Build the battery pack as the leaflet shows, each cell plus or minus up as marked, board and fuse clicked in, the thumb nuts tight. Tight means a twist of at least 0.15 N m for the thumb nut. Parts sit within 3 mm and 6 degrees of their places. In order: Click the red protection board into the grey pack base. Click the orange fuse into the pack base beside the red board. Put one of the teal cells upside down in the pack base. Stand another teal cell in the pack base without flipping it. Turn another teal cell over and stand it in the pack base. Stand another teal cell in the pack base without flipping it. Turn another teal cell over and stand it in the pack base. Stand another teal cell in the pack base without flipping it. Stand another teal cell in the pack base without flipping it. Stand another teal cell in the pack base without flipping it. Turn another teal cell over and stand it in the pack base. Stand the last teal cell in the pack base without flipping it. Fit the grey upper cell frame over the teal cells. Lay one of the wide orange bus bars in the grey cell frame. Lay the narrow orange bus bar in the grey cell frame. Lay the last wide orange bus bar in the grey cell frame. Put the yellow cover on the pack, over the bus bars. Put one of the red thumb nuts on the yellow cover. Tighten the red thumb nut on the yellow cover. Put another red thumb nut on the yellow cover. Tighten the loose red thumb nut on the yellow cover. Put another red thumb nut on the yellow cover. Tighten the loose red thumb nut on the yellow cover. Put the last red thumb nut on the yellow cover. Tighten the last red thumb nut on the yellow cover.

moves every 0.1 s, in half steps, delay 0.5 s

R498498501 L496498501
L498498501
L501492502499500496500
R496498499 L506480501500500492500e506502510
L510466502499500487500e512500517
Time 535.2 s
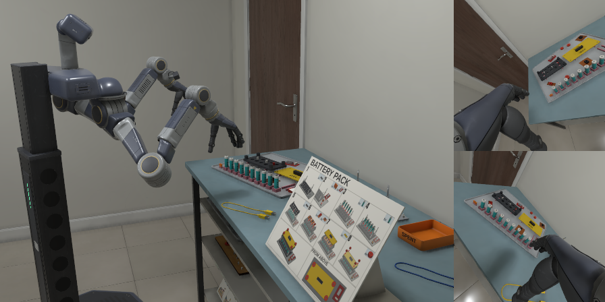C516 R493616667500600500579500562096t515488623i521606624m504606625r487607622l472604602e438618606 L451598744500600500421500438096t515512623i521394624m504394625r487393622l472396602e388600693

L513456505498500483500e517498525
L517444504499500477500e519500531
L520434503498500473500e522496536
L520426501498502473500e523496541
L519420498501504471500e525496549
L516416494501506469500e525500558
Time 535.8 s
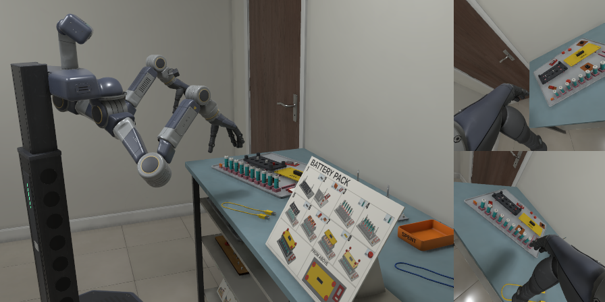C516 R493616666500600500579500562096t515488623i521606624m504606625r487607622l472604602e438618606 L453592744507600499421505438096t515512623i521394624m504394625r487393622l472396602e391599697

L514416487503508470500e524496562
L511420482505510472500e523494567
L506428475506514477500e520494571
L504442468509516482500e517492580
L503458464510516486500e512492583
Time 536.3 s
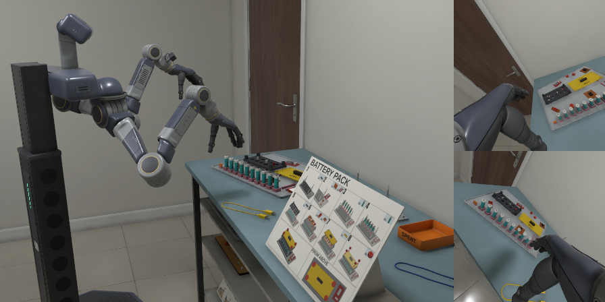C516 R493616666500600500579500562096t515488623i521606624m504606625r487607622l472604602e438618606 L460575745529596499424522439096t515512623i521394624m504394625r487393622l472396602e396599706

L501478461510516492500e507494582
L501496461511516499500e502488583
L500516465509514504500e496488590
L499534471508512510500e492480591
L495546480504508516500e487478585
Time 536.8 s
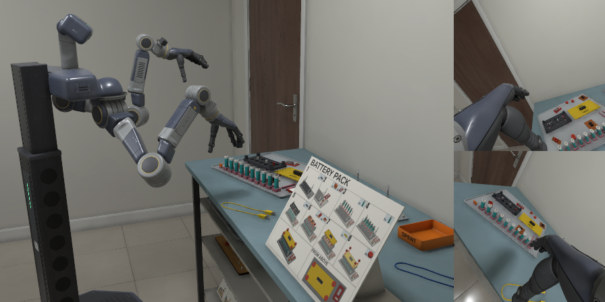C516 R493616666500600500579500562096t515488623i521606624m504606625r487607622l472604602e438618606 L464554739550586500425544450096t515512623i521394624m504394625r487393622l472396602e402596726

L492556490502504519500e482474582
L488564497499500522500e478470579
L485570509496496526500e476466572
L481574520495490528500e474464566
L476574529493486527500e471468559
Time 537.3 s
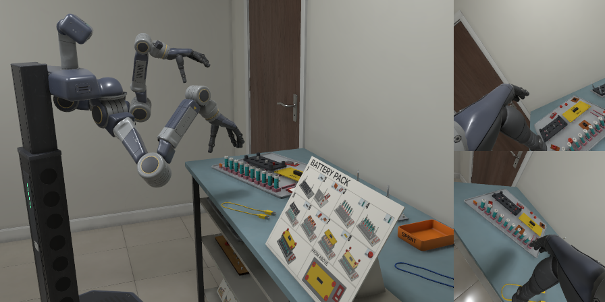C516 R493616666500600500579500562096t515488623i521606624m504606625r487607622l472604602e438618606 L466557728549587503418546465096t515512623i521394624m504394625r487393622l472396602e401591754

L475572535494482525500e471468552
L472566538494480523500e472468549
L472558540494480523500e472472538
L472550536495482521500e476478531
L473542533496484517500e480480524
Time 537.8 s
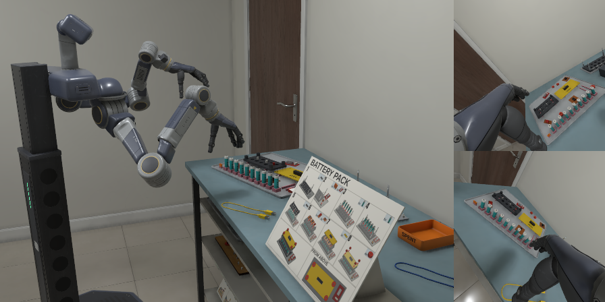C516 R493616666500600500579500562096t515488623i521606624m504606625r487607622l472604602e438618606 L462574729530595503412528462096t515512623i521394624m504394625r487393622l472396602e396584770

L477532527497486512500e483484518
L483520518498490508500e489490512
L489510510499494506500e495492505
L495502505e500498500
hold
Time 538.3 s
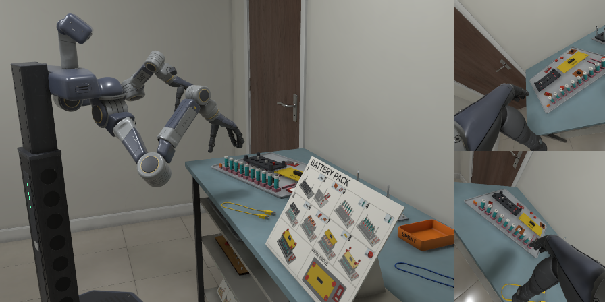C516 R493616667500600500579500562096t515488623i521606624m504606625r487607622l472604602e438618606 L455592740507600501417506445096t515512623i521394624m504394625r487393622l472396602e388577783

hold
hold
hold
hold
L496498499
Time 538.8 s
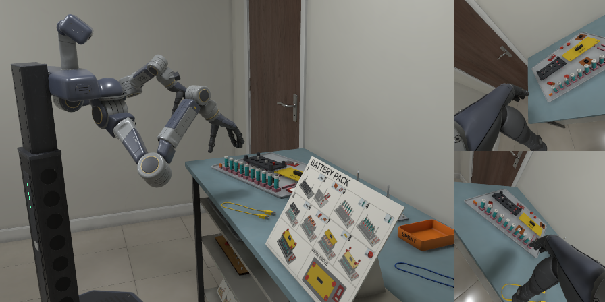C516 R493616667500600500579500562096t515488623i521606624m504606625r487607622l472604602e438618606 L451598744499600499421499438096t515512623i521394624m504394625r487393622l472396602e385574786

L494498501
hold
L496498501
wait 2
Re499488487
R498498501e492464465
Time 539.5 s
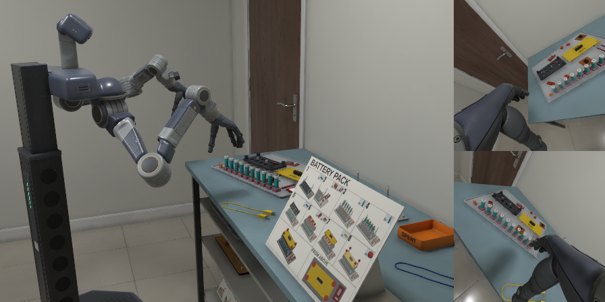C516 R493616667500600500579500562096t515488623i521606624m504606625r487607622l472604602e438618606 L451598744499600499421499438096t515512623i521394624m504394625r487393622l472396602e385574786

Re487444452
Re485436451
Re485430453
Re485426459
Re484424465
Re484420471
Re485418478
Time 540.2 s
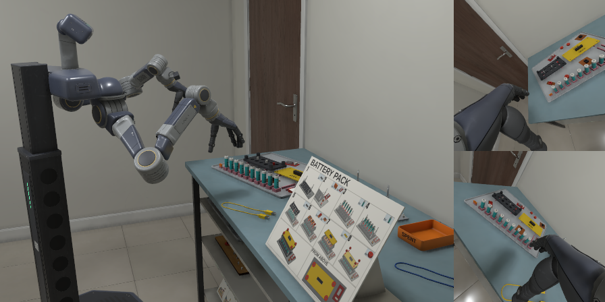C516 R493616667500600500579500562096t515488623i521606624m504606625r487607622l472604602e435607597 L451597744499600499421499438096t515512623i521394624m504394625r487393622l472396602e385574786

R496498499e485434484
hold
hold
hold
hold
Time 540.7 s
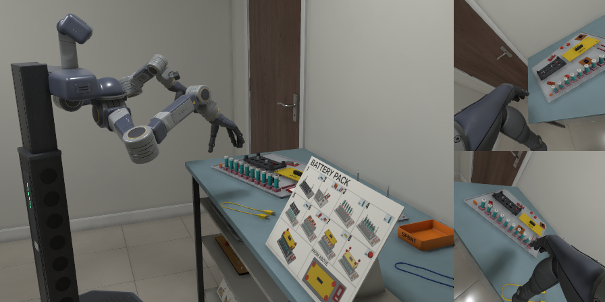C516 R493616667500600500579501562096t515488623i521606624m504606625r487607622l472604602e432590588 L451598744499600499421499438096t515512623i521394624m504394625r487393622l472396602e385574786

hold
Li501500500r500513502l500503502
Li502500500m501500500r500540494l502524507
Li502500500m502500500r502561468l506556494
Lr503550450l507560465
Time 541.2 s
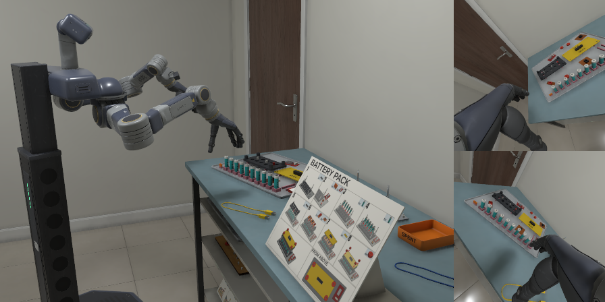C516 R493616667500600500579500562096t515488623i521606624m504606625r487607622l472604602e430581586 L451598744499600499421499438096t515512623i521394624m504394625r487393622l472396602e385574786

Lr502524457l504537454
Lr501505479l501509465
hold
Lr500499495l501499495
B503499496
Lr500500498 B509495485
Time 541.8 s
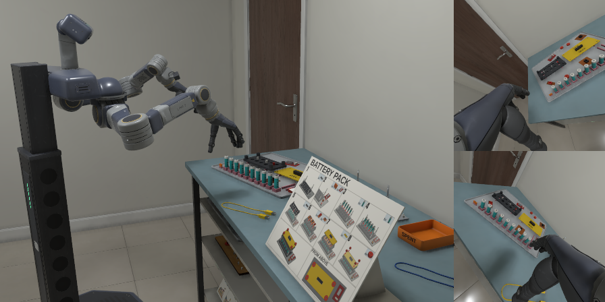C516 R493616667500600500579500562096t515488623i521606624m504606625r487607622l472604602e430581586 L451598744499600499421499438096t515512623i523394624m506394625r489456592l477453595e385574786

Lr500500499 B517491472
Lr500500499 B525487460
B532483449
B538479440
B541476433
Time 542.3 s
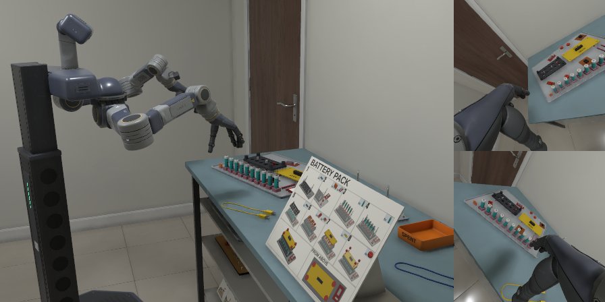C516 R493616666500600500579500561096t515488623i521606624m504606625r487607622l472604602e430581586 L451597744500600499421499439096t515512623i523394624m506394625r490460568l479461560e385574786

B544475429
B545474427
B544474427
B542475430
B540478435
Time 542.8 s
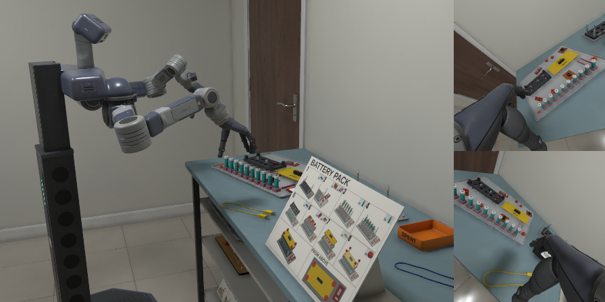C516 R505616644500600500588500547096t515488623i521606624m504606625r487607622l472604602e430581576 L477598728499600499412499453096t515512623i523394624m506394625r490460567l479461560e419574780

B535481442
B529484452
B522488464
B515492476
B507497489
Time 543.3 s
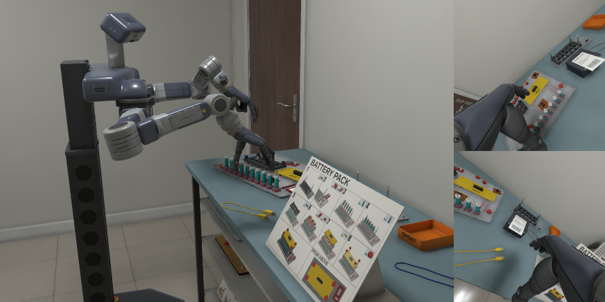C516 R517617604500600500598500522096t515488623i521606624m504606625r487607622l472604602e425581559 L513598692499600500402499478096t515512623i523394624m506394625r490460567l479461560e471574758

hold
hold
hold
hold
hold
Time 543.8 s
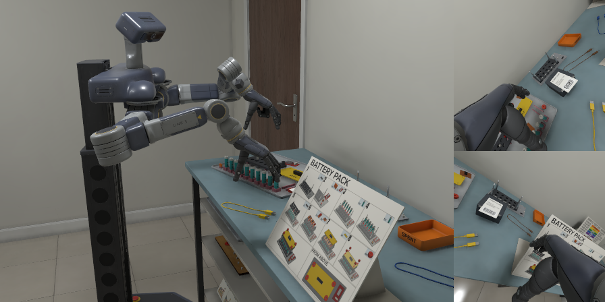C516 R518617578500600500600500505096t515488623i521606624m504606625r487607622l472604602e420581550 L529598666499600500400499495096t515512623i523394624m506394625r490460567l479461560e498574739

hold
hold
hold
hold
L504502516500498500500t500498501i500504501m500502500e497488514
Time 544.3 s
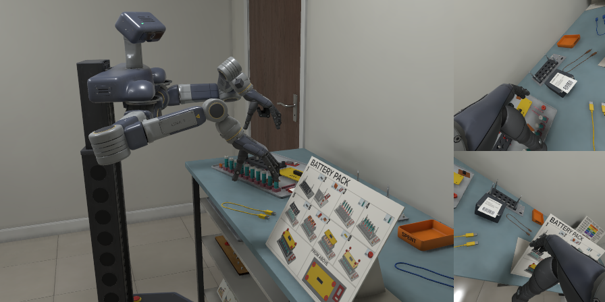C516 R518616578500600500600500505096t515488623i521606624m504606625r487607622l472604602e420581550 L529597666499600500400499495096t515512623i523394624m506394625r490460567l479461560e499574738

L511508532500494500500t500490501i500514501m500511500e494480533
L514514552500490500500t500489501i501514501m500512500e488470550
L521518569501486502500t500486501i501511500m500512500e485480555
L527520584503482501500t500488500i500511500m500512500e484502558
L530522593503480501500t500488500i500511500m500512500e482514559
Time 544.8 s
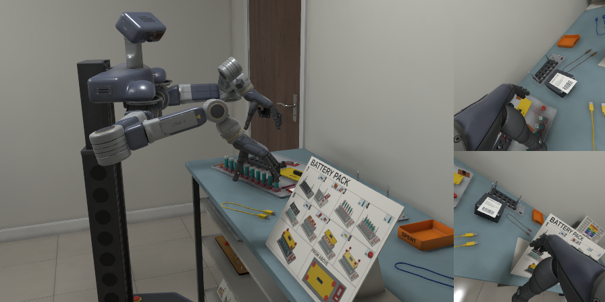C516 R518616578500600500600500505096t515488623i521606624m504606625r487607622l472604602e420581549 L529598666499600500400499495096t515512623i523395624m506394625r490460567l479461560e499573740

L534526596503480501500t500488500i500511500m500512500e479516560
L534526596503482501500t500489500i500512500m500512500
L532524597502482499500t500490500i500512500m500512500
L531524595502480499500t500491500i500506500m500512500
L531526595503480501500t500490500i500506500m500505500e476512542
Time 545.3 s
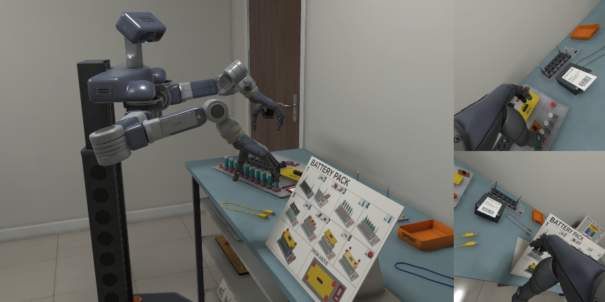C516 R518616578500600500600500505096t515488623i521606624m504606625r487607622l472604602e420581549 L534602681499600501401499484070t515496625i524413626m506410625r490460567l479461560e496570752

L532526597503480501500t500497500m500505500e472508543
L532526597503480501500t500496500e475512536
L534526596503480501500t500497499i500503499m500503499r500500499e478514530
L534524596504480499500t500492498i499504499m500504499r500500497l500499498e481508527
L531524595504480499500t500499500i500499500m501500500r500500499l500499500
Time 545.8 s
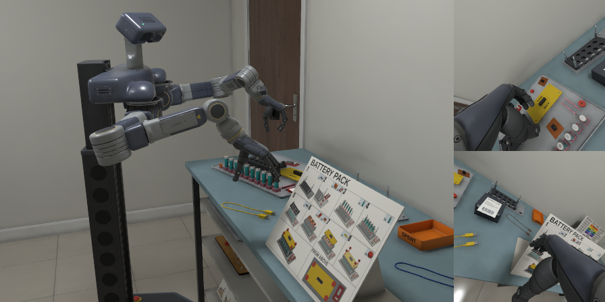C516 R518616578500600500600500505096t515488623i521606624m504606625r487607622l472604602e420581549 L545610710497600502407498464032t515478625i524431626m506431625r490460567l479461560e487576770

L531524595502480499500r500500501l500500501
L533526594503480501500
L532532593503480501500m500499500
L530542587502482499500
L526558576504482499500i500501500
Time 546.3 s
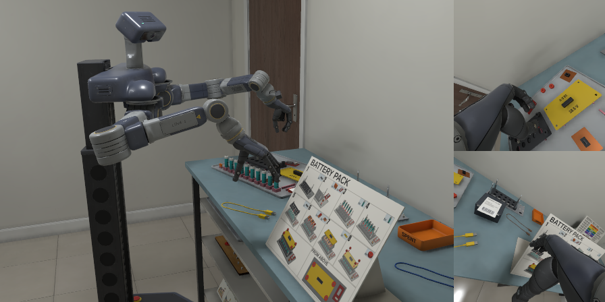C516 R518616578500600500600500505096t515488623i521606624m504606625r487607622l472604602e420581549 L555617737495600504415498447019t515470623i523437625m506436625r490460565l479461558e481579779

L520574563504480499500
L514588540504480499500
L506594521503482501500e511538479
L501582508503484501500
L499560503502490499500
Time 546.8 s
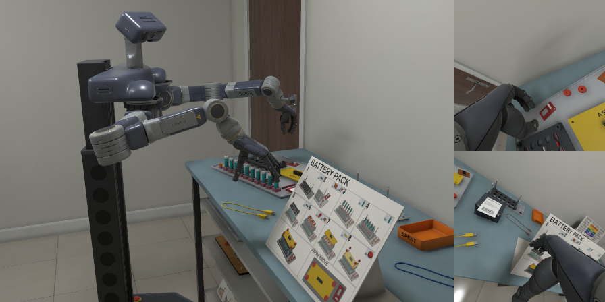C516 R518616578500600500600500505096t515488623i521606624m504606625r487607622l472604602e420581549 L564627762493600505426498432023t515472624i524434625m507434625r490460566l479461560e479585780

L497538499501496497500
L497520499
L497510499
hold
hold
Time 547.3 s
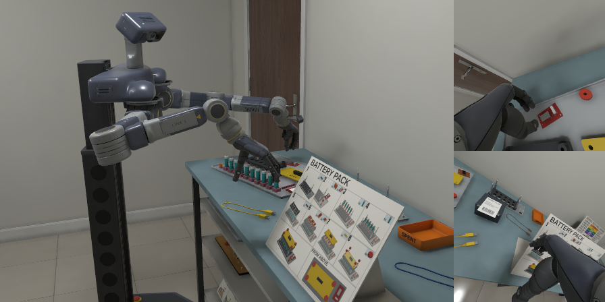C516 R518616578500600500600500505096t515488623i521606624m504606625r487607622l472604602e420581549 L567650770491599506439499421023t515472624i524435625m507434625r490460566l479461560e481595776

hold
hold
L501510504500502500500
L502522506500506500500
L501532504
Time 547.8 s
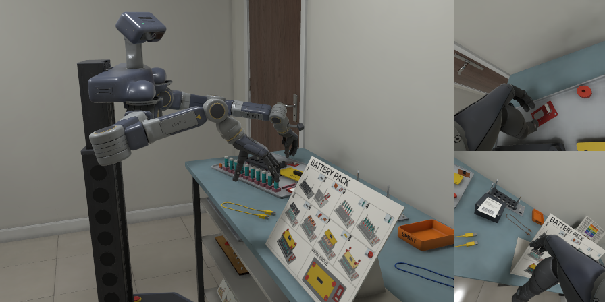C516 R518616578500600500600500505096t515488623i521606624m504606625r487607622l472604602e420581549 L567655770492599507440500420023t515472624i524435625m507434625r490460566l479461560e481597775

L499536503500504500500
L498528501
L498516501
Li500499500
hold
hold
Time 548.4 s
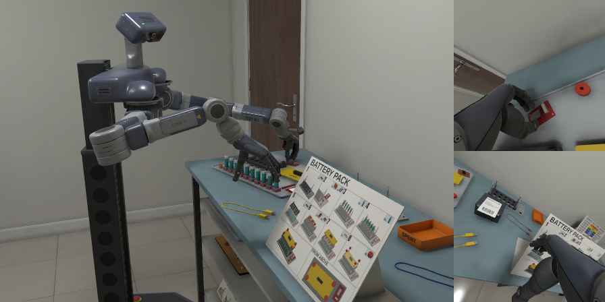C516 R518616578500600500600500505096t515488623i521606624m504606625r487607622l472604602e420581549 L568661770492599507437500423023t515472624i524435625m507434625r490460566l479461560e481600774

Lt500495500i500503500m500504500
Li500503500m500505500
Lt500495500i500504500m500505500
Lt500500499i500504500m500505500
Li500505500m500505500
Lt500493498i500502499m500502499r500500499
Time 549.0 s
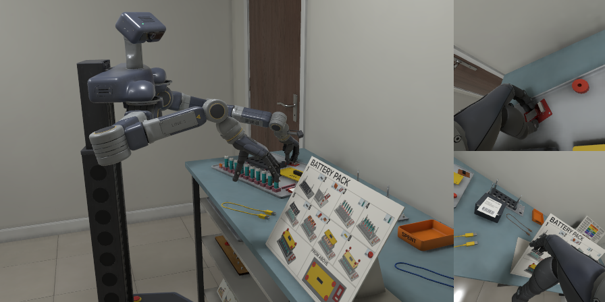C516 R518616578500600500600500505096t515488623i521606624m504606625r487607622l472604602e420581549 L568663771492599507437501423021t515472624i523436625m507435625r490460566l479461560e481601774

Lt500490498i500502498m499502498r500500498l500500498
L495506498i500502499r500500497
L496502500i499504499l500500498
L497490499t501492498i499505499m500504499r500499498l501499498e503488501
L498474501498502501500t501491498i499506498m500505498r500499498
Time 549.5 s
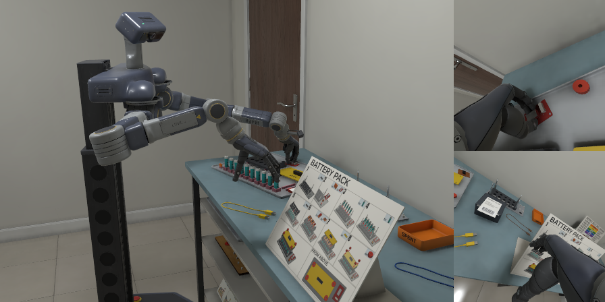C516 R518616578500600500600500505096t515488623i521606624m504606625r487607622l472604602e420581549 L568663771493599507437501423016t515470624i524438626m507441626r490460566l479461560e481601774

L498450505497508499500t501491497i500504499m500506497r500499498l500499498
L495434510497516499500t500489497i500504499m500506497r500499498
L497420520495524498500t500488496i500504499m500506497
L499416535495530498500t500487496i499505498m500507497r500500498l500500499e469462542
L501422551495530498500e466466539
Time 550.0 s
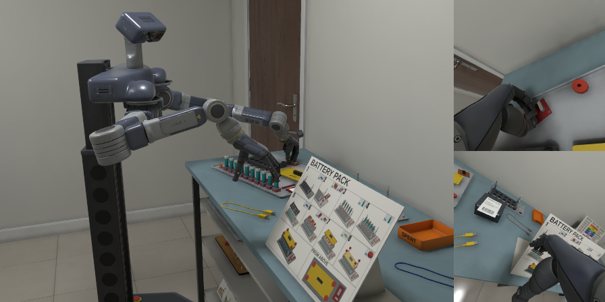C516 R518616578500600500600500505096t515488623i521606624m504606625r487607622l472604602e420581549 L568662770492599507436500423012t515466624i523438625m506439625r490460563l479460557e481600774

L501430562494530496500t501485495i499506498m499508497r500500499l501500499e466476535
L501440573494530496500e467482530
L501448579494530496500t501483494i499507498m499509496r500499499l500500499e473484524
L503456572494526496500e484484515
L500464560497522497500t501481493i499509497m500510495r500499498l500500499
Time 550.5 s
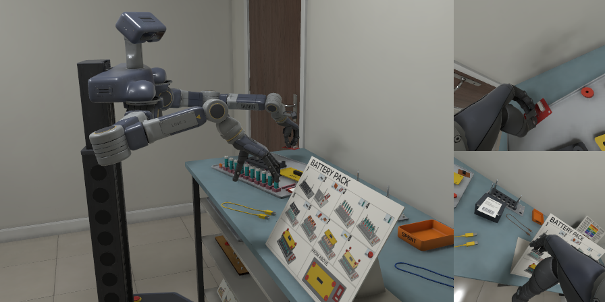C516 R518616578500600500600500505096t515488623i521606624m504606625r487607622l472604602e420581549 L568642776495600505422500437011t515466624i523439625m507440625r490459560l478460555e475592783

L500474543499516498500
L498484529499510498500t501479492i498510497m499511495l500499499
L499492513499506498500t501478491l500499499
Lt502477491m499512495r499500499
L497498499t502476490i499511496m500513494l501500499
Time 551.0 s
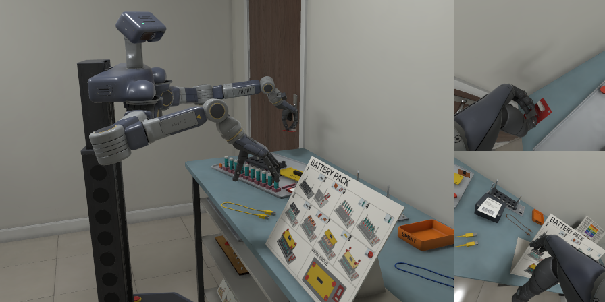C516 R518616579500600500600500505096t515488623i521606624m504606625r487607622l472604602e420581549 L569627797499600500408499462011t515465624i524439625m506440625r490458559l478460554e467586791

hold
hold
Lt502475490r500499499l500500499
hold
L499500496
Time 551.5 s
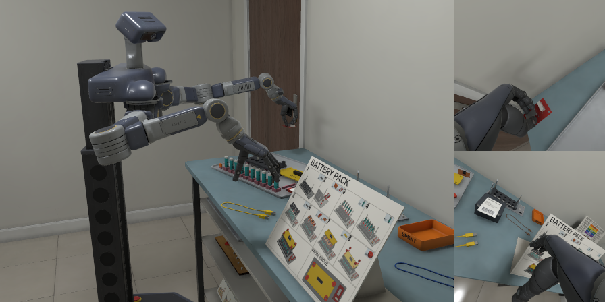C516 R518616579500600500600500505096t515488623i521606624m504606625r487607622l472604602e420581550 L569625801500600500406500467010t515465624i523439625m506440625r490458557l478459552e467586791

hold
L497498499
hold
hold
B501497496
B505488485
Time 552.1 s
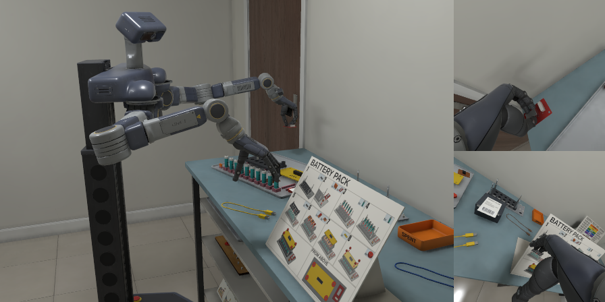C516 R518616579500600500600500505096t515488623i521606624m504606625r487607622l472604602e420581549 L569625800500600500406500467010t515465624i524439625m507440625r490457556l478459551e467586791

B511475470
B516462456
B519453445
B520447438
B520445436
B520447438
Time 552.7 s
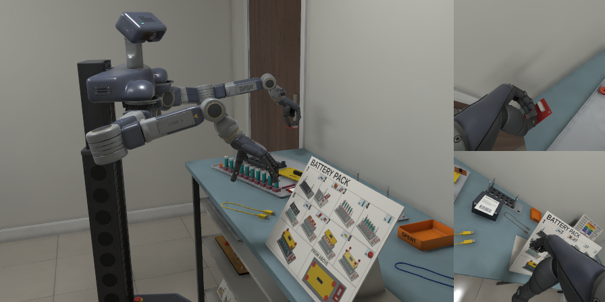C516 R515615570500600499600500500096t515488623i521606624m504606625r487607622l472604602e417581544 L577625790500600499404500471010t515465624i524439625m507440625r490457556l478459551e474586783

B518452444
B515461453
B511472466
B507485482
B505494491
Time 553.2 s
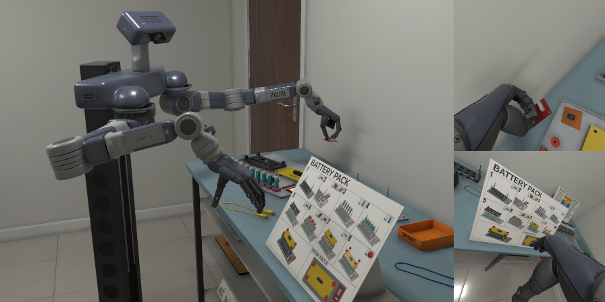C516 R502617522500600500598500479096t515488623i521606624m504606625r487607622l472604602e401582522 L607625724500600500400500492010t515465624i524439625m507440625r490457556l478459551e502586746

B510493485
B520484470
B530474454
B538467443
B543462436
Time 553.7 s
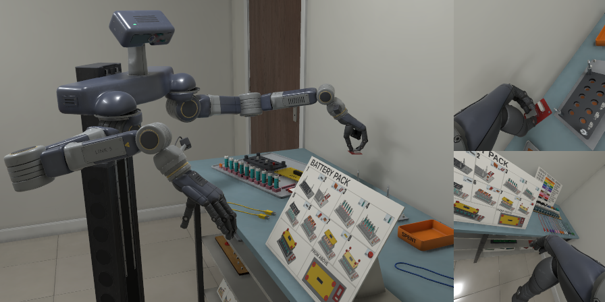C516 R487616495500600500594500466096t515488623i521606624m504606625r487607622l472604602e385581505 L618624681500600500400500505010t515465624i524439625m507440625r490457556l478459551e520586711

B544461433
B542463435
B537467441
B531473451
B522481465
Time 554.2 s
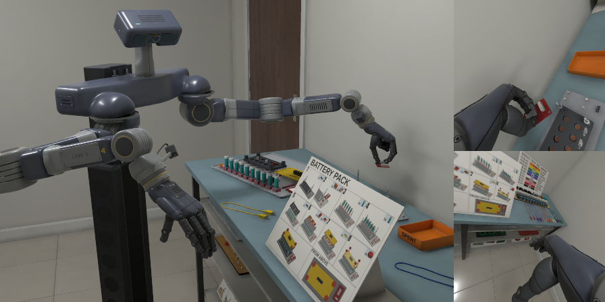C516 R475617469500600500588500452096t515488623i521606624m504606625r487607622l472604602e378582497 L634625633500600500402500521010t515465624i524439625m507440625r490457556l478459551e538586683

B512490481
hold
hold
hold
hold
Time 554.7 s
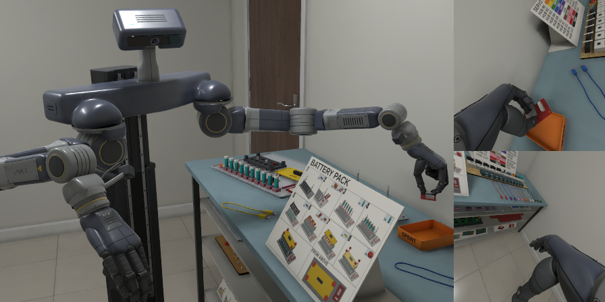C516 R451617436500600501575500434096t515488623i521606624m504606625r487607622l472604602e361581485 L641625561500600500409500541010t515465624i524439625m507440625r490457556l478459551e560586630

hold
hold
hold
hold
hold
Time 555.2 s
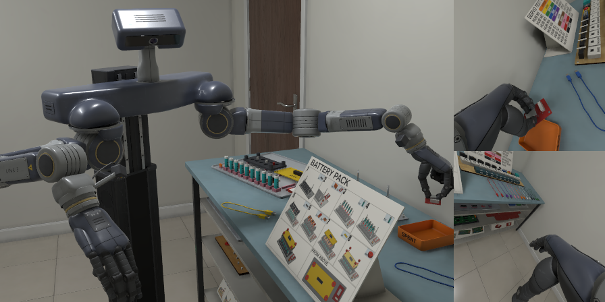C516 R448616436500600500574500433096t515488623i521606624m504606625r487607622l472604602e358581484 L641625557500600500410500543010t515465624i524439625m507440625r490457556l478459551e562586622

hold
L498502514500506500500
L495504533501512498500
L494506554501520498500
L493508571503528499500
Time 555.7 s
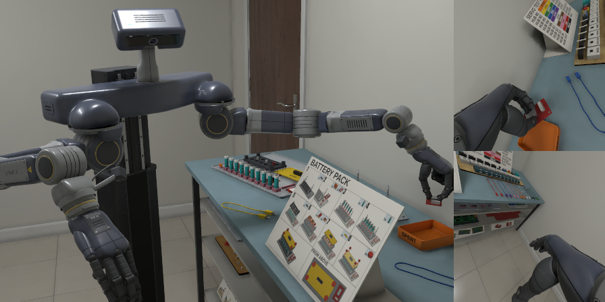C516 R448616435500600500574500433096t515488623i521606624m504606625r487607622l472604602e358581483 L641625556500600500410500543010t515465624i524439625m507440625r490457556l478459551e562586621

L492510588503534499500
L491512596501536498500
L492512599503538499500
L491514601503540499500t503475489i498512496e482508536
L491516601503540499500
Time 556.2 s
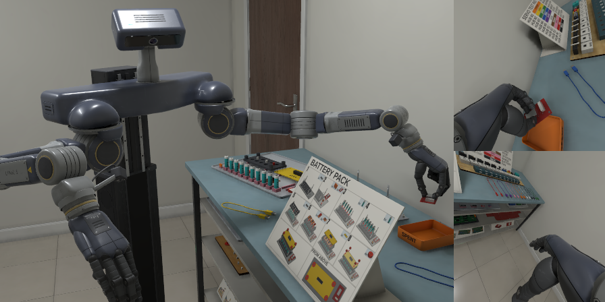C516 R448616435500600500574500433096t515488623i521606624m504606625r487607622l472604602e358581483 L641626566501600501417500556010t515465624i524439625m507440625r490457556l478459551e559589630

L490520598503540497500
L491534590503540497500
L493548582503538497500
L493556556503532499500
L494556528503526499500
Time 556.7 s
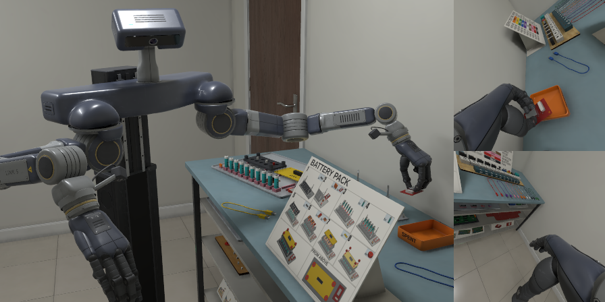C516 R448616435500600500574500433096t515488623i521606624m504606625r487607622l472604602e359582483 L639630594504600503443500582010t515465624i524439625m507440625r490457556l478459551e553594642

L496542509
L499524502503504499500
L499510502
L497502501
hold
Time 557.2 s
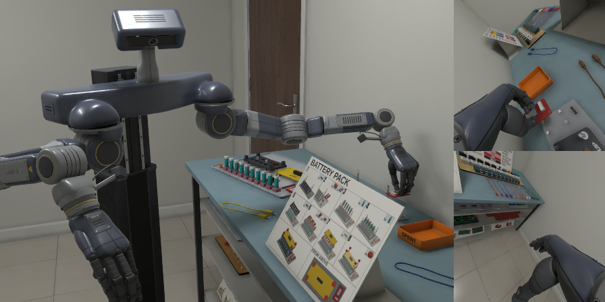C516 R448616435500600500574500433096t515488623i521606624m504606625r487607622l472604602e359582483 L637642611506600503469499595010t516465624i524439625m507440625r490457556l478459551e553596641

hold
hold
L497508503498500499500
L493520506496500498500
L490530509494500499500
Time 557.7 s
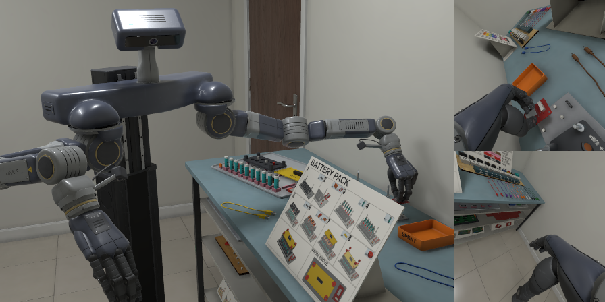C516 R448616435500600500574500433096t515488623i521606624m504606625r487607622l472604602e359581483 L637647612507600504473498596010t516465624i524439625m507440625r490457556l478459551e554597639

L488532508494502499500
L491526505496502498500
L494516504
L497506503498500499500
L497500501
hold
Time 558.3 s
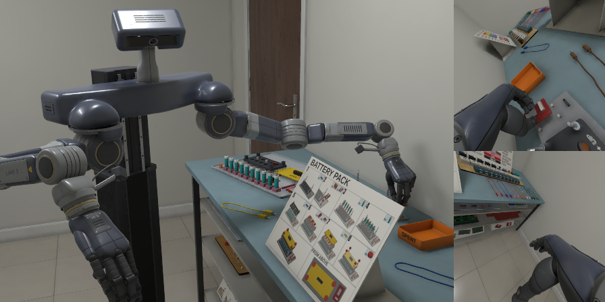C516 R448616435500600500574500433096t515488623i521606624m504606625r487607622l472604602e359582483 L636651613507600501473501596010t516465624i524439625m507440625r490457556l478459551e553600639

hold
hold
L498502499502500501500
L498506499504498500500e497498503
L498508499505496498500e493502510
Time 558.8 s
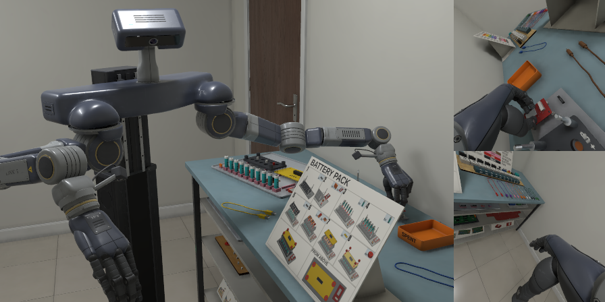C516 R448616435500600500574500433096t515488623i521606624m504606625r487607622l472604602e359581483 L635656613508600499474503597010t516465624i524439625m507440625r490457556l478459551e552603640

L498508499
L498506499
L498506499500498500500
L500506500501496498500
L498504499499500497500
L496504498498506499500
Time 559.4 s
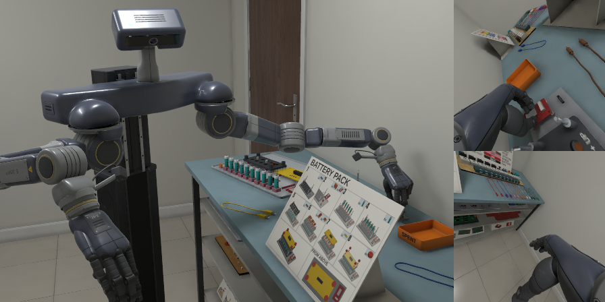C516 R448616435500600500574500433096t515488623i521606624m504606625r487607622l472604602e359582483 L635658613509600502472501596010t516465624i524439625m507440625r490457556l478459551e551603641

L496506500499502502500
L497504501500496500500
L499504502500498500500
L499506502500504500500
L500508500
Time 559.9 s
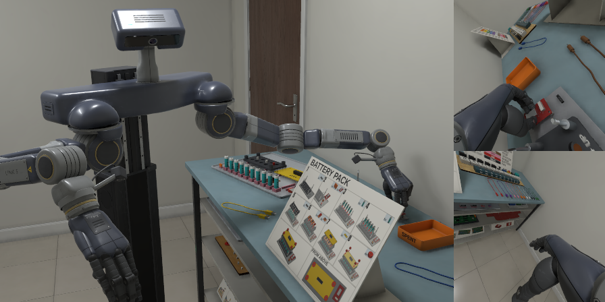C516 R448616435500600500574500433096t515488623i521606624m504606625r487607622l472604602e359581483 L635659613510600502472501596010t516465624i524439625m507440625r490457556l478459551e551604640

L499510497500500500500
L498514499502498501500t502474489m499512495
L499516502
L499520502
L499522502
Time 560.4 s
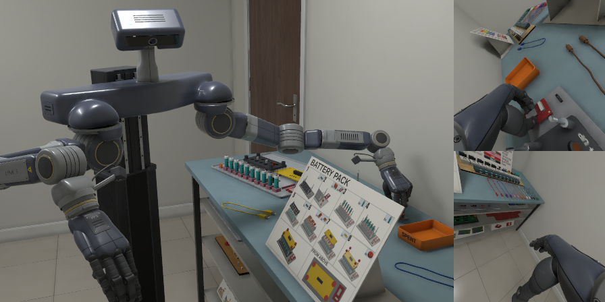C516 R448616435500600500574500433096t515488623i521606624m504606625r487607622l472604602e359581483 L635659613509600501473501596010t516465624i524440625m507440625r490457556l478459551e551604640

L499524502
hold
L499518502
L499512502
L499508502
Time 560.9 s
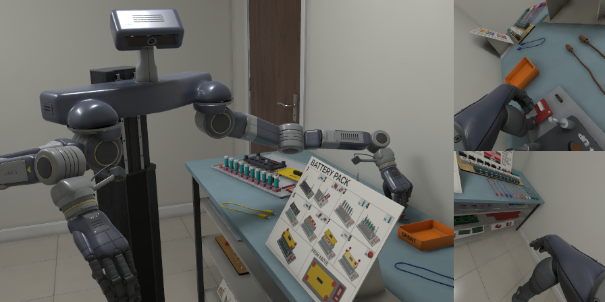C516 R448616435500600500574500433096t515488623i521606624m504606625r487607622l472604602e359581483 L635660613510600502472501596010t515466624i524440625m507441625r490457556l478459551e551604639

L499504502
L497500501500500500500
hold
hold
hold
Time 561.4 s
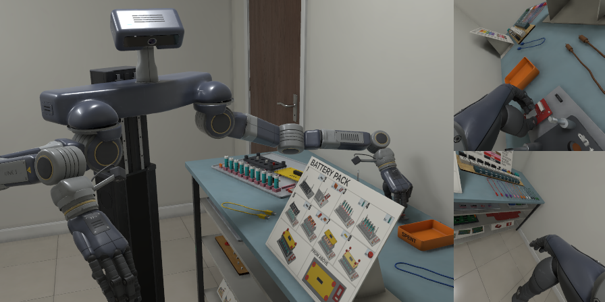C516 R448616435500600500574500433096t515488623i521606624m504606625r487607622l472604602e359582483 L635660613509600502472501596010t515466624i524440625m507441625r490457556l478459551e551604640

Lt501486495i499506498m499506497
Lt500501500i500501500m500501500
Lt500502500i500498500m500499500
Lt500502500i500497500m500497500
L499502502t500502500i500496500m500496500
Lt500502500i500496500
Lt500503500i500496500
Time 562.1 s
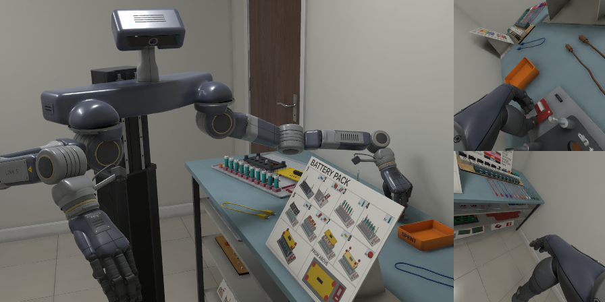C516 R448616435500600500574500433096t515488623i521606624m504606625r487607622l472604602e359581483 L635660613509600502472501596012t515467624i524440625m506440625r490457556l478459551e551604640

Lt500503500i500496501m500499500
R503500508 L499492502t500503500
R509500519500502500500 L499478502t500503500
R520498535499506502500 L496458498t500501500i501500500m500499500r500501502l500501501
R529498550497508503500 L492440492499498502500i500501500r500500504l501503503
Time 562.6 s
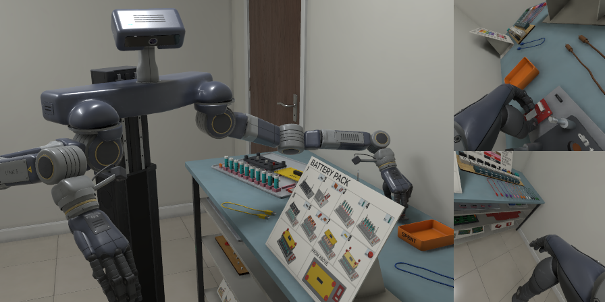C516 R448616435500600500574500433096t515488623i521606624m504606625r487607622l472604602e359581483 L635660613509600502472501596017t515469624i523437624m507436625r490457556l478459551e551604640

R538498562497510503500e520472478 L484430478499496502500t500500501m500499500r500501504l501502505
R545500572497512503500e530462465 L468432458499496502500e485494530
R549500578498512504500e545460456 L455446439498496504500r500503504e481498529
R551498579498512504500e560460448 L449462428498496504500r500502504l500500502e483506519
R551500579497512503500e578458442 L444476423498496504500r500501505e486514511
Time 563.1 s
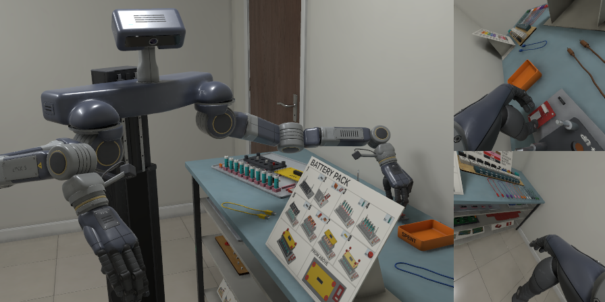C516 R452616440499600500572500431096t515488623i521606624m504606625r487607622l472604602e359580482 L635654613509600502472501596023t515472624i524434625m507435625r490458557l478459552e551603641

R551500579497512503500e598456440 L443482421498496506500r500500502l500500502e489514506
R546498575499512502500e608474442 L443484421498496506500r500500502l501500502e496510500
R539498565499510502500e612506448 L443484421498496504500e499508497
R529498550499508502500e597516462 L442484423498494504500e503506493
R520500535499506502500e572504479 L440484422498494504500l500500501e507502488
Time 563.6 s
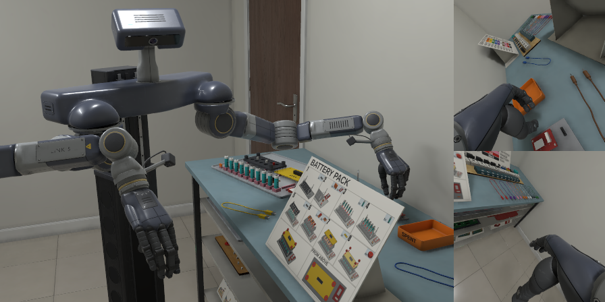C516 R467616463495600496563500422096t515488623i521606624m504606625r487607622l472604602e374568469 L623639596506600502468500595023t515472625i524434625m507435625r490460564l478461557e546603649

R511500520 L445484426498496504500e511500485
R502498510 L454486436e514496482
L462488451499498502500
L473492467499498502500
L485496480
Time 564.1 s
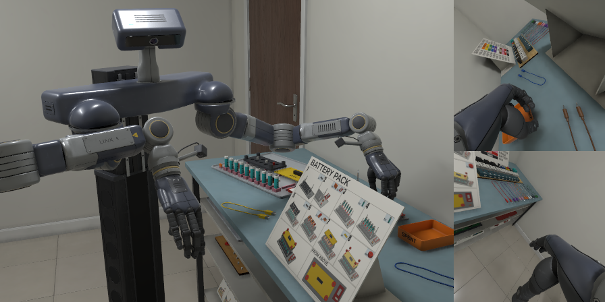C516 R476616477493600495556500417096t515488623i521606624m504606625r487607622l472604602e397567458 L609635576502600501464500593023t515472625i524434625m507435625r490460566l479461559e545605649

L492498492
hold
hold
R497500501 L499498502
hold
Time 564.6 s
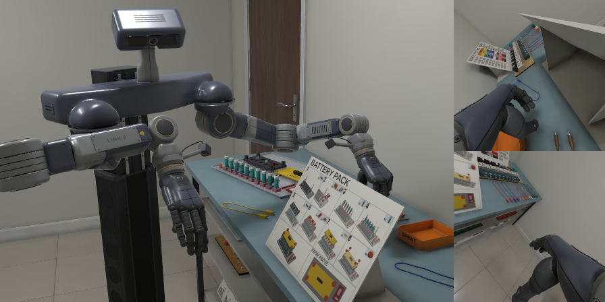C516 R477616479493600495556500417096t515488623i521606624m504606625r487607622l472604602e403566457 L599632561500600500462500592023t515472625i524434625m507435625r490460567l478461560e547605646

hold
R497500501
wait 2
L497496501
R497490501e501492498 L497488501e501488498
R497472501e501474498 L497472501e501472498
R497460501e502462501 L497462501e501462498
R497462501e502462501 L497462501e501462498
R497472501e500472500 L498470499e501470498
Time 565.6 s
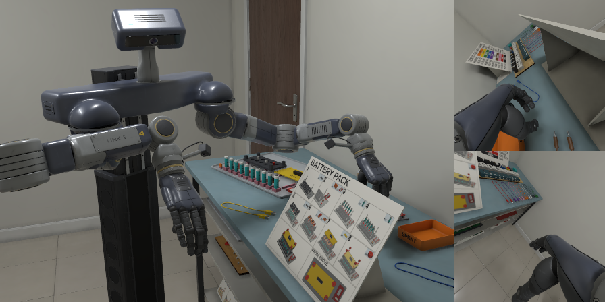C516 R477616479493600495556500417096t515488623i521606624m504606625r487607622l472604602e402566457 L599632561500600500462500592023t515472625i524434625m507435625r490460567l478461560e548605645

R497488501
hold
hold
hold
hold
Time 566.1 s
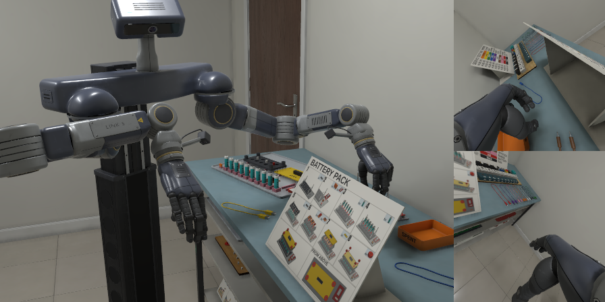C516 R477608479493600495556500417096t515488623i521606624m504606625r487607622l472604602e402559457 L599624561500600500462500592023t515472625i524434625m507435625r490460567l478461560e548597645

E510501
E535502
E567504
E591505
E596506
E579505
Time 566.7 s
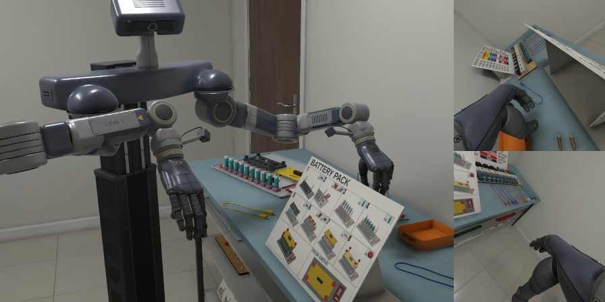C516 R477607479493600495556500417096t515488623i521606624m504606625r487607622l472604602e402557457 L599624561500600500462500592023t515472625i524434625m507435625r490460567l478461560e548596645

E548503
hold
hold
hold
hold
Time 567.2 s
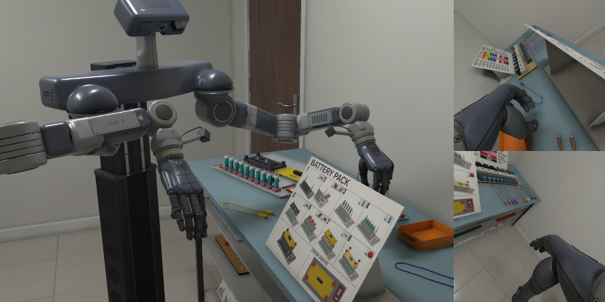C516 R477607479493600495556500417096t515488623i521606624m504606625r487607622l472604602e402557457 L599624561500600500462500592023t515472625i524434625m507435625r490460567l478461560e548596645

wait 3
Re506526495
Re511548492
Re512548493 L498498501
hold
hold
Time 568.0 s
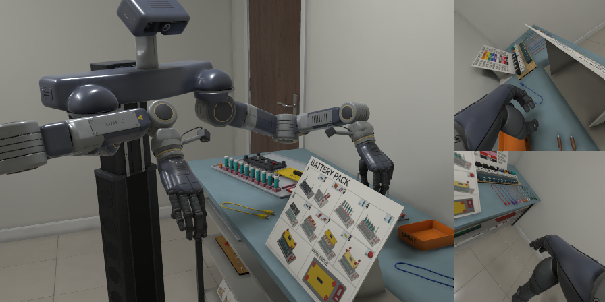C516 R477607479493600495556500417096t515488623i521606624m504606625r487607622l472604602e402557457 L599624561500600500462500592023t515472625i524434625m507435625r490460567l478461560e548596645

hold
hold
hold
hold
B499501504
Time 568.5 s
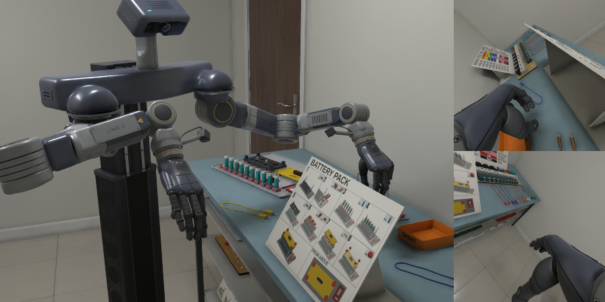C516 R477607479493600495556500417096t515488623i521606624m504606625r487607622l472604602e404566456 L599624561500600500462500592023t515472625i524434625m507435625r490460567l478461560e548596645

B496503513
B492507524
B487510535
B484512546
B481514555
B478517563
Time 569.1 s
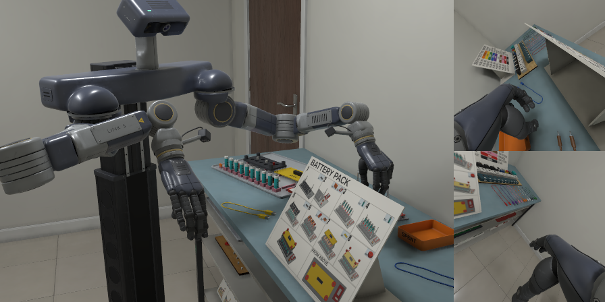C516 R479607480493600495557500418096t515488623i521606624m504606625r487607622l472604602e406565456 L599624564500600501460500592023t515472625i524434625m507435625r490460567l478461560e546596648

B475518569
B474518573
B473519575
B473520577
B473519576
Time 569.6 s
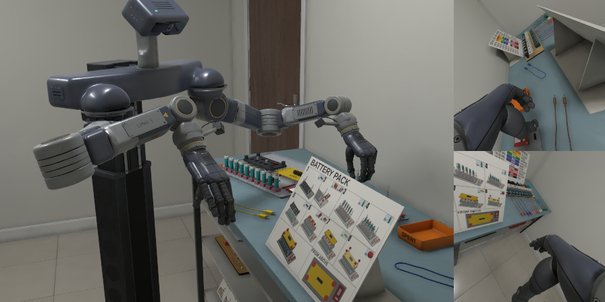C516 R492607498494600494570500428096t515488623i521606624m504606625r487607622l472604602e422565461 L598623600500600500446500584023t515472625i524434625m507435625r490460567l478461560e535596671

B474518573
B476518568
B479516562
B481514555
B484512546
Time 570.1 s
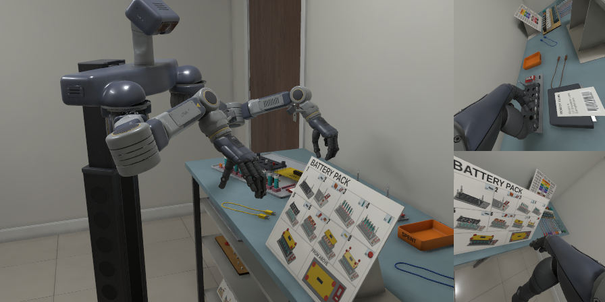C516 R508607535496600492587500451096t515488623i521606624m504606625r487607622l472604602e451565479 L581624662500600500424500565023t515472625i524434625m507435625r490460567l478461560e501596711

B488509535
B492506524
B496504513
B499502507
B501504510
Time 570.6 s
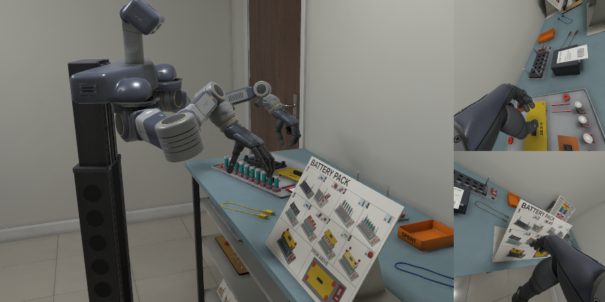C516 R514607567498600491596500473096t515488623i521606624m504606625r487607622l472604602e473565500 L554624709500600500411500545023t515472625i524434625m507435625r490460567l478461560e463596738

B503509521
B505513533
B506517543
B506522552
B507525560
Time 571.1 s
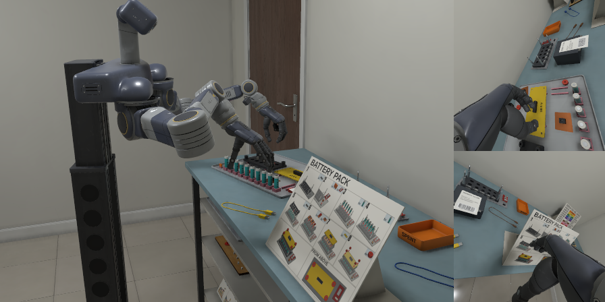C516 R515607577498600491598500480096t515488623i521606624m504606625r487607622l472604602e478566508 L544624720500600500408500539023t515472625i524434625m507435625r490460567l478461560e449596744

B508527567
B508529572
B508530575
B508531576
L496498498 B508531576
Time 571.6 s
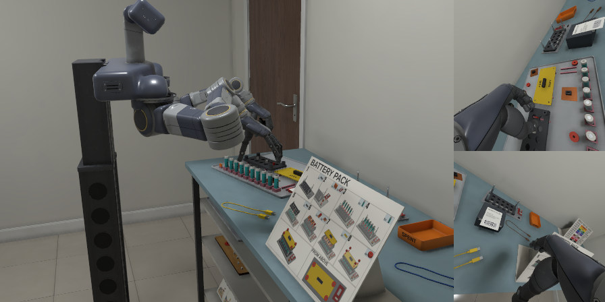C516 R523607602499600491600500496096t515488623i521606624m504606625r487607622l472604602e495566526 L530623749500600501403500524023t515472625i524434625m507435625r490460567l478461560e434596756

B508530575
B508528571
B508526565
B507524559
B506520551
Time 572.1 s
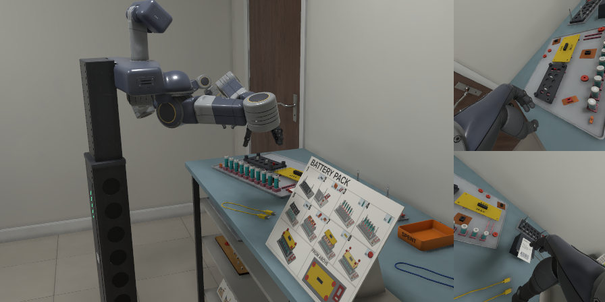C516 R527607650502600491597500524096t515488623i521606624m504606625r487607622l472604602e522565569 L493624793500600500400500496023t515472625i524434625m507435625r490460567l478461560e399596773

B505516541
B504512530
B502508519
B501504509
hold
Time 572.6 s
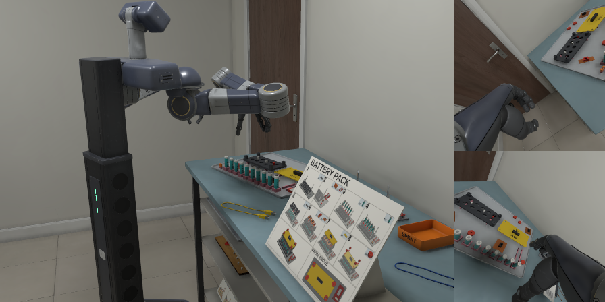C516 R519607693504600492588500547096t515488623i521606624m504606625r487607622l472604602e535565614 L450624822500600500404500471023t515472625i524434625m507435625r490460567l478461560e363596779

hold
hold
hold
hold
L509500485t500503500i500497500m500497500
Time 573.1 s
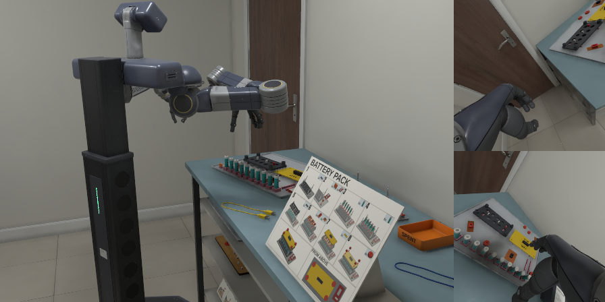C516 R514607705505600492584500555096t515488623i521606624m504606625r487607622l472604602e536565632 L434623829500600500407500463023t515472625i524434625m507435625r490460567l478461560e349596779

L521500471
L535502454t500502500
L547502440
L555504428e517502509
L562504420500498500500e523500513
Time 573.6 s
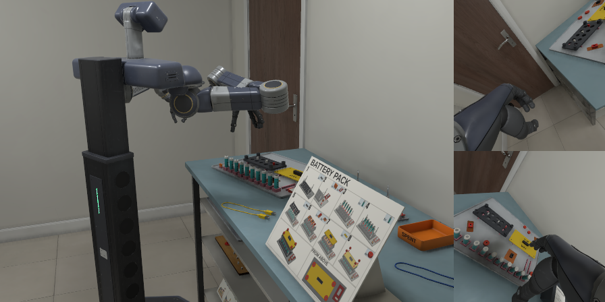C516 R514607705505600493584500554096t515488623i521606624m504606625r487607622l472604602e536565632 L435624828500600500407500463023t515472625i524434625m507434625r490460567l478461560e349596779

L564504416e534502517
L564504416e543504519
L564506416e549502520
L564506416e557502521
L564504416e567502521
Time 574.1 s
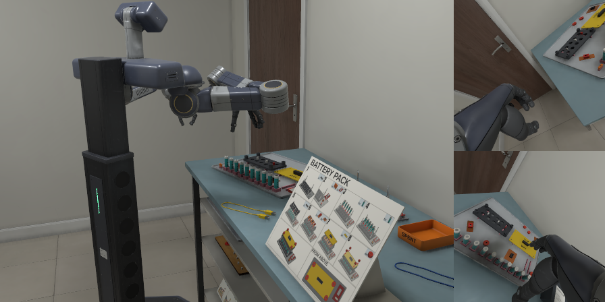C516 R514607705505600493584500554096t515488623i521606624m504606625r487607622l472604602e536565632 L449625811500600500407500463028t515475625i524432625m507432625r490460567l478461560e353597781

L564504416500498500500e575500520
L564504416e579498516
L565506418e586498512
L565508418e591500505
L564512419e591502499
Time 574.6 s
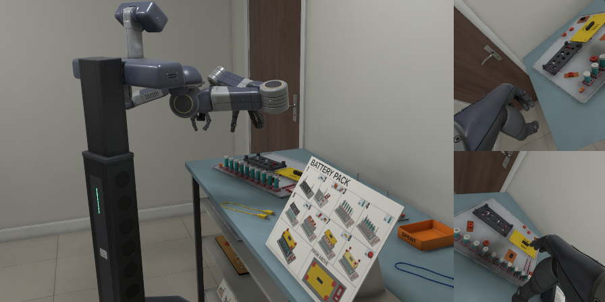C516 R514607705505600493584500554096t515488623i521606624m504606625r487607622l472604602e536565632 L465626791499600500407500462028t515475625i524432625m507432625r490460567l478461560e364598785

L559524423e587506490
L552538431500498497500e575514482
L534548453
L514548476
L504536492
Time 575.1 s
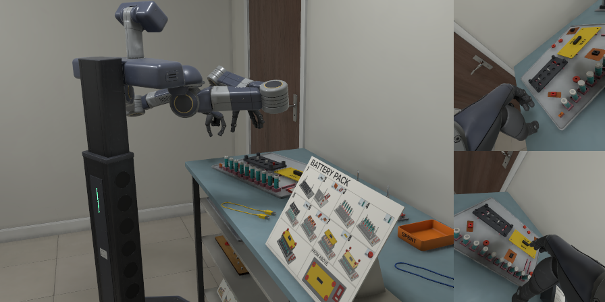C516 R514607705505600493584500554096t515488623i521606624m504606625r487607622l472604602e536565632 L484628768499600500408499462028t515475625i524432625m507432625r490460567l478461560e387597789

L499522498
L497508500500500500500
L497502500
hold
hold
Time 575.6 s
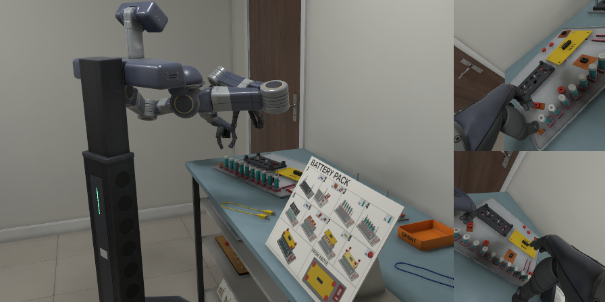C516 R514607705505600493584500554096t515488623i521606624m504606625r487607622l472604602e536565632 L494640755500600500408500461028t515475625i524431625m507432625r490460567l478461560e402603784

hold
hold
hold
L496498501
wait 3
L498512497
L498526497
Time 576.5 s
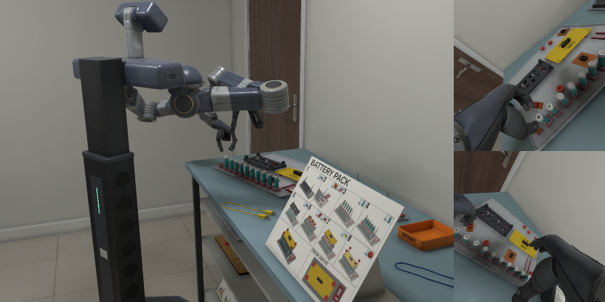C516 R514607705505600493584500554096t515488623i521606624m504606625r487607622l472604602e536565632 L494642755500600500408500461028t515475625i524431625m507432625r490460567l478461560e402604784

L496536498
L497538500
L497530500e492510496
L497516500e497502500
L497506500
L499502498
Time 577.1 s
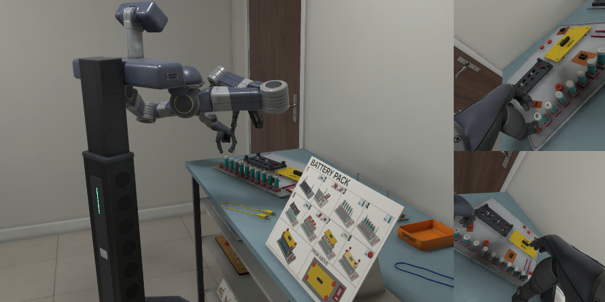C516 R514607705505600493584500554096t515488623i521606624m504606625r487607622l472604602e536565632 L494646755500600500408500461028t515475625i524431625m507432625r490460567l478461560e401606783

hold
hold
hold
Rm500499500
Ri498500500m500485500r500492501l500499501
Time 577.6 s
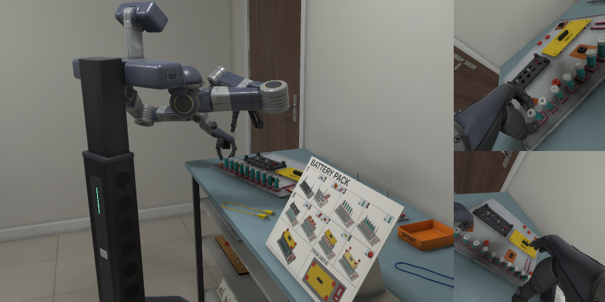C516 R514607705505600493584500554096t515488623i521606624m504606625r487607622l472604602e536566632 L494652755500600500408500461028t515475625i524431625m507432625r490460567l478461560e400608782

Ri496500500m500453485r500462496l502480507
Ri495500500m501445465r502437471l505448498
Rm502459453r502447450l507438471
Ri498500500m502483465r502475452l505460452
Rr501496474l502487464
Rl500500483
Rr500500498
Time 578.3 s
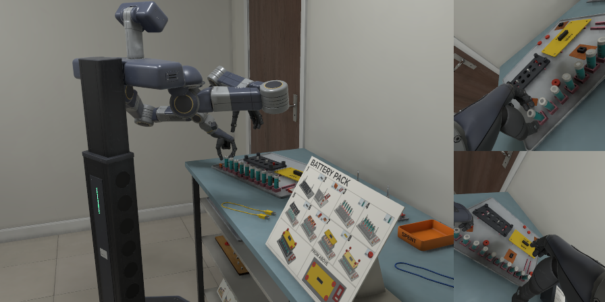C516 R514607705505600493584500554080t515488623i517606624m504560610r487565615l474579609e536565632 L494652755500600500408500461028t515475625i524431625m507432625r490460567l478461560e400608782

Rt500508501i500492501m500500499r500500498l500501497 Lt500494500i500505500m500505500
Rt500512501i500489501
Rt500513501i500488501 Lt500494500i500505500m500505500
Rt500513500i500487500 Lt500495500i500505500m500505500
Rt500513500i500486500 Lt500495500i500505500m500505500
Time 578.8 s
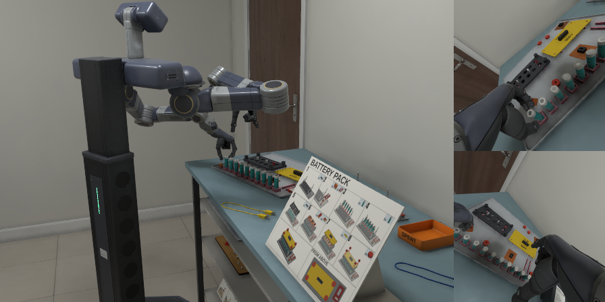C516 R514607705505600493584500554072t515488623i515605624m506543575r490540568l478538562e536565632 L494652755500600500408500461028t515475625i524432625m507432625r490460567l478461560e400608782

Rt500513500i500488500 Lt500495500i500505500m500505500
Rt500512500i500487500 Lt500499500i500501500m500501500
Rt500510500i500488500 Lt501492497i499504498m499503498r500499499l500500499
Rt500509500i500488500 L497500500t502484494i499507497m499506496r500500497l501500497
Rt500509500i500491500 Lt502480493i498509497m499508496
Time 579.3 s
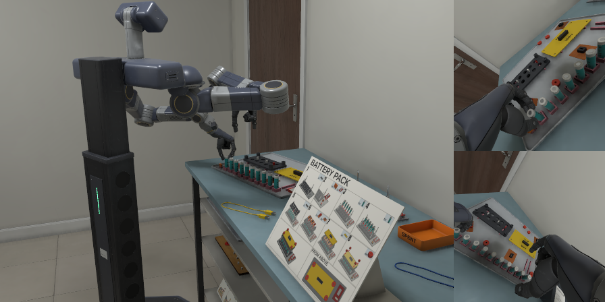C516 R514607705505600493584500554046t515505624i515588625m506543574r490540566l478539560e536565632 L494652755500600500408500461014t515467625i524438626m507439625r490460567l478461560e400608782

Rt500509500i500495500 Lr500500497l501499497
Rt500501499i500497499l501500500 Li498510497r500500497l501499497
Rt500510497i501487496m500500498r500501498l501500498 Lt501483494r500500497
Rt500502500i500498500m499500500r500501500l501500500 Lr500500497l500500498
Rt501510498i501493498m500500499r500500499l500500499
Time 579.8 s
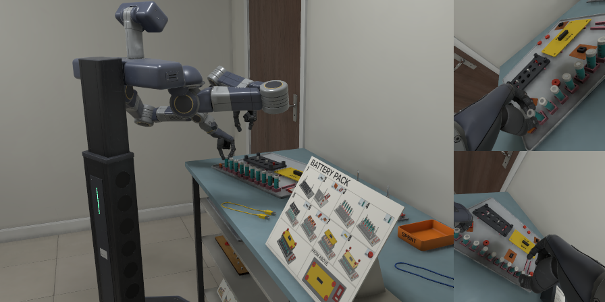C516 R514607705505600493584500554019t515522624i516568625m506543574r490540566l478539560e536566632 L494652755500600500408500461010t515465624i524440625m506441625r490460565l479461558e400608782

Rt502516496i502488496m500500497r500500497l500500497 Lr500499497l500500498
Rt500499501i499502501m500500501r500500501l500500501
Rt499492502i498510503r500500502
Rt499490503r500500502l500500502 L497490500r500499498l500499499
Rr500500501 L497478500
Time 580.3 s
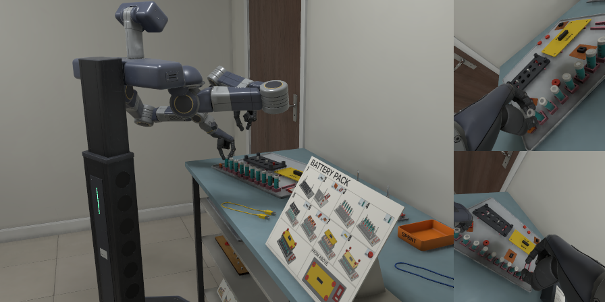C516 R514607705505600493584500554005t515531623i516559624m506543573r490541565l479539559e536565632 L494652755500600500408500461009t515464624i524440626m506441625r490460560l479460554e400608782

L496460501500498500500
L492442503500494500500r499499499l500499499
L480432516500488500500e500470516
L459436532500484500500e476470519
L442448546500482500500e452482517
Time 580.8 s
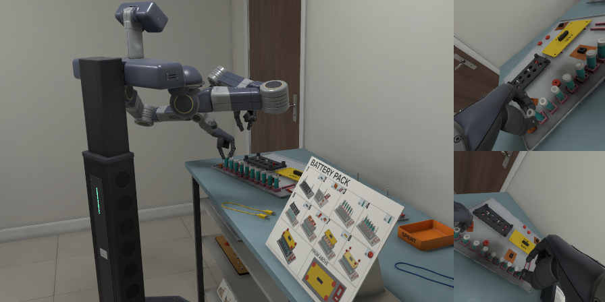C516 R514607705505600493584500554008t515530624i515563625m506544574r490540566l479539560e536565632 L494650755500600500408500461009t515464624i524440626m506441625r490459557l479460552e400608782

L431464555500482500500e437492511
R492500506e502490509 L427476560500482500500e428498506
R488506517e503472523 L427482560500482500500e423500499
R483512534e504470548 L426486558500480500500e422500495
R476518550e506484572 L425488559500480500500e423498489
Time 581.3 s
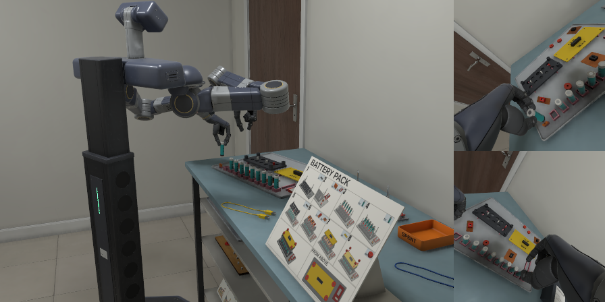C516 R514607705505600493584500555009t515529625i515563625m506544574r490540566l478539560e536565632 L486634762500600500413500450009t515464624i524440626m506441625r490458556l478459551e395601787

R467524564500498500500e503498594 L426488561500482503500e423500487
R461528574e497506606 L429488561500482503500e428498483
R459530578e490512610 L427488560500482500500e431498478
R458530579e482516603 L426486558500480500500e432498475
R458528579e474516597 L432488553500482500500i498511496r500499500e442496475
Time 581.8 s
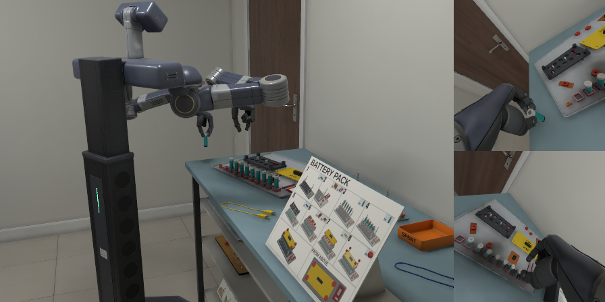C516 R512609711505600493584500554009t515529625i515563625m506544574r490540566l478539560e537561638 L468629776501600500423501436009t515464624i524440626m506441625r490458556l478459551e378601787

R459528581502498499500e473516588 L443490545501486502500
R461532579e468518582 L459492532501490502500
R462536578e462522578 L475494520500492500500
R465546571501498502500e462530565 L486496508
R467558562e462534555 Le498502501
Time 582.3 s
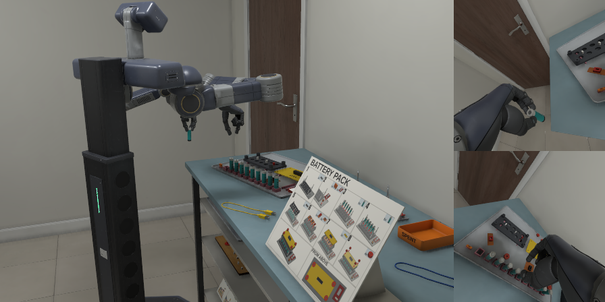C516 R501618732505600492583500555009t515529625i515563625m506544574r490540566l478539560e535563666 L447626794501600500435500424009t515464624i524440626m506441625r490458556l478459551e357601781

R474568551503498500500e465538546
R481578538e470544534 L500496497
R489582521e480560516
R493572508e488554504
R497552500e493532501
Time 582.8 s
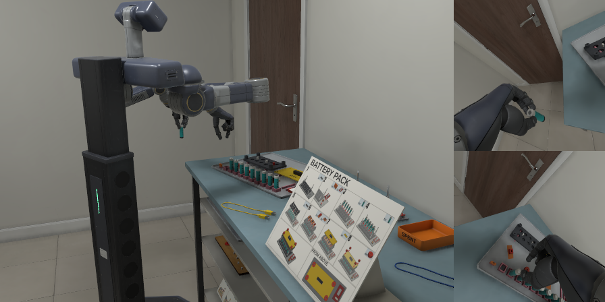C516 R491629754505600492583501556009t515529625i515563625m506544574r490540566l478539560e525568689 L439625801500600500441500419009t515465624i524440625m506441625r490457556l478459551e349600776

R500534497
R500516497
R500506497500498500500
hold
hold
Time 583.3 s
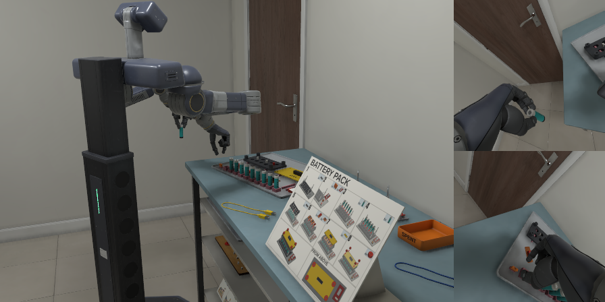C516 R487649762505600492582500557009t515529625i515563625m506544574r490540566l478539560e518581697 L439625801500600500441500419009t515465624i524440625m506441625r490457556l478459551e349600776

hold
hold
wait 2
L502498496
R500498497
L502498496
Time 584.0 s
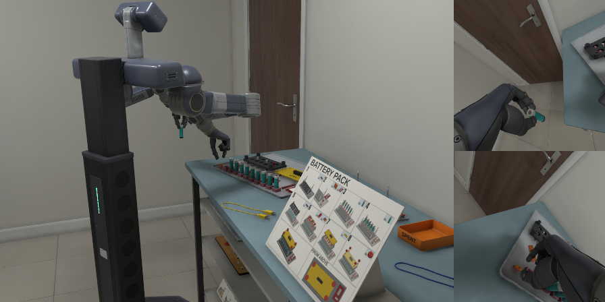C516 R487653762505600493582500558009t515529625i515563625m506544574r490540566l478539560e517584697 L439625801500600500441500419009t515465624i524440625m506441625r490457556l478459551e349600776

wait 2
R499510496
R499522496 Lt501484494i498512496m500507498
R499532496
R499536498
R499528498
R500516497e497504502
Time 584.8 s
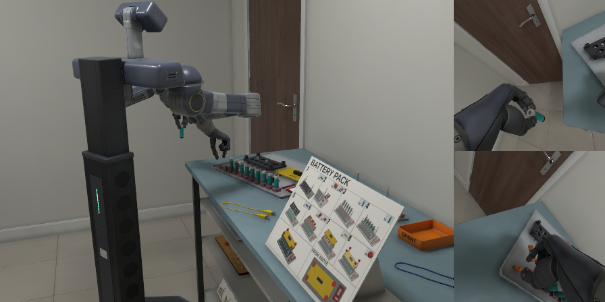C516 R487653762505600493582500558009t515529625i515563625m506544574r490540566l478539560e517584697 L439625800500600500441500419009t515465624i524440625m506441625r490457556l478459551e349600777

hold
R500500497
hold
hold
hold
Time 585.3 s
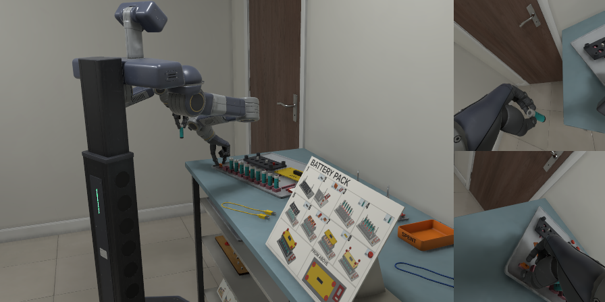C516 R486661762505600492582500558009t515529625i515563625m506544574r490540566l478539560e516588697 L439625800500600500441500419009t514465624i524441625m506441625r490457556l478459551e349600777

Rt500507500i501496501
hold
Rt500506500i501495500
Rt500506500i501493500
Rt499505500i500493500
Rt499506499i500493499 Lt503483494
R500490497t500505498i500493498
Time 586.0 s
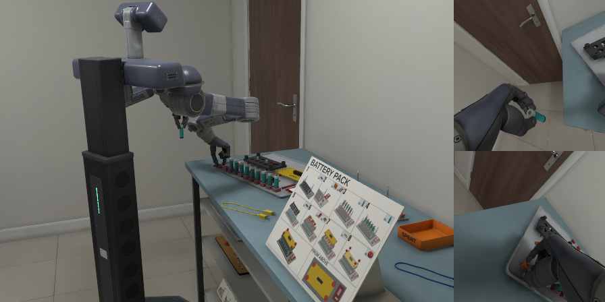C516 R487662762505600493582500558003t515534625i516561626m506543574r490540566l478539560e516588697 L439625800500600500441500419009t514465624i524441625m506441625r490457556l478459551e349600777

R500476497t502513495i503486494m500500497r500500498l501500498
R502454496502502499500t503520491i504479490r500500497
R504434492t503522490i504479490m500500497r500500497l501500497e512464499
R517424479500504500500t503522491m500500497r500500497e522460485
R534422463500506500500m500500497r500500497l501500497e535458467
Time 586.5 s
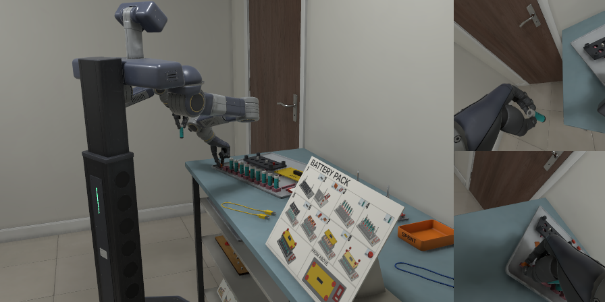C516 R487661762505600493582500558000t515538625i516555626m506543574r490540566l478539560e516588697 L439625800500600500441500419009t514465624i524441625m506441625r490457556l478459551e349600777

R552434446502506499500t504521492m500500497r500500497e543460451
R564456432500506497500m500500497r500500497l500500498
R571474426499506498500m500500497r500500497l500500498
R573488425500506500500e547488407
R575492423502506499500m500500497r500501498l500501498e538484403
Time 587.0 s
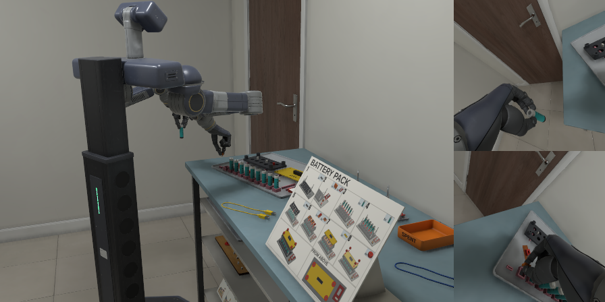C516 R489646759505600493583499555000t514540624i516553625m506544570r490540562l479539556e519581695 L439625801500600500441500419009t514465624i524441625m506441625r490457556l478459551e349600777

R573494422500508497500e532484401
R573496422499508498500e525482396
R575494423500506500500m500501498r499501499l500501499e514484395
R575494423502506499500e506484391
R573494422500506497500e497484390
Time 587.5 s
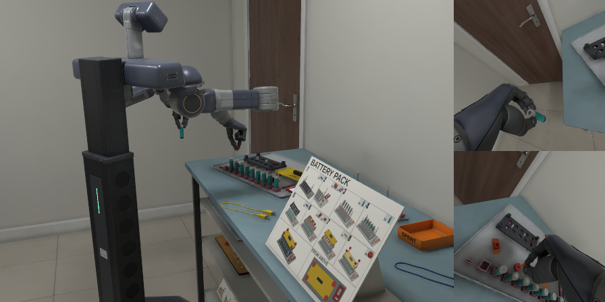C516 R508637741506600494586498551000t514540624i516553625m506544566r491540558l479539553e532574675 L439625800500600500441500419009t514465624i524441625m506441625r490457556l478459551e349600777

R573494422500506497500t505521491r500502499l500501500e489482392
R572494423500506500500e479480399
R573494425500506500500e473480404
R573494425500506497500e467484406
R575492423500508497500e463486414
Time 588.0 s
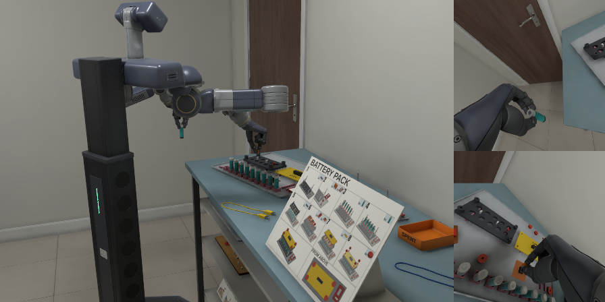C516 R529635720507600494589496545000t514540624i516553625m506545563r490541557l478541551e538570645 L439625800500600500441500419009t514465624i524441625m506441625r490457556l478459551e349600777

R573492425502508499500e460486427
R573494425502506499500e459484435
R572496423500506497500e461486444
R568492428500506497500e465488456
R559494439502506499500e472490468
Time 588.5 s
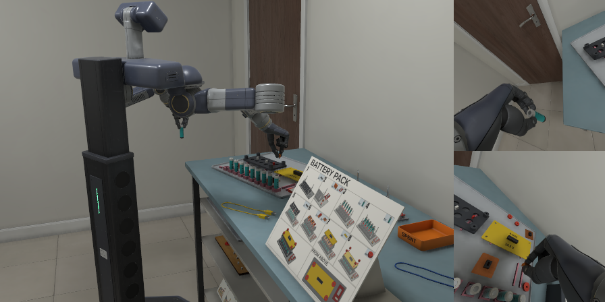C516 R549634699508599494592495540000t515540624i516553625m506545563r490543556l478542551e532564617 L439625800500600500441500419009t514465624i524441625m506441625r490457556l478459551e349600777

R544496453502504499500 Lt503483494i497512495m500507496
R531496465
R517498479
R505498491499502498500
Li499511496m500506498
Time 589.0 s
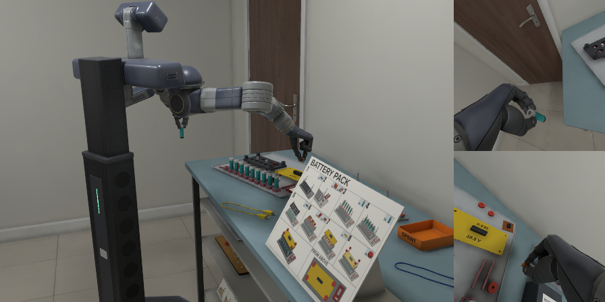C516 R569633678509599494594494534000t515540624i516553625m506545563r490543556l478542551e521560600 L440625800500600500441500419009t514465624i524441625m506441625r490457556l478459551e349600777

hold
hold
hold
hold
R496498501
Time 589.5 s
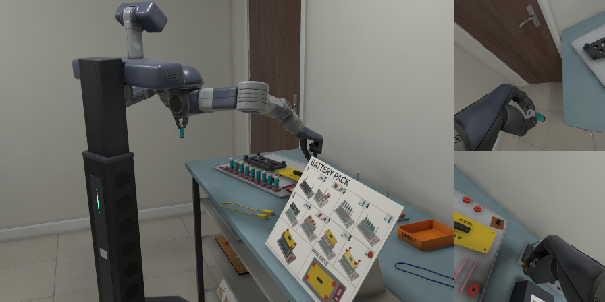C516 R576632672510599494594493532000t515540624i516553625m506545563r490543556l478542551e517560596 L440625800500600500441500419009t515466624i523441625m506442625r490457556l478459551e349600777

hold
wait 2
R507498487
R516498472
R527498456501502502500
R537498443e480492480
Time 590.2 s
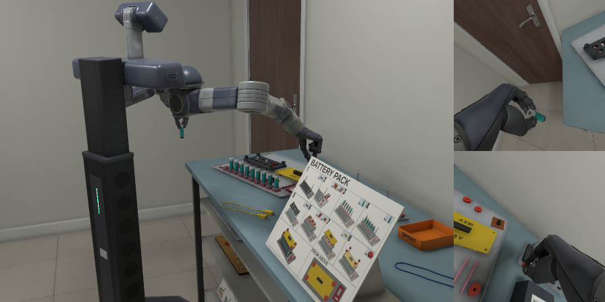C516 R575632672510599494594493532000t515540624i516553625m506545563r490543556l478542551e517560596 L440625800500600500441500419009t515465624i523441625m506441625r490457556l478459551e349600777

R545498431e478488482
R551500422500502500500e479490483
R551498419e482494486
R551496419500502500500
R552498418t506522491i504480491
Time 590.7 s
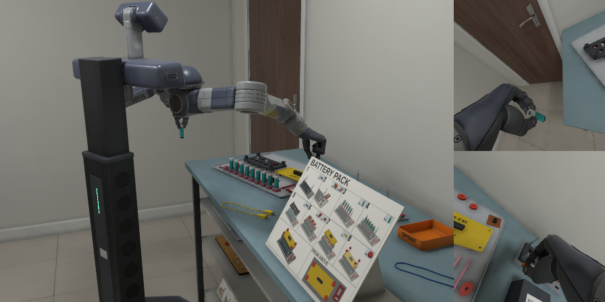C516 R580632665509599494595493531000t515540624i516553625m506545563r490543556l478542551e514559593 L440625800500600500441500419009t515465624i523441625m506441625r490457556l478459551e349600777

R554498419501502502500
R552498418e503524498
R551500419e504526499
R551502419497500500500
R549506420498502501500
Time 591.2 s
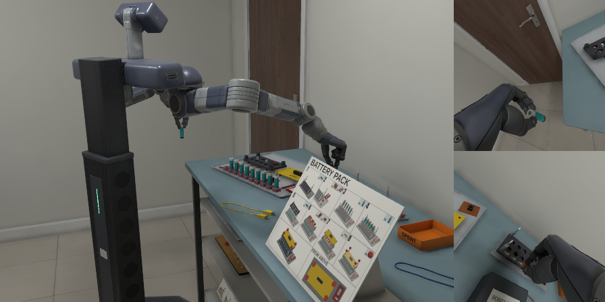C516 R594632644508599494595494530000t515540624i516553625m506545563r490543556l478542551e509559589 L440625800500600500441500419009t515465624i523441625m506441625r490457556l478459551e349600777

R549520426
R544538433
R532562450497502500500e520550525
R516578469e520548525
R506576488e515546522
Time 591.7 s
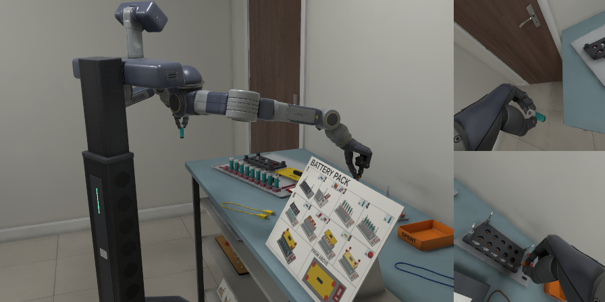C516 R609633622506600494596496529000t516540624i516554625m506545563r490543556l478542551e511568589 L440625800500600500441500419009t515465624i523441625m506441625r490457556l478459551e349600777

R500562497e508536517
R497542500
R497522500
R497508500
R497502500
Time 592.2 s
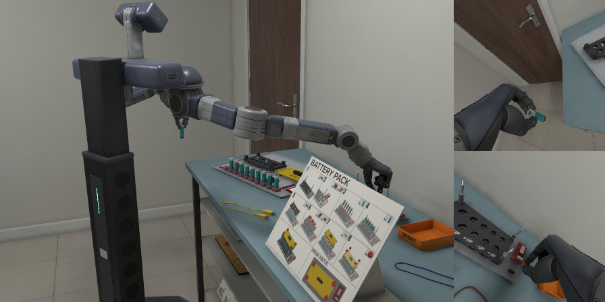C516 R618648608505600494596497528000t516540624i516554625m506545563r490543556l478542551e516582595 L440625800500600500441500419009t515465624i523441625m506441625r490457556l478459551e349600777

hold
Rt504522491
hold
hold
hold
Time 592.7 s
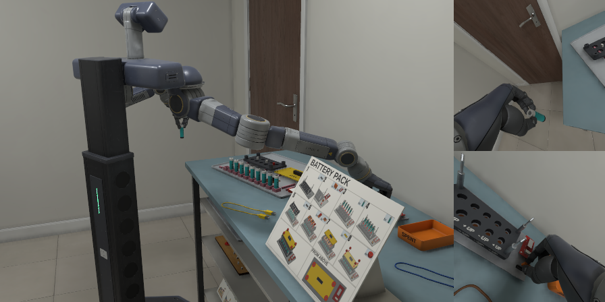C516 R619657608506600493596496527000t516540624i516554625m506545563r490543556l478542551e516586597 L440625800500600500441500419009t515465624i523441625m506441625r490457556l478459551e349600777

hold
hold
R498496501
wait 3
R497500500500498500500
R496506501496494498500
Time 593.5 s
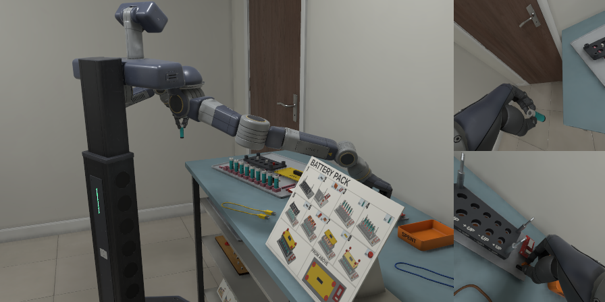C516 R619657608506600493596496527000t516540624i516554625m506545563r490543556l478542551e517586597 L440625800500600500441500419009t515465624i523441625m506441625r490457556l478459551e349600777

R496508501494492499500 Lt501483494i498512495m500506497
R496508498497496500500
R497506500
R496506501
R497504500
R496506498
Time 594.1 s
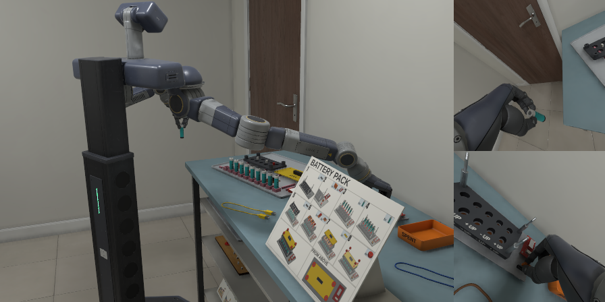C516 R618658608506599491595497530000t516540624i516554625m506545563r490543556l478542551e516587597 L440625800500600500441500419009t515465624i523441625m506441625r490457556l478459551e349600777

R496506498500496500500
R494508499500492500500
R497510500500498500500
R500512500500512500500
R497514500
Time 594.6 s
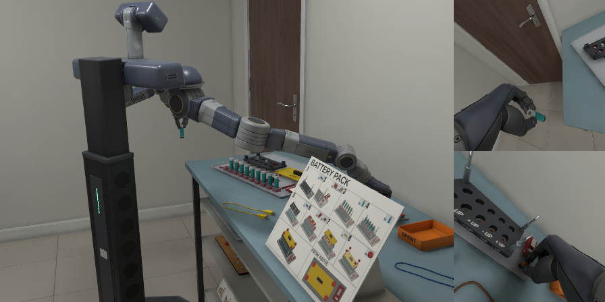C516 R618660608507599491595496531000t516540624i516554626m506545563r490543556l478542551e517588598 L440625800500600500441500419009t514466624i523441625m506441625r490457556l478459551e349600777

R494516499498496501500
R493518498500490503500
R493520498501498502500
R496518498
R500518500500502503500 Lt503483494i498511496
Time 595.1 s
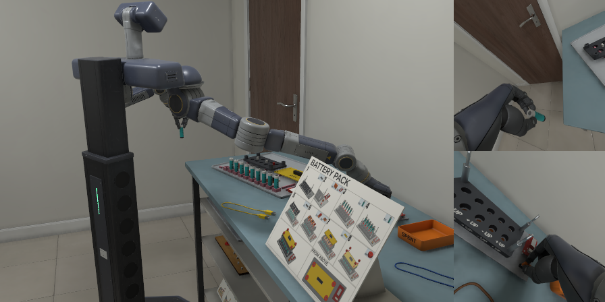C516 R619660608507599491596496529000t515540624i516554626m506545563r490543556l478542551e517589598 L439625800500600500441500419009t514466624i523441625m506441625r490457556l478459551e349600777

R500516500
R497510500
R496506498
R496502498
R497500500t503521491
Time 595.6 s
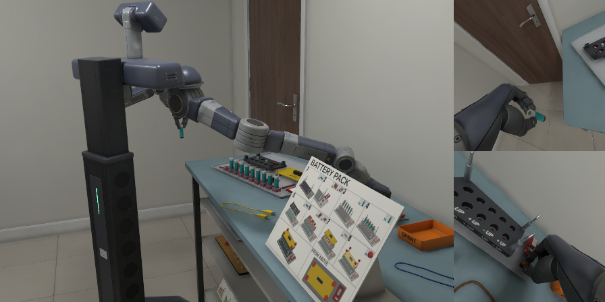C516 R619661608508599491595495531000t515540624i516554626m506545563r490543556l478542551e517590598 L439625800500600500441500419009t514466624i523441625m506441625r490457556l478459551e349600777

R497500500
hold
hold
R497490500
R497482500
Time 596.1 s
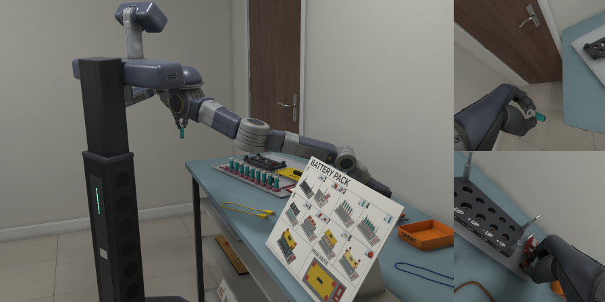C516 R619661608507599491595496531000t516540624i516554626m506545563r490543556l478542551e516589598 L440625800500600500441500419009t514466624i523441625m506441625r490457556l478459551e349600777

R499480498
R497484500
R497488500
R497494500
hold
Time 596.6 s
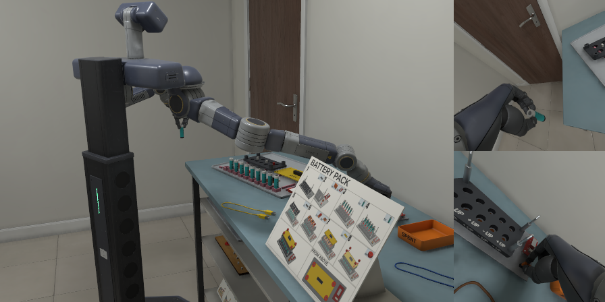C516 R618660608507599491595497531000t515540624i516554626m506545563r490543556l478542551e516589598 L440625800500600500441500419009t514466624i523441625m506441625r490457556l478459551e349600777

hold
hold
R497500500499502498500e499488498
R494504499495508494500e495486491
R493506498495510491500
R494508499498506494500
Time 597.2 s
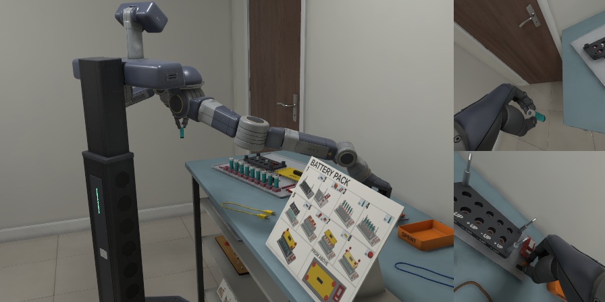C516 R618657608507599491595497531000t515540624i516554626m506545563r490543556l478542551e516587597 L440625800500600500441500419009t514466624i523441625m506441625r490457556l478459551e349600777

R496508501
R497508502
R498506501
R498504497
R496506498
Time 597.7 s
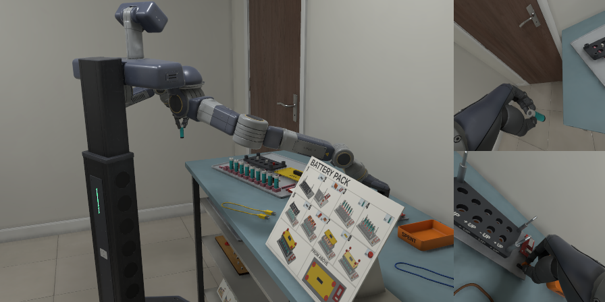C516 R618658608510599488596493526000t515540624i516554626m506545563r490543556l478542551e515585595 L440625800500600500441500419009t514466624i523441625m506441625r490457556l478459551e349600777

R496508498500494500500
R496512498500492500500
R497514500500504500500
R500516500500514503500
R497518500500504503500
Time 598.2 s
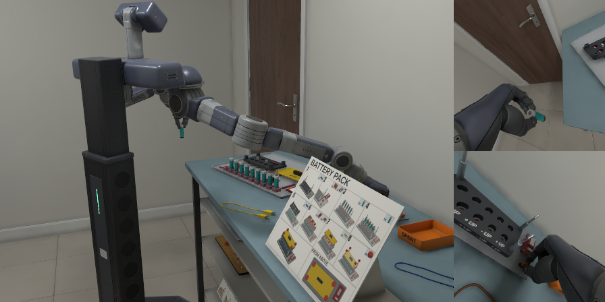C516 R618660608511599488596493526000t515540624i516554626m506545563r490543556l478542551e515586595 L439625800500600500441500419009t514466624i523441625m506441625r490457556l478459551e349600777

R493520498501492502500
R492522496
R495524497500500503500
R499524498
Rt503519492i504477490
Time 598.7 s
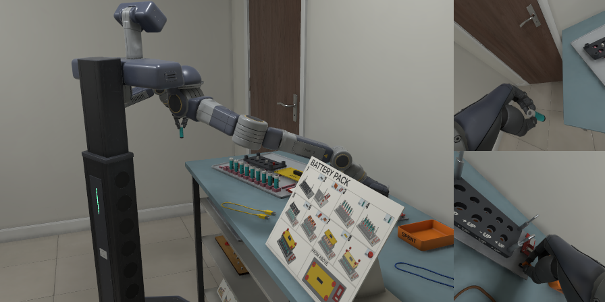C516 R618660608511599487597492524000t514541624i516554626m506545563r490543556l478542551e515586596 L439625800500600500441500419009t514466624i523441625m506441625r490457556l478459551e349600777

R499520498
R498514497e501496502
R496510498
R498506497
R496504495
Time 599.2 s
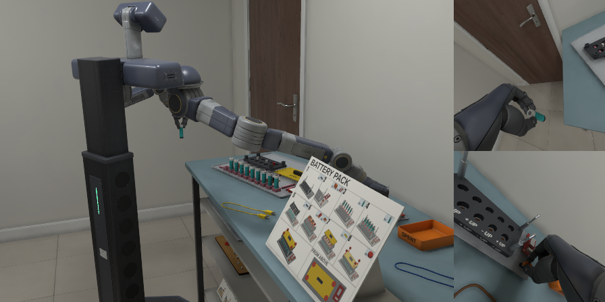C516 R618660608512599488596492526000t514542623i516555626m506545563r490543556l478542551e515588596 L439625801501600500441500419009t514466624i523441625m506441625r490457556l478459551e349600777

hold
hold
R496496498t507518492
R496488498
R498484497
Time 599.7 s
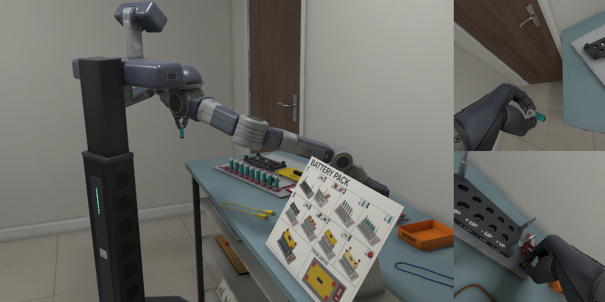C516 R618660608511599488596493527000t512542623i518555626m506545562r490543556l478542551e515586596 L440625800500600500441500419009t514466624i523441625m506441625r490457556l478459551e349600777

R499484498
R497488500
hold
hold
hold
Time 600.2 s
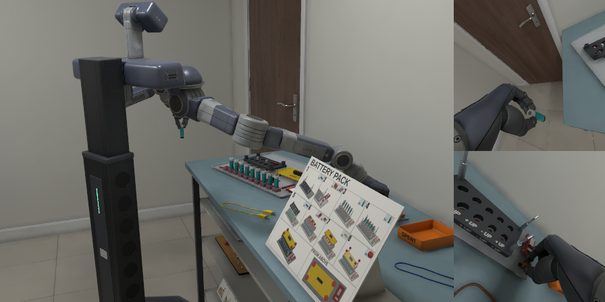C516 R618659608510599488596493526000t513541623i518554626m506545562r490543556l478542551e515585595 L440625800500600500441500419009t514466624i523441625m506441625r490457556l478459551e349600777

hold
Rt507515495i502484493
Rt507511496i501488495
Rt506508497i499490496
Rt504507498i498492497
Rt502506499i499494498m500500501r500500501
Rt501505499i500495499m500500503r500499502l501499501
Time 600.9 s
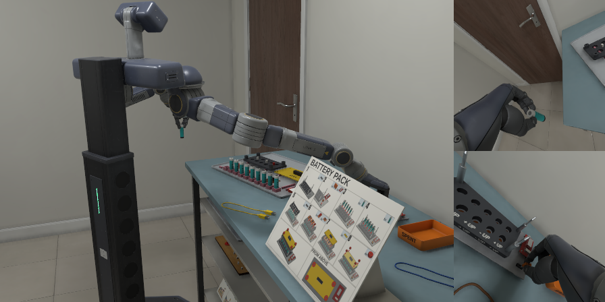C516 R618657608510599488596493526000t513541623i518554626m506545562r490543556l478542551e515584594 L440625800500600500441500419009t514466624i523441625m506441625r490457556l478459551e349600777

Rt500505499i500496499m500499504r500499503l501499502
Rt500504499m500499504l501499503
Rr500499503
Rt501503499m500500502l500499502
Ri501496499m500500502r500499502l500499502
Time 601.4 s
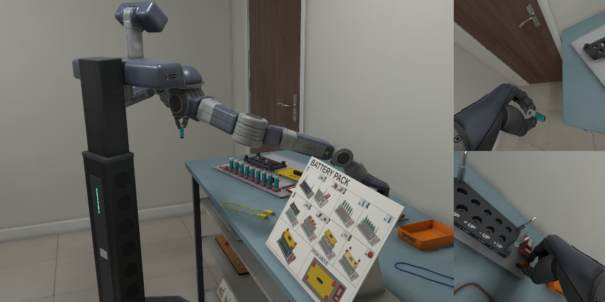C516 R618657608510599488596493526000t516539624i517555626m506545563r490543556l478542551e515584594 L440625800500600500441500419009t514466624i523441625m506441625r490457556l478459551e349600777

Rm500500502
Rt500503499i500497499m500500502r500500501
Rr500500501
Rl500500501
R498498501496500498500m500500501
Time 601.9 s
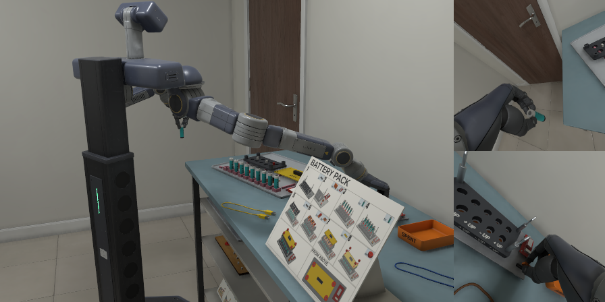C516 R618657608510599488596493526000t515539625i516555626m506544568r490541561l479540555e515584594 L440625800500600500441500419009t514466624i523441625m506441625r490457556l478459551e349600777

R500498503492496496500
R499498506486494496500
R500500503482494494500r500500501
R500500503486494496500t500503499
R498498501492496496500
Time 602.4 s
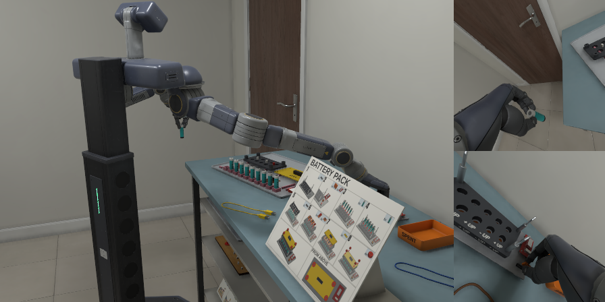C516 R618657608510599487596493526000t515539625i516555626m506544570r490541562l478540556e515584594 L440625800500600500441500419009t514466624i523441625m506441625r490457556l478459551e349600777

R498498501496498498500
hold
hold
hold
hold
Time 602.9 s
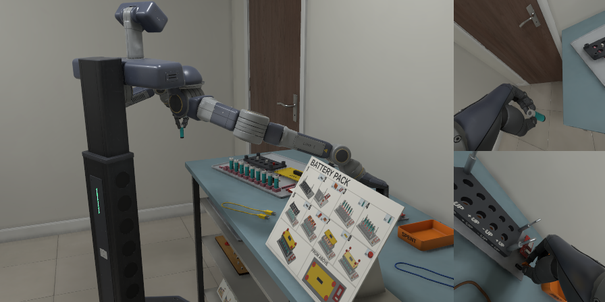C516 R618658608515596476594493532000t515539625i516555626m506544571r490541563l478540557e516581595 L440625800500600500441500419009t514466624i523441625m506441625r490457556l478459551e349600777

R497500500497500500500
R497504500490502497500
R498508501489504496500e514480512
R498508501493504498500
R498506501497500500500
R497504500500494500500
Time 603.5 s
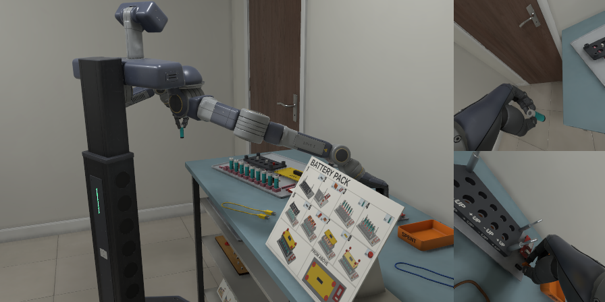C516 R618658608516595474594493533000t515539624i516555626m506544571r490541563l478540557e516581595 L440625800500600500441500419009t514466624i523441625m506441625r490457556l478459551e349600777

R497502500500492500500
R496504498500504500500
R496504498500516500500
R497502500500508500500
R499502498500496500500
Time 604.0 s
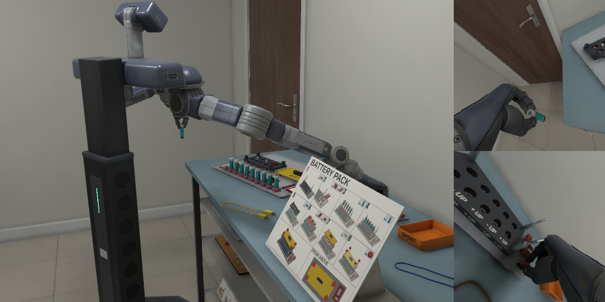C516 R619660608517593469594493532000t514539624i516555626m506544571r490541563l478540557e518579597 L440625800500600500441500419009t514466624i523441625m506441625r490457556l478459551e349600777

R499500498500494500500
R499500498
hold
hold
R498498497506502501500e500496500
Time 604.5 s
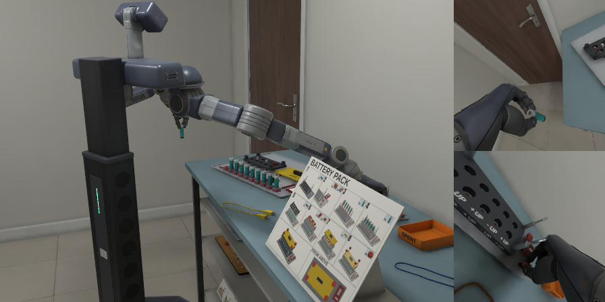C516 R618661608516593468595494529000t514539624i516555626m506544571r490541563l478540557e518579597 L440625800500600500441500419009t514466624i523441625m506441625r490457556l478459551e349600777

R499496496511502501500
R499496496515502503500
R498496497518502506500
R499496496518504506500
R499498498517504505500
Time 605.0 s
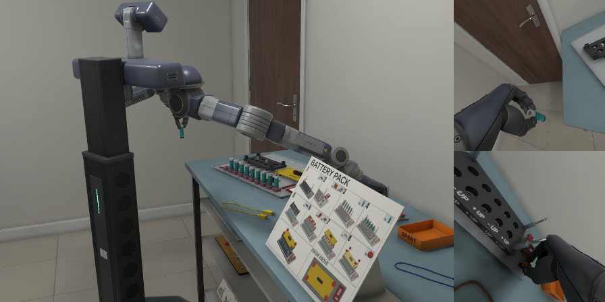C516 R618661608516594469595494531000t514539624i516555626m506544571r490541563l478540557e518579597 L440625800500600500441500419009t514466624i523441625m506441625r490457556l478459551e349600777

R497500500511502504500
R499500498506500501500
R499500498503500500500
R499500498
R497502500499500498500
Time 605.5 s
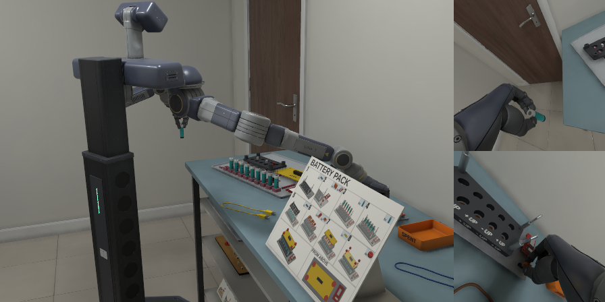C516 R618660608511598485596494527000t514539624i516555626m506544571r490541563l478540557e516584596 L440625800500600500441500419009t514466624i523441625m506441625r490457556l478459551e349600777

R498502501496500498500
hold
R497500500
hold
hold
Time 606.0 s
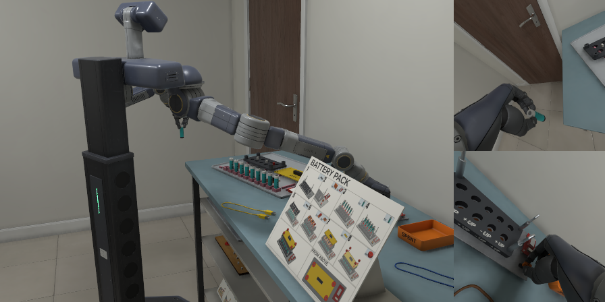C516 R618661608510599487596493527000t514539624i516555626m506544571r490541563l478540557e516585596 L440625800500600500441500419009t514466624i523441625m506441625r490457556l478459551e349600777

hold
Rt500501500i500498500
Rt500499500i500499500
Rt500498500i500501500
Rt500497500i499505500
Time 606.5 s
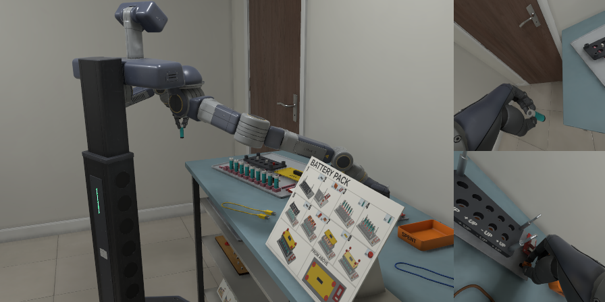C516 R618661608511598486596493527000t515539624i516555626m506544571r490541563l478540557e516585596 L440625800500600500441500419009t514466624i523441625m506441625r490457556l478459551e349600777

Rt500497500i499506500
Rt500493500i499510499m500500501r500500501l500500501
Ri499510499m500500502r500500502
Rt501496500m500500502l500500502
Ri500503500m500500502
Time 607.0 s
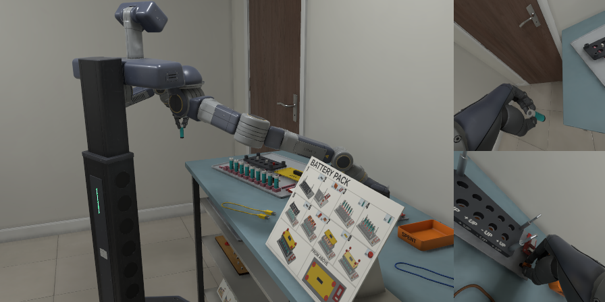C516 R618661608511598486596493527000t514536625i516554626m506544571r490541563l478540557e516585596 L440625800500600500441500419009t514466624i523441625m506441625r490457556l478459551e349600777

Rr500499501l501500501
hold
hold
hold
hold
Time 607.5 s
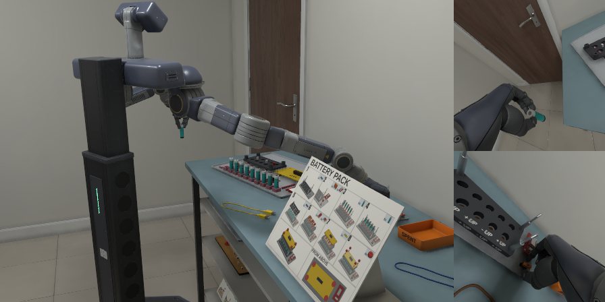C516 R618661608511598486596494527010t515529625i516564626m506544574r490540566l479540559e516585596 L440625800500600500441500419009t514466624i523441625m506441625r490457556l478459551e349600777

hold
R497496500
R497494500
R499494498
R497494500
R498494501
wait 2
Lt504482494
R497498500
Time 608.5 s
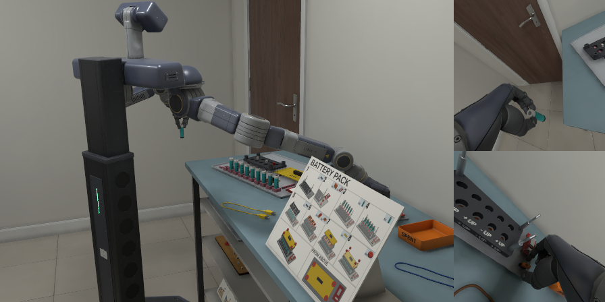C516 R619661608511598486596493527010t515529625i516564626m506544574r490540566l479540559e516585596 L440625800500600500441500419009t514466624i523441625m506441625r490457556l478459551e349600777

hold
hold
R496498501
hold
hold
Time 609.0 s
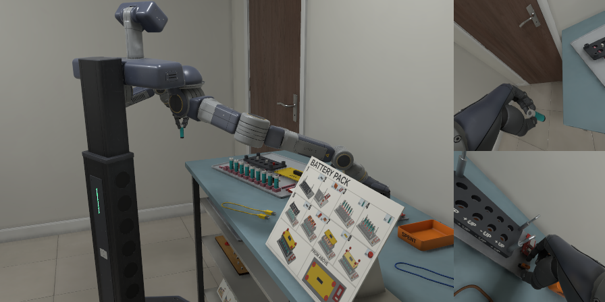C516 R619660608511598486596494527010t515529625i516564626m506544574r490540566l479540559e516584596 L440625800500600500441500419009t515466624i523441625m506442625r490457556l478459551e349600777

R498500501
hold
Lt502482494m500505498
hold
hold
Rt500506500i500493500
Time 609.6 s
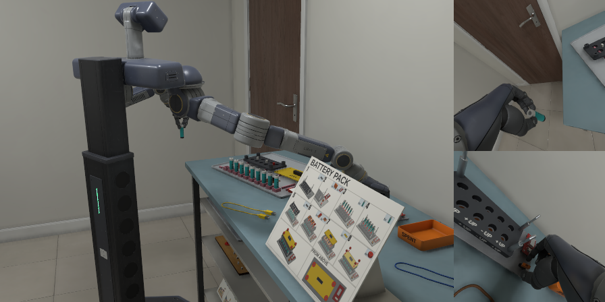C516 R618660608511598485596493527010t515529625i516564626m506544574r490540566l479540559e516584596 L440625800500600500441500419009t515466624i523441625m506442625r490457556l478459551e349600777

hold
Rt500506500i501492500
Rt500505500i501492500
Rt500505500i501493499
Rt500505500
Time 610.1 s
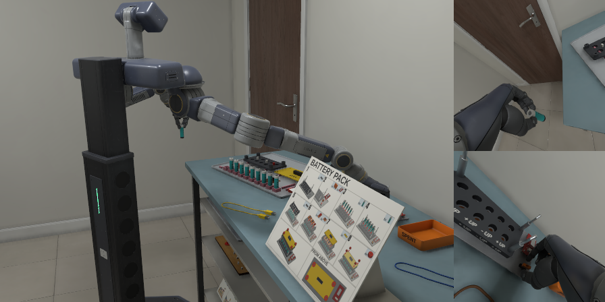C516 R618660608511598486596493527009t515530625i516564626m506544574r490540566l479540559e516585596 L440625800500600500441500419009t515466624i523441625m506441625r490457556l478459551e349600777

R497496500t500506498i501494498
Rt501513494i502486494m500500498r500501498l500500498
R496498501t502520491i504479490m500500497r500500497
Rt502521491i504478490m500500497r500500497l500500497
R496496501501498502500m500500497r500500497
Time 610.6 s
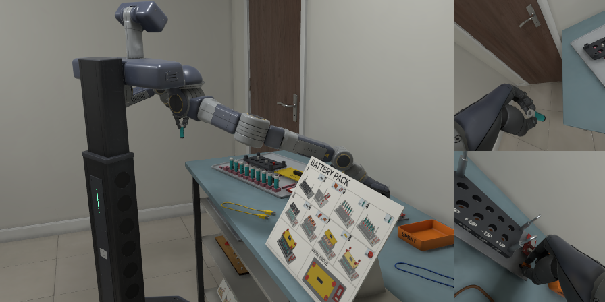C516 R618660608511598486596493527000t515537625i516554626m506544574r490540566l479540559e516585596 L440625800500600500441500419009t515466624i523441625m506441625r490457556l478459551e349600777

R496496501504498502500t503520492m500500497r500500497l501501498
R497498500508500501500m500500497r500500497l501501498
R499498496512502503500m500500497r500500497l500501498
R498498494515500506500
R499498496515500506500m500500497r500501497l500500498
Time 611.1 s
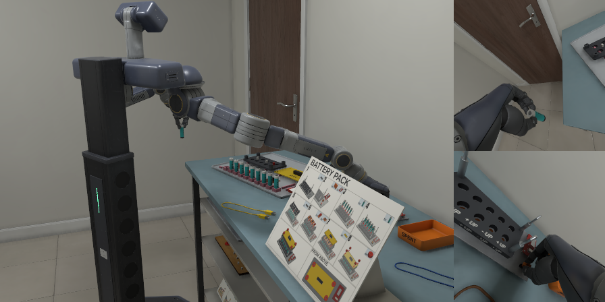C516 R618660609511598486596494527000t515539624i517553626m506544571r490540563l479540556e516584596 L440625800500600500441500419009t515466624i523441625m506441625r490457556l478459551e349600777

R499498496517500505500
R499498493517500505500m500500497l500501498
R498500494514500504500m500501498r499501499
R499502496511500504500
R498502497510500503500
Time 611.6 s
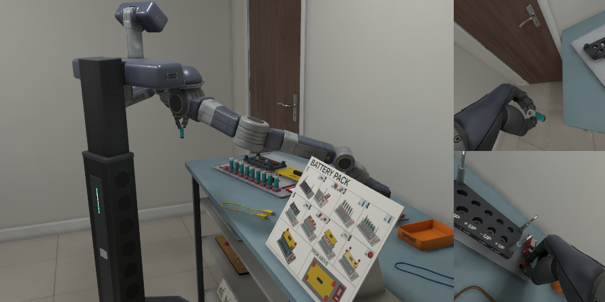C516 R618660608507600496596494526000t515539624i517553626m506544566r490540559l479541554e516589597 L440625800500600500441500419009t515466624i523441625m506441625r490457556l478459551e349600777

Rr500502499
hold
hold
R499498498501506504500
R502496499503512510500
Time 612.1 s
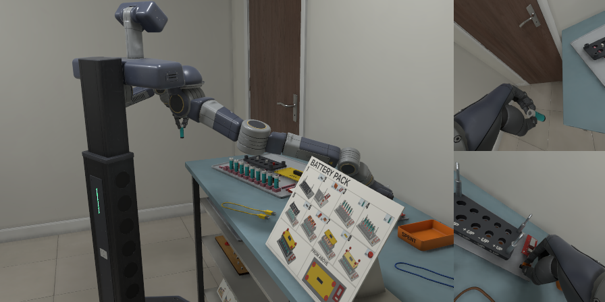C516 R619660608503600508597495526000t515539624i517552626m506545563r490542557l478542551e518592601 L440625800500600500441500419009t515466624i523441625m506441625r490457556l478459551e349600777

R500498500502510509500
hold
R497500500500504500500 Lt501482494i498511496
R497500500500506497500
R497502500
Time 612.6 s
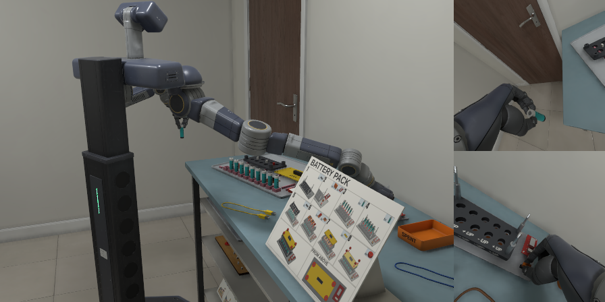C516 R619660608501599512597497522000t515539624i517552626m506545563r490543556l478542551e520591603 L440625800500600500441500419009t515466624i523441625m506441625r490457556l478459551e349600777

R497502500500502500500t504520492
R499502498498496501500
R497502500498490501500
R497504500500494500500
R497504500500504500500
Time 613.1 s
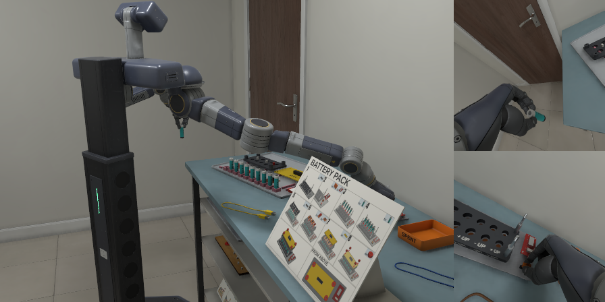C516 R619660608500599512599498517000t515539624i517552626m506545563r490543556l478542551e519591602 L440625800500600500441500419009t514465624i523441625m506441625r490457556l478459551e349600777

R496504501500504500500
R497504500500498500500
hold
hold
hold
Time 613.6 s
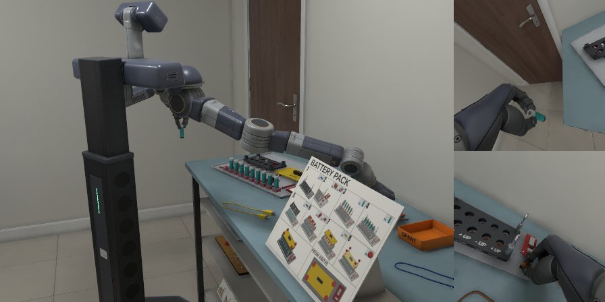C516 R619660608499599512598499520000t515539624i517552626m506545563r490543556l478542551e520591603 L440625800500600500441500419009t514465624i523441625m506441625r490457556l478459551e349600777

R497502500503500500500
R499500498504500502500
R499498498507500502500
R497498500507500502500
R497500500507500502500t505521492
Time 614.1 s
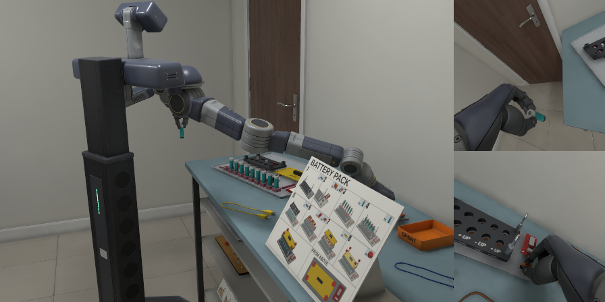C516 R619660608499599512598499519000t515539624i517552626m506545563r490543556l478542551e520591603 L440625800500600500441500419009t514465624i523441625m506441625r490457556l478459551e349600777

R497500500510500503500
R496500501507500502500
R497500502506500501500
hold
R497502502503500500500
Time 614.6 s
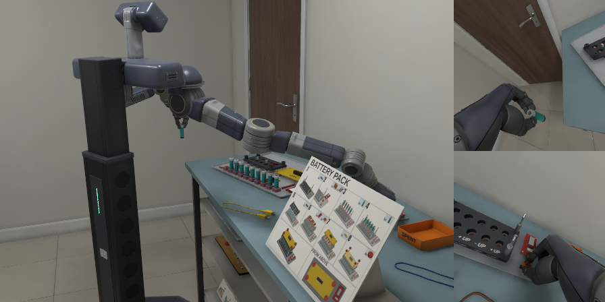C516 R619660608497599516598499519000t515539624i517552626m506545563r490543556l478542551e521591605 L440625800500600500441500419009t514465624i523441625m506441625r490457556l478459551e349600777

hold
R497502500
R497504500
R498504501498498501500
hold
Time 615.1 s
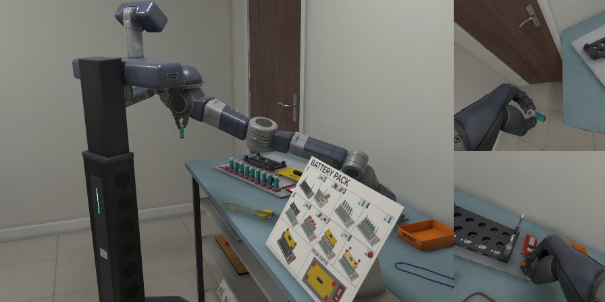C516 R619660608496597522598500519000t515539624i517553626m506545563r490543556l478542551e524592609 L440625800500600500441500419009t514465624i523441625m506441625r490457556l478459551e349600777

hold
hold
R497500500
R497498500 Lt503482494
R497496500
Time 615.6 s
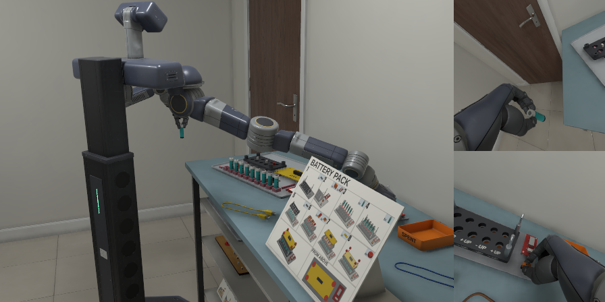C516 R619661608496597522598500520000t516539624i517553626m506545563r490543556l478542551e526591612 L439625800500600500441500419009t514465624i523441625m506441625r490457556l478459551e349600777

R497494500
R497496502
hold
hold
R497498502
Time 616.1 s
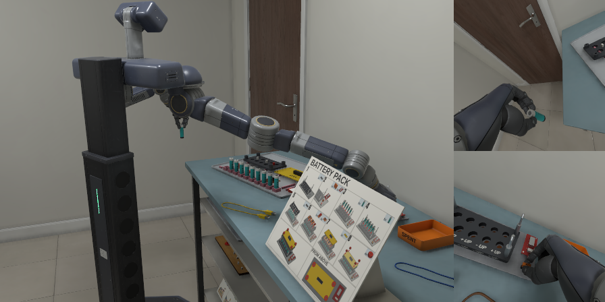C516 R619660608495597522598500520000t516539624i517553626m506545563r490543556l478542551e526591612 L440625800500600500441500419009t514465624i523441625m506441625r490457556l478459551e349600777

hold
hold
hold
R498496501489498496500
R497494502478496492500e470490450
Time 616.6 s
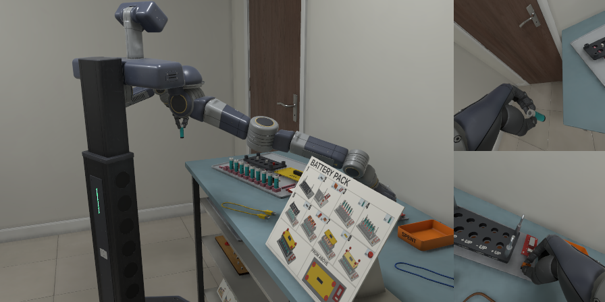C516 R619660608495597522598500520000t516539624i517553626m506545563r490543556l478542551e525591610 L440625800500600500441500419009t515465624i523441625m506441625r490457556l478459551e349600777

R494496502477498490500
R495498504481500492500
R497500502488500494500
hold
R499502498
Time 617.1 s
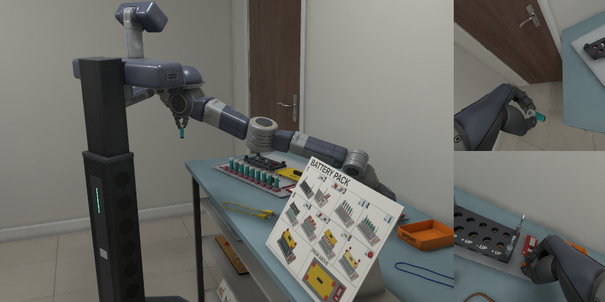C516 R619660608497599516598500521000t516539624i517553626m506545563r490543556l478542551e521590604 L440625800500600500441500419009t515465624i523441625m506441625r490457556l478459551e349600777

hold
R498502501
R497502502
hold
R497500502
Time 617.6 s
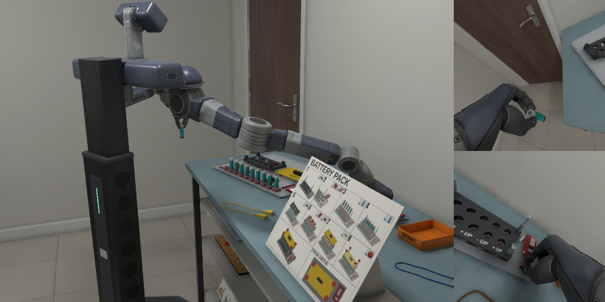C516 R619660608502600504598497521000t516539624i517553626m506545563r490543556l478542551e518589600 L440625800500600500441500419009t515465624i523441625m506441625r490457556l478459551e349600777

hold
hold
hold
R499500498505500503500
R499500498511500504500
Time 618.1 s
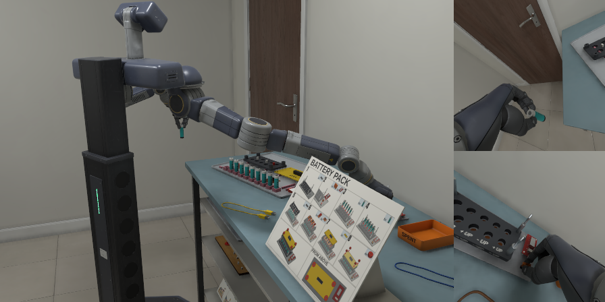C516 R619660608502600504598497521000t516539624i517553626m506545563r490543556l478542551e518589600 L440625800500600500441500419009t515465624i523441625m506441625r490457556l478459551e349600777

R499500498514500504500
R499500496514500504500
R499502496512500503500
R498502497512500503500
R498502497511500504500
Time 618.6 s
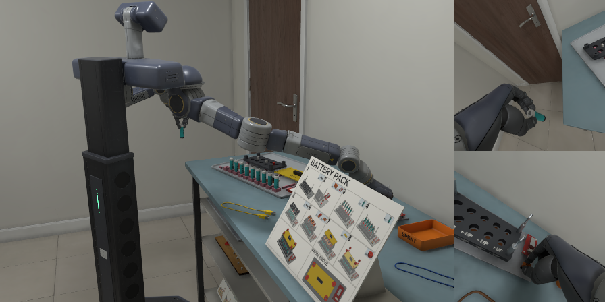C516 R619660608500600507598498521000t516539624i517553626m506545563r490543556l478542551e519590601 L440625800500600500441500419009t515465624i523441625m506441625r490457556l478459551e349600777

R497504500508500504500t505520491i503479490
R496502501506500501500
R496502501
hold
R496502501501500502500
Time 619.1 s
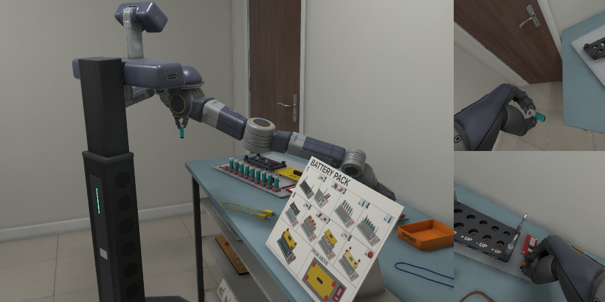C516 R619660608497598519598499521000t516539624i517553626m506545563r490543556l478542551e524591608 L440625800500600500441500419009t515465624i523441625m506441625r490457556l478459551e349600777

R494504502
hold
hold
hold
R494502499
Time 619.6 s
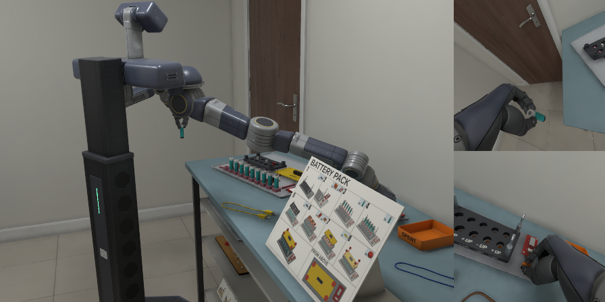C516 R619661608496597523598499521000t516539624i517553626m506545563r490543556l478542551e525591611 L440625800500600500441500419009t515465624i523441625m506441625r490457556l478459551e349600777

R493502501501500502500
R493504501503500500500
R492504499t505519493
hold
hold
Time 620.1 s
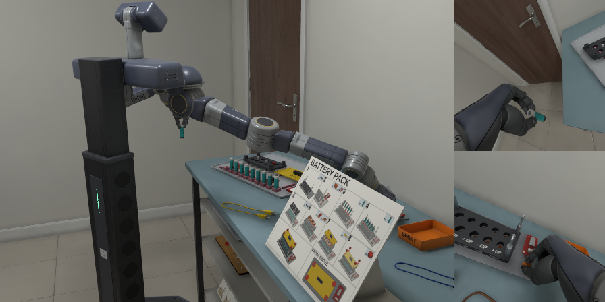C516 R619661608496597523598499521000t516539624i517553626m506545563r490543556l478542551e525591610 L440625800500600500441500419009t515465624i523441625m506441625r490457556l478459551e349600777

hold
R494504502492490496500t505513495i502483493
R495502504487480493500t505509497i501487495
R494502502487486493500t504507498i501490496
R493502501491494495500t502505498i501492497
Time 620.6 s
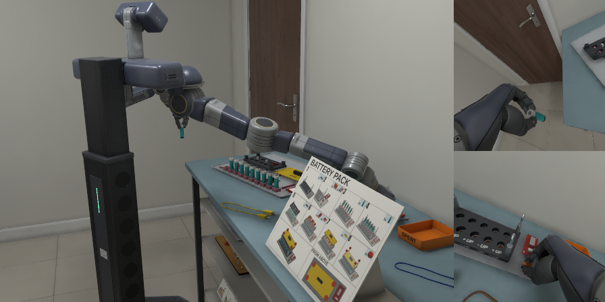C516 R618660608496597524598499521000t516540624i517554626m506545563r490543556l478542551e524592610 L440625800500600500441500419009t515465624i523441625m506441625r490457556l478459551e349600777

R494502499495498497500t501505498i501494498m500500501r500500501
Rt501504499m500500502r500499502l501499501
Rt501504499i501495499m500499503r500499503l501499502
Rt501503499i501496499m500499503r500499503l501499503
Rm500499503r500499503
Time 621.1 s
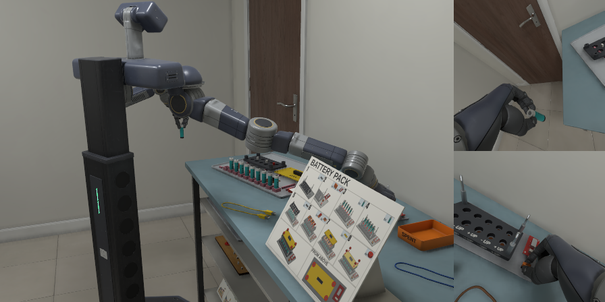C516 R618660608499599516595496530000t516538624i516553626m506545563r490543556l478542551e522592606 L440625800500600500441500419009t515465624i523441625m506441625r490457556l478459551e349600777

R496502498i500496499m500500503l500499502
R496502498492502496500i500497499r500499502l500499502
R494502499487502493500t500502500m500500502
R494500499484500492500
R497500500482500494500m500500501r500500501e487484480
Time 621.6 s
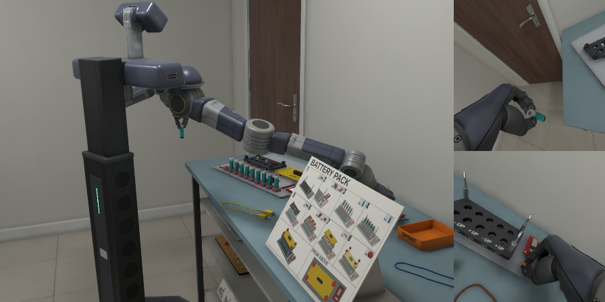C516 R618660608500599515595495531000t516537624i517554626m506544566r490542559l479541553e521592605 L440625800500600500441500419009t515465624i523441625m506441625r490457556l478459551e349600777

R499500498483500495500m500500501l500500501
R497500500486500496500
hold
Rr500500501
hold
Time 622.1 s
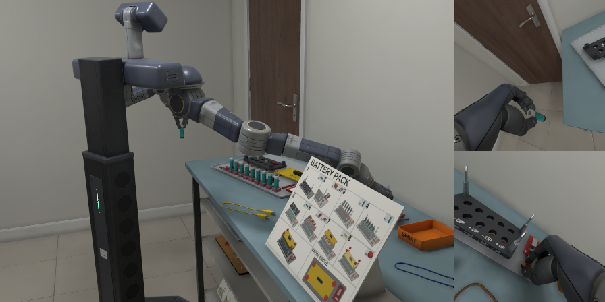C516 R618661608505600505595494531000t516537625i516554626m506544570r490541562l479540556e517591599 L439625800500600500441500419009t515465624i523441625m506441625r490457556l478459551e349600777

hold
Rt500501500i500499500
Rt500499500i500501500
Rt500498500i500501500r500500499
Rt500497500i500503500
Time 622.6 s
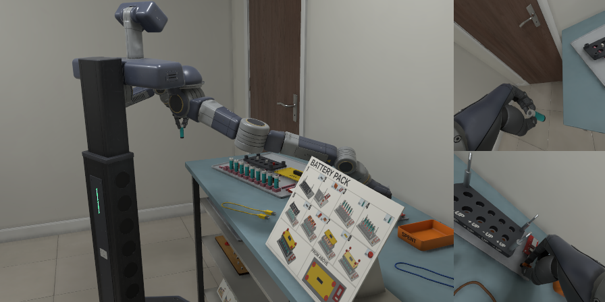C516 R618661608507600497595494531000t516536625i516554626m506544570r490541563l478540557e516589598 L440625800500600500441500419009t515465624i523441625m506441625r490457556l478459551e349600777

Rt500496500i499504500
Rt500495500i499508500m500500501r500500501l500500501
Rt500497500i499506500m500500502r500500502
Rt500499499m500500502l500500502
Ri500501499m500500502r500500502
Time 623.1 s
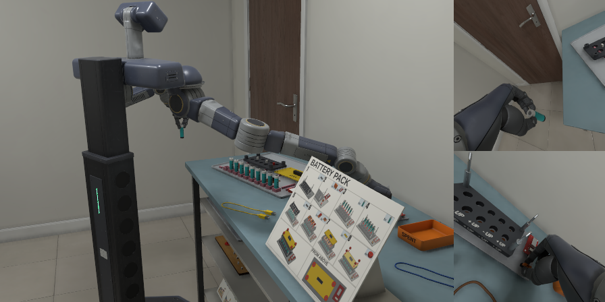C516 R618661608507600497595494531000t515535625i516555626m506544570r490541563l478540557e516589598 L440625800500600500441500419009t515465624i523441625m506441625r490457556l478459551e349600777

Rt500501500
Rm500500501
Rr500499501
R497498500499500498500
R497496500496500495500
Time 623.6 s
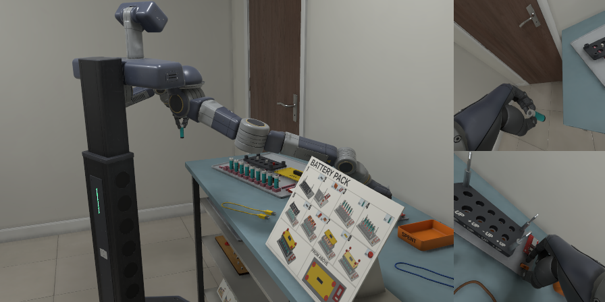C516 R618661608507600497595494531008t515531624i515562626m506544573r490541564l478539558e516589598 L440625800500600500441500419009t515465624i523441625m506441625r490457556l478459551e349600777

R499494498496500495500
R499494498496500498500
R498496501496500498500
R498496501
hold
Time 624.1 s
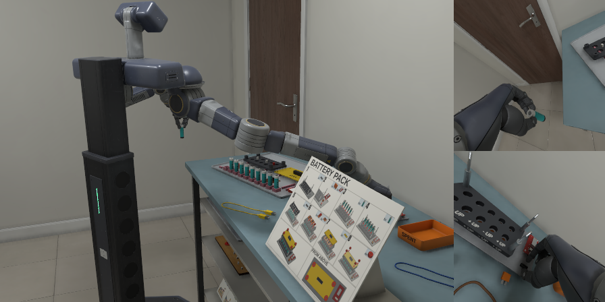C516 R618661608508600497595494531007t515531625i516562625m506544574r490540566l478540559e516589597 L440625800500600500441500419009t515465624i523441625m506441625r490457556l478459551e349600777

hold
hold
hold
hold
hold
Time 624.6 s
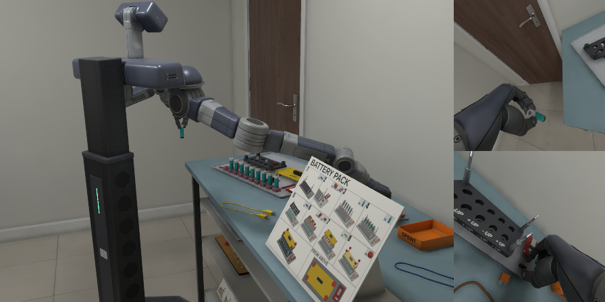C516 R618660608510599494595493531007t515531625i516562625m506544574r490540566l478540559e515588596 L440625800500600500441500419009t515465624i523441625m506441625r490457556l478459551e349600777

Re500514503
Re494528505
Re492534506
Re495534509
Re493532511
Re496532514
Re498532517
Re499532518
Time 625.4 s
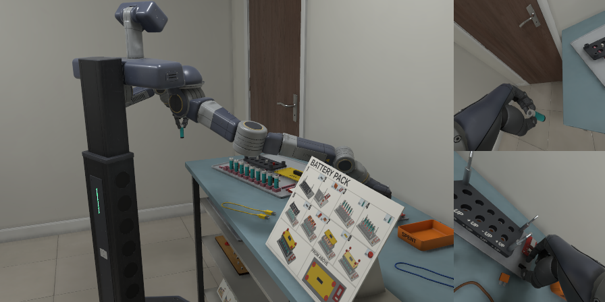C516 R618660608510599494595493531007t515531625i516562625m506544574r490540566l478540559e514591597 L440625800500600500441500419009t515465624i523441625m506441625r490457556l478459551e349600777

Re500530520
Re500528520
Re502526522
Re503526526
Re504524528
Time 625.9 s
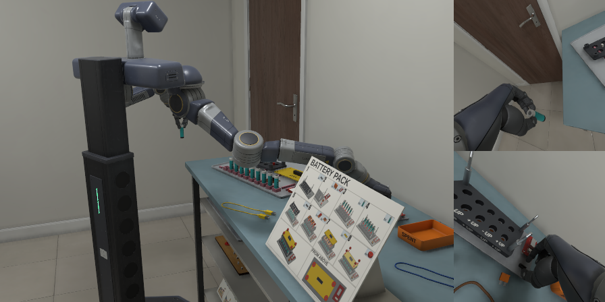C516 R618660608510599494595493531007t515531625i516562625m506544574r490540566l478540559e513600600 L440625800500600500441500419009t515465624i523441625m506441625r490457556l478459551e349600777

Re505522529
R497488500 L505500493
R497472500 L515502483499500498500
R499450498 L530504471
R497432500 L545506460498502497500
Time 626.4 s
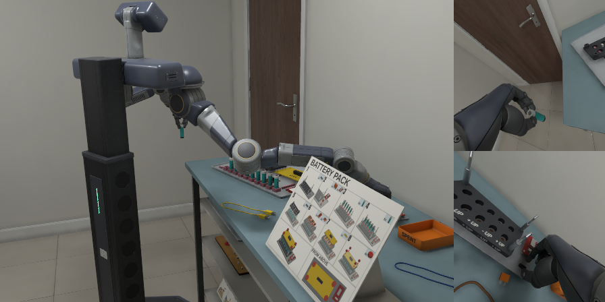C516 R618660608510599494595493531007t515531625i516562625m506544574r490540566l478540559e513610607 L440625800500600500441500419009t515465624i523441625m506441625r490457556l478459551e349600777

R500414500 L559508449496502495500
R499400498 L569508443496502495500e574506529
R497392500 L573508437496504495500e581502528
R497390500 L573510437495504494500e582504520
R497390500 L573510437495502494500e587506513
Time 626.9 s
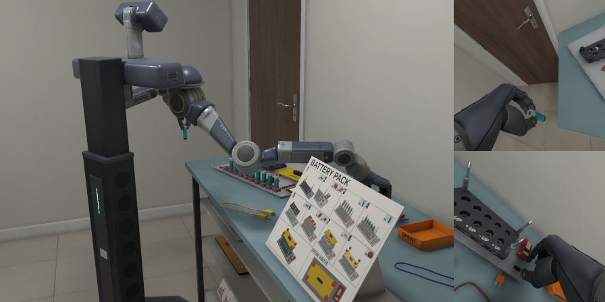C516 R618652608510599494595492531007t515531625i516562625m506544574r490540566l478540559e513610608 L445625795501600499441500419009t515465624i523441625m506441625r490457556l478459551e353601778

R497390500 L573510437495502494500e589506506
R498390501 L573512437495502494500e590506501
R498392501 L573512437496502495500e587506495
R496392501 L570522440496504495500e578512486
R496390498 L565538444495504494500e564518480
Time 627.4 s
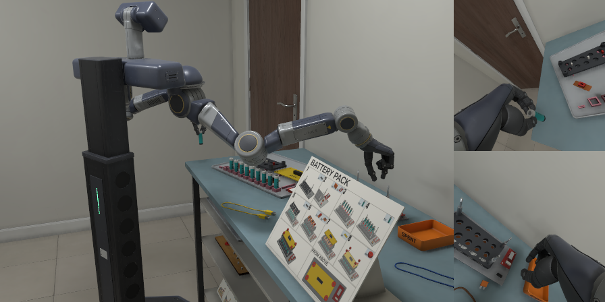C516 R618622607510599494595492531007t515531625i516562625m506544574r490540566l478540559e517598603 L467628777506600494439499421009t515465624i523441625m506441625r490457556l478459551e378603786

R496400501 L548550457495502494500e540524479
R497416502 L526556475496502495500e511526481
R496440501 L510548490e496524485
R494460499 L500530497e494516492
R497480500 L497516500e495510497
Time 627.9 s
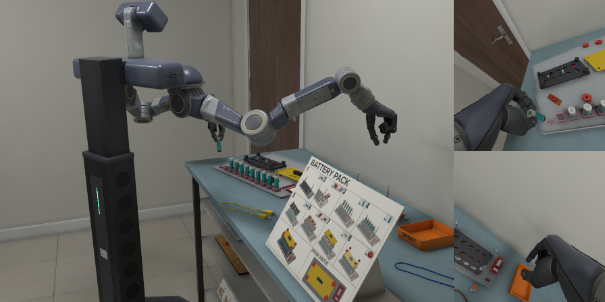C516 R619595608510599494595493531007t515531625i516562625m506544574r490540566l478540559e521584602 L486634762509599490437498423009t515465624i523441625m506441625r490457556l478459551e397605785

R497492500 L496506501499500498500e496504498
R497496500 Le498500501
L497498500
hold
hold
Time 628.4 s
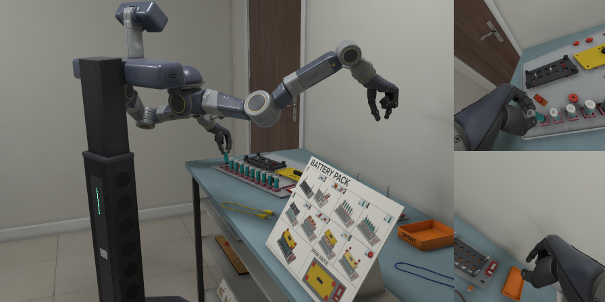C516 R618578608510599494595493531007t515531625i516562625m506544574r490540566l478540559e525569604 L492646757512599488436498423009t515465624i523441625m506441625r490457556l478459551e401611780

hold
hold
hold
L494500502
R494500499
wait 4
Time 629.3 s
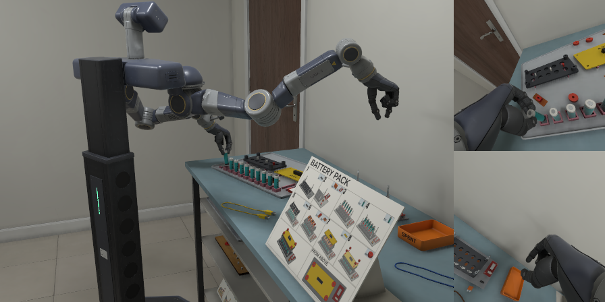C516 R619577608510599494595493531007t515531625i516562625m506544574r490540566l478540559e525569604 L492646757512598487436498423009t515465624i523441625m506441625r490457556l478459551e400611780

L498504501499500498500
L498508501495500497500
L497510500
L496508501
L495506504t502482494i499510497
L497504502504500502500
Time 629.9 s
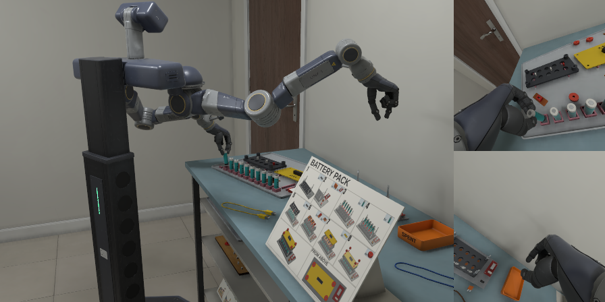C516 R618578608510599494595493531007t515531625i516562625m506544574r490540566l478540559e525570604 L492647757512598487436498424009t515465624i523441625m506441625r490457556l478459551e400611780

L499500498509500505500
L502498493513500507500
L505500491516500510500
L504504489514500512500
L504504492512500509500
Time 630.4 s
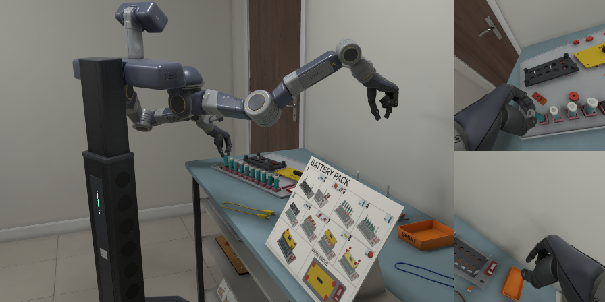C516 R618578608510599494595493531007t515531625i516562625m506544574r490540566l478540559e525570604 L492649757513598486436497424009t515465624i524440626m506441625r490457556l478459551e398613779

L501506494
R496496501 L498508497503500500500e507494499
L497510500t502484494i497511496m499507497
L497506500
hold
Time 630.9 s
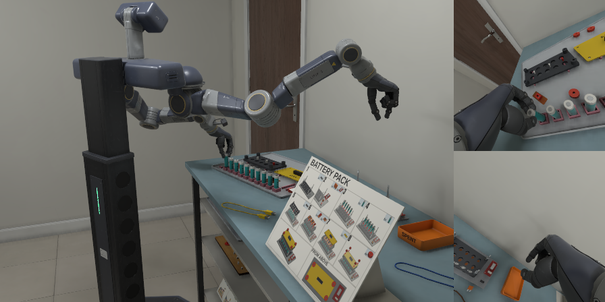C516 R618578608510599494595493531007t515531625i516562625m506544574r490540566l478540559e525570604 L493650756504600498436501423009t515465624i524440626m506441625r490457556l478459551e408610779

L497500500
hold
hold
Lt501490497i499507497m500504498
Lt500498500i500501500m500501500
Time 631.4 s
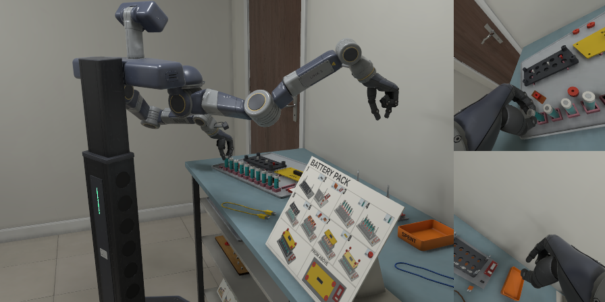C516 R618578608510599494595493531007t515531625i516562625m506544574r490540566l478540559e525570604 L493652755504600500436502423009t514465624i523440626m506441625r490457556l478459551e408610779

Lt500501500i500499500m500499500
Lt500502500i500497500m500497500
Lt500503500i500496500m500496500
Lt500506500i500494500m500493500r500501501l500501501
Lm500495500r500502504
Lt501504500i500498500r500501503l501502505
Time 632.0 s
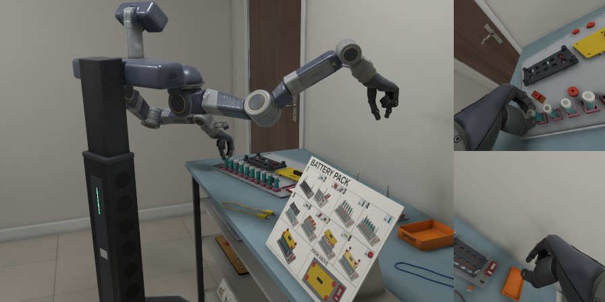C516 R618578608510599494595493531007t515531625i516562625m506544574r490540566l478540559e525569604 L493652755504600500436502423010t514466624i523440625m506441625r490457556l478459551e408610779

Lm501499500r500501507l501501504
hold
R494498505 L497494500r500501505l500500502
R485498517500496500500 L497482500r500500502
R472498529501494502500 L498464501r500500502l500500502
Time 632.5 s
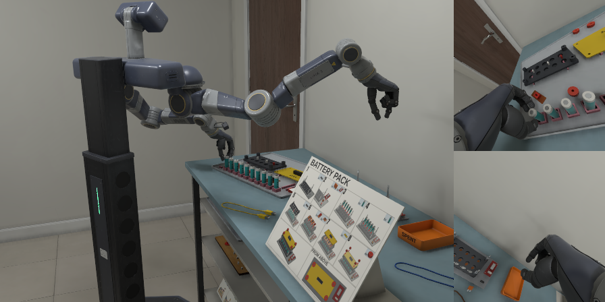C516 R618578608510599494595493531007t515531625i516562625m506544574r490540566l478540559e525569604 L493652755504600500436502423025t514473625i523433626m506433625r490459559l478460553e408610779

R462498545501492502500 L498446504r500500501
R452498558500490503500 L496432511l501500502
R443496570501488504500 L497424528e508460519
R439496578502486503500 L498426545e499456524
R436498581502484503500 L497436561l500500501
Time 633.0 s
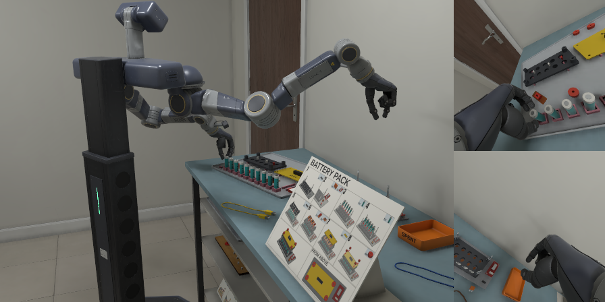C516 R616578611510599494594493534007t515531625i516562625m506544574r490540566l478540559e524572603 L493648755504600500436502423025t515473625i523433626m507433625r490460565l478461557e409609779

R436498581501484504500 L497448574
R436498581502486506500 L496458582
R436498581502486506500e506510511 L494466586
R438498580502486503500 L495468588
R438496580502486503500 L496472582e480476513
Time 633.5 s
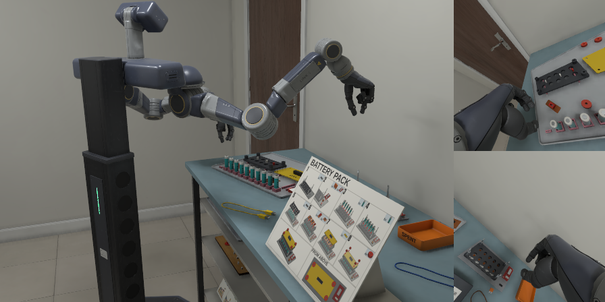C516 R601578631508600496589495544007t515531625i516562625m506544574r490540566l478540559e522581602 L493629765504600500436502423025t515473625i523433626m507433625r490460566l479461559e408599784

R439496581501484504500 L496476572
R439498581501484504500e510492513 L497480558
R438498580501486504500e503478498 L497484541
R437498578502486503500e506472501 L494490525
R437498578504486505500e511482511 L496494511
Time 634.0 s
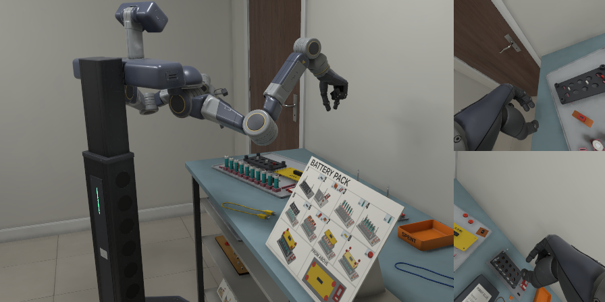C516 R586578651506600498584496555007t515531625i516562625m506544574r490540566l478540559e523585604 L493620786503600499436502424025t515473625i523433626m507433625r490460566l478461559e402595788

R441498574504486505500e518488526
R448496566502488503500e517482525
R458498553501490502500e511476514
R469498538501492502500e507480509
R479498522
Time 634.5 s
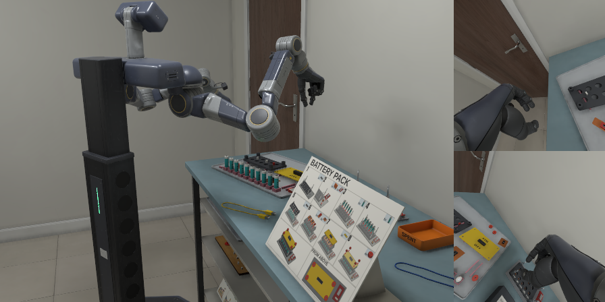C516 R569578673503600499575499566007t515531625i516562625m506544574r490540566l478540559e525582607 L492616798503600500436502424025t515473625i523433626m507433625r490460566l478461559e399591790

R489498509
hold
hold
hold
hold
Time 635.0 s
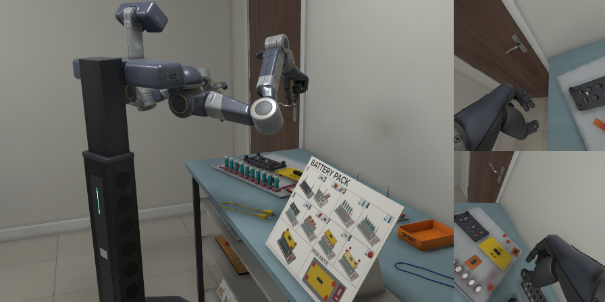C516 R558577688500600500569500573007t515531625i516562625m506544574r490540566l478540559e528577611 L493616798504600500436502424025t515473625i523433626m507433625r490460566l478461559e399591790

R497498500e494480487
Re484452467
Re475436459
R496498498500500500500e473434463
Re471430470
Re470434475
Re480460485
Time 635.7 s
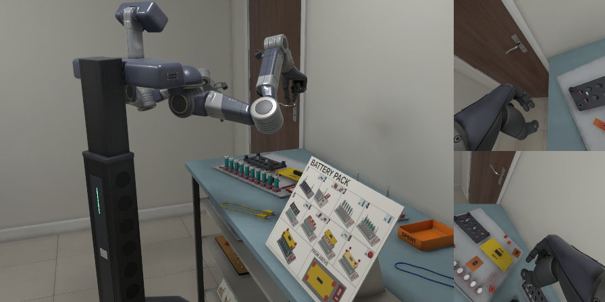C516 R558577689500600500568500573007t515531625i516562625m506544574r490540566l478540559e528575610 L493616798504600500436502424025t515473625i523433626m507433625r490460566l478461559e399591790

hold
hold
hold
Le497484505
R497498500 Le491460512
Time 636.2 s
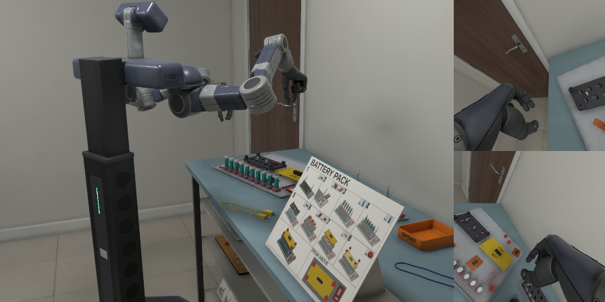C516 R558577689500600500569500573007t515531625i516562625m506544574r490540566l478540559e519555600 L493616798504600500436502424025t515473625i523433626m507433625r490460566l478461559e399591790

Le487440516
Le490432513
L497500500e490426510
Le495426507
Le498442501
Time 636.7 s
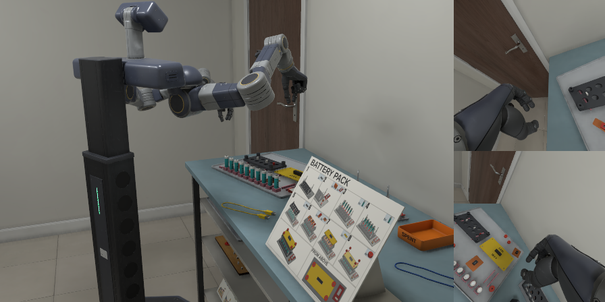C516 R558577689500600500568500573007t515531625i516562625m506544574r490540566l478540559e519555599 L493616798504600500436502424025t515473625i523433626m507433625r490460566l478461559e398587791

hold
hold
hold
L496498501500500500500
hold
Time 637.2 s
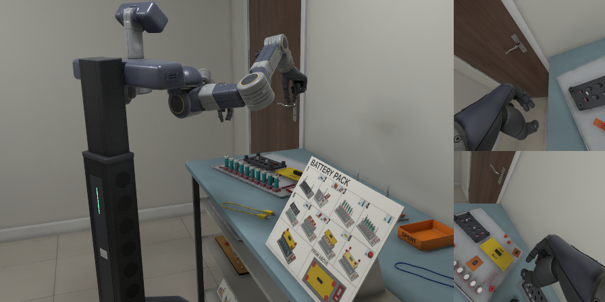C516 R558577689500600500568500573007t515531625i516562625m506544574r490540566l478540559e519555599 L493616798504600500436502424025t515473625i523433626m507433625r490460566l478461559e395568793

Li500499500
Lt500507501i500491502m499506496
Lt500520502i497477502m498518481
Lt500530500i496469499m499522465
Lt500530497i493472496m501514462
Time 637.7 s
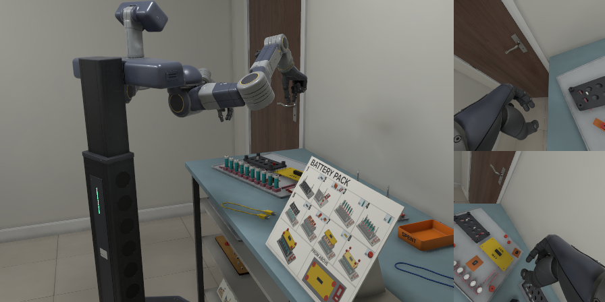C516 R558577689500600500568500573007t515531625i516562625m506544574r490540566l478540559e519555599 L493616798504600500436502424025t515473625i523433626m507433625r490460566l478461559e395568793

Lt500520496i494484496m501505471
hold
Lt500504499m500501493
Li500499500
hold
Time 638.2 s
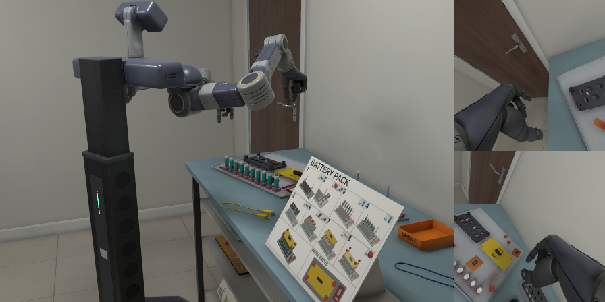C516 R558577689500600500568500573007t515531625i516562625m506544574r490540566l478540559e519555599 L493616798504600500436502424052t515497626i520405627m505454597r490460566l478461559e395568793

hold
Re513524510
Re523546520 Le503492500
Re526552523
Re519532521
hold
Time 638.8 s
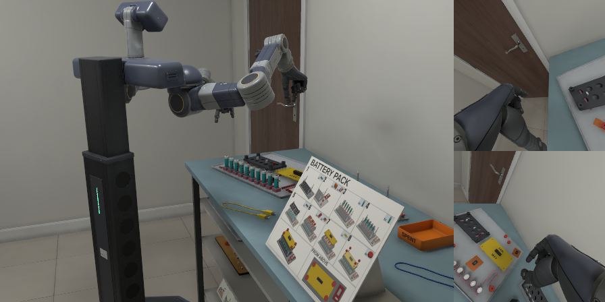C516 R558577689500600500568500573007t515531625i516562625m506544574r490540566l478540559e519555599 L493616798504600500436502424072t515512623i515394624m506457574r490460566l478461559e395568793

hold
hold
B499497497
B495489487
B490478472
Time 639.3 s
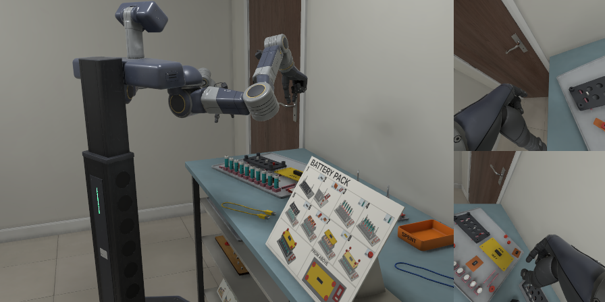C516 R558577689500600500569500573007t515531625i516562625m506544574r490540566l478540559e524565603 L493616798503600500436502423072t515512623i515394624m506457574r490460566l478461559e395566793

B485467458
B480458446
B477451438
B474447432
B473445429
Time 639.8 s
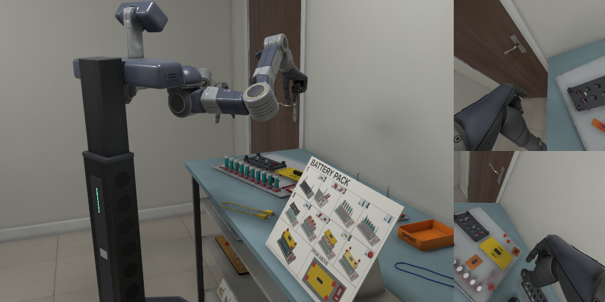C516 R559577683500600499570500571007t515531625i516562625m506544574r490540566l478540559e523564594 L497617794504600499434502425072t515512623i515394624m506457574r490460566l478461559e402566789

B473446430
B475449434
L496500502 B478454440
B482461450
B486470462
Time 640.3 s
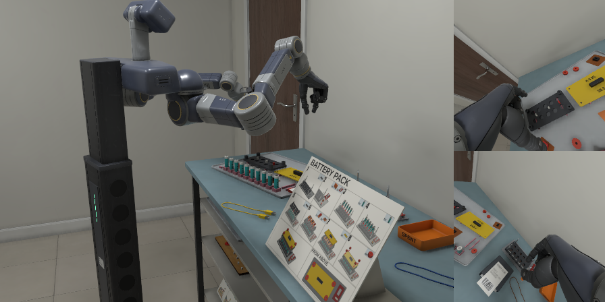C516 R568578628500600500583500555007t515531625i516562625m506544574r490540566l478540559e515565552 L529616749503600499420502440072t515512623i515394624m506457574r490460566l478461559e432566767

B491481476
B497492489
B502493491
B507485482
B511473468
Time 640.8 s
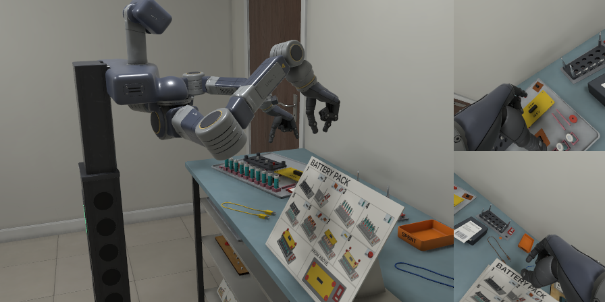C516 R562578563500600501594500534007t515531625i516562625m506544574r490540566l478540559e493564503 L553616690503600499408502461072t515512623i515394624m506457574r490460566l478461559e464566731

B514462455
B517452444
B518446437
B519443433
B519442432
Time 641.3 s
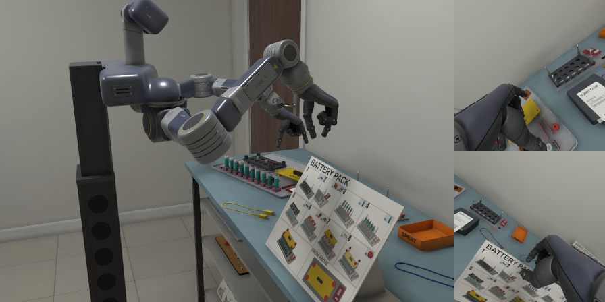C516 R559576549500600499596500528007t515531625i516562625m506544574r490540566l478540559e487564490 L560617676503600497406502467072t515512623i515394624m506457574r490460566l478461559e474567719

B519444433
B518448437
B516454445
B513462455
B510472467
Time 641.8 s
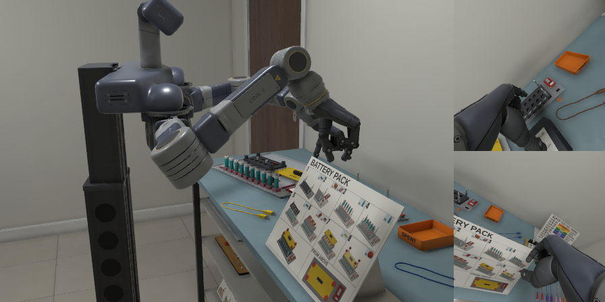C516 R559578488500600500600500503007t515531625i516562625m506544574r490540566l478540559e472565447 L590616611502600497400502491072t515512623i515394624m506457574r490460566l478461559e521566672

B506484480
B502494493
hold
hold
hold
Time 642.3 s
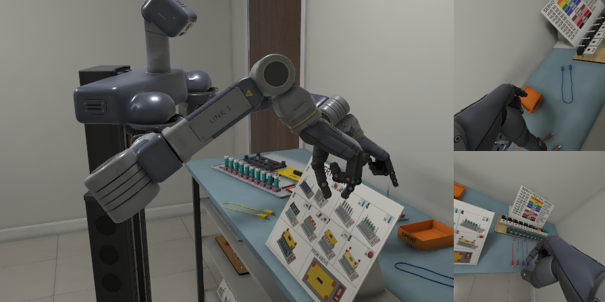C516 R547578441500600501599500484007t515531625i516562625m506544574r490540566l478540559e456565423 L601616556502600497401502511072t515512623i515394624m506457574r490460566l478461559e543566636

hold
hold
hold
hold
hold
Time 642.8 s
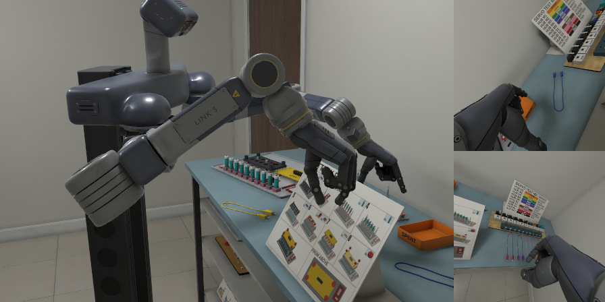C516 R543577436500600500598500480007t515531625i516562625m506544574r490540566l478540559e453564418 L602616549502600497401502514072t515512623i515394624m506457574r490460566l478461559e546566628

hold
hold
hold
hold
hold
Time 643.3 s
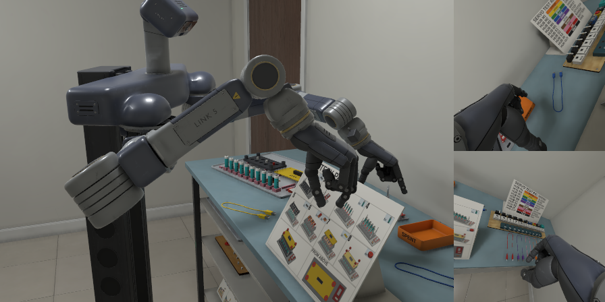C516 R543578434500600500598500480007t515531625i516562625m506544574r490540566l478540559e452565418 L602616547502600497401502514072t515512623i515394624m506457574r490460566l478461559e546566628

hold
hold
hold
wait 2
L499502512500492498500t500488502i499505502
L499506526498482498500t500484501i499512502
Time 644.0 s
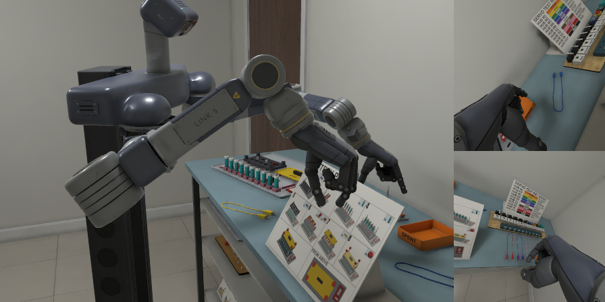C516 R543577434500600500598500480007t515531625i516562625m506544574r490540566l478540559e452565418 L602616548502600497401502514072t515512623i515394624m506457574r490460566l478461559e546566628

L501512542496470496500t500484497
L502516554498460496500t500488491i500512496
L503520564498452496500t501488484i501510492e494508515
L504522572495446494500t501491486i501512484e493508513
L502524574495442494500t501489491i501511486e495510511
L502524574495442494500t501490497i501510491e495514507
L504522574495442494500t500496499i501509497
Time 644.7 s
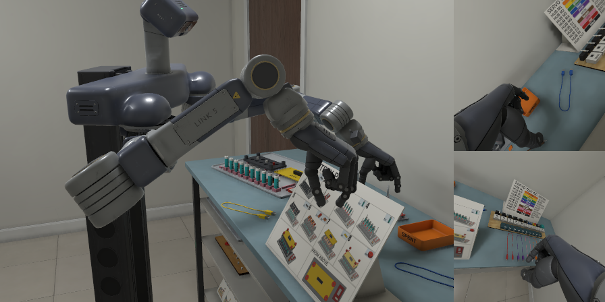C516 R543577434500600500598500480007t515531625i516562625m506544574r490540566l478540559e452565418 L602618554504600495400504497048t515495622i514406626m506457574r490460566l478461559e545567630

L504522574495444494500t500498499i501504499
L504522572495444494500i501503500
L504522574497442494500t500499500e500518498
L504524572497442494500t500499500e500516498
L504526570495444494500i500502499e498524498
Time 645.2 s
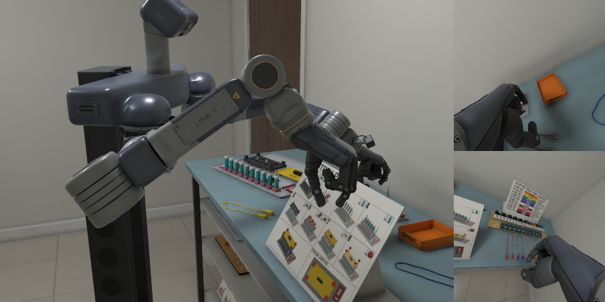C516 R543577434500600500598500480007t515531625i516562625m506544574r490540566l478540559e452565418 L604625574512599495416507447022t517478607i516426608m506457574r490460566l478461559e543570634

L504532568495444494500t500497499i500505498m500500497r500500498l500500498e498532496
L503538564495442494500t500499500i499501500m501500500r500500499l501500500e501532490
L502550554495444494500i499499501m500500501r500500501e504532483
L501558546497444494500r500500501l500500501
L500564534497444494500i500499500
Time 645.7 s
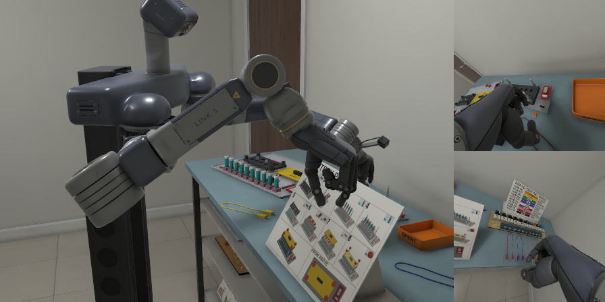C516 R543577435500600500598500480007t515531625i516562625m506544574r490540566l478540559e452565418 L606632595519598499461507408018t517477606i517430608m506457574r490460566l478461559e542578635

L500568522495444493500
L499562512495452494500
L499552506498466496500
L498536502498482498500
L498522500500494498500e503504488
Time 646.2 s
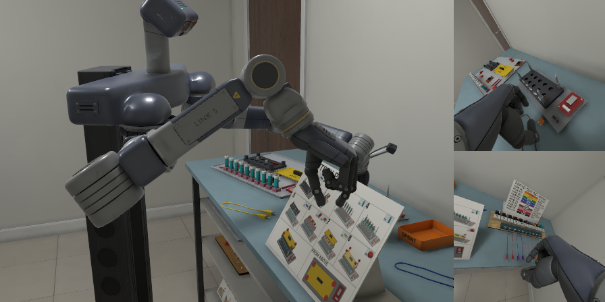C516 R543577435500600500598500480007t515531625i516562625m506544574r490540566l478540559e452565418 L608647610523597507515503401017t517475606i517431608m506457574r490460566l479461559e543588630

L498510500
hold
hold
hold
hold
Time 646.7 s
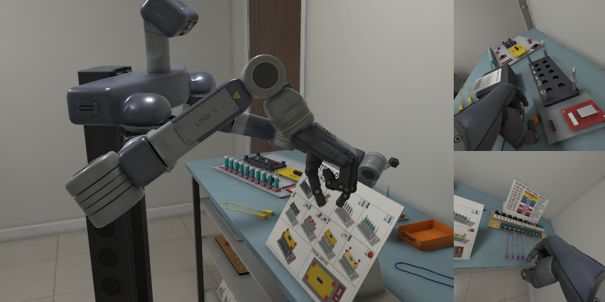C516 R543577434500600500598500480007t515531625i516562625m506544574r490540566l478540559e452565418 L608659612523597511542500409017t517476606i517431608m506457574r490460566l478461559e544595623

hold
hold
hold
L498500500
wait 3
L498510500500498500500
L498524500500496500500
L498534500500496500500
L500536502500496500500
L498528500
L498516500
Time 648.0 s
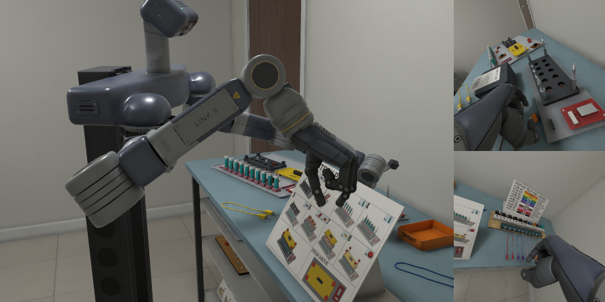C516 R543577435500600500598500480007t515531625i516562625m506544574r490540566l478540559e452565418 L608661611524597511542500409017t517476606i517431608m506457574r490460566l478461559e544595621

hold
L496502502
hold
L498502502t500500501
hold
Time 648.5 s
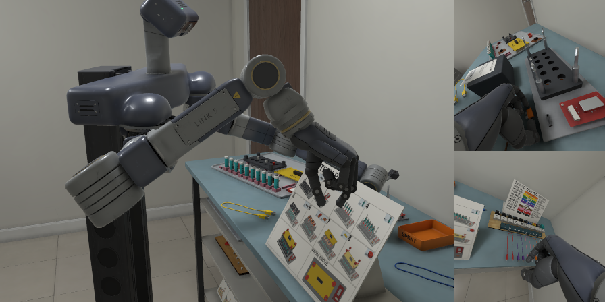C516 R543577435500600500598500480007t515531625i516562625m506544574r490540566l478540559e452565418 L608669611523597512545501411017t516476606i517431608m506457574r490460566l478461559e544599617

hold
Lt501495500i501505500
hold
Li500505500
Li500505500
Li500505500
Lt500498500i501505500
Lt500497500i501505500
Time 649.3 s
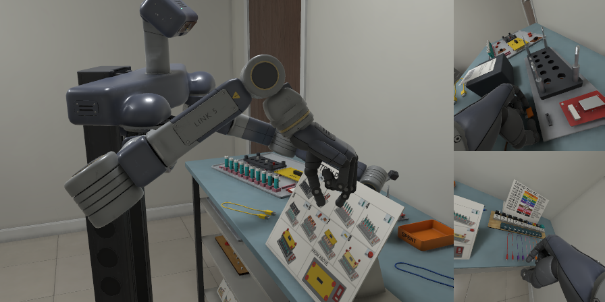C516 R543577434500600500598500480007t515531625i516562625m506544574r490540566l478540559e452565418 L608669611523597512545500410016t517475606i517432608m506457574r490460566l478461559e544599617

Lt500499501i500501500
Lt500498500i500502499m500500499r500500499
Lt500497499i500503498m500500497r500500497l501500497
hold
Lt500496498i501506497m500500497r500500497
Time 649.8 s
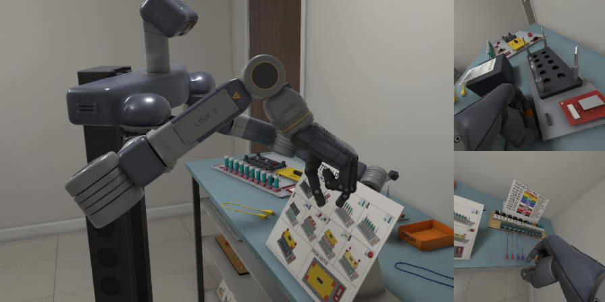C516 R543577434500600500598500480007t515531625i516562625m506544574r490540566l478540559e452565418 L608669611523597512545500411007t518471606i518440608m506457574r490460566l478461559e544599617

Lm500500497r500500497l501500498
Lm500500497l501500498
Lm500500497r500500497l500500498
L498500502m500500497l500500498
L498494502m500500497r500499497l500500498
L498488502
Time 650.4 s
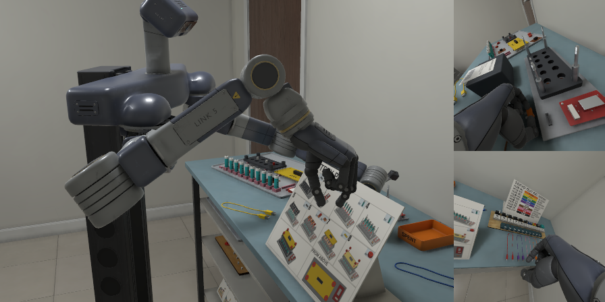C516 R543577434500600500598500480007t515531625i516562625m506544574r490540566l478540559e452565418 L608669611523597512545500410006t518469606i518439608m506457571r490460563l479461557e544599617

L496482502t499498498i501505498m500499498l500499499
L496478502t499499499i501504499m500499500r500498500
L498474502m500499501r500499501l500499501
L498468502i501504498m500500502
L498462500m500500502r500500502e505478509
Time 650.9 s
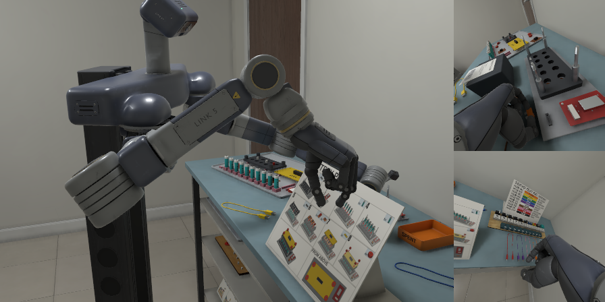C516 R543577434500600500598500480007t515531625i516562625m506544574r490540566l478540559e452565418 L608669611523597512545501411006t518469607i518439608m506457566r490460559l479461553e544599617

L498454500
L498446502
L498448502
L498454500
L498464500
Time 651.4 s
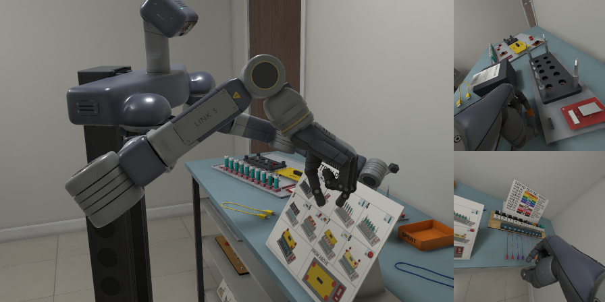C516 R543577435500600500598500480007t515531625i516562625m506544574r490540566l478540559e452565418 L608662611523597512545500410006t518469607i518440609m506456566r490458559l478459553e545595621

L498476502
L500486502
L498492502
hold
L498498502
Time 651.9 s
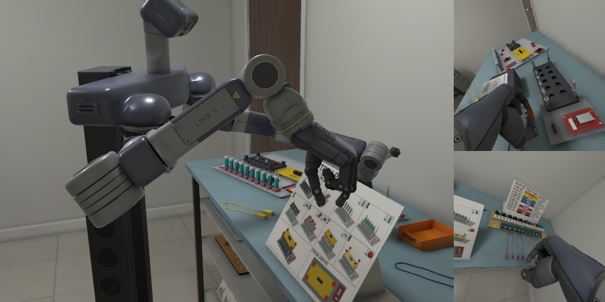C516 R543577435500600500598500480007t515531625i516562625m506544574r490540566l478540559e452565418 L608649611523597512545500410006t518469607i519440609m506456567r490458560l478459554e545591623

hold
hold
L498484500
L498466498e504478502
L494450487
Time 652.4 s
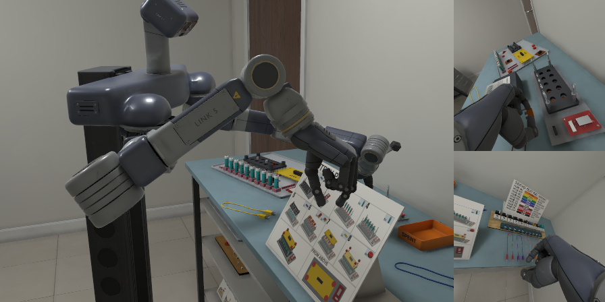C516 R543577435500600500598500480007t515531625i516562625m506544574r490540566l478540559e452565418 L608646611523597512545500411006t518469607i519440609m506456567r490458560l478459554e545589624

L491442471
L488452451e514468478
L487466441e519454470
L488480451e517460470
L490488467e509480477
L494496485e505488487
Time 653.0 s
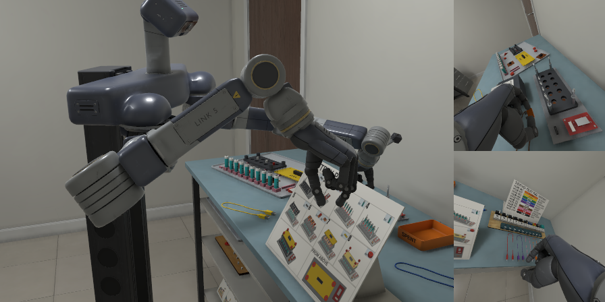C516 R543577435500600500598500480007t515531625i516562625m506544574r490540566l478540559e452565418 L607636608523597512545500410006t518469607i519440609m506456567r490458560l478459554e547584624

L498500498498500500500e502494496
Le500504498
L498498502
Lt501498498m500500501l500501501
hold
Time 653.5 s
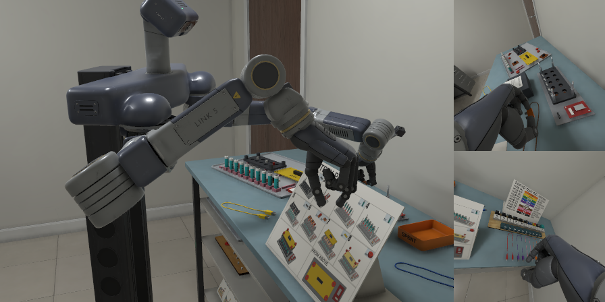C516 R543577434500600500598500480007t515531625i516562625m506544574r490540566l478540559e452564418 L605630596523597512544501410006t518469607i519440609m506456567r490458560l478459554e550577618

hold
B499503503
B494513513
B488527526
B483540537
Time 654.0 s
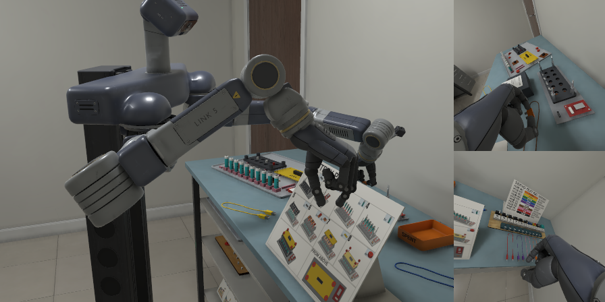C516 R543577435500600500598500480007t515531625i516562625m506544574r490540566l478540559e452564418 L605631596523597512545500410006t518469607i519440609m506456568r490458560l478460554e550577618

B480548545
B477551549
B478550547
B481544542
B485534533
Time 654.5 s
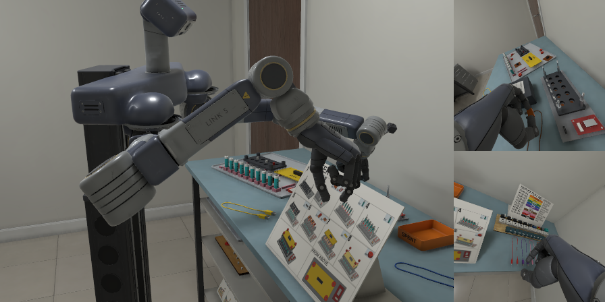C516 R548578446500600501599500486007t515531625i516562625m506544574r490540566l478540559e456564425 L600630612522597514549501413006t519469607i519439609m506456568r490458560l478460555e545577629

B490521521
B496509510
B499510510
B498522520
B495537533
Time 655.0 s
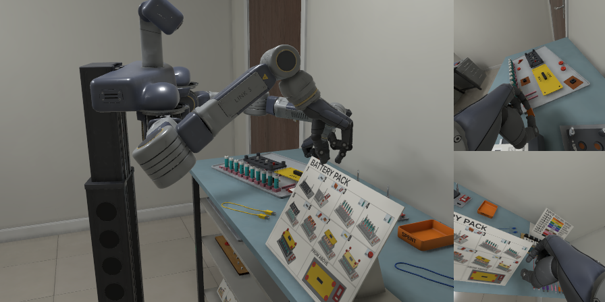C516 R556577496500600499600500503007t515531625i516562625m506544574r490540566l478540559e470564456 L579631667520597516564499423006t519469607i519439609m506456568r490458560l478460555e523577672

B492549544
B491555550
B491556551
B492552547
B493543539
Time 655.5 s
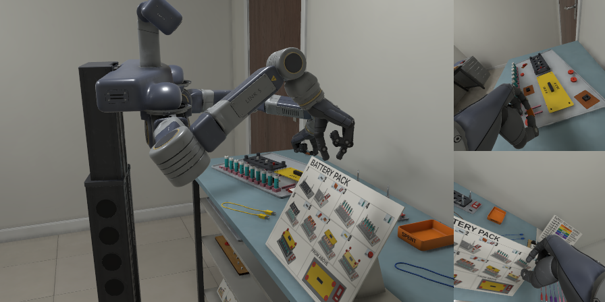C516 R561579514500600501599500511007t515531625i516562625m506544574r490540566l478540559e478564474 L570630688518596519570501428006t519469607i519439609m506456568r490458560l478460555e510577694

B495530528
B497515515
hold
hold
hold
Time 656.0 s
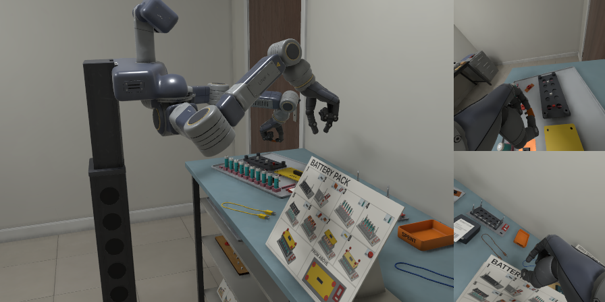C516 R562577570500600499596500529007t515531625i516562625m506544574r490540566l478540559e490564511 L540631742515597521582500442006t519469607i519439609m506456568r490458560l478460555e482577734

hold
hold
Lt498498499
hold
hold
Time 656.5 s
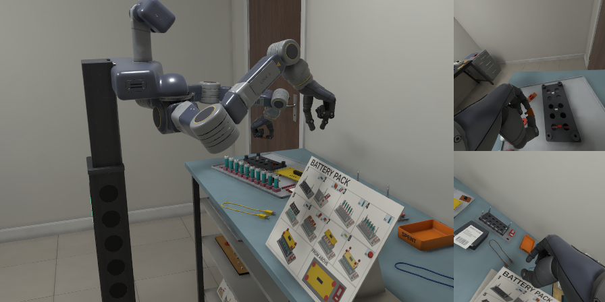C516 R563578575500600500595500531007t515531625i516562625m506544574r490540566l478540559e491565517 L536630746514597522583500444006t519469607i519439609m506456568r490458560l478460555e477576738

R500500500t500499500i500501501 L500498496
R502504512502504505500t500498500i500502501 L501498487501508498500
R505508528504508511500 L506498476502516496500
R512514544507514518500 L510500461504524495500
R517520557509518525500 L515500444504532495500
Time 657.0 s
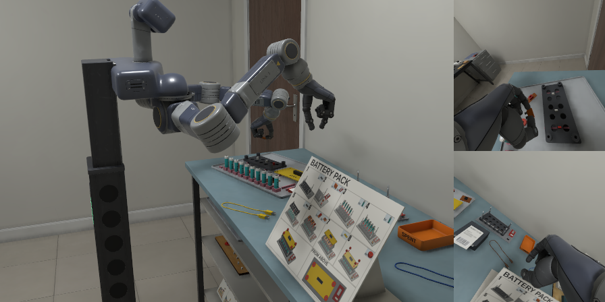C516 R562577576500600500595500531007t515531625i516562625m506544574r490540566l478540559e491564517 L536631747514597521583500444006t518469607i519439609m506456568r490458560l478460555e477577738

R522528570511522531500 L521498431505540493500e508494492
R525532578514524534500 L524496423506546492500e514490488
R524532580514526534500 L524496419506548492500e514492487
R524532580514526534500 L523498421506548492500e515496485
R524532582513526536500 L523498421507548490500e515492485
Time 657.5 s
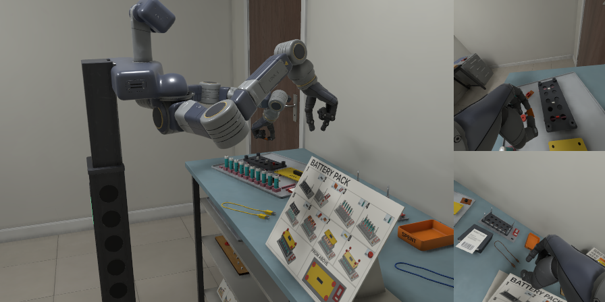C516 R565580583489599505597509524009t515530625i516563626m506544574r490540566l478540559e497563520 L538631740520596521574499433006t517469607i519439609m506456568r490458560l478460555e477577738

R524534582515526537500 L523498421507548490500
R523534579516526535500 L525496421506548492500t501498498
R523536579514526534500e542518575 L525496421506548492500
R519540578514526534500e536518574 L525496421506548492500e514490482
R515546576514526534500 L525496421506548492500e514490482
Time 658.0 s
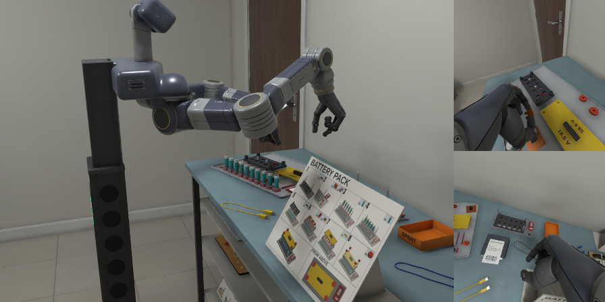C516 R571589605460589523592540504009t515530625i516563626m506544574r490540566l478540559e516561535 L546630718535592514538500408006t517469607i519439609m506456568r490458560l478460555e481575735

R510556567514526534500 L526498420506548492500e514492482
R504566561514526534500 L525500421507548490500e515492480
R498576551513526536500 L527498422507548490500
R491578542514526534500 L527494422506548492500
R484568532511520526500e498536514 L527496422504548491500e511494485
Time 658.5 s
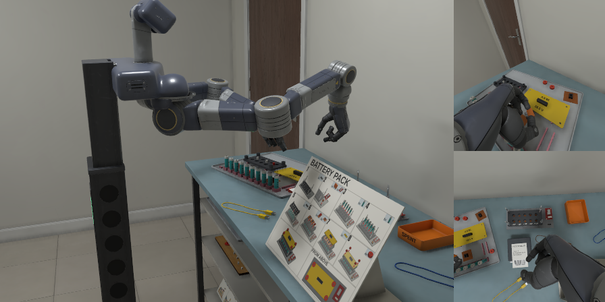C516 R577599628441566546571569491009t515529625i516563626m506544574r490540566l478540559e528566555 L554629695546589501493505400006t519469607i519439609m506456568r490458560l478460555e485573730

R478548525508512517500e494536508 L526496424504548491500e513492486
R479526519503506508500 L522496433506542492500t499497498i500505498m500500499r500500499l501499499e507498488
R482512516 L516498448505532493500m500500498e507500490
R489504511 L512498466502522496500i501506497m500500497r499500498l500499498e506498492
L508496482499512497500i501505498r499499498
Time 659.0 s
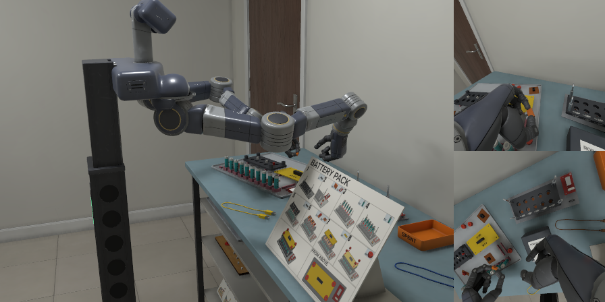C516 R577619645437536569539591488009t515529625i516564626m506544574r490540566l478540559e532581569 L563629670550585482446514417006t519469607i519439609m506456568r490458560l478460555e490571724

L501498492499506497500t500498498i501504498r500500499
Lm500500501r500500501l501500501
L497498501m500500502
L497498501500500500500
hold
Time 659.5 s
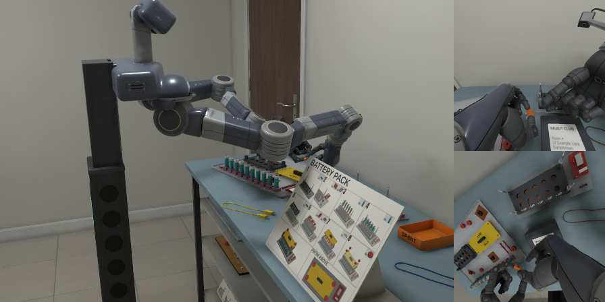C516 R574623648438533571536593488009t515529625i516564626m506544574r490540566l478540559e531586569 L568628657548583472427520435006t518469607i518439609m506456565r490458558l478459553e491570721

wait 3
Lm500500501r500501501l500501501
hold
hold
R492500509
R486504518
R479510524 L497498503
R476512527
R480510522500502500500
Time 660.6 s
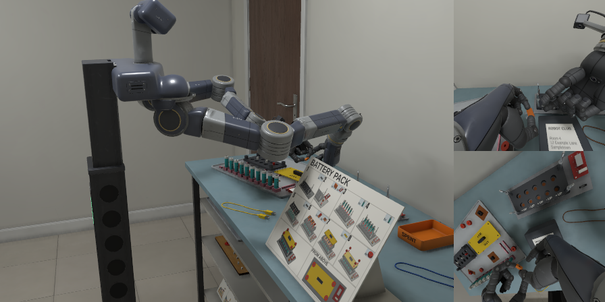C516 R574623648438533571536593488009t515529625i516564626m506544574r490540566l478540559e531586569 L568628656548583471426520436006t518469607i518439609m506456568r490459560l479460555e491570722

R486504513
R493500506
hold
hold
R496500500
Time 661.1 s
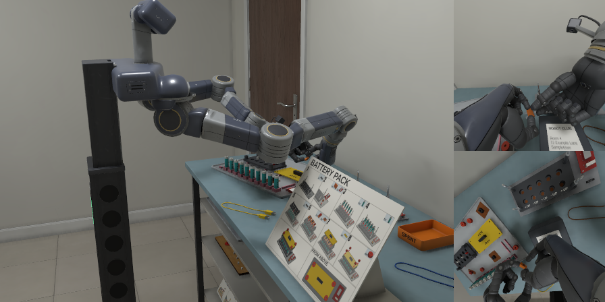C516 R570625653438533571536593488009t515529625i516564626m506544574r490540566l478540559e530588570 L568628657548583471426520436006t518469607i518439609m506456568r490459560l478460555e491570722

hold
hold
hold
Rt500507500i500493500
hold
Rt500506500i501493500
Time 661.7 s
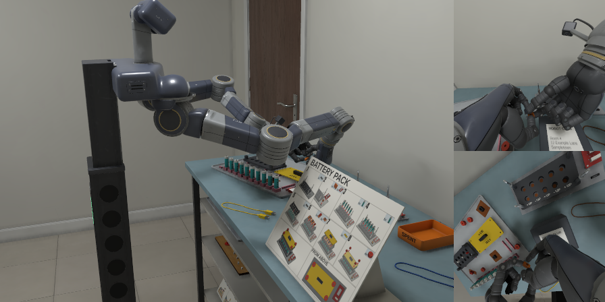C516 R569626655438533571536593488009t515529625i516564626m506544574r490540566l478540559e530589570 L568628657548583471426520436006t518469607i518439609m506456568r490459560l478460555e491570722

Rt500506499i501493499
Rt500506499i501493499
Ri500498499
Rt500503499i501494498
Rt500511496i502486495m500500498r500501498l501500499
Rt501518492i504479491m500500497r500500497l501500497
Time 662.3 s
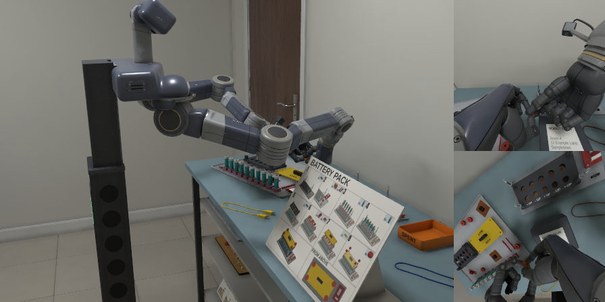C516 R569626655438533571536593488000t516536625i516556626m506544574r490540566l478540559e530589569 L568628657548583471426520436006t518469607i518439609m506456568r490459560l478460555e491570722

Rt502521491i505477489m500500497
Ri504477490m500500497r500500497
Ri504478490m500500497r500500497l500500498 Lt499499499i500502499
R498496499m500500497l500501498 Lt499500500i500501500
Rm500500497r500500497l500501498 Lt500502500i500499500
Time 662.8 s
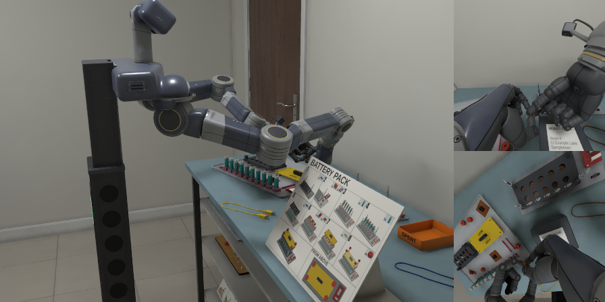C516 R569626655438533571536593488000t516539624i516554626m506544572r490540564l479540558e530589569 L568628657548583471426520436006t519469607i518439609m506456568r490459560l478460555e491570722

Lt500503500i500497500
Rm500500497r500501497l500501498 Lt500505502i500495500
L498500499t499507501i499491499m500500502r500500501l500500501
Rm500500497l500501498 Lt499505500i499493499m500501504r500500502l500501502
Rm500501498r499501499l500501498 Li499496499m500501505r500500503l500501504
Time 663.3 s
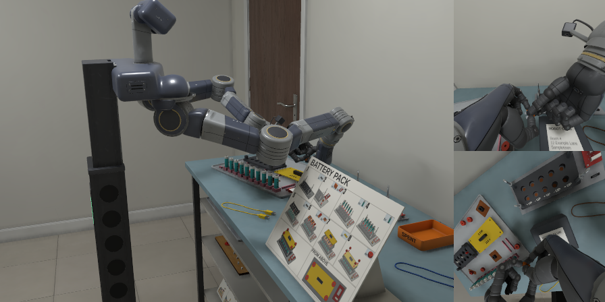C516 R569626655438533571536593488000t516540624i517554626m506544567r491540560l479540554e530589569 L568628657548583471426520436007t519469607i518439609m506456568r490459560l478460555e491570722

Lt499500499
Lm500500502r500500502l501500502
Rr500501499 L495494502r500500502l501500501
L489486504i500501500
L485476509l500500501
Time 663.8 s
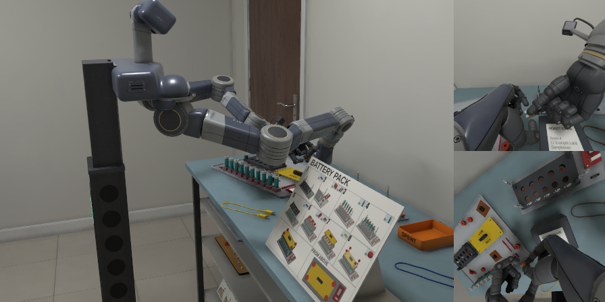C516 R569626655438533571536593488000t515540624i517553626m506544564r491541557l478542552e530589569 L568628657548583471426520436018t518477607i517430608m506457571r490459562l478461556e491570722

L482468512m500500501r500501501
L481470509e492478514
L486480507
L492490503
L495498502
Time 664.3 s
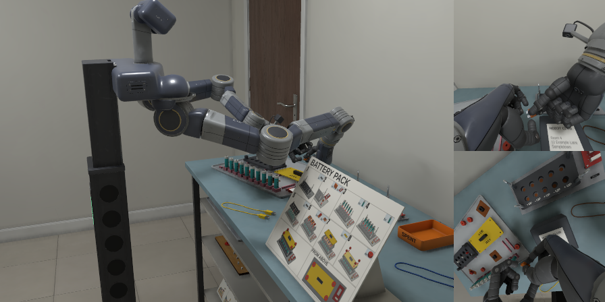C516 R569626655438533571536593488000t515540624i517553626m506545563r490542556l478542551e530589569 L567625658548583471426520436018t517476607i517430607m506457574r490459565l479461559e490569723

Rt503520492r500501500
hold
hold
hold
R499492491501494492500
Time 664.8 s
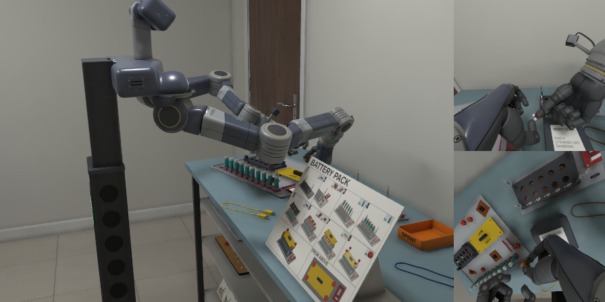C516 R569626655438533571536593488000t515540624i517553626m506545563r490542556l478542551e530588570 L564621659548583471426520436018t517476607i517430607m506457574r490460566l479461560e489566726

R503484482504488485500
R508476471508484475500
R509468463510478467500 L499498497500502500500
R512460453513472460500 L508498492502508501500
R514456447515468454500 L520496484501514503500
R515456445516468452500t504520492e484492452 L533494473500524504500
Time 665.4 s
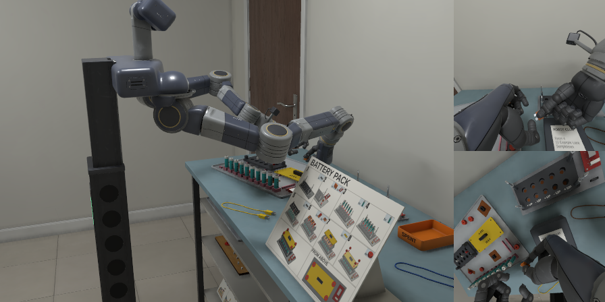C516 R569625653437535569541591491000t516540624i517553626m506545563r490543556l478542551e530587568 L564621659548583471426520436018t517476607i517430607m506457574r490460566l479461560e489565726

R515456445514468452500 L546494463502534505500
R513456445513468454500 L557492457504540506500e515486474
R510456446515468454500 L564492453503544508500e519482465
R510456446516466452500 L556492455503542508500e518484462
R512458446515468454500 L546490463503534503500e518492462
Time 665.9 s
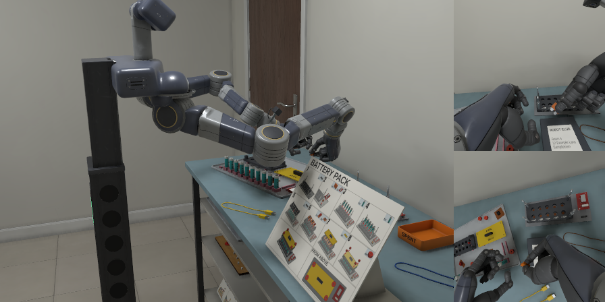C516 R573615639437552558572568517000t516540624i517553626m506545563r490543556l478542551e526586555 L569621655542584467419519445018t517476607i517430607m506457574r490460566l479461560e489565725

R509462454513472460500 L532490477500522500500e514500471
R505468463510476467500 L516494487500512500500
R501478477505484478500 L504498495499506502500
R501486487503492488500
R500494496502496494500
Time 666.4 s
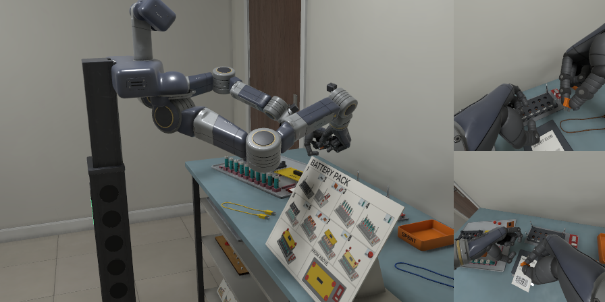C516 R578604623449571549584527548000t516539624i517553626m506545563r490543556l478542551e520587545 L584619643522588458403514479018t517476607i517430607m506457574r490460566l479461560e494561716

R498498499
hold
hold
hold
B500503505
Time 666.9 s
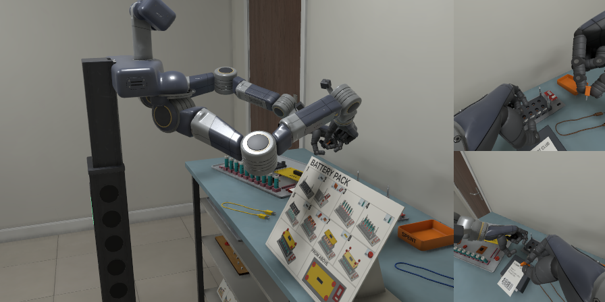C516 R580599617457577546580509560000t516539624i517553626m506545563r490543556l478542551e518587542 L586618641519588456402513485018t517476607i517430607m506457574r490460566l479461560e495561714

B501510518
B502519535
B503527550
L496498513 B503532559
B502532560
B502529554
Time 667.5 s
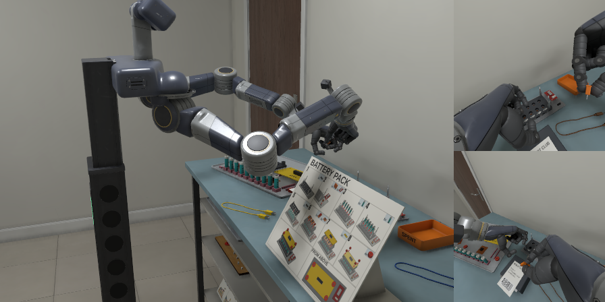C516 R580600619456577546579508561000t516539624i517553626m506545563r490543556l478542551e520588546 L586619643519588456402513483018t517476607i517430607m506457574r490460566l479461560e492561717

B502523542
R500498487 B501514525
B501506512
B503507515
B507516531
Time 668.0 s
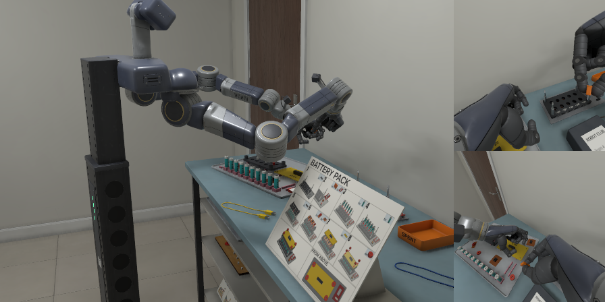C516 R574599667448578535565509576000t516539624i517553626m506545563r490543556l478542551e530588583 L575619693528587460408513464018t517476607i517430607m506457574r490460566l479461560e468561745

B510525548
L490500520499500499500 B512531558
B512533560
B511530555
B508522543
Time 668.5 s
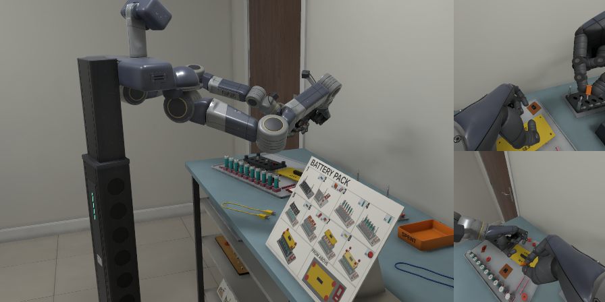C516 R569599685445577532558508581000t516539624i517553626m506545563r490543556l478542551e533588601 L568618710531588464411514456018t517476607i517430607m506457574r490460566l479461560e456561756

B505513526
hold
hold
hold
hold
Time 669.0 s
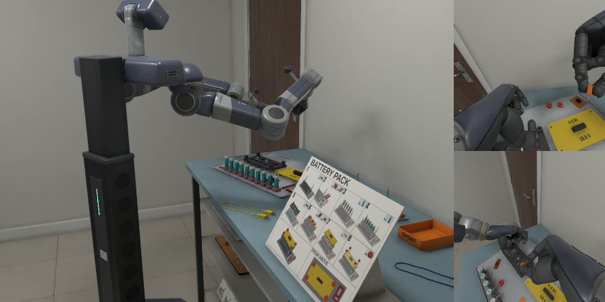C516 R551599736440578518539509592000t516539624i517553626m506545563r490543556l478542551e535588642 L545619761539587471423513438018t517476607i517430607m506457574r490460566l479461560e428561778

Rt504520492
hold
hold
hold
R506502484499502498500 L499496498503498505500
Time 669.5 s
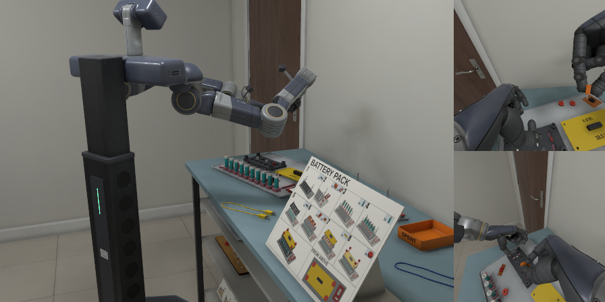C516 R550599740439577517537508593000t516539624i517553626m506545563r490543556l478542551e535588645 L542618764539588473424514436018t517476607i517430607m506457574r490460566l479461560e426561779

R512504469498506497500 L497492500506494513500
R520508452495508493500 L499488498511490519500
R527512434494510492500 L502486496516488526500
R536514420493514490500e488502442 L501492494519486533500
R542516411493514487500e485500437 L501496494521484537500
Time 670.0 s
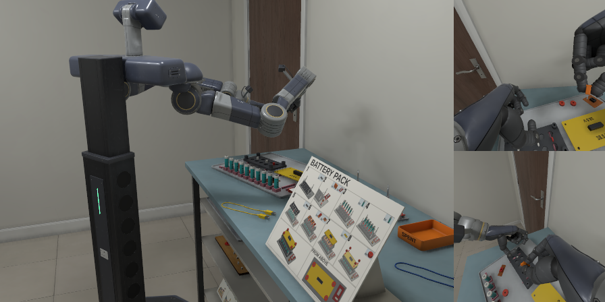C516 R549599740439577517537509593000t517539624i517553626m506545563r490543556l478542551e535588644 L542619765539588473424514436018t517476607i517430607m506457574r490460566l479461560e427561779

R544516407492514486500 L502502496519486533500
R543518408492516489500 L500504497516490526500
R543518408492516489500 L499504498512492516500
R541516409492516489500e477502450 L497502500507494510500
R543516408491516487500e478496452 L496502501503498505500
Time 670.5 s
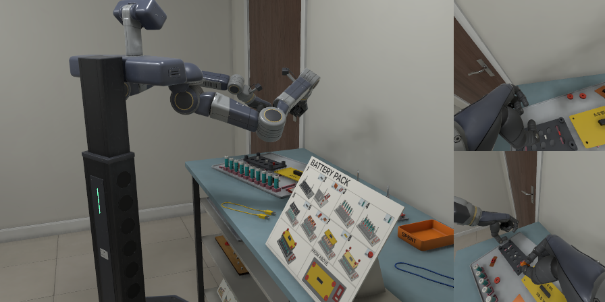C516 R558603723447583519547510588000t517539624i517553626m506545563r490543556l478542551e532589629 L542617765518598488430505429018t517476607i517430607m506457574r490460566l479461560e438556767

R544518407491516487500e478498459
R543518408492514489500e477500465
R543518408492514489500e477500467
R544518410491516487500e479500471
R543518408491516487500e481500474 L497498500
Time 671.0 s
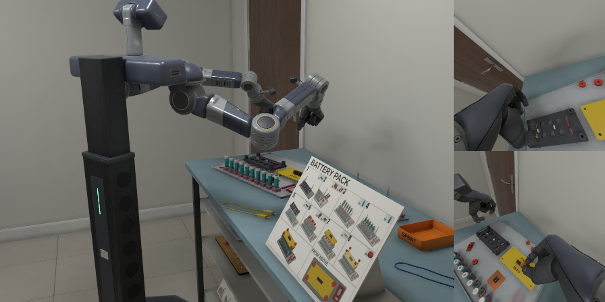C516 R572609698460589520561510579000t517539624i517553626m506545563r490543556l478542551e525591614 L542618765500600500435500424018t517476607i517430607m506457574r490460566l479461560e446557757

R543516408492516489500e481500477
R543516408492516489500e483500480
R543518408491516487500e486500483
R544518410492516486500e488500487
R544518410493516487500e490498490
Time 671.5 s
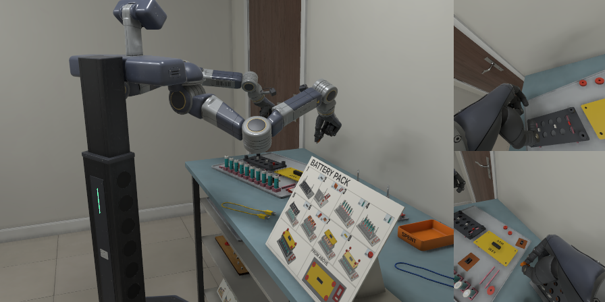C516 R585615672473595518573508568000t517539624i517553626m506545563r490543556l478542551e518591605 L542619765500600500435500424018t517476607i517430607m506457574r490460566l479461560e446557757

R543518408492516489500e494496492
R544516410491516487500e497496495
R544518410491516487500e499496498
R542522411491516487500e504496502
R542528414491516487500
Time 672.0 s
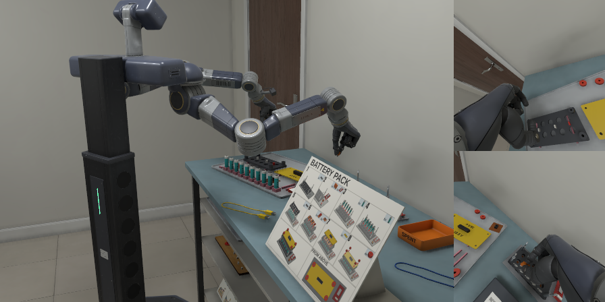C516 R598620646486598514583504555000t517539624i517553626m506545563r490543556l478542551e514591600 L542618765500600500435500424018t517476607i517430607m506457574r490460566l479461560e446557757

R537546422492516486500
R530566435492516486500
R520584456491516487500
R510592476491516487500
R501586492492512489500e485542510
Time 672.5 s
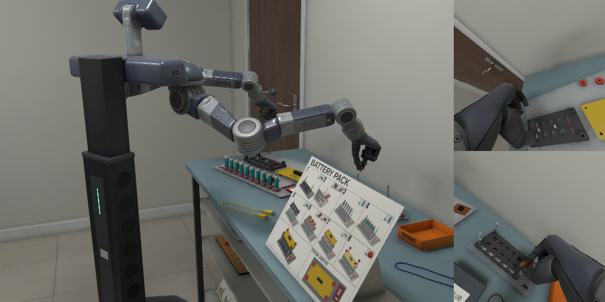C516 R610626623498600508590499543000t517539624i517553626m506545563r490543556l478542551e513590599 L542619765500600500435500424018t517476607i517430607m506457574r490460566l479461560e446557757

R497570500494510492500
R497548502498506494500
R497528502
R497510502
R497502502
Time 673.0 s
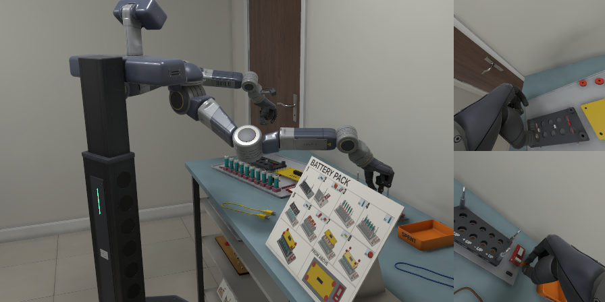C516 R619648607511599499595490529000t517539624i517553626m506545563r490543556l478542551e511600602 L542619765500600500435500424018t517476607i517430607m506457574r490460566l479461560e446557757

hold
hold
hold
hold
hold
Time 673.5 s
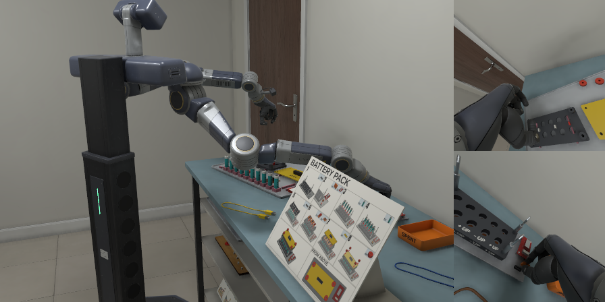C516 R619657607514599497596487526000t517539624i517553626m506545563r490543556l478542551e510604604 L542619765500600500435500424018t517476607i517430607m506457574r490460566l479461560e446557757

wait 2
R497500502497498502500
R497504502496496505500
R497506502
R496506501
R496504501
R497502500
R498502501
R498502501
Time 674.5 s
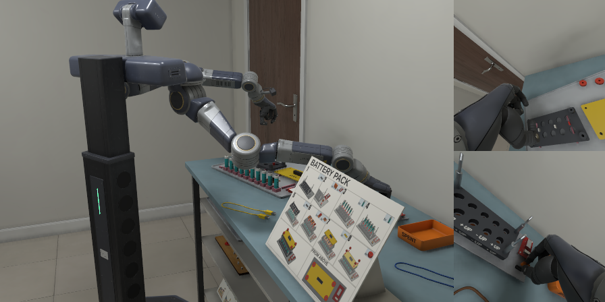C516 R619658607511599495596490528000t517539624i517553626m506545563r490543556l478542551e512603605 L542619765500600500435500424018t517476607i517430607m506457574r490460566l479461560e446557757

R498504501
hold
hold
hold
hold
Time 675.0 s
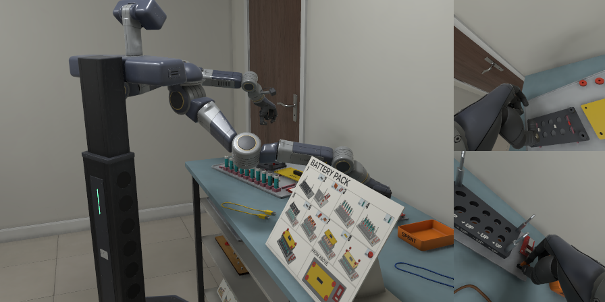C516 R619660607512599495596490528000t517539624i517553626m506545563r490543556l478542551e512603605 L542618765500600500435500424018t517476607i517430607m506457574r490460566l479461560e446557757

R496500501
hold
R497500500500496500500
R496500501500494500500
R496500501500504500500
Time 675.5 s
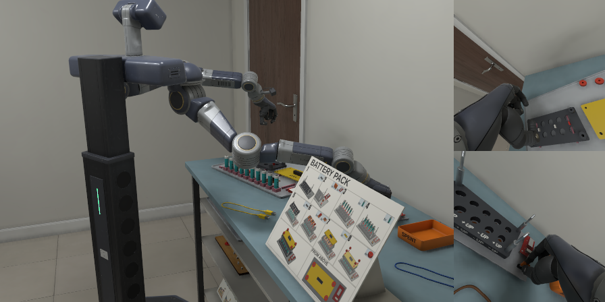C516 R619660607512599495596490528000t517539624i517553626m506545563r490543556l478542551e512603606 L542619764500600500435500424018t517476607i517430607m506457574r490460566l479461560e446557757

R497500500500512500500
R497500500500502500500
R496500501500490500500
R496500501500498500500
R496502498500510500500
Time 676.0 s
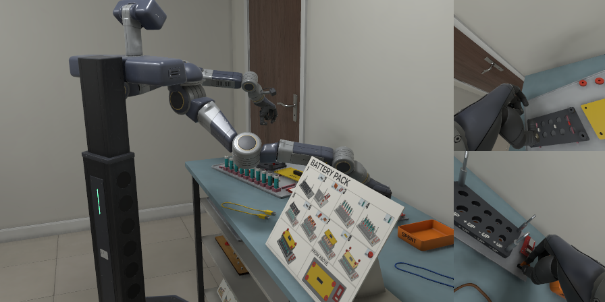C516 R619660607512599496595490530000t517539624i517553626m506545563r490543556l478542551e512603606 L542619765500600500435500424018t517476607i517430607m506457574r490460566l479461560e446557757

R497502500500506500500
R496502501500496500500
R496502501
hold
hold
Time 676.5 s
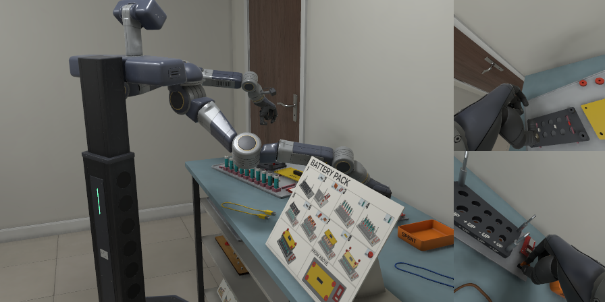C516 R619660607511599495595490528000t517539624i517553626m506545563r490543556l478542551e512604606 L542619765500600500435500424018t517476607i517430607m506457574r490460566l479461560e446557757

R496500501
R497498502
R497498502500498500500
R497498502500496500500
R497500502500502500500
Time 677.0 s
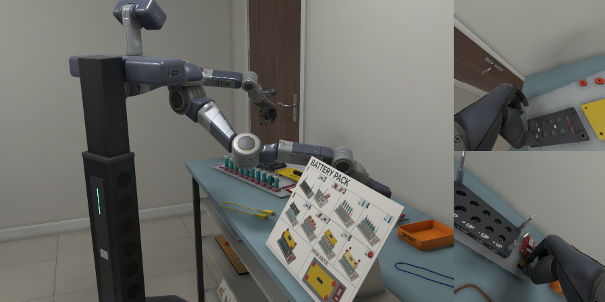C516 R619660607511599495596490527000t517540624i517553626m506545563r490543556l478542551e511604606 L542619765500600500435500424018t517476607i517430607m506457574r490460566l479461560e446557757

R498500501502508499500
R498500501502502499500
R498500501500494500500
Re506492501
R497502500500502500500
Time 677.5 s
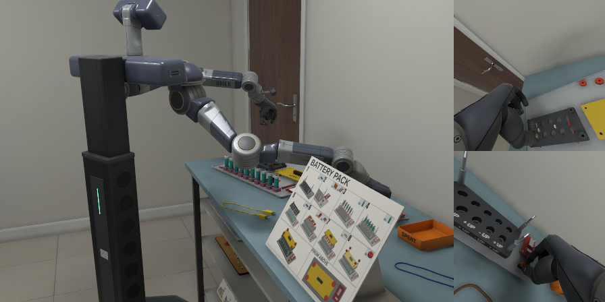C516 R619660607511599495595491529000t517540624i517553626m506545563r490543556l478542551e512604606 L542619764500600500435500424018t517476607i517430607m506457574r490460566l479461560e446557757

hold
R496502501
hold
hold
hold
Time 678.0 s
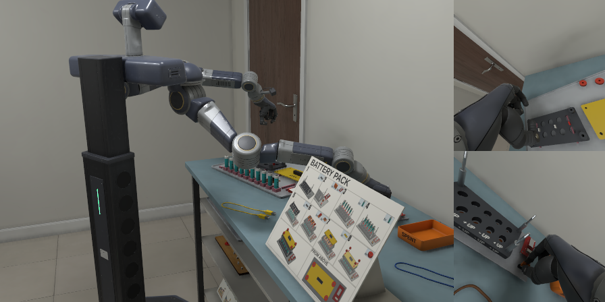C516 R619660608511599496595490529000t517539624i517553626m506545563r490543556l478542551e512603605 L542619765500600500435500424018t517476607i517430607m506457574r490460566l479461560e446557757

hold
hold
Rt503522491i504475488
R496504501t504523490i505474487
R496508501
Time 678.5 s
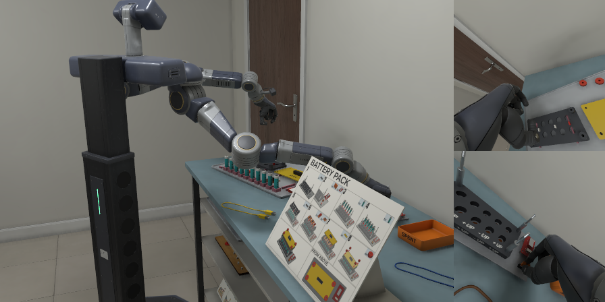C516 R619660607511599495596490527000t517540624i517553626m506545563r490543556l478542551e511603605 L542619765500600500435500424018t517476607i517430607m506457574r490460566l479461560e446557757

R496508501i505475487
R497510502
R497512502
R496512501
hold
hold
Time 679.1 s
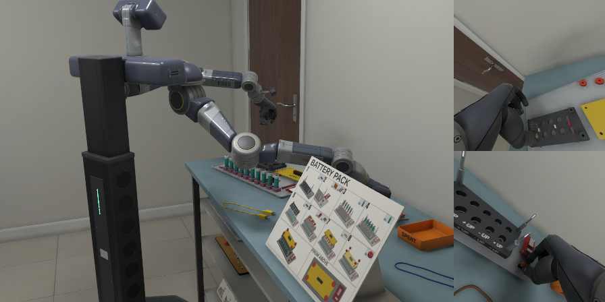C516 R619660607512599495596490527000t517540624i516553626m506545563r490543556l478542551e511603605 L542618765500600500435500424018t517476607i517430607m506457574r490460566l479461560e446557757

hold
hold
R494514499
R494514499
R494516499
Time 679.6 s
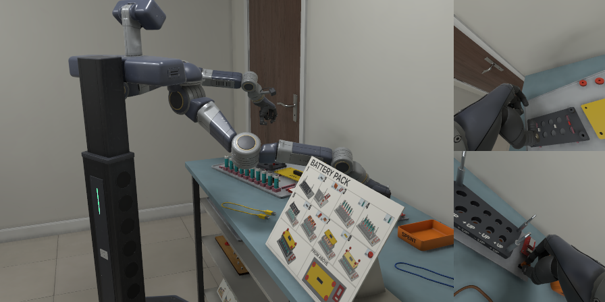C516 R619660608512599496596490527000t516539624i516553625m506545563r490543556l478542551e512604605 L542618765500600500435500424018t517476607i517430607m506457574r490460566l479461560e446557757

R494518499
R494520499
R494520499
R494520499
hold
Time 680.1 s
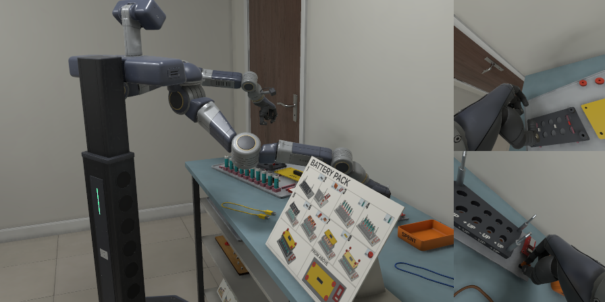C516 R619660608512599496596490527000t517540624i516553625m506545563r490543556l478542551e512604605 L542618765500600500435500424018t517476607i517430607m506457574r490460566l479461560e446557757

hold
hold
hold
R496510501
R497504500
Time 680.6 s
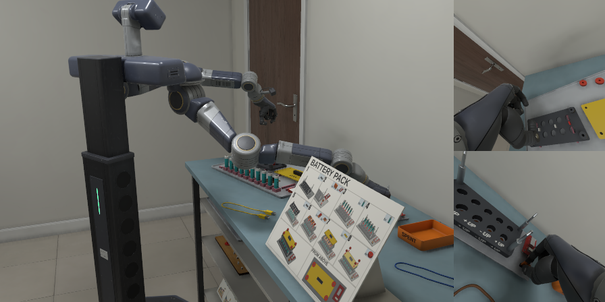C516 R619661607512599496596490527000t517540624i516553625m506545563r490543556l478542551e512604606 L542619765500600500435500424018t517476607i517430607m506457574r490460566l479461560e446557757

R497500500
R497496500
hold
hold
Rt503523490
hold
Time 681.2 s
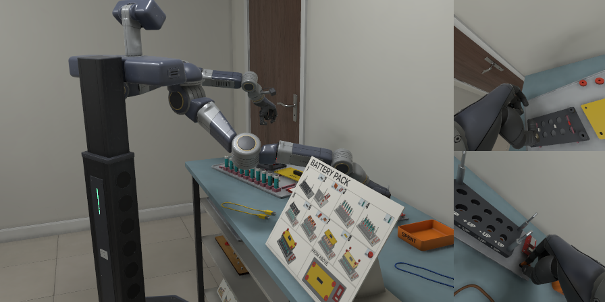C516 R619661607511599496596490527000t517539624i517553625m506545563r490543556l478542551e512604606 L542619765500600500435500424018t517476607i517430607m506457574r490460566l479461560e446557757

hold
R497496500
R497494500
hold
hold
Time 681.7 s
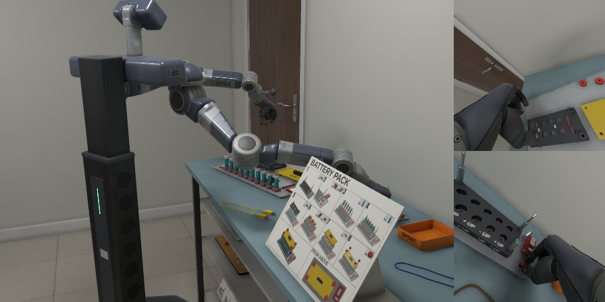C516 R619661607511599496596491527000t517539624i517553625m506545563r490543556l478542551e512604606 L542619765500600500435500424018t517476607i517430607m506457574r490460566l479461560e446557757

hold
Rt501512496i502487495
Rt499500500i500499500
Rt500499500i500501500
Rt500498500i500502500
Rt501497499i500503499
Rt500494499i499507499m500500502r500499502l500499501
Rt499494500i499507500m500501504r500500504l501497503
Rt498497500m500500505r500499504l501497505
R496490501m500498507r500497504
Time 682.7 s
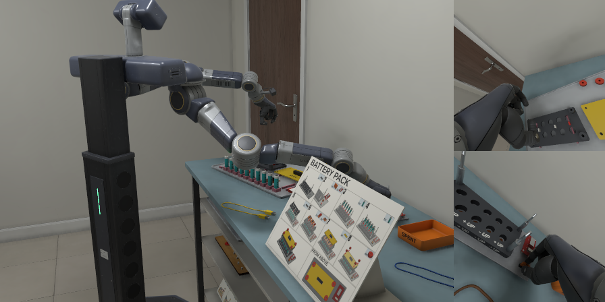C516 R619661607511599496596490527000t517537625i516554626m506545563r490543556l478542551e511604605 L542619765500600500435500424018t517476607i517430607m506457574r490460566l479461560e446557757

R496474501r500498504l500500505
R496452501m500499504r500499505
R497432500m500500502
R497414500501502502500m500500502l500500502e505460479
R497400502
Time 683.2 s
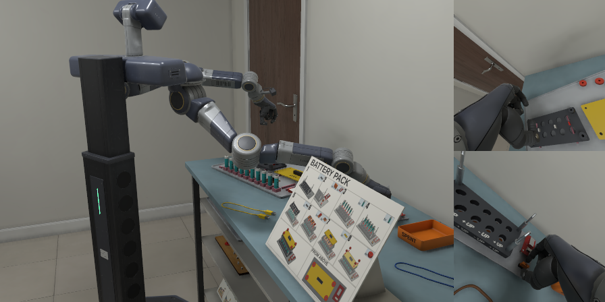C516 R619661607511599496596490527008t516531624i515562625m506545568r490542560l479539555e511604605 L542619765500600500435500424018t517476607i517430607m506457574r490460566l479461560e446557757

R492394506501502502500
R483394514502504503500
R468408530
R449428549500502503500e480478472
R434452562501502504500e474490474
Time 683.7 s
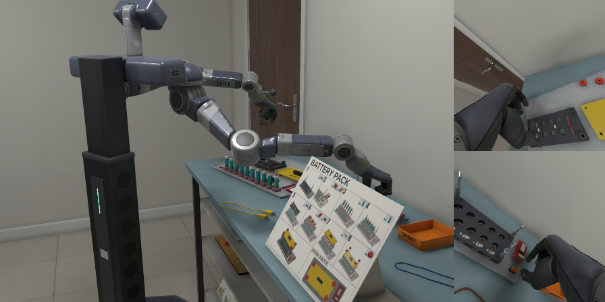C516 R619644607511599496596491526007t515531624i515563626m507543573r490540566l478539559e511596600 L542618765500600500435500424018t517476607i517430607m506457574r490460566l479461560e446557757

R426474572502502503500e472506481
R424490576502502503500e472514485
R423498577502502503500e480516492
R423502577502502503500e482516496
R423502577502504503500e490512500
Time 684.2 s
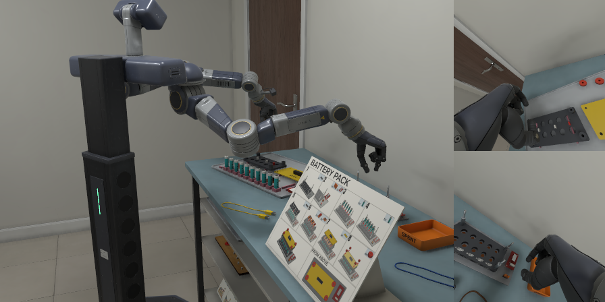C516 R610620616509600496597493524007t515531624i515563626m507543574r490540566l478539560e506589593 L542619765500600500435500424018t517476607i517430607m506457574r490460566l479461560e446557757

R423500577e495514503
R423498577501502504500e503508505
R423500577501502504500e510510510
R423500577502502503500e515508514
R423500577502502503500e523504518
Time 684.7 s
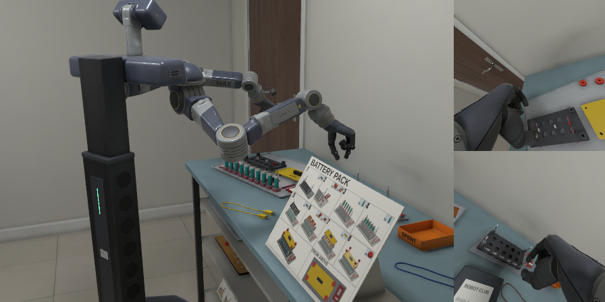C516 R592617635507600497597494521007t515531624i515563626m507543574r490540566l478539560e500593590 L542619765500600500435500424018t517476607i517430607m506457574r490460566l479461560e446557757

R424498576501502504500e533502523
R423502575501502504500e539504531
R423510575502502503500e541508537
R430530570502502503500e536516540
R441554559e521526537
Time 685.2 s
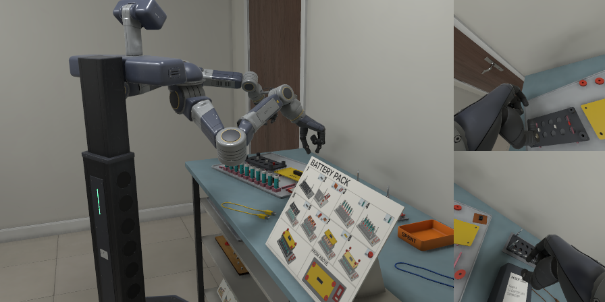C516 R569618658505600498598496518007t515531624i515563626m507543574r490540566l478539560e502596592 L542619765500600500435500424018t517476607i517430607m506457574r490460566l479461560e446557757

R456568541500502503500
R473572524501502502500
R485562510501502502500
R494544502501502502500
R497526500
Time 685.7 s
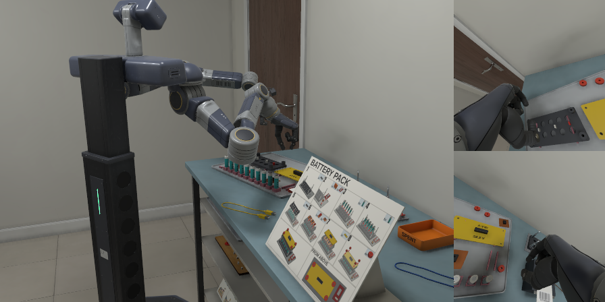C516 R551621676502600499599498516007t515531624i515563626m507543574r490540566l478539560e510598600 L542619765500600500435500424018t517476607i517430607m506457574r490460566l479461560e446557757

R497510500
hold
hold
Rt500499501i500502500m500500501
Rt499490502i500513502m499501509
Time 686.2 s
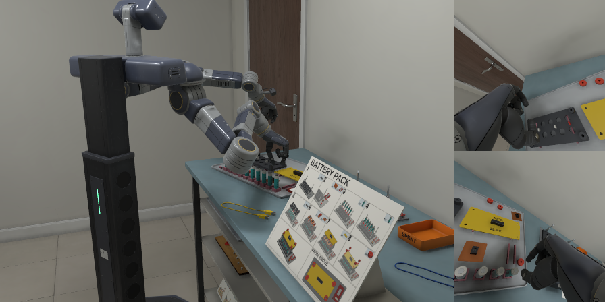C516 R545639683500600500599500514007t515531624i515563626m507543574r490540566l478539560e506607603 L542619764500600500435500424018t517476607i517430607m506457574r490460566l479461560e446557757

Rt499475503i502526502m498513534
Rt500467500i505533500m497541547
Rt501467497i506528497m500560538
Ri506518496m502542517
Ri504508498m502523502
Rm501510499
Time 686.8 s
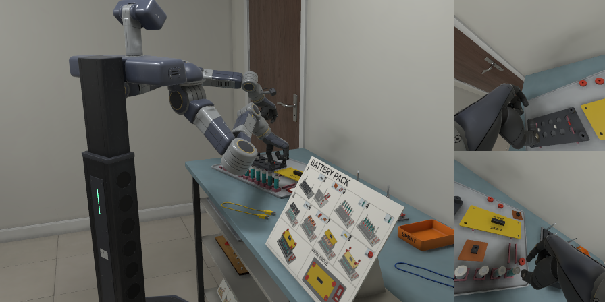C516 R545640683500600500599500514017t515525625i515571627m506543580r490540566l478539560e506608603 L542619765500600500435500424018t517476607i517430607m506457574r490460566l479461560e446557757

hold
hold
hold
R494502502t500510501i500495501m500495500
R491504504t500517501i500488501m500488500
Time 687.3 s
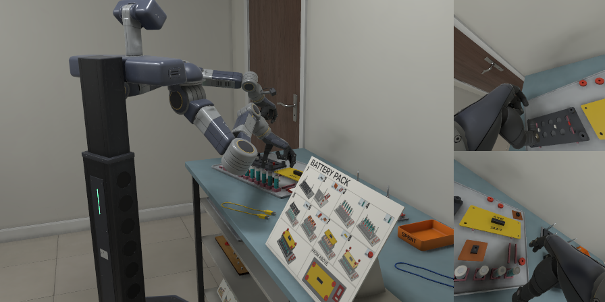C516 R545640683500600500599500514096t515489623i523605624m506599626r490540566l478539560e506608603 L542619765500600500435500424018t517476607i517430607m506457574r490460566l479461560e446557757

R492508503t500516501i500487501m500488500e503498500
R496510501t500513500i500489500m500488500
Rt500514500i500489500m500488500
Rt500514500i500490500m500488500
Rt500513500i500489500m500488500
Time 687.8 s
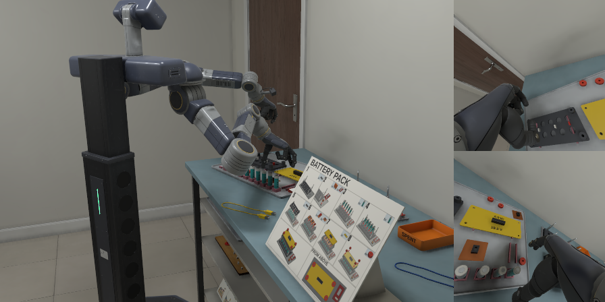C516 R544640683500600500599500514094t515494624i524602625m506603625r490540566l478539560e506608603 L542619765500600500435500424018t517476607i517430607m506457574r490460566l479461560e446557757

Rt500510500i500489500m500488500
R497500500i500488500m500488500
Rt500501500i500494500m500495500
Rt500501500i500495500m500495500
Rt500502499i500497499m500498499l501500499
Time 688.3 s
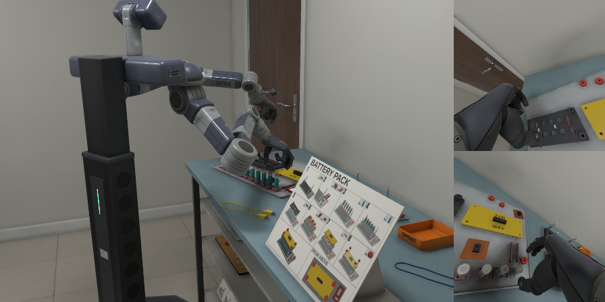C516 R544642683500600500599500514051t515517624i524583626m506583625r490540566l478539560e506608603 L542619765500600500435500424018t517476607i517430607m506457574r490460566l479461560e446557757

R497500500t500501500i500498500m500497500l501500500
R494510499t500504499i500497499m500498499l500500499
R494522499t500500501i500500501m500499500l500500501
R497534500t500503500i500498500m500499500l500500499
R497540500t500498501i500501500m500500501l500500501
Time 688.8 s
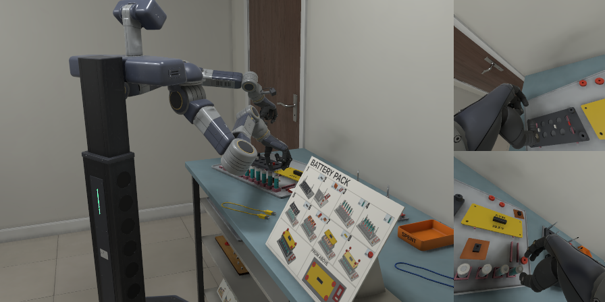C516 R544642683500600500599500514031t515524624i524570626m506570625r490540566l478539560e506608603 L542619765500600500435500424018t517476607i517430607m506457574r490460566l479461560e446557757

R497530500
R497516500
R497506500
Rl500500499
hold
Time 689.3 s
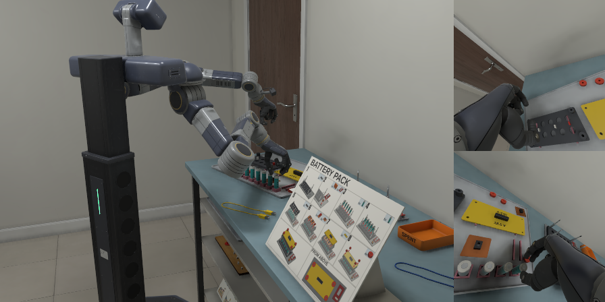C516 R543648683500600500599500514026t515527624i524567626m506568625r490540566l479539559e503610603 L542619765500600500435500424018t517476607i517430607m506457574r490460566l479461560e446557757

hold
Lt500500501i500498502
Lt501505508i500491511m500499511
Lt502518516i501478517m499490532
R497500500 Lt499529515i504471513m499461546
Lt500528508i506479506m501441537
Lt498518501i505491501m501456518
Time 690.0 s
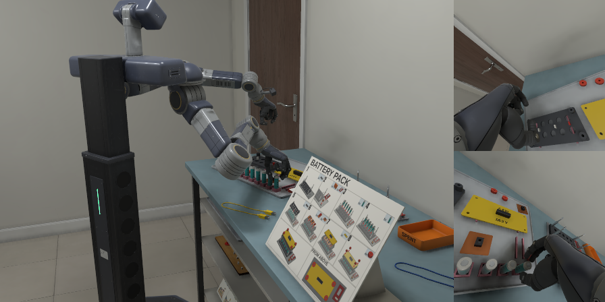C516 R543652683500600500599500514028t515525625i524568625m506568625r490540566l478539559e501611602 L542619765500600500435500424018t517476607i517430607m506457574r490460566l479461560e446557757

Lt498507499i503495499m501476502
Lt498503499m500489499
hold
Rt500507500i500495500m500495500 Lt499492501i501508500m500510500
Lt500489501i501512500m500512500
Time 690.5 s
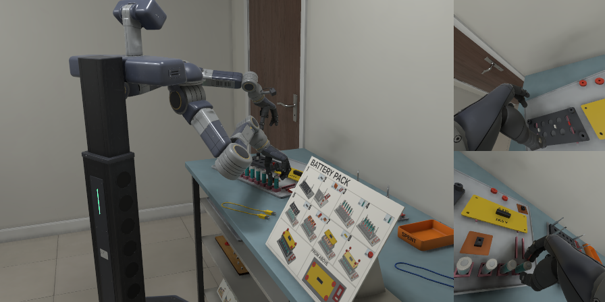C516 R543652683500600500599500514028t515525625i524568625m506568625r490540566l478539559e501611602 L542619765500600500435500424088t517508624i521398625m506411626r490460566l479461560e446557757

Rt500507500i500495500m500495500 Lt500487501i500511500m500511500
Rt500506500i500495500m500495500 Lt500488500i500511500m500512500
Rt500506500i500495500m500495500 Lt500488500i500513500m500512500
Rt500504500i500495500m500494500 Lt500488500i500512500m500512500
Rt500505498i500498499m500498499 Lt500488500i500512500m500512500
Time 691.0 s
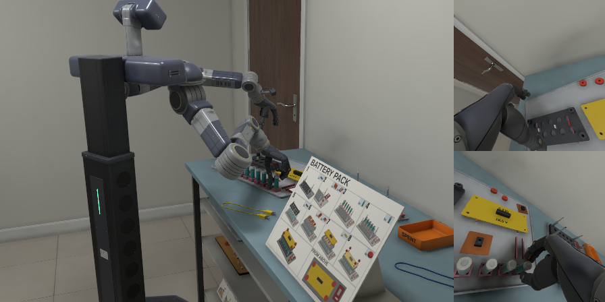C516 R543652683500600500599500514023t515528625i524566625m506565626r490540566l478539559e501611602 L542619765500600500435500424091t515507624i524401626m506402626r490460566l479461560e446557757

Rt501513495i499496498m500496497r500500498l501500499 Lt500489500i500511500m500512500
Rt502520492i498493497m500493495r500500497l501500497 Lt500490500i500505500m500505500
Rt501520493i498491497m500491496 Lt500496500m500502500
Rr500500497l501500497 Lt500498499i500503499m500503499r500500499l500500499
Rt501518494r500500497 Lt500498500i500503500m500503500r500499500l501500500
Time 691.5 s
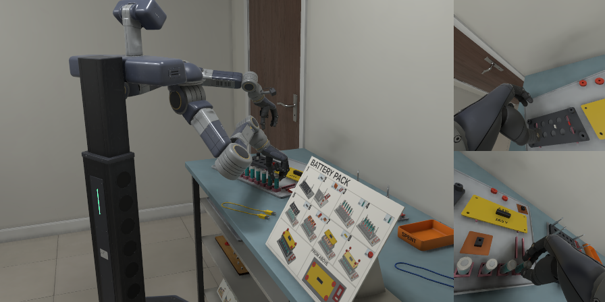C516 R543652683500600500599500514012t515533626i524560626m506560626r490540566l478539559e501611602 L542619765500600500435500424053t515488624i524421625m506420626r490460566l479461560e446557757

Rl500500498 Lt500498500i500502500m500502500r500499500
Rm499490496r500500497l500500498 Lt500493499i500502500m500502499r500500498l500499498
Lt500499500i500501500m500501500r500501500l500499500
Rr500501497l500501498 Li500500501m501500500l500500501
R497488500 L492498499496498498500i500499500
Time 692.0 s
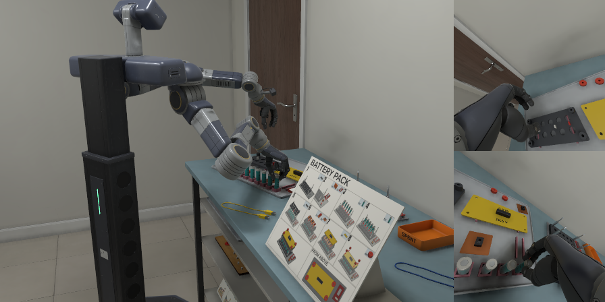C516 R543652683500600500599500514010t516536624i524560625m506560625r490540561l479539555e501611602 L542619765500600500435500424032t515478624i524430625m506430625r490460565l479461559e446557757

R497474500 L483500500488496494500
R497454500m500491496r499501499l500501499e522484504 L470500502479492488500e468488545
R496434501e529478506 L456502504471488484500r500499500
R496420505508500511500e529480509 L447504506463486480500
R493416515523500528500r500501499l500501499e520486508 L439506504455482475500
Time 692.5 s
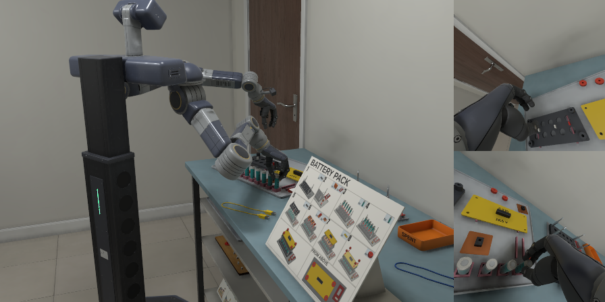C516 R543651683500600500599500514009t516536624i524560625m505560625r491541558l479540553e502611602 L542619764501600499435500424029t515475624i524431626m507431625r490460566l479461560e446557758

R487424534535500539500e519496516 L434508503451482473500
R478442555540498545500e521510529 L434508500450482472500
R471466573541498547500e516524540 L435508502450480472500
R466486580541500547500e504536544 L435510502450482474500
R463498583543500546500e491546543 L434510500451482473500
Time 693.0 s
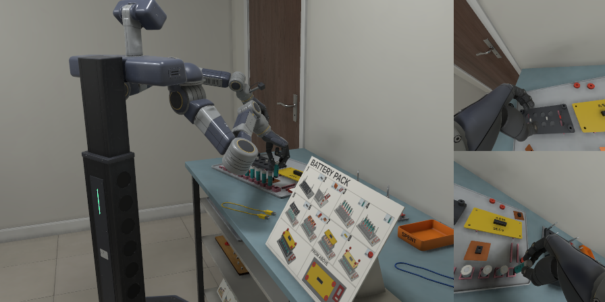C516 R543633685490599508599509514009t516536624i524560625m505560625r490542557l478541551e507607604 L531620764519594471444486418030t515476624i524431625m507431625r490460566l479461560e430555776

R463504583543500546500e484550543 L434510498451482473500
R463506583540500545500 L435512495451482473500
R462508584540500545500t500517494r500501500 L437512494450482472500
R463508586543500546500 L439516490450482472500
R463508586541500544500 L441520483451482473500e409596469
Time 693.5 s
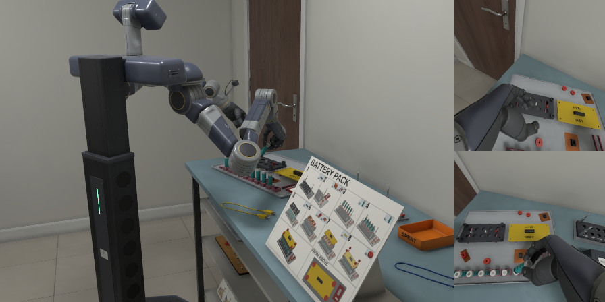C516 R535624704454579540589540524009t516536624i524560625m505560625r490542556l478542551e510611611 L517621764546567442451464420030t515476624i524431625m507431625r490460566l479461560e407562789

R466508576536500540500 L463520475459484477500e440578467
R471510560529500533500 L494516470471488484500e481560474
R480508541521500522500 L513512474484494492500
R489506523512502513500 L516506481495498496500
R494504509505502507500 L509500489
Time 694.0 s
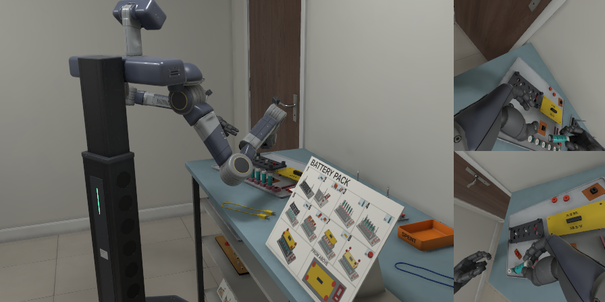C516 R524625728428532562565561545009t515536624i524560625m505560625r490543556l478542551e503626625 L500623762570521432452442434030t515476624i524431625m507431625r490460566l479461560e378585791

R495500503 L503498493
R496498501502500499500
hold
hold
hold
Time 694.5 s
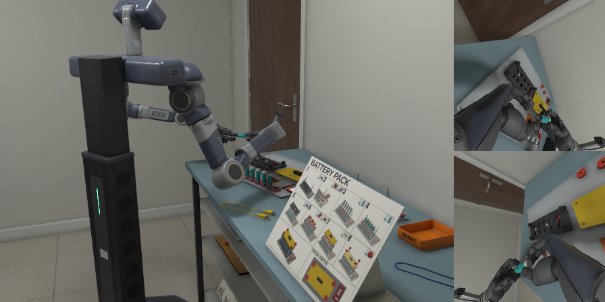C516 R518626741424500565550565558009t515536624i524560625m505560625r490543556l478542551e496633634 L500626757576500435450436442030t515476624i524431625m507431625r490460566l479461560e371600784

hold
R499500498
R499500496
hold
L499500496
hold
L499498498
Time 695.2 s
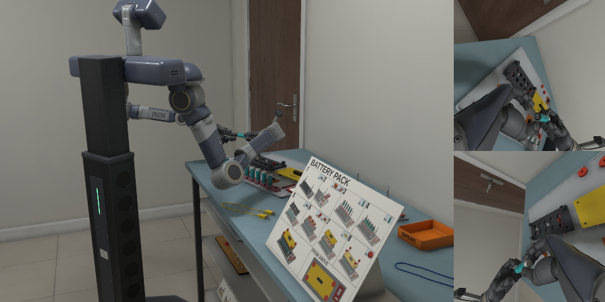C516 R518626742424500565550564558009t515536624i524560625m505560625r490543556l478542551e496633634 L501626757576500435450436441030t515476624i524431625m507431625r490460566l479461560e371601784

L503498493
L510500486
L518500477
L526498474e530522491
L523500477e529518492
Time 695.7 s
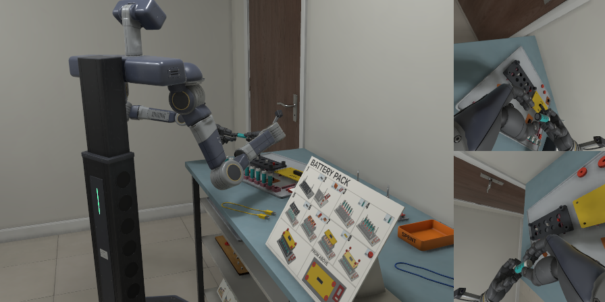C516 R518626741424500565550564558009t515536624i524560625m505560625r490543556l478542551e496633634 L501626756576500435450436441030t515476624i524431625m507431625r490460566l479461560e372602784

L516498484e520514493
L506498491e509508496
R497498500 L500498497e504502499
Le503500500
hold
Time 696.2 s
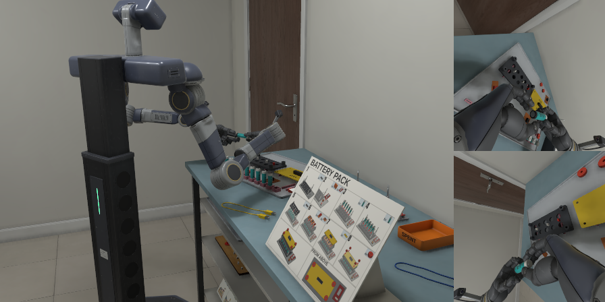C516 R518626741424500565550564558009t515536624i524560625m505560625r490543556l478542551e496633634 L505626752576500435450436441030t515476624i524431625m507431625r490460566l479461560e376607782

hold
Lt500495500i500504500m500505500
hold
Li500504500m499505500
Lt500496500i500504500m500505500
Lt500496500i500504500m500505500
Li500504500m500505500
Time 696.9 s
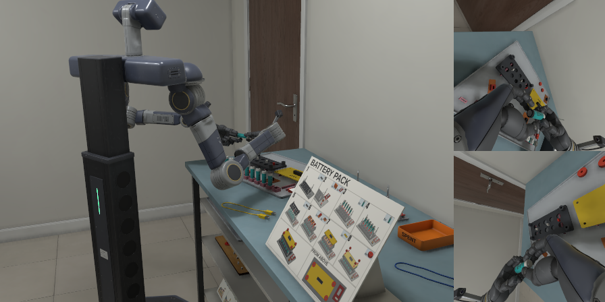C516 R518626741424500565550564558009t515536624i524560625m505560625r490543556l478542551e496633634 L507626750576500435450436441030t515476624i524431625m507431625r490460566l479461560e378609781

Rt499517494i498490497 Lt500496500i500505500m500505500
Lt500496500i500505500m500501500
Lt500499500i500501500m500501500
Lt501492498i499502499m499504498r500500499l500500499
Lt501486495i498506497m499508496r500500497l500500497
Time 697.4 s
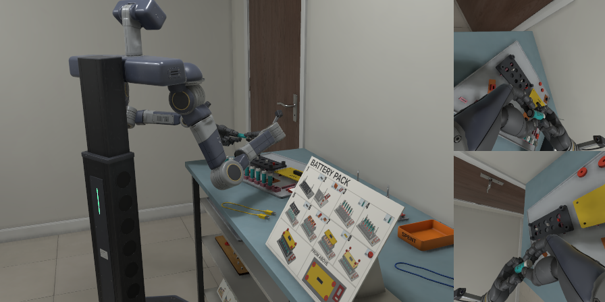C516 R518626741424500565550564558009t515536624i524560625m505560625r490543556l478542551e496633634 L507626750576500435450436441016t515469624i524437625m507439625r490460566l479461560e378609781

Li499506498m500507497l501500497
Li499507498m500507497r500500497
Lr500500497l501499497
Lm499508497
Lt502487496r500500497l500500498
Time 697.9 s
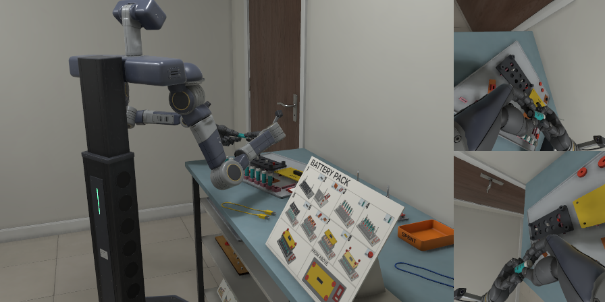C516 R518626741424500565550564558009t514536624i523560625m505560625r490543556l478542551e496633634 L507626750576500435450436441011t515467625i524440626m506441626r490460565l479461559e378609781

Li499507498r500500497l500500498
Rt500509497i499495498m500495498
Rt499500500i500499500m500499500 Lm500507497r500499498l500499498
Rt500499500i500502500m500502500
Rt500498500i500503500m500503500
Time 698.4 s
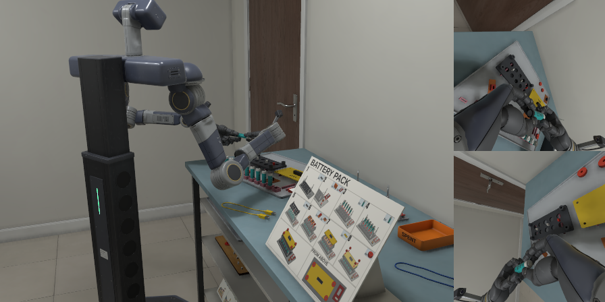C516 R518626741424500565550564558009t514536625i523560625m505560625r490543556l478542551e496633634 L507626750576500435451436441010t515466624i524440625m506442625r490460560l479460555e378609781

Rt500497500i500504500m500504500 Lt501487496m500506497r499499499l500499499
Rt500492500i500508500m500508500r500499502l500499501
Ri500506500m500506500r500498504l500500503
Rm501503500r500499503l500499503 Lr500499499
Rr500499506l501498506
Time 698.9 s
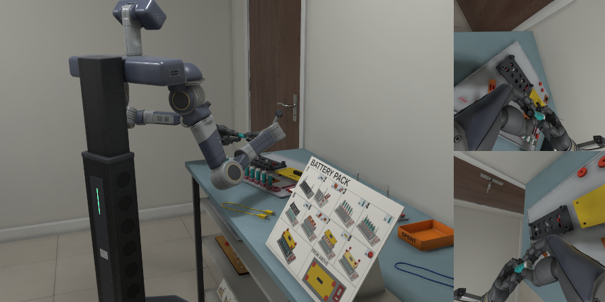C516 R518626741424500565550564558013t514533625i524561626m505561626r490543556l478542551e496633634 L507626750576500435451436441010t515466624i524440625m506443625r491459557l479459552e378609781

hold
R505500494r500499505l500500503 L494498502
R516500484r500500502l500500502 L484496512501502502500
R525498473497498495500r500500502e520486486 L478492521509506506500
R532494462488498484500 L479484525524510513500
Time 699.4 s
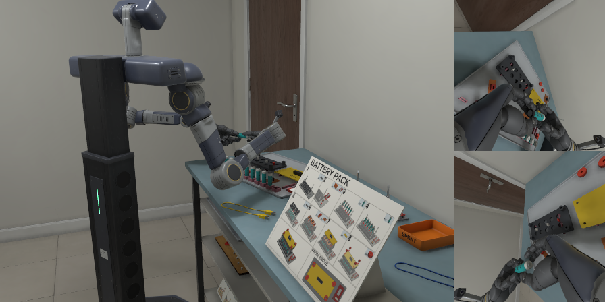C516 R518626741424500565550564558028t514525625i523568625m506569626r490541560l478541554e496633634 L507626750576500435450436441010t515466624i524440625m506442625r490458556l478458551e378609781

R535494453481496470500 L484478529537514520500
R529494445473494458500 L488476535545518525500
R525496438469492453500 L489476540547518525500t501485495i498508497m500507497
R520496434468492452500e533458460 L493478542549518527500
R515496435468494452500e527458459 L496480542547520528500
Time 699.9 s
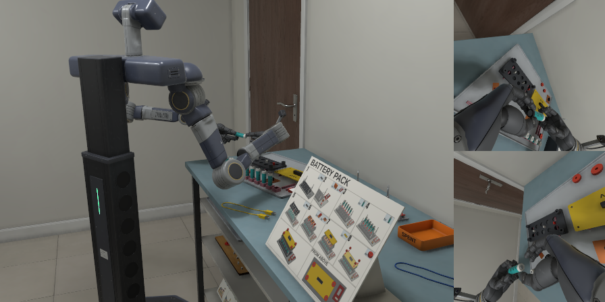C516 R524626736424507564553564556028t514525625i523569625m506568626r490540566l478540559e499631631 L503624755573510433451439438010t515466624i524440625m506442625r490458556l478458551e376599786

R512498435466494453500e521462460 L499482543547520528500
R511500436466492453500e516464464 L499484543549518527500
R509502437468492452500e509466464 L500484542549518527500
R507506438467492450500 L500486542549518527500i498508497
R507510438467492450500 L502486540549518527500t502485495
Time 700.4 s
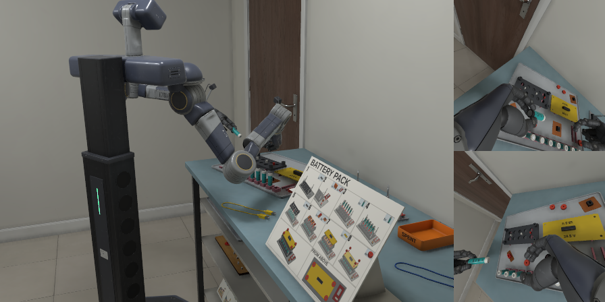C516 R531627719434555551575550543028t514525625i523569625m506568626r490540566l478539559e507621621 L501621766553556436452458423009t515466624i524441625m506442625r490458556l478458551e384572793

R507520444468492452500 L502486540549520527500t502484495i498509497e550450481
R506534449466492453500 L502488540547520528500t502482494i498510497m499508497e551454478
R502540462471494459500 L503490535542516524500e547468479
R498540480480496468500 L503492528534512517500i498510496m500509496e536476482
R495532493488498479500 L500496520524510513500t502485495i498509496m500507496l500500499
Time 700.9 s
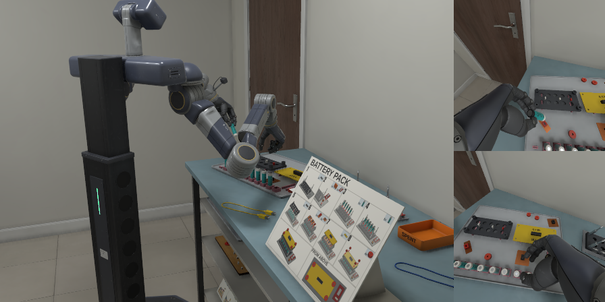C516 R536630700467591523590523537028t514525625i523569625m506568626r490540566l478539559e508613610 L500618779524590464446482418010t515466624i524441625m506442625r490458556l478458551e396554791

R496520501 L497496512515506507500t501488496i499508497m500506497
R497512500 L496498505508502504500
R497506500 Lr500499500
hold
hold
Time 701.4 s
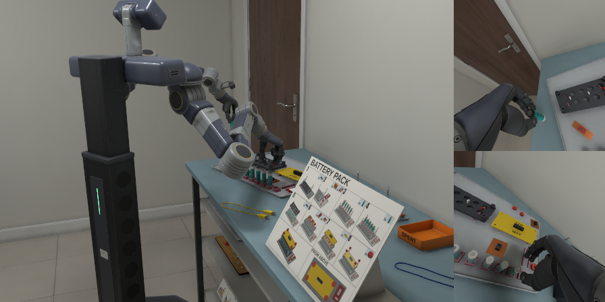C516 R538640691499600501592500539028t514525625i523569625m506568626r490540566l478539559e504612605 L500616789502600496436498423009t515466624i523440625m506443625r490458556l478458551e407545786

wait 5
R497510500 L496500501
R497524500
R497534500 L497498500
R497538500500498500500e489504495
R499530498
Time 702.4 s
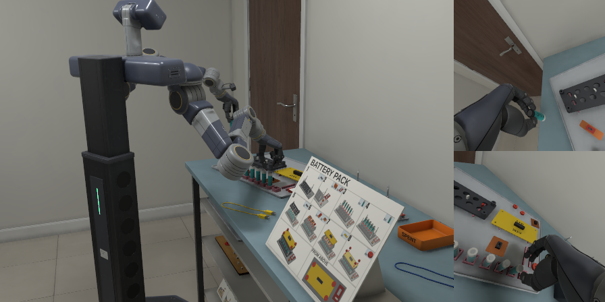C516 R538642691500600500592500539028t514525625i523569625m506568626r490540566l478539559e503613605 L500616789500600500435499424010t515466624i524440625m506443625r490457556l478458550e408545785

R499516498
R497506500
R497502500
hold
hold
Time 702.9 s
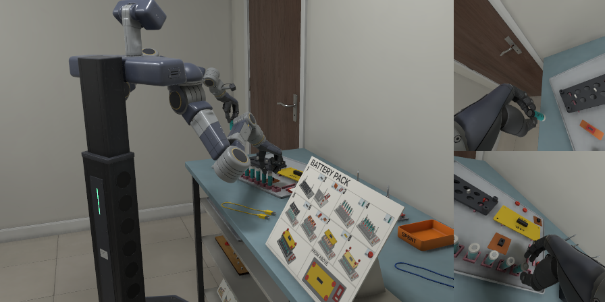C516 R538650691500600500592500540028t514525625i523569625m506568626r490540566l478539559e500614604 L500616790500600499435499424010t515466624i524440625m506443625r490457556l478458550e407545785

hold
Rt501507500i500495500m500494500
hold
Rt501507500i500495500m500494500
Rt500506500i500495500m500494500
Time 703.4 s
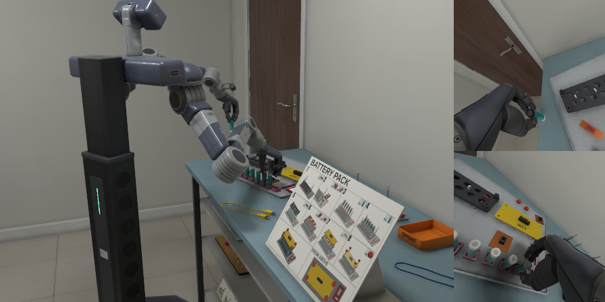C516 R538652691500600500592500540028t514525625i523569625m506568626r490540566l478539559e499615604 L500616790500600499435499424010t515466624i524440625m506443625r490457556l478458550e407545785

Rt500506500i500495500m500494500
Rt500501499i500495500m500499499
Rt500504499i500498500m500497499
Rt500511497i500497499m500495498r500500499
Rt501518495i499494498m499491497r500500497l501500498
hold
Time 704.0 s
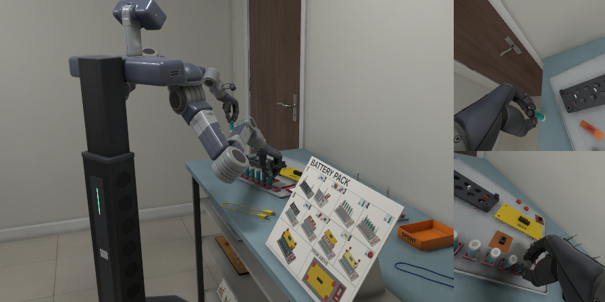C516 R538652691500600500592500540013t515533625i524561626m506560626r490540566l478539559e499615604 L500616790500600499435499424010t515466624i524440625m506443625r490457556l478458550e407545785

R497490500i499493497r500500497l501500497
R497478500t501515495r500500497
R499460498m500492496l500500498
R503442498i498494498r500500497l500500498
R520434493
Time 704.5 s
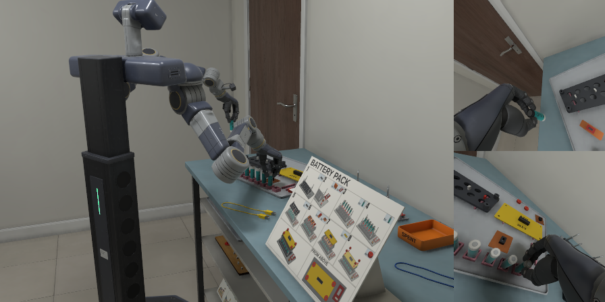C516 R538652691500600500592500540010t515535625i524560626m506559626r490540564l479540558e499615604 L500616790500600499435499424010t515466624i524440625m506443625r490457556l478458550e407545785

R542434487r500500497l500501498e537464500
R562442480
R574454477r500501498l500501498
R580466475
R582472474e519470496
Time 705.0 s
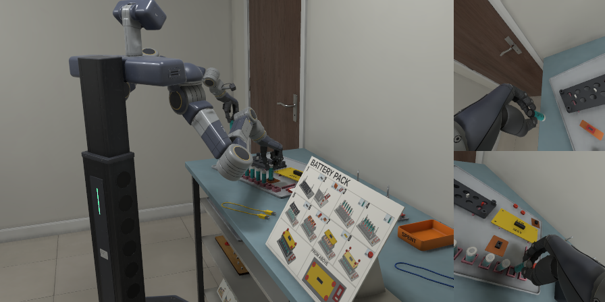C516 R540640691500600500592500540010t515535625i524560625m506559626r490540560l479540554e504611605 L500616790500600499435499424010t515466624i524440625m506443625r490457556l478458550e407545785

R577478474t501516495i499493498r499501499l500501499e519472499
R568482478t501517494i499492497m500491496e517478503
R553486484t501519493i498491497m500490496r499501499
R536488489t501520492m500489495r500502499
R519492492i498491497
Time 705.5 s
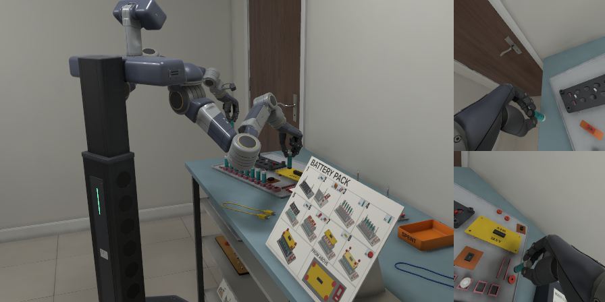C516 R558629685499600500592501540010t515535625i524560625m506559626r491541557l478541552e510604604 L500616790500600500435499424010t515466624i524440625m506443625r490457556l478458550e407545785

hold
hold
R497498500
hold
R503494498502504499500
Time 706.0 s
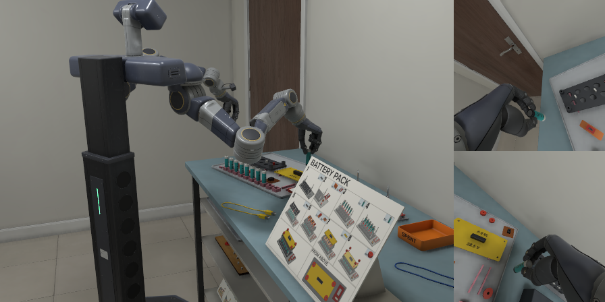C516 R574625680499600500592501540010t516535625i523560625m506559626r490543556l478542551e514598604 L500616790500600500435499424010t515466624i524440625m506443625r490457556l478458550e407545785

R513488493502508499500
R528484485503514498500
R546486475508520497500
R563490467510524497500e508492504
R574494462510528497500e513488508
R581496459512530496500
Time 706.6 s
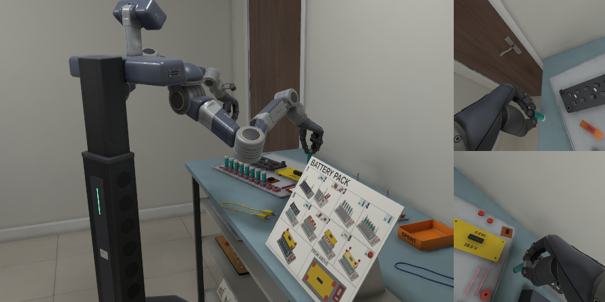C516 R575625680500600501592500539010t516535625i524560625m507559626r490543556l478542551e514598604 L500616790500600499435499424010t515466624i524440625m506443625r490457556l478458550e407545785

R581500459512532496500
R580510460511532495500
R577522460511532495500e516502523
R563542467512532496500e511510522
R543566477509530496500e499528523
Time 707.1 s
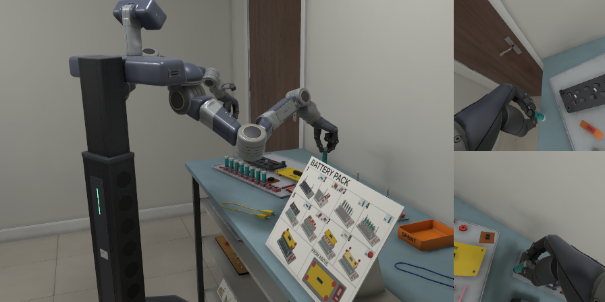C516 R592622672502600509599496517010t516535625i524560625m507559626r490543556l478542551e516596606 L500616790500600500435499424010t515466624i524440625m506443625r490457556l478458550e407545785

R521576488507522495500e492536520
R505568497
R497552500
R496532501
R496516501 Lm500505498
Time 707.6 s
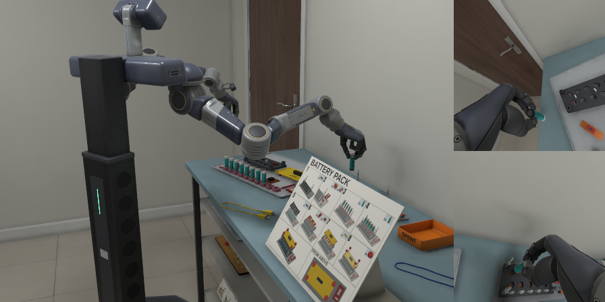C516 R612628663508598517599494489010t516535625i524560625m507559626r490543556l478542551e519598611 L500616790500600500435499424010t515466624i524440625m506443625r490457556l478458550e407545785

hold
R497500500
hold
hold
hold
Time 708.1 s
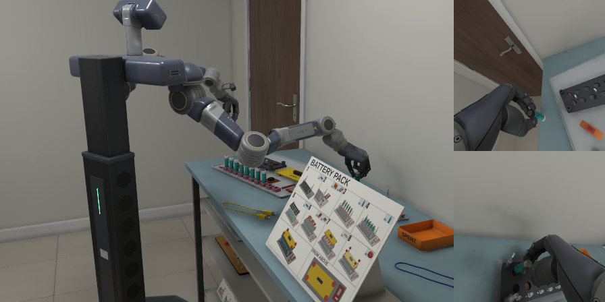C516 R616644661512597519597493479010t516535625i524560625m507559626r490543556l478542551e517605614 L500616790500600500435499424010t515466624i524440625m506443625r490457556l478458550e407545785

R497500500
R497504500500502500500
R497508500498502501500
R496508498
R497508495
R497504495498500501500
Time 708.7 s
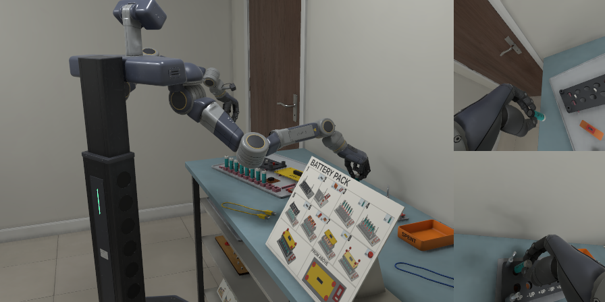C516 R616646661512597519597492479010t516535625i524560625m507559626r490543556l478542551e517606614 L500616790500600500435499424010t515466624i524440625m506442625r490457556l478458550e407545785

R495500496495500503500
R497498502491500504500
R501498509486500508500
R504500512484500509500
R503502510483500507500t501519493i498490496
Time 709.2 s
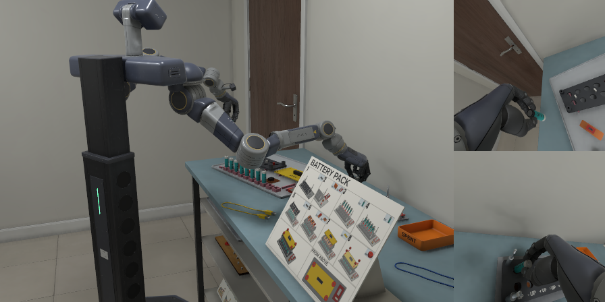C516 R615648661511598518597493478010t516535625i524560625m507559626r490543556l478542551e517606615 L500616790500600499435499424010t515466624i524440625m506442625r490457556l478458550e407545785

R501502509486500505500
R501504504492500503500
R498506501e507492507
R496506501
R497504500
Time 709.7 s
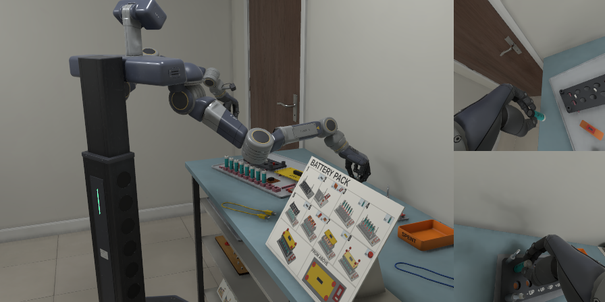C516 R616649662504600506598497479009t516535625i524560625m507559626r490543556l478542551e522602620 L500616790500600499435499424010t515466624i524440625m506442625r490457556l478458550e407545785

hold
hold
Rt501515495i499492498m499491496
Rt500506498i500497499m500497498
Rt500499500i500501500m500501500
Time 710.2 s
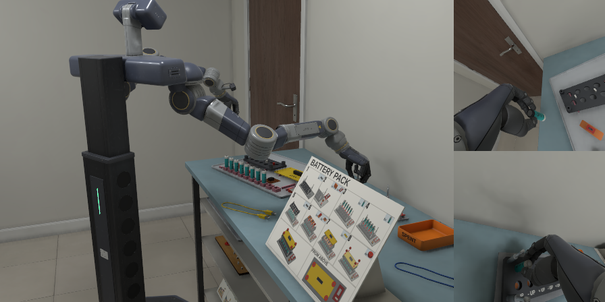C516 R616651663503600502598498479009t516535625i524560625m507559626r490543556l478542551e524601621 L500616790500600500435499424010t515466624i524440625m506442625r490457556l478458550e407545785

Rt500498500i499502500m500502500
Rt500497500i499503500m500503500
Rt500496500i500504500m500504500
Rt500495500i500506500m500505500r500500503l500500502
Ri500503500m500503500r500498506l501498505
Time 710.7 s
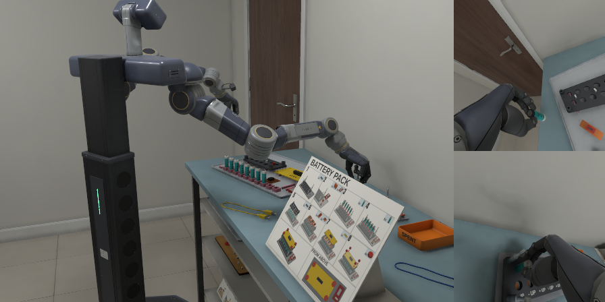C516 R616651663503600502598498479011t516534625i524560625m506560626r490543556l478542551e524601621 L500616790500600499435499424010t515466624i524440625m506442625r490457556l478458550e407545785

Rt500498500i500500501r500496505l500499503
Ri500499500r500498505l501498505
R497496500r500501503
R497484500r500501503
R497468500r500500502l500500502
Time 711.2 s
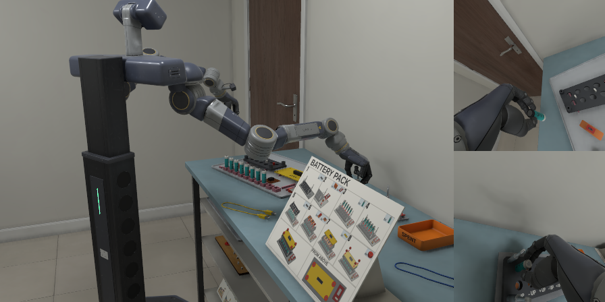C516 R616652663503600502598498479023t515528625i523567625m506566626r490543559l478541553e524601621 L500616790500600499435499424010t515466624i524440625m506442625r490457556l478458550e407545785

R497446500
R493430500r500499501
R470430506500490500500
R442444515498480501500e486490463
R419468521498474501500e474504457
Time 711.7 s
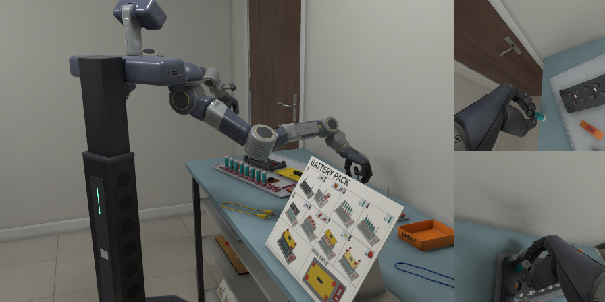C516 R616648663503600502598498479023t515528625i523566625m506566626r490541565l479539558e524600621 L500616790500600500435499424010t515466624i524440625m506442625r490457556l478458550e407545785

R405492526498472501500e465520461
R399506528500472503500e460528465
R399510528500472503500e459528470
R399512528500472503500e459528473
R400512529500472503500e461524476
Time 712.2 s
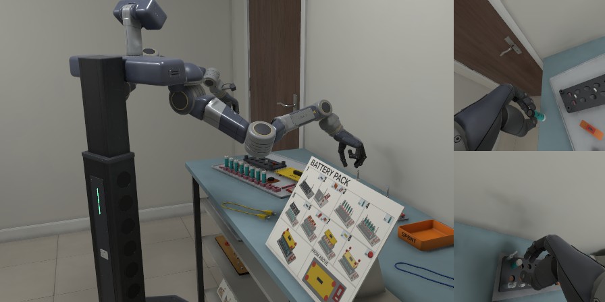C516 R608634665503600502599497489023t515528625i523566625m506566626r490540566l479539559e523597616 L500616790500600499435499424010t515466624i524440625m506442625r490457556l478458550e407545785

R399512528498470501500e462522481
R399512528498470501500e462520481
R399512528500472503500e464518484
R400510529500472503500e466516487
R411508527500474503500
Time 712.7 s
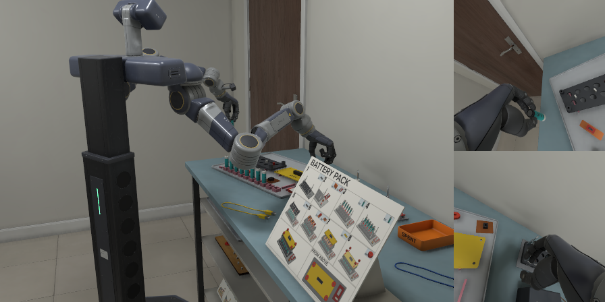C516 R582636673502600501599498515023t515528625i523566625m506566626r490540566l479539559e511604605 L500616790500600499435499424010t515466624i524440625m506442625r490457556l478458550e407545785

R426508521498478501500
R444506515498484501500
R463504510500490503500
R479502505
R491500501
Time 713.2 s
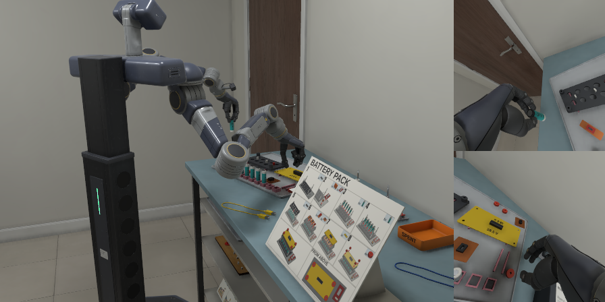C516 R555639680501600501591499541023t515528625i523566625m506566626r490540566l479539559e500609600 L500616790500600499435499424010t515466624i524440625m506442625r490457556l478458550e407545785

hold
hold
B500500499
B500500494
B500499487
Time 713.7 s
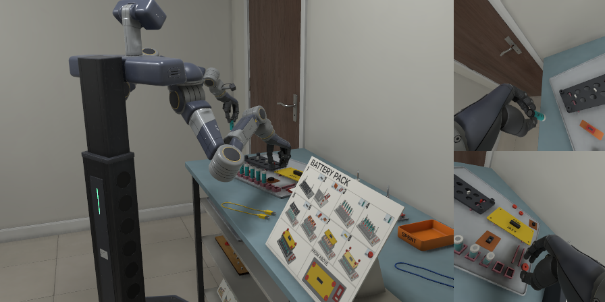C516 R544640683499600500586501550023t515528625i523566625m506566626r490540566l479539559e496612599 L500616790500600499435499424010t515466624i524440625m506442625r490457556l478458550e407545785

B500499479
B500498472
B500498464
B500497458
B501497452
B501497446
B500497440
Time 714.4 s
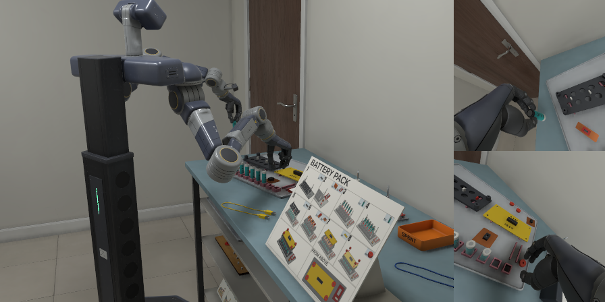C516 R545640677499600500589501546023t515528625i523566625m506566626r490540566l479539559e492612593 L506616785500600499432499427010t515466624i524440625m506442625r490457556l478458550e415545785

B500496435
B500496431
B500496428
B500496424
B501495421
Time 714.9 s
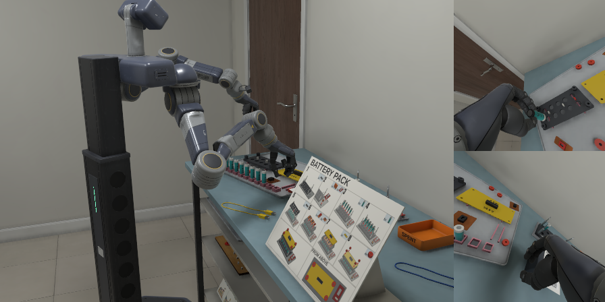C516 R546640651499600500596501529023t515528625i523566625m506566626r490540566l479539559e477612578 L527616765499600500420499441010t515466624i524440625m506442625r490457556l478458550e439545781

B501495420
B500495419
B500495418
B500496418
B500496419
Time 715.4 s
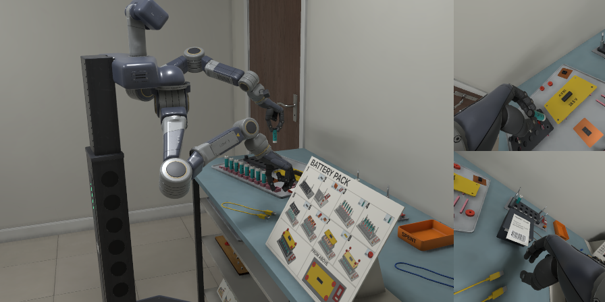C516 R539640617499600500600501505023t515528625i523566625m506566626r490540566l479539559e457612564 L548616731499600500407499462010t515466624i524440625m506442625r490457556l478458550e464545770

B500495420
B501495423
B501496426
B500496429
B500496433
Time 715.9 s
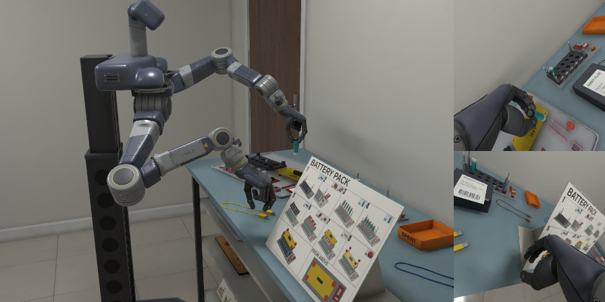C516 R518640578500600500596501473023t515528625i523566625m506566626r490540566l479539559e424612553 L563616683499600500400499493010t515466624i524440625m506442625r490457556l478458550e495545747

B500496438
B500497444
B500497449
B500498455
B500498462
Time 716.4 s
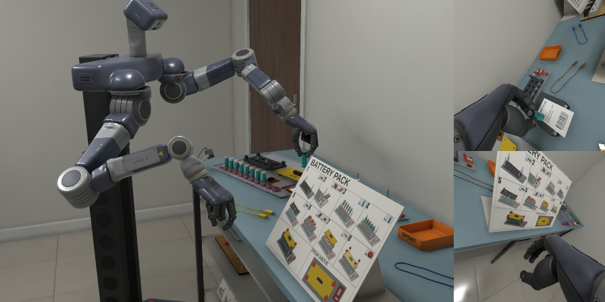C516 R489640548500600501585501447023t515528625i523566625m506566626r490540566l479539559e392612552 L563616637499600500402499522010t515466624i524440625m506442625r490457556l478458550e516545717

B501498469
B501498475
B500499482
R499498503 B500500490
hold
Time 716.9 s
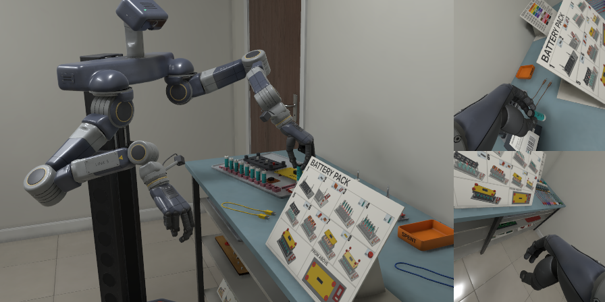C516 R463640533500600501571501430023t515528625i523566625m506566626r490540566l479539559e369612558 L554616604499600500409499542010t515466624i524440625m506442625r490457556l478458550e525545693

hold
hold
hold
hold
L510500513500498500500
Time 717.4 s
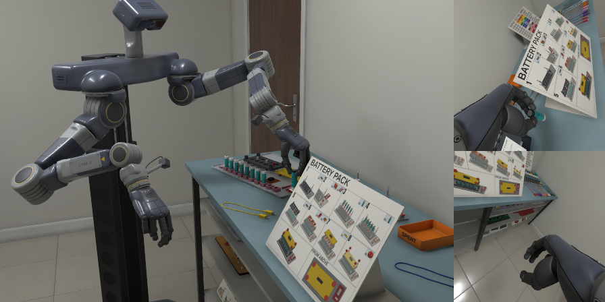C516 R452640529500600501565501424023t515528625i523566625m506566626r490540566l479539559e360612561 L548616592499600501413499549010t515466624i524440625m506442625r490457556l478458550e527545682

L523502527499496498500
L539506541500496496500
L553508553500494496500e504502538
L565510565500492496500e502498543
L573510572502492495500e503504545
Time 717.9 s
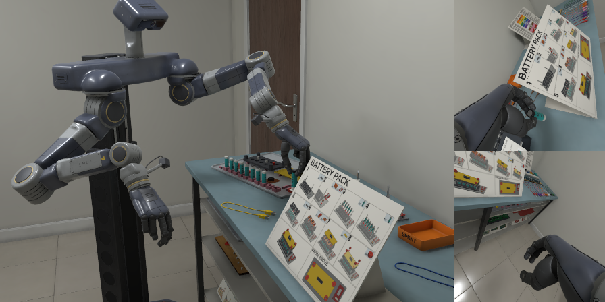C516 R452640529500600501565501424023t515528625i523566625m506566626r490540566l479539559e360612561 L549616592499600500413499549010t515466624i524440625m506442625r490457556l478458550e527545682

L574512574502490495500e503510545
L574512574502490495500e502512543
L576512573501492493500e501512539
L576512573501492493500e499512536
L574512574501490493500e500516533
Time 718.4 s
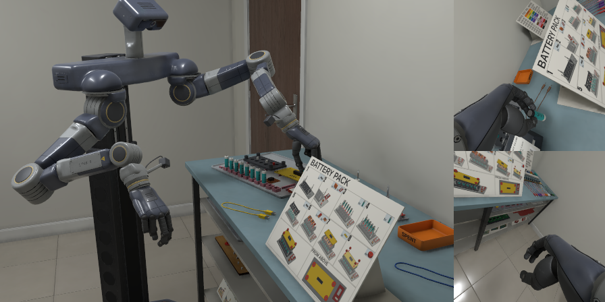C516 R452640529500600501565501424023t515528625i523566625m506566626r490540566l479539559e360611561 L563619605503600501410502544010t515466624i524440625m506442625r490457556l478458550e529546694

L573510572501490493500e500516529
L575512571502490495500i498509497m500506497e498516525
L575514571502490495500m500507497e500522520
L573516572501492493500t501485496i498510497e503528516
L572522570501492493500t501483494i498510496m499508496e503532512
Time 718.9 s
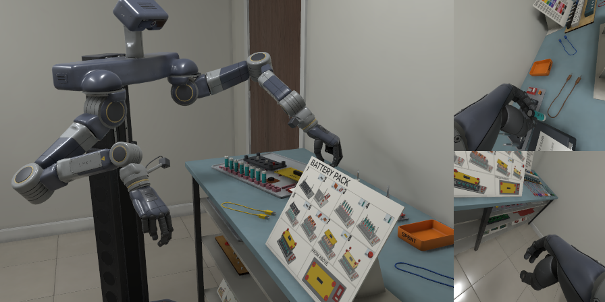C516 R452640529500600501565501424023t515528625i523566625m506566626r490540566l479539559e360612561 L583622623508600503407506537010t515466624i524440625m506442625r490457556l478458550e529548703

L564538563501490493500t501482494i498511496e505540502
L554556554501490493500t502482494e508550494
L535564537500492496500m500509496e509550487
L517562517500494496500e507540481
L504546505
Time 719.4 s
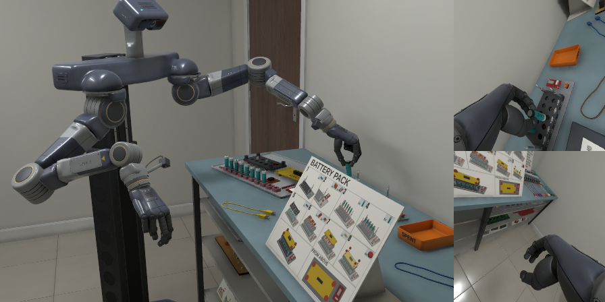C516 R452640529500600500565501424023t515528625i523566625m506566626r490540566l479539559e360612561 L604626643513599505405511529010t515466624i524441625m507443625r490457556l478458550e529554710

L497526499
L496508502
L496504502
L498500501
hold
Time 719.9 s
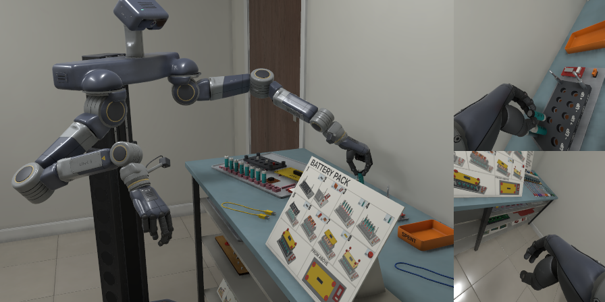C516 R452640529500600500565501424023t515528625i523566625m506566626r490540566l479539559e360611561 L617641655516598507403514521009t515466624i524441625m507443625r490457556l478458550e530565709

hold
hold
hold
hold
L497496499
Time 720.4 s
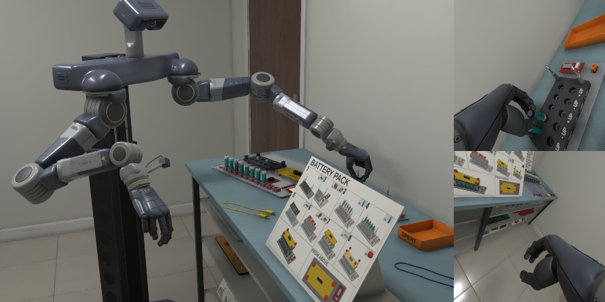C516 R452640529500600500565500424023t515528625i523566625m506566626r490540566l479539559e360612561 L617645655517598507403515521009t515466624i524441625m507443625r490457556l478458550e531568708

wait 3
L498502501502500499500
L500506500504498498500
L499508498504498498500
L498508496504498498500
L497508499
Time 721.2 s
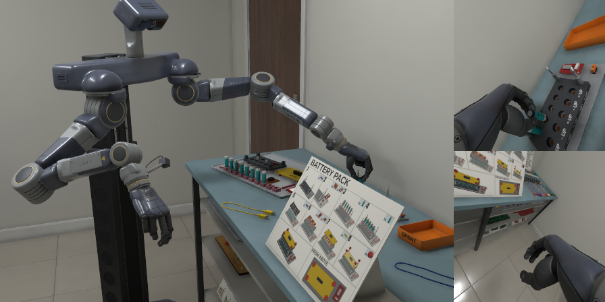C516 R452640529500600500565501424023t515528625i523566625m506566626r490540566l479539559e360612561 L617645655517598507403515521009t515466624i524441625m507443625r490457556l478458550e531567708

L496506500501500502500t503482494m499508496
L496504500498500505500
L498502501497500508500
L504500505495500513500t503483494i497510496
L509500505492500517500t502488496i498508497m500506497
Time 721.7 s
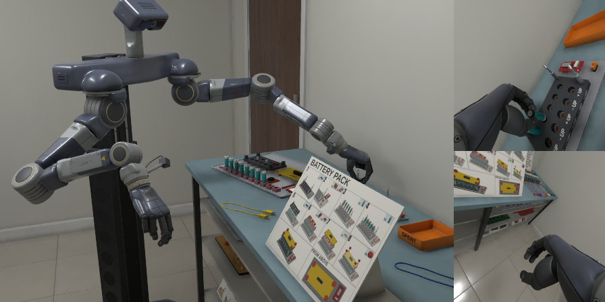C516 R452640529500600500565501424023t515528625i523566625m506566626r490540566l479539559e360612561 L618647654518598511403516520009t515466624i524441625m507443625r490457556l478458550e531569706

L511500504494500516500
L509502505495500513500i499508497
L504506505497500508500t502487496m499505498
L501508502497500503500
L498508501
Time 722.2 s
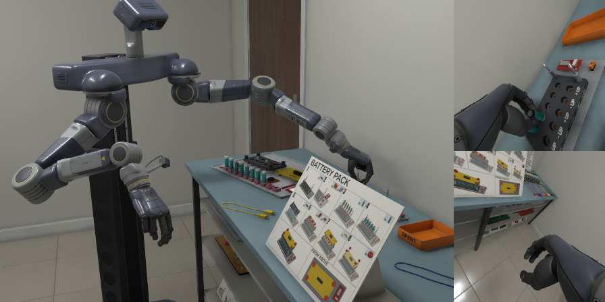C516 R452640529500600500565501424023t515528625i523566625m506566626r490540566l479539559e360612561 L618648655508599507402506520010t516466624i523441625m506443625r490457556l478458550e531572704

L499506503500500500500
hold
hold
hold
Lt501491497i498505498m500504498
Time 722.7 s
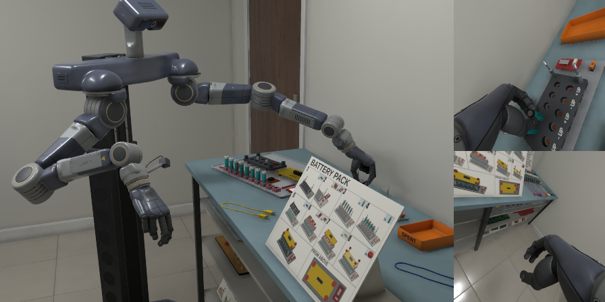C516 R452640529500600500565501424023t515528625i523566625m506566626r490540566l479539559e360612561 L619650655500600504402500520010t516467624i524441625m506443625r490457556l478458550e531576701

Lt500497500i500502500m500501500
Lt500501500i500499500m500499500
Lt500502500i500498500m500498500
Lt500503500i500497500m500496500
L498500501t500504500i500496500m500494500
Li500496500m500494500r500500503l500501501
Lr500502506l501502505
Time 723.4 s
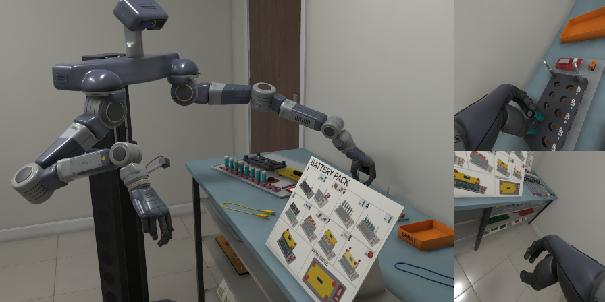C516 R452640529500600500565501424023t515528625i523566625m506566626r490540566l479539559e360612561 L620651655501600505402500520011t515468625i524440625m506443625r490457556l478458550e531576701

Lr500504505l501501504
Lr500502505l501501506
R500500504 L498494501r500499503
R507498515 L498480501r500499503l500501504
R513498529 L496464500r500500502l500500502e501474506
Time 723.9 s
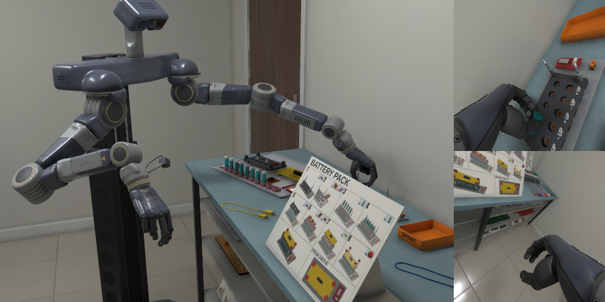C516 R452640529500600500565501424023t515528625i523566625m506566626r490540566l479539559e360612561 L620651655500600505402500520022t515472624i524435625m506435625r490457559l478460552e531577701

R524498546 L488446497500504500500e502460514
R532500560 L474438488500506500500r500501501
R532500564 L451444470498508501500
R529500557 L427462457498512501500
R522498543 L413478450498512501500e494456520
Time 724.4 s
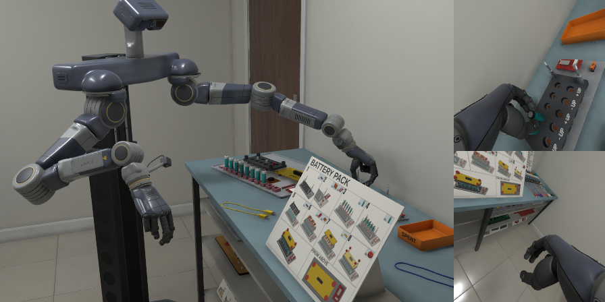C516 R454640531500600501565500424023t515528625i523566625m506566626r490540566l479539559e361612561 L620648655501600505402500520023t515472624i524434625m506435625r490459565l479461559e531576701

R513498529 L409490447499512503500e493460510
R507500515 L410496445499512503500
L411500446501512502500
L411500446498512501500e499480489
L410498445498512501500
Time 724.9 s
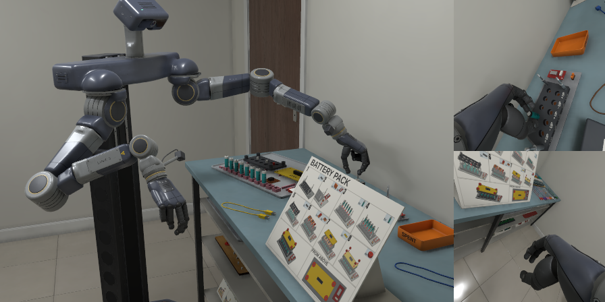C516 R462640546500600500565500424023t515528625i523566625m506566626r490540566l479539559e370617558 L607635647501600504404500528023t515472624i524434625m506435625r490460566l479461559e530563709

L408498445498514501500
L409500447498514501500e502494481
L412500448499512503500e504492470
L413500446499512503500e505496463
L411498446500512500500e505502463
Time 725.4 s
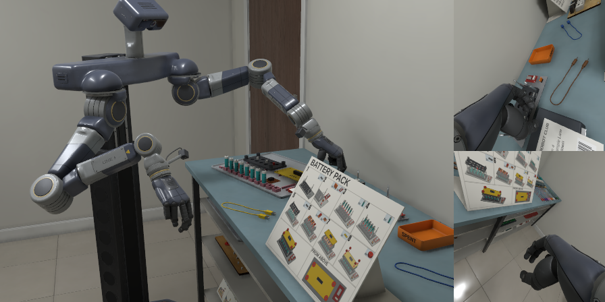C516 R463640549500600500565500424023t515528625i523566625m506566626r490540566l479539559e374618557 L580635630501600503408500539023t515472624i524434625m506435625r490460566l479461559e529554709

L411498446500512500500e504502456
L411500446498512501500e503502454
L411500446498512501500e502504446
L412502448498512501500e500510443
L415504449498512501500e498508444
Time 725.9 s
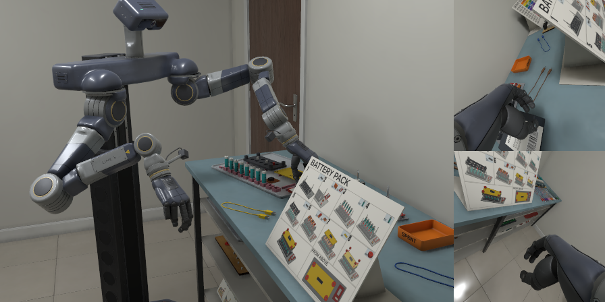C516 R463640549500600501565501424023t515528625i523566625m506566626r490540566l479539559e374618557 L556635615501600502414500550023t515472624i524434625m506435625r490460566l479461559e530552701

L424508456498510501500
L439514464500508500500
L461520478500508500500
L480520490
L490512498
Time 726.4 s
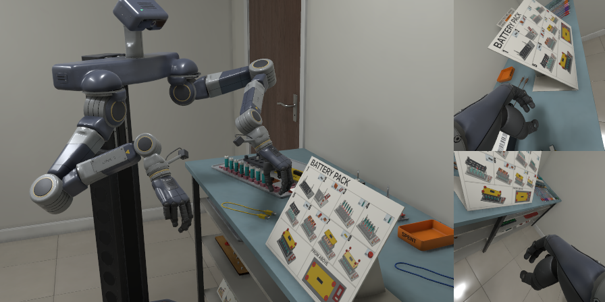C516 R463640549500600500565501424023t515528625i523566625m506566626r490540566l479539559e374618557 L534635602501600500419500559023t515472624i524434625m506435625r490460566l479461559e530553690

hold
hold
hold
hold
hold
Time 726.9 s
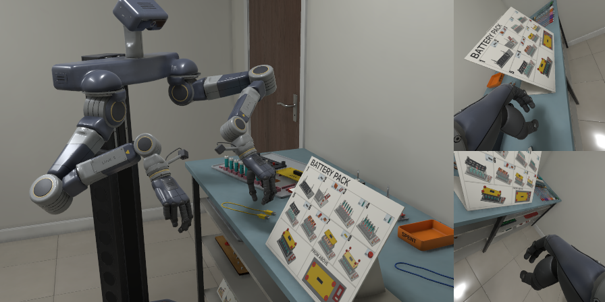C516 R463640549500600501565501424023t515528625i523566625m506566626r490540566l479539559e374618557 L522640594500600500423500564023t515472624i524434625m506435625r490460566l479461559e530558679

L502500504
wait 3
B500500502
B500499509
B501497518
B501496527
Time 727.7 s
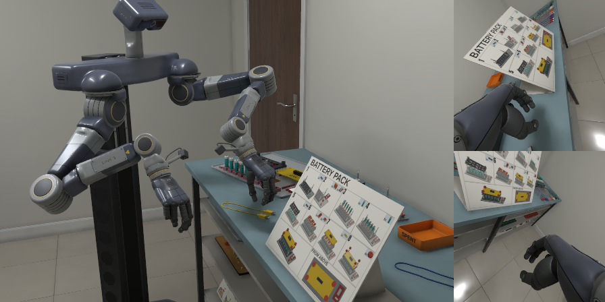C516 R463640549500600501565501424023t515528625i523566625m506566626r490540566l479539559e374618557 L522640594500600500423500564023t515472624i524434625m506435625r490460566l479461559e530558679

B502496535
B502495543
B502493551
B503492557
B503492563
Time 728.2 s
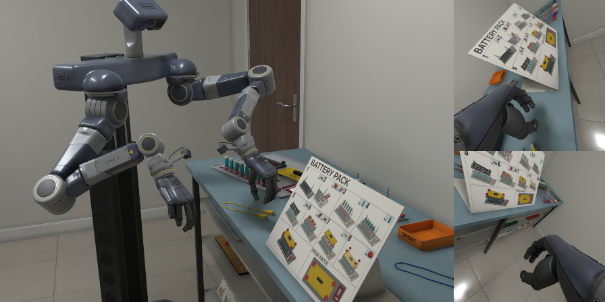C516 R469640550500600501569500428023t515528625i523566625m506566626r490540566l479539559e379618554 L525640599500600500420500560023t515472624i524434625m506435625r490460566l479461559e528558684

B503492568
B504491573
B504490576
B504490579
B504490580
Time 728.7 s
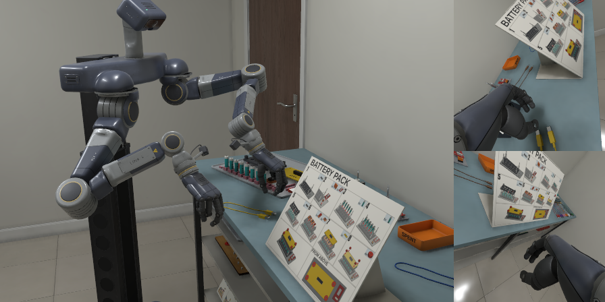C516 R486640558500600500581501441023t515528625i523566625m506566626r490540566l479539559e395618547 L534640616500600500411500545023t515472624i524434625m506435625r490460566l479461559e523558698

B504490580
B504490579
B504490578
B504490576
B503491572
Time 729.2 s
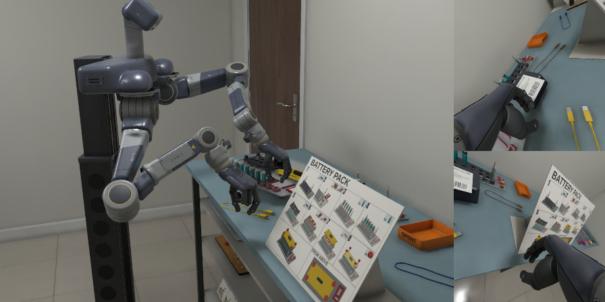C516 R512640578499600500594501467023t515528625i523566625m506566626r490540566l479539559e426618541 L540640647500600500401500517023t515472624i524434625m506435625r490460566l479461559e507558722

B503491567
L496498500 B503492562
B503493556
B502494549
B502495541
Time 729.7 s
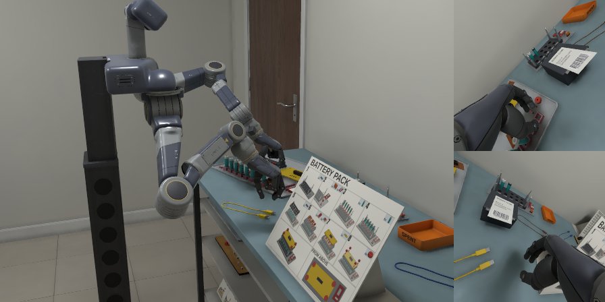C516 R531640605499600500600501496023t515528625i523566625m506566626r490540566l479539559e461618544 L538640679500600500401500487023t515472624i524434625m506435625r490460566l479461559e483558741

B502496533
B501496525
B500497516
B500499507
hold
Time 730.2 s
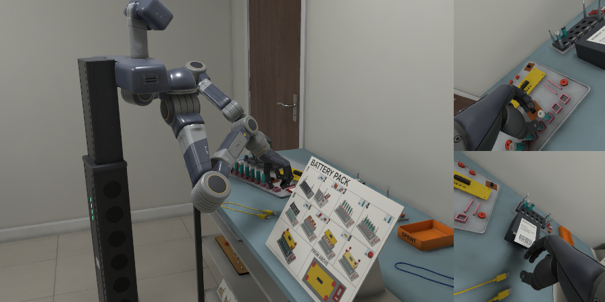C516 R539640629499600500598501519023t515528625i523566625m506566626r490540566l479539559e488618555 L529640703500600500406500465023t515472624i524434625m506435625r490460566l479461559e459558751

hold
L498502499500502500500t500502500i500497500m500497500
L501506496
L500508497
L498508499
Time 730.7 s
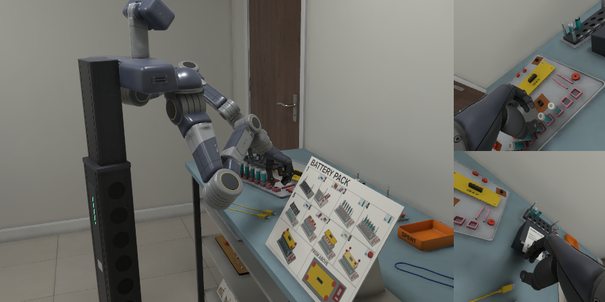C516 R541640635499600500597501524023t515528625i523566625m506566626r490540566l479539559e493618558 L526640707500600500408500460023t515472624i524434625m506435625r490460566l479461559e454558752

hold
L497502500
hold
hold
hold
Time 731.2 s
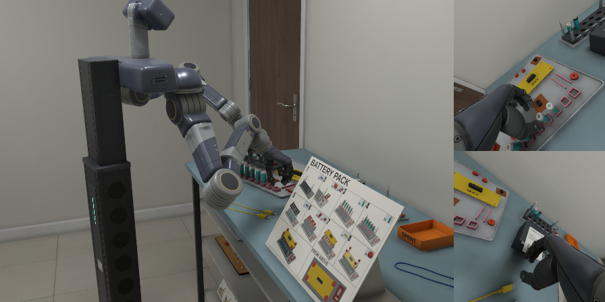C516 R541640635499600500597501524023t515528625i523566625m506566626r490540566l479539559e493618558 L527642707500600500408500461028t515474625i524432625m506432625r490460566l479461559e455559752

L500510500
L500524500498500499500
L500534500
L499538502e505524497
Re502500501 L497530498e507516495
L498514499
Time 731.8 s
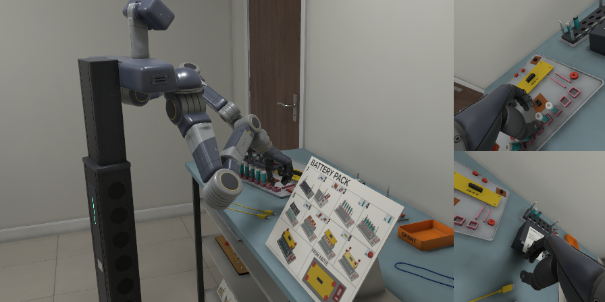C516 R541640635499600500597501524023t515528625i523566625m506566626r490540566l479539559e493618558 L527642707500600500408500461028t515474625i524432625m506432625r490460566l479461559e455561752

L497506500500500500500
hold
hold
hold
Rt500497500i500503500m500504500 Lt500494500i500505500m500505500
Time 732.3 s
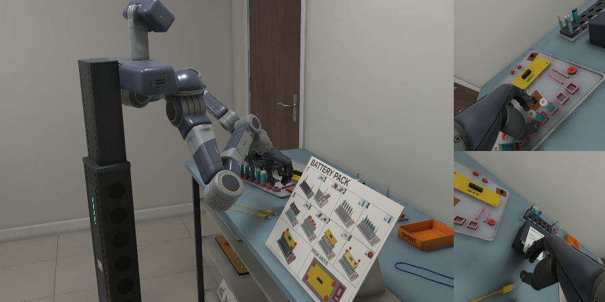C516 R541640635499600500597501524023t515528625i523566625m506566626r490540566l479539559e493618558 L527651707500600500408500461028t515474625i524432625m506432625r490460566l479461559e456566751

hold
Ri500503500 Lt500494500i500505500m500505500
Lt500495500i500505500m500505500
Lt500496500i500505500m500505500
Lt500495500i500505500m500505500
Lt500498500i500501500m500501500
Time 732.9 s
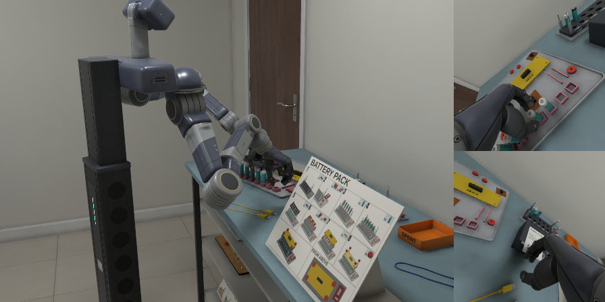C516 R541640635499600500597501524028t515526625i524568625m506569626r490540566l479539559e493618558 L527652707500600500408500461020t515470625i524435625m506435625r490460566l479461559e456566751

Lt500491497i499503499m500503498r500500499l500500499
Lt501484494i498506497m500506496r500500497l500500497
Lt502480493i498509497m500509496l501500497
R498496506503500502500 L497492500t502482493r500500497
R499494514509502507500 L497476500i499510497r500500497l501499498
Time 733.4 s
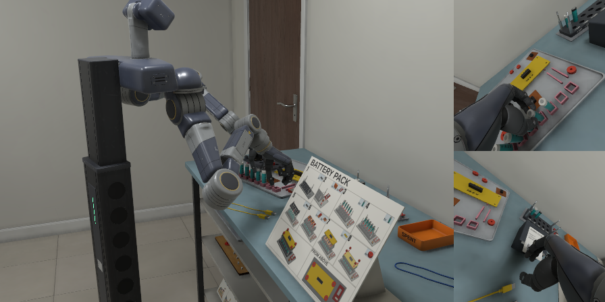C516 R541640635499600500597501524030t515525625i524569625m506570626r490540566l479539559e493618558 L527652707500600500408500461012t515467625i524440626m506440626r490460566l479461559e456566751

R500492526516504515500 L499456502l501499498
R499488537523506523500 L498436499m499510496r500500497l500500498e493458502
R500484548530508529500 L499430502488496498500r500500497l500500498e476456514
R501482557537510534500 L496438505468486495500
R500482564540510537500 L495446509454480494500m500509496r500499498l500499498
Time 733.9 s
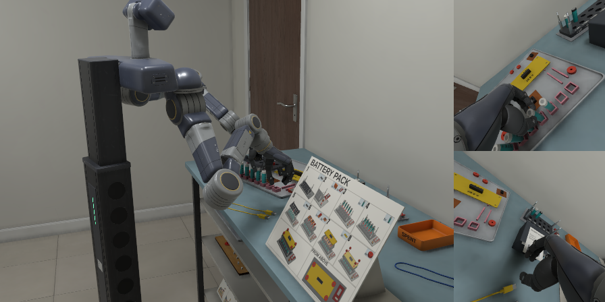C516 R541640636498600502597502524030t515525625i524569625m506570626r490540566l479539559e494618558 L527651707500600500408500461009t515464624i524440626m506440625r490460562l479461556e456566751

R499482566540510537500 L495448509448478492500
R497484564540510537500e507516533 L495452509445478492500e432522538
R499484563540510537500e504516531 L494454508445476492500r499499499l500499499e434526532
R500484561540512537500e497518533 L493454509445476492500e434534529
R499486563540512537500e493522535 L490456510445478492500e433544523
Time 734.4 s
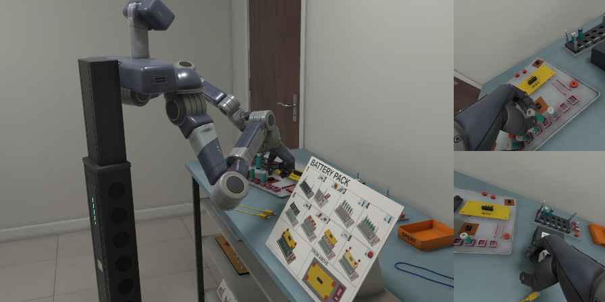C516 R540636649473592530595522520030t515525625i524569625m506570626r490540566l479539559e498622566 L527634707503599484411495455009t515465624i525440625m506441625r491460558l479460553e450558755

R496488566540510537500e489524537 L487458513445478492500r500499499e432550518
R493488566540510537500e483524538 L484462518445476492500e429556512
R489490565540510537500e476524537 L477480523445476492500e425570504
R485492564541510538500e469528539 L473510524446476491500e423590495
R481496559535510533500e468524534 L477536520446476491500e428604481
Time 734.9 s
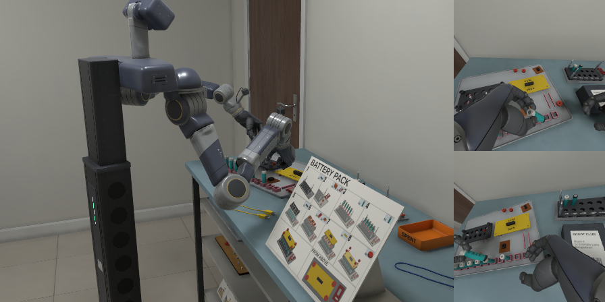C516 R540630671448555565584549525030t515525625i524569625m506570626r490540566l479539559e499628578 L526619708520574436422472444009t515465624i525440625m506441625r490459557l478458551e427567766

R480498548524508521500e474518526 L483548512445478492500
R482500532511504512500 L491548505451480494500
R486500517505502504500 L496540499463484496500
R491500508 L497528495475488496500
L497516498484492498500
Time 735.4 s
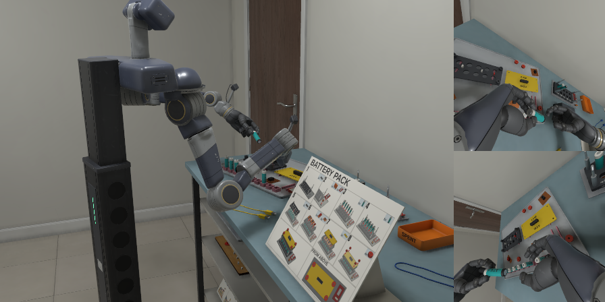C516 R536626690444508582567563540030t515525625i524569625m506570626r490540566l479539559e492635588 L522617713542531415432449447009t515465624i525440625m506441625r490458556l478458551e407588766

R498498499500500500500 L498508499
R498498499 L498502499497500500500
hold
hold
hold
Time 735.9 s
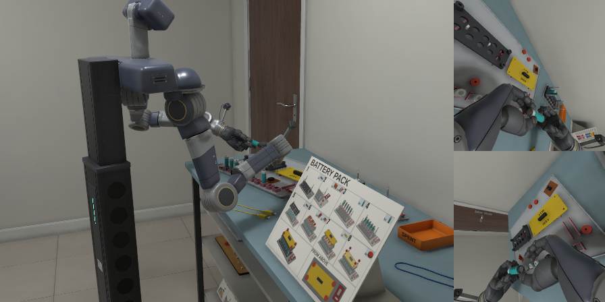C516 R534626695445500584564564542030t515525625i524569625m506570626r490540566l479539559e490637590 L521625714555501417436436457009t515465624i525440625m506441625r490458556l478458551e398609756

hold
hold
R498500496
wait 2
Lt502483494i497510496r500499499
hold
R496498505
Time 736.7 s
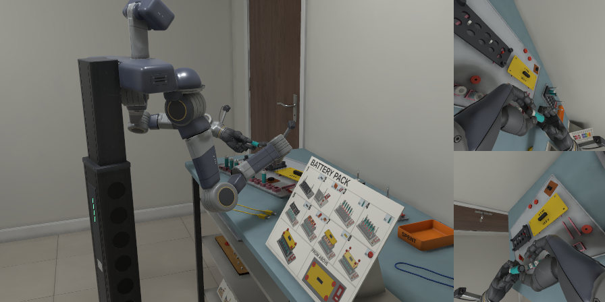C516 R534626695445500584564564542030t515525625i524569625m506570626r490540566l479539559e490637590 L521625714555500417436436458009t515465624i525440625m506441625r490458556l478458551e398609756

R490496513
R484496520
R478498528
R479498527
R486498517
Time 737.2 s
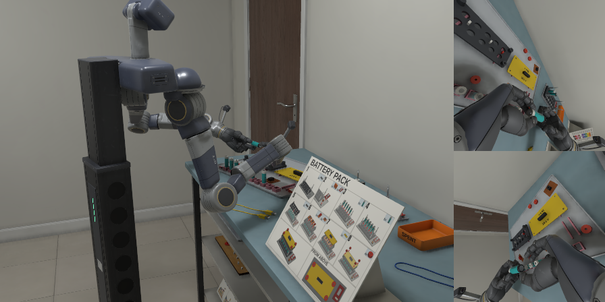C516 R534626695445500584564564542030t515525625i524569625m506570626r490540566l479539559e490637590 L521625714555500417436436458009t516465624i524440625m506441625r490457556l478458551e398609756

R493498509
R496500502
hold
hold
hold
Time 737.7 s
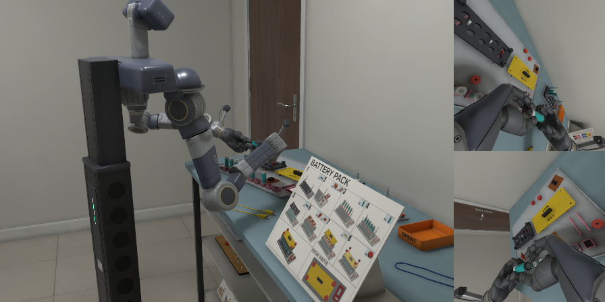C516 R529625701445500583564564542030t515525625i524569625m506570626r490540566l479539559e490637592 L521625714555500417436436458009t516465624i524440625m506441625r490457556l478458551e398609756

R498498499t500507500i500495500m500494500
hold
Ri500495500m500494499
Rt500506499i500495500m500494499
Rt500505500i500495500m500494500
Rt500502500i500495500
Rt500499500i500495500m500501500
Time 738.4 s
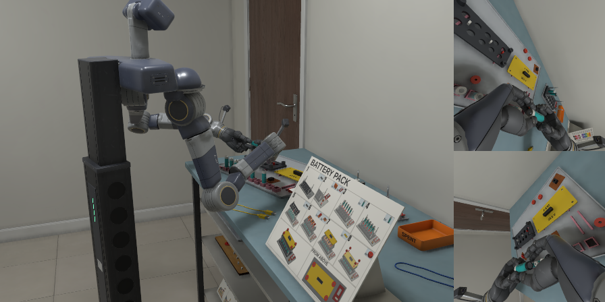C516 R529625702445500584564564542028t515526625i524568625m506568626r490540566l479539559e491637593 L521625714555500417436436458009t516465624i524440625m506441625r490457556l478458551e398609756

Ri500495500
Ri500495500
Rt500504499i500499499m500498499
Rt500509498i499498499m500495499r500500499l500500499
Rt500511497i499497498m500495498r500500497l501500497
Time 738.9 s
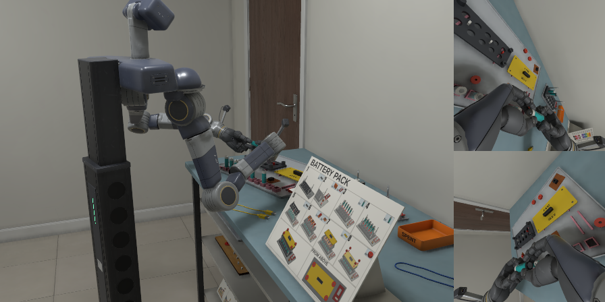C516 R529625702445500584564564542013t515532625i524560625m506561626r490540566l479539559e491637593 L521625714555500417436436458009t516465624i524440625m506441625r490457556l478458551e398609756

Rt501511497i499495498m500494498
Rt501512496i499494498m499493497r500500497l501501497
Rt501513496r500500497
Rm499492497l500500498
Rt501513496r500500497l500500498
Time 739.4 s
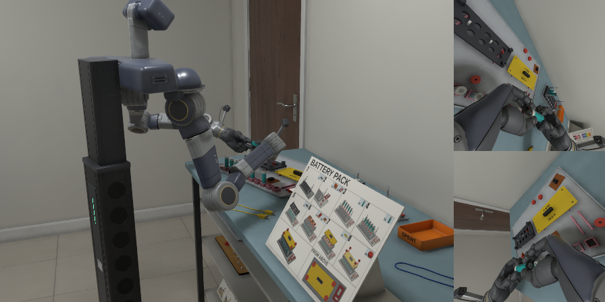C516 R529625702445500584564564542011t515533625i524556625m507561626r490540565l478539559e491637593 L521625714555500416436436458009t516465624i524440625m506441625r490457556l478458551e398609756

Rt501514496l500500498 Lt500491497i499505498m500504498
Ri499494498r500501497l500501498 Lt499500500i500501500m500501500
Rt501515495m500492496l500501498 Lt500501500i500499500m500498500
Rm500491496 Lt500502500i500497500m500497500
Rr499501499l500501499 Lt500503500i500496500m500496500
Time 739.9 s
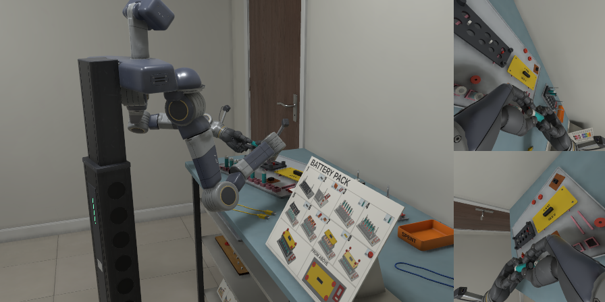C516 R529625702445500584564564542009t515534624i524555625m506561625r490540561l479540555e491637593 L521626714555500416436436458009t516465624i524440625m506441625r490457556l478458551e398609756

Rt501515495m500490496l500501499 Lt500507500i500493500m500492500r500501502l500501501
Rr500501499 Li500495500r500503503l500501503
Rr500501499 Lm500496500r500502506l500501503
Rt501516494m499489495r500502499 Lr500501504l501502506
Ll500500503
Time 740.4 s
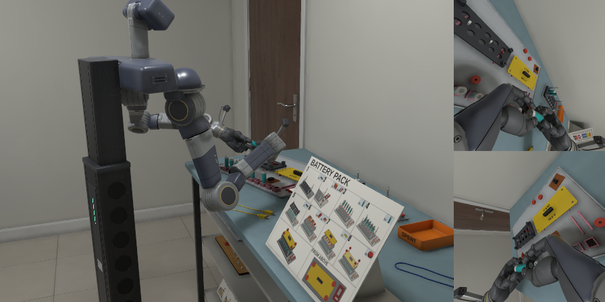C516 R529625702445500584564564542008t515535624i524554625m506561625r491541557l479541552e491637593 L521625714555500417436436458014t516467624i524438625m506439625r490457556l478458551e398609756

R503498492498500499500 L495500503r500500502l500500503
R512496479i498494497 L486498514r500500502l500500502
R526488464492502494500 L482498526507504498500r500500502
R542478454483504486500e542476472 L480498528518512496500t500501500r500500502
R558476446473504479500 L493500515528518497500r500500502l501500501
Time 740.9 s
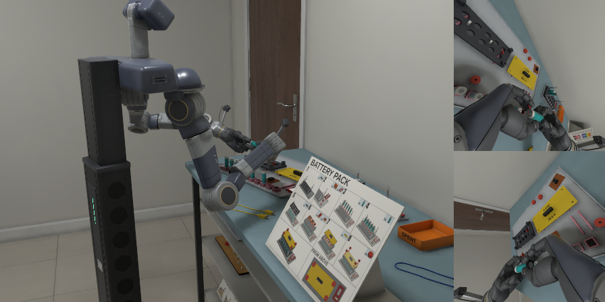C516 R529625702445500584564564542007t516535624i524554625m506561626r490543556l478542551e491637593 L521625714555500417436436458027t516474624i524432625m506432625r490460561l479461556e398609756

R573478440467506477500 L511500493539526495500r500500502e536466529
R584482439466506475500 L521500476548530494500
R586484440464506474500 L524498470551532494500
R583486443466506473500e563438476 L522498469548532494500
R583486446466506473500e557436479 L521498471548530494500
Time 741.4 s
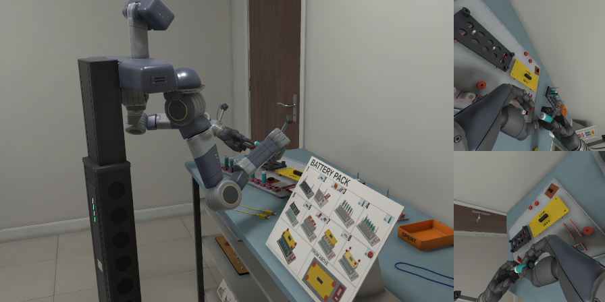C516 R536623694447513584570563534007t516536624i523554624m505561625r490543556l478542551e499632588 L517626720550507414433441456028t515475624i524432625m506432625r490460564l478461559e395609755

R585488445464506474500t499516494i499495498m500488494e551438484 L521498471549530493500
R583488446464506474500e544440489 L520500468549532493500
R583490446466506473500e539444493 L520502468548530494500
R583488446466506473500e534446496 L520502468548530494500
R582488445464506474500e531448499 L518506468548532494500
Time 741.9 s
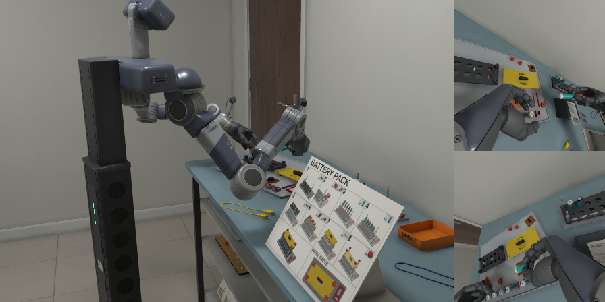C516 R560620678460551576585551510007t516536624i523554624m505561625r490543556l478542551e516616580 L523627713526544414417464457028t515475624i524432625m506432625r490460566l479461559e411596763

R582490448466508473500e529450502 L516510470548532494500
R581490449466508473500e525454504 L515512471546530493500
R581490449466506473500e522456507 L512516472547530492500
R582492448466506473500 L510520475549530493500
R582492448466506473500 L507526478548532494500
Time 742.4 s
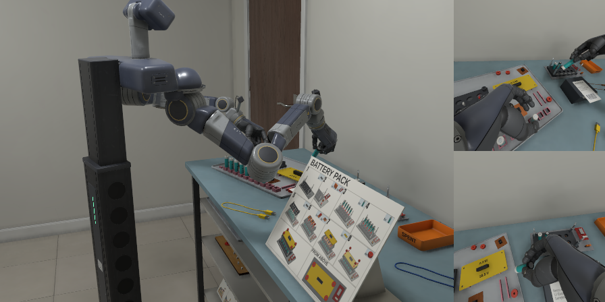C516 R585618662480581555595529492007t515536624i524554624m505561625r490543556l478542551e527601578 L528629706506579439405486473028t515475624i524432625m506432625r490460566l479461559e430581764

R573492456469506475500 L504528485542528495500
R556494465475506480500 L499526492531520496500e531488481
R536496477483504486500 L497522498518512496500e521492486
R521498486489502491500e507490508 L496518499507504498500
R509498495495500493500 L496510499
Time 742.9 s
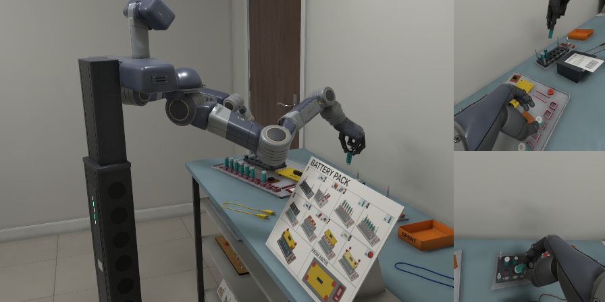C516 R610617646505597525598500481007t515536624i524554624m505561625r490543556l478542551e532590580 L532635700499598479400499499028t515475624i524432625m506432625r490460566l479461559e446571758

R501494498498500496500 L497502500
hold
R497498500 L497500500
hold
Rt498515495i499496499m501487494
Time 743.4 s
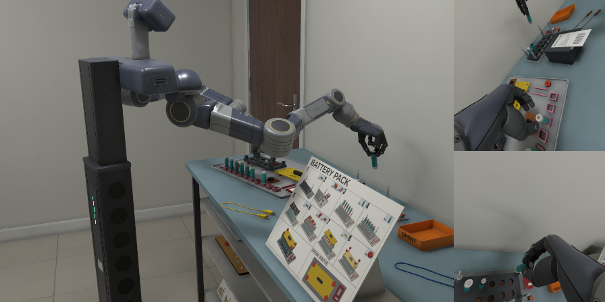C516 R623617638518598507596484479007t515536624i524554624m505561625r490543556l478542551e534587582 L533641699500600500401500513028t515475624i524432625m506432625r490460566l479461559e451570755

hold
hold
R496496502
R495496503t500517494i499497499 L496498502
hold
hold
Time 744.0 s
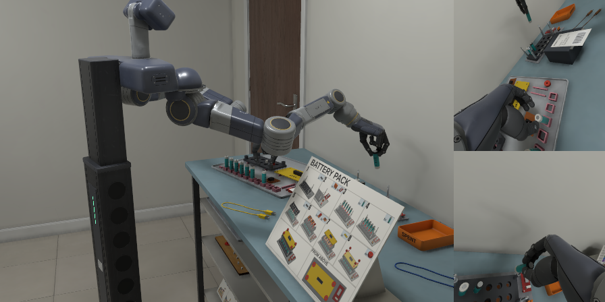C516 R623616638520598506596482479007t515535624i524553624m507561625r490543556l478542551e534586582 L533642698500600500401500512028t515475624i524432625m506432625r490460566l479461559e451570755

hold
L496512502
L496526505
L496536502
L497538500
Rt502517494i499498499m498487493 L497530500
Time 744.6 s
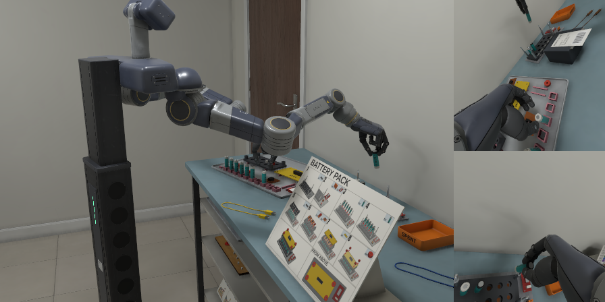C516 R623616638520598506596482479007t514535624i523553624m507561625r490543556l478542551e534586582 L533642699500600500401500512028t515475624i524432625m506432625r490460566l479461559e451570755

L497516500
L496506499
L497502500
hold
hold
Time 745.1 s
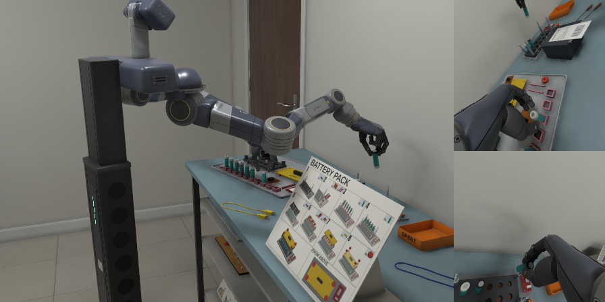C516 R623616638520598506596482479007t514535624i523553624m507561625r490543556l478542551e534586582 L533649699500600500401500512028t515475624i524432625m506432625r490460566l479461559e451575755

hold
Lt500495500i500505500m500505500
hold
Lt500495500i500505500m500505500
Lt500496500i500505500m500505500
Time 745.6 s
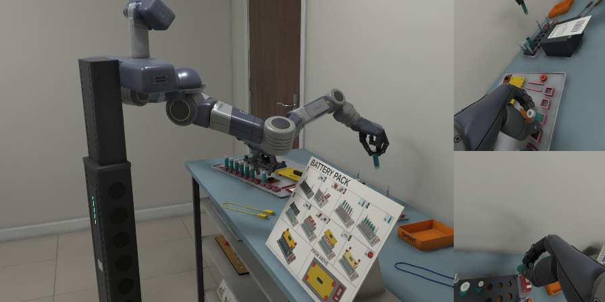C516 R623616638520598506596482479007t515535624i523554625m505561625r490543556l478542551e534586582 L533652699500600500401500512028t515475624i524432625m506432625r490460566l479461559e451577754

Lt499496500i500505500m500505500
Lt499496500i500505500m500505500
Rt499517494 Lt499500500i500502500m500505500
Lt500498499m500501499
Lt501491497i499504498m500503498r500500499l500500499
Lt502484495i498507497m500504497r500500497l500500497
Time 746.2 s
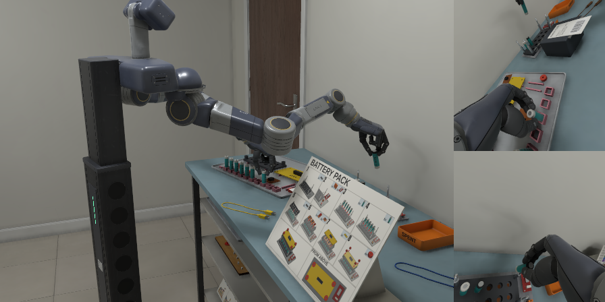C516 R623616638520598506596482479007t515535624i523554625m505561625r490543556l478542551e534586582 L533652699500600500401500512014t515468625i524440626m506440625r490460566l479461559e451577754

R496504502 L497490500m500506498
R498516503 L497474500m500506498r500500497
R499534502502500501500 L496456502500496500500r500500497l501499498
R499550502502500504500 L495436506500490500500i499508498l501499498e499458504
R499566502502500504500 L493424522500482500500m499506497r500500497l500499498
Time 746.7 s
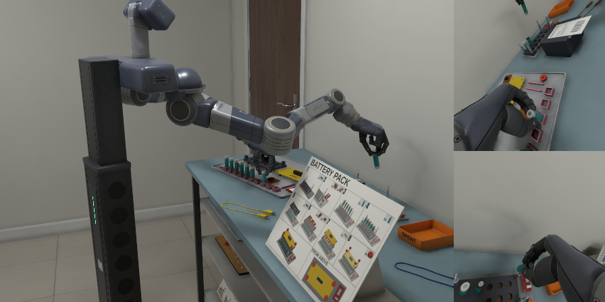C516 R623616638520598506596482479007t515535624i523554625m505561625r490543556l478542551e534586582 L533652699500600500401500512011t515467624i524441625m506442625r490460565l479460559e451577754

R499576502502498504500e493530509 L488420541500476500500t501486496l500500498
R497576500502498504500e493526509 L483428563500474500500t502485495i498508497m500507496r500499497l500500498
R497564500 L478444582500474500500t502483494i498509496l500500498
R497546500502500501500 L475460593500474500500t502482494m500508496l500499498e447472525
R496528502 L473472596502472501500r499499499
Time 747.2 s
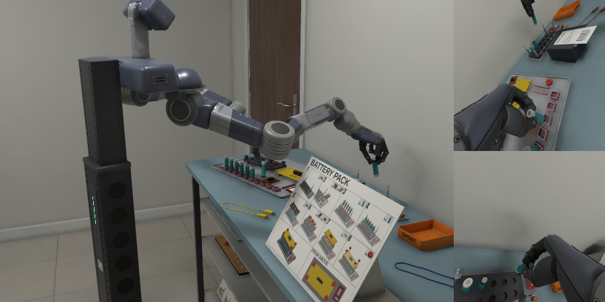C516 R623626639517598507597484479007t515535624i523554625m505561625r490543556l478542551e534590583 L532641700500600500400500507010t515467624i524441626m506442625r490460561l479460555e450571756

R496514502 L474476597502472501500r499499499l500499499
L474476597500474500500e448488517
R498500499 L474476597500474500500e450486514
L474476597500474500500r500499499e457484509
L476478588500476500500
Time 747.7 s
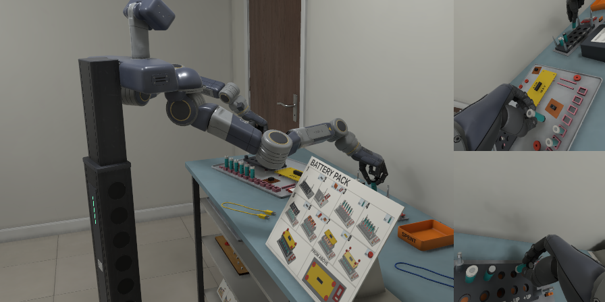C516 R623644639514599509597488480007t515535624i523554625m505561625r490543556l478542551e531598585 L527625724500600500402500479009t515466624i524442625m506442625r490459557l478459552e436559763

L482480575502478501500
L485486554502484501500
L491492534500490500500
L494494518
L495496506501498498500
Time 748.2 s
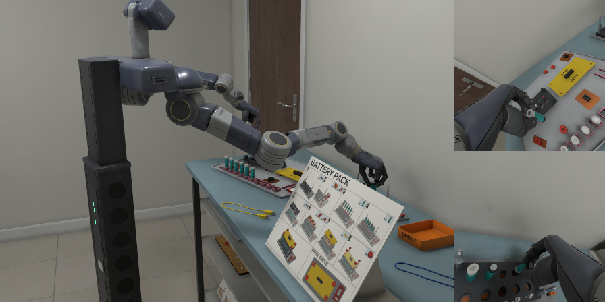C516 R624645639514599509597488480007t515535624i523554625m505561625r490543556l478542551e531598585 L520618750500600500410500456009t515466624i524441625m506442625r490457556l478458551e422556767

hold
hold
hold
hold
Rt498517494m500487493
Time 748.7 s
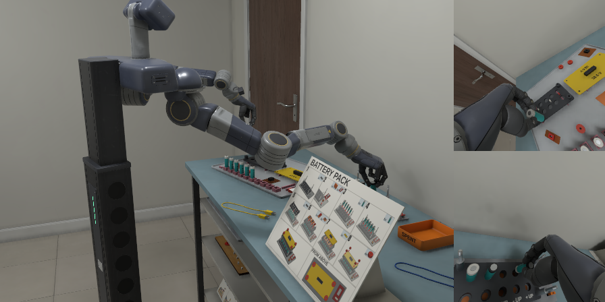C516 R624645639514599509597488480007t515535624i523554625m505561625r490543556l478542551e531598585 L518616759500600500415500448009t515466624i524441625m506442625r490457556l478458551e419556767

hold
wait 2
R496500499
R494504501502500501500
R494506501504500501500
R494508501504500501500
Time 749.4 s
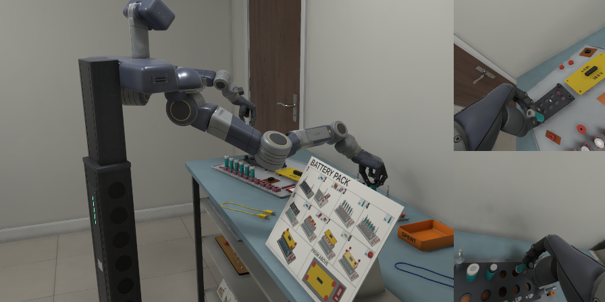C516 R624645639514599509597488480007t514535624i523554625m506561625r490543556l478542551e531598585 L518616759500600500415500448009t515466624i524441625m506442625r490457556l478458551e419556767

R493508499
R493508499
R496504499499500504500
R498500499497500508500
R504498501494500513500
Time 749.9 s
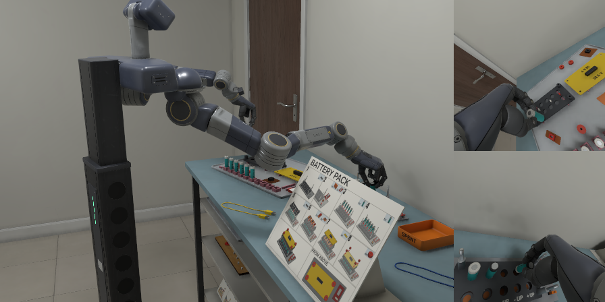C516 R623646639514598511597488480007t514535624i523554625m506561625r490543556l478542551e531599585 L518616759500600500415500448009t515466624i524441625m506442625r490457556l478458551e419556767

R509498502494500518500
R510500503495500516500
R509502505496500515500
R505504504
R499506502498500503500
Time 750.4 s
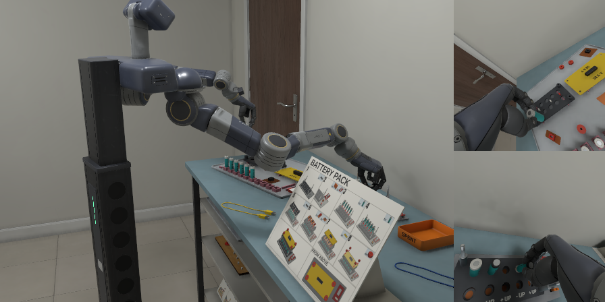C516 R622648639511599510598492480007t514535624i523554625m506561625r490543556l478542551e531599586 L518616759500600500415500448009t515466624i524441625m506442625r490457556l478458551e419556767

R497508498
R498506499
hold
hold
Rt500516494i500498499m500487494
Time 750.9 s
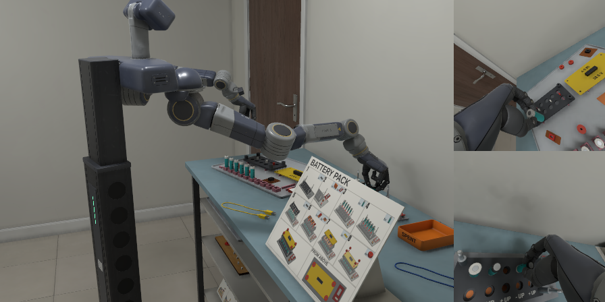C516 R625649640497600506598504480007t514535624i523554625m506561625r490543556l478542551e535594595 L518616759500600500415500448009t515466624i524441625m506442625r490457556l478458551e419556767

Rt500508498i500499500m500493498
R496498499t500499500i500501500m499500500
Rt500498500i500502500m500501500
Rt500497500i500503500m500503500
Rt500497499i500504500m500504499
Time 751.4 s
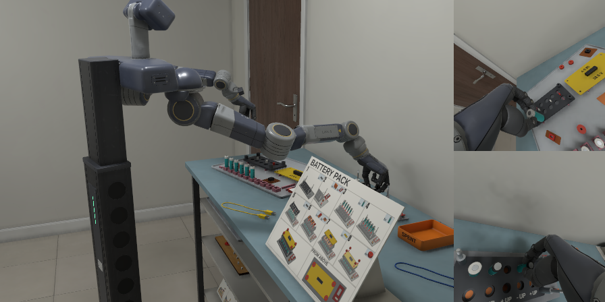C516 R625651640496600505598505480007t514535624i523554624m506561625r490543556l478542551e535594597 L518616759500600500415500448009t515466624i524441625m506442625r490457556l478458551e419555767

Rt500496500i500508501m500505500r500498502l500499502
Ri500508500m500503500r500499504
Ri500506500m501499500r500498507l501498506
R498488499t501499500i500503500l500499503
R498474499m500498500r500500504
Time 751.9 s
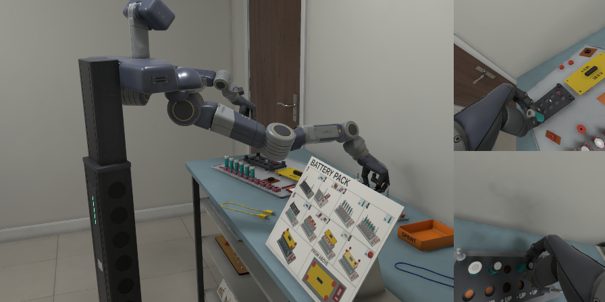C516 R625651640496600505598505480014t514532624i524557625m506565625r490543556l478542551e535594596 L518616759500600500415500448009t515466624i524441625m506442625r490457556l478458551e419556767

R497452500r500500502l501499503e505476494
R497432500r500500502e509466492
R496416499e511460493
R493402499r500499501l500500502
R489396501r500499501l500500501 L498498499
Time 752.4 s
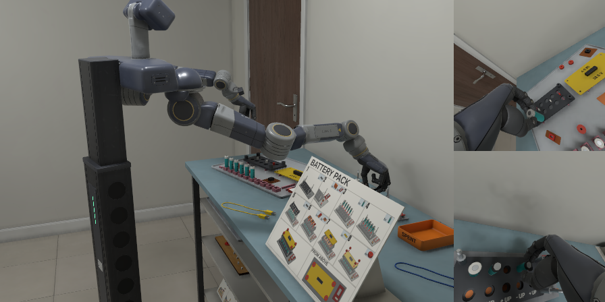C516 R625649640496600505598505480022t515529624i524565625m506566625r490541563l478540556e535594596 L518616759500600500415500448009t515466624i524441625m506442625r490457556l478458551e419556767

R482398504
R472400503
R462402506e505458491
R453406508e503458490
R444410509e500462487
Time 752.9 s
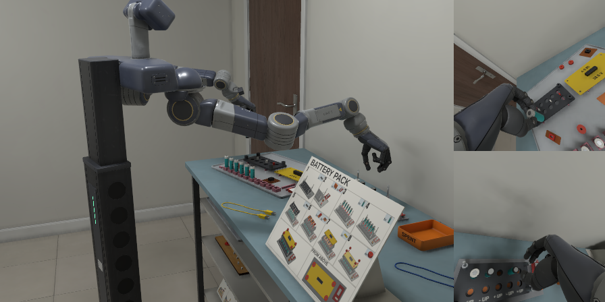C516 R624628640497600505598504480022t515528624i524565625m506565625r490540565l479539559e537585593 L518616759500600500415500448009t515466624i524441625m506442625r490457556l478458551e419555767

R440412508e500462490
R439414510e499464494
R441424510e498466496
R447434509e498466499
R461448507
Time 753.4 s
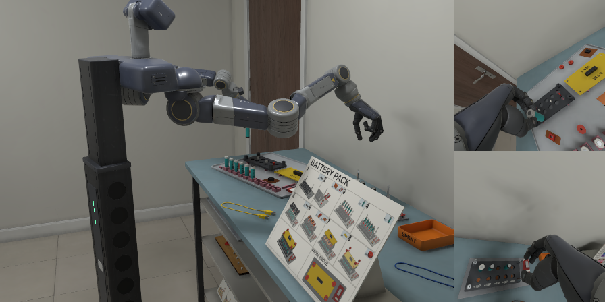C516 R613599642497600505598504480022t515528624i524565625m506565625r490540566l479539560e538573588 L518616759500600500415500448009t515466624i524441625m506442625r490457556l478458551e419555767

R473464504
R482480504
hold
hold
hold
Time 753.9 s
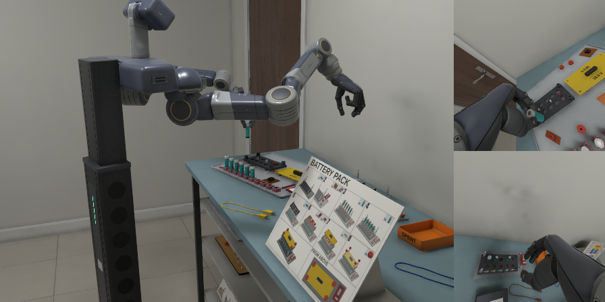C516 R599580644497600505598504480022t515528624i524565625m506565625r490540566l479539560e538563587 L518616759500600500415500448009t515466624i524441625m506442625r490457556l478458551e419555767

B500500498
B500499491
B500498481
B501498471
B501498463
B501497455
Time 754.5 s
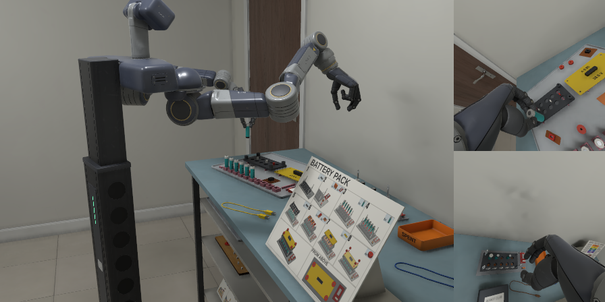C516 R597577645496600505598505480022t515528624i524565625m506565625r490540566l479539560e538562587 L518616759500600500415500448009t515466624i524441625m506442625r490457556l478458551e419555767

B500496447
B500495440
B501495434
B501495429
B501495425
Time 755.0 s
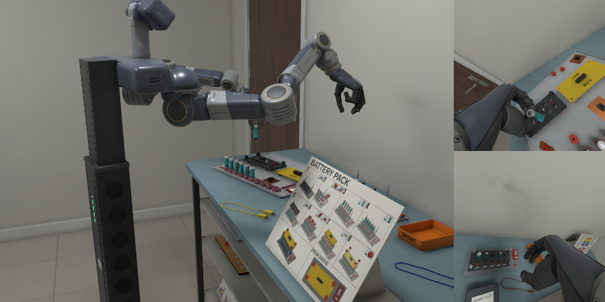C516 R598577626497600506595505470022t515528624i524565625m506565625r490540566l479539560e532562572 L531616748500600500410500457009t515466624i524441625m506442625r490457556l478458551e436555765

B501494423
B501494421
B501494420
B501495421
B501495423
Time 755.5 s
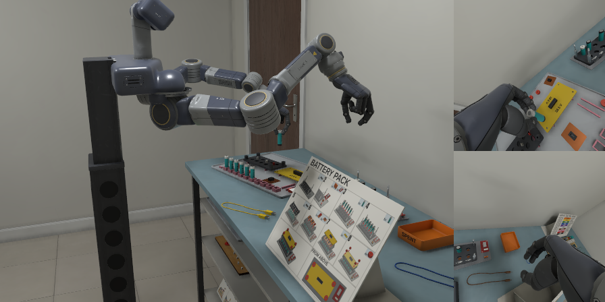C516 R592577586498600506586505450022t515528624i524565625m506565625r490540566l479539560e517562549 L553616719500600500403500478009t515466624i524441625m506442625r490457556l478458551e462555758

B501494426
B501494430
B500495435
B500496440
B501497447
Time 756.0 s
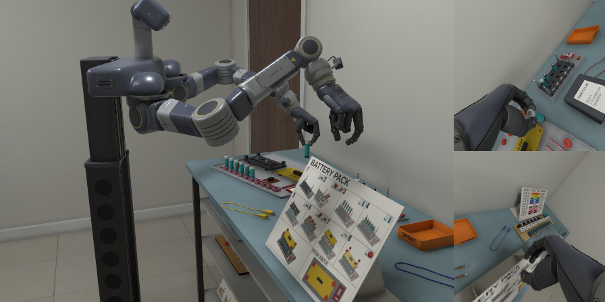C516 R570577534500600507567505426022t515528624i524565625m506565625r490540566l479539560e488562522 L573616673500600500400500508009t515466624i524441625m506442625r490457556l478458551e498555737

B501497456
B500497464
B500498473
B501499482
B500500491
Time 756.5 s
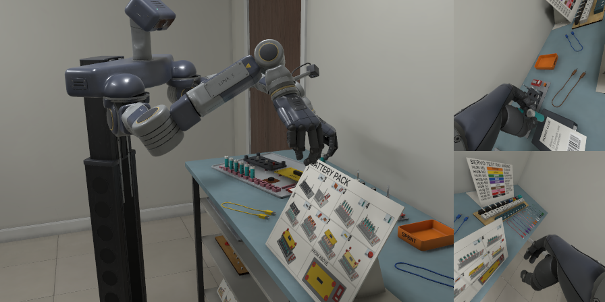C516 R539578496502600506546505411022t515528624i524565625m506565625r490540566l479539560e457562506 L578616629500600500406500534009t515466624i524441625m506442625r490457556l478458551e522555711

hold
hold
hold
hold
hold
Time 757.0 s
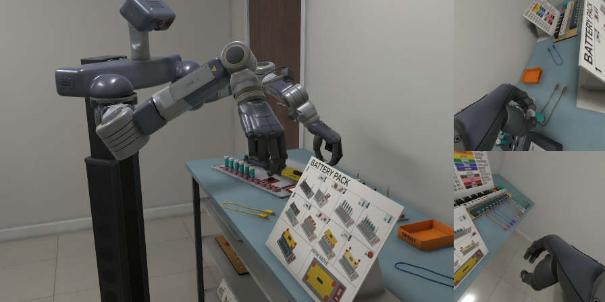C516 R521577481503600506534505406022t515528624i524565625m506565625r490540566l479539560e441562501 L577616608500600500411500545009t515466624i524441625m506442625r490457556l478458551e532555697

L508500510499496498500
L521502522499490496500
L535504536500484496500
L547506547500478494500e496500508
L557508556499474492500
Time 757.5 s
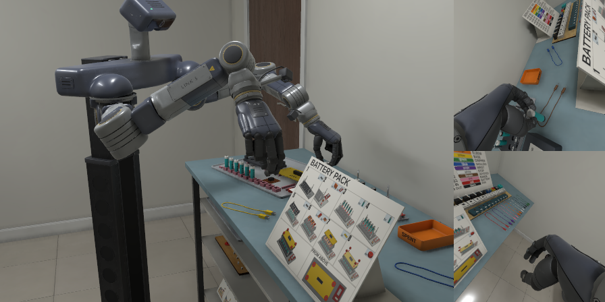C516 R520577481503600506534505406022t515528624i524565625m506565625r490540566l479539560e440562501 L577616608500600500411500546009t515466624i524441625m506442625r490457556l478458551e532555697

L563508562499472492500
L566510565499470492500e498510507
L567512565499468492500e501510502
L566512563498468490500e502514499
L566514563500470489500e507518491
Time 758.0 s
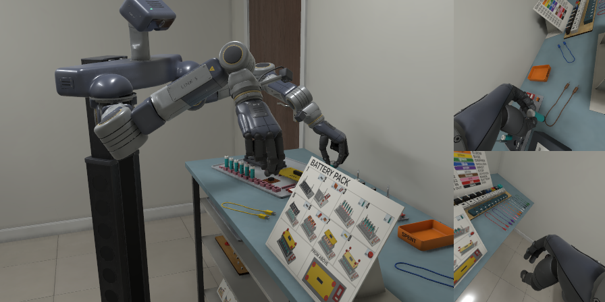C516 R520577481503600506534505406022t515528624i524565625m506565625r490540566l479539560e440562501 L586618616505600500405504532009t515466624i524441625m506442625r490457556l478458551e531556700

L563526560501470491500e510526486
L558540553498470490500e512534481
L546560543498470490500e513542476
Re503500501 L531572531500470489500e515546467
L517572517501474491500e511546466
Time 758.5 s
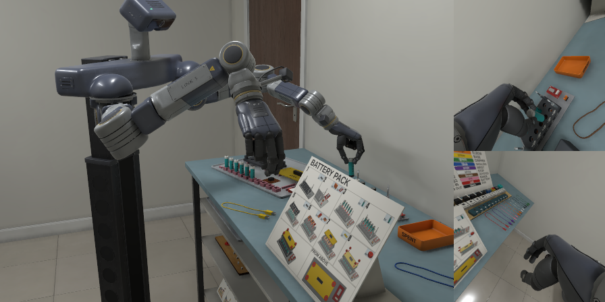C516 R520577481503600506534505406022t515528624i524565625m506565625r490540566l479539560e440562501 L606621634512599501401512504009t515466624i524441625m506442625r490457556l478458551e531560701

L505560507500480494500e511542466
L499542503
L496524501
L498508501
hold
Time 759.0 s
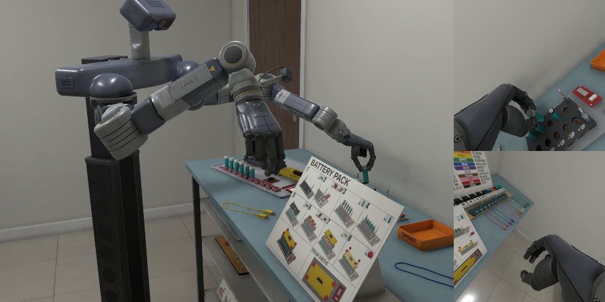C516 R520578481503600506534505406022t515528624i524565625m506565625r490540566l479539560e440562501 L619637646519598505405520476009t515466624i524441625m506442625r490457556l478458551e534571695

hold
hold
hold
hold
hold
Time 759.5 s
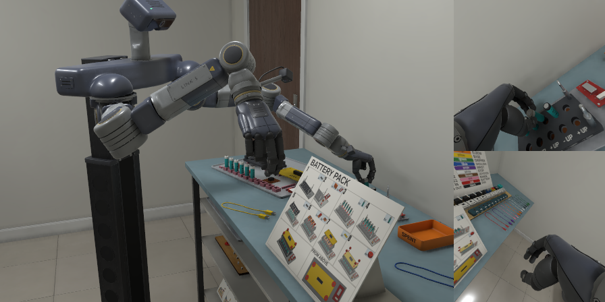C516 R520577481503600506534505406022t515528624i524565625m506565625r490540566l479539560e440562501 L620645647521598506407522470009t515466624i524441625m506442625r490457556l478458551e534575692

hold
L497498499
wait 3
L498502501
L498506501
L500508500
L500508500499498498500
L496508500
L494506500500500500500
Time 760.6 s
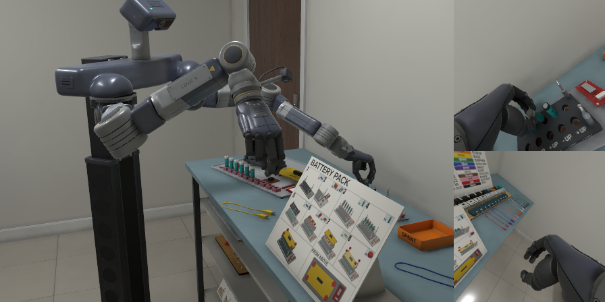C516 R520577481503600506534505406022t515528624i524565625m506565625r490540566l479539560e440562501 L620645646521598506407522470009t515466624i524441625m506442625r490457556l478458551e534575692

L494502500500500504500
L499500503497500510500
L508500504495500515500
L510500505494500519500
L510502503494500517500
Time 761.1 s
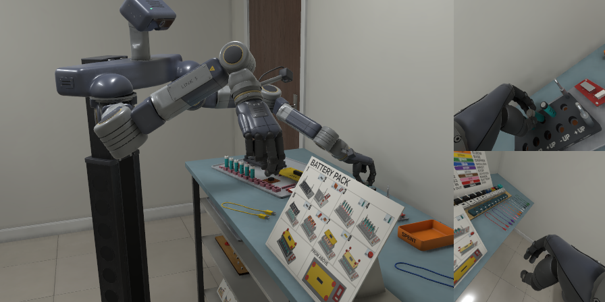C516 R520577481503600506534505406022t515528624i524565625m506565625r490540566l479539560e440562501 L620647646521597506408522469009t515466624i524441625m506442625r490457556l478458551e534577691

L507504502494500513500
L503506503
L501506502499500503500
L498506501
L498506501
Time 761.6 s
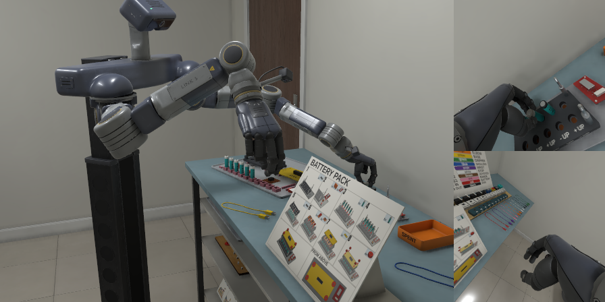C516 R520577481503600506534505406022t515528624i524565625m506565625r490540566l479539560e440562501 L621648647510599504406511468009t515466624i524442625m506442625r490457556l478458551e535577690

hold
hold
Lt502485495i498508498m499507497
Lt501494498i499503499m500503499
Lt500501500i500499500m500499500
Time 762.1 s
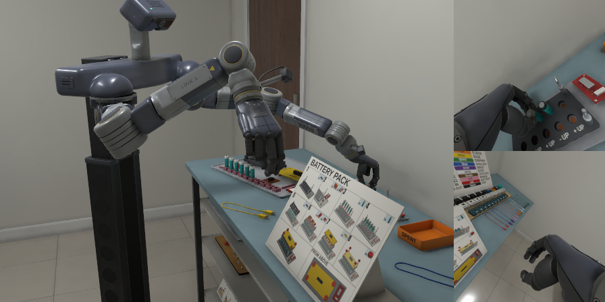C516 R520577481503600506534505406022t515528624i524565625m506565625r490540566l479539560e440562501 L622651647504600501405504468009t515466624i524442625m506442625r490457556l478458551e535579687

Lt500502500i500498500m500498500
Lt500503500i500497500m500497500
Lt500504500i500496500m500496500
hold
Lm500497500r500500501
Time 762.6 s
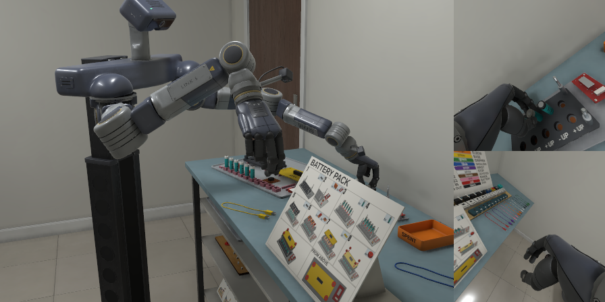C516 R520577481503600506534505406022t515528624i524565625m506565625r490540566l479539560e440562501 L622651647504600501405504468010t515467624i524441626m506442625r490457556l478458551e535579687

Li500499500m500498500r500501504l500501501
L498486501i500499500m500498500l501502505e501488497
L496470501r500503504l500501504
L491452503500502500500r500501505l500501502
L482440502r500501505l501502503
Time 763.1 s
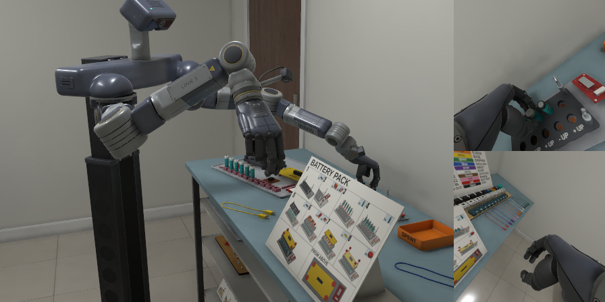C516 R520577481503600506534505406022t515528624i524565625m506565625r490540566l479539560e440562501 L622651647504600501405504468020t515471624i524436626m506437625r490457556l478458551e535579687

L456442508501502502500r500499503
L428454512499504503500r500500502e481460558
L409472514499506503500l500500501
L403486514499506503500r500500501l500500501
L403494514499506503500e468486557
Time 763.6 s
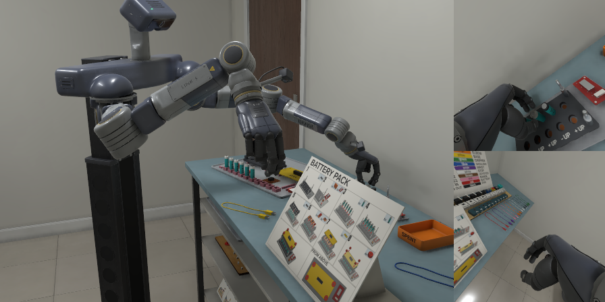C516 R520577481503600506534505406022t515528624i524565625m506565625r490540566l479539560e440562501 L621645647504600501405504469022t515472624i524435626m506435625r490460562l478460555e535575689

L401500515l500499501e470486547
L401502515501504504500e468488546
L400502513499506503500e466490542
L400502513499506503500e466496540
L401498515501506504500e468494535
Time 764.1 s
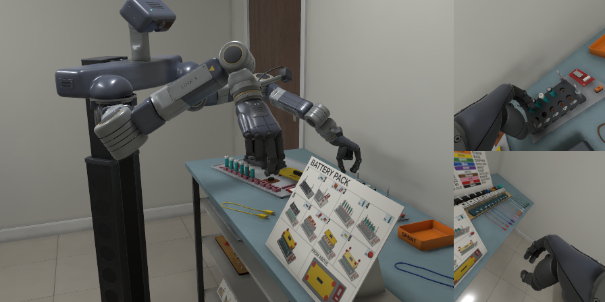C516 R520577481503600506534505406022t515528624i524565625m506565625r490540566l479539560e440562501 L600635650503600500404503473022t515472624i524435626m506435625r490460566l479462558e527566708

L401502515501504504500e469496533
L403504514499504503500e468498529
L413508513499506503500e471498526
L427514510e480502520
L449520506501502502500e491514510
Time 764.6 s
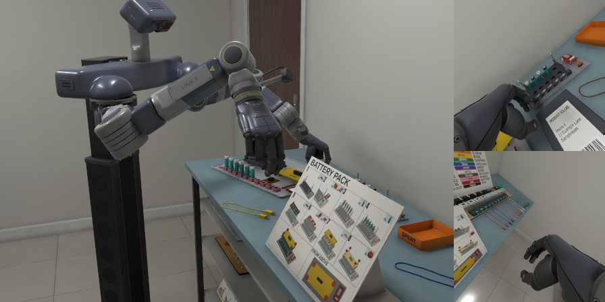C516 R520577481503600506534505406022t515528624i524565625m506565625r490540566l479539560e440562501 L573635654502600500402502478022t515472624i524435626m506435625r490460566l479461559e517563721

L470522505501502502500e496514506
L486514503e499508503
hold
hold
hold
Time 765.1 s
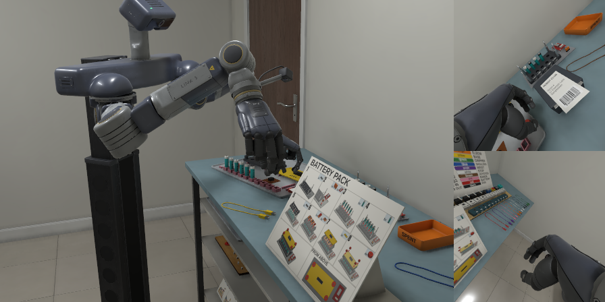C516 R520577481503600506534505406022t515528624i524565625m506565625r490540566l479539560e440562501 L551637657501600500402501482022t515472624i524435626m506435625r490460566l479461559e511563727

hold
B500501506
B499503519
B497504534
B496506547
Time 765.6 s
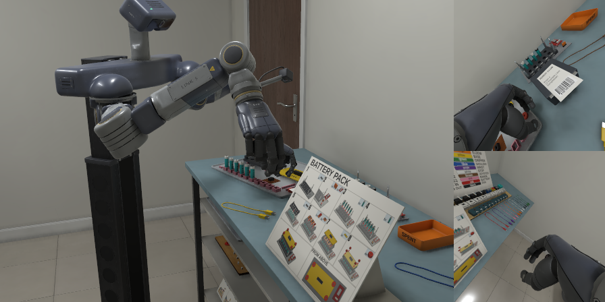C516 R520577481503600506534505406022t515528624i524565625m506565625r490540566l479539560e440562501 L547640657500600500402500482022t515472624i524435626m506435625r490460566l479461559e510565727

B495508557
B494509565
B494509569
B494509570
B494509566
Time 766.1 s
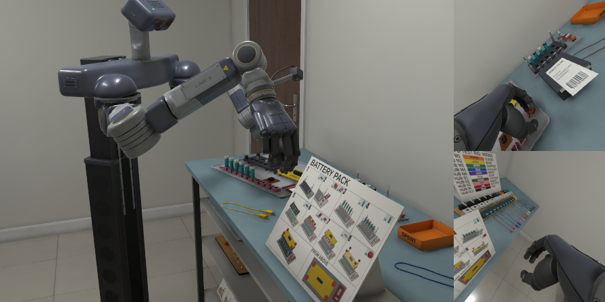C516 R534578493502600506543505410022t515528624i524565625m506565625r490540566l479539560e452562506 L544640671500600500404500473022t515472624i524435626m506435625r490460566l479461559e500565737

B495508559
B496506549
B497504537
B498503522
hold
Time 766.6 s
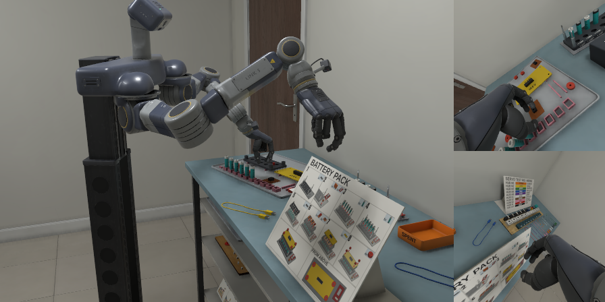C516 R564577532500600506564505424022t515528624i524565625m506565625r490540566l479539560e481562523 L528640707500600500414500449022t515472624i524435626m506435625r490460566l479461559e468565759

hold
L492500503500498500500t500502500i499498500m500498500 B500500500
L487502508t500503500i499497500m500497500
L489508509500498500500
L494512503
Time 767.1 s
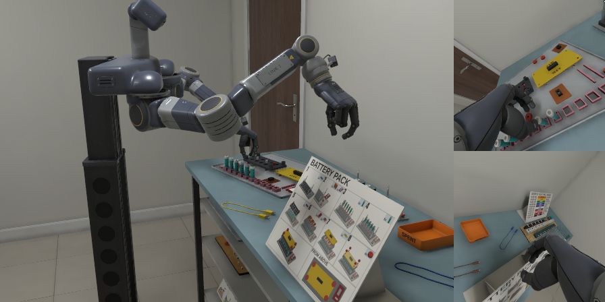C516 R574577552500600506573505432022t515528624i524565625m506565625r490540566l479539560e493562533 L518640721500600500420500440022t515472624i524435626m506435625r490460566l479461559e452565766

hold
L498502500
hold
hold
hold
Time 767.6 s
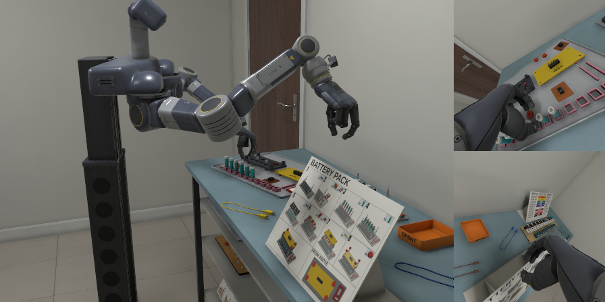C516 R574577552500600506573505432022t515528624i524565625m506565625r490540566l479539560e493562533 L516641723500600500421500438027t515474624i523432626m506432625r490460566l479461559e450565767

L500512500
L500526500
L500536500
L500538500e510524497
L498528500e508518497
L498516500e504512498
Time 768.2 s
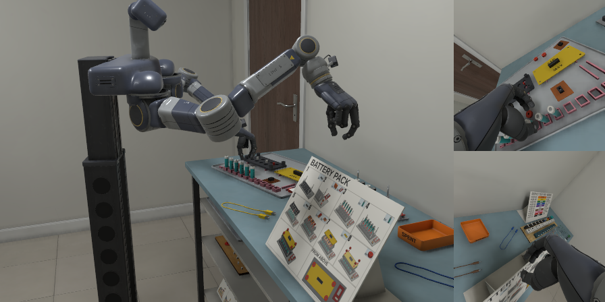C516 R574577552500600506573505432022t515528624i524565625m506565625r490540566l479539560e493562533 L516642723500600500421500438028t515475624i523432626m506432625r490460566l479461559e450566767

Le504504498
L498502500
hold
hold
hold
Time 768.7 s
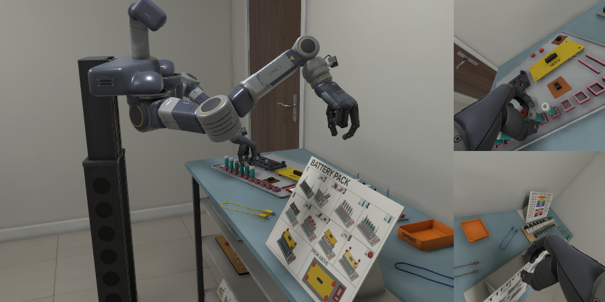C516 R574577552500600506573505432022t515528624i524565625m506565625r490540566l479539560e493562533 L516651723500600500421500438028t515475624i523432626m506432625r490460566l479461559e452572766

Rt500496500i500504500m500504500 Lt500495500i500506500m500505500
hold
Lt500495500i500506500m500505500
Lt500496500i500506500m500505500
Lt500497500i500506500m500505500
Lt500497500i500506499m500505500
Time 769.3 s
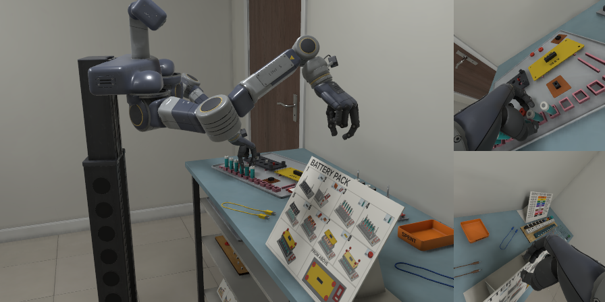C516 R574577552500600506573505432024t515528624i524566625m506566625r490540566l479539560e493562533 L516652723500600500421500438026t515474624i523433626m506433625r490460566l479461559e452573766

Lt500501500i500502499m500501500
Lt501493498i500503499m500502499r500500499
Lt502485495i499506498m500505497r500500497l500500498
Lt502480493i498508497m500507496l501500497
R495500507502500500500 L498492500t502483494i498509497m500508496r500500497
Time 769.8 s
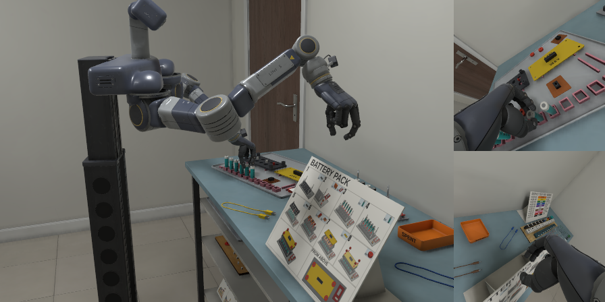C516 R574577552500600506573505432030t515525624i524569625m506569625r490540566l479539560e493562533 L516652723500600500421500438013t515469624i524442626m506440625r490460566l479461559e452573766

R492506519508502501500 L498476500r500500497l501499497
R485512537516502502500 L498456502492498501500
R479518554522502505500 L498438504479496504500r500500497l500500498
R476522568530504506500e509524509 L499422506467492506500l500500498e441440505
R472526579534504506500e504516502 L502410504455490509500r500499497l500500498e429438501
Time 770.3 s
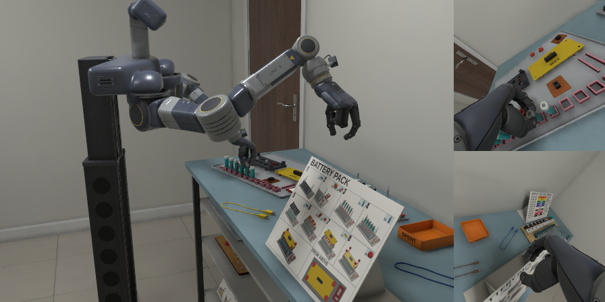C516 R574577553500600507573505432030t515525624i524569625m506569625r490540566l479539560e493562533 L516651723500600500421500438009t515466623i524443625m507441625r490460563l479461557e452572766

R470528585535504506500e498512498 L509406495446488510500e442460497
R469528587537506507500e498518498 L519410478442488509500t501484495r500499498l500499498e468486498
R471530587539506507500e503534504 L529428459442488509500e498514504
R471532587537504507500e507550511 L541450441442488509500e530536506
R471532589537504507500e506558515 L549474427442488509500r499499499l500499499e550552504
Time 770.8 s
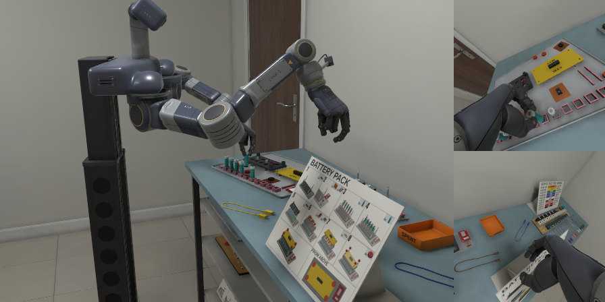C516 R569582567497596527570521432030t515525624i524569625m506569625r490540566l479539560e495567534 L516636723497598481424485436009t516466623i524443626m507441625r490460559l479460553e443563767

R471532589537504507500e504562517 L550494421442488509500e555564497
R469530587537504507500e500564518 L548504419444488509500e555572495
R467530587537504507500e497568522 L548506419444488509500e554578488
R469532589537506507500e493570525 L548514419444488509500e549588482
R469532589537506507500e491570527 L546526419444488509500e544596471
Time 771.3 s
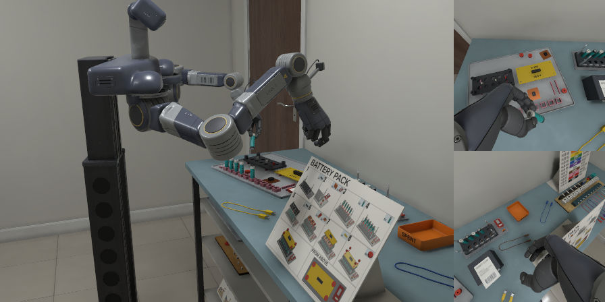C516 R560591595493579561565550443030t515525624i524569625m506569625r490540566l479539560e495578536 L526616708494571429435443449009t515466624i524443626m507441625r490458557l478459551e441564768

R469534587537504507500e485582539 L538536432451490508500e530594467
R471540587537504507500 L526544455461490505500e512584467
R474548583537504507500 L511540475473492505500
R474560577538504505500 L501526490484496502500
R478572568538506505500 L497514496492498501500
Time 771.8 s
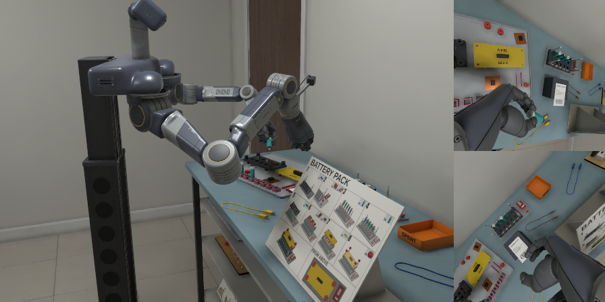C516 R553599621493552585559571461030t515525624i524569625m506569625r490540566l479539560e494596542 L540617685499524403446418481009t515466624i524443626m507441625r490458556l478458551e454587763

R483584556537506507500
R490578545532504506500 L498502500
R494560535522504503500e456536529
R497536526512502501500e480516516
R498514518
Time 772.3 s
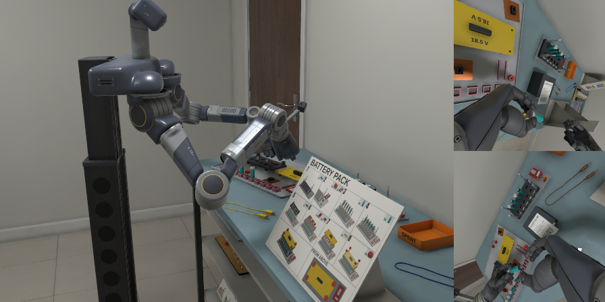C516 R546613644495518598553584487030t515525624i524569625m506569625r490540566l479539560e482621554 L544625678504500400450413498009t515466624i524443626m507441625r490458556l478458551e454602757

R497502512
R498498504
hold
hold
hold
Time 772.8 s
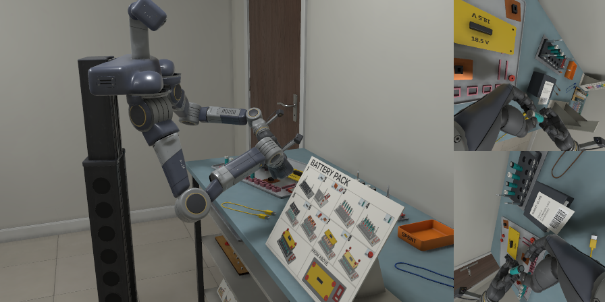C516 R545626654496500600550587502030t515525624i524569625m506569625r490540566l479539560e472631562 L544626678504500400450413498009t515466624i524443626m507441625r490458556l478458551e454602757

hold
hold
R498498496
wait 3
R495500509
R495500524
R496498536
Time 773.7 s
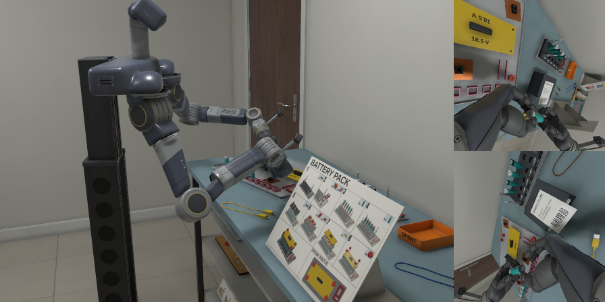C516 R545626655497500600550587502030t515525624i524569625m506569625r490540566l479539560e472631562 L544626678504500400450413498009t515466624i524443626m507441625r490458556l478458551e454602757

R495498538
R497498528
R498498516
R497500506 L498498498
hold
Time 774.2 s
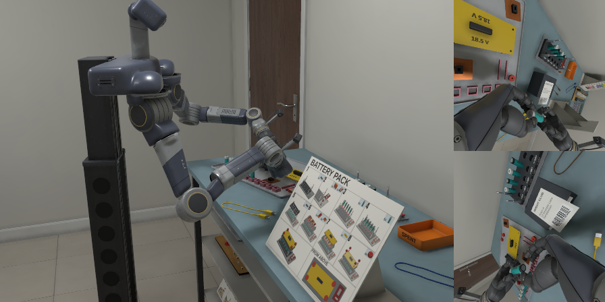C516 R545626657496500600550587502030t515525624i524569625m506569625r490540566l479539560e473631563 L544626678504500400450413498009t515466624i524443626m507441625r490458556l478458551e454602757

hold
hold
R498498500t500505500i500496500m500496500
hold
R498498498t500505500i500496500m500496500
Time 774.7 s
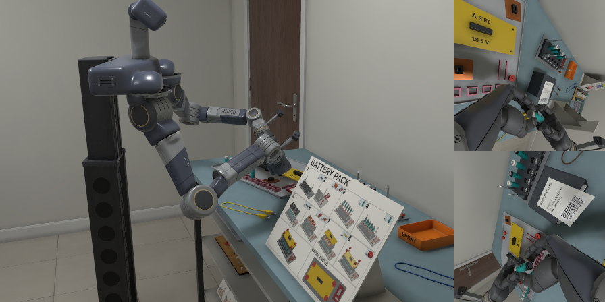C516 R544626664497500600550587502030t515525624i524569625m506569625r490540566l479539560e476631565 L544626678504500400450413498009t515466624i524443626m507441625r490458556l478458551e454602757

Rt500504500i500496500m500496500
Rt500503500i500496500m500496500
Rt500503500i500496500m500496500
Rt500503500i500496500m500496500
Rt500504500i500496500m501500500
Rt500499500i500496500m500501500
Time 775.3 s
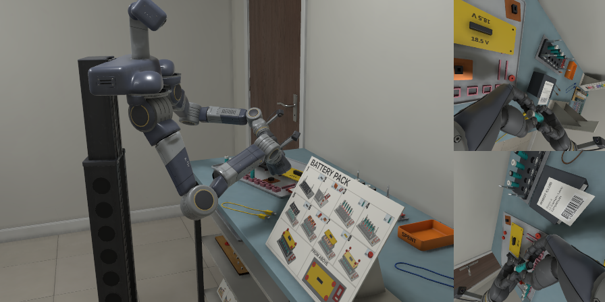C516 R544626664497500600550587502019t515530624i524564625m506564625r490540566l479539560e476631565 L544626678504500400450413498009t515466624i524443626m507441625r490458556l478458551e454602757

Ri500496500
Rt500502500i499500500m500499500
Rt500509498i499498499m500496499r500500499l500500499
Rt501511497i499497498m500495498r500500497l500500497
Ri500496498l501500497
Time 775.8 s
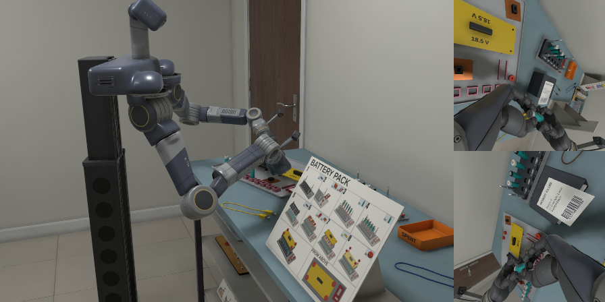C516 R544626664497500600550587502013t515533625i524559625m507562625r490540566l479539560e476631565 L544626678504500400450413498009t515466624i524443626m507441625r490458556l478458551e454602757

Rt501510497i499495498m500494497r500500497
Rt501512496i499495498m500493497r500500497l501501497
hold
Rr500500497l500500498
Rt501513496m499493497r500500497l500500498
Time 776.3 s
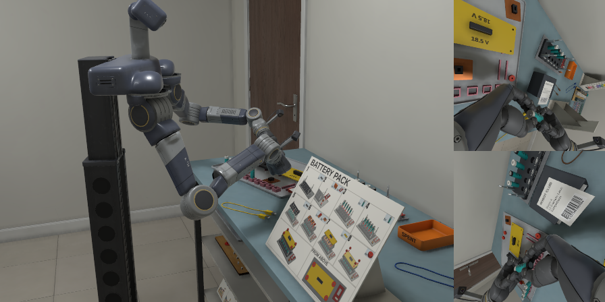C516 R544626664497500600550587502010t515534624i524557625m506562625r490540563l479539557e476631565 L544626678504500400450413498009t515466624i524443626m507441625r490458556l478458551e454602757

Ri499495499l500500498 Lt501491498i499505499m499504499
Rm499492497r500501498l500501498 Lt499500500i500501500m500501500
Rt501514495i499494498 Lt500501500i500499500m500499500
Rl500501499 Lt500503500i500497500m501497500
Rr499501499l500501499 Lt500503500i500496500m500496500
Rt501514495m500491496 Lt500507500i500490500m500492500r500501502l500501501
Rt501515495r500501499 Lt500505500m500494500r501503503l501502505
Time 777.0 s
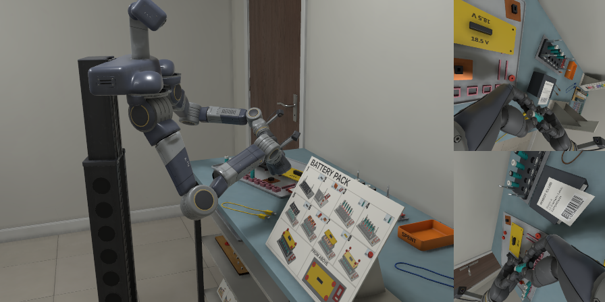C516 R544626664497500600550587502009t515535624i523557625m506561625r490540558l479540553e476631565 L544626678504500400450413498010t515467624i524443626m506440625r490458556l478458551e454602757

Lt500503500i500494499r500501506l500501504
Ri499494498m500490496r500502499 Lm500499500r500500504l501502504
Rt501516495 Lr500501503l501501504
R499496492 L497498508r500500502l501501504
R498492480498498498500 L497498522r500500502
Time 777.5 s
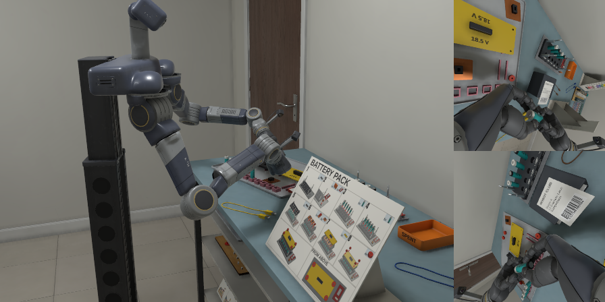C516 R544626664497500600550587502008t515536624i523556624m506562625r490541557l478541551e476631565 L544626678504500400450413498024t515473624i524435626m507434625r490459557l478459551e454602757

R499470474489494493500 L496498536508502497500r500500502
R501440476475488487500e562448469 L493496543521508492500r500500502
R501416474464480480500 L488494547536514488500
R502402464457476475500 L482496548548516486500r500499501e503432527
R502402448455474474500 L474496545555518482500e497422528
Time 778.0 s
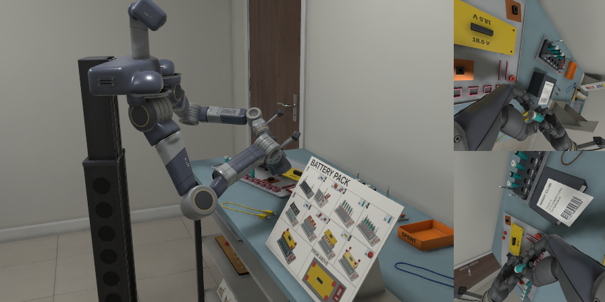C516 R544625662496501600550586502008t515536624i524556625m506562625r490543556l478541551e475630565 L544626681504500400450413498028t515475624i524431625m507432625r490460563l479461559e453602757

R500414432453474474500 L467496540555520482500e493424523
R502434416453474472500 L463498538557520483500
R503452406455474472500 L463498538557520483500
R502468400455474474500e501428456 L464500534556520483500
R502476398453474474500e492434453 L462502532557520483500
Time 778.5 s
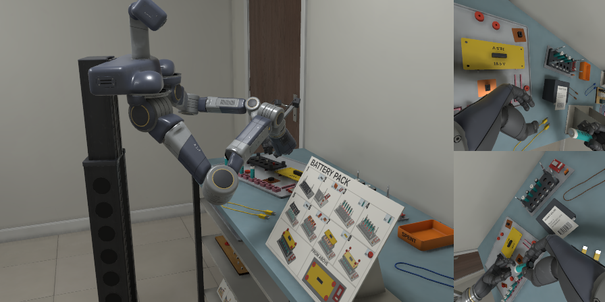C516 R545607654484532593565574486008t515536624i524556625m506562625r490543556l478541551e492615558 L541626693495530405441422478028t515475624i524431625m507432625r490460565l479461559e453592762

R500480397453474474500e483444454 L462506532555522482500
R500482399453474474500e477452455 L462514530555520482500
R500482401453476472500e473456458 L465524526556520483500
R500482401453476472500e463462453 L469534520556520483500
R498484399453476474500e457466455 L478538513550518484500
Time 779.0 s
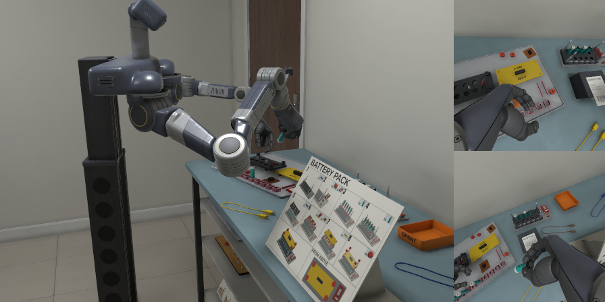C516 R546594626478577560587543477008t515536624i524556625m506562625r490543556l478541551e500586544 L530628706489580441422456455028t515475624i524431625m507432625r490460566l479461559e448569767

R498486399455478474500e449476454 L487536505538512488500
R498486399466498480500t500516494m500489495e447484457 L494528499523508493500
R498486397485530488500e454494466 L498520498
R501484395499552492500e459492473 L498512500
R501486393503558492500e462496477
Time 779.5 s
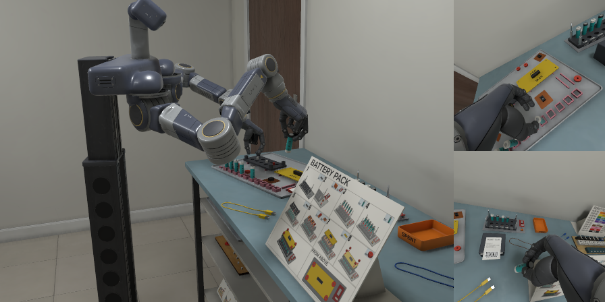C516 R547590596492598516599510487008t515536624i524556625m506562625r490543556l478541551e490575531 L522637715497599490409493458028t515475624i524431625m507432625r490460566l479461559e450561767

R501486393503558492500e458474477
R501488395503558494500e458466477 L498502500
R501484395503558492500e466468484
R501484395503558492500e469460488
R501486395501558492500e479462493
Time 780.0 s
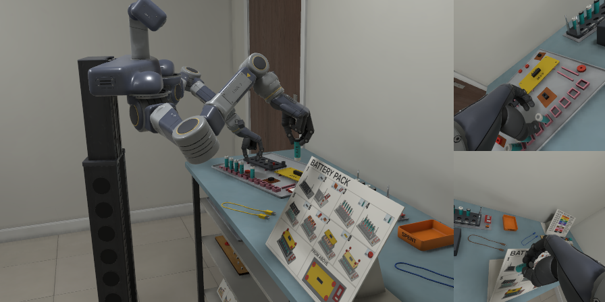C516 R548586567505600501591496460008t515536624i524556625m507562625r490543556l478541551e477572522 L522642715500600500408500461028t515475624i524431625m507432625r490460566l479461559e454565766

R501486395501558492500e492476499
R499486395503558492500e500482502
R501486395503558492500
R501484395501558492500
R501486395501558494500e523482511
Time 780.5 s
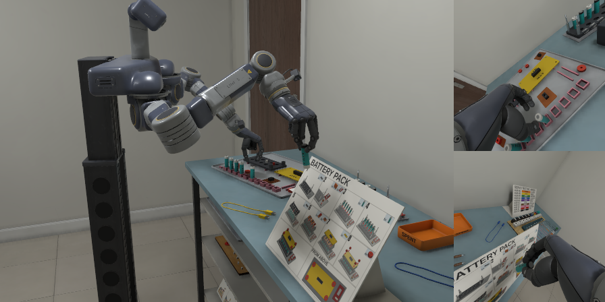C516 R549583537512599499556493417008t515536624i524555625m507562625r490543556l478541551e468563517 L522642715500600500408500461028t515475624i524431625m507432625r490460566l479461559e454565766

R501486407501552494500
R501488428501540494500
R500492452500528496500
R499494472500518498500
R497496488498508498500
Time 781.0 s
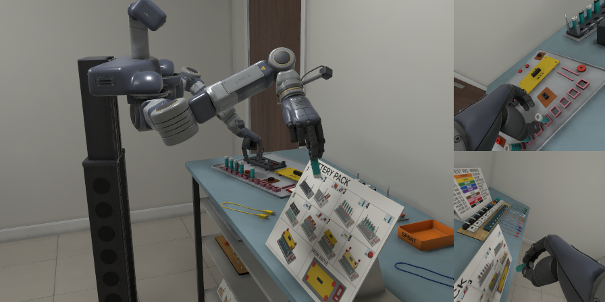C516 R550580510517598495508493401008t515536624i524555625m507562625r490543556l478541551e468560518 L522642715500600500408500461028t515475624i524431625m507432625r490460566l479461559e454565766

R498498496498502498500
Ri499496498m499488494
R498498502500500500500
hold
hold
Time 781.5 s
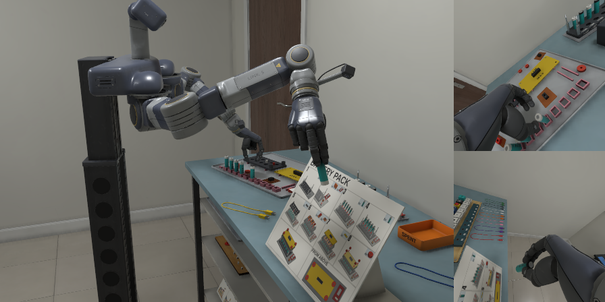C516 R550578495518598491478495403008t515536624i524555624m507562625r490543556l478541551e473557520 L522642715500600500408500461028t515475624i524431625m507432625r490460566l479461559e454565766

hold
hold
hold
R496498503 L500500502
hold
R498498502
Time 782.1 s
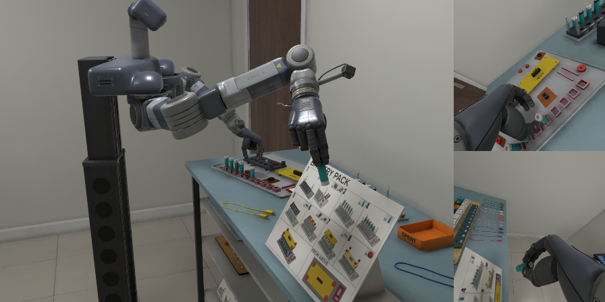C516 R550577494518598490478495403008t515536624i524556624m506562625r490543556l478541551e474557520 L522642715500600500408500461028t515475624i524431625m507432625r490460566l479461559e454565766

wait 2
L496512502
L496524502
L498534500
L498540500
L498532502
L498516502
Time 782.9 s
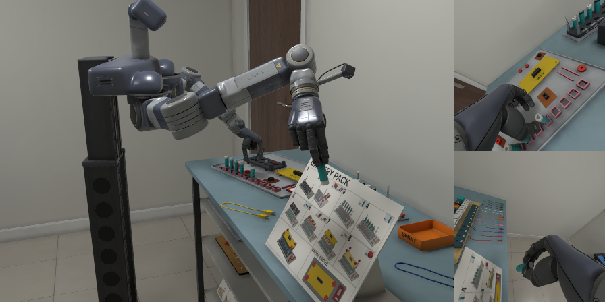C516 R550577495518598490478495403008t515536624i524556624m506562625r490543556l478541551e474557520 L522643715500600500408500461028t515475624i524431625m507432625r490460566l479461559e454566766

L498506500
hold
hold
Lt500496500i500503500m500504500
Lt500495500i500504500m500505500
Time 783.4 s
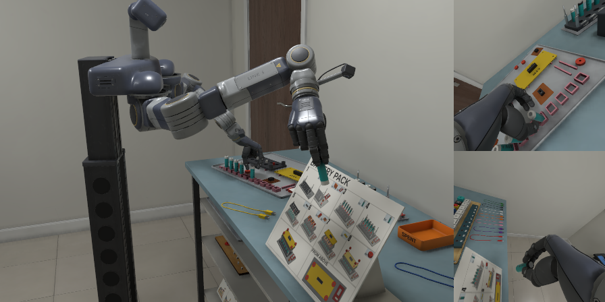C516 R550577495518598490478495403008t515536624i524556624m506562625r490543556l478541551e474557520 L522652715500600500408500461028t515475624i524431625m507432625r490460566l479461559e454573766

Lm500505500
Lt500496500i500504500m500505500
Lt500496500i500504500m500505500
Lt500496500i500504500m500505500
Lt500501500i500504500m500503500
Lt500501500i500504501m499500500
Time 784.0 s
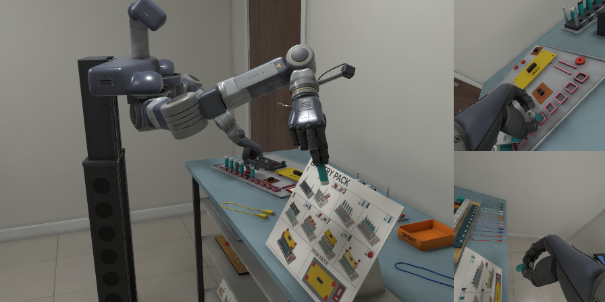C516 R550577495518598490478495403008t515536624i524556624m506562625r490543556l478541551e473557520 L522652715500600500408500461021t515471624i524434625m507436625r490460566l479461559e454574766

Li500504500
Ri499497499 Li499506500
Li499507500
Lt500493498i499503499m500503499
L498500502t501488497i499502498m500505498r500500497l500500498
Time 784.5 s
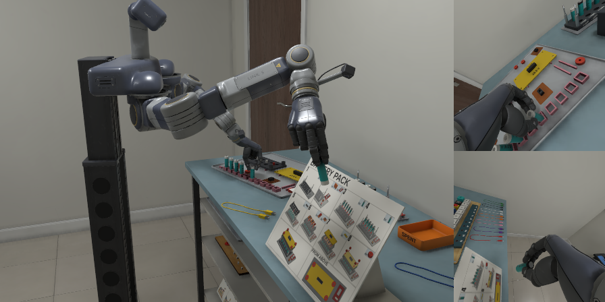C516 R550577495518598490478495403008t515536624i524556624m506562625r490543556l478541551e473557520 L522652715500600500408500461014t515470625i524441626m507440626r490460566l479461559e454573766

Lt501489497l501500497
L498496502t501489497i499503498m500505497r500500497
L498484500t501489497i499505498m500507497r500500497l501499497e504484500
L498468500500500498500t501488497r500500497e502476500
L502448500502494496500r500500497l500500498e504470502
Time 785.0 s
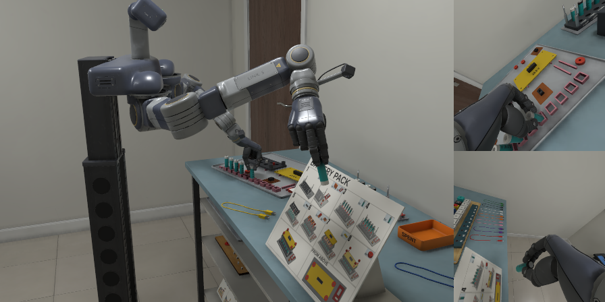C516 R550577495518598490478495403008t515536624i523556624m506562625r490543556l478541551e473557520 L522652715500600500408500461011t515469624i524445626m506440626r490460566l479461559e454573766

Re500500500 L506432503503488494500r500500497l500500498e508466499
Re502498502 L522422505503484492500l500500498e519464496
L539422511503478490500e531470490
L557430513503476488500t500487495i499506498m500509496r499499498l500499499e546476483
L571440517505476489500t500489496i499505498m500508496l500499499e552480484
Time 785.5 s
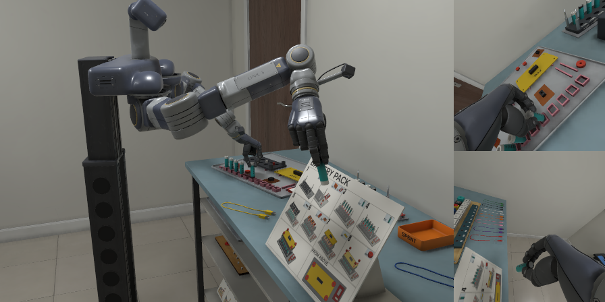C516 R550577495518598490478495403008t515536624i523556624m506562625r490543556l478541551e473557520 L522645715501600501409501459009t515466624i524444625m506440625r490460560l479460554e454569766

L578452520505476489500e559488477
L580460520505476489500m499508497r500498499l500499499e557492477
L572466517503480488500i499504499e554496472
L561472513503484490500e545498475
L543480511503488492500e532498482
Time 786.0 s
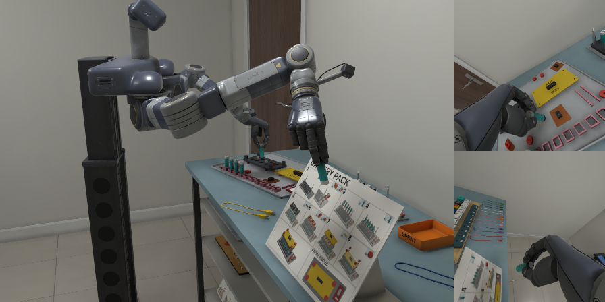C516 R550577495518598490478495403008t515536624i523556624m506562625r490543556l478541551e473556520 L535625718510599505419511442009t515466624i524445625m507440625r490459557l479460552e463561763

L527486509503492494500
L511492505
L502496502500498498500
hold
hold
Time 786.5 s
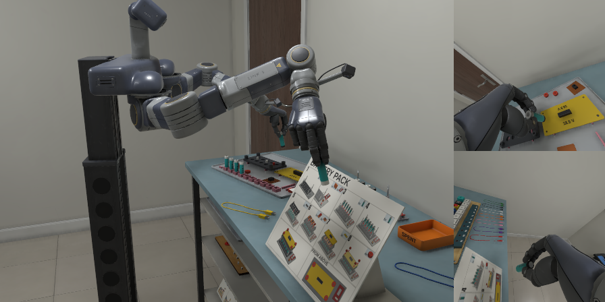C516 R550577495518598490478495403008t515536624i523556624m506562625r490543556l478541551e473556520 L553617722516598510431519430009t515467624i524445625m506440625r490457556l478459551e474560758

hold
Re514516504
Re518530504
Re521536507
hold
hold
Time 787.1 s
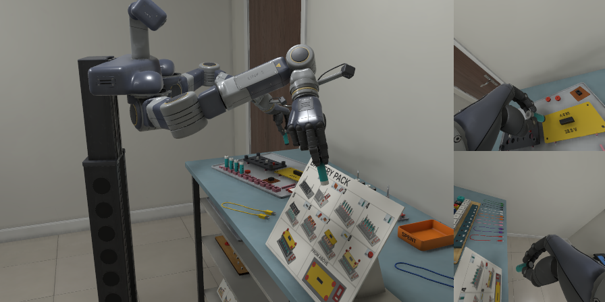C516 R550577495518598490478495403008t515536624i523556624m506562625r490543556l478541551e473557520 L556616723518598512434521428009t515467624i524445625m506440625r490457556l478459551e477559756

hold
hold
hold
B502495497
B506485491
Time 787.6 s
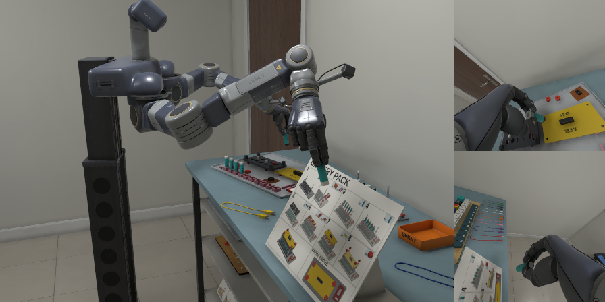C516 R550578495518598491478495403008t515536624i523556624m506562625r490543556l478541551e476563521 L556616723518598512434521428009t515467624i524445625m506440625r490457556l478459551e477560756

B511473483
B515462476
B519453471
B521447467
B522444465
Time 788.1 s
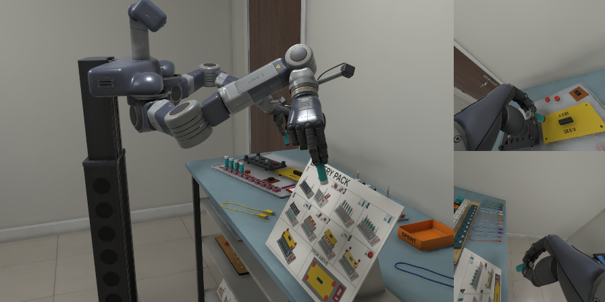C516 R550577493518598490477494403008t515536624i523556624m506562625r490543556l478541551e476563520 L557616721518598511433521428009t515467624i524445625m506440625r490457556l478459551e477560755

B522443465
L494498504500500500500 B521445466
B519450468
B517457473
B514467479
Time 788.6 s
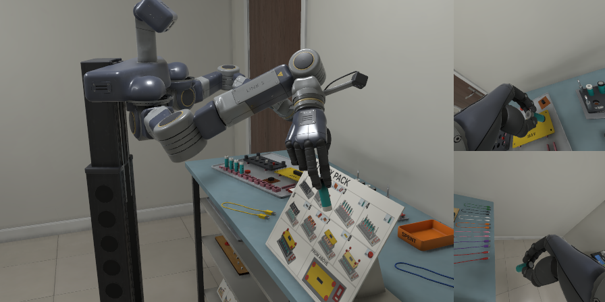C516 R543578450517598488465495406008t515536624i523556624m506562625r490543556l478541551e472563486 L577616676519598509425521437009t515467624i524445625m506440625r490457556l478459551e502560719

B509478486
Rt500517494m500487494 B504490494
Lt499489497i499503499m500509496
hold
hold
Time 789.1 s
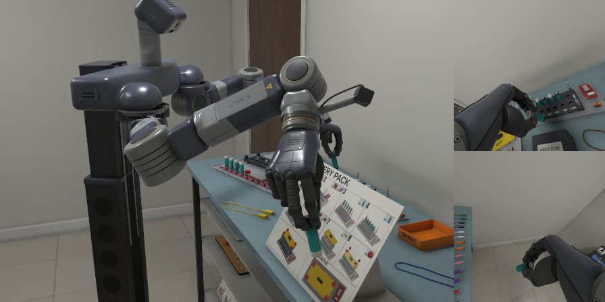C516 R532578413516598487456495410008t515536624i523556624m506562625r490543556l478541551e466563459 L589616634520598508419521445009t515467624i524445625m506440625r490457556l478459551e519560689

hold
hold
hold
hold
hold
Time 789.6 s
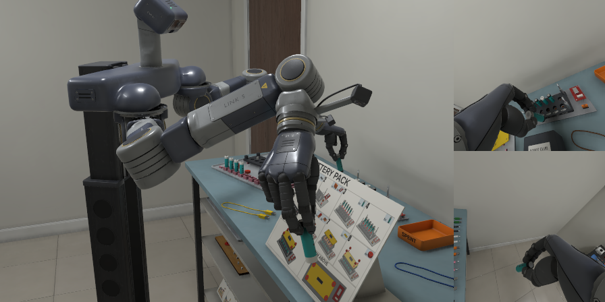C516 R529577410516598486455494411008t515536624i523556624m507562625r490543556l478541551e464562453 L591616630520598507418521446009t515467624i523445625m506440625r490457556l478459551e522560681

hold
L510504503
L526508501
L544514500502500502500
L559518503e526510470
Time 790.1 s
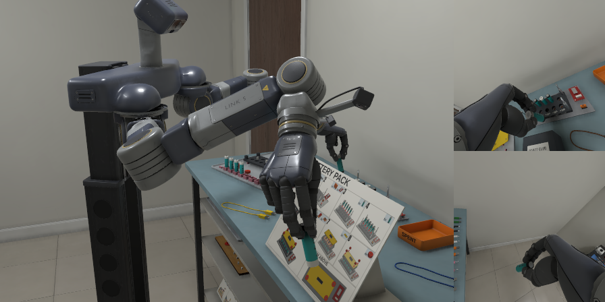C516 R530577409515598486454495411008t515536624i523556624m507562625r490543556l478541551e464563453 L591616629520598507418521446009t515467624i523445625m506440625r490457556l478459551e523560680

L571524503502498500500t500488496e530514466
L577528504502498500500t500486495i500504498m499510495e535522457
Re506500501 L579534504502498500500t500484495i499505498m499511495e535528455
L575542505504500499500m499512494e532532454
Re504498499 L563556504504500499500e530538452
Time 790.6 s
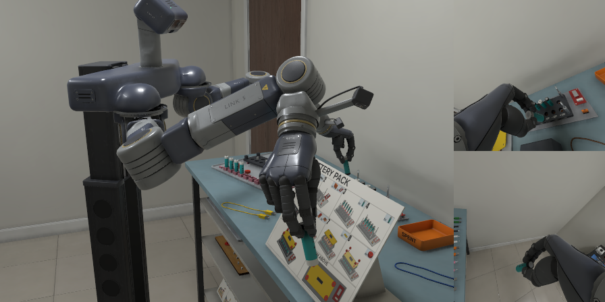C516 R530577409515598486454495411008t515536624i523556624m507562625r490543556l478541551e464563453 L599619629519598508418520447009t515467624i523445625m506440625r490457556l478459551e525562678

L551566504502498500500e522542455
L531566502502498500500e517540462
L512558502
L502538502
L498522502t500487496i500503499m501510496
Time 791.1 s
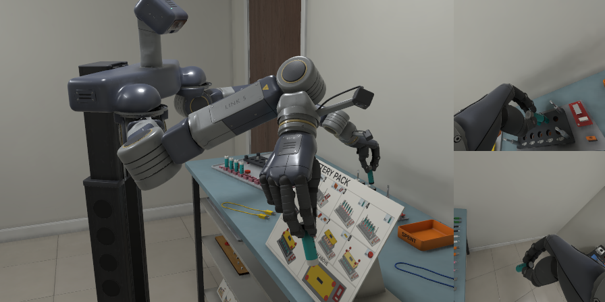C516 R530577409515598486454495411008t515536624i523556624m507562625r490543556l478541551e464563453 L620629630518598511418521446008t515466624i524445625m505441625r490457556l478459551e533568667

L496510501t500489496i500502499m501509496
L498502500t499490497
hold
L498500502i499501500
hold
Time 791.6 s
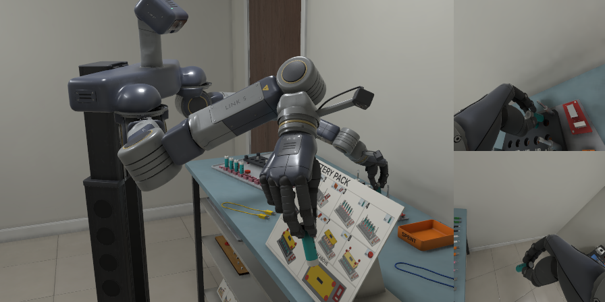C516 R530577409515598486454495411008t515536624i523556624m507562625r490543556l478541551e464563453 L626644630517598512419521445008t515466624i524445625m505441625r490457556l478459551e537577659

hold
hold
L498500500502500502500
L498504500502500504500
L498508498502500504500
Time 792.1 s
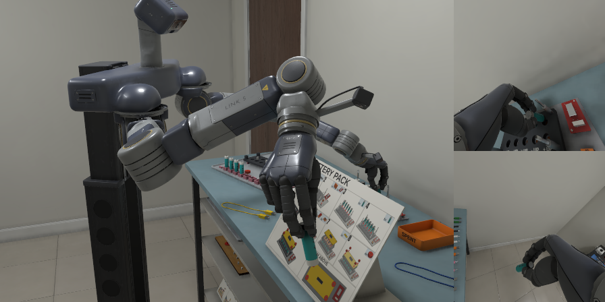C516 R530577409515598486454495411008t515536624i523556624m507562625r490543556l478541551e464563453 L626645630517598512419521445009t515467624i524445625m506440625r490457556l478459551e537578659

L496510501
L494510501
Rt501517493i499497499m499486493 L494506501498500502500t500489496i500502499
L496500501497500506500
L502498504496500513500
L509500505494502517500
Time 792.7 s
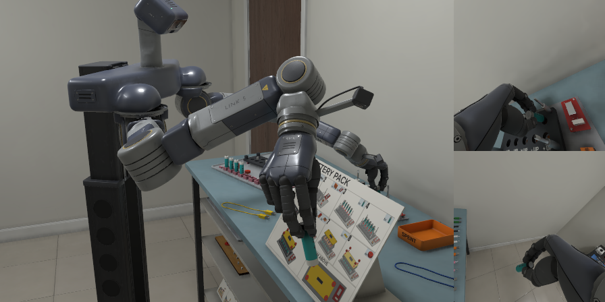C516 R530577409515598486454495411008t515536624i523556624m507562625r490543556l478541551e464563453 L626646629515598514418520446009t515467624i524445625m506440625r490457556l478459551e538578658

L511502505494500517500
L509504505496500515500
L506504503495500511500
L502506504
L500508502
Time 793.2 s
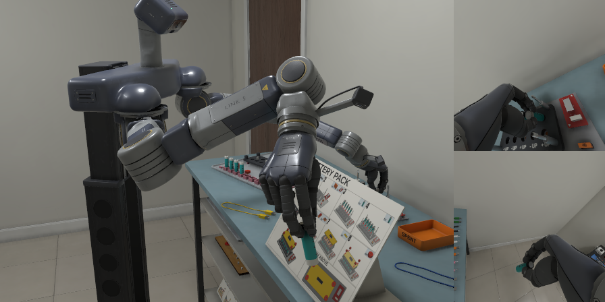C516 R530577409515598486454495411008t515536624i523556624m507561625r490543556l478541551e464563453 L626648630508599511417513445009t515467624i524445625m506440625r490457556l478459551e538579656

L498508502500500500500
hold
hold
L496500502t501490498m499508496
Lt500495499i500501500m500504498
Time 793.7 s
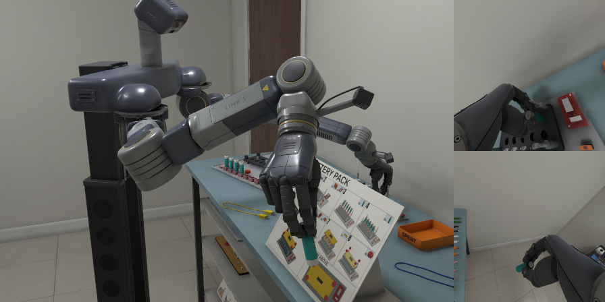C516 R530578409515598486454495411008t515536624i523556624m507561625r490543556l478541551e464563453 L628650630498600507416502445009t515467624i524445625m506440625r490457556l478459551e539580652

Lt500501500i500499500m500499500
L498498502t500502500i500498500m500498500
Lt500503500i500497500m500497500
Lt500504500i500496500m500496500
Lt500503500
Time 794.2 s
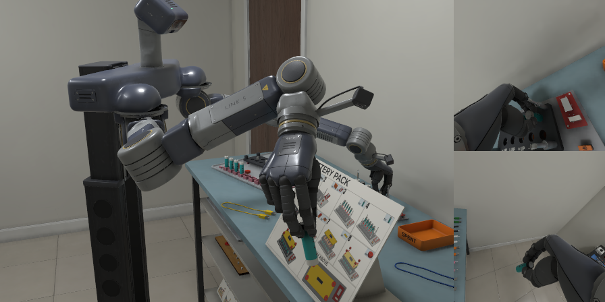C516 R530577409515598486454495411008t515536624i523556624m507561625r490543556l478541551e464563453 L628651630498600508416502445009t515467624i524445625m506440625r490457556l478459551e539581651

Lt500501500i500494500r500500503l500500503
Li500494500m500499500r500501504l500501503
Lr500502507l501502506
Ll500501503
L498492502r500499503l500500503
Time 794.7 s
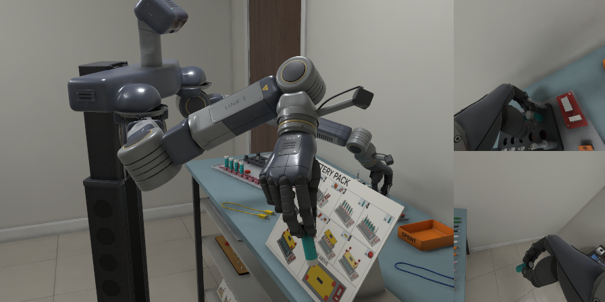C516 R530577409515598486454495411008t515536624i523556624m507561625r490543556l478541551e464563453 L628651630498600508416502445016t515471624i524442625m506437625r490457556l478459551e539581651

L498480502r500500502l500500502e504484498
L496464502r500500502
L496448502r500501502
L498438500l501500501
L498428500
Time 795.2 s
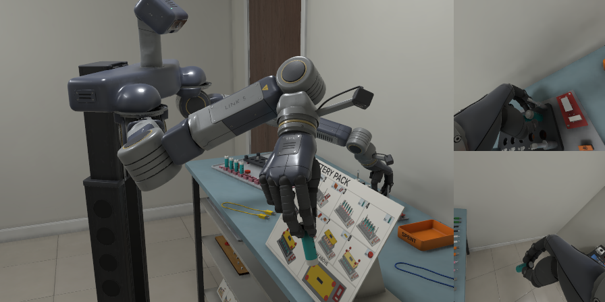C516 R530577409515598486454495411008t515536624i523556624m507561625r490543556l478541551e464563453 L628651630498600508416502445022t515472624i524435625m506434625r490459563l478460556e539581651

L498432502
L498440502l500501501e504468498
L498456500
L498468502
L498482502
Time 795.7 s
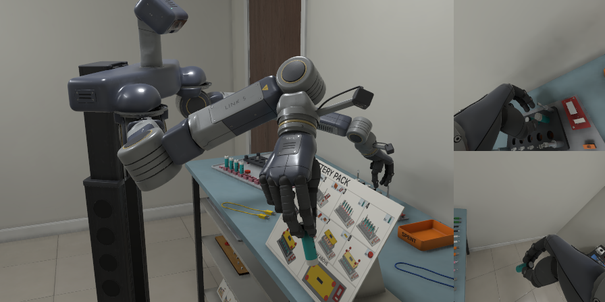C516 R530577409515598486454495411008t515536624i523556624m507561625r490543556l478541551e464563453 L628640630498600508416503445022t515472624i524435625m506434625r490459566l478460559e540575654

hold
hold
hold
B499502505
B497508516
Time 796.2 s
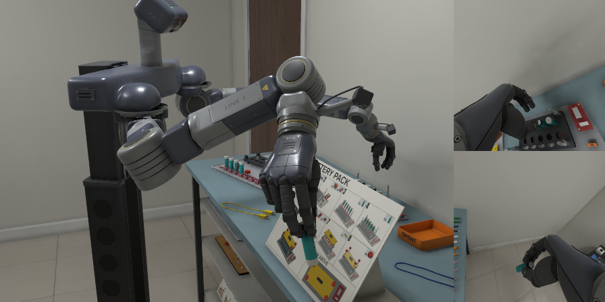C516 R530577409516598486454495411008t515536624i523556624m507561625r490543556l478541551e464563453 L628626630498600508416502445022t515472624i524435625m506434625r490460566l479461560e539568655

L497500504500500500500 B494516530
B492523544
B489528556
B487532564
B486534569
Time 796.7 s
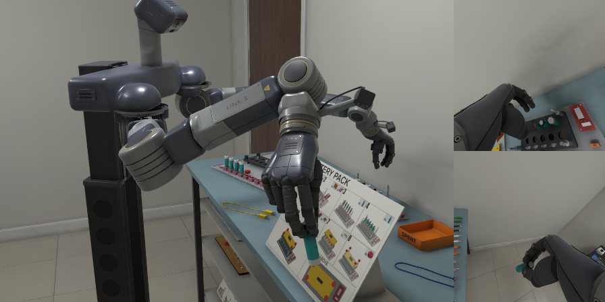C516 R531578410516598487455495411008t515536624i523556624m507561625r490543556l478541551e465563453 L627625632498600508417503444022t515472624i524435625m506434625r490460566l479461560e539567656

B485535571
B485535570
B486533566
B488529560
B490524550
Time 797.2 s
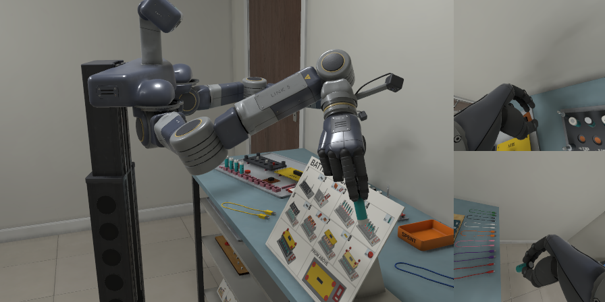C516 R561577448518598490474495404008t515536624i523556624m507561625r490543556l478541551e484563473 L610625685496600507430502429022t515472624i524435625m506434625r490460566l479461560e521568687

B493519538
B496512524
B498505510
B501504508
B504510519
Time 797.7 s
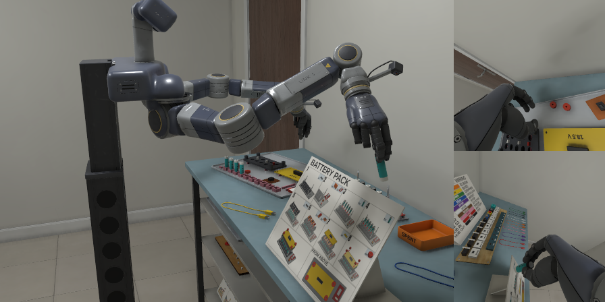C516 R586577505520598494501494400008t515536624i523556624m507561625r490543556l478541551e508563513 L571625747495600505451502413022t515472624i524435625m506434625r490460566l479461560e481567728

B506518535
B507525548
B508530558
B509534565
B510536570
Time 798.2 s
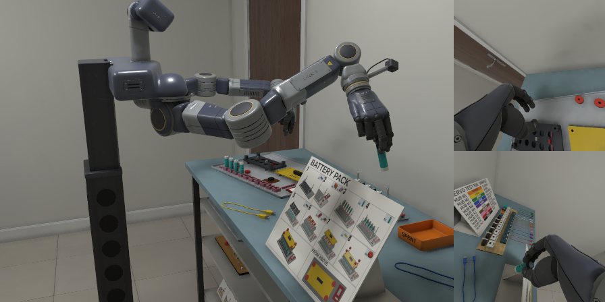C516 R590578517520598496506495400008t515536624i523556624m507561625r490543556l478541551e511563521 L561625757494600506456503410022t515472624i524435625m506434625r490460566l479461560e473568733

B510537571
B510536570
B509534566
B508530559
B507525548
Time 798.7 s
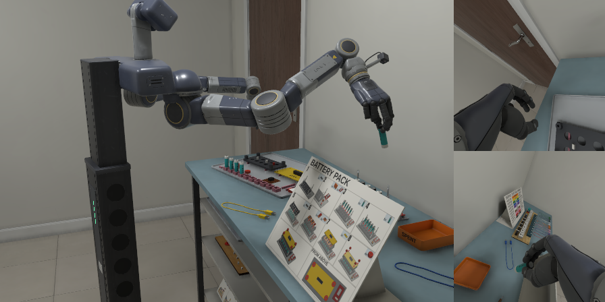C516 R606577572521598500527495404008t515536624i523556624m507561625r490543556l478541551e527563554 L527626801493600504476502403022t515472624i524435625m506434625r490460566l479461560e449568755

B506518536
B504511522
hold
hold
hold
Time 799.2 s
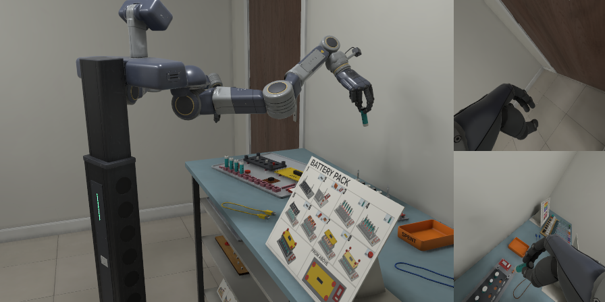C516 R609577642520598505551494414008t515536624i523556624m507561625r490543556l478541551e538563608 L473626842493600502502502400022t515472624i524435625m506434625r490460566l479461560e406567779

hold
hold
R495498504
R496512501
R496530498
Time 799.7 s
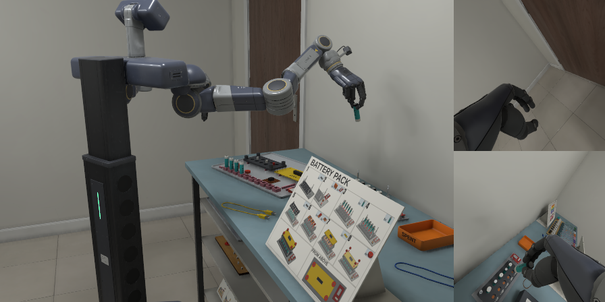C516 R609577651520598507555495416008t515536624i523556624m507561625r490543556l478541551e538563616 L465625846492600502506502400022t515472624i524435625m506434625r490460566l479461560e400567781

R498552497
R497570500503500500500
R497586502e496548491
R498594504
R497598502503500500500
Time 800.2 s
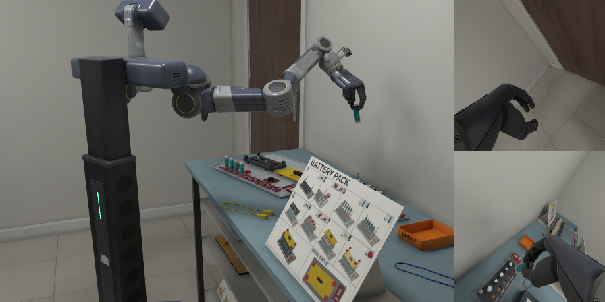C516 R609580651520598507555495416008t515536624i523556624m507561625r490543556l478541551e538564615 L465625846492600502506502400022t515472624i524435625m506434625r490460566l479461560e400568781

R496598501
R496598501503500500500e486552495
R497600500e486548498
R497598500503500500500e486548501
R497596500e485546504
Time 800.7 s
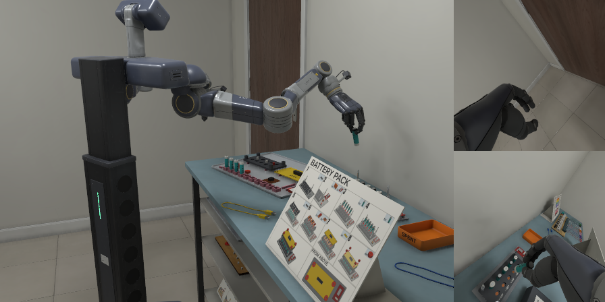C516 R609605652519598508555496416008t515536624i523556624m507561625r490543556l478541551e536580612 L465625846492600502506502400022t515472624i524435625m506434625r490460566l479461560e400567781

R497584500e486540505
R497566500502498499500e489530506
R497542500
R496524498
R496510498
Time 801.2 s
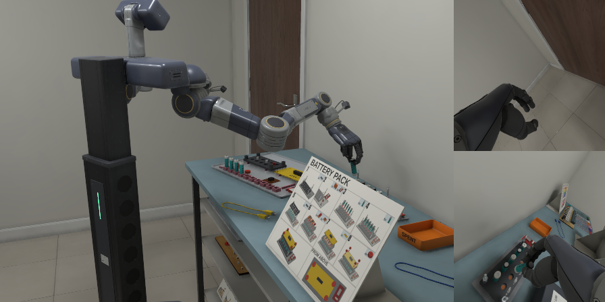C516 R609633652519598510555499416008t515536624i523556624m507561625r490543556l478541551e532594611 L465625846492600502506502400022t515472624i524435625m506434625r490460566l479461560e400568781

R497502500
hold
hold
hold
R500500500498502501500
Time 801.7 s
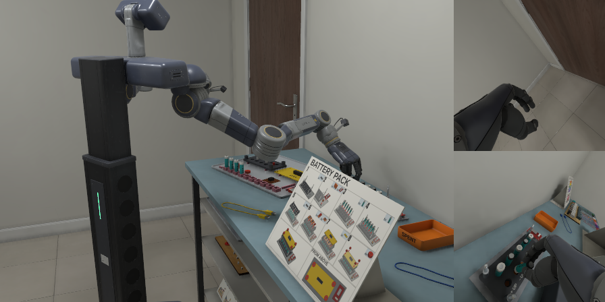C516 R609644652519598511556499417008t515536624i523556624m507561625r490543556l478541551e530599611 L465625846492600502506503400022t515472624i524435625m506434625r490460566l479461560e400567781

R501504502497502502500
R501506504496500505500
R501508504496500505500
R497508500497500502500
R493508498
R493504498500500503500
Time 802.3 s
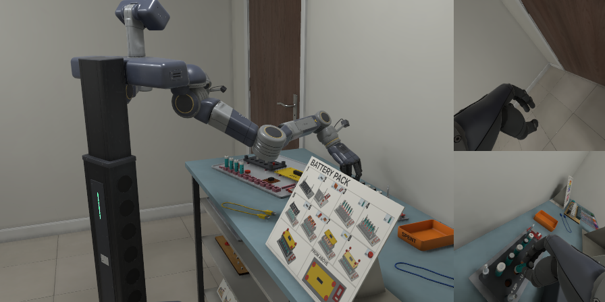C516 R609645652518598510555499416008t515536624i523556624m507561625r490543556l478541551e530599612 L465625846492600502506503400022t515472624i524435625m506434625r490460566l479461560e400567781

R497500500498500507500
R504498502494500512500
R508500504493500518500
R511502504493500518500
R510502503496500515500
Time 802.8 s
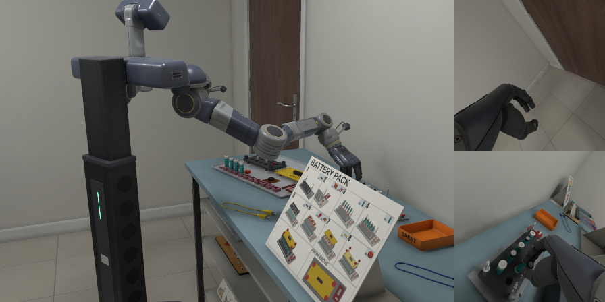C516 R609648653515599508555498416008t515536624i523556624m507561625r490543556l478541551e531599614 L465625846492600502506502400022t515472624i524435625m506434625r490460566l479461560e400567781

R504504502497500510500
R501506502
R500508500500500500500
R497508500
Rt499517494
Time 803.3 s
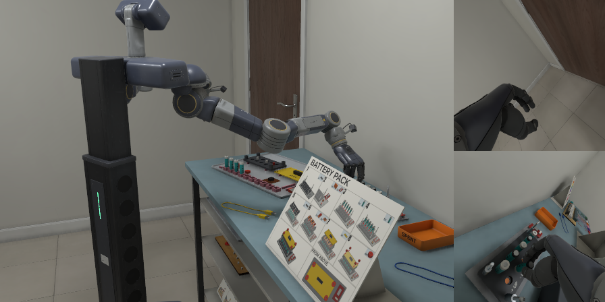C516 R611649653501600503555501416008t515536624i523556624m507561625r490543556l478541551e535596621 L465625846492600502506503400022t515472624i524435625m506434625r490460566l479461560e400567781

hold
hold
Rt500510497i500499500m499493497
R497498500t500501500i501500500m500499500
Rt500499500i500502500m500501500
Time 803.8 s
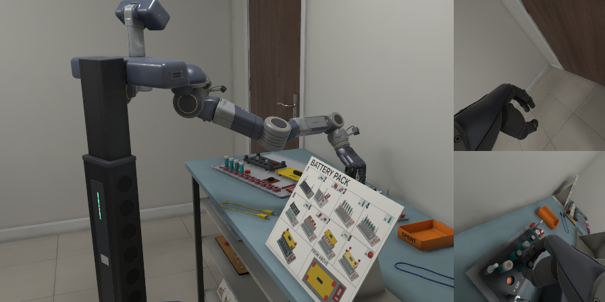C516 R611651654498600502555503416008t515536624i523556624m507561625r490543556l478541551e535595625 L465625846492600502506503400022t515472624i524435625m506434625r490460566l479461560e400567781

Rt500498500i500503500m501502500
Rt500497499i500504500m500503499
Rt500497500i500504500m500503500
Rt500497500
Rt500497500i500504500m500500501r500499502l501498503
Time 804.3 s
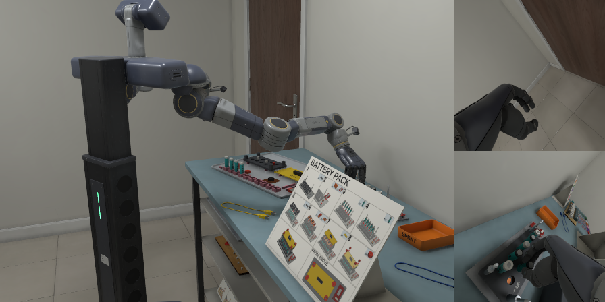C516 R611651654498600502555503416011t515534624i524557625m506563625r490543556l478541551e535595625 L465625846492600502506503400022t515472624i524435625m506434625r490460566l479461560e400567781

R497490500t500498500r500498506l500498505
R497476500i500503501r500499504l500499504
R496458501500496500500r500497504l500500502
R491438504500486500500r500499505l500500502e504476479
R477430512500476500500e502474466
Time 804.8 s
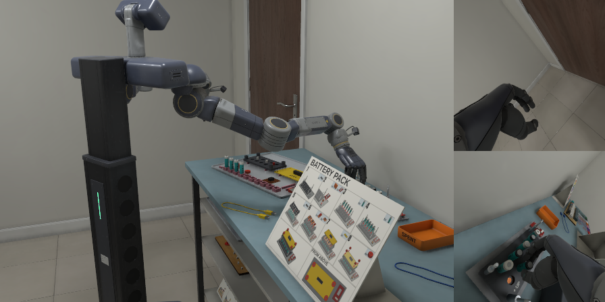C516 R611651654498600502555503416020t515530624i524562625m507566625r490543556l479541551e535595625 L465625846492600502506502400022t515472624i524435625m506434625r490460566l479461560e400567781

R454434532500466500500r500501503e495488464
R433450548500460500500l501500502e492496466
R422472556500458500500r500500501
R418488561500458500500
R417496562500458500500l500500501e492512489
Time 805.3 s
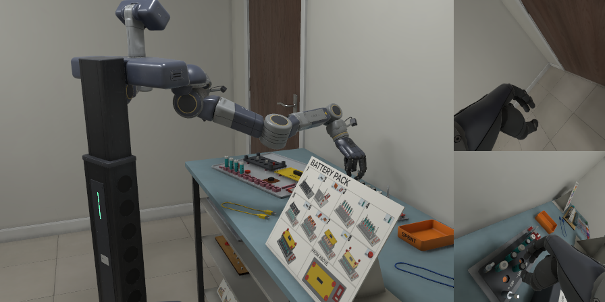C516 R610640655499600502561502421022t515529624i524565626m507565626r490540564l478539556e536592622 L465625846492600502506502400022t515472624i524435625m506434625r490460566l479461560e400567781

R417498562501460502500e494510495
R417500562501460502500e496512501
R415500564500458500500e499510506
R416500561500458500500e500508510
R417500562501458502500e502508516
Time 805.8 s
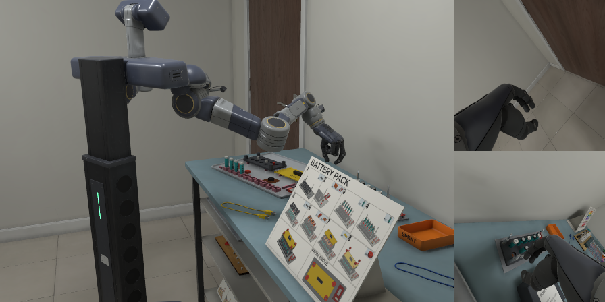C516 R589631671499600501588501453022t515529624i524565626m507565626r490540566l479539559e533593612 L465625846492600502506502400022t515472624i524435625m506434625r490460566l479461560e400568781

R417500562501458502500e506506521
R416498561500460500500e508504527
R416498561500460500500e508502531
R418500561500458500500e509500536
R418500561500458500500e510500540
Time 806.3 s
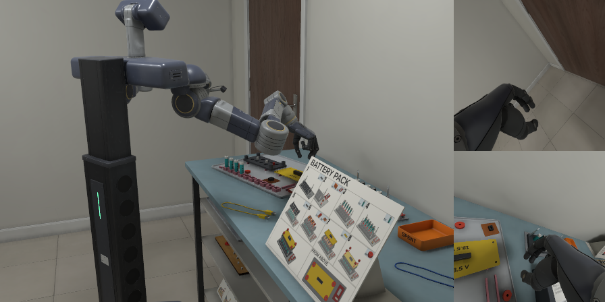C516 R566631688499600500600501491022t515529624i524565626m507565626r490540566l479539559e532595613 L465625846492600502506502400022t515472624i524435625m506434625r490460566l479461560e400567781

R418498561503460500500e509500546
R417498560503460500500e509500548
R416500561500458500500e508498554
R418500561500458500500e506496558
R418506561500460500500e503500558
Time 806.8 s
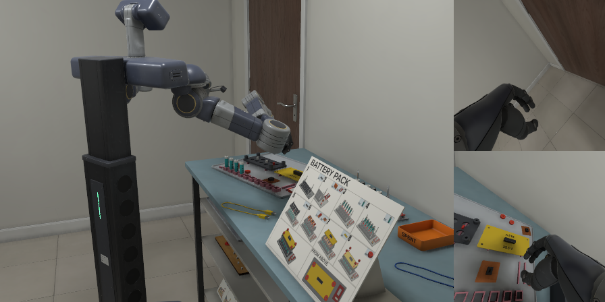C516 R546631704499600500597501526022t515529624i524565626m507565626r490540566l479539559e534596620 L465625846492600502506502400022t515472624i524435625m506434625r490460566l479461560e400567781

R419516558500460500500e499504558
R432528549502462499500e496510541
R459540528503472500500e492516513
R481540512501484502500
R494528502501492502500
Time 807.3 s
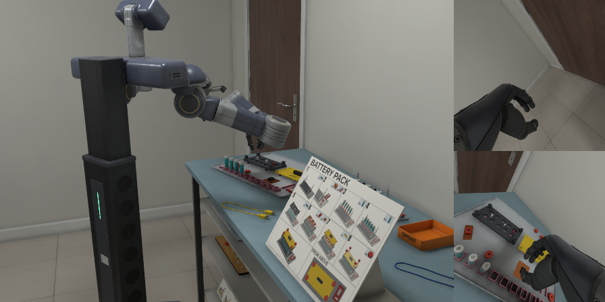C516 R521632723500600499577500564022t515529624i524565626m507565626r490540566l479539559e537595637 L465625846492600502506502400022t515472624i524435625m506434625r490460566l479461560e400567781

R499514498
R500506497
hold
hold
hold
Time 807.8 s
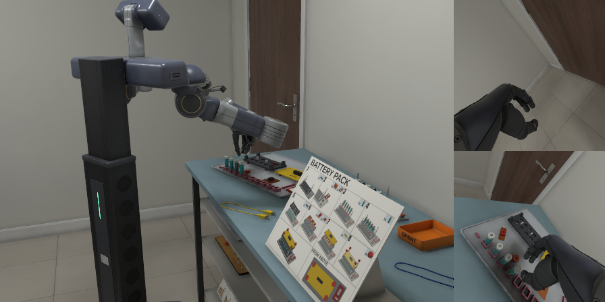C516 R510641731500600500560500580022t515529624i524565626m507565626r490540566l479539559e535598642 L465625846492600502506502400022t515472624i524435625m506434625r490460566l479461560e400567781

hold
hold
R500498497
hold
R500500497
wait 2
R498510497t500497501i500503500m500503500
R495524496
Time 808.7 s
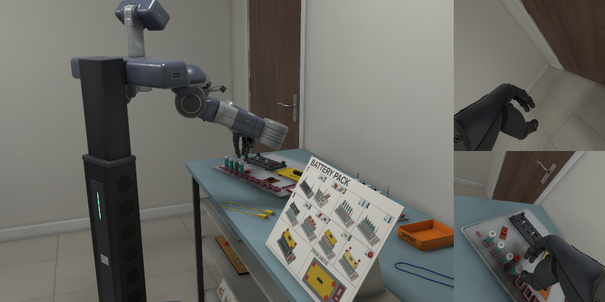C516 R511642731500600500560500580022t515529624i524565626m507565626r490540566l479539559e535599641 L465625846492600502506502400022t515472624i524435625m506434625r490460566l479461560e400567781

R496536498t500497500
R497538500e493514498
R499530498e496508501
R500516497
R500506497
R499502498
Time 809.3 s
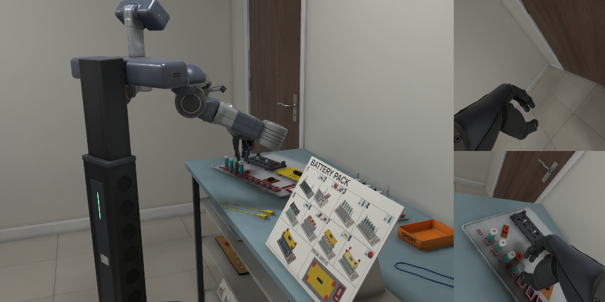C516 R510647731500600500560500580028t515526625i524568626m507568626r490540566l479539559e534602640 L465625846492600502506502400022t515472624i524435625m506434625r490460566l479461560e400567781

hold
hold
Rt501505500i500495500m500495500
Ri500494500m500494500
Rt500505500i500494500m500494500
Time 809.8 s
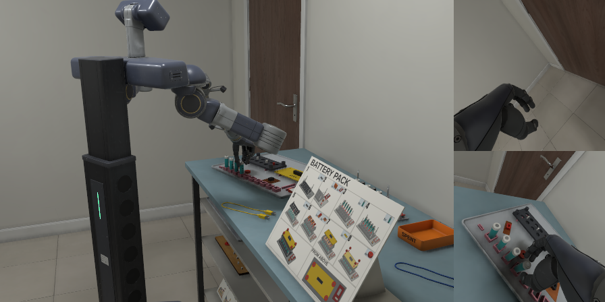C516 R510652731500600500560500580029t514525624i524568626m507568626r490540566l479539559e533603640 L465625846492600502506502400022t515472624i524435625m506434625r490460566l479461560e400568781

Rt500504500i500494500m500494500
Rt500504500i500494500m500494500
Rt500504500i500494500m500494500
Rt500501500i500498499m500498499
Rt501508498i499496498m499497498r500500499
Rt501515495i498494497m499494496r500500497l500500497
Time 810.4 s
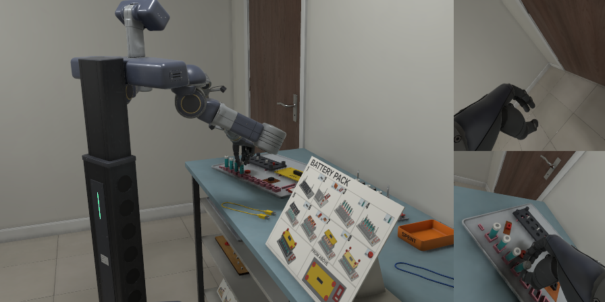C516 R510652731500600500560500580017t515530624i524562626m507562626r490540566l479539559e533603640 L465625846492600502506502400022t515472624i524435625m506434625r490460566l479461560e400568781

Rt502520493i498491497m499492496l501500497
R499496498r500500497
R499482498i498490497m500492497r500500497l501501498
R500466497t502517494i498489496l500500498
R505444494498496497500m500491496r500500497l500500498
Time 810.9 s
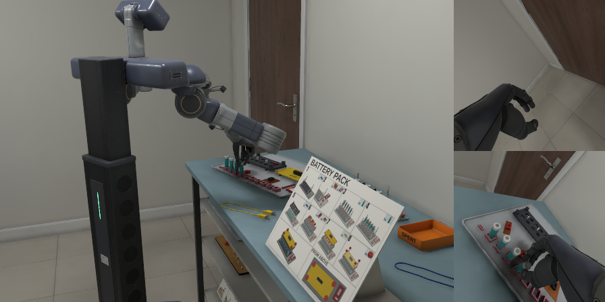C516 R510652731500600500560500580011t515532624i524558625m506557625r490540565l479539559e533603640 L465625846492600502506502400022t515472624i524435625m506434625r490460566l479461560e400568781

R516430488496492495500r500500497l500500498e520456497
R541432474496488495500e522448469
R567442460495484494500r500501497l500501498e518452434
R582458449495482494500e507462420
R588474447495482494500e499466413
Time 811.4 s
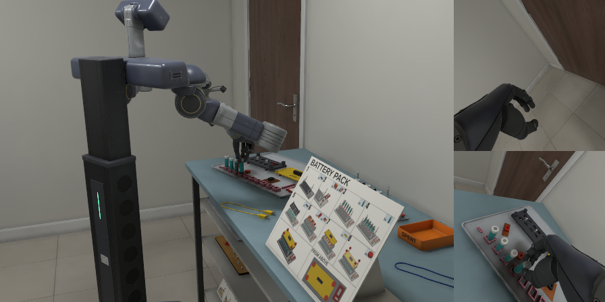C516 R511645730501600499559500581009t515533624i524558626m506557625r490540561l479540555e534600640 L465625846492600502506502400022t515472624i524435625m506434625r490460566l479461560e400568781

R589482445495484494500r499501499l500501499
R589484445495484494500
R591486444495484494500
R592486446495482494500r500502499e485478446
R590486447495482494500e486478455
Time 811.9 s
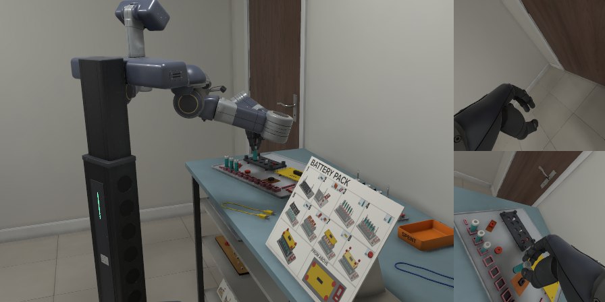C516 R529631720507600496546501589009t515533624i524558625m507557625r491541557l479541552e538588623 L465625846492600502506502400022t515472624i524435625m506434625r490460566l479461560e400568781

R588486447494484492500e489484468
R577488452495486494500e490492477
R564490459496486495500e494492485
R547492470496490495500
R530494480498494497500
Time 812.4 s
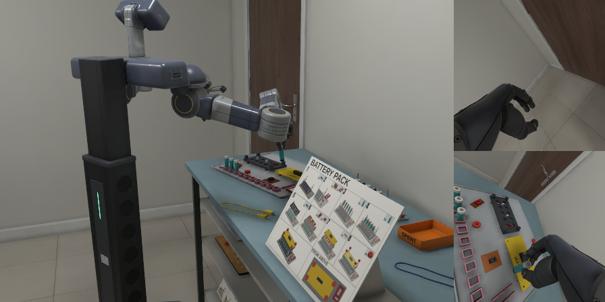C516 R555627705513599493532503595009t515533624i524558625m507557625r490543556l478542551e533582606 L465625846492600502506502400022t515472624i524435625m506434625r490460566l479461560e400568781

R513496490
hold
hold
hold
hold
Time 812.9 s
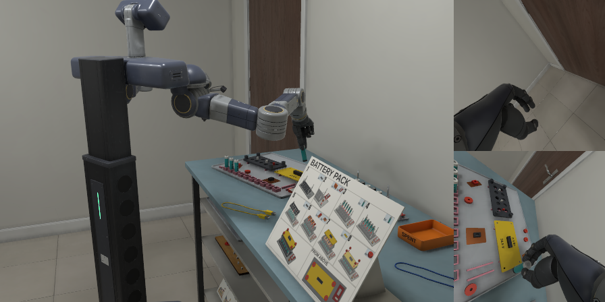C516 R572625695518598491522505597009t515533624i524558625m507557625r490543556l478542551e531580601 L465625846492600502506503400022t515472624i524435625m506434625r490460566l479461560e400567781

hold
R496498501
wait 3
R500484497
R506470491
R519462478
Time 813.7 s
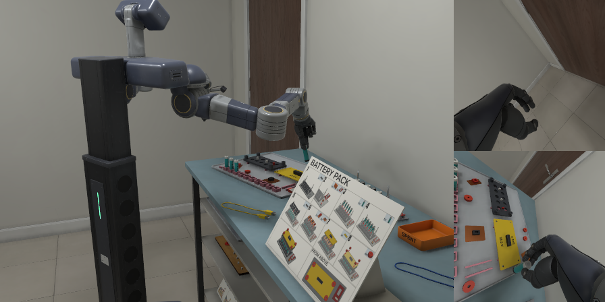C516 R572625695518598491522505597009t515533624i524558625m507557625r490543556l478542551e531580601 L465625846492600502506502400022t515472624i524435625m506434625r490460566l479461560e400567781

R535462464
R552470449e495486486
R562482439e496494491
R568490434e495504494
R568498434e500502500
R565508434e501502502
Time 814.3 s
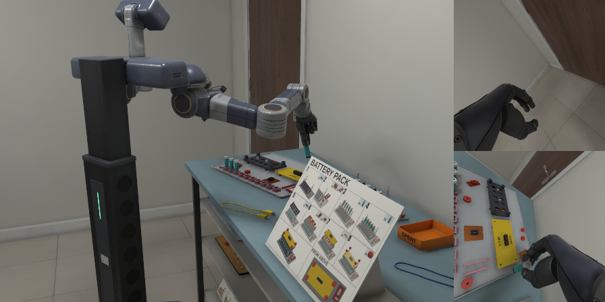C516 R575619692519598491522505597009t515533624i524558625m507557625r490543556l478542551e531578600 L465625846492600502506502400022t515472624i524435625m506434625r490460566l479461560e400567781

R563516438
R556538445
R545558454
R528576471
R514584485e500536513
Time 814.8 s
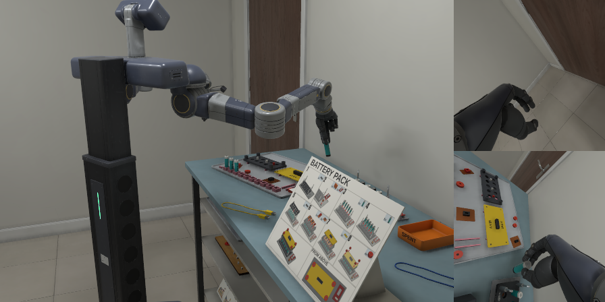C516 R591616677518598491522505598009t515533624i524558625m507557625r490543556l478542551e530578597 L465625846492600502506503400022t515472624i524435625m506434625r490460566l479461560e400568781

R502576493
R498560497500500500500
R496542501
R497524500
R497510500
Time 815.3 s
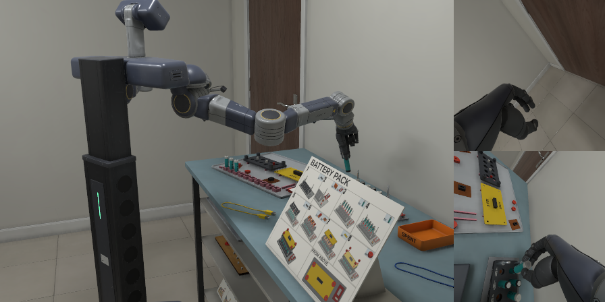C516 R606629663518598491522505598009t515533624i524558625m507557625r490543556l478542551e530585600 L465625846492600502506503400022t515472624i524435625m506434625r490460566l479461560e400567781

hold
hold
hold
hold
R497500500
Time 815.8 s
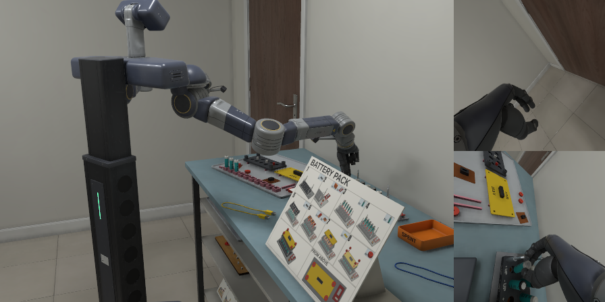C516 R606645662518598491522505598009t515533624i524558625m507557625r490543556l478542551e528592601 L465625846492600502506503400022t515472624i524435625m506434625r490460566l479461560e400568781

R497504500
R497508500
R497510500
R496508501
R494504502501498502500
R496500501504498505500
R502498499506500511500
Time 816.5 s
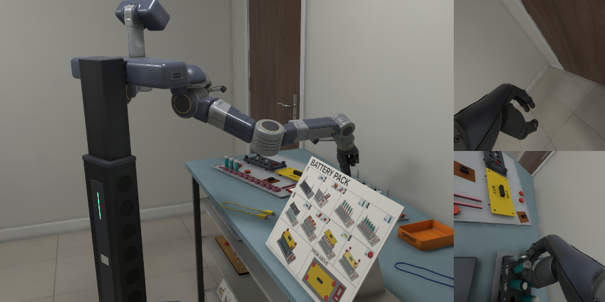C516 R606646662518598491522505598009t515533624i524558625m507557625r490543556l478542551e528593602 L465625846492600502506503400022t515472624i524435625m506434625r490460566l479461560e400568781

R506500495506502515500
R508500494508500517500
R510502493509500516500i497489496m499492497
R506504495506500511500
R500506497504500505500
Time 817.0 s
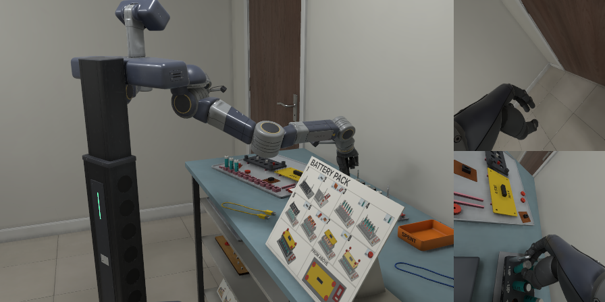C516 R606648663516598492521504598009t515533624i524558625m507557625r490543556l478542551e528594602 L465625846492600502506503400022t515472624i524435625m506434625r490460566l479461560e400568781

R499506498501500502500
R499506498
R497504500
hold
hold
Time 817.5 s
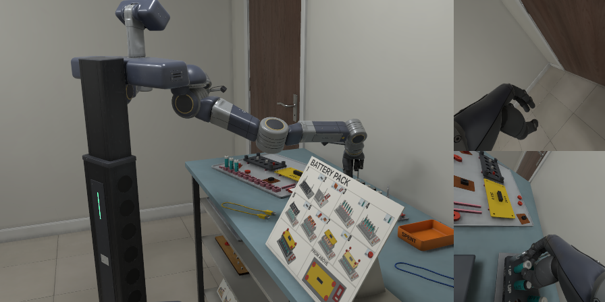C516 R608649662502600499520500598009t515533624i524558626m506557626r490543556l478542551e533592611 L465625846492600502506503400022t515472624i524435625m506434625r490460566l479461560e400568781

Rt501513496i498491497m500494497
Rt500505499i499497499m500498499
Rt500499500i500501500m500501500
Rt500498500i500502500m500502500
Rt500497500i500503500m500503500
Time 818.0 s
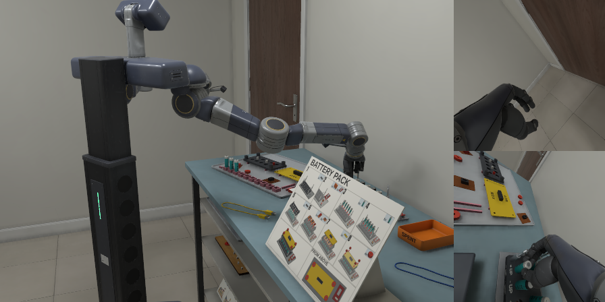C516 R608651661501600499521500598009t515533624i524558626m506557626r490543556l478542551e533593612 L465625846492600502506503400022t515472624i524435625m506434625r490460566l479461560e400568781

Rt500496500i500504500m500504500
Rt500496500i500505500m500507500r500498504l500499501
Rt500498500l501498505
Rt500501500r500498507l500499504
Rt500501500r500500504l500499503
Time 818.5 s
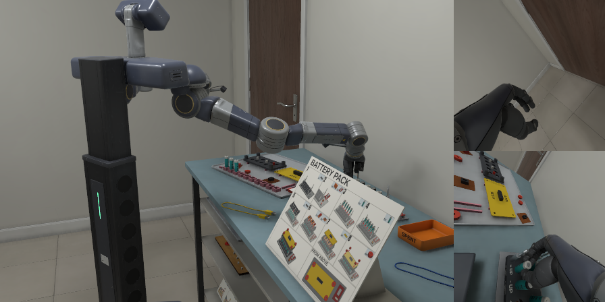C516 R608651661501600499521500598014t515531624i524560626m506559626r490543556l478542551e533593611 L465625846492600502506503400022t515472624i524435625m506434625r490460566l479461560e400568781

R497496500r500500504l500500502
R497482500r500500502
R497464500r500500502l500500502
R497442500r500500502e504470489
R492426503l500500502e505464484
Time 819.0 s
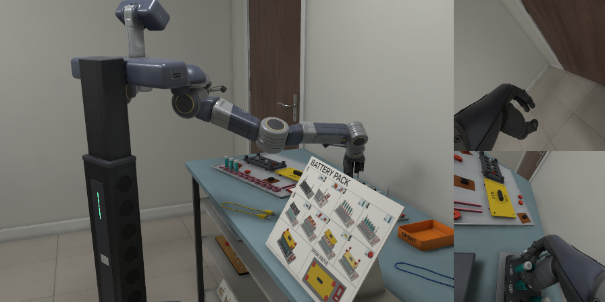C516 R608651661501600499521500598023t515528624i524565626m506566626r490541562l478540555e533593611 L465625846492600502506503400022t515472624i524435625m506434625r490460566l479461560e400568781

R470430520500504500500r500499501e494476469
R443444540501508502500l501500501
R425464554501510502500
R414484559500510500500l501499501e478510467
R412494563500510500500e481508474
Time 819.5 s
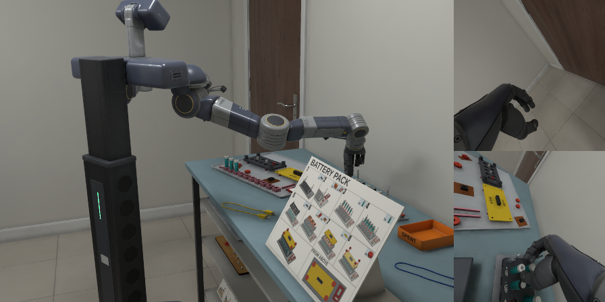C516 R608639662502600499521500598023t515528624i524565626m506566626r490541566l478540558e533588608 L465625846492600502506503400022t515472624i524435625m506434625r490460566l479461560e400568781

R412498563501510502500e488504484
R412500563501510502500e493502490
R412500563500510500500e499496496
R412500563500510500500e506494505
R412498563501510502500e511496514
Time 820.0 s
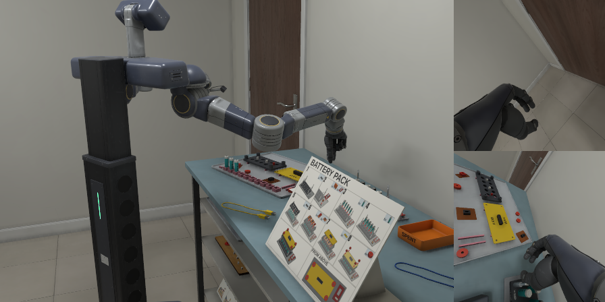C516 R589631676502600499529500596023t515528624i524565626m506566626r490540566l479539560e527588598 L465625846492600502506502400022t515472624i524435625m506434625r490460566l479461560e400567781

R412498563501510502500e516498525
R412500563501510502500e521500534
R412500563501510502500e524502542
R414498562500510500500e528504557
R413500561500510500500e528506564
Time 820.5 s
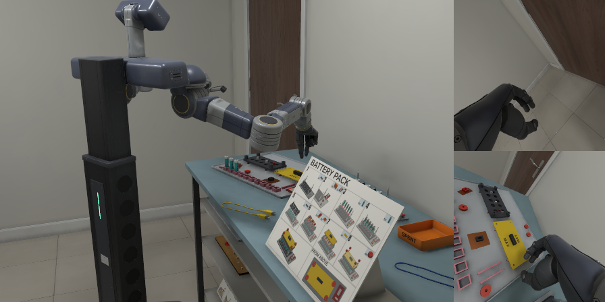C516 R567632692501600499537500593023t515528624i524565626m506566626r490540566l479539560e527587596 L465625846492600502506502400022t515472624i524435625m506434625r490460566l479461560e400568781

R412500563501510502500e528506577
R414500562500510500500
R414500562500510500500
R412500563501510502500
R414502562500510500500e507506612
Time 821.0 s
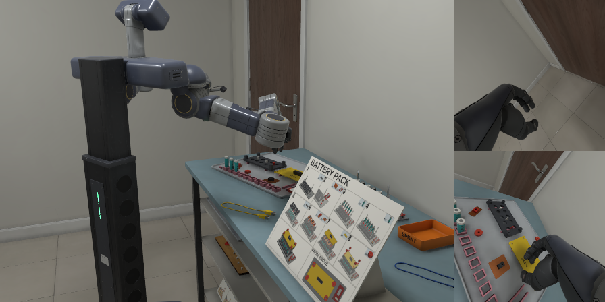C516 R544632710501600499546500589023t515528624i524565626m506566626r490540566l479539560e532587606 L465625846492600502506502400022t515472624i524435625m506434625r490460566l479461560e400568781

R414510559500510500500e499504611
R419520556500510500500e488512604
R442532539500508500500
R468540521
R488534507
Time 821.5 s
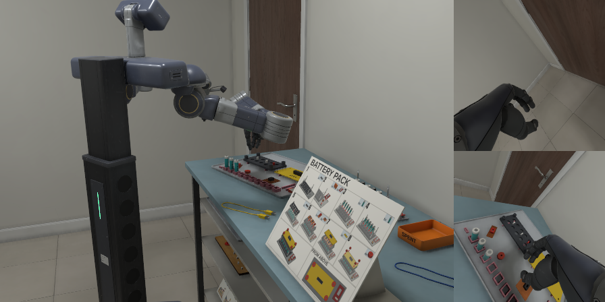C516 R520632727500600500554500584023t515528624i524565626m506566626r490540566l479539560e538591630 L465625846492600502506502400022t515472624i524435625m506434625r490460566l479461560e400567781

R497520500
R500508497
R500502497
R500500497500502500500
hold
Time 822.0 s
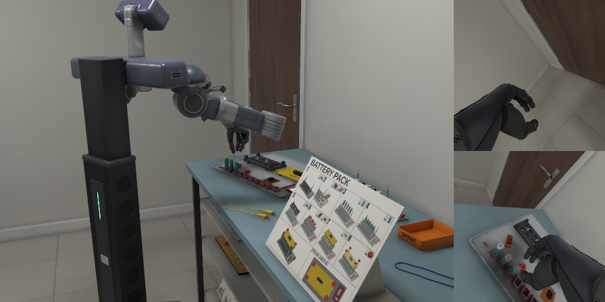C516 R504641739500600499560500580023t515528624i524566626m506566626r490540566l479539560e535595653 L465625846492600502506502400022t515472624i524435625m506434625r490460566l479461560e400567781

R499498498
hold
hold
hold
R500500497
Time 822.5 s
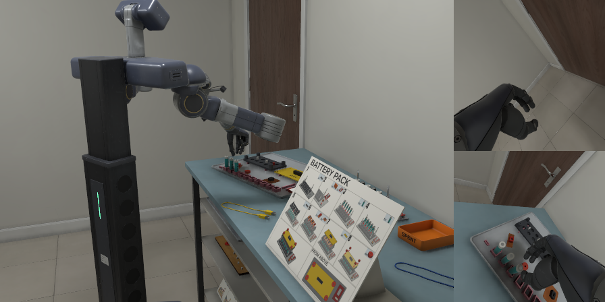C516 R505642739500600499560500580023t515528624i524566626m506566626r490540566l479539560e534596653 L465625846492600502506502400022t515472624i524435625m506434625r490460566l479461560e400567781

hold
R500498497
R500498497
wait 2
R499512498t500497500i500503500m500502500
R500526497503500500500
R500536497e497512492
R499538498
R499528498
R500518497
hold
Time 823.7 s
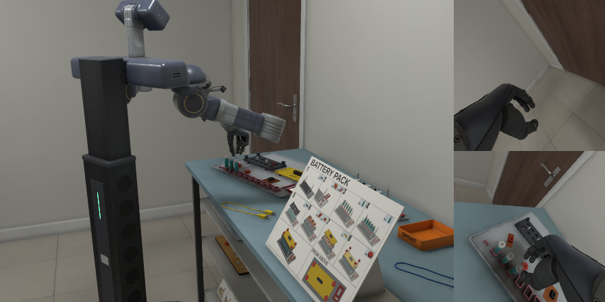C516 R505644739500600499560500580026t515527624i524567626m506567626r490540566l479539560e534598652 L465625846492600502506502400022t515472624i524435625m506434625r490460566l479461560e400567781

hold
hold
R499500498t500506500i500494500m500494500
hold
Ri500493500m500494500
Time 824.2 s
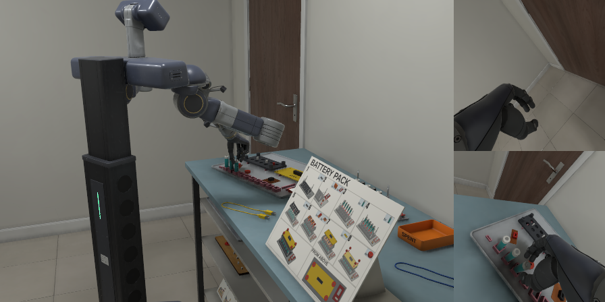C516 R505652739500600500560500580028t515525624i524568626m506568626r490540566l479539560e533600651 L465625846492600502506502400022t515472624i524435625m506434625r490460566l479461560e400568781

Rt500504500i500493500m500494500
Rt500504500i500493500m500494500
Rt500504500i500493499m500494499
Rt500499500i500499499
Rt501509497i499495498m500497498r500500499l500500499
Rt502517494i498493497m500495497r500500497l500500497
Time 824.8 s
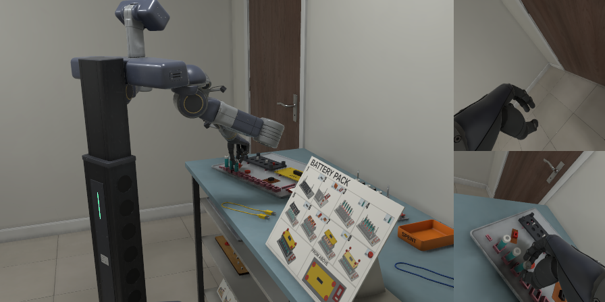C516 R505652739500600500560500580017t515530624i524562626m506562626r490540566l479539560e533600651 L465625846492600502506502400022t515472624i524435625m506434625r490460566l479461560e400568781

Rt503522492i498490496m500493496l501500497
R499490498t502519493i498489496m500492496r500500497
R499474498t502518494r500500497l501501497
R501454494500504500500r500500497
R507438490502514499500r500500497l500500498e507476510
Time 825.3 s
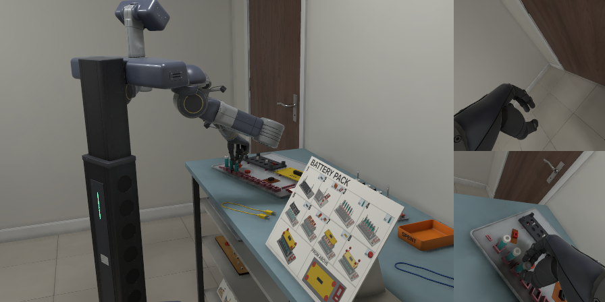C516 R505652739500600500560500580012t515531625i524558626m506556625r490540566l479539560e533600651 L465625846492600502506502400022t515472624i524435625m506434625r490460566l479461560e400568781

R524432475503524498500r500500497l500500498e512472499
R542438453503532498500
R559452436505536496500
R570470427505538496500r500501498l500501498e509496436
R574484425505538496500e506498431
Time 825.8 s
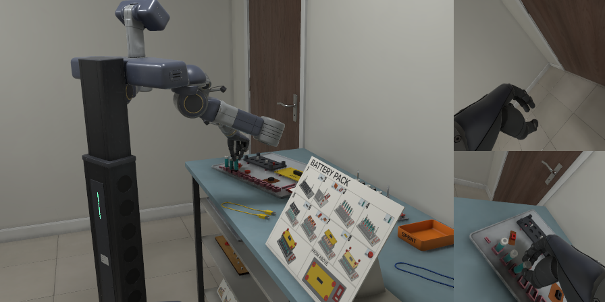C516 R505645738500600501562500578009t515533624i525557626m507557625r490540561l479540555e534597652 L465625846492600502506502400022t515472624i524435625m506434625r490460566l479461560e400567781

R572490423505538496500e500502427
R572490423505538496500t503518494r499501499l500501499e494504429
R574490425504538495500e492502433
R572492426505538496500e488502437
R571492424505538496500r500502500e486500438
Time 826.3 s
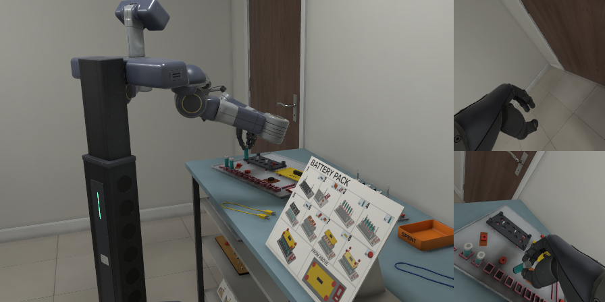C516 R518632726503600504582495557009t515533624i525557626m507557625r491540558l479540552e537595642 L465625846492600502506502400022t515472624i524435625m506434625r490460566l479461560e400567781

R571490424503536498500e484500442
R572490426503538498500e483500448
R572490426505538496500e481500454
R572490426504538495500e482502459
R572490426504538495500e484498462
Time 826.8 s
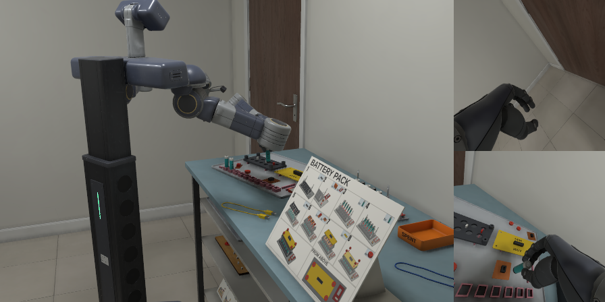C516 R539630705509599507597490524009t515533624i525557626m507557625r490541556l478541551e535595622 L465625846492600502506502400022t515472624i524435625m506434625r490460566l479461560e400568781

R569490426505538496500e485496466
R566490431505534496500e486498475
R557492440505530496500e491498484
R544492455503524498500
R529494468500516497500
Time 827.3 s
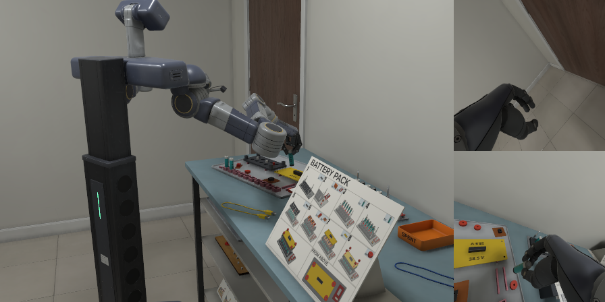C516 R559627685514599507598487488009t515533624i525557626m507557625r490543556l478541551e529596607 L465625846492600502506502400022t515472624i524435625m506434625r490460566l479461560e400568781

R516496481500510497500
R506496491
hold
hold
hold
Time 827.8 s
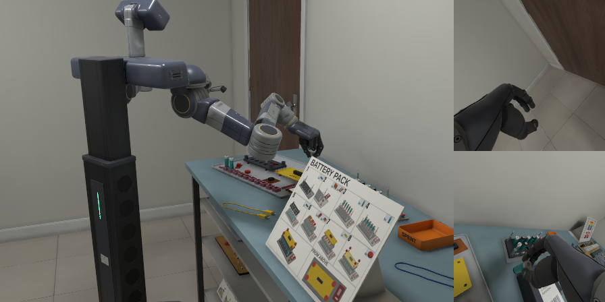C516 R576626667518598507590486458009t515533624i525557626m507557625r490543556l478541551e526595600 L465625846492600502506502400022t515472624i524435625m506434625r490460566l479461560e400568781

hold
hold
R496498501
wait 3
R510500490
R524500482t504519494i497489496r500500499
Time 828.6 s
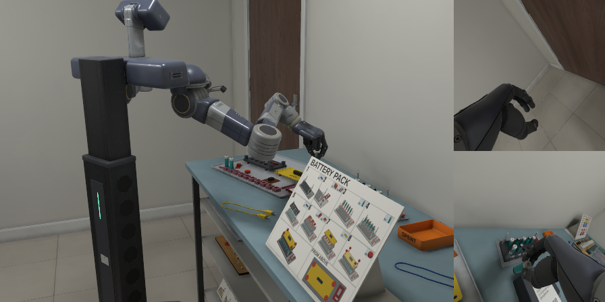C516 R579625665520598506588485454009t515533624i525557626m507557625r490543556l478541551e525595599 L465625846492600502506502400022t515472624i524435625m506434625r490460566l479461560e400568781

R540500470502500499500e494492485
R554502462e491492482
R565504454502500499500e492490483
R573504450e492492483
R576508445502500496500e494494489
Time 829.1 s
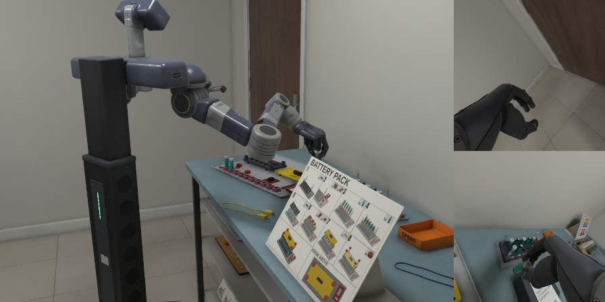C516 R581625664520598506588485454009t515533624i525557626m507557625r490543556l478541551e525595599 L465625846492600502506502400022t515472624i524435625m506434625r490460566l479461560e400568781

R573516448
R562536456
R546556468503500498500
R522564483
R505560494e493524508
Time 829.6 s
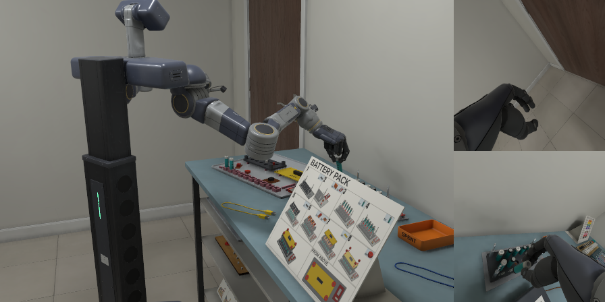C516 R600627651521598508588485454009t516533624i525558626m507557625r490543556l478541551e523593594 L465625846492600502506502400022t515472624i524435625m506434625r490460566l479461560e400568781

R497542500e498514507
R496524501
R496510501
R497502500
hold
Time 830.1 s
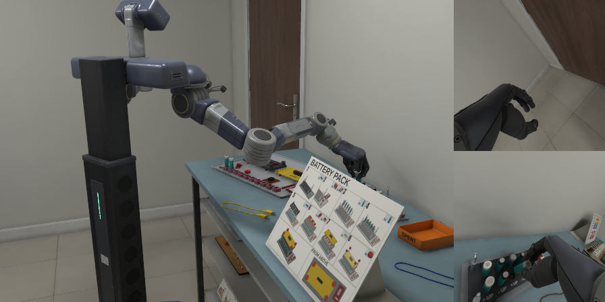C516 R611642644521597509588485454009t516533624i525558626m507557625r490543556l478541551e521598594 L465625846492600502506503400022t515472624i524435625m506434625r490460566l479461560e400568781

hold
hold
R497500500
R496504498497500500500t502518494i497488496
R496508498496502501500
R494510499
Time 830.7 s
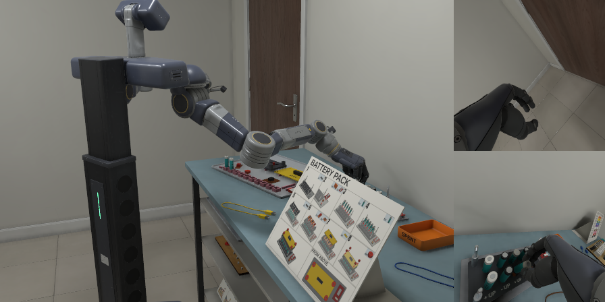C516 R611645644522597509587485454009t516533624i525558626m507557625r490543556l478541551e520600595 L465625846492600502506503400022t515472624i524435625m506434625r490460566l479461560e400568781

R494508499
R494506499498498501500
R494502499498498504500
R499498498497500510500
R506498501495502514500
R510500503493500518500
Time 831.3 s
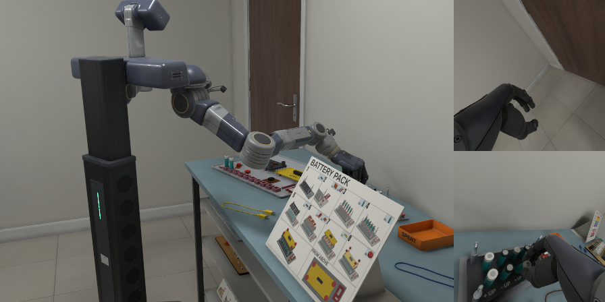C516 R611648643521597507587484453009t516533624i525558626m507557625r490543556l478541551e520601596 L465625846492600502506502400022t515472624i524435625m506434625r490460566l479461560e400568781

R510500503493500518500
R507502502495500514500
R504504502498500507500
R500506500500500503500
R497508500
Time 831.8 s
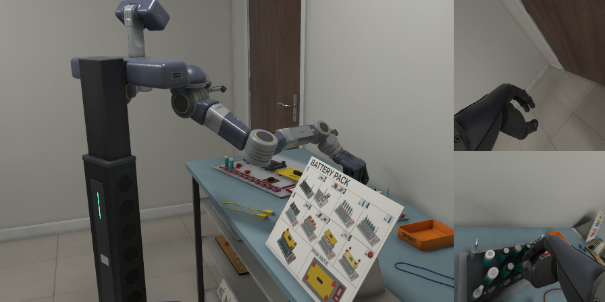C516 R611649643513599504588490454009t516533624i525558626m507557625r490543556l478541551e522599598 L465625846492600502506503400022t515472624i524435625m506434625r490460566l479461560e400568781

R497506500
R497502500
hold
hold
R497500500t501511496i498493497m499496498 Lt500503500i500497501m500497500
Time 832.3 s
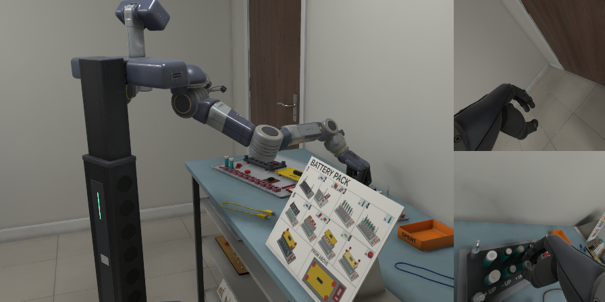C516 R613650644504600501589497454009t516533624i525558626m507557625r490543556l478541551e527597602 L465625846492600502506503400022t515472624i524435625m506434625r490460566l479461560e400568781

Rt500502500i500499500m500499500
Rt500499500i500501500m500501500
Rt500498500i500502500m501503500
Rt500497500i500503500m500504500
Rt500494500i500508500m500507500r500499501l500499501
Rt500496500i499507499r500497503l500499503
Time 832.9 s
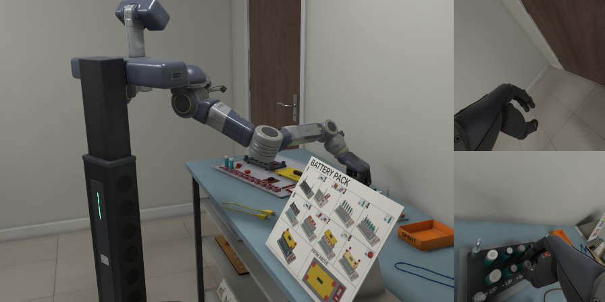C516 R613651644505600501589497454010t516533624i525558626m507557625r490543556l478541551e527597603 L465625846492600502506503400023t515472624i524434625m506434625r490460566l479461560e400568781

Rt500499500i499503499r500498506l500498506
hold
Rr500500503
R499492498r500500502l501500502e506490501 L500498493500502500500
R497480500r500500502 L504500479500508500500
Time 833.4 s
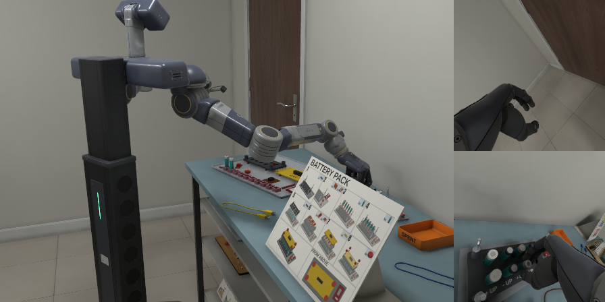C516 R613651644504600501589497454022t516528625i525565626m507563625r490542556l478541551e527597603 L465625846492600502506502400028t515475624i524432626m506432625r490460566l479461560e400568781

R497466500r500500502l501500502 L508500461499514498500
R497450500r500500502l500500502 L513502440499520498500
R497436500r500500502 L518504424499528498500
R497424500e512462496 L525504411496534498500e474496502
R497422500 L528504401496536498500e478496501
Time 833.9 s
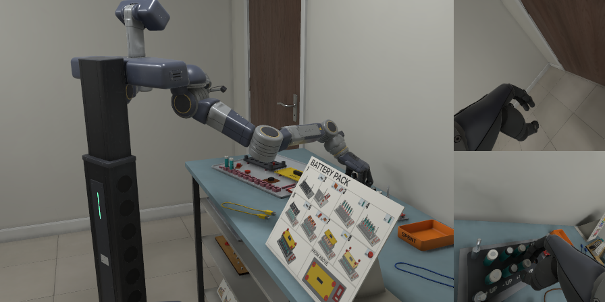C516 R613650644504600501589497454023t516528625i524566625m507565625r490540563l479539557e527596602 L466625845492600502505503400028t515475624i524432626m506431625r490460566l479461560e399567782

R499434498e507474500 L529504398496536498500e483500500
R499454498e506484501 L529506398498536497500e490502500
R497474500e507486502 L528506401497538500500e496504501
R498482501 L528504401497538500500e500502500
L529504398496538498500e503504500
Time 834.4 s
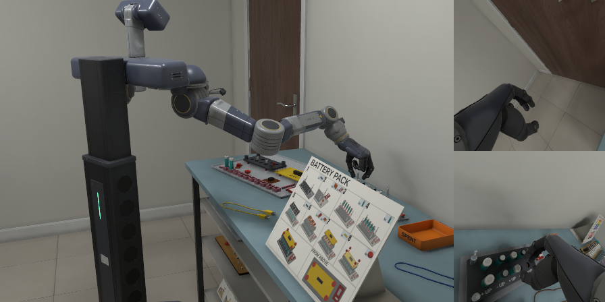C516 R613636644505600501589497454023t516528625i524566625m507565625r490540565l479539559e529590601 L471626828494600503483502401028t515475624i524432626m506431625r490460566l479461560e392567782

L527504400496536498500e511508502
L528504401496536498500e517508500
L530506400498538497500e520506500
L527508400498538497500e526508498
L527514402496536498500e530516497
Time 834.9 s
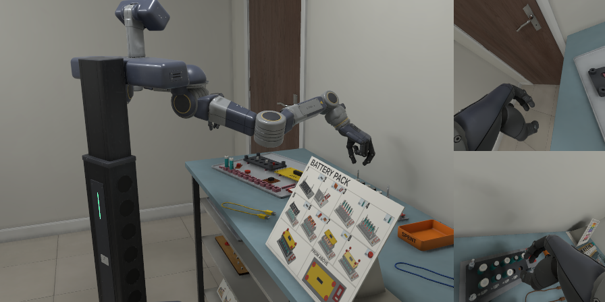C516 R613625644504600501589497454023t516528625i524566625m507565625r490540566l479539559e530585600 L480627800496600503450500414028t515475624i524432626m506431625r490460566l479461560e389567782

R497496500 L527526407497536500500e533520498
L521540422497534500500e529528496
L511548452498526497500e516528495
L503546478498516497500e503524498
L498532494499508498500e500524497
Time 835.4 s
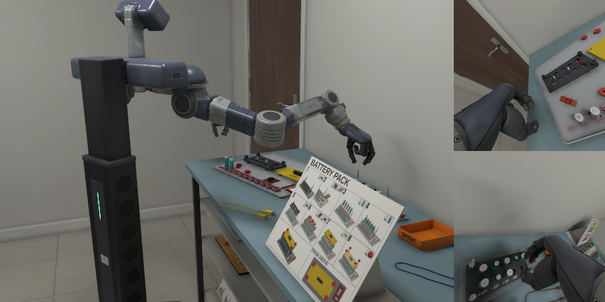C516 R613625644504600501589497454023t516528625i524566625m507565625r490540566l479539559e530585600 L488629772499600502423500437028t515475624i524432626m506431625r490460566l479461560e394569782

L497516500e497514500
hold
L497502500
hold
hold
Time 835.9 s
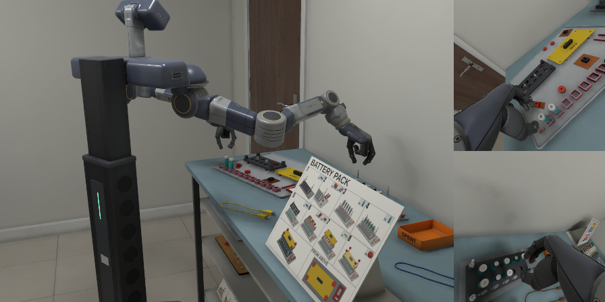C516 R613625644504600501589497454023t516528625i524566625m507565625r490540566l479539559e530585600 L494640755500600500408500460028t515475624i524432626m506431625r490460566l479461560e400575781

hold
L500510500
L502522499
L500532497
L499538498
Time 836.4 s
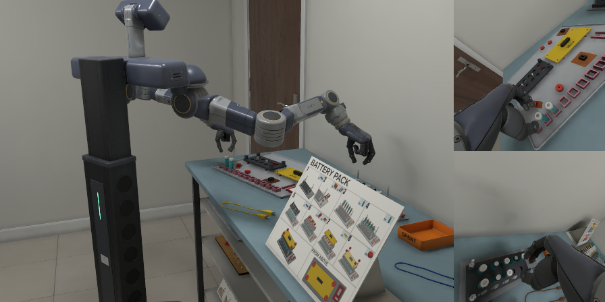C516 R613625644504600501589497454023t516528625i524566625m507565625r490540566l479539559e530585600 L494643755500600500408500461028t515475624i524432626m506431625r490460566l479461560e400577781

L497528500
L496516501
hold
L497502500
hold
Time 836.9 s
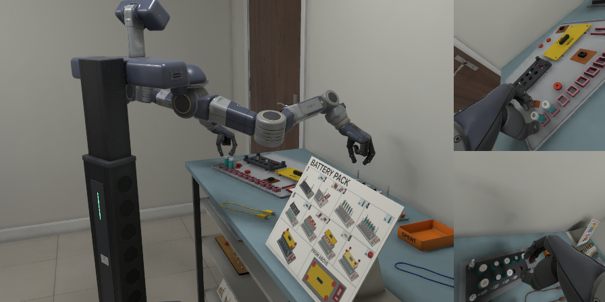C516 R613625644504600501589497454023t516528625i524566625m507565625r490540566l479539559e530585600 L494648755500600500408500461028t515475624i524432626m506431625r490460566l479461560e400580780

hold
hold
Rt499497500i500503500m500504500 Lt500495500i500507500m500505500
hold
Lt500495500i499507499m500505500
Lt500496500i499507499m500505500
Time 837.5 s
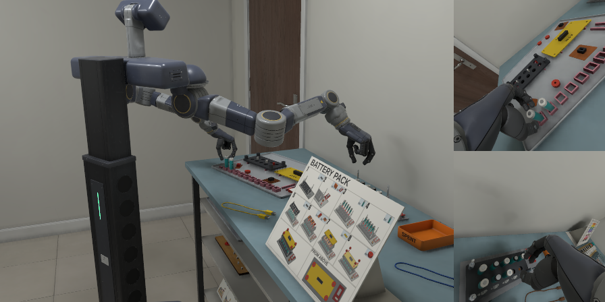C516 R613625644504600501589497454023t516528625i524566625m507565625r490540566l479539559e530585600 L494652755500600500408500461028t515475624i524432626m506431625r490460566l479461560e400583780

Lt500497500i500506500m500505500
Lt500496500m500506500
Lt500501500i500499500m500506500
Lt501495499i499503499m500502499
Lt501488496i498506497m500504497r500500498l500499498
Li499506498m500503497r500500497l501500497
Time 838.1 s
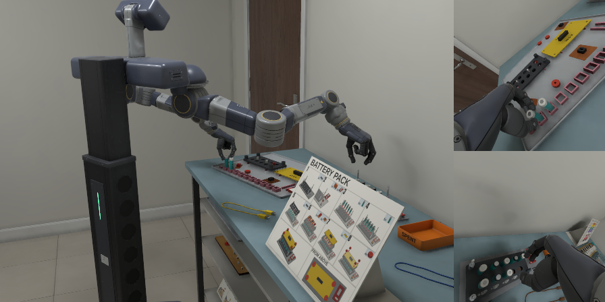C516 R613625644504600501589497454030t515525625i524569625m507569625r490540566l479539559e530585600 L494652755500600500408500461013t515469624i524442626m506439626r490460566l479461560e400583780

R492498506503500500500 L497490500t501487496i499506498m499505497l501499497
R484498515505498504500 L497474500t501487496i499507498r500500497l501499497e501478504
R472498529510494507500 L497454500r500500497e502466506
R459498546518492511500 L497432500l500500498e504458505
R449498556522492513500 L497430502488494497500r500500497l500500498e485468506
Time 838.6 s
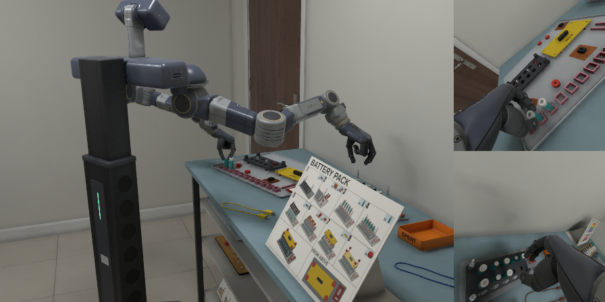C516 R613625644504600501589497454030t515525625i524569625m507569625r490540566l479539559e530585600 L494652755500600500408500461011t515468624i524443625m507441625r490460564l479461558e400583780

R442498566525492516500 L496442505467482492500
R437498572528490517500 L496452508453474488500r500499497l500499498
R436498575529488518500e497524510 L496456511448470484500
R437498572529488518500e497522510 L497460512445470484500
R437500572529490518500e497526512 L500462513446470485500t501488497r499499499l500499498
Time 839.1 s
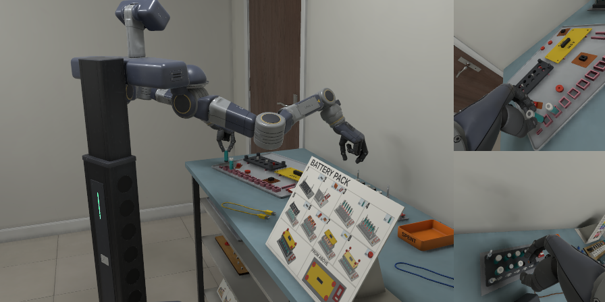C516 R606625653497599512591507459030t515525625i524569625m507569625r490540566l479539559e529586600 L494640755501600499408500460010t515467624i524443626m506441625r490460561l479460555e400577781

R438500574529490518500e496530518 L502464516446470485500
R438502574528488517500e496532521 L504466519446470485500
R438502574528488517500e494536522 L510472523446470485500r500499499
R438502574529490518500e494536522 L513482528446470485500
R438500574529490518500e492536523 L517492530448470484500
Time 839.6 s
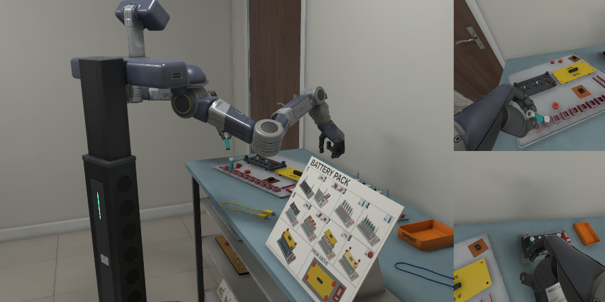C516 R587625676478590538591534474030t515525625i524569625m507569625r490540566l479539559e528594602 L495626756521586453422486439010t515467624i524443626m506441625r490459557l478459552e385583781

R437502572529490518500e489538526 L518502531448470484500
R437502572528488517500e486540528 L519514528446470485500
R438502574529488516500e486538531 L516526525446470485500
R438504574530490517500e484538532 L512532519452474486500
R438504574529490518500e482538533 L504528509463478488500
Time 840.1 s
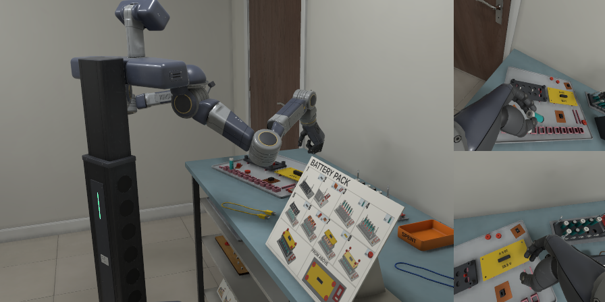C516 R571625695461573555586551493030t515525625i524569625m507569625r490540566l479539559e527602607 L499619761546553429436464432010t515467624i524443626m506441625r490457556l478458551e380593777

R436502575528490517500e483538538 L500522503475484494500
R436504575528490517500e482536539 L499514498485492496500
R436504575529490518500e479536538 L498506497493496498500
R438504574529490518500e477534542 L499500498
R436504575528490517500e475530544
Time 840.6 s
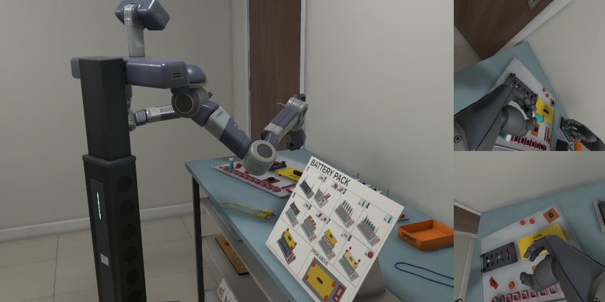C516 R552625719442545568574564520030t515525625i524569625m507569625r490540566l479539559e522615616 L504624768571507430447439441010t515467624i524443626m506441625r490457556l478458551e378613766

R434504575529490516500e475528544 L499498498500500500500
R441502564525492514500
R450502547517494510500 Li498508497
R464500532510496507500
R478500517
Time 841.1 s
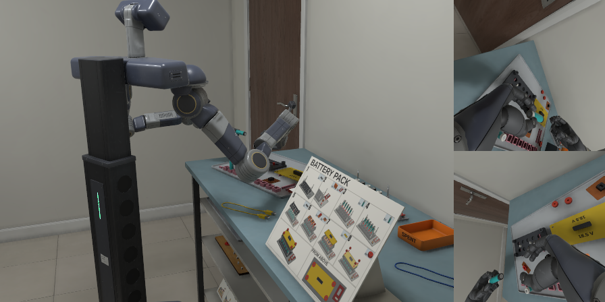C516 R534625740430516569559567544030t515525625i524569625m507569625r490540566l479539559e516624627 L505625769574500433449436443010t515467624i524443626m506441625r490457556l478458551e378616764

R488498507
R494498502
hold
hold
hold
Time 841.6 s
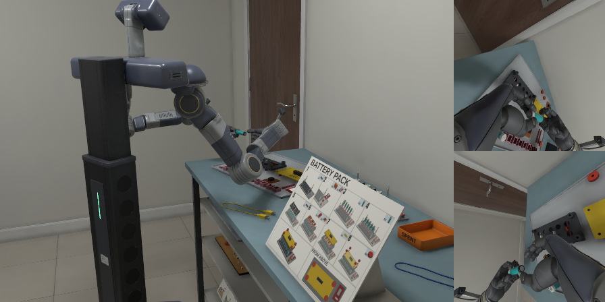C516 R522626753425500567551564557030t515525625i524569625m507569625r490540566l479539559e511628634 L505626769574500433449436443010t514467624i524444625m506441625r490457556l478458551e378616764

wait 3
L499498496
hold
L499498498
hold
R496498501
R488498507
R476498515
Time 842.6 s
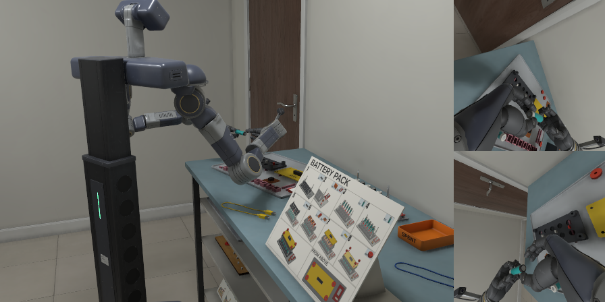C516 R522625753426500567551564557030t515525625i524569625m507569625r490540566l479539559e511628635 L505625768574500433449436443010t514467624i524444625m506441625r490457556l478458551e378616764

R471498522
R474498519
R482498513
R491498504
R496498501
hold
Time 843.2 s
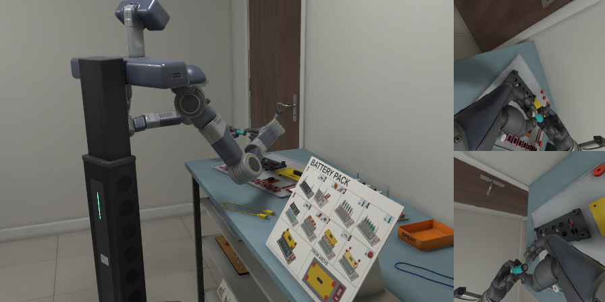C516 R519625755426500567551564557030t515525625i524569625m507569625r490540566l479539559e511628636 L505625768574500433449436443010t514467624i524444625m506441625r490457556l478458551e378616764

hold
hold
Rt500506500i500495500m500495500
hold
Rt500506500i500495500m500495500
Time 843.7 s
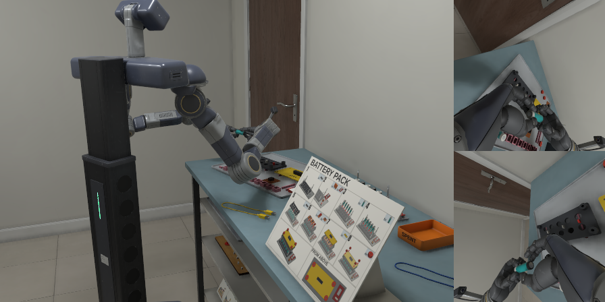C516 R515625758426500567551564557030t515525625i524569625m507569625r490540566l479539559e511629638 L505625769574500433449436443010t514467624i524444625m506441625r490457556l478458551e378616764

Rt500505500i500495500m500495500
Rt500505500i500495500m500495500
Rt500505500i500495500m500494500
Rt500500499i500495500m500500499
Rt500500499i500495500
Ri500495500
Ri500494500
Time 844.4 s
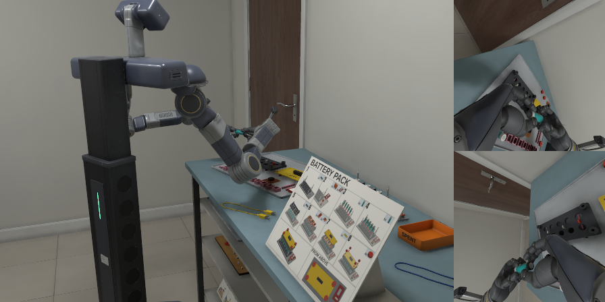C516 R516625759426500567551564557017t515532625i524563625m507564626r490540566l479539559e511629638 L505625768574500433449436443010t514467624i524444625m506441625r490457556l478458551e378616764

Rt500504499i499498499m499497499
Rt501511497i498497498m499494498r500500498l500500498 Lt502488496m501505498
Rt502517495i498495497m499491497r500500497l501500497
Rt502516494i498494497m500491496
Rt501515495i499493497m500490496r500500497l501501497
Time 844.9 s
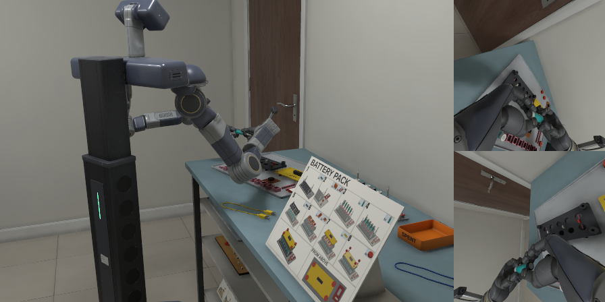C516 R515625759426500567551564557011t515533624i524555626m507563625r490540566l479539559e511629638 L505625768574500433449436443010t514467624i524444625m506441625r490457556l478458551e378616764

Rm500489496r500500497
Ri499496499l500500498
Rt501515495i499498500m499488495r500500497l500500498
hold
Rm499487495r500501497l500501498 Lt500494498i499504498m500502499
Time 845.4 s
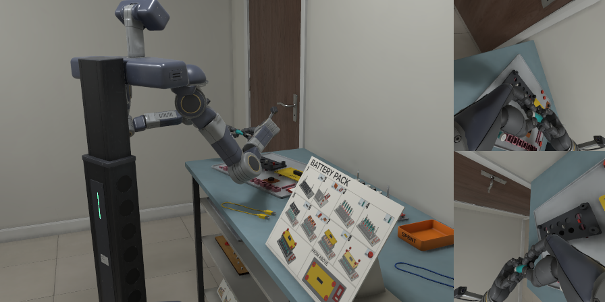C516 R515625759426500567551564557005t515537623i523551624m506563625r490540563l479539557e511629638 L505625768574500433449436443010t515467624i524444625m507441625r490457556l478458551e378616764

Lt499500500i500501500m500501500
Lt500501500i500498500m500498500
Rt500516494i500497499m500486494r499501499l500501499 Lt500502500i500497500m500497500
Lt500503500i500496500m500496500
Lt500507500i500490500m500493500r500501502l500501501
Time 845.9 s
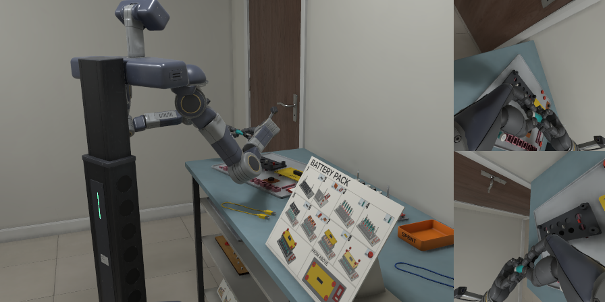C516 R515625759426500567551564557004t515537624i522549624m506563626r491540559l479540553e511629638 L505625768574500433449436443010t515467624i524444625m507441625r490457556l478458551e378616764

Ri499499499r500502499 Lt500505500r500503503l501503503
Lr500502506l501502505
Lr500501504
Lr500500503l500500502
R504498492 L492500503r500500502l500500503
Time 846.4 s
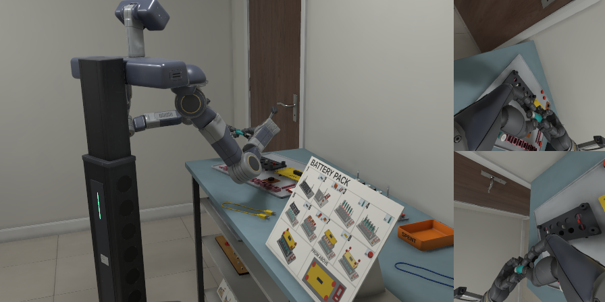C516 R516625759426500567551564557004t515537624i523548624m507563626r490542557l478542551e511629638 L505625769574500433449436443018t514471624i524440625m507437625r490457556l478458551e378616764

R514498482499502498500e507494490 L481498512r500500502
R528498467492504493500 L478496517505502504500r500500502l500500503
R538496451483508488500t499516494i500499500m499485493 L481496514516506508500r500500502
R546492435476512481500 L488494511529512516500r500500502
R552492423470516477500 L495492504541516522500
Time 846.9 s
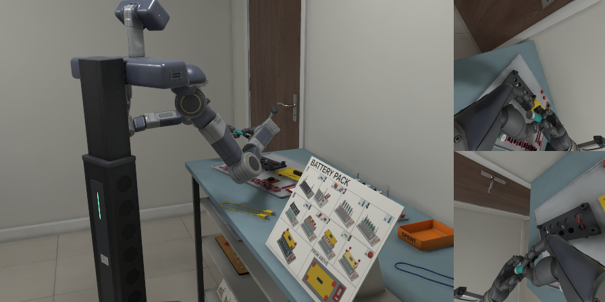C516 R515625759426500567551564557004t515537624i522549624m507563626r490543556l478542551e511629638 L505625769574500433449436443028t514475624i524432625m507432625r490460562l479461556e378616764

R555492416466516475500e528468454 L502490499548518524500e520422553
R552494413465516474500i500501500e531462454 L503490498549520526500
R551494414465516474500e528462457 L502492496548520527500
R549494416466516475500e524462462 L502492496548518527500
R549492416466516475500e524460465 L502492496549518526500
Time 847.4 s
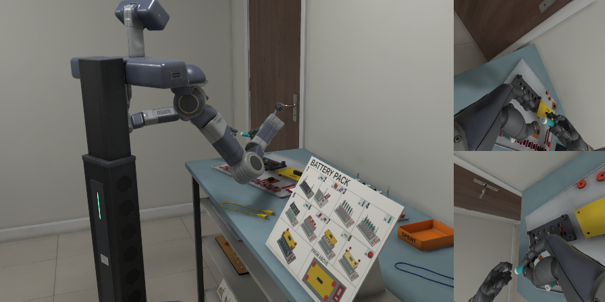C516 R526625746432518571562565543004t515537624i523549624m507563626r490543556l478542551e514625628 L500625773569518430450441436028t514475624i524432625m507432625r490460565l478461559e376608769

R549494416465516474500e523460468 L504492495549518526500
R549494416464518475500e522460469 L502492493549518526500
R550494417465518476500e518458471 L502492493549520526500
R549494418466516475500e517458472 L502494493548520527500
R549496418465516474500e512462473 L504496492548518527500
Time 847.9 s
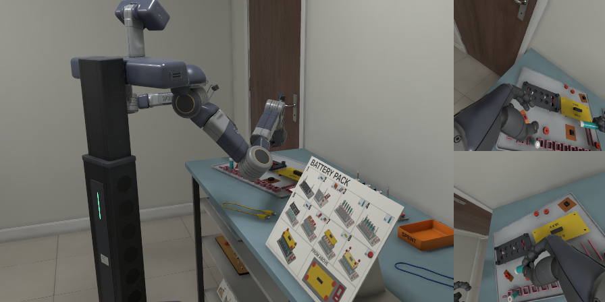C516 R541625723453555569582557511004t515537624i523549624m507563626r490543556l478542551e521615616 L500625772546564439450462422028t514475624i524432625m507432625r490460566l478461559e385586780

R549496418465516474500e510462477 L504498492545516524500
R549496418466516475500e509462478 L502496493540516520500
R547496420466516475500e507466480 L499498496529512516500
R547496420465518476500t499516494m499484492e507466480 L498498497521508512500
R545498426468516477500e505470484 L498500497513506508500
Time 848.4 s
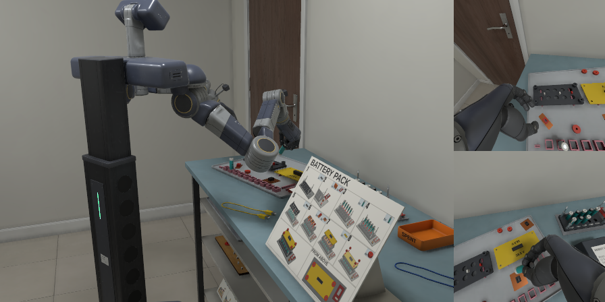C516 R557625699480583552592534481004t515537624i523549624m507563626r490543556l478542551e525605607 L501625772518594470441486420028t514475624i524432625m507432625r490460566l478461559e399568781

R538498437472514479500e503476488
R528498451478510484500e502484493
R519498466486508488500e502488496
R509500478491504492500
R503498490495502496500
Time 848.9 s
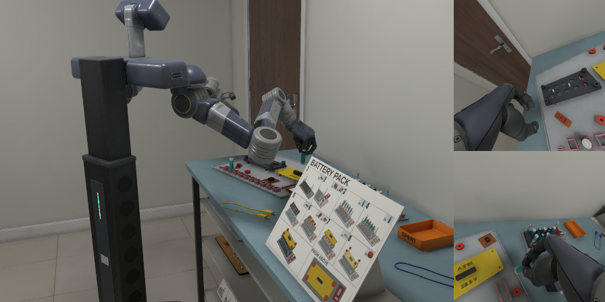C516 R572625676507597523592503460004t515537624i523549624m507563626r490543556l478542551e526596600 L501625772500600499434499425028t514475624i524432625m507432625r490460566l478461559e409561779

hold
hold
hold
hold
R496498501
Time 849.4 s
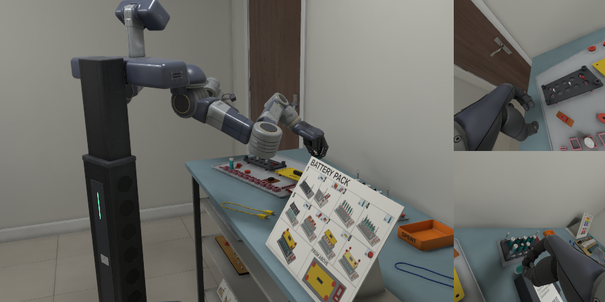C516 R579625665520598507588486454004t515537624i523549624m507563626r490543556l478542551e526593598 L501625772500600500433500426028t514475624i524432625m507432625r490460566l478461559e409561779

R494496502 L496498501
Rt498516494
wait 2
R508500491
R520500480503500500500
R533500468 L497500500
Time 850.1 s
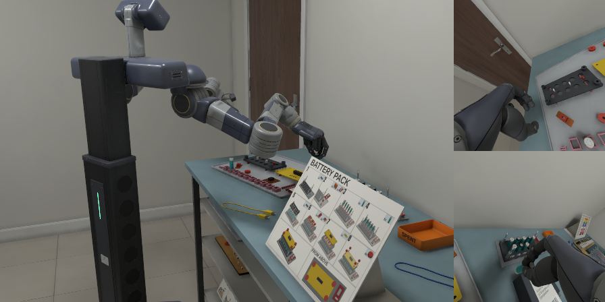C516 R579625665520598506588485454004t515537624i523549624m507563626r490543556l478542551e526593599 L501625772500600500433499426028t514475624i524432625m507432625r490460566l478461559e409561779

R544500459503498500500e485496476
R557500450504498499500e484492475
R565500444504500499500e485494476
R567502442504500499500e487498482
R565504444504500499500e490496487
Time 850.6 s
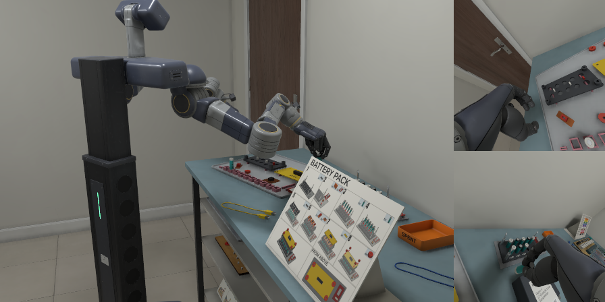C516 R582625662520598507588486454004t514537624i523549624m507563626r490543556l478542551e524593596 L501625772500600500433499426028t514475624i524432625m507432625r490460566l478461559e409561779

R565508444504500499500e494496492
R564516445506498498500e498502497
R551536454e496514501
R536556468503500498500e495524506
R516562485
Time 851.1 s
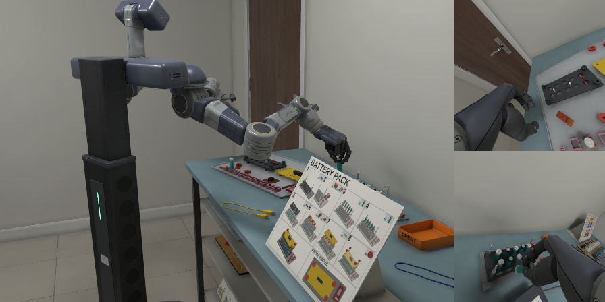C516 R598626649519598510588488454004t514537624i523549624m507563626r490543556l478542551e521592591 L501625772500600500433499426028t514475624i524432625m507432625r490460566l478461559e409561779

R502556496
R496540501500500500500
R496524501
hold
R497502500
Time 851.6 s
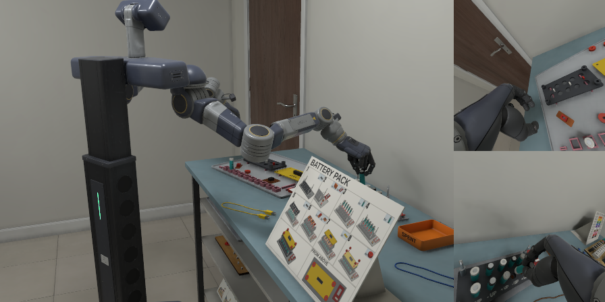C516 R614637636519597515588490454004t514537624i523549624m507563626r490543556l478542551e519595590 L501625772500600500433500426028t514475624i524432625m507432625r490460566l478461559e409561779

hold
hold
hold
R497494500502506503500
R500492500505512506500
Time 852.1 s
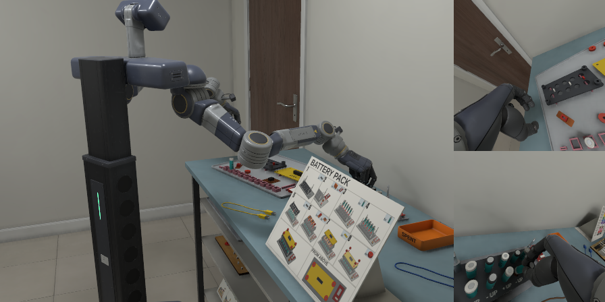C516 R614645636519597515588490454004t514537624i523549624m507563626r490543556l478542551e518599591 L501625772500600500433500426028t514475624i524432625m507432625r490460566l478461559e409561779

R503488498506520511500
R505486496509526516500e532478526
R503490498509526516500
R502496499507522512500
R500504500502512506500
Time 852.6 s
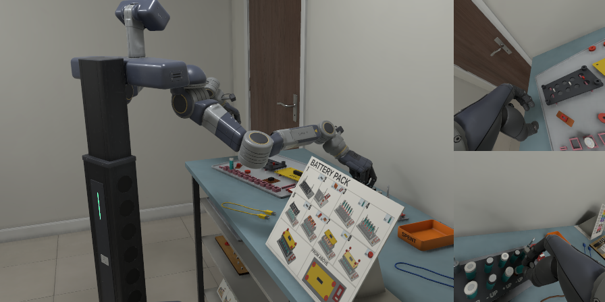C516 R614645636518597515587492451004t514537624i523549624m507563626r490543556l478542551e518599592 L501625772500600500433500426028t514475624i524432625m507432625r490460566l478461559e409561779

R499508498
R496508498500500500500
R497502500
hold
hold
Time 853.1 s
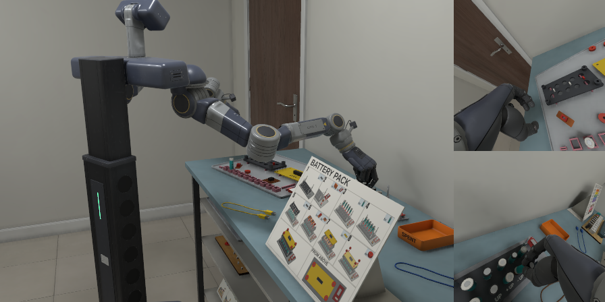C516 R616644635509598519575506434004t514537624i523549624m507563626r490543556l478542551e525595598 L501625772500600500433499426028t514475624i524432625m507432625r490460566l478461559e409561779

hold
R497498500498500501500
R498502501498500504500
R500506503496500505500t497516494
R500508500
R499508498
R496506498497500500500
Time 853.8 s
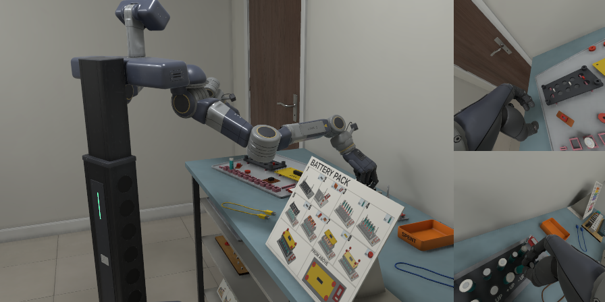C516 R616645635509598519575506434004t514537624i523549624m507563626r490543556l478542551e525596598 L501625772500600500433499426028t514475624i524432625m507432625r490460566l478461559e409561779

R496502498494500502500
R497498502491500504500
R500498507486500508500
R503500510483500508500
R504502512483500508500t500517494
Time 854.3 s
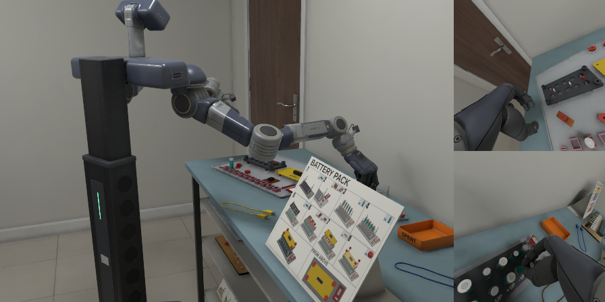C516 R616648635506598517575507434004t513537624i523549624m507563626r490543556l478542551e526596600 L501625772500600500433499426028t514475624i524432625m507432625r490460566l478461559e409561779

R502504509488500507500
R499506506
R498506501497500500500
R497506500
R497506500
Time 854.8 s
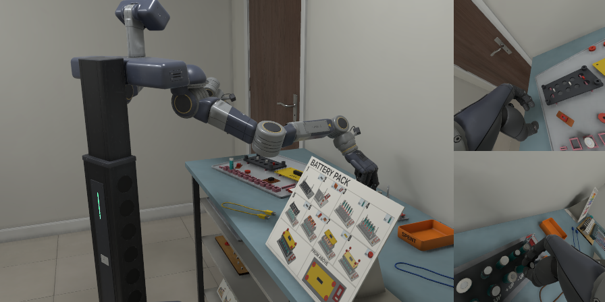C516 R616648636501600507574504433005t512537624i523549624m507563626r490543556l478542551e530594605 L501625772500600500433500426028t514475624i524432625m507432625r490460566l478461559e409561779

R497502500500500500500
Rt501517493
hold
hold
Rt500509497m499491496
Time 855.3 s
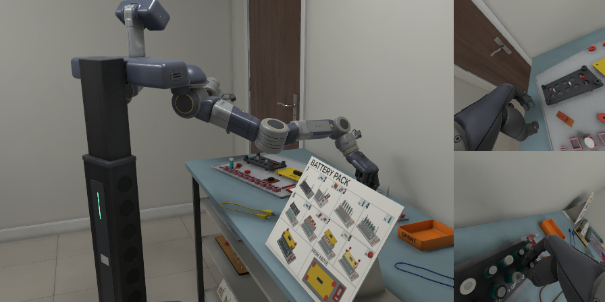C516 R617651637498600501574502433005t512537624i523549624m507563626r490543556l478542551e532593610 L501625772500600500433500426028t514475624i524432625m507432625r490460566l478461559e409561779

Rt500501500m500499500
Rt500499500i500501500m500501500
Rt500497500i500503500m500502500
Rt500496500i500505500m500503500
Rt500494500i501510500m500505499r500499502l500499501
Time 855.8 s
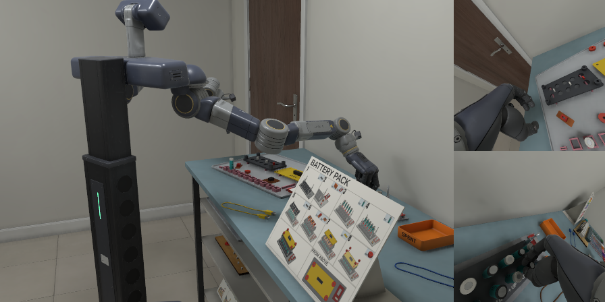C516 R617651637498600501574502433005t513537623i523549624m507563626r490543556l478542551e532593610 L501625772500600500433499426028t514475624i524432625m507432625r490460566l478461559e409561779

Rt501495500i501512501m500503499r500498504
Ri501510502m500499500r500497505l501498505 L496498501
Rt502498500m500497500r500499506l501499504
Rt501499501r500500504
R497490500i500501500r500501503l500500502 L498500494500502500500
R497476500r500500502e506484498 L497502482500510500500
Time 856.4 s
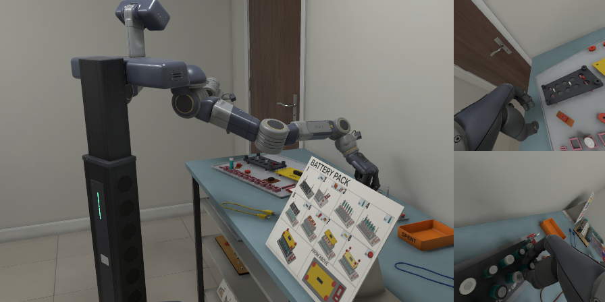C516 R617651637498600501574502433015t513532624i523555624m507567626r490543556l478541551e532593610 L501625772500600500433499426028t514475624i524432625m507432625r490460566l478461559e409561779

R495458504500496500500t501500500r500500502l500500502 L496504468500520500500
R490442510500490500500l500500502 L494508452499530498500
R478438527500482500500r500499501 L493514440499540498500
R461448552500474500500 L494520432500546500500e491512504
R451464572500470500500 L494530429500550500500e497514502
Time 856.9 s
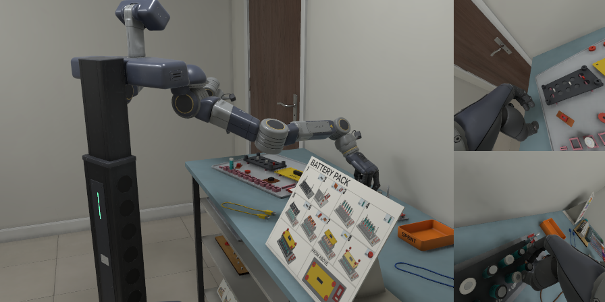C516 R617651637498600501574502433023t514528624i524565626m507566625r490541563l479540556e532593610 L501625772500600500433499426028t514475624i524432625m507432625r490460566l478461559e409561779

R444482579500470500500 L494542435499552498500e498524501
R442494583500470500500 L496548451499546498500e495530504
R444496585500470500500 L497546472499534498500e500526500
R442498583501470502500e507502512 L497538490500520500500
R442498583503470500500 L496522498
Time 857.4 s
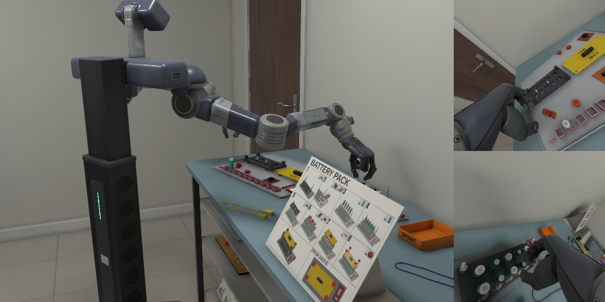C516 R611636646499600500584501446023t515528624i524565625m507566625r490540566l478540559e532588605 L500629756499600500411500455028t514475624i524432625m507432625r490460566l478461559e407564780

R442498583502470499500 L496512498
R441498582500468500500 L497506500499500498500
R443498580500468500500e512500529
R444498582500470500500e514496535
R442498583500470500500e514496539
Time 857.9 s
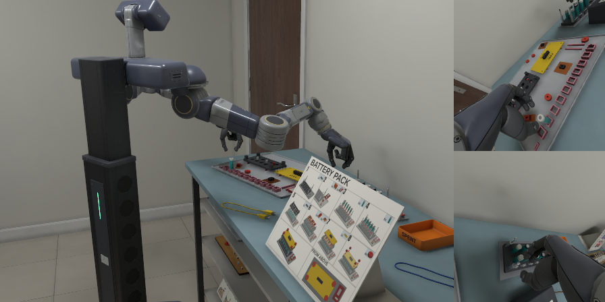C516 R598635666499600500595501470023t515528624i524565625m507566625r490540566l478540559e532589607 L500640747500600500401500485028t514475624i524432625m507432625r490460566l478461559e406569780

R442498583502470499500e512500543
R442498583502470499500e512502546
R444498582500470500500e512500549
R444498582500470500500e511498554
R444498582502470499500e508498554
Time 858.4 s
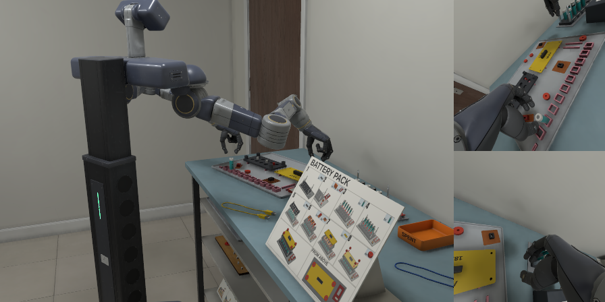C516 R581635692499600499600501502023t515528624i524565625m507566625r490540566l478540559e535590616 L500642747500600500401500486028t514475624i524432625m507432625r490460566l478461559e406570780

R441500582503470500500e505500554
R443504580501468502500e503500558
R450508573500472500500e501502554
R460514557502478499500e497508542
R473518538502484499500e496508528
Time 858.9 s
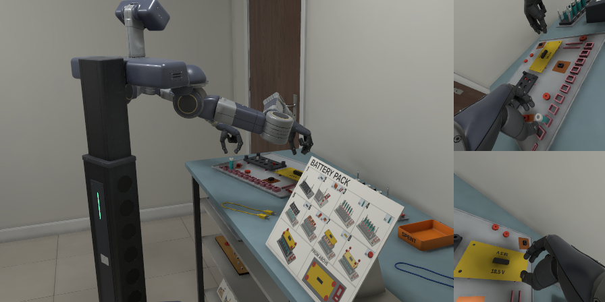C516 R568635713500600499596500528023t515528624i524565625m507566625r490540566l478540559e538590626 L500642747500600500401500486028t514475624i524432625m507432625r490460566l478461559e406571780

R485516516502490499500
R494510505
R497504500500498500500
hold
hold
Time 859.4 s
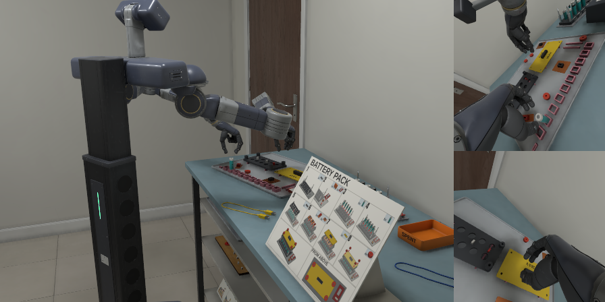C516 R554637733500600500585500552023t515528624i524565625m507566625r490540566l478540559e538590640 L500642747500600500401500486028t514475624i524432625m507432625r490460566l478461559e406570780

hold
hold
hold
R499498498
hold
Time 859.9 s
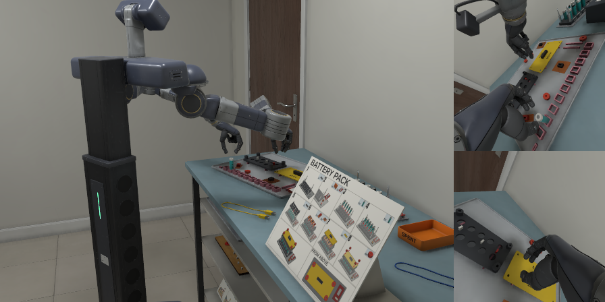C516 R552640736500600500583500556023t515528624i524565625m507566625r490540566l478540559e538591642 L500642747500600500401500486028t514475624i524432625m507432625r490460566l478461559e406570780

hold
L496512498
L498524497
L499536498
L497538500
L497530500
L499516498
L499506498
hold
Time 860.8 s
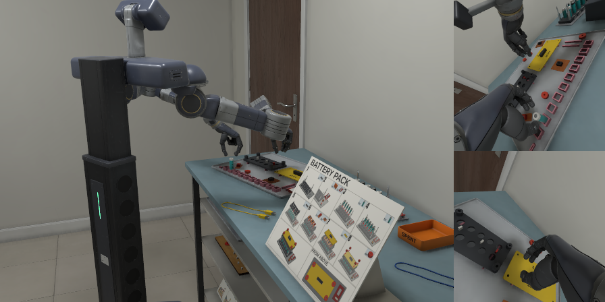C516 R552640736500600500583500556023t515528624i524565625m507566625r490540566l478540559e538591642 L500647747500600500401500486028t514475624i524432625m507432625r490460566l478461559e406574780

hold
hold
Rt500498500i500504500
Rt499484502i501521500m500511501r500500506l501500501
Rt499461498i499538496m499532498r498509529l501498514
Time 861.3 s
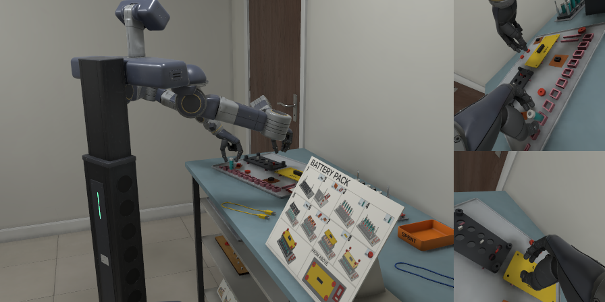C516 R552640736500600500583500556023t515528624i524565625m507566625r490540566l478540559e538591642 L500652747500600500401500486028t514475624i524432625m507432625r490460566l478461559e407578779

Rt500447487i499551486m498547492r496543547l497519541
Rt499455483i497543483m498548485r494580534l492561539
Rt500473484r496574511l488583509
Rt501489491i498511493m499514492r502543494l494562487
Rt501496495i499503497m499507495r503515493l499529481
Rr503510494l501508491
Rt500507507i500489509m500491508r501495506l503491508 Lt501495500i500505500m499505500
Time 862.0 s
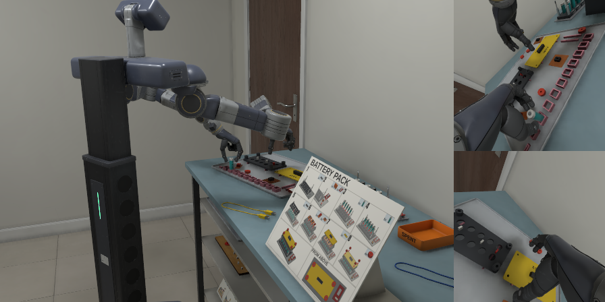C516 R552640736500600500583500556096t515475616i523619615m505613619r486581615l475559601e538591642 L500652747500600500401500486028t514475624i524432625m507432625r490460566l478461559e407578779

Rt500512510i500488510m500488510r500491508l502489511
Ri500486510m500487509r500488509l501493506 Lt500495500i500505500m500505500
Rt500509505l500497502 Lt500496500i500505500m500505500
Rt500505503i500494503m500494503r500495503 Lt500496500i500505500m500505500
Rt500504502i500497502r500497502 Lt500496500i500506500m500505500
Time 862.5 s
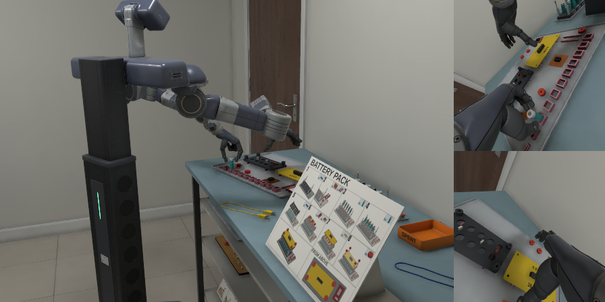C516 R552640736500600500583500556096t515465608i521627609m504628611r488627607l471620589e538591642 L500652747500600500401500486026t515474624i524433625m507433625r490460566l478461559e407578779

Rt500503502m500498502 Lt500501500i500506500m500505500
Rt500499500i500498501m500499501r500499501 Lt500497499i499502499m500502499
Rt500502500i500495502m500497501 Lt501489497i499503498m500504498r500500499l501500499
Rt500499500i501500500m499500500 Lt502480494i498505498m500505497r500500497l501500497
Rt500502501m500501500l499502499 L499492498t502480493i498508497m499508496
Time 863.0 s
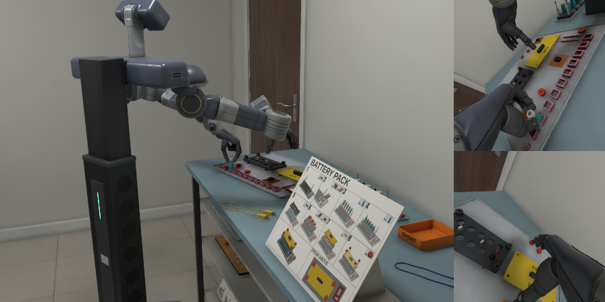C516 R552640736500600500583500556096t515479618i521613620m504613621r488614617l473608600e538591642 L500652747500600500401500486013t515468624i524440626m506440626r490460566l478461559e407578779

Ri500503499 L499476498i498510497m499509496r500500497
L496456501t501483494i498511496m499510495r500500497l501499498e498464504
Rl500502499 L494436505l501499498
R494500505 L488422514r500500497l500500498
R489502518 L478416531m500509496l500500498
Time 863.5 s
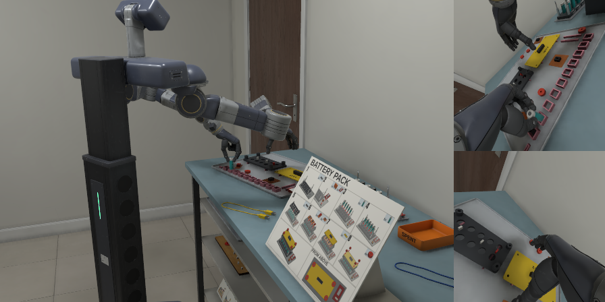C516 R552640736500600500583500556096t515481619i521610622m504611622r488613618l473607600e538591642 L500652747500600500401500486010t515466624i524441626m506441626r490460564l479461557e407578779

R480502537 L467420550r500499497l500500498e449448506
R474502555 L456434565e435454504
R466504571l499502499 L451446574l500499498
R460506580e479494586 L449454578
R458514584l500501499e472494589 L453464570r500499499
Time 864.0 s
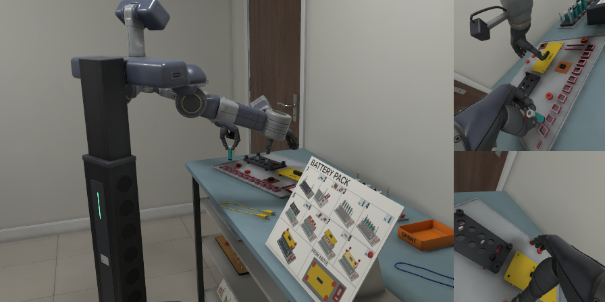C516 R552640737500600500583500556096t515482620i521612621m504612622r488613618l472609599e538591642 L498636749500600500401500486009t515466624i524442626m505442625r490460560l479460554e404568781

R460524583e464502585 L462472556
R468536564e463512568 L475480536
R482544536e473516540 L486488521r499499499l500499500
R492540513e483516518 L494494509
R498526501e490512507 L498496501
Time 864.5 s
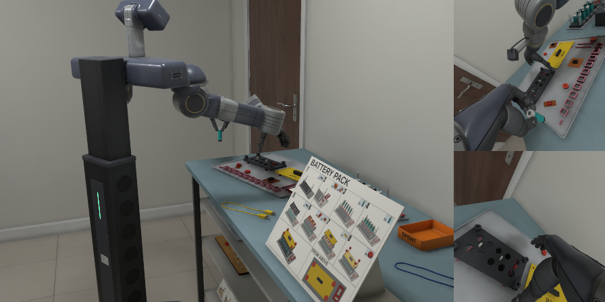C516 R544642755500600500583500556096t515482620i521612621m504612622r488613618l471610598e535591659 L486620769500600500401500486009t515466624i524442626m505442625r490459557l478459551e385558782

R500512497
hold
hold
hold
hold
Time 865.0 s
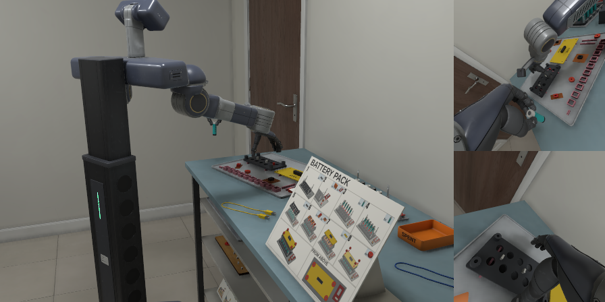C516 R538652768500600499583500556096t515482620i521612621m504612622r488613618l472610598e527593674 L481616777500600500401500486009t515466624i524442626m505442625r490458556l478458551e377558781

hold
hold
L501498494
hold
R500500497 L500498497
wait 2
R497510500
R496522501
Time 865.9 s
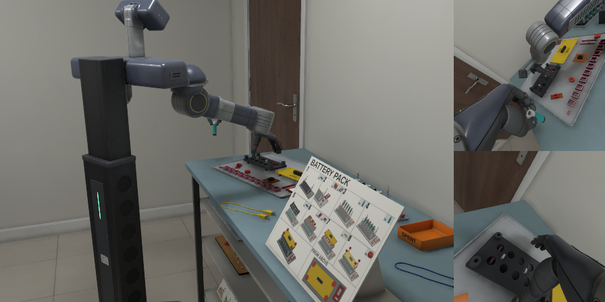C516 R538653768500600500583500556096t515482620i521612621m504612622r488613618l472610598e527594674 L481616776500600500401500486009t515466624i524442626m505442625r490458556l478458551e377558781

R497532500500498500500
R499534498
R499528498
R499516498
Lt500484494r500499500
hold
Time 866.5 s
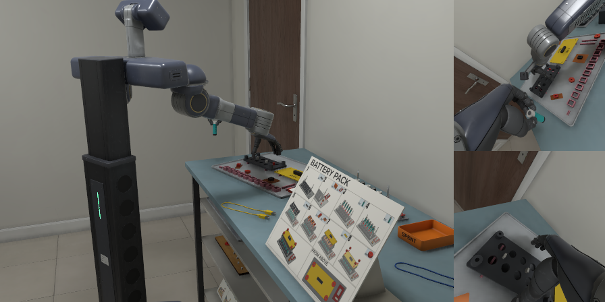C516 R537656768500600500583500556096t515482620i521612621m504612622r488613618l472610598e526595674 L481616776500600500401500486009t515466624i524442626m505442625r490458556l478458551e377558781

hold
Rt500505503i500494503m500494503r500495503l500495504
hold
Rt500505502i500494503m500494502r500494503
Rt500506502i500496502m500495501r500494501l500495503
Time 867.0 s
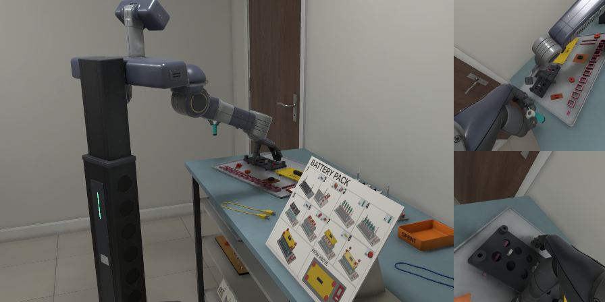C516 R538662768500600500582500557096t515482620i521612621m504612622r488613618l472610598e524598675 L481616776500600500401500486009t515466624i524442626m505442625r490458556l478458551e377558781

Ri500496501m500495500r500494500 Lt503483494
Ri500496501m500495500r500495500l500497502
Ri500495501m500495500r500495500
Rt500501500i500494500m500495500r500495500
Rt500502500i500494500m500499500r500495500l500497502
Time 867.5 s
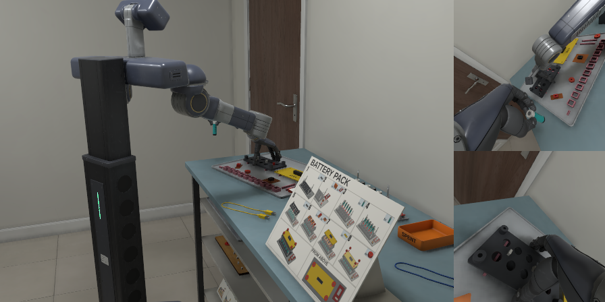C516 R537662768500600500582500557096t515487623i521607624m504607625r488608621l472606601e524598675 L481616776500600500401500486009t513466624i524443625m505442625r490457556l478458551e377558781

Rt500508502i500499500m500499500r500496500l500494503
Rt500522504i500494502m500496500r500498500
Rt500535504i500487503m500492501r500496501
R500490497t500537503i500483503m500491501r500495501
R500476497t500535502i500482502m500489500r500494501
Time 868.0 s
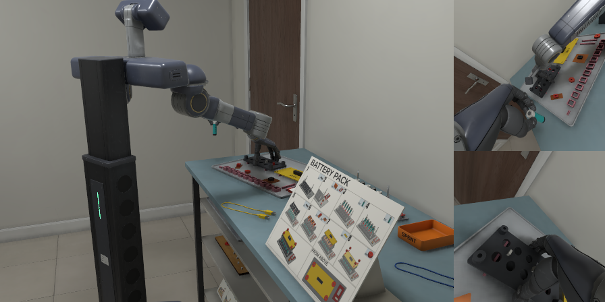C516 R537662768500600500582500557095t515490624i521599625m504599625r488599622l472602604e524598675 L481616776500600500401500486009t514466624i524443625m505442625r490457556l478458551e377558781

R499454498i500481502m500488500e510478500
R499432498t499533501e516464501
R500414497
R500402497
R504394495
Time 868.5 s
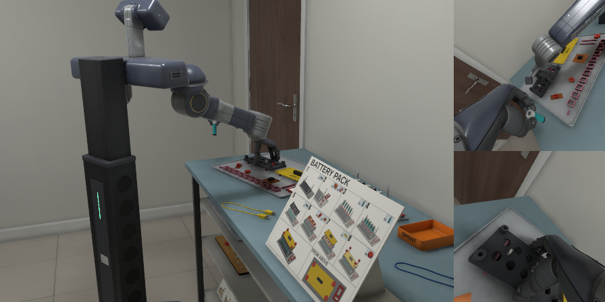C516 R537662768500600500582500557091t516494625i521600626m504600625r488599621l472596607e524598674 L481616776500600500401500486009t514466624i524443625m505442625r490457556l478458551e377558781

R512394489501502502500e516450498
R520398480e518448491
R531402472e518456484
R542408463e519462476
R552418456t498534502e520464470
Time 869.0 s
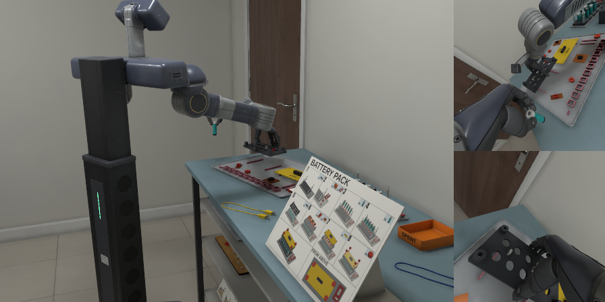C516 R538643768500600500582500557091t516494625i521599626m504599625r488599621l472596607e528589674 L481616776500600500401500486009t514466624i524443625m505442625r490457556l478458551e377558781

R557424452e519464466
R560428450500502500500e516468465
R562430449e515466466
R563432448
R563430448 Lt504483495i498511496
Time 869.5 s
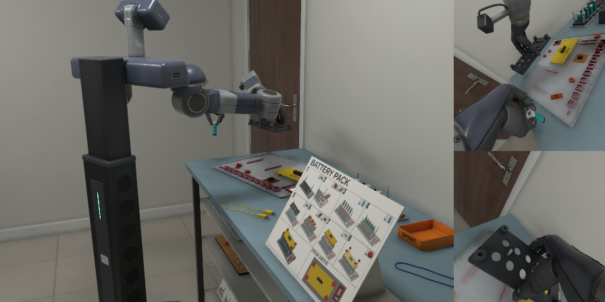C516 R545615762500600501583500556091t516493625i521599626m504599625r488599621l472596607e534577669 L481616776500600500401500486009t514466624i524443625m505442625r490457556l478458551e377558781

R562428449
R557434452500502500500
R549444458
R538456467e500474487
R525468476
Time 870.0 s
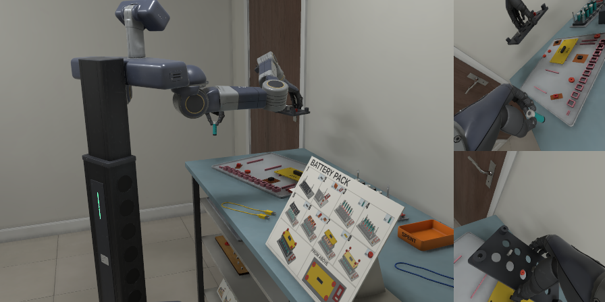C516 R562596749500600500583500555091t514493624i521599626m504599625r488599621l472596607e539568658 L481616776500600500401500486009t514466624i524443625m505442625r490457556l478458551e377558781

R514482485
R505492494
R500496497
hold
hold
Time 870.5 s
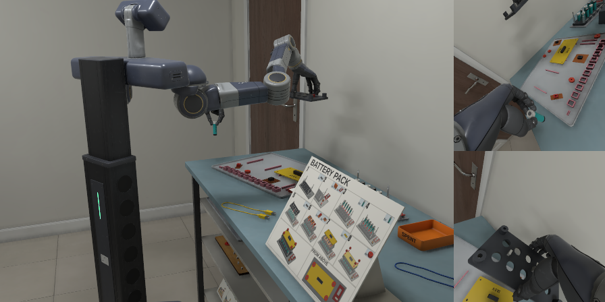C516 R577579737499600500584500555091t514493624i521599626m504599625r488599621l472596607e540559651 L481616776500600500401500486009t515467624i524443625m505442625r490457556l478458551e377558781

hold
hold
R496498498
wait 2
Rt501534502i499482502r501494501
hold
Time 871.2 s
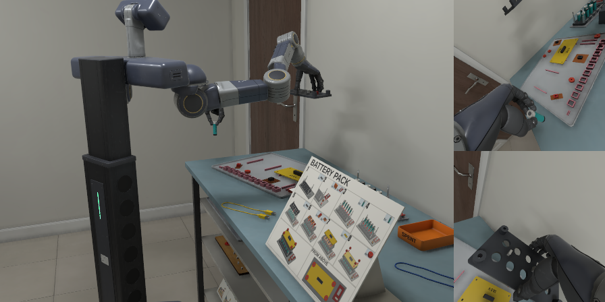C516 R579577736500600500584500555091t514493624i521599626m504599625r488599621l472596607e540559651 L481616776500600500401500486009t515467624i524443625m505442625r490457556l478458551e377558781

B500499499
B499496492
Lt502482494m500507497 B496490480
L501498494 B493483466
B491476453
B489471442
B487467434
B486465429
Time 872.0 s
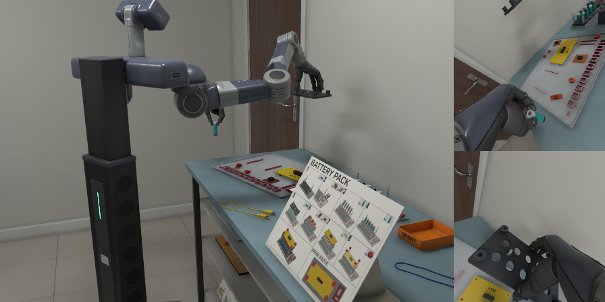C516 R580577733500600500585500553091t515493625i520598626m504599625r488598622l472596607e541559645 L484616775500600499401500488009t515467624i524443625m505442625r490457556l478458551e382558780

B486465428
Rt499534502m501490500 B486466430
B487468435
B489471443
B491477453
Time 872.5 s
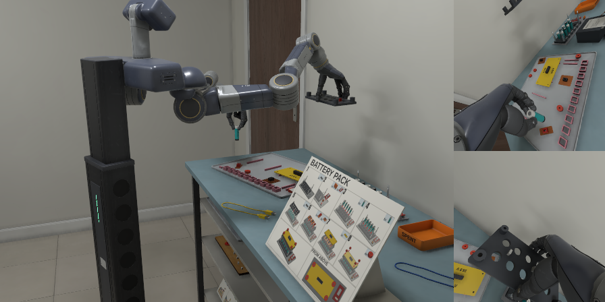C516 R599578681500600500594500534091t515493625i520598626m504599625r488598622l472596607e542559601 L514616742500600500400500509009t515466624i524443625m506442625r490457556l478458551e417558768

B494483465
B496490479
B499495491
B502495490
B504489478
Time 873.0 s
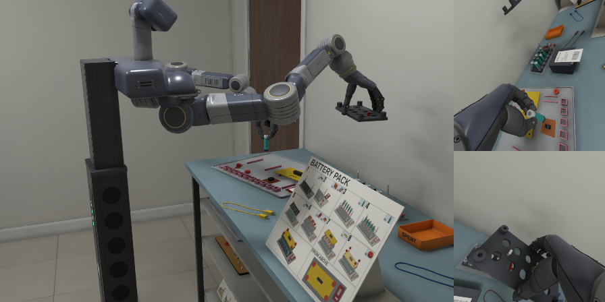C516 R607578621500600501599500512091t515493625i521598626m504599625r488599622l472596607e534559563 L537616701500600500405500531009t515466624i524443625m506442625r490457556l478458551e445558751

B506481463
B508473450
B509468440
R498500491 B509465433
B509463430
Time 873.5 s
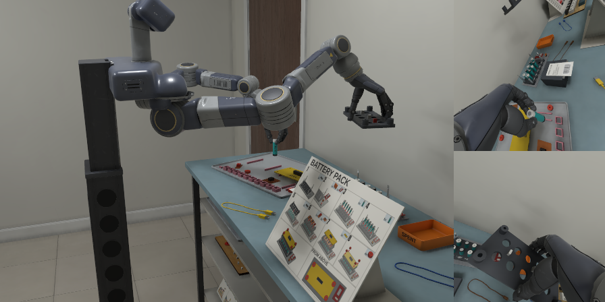C516 R606577602500600500600500504091t515493625i521598626m504599625r488599622l472596607e530559548 L543616686500600500408500539009t515466624i524443625m506442625r490457556l478458551e456558743

B510463429
B510465432
B509467437
B508471445
B506477456
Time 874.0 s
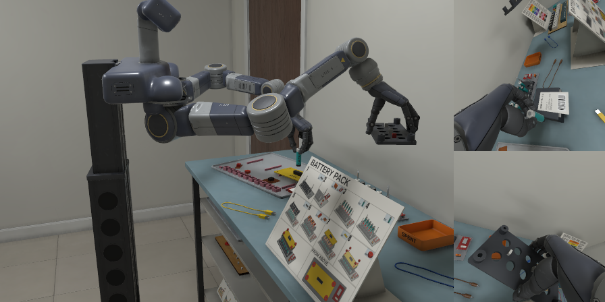C516 R607578545500600501598500481091t515493625i521598626m504599625r488599622l472596607e518559506 L565617641500600500419500559009t515466624i524443625m506442625r490457556l478458551e496558714

B504484469
B503492484
hold
hold
hold
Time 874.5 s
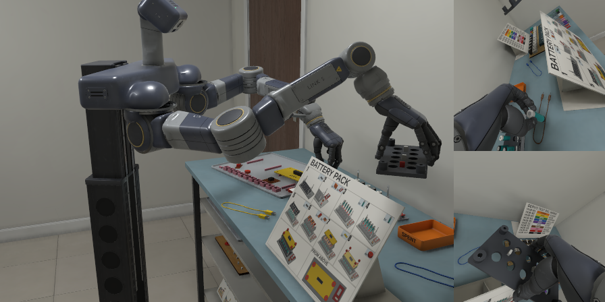C516 R593578487500600501591500459091t515493625i521598626m504599625r488599622l472596607e499559473 L575616591500600500435500576009t515466624i524443625m506442625r490457556l478458551e524558680

hold
hold
Lt503482494i497512495
hold
hold
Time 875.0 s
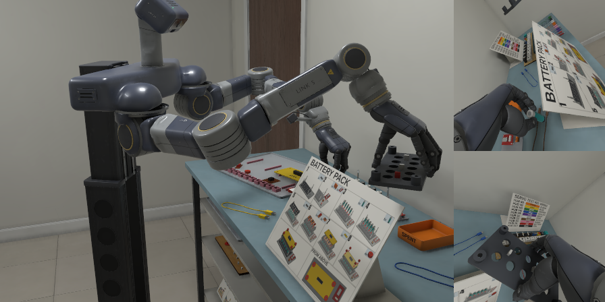C516 R590577479500600500589500455091t515493625i521598626m504599625r488599622l472596607e497559470 L576616584500600500438500579009t515466624i524443625m506442625r490457556l478458551e527558676

L508500513
L521500526502498498500
L537500540504496498500
L548500551506494497500
L558502563505492495500e493506509
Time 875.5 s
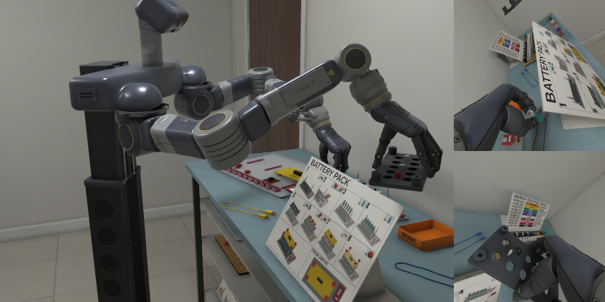C516 R589578478500600501589500455091t515493625i521598626m504599625r488599622l472596607e496559470 L576616583500600500438500579009t515466624i524443625m506442625r490457556l478458551e528558675

L565502571505492495500e493506509
L569502574505492495500e500512502
L569502574507492495500e502514500
Rt499533502i500482502m500490500r500494501 L569504574507494493500e505512495
L567508572507494493500
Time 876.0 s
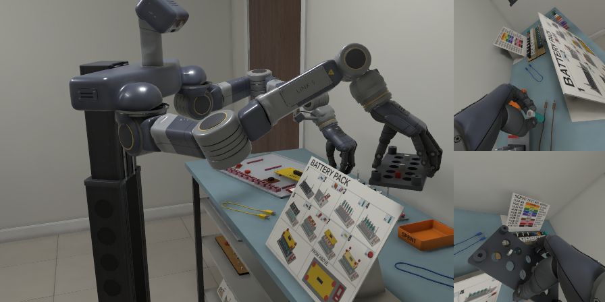C516 R589578478500600501589500455091t515493625i521598626m504599625r488599622l472596607e496559470 L584617591501600502436499577009t515466624i524443625m506442625r490457556l478458551e526560677

L563524569507492495500
L558544559507492495500
L542568543507492493500e514536484
L523584525505492493500e510540487
L507582511e507540489
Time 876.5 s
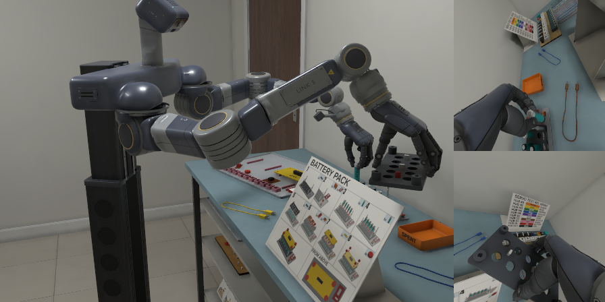C516 R589578478500600501589500455091t515493625i521598626m504599625r488599622l472596607e496559470 L604618611505600508431498572009t515466624i524443625m506442625r490457556l478458551e525562679

L498568502
L496546500
L498524498
L498510498
hold
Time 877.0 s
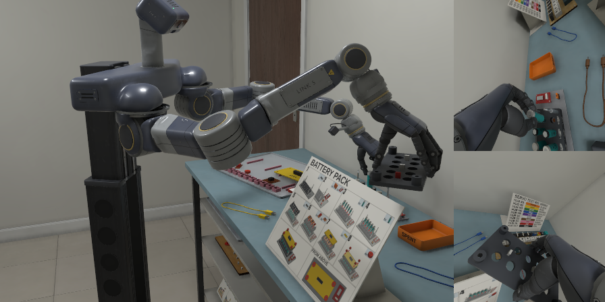C516 R589578479500600501589500455091t515493624i521598626m504599625r488599622l472596607e496559470 L618633626509599515426497567009t515466624i524443625m506442625r490457556l478458551e528571676

hold
hold
hold
hold
hold
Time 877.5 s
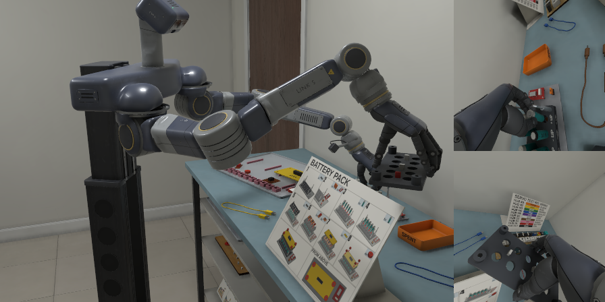C516 R589577479500600501589500455091t515493624i521598626m504599625r488599622l472596607e496559470 L618645626509598515425497566009t515466624i524443625m506442625r490457556l478458551e528578675

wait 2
L498500500502500500500
L498504502504500500500
L498508500506498501500
L498510498
L496508497
L496506497498500500500
L496500498496500500500
L498498502490500503500
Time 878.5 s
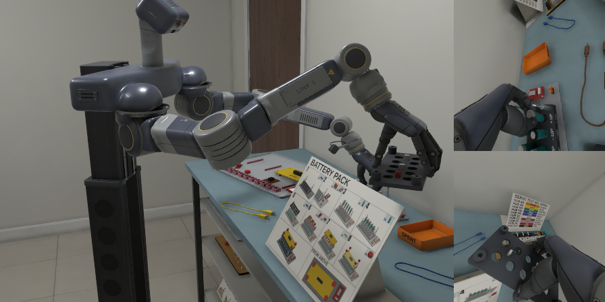C516 R589577479500600501589500455091t515493624i521598626m504599625r488599622l472596607e496559470 L618646626509598518425495566009t515466624i524443625m506442625r490457556l478458551e529577674

L501500508485500508500
L503502512483500508500
L503502512485500508500
Rt500532502m499490500 L501504510489500505500
L500506504492500503500
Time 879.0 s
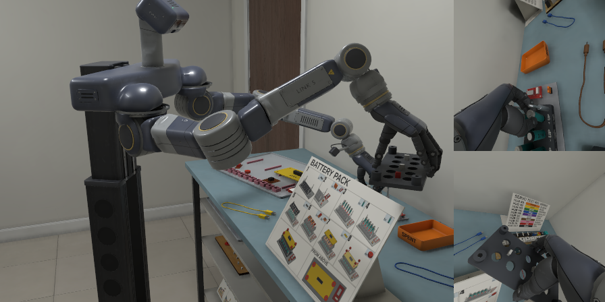C516 R589578479500600501589500455091t515493624i521598626m504599625r488599622l472596607e496559470 L618648626507599515425496566009t515466624i524443625m506442625r490457556l478458551e529579674

L498508502
L498506500
L498504500
hold
hold
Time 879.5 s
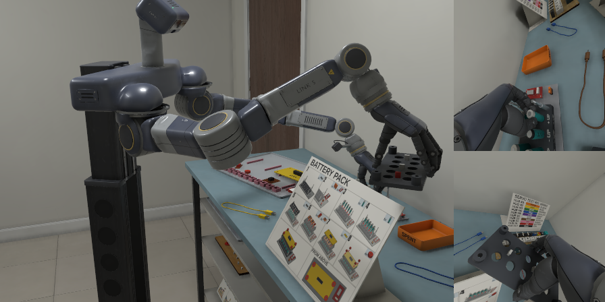C516 R589578479500600501589500455091t515493624i521598626m503599625r488598622l472596607e496559470 L619649628501600502425499566009t515466624i524443625m506442625r490457556l478458551e528585672

hold
Lt502491498i499506498m500504499
Lt499500500i500501500m500501500
Lt500501500i500498500m500498500
Lt500502500i500497500m500497500
Lt500503500i500496500m500496500
Lt501505500i500493500m500494500r500501502l500501501
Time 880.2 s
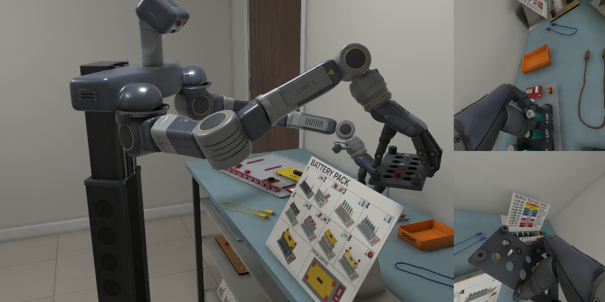C516 R589578479500600501589500455091t515493624i521598626m503599625r488598622l472596607e496559470 L619651628501600502425499566009t515466624i524443625m506442625r490457556l478458551e528586672

Lt501503500i500495500r500500504l501502505
Lt501501500r500501504l500501503
Lm501499500l501502503
Lr500503504l501502503
L496492500r500502504
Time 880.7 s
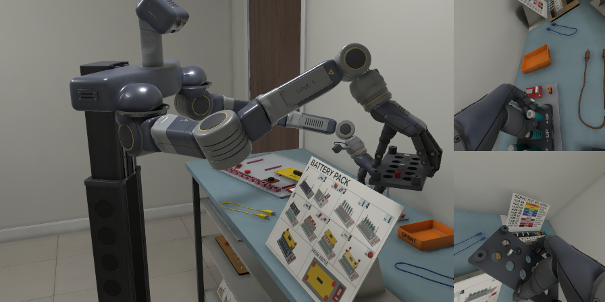C516 R589578479500600501589500455091t515493624i521598626m503599625r488598622l472596607e496559470 L619651628501600502425499566017t514470625i524439626m506438626r490457556l478458551e528586672

L496482500r500501504l500500502
L498466500l500500501e502478502
L498452500l500500501e504468503
Rt499532502m501490500 L498440500r500500501l500500501
L498430500
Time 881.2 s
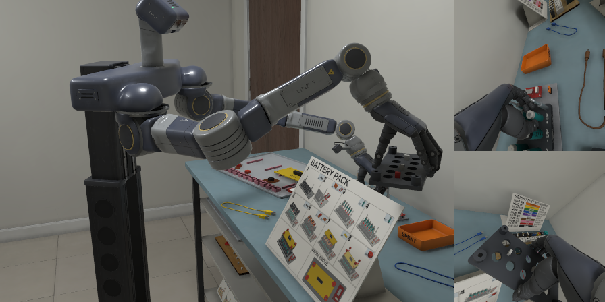C516 R589578479500600501589500455091t515493624i521598626m503599625r488598622l472596607e496559470 L619651628501600502425499566023t515472625i524435625m506434626r490459562l479461556e528586672

L498430498l500499501
L496438500
L496452500e502472500
L498466500
L498480500
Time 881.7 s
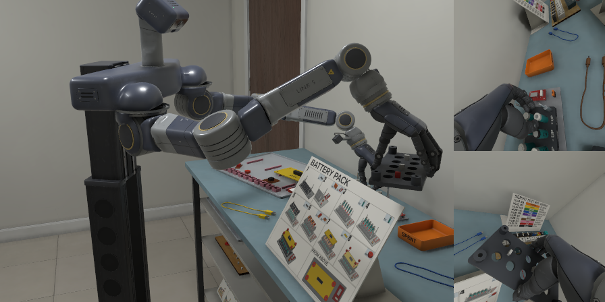C516 R589578479500600501589500455091t515493624i521598626m504599625r488598622l472596607e496559470 L619641628501600502425499566023t515472625i524435625m507434626r490460565l478462559e528580674

hold
L498496500
hold
hold
B499502504
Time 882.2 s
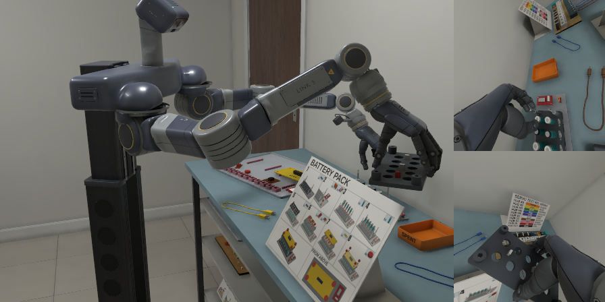C516 R589577479500600501589500455091t515493624i521598626m504599625r488598622l472596607e496559470 L619626628501600502425499566023t515472625i524435625m507434626r490460566l478461560e528572675

B496509515
B491519531
B487528547
B484534558
B481538565
B480539566
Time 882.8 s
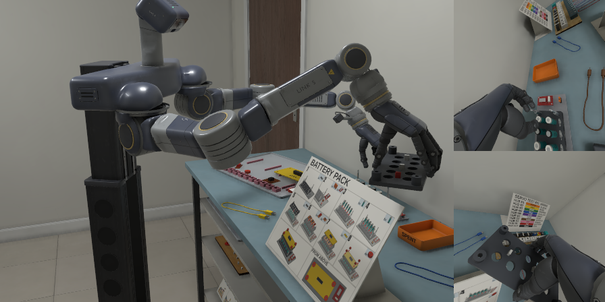C516 R590578479500600501589500455091t515493624i521598626m504599625r488598622l472596607e497559470 L619625629501600502425499566023t515472625i524435625m507434626r490460566l478461560e528572676

B482536563
B484532556
B487526546
B491518531
B496508515
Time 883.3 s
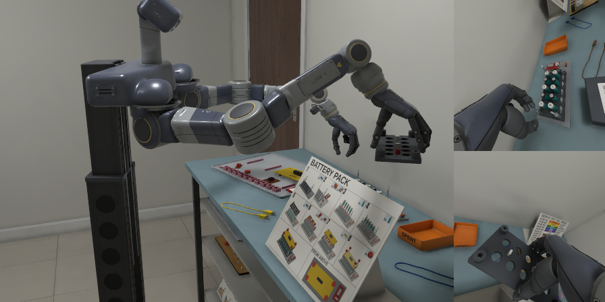C516 R601577526500600500596500473091t515493624i521598626m504599625r488598622l472596607e511559499 L602625679500600502414499551023t515472625i524435625m507434626r490460566l478461560e504572708

B500506510
B502512519
B503522535
B503531550
B503539560
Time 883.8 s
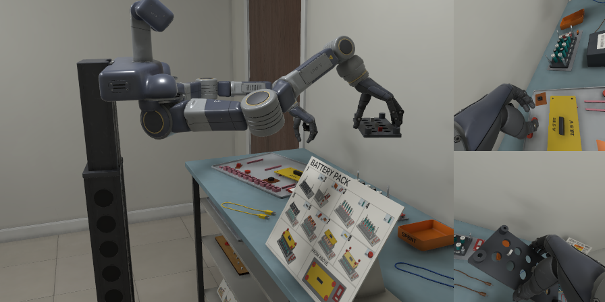C516 R603577577500600500600500492091t515493624i521598626m504599625r488598622l472596607e521559533 L574625727500600502406500533023t515472625i524435625m507434626r490460566l478461560e472572735

B502543566
B502543567
B502539563
B503534554
B502527543
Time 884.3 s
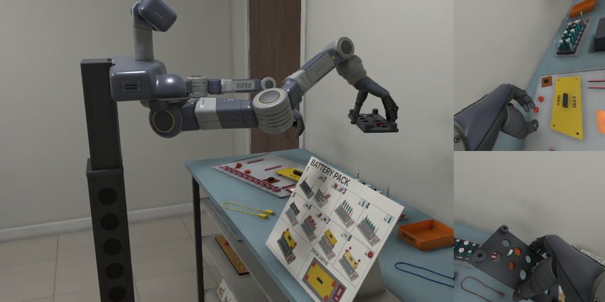C516 R607578609500600501600500504091t515493624i521598626m504599625r488598622l472596607e531559561 L559625754499600503402499521023t515472625i524435625m507434626r490460566l478461560e452572754

B501518529
B501508513
hold
hold
hold
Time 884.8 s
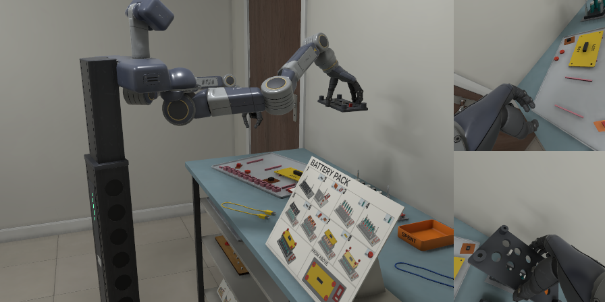C516 R598577673500600500596500527091t515493624i521598626m504599625r488598622l472596607e536559605 L518625803499600502400499497023t515472625i524435625m507434626r490460566l478461560e417572777

hold
hold
hold
hold
hold
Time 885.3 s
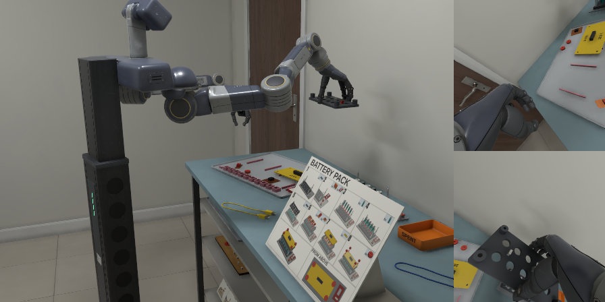C516 R596578681500600500595500531091t515493624i521598626m504599625r488598622l472596607e536559610 L512625809499600502400499494023t515472625i524435625m507434626r490460566l478461560e414572779

R507508485t499531502i499482502r501494501
R512518474
R519530462
R528538451
R536548437
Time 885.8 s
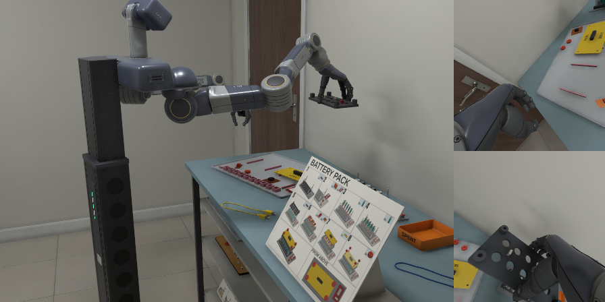C516 R596577682500600500595500531091t515493624i521598626m504599625r488598622l472596607e536559610 L511625809499600502400499494023t515472625i524435625m507434626r490460566l478461560e414572779

R541556428e494536462
R542560426e494530465
R542560429
R539564434500500500500
R534570440
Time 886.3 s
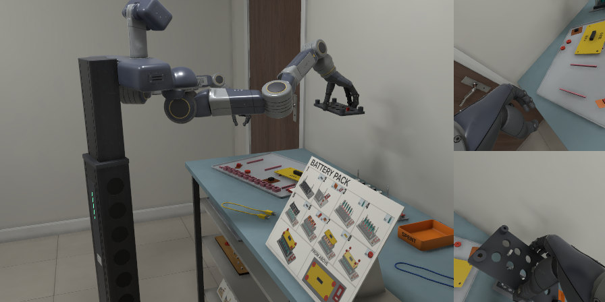C516 R602585673500600500595500531091t515493624i521598626m504599625r488598622l472596607e536566603 L511625809499600502400499494023t515472625i524435625m507434626r490460566l478461560e414572779

R528578451
R522586459e490540490
R514594473e491542495
R507594485e490546503
R501584493e492540507
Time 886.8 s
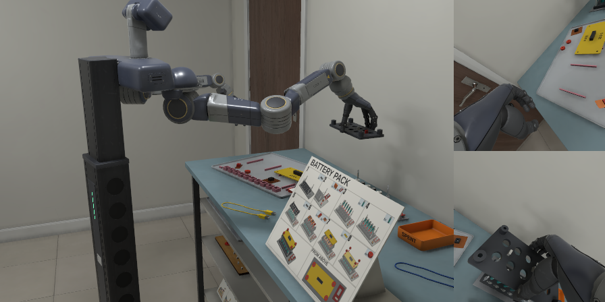C516 R613601656499600500595501531091t515493624i521598626m504599625r488598622l472596607e534574595 L511625809499600502400499494023t515472625i524435625m507434626r490460566l478461560e414572779

R497566498
R496544499
R497524500
R497508500
R497500500
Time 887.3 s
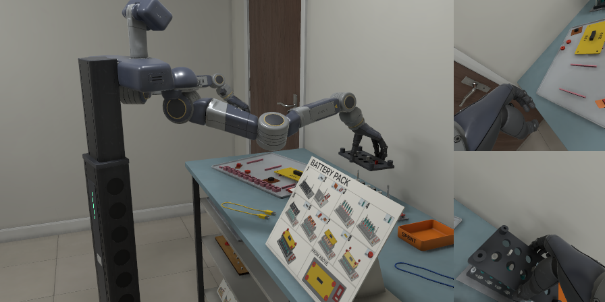C516 R619629646499600500595501531091t515493624i521598626m504599625r488598622l472596607e530588592 L511625809499600502400499494023t515472625i524435625m507434626r490460566l478461560e414572779

R498498499
hold
hold
hold
hold
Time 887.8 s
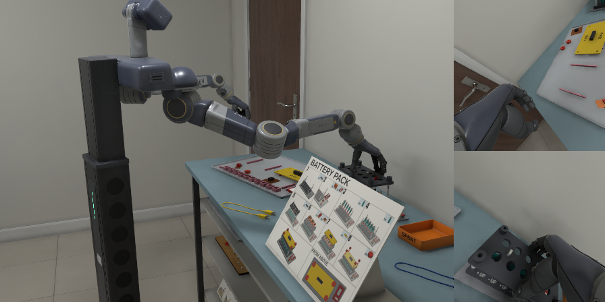C516 R619638646499600500595501531091t515493624i521598626m504599625r488598622l472596607e529592593 L511625809499600502400499494023t515472625i524435625m507434626r490460566l478461560e414572779

R497496500
hold
R497496500
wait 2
R497500498t500531502m500490500r500495501
R496504499497498500500
R496508499
R497508500
R498508499
R498508499
R497508498
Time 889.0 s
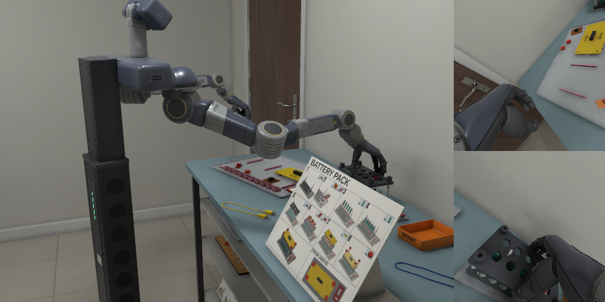C516 R618638646499600500595501531091t515493624i520598626m504599625r488598622l472596607e529592593 L511625809499600502400499494023t515472625i524435625m507434626r490460566l478461560e414572779

R497508500
R498508499
R498508499
R498508499
R498508499
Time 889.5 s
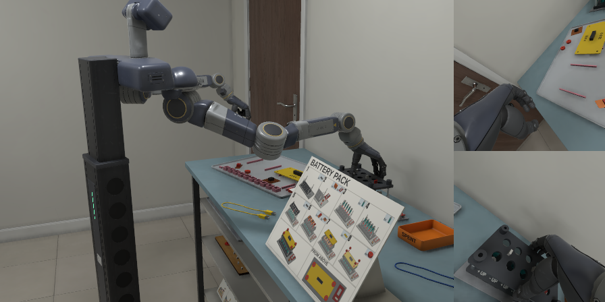C516 R618641646499600499595501532091t515493624i520598626m504599625r488598622l472596607e529593593 L511625809499600502400499494023t515472625i524435625m507434626r490460566l478461560e414572779

R498508499
R498510499
R498510499
R498508499
R498508499
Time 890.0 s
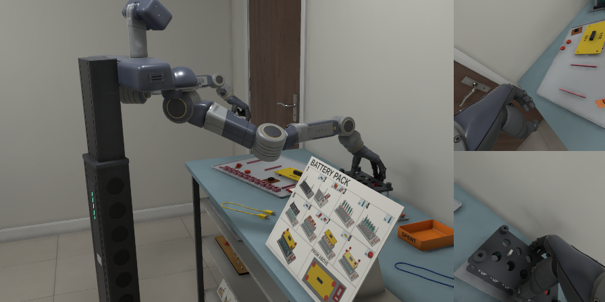C516 R618644646499600499595501532091t515493624i520598626m504598625r488598622l472596607e529594594 L511625809499600502400499494023t515472625i524435625m507434626r490460566l478461560e414572779

R498508499
R498508499
R497508498
R497506498
hold
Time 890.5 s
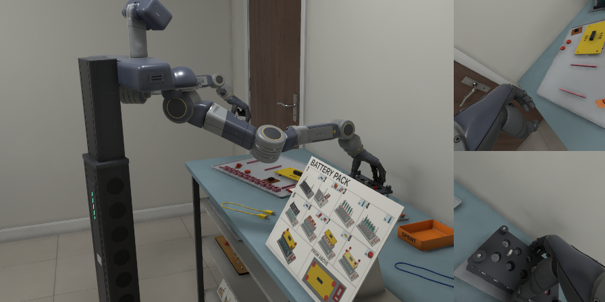C516 R618647646499600499595501532091t515492624i520598626m504598625r488598622l472596607e528595594 L511625809499600502400499494023t515472625i524435625m507434626r490460566l478461560e414572779

hold
hold
R498498499t500515502i500491501m500495500r500498500
Rt500499500i500499500m500499500r500500501
Rt500499500i500502500m500502500r500502500l500501499
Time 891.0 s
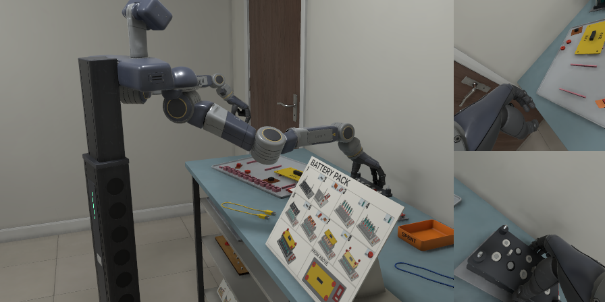C516 R618649646499600499595501532091t515493624i520598626m504598625r488598622l472596607e528597595 L511625809499600502400499494023t515472625i524435625m507434626r490460566l478461560e414572779

Rt500499500i500500501m500503500r500503500l500503499
Rt500498499i500503500m500504500r500504500l500504498
Rt500494497i500508497m500509498r500508498l500509495
Rt500493497i500510496m500509498r500509497l500510494
R497500500t500496498l500507496
Ri500506497l500504498
Ri501504498
R497490498
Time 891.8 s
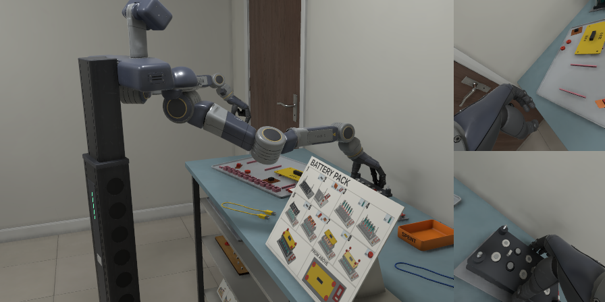C516 R618649646499600499595501532096t515489624i521600626m504601625r488601622l472598606e528597595 L511625809499600502400499494023t515472625i524435625m507434626r490460566l478461560e414572779

R497476498l500501499
R495460504500498500500i500504498e506480495
R486444512500494500500l500502498e507474491
R469444524500492500500l499504498e504480488
R448456544500490500500
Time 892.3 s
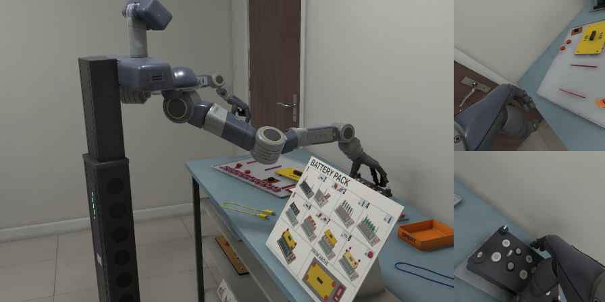C516 R618649646499600499595501532096t515484621i521606624m504610624r488610620l472608600e528597595 L511625809499600502400499494023t515472625i524435625m507434626r490460566l478461560e414572779

R433474557500488500500l499502498
R428488560500486500500l500499500
R427496562502486501500e496512502
R428498563502486501500e499508507
R427498565500486500500e501506511
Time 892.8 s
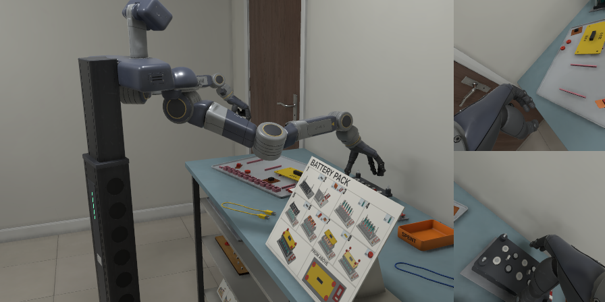C516 R614637650499600499593501536096t515484621i521605624m504610624r488610620l472608600e528592591 L511625809499600502400499494023t515472625i524435625m507434626r490460566l478461560e414572779

R427498565500486500500e502508517
R427500562502486501500e504508521
R428502563502486501500e504510524
R432508558500488500500e505510526
R442512549500490500500e503510522
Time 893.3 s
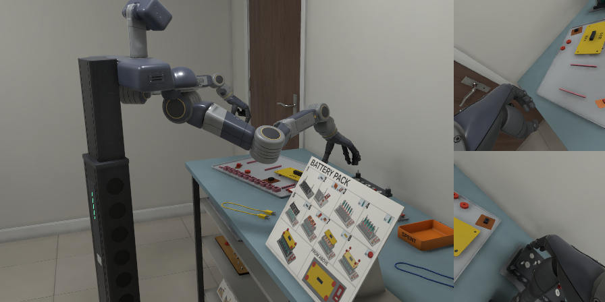C516 R594635668500600499588500548096t515484621i521605624m504610624r488610620l472608599e527595591 L511625809499600502400499494023t515472625i524435625m507434626r490460566l478461560e414572779

R457516535502492501500e501510518
R474520520500494500500
R487516510500496500500
hold
hold
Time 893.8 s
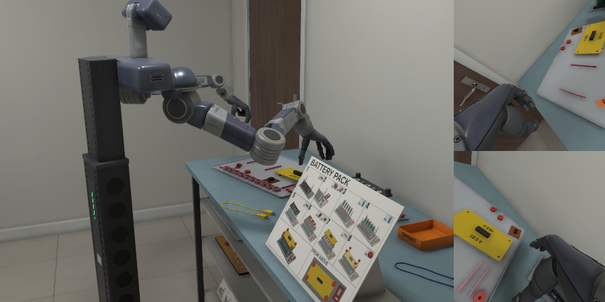C516 R577636683500600500582500558096t515484621i521605624m504610624r488610620l472608599e528598595 L511625809499600502400499494023t515472625i524435625m507434626r490460566l478461560e414572779

hold
hold
hold
R501500496
hold
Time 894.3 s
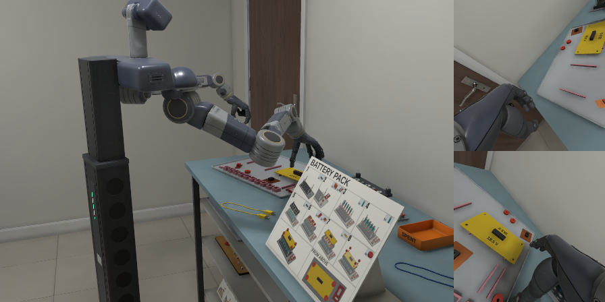C516 R571640689500600500579500562096t515484621i521605624m504610624r488610620l472608599e527600598 L511625809499600502400499494023t515472625i524435625m507434626r490460566l478461560e414572779

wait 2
Rm500499500l500500501
Rt500501501i499503499m500483500r500492502l500498501
Rt500502501i496502499m500452487r500467499l502478508
Rt500503502i495500500m502441465r501438476l505446500
Rt500503501m502458456r502442451l507436472
Rt500502501i498499500m502481466r504468453l505458456
Rm501495485l503486462
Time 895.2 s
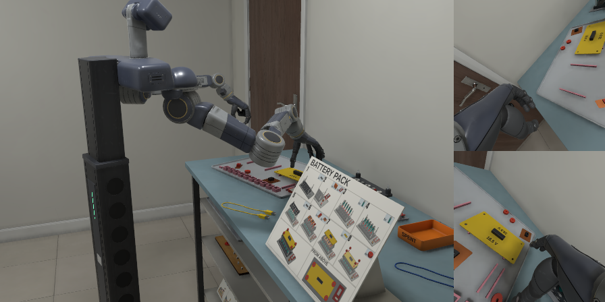C516 R571640689500600500579500562096t515484621i521606624m504609624r488610620l472608599e527600597 L511625809499600502400499494023t515472625i524435625m507434626r490460566l478461560e414572779

Rm500498494r500499493l501499486
Rr500500495l501500495
Rr500500498
Rr500500498
Rt500502501i500496502r500500499l500500499
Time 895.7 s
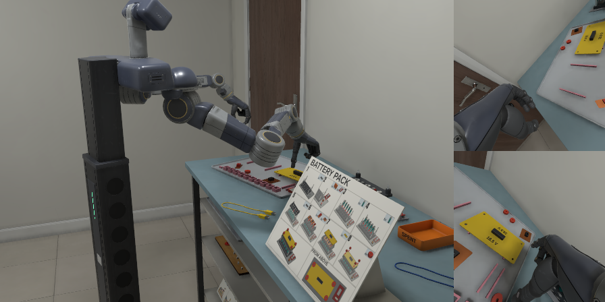C516 R571640689500600500579500561074t515487623i516606624m506545580r490541577l478539577e527600597 L511625809499600502400499494023t515472625i524435625m507434626r490460566l478461560e414572779

R492500504t500510502i500484502
R482500514t500511501i500483501
R468502525t500513501
R456502534t500511500i500491500
R444504543t500511500i500487500
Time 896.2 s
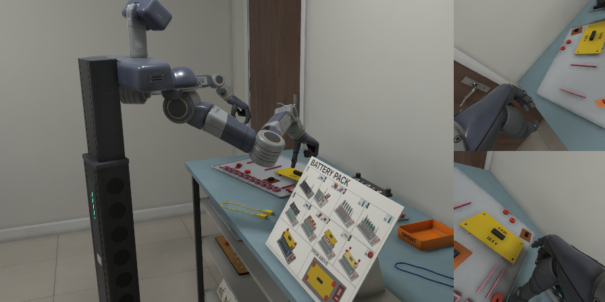C516 R571640689500600500579500562072t515488623i515605624m506543574r490540567l479539560e527600598 L511625809499600502400499494023t515472625i524435625m507434626r490460566l478461560e414572779

R436506549t500511499i500487500e506504541
R434508552t500510500i500488500e507500546
R435510554t500511500i500495500e502506552
R435520551t500510500i500496500e498512552
R440532547t500503499i500494499r500500499l500500499e493516548
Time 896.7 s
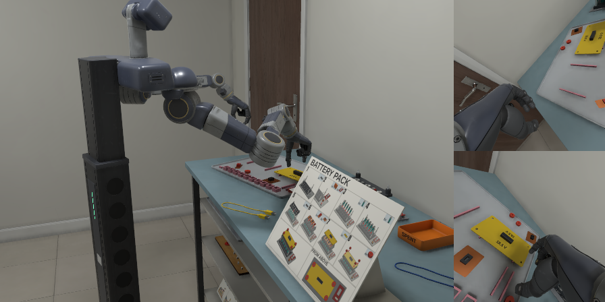C516 R563641695500600500579500561045t515505625i515585625m506543574r490540567l479539560e528601601 L511625809499600502400499494023t515472625i524435625m507434626r490460566l478461560e414572779

R457540532t500499500i499499500e489518534
R478542516t500501500i500498500e488518516
R489534504t501512498i501491498m500500498r500501498l500501499
R498520499t500504500i500501500m501500500r500501500l500500501
R500508497m500500501r500500501
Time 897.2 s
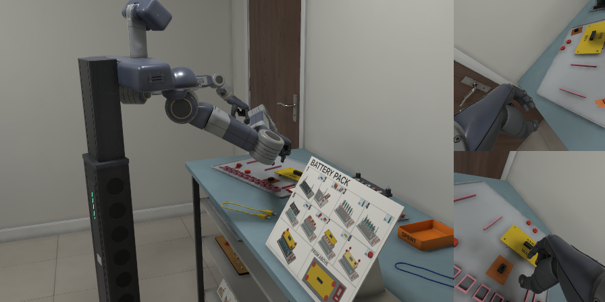C516 R544646712500600500579500561021t515521624i516570625m506543574r490540566l479539560e528604616 L511625809499600502400499494023t515472625i524435625m507434626r490460566l478461560e414572779

R500502497i499505501
hold
hold
R498510496502504501500
R498522493502506501500
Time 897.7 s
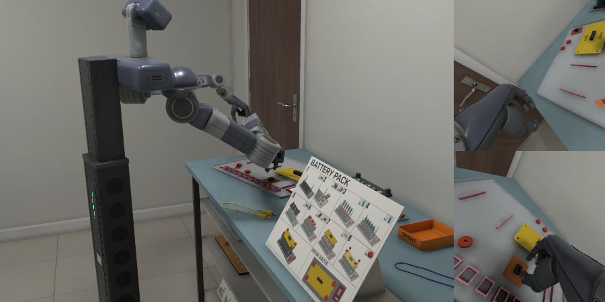C516 R541654714500600500579500561016t515525624i516569625m506543574r490540566l479539560e525608618 L511625809499600502400499494023t515472625i524435625m507434626r490460566l478461560e414572779

R499534494500506500500
R500536497
R497528498501502498500
R498514499
R500506497
hold
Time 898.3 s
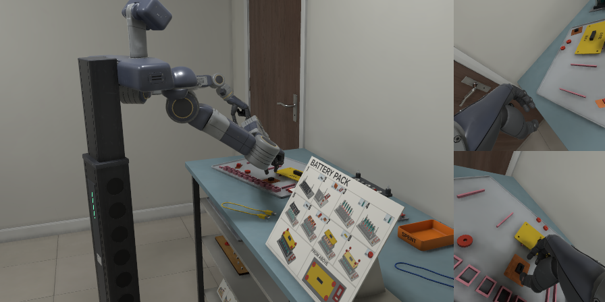C516 R541657714499600500581500559018t515524624i515570625m506543575r490540566l479539560e524610618 L511625809499600502400499494023t515472625i524435625m507434626r490460566l478461560e414572779

hold
hold
Rt500505500i500495500
hold
Ri500495500
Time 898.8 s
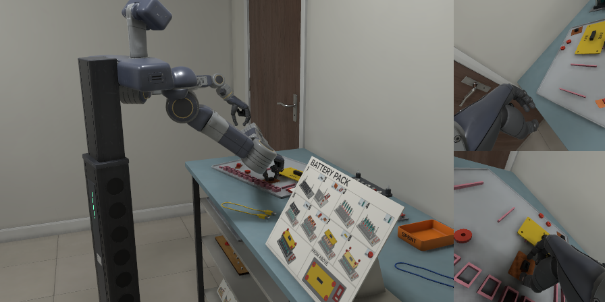C516 R541663714500600500581500558018t515524624i515570625m506543575r490540566l479539560e522612618 L511625809499600502400499494023t515472625i524435625m507434626r490460566l478461560e414572779

Rt500504500i500495500
Rt500504500i500495500
Ri500495500
Rt500501499i500497499
Rt500507498i501492497m500500498r500500498l500500498
Rt501512496i502487495m500500497r500500497l501500497
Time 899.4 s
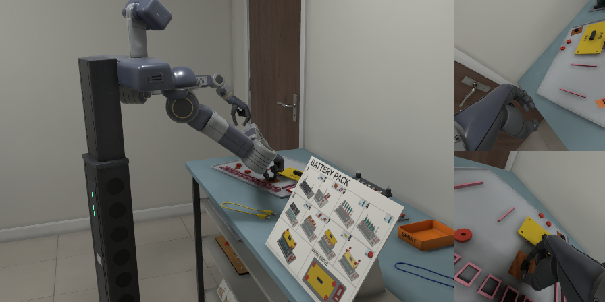C516 R541663714500600500582500558011t515528624i515565625m506543575r490540566l479539560e522612618 L511625809499600502400499494023t515472625i524435625m507434626r490460566l478461560e414572779

Rt501515496i502487496m500500497r500500497
R498490499m500500497r500500497l501501497
R498476499m500500497r500500497e512486504
R504458495500504500500m500500497r500500497l501500498e518478504
R513440487500508500500m500500497r500500497l500500498
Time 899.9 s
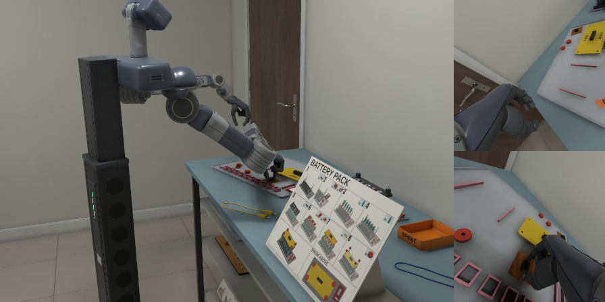C516 R541663714500600500582500558008t515530624i516561625m506543574r490540565l478539559e522612618 L511625809499600502400499494023t515472625i524435625m507434626r490460566l478461560e414572779

R530434475500512500500
R553442458500514500500m500500497r500501497l500500498
R569454444500516500500e513476464
R576468438499516502500m500500497l500501498e509478462
R579478437499516502500e505484464
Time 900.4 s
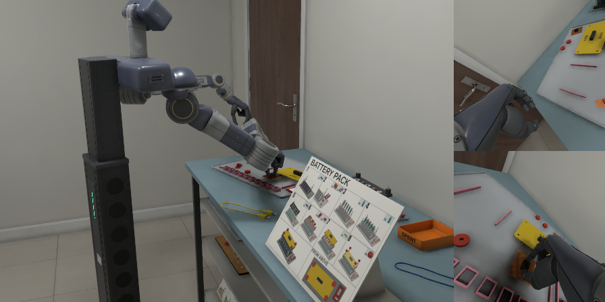C516 R542655713500600501583500555007t515531624i515561625m506544569r490540560l479539555e525609618 L511625809499600502400499494023t515472625i524435625m507434626r490460566l478461560e414572779

R579482437500516500500m500501498r499501499e503488467
R573484442501516498500e502488471
R565486449500514500500t502513496m500501498r499501499l500501499
R549488460498510499500
R535492471500506497500
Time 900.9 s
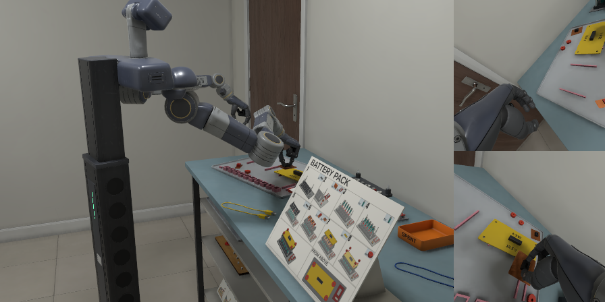C516 R558644700500600500590500544007t515531624i515562625m506544565r491541557l479540552e527604611 L511625809499600502400499494023t515472625i524435625m507434626r490460566l478461560e414572779

R519494482501504498500r500502499
R506496492500502500500
hold
hold
hold
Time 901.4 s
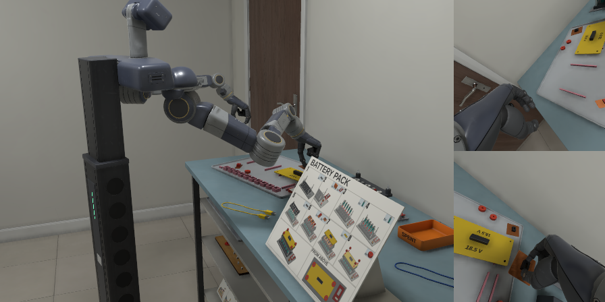C516 R576640687500600500595500533008t515531624i515562625m506545562r490542556l478541551e528601603 L511625809499600502400499494023t515472625i524435625m507434626r490460566l478461560e414572779

hold
R497500500
hold
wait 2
R503486492
R514476485
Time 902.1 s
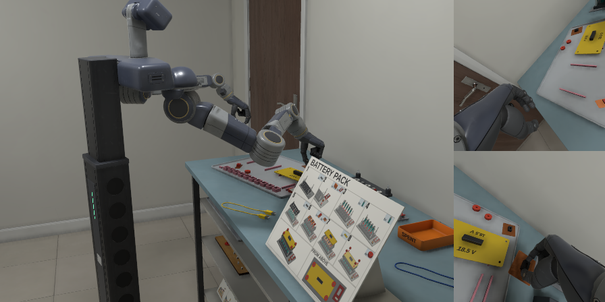C516 R578640686500600500595500531008t515531624i515562625m506545562r490543555l478542551e528601602 L511625809499600502400499494023t515472625i524435625m507434626r490460566l478461560e414572779

R531474473
R548476461501500498500e505482481
R562480449e504480478
R571486441501500498500e502484478
R575490439e501486483
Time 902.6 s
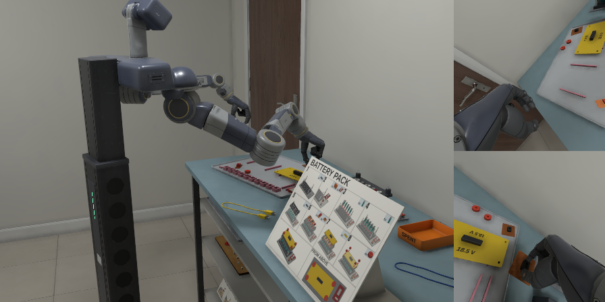C516 R579638685500600500595500531008t515531624i515562625m506545562r490543555l478542551e528601602 L511625809499600502400499494023t515472625i524435625m507434626r490460566l478461560e414572779

R575492439501500496500e501488488
R574498441e502488494
R570506443e503492502
R553520455501502498500e501500506
R533534470e499508507
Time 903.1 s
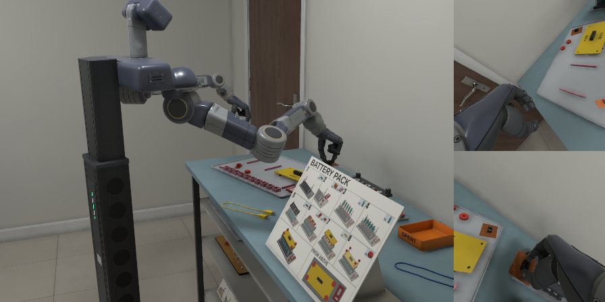C516 R595634673501600501595499531008t515531624i515562625m506545562r490543555l478542551e529596597 L511625809499600502400499494023t515472625i524435625m507434626r490460566l478461560e414572779

R514532485500500497500
R502520497
R497508500
R496502499
hold
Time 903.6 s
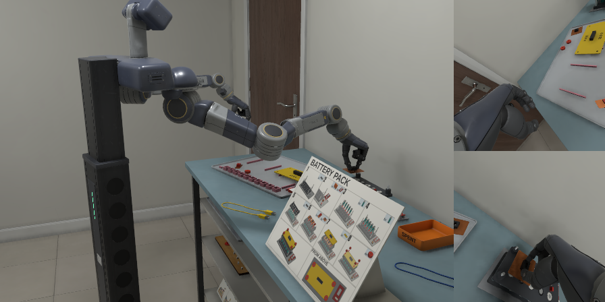C516 R613637659502600501595497531008t515531624i515562625m506545562r490543555l478542551e529594596 L511625809499600502400499494023t515472625i524435625m507434626r490460566l478461560e414572779

hold
hold
R498502499502500501500
R498506499503498502500
R498508499503498502500
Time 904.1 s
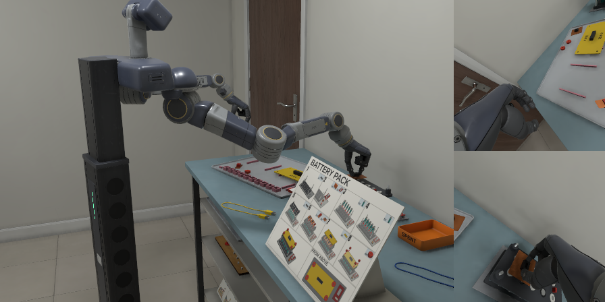C516 R614641658503600501595497531008t515531624i515562625m506545562r490543555l478542551e529596596 L511625809499600502400499494023t515472625i524435625m507434626r490460566l478461560e414572779

R498508499
R498510499502500501500
R498510499
R497508500
R496508499
R497508498
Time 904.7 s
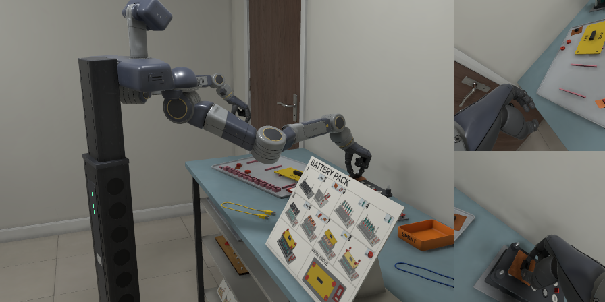C516 R614643658502600503595498532008t515531624i515562625m506545562r490543555l478542551e528597596 L511625809499600502400499494023t515472625i524435625m507434626r490460566l478461560e414572779

hold
R498500499
hold
hold
Rt500508498i501492498
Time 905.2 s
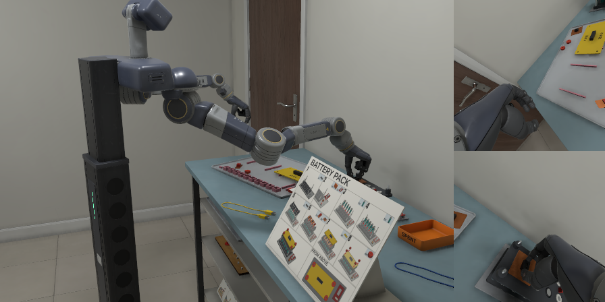C516 R614646658501600503595498532008t515531624i515562625m506545562r490543555l478542551e528598597 L511625809499600502400499494023t515472625i524435625m507434626r490460566l478461560e414572779

Rt500501500i500499500
Rt500499500i500501500
Rt500498500i500502500
Rt500497500i500503500
Rt500497500i500503500
Rt500497500
Rt500497500
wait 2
R498494499
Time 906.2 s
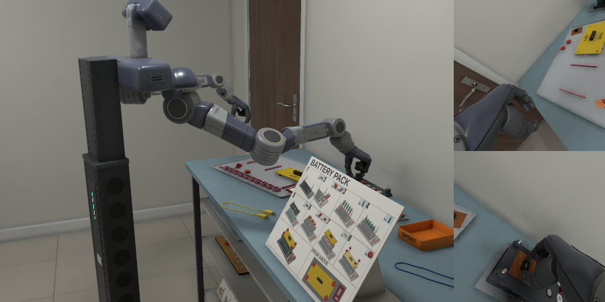C516 R614646658501600503595498532012t515528624i515565626m506545562r490543555l478542551e528598597 L511625809499600502400499494023t515472625i524435625m507434626r490460566l478461560e414572779

R498478499t501499500
R492462504500498500500t500501500i500501500m500499503r500498502l500499502
R481452515500494500500t500501500m500498507r500499504l500499503
R464454533500490500500m500499509r500498507l501498506e507482498
R445468554499486502500l500500504e505490504
R431486566499484502500m500500505r500500504l500500502e503502510
R426498572500484500500m500500502r500500502l500500502e501510516
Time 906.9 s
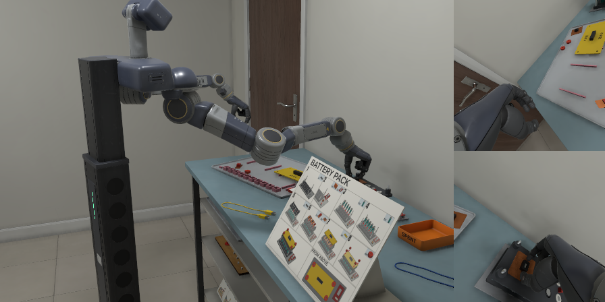C516 R614643658501600503595498532016t516525624i515567626m506545562r490543555l478542551e528597596 L511625809499600502400499494023t515472625i524435625m507434626r490460566l478461560e414572779

R426502572500484500500m500500502r500500502e501510521
R426502572500484500500r500500502e503508525
R428504570500484500500r500500502l501500501e505506529
R426504572500484500500r500499501l501500501e505506532
R428502570500484500500r500499501e506504538
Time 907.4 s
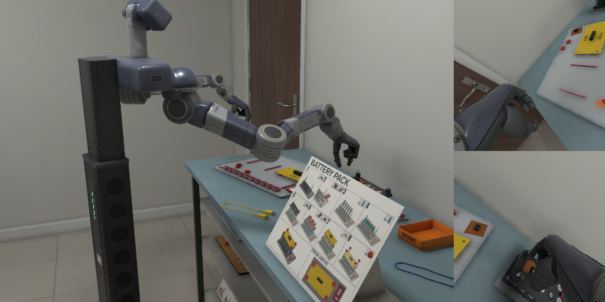C516 R603635669501600503591498542015t515526624i515568626m506543572r490541563l478540556e529595596 L511625809499600502400499494023t515472625i524435625m507434626r490460566l478461560e414572779

R428502570499484502500l500499501e505504542
R426504572499484502500e506502545
R428504570500484500500e504502546
R429502572500484500500e504500551
R428502570500484500500e503498555
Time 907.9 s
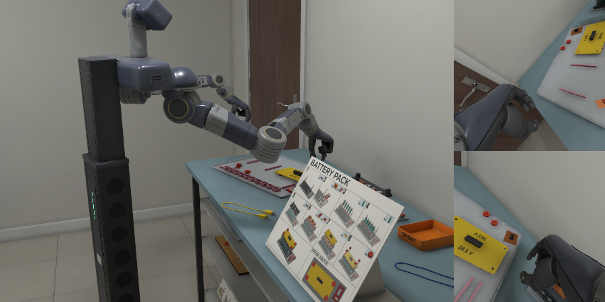C516 R581636691501600502583498556015t515526624i515568626m506543574r490541566l479540559e529598603 L511625809499600502400499494023t515472625i524435625m507434626r490460566l478461560e414572779

R428502570500484500500e500498556
R428504570500484500500e497498559
R428504570500484500500e495496562
R429502569500484500500e491496564
R429500569500484500500e488494564
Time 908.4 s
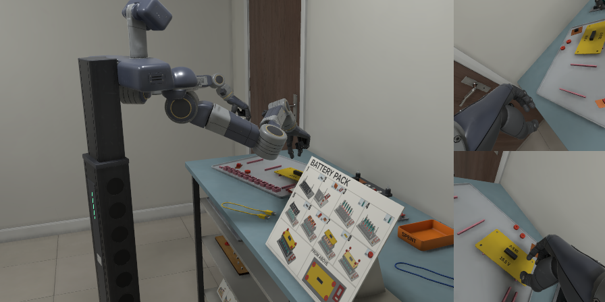C516 R563637709500600501574499567015t515526624i515568626m506543574r490540566l478539559e530598614 L511625809499600502400499494023t515472625i524435625m507434626r490460566l478461560e414572779

R428502570500486500500e486492567
R428504570502486501500e482492569
R428504570502484501500e476494567
R429502569501484498500e472492569
R429504569501484498500e466490570
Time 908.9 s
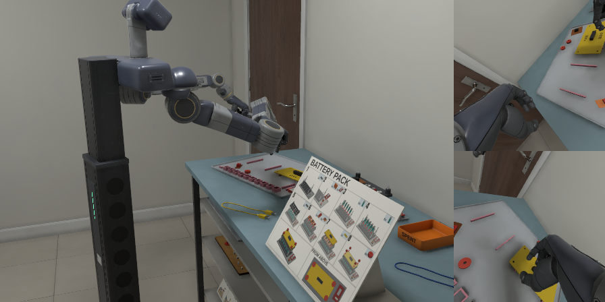C516 R543639730500600500563500578015t515526624i515568626m506543574r490540566l478539559e529597630 L511625809499600502400499494023t515472625i524435625m507434626r490460566l478461560e414572779

R431514566500484500500e461494566
R434530562500484500500e457500562
R445544551500486500500e458508548
R468550528503490500500e469516527
R488546509503494500500
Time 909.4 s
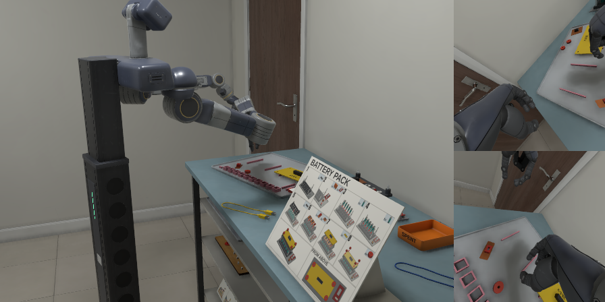C516 R522640752500600500550500587015t515526624i515568626m506543574r490540566l478539559e522594653 L511625809499600502400499494023t515472625i524435625m507434626r490460566l478461560e414572779

R498530499
R500516497
R500506497
R500500497500500500500
hold
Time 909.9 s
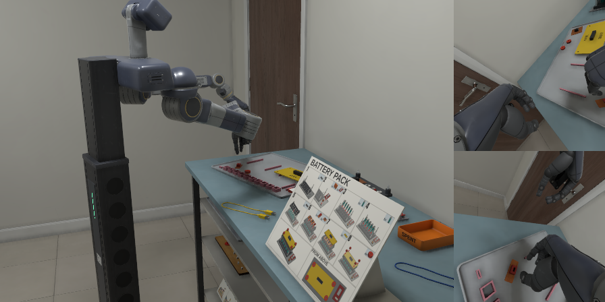C516 R508649766500600500539500592015t515526624i515568626m506543574r490540566l478539559e513596663 L511625809499600502400499494023t515472625i524435625m507434626r490460566l478461560e414572779

R500498497
hold
hold
hold
hold
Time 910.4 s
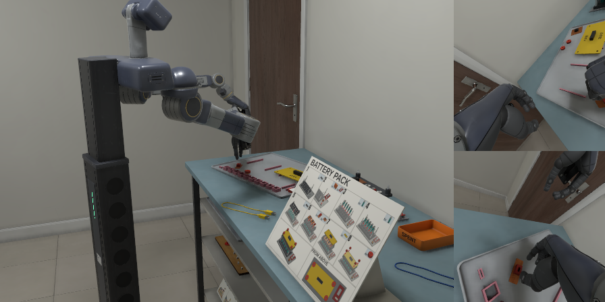C516 R508654766500600500538500593015t515526624i515568626m506543574r490540566l478539559e512598663 L511625809499600502400499494023t515472625i524435625m507434626r490460566l478461560e414572779

R499498494
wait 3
R498502496500496500500t500497501i500503500
R498508493500492500500
R499514492500486500500t500498500
R498520493500484500500
R499528494500488500500
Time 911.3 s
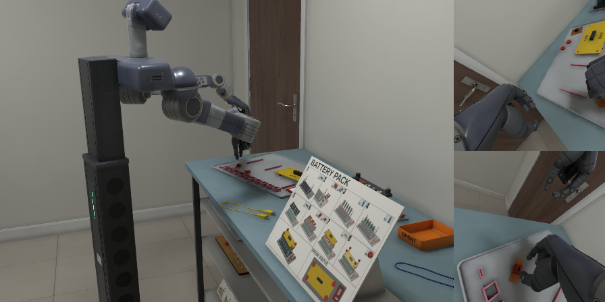C516 R508654766500600500538500593015t515526624i515568626m506543574r490540566l478539559e512598663 L511625809499600502400499494023t515472625i524435625m507434626r490460566l478461560e414572779

R500530497
R498522499
R498512496
R498504496
hold
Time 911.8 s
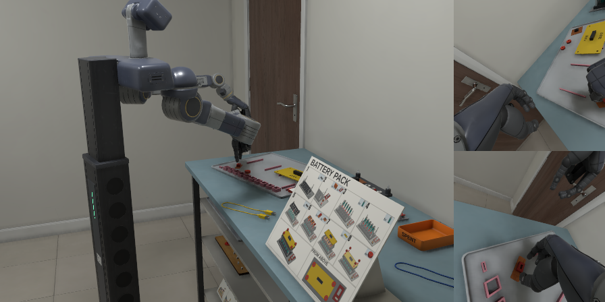C516 R508657765500600500529500596019t515524624i515571626m506543574r490540566l478539559e512600662 L511625809499600502400499494023t515472625i524435625m507434626r490460566l478461560e414572779

hold
Rt500504500i500495500
Rt500505500i500494500
Ri500494500
R500498497t500504500i500494500
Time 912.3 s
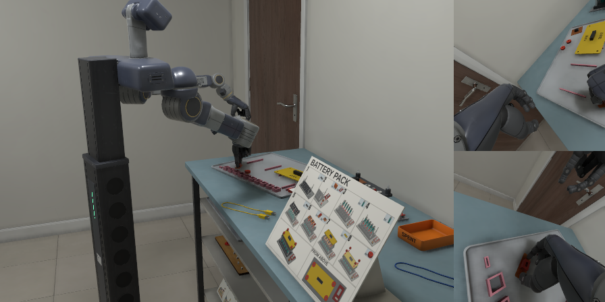C516 R508663765500600500527500596019t515524624i515571626m506543574r490540566l478539559e511602661 L511625809499600502400499494023t515472625i524435625m507434626r490460566l478461560e414572779

Rt499504500i500494500
Ri500493500
Rt500502500i500496499
Rt501507498i501491497m500500499r500500498l501501499
Rt502513496i503487495m500500497r500500497l501500497
Rt502515495i503486495l501501497
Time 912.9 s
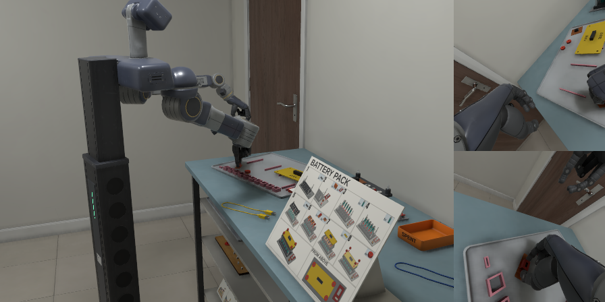C516 R508663765500600500527500596010t515529624i516563626m506543574r490540566l478539559e511602661 L511625809499600502400499494023t515472625i524435625m507434626r490460566l478461560e414572779

R500496497t501516495i502485495m500500497r500500497
R500482497m500500497r500500497l501500498
R501464496m500500497l500500498
R507446488500506500500t502515496m500500497r500500497l500500498e521476493
R521436476500514500500
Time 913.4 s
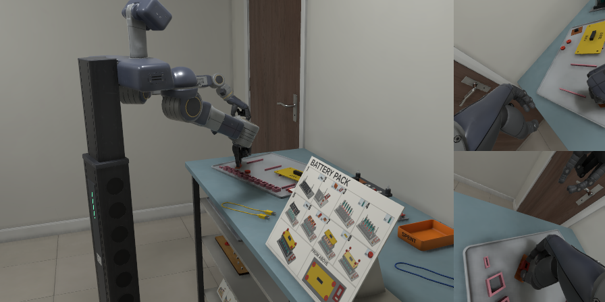C516 R508663765500600500527500596008t515530624i516560626m506543572r490540564l479539557e511602661 L511625809499600502400499494023t515472625i524435625m507434626r490460566l478461560e414572779

R544442456500520500500m500500497r500501497l500501498
R563456438500524500500
R574472428500524500500m500500497r500501498l500501498
R576486425500524500500e533504437
R576492425500524500500e529502436
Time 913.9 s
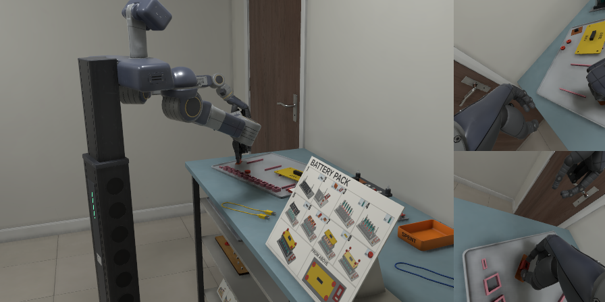C516 R509656764500600500529500596007t515530624i515561626m506544568r490540561l479540555e514599661 L511625809499600502400499494023t515472625i524435625m507434626r490460566l478461560e414572779

R576492425500524500500m500501499r500501499l500501499e522504439
R576494425499522502500e518506441
R576494425497522500500e516502444
R576492425500524500500r499501499e512502446
R576492425500524500500e509502446
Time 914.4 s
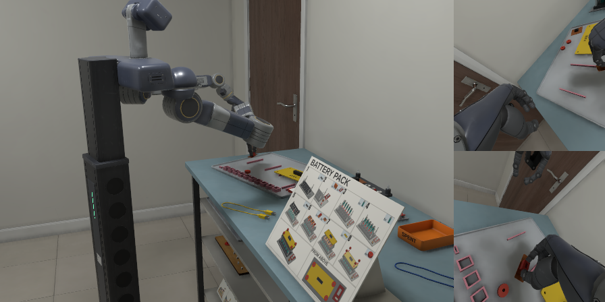C516 R526646748500600501549499587007t515530624i515561626m507544564r490541557l478541552e524598646 L511625809499600502400499494023t515472625i524435625m507434626r490460566l478461560e414572779

R576492425500524500500e506502449
R576492425498524499500e504500455
R576492425498524499500e503498457
R578492426500524500500e503496460
R578492426500524500500e503494464
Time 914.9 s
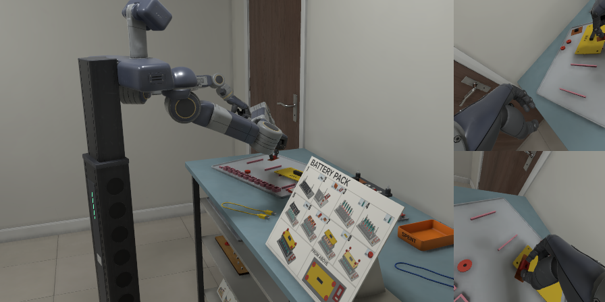C516 R547644728500600501567500574008t515530624i515561626m507545563r490542556l478542551e529600629 L511625809499600502400499494023t515472625i524435625m507434626r490460566l478461560e414572779

R576492425500524500500e502494468
R575492426500524500500e501492473
R574492428498522499500e500492477
R566492435498520499500e501492483
R555494446500518500500e501492486
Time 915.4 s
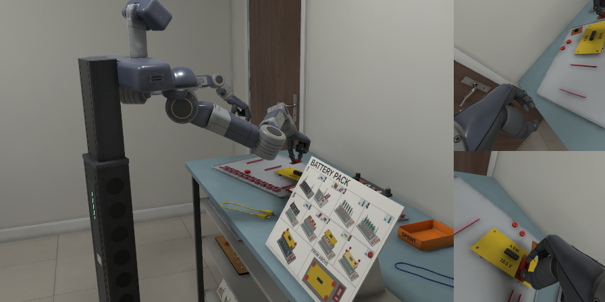C516 R571642706500600500583500555008t515530624i515561626m507545563r490542556l478542551e530600613 L511625809499600502400499494023t515472625i524435625m507434626r490460566l478461560e414572779

R539496462501512498500e502494494
R525496474501508498500e502494497
R512498484e502496501
R502498494498502499500
hold
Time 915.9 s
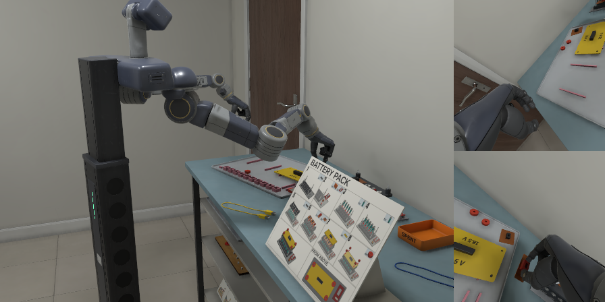C516 R589641688500600500593500538008t515530624i515561626m507545563r490542556l478542551e530598607 L511625809499600502400499494023t515472625i524435625m507434626r490460566l478461560e414572779

R497498500500500500500
hold
R497496498
R500488490
R509478479
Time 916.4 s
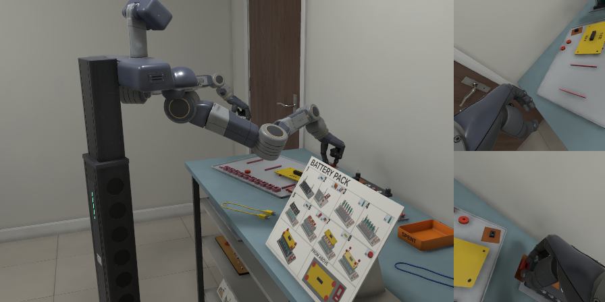C516 R596640682500600500595500531008t515530624i515561626m507545563r490542556l478542551e530597605 L511625809499600502400499494023t515472625i524435625m507434626r490460566l478461560e414572779

R518474461
R528478441
R537482423503500500500
R543488412e494492459
R546492409e494490462
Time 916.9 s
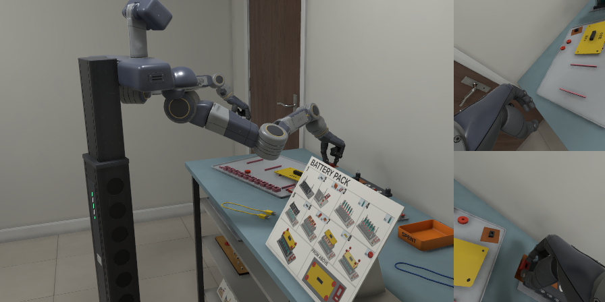C516 R597638681500600500595500531008t515530624i515561626m507545563r490542556l478542551e530596605 L511625809499600502400499494023t515472625i524435625m507434626r490460566l478461560e414572779

R546492409e493492469
R544492410501500498500e492494474
R544494410e493490477
R544500410
R542508414
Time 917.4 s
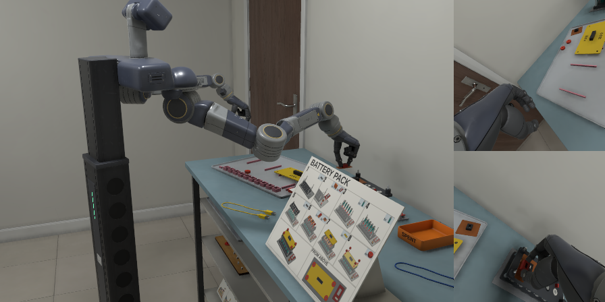C516 R606634662500600501595499531008t515530624i515561626m507545563r490542556l478542551e529595596 L511625809499600502400499494023t515472625i524435625m507434626r490460566l478461560e414572779

R532522433501500498500
R519534456
R509532479
R501522496
R497510500
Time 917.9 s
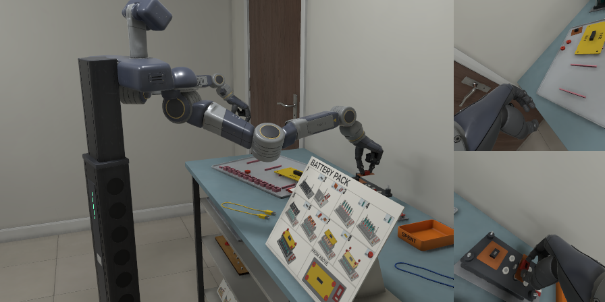C516 R619633637501600502595499531008t515530624i515561626m507545563r490542556l478542551e527593588 L511625809499600502400499494023t515472625i524435625m507434626r490460566l478461560e414572779

hold
hold
hold
hold
hold
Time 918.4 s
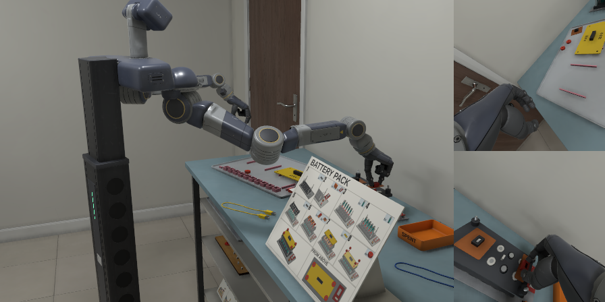C516 R624641629501600502595498531008t515530624i515561626m507545563r490542556l478542551e526595588 L511625809499600502400499494023t515472625i524435625m507434626r490460566l478461560e414572779

R496498502
R495498504
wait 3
R497500500498500499500
R499504502497502500500
R499508502496502502500
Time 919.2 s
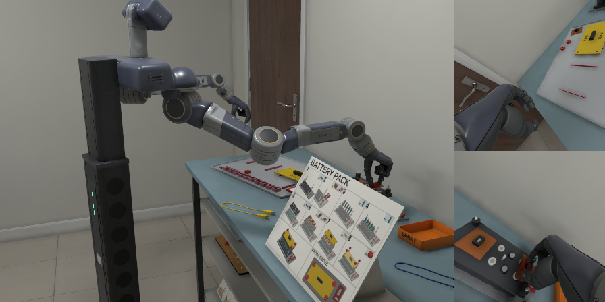C516 R623641630501600502595498531008t515530624i515561626m507545563r490542556l478542551e526595588 L511625809499600502400499494023t515472625i524435625m507434626r490460566l478461560e414572779

R497510500
R497510498
R497508498
R497510498
R498514499
R498500499500500500500
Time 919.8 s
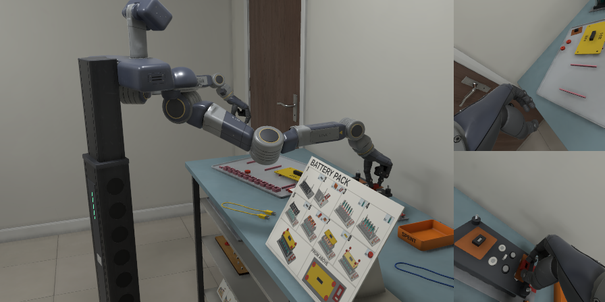C516 R623643630501600500595499530008t515530624i515561626m507545563r490542556l478542551e527595590 L511625809499600502400499494023t515472625i524435625m507434626r490460566l478461560e414572779

hold
hold
hold
hold
hold
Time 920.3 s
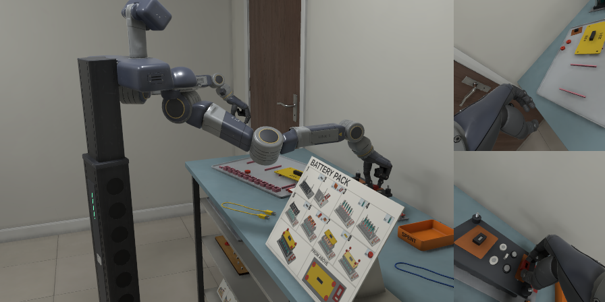C516 R623644630501600500595499530008t515530624i515560626m507545563r490542556l478542551e527596590 L511625809499600502400499494023t515472625i524435625m507434626r490460566l478461560e414572779

R498502499499500502500
hold
R496502499
R494504498
R492504497
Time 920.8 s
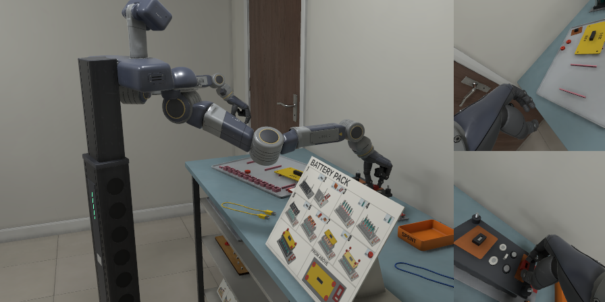C516 R623643630501600500595499530008t515530624i515561626m507545563r490542556l478542551e526596590 L511625809499600502400499494023t515472625i524435625m507434626r490460566l478461560e414572779

R494504495
R496504495
R498504493
R499504494
R501504496
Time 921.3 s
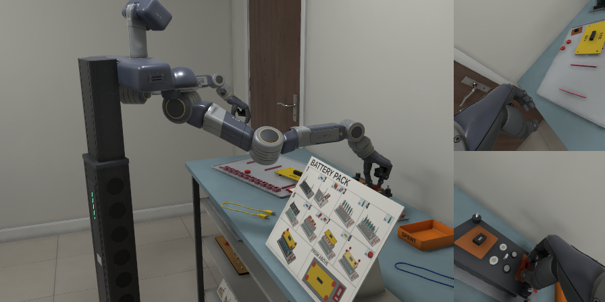C516 R623643630501600500595499530008t515530624i515561626m507545563r490542556l478542551e527596590 L511625809499600502400499494023t515472625i524435625m507434626r490460566l478461560e414572779

R501506498
R502504501
R498500503
R495496504
R494496501
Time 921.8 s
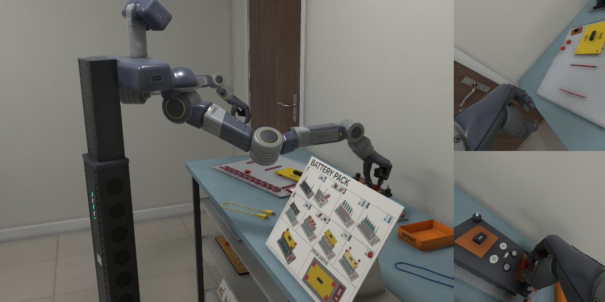C516 R623643630501600500595499530008t515530624i515560626m507545563r490542556l478542551e526596590 L511625809499600502400499494023t515472625i524435625m507434626r490460566l478461560e414572779

R495496496
hold
hold
hold
hold
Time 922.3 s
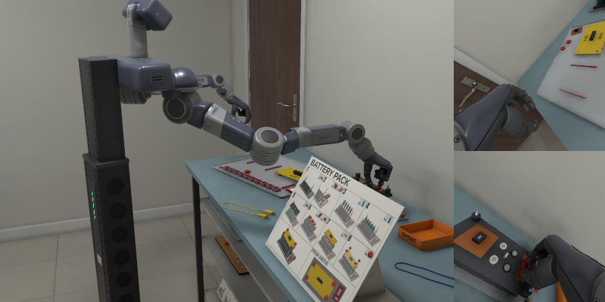C516 R623645630500600500595500530008t515530624i515561626m507545563r490542556l478542551e527596590 L512625809499600502400499494023t515472625i524435625m507434626r490460566l478461560e414572779

hold
R497498498
hold
hold
hold
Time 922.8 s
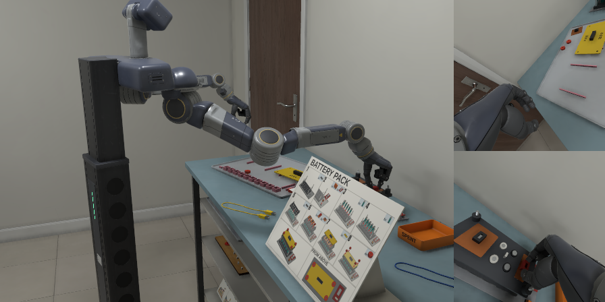C516 R623644630500600500595500530008t515530624i515561626m507545563r490542556l478542551e526596590 L511625809499600502400499494023t515472625i524435625m507434626r490460566l478461560e414572779

R497500498
R497502498
R496506499
R496508499
R497506498
hold
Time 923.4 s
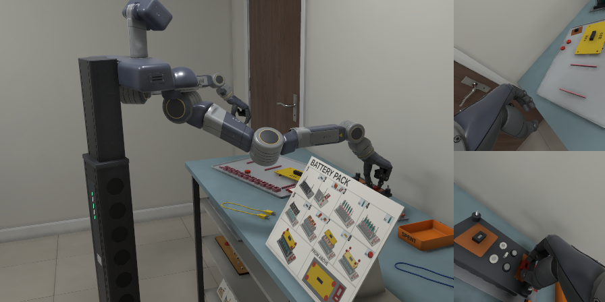C516 R623644629501600500595500530008t515530624i515561626m507545563r490542556l478542551e526596590 L511625809499600502400499494023t515472625i524435625m507434626r490460566l478461560e414572779

hold
Rt502514496i502486496r500501500
Rt501506498i501494498
Rt500499500i500501500r500499500
Rt500498500i500501500r500499500
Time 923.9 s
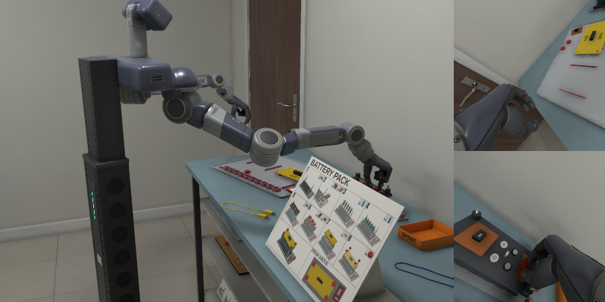C516 R623646629501600500595500530008t516531624i515561626m507545563r490543556l478542551e526597590 L511625809499600502400499494023t515472625i524435625m507434626r490460566l478461560e414572779

Rt500497500i500502500
R497500500t500496500i500503500
Rt500496500i500506499m500499503r500499502l500499501
Rt500498500i500506499m500500504r500499506l501498505
Ri499506499m500497506r500499506l500499504
Rm500499507r500499503l501498504
Rt500502500i500501500m500500507r500500505l501499505
Rt500507499i501494500m500501503r500500503l501499503
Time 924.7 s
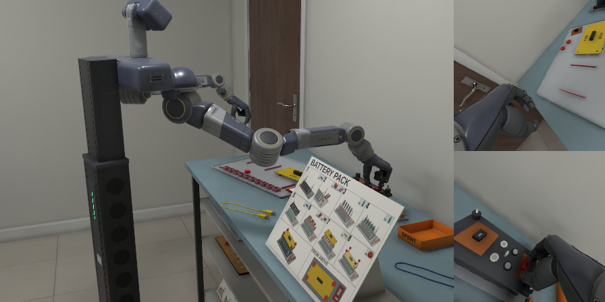C516 R623646629501600500595500530012t516527624i515564626m507545563r490542556l478542551e526597590 L511625809499600502400499494023t515472625i524435625m507434626r490460566l478461560e414572779

Rt501512497i502488498m500501498r500501499l500501499
Rt501513497i502487497m500500497r500500497l501500497
R498498499t499494501i499503501m499500502r500500502l500500502
R498490499t499492502m499500502r500499503l500499503
R498478499t499491502i498505502m500500502r500500502l500500502
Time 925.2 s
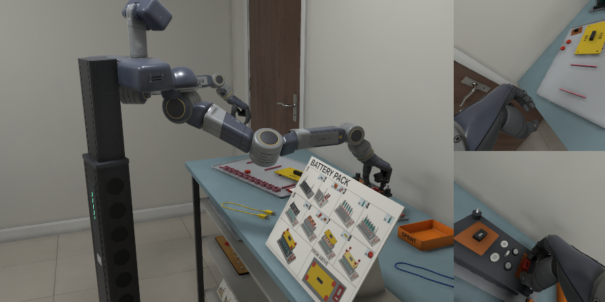C516 R623646629500600500595500530016t515526624i515571625m507543573r490540564l479539558e526597590 L511625809499600502400499494023t515472625i524435625m507434626r490460566l478461560e414572779

R497462500t500497500i499502500m500500501r500500501l500500501
R496448505
R495442516t500502499i500499499
R493438532t500501500i500499500e515470509
R492446542e516470515
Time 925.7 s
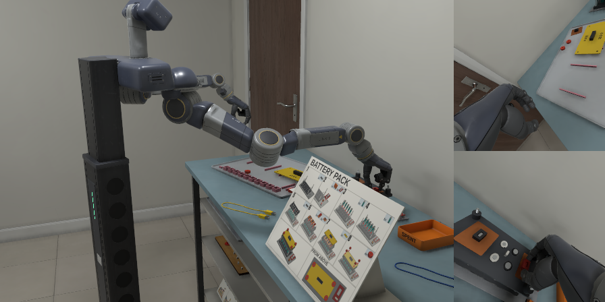C516 R623645629500600500595500530014t515526624i515568625m506543573r490540565l479539559e526596590 L511625809499600502400499494023t515472625i524435625m507434626r490460566l478461560e414572779

R494458544e515474519
R493472535
R494482524
R497490513
hold
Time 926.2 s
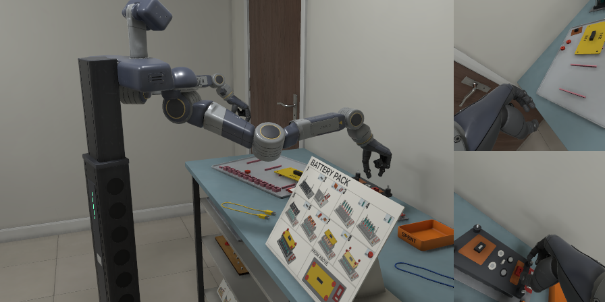C516 R622631634501600500595499530015t515525624i515568625m506543574r490540566l478539560e529590590 L511625809499600502400499494023t515472625i524435625m507434626r490460566l478461560e414572779

hold
hold
hold
B500501502
B501503513
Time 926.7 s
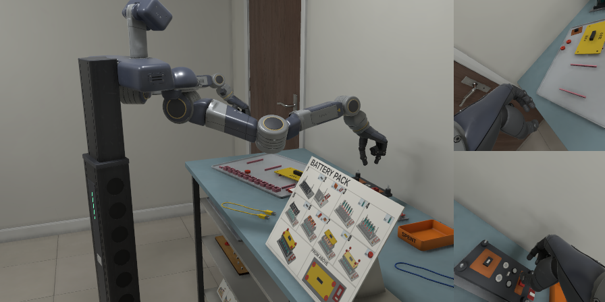C516 R622625642500600500595500530015t515526624i515568625m506543574r490540566l478539560e531587593 L511625809499600502400499494023t515472625i524435625m507434626r490460566l478461560e414572779

R496498502 B502507531
B503511547
B504513557
B505514560
B504513555
R499498493 B503510544
B502506528
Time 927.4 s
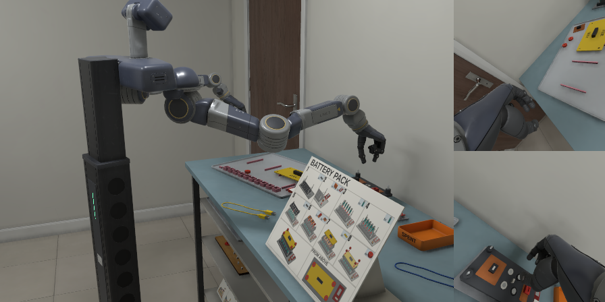C516 R622626651500600500594500535015t515526624i515568625m506543574r490540566l478539560e533587599 L504625814499600502401499489023t515472625i524435625m507434626r490460566l478461560e408572780

hold
hold
hold
hold
hold
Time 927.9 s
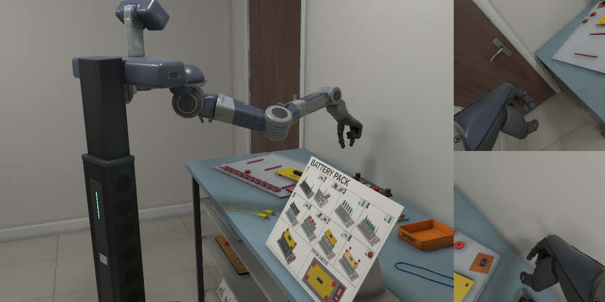C516 R613625704501600499584500554015t515526624i515568625m506543574r490540566l478539560e538587634 L463625837499600501405499468023t515472625i524435625m507434626r490460566l478461560e376572782

hold
hold
hold
R490510507500496500500t500498500i500502500
R482524519500492500500
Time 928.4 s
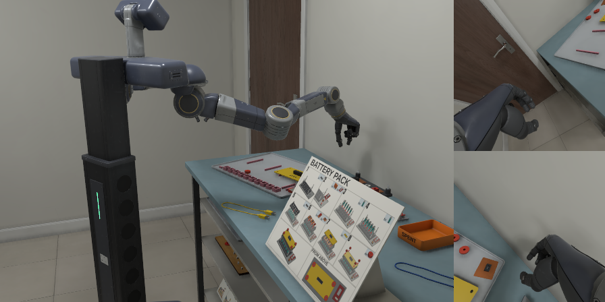C516 R613625705500600500584500555015t515526624i515568625m506543574r490540566l478539560e538587634 L463625837498600502405499468023t515472625i524435625m507434626r490460566l478461560e376572782

R474540529500488500500t500498500
R468554534500484500500
R466574535500480500500
R471586532501480502500
R482578519501484502500e487530520
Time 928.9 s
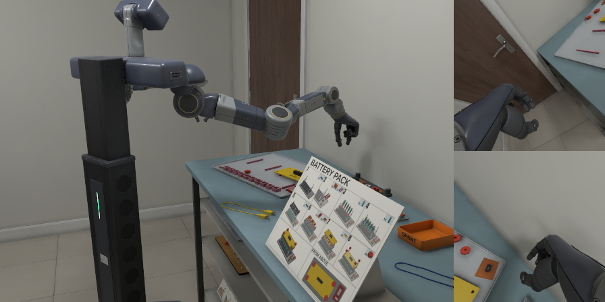C516 R612627706500600500583500556017t515525624i515569625m506543574r490540566l478539560e538589634 L462625837499600502405499468023t515472625i524435625m507434626r490460566l478461560e376572782

R490560507502488499500e492520513
R496540501
R497522500
hold
R497500500
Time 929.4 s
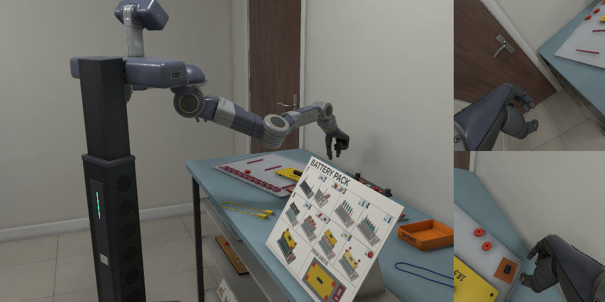C516 R604646716499600500572501569018t515523624i515570625m506543574r490540566l478539560e534598638 L462625837499600502405499468023t515472625i524435625m507434626r490460566l478461560e376572782

hold
hold
R498498497
hold
R498500497500498500500
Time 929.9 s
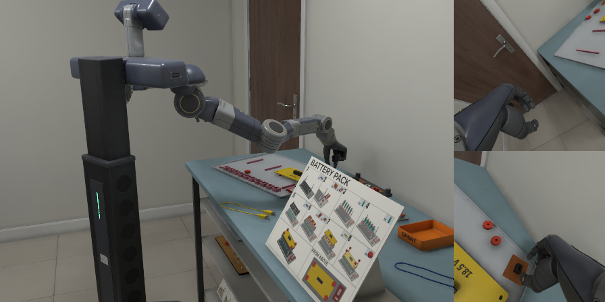C516 R604654716500600500570500572018t515523624i515570625m506543574r490540566l478539560e533601639 L462625837499600502405499468023t515472625i524435625m507434626r490460566l478461560e376572782

R499510498
R499522498
R499532498
R498536497500498500500
R498526497
R499512498
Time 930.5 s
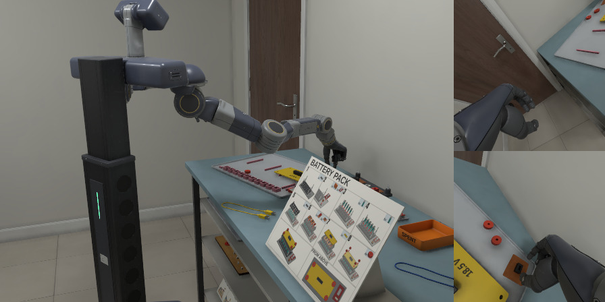C516 R604655716500600500569500572018t515523624i515570625m506543574r490540566l478539560e533601639 L462625837499600502405499468023t515472625i524435625m507434626r490460566l478461560e376572782

R497506500
hold
hold
hold
Rt500505500i500495500
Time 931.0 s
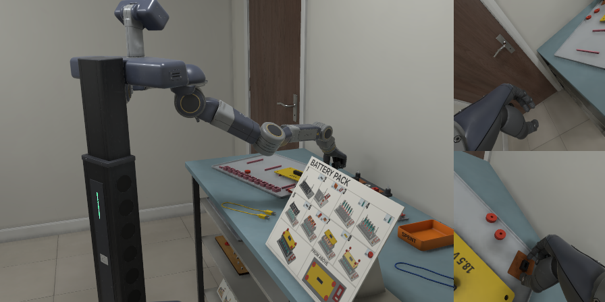C516 R604663716500600500568500573018t515523624i515570625m506543574r490540566l478539560e532604641 L462625837499600502405499468023t515472625i524435625m507434626r490460566l478461560e376572782

hold
Rt500505500i500495500
Rt500504500i500494500
Rt500504500i500494500
Rt500504500i500494500
Rt500502499i500496499
Rt501507498i502491497m500500499r500500498l501500498
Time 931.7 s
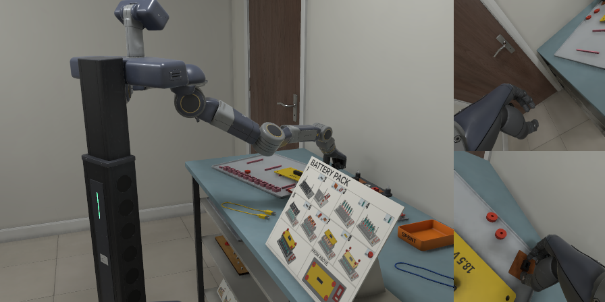C516 R604663716500600500568500573012t515527624i515566626m506543574r490540566l478539560e532604641 L462625837499600502405499468023t515472625i524435625m507434626r490460566l478461560e376572782

Rt501513496i502486495m500500497r500500497
Rt501515495i502486495l501500497
R498490497t501516495i502486495m500500497r500500497l501500497
R498474497m500500497r500500497
R498454491500506500500t502514496m500500497r500500497l500500498
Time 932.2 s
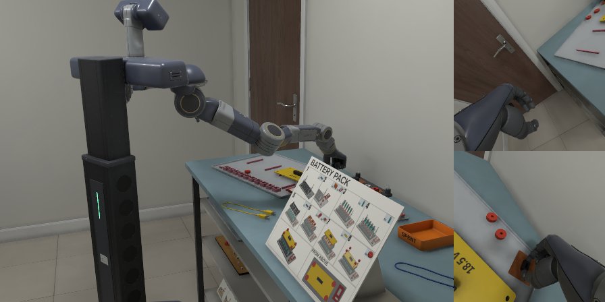C516 R604663716500600500568500573008t515530625i515562626m506543574r490540566l478539560e532604641 L462625837499600502405499468023t515472625i524435625m507434626r490460566l478461560e376572782

R497436482500514500500m500500497r500500497l500500498e511478474
R494428459500520500500e508480454
R491432432500524500500t501515496m500500497r500501497l500501498e501490437
R490446420500526500500e494498435
R490460423500524500500m500500497l500501498
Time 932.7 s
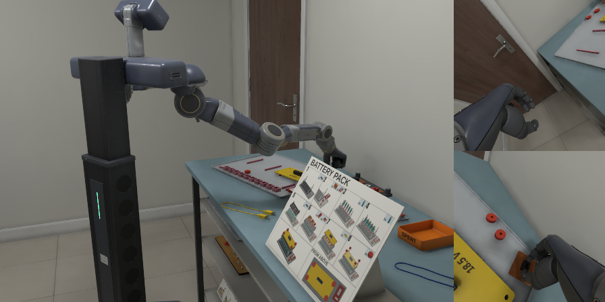C516 R604661716500600500568500573007t515530624i515561625m506543570r490540562l479539556e532603641 L462625837499600502405499468023t515472625i524435625m507434626r490460566l478461560e376572782

R492474436500518503500
R494486455500512503500t502515496m500501498r500501499l500501499
R495492474500506500500
R497496490500502500500
Rr499501499l500501499
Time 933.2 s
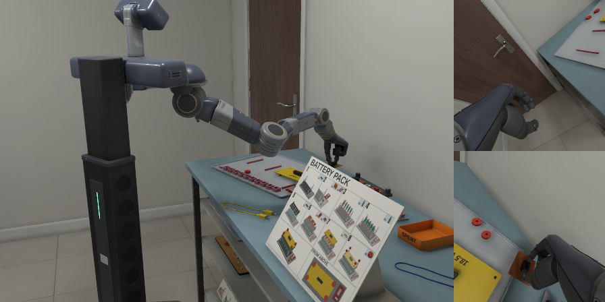C516 R602643701501600500582499557007t515530624i515561625m506544565r490541558l479540553e531601622 L462625837499600502405499468023t515472625i524435625m507434626r490460566l478461560e376572782

hold
hold
hold
R500486490500502500500
R504476479500504500500
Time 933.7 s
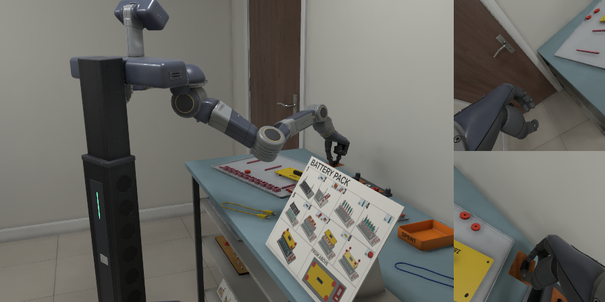C516 R602640692500600500587500550008t515530624i515561625m506545563r490542557l478541551e530602618 L462625837499600502405499468023t515472625i524435625m507434626r490460566l478461560e376572782

R511474462499506498500
R518478444499506498500
R523482428500508500500e494488469
R528486417500510500500e492488466
R530490413499510498500e489494468
R529492411499510498500e488496471
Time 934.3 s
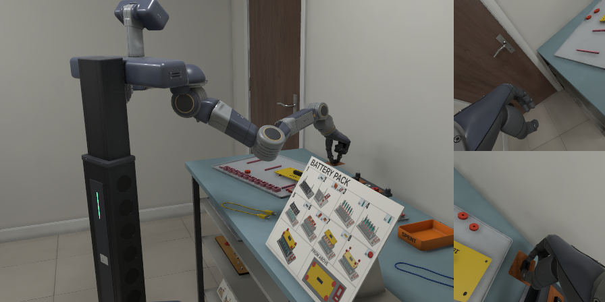C516 R602638690500600500587500548008t515530624i515561625m506545563r490542556l478542551e530601617 L462625837499600502405499468023t515472625i524435625m507434626r490460566l478461560e376572782

R527494412500510500500e490494473
R528496414499510498500e492492476
R528500414499510498500
R526508418499510498500
R519522438499508498500
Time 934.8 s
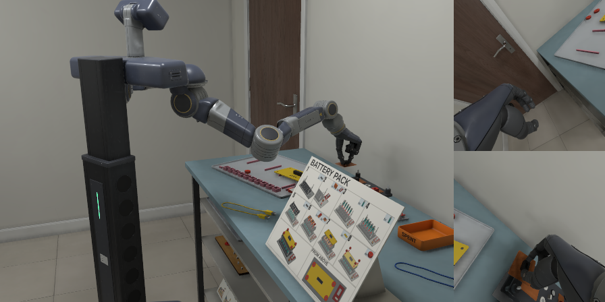C516 R610634668501600499591499540008t515530624i515561625m506545563r490542556l478542550e527599607 L462625837499600502405499468023t515472625i524435625m507434626r490460566l478461560e376572782

R511534462500506500500
R504530482
R498520494499502498500
R497510500
R497502500
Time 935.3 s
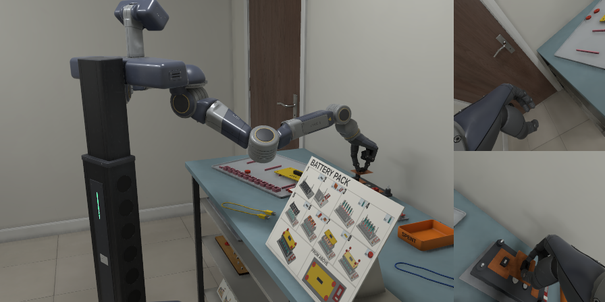C516 R618634647502600498595499532008t515530624i515561625m506545563r490542556l478542550e525598602 L462625837499600502405499468023t515472625i524435625m507434626r490460566l478461560e376572782

hold
hold
hold
hold
hold
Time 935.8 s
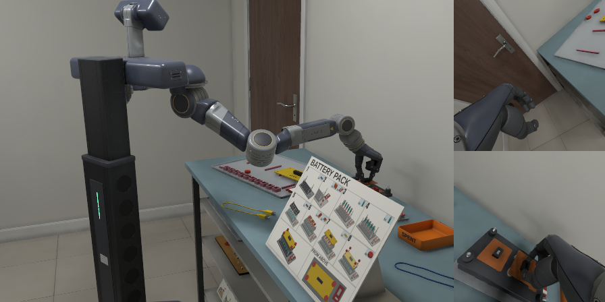C516 R619641642502600498596499529008t515530624i515561625m506545563r490542556l478542550e523601602 L462625837498600502405499468023t515472625i524435625m507434626r490460566l478461560e376572782

hold
R498498501
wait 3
R497500500501500502500
R499504498502498503500
R502506499
R500508500501498502500
R497508500
R497508500
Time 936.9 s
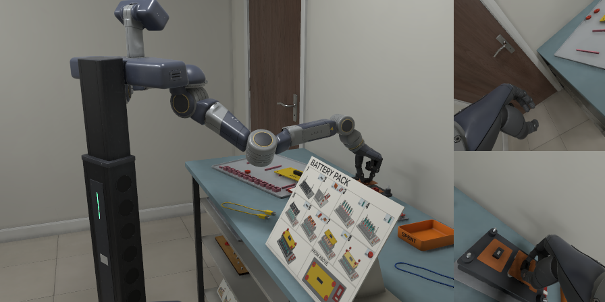C516 R619641642501600498596499529008t515530624i515561625m506545563r490542556l478542550e523601602 L462625837499600502405499468023t515472625i524435625m507434626r490460566l478461560e376572782

R497508500
R497510500
R497508500
hold
hold
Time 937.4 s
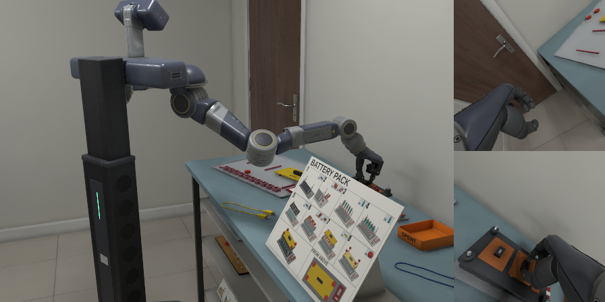C516 R620644642500600499595501531008t515530624i515561625m506545563r490542556l478542550e524601603 L462625837498600502405499468023t515472625i524435625m507434626r490460566l478461560e376572782

Rt502513496i502489496r500501500
Rt501505499i501495499
Rt500499500i500501500r500499500
Rt500498500i500501500r500499500
Rt500497500i500502500
R499500498t500496500i499503500
Rt500496500i499505500m500500502r500499504l501498502
Rt500499500m500499507l501498505
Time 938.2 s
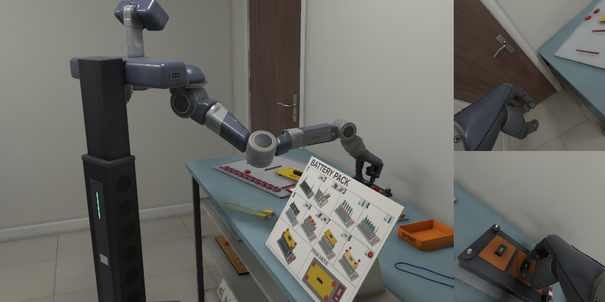C516 R620646642500600499595500531009t515530624i516562626m506545563r490543556l478542550e523602603 L462625837499600502405499468023t515472625i524435625m507434626r490460566l478461560e376572782

Ri500504500m500500505r500499507l500499504
Ri500503500m500500503l500499502
R497498500m500500502r500500504l500499504
R497486500m500500502r500500502l501499504e503490498
R497472500i500499500m500500502r500500502e506484495
R493458510500498500500m500500502e506482495
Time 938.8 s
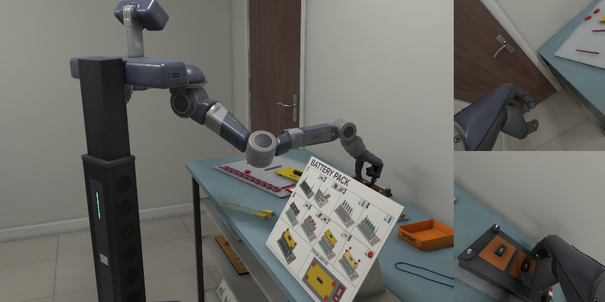C516 R620646642500600499595500531016t515525624i515568626m506544568r490541561l478540554e523602603 L462625837499600502405499468023t515472625i524435625m507434626r490460566l478461560e376572782

R484450525500496500500i500498500m500500502r500500501l500500501e508482497
R470458547500494500500m500500502
R460472570500492500500m500500502
R454486582500490500500m500500502
R452494583500490500500
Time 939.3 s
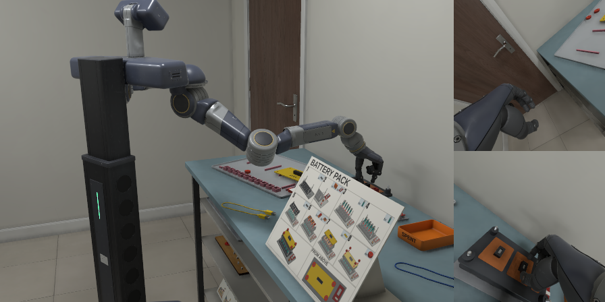C516 R619642642500600499595500531016t515526624i515570626m507544570r490540565l479539559e524600602 L462625837498600502405499468023t515472625i524435625m507434626r490460566l478461560e376572782

R451500581500490500500e506506518
R452500583500490500500e510502520
R452498583501490502500e512504526
R451500581501490502500e513506530
R452500583500490500500e512504533
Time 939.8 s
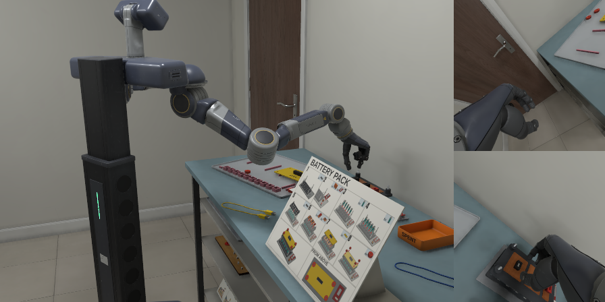C516 R609634662500600499592500539015t515526624i515568626m507544574r490540566l478539559e524601604 L462625837498600502405499468023t515472625i524435625m507434626r490460566l478461560e377572782

R454500582500490500500e515502536
R454500582503490500500e514502539
R453504580503490500500e514502542
R457508572500490500500
R464514559500492500500
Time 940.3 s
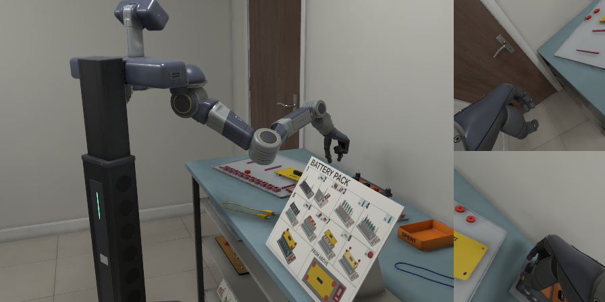C516 R596635685500600499588500547015t515526624i515568626m507544574r490540566l478539559e527602611 L462625837499600502405499468023t515472625i524435625m507434626r490460566l478461560e376572782

R476518541500494500500
R486520521
R493514508
hold
R499498498
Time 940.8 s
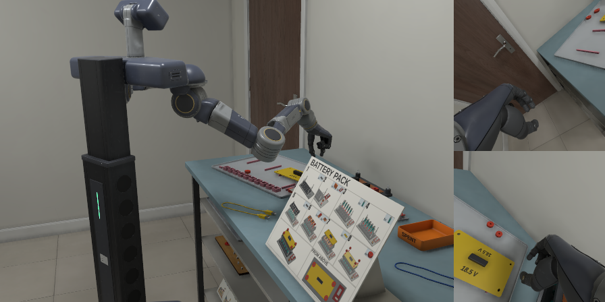C516 R585637706500600500584500555015t515526624i515568626m507544574r490540566l478539559e530603621 L462625837499600502405499468023t515472625i524435625m507434626r490460566l478461560e376572782

hold
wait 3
R500498497
hold
hold
hold
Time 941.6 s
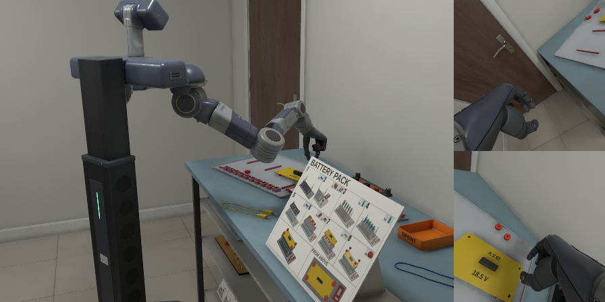C516 R583640709500600500583500556015t515526624i515568626m507544574r490540566l478539559e530604623 L462625837499600502405499468023t515472625i524435625m507434626r490460566l478461560e376572782

Rt500497501i500504501m499500503
Rt500487502i501515502m499501516
Rt500474501i504525501m498518539
Rt500469498i508530498m498550546
Rt500475497i506522497m500555533
Ri505512497m502543511
Rm502521500
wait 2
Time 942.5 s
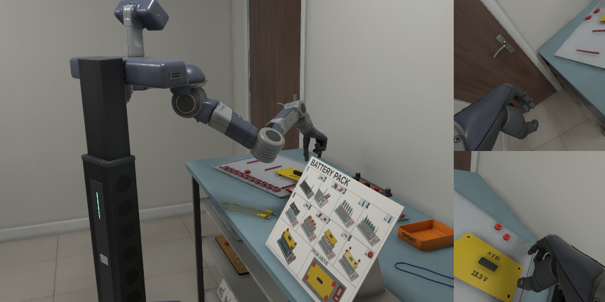C516 R583640709500600500583500556048t515507626i517589628m505551604r490540566l478539559e530604623 L462625837499600502405499468023t515472625i524435625m507434626r490460566l478461560e376572782

hold
hold
R491500504t500506501i500498500m500497500
R481502514t500515501i500490500m500489500
R469504526t500515501i500490500m500488500
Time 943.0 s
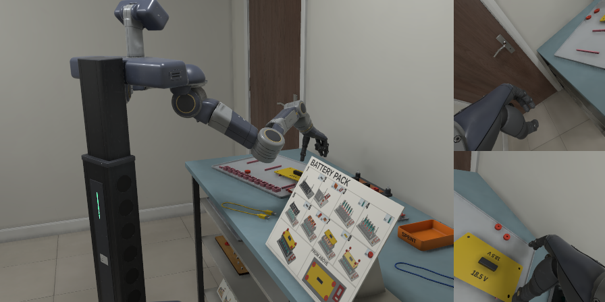C516 R583640709500600500583500556096t515488623i524604625m506607625r490540566l478539559e530604623 L462625837499600502405499468023t515472625i524435625m507434626r490460566l478461560e376572782

R461508534500498500500t500512500i500492499m500488500e502504519
R453520540t500513500i500491499m500488500e500508523
R454530539t500514500i500489500m500488500e495514526
R468536527t500514500i500488500m500488500e492518519
R486536511t500511500i500488500m500488500e492516509
R496528501t500509500i500488500m500488500e492512503
R499514498t500497500i500495500m500495500e497506502
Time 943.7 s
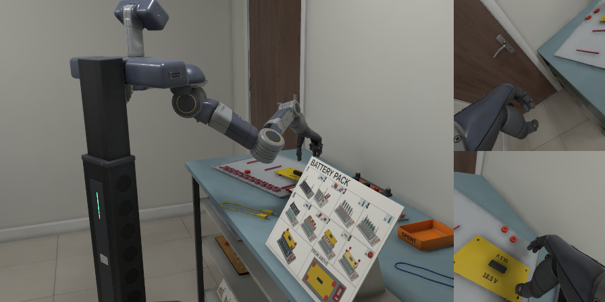C516 R577641714500600500583500556074t515504624i524592626m506594625r490540566l478539559e530605626 L462625837499600502405499468023t515472625i524435625m507434626r490460566l478461560e376572782

R499506498t501503499i500498499m500498499r500500499e498502501
R499502498t500502500i500497500m500497500r500500501
Ri500496500m500495500
Rt500502500r500500501
Rt500504500m500499500r500500499
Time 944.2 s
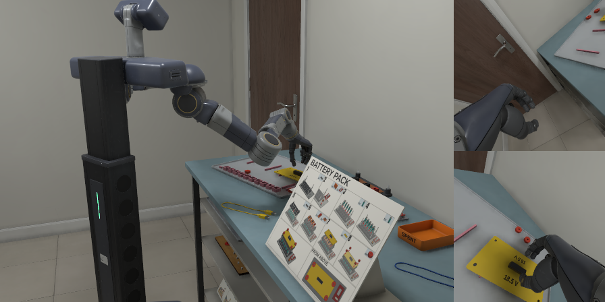C516 R570650720500600500582500557034t515524625i524572625m506573625r490540566l478539559e528610629 L462625837499600502405499468023t515472625i524435625m507434626r490460566l478461560e376572782

Rt501510498i500497499m500497499r500500497l501501498
R499500498t500502500i500499500m500499500r500500499l501500500
R499510498t500497500r500500501l500500501
R497522500502498499500
R497530500
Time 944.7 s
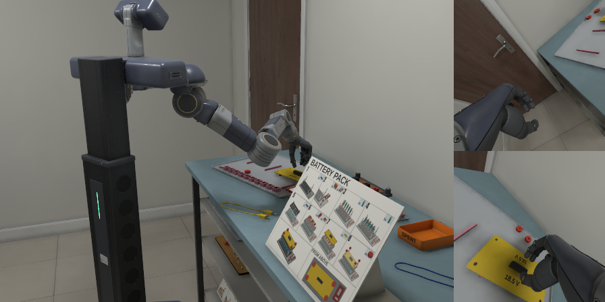C516 R570651721500600500582500557028t515525624i524568625m506568625r490540566l478539559e528610629 L462625837499600502405499468023t515472625i524435625m507434626r490460566l478461560e376572782

R498534497
R498528497
R499516498
R499506498
hold
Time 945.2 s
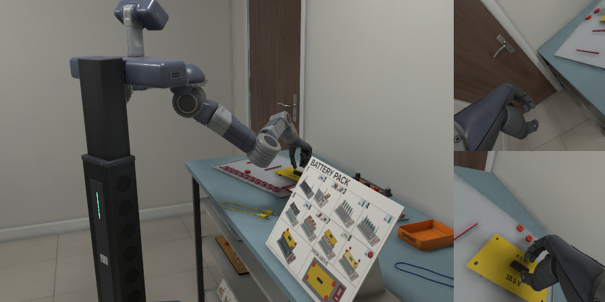C516 R570655721500600500582500557026t515526624i524567625m506567625r490540566l478539560e526612629 L462625837499600502405499468023t515472625i524435625m507434626r490460566l478461560e376572782

hold
hold
Rt500504500i500496500m500496500
hold
Ri500496500m500495500
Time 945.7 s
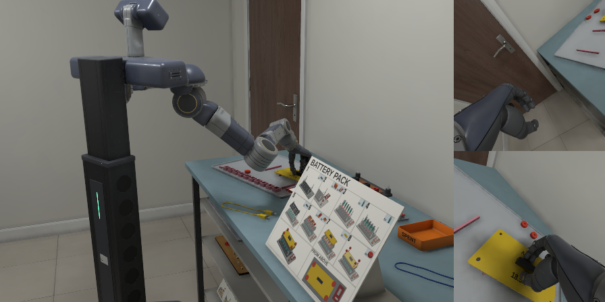C516 R570660721500600500582500557027t515526624i524567625m506567625r490540566l478539560e525614629 L462625837499600502405499468023t515472625i524435625m507434626r490460566l478461560e376572782

Rt500503500i500496500m500495500
Rt500503500i500496500m500496500
Rt500503500i500495500m500495500
Rt500503500i500495500m500495500
Rt500499500i500495500m501500500
R499500498t500503499i500499499m500499499
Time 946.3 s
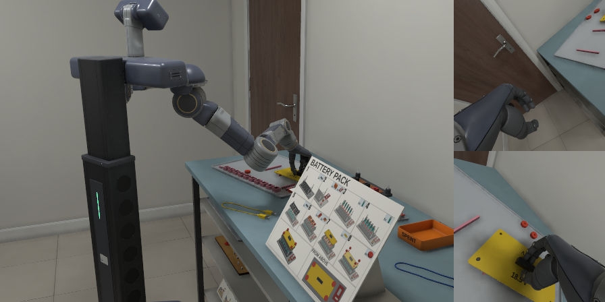C516 R570660721500600500582500557017t515530624i524562625m506562625r490540566l478539560e525614629 L462625837499600502405499468023t515472625i524435625m507434626r490460566l478461560e376572782

Rt501512496i499496498m500495497r500500498l501500498
Rt502520494i498493497m499491496r500500497
Rt502520493i498492497l501500497
R499490498i498491497m499491496r500500497l501500497
R499478498t502518494r500500497
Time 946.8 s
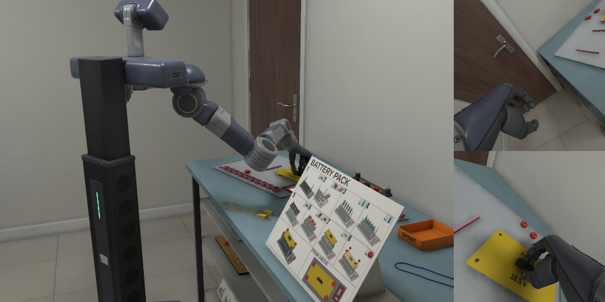C516 R570660721500600500582500557012t515531624i524557626m506558626r490540566l478539560e525614629 L462625837499600502405499468023t515472625i524435625m507434626r490460566l478461560e376572782

R500460497500502500500r500500497l500500498e516480501
R502442493500506500500r500500497l500500498e521472502
R510428483500510500500
R517422470500512500500r500501497l500501498
R528428454500512500500
R536440441500512500500
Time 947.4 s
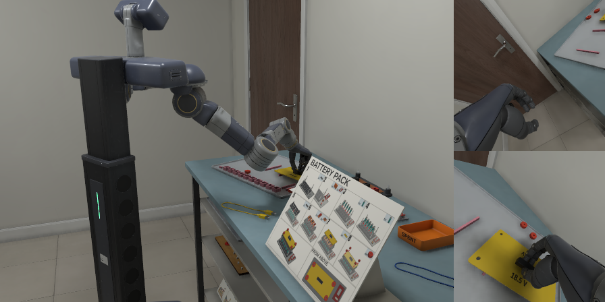C516 R570658721500600500582500557009t515534624i523558625m506557625r490540562l479539556e525613629 L462625837499600502405499468023t515472625i524435625m507434626r490460566l478461560e376572782

R541452432500514500500t501517494r500501498l500501499e508474467
R545462426501514502500
R547466425498512501500
R547470425498512501500r499501499l500501499
R543472430500512500500
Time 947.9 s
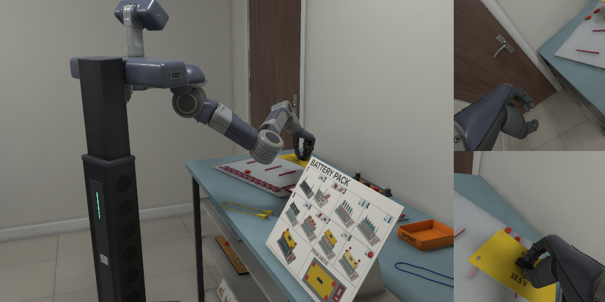C516 R574640714501600500587499550009t516534624i523558625m506557625r490541558l479540553e529606626 L462625837499600502405499468023t515472625i524435625m507434626r490460566l478461560e376572782

R536476438500512500500e499484476
R527480452500508500500e501484482
R520484467499506498500e502488489
R510490480
hold
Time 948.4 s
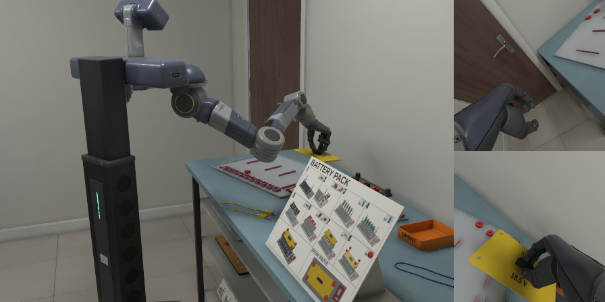C516 R588629693500600500593500537009t515534624i523558625m506557625r490542556l478541551e529601615 L462625837499600502405499468023t515472625i524435625m507434626r490460566l478461560e376572782

R499498498
hold
hold
hold
hold
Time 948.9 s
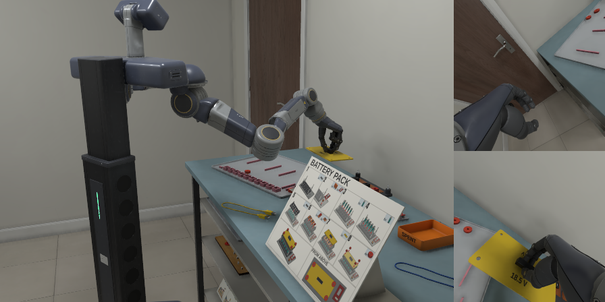C516 R594625683500600500595500532009t515534624i523558625m506557625r490543556l478542551e529599611 L462625837499600502405499468023t515472625i524435625m507434626r490460566l478461560e376572782

hold
R497498500
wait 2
R505498486
R515498474t500517494r500501500
R523498458503500500500
R531498444503498500500
R540500433502498499500
R547500425502498499500e492492476
R547500423502498499500e493488478
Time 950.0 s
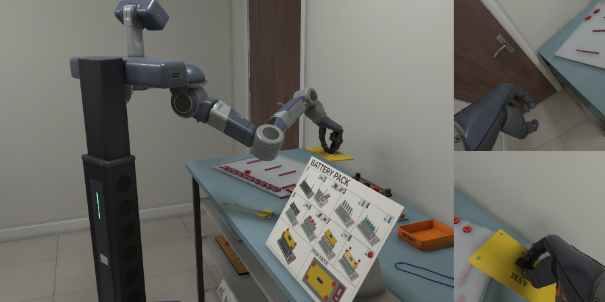C516 R595625682500600500595500532009t515534624i523558625m506557625r490543556l478542551e528599610 L462625837499600502405499468023t515472625i524435625m507434626r490460566l478461560e376572782

R547502423502498499500e495490484
R548508424502498499500e497492490
R543518428502498499500e498496494
R532528446
R518536467502500499500
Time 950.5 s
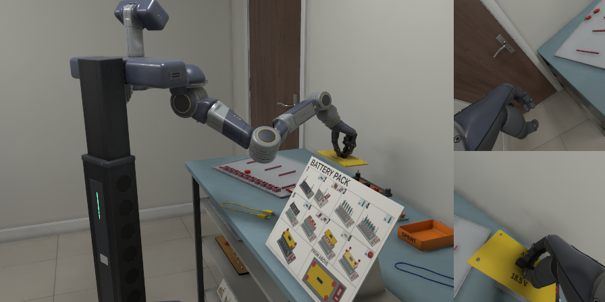C516 R606626665500600502594499533009t515534624i523558625m506558625r490543556l478542551e526598604 L462625837499600502405499468023t515472625i524435625m507434626r490460566l478461560e376572782

R505532486
R499520496
R497508500499500498500
hold
R497498500
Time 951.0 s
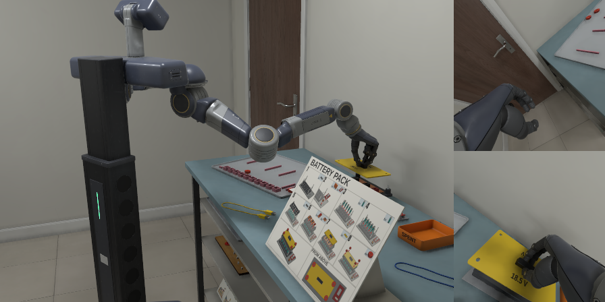C516 R618631647500600503594499535009t515534624i523558625m506558625r490543556l478542551e525598602 L462625837498600502405499468023t515472625i524435625m507434626r490460566l478461560e376572782

hold
hold
hold
R497500500
R499504498500504497500
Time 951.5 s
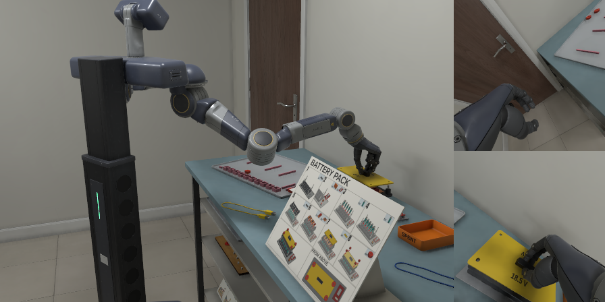C516 R618636646501600503594498535009t515534624i523558625m506558625r490543556l478542551e524600602 L462625837498600502405499468023t515472625i524435625m507434626r490460566l478461560e376572782

R499508498
R496508498
R497508500500502500500
R499508498
R497508500
R497506500
R497506500
R497508500
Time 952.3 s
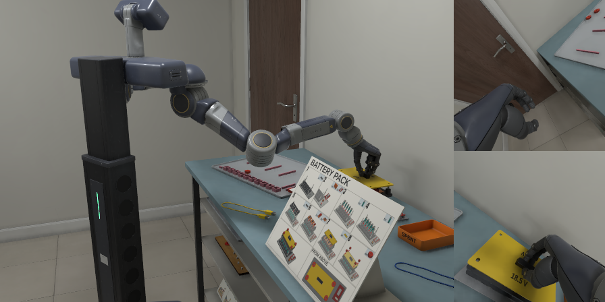C516 R618638646502600503594497533009t515534624i523558625m506558625r490543556l478542551e523602603 L462625837498600502405499468023t515472625i524435625m507434626r490460566l478461560e376572782

R497506500
hold
hold
Rt500513496i499493497m500493497
Rt500504499i500497499m500498499
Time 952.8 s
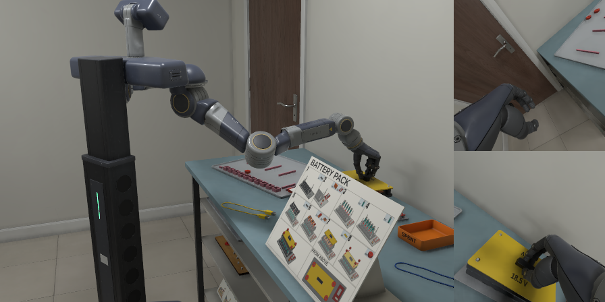C516 R618640646502600503595497532009t515534624i523558625m506558625r490543556l478542551e523603603 L462625837498600502405499468023t515472625i524435625m507434626r490460566l478461560e376572782

Rt500499500i500501500m500501500
Rt500498500i500502500m500502500
Rt500497500i500504500m500503500
Rt500496500i500504500m500504500
Rt500497500i500504500m500504500
Rt500499500i500503500m500504500r500500503l500499501
R499496498r500498506l501498505
R499484498r500496505l500499504
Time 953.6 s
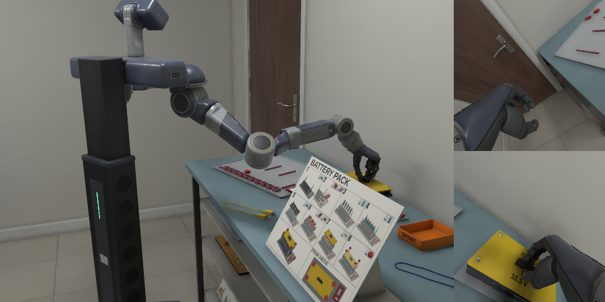C516 R618641646502600503595497532014t515531624i523560625m506560625r490543556l478542551e522603603 L462625837499600502405499468023t515472625i524435625m507434626r490460566l478461560e376572782

R496468501500498500500r500498505l500500504
R484456512500490500500r500501503l501499504e504482489
R468452527500482500500r500501503
R448464544500476500500r500500502l501499503
R430482560500470500500
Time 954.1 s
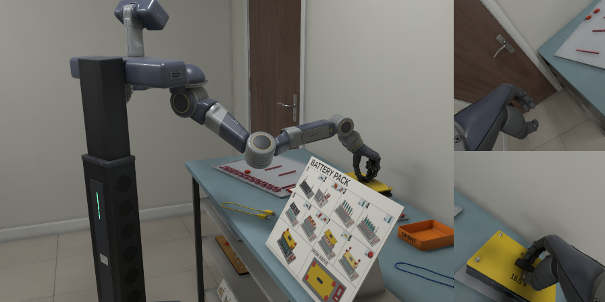C516 R618641646502600503595497532022t515528624i523565625m506565625r490542560l478540554e522603603 L462625837498600502405499468023t515472625i524435625m507434626r490460566l478461560e376572782

R423498567500468500500r500499501e485518496
R423504567500468500500e489516498
R423506567498466501500e491516504
R424506569498466501500e494516509
R424506569500468500500e497514510
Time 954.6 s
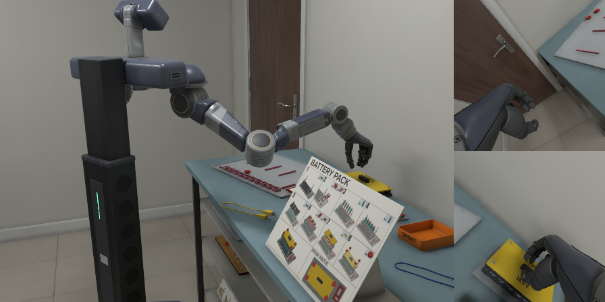C516 R610631654502600503589497546022t515529624i523565625m506565625r490541565l479539559e522601600 L462625837499600502405499468023t515472625i524435625m507434626r490460566l478461560e376572782

R423506567501468502500
R423504567501468502500
R425504566500468500500
R425506566500468500500e510504520
R423506567498466501500
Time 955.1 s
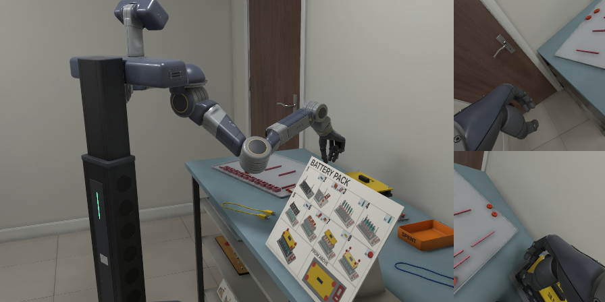C516 R589632673501600502570497572022t515529624i523565625m506565625r490540566l479539560e518606600 L462625837499600502405499468023t515472625i524435625m507434626r490460566l478461560e377572782

R425506566498466501500
R424506569500468500500
R424506569500468500500e516500535
R425506566500468500500e520496537
R426506565500468500500e520498543
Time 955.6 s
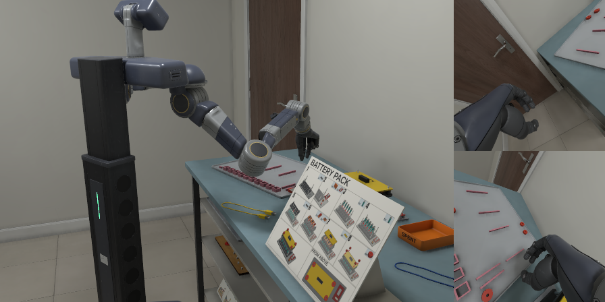C516 R568634692500600502544498590022t515529624i523565625m506565625r490540566l479539560e519610604 L462625837499600502405499468023t515472625i524435625m507434626r490460566l478461560e377572782

R425506566500468500500e520498550
R423504567500468500500e521494554
R425506566500468500500e519494558
R426510565500468500500e517496562
R426518565501468502500e512498566
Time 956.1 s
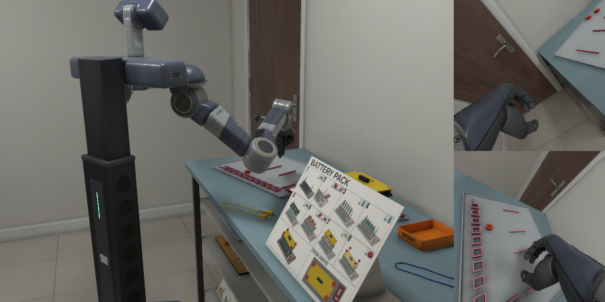C516 R546636713500600501511499599022t515529624i523565625m506565625r490540566l479539560e524610616 L462625837499600502405499468023t515472625i524435625m507434626r490460566l478461560e376572782

R431536559500468500500
R443552547500468500500
R464556529501474502500
R486552511502484499500
R496538501502492499500
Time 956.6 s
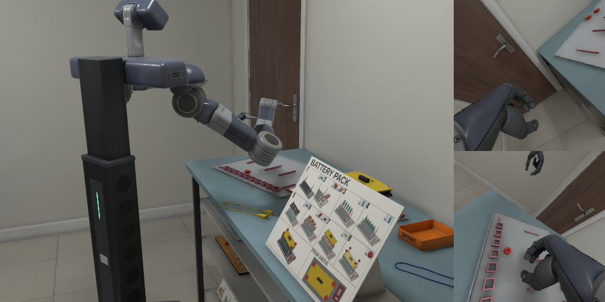C516 R527639730500600500483500599022t515529624i523565625m506565625r490540566l479539560e528609628 L462625837498600502405499468023t515472625i524435625m507434626r490460566l478461560e376572782

R499520498
R500508497
hold
hold
hold
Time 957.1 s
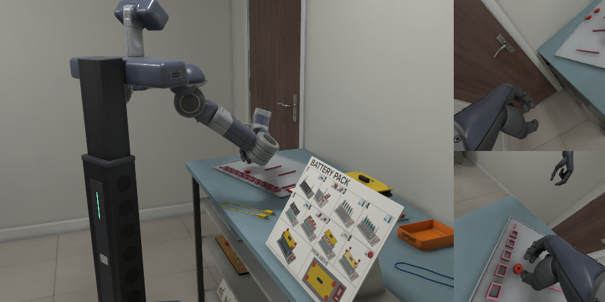C516 R516653739500600500461500592022t515529624i523565625m506565625r490540566l479539560e527612640 L462625837499600502405499468023t515472625i524435625m507434626r490460566l478461560e376572782

hold
hold
hold
R500498497
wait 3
R500510500t500493500i500507500m500507500
R501524502
R500534503e495506504
R500536500
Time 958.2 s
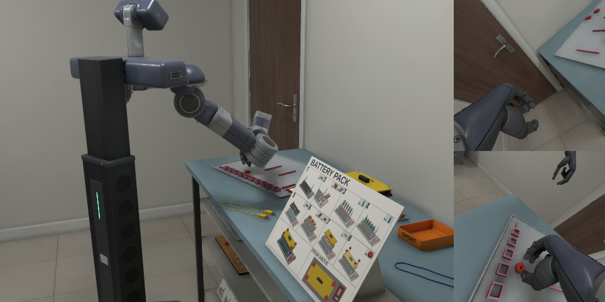C516 R517654739500600500461500592022t515529624i523565625m506565625r490540566l479539560e526613640 L462625837499600502405499468023t515472625i524435625m507434626r490460566l478461560e376572782

R499528498
R499516498
hold
hold
R500500497
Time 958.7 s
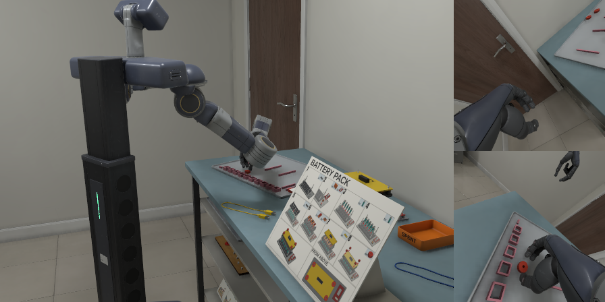C516 R517661740500600500461500592035t514522624i523572625m506572625r490540566l479539560e524615640 L462625837499600502405499468023t515472625i524435625m507434626r490460566l478461560e376572782

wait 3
Rt501505500i500495500m500495500
hold
Ri500495500m500495500
Rt500503500i500495500m500495500
Rt500503500i500495500m500495500
Rt500503500i500495500m500495500
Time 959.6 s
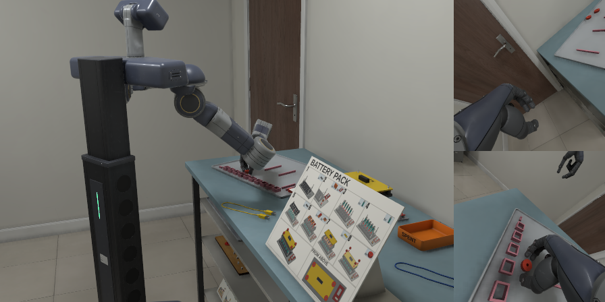C516 R517663740500600500461500592035t514522624i523572625m506572625r490540566l479539560e523616640 L462625837499600502405499468023t515472625i524435625m507434626r490460566l478461560e376572782

Rt500503500i500495500m500495500
Rt500501500i500499500m500499500
Rt500506499i500498499m500498499r500500499l500500499
Rt501512497i499496498m500496498r500500497l500500497
Rt501515496i499494498m500494497l501500497
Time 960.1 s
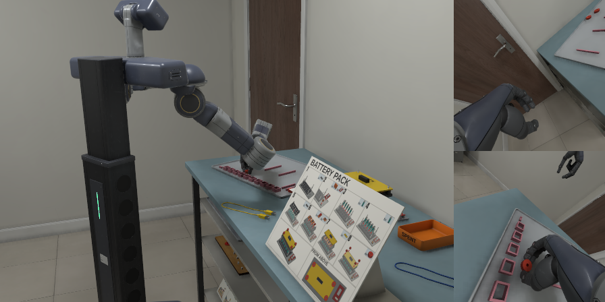C516 R517663740500600500461500592021t515528624i523564625m506564625r490540566l479539560e523616640 L462625837499600502405499468023t515472625i524435625m507434626r490460566l478461560e376572782

Rt501513496r500500497
R499490498t501514496i499492498m500492497r500500497l501501497
R499474498
R505456494500506500500r500500497l500500498
R516438488500516500500r500501497l500500498
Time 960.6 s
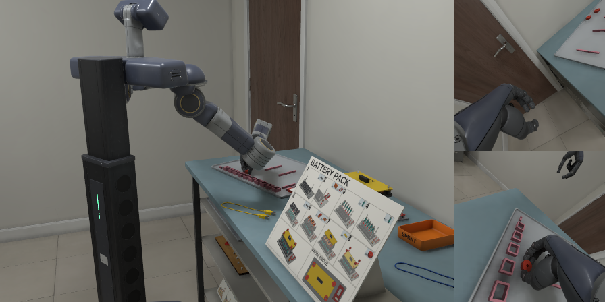C516 R517663740500600500461500592017t515530624i524562625m506562625r490540563l479539557e523616640 L462625837499600502405499468023t515472625i524435625m507434626r490460566l478461560e376572782

R538436477500524500500e516478478
R564448462500530500500e514480465
R581464452500534500500m500493497r500501498l500501498e506488455
R589478446500534500500e502492456
R591486445498532501500e497494460
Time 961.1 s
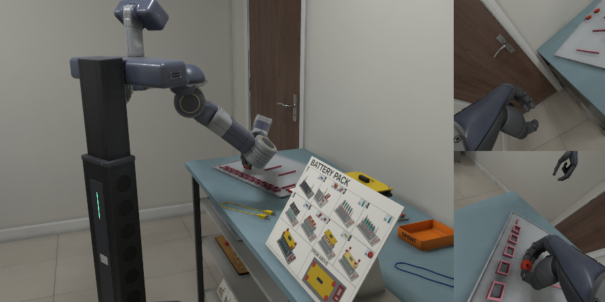C516 R518657739500600500464500593017t515530624i524561626m506562625r490540560l479539554e525615640 L462625837499600502405499468023t515472625i524435625m507434626r490460566l478461560e376572782

R592490446500534500500r499501499l500501499e496494465
R591490447500534500500e499494468
R592492446500534500500e501492474
R592490446500534500500
R592490446499534498500
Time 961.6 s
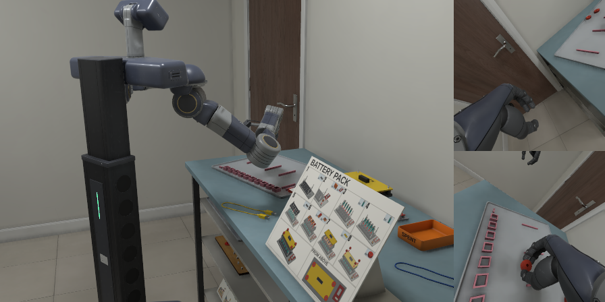C516 R538646728500600500493500600017t515530624i524561625m506562625r490541557l478541551e527611629 L462625837499600502405499468023t515472625i524435625m507434626r490460566l478461560e376572782

R591490447499532498500
R589490446500534500500e507482490
R589490446500534500500e511478492
R592490446499534498500e513480500
R586492451499532498500e512482503
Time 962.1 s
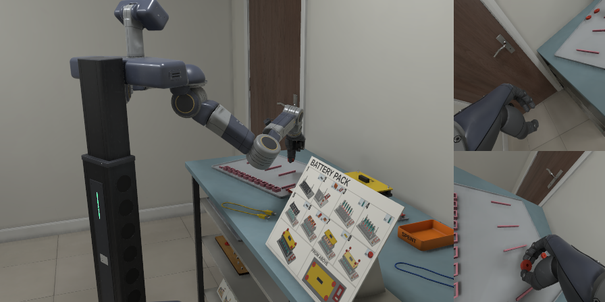C516 R564643714499600500526500597017t515530624i524561625m506562625r490542556l478541551e526609620 L462625837499600502405499468023t515472625i524435625m507434626r490460566l478461560e376572782

R573492458500526497500e511482504
R555492467500520497500e509484506
R536494475500516500500e509486506
R522498486500510500500
R508498494
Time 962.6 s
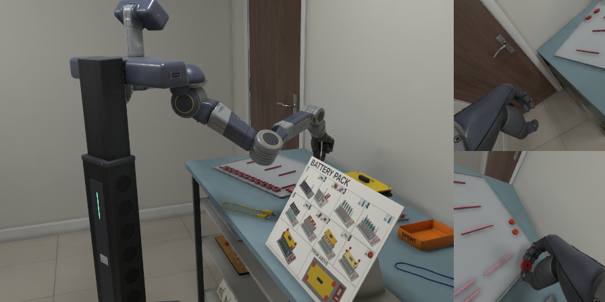C516 R589641699499600500555501583017t515530624i524561625m506562625r490542556l478541551e528605617 L462625837499600502405499468023t515472625i524435625m507434626r490460566l478461560e376572782

hold
hold
hold
hold
hold
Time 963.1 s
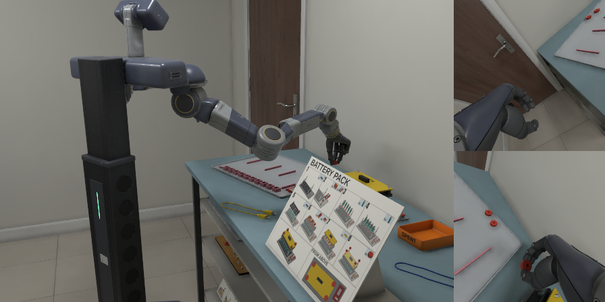C516 R601640692499600500567500574017t515530624i524561625m506562625r490542556l478541551e530601618 L462625837499600502405499468023t515472625i524435625m507434626r490460566l478461560e376572782

R496500501
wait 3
R509492488
R519484476500500497500
R532476459
R542470446500500497500
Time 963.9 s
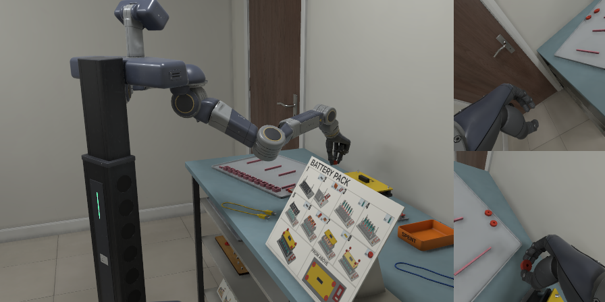C516 R601640692500600500567500574017t515530624i524561625m506562625r490542556l478541551e530601618 L462625837499600502405499468023t515472625i524435625m507434626r490460566l478461560e376572782

R553468433500500497500
R556470428500500497500
R547492440500500497500
R535514456500500497500t502514496r500501500e505490506
R518522477500500497500e502496503
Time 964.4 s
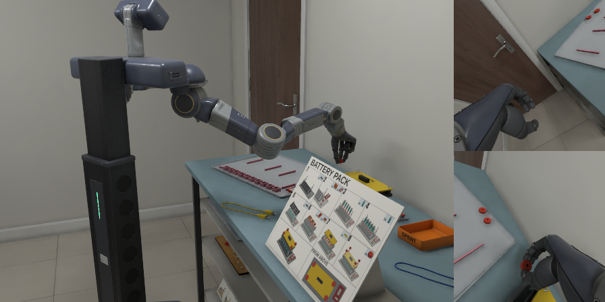C516 R608636684501600500567499574017t515530624i524561625m506562625r490542556l478541551e531598617 L462625837499600502405499468023t515472625i524435625m507434626r490460566l478461560e376572782

R504518492
R496512498
hold
hold
hold
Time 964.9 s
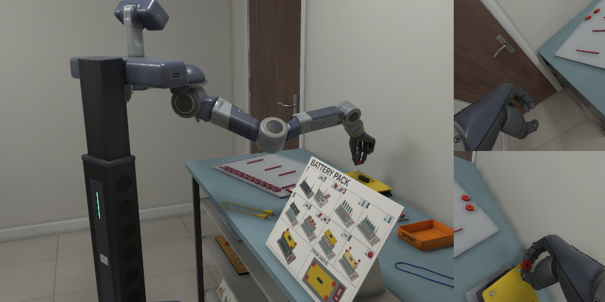C516 R620635671503600501567497574017t516530624i524561626m506562625r490543556l478542551e533594617 L462625837499600502405499468023t515472625i524435625m507434626r490460566l478461560e376572782

hold
R497502500
R496506501499500498500
R496508501
R496506498
R496506498
R497506500
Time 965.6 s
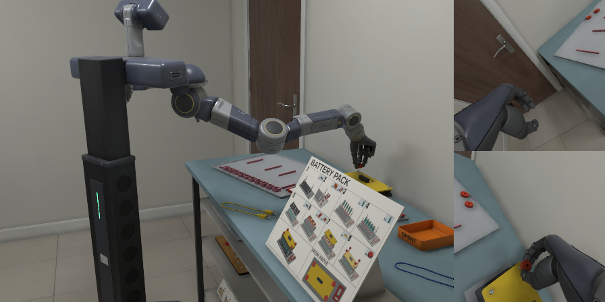C516 R620637670504600501567497574017t516530624i524561626m506562625r490543556l478541551e532595617 L462625837499600502405499468023t515472625i524435625m507434626r490460566l478461560e376572782

R497506500
R499506498
R499504498
hold
hold
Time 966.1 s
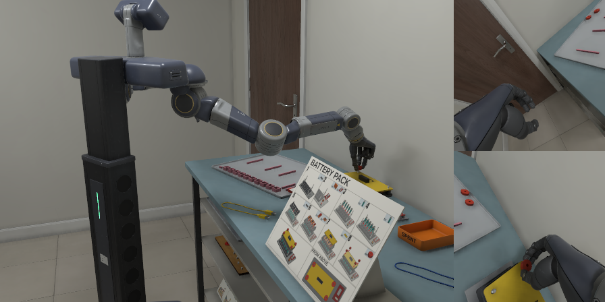C516 R619639671504600500567497574017t516530624i524561626m506561625r490543556l478541551e532596616 L462625837499600502405499468023t515472625i524435625m507434626r490460566l478461560e376572782

hold
Rt501508498i499496498m500496498
Rt500501500i500499500m500499500
Rt500499500i500501500m500501500
Rt500497500i500503500m500503500
Rt500496500i500504500m500504500
Rt500494500i500508500m500508500r500499502l500499501
Rt499497500m500506500r500497503l500499503
Rr500498506l501498506
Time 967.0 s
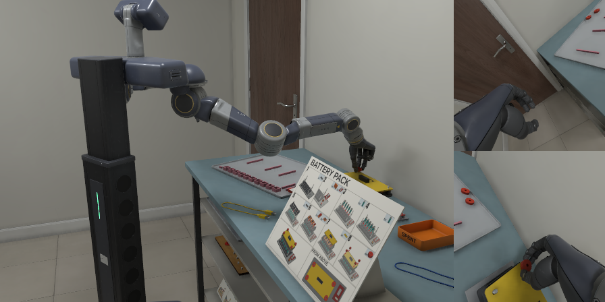C516 R619641671504600500567497574019t516529624i524562626m506563626r490543556l478541551e532597617 L462625837499600502405499468023t515472625i524435625m507434626r490460566l478461560e376572782

Rt499500500i499501500r500499504
Rr500500503l501500502
Rr500500502l500500502
Rr500500502
Rr500500502l501499502
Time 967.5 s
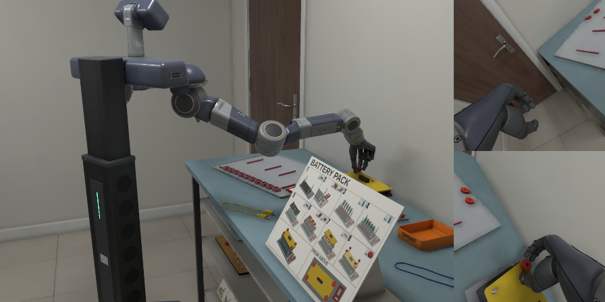C516 R620641670504600500567497574032t516523624i524571626m506570625r490540560l478540554e532597617 L462625837499600502405499468023t515472625i524435625m507434626r490460566l478461560e376572782

Rr500500502l501500502
Rr500500502
R490498507498500501500
R472496523499500506500
R464496522500500507500
R471498502501500504500
R496500475
R541498447
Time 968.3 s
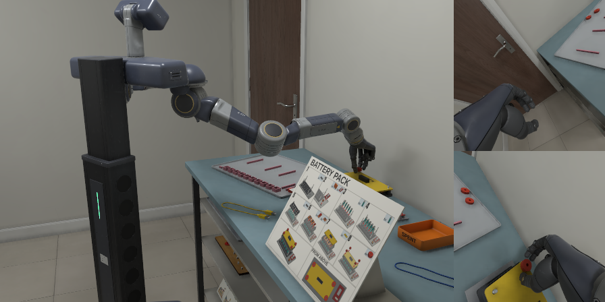C516 R619641671504600500567497574033t515523624i523571626m506571625r490540566l479539559e532597617 L462625837499600502405499468023t515472625i524435625m507434626r490460566l478461560e376572782

R563498451
R553500488m499496499
R519498528i500497499
R471496554i500499500e496510498
R439498553
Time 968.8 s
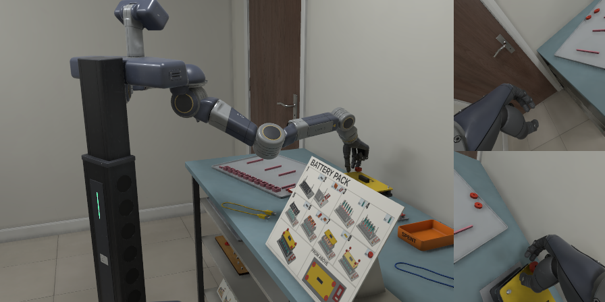C516 R615641671500600500567500575034t515523624i523571626m507573626r490540566l479539559e532597616 L462625837499600502405499468023t515472625i524435625m507434626r490460566l478461560e376572782

R438498521
R464498479t503503500
R518498444
R559500441
R560500473
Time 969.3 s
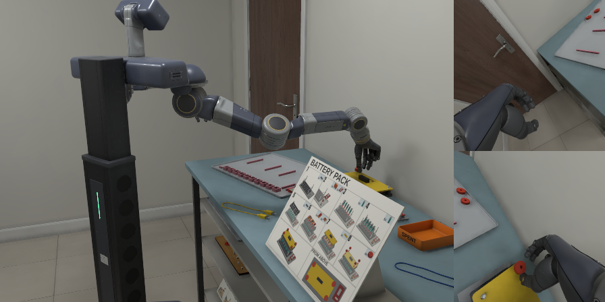C516 R622641672500600499567500574034t512522624i524570625m506570625r490540566l479539559e535593622 L463625837498600502405499468023t515472625i524435625m507434626r490460566l478461560e376572782

R532500516
R485496546
R445496556e484528475
R437498529
R452498493
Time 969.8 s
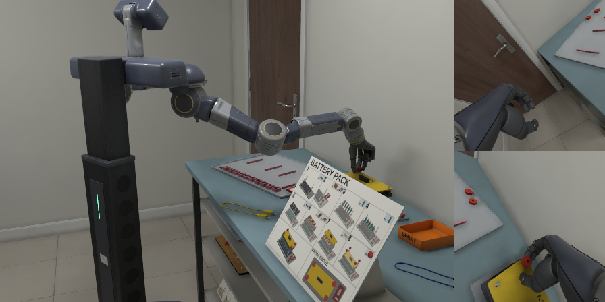C516 R620641667500600500567500575034t515523624i524573626m506571626r490540566l479539559e533595618 L462625837499600502405499467023t515472625i524435625m507434626r490460566l478461560e376572782

R502498453
R551500437
R563500461
R545500504
R498498541
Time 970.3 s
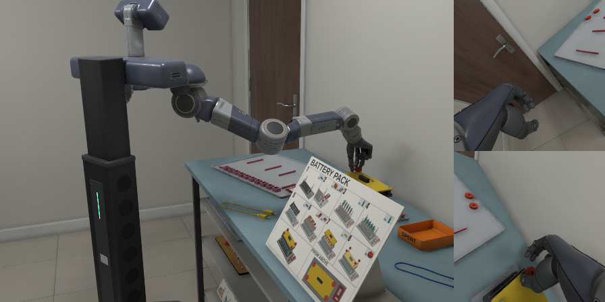C516 R616641675500600500567500575033t514522625i523570626m506570625r490540566l479539559e532597618 L462625837499600502405499468023t515472625i524435625m507434626r490460566l478461560e376572782

R453496557e488522481
R436496538
R445496506
R487498462
R539500438
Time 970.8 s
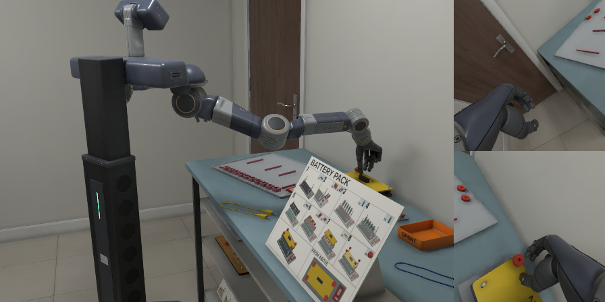C516 R625641668500600500567500574032t515523625i524570626m506570625r490540566l479539559e535592623 L463625837498600502405499468023t515472625i524435625m507434626r490460566l478461560e376572782

R561500452
R553500491
R514498532
R465496556
R437498549e479530466
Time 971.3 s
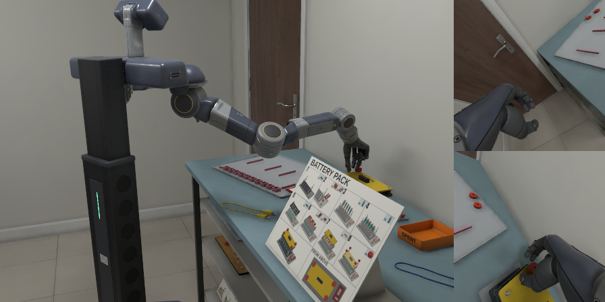C516 R616641671501600500567500575034t515523625i523570626m507573626r490540566l479539559e532596616 L462625837499600502405499468023t515472625i524435625m507434626r490460566l478461560e376572782

R439496516
R471498474
R524500445
R560500443
R558500477
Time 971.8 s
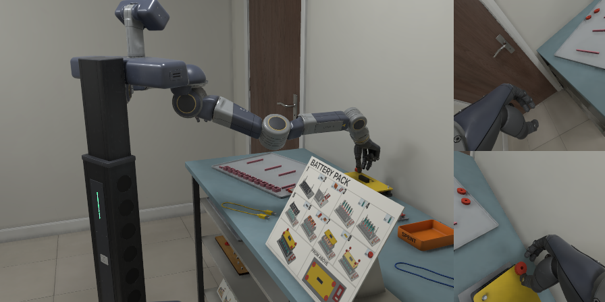C516 R620641673500600500567500574036t511520625i524570626m506570625r490540566l479539559e533596619 L463625837498600502405499468023t515472625i524435625m507434626r490460566l478461560e376572782

R527500520
R480496550
R443496555e484528472
R436496525
R451496492t504504500
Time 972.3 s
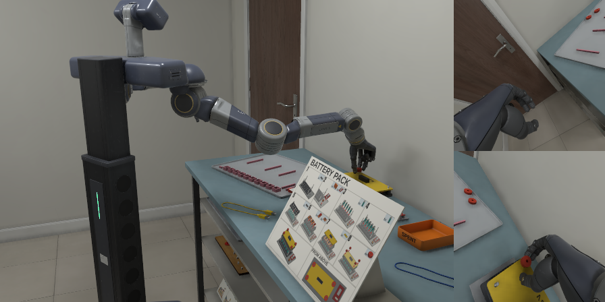C516 R622641666500600500567500574033t515523625i524571626m506570625r490540566l479539559e535592621 L462625837499600502405499468023t515472625i524435625m507434626r490460566l478461560e376572782

R476500481
R493502490
hold
hold
R497496500
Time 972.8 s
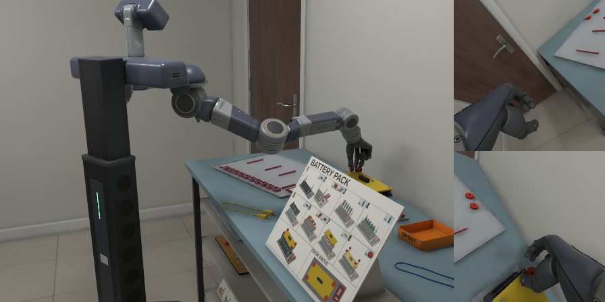C516 R616641675500600500567500574033t514522625i523570626m506570625r490540566l479539559e532596617 L462625837499600502405499468023t515472625i524435625m507434626r490460566l478461560e376572782

R496496498
R512498483
R548500454
R566498451
R554500485
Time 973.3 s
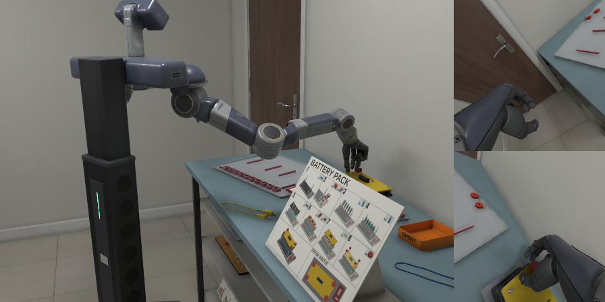C516 R613641673500600500567500574032t515524625i523570626m506570625r490540566l479539559e530598614 L462625837498600502405499468023t515472625i524435625m507434626r490460566l478461560e376572782

R518500527
R469496553
R440496553e480530467
R440496520e479526458
R464498479e482518466
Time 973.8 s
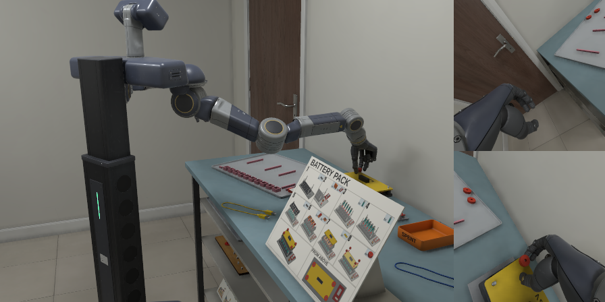C516 R623641666500600500567500574032t515524625i524571626m506570625r490540566l479539559e535592622 L462625837499600502405499468023t515472625i524435625m507434626r490460566l478461560e376572782

R517500445e501494494
R559500441e524466532
R561500472e533458555
R534500515e525470554
R483498548
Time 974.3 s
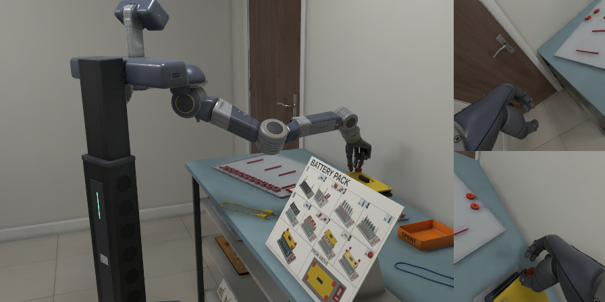C516 R615641675501600500567500574033t515523625i523570626m506570625r490540566l479539559e532597617 L462625837499600502405499468023t515472625i524435625m507434626r490460566l478461560e376572782

R443496557
R436496528
R454496492
R502500453
R551502437
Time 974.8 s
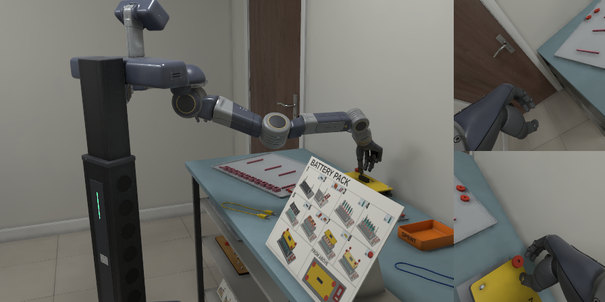C516 R625642668499600500567500575032t515523625i524570626m506570625r490540566l479539559e536591623 L463625837498600502405499468023t515472625i524435625m507434626r490460566l478461560e376572782

R563500461
R545500504
R498498541
R451496559e490520480
R436496538
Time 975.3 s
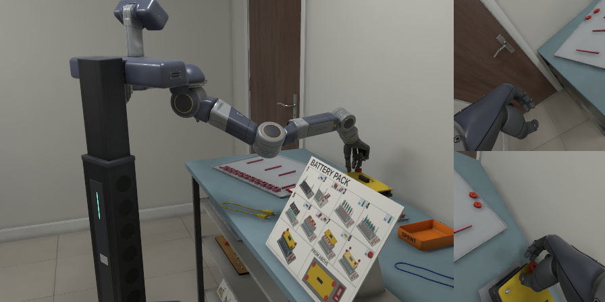C516 R617641670501600500567500575034t515523625i524570626m506573626r490540566l479539559e532595617 L462625837499600502405499468023t515472625i524435625m507434626r490460566l478461560e376572782

R444496505
R485498464
R539500438
R563500451
R553500491
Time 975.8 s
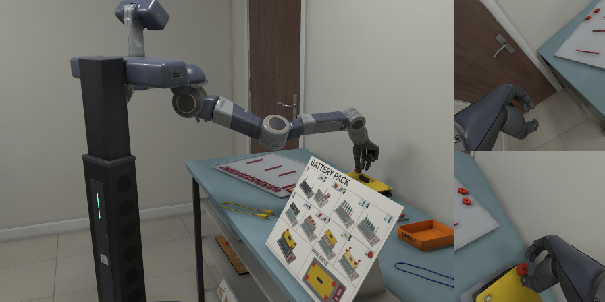C516 R619641674500600500567500574035t512520625i523570626m506570625r490540566l479539559e533595618 L463625837498600502405499468023t515472625i524435625m507434626r490460566l478461560e376572782

R514498532
R465496556
R437498549e481530464
R440496517
R471498474
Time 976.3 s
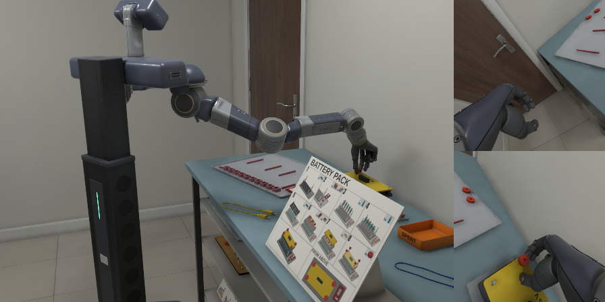C516 R623641666500600500567500574033t515523625i524571626m506570625r490540566l479539559e535592622 L462625837499600502405499468023t515472625i524435625m507434626r490460566l478461560e376572782

R523500443
R560498443
R558500477
R527500520
R480496550
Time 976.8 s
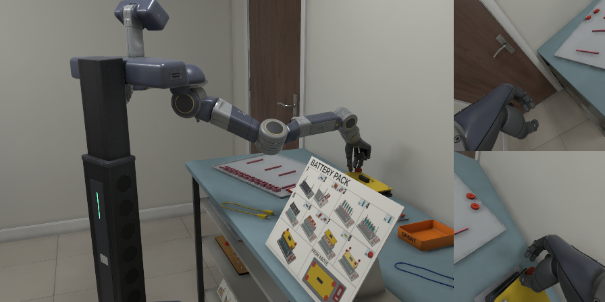C516 R615641675501600500567500574033t515523625i524570626m506570625r490540566l479539559e532596616 L462625837499600502405499468023t515472625i524435625m507434626r490460566l478461560e376572782

R442496556e484526472
R438498527
R456498488t504504499
R507500450
R555500437t500500499
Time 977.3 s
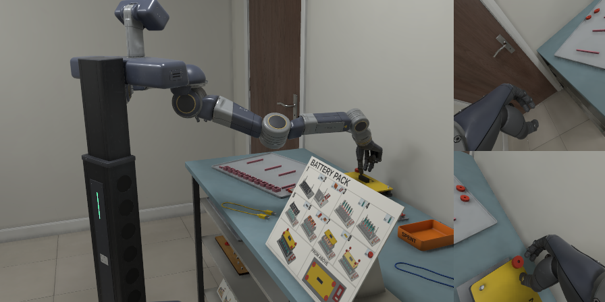C516 R624642670500600500567500574032t515523625i524570626m506570625r490540566l479539559e535593622 L463625837498600502405499468023t515472625i524435625m507434626r490460566l478461560e376572782

R563500463t499499500
R540500507
R493496545
R449494558e489522478
R436498535
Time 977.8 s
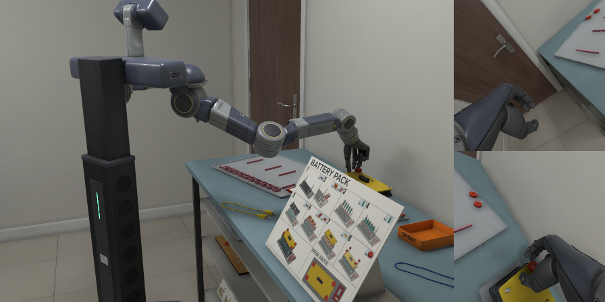C516 R617641669500600500567500575033t516524624i524571626m506573626r490540566l479539559e533595617 L462625837499600502405499467023t515472625i524435625m507434626r490460566l478461560e376572782

R446498501t505504500
R469498478
hold
R498500497
hold
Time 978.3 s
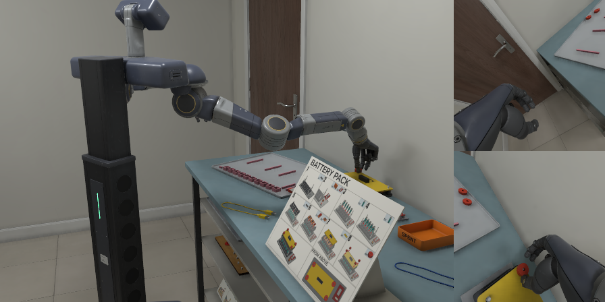C516 R618641675500600500567500574035t512520624i523570626m506570625r490540566l479539559e533595617 L463625837498600502405499468023t515472625i524435625m507434626r490460566l478461560e376572782

hold
R519498478
R553498448
R567498455
R551500495
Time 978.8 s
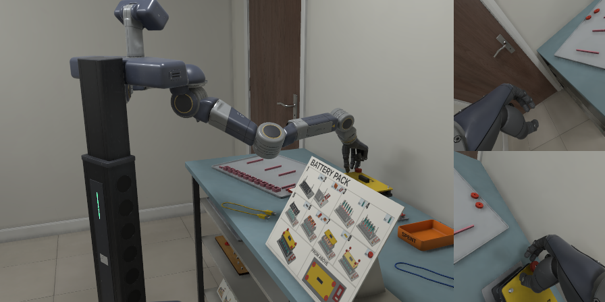C516 R613641673500600500567500574032t515523624i523570626m506570625r490540566l479539559e530598613 L462625837499600502405499468023t515472625i524435625m507434626r490460566l478461560e376572782

R509500536
R460498557e490516487
R436496545
R440496513
R474498469
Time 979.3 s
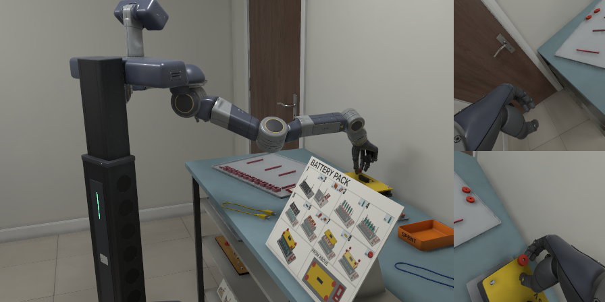C516 R623641667500600500567500574033t515523624i524571626m506570625r490540566l479539559e535591622 L462625837499600502405499468023t515472625i524435625m507434626r490460566l478461560e376572782

R529500441
R562500446
R556500481
R522498523
R475496551
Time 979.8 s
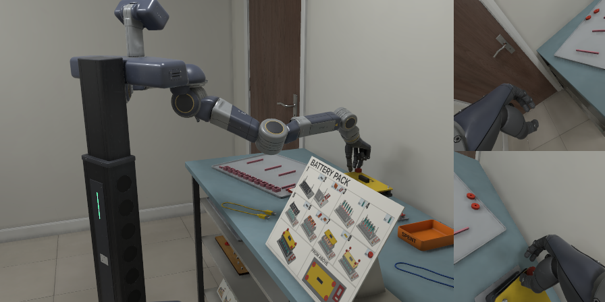C516 R614641674501600500567500574033t515523624i524570626m506570625r490540566l479539559e531597614 L462625837499600502405499468023t515472625i524435625m507434626r490460566l478461560e376572782

R441496554e484526469
R438498524
R460498483
R513500448
R556500438
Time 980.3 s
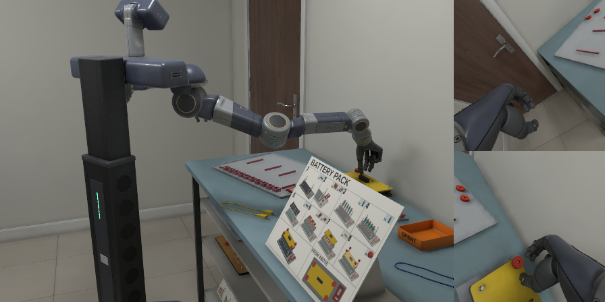C516 R624642670500600500567500574032t515523624i524570626m506570625r490540566l479539559e535593622 L463625837498600502405499468023t515472625i524435625m507434626r490460566l478461560e376572782

R562500469
R537498513
R487496547
R446496558e485524474
R437498532
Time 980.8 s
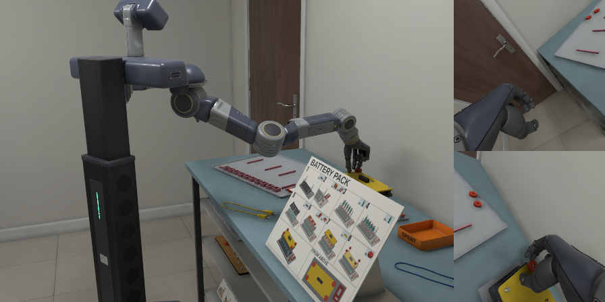C516 R616641671500600500567500575034t515523624i523570626m507573626r490540566l479539559e531596615 L462625837499600502405499468023t515472625i524435625m507434626r490460566l478461560e376572782

R449498498
R496498455
R549500436
R563500458
R546500501
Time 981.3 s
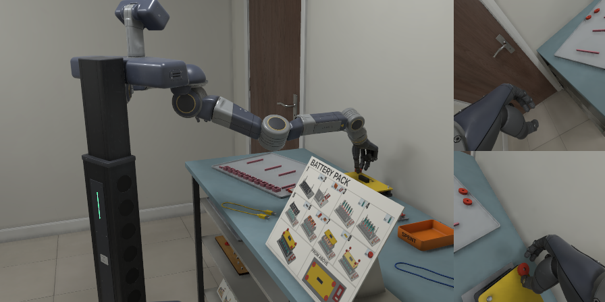C516 R618642675500600500567500574035t513521624i523570626m506570625r490540566l479539559e533595617 L463625837498600502405499468023t515472625i524435625m507434626r490460566l478461560e376572782

R503496540
R456496558e491516484
R440498543
R453496520
R483498488
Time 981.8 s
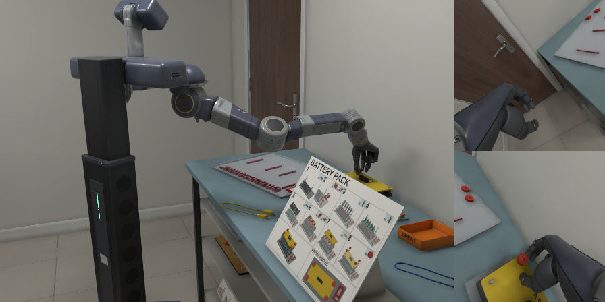C516 R623642667500600500567500574033t515523624i524571626m506570625r490540566l479539559e536591622 L462625837498600502405499468023t515472625i524435625m507434626r490460566l478461560e376572782

R514500472
R526500471
R515496484
hold
hold
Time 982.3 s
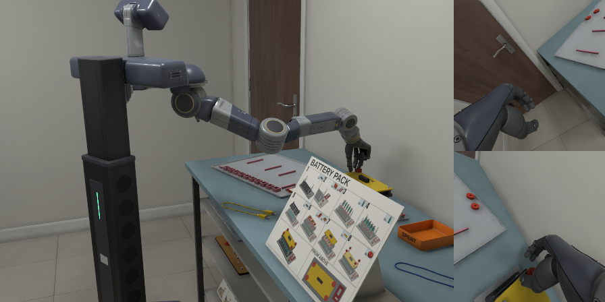C516 R615641675501600500567500574033t515523624i523570626m506570625r490540566l479539559e532595616 L462625837499600502405499468023t515472625i524435625m507434626r490460566l478461560e376572782

hold
R499498498
hold
hold
Rt500504500i500494500m500495500
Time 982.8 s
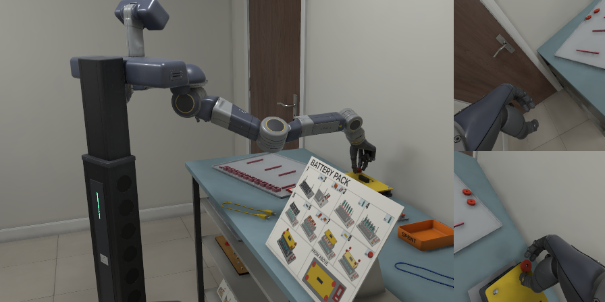C516 R619641671500600500567500574032t515523624i523570626m506570625r490540566l479539559e533594617 L462625837498600502405499468023t515472625i524435625m507434626r490460566l478461560e376572782

hold
Rt500504500i500494500m500495500
Rt500504500i500494500m500495500
Rt500504500i500494500m500495500
Rt500499500i500498499m500495500
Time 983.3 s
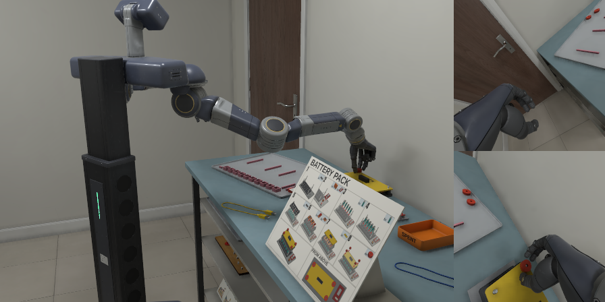C516 R619641671500600500567500574032t515523624i523570626m506570625r490540566l479539559e533594617 L462625837498600502405499468023t515472625i524435625m507434626r490460566l478461560e376572782

Rt500501500i500497499m500499500
Rt501512497i499492498m500496498r500500499l500500499
Rt502523492i498487496m500491495r500500497l500500497
Rt503531488i497484494m499487493
Rt504529489i497484494r500500497l501500497
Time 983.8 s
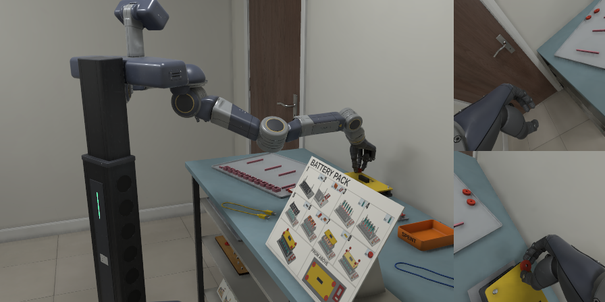C516 R619641671500600500567500574020t515527625i524562626m506561626r490540566l479539559e533594617 L462625837498600502405499468023t515472625i524435625m507434626r490460566l478461560e376572782

Rt503522493i497486495m500490496r500500497l501501498
Rt504520494i498487496m501491497l501501498
R497498500500502500500r500500497l500500498
R497498500500506500500t504521493l500500498
R494498499500510500500m499491496r500501497l500500498
R494498499500516500500
R497498500500520500500t505524492i497486495m499489495r500501498l500501498
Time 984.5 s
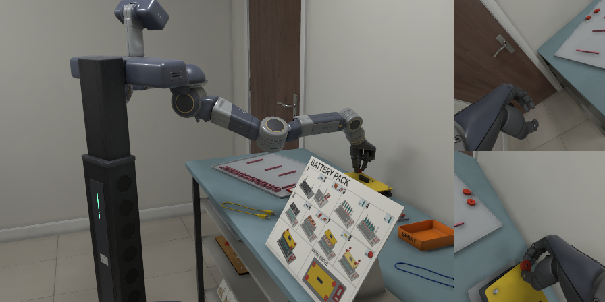C516 R619641671500600500567500574016t514530624i524561626m506560625r490540561l479540555e533594617 L462625837499600502405499468023t515472625i524435625m507434626r490460566l478461560e376572782

R497498500500524500500t506526490i497485494m499488494r500501498
R497498500500524500500t507529488i496483493m499486493
R497498500500524500500r500501499l500501499
R497498500500524500500r499502499e501494494
R496498498500526500500
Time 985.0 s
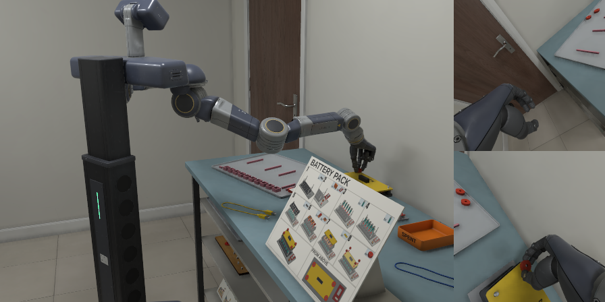C516 R619641671500600500574500568016t513530624i525560626m506561625r490541558l479540552e532595616 L462625837498600502405499468023t515472625i524435625m507434626r490460566l478461560e376572782

R498498497500526500500
R499498498500524500500
R497498500500524500500t509529488
R497498500500524500500
R498498497498524501500
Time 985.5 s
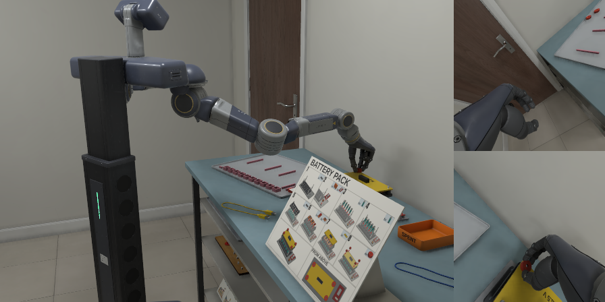C516 R619641671500600500586500551016t513530624i524560626m506561625r490542556l478542551e532595614 L462625837498600502405499468023t515472625i524435625m507434626r490460566l478461560e376572782

R498498497498526501500
R498498497500526500500
R498498497500524500500
R498498497500524500500
R498498497500526500500
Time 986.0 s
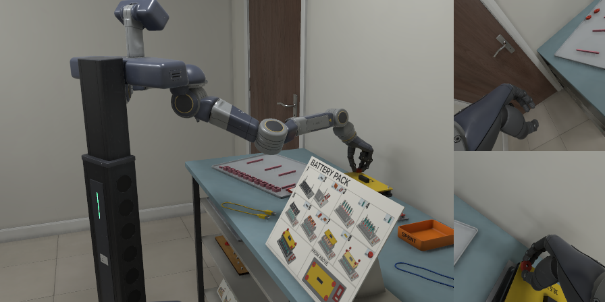C516 R619641671500600501595500530015t514530624i524559626m506561625r489543555l478542551e532595614 L462625837499600502405499468023t515472625i524435625m507434626r490460566l478461560e376572782

R498498497498526501500e508488517
R498498497498520501500
R498498497499510498500
R496498495500504500500
hold
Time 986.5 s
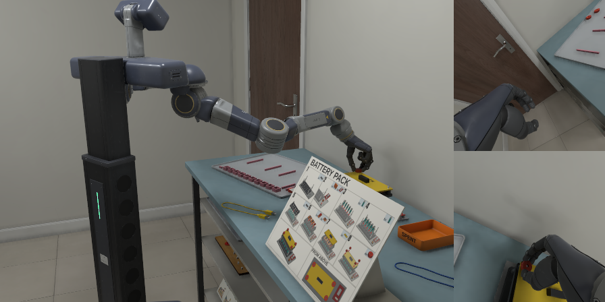C516 R619641671500600500600500508015t515530624i524559626m506562625r489543555l478542551e533594616 L462625837499600502405499468023t515472625i524435625m507434626r490460566l478461560e376572782

Rt508528489i497485494m499484492
hold
hold
R497498500500500500500
hold
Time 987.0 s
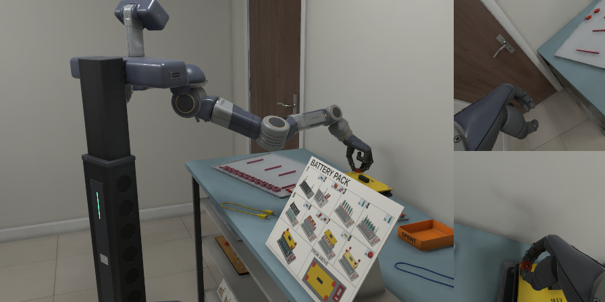C516 R619641671500600500600500494015t515531624i524559625m506562625r489543555l478542551e534593618 L462625837498600502405499468023t515472625i524435625m507434626r490460566l478461560e376572782

hold
hold
hold
hold
hold
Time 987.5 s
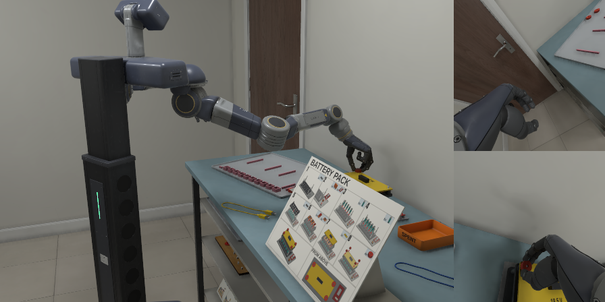C516 R619641671500600500600500493015t516530624i524559625m507561625r489543555l478542551e534593619 L462625837498600502405499468023t515472625i524435625m507434626r490460566l478461560e376572782

hold
Rt504522493i498489496m499488495
Rt501508498i499496499m500496499
Rt500499500i500501500m500501500
Rt500498500i500502500m500502500
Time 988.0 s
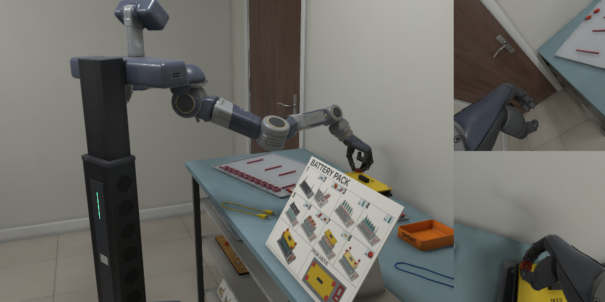C516 R619641671500600500600500494015t516530624i524559626m507561625r489543555l478542551e534593619 L462625837498600502405499468023t515472625i524435625m507434626r490460566l478461560e376572782

Rt501497500i500503500m500503500
Rt501496500i500504500m500504500
Rt500494500i500510499m500508499r500498504l500498504
Rt499496500i500508500m500506500l500499503
Ri500505500m500503500r500498507l501498505
Rr500500504l501499502
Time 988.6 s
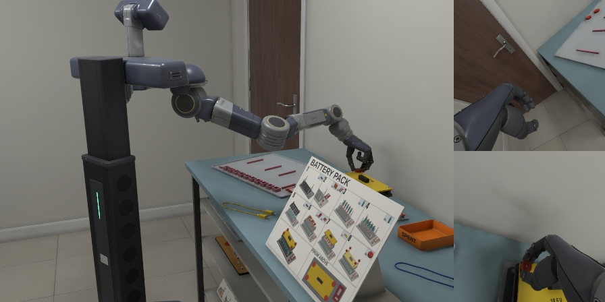C516 R619641671500600500600500493019t516528624i524561626m507563625r489543555l478542551e534593619 L462625837499600502405499468023t515472625i524435625m507434626r490460566l478461560e376572782

Rr500500504
Rl500500502
Rr500500502
Rr500500502
Rl501500502
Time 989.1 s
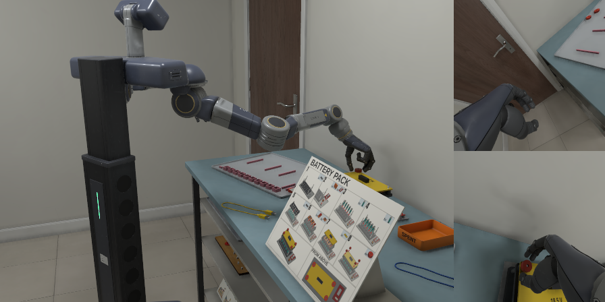C516 R619641671500600500600500493034t516523624i524571626m507571625r490541561l478540555e534593619 L462625837499600502405499468023t515472625i524435625m507434626r490460566l478461560e376572782

R499498498500494500500r500499501
R499498498500466500500
R498498497500438500500l500500501
R496498495500424500500
R498498497500422500500
R499498498502422499500
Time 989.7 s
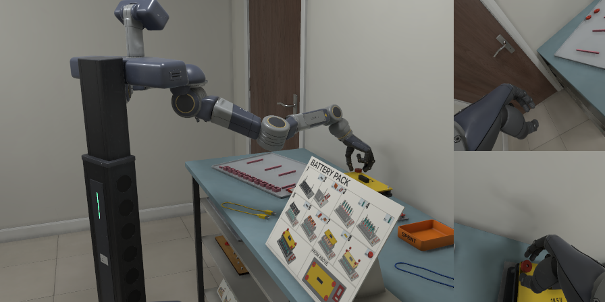C516 R619641671500600500600500494034t515522624i524571626m507571625r490541565l478539558e534593619 L462625837499600502405499468023t515472625i524435625m507434626r490460566l478461560e376572782

R499498498502426499500
R497498500502452499500
hold
hold
hold
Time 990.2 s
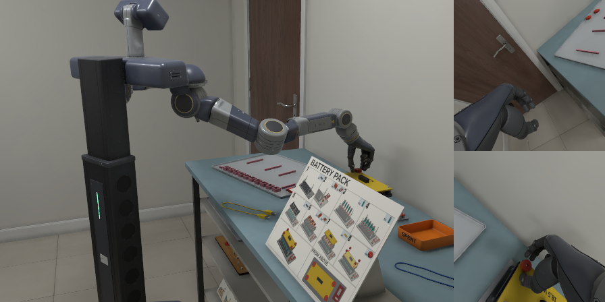C516 R619641671500600500581501559034t515522624i524571626m507571625r490540566l478539559e532595615 L462625837499600502405499468023t515472625i524435625m507434626r490460566l478461560e376572782

R497498500
hold
Rt500503500i500496500m500497500
Rt500504500i500494500m500495500
Rt500504500i500494500m500495500
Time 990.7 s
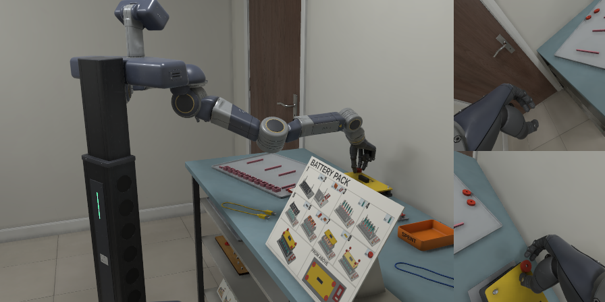C516 R619641671500600500567500574034t515522624i524571626m507571625r490540566l478539559e533594617 L462625837499600502405499468023t515472625i524435625m507434626r490460566l478461560e376572782

Rt499504500i500494500m500495500
Rt499503500i500494500m500495500
Rt500504500i500494500m500495500
Rt500499500m500495500
Rt500505499i499496499m500498499
Rt501517495i498491496m499494496r500500498l501500498
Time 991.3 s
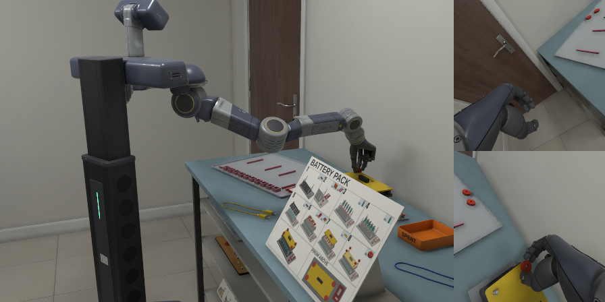C516 R619641671500600500567500574024t516526624i524565626m507566625r490540566l478539559e533594618 L462625837499600502405499468023t515472625i524435625m507434626r490460566l478461560e376572782

Rt503528490i497487494m499489494r500500497
Rt503529489i497486494m499488494l501500497
Rt502528489i497485494m499487494r500500497
Rr500500497l501500498
Rl500500498e503492500
R500498497500504500500r500500497l500500498
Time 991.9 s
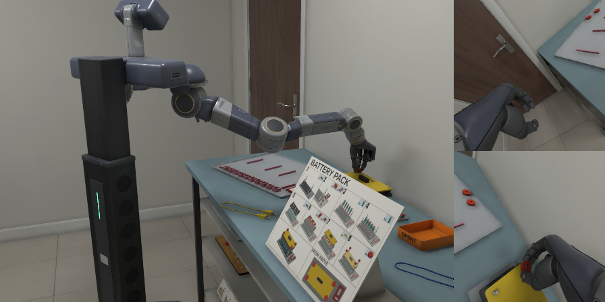C516 R619641671500600500567500574017t515529624i524560625m506561625r490540565l479539558e533594618 L462625837498600502405499468023t515472625i524435625m507434626r490460566l478461560e376572782

R500498497500508500500
R498498497499512498500r500501497l500501498
R499498496499518498500
R499498496500522500500
R499496496500524500500r500501498l500501498
R499498496500526500500
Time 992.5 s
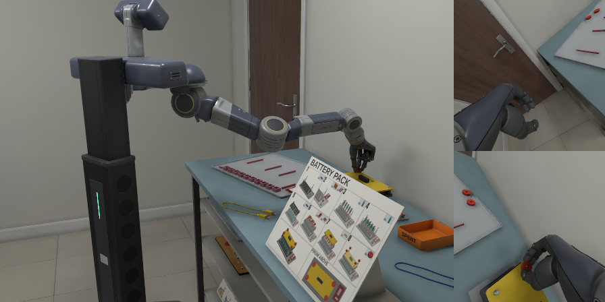C516 R619641671500600500568500573016t515530624i523560625m505561624r490540560l479539555e533593617 L462625837499600502405499468023t515472625i524435625m507434626r490460566l478461560e376572782

R501498494500526500500
R501496494500526500500i498487495m500486494r500502499l500501500
R501498494500526500500
R501498494500526500500e503492500
R500498493499526498500t509528489m500485493
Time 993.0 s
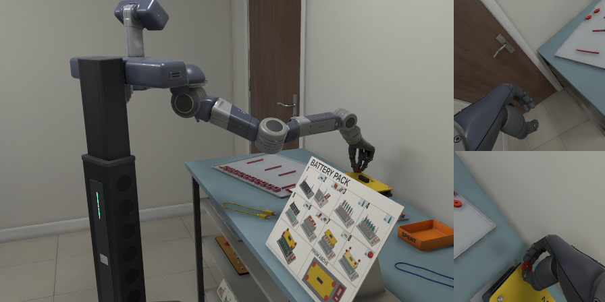C516 R619641671500600500580500559015t512530624i523559625m505562625r490541557l478541552e532595614 L462625837499600502405499468023t515472625i524435625m507434626r490460566l478461560e376572782

R500498493499526498500
R500498493500526500500t511527490m499484493
R500498493498526501500
R500498493498526501500t513527490i498489496
R500496493500528500500
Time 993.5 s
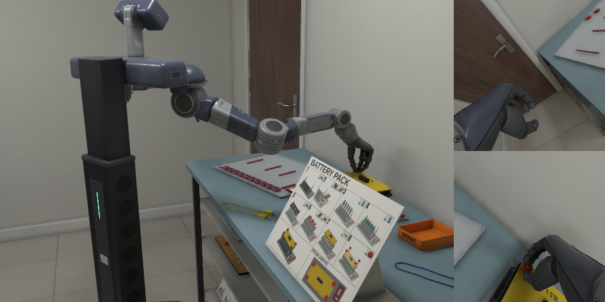C516 R619641672500600500591500541015t509531623i523557625m506563625r490543556l478542551e532594614 L462625837499600502405499468023t515472625i524435625m507434626r490460566l478461560e376572782

R500496493500528500500t514527489m499483492
R500498493498526501500
R500498493498526501500e510488517
R500496493500526500500t515527489i498488495
R500496493500518500500
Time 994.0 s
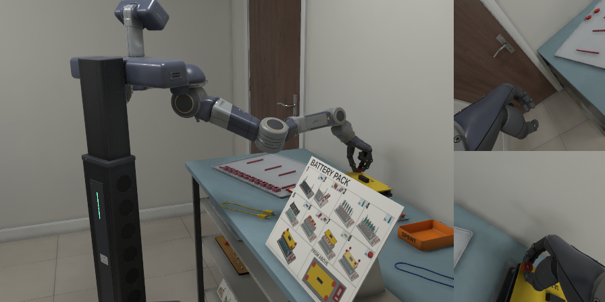C516 R619641672500600500598500517014t509531623i523557625m506563625r490543556l478542551e533594615 L462625837499600502405499468023t515472625i524435625m507434626r490460566l478461560e376572782

hold
Rt516527489
R498498494
hold
Rt516527489i496488495
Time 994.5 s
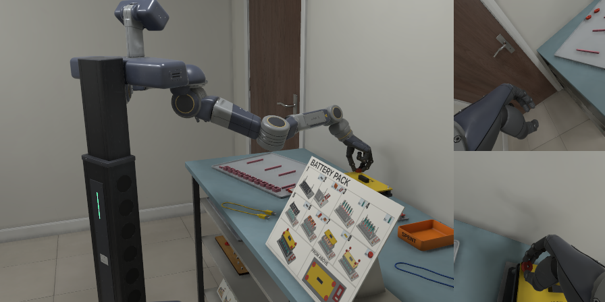C516 R619641672500600500600500497013t509532623i524557625m506563625r490543556l478542551e534593618 L462625837499600502405499468023t515472625i524435625m507434626r490460566l478461560e376572782

hold
hold
Rt509516495i497493497m500491496
Rt500502500i500499500m500499500
Rt499499500i500501500m500501500
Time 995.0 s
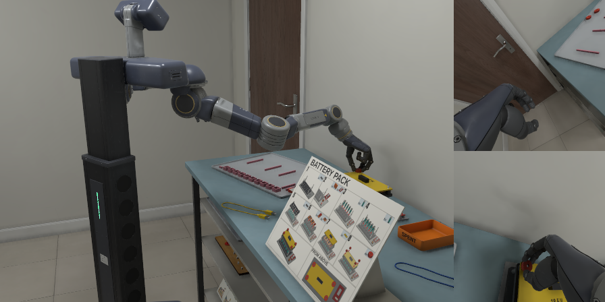C516 R619641671500600501600500495013t510532623i525557625m505562625r490543556l478542551e534593618 L462625837499600502405499468023t515472625i524435625m507434626r490460566l478461560e376572782

Rt500498500i500502500m500502500
Rt501497500i500504500m500503500
Rt502493500i500510500m500507500r500499502l500499501
Rt503493501i500513500r500498504l501498503
Rt503496501i498511500m500503500r500499503l501498506
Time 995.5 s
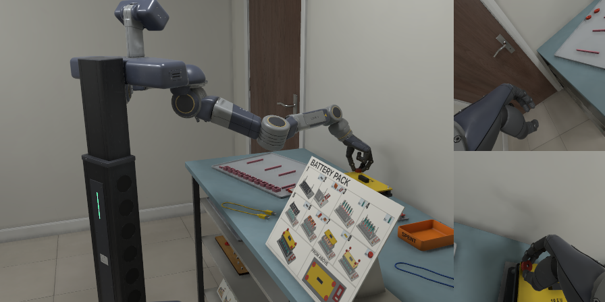C516 R619641671500600500600500495015t511531623i525557625m506563625r490543556l478542551e534593618 L462625837499600502405499468023t515472625i524435625m507434626r490460566l478461560e376572782

Ri498504500r500499506l500499503
Ri499499500m501500500l500500502
Rl500500502
Rt501500500i500499500r500500502
Rr500500502
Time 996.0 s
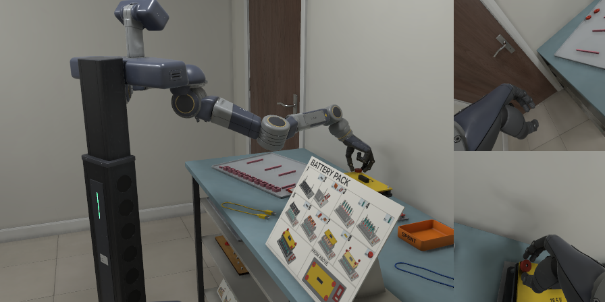C516 R619641671500600500600500494033t513523624i526570625m506571626r490541558l478540553e534592618 L462625837499600502405499468023t515472625i524435625m507434626r490460566l478461560e376572782

Rl501500501
Rr500500502
R499498498500486500500l500500501
R499498498500454500500
R497498500500430500500l500499501
R496498498500422500500
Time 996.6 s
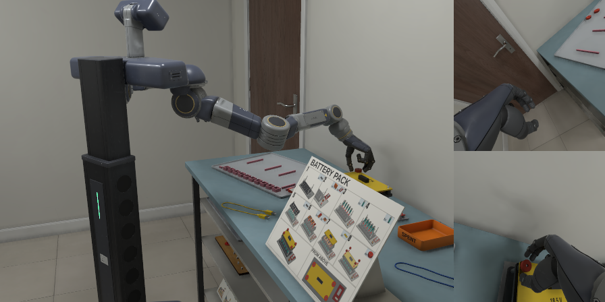C516 R619641671500600500600500494034t515522625i524571625m507571626r490541565l478540558e534592618 L462625837499600502405499468023t515472625i524435625m507434626r490460566l478461560e376572782

R499498498500420500500
R500498497502422499500e506492515
R498496501502436499500
R496496505500466497500
hold
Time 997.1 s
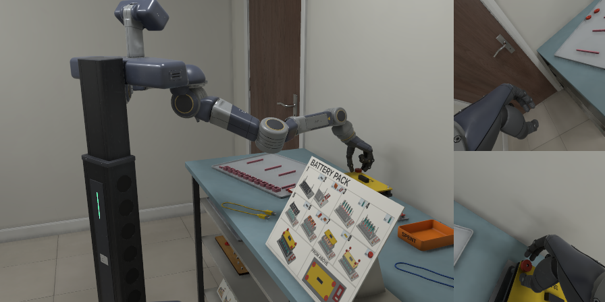C516 R619641671499600500595501531034t515523625i524571625m507571626r490541566l478539559e532594615 L462625837499600502405499468023t515472625i524435625m507434626r490460566l478461560e376572782

R496498501500498500500
hold
hold
Rt500503500i500498500m500497500
Rt500506500i500495500m500494500
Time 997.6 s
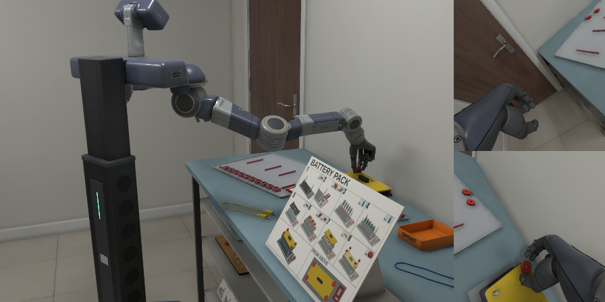C516 R619641672500600500567500574034t515522625i524571625m507571626r490541566l479539559e533593617 L462625837498600502405499468023t515472625i524435625m507434626r490460566l478461560e376572782

hold
Rt500505500i500495500m500494500
Rt500500499i500495500m500494500
Ri500495500m500494500
Ri500495500m500499499
Ri500495500
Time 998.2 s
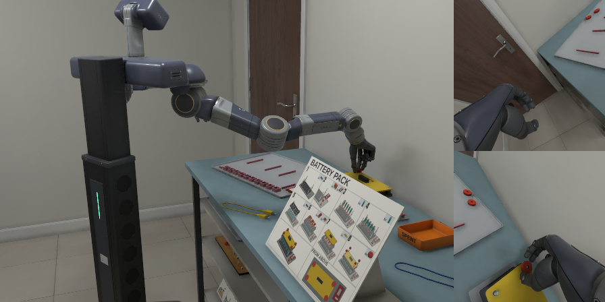C516 R619641672500600500567500575025t515527625i524567625m507566626r490541566l479539559e534593617 L462625837499600502405499468023t515472625i524435625m507434626r490460566l478461560e376572782

Rt500500501i500495500
Ri500495500
Rt500503499i499498499m500498499
Rt501513497i498494498m499493498r500500498l500500498
Rt502518495i498492497m499491497r500500497l501500497
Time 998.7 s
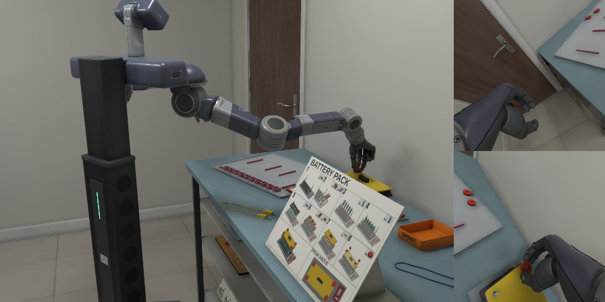C516 R619641672500600500567500575021t515526624i524560625m507563626r490541566l479539559e534593617 L462625837498600502405499468023t515472625i524435625m507434626r490460566l478461560e376572782

Rt502520494i498490496m499490496
Rt502519494r500500497l501501497
R497498500500502500500t502520494i497489496m500489496r500500497
R497496500500504500500l500500498
R499496498500508500500i498489496r500500497l500500498
R499498498500512500500
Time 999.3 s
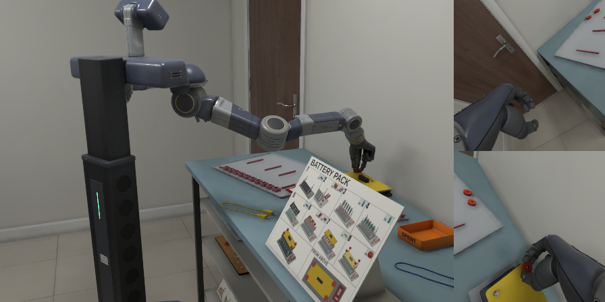C516 R619641672500600500567500575016t515528624i524557625m506562625r490541564l479539557e534593617 L462625837499600502405499468023t515472625i524435625m507434626r490460566l478461560e376572782

R498498497500518500500r499500497l500501498
R496498498500522500500
R497498500499524498500t504520494m499488495r500501498l500501498
R499498498499524498500t505522493m499487494
R498496497500524500500t506525492i497489496m499486494r500501499l500501499
R498498497500526500500t507528490i497488495m499485493r500501499
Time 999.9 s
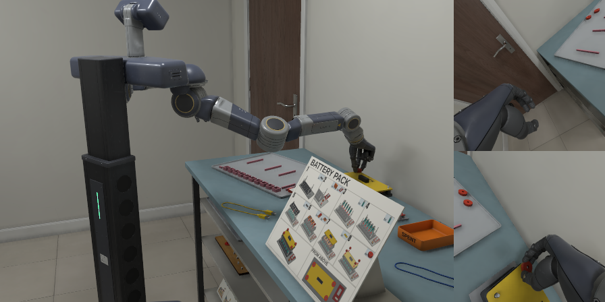C516 R619641672500600500572500569015t513528624i524556625m506561625r491541559l479540553e533593616 L462625837499600502405499468023t515472625i524435625m507434626r490460566l478461560e376572782

R499498496500526500500i497487495m499483492e503492498
R499496496500526500500t506529489i497487495m500481491r500501499
R499496496500526500500m500481491r499501499
R499498496500524500500
R496498495500524500500
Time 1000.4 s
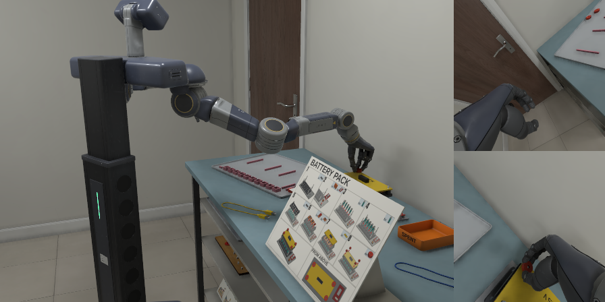C516 R619641672500600500584500554015t512529624i524555625m506562626r490541557l478541551e532594614 L462625837499600502405499468023t515472625i524435625m507434626r490460566l478461560e376572782

R498498494498526501500t508529489i496491496m498480491
R498498494498526501500
R498498494498526501500t510529489m497479490
R498498494500518500500
R498498491t512529489m496478489
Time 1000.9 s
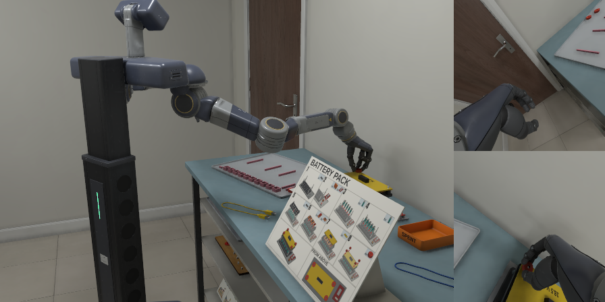C516 R619641672500600500595500530011t512530624i525551624m507562626r490543556l478542551e532593614 L462625837499600502405499468023t515472625i524435625m507434626r490460566l478461560e376572782

hold
R497498490498502501500
hold
R500498493
Rt509526489i497489495m506479489
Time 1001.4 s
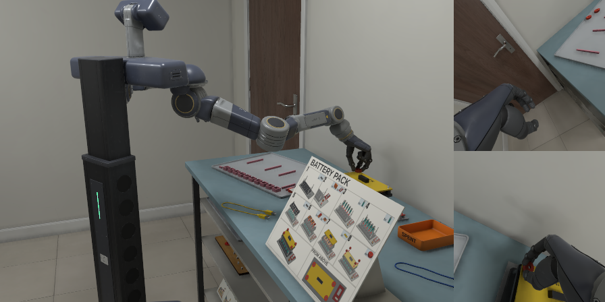C516 R619641673500600500599500512011t510531624i523550624m506563627r490543556l478542551e533593616 L462625837499600502405499468023t515472625i524435625m507434626r490460566l478461560e376572782

hold
R499498498500500500500
hold
R498498497t508526489m506478488
hold
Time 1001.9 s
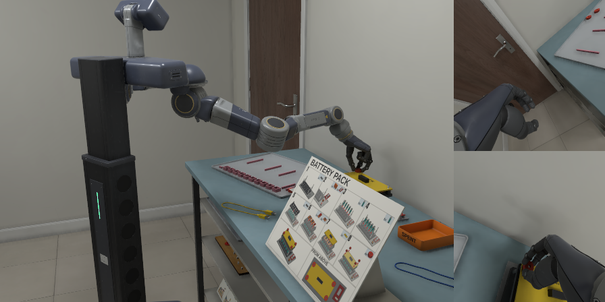C516 R619641672500600500599500511009t513532624i523552625m499562626r490543556l478542551e533593616 L462625837499600502405499468023t515472625i524435625m507434626r490460566l478461560e376572782

Rt507526490m504478489
hold
hold
R496498498500500500500t508528489i498491496m495479489
hold
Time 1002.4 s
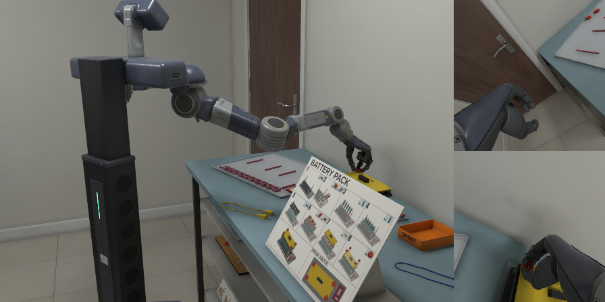C516 R619641672500600500599500512011t513532624i523551625m507563626r490543556l478542551e533593616 L462625837498600502405499468023t515472625i524435625m507434626r490460566l478461560e376572782

Rt509528489m497477487
R498498497
hold
Rt505516495i499496498m502486494
Rt500502500i500499500m500499500
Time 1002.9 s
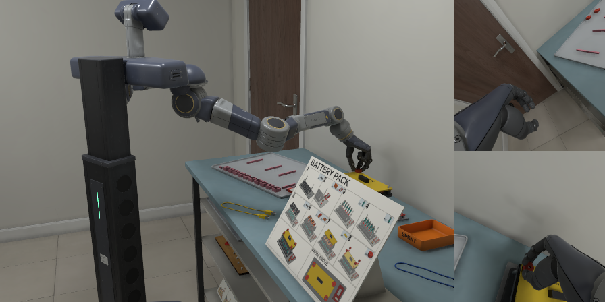C516 R619641673501600500599499511011t512531624i523550624m506563626r490543556l478542551e533593616 L462625837498600502405499468023t515472625i524435625m507434626r490460566l478461560e376572782

Rt500499500i500501500m499501500
Rt500498500i500502500m498502500
Rt501497500i500504500m499503500
Rt501494499i501510500m500506499r500499502l500499501
Rt502493500i500521501m502509499r500499504l500499504
Rt502495500i499520500m502504499l500499503
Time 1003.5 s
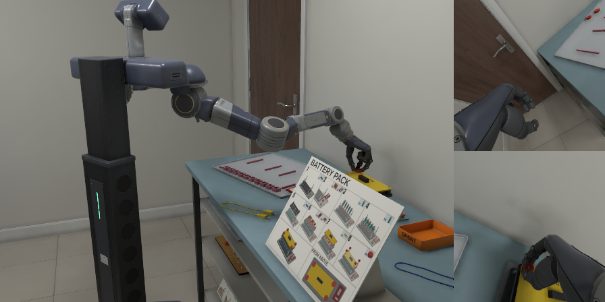C516 R619641673501600501599499512013t512530624i524551625m504564627r490543556l478542551e533593616 L462625837499600502405499468023t515472625i524435625m507434626r490460566l478461560e376572782

Ri499512500m502500499r500499506l501499505
Rt501500500i500501500
Rm501499500r500499505l500500503
Rr500500502l500500502
Rr500500502
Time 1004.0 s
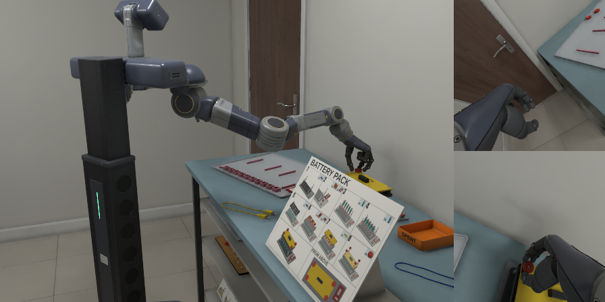C516 R619641672500600500599500511027t513524624i525562625m504571626r490542558l478541552e533593616 L462625837499600502405499468023t515472625i524435625m507434626r490460566l478461560e376572782

hold
Rl501500501
R499498496500494500500
R500498487498478501500l501499501
R500498483498460501500
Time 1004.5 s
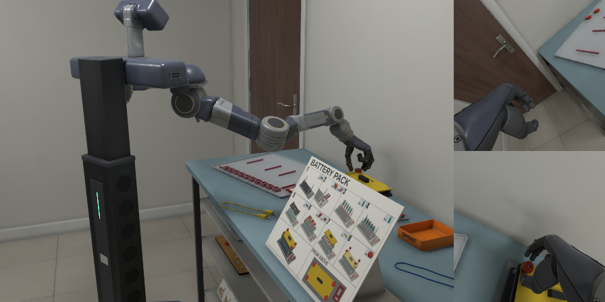C516 R619641672500600500599500511034t514523624i524571625m506571625r490541566l478540559e533593616 L462625837499600502405499468023t515472625i524435625m507434626r490460566l478461560e376572782

R499498488500440500500
R496498495500428500500
R499498498500424500500
R498496501500438500500
R498496501502468499500
R497498500
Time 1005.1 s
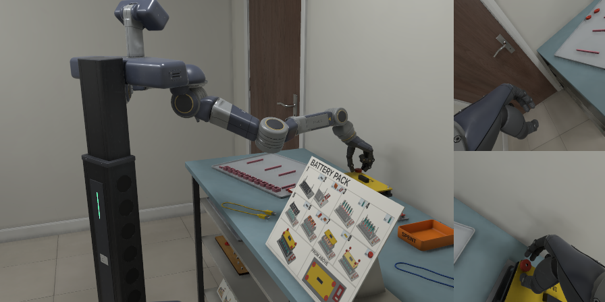C516 R619641670499600499594501533034t514523624i524571625m506571625r490540566l479539560e532593614 L462625837499600502405499468023t515472625i524435625m507434626r490460566l478461560e376572782

hold
hold
hold
Rt501502501i500498501m500496500
Rt501504501i500496501m500495500
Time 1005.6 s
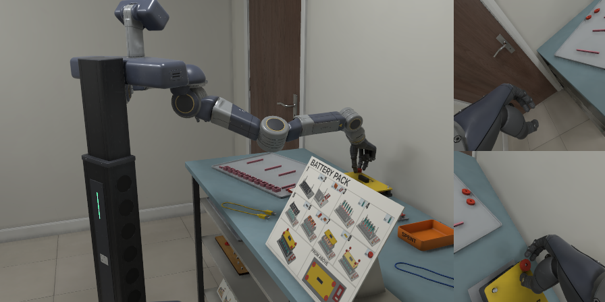C516 R619641670500600500567500574034t514523624i524571625m506571625r490540566l479539560e533593617 L462625837498600502405499468023t515472625i524435625m507434626r490460566l478461560e376572782

Ri500495500m500495500
Rt500505500i500493500m500495500
Rt500506500i500493500m500495500
Rt500506500i500499500m500495500
Rt500505500m500497500
Rt500505498i499494498m500497498
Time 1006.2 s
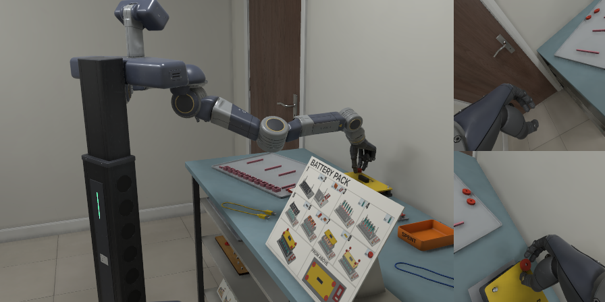C516 R619641670500600500567500574027t515526625i524568626m506567625r490540566l479539560e533593617 L462625837498600502405499468023t515472625i524435625m507434626r490460566l478461560e376572782

Rt501515495i498487497m500493497r500500498l500501498
Rt502521492i498484496m500489495r500500497l501500497
Ri498486496l501500497
Rt502521493r500500497l501500497
Rt502521492i497486495r500500497
R496498498499502498500t502522492m499489495l500500498
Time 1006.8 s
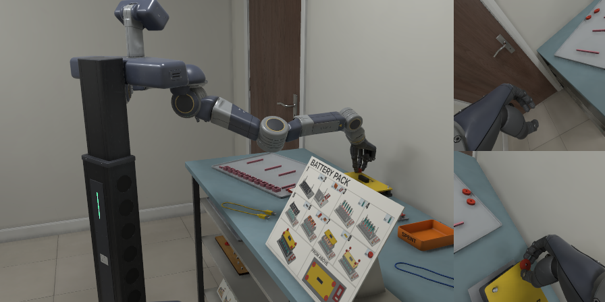C516 R619641670500600500567500574018t515531625i524565626m506563626r490540566l479539560e533593617 L462625837499600502405499468023t515472625i524435625m507434626r490460566l478461560e376572782

R496498498499504498500r500500497l500500498
R496498498500508500500t502524491i497485495m499488495l500500498
R498498497500512500500t503526490r500501497l500501498e502494496
R498498497500518500500t504528488i496483494m500486494l500501498
R498498497500522500500r500501498
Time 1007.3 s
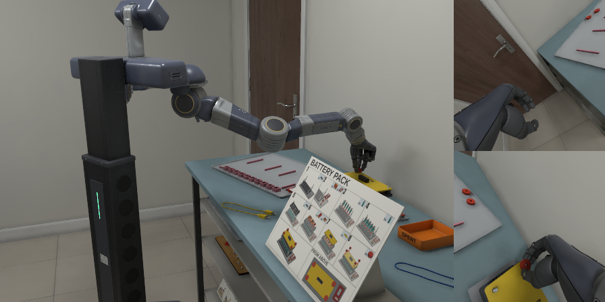C516 R619641670500600500567500574015t515532624i525563626m506562625r490540561l479539555e533594617 L462625837498600502405499468023t515472625i524435625m507434626r490460566l478461560e376572782

R499498498500524500500r500501498l500501499
R499498498498524501500
R498498497500524500500
R499498496500524500500t508528489m499486493r499502499l500501500
R499498496500526500500
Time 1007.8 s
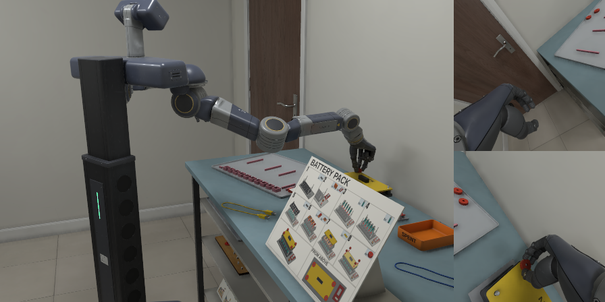C516 R619641670500600500576500565014t514533624i525562626m506561625r490541558l479540552e532594614 L462625837499600502405499468023t515472625i524435625m507434626r490460566l478461560e376572782

R499498496498526501500t510528489m499485493
R499498496498524501500
R499498496500524500500t513528488e505490504
R499498496500526500500
R498498494500526500500
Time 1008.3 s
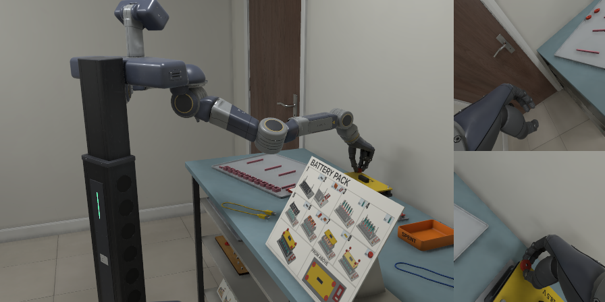C516 R619641670500600500587500549014t511533624i525562626m507562625r490542556l478541551e532594613 L462625837499600502405499468023t515472625i524435625m507434626r490460566l478461560e376572782

R498498494499526498500t515528488m498485492
R498498494498526501500
R499498496498526501500t517528488m498484492
R499498498500526500500t517527488i496483493m499487494
R497498500500526500500
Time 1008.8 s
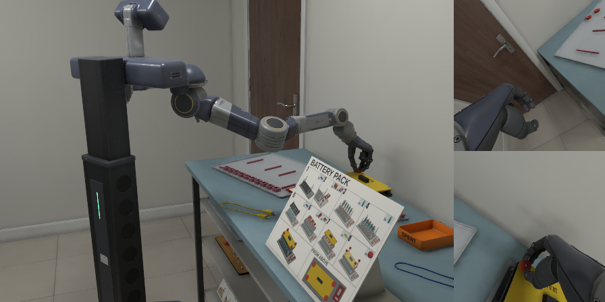C516 R619641671499600500596500528014t509533624i525561626m507562625r489543556l478542551e532593613 L462625837499600502405499468023t515472625i524435625m507434626r490460566l478461560e376572782

R497500500500524500500t517527488i495481493m500491496
R499500498500516500500
Rt519527488i494481492
hold
hold
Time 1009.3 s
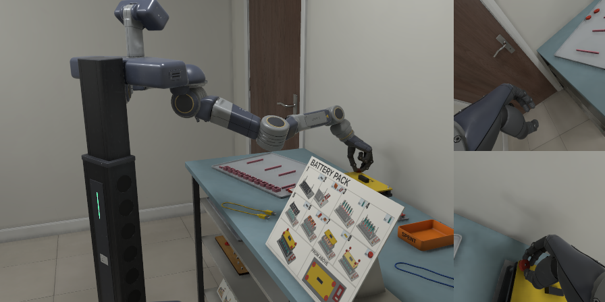C516 R619641670500600500600500505011t510534623i526562626m505558624r489543556l478542551e533592616 L462625837499600502405499468023t515472625i524435625m507434626r490460566l478461560e376572782

hold
Rt511515495i497489496m500495497
Rt501501500i500499500m500499500
Rt500499500i500501500m500501500
Rt501498500i500503500m500503500
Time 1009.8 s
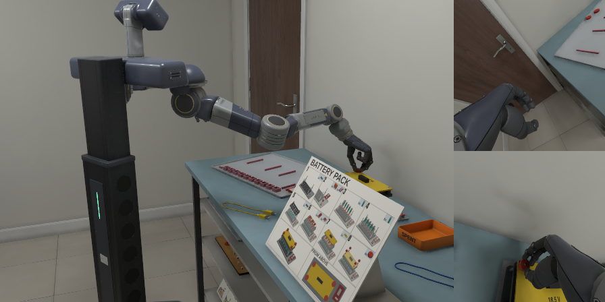C516 R619641670499600500600501494010t509535623i526562626m505558624r489543556l478542551e534592618 L462625837499600502405499468023t515472625i524435625m507434626r490460566l478461560e376572782

R497500500500502500500t502497500i499504500m500504500
Rt503493500i500507499m500508500r500499502l500499501
R498498501t505490501i498507499m500509501r500498504l501498503
Rt506491501i498504499m501507501r501497505l501498506
Rt504496501i498501500m501504501r500499506l500499504
Rr500500504l500500502
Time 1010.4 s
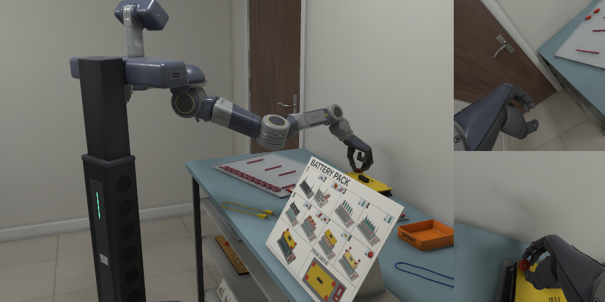C516 R619641670499600500600501493015t508532623i526565626m505560624r489543556l478542551e534592618 L462625837499600502405499468023t515472625i524435625m507434626r490460566l478461560e376572782

Rr500501503l500500502
Rr500500502
Rr500500502
Rl501500501
Rr500499501l501500501
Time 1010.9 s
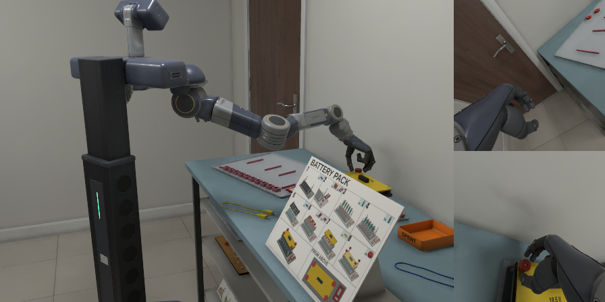C516 R619641670499600500600501493034t514522624i524571625m506570625r490540561l478540556e534592618 L462625837499600502405499468023t515472625i524435625m507434626r490460566l478461560e376572782

hold
Rl500499501
R497490500
R497476500
R487462500500496500500e503482490
R467454502500488500500e498482474
R440462507500480500500
R416482511500474500500
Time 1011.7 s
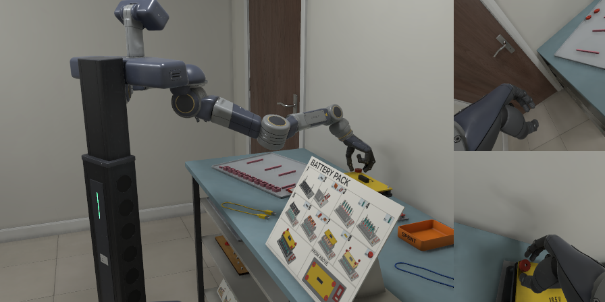C516 R619641670499600500600501493034t515522624i524571625m506570625r490540566l478539559e534592618 L462625837499600502405499468023t515472625i524435625m507434626r490460566l478461560e376572782

R398500514500470500500
R391510514501468502500e465526449
R391516514500468503500e464522455
R394518515500468503500e464524462
R394518515501468502500e462526466
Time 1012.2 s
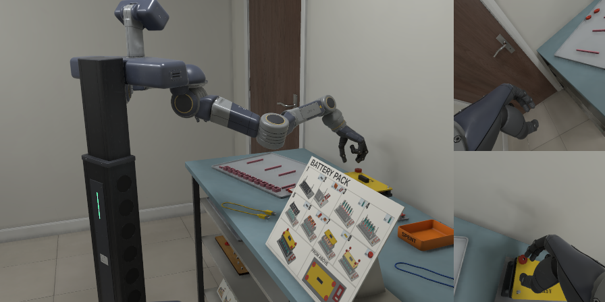C516 R610632671500600499600500504033t515522624i524571625m506570625r490540566l478539560e533589612 L462625837499600502405499468023t515472625i524435625m507434626r490460566l478461560e376572782

R394522515501468502500e462526469
R399534515498468501500e461528474
R410552513498468501500e459532478
R430562510501472502500e460530483
R461562504501478502500
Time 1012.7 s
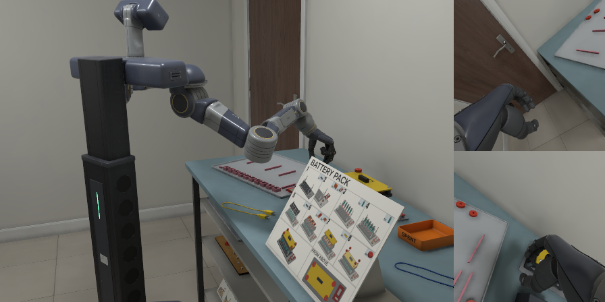C516 R581635675500600499594500533033t515522624i524571625m506570625r490540566l478539560e523597598 L462625837499600502405499468023t515472625i524435625m507434626r490460566l478461560e376572782

R484550502501486502500
R494532499
R499516498
R499506498
hold
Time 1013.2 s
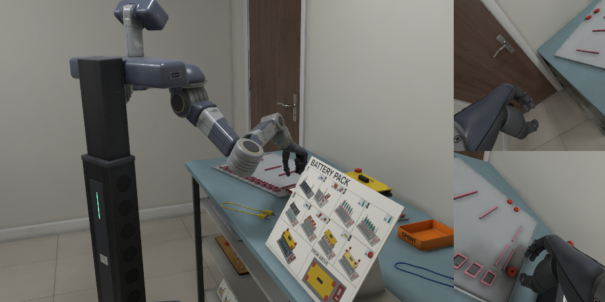C516 R558649679500600499581500559033t515522624i524571625m506570625r490540566l478539560e509606590 L462625837499600502405499468023t515472625i524435625m507434626r490460566l478461560e377572782

hold
hold
hold
R500498497
hold
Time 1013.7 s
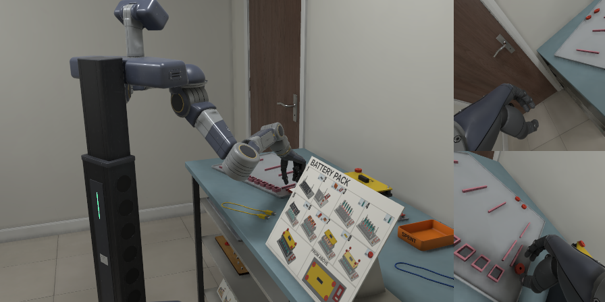C516 R557654679500600500579501561033t515522624i524571625m506570625r490540566l478539560e507608590 L462625837499600502405499468023t515472625i524435625m507434626r490460566l478461560e377572782

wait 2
R500512497
R500524497
R500532497
R499536498
R499528498
R499516498
R498506497
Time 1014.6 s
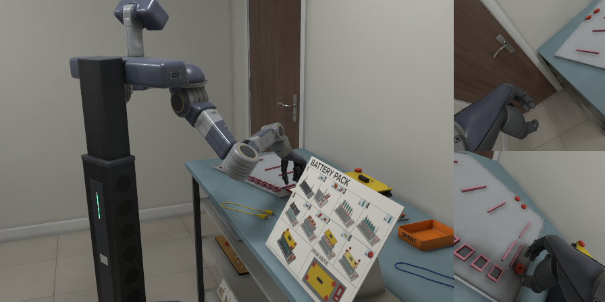C516 R558656679500600500579501561033t515522624i524571625m506570625r490540566l478539560e506609590 L462625837499600502405499468023t515472625i524435625m507434626r490460566l478461560e377572782

R499502498
hold
hold
hold
Rt500505500i500495500m500496500
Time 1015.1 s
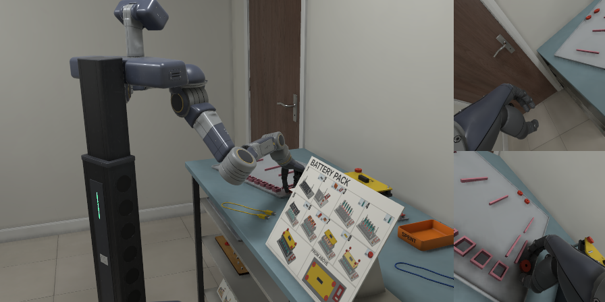C516 R558663679499600500579501561033t515522624i524571625m506570625r490540566l478539560e504612590 L462625837499600502405499468023t515472625i524435625m507434626r490460566l478461560e377572782

hold
Ri500495500m500496500
Rt500504500i500495500m500496500
Rt500504500i500495500m500496500
Rt500504500i500495500m500496500
Rt500499500i500499500m500495500
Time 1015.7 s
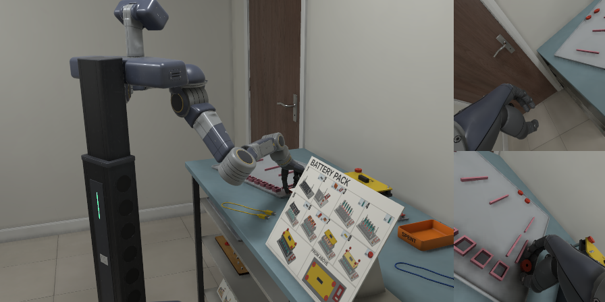C516 R558663679500600500579501561027t515526624i524567625m506568625r490540566l478539560e504612591 L462625837499600502405499468023t515472625i524435625m507434626r490460566l478461560e377572782

Rm500495500
Rt501505499i499496499m500499499
Rt501513497i499494498m500499498r500501498l501501498
Rt501511498i499495499m500500499r500500497
Rt501511497i499495498m500497499r500500497l501501497
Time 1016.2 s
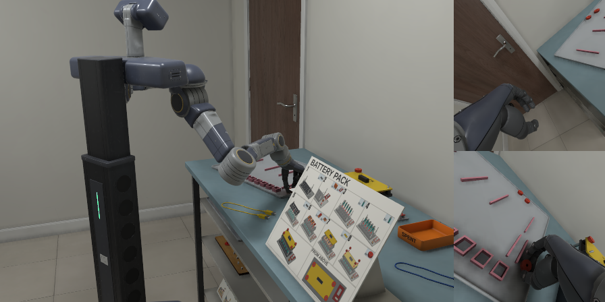C516 R558663679500600500579501561019t515529625i524563626m506563625r490540566l478539560e504612591 L462625837499600502405499468023t515472625i524435625m507434626r490460566l478461560e377572782

R499492498i499494498r500500497
R499478498i499493498m500495498r500500497l500500498e512486496
R500460497499496498500r500500497l500500498
R503444498500494500500t502510497r500500497l500500498
R514432495500492500500t502511497r500501497l500501498
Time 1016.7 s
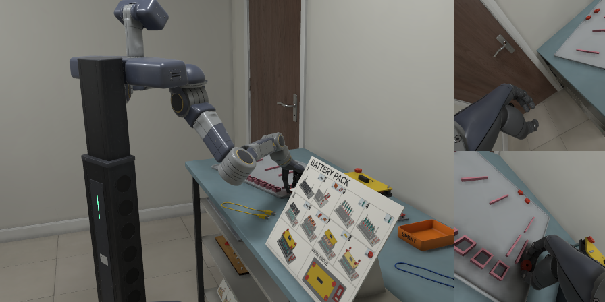C516 R558663679500600500579501561018t514530624i524562626m506562625r490540564l479540558e504612591 L462625837499600502405499468023t515472625i524435625m507434626r490460566l478461560e377572782

R530426490500488500500r500501497l500501498
R548428484500488500500l500501498
R560434480500488500500
R563446481502488499500t501512497i498492498r500501499l500501498e528454501
R558458481503490500500
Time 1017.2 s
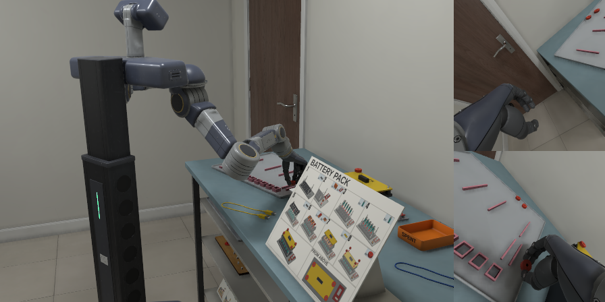C516 R559651678500600499577500564017t515530624i524562626m506562625r490540559l479540554e509605589 L462625837499600502405499468023t515472625i524435625m507434626r490460566l478461560e377572782

R546470485502492499500t502514496i498491497m499494498
R532480489r499501499
R517488492500498500500m500495498
R506494495
hold
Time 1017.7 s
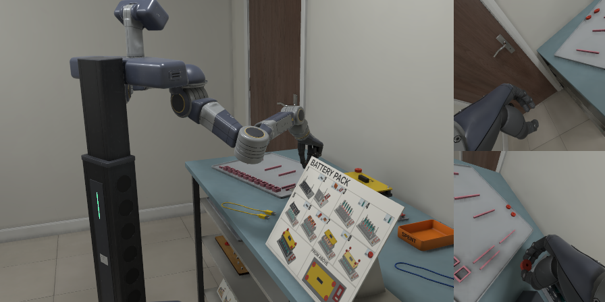C516 R574636674500600500569500572017t515530624i524562626m506562625r490541557l478542551e515594588 L462625837499600502405499468023t515472625i524435625m507434626r490460566l478461560e377572782

R497498500
hold
R505498496
R517496492
R532492489
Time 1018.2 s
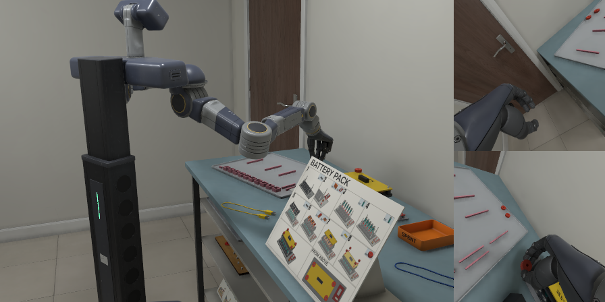C516 R580632672500600500567500574017t515530624i524562626m506561625r490542556l478542551e518591589 L462625837499600502405499468023t515472625i524435625m507434626r490460566l478461560e377572782

R548490484502500499500
R563492481503500500500e523488520
R572496476503500500500e528488527
R566506478e524496529
R545524484502500499500
R523530490
R506524495
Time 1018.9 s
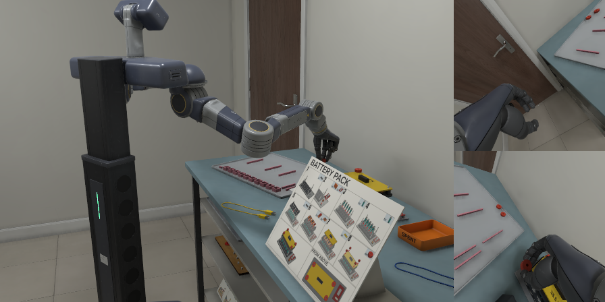C516 R589631669500600501567500574017t515530624i524562626m506561625r490542556l478542551e521589592 L462625837499600502405499468023t515472625i524435625m507434626r490460566l478461560e377572782

R500512500
R497504500
hold
hold
hold
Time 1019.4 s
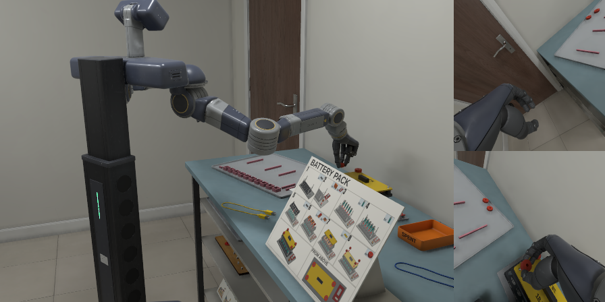C516 R602635665500600502567499574017t515530624i524562626m506561625r490542556l478542551e525590597 L462625837498600502405499468023t515472625i524435625m507434626r490460566l478461560e376572782

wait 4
R497498500
hold
hold
R497500500
R497504500499500498500
R494508499498498497500
R496508498498498497500
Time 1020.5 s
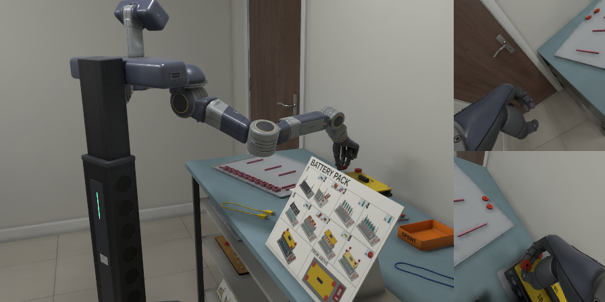C516 R602637666500600502567499574017t515530624i524562626m506561625r490542556l478542551e524592597 L462625837499600502405499468023t515472625i524435625m507434626r490460566l478461560e376572782

R499506498
R499506498
R497506500
R497506500
R497506500
R496504501
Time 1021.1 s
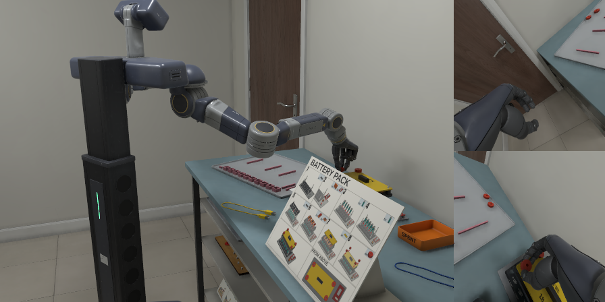C516 R602639665502600500566499575017t515530624i524562626m506561625r490542556l478542551e524592597 L462625837499600502405499468023t515472625i524435625m507434626r490460566l478461560e376572782

Rt502512497i499493498r500501500
Rt503514496i499492497
hold
Rt502511497i499494498m500496498
R496500501t501504499i499498499m500498499
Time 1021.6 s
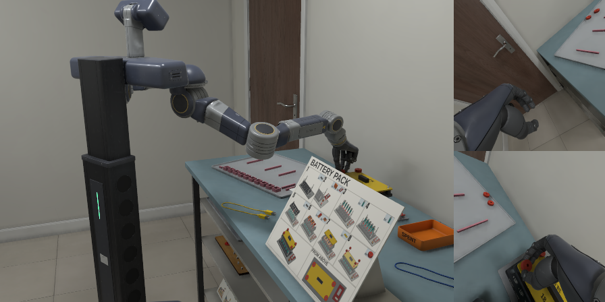C516 R602641665502600500566498575016t514530624i524561625m506562625r490542556l478542551e524593597 L462625837498600502405499468023t515472625i524435625m507434626r490460566l478461560e377572782

Rt500499500i500501500m500501500
Rt500498500i500502500m500502500
Rt500497500i500503500m500503500
Rt500496500i500504500m500504500
Rt501495500i500507500m500506500r500500503l500499501
Rt501497500r500498506l501498505
Rr500499504l500498504
Rr500498505l501499506
Rr500499504
Rr500498503l501499504
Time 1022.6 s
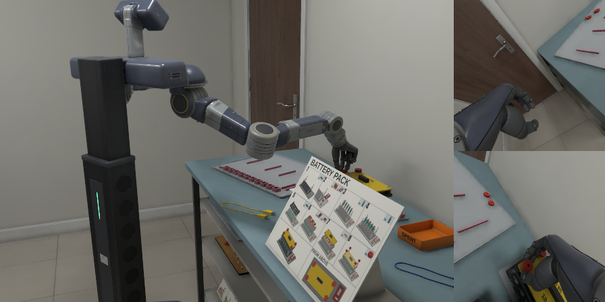C516 R602641666502600500566499575024t514527624i524565625m506566625r490543556l478542551e524594597 L462625837498600502405499468023t515472625i524435625m507434626r490460566l478461560e376572782

Rr500500502l500500502
Rr500500502l500500501
hold
R496498501
R482498513
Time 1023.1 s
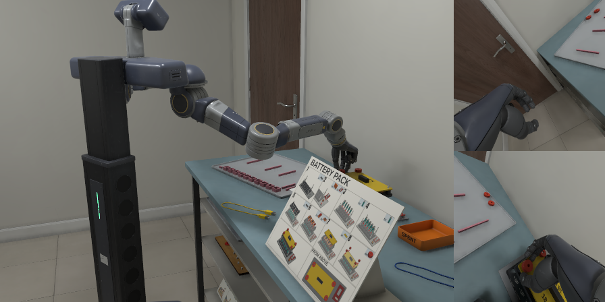C516 R602641665502600500566499575032t515524624i524571625m506570625r490541564l479540558e523594597 L462625837499600502405499468023t515472625i524435625m507434626r490460566l478461560e376572782

R468496524500500503500e502494499
R467496512
R479498488500500503500
R517500460
R557498443500500500500
R564500465m499497500
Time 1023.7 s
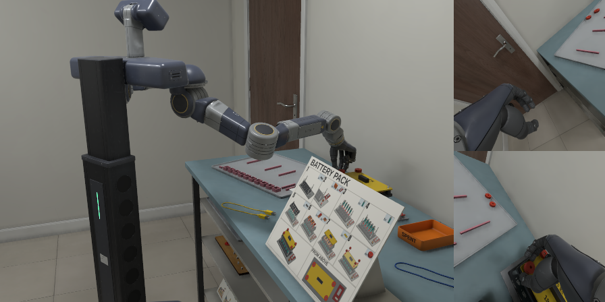C516 R598641668501600500566499575032t515524624i524571625m506570625r490540566l478539559e523593596 L462625837498600502405499468023t515472625i524435625m507434626r490460566l478461560e376572782

R543500508i499497500e529486536
R491498549i499498500e516490518
R444496562e496500495
R434496529e483506478
R453498488t504504500
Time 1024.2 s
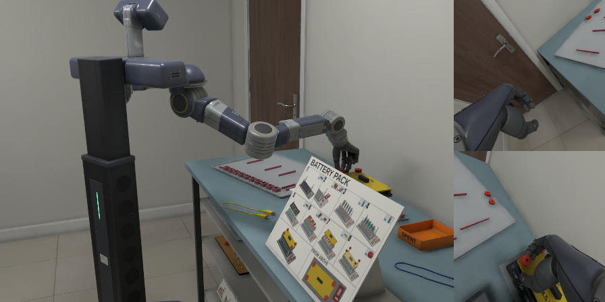C516 R605641661500600500566500575033t515524624i525572625m506571625r490540566l478539559e524593598 L462625837499600502405499468023t515472625i524435625m507434626r490460566l478461560e376572782

R506500451t501501500
R553500438
R564500465
R543500508
R492498546e516490518
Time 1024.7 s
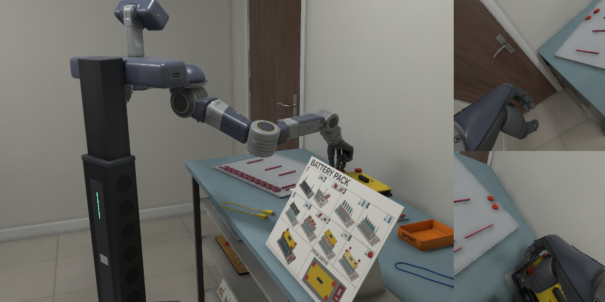C516 R597641669500600500566500575033t514523624i524570625m506570625r490540566l478539559e524592597 L462625837499600502405499468023t515472625i524435625m507434626r490460566l478461560e377572782

R444496559e497496492
R434496529
R454498489t504504500
R506500451t501501500
R553500438
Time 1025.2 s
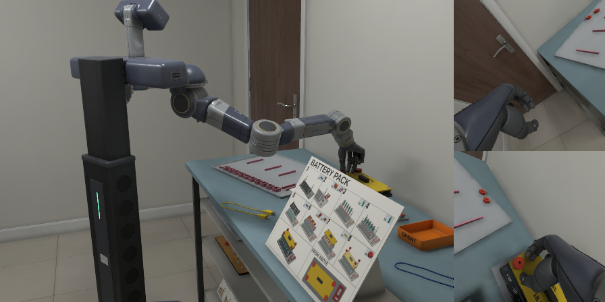C516 R606641666499600500566501575033t514523624i524570625m506571626r490540566l478539559e526591600 L463625837498600502405499468023t515472625i524435625m507434626r490460566l478461560e377572782

R564500465m500497499e526486528
R543500508
R492498546
R443496560
R434496529e482504476
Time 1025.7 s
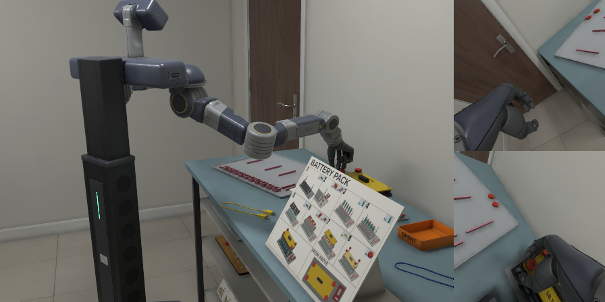C516 R602641663500600500566500575034t515524624i524573626m506573626r490540566l478539559e523593596 L462625837499600502405499467023t515472625i524435625m507434626r490460566l478461560e376572782

R454496489e477502470
R507498450e488500484
R552502436e509496508
R562502463
R543500508
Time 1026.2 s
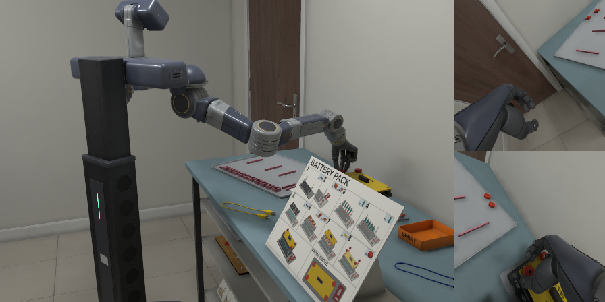C516 R598641670500600500566500575033t514522624i524570625m507570625r490540566l478539559e524592597 L462625837498600502405499468023t515472625i524435625m507434626r490460566l478461560e377572782

R491498549
R444496562
R434496529e482504476
R453498488t504504500e476502468
R506500448t501501500e487500482
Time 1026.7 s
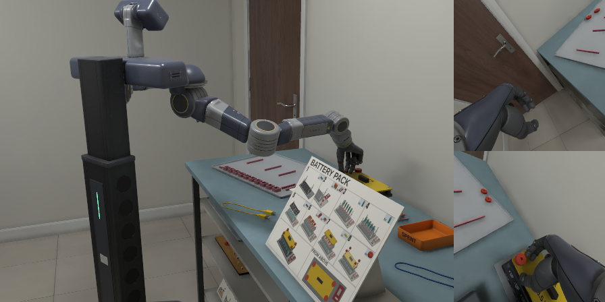C516 R606641662500600500566500575033t515523624i524571625m507570625r490540566l478539559e525591597 L462625837498600502405499468023t515472625i524435625m507434626r490460566l478461560e376572782

R553500438e509496508
R564500465e524492529
R543500508e529492538
R490498547e514494519
R443496560
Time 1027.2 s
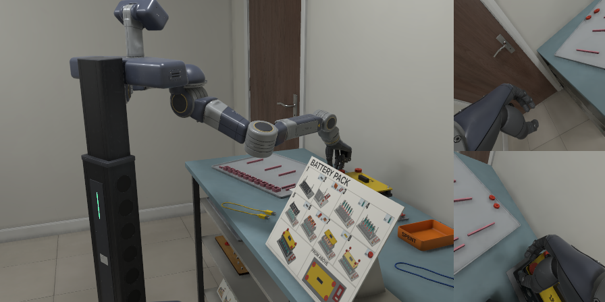C516 R597641667500600500566500575032t515523624i524570625m507570625r490540566l478539559e523592595 L462625837499600502405499468023t515472625i524435625m507434626r490460566l478461560e376572782

R434496529
R451498492
R474498479
R490500490
hold
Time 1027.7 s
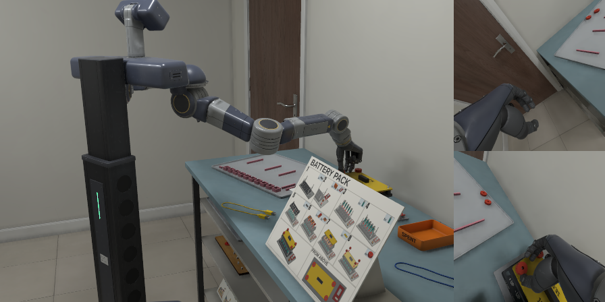C516 R604641667500600499566501575035t511521624i524570625m507570625r490540566l478539559e526591600 L463625837498600502405499468023t515472625i524435625m507434626r490460566l478461560e377572782

hold
R533498468
R565498444e516492518
R565498467e527484530
R538500511
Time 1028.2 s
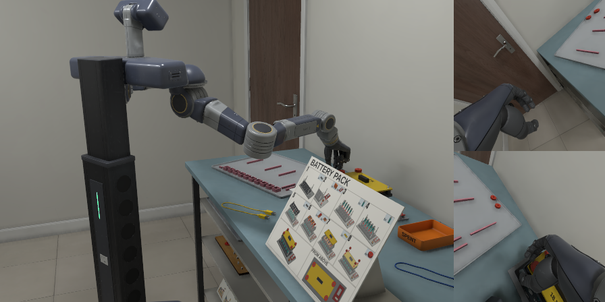C516 R595641667500600500566500575032t515523624i524570625m507570625r490540566l478539559e522592594 L462625837499600502405499468023t515472625i524435625m507434626r490460566l478461560e376572782

R484498549
R441496559
R435496526
R458498484e477502470
R512500446e491496484
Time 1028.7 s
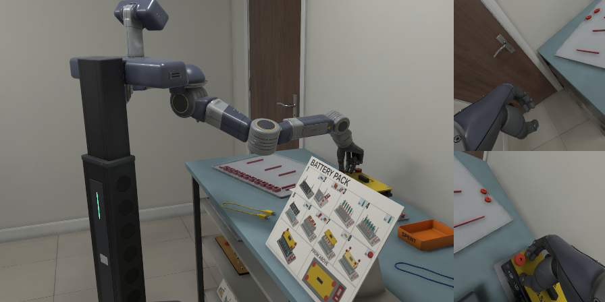C516 R606641662499600500566500575033t515523624i524571625m507570625r490540566l478539559e525591598 L462625837499600502405499468023t515472625i524435625m507434626r490460566l478461560e376572782

R556500438e510494510
R563500468
R540500513
R485498551
R440496557e494500492
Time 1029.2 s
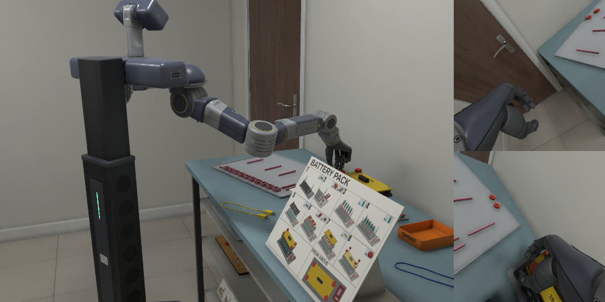C516 R597641667500600500566500575033t515523624i524570625m507571625r490540566l478539559e523592595 L462625837499600502405499468023t515472625i524435625m507434626r490460566l478461560e376572782

R434496525e484500475
R458498484
R513500448
R556500438
R563500468
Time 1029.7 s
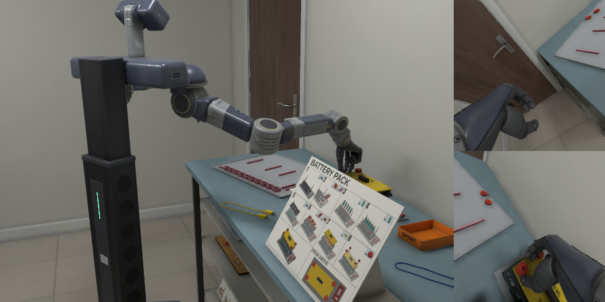C516 R601641669500600500566500575035t513520625i524570625m507570625r490540566l478539559e526591598 L463625837498600502405499468023t515472625i524435625m507434626r490460566l478461560e377572782

R538500511
R485498551e515490516
R441496559e496494491
R435496526e482504476
R458498484e474508469
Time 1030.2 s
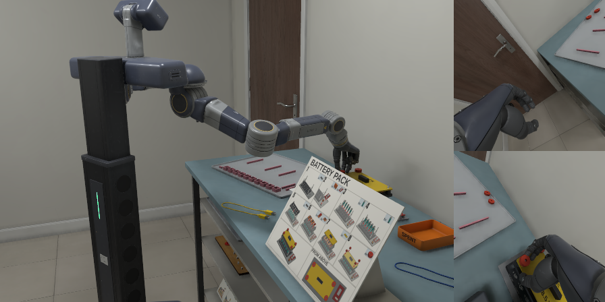C516 R605641661500600500566500575033t515523624i524571625m507571625r490540566l478539559e525591598 L462625837499600502405499468023t515472625i524435625m507434626r490460566l478461560e376572782

R512500446e489502486
R556500438e508498511
R563500468e524496532
R540500513e527492537
R485498551e513494518
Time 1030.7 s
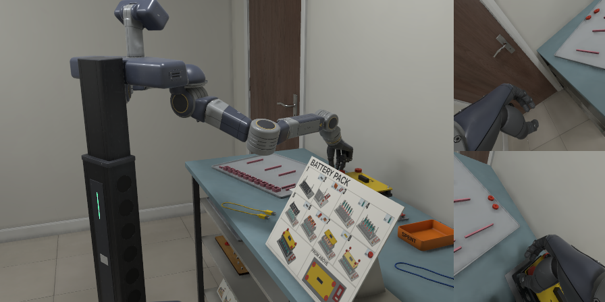C516 R597641669500600500566500575033t515523624i524570625m507570625r490540566l478539559e524590597 L462625837499600502405499468023t515472625i524435625m507434626r490460566l478461560e377572782

R441496559e495500494
R435496526e482504476
R458498484e477506470
R512500446e489504486
R556500438e508498511
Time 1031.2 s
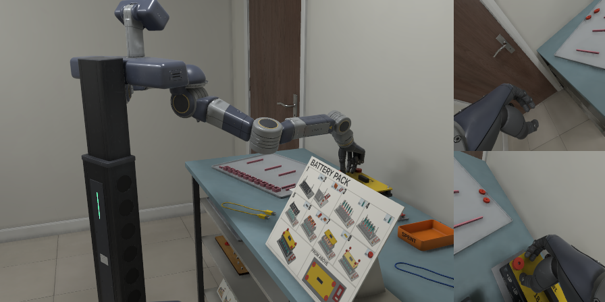C516 R605641666500600500566501575034t513522624i524570625m507570625r490540566l478539559e527590599 L463625837498600502405499468023t515472625i524435625m507434626r490460566l478461560e377572782

R563500468
R540500513
R485498551
R441496559e493500490
R435496526e482500473
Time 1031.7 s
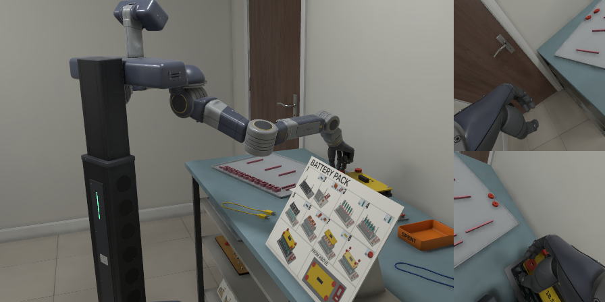C516 R602641662500600500566500575035t515523624i524573626m507572626r490540566l478539559e524590595 L462625837499600502405499467023t515472625i524435625m507434626r490460566l478461560e376572782

R458498484e477502470
R512500446e489502486
R556500438e508500511
R563500468e524496532
R538500511e527492537
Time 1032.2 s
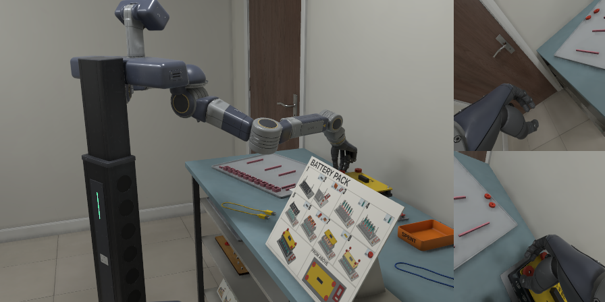C516 R599641670500600500566500575034t514522624i524570625m507570625r490540566l478539559e526590598 L463625837498600502405499468023t515472625i524435625m507434626r490460566l478461560e377572782

R484500549e513496518
R441498559e495500494
R436496525
R452496489
R477498480
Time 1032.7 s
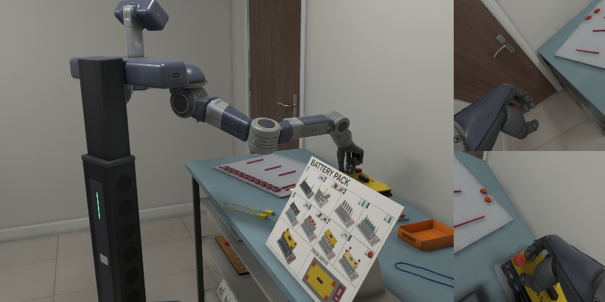C516 R606641662500600500566500575033t515523624i524571625m507570625r490540566l478539559e525590597 L462625837498600502405499468023t515472625i524435625m507434626r490460566l478461560e376572782

R493500490
hold
hold
R533498468
R565498444
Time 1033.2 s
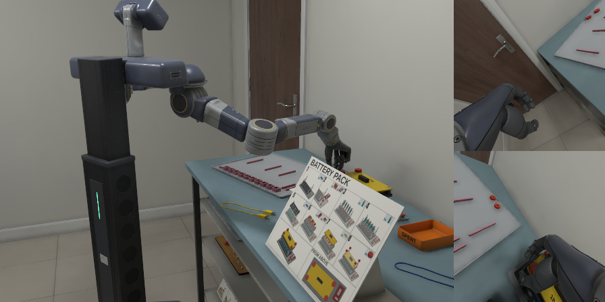C516 R595641667500600500566500575033t515523624i524570625m507570625r490540566l478539559e522590594 L462625837499600502405499468023t515472625i524435625m507434626r490460566l478461560e376572782

R565500467e526490531
R538500511
R486498548
R441498559
R435496526e484500475
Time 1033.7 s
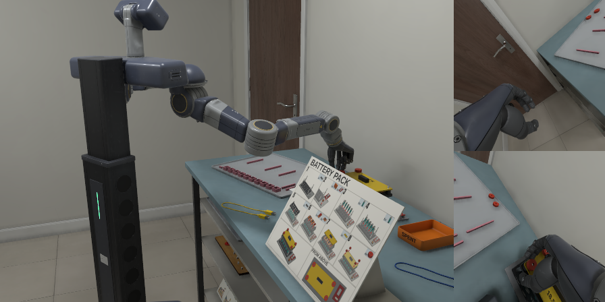C516 R600641664500600500566500575035t515523624i524571625m507574626r490540566l478539559e523591594 L462625837499600502405499468023t515472625i524435625m507434626r490460566l478461560e377572782

R458496484e479498468
R512498446e489502486
R556500438e508500511
R563502468
R538500511
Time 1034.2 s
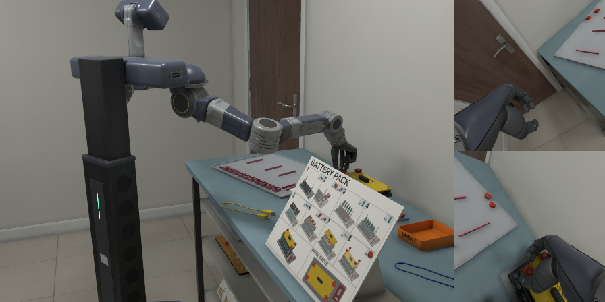C516 R598642670500600500566500575033t515522624i524570625m507570625r490540566l478539559e525590596 L462625837498600502405499468023t515472625i524435625m507434626r490460566l478461560e377572782

R487498550
R443496557e495500494
R435496526e484498475
R458498484e477502470
R512500446e489502486
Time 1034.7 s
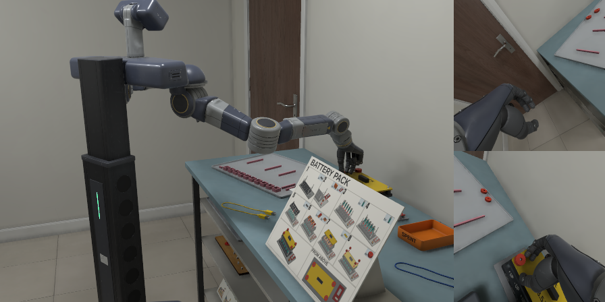C516 R606642662499600500566500575033t515523624i524571625m507570625r490540566l478539559e525589597 L462625837498600502405499468023t515472625i524435625m507434626r490460566l478461560e376572782

R555500439e508500511
R563500468e524496532
R538500511e527494537
R485498551e513496518
R441496559e495500494
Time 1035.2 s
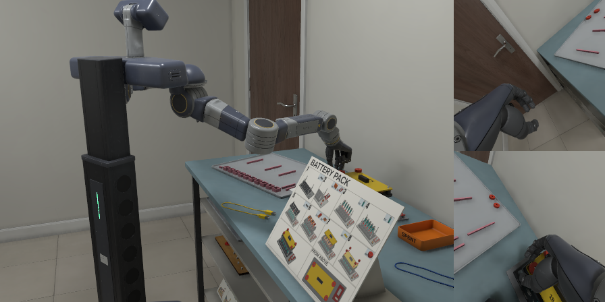C516 R598641665500600500566500575034t515523624i524570625m507573626r490540566l478539559e523589594 L462625837499600502405499468023t515472625i524435625m507434626r490460566l478461560e376572782

R435496526e482502476
R458496484e477502470
R512500446e489502486
R556500438e508500511
R563502468
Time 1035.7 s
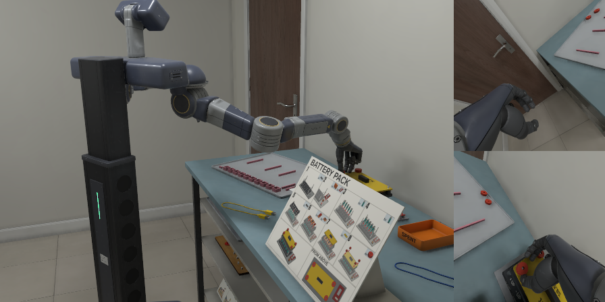C516 R601642669500600500566500575035t513520625i524570625m507570625r490540566l478539559e526589598 L463625837498600502405499468023t515472625i524435625m507434626r490460566l478461560e377572782

R538500511
R486498548
R443496560e498496494
R442496536
R468496501
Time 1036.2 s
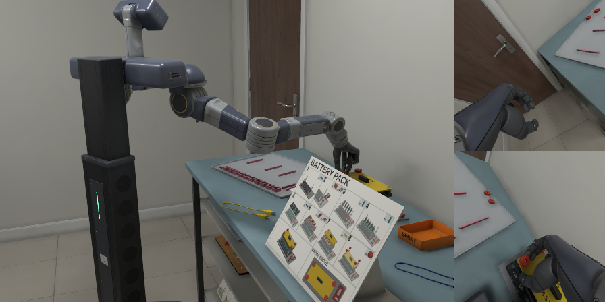C516 R605642661500600500566500575033t515523624i524571625m507571625r490540566l478539559e525589597 L462625837499600502405499468023t515472625i524435625m507434626r490460566l478461560e376572782

R502500473
R525500466
R523498478
R508496491
hold
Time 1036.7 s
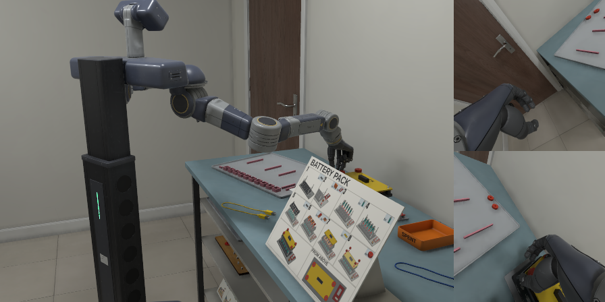C516 R598641670500600500566500575033t515523624i524570625m507570625r490540566l478539559e526588597 L462625837499600502405499468023t515472625i524435625m507434626r490460566l478461560e377572782

hold
R497498500
hold
hold
hold
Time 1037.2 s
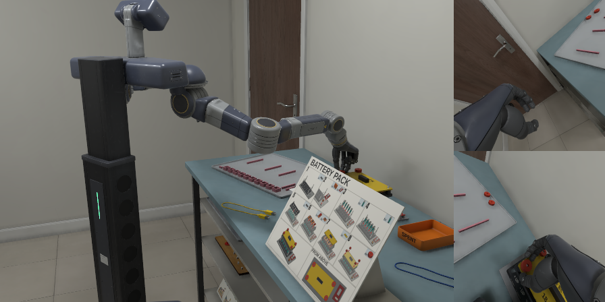C516 R602641665500600500566500575032t515523624i524570625m507570625r490540566l478539559e525589596 L462625837498600502405499468023t515472625i524435625m507434626r490460566l478461560e377572782

Rt500505500i500495500m500495500
hold
Rt500505500i500495500m500495500
Rt500504500i500495500m500495500
Rt500504500i500495500m500495500
Rt500499500i500495500m500499500
Rt501510497i499495498m499495498r500500499
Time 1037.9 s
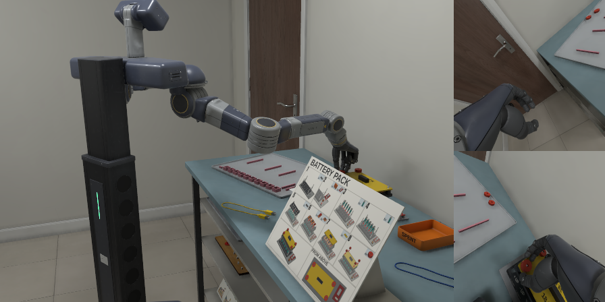C516 R602641665500600500566500575030t515524624i524569625m507569625r490540566l478539559e525589596 L462625837499600502405499468023t515472625i524435625m507434626r490460566l478461560e376572782

Rt502521492i498491496m499491495r500500497l501500497
Rt502523492i498491496m499490495
Rt502520493m500491496r500500497
Rt502519494i499490497r500500497l501500498
Rt502520493i499489497m500490496l501500498
R497498500500502500500t503521493r500500497l500500498
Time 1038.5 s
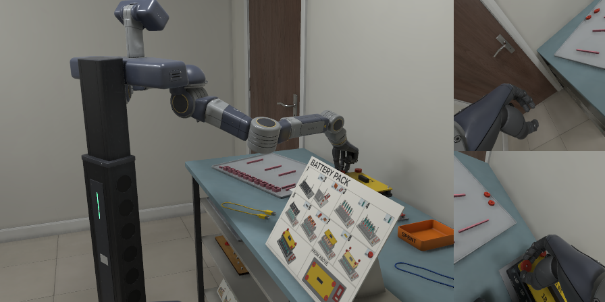C516 R602641665500600500566500575019t515529624i524562626m506563626r490540566l478539559e525589596 L462625837498600502405499468023t515472625i524435625m507434626r490460566l478461560e376572782

R497498500500504500500t503522492m500489496l500500498
R497498500500506500500i497489496r500501497l500500498
R497498500500510500500t503523492l500501498
R497498500500516500500i497488496m499488495r500501498l500501498
R497498500500520500500t504524491r500501498e503484498
R499498498500524500500t505525491l500501499
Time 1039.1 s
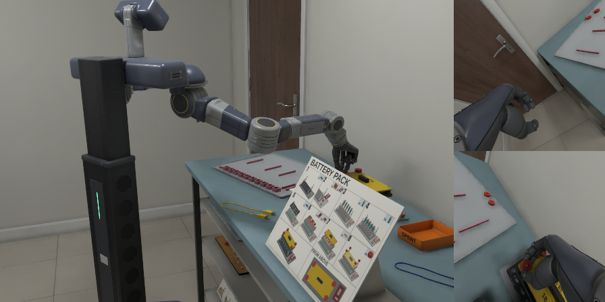C516 R602641665500600500567500574016t515531624i524562625m506562625r490540561l479539555e525589596 L462625837498600502405499468023t515472625i524435625m507434626r490460566l478461560e376572782

R499498498500524500500
R499498498500524500500t504520494i499491497m499490496r499501499l500501499
R499498496500526500500t505521493m499489495
R499498496499526498500t505524491i499490496m499487494r500502499
R499498496499524498500t506527490i498488496m500486494
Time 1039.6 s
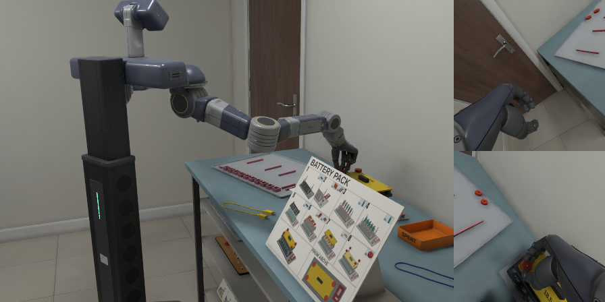C516 R602641665500600500577500564017t514531624i523561625m506563625r490541557l478541552e525586595 L462625837499600502405499468023t515472625i524435625m507434626r490460566l478461560e376572782

R499498498500524500500t506528489i498488495m500485493r500501500
R498498497500524500500
R498498497500524500500m498485493
R499498496500526500500e512490513
R499498496500526500500
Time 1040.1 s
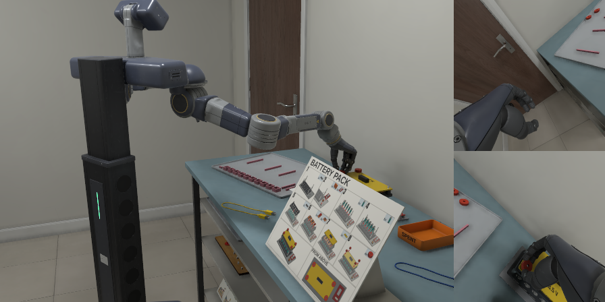C516 R602641666500600500589500545016t514531624i524561625m506563625r490543556l478542551e525585595 L462625837499600502405499468023t515472625i524435625m507434626r490460566l478461560e376572782

R499498496500524500500t508527489
R499498496500524500500
R499498496498526501500
R498498494498526501500
R498498494500526500500
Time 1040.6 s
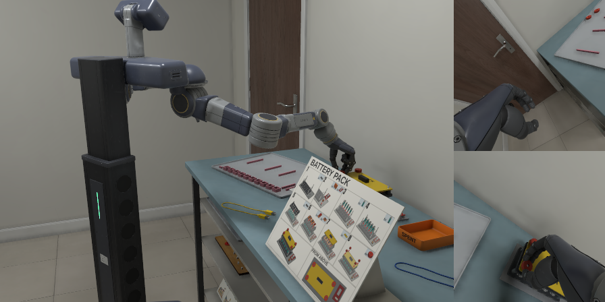C516 R602641666500600500597500525015t513532624i524560624m506563625r490543556l478542551e526585597 L462625837499600502405499468023t515472625i524435625m507434626r490460566l478461560e376572782

R498498494500520500500
hold
hold
hold
Rt509527489i497489496m499484493
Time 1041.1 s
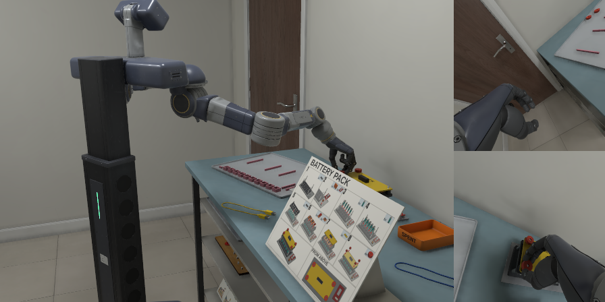C516 R602641666500600500600500501015t514532624i524560624m506564625r490543556l478542551e529585601 L462625837498600502405499468023t515472625i524435625m507434626r490460566l478461560e376572782

hold
hold
R498498497500500500500
hold
R498498497
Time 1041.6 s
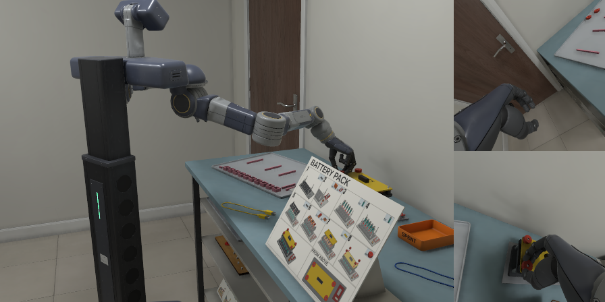C516 R602641666500600500600500495015t514532624i524560624m506564625r490543556l478542551e529585601 L462625837499600502405499468023t515472625i524435625m507434626r490460566l478461560e376572782

hold
Rt504516495i499493498m500490496
Rt501503499i500499499m500498499
Rt500499500i500501500m500501500
Rt500498500i500503500m500502500
Rt500497500i500503500m500503500
Rt500494500i500506500m500506500r500499501l500499501
Rt500493500i500507500r500500503l501497503
Rm501503500r500499504l500499504
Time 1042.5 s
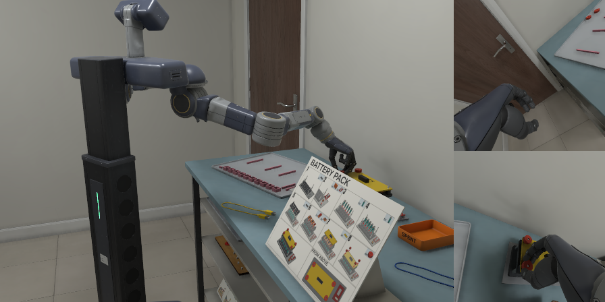C516 R602641666501600500600499495016t516532624i524561625m505564625r490543556l478542551e529585601 L462625837499600502405499468023t515472625i524435625m507434626r490460566l478461560e376572782

Rr500497505l501499503
Rr500498506l501500505
Rr500500504
Rt499500501r500501503l500500504
Ri500500501r500500502
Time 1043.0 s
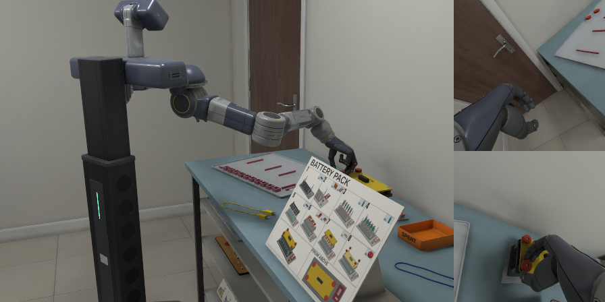C516 R602641665500600500600500495029t516525624i524568625m505570626r490543557l478540552e529585601 L462625837499600502405499468023t515472625i524435625m507434626r490460566l478461560e376572782

hold
Rr500499501
R499498498500490500500
R498498497500460500500
R496498495500432500500
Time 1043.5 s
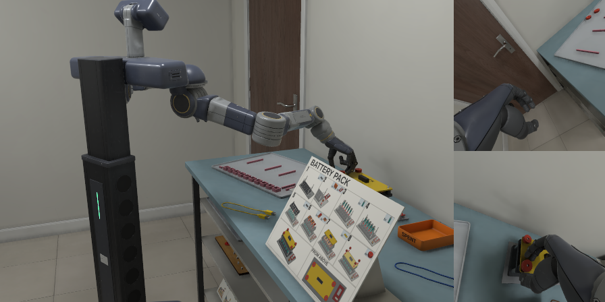C516 R602641666500600500600500495034t515523625i524571625m506571626r490541565l478539559e529585601 L462625837499600502405499468023t515472625i524435625m507434626r490460566l478461560e376572782

R498498494500424500500e480498470
R499498496500424500500e492486483
R499498498500426500500
R500496500502432499500
R498498501502458499500
R499498498502486499500
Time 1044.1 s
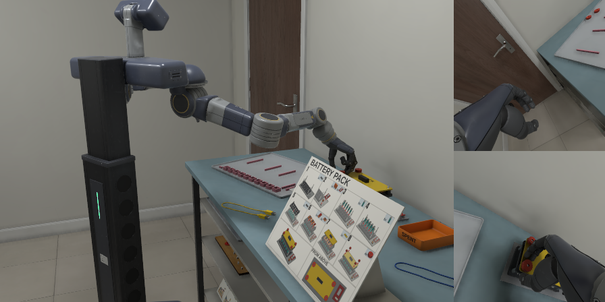C516 R602641666500600500597500523033t515523625i524570626m506571626r490540566l478539559e526586597 L462625837499600502405499468023t515472625i524435625m507434626r490460566l478461560e376572782

hold
R496498498500500500500
hold
hold
Rt500506500i500494500m500495500
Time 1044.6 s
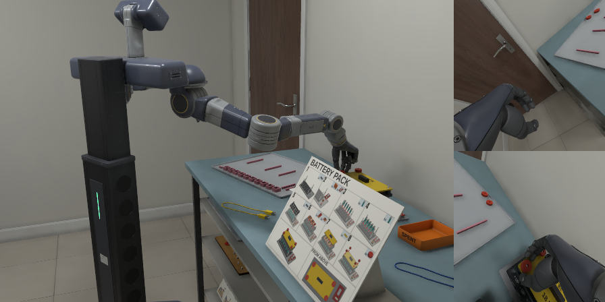C516 R602641665500600500567500575033t515523625i524570626m506571626r490540566l478539559e525587596 L462625837498600502405499468023t515472625i524435625m507434626r490460566l478461560e377572782

Rt500507500
Rt500507500i500493500m500495500
Rt500506500i500493500m500494500
Ri500493500m500495500
Rt500503499i500497499m500499499
Rt501514495i499493497m500495497r500500499l500500499
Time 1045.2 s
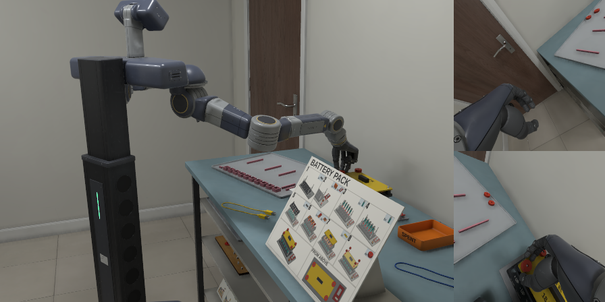C516 R602641665500600500567500575031t515524625i524569626m506570626r490540566l478539559e525587596 L462625837499600502405499468023t515472625i524435625m507434626r490460566l478461560e376572782

Rt502525491i498489495m500490495r500500497l501500497
Rt503532487i497484494m499486494
Rr500500497l501501497
Rr500500497l501500498
R499498498500502500500l500500498
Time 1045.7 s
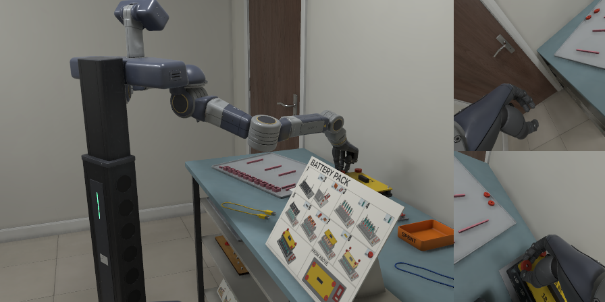C516 R602641665500600500567500575018t515530625i524561626m506564625r490540566l478539559e525587596 L462625837498600502405499468023t515472625i524435625m507434626r490460566l478461560e376572782

R499498498500504500500t503529487r500500497l500500498
R499498498500508500500
R499498498500512500500r500501497l500501498
R499498498500518500500e503484498
R499498498500524500500
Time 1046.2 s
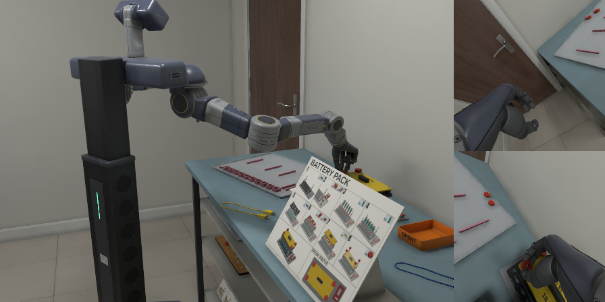C516 R602641665500600500567500574015t515532624i524561625m505563625r490540561l479540555e525587596 L462625837499600502405499468023t515472625i524435625m507434626r490460566l478461560e376572782

R500498497500524500500t504529488r500501498l500501498
R500498497499524498500
R500498497499526498500
R499496496500526500500t507529488i497487495r499501499
R501496494500526500500
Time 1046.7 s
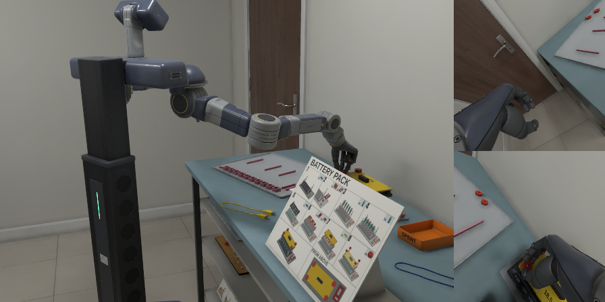C516 R601641665500600500575500566015t514532624i524560625m505563625r490541558l479541553e525585595 L462625837499600502405499468023t515472625i524435625m507434626r490460566l478461560e376572782

R501498494500526500500t510529488i497488495m500484493r499501500
R501496494500526500500
R501498494498526501500e512486513
R501498494497526500500t512529488
R501496494499526498500
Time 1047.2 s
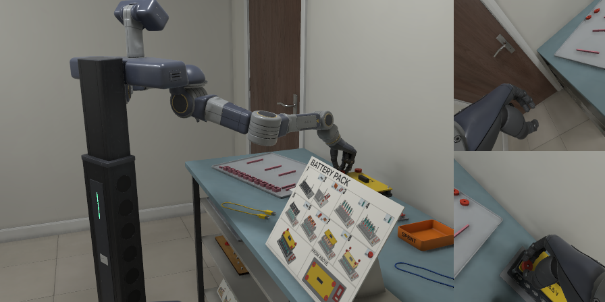C516 R601641666500600501590500545014t510533624i524558625m505565625r490542556l478542551e525583595 L462625837499600502405499468023t515472625i524435625m507434626r490460566l478461560e376572782

R501496494500526500500t514529488
R501496494498526501500
Rt516529488i497488495m499483492
R500496493500506500500
hold
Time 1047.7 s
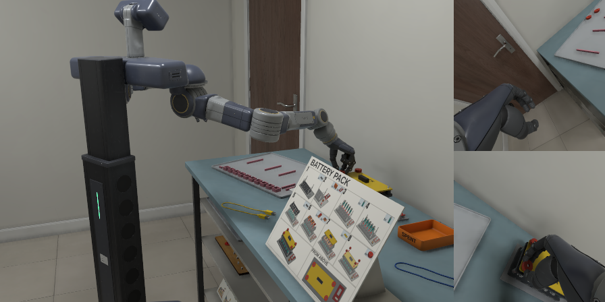C516 R601641666500600500597499523013t509533623i524558625m506565625r489543556l478542551e527581597 L462625837499600502405499468023t515472625i524435625m507434626r490460566l478461560e376572782

hold
Rt517530487
hold
hold
Rt508516496i498493498m500491497
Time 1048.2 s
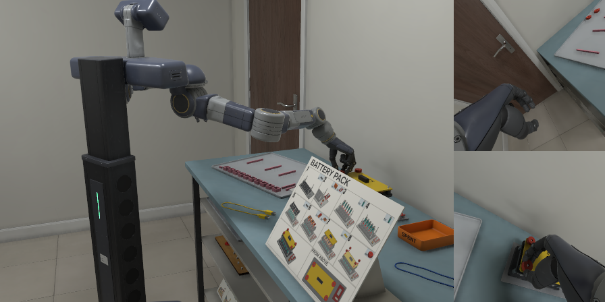C516 R602641666500600501599500512013t510533624i525558625m506564625r489543556l478542551e528582598 L462625837499600502405499468023t515472625i524435625m507434626r490460566l478461560e376572782

Rt499500500i500499500m500499500
Rt499499500i500501500m500501500
Rt499498499i500503499m500502499
Rt500497499i500504499m500503499
Rt502492500i501509500m500507500r500499502l500499501
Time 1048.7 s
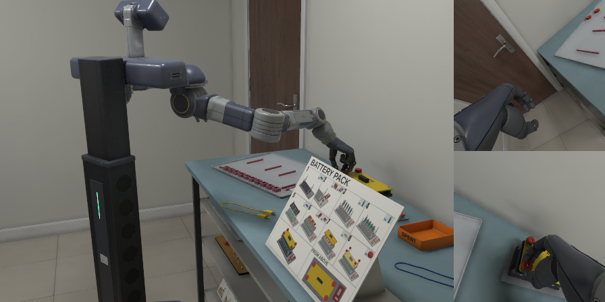C516 R602641666500600501599500512014t512533624i525558625m506564625r489543556l478542551e528581598 L462625837499600502405499468023t515472625i524435625m507434626r490460566l478461560e376572782

Rt503492500i498511500m500506500r500499504l501497503
Rt504495501i497509501m500502501l501498505
Ri498503500m500499500r500499506
Rl500500502
Rt501500500i500498500r500499505l500500502
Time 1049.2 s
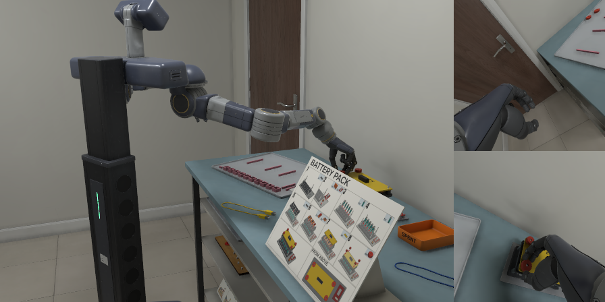C516 R602641665500600501599500511022t510529623i526563624m506568625r489543556l478542551e528581598 L462625837499600502405499468023t515472625i524435625m507434626r490460566l478461560e376572782

Rr500500502
Rr500500502l501500502
hold
Rl500500502
hold
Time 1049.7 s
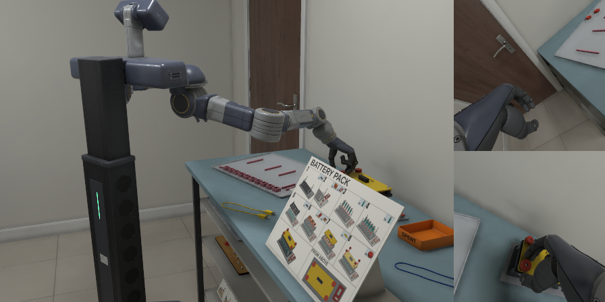C516 R602641665500600500599500511034t514522624i524571625m506571625r490540564l478539556e528581598 L462625837499600502405499468023t515472625i524435625m507434626r490460566l478461560e377572782

Rl500500501
R497490500
R497476500
R497466510
R496460528
R496474555e527484542
R494502579e534494562
R493520585e533506570
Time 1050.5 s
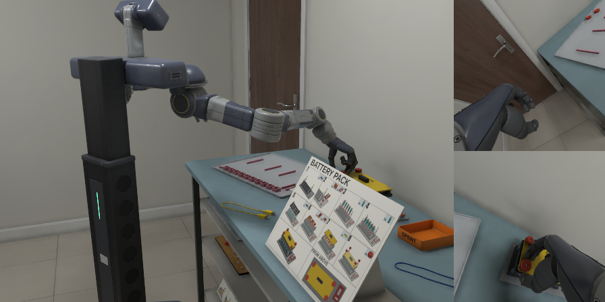C516 R602641665500600500599500511034t514522624i524570625m506571625r490540566l478539559e528581598 L462625837499600502405499468023t515472625i524435625m507434626r490460566l478461560e376572782

R493526575
R493520558
R494514539
R496508521
R498502507
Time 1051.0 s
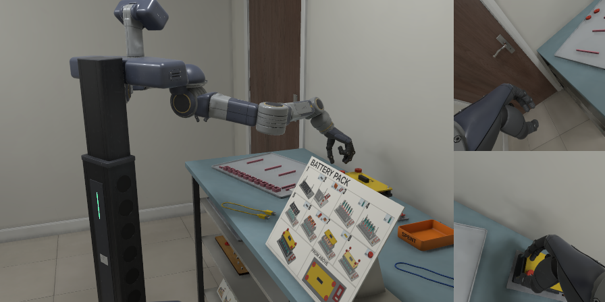C516 R601635679500600500599500511034t514522624i524570625m506571625r490540566l478539559e535578609 L462625837498600502405499468023t515472625i524435625m507434626r490460566l478461560e377572782

hold
R499498498
hold
B502504500
B509514499
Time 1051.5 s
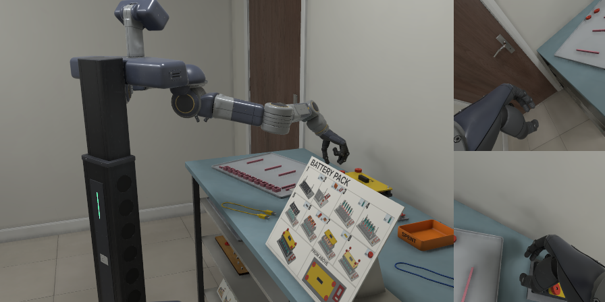C516 R600640691500600500599500511034t515522624i524570625m506571625r490540566l478539559e537581617 L462625837499600502405499468023t515472625i524435625m507434626r490460566l478461560e376572782

B517527499
B522536499
R494496512497500500500 B522538499
R495496504 B518530498
B510517499
hold
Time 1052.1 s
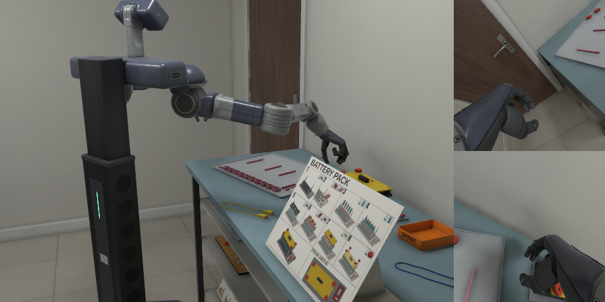C516 R600640693500600501599500511034t515522624i524570625m506571625r490540566l478539559e536581620 L462624839498600502405499468023t515472625i524435625m507434626r490460566l478461560e376572785

hold
hold
hold
hold
hold
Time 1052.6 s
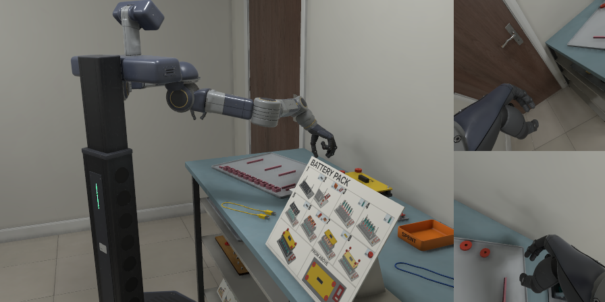C516 R593640714500600499599500511034t515522624i524570625m506571625r490540566l478539559e530581638 L456627860499600501405499468023t515472625i524435625m507434626r490460566l478461560e370572803

hold
hold
hold
R498500501
R498500517500508500500
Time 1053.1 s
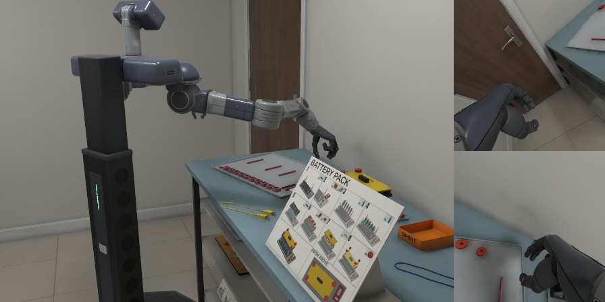C516 R594640711500600500599500511034t515522624i524570625m506571625r490540566l478539559e530581638 L457625858498600502405499468023t515472625i524435625m507434626r490460566l478461560e371572803

R495502534500516500500
R495506554500526500500
R496512571500534500500
R494526585500542500500
R494538585499546498500
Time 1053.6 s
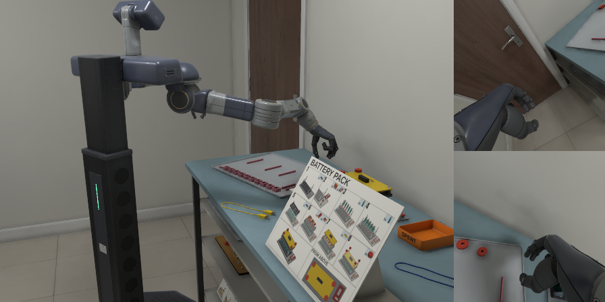C516 R594640711500600500599500511034t515522624i524570625m506571625r490540566l478539559e530581638 L457625857499600502405499468023t515472625i524435625m507434626r490460566l478461560e371572803

R493544560499538498500
R496546531500526497500e479514576
R498534507502514499500
R499518498
R498508497
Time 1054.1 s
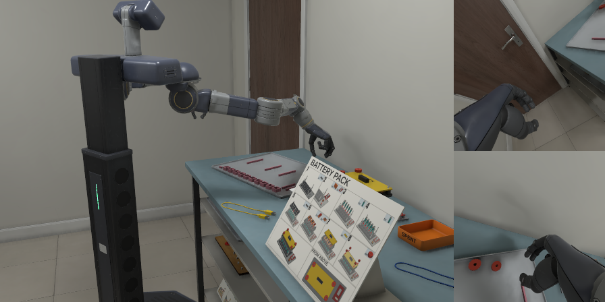C516 R593645730499600500598501479034t515522624i524570625m506571625r490540566l478539559e532584668 L457625858498600502405499468023t515472625i524435625m507434626r490460566l478461560e371572803

R499504498
hold
hold
R498498497
hold
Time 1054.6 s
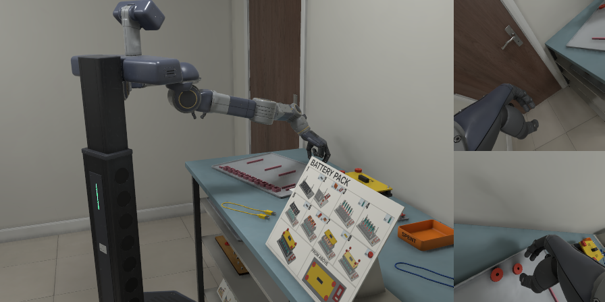C516 R593654737500600500593500462034t515522624i524570625m506571625r490540566l478539559e529586678 L457625858499600502405499468023t515472625i524435625m507434626r490460566l478461560e370572803

R498500497
R498510501
R498520504
R497530502
R497534500499500498500
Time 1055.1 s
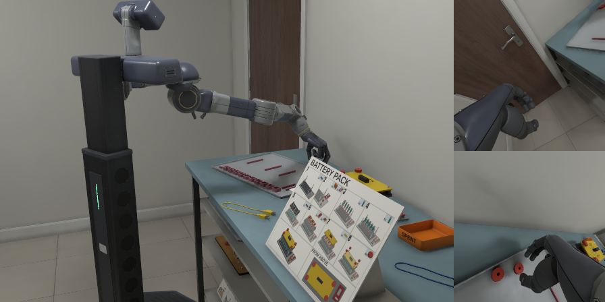C516 R593655737500600500593500463034t515522624i524570625m506571625r490540566l478539559e529587678 L457625858499600502405499468023t515472625i524435625m507434626r490460566l478461560e370572803

R498528497
R499514498
R499504498
R498502497
R498500497
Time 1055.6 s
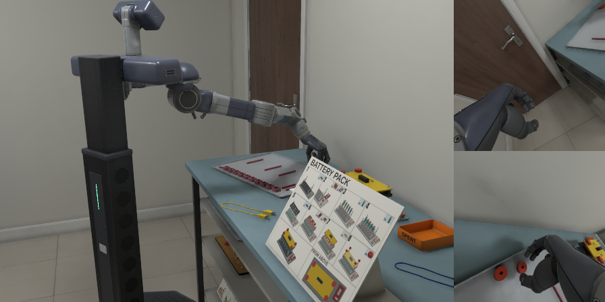C516 R592659738500600500593500463034t515522624i524570625m506571625r490540566l478539559e528589680 L457625858499600502405499468023t515472625i524435625m507434626r490460566l478461560e370572803

hold
hold
Rt500505500i500496500m500495500
hold
Rt500505500i500496500m500495500
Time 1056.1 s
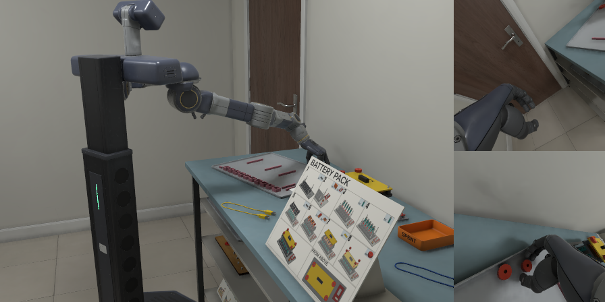C516 R592664738500600500593500462034t515522624i524570625m506571625r490540566l478539559e527591682 L457625858499600502405499468023t515472625i524435625m507434626r490460566l478461560e370572803

Rt500504500i500496500m500495500
Rt500504500i500496500m500495500
Rt500504500i500495500m500495500
Rt500499500i500495500m500500499
Ri500495500
Rt501505499i499499500m500497499
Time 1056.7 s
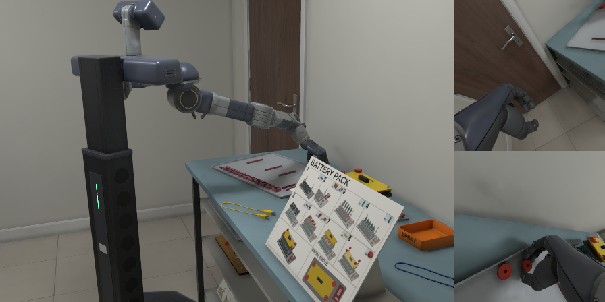C516 R592663738500600500593500462022t515528624i524566625m506565625r490540566l478539559e527591682 L457625858499600502405499468023t515472625i524435625m507434626r490460566l478461560e370572803

Rt501512497i499498499m500494499r500500498l501500499
Ri499499499r500500497l501501497
Rt501511497i499497498
R499492498t501511497i499496498m499494497r500500497l501500497
R499476498r500500497l500500498
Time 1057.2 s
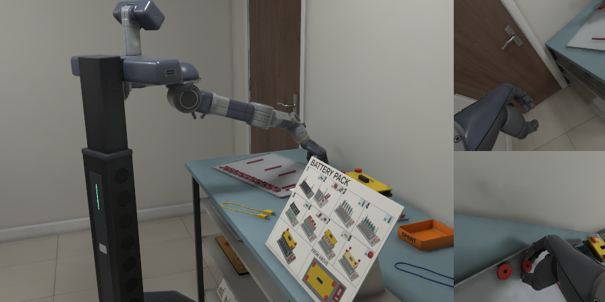C516 R592663738500600500593500462020t515527625i524560626m506564625r490540566l478539559e527591682 L457625858499600502405499468023t515472625i524435625m507434626r490460566l478461560e370572803

R499456496500496500500l500500498
R500438490500492500500m500494498r500500497l500500498
R502424476501488502500e523462455
R507418460501484502500t500512497i500495499m500493498r500501497l500501498e523458435
R511426439500484500500t500513497e519466423
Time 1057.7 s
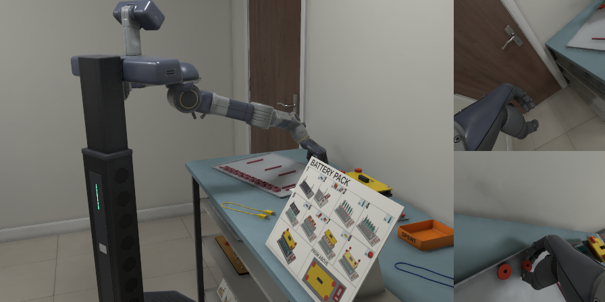C516 R592661738500600500593500462017t515530624i523561625m506562625r490540562l479540555e527590682 L457625858499600502405499468023t515472625i524435625m507434626r490460566l478461560e370572803

R513440425500484500500t500515496i499494499m500492497r500501498l500501498e511476412
R515454414500484500500i499494498m500491496r500501498l500501499e504484409
R517464407501482502500t500514496l500501499e496486405
R519470406501482502500r500501499e490488410
R519472406500484500500e483488415
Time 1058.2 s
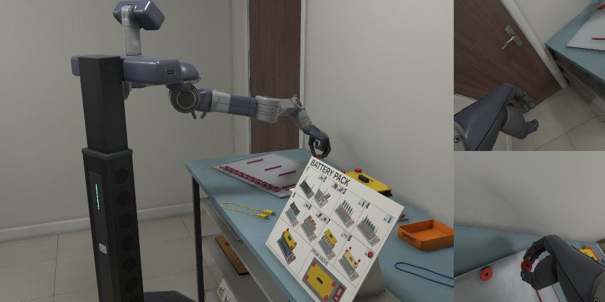C516 R594642729500600500596500474017t515530624i524561625m506563626r490541558l478541552e533581665 L457625858499600502405499468023t515472625i524435625m507434626r490460566l478461560e370572803

R517474407500484500500
R516472405500484500500
R515472411500484500500
R514476422501486502500
R511482442501490502500e482494466
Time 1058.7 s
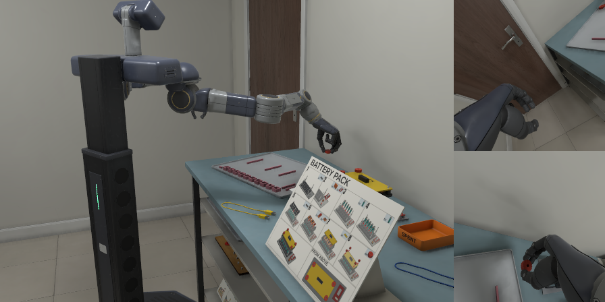C516 R599633707500600500599500488017t515530624i524561625m507562625r490542556l478542551e532577643 L457625858499600502405499468023t515472625i524435625m507434626r490460566l478461560e370572803

R507488460500494500500e489490478
R504494475499496498500
hold
hold
R497498500
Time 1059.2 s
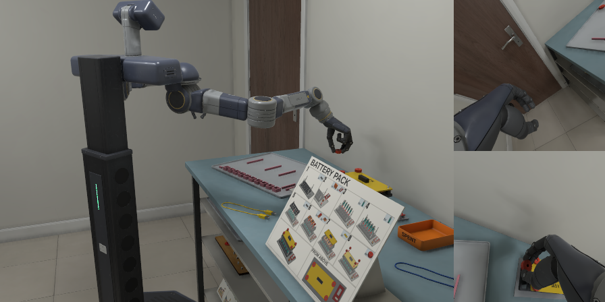C516 R603626684500600501600500502017t515530624i524561625m507562625r490542556l478542551e525576623 L457625858499600502405499468023t515472625i524435625m507434626r490460566l478461560e371572803

hold
R498498491
R502498476
R506500458498500501500
R510502440497500500500
R513502425
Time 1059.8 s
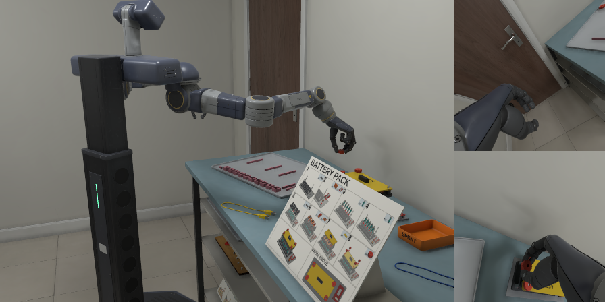C516 R604625679500600500600500505017t515530624i524561625m507562625r490542556l478542551e523575620 L457625858499600502405499468023t515472625i524435625m507434626r490460566l478461560e371572803

R517500412497500500500e478500471
R518500404496500498500e480498473
R516500402496500498500i499496499m499491496r500501499e478502474
R516502405496500498500e483504480
R518502404496500498500
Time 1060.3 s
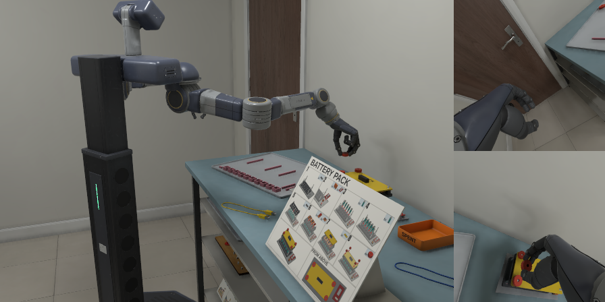C516 R607626669500600499600500505017t515530624i524561625m507562625r490542556l478542551e521576616 L457625858499600502405499468023t515472625i524435625m507434626r490460566l478461560e371572803

R518506404496500498500
R517516407496500498500
R513528420496500498500
R507540447
R502538473497500500500e501512504
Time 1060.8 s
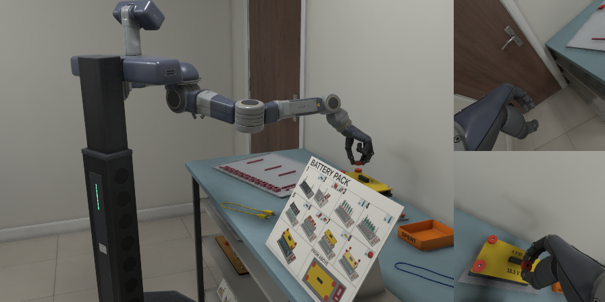C516 R613626640501600495600499505017t515530624i524561625m506562625r490543556l478542551e514577608 L457625858499600502405499468023t515472625i524435625m507434626r490460566l478461560e371572803

R498528491
R499514498
hold
R497500500
hold
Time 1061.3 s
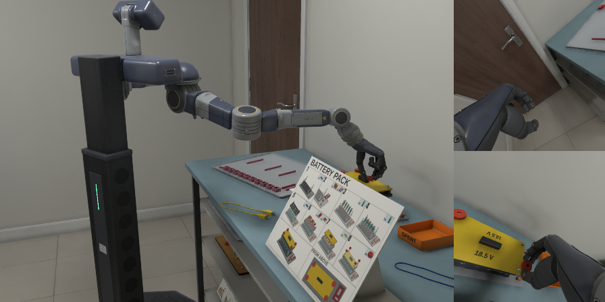C516 R616634622502600493600499505017t515530624i524561625m506562625r490543556l478542551e512581607 L457625858499600502405499468023t515472625i524435625m507434626r490460566l478461560e371572803

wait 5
R497498502
hold
Rt499514496m500490496
hold
R497498500502500499500
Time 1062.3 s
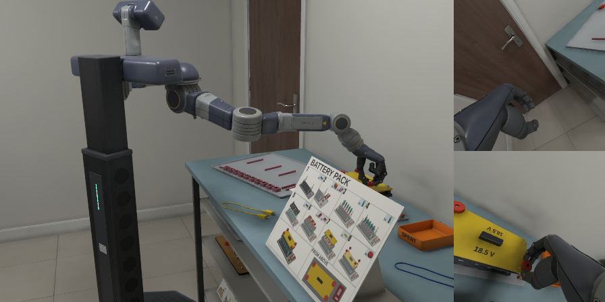C516 R616637622502600492600498505017t515530624i524561625m506562625r490543556l478542551e512582607 L457625858498600502405499468023t515472625i524435625m507434626r490460566l478461560e371572803

R499502498503500498500
R498504497504498495500
R498506497
R497506500502500499500
R498506501
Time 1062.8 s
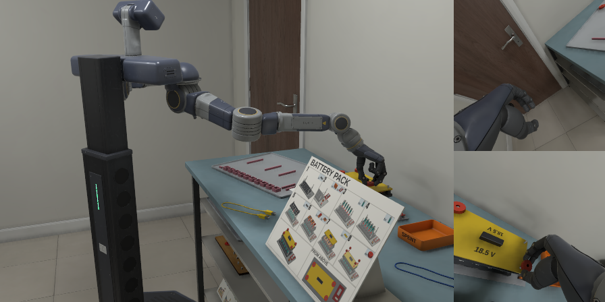C516 R616637622502600492600498505017t515530624i524561625m507562625r490543556l478542551e512582607 L457625858498600502405499468023t515472625i524435625m507434626r490460566l478461560e371572803

R497506500
R497506500
R497504500
R497502500
hold
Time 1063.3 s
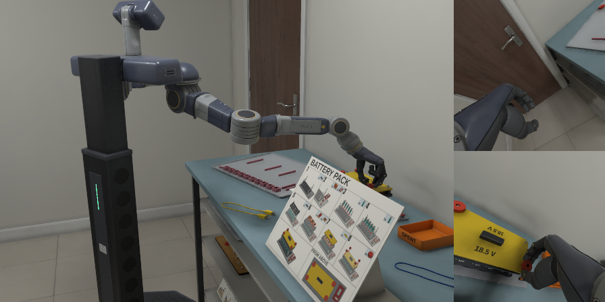C516 R616640622504600494600496506017t514530624i524561625m507562625r490543556l478542551e511585607 L457625858499600502405499468023t515472625i524435625m507434626r490460566l478461560e371572803

hold
Rt500507498i500498499m500495497
Rt501500500i500500501m500499500
Rt500498500i500502500m500501500
Rt500497500i500503500m500503500
Rt500496500i500504500m500504500
Rt500494500i500507500m500507500r500499502l500499501
Rt500496500m500505500r500498506l501497503
Rr500499504l500499504
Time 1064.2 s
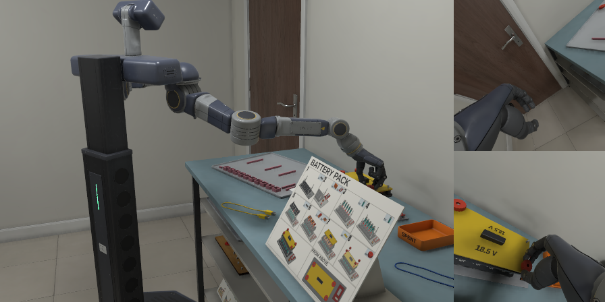C516 R616641622504600494600496506019t515529624i524562626m507563626r490543556l478542551e511585607 L457625858499600502405499468023t515472625i524435625m507434626r490460566l478461560e371572803

Rr500497504l500499503
Rr500499505l500501504
hold
Rr500501503
Rr500500502l500500501
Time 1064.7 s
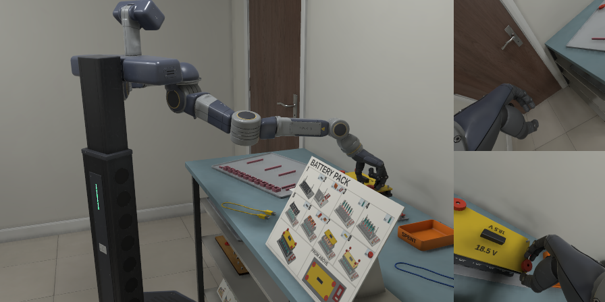C516 R616641622504600494600496506032t515523624i524569625m507571625r490541559l478540553e511585607 L457625858498600502405499468023t515472625i524435625m507434626r490460566l478461560e371572803

hold
Rl501499502
R497498512504500502500
R497496532510500507500
R491496534510500507500
R480496517505500504500
R480498477
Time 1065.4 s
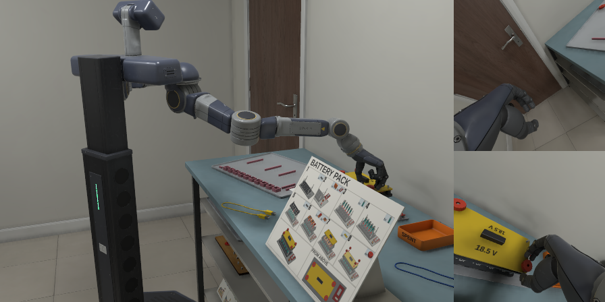C516 R616641622504600494600496506033t514523624i524570625m507571625r490540566l478540558e511585607 L457625858498600502405499468023t515472625i524435625m507434626r490460566l478461560e371572803

R491498429
R511498422m499499500
R532500453m499495499
R534498515m500499500e538486537
R514498575e523490520
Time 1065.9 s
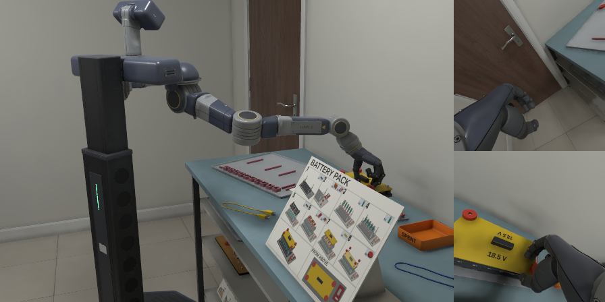C516 R614641627500600500600500506033t515523624i524570625m507571625r490540566l479539560e511586607 L457625858498600502405499468023t515472625i524435625m507434626r490460566l478461560e371572803

R486496578e496496495
R463496543t505504500
R460498480
R480500427
R511500422
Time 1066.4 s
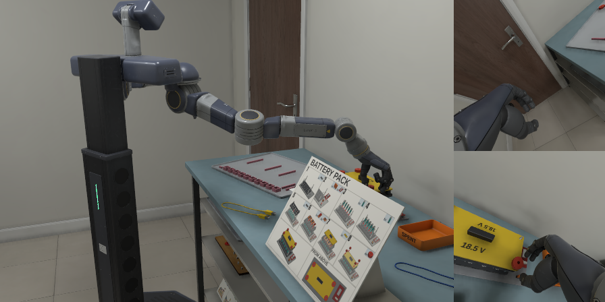C516 R619641617500600501600500506033t515523624i524570625m506570625r490540566l479539560e515585611 L457625857498600502405499468023t515472625i524435625m507434626r490460566l478461560e371572803

R534500455m499495499
R533498518
R514498575e520490520
R485496576m500500499
R463496543m500501500
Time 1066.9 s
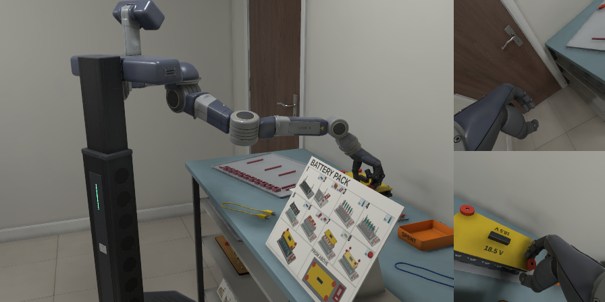C516 R614640622501600500600499506035t515523625i524571625m507575627r490540566l479539560e510586606 L457625858499600502405499468023t515472625i524435625m507434626r490460566l478461560e371572803

R461498482m500501500
R483498428
R511498422
R534502455m499495499
R533500518m500499500
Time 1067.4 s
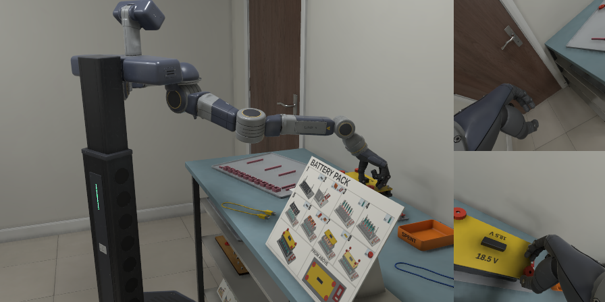C516 R618641626500600500600500506034t514521625i524570625m506570625r490540566l479539560e515584610 L457625858498600502405499468023t515472625i524435625m507434626r490460566l478461560e371572803

R514498575e520490520
R485496576
R462494546
R461498482
R482498426
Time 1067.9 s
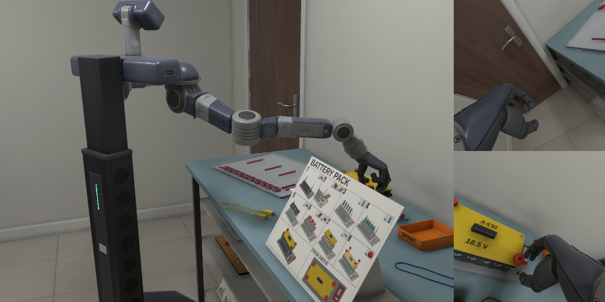C516 R617641615500600500600500506033t515523625i524571625m506571625r490540566l479539560e514585609 L457625857499600502405499468023t515472625i524435625m507434626r490460566l478461560e371572803

R511500422
R534502455m499496499
R532500516
R513498573e520490520
R486496578e499492496
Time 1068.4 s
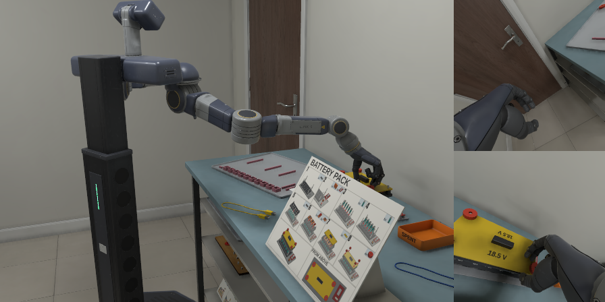C516 R614640624501600500600499506034t515523625i524570625m507574626r490540566l479539560e510585606 L457625858499600502405499468023t515472625i524435625m507434626r490460566l478461560e371572803

R462494546e477498472
R461498482e470504467
R482498426e480502480
R511500422
R534500452
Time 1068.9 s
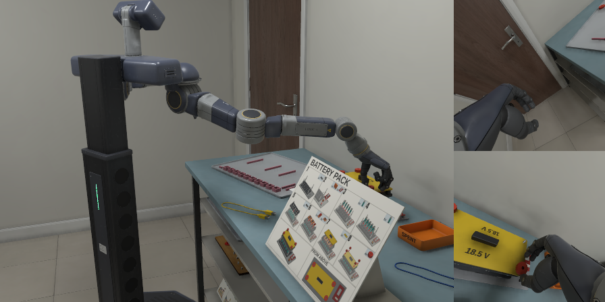C516 R619641624500600500600500506036t512520625i524570625m506570625r490540566l479539560e515584611 L457625857498600502405499468023t515472625i524435625m507434626r490460566l478461560e371572803

R532500516 L499500498
R513498573
R486496578
R464496545
R460498507
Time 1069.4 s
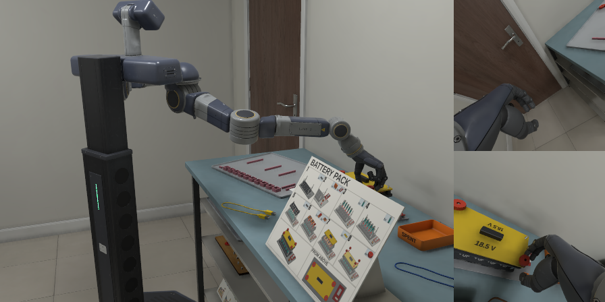C516 R616641616500600500600500506033t515523625i524571626m506571625r490540566l479539560e514584609 L457625858499600502405499468023t515472625i524435625m507434626r490460566l478461560e371572803

R478498497
hold
hold
hold
hold
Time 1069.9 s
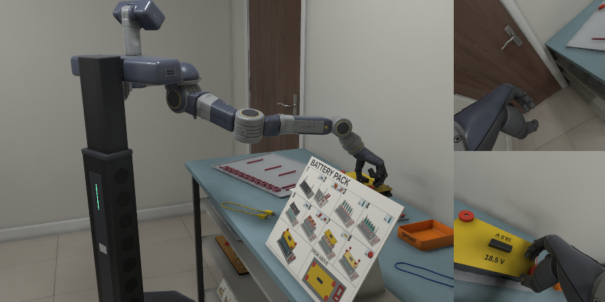C516 R615641628500600500600500506033t515523625i524570625m506570625r490540566l479539560e511585607 L457625858498600502405499468023t515472625i524435625m507434626r490460566l478461560e371572803

R498498451e496496495
R504498412e500496497
R523498428
R537498480
R525498546
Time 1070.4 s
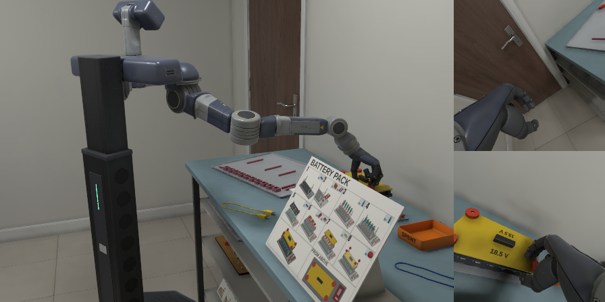C516 R613641628500600500600500506032t515523625i524570625m506570625r490540566l479539560e511585607 L457625858498600502405499468023t515472625i524435625m507434626r490460566l478461560e371572803

R501498584
R473496563
R458496517
R468498451e473500470
R493498415e493498490
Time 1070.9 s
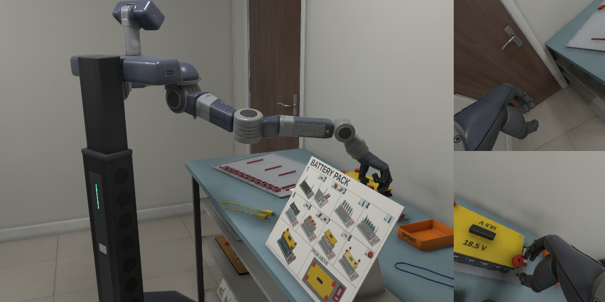C516 R618641616500600501600500506032t515523625i524570625m506571625r490540566l479539560e515584610 L457625857499600502405499468023t515472625i524435625m507434626r490460566l478461560e371572803

R523500430e520496520
R537502480
R526498548
R500496583
R471496562
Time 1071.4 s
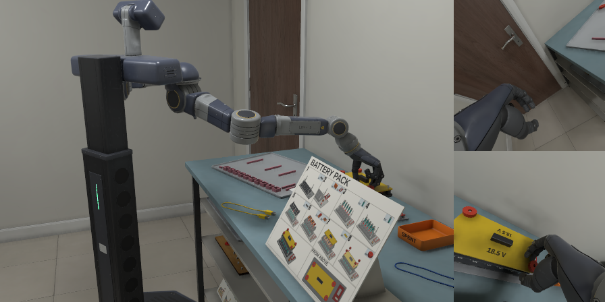C516 R614641622501600500600499506034t515523625i524571625m507574626r490540566l479539560e511584606 L457625858499600502405499468023t515472625i524435625m507434626r490460566l478461560e370572803

R458496517
R471498452e474500472
R496500415e494496492
R521500432e520498520
R536500481
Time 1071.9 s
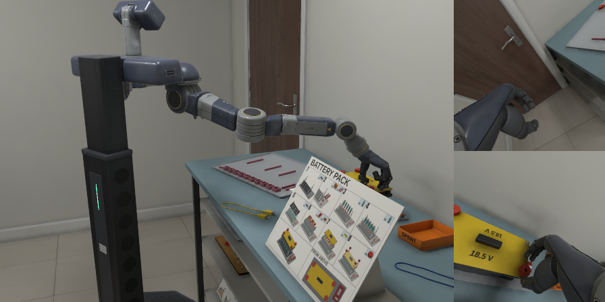C516 R619641624500600500600500506036t512519625i524570625m506570625r490540566l479539560e515584611 L457625857498600502405499468023t515472625i524435625m507434626r490460566l478461560e371572803

R525500546
R500496583
R473496563t502501500
R459496516t504504500e469494466
R470498450t501501500
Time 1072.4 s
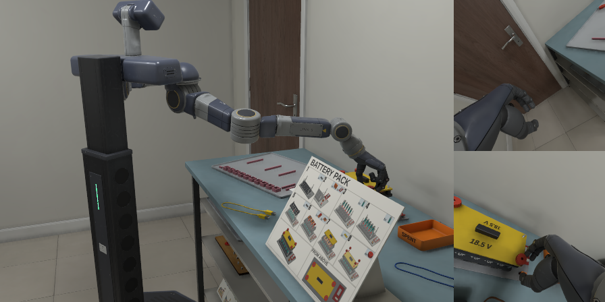C516 R617641616500600500600500506033t515523625i524571625m506571625r490540566l479539560e515584610 L457625857499600502405499468023t515472625i524435625m507434626r490460566l478461560e371572803

R493498415
R521502432
R537502480
R526498548
R501496584
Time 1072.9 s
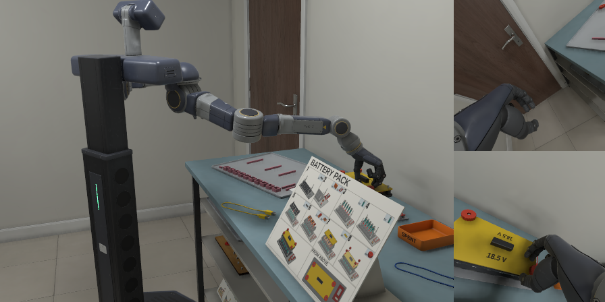C516 R615641627500600500600500506033t515523625i524570625m506570625r490540566l479539560e512583607 L457625858498600502405499468023t515472625i524435625m507434626r490460566l478461560e371572803

R473496563e487494482
R456498515t504505499e471494465
R468498451t501501500
R495498416
R523500430t499500500
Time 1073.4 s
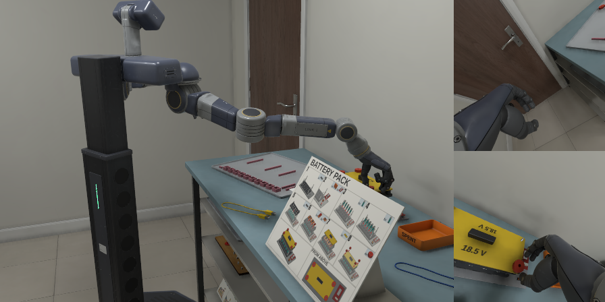C516 R619641622500600500600500506036t511519625i524570625m506570625r490540566l479539560e515584611 L457625857498600502405499468023t515472625i524435625m507434626r490460566l478461560e371572803

R537502480
R525498546
R500496583
R473496563e487492482
R458498517t505504500e473496468
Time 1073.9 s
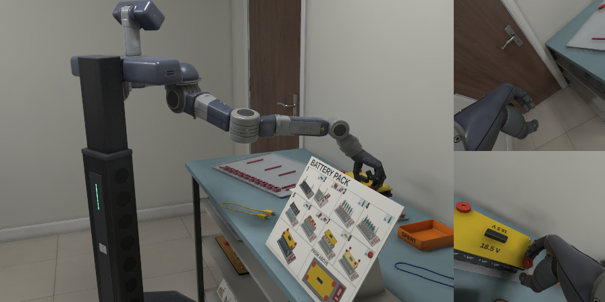C516 R615641617500600500600500506034t516523625i525572626m506571626r490540566l479539560e512584608 L457625858499600502405499468023t515472625i524435625m507434626r490460566l478461560e371572803

R470498450e474502472
R495500416t501500500e491504492
R523500430
R536500478
R525498546
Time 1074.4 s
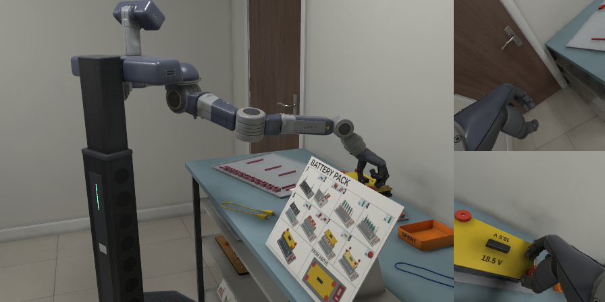C516 R617641628500600500600500506033t514522624i524570625m506570625r490540566l479539560e514583609 L457625858498600502405499468023t515472625i524435625m507434626r490460566l478461560e371572803

R501498584
R473496563
R458496524t504505500
R466498498t500502500e478494474
R485500496
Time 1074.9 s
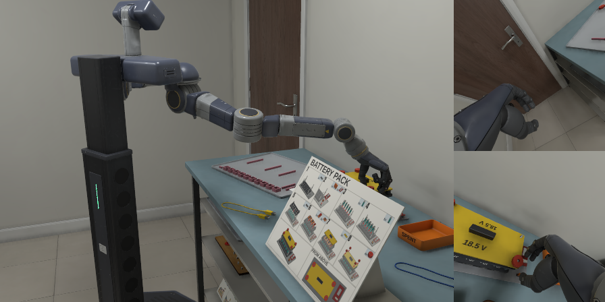C516 R619641617500600501600500506033t515523624i524570625m506570625r490540566l479539560e516583611 L457625857498600502405499468023t515472625i524435625m507434626r490460566l478461560e371572803

hold
hold
hold
hold
R500498450
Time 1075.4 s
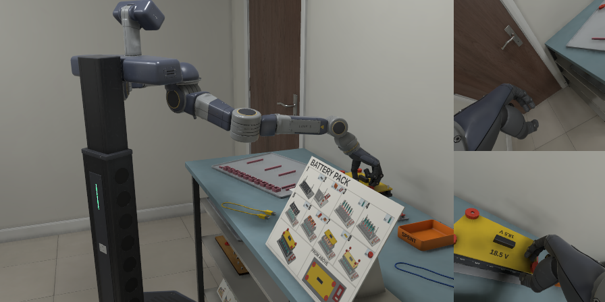C516 R613641628500600500600500506032t515524624i524570625m506570625r490540566l479539560e511583606 L457625858499600502405499468023t515472625i524435625m507434626r490460566l478461560e371572803

R507498412
R523498428
R536500481
R525498546
R501496584e509488508
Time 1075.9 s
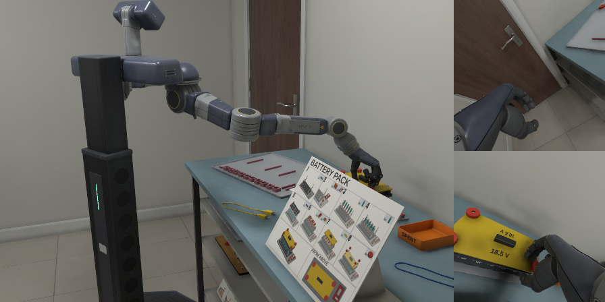C516 R613641628500600500600500506032t515524624i524570625m506570625r490540566l479539560e511582606 L457625858498600502405499468023t515472625i524435625m507434626r490460566l478461560e371572803

R473494563
R458496517t505504500
R470500450
R495500416
R522500433
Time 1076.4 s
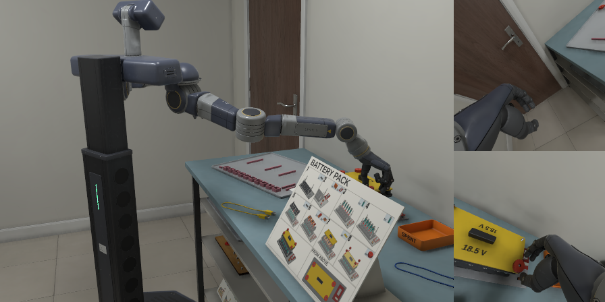C516 R619642622500600500600500506036t510520625i524570625m506570625r490540566l479539560e516583611 L457625857498600502405499468023t515472625i524435625m507434626r490460566l478461560e371572803

R536500481
R525498546
R500496583e512488509
R473494563
R458496517
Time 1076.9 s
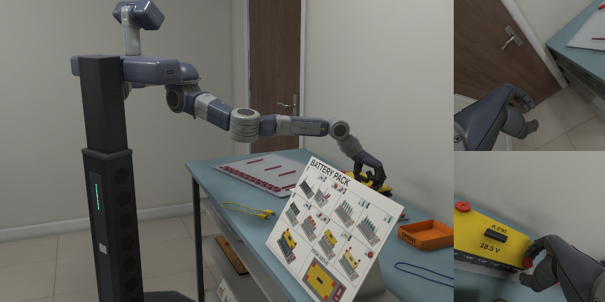C516 R614641619501600500600499506035t515523625i525573626m506572626r490540566l479539560e511583606 L457625858499600502405499468023t515472625i524435625m507434626r490460566l478461560e370572803

R470500450
R496500415
R522500433
R536500481
R525498546
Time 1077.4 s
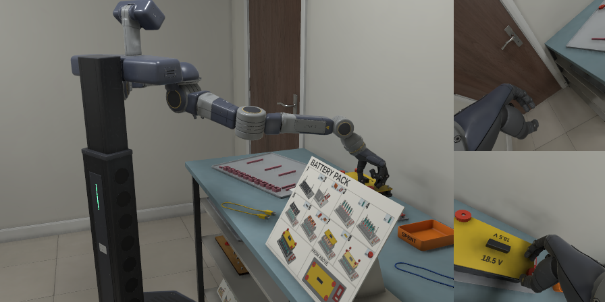C516 R616641628500600500600500506033t515523625i524570625m506570625r490540566l479539560e512582607 L457625858498600502405499468023t515472625i524435625m507434626r490460566l478461560e371572803

R500498583e510486507
R473496563t502502500e488488481
R458496517
R470498450
R495498414
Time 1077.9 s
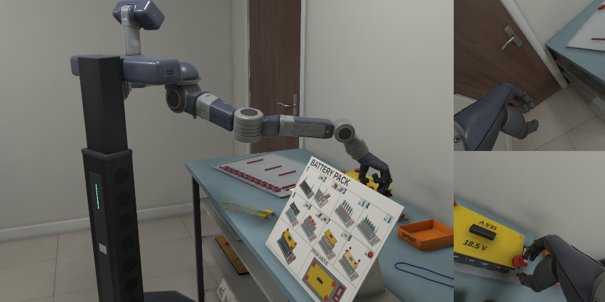C516 R618641616500600501600500506033t515523625i524570625m506571625r490540566l479539560e515583610 L457625857499600502405499468023t515472625i524435625m507434626r490460566l478461560e371572803

R521500432
R536502481
R526500548
R503496583e513488510
R483496563
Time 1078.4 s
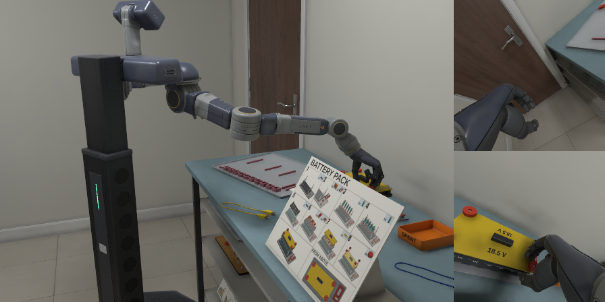C516 R614641622501600500600499506034t515523625i524571625m507574626r490540566l479539560e511583606 L457625858499600502405499468023t515472625i524435625m507434626r490460566l478461560e371572803

R475496524t506505499
R483498478t501501500
R493498458
R499498468
R500496487
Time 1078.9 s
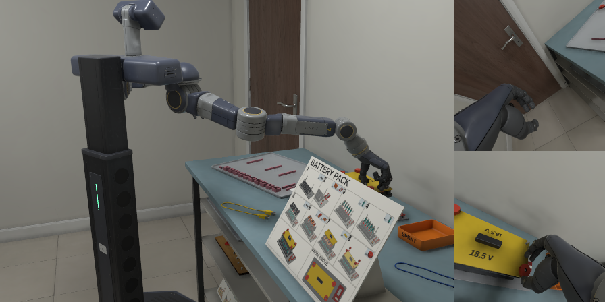C516 R619642624500600500600501506037t510519625i524570625m506570625r490540566l479539560e516582611 L457625857498600502405499468023t515472625i524435625m507434626r490460566l478461560e371572803

R499496498
hold
hold
hold
hold
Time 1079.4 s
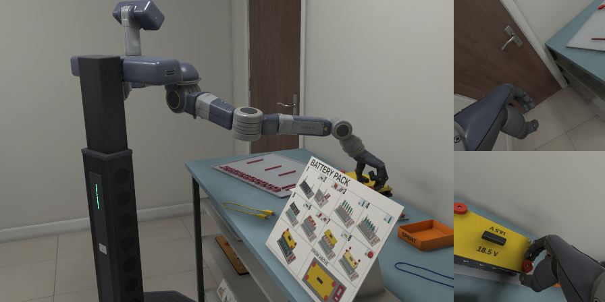C516 R616641622500600500600500506032t515523625i524570625m506570625r490540566l479539560e513582608 L457625857499600502405499468023t515472625i524435625m507434626r490460566l478461560e371572803

hold
Rt500506500i500495500m500495500
hold
Rt500506500i500495500m500495500
Rt500506500i500495500m500495500
Rt500501500i500495500m500495500
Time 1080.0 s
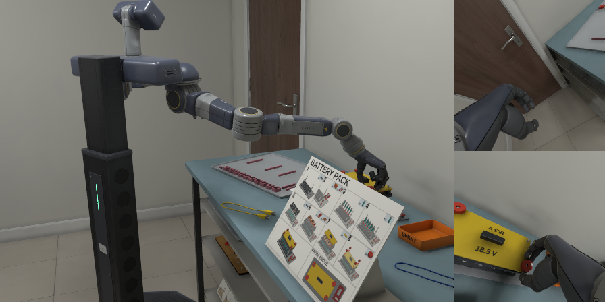C516 R616641622500600500600500506032t515523625i524570625m506570625r490540566l479539560e513582608 L457625857498600502405499468023t515472625i524435625m507434626r490460566l478461560e371572803

Rt500500499i500495500m500495500
Rt500509497i499497499m500497498
Rt502522493i498493497m500493496r500500498l500500498
Rt503532488i498488495m499489494r500500497
Rt504532487i498486495m499487494l501500497
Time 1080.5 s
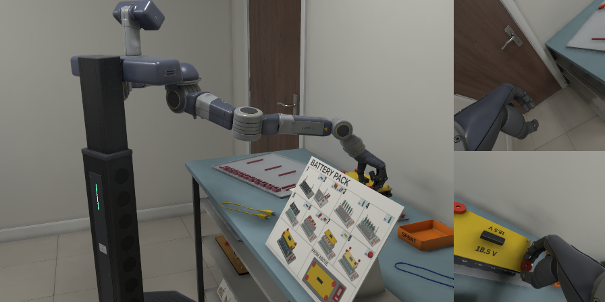C516 R616641622500600500600500506020t515529625i524563626m506563626r490540566l479539560e513582608 L457625858499600502405499468023t515472625i524435625m507434626r490460566l478461560e371572803

Rt504530488r500500497
Rr500500497l501500498
Rr500500497l500500498
R498496501500502500500r500500497l500500498
R498496501500506500500
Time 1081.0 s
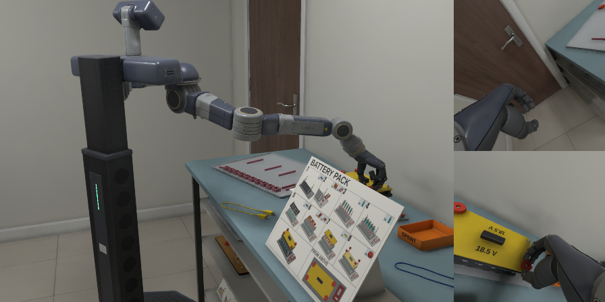C516 R616641622500600500600500506016t514532624i524562625m506562625r491540564l479539557e513582608 L457625857499600502405499468023t515472625i524435625m507434626r490460566l478461560e371572803

R498496501500510500500t505527490i497487496m500489495r500500497l500501498
R498496501500516500500t505523492i498490496m500491496l500501498
R499496498500522500500t505526490i498488495m500489495r499501498l500501498
R499498498500524500500t506529488i498487495m499487494
R499496498499524498500t506531488m499486494r499501499l500501499e508484504
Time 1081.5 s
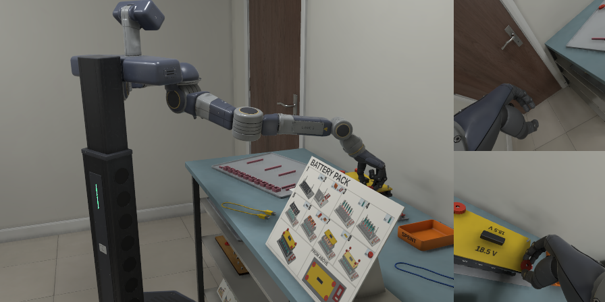C516 R616641622500600500600500505016t514531624i524562625m506562625r491540560l479540554e513582608 L457625858498600502405499468023t515472625i524435625m507434626r490460566l478461560e371572803

R499496498499524498500r500502499
R499496498500524500500l500501499
R498496497500526500500
R498496497500526500500
R498496497500524500500
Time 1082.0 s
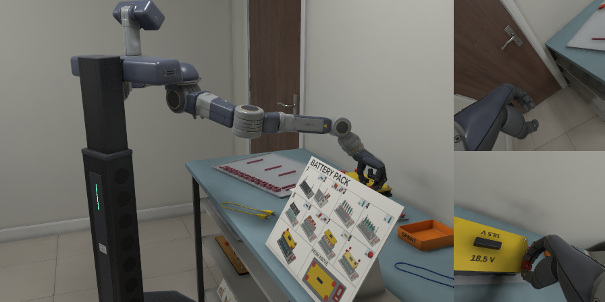C516 R616641622500600500599500487016t514531624i524561625m506563625r490540557l479541552e514581608 L457625858499600502405499468023t515472625i524435625m507434626r490460566l478461560e371572803

R498498497500524500500
R498498497500526500500t508530488m499485493r500501499
R498496497500526500500e516488518
R498496497500524500500
R498498497500524500500
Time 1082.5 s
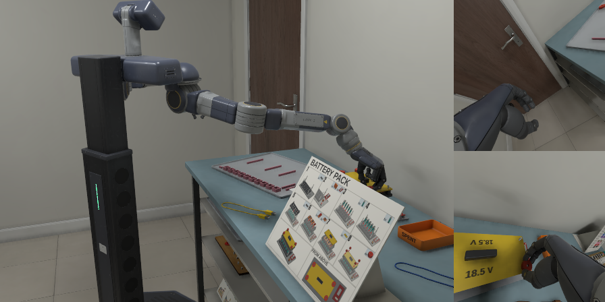C516 R616641622500600500593500462015t513532624i524560625m506563625r490542556l478542551e516577610 L457625858498600502405499468023t515472625i524435625m507434626r490460566l478461560e371572803

R495496496498526501500
R495496496498526501500
R496498495500526500500
R495496496500524500500
R495496496500520500500t509530488m500484493
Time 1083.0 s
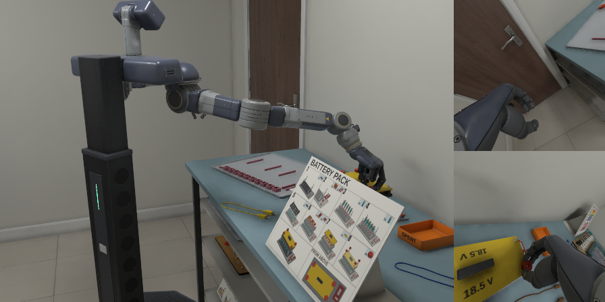C516 R616641622500600501582500442015t513532624i524560625m506563625r490543555l478542551e519576614 L457625858498600502405499468023t515472625i524435625m507434626r490460566l478461560e371572803

hold
hold
hold
hold
hold
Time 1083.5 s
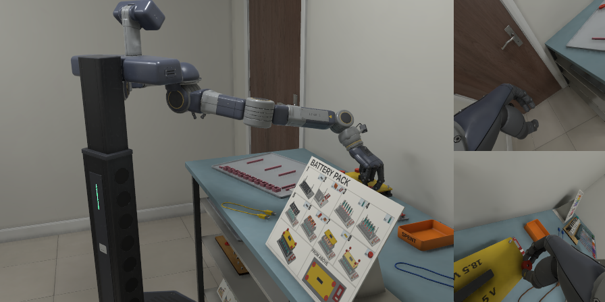C516 R617641622500600500568500427015t513532624i524560625m506564625r490543555l478542551e522576618 L457625858498600502405499468023t515472625i524435625m507434626r490460566l478461560e371572803

Rt505515495i498494498m499491496
Rt500499500i500499500m500499500
Rt500499500i500502500m500501500
Rt500498500i500503500m500503500
Rt501498500i500504500m500504500
Rt501493499i500508500m500507500r500499502l500499501
Rt501492499i500508500m499504500r500498506l501497503
Rt501495500i499505501r500499504l500499504
Rt500499500i499501500r500499503l500499503
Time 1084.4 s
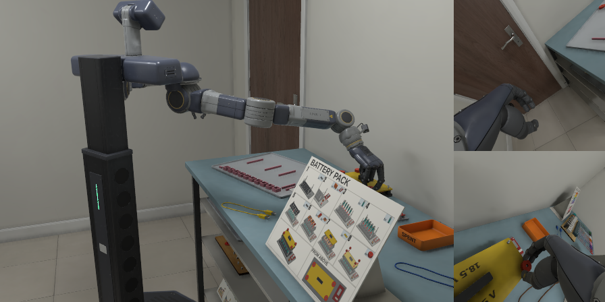C516 R616641621500600500566500425020t514529625i525563625m507565626r490543555l478542551e523576619 L457625858498600502405499468023t515472625i524435625m507434626r490460566l478461560e371572803

Rr500499505l500499505
Rt500501500
Rr500500504l501500504
hold
hold
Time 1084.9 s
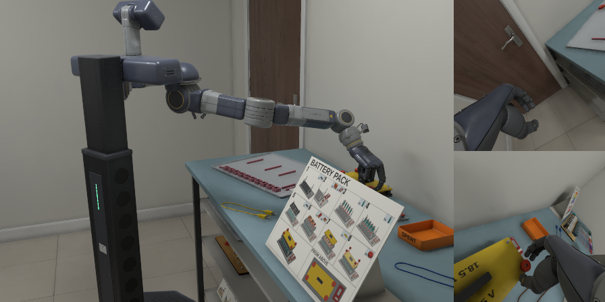C516 R616641621500600500566500425035t515521624i524571626m506571626r490541560l478540554e523576619 L457625858498600502405499468023t515472625i524435625m507434626r490460566l478461560e371572803

R497498500500466500500
R497498500500434500500e465502451
R496498495500422500500
R498498497502420499500
R497498500502424499500e474522475
R498498501500430497500
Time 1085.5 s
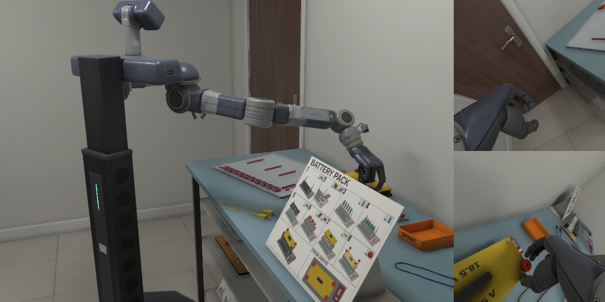C516 R616641622500600500569500428033t515522624i524570625m506571626r490540566l479539560e521576617 L457625858498600502405499468023t515472625i524435625m507434626r490460566l478461560e371572803

R500498500500452497500
hold
R497498500500496500500
hold
hold
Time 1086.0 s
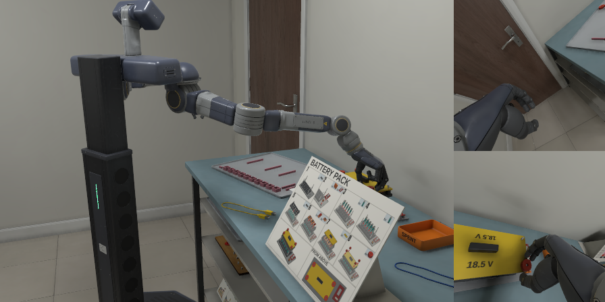C516 R616641622499600500599501485033t515522624i524570625m506571626r490540566l479539560e514579608 L457625857499600502405499468023t515472625i524435625m507434626r490460566l478461560e371572803

Rt500505500i500496500m500494499
hold
Rm500495500
Rt500504500i500496500m500496500
Rt500504500m500496500
Rt500504500i500496500m500495500
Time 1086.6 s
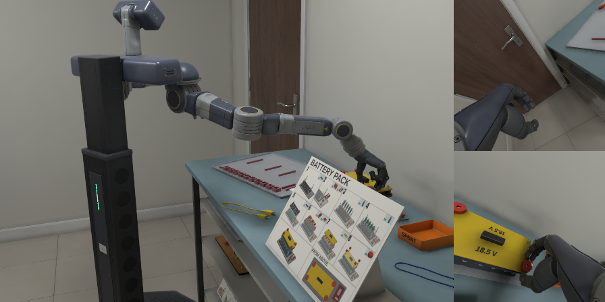C516 R616641622500600500600500506033t515523624i524570625m506571626r490540566l479539560e513582608 L457625858499600502405499468023t515472625i524435625m507434626r490460566l478461560e371572803

Rt500499500i500496500m500501500
Rm500501500
hold
Rt501509498m500494498l500500499
Rt501516496i499495498m500491497r500500497l500500497
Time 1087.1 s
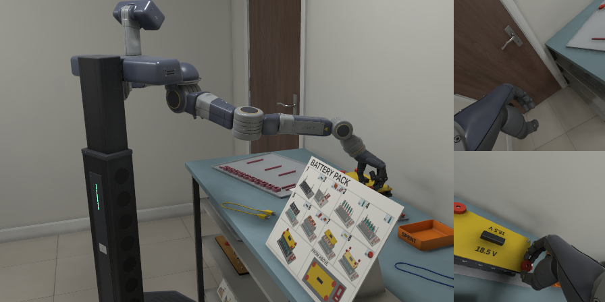C516 R616641622500600500600500506020t515529625i524564625m506563625r490540566l479539560e513582608 L457625858498600502405499468023t515472625i524435625m507434626r490460566l478461560e371572803

Rt501516496i499494498
Rt501517495i499493498m499491497r500500497l501500497
Rt501520494i498492497m499490496r500500497l501501498
Rt501521493i498491497m499489496l501501498
R497498500500502500500t502522492i498490496m499488495r499500497l500500498
R496498498500506500500t502523492r499500497l500500498
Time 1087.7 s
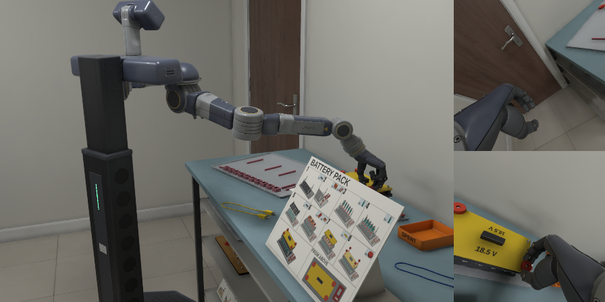C516 R616641622500600500600500506017t515530624i524561625m507562625r491540563l479539557e513582608 L457625858498600502405499468023t515472625i524435625m507434626r490460566l478461560e371572803

R496496498500510500500l500500498
R498496497500514500500t502524491i499489496m500487494r500501498l500501498
R498498497500518500500t503527490i498488496m500485494r500501498
R496496498500522500500t504529489i498488496m500484493l500501499
R496496498500526500500r500501499l500501499
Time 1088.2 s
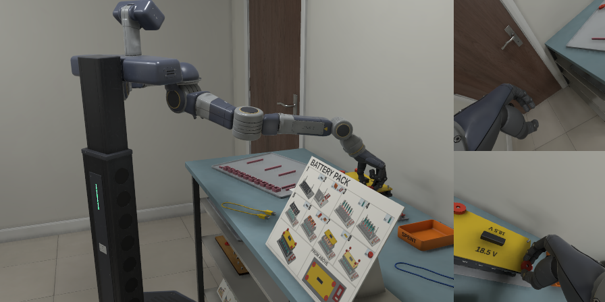C516 R616641622500600500600500504016t515531624i523560625m506562625r490540559l479540554e513582608 L457625858498600502405499468023t515472625i524435625m507434626r490460566l478461560e371572803

R498498497500526500500m499483492e510484507
R498498497500524500500r500502499
R496498498500524500500
R496498495500526500500t508529488
R496498495500526500500
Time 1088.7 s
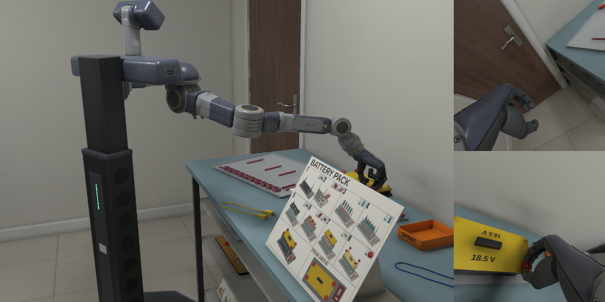C516 R616641622500600500599500486015t513531624i524559625m507563626r490541557l478541552e514580608 L457625858498600502405499468023t515472625i524435625m507434626r490460566l478461560e371572803

R496498495498526501500t511529488i498490496m497481491
R495498496498526501500
R496498495500526500500
R496496495500526500500e516490518
R496496495500526500500t513528489i497489496m501483492
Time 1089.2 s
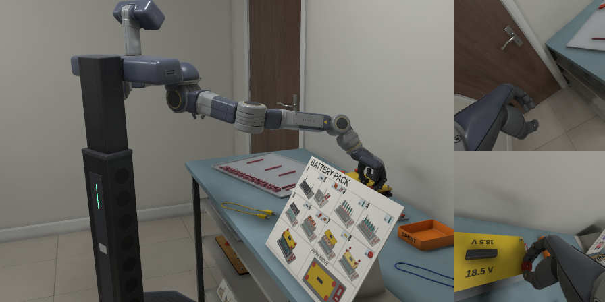C516 R617641622500600501594500466015t510531624i524558624m508564626r490543556l478542551e515577609 L457625858498600502405499468023t515472625i524435625m507434626r490460566l478461560e371572803

R496496495500526500500
R496496495498526501500
R495496496498526501500t514528488
R495496496500526500500
R495498496501524502500
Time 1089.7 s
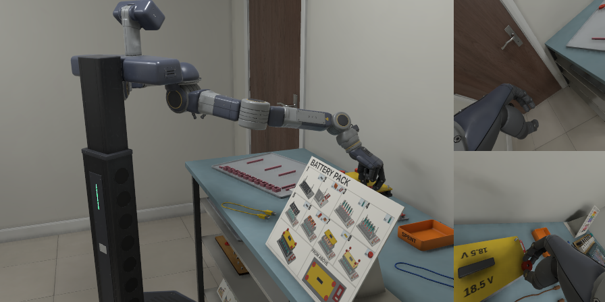C516 R616641622501600500583500444013t510532624i524559625m505563626r490543556l478542551e519575613 L457625858498600502405499468023t515472625i524435625m507434626r490460566l478461560e371572803

Rt515528488i496488495m499482491
R495498496500506500500
hold
Rt516528488i497488495
hold
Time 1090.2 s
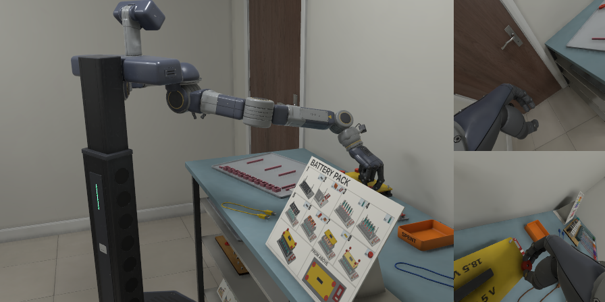C516 R617641622500600500568500427014t510532624i525559625m506563626r490543556l478542551e523575619 L457625858498600502405499468023t515472625i524435625m507434626r490460566l478461560e371572803

hold
Rt511519493i498492497m499488494
Rt502505499i499498499m500497499
Rt500499500i500501500m500501500
Rt500498500i499503500m500502500
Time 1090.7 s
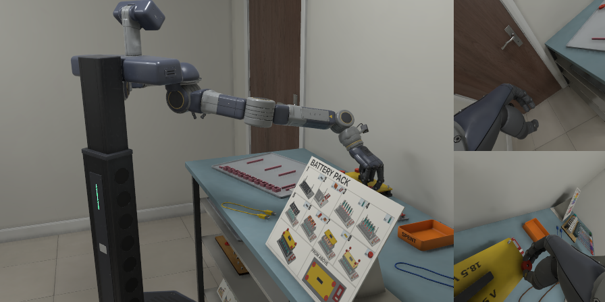C516 R617641622501600500567500426014t511532624i524559625m507563626r490543556l478542551e523575619 L457625858498600502405499468023t515472625i524435625m507434626r490460566l478461560e371572803

Rt501497500i500504500m500503500
Rt501495500i500505500m500505500r500500501l500500501
Rt503492500i500509500m500506499r500498504l501498503
Rt503495500i499507500r500499503l501497504
Rr500498506l500499504
Rt502500500l500499503
Rr500500504
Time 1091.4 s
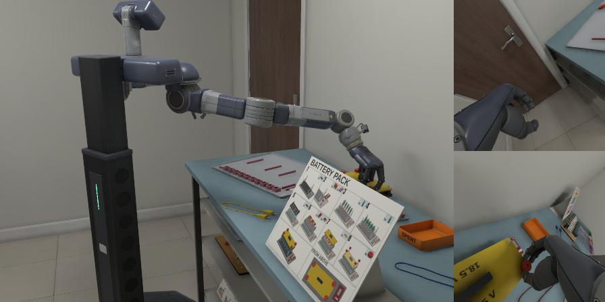C516 R616641621500600500566500425022t511528624i525563625m507566626r490543556l478542551e523575619 L457625858498600502405499468023t515472625i524435625m507434626r490460566l478461560e371572803

Rm500499500r500500502l500500502
Rr500500502
Rr500500502l501500502
Rr500500502
R497496500500490500500
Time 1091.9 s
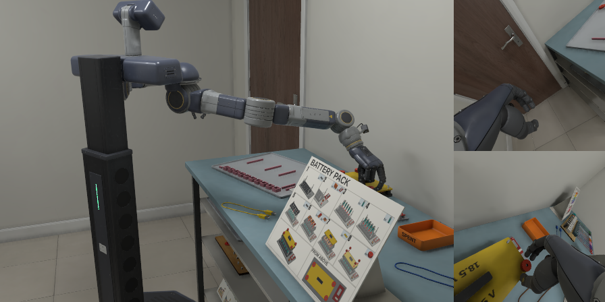C516 R616641622500600500566500425034t515523624i524571625m507571625r490541564l478539557e523575619 L457625858498600502405499468023t515472625i524435625m507434626r490460566l478461560e371572803

R497498500500460500500l500500501e483496470
R499498498500434500500
R496498498500422500500
R496498498502422499500
R499498498502426499500
R499498498502432499500e490522493
R498498501500456497500
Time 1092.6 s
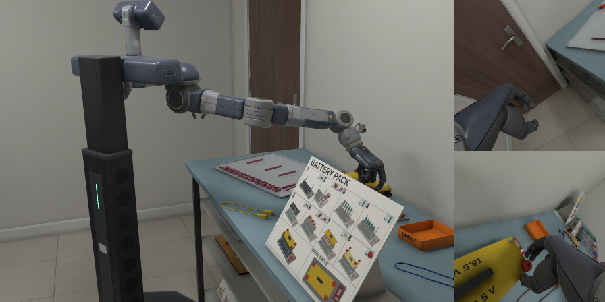C516 R616641622500600500580500440033t515523624i524571625m507571625r490540566l479539559e519575613 L457625858498600502405499468023t515472625i524435625m507434626r490460566l478461560e371572803

R498498501
R498498501500498500500
R497496500
hold
hold
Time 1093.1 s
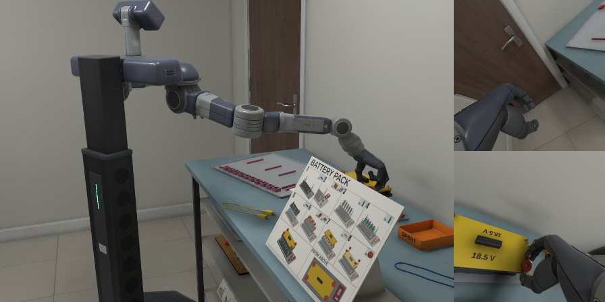C516 R616641622500600500600500503033t515523624i524571625m507571625r490540566l479539560e513581608 L457625858498600502405499468023t515472625i524435625m507434626r490460566l478461560e371572803

Rt500502500i500498500m500497500
Rt500504500i500497500m500496500
Rm500496500
Rt500503500i500497500m500496500
Rt500503500i500497500m500496500
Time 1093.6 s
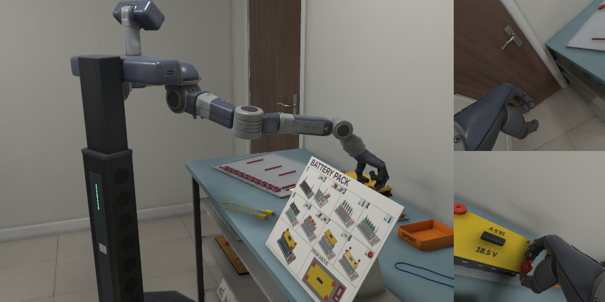C516 R616641622500600500600500506033t515523624i524571625m507571625r490540566l479539560e513581608 L457625858498600502405499468023t515472625i524435625m507434626r490460566l478461560e371572803

Ri500497500m500496500
Rt500503500i500497500m500498500
Rt500498500i500497500m500501500
Ri500497501
Ri500497501
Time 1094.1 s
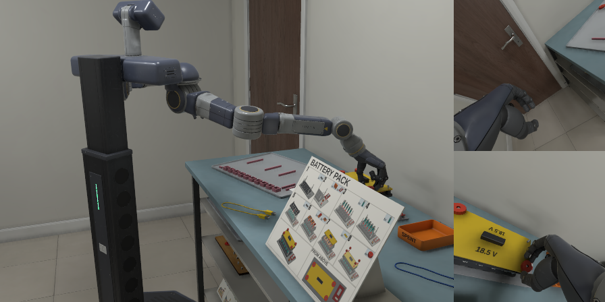C516 R616641622500600500600500506024t515527624i524567625m507565625r490540566l479539560e513581608 L457625858498600502405499468023t515472625i524435625m507434626r490460566l478461560e371572803

Ri500496500
Ri499494499
Rt501504499i499497499m499498499
Rt502515496i498492497m499493497r500500498l500500498
Rt503525492i498487495m499488495r500500497l501500497
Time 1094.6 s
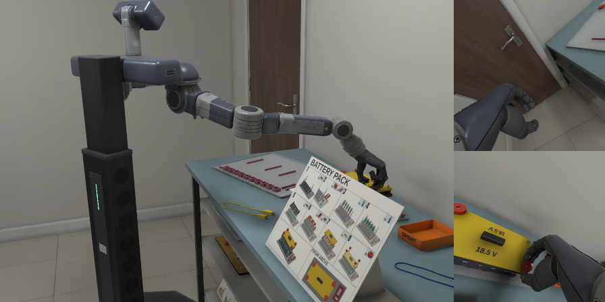C516 R616641622500600500600500506023t515526624i524563626m507565625r490540566l479539560e513581608 L457625858498600502405499468023t515472625i524435625m507434626r490460566l478461560e371572803

Rt502520494i498489496m500491497
Rt502518495r500500497l501501497
Rr500500497
Rl500500498
R497498500500502500500r500500497l500500498
R499498498500504500500
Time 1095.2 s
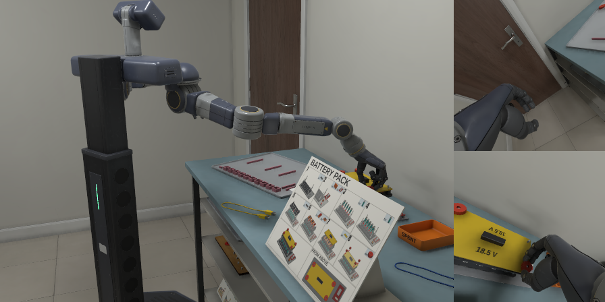C516 R616641622500600500600500506016t515530623i524559625m506562624r490540564l479539557e513581608 L457625858498600502405499468023t515472625i524435625m507434626r490460566l478461560e371572803

R499498498500508500500r499500497l500501498
R497498500500512500500
R496498498500518500500t503521493i498488496m499491496r500501498l500501498
R498498497500522500500t503519494i498489496r500501498
R498498497499524498500t504520493m500490496l500501499
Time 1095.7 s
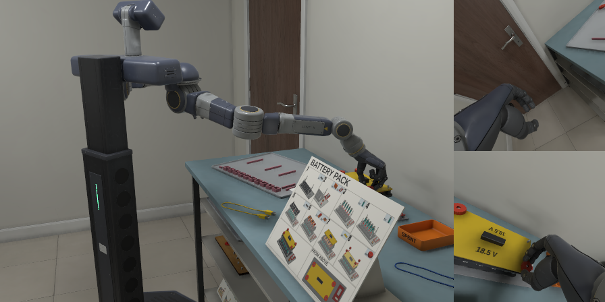C516 R616641622500600500600500505016t515530624i524559625m506563625r491540560l479540554e514581608 L457625858498600502405499468023t515472625i524435625m507434626r490460566l478461560e371572803

R498498497499526498500t505523491i497488495m500489495r500501499
R498498497500526500500t506526490i497487494m500487494r500502499
R498498497500526500500i497487495
R498498494500526500500t505526491i497486495m499484494
R496498495500526500500m498484493
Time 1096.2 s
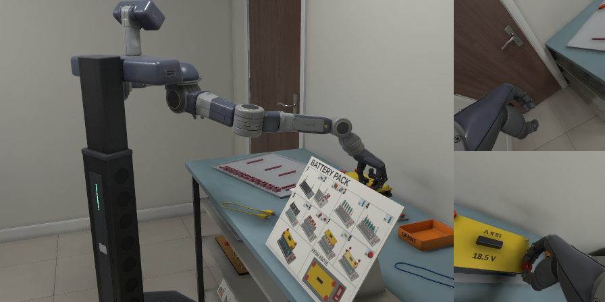C516 R616641622500600500599500490016t513530623i524558625m506563625r490541557l478541551e514579608 L457625858498600502405499468023t515472625i524435625m507434626r490460566l478461560e371572803

R495498494500526500500e515488514
R497500492500526500500t508525490m499483492
R496500491498526501500
R494502492498526501500i498493497m500482492
R494506492498526501500t503519492i498492497m499485494
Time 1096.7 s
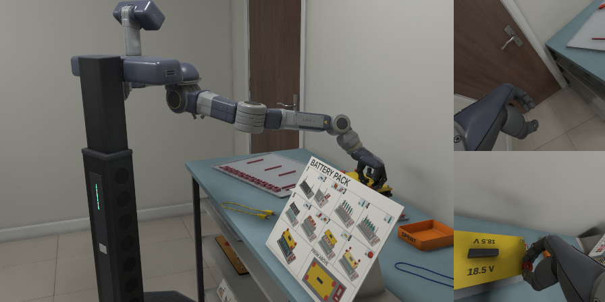C516 R617641623500600500595500469013t513532623i524556625m507564625r490543556l478542551e516577610 L457625858498600502405499468023t515472625i524435625m507434626r490460566l478461560e371572803

R494506492498526501500
R493506490500518503500t503513496i498496499m499488496r499500501
Rt503508498i499500500m499491498l500499501
Rt503502500i500503501m499494499r500499502l501499502
Rt503499500i500504501m500495499r500499503l501499503
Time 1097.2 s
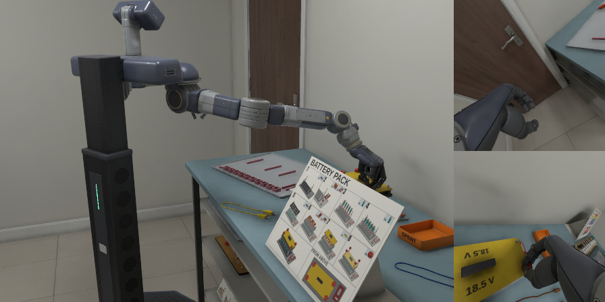C516 R617640623501600500585500448004t514538622i523550623m507563625r490543556l478542551e519575613 L457625858499600502405499468023t515472625i524435625m507434626r490460566l478461560e371572803

Rr500499504l501499503
Rt503501500i500503501
Rt502503500i500502501m499494499
Rt502504499m499493498
R499500498500500500500t502505498i500501500
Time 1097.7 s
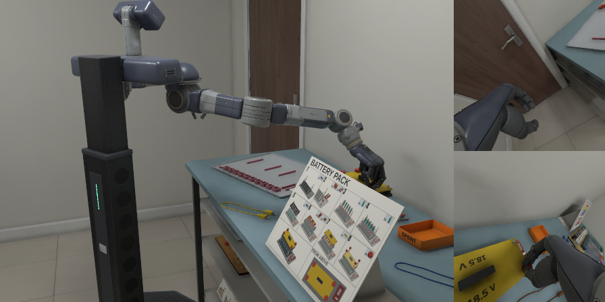C516 R617640623501600500579499438003t513538622i523549623m506562625r490542557l478541552e521574616 L457625858499600502405499468023t515472625i524435625m507434626r490460566l478461560e370572803

Rt502506498i499500500m500492497r500500499
Rt502507498m500492497
R495500496t503509497i500499500m500492497l500500499
R497498500500500500500t503510497m500491497
Rt503511496i499498499r500500499
Rt503512496i499498499m499491496l500501499
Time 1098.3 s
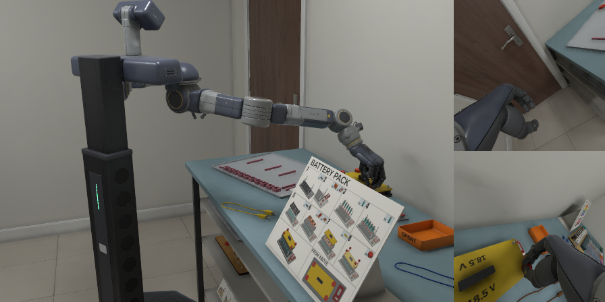C516 R617640623501600500579499438004t514537623i523550623m506562625r490541561l479540555e521574616 L457625858499600502405499468023t515472625i524435625m507434626r490460566l478461560e371572803

Rt503514495i499497499m499490496
Rt503515494i499497498r500501499
Rt503512495i500499499m499491496
Rt502502499i501508501m500499498r500500502l501499502
Rt502490501i501516502m500507499r500498504l501498503
Rt502486502i501520503m500509500r500499503l500499503
Rt501486502m500509501r500500502
Rt500493501r500500502l500500502
Rr500500502
Ri500501500r500500502l501500502
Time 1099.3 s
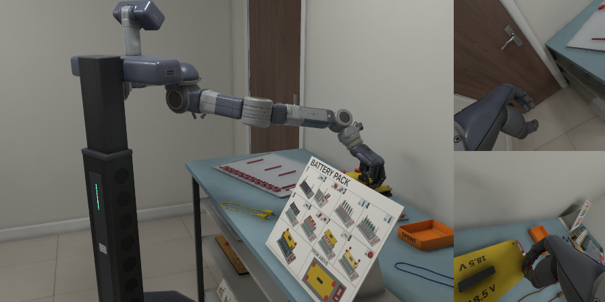C516 R618640623501600500579499439006t514537622i523553623m506562625r490542560l479540555e521574616 L457625858498600502405499468023t515472625i524435625m507434626r490460566l478461560e371572803

Rr500500502
hold
Rr500499501l500500501
hold
hold
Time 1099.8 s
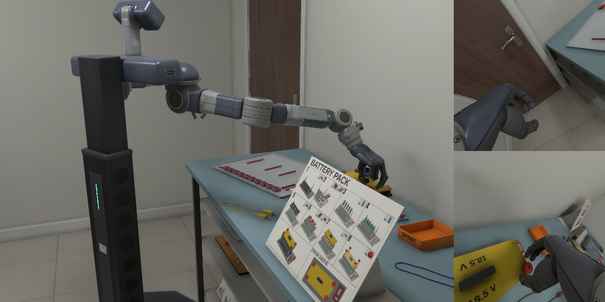C516 R618640623501600500579499439034t515522625i524571626m506571625r490541566l479539559e521574616 L457625858499600502405499468023t515472625i524435625m507434626r490460566l478461560e371572803

hold
hold
R498498497500502503500
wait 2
R492504493500492500500
R488510487500480500500
R489508488502454499500
R495502496502430499500
R497498500500426500500e474520475
R497498500500428500500
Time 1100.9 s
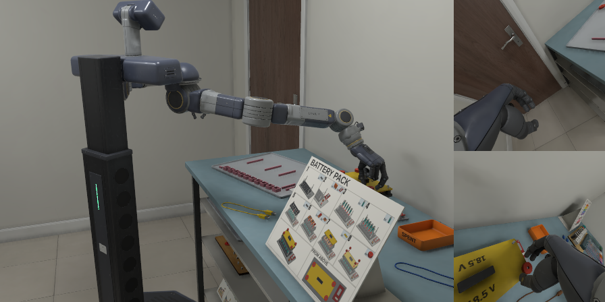C516 R618640623500600500579500439034t515522625i524571626m506571625r490540566l479539560e521575616 L457625858498600502405499468023t515472625i524435625m507434626r490460566l478461560e371572803

R499498498500444497500
R499498498500472497500
hold
R497498500500498500500
hold
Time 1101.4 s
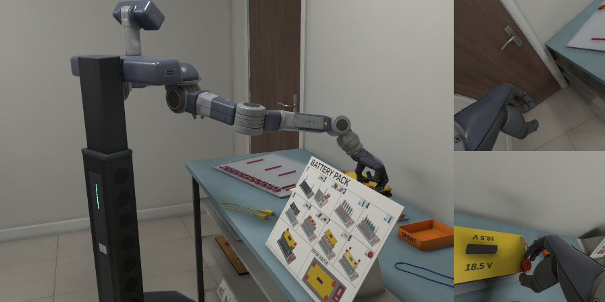C516 R616642621499600500598501480034t515522625i524571626m506571625r490540566l479539560e514579608 L457625857499600502405499468023t515472625i524435625m507434626r490460566l478461560e371572803

hold
Rt500506500i500494500m500495500
hold
Rt500506500i500493500m500495500
Rt500505500i500493500m500495500
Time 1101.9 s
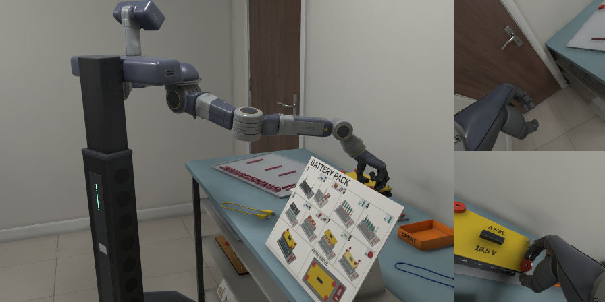C516 R616641621500600500600500506034t515522625i524571626m506571625r490540566l479539560e513582608 L457625858498600502405499468023t515472625i524435625m507434626r490460566l478461560e371572803

Rt500505500i500496500m500495500
Rt499500500i500499499m500495500
Rm500495500
Rt500507498i499494498m500498499
Rt502518495i498488497m500494497r500501498l500500498
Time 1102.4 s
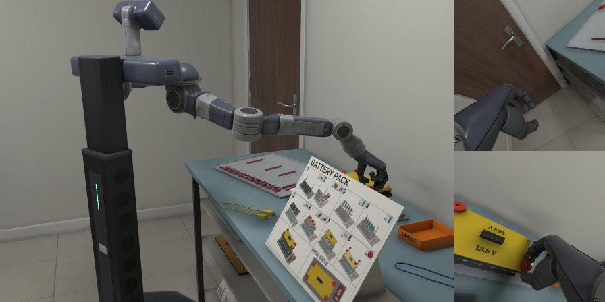C516 R616642621500600500600500506021t515529625i524564626m506565625r490540566l479539560e513582608 L457625858498600502405499468023t515472625i524435625m507434626r490460566l478461560e371572803

Rt502525492i498486496m499492495r500500497l501500497
Rt502523492r500500497
Ri498486496r500500497l501501497
Rt503522492m500492497r500500497
R497496500500504500500t503523492r500500497l500500498
R497498500500506500500i497485495m500491496r500500497l500500498
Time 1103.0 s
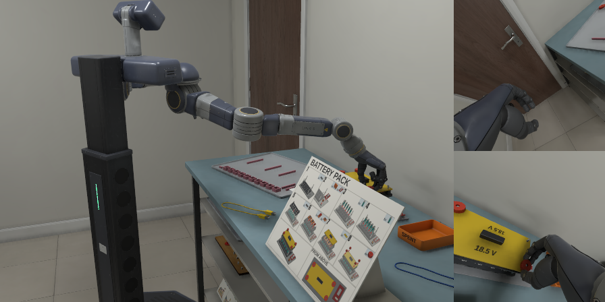C516 R616642621500600500600500506017t515530625i524563626m506561625r490540566l478539559e513582608 L457625858498600502405499468023t515472625i524435625m507434626r490460566l478461560e371572803

R497498500500510500500m500490496l500500498
R497498500500516500500t504524491r500501497l500501498
R497498500500520500500t505525490i497484494l500501498e507486502
R497498500500522500500m500489495
R497498500500524500500r499501499l500501499
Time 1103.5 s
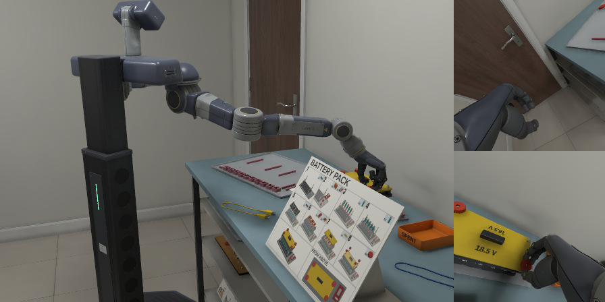C516 R616642621500600500600500505015t514532624i525562626m506561625r490540561l479540555e513582608 L457625858498600502405499468023t515472625i524435625m507434626r490460566l478461560e371572803

R497498500500526500500t507523492i497486495m499490495l500501499
R497496500498526501500r500501499
R497496500498524501500t509526490i496486495m499488495r500501499
R496496498500524500500t511529489i496484494m499487494e513486510
R496496498500526500500t512530488i496484494m499486494
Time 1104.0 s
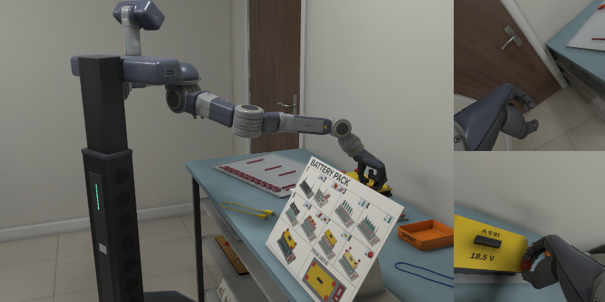C516 R616642621500600500599500490015t513532624i525561626m506561625r490541557l478541552e513580608 L457625858499600502405499468023t515472625i524435625m507434626r490460566l478461560e371572803

R496496498500526500500t513530488m499485493r500501500
R496496498500526500500t515530488
R496496498500526500500
R496496498500526500500t517530488
R497496500500526500500
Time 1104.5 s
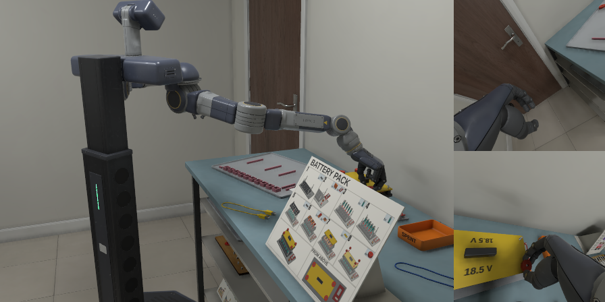C516 R616642621500600500594500467014t510532624i525560626m506562625r490542556l478542551e515577609 L457625858498600502405499468023t515472625i524435625m507434626r490460566l478461560e371572803

R497496500500522500500t518530487i495484493
hold
Rt520530487i495483493
hold
Rt521530487
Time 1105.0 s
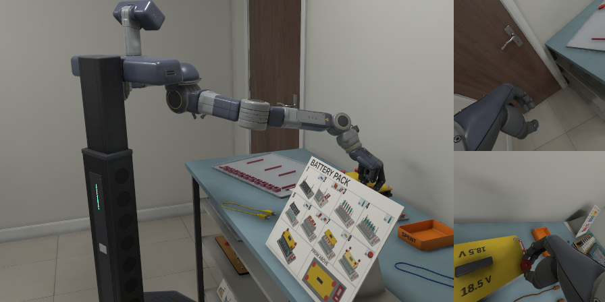C516 R616642621500600501583500444013t508533624i526560626m506561625r490543556l478542551e519576614 L457625858498600502405499468023t515472625i524435625m507434626r490460566l478461560e371572803

hold
hold
hold
hold
Ri495481492m499486493
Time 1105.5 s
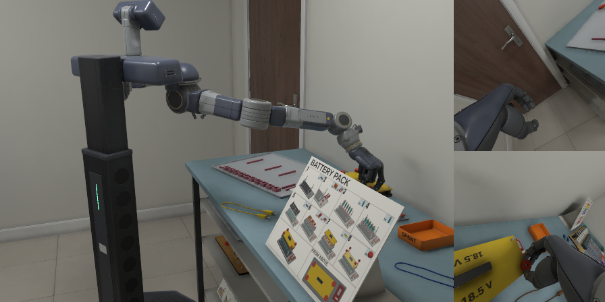C516 R616642621500600501579500439013t508533624i525560626m506561625r490543556l478542551e520576614 L457625857498600502405499468023t515472625i524435625m507434626r490460566l478461560e371572803

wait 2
Rt512517494i497489496m500492496
Rt501502500i500499500m500499500
Rt500499500i501501500m500502500
R497496500t501498500i500503500m500503500
Rt502497500i500504500m500503500
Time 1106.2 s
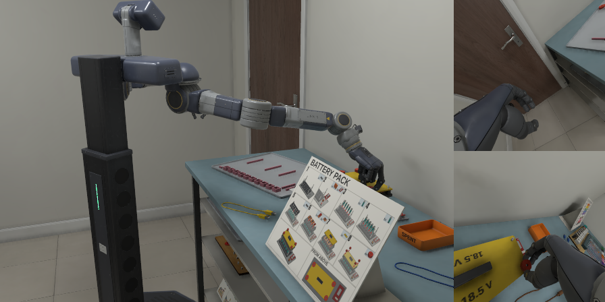C516 R616642621500600501579500439013t509533624i525560626m506561625r490543556l478542551e520576614 L457625858498600502405499468023t515472625i524435625m507434626r490460566l478461560e371572803

Rt503493500i500507500m500507500r500499502l500499501
Rt506491500i499508499m500507500r500497503l501498503
Rt505494500r500498506l501498506
Rt504498500i499502500r500499505l500500504
Rl500499503
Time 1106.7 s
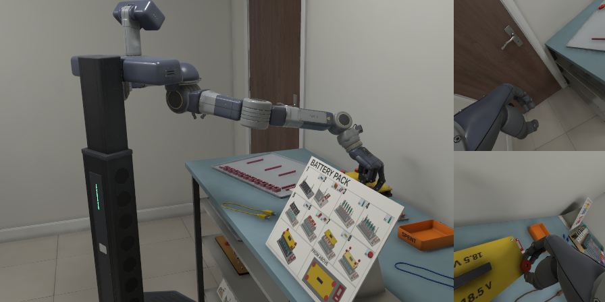C516 R616641621500600501579500438020t508529624i525564626m506564625r490543556l478542551e520576615 L457625858498600502405499468023t515472625i524435625m507434626r490460566l478461560e371572803

Rr500500502l500500502
Rr500500502
Rr500500502l500500502
Rr500500502
hold
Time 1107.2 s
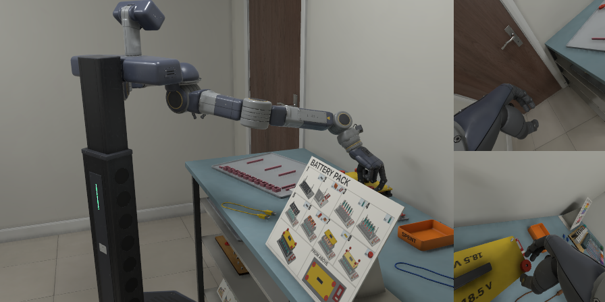C516 R616641621500600501578500438034t514522624i524571626m506571625r490541563l478539557e520575615 L457625858498600502405499468023t515472625i524435625m507434626r490460566l478461560e371572803

Rr500500501l501500501
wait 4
R497496500
R497484500
R496470498e502478499
R490452500
R480440503
R465444507
R455454507
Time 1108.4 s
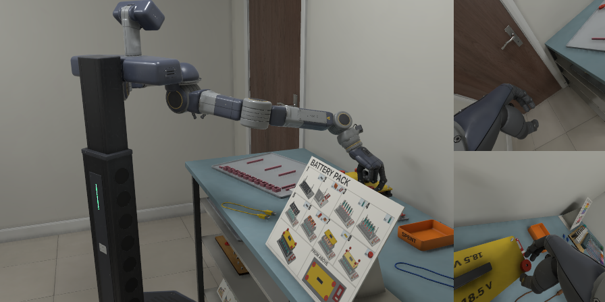C516 R616641621500600501579500438034t514522624i524571626m506571625r490541566l479539560e520575615 L457625858498600502405499468023t515472625i524435625m507434626r490460566l478461560e371572803

R459470506
R471484504
R484492502
hold
hold
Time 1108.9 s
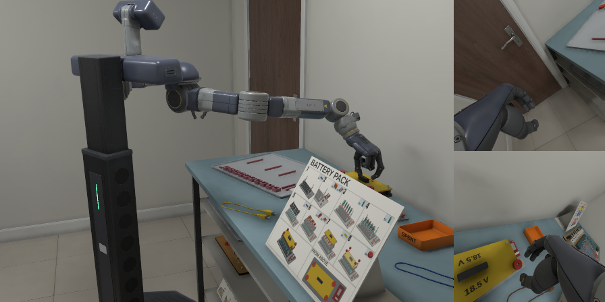C516 R612629622500600500578500438034t514522624i524571626m506571625r490541566l479539560e517568610 L457625858498600502405499468023t515472625i524435625m507434626r490460566l478461560e371572803

hold
hold
B502503507
B506507521
B511512537
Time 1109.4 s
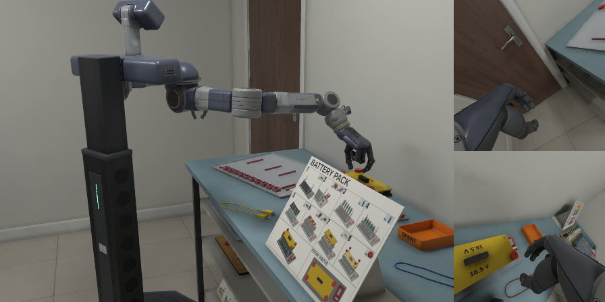C516 R606625623500600500578500438034t514522624i524571626m506571625r490541566l479539560e513565606 L457625858498600502405499468023t515472625i524435625m507434626r490460566l478461560e371572803

R494494509497500500500 B515517549
B518521559
B520523566
B520524569
B520524569
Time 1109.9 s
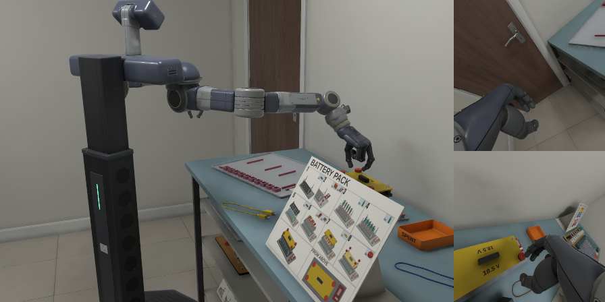C516 R608625633500600501581501441034t514522624i524571626m506571625r490541566l479539560e514565611 L449624861498600502407499464023t515472625i524435625m507434626r490460566l478461560e367572804

B519523566
B517520559
B514516549
B511512536
B506508522
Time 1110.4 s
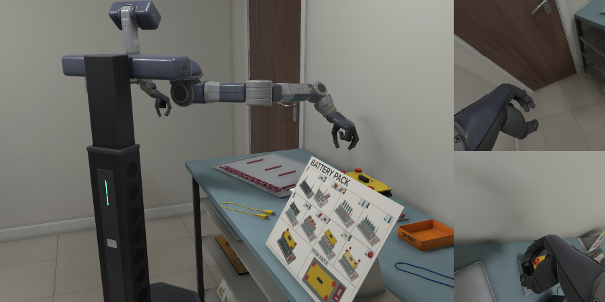C516 R609625707500600500594500465034t514522624i524571626m506571625r490541566l479539560e525565661 L395625884498600501420499441023t515472625i524435625m507434626r490460566l478461560e330572806

hold
hold
R503502495
hold
hold
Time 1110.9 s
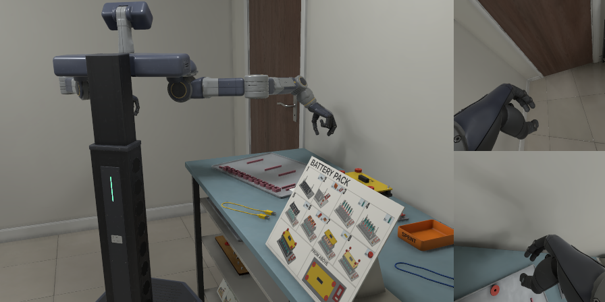C516 R599625749500600499598500480034t514522624i524571626m506571625r490541566l479539560e525565689 L360625890498600501430499428023t515472625i524435625m507434626r490460566l478461560e309572802

hold
hold
hold
hold
hold
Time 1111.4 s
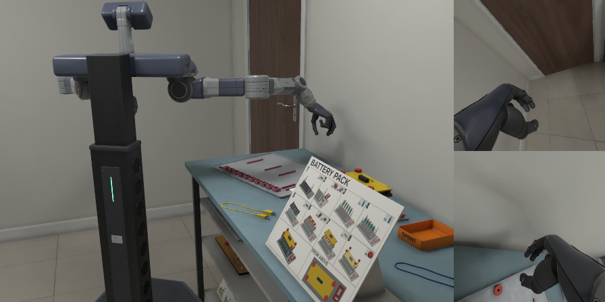C516 R600625750500600500598500481034t514522624i524571626m506571625r490541566l479539560e525565692 L359625890498600501431499428023t515472625i524435625m507434626r490460566l478461560e308572802

R494506499500508500500
R486514498500518500500
R479522497500530500500
R475530498500540500500
R473540496500548500500
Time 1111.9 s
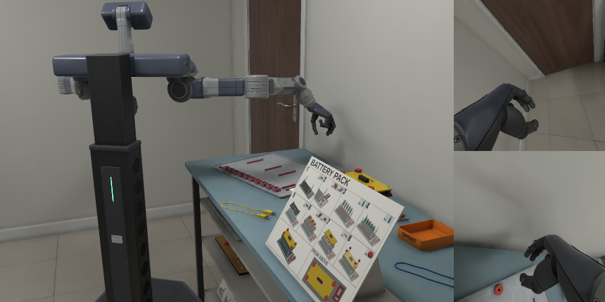C516 R599625750500600500598500481034t514522624i524571626m506571625r490541566l479539560e525565692 L359625890498600501431499428023t515472625i524435625m507434626r490460566l478461560e308572802

R471548497500552500500e510520547
R473550498500554500500
R477552498500556500500
R481554497500556500500
R486552498500554500500
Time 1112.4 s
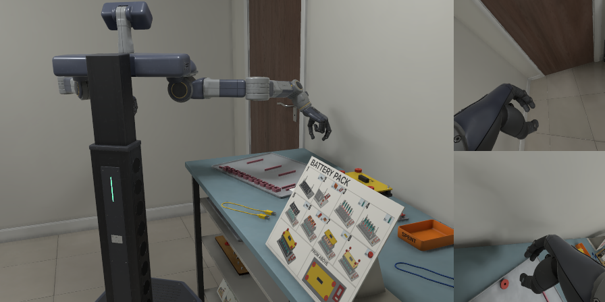C516 R595631750500600500590500456034t514522624i524571626m506571625r490541566l479539560e526568696 L359625890498600501431499428023t515472625i524435625m507434626r490460566l478461560e308572802

R491546497500542500500
R494536499498528500500
R496524499500514500500
R498516498
hold
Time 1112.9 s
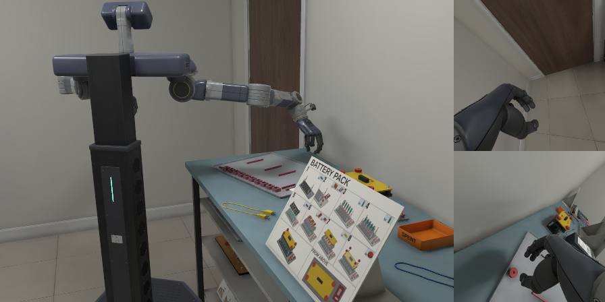C516 R589646750500600500555500417034t514522624i524571626m506571625r490541566l479539560e527576709 L359625890498600501431499428023t515472625i524435625m507434626r490460566l478461560e308572802

hold
hold
hold
R498500498
R498506498
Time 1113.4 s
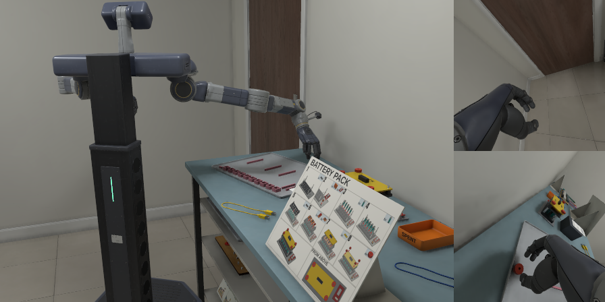C516 R588654750500600500539500408034t514522624i524571626m506571625r490541566l479539560e526583718 L359625890498600501431499428023t515472625i524435625m507434626r490460566l478461560e308572802

R498516500
R500526502
R500534500e498514525
R498532498
R498520498
R498508498
R498502498
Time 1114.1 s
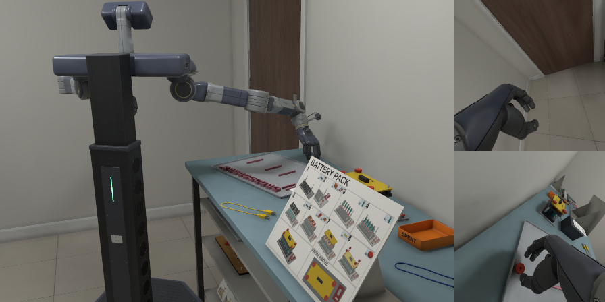C516 R589657750500600500540500408034t514522624i524571626m506571625r490541566l479539560e526585720 L359625890498600501431499428023t515472625i524435625m507434626r490460566l478461560e308572802

hold
hold
hold
hold
hold
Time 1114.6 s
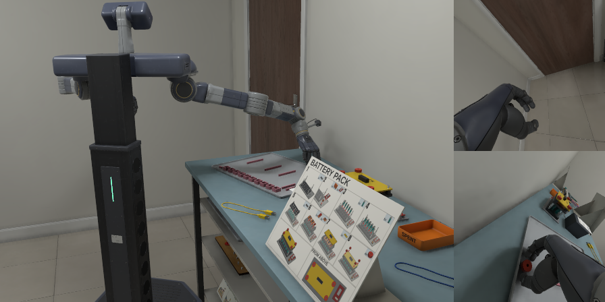C516 R589663750500600500540500408034t514522624i524571626m506571625r490541566l479539560e525587722 L359625890498600501431499428023t515472625i524435625m507434626r490460566l478461560e308572802

R498498500
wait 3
Rt501504501i500494500m500496501
hold
Rt501504500i500494500m500495500
Rt500506500i500494500m500494500
Ri500494500m500494500
Rt500505500i500494500m500494500
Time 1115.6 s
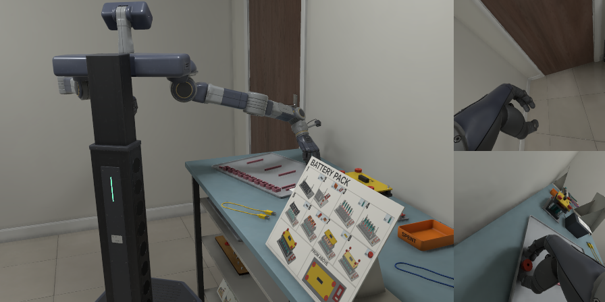C516 R589664750500600500540500408034t514522624i524571626m506571625r490541566l479539560e525587722 L359625890498600501431499428023t515472625i524435625m507434626r490460566l478461560e308572802

Rt500503499i499497499m500498499
Rt501509497i499496498m500496497r500500498l500500498
Rt501515495i498494497m500494496r500500497
Rt501515495l501500497
R497490496i499493498m500493498r500500497
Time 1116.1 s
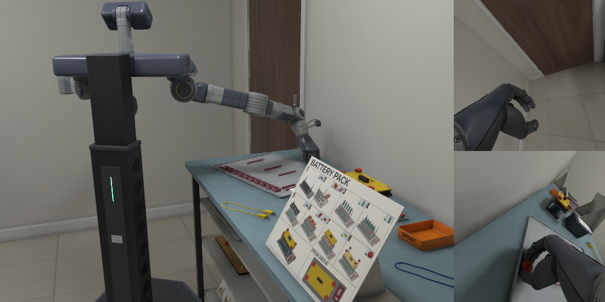C516 R589664750500600500540500408020t515528625i524562626m506563626r490541566l479539560e525587722 L359625890498600501431499428023t515472625i524435625m507434626r490460566l478461560e308572802

R497476496i499492498r500500497l501500498
R500464498500492500500l500500498
R500460498500476500500t501513497m500492497r500500497l500500498
R500458498500458500500
R504452497500448500500m500493497r500501497l500501498e506462438
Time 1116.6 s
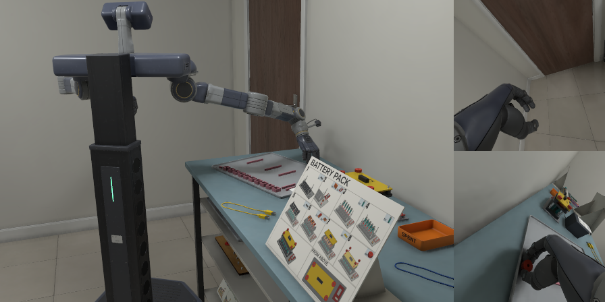C516 R589664750500600500540500408017t515530624i524561625m506562625r490541563l479539557e525587722 L359625890498600501431499428023t515472625i524435625m507434626r490460566l478461560e308572802

R506452497500444500500e501460437
R508452499500442500500e498464440
R510452498500440500500t501514496r499501498l500501498e494468440
R512452498500440500500e490470443
R514452498502442500500e489472449
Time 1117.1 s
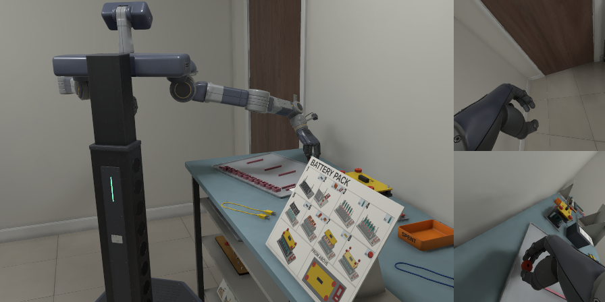C516 R589655750500600500555500417016t515530624i524560626m506562626r490540559l479540554e527582713 L359625890498600501431499428023t515472625i524435625m507434626r490460566l478461560e308572802

R516454497502442500500e488476453
R518454497500442500500
R520454497500442500500
R520458497502446500500
R518464497502452500500
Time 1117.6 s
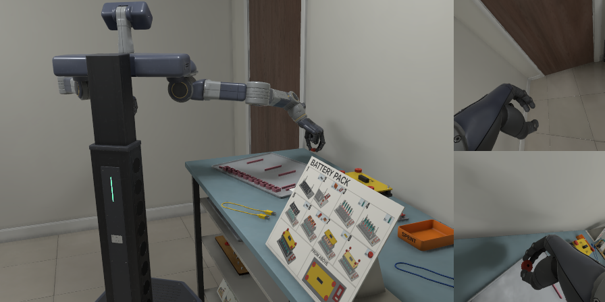C516 R592641750500600499593500464016t515530624i524560626m506562625r490542556l478541551e525570693 L359625890498600501431499428023t515472625i524435625m507434626r490460566l478461560e308572802

R514472498500462500500e496498490
R510480496500474498500e499498496
R504488497500484498500e500500498
hold
R498498498
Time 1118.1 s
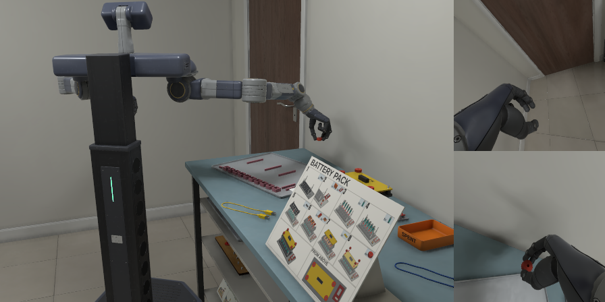C516 R597630750500600500599500512016t515530624i524560626m506562625r490542556l478541551e522568684 L359625890498600501431499428023t515472625i524435625m507434626r490460566l478461560e308572802

hold
hold
B497498498
B487490490
B475481480
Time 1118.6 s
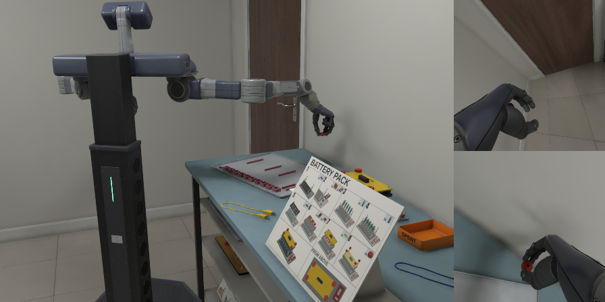C516 R600625750501600500594499534016t515530624i524560626m506562625r490542556l478541551e521568682 L359625890498600501431499428023t515472625i524435625m507434626r490460566l478461560e308572802

B464474473
B459471469
B459470469
B465474473
B475482481
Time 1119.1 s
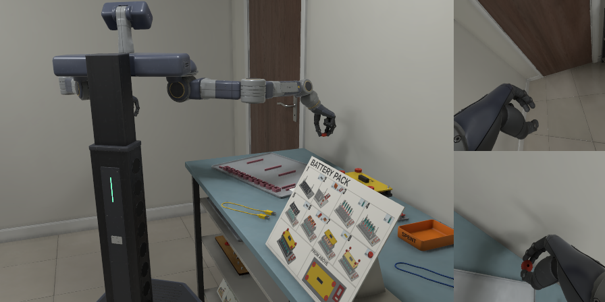C516 R602625739501600499595499531016t515530624i524560626m506562625r490542556l478541551e523568672 L366627886499600500428499430023t515472625i524435625m507434626r490460566l478461560e313572798

B488492490
B493494494
B487487488
B475476478
B466467470
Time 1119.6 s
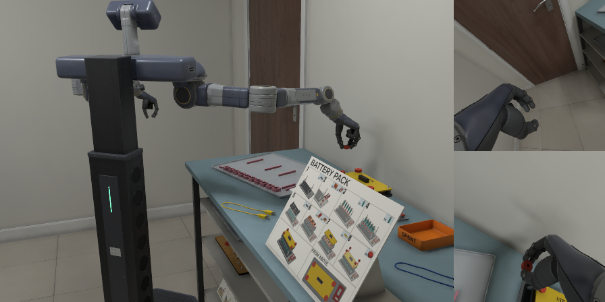C516 R614626691500600501598500521016t515530624i524560626m506562625r490542556l478541551e527568637 L395624862498600502421499438023t515472625i524435625m507434626r490460566l478461560e332572783

B462464467
B464466469
B471472475
B481482484
hold
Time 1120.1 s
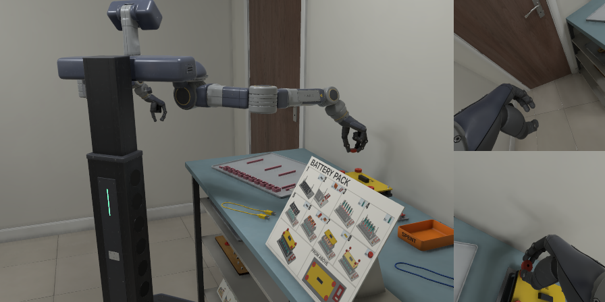C516 R618625667501600499599499514016t515530624i524560626m506562625r490542556l478541551e529568615 L411626852499600500418499443023t515472625i524435625m507434626r490460566l478461560e343571774

hold
hold
hold
hold
hold
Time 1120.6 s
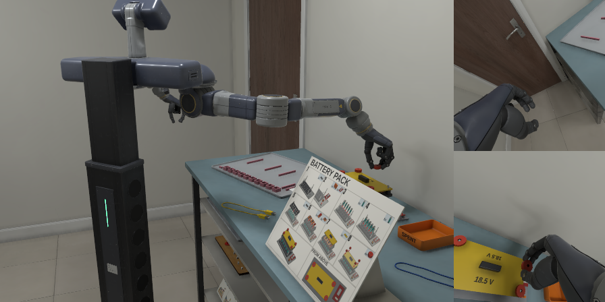C516 R624626631501600500600499506016t515530624i524560626m506562625r490542556l478541551e530568589 L431624831498600502413499450023t515472625i524435625m507434626r490460566l478461560e358572762

hold
hold
R497496504
hold
R500500496
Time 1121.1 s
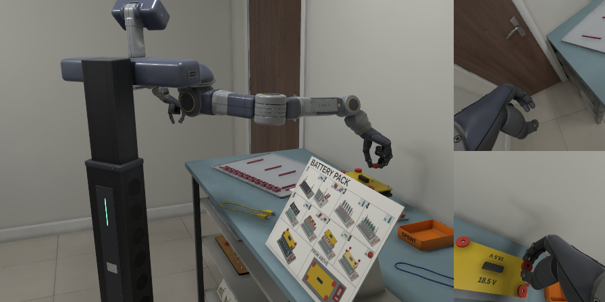C516 R624626632501600500600499506016t515530624i524560626m506562625r490542556l478541551e530568589 L431625833498600501413499450023t515472625i524435625m507434626r490460566l478461560e357572762

R509504491
R521508488501500497500
R532518484
R538528482501502497500
R531538485500502496500
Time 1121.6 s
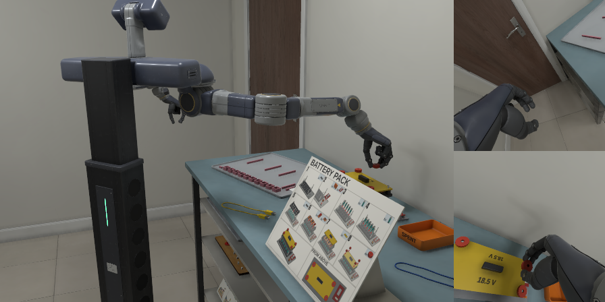C516 R624625633501600500600499507016t515530624i524560626m506562625r490542556l478541551e530568589 L431625833498600501413499450023t515472625i524435625m507434626r490460566l478461560e357572762

R517542490
R505532496
R498516496
R497506499
Re501494502
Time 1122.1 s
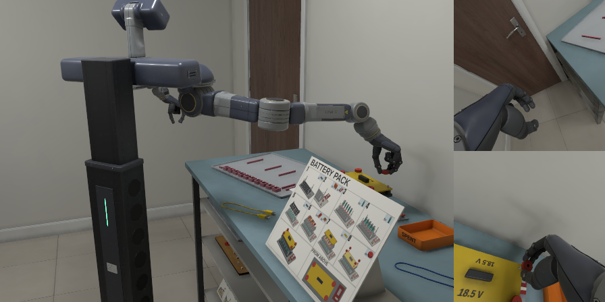C516 R632631629502600500600498506016t515530624i524560626m506562625r490542556l478541551e533572593 L431625833498600501413499450023t515472625i524435625m507434626r490460566l478461560e357572762

hold
hold
hold
hold
R498500496
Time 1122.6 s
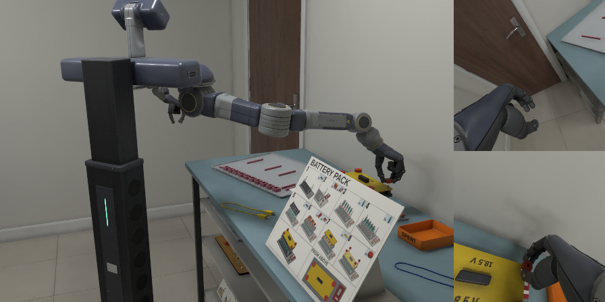C516 R633638628503600500600497506016t515530624i524560626m506562625r490542556l478541551e534576595 L431625833498600501413499450023t515472625i524435625m507434626r490460566l478461560e357572762

R498504496
R498508496497500499500
R496508497
R497506499
R497504499
R497504499
R497506499
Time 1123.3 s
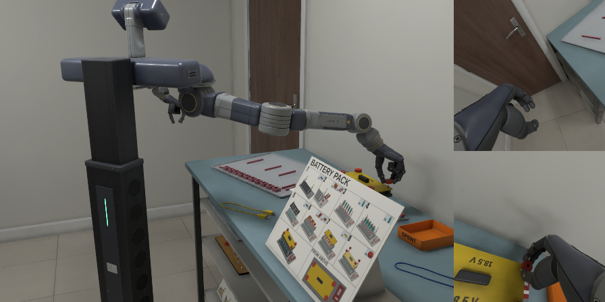C516 R634638628504600500600497506016t515530624i524560626m506562625r490542556l478541551e534577595 L431625833498600501413499450023t515472625i524435625m507434626r490460566l478461560e357572762

R497506499
hold
hold
Rt500509498i499496499m500496499r500501500
Rt500501500i500499500m500499500r500501500
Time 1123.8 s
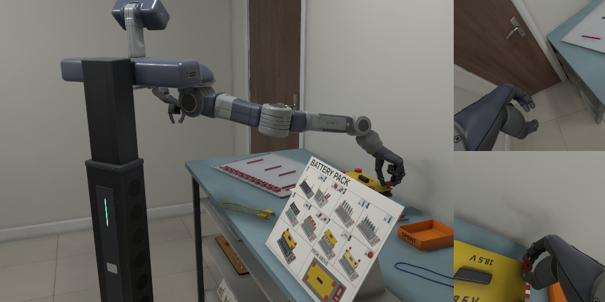C516 R633641627504600499600496506016t515530624i524560626m506562625r490542556l478541551e534578595 L431625833498600501413499450023t515472625i524435625m507434626r490460566l478461560e357572762

Rt500499500i500501500m500501500r500499500
Rt500497500i500502500m500502500r500499500
Rt500496500i500504500m500504500
Rt500494500i500509500m500507500r500500501l500499501
Rt500496500m500506499r500500504l501498503
Rt500498500r500499504l500498505
Ri499501500m500501500r500499506
Rl500500502
Rr500500504l501500502
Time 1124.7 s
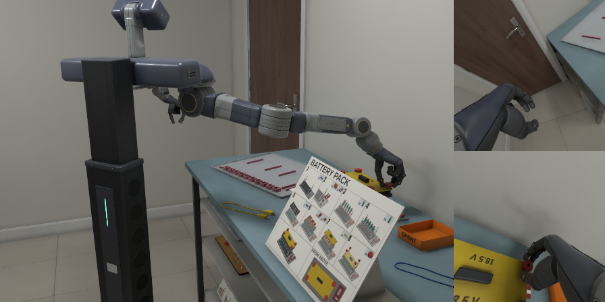C516 R633642627504600499600496506024t515526624i524564626m506566626r490541556l478541551e534578596 L431625833498600501413499450023t515472625i524435625m507434626r490460566l478461560e357572762

Rr500500502
Rr500500502l500500502
Rl500500502
Rr500500501
R499496507501500502500
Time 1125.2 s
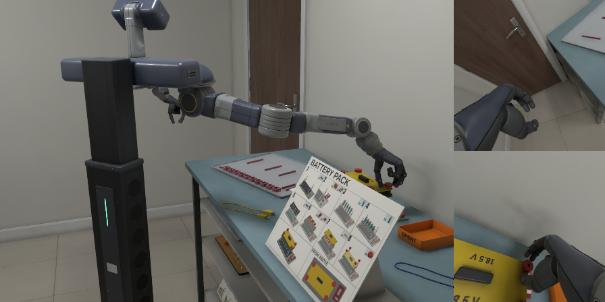C516 R633641627504600499600496506033t515523624i524570626m506571626r490540563l478539556e534578596 L431625833498600501413499450023t515472625i524435625m507434626r490460566l478461560e357572762

R497496526503500505500
R491496537503500505500
R482496522
R481496487
R491496435e483500475
R508498419e491504486
R528500442m500496499
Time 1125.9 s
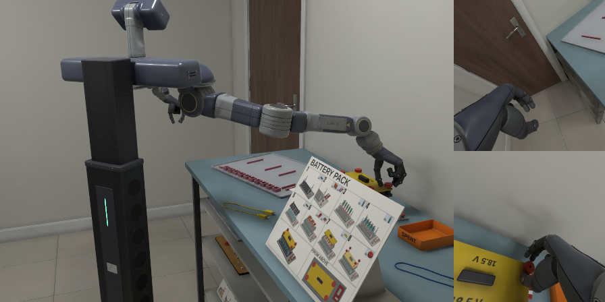C516 R633641631501600500600499506033t515523624i524570626m506571626r490540566l478539559e535578598 L431625833498600501413499450023t515472625i524435625m507434626r490460566l478461560e357572762

R533500500i500498499
R518500565
R493498583
R468496553500500500500e496486491
R460498495t503503500e479486466
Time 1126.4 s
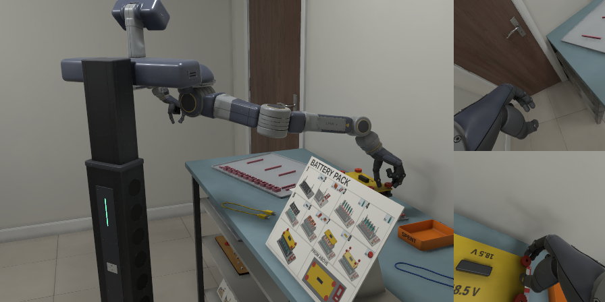C516 R633641621501600500600499506033t515523624i524571626m506571626r490540566l478539559e533578595 L431625833498600501414499450023t515472625i524435625m507434626r490460566l478461560e357572762

R477498433t501501500e472500460
R503498414e481510478
R528500442m499496499e510512517
R534500502i499497500e527506543
R518500565e527494543
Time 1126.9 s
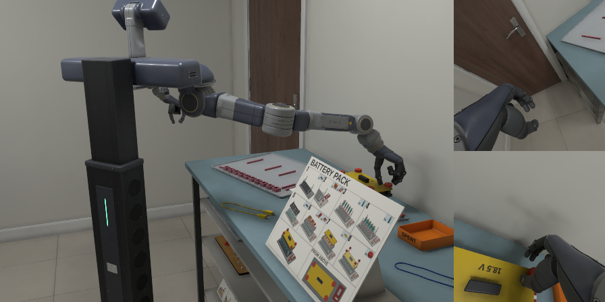C516 R633641634500600500600500506033t514522625i524570625m507570625r490540566l478539559e536577599 L431625833498600501413499450023t515472625i524435625m507434626r490460566l478461560e357572762

R492498581
R468494553
R462496494t502503500
R477498433
R502498417
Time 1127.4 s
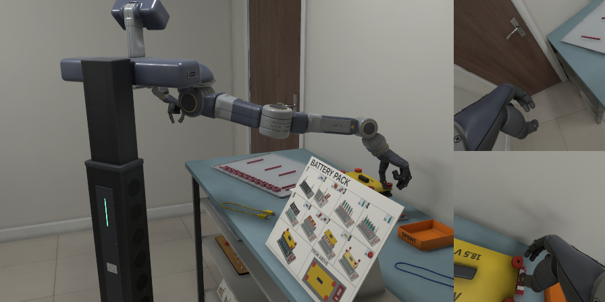C516 R636641624500600500600500506033t515523625i524570625m506570625r490540566l478539559e537578600 L431625833498600502413499450023t515472625i524435625m507434626r490460566l478461560e357572762

R528502442
R535500499
R518498565e530492543
R493498583e516482524
R468496553
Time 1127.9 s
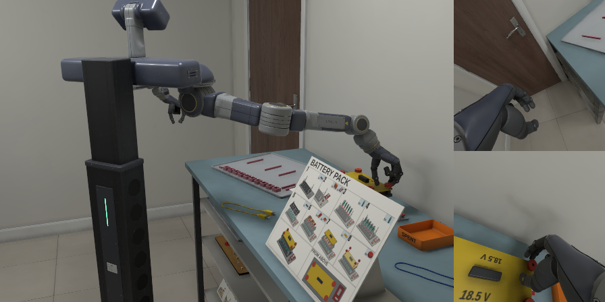C516 R631641626501600500600499506034t515523625i525572626m507572626r490540566l478539559e532578594 L430625833498600501414499450023t515472625i524435625m507434626r490460566l478461560e357572762

R460498495
R477498433
R504498416
R528500442
R534500502
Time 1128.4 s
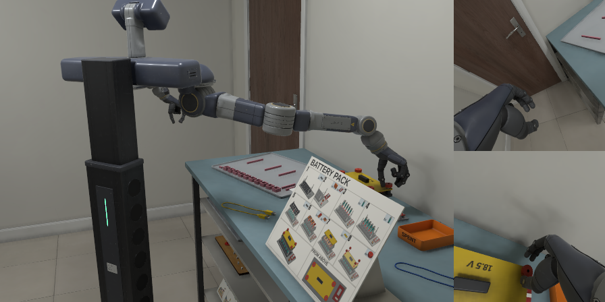C516 R635641633500600500600500506033t514522625i524570626m506570625r490540566l478539559e536576599 L431625833498600501413499450023t515472625i524435625m507434626r490460566l478461560e357572762

R518500565e527492543
R492498581e518484524
R467494551e497486490
R460498495e478494464
R477498433e475502461
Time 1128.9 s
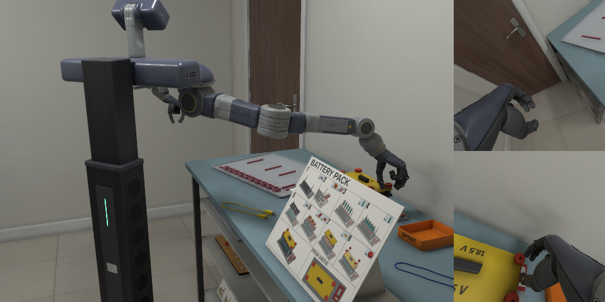C516 R635641621500600500600500505032t515523625i524570626m506570625r490540566l478539559e535579598 L431625832498600502414499450023t515472625i524435625m507434626r490460566l478461560e357572762

R504498416e484510481
R528500442e510512515
R534502502e527510543
R518498565e524496542
R492498581e516488524
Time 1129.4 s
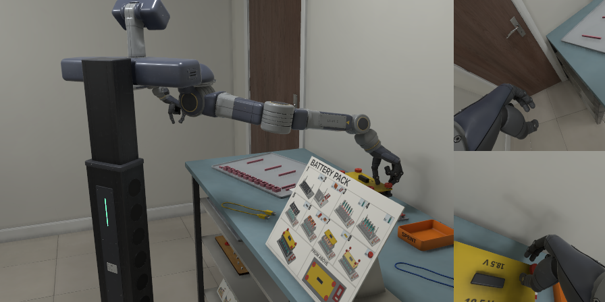C516 R631641631500600500600500506033t515523625i524570626m507572626r490540566l478539559e533576595 L431625833498600501413499450023t515472625i524435625m507434626r490460566l478461560e357572762

R468496553e492486488
R459496511
R472498493
hold
hold
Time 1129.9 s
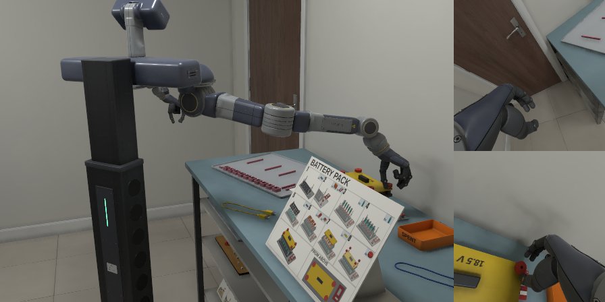C516 R636641629499600500600501505036t511519625i524570626m506570625r490540566l478539559e537577600 L431625833498600501413499450023t515472625i524435625m507434626r490460566l478461560e357572762

hold
hold
R499496452
R504496412
R523500427
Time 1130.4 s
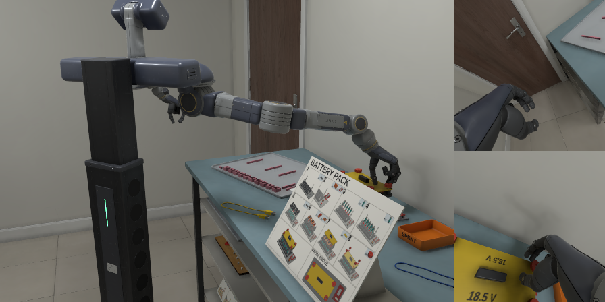C516 R630641633500600500600500506032t515523625i524570626m506570625r490540566l478539559e535575596 L430625833498600501414499450023t515472625i524435625m507434626r490460566l478461560e357572762

R536500478
R524498546e527496543
R500498584e522486532
R475496563e499484498
R459498517e481488469
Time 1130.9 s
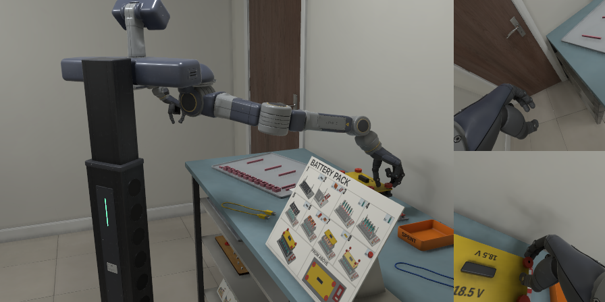C516 R631641625500600500600500506034t515523625i525573626m507572626r490540566l478539559e533577594 L431625833498600501414499450023t515472625i524435625m507434626r490460566l478461560e357572762

R469500448e470498457
R494496414e480510472
R522498430e503512505
R536500478e524510537
R525500548e525502543
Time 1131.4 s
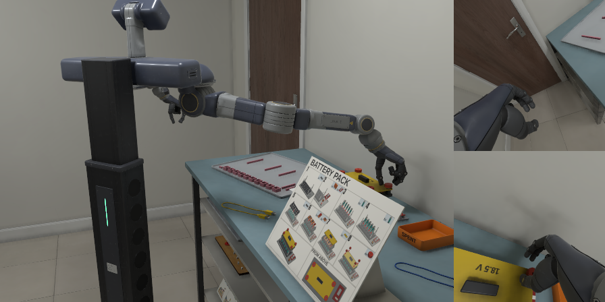C516 R633641633500600500600500506033t515523625i524570626m506570625r490540566l478539559e535575597 L431625833498600501413499450023t515472625i524435625m507434626r490460566l478461560e357572762

R500500584e520490533
R473496564
R459496517
R471498448
R494498414
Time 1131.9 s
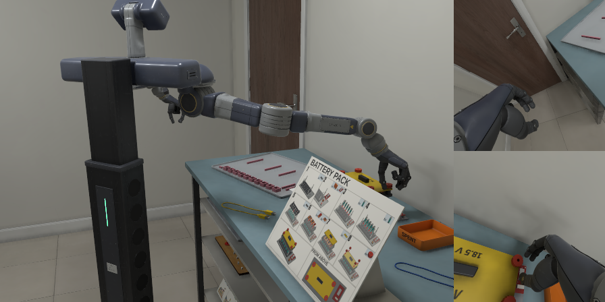C516 R635641621500600500600500506032t515523625i524570626m506570625r490540566l478539559e535577597 L431625832498600502414499450023t515472625i524435625m507434626r490460566l478461560e357572762

R523500432
R536500478
R523500549e530496545
R500498584e519484531
R474496561e502486499
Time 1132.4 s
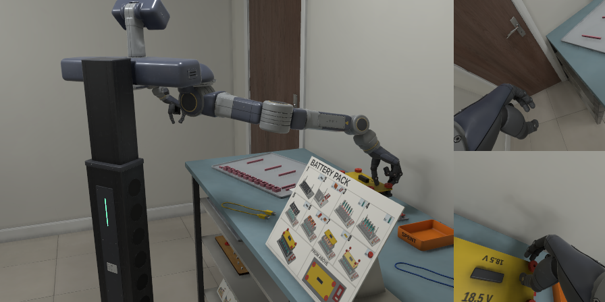C516 R631641627500600500600500506034t515523625i524571626m507574626r490540566l478539559e533576594 L431625833498600501414499450023t515472625i524435625m507434626r490460566l478461560e357571762

R459496515t504505499e484488470
R471498448t501501500e470496457
R494498414e476508469
R523500432e501514506
R537500480e523512538
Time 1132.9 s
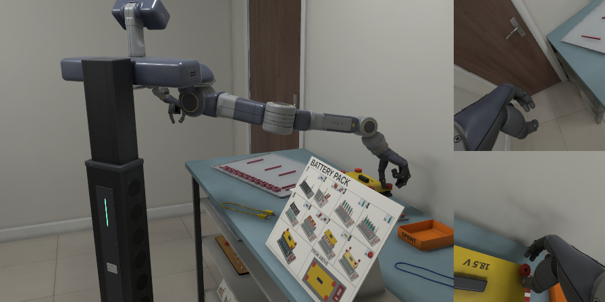C516 R636641630500600500600500506036t512519625i524570626m506570625r490540566l478539559e537576601 L431625833498600501413499450023t515472625i524435625m507434626r490460566l478461560e357572762

R523500549e528502544
R500498584e523490534
R474496561
R459496515t504505499
R471496448t501501500
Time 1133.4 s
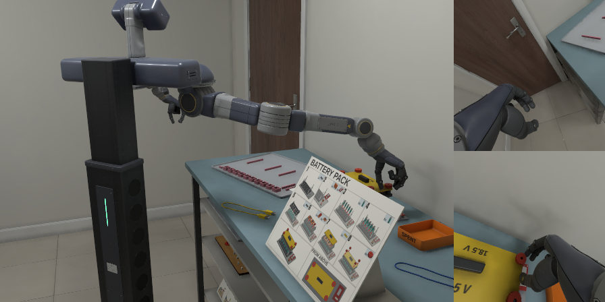C516 R634641621500600500600500506032t515523625i524571626m506570625r490540566l478539559e535577597 L431624833498600502414499450023t515472625i524435625m507434626r490460566l478461560e357571762

R494498414
R523502432t499500500
R537500480
R523500549e530496545
R500498584e523484534
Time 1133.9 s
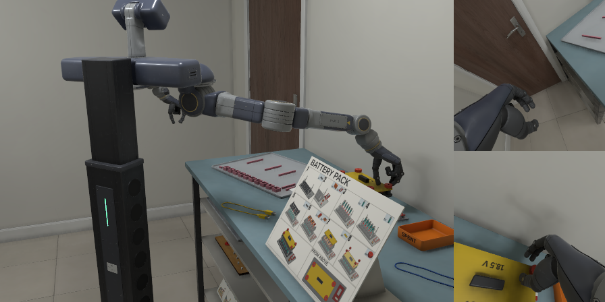C516 R631641632500600499600500506032t516524624i524570626m506570625r490540566l478539559e534575595 L431625833498600501413499450023t515472625i524435625m507434626r490460566l478461560e357572762

R474496561e502484499
R459496517t505505500e481486469
R469498448t502501500e473496457
R494498414t501500500e476508469
R522502430
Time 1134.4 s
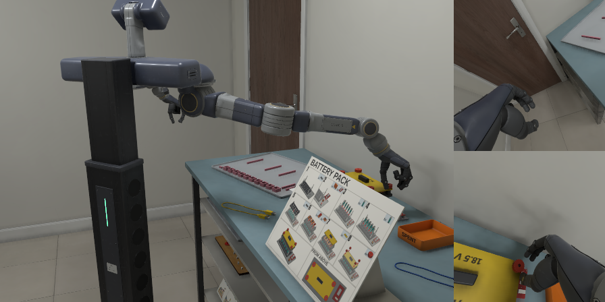C516 R636642625499600500600501506033t513523625i524570626m506570625r490540566l478539559e537577600 L431625833498600501413499450023t515472625i524435625m507434626r490460566l478461560e357572762

R537500480
R523500549
R500500584
R474496561e503482501
R458496524t504505500
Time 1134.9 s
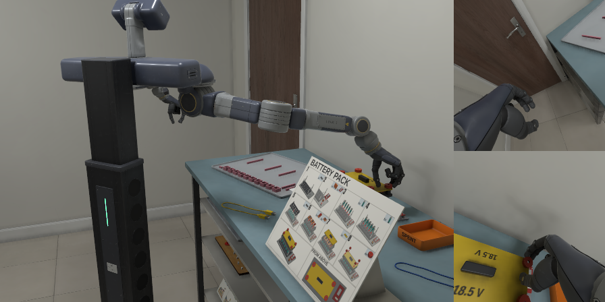C516 R632641622500600500600500506033t515523625i524572626m507571626r490540566l478539559e534576595 L430625833498600501414499450023t515472625i524435625m507434626r490460566l478461560e357572762

R467498496
hold
R496498497t499500500
Rt500499500
hold
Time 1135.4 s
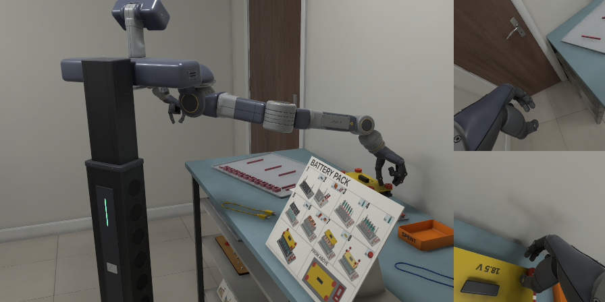C516 R633642633500600499600500506033t515522625i524570626m506570625r490540566l478539559e536574598 L431625833498600501413499450023t515472625i524435625m507434626r490460566l478461560e357571762

R498498492
R499498452
R506498415
R523500427
R535500477
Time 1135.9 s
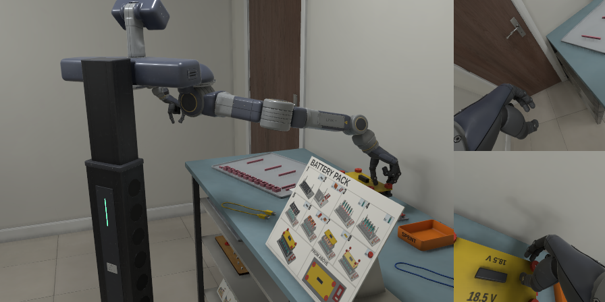C516 R630642633500600500600500506032t515524625i524570626m506570625r490540566l478539559e535573597 L431625833498600501414499450023t515472625i524435625m507434626r490460566l478461560e357572762

R525498548e531496547
R500498584e525484534
R473496564
R458496523t506505500
R470496448
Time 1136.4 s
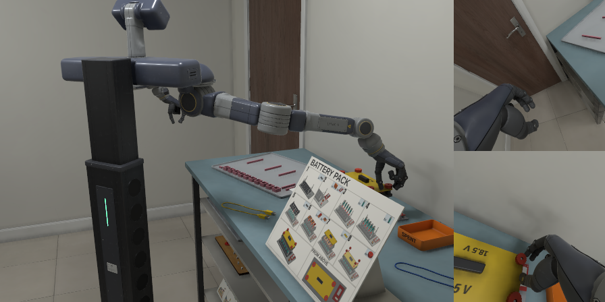C516 R634641621500600500600500506033t515523625i524570626m506570625r490540566l478539559e535577597 L431625833498600501413499450023t515472625i524435625m507434626r490460566l478461560e357572762

R495498411t500501500
R523500427
R536502478
R523500549e530496545
R500498584e523484534
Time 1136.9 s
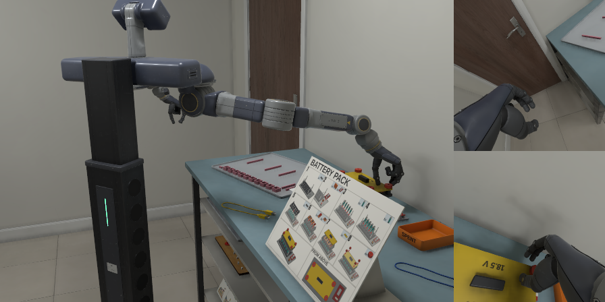C516 R631642632500600499600500506032t515523625i524570626m506570625r490540566l478539559e534574595 L431625833498600501413499450023t515472625i524435625m507434626r490460566l478461560e357572762

R475494563e503484501
R458496523t508505500e484484472
R469498448t502502500e473494457
R494498414e479510470
R523500427e499516503
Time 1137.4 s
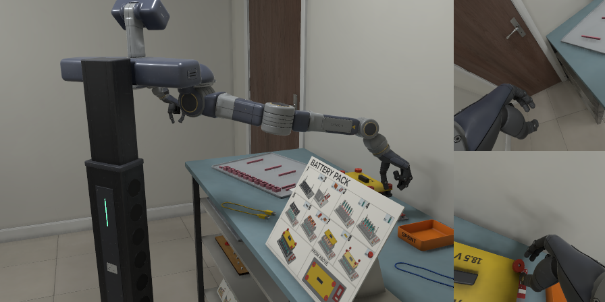C516 R636642625499600500600501506033t514523625i524570626m506570625r490540566l478539559e537576600 L431625833498600502413499450023t515472625i524435625m507434626r490460566l478461560e357572762

R537500476
R525500548t499499500
R500498584
R473496564
R458496523t508505500e484478472
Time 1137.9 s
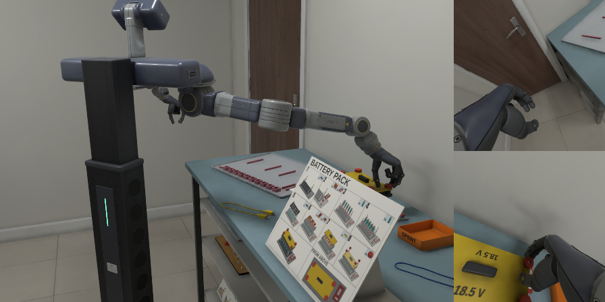C516 R631641625500600500600500506034t516524625i525573626m507572626r490540566l478539559e533574594 L430625833498600501414499450023t515472625i524435625m507434626r490460566l478461560e357572762

R470496448
R494498412t501501500
R521500428
R537502476
R525500548
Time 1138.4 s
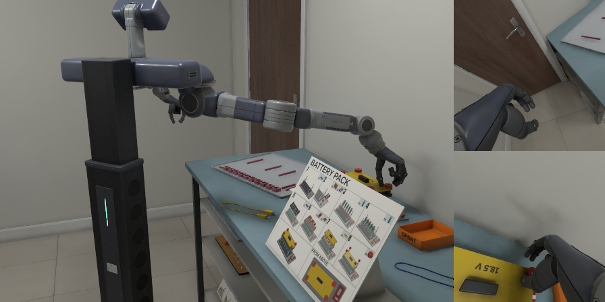C516 R634642633500600500600500506034t513522625i524570626m506570625r490540566l478539559e537574600 L431625833498600501413499450023t515472625i524435625m507434626r490460566l478461560e357572762

R503498585e524488537
R484496563e507482510
R476496529t508505500
R482498476
R495498456
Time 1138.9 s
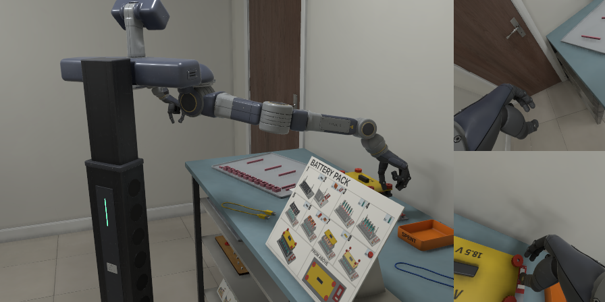C516 R636642622500600500600500506032t516524625i524570626m506570625r490540566l478539559e537576600 L431625832498600502414499450023t515472625i524435625m507434626r490460566l478461560e357572762

R500498467t499500500
R498496487
hold
hold
hold
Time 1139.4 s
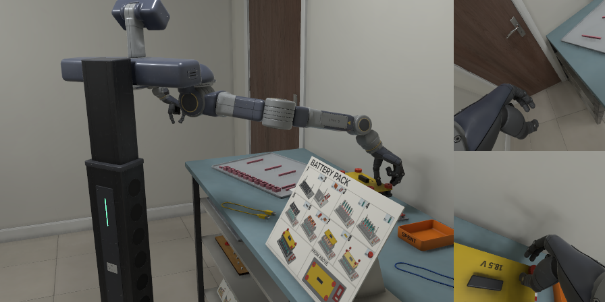C516 R633642631500600499600500506032t516523625i524570626m506570625r490540566l478539559e536573599 L431625833498600501414499450023t515472625i524435625m507434626r490460566l478461560e357572762

hold
hold
hold
Rt500506500i500494500m500495500
hold
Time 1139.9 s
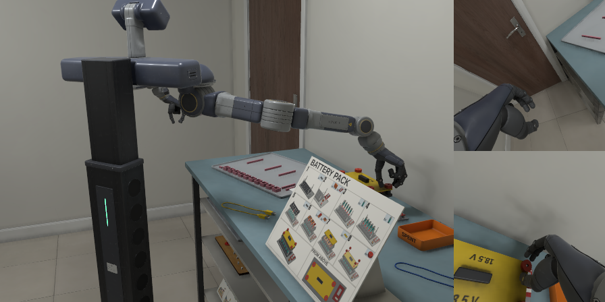C516 R633641627500600500600500506032t515523625i524570626m506570625r490540566l478539559e535574597 L431625833498600501413499450023t515472625i524435625m507434626r490460566l478461560e357572762

Rt500506500i500494500m500495500
Rt500506500i500494500m500495500
Rt500501500i500494500m500495500
Rt500502499i500498499m500499499
Rt501513496i499494498m500495498r500500499l501500499
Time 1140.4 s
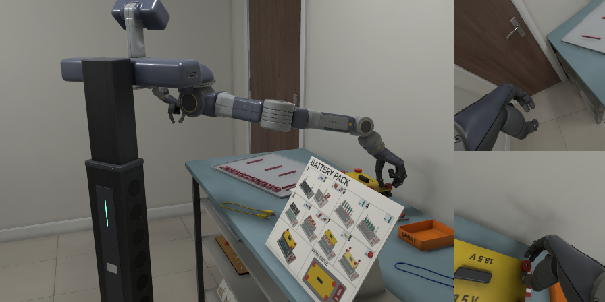C516 R633641627500600500600500506026t515526625i524567626m506568625r490540566l478539559e535574597 L431625833498600501413499450023t515472625i524435625m507434626r490460566l478461560e357572762

Rt503525491i498490496m499490495r500500497l501500497
Rt503531487i497486494m499486493
Rt503530488m499486494r500500497l501500497
Ri497485495r500500497l501500498
Rl500500498
Rr500500497l500500498
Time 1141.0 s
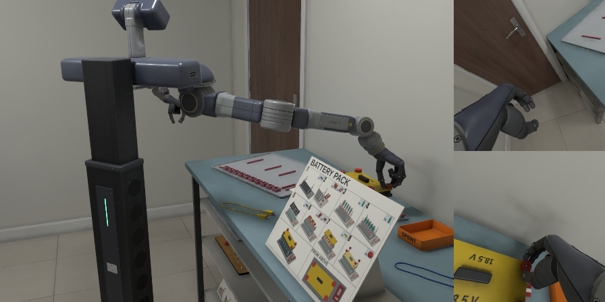C516 R633641627500600500600500506017t515531624i524561626m506563625r490540565l479539558e535574597 L431625833498600501413499450023t515472625i524435625m507434626r490460566l478461560e357572762

R499496498500504500500
R499498498500508500500r500501497l500501498
R497498499500510500500
R497496499499514498500
R499498498500520500500r499501499l500501499
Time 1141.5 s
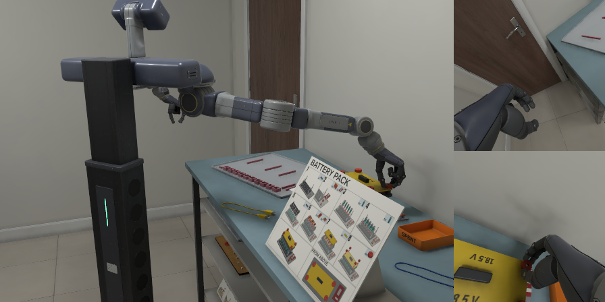C516 R633641627500600500600500506015t515532624i524561626m505562625r490540560l479539554e535574597 L431625833498600501413499450023t515472625i524435625m507434626r490460566l478461560e357572762

R499498498500524500500
R498496496500526500500e510482515
R498496496500524500500r500501499l500501499
R498498496500524500500
R497496495500524500500t509529488i498487495r500501499
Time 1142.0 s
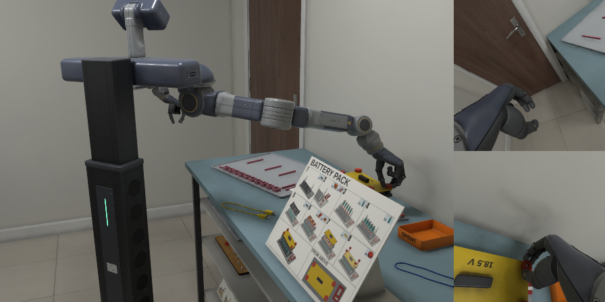C516 R633642627500600500600500493015t513532624i524560625m505562625r490541557l479540552e536572598 L431625833498600501413499450023t515472625i524435625m507434626r490460566l478461560e357572762

R497496495500526500500
R497498495498526501500
R498496496498526501500
R498496496500526500500t511529488m500486493r500501500
R497496495500524500500
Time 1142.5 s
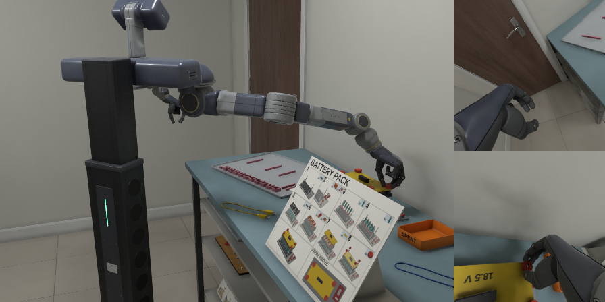C516 R633641628500600501596500473014t510532624i524559625m506563625r490542556l478542551e538570601 L431625833498600501413499450023t515472625i524435625m507434626r490460566l478461560e357572762

R497496495500524500500
R498496496500526500500t513529488e512496530
R496496497498526501500
R496496497498526501500i496487494
R496496495500526500500t514529488
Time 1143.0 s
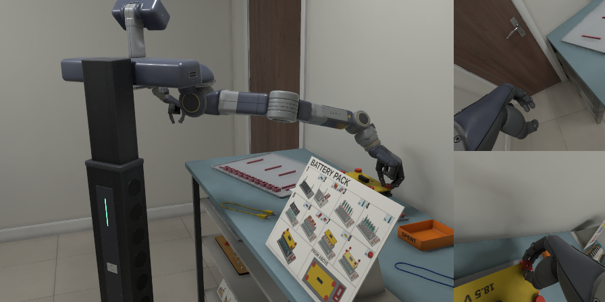C516 R633642627500600500586500449014t510532624i525559625m507563625r490543556l478542551e541569607 L431625833498600501413499450023t515472625i524435625m507434626r490460566l478461560e357572762

R496496495500524500500
R496496495500520500500t515530488m498485493
hold
Rt516530487
hold
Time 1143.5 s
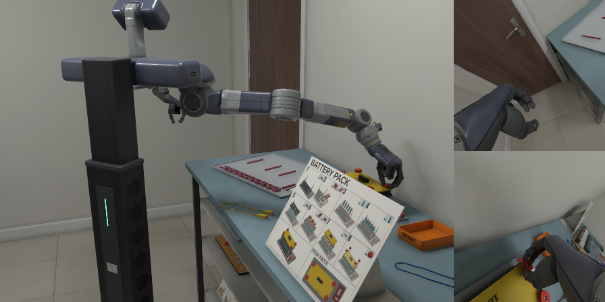C516 R634642628500600500572500431014t510532624i525559625m507563625r490543556l478542551e544569614 L431625833498600501413499450023t515472625i524435625m507434626r490460566l478461560e357572762

hold
Rt517530487i495486494
hold
hold
R497498499500500500500
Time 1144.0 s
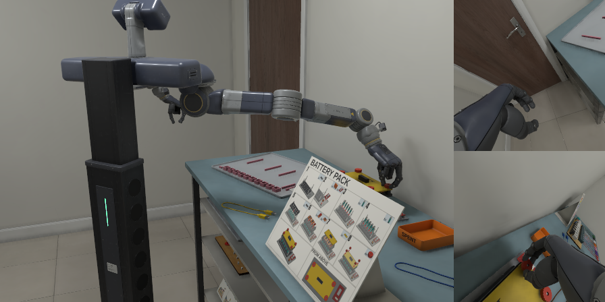C516 R634642628500600500566500425014t510533624i525559625m505563625r490543556l478542551e545570616 L431625833498600501413499450023t515472625i524435625m507434626r490460566l478461560e357572762

hold
Rt517530487
hold
R497498499500500500500
hold
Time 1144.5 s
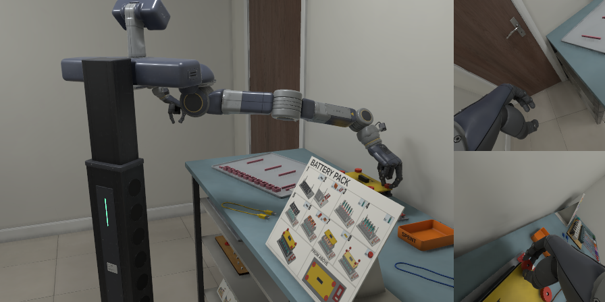C516 R634642628500600500567500425014t512532624i524560625m505563625r490543556l478542551e545570616 L431625833498600501413499450023t515472625i524435625m507434626r490460566l478461560e357572762

hold
hold
Rt511522492i498489496m501490496
Rt503506498i499497499m500497499
Rt500499500i500501500m500501500
Rt500498500i500502500m499502500
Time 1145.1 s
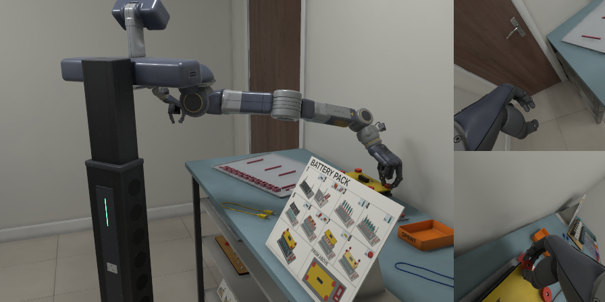C516 R634642628500600500568500426015t514532624i524560625m505563625r490543556l478542551e545570616 L431625833498600501413499450023t515472625i524435625m507434626r490460566l478461560e357572762

Rt501497500i500504500m500503500
Rt501496500i500505500m500504500
Rt502492500i500509500m501508500r500500503l500499501
Rt502494500i500506500m501504500r500499504l501498505
Rt501497500r500496505l500498504
Rr500498506l501499506
Rr500500504
Rr500501503l501499504
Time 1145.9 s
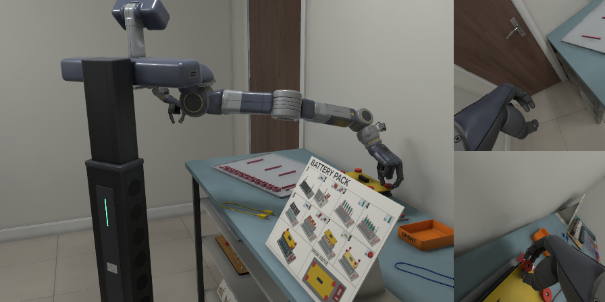C516 R634642627500600500567500426028t513525624i524567625m505569625r490543557l478542551e545570616 L431625833498600501413499450023t515472625i524435625m507434626r490460566l478461560e357572762

Rr500500502l500500502
Rl500500501
hold
R497498499500498500500
R496496495500492500500
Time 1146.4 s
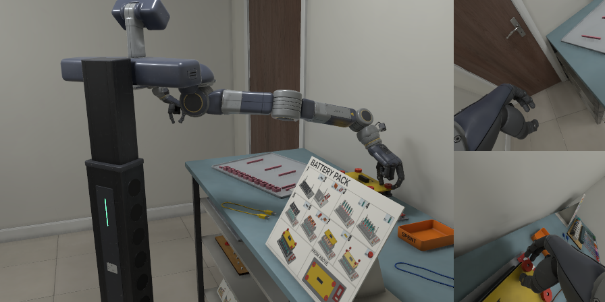C516 R634642628500600500567500426034t515522624i524571625m506571625r490541565l479539559e545570617 L431625833498600501413499450023t515472625i524435625m507434626r490460566l478461560e357572762

R496496491500476500500
R497496493500440500500
R496498497500412500500e465500422
R496496497502412499500
R497496499502424499500
R500498500501434497500e479524470
R500498500501460497500
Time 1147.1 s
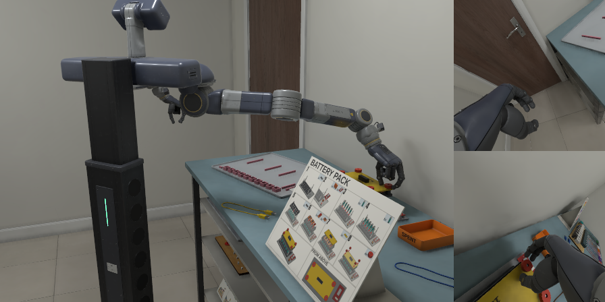C516 R633642627500600500577500437034t515522624i524571625m506571625r490541566l479539559e542569609 L431625833498600501413499450023t515472625i524435625m507434626r490460566l478461560e357572762

hold
R497498499500498500500
hold
hold
Rt500504500i500497500m500496500
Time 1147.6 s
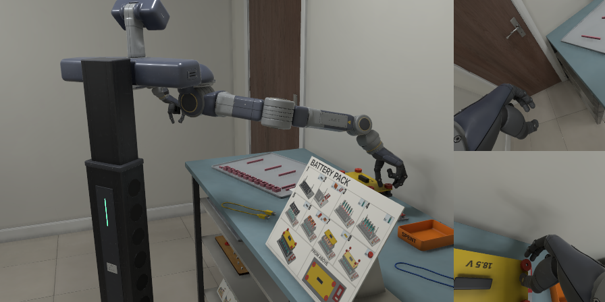C516 R633641627500600500600500503034t515522624i524571625m506571625r490541566l479539559e535574597 L431625833498600501413499450023t515472625i524435625m507434626r490460566l478461560e357572762

Rt500505500i500496500
Rt500505500i500496500m501495500
Rt500504500i500496500m501495500
Rt500504500i500496500m500495500
Rt500504500i500496500m500495500
Rt500499500i500496500m500495500
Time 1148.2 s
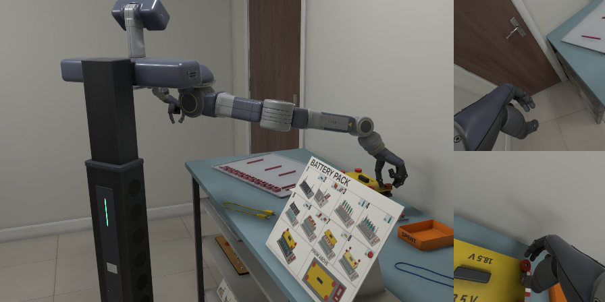C516 R633641627500600500600500506032t515523624i524570625m506570625r490541566l479539559e535574597 L431625833498600501413499450023t515472625i524435625m507434626r490460566l478461560e357572762

Rt500499500i499501500m500498500
Rt501511497i499495499m499496498r500500499l500500499
Rt502523493i498490497m499491495r500500497l500500497
Rt502523492i498489496m499490495l501500497
Rt502520493m500491496r500500497
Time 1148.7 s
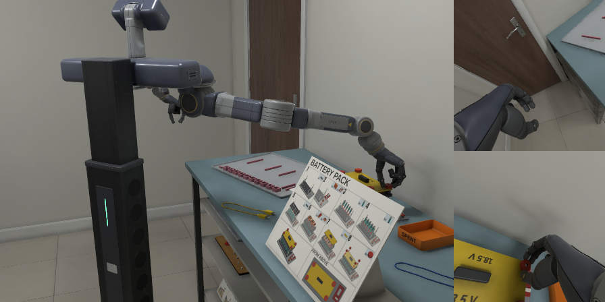C516 R634641627500600500600500505019t515529625i524564626m507561626r490541566l479539559e535574597 L431625833498600501413499450023t515472625i524435625m507434626r490460566l478461560e357572762

Rt502520493i498489496m500491496r500500497l501501498
R497496499500502500500t503521493m500490496l501501498
R497496499500504500500i499488497r500500497l500500498
R497498499500508500500t503522492i499488496l500500498
R497498499500512500500r500501497l500500498
R496498500500518500500l500501498
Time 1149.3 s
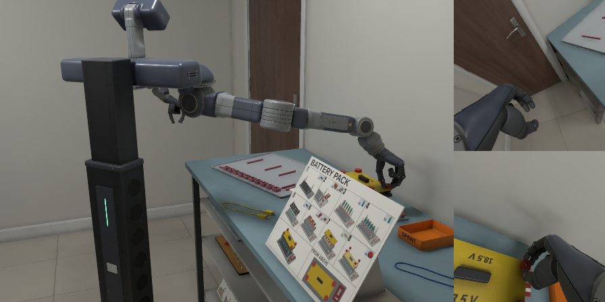C516 R633641627500600500600500505016t515531624i523563625m506560625r490540562l479539556e535574597 L431625833498600501413499450023t515472625i524435625m507434626r490460566l478461560e357572762

R497498499500524500500r500501498l500501498
R497498499500526500500
R497496499500524500500t505524491i497488496m499488494r499501499l500501499
R497496499500524500500t507526490i497487496m499486494
R497498499500526500500t508528489i497487495m499485493r499501499
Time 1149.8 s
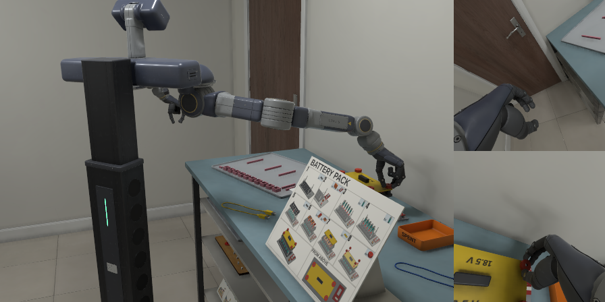C516 R633641627500600500600500496015t514531624i524562625m506560625r490541558l479540553e536572598 L431625833498600501413499450023t515472625i524435625m507434626r490460566l478461560e357572762

R496498497500526500500t510528489r500501499e512490521
R496496497500524500500
R496496497500526500500t512528489
R496496497500526500500
R496496497500526500500t515528489i498489496m499484492
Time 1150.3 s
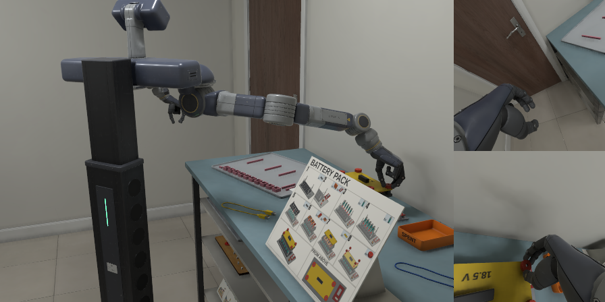C516 R633641627500600500597500475014t510532624i524561625m506561625r490542556l478542551e538571600 L431625833498600501413499450023t515472625i524435625m507434626r490460566l478461560e357572762

R496496497500526500500
R495496498500526500500t517528488
R496496500500524500500
R497496499500516500500t518528488i496488495
hold
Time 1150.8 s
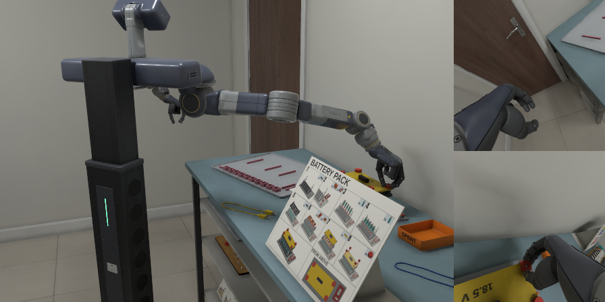C516 R634641627500600500587500451014t507532623i524560624m507561625r490543556l478542551e541569606 L431625833498600501413499450023t515472625i524435625m507434626r490460566l478461560e357572762

Rt520528488m497484492
hold
hold
Rt521528488i497485495m501489495
hold
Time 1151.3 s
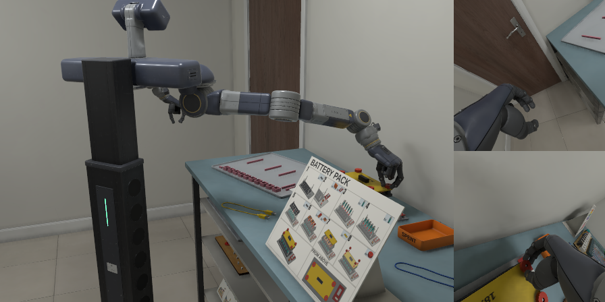C516 R633641627501600500578500438013t507533623i524560624m508561625r490543556l478542551e542569610 L431625833498600501413499450023t515472625i524435625m507434626r490460566l478461560e357572762

hold
Rt513522492i497488496m500492496
Rt505508498i498496498m499497498
Rt499499500i499501500m499501500
Rt500498500i499503500m500502500
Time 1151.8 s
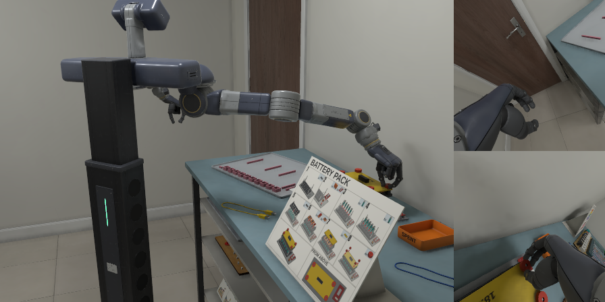C516 R633641626500600500578500438012t509533623i525561625m505558624r490543556l478542551e542570610 L431625833498600501413499450023t515472625i524435625m507434626r490460566l478461560e357572762

Rt502497500i500504500m500503500
R496498502t502497500i500504500m500504500
Rt505492500i500507500m500509500r500498504l500498504
Rt507492501m501509501r500499504l500499503
Rt505495501i499503500r500498507l501498506
Rt502499501l501500503
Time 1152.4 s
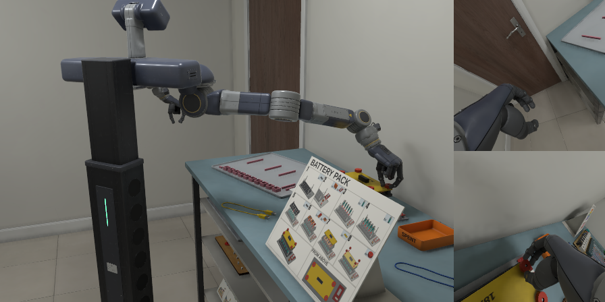C516 R633641626500600500578500438016t507530623i525563625m505559624r490543556l478542551e542569610 L431625833498600501413499450023t515472625i524435625m507434626r490460566l478461560e357572762

Rt501501500r500500504l500500503
Rr500500502l500500502
Rr500500502
hold
Rr500500501l501500501
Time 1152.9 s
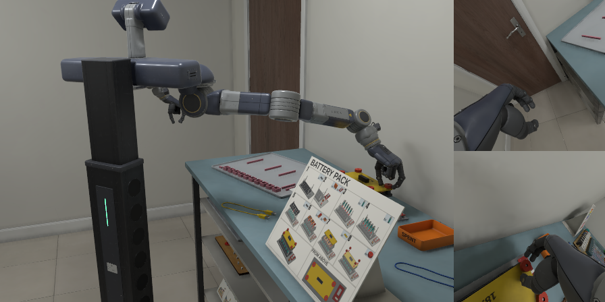C516 R633641627500600500578500437034t514521624i524571625m506570625r490541562l478540556e542569610 L431625833498600501413499450023t515472625i524435625m507434626r490460566l478461560e357572762

Rr500500501
hold
R497494499
R497482499
R497466499e501478502 Le502502499
R491448500e497464495
R478432500
R453430503
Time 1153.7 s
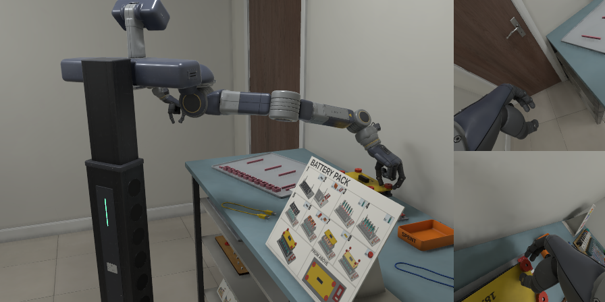C516 R633641627500600500578500437033t515523624i524570625m506570625r490540566l479540559e542570610 L431625833498600501413499450023t515472625i524435625m507434626r490460566l478461560e357572762

R427436506
R412450506e463446451
R406464507e461450456
R413476508e463468460
R426482507e471488467
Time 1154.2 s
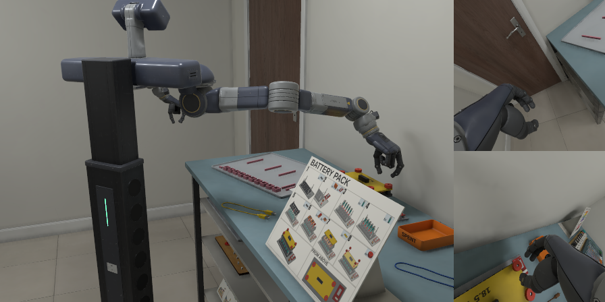C516 R630629627501600500578499437033t515523624i524570625m506570625r490540566l479540559e541562607 L431625833498600501413499450023t515472625i524435625m507434626r490460566l478461560e357572762

R444488504e483504477
R463492502e489504485
R480496501e495500494
Re501498502
hold
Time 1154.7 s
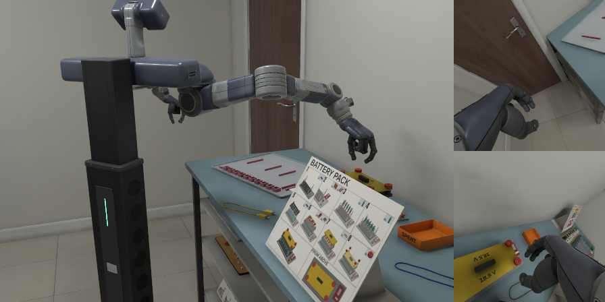C516 R607618629501600500578499437033t515523624i524570625m506570625r490540566l479540559e530549594 L431625833498600501413499450023t515472625i524435625m507434626r490460566l478461560e357572762

hold
hold
hold
hold
hold
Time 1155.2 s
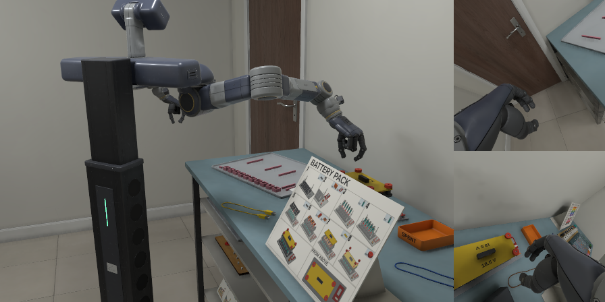C516 R601617630501600500578500437033t515523624i524570625m506570625r490540566l479540559e527549589 L431625833498600501413499450023t515472625i524435625m507434626r490460566l478461560e357572762

hold
hold
hold
hold
hold
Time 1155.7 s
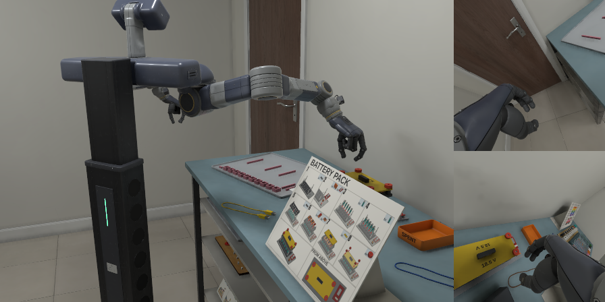C516 R601617630500600500578500437033t515523624i524570625m506570625r490540566l479540559e527549590 L431625833498600501413499450023t515472625i524435625m507434626r490460566l478461560e357572762

hold
hold
hold
hold
hold
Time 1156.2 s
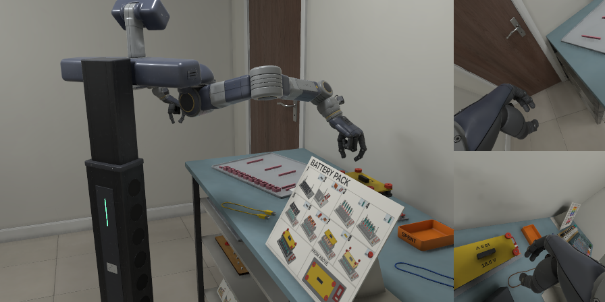C516 R601617630500600500578500437033t515523624i524570625m506570625r490540566l479540559e527549590 L431625833498600501413499450023t515472625i524435625m507434626r490460566l478461560e357572762

done
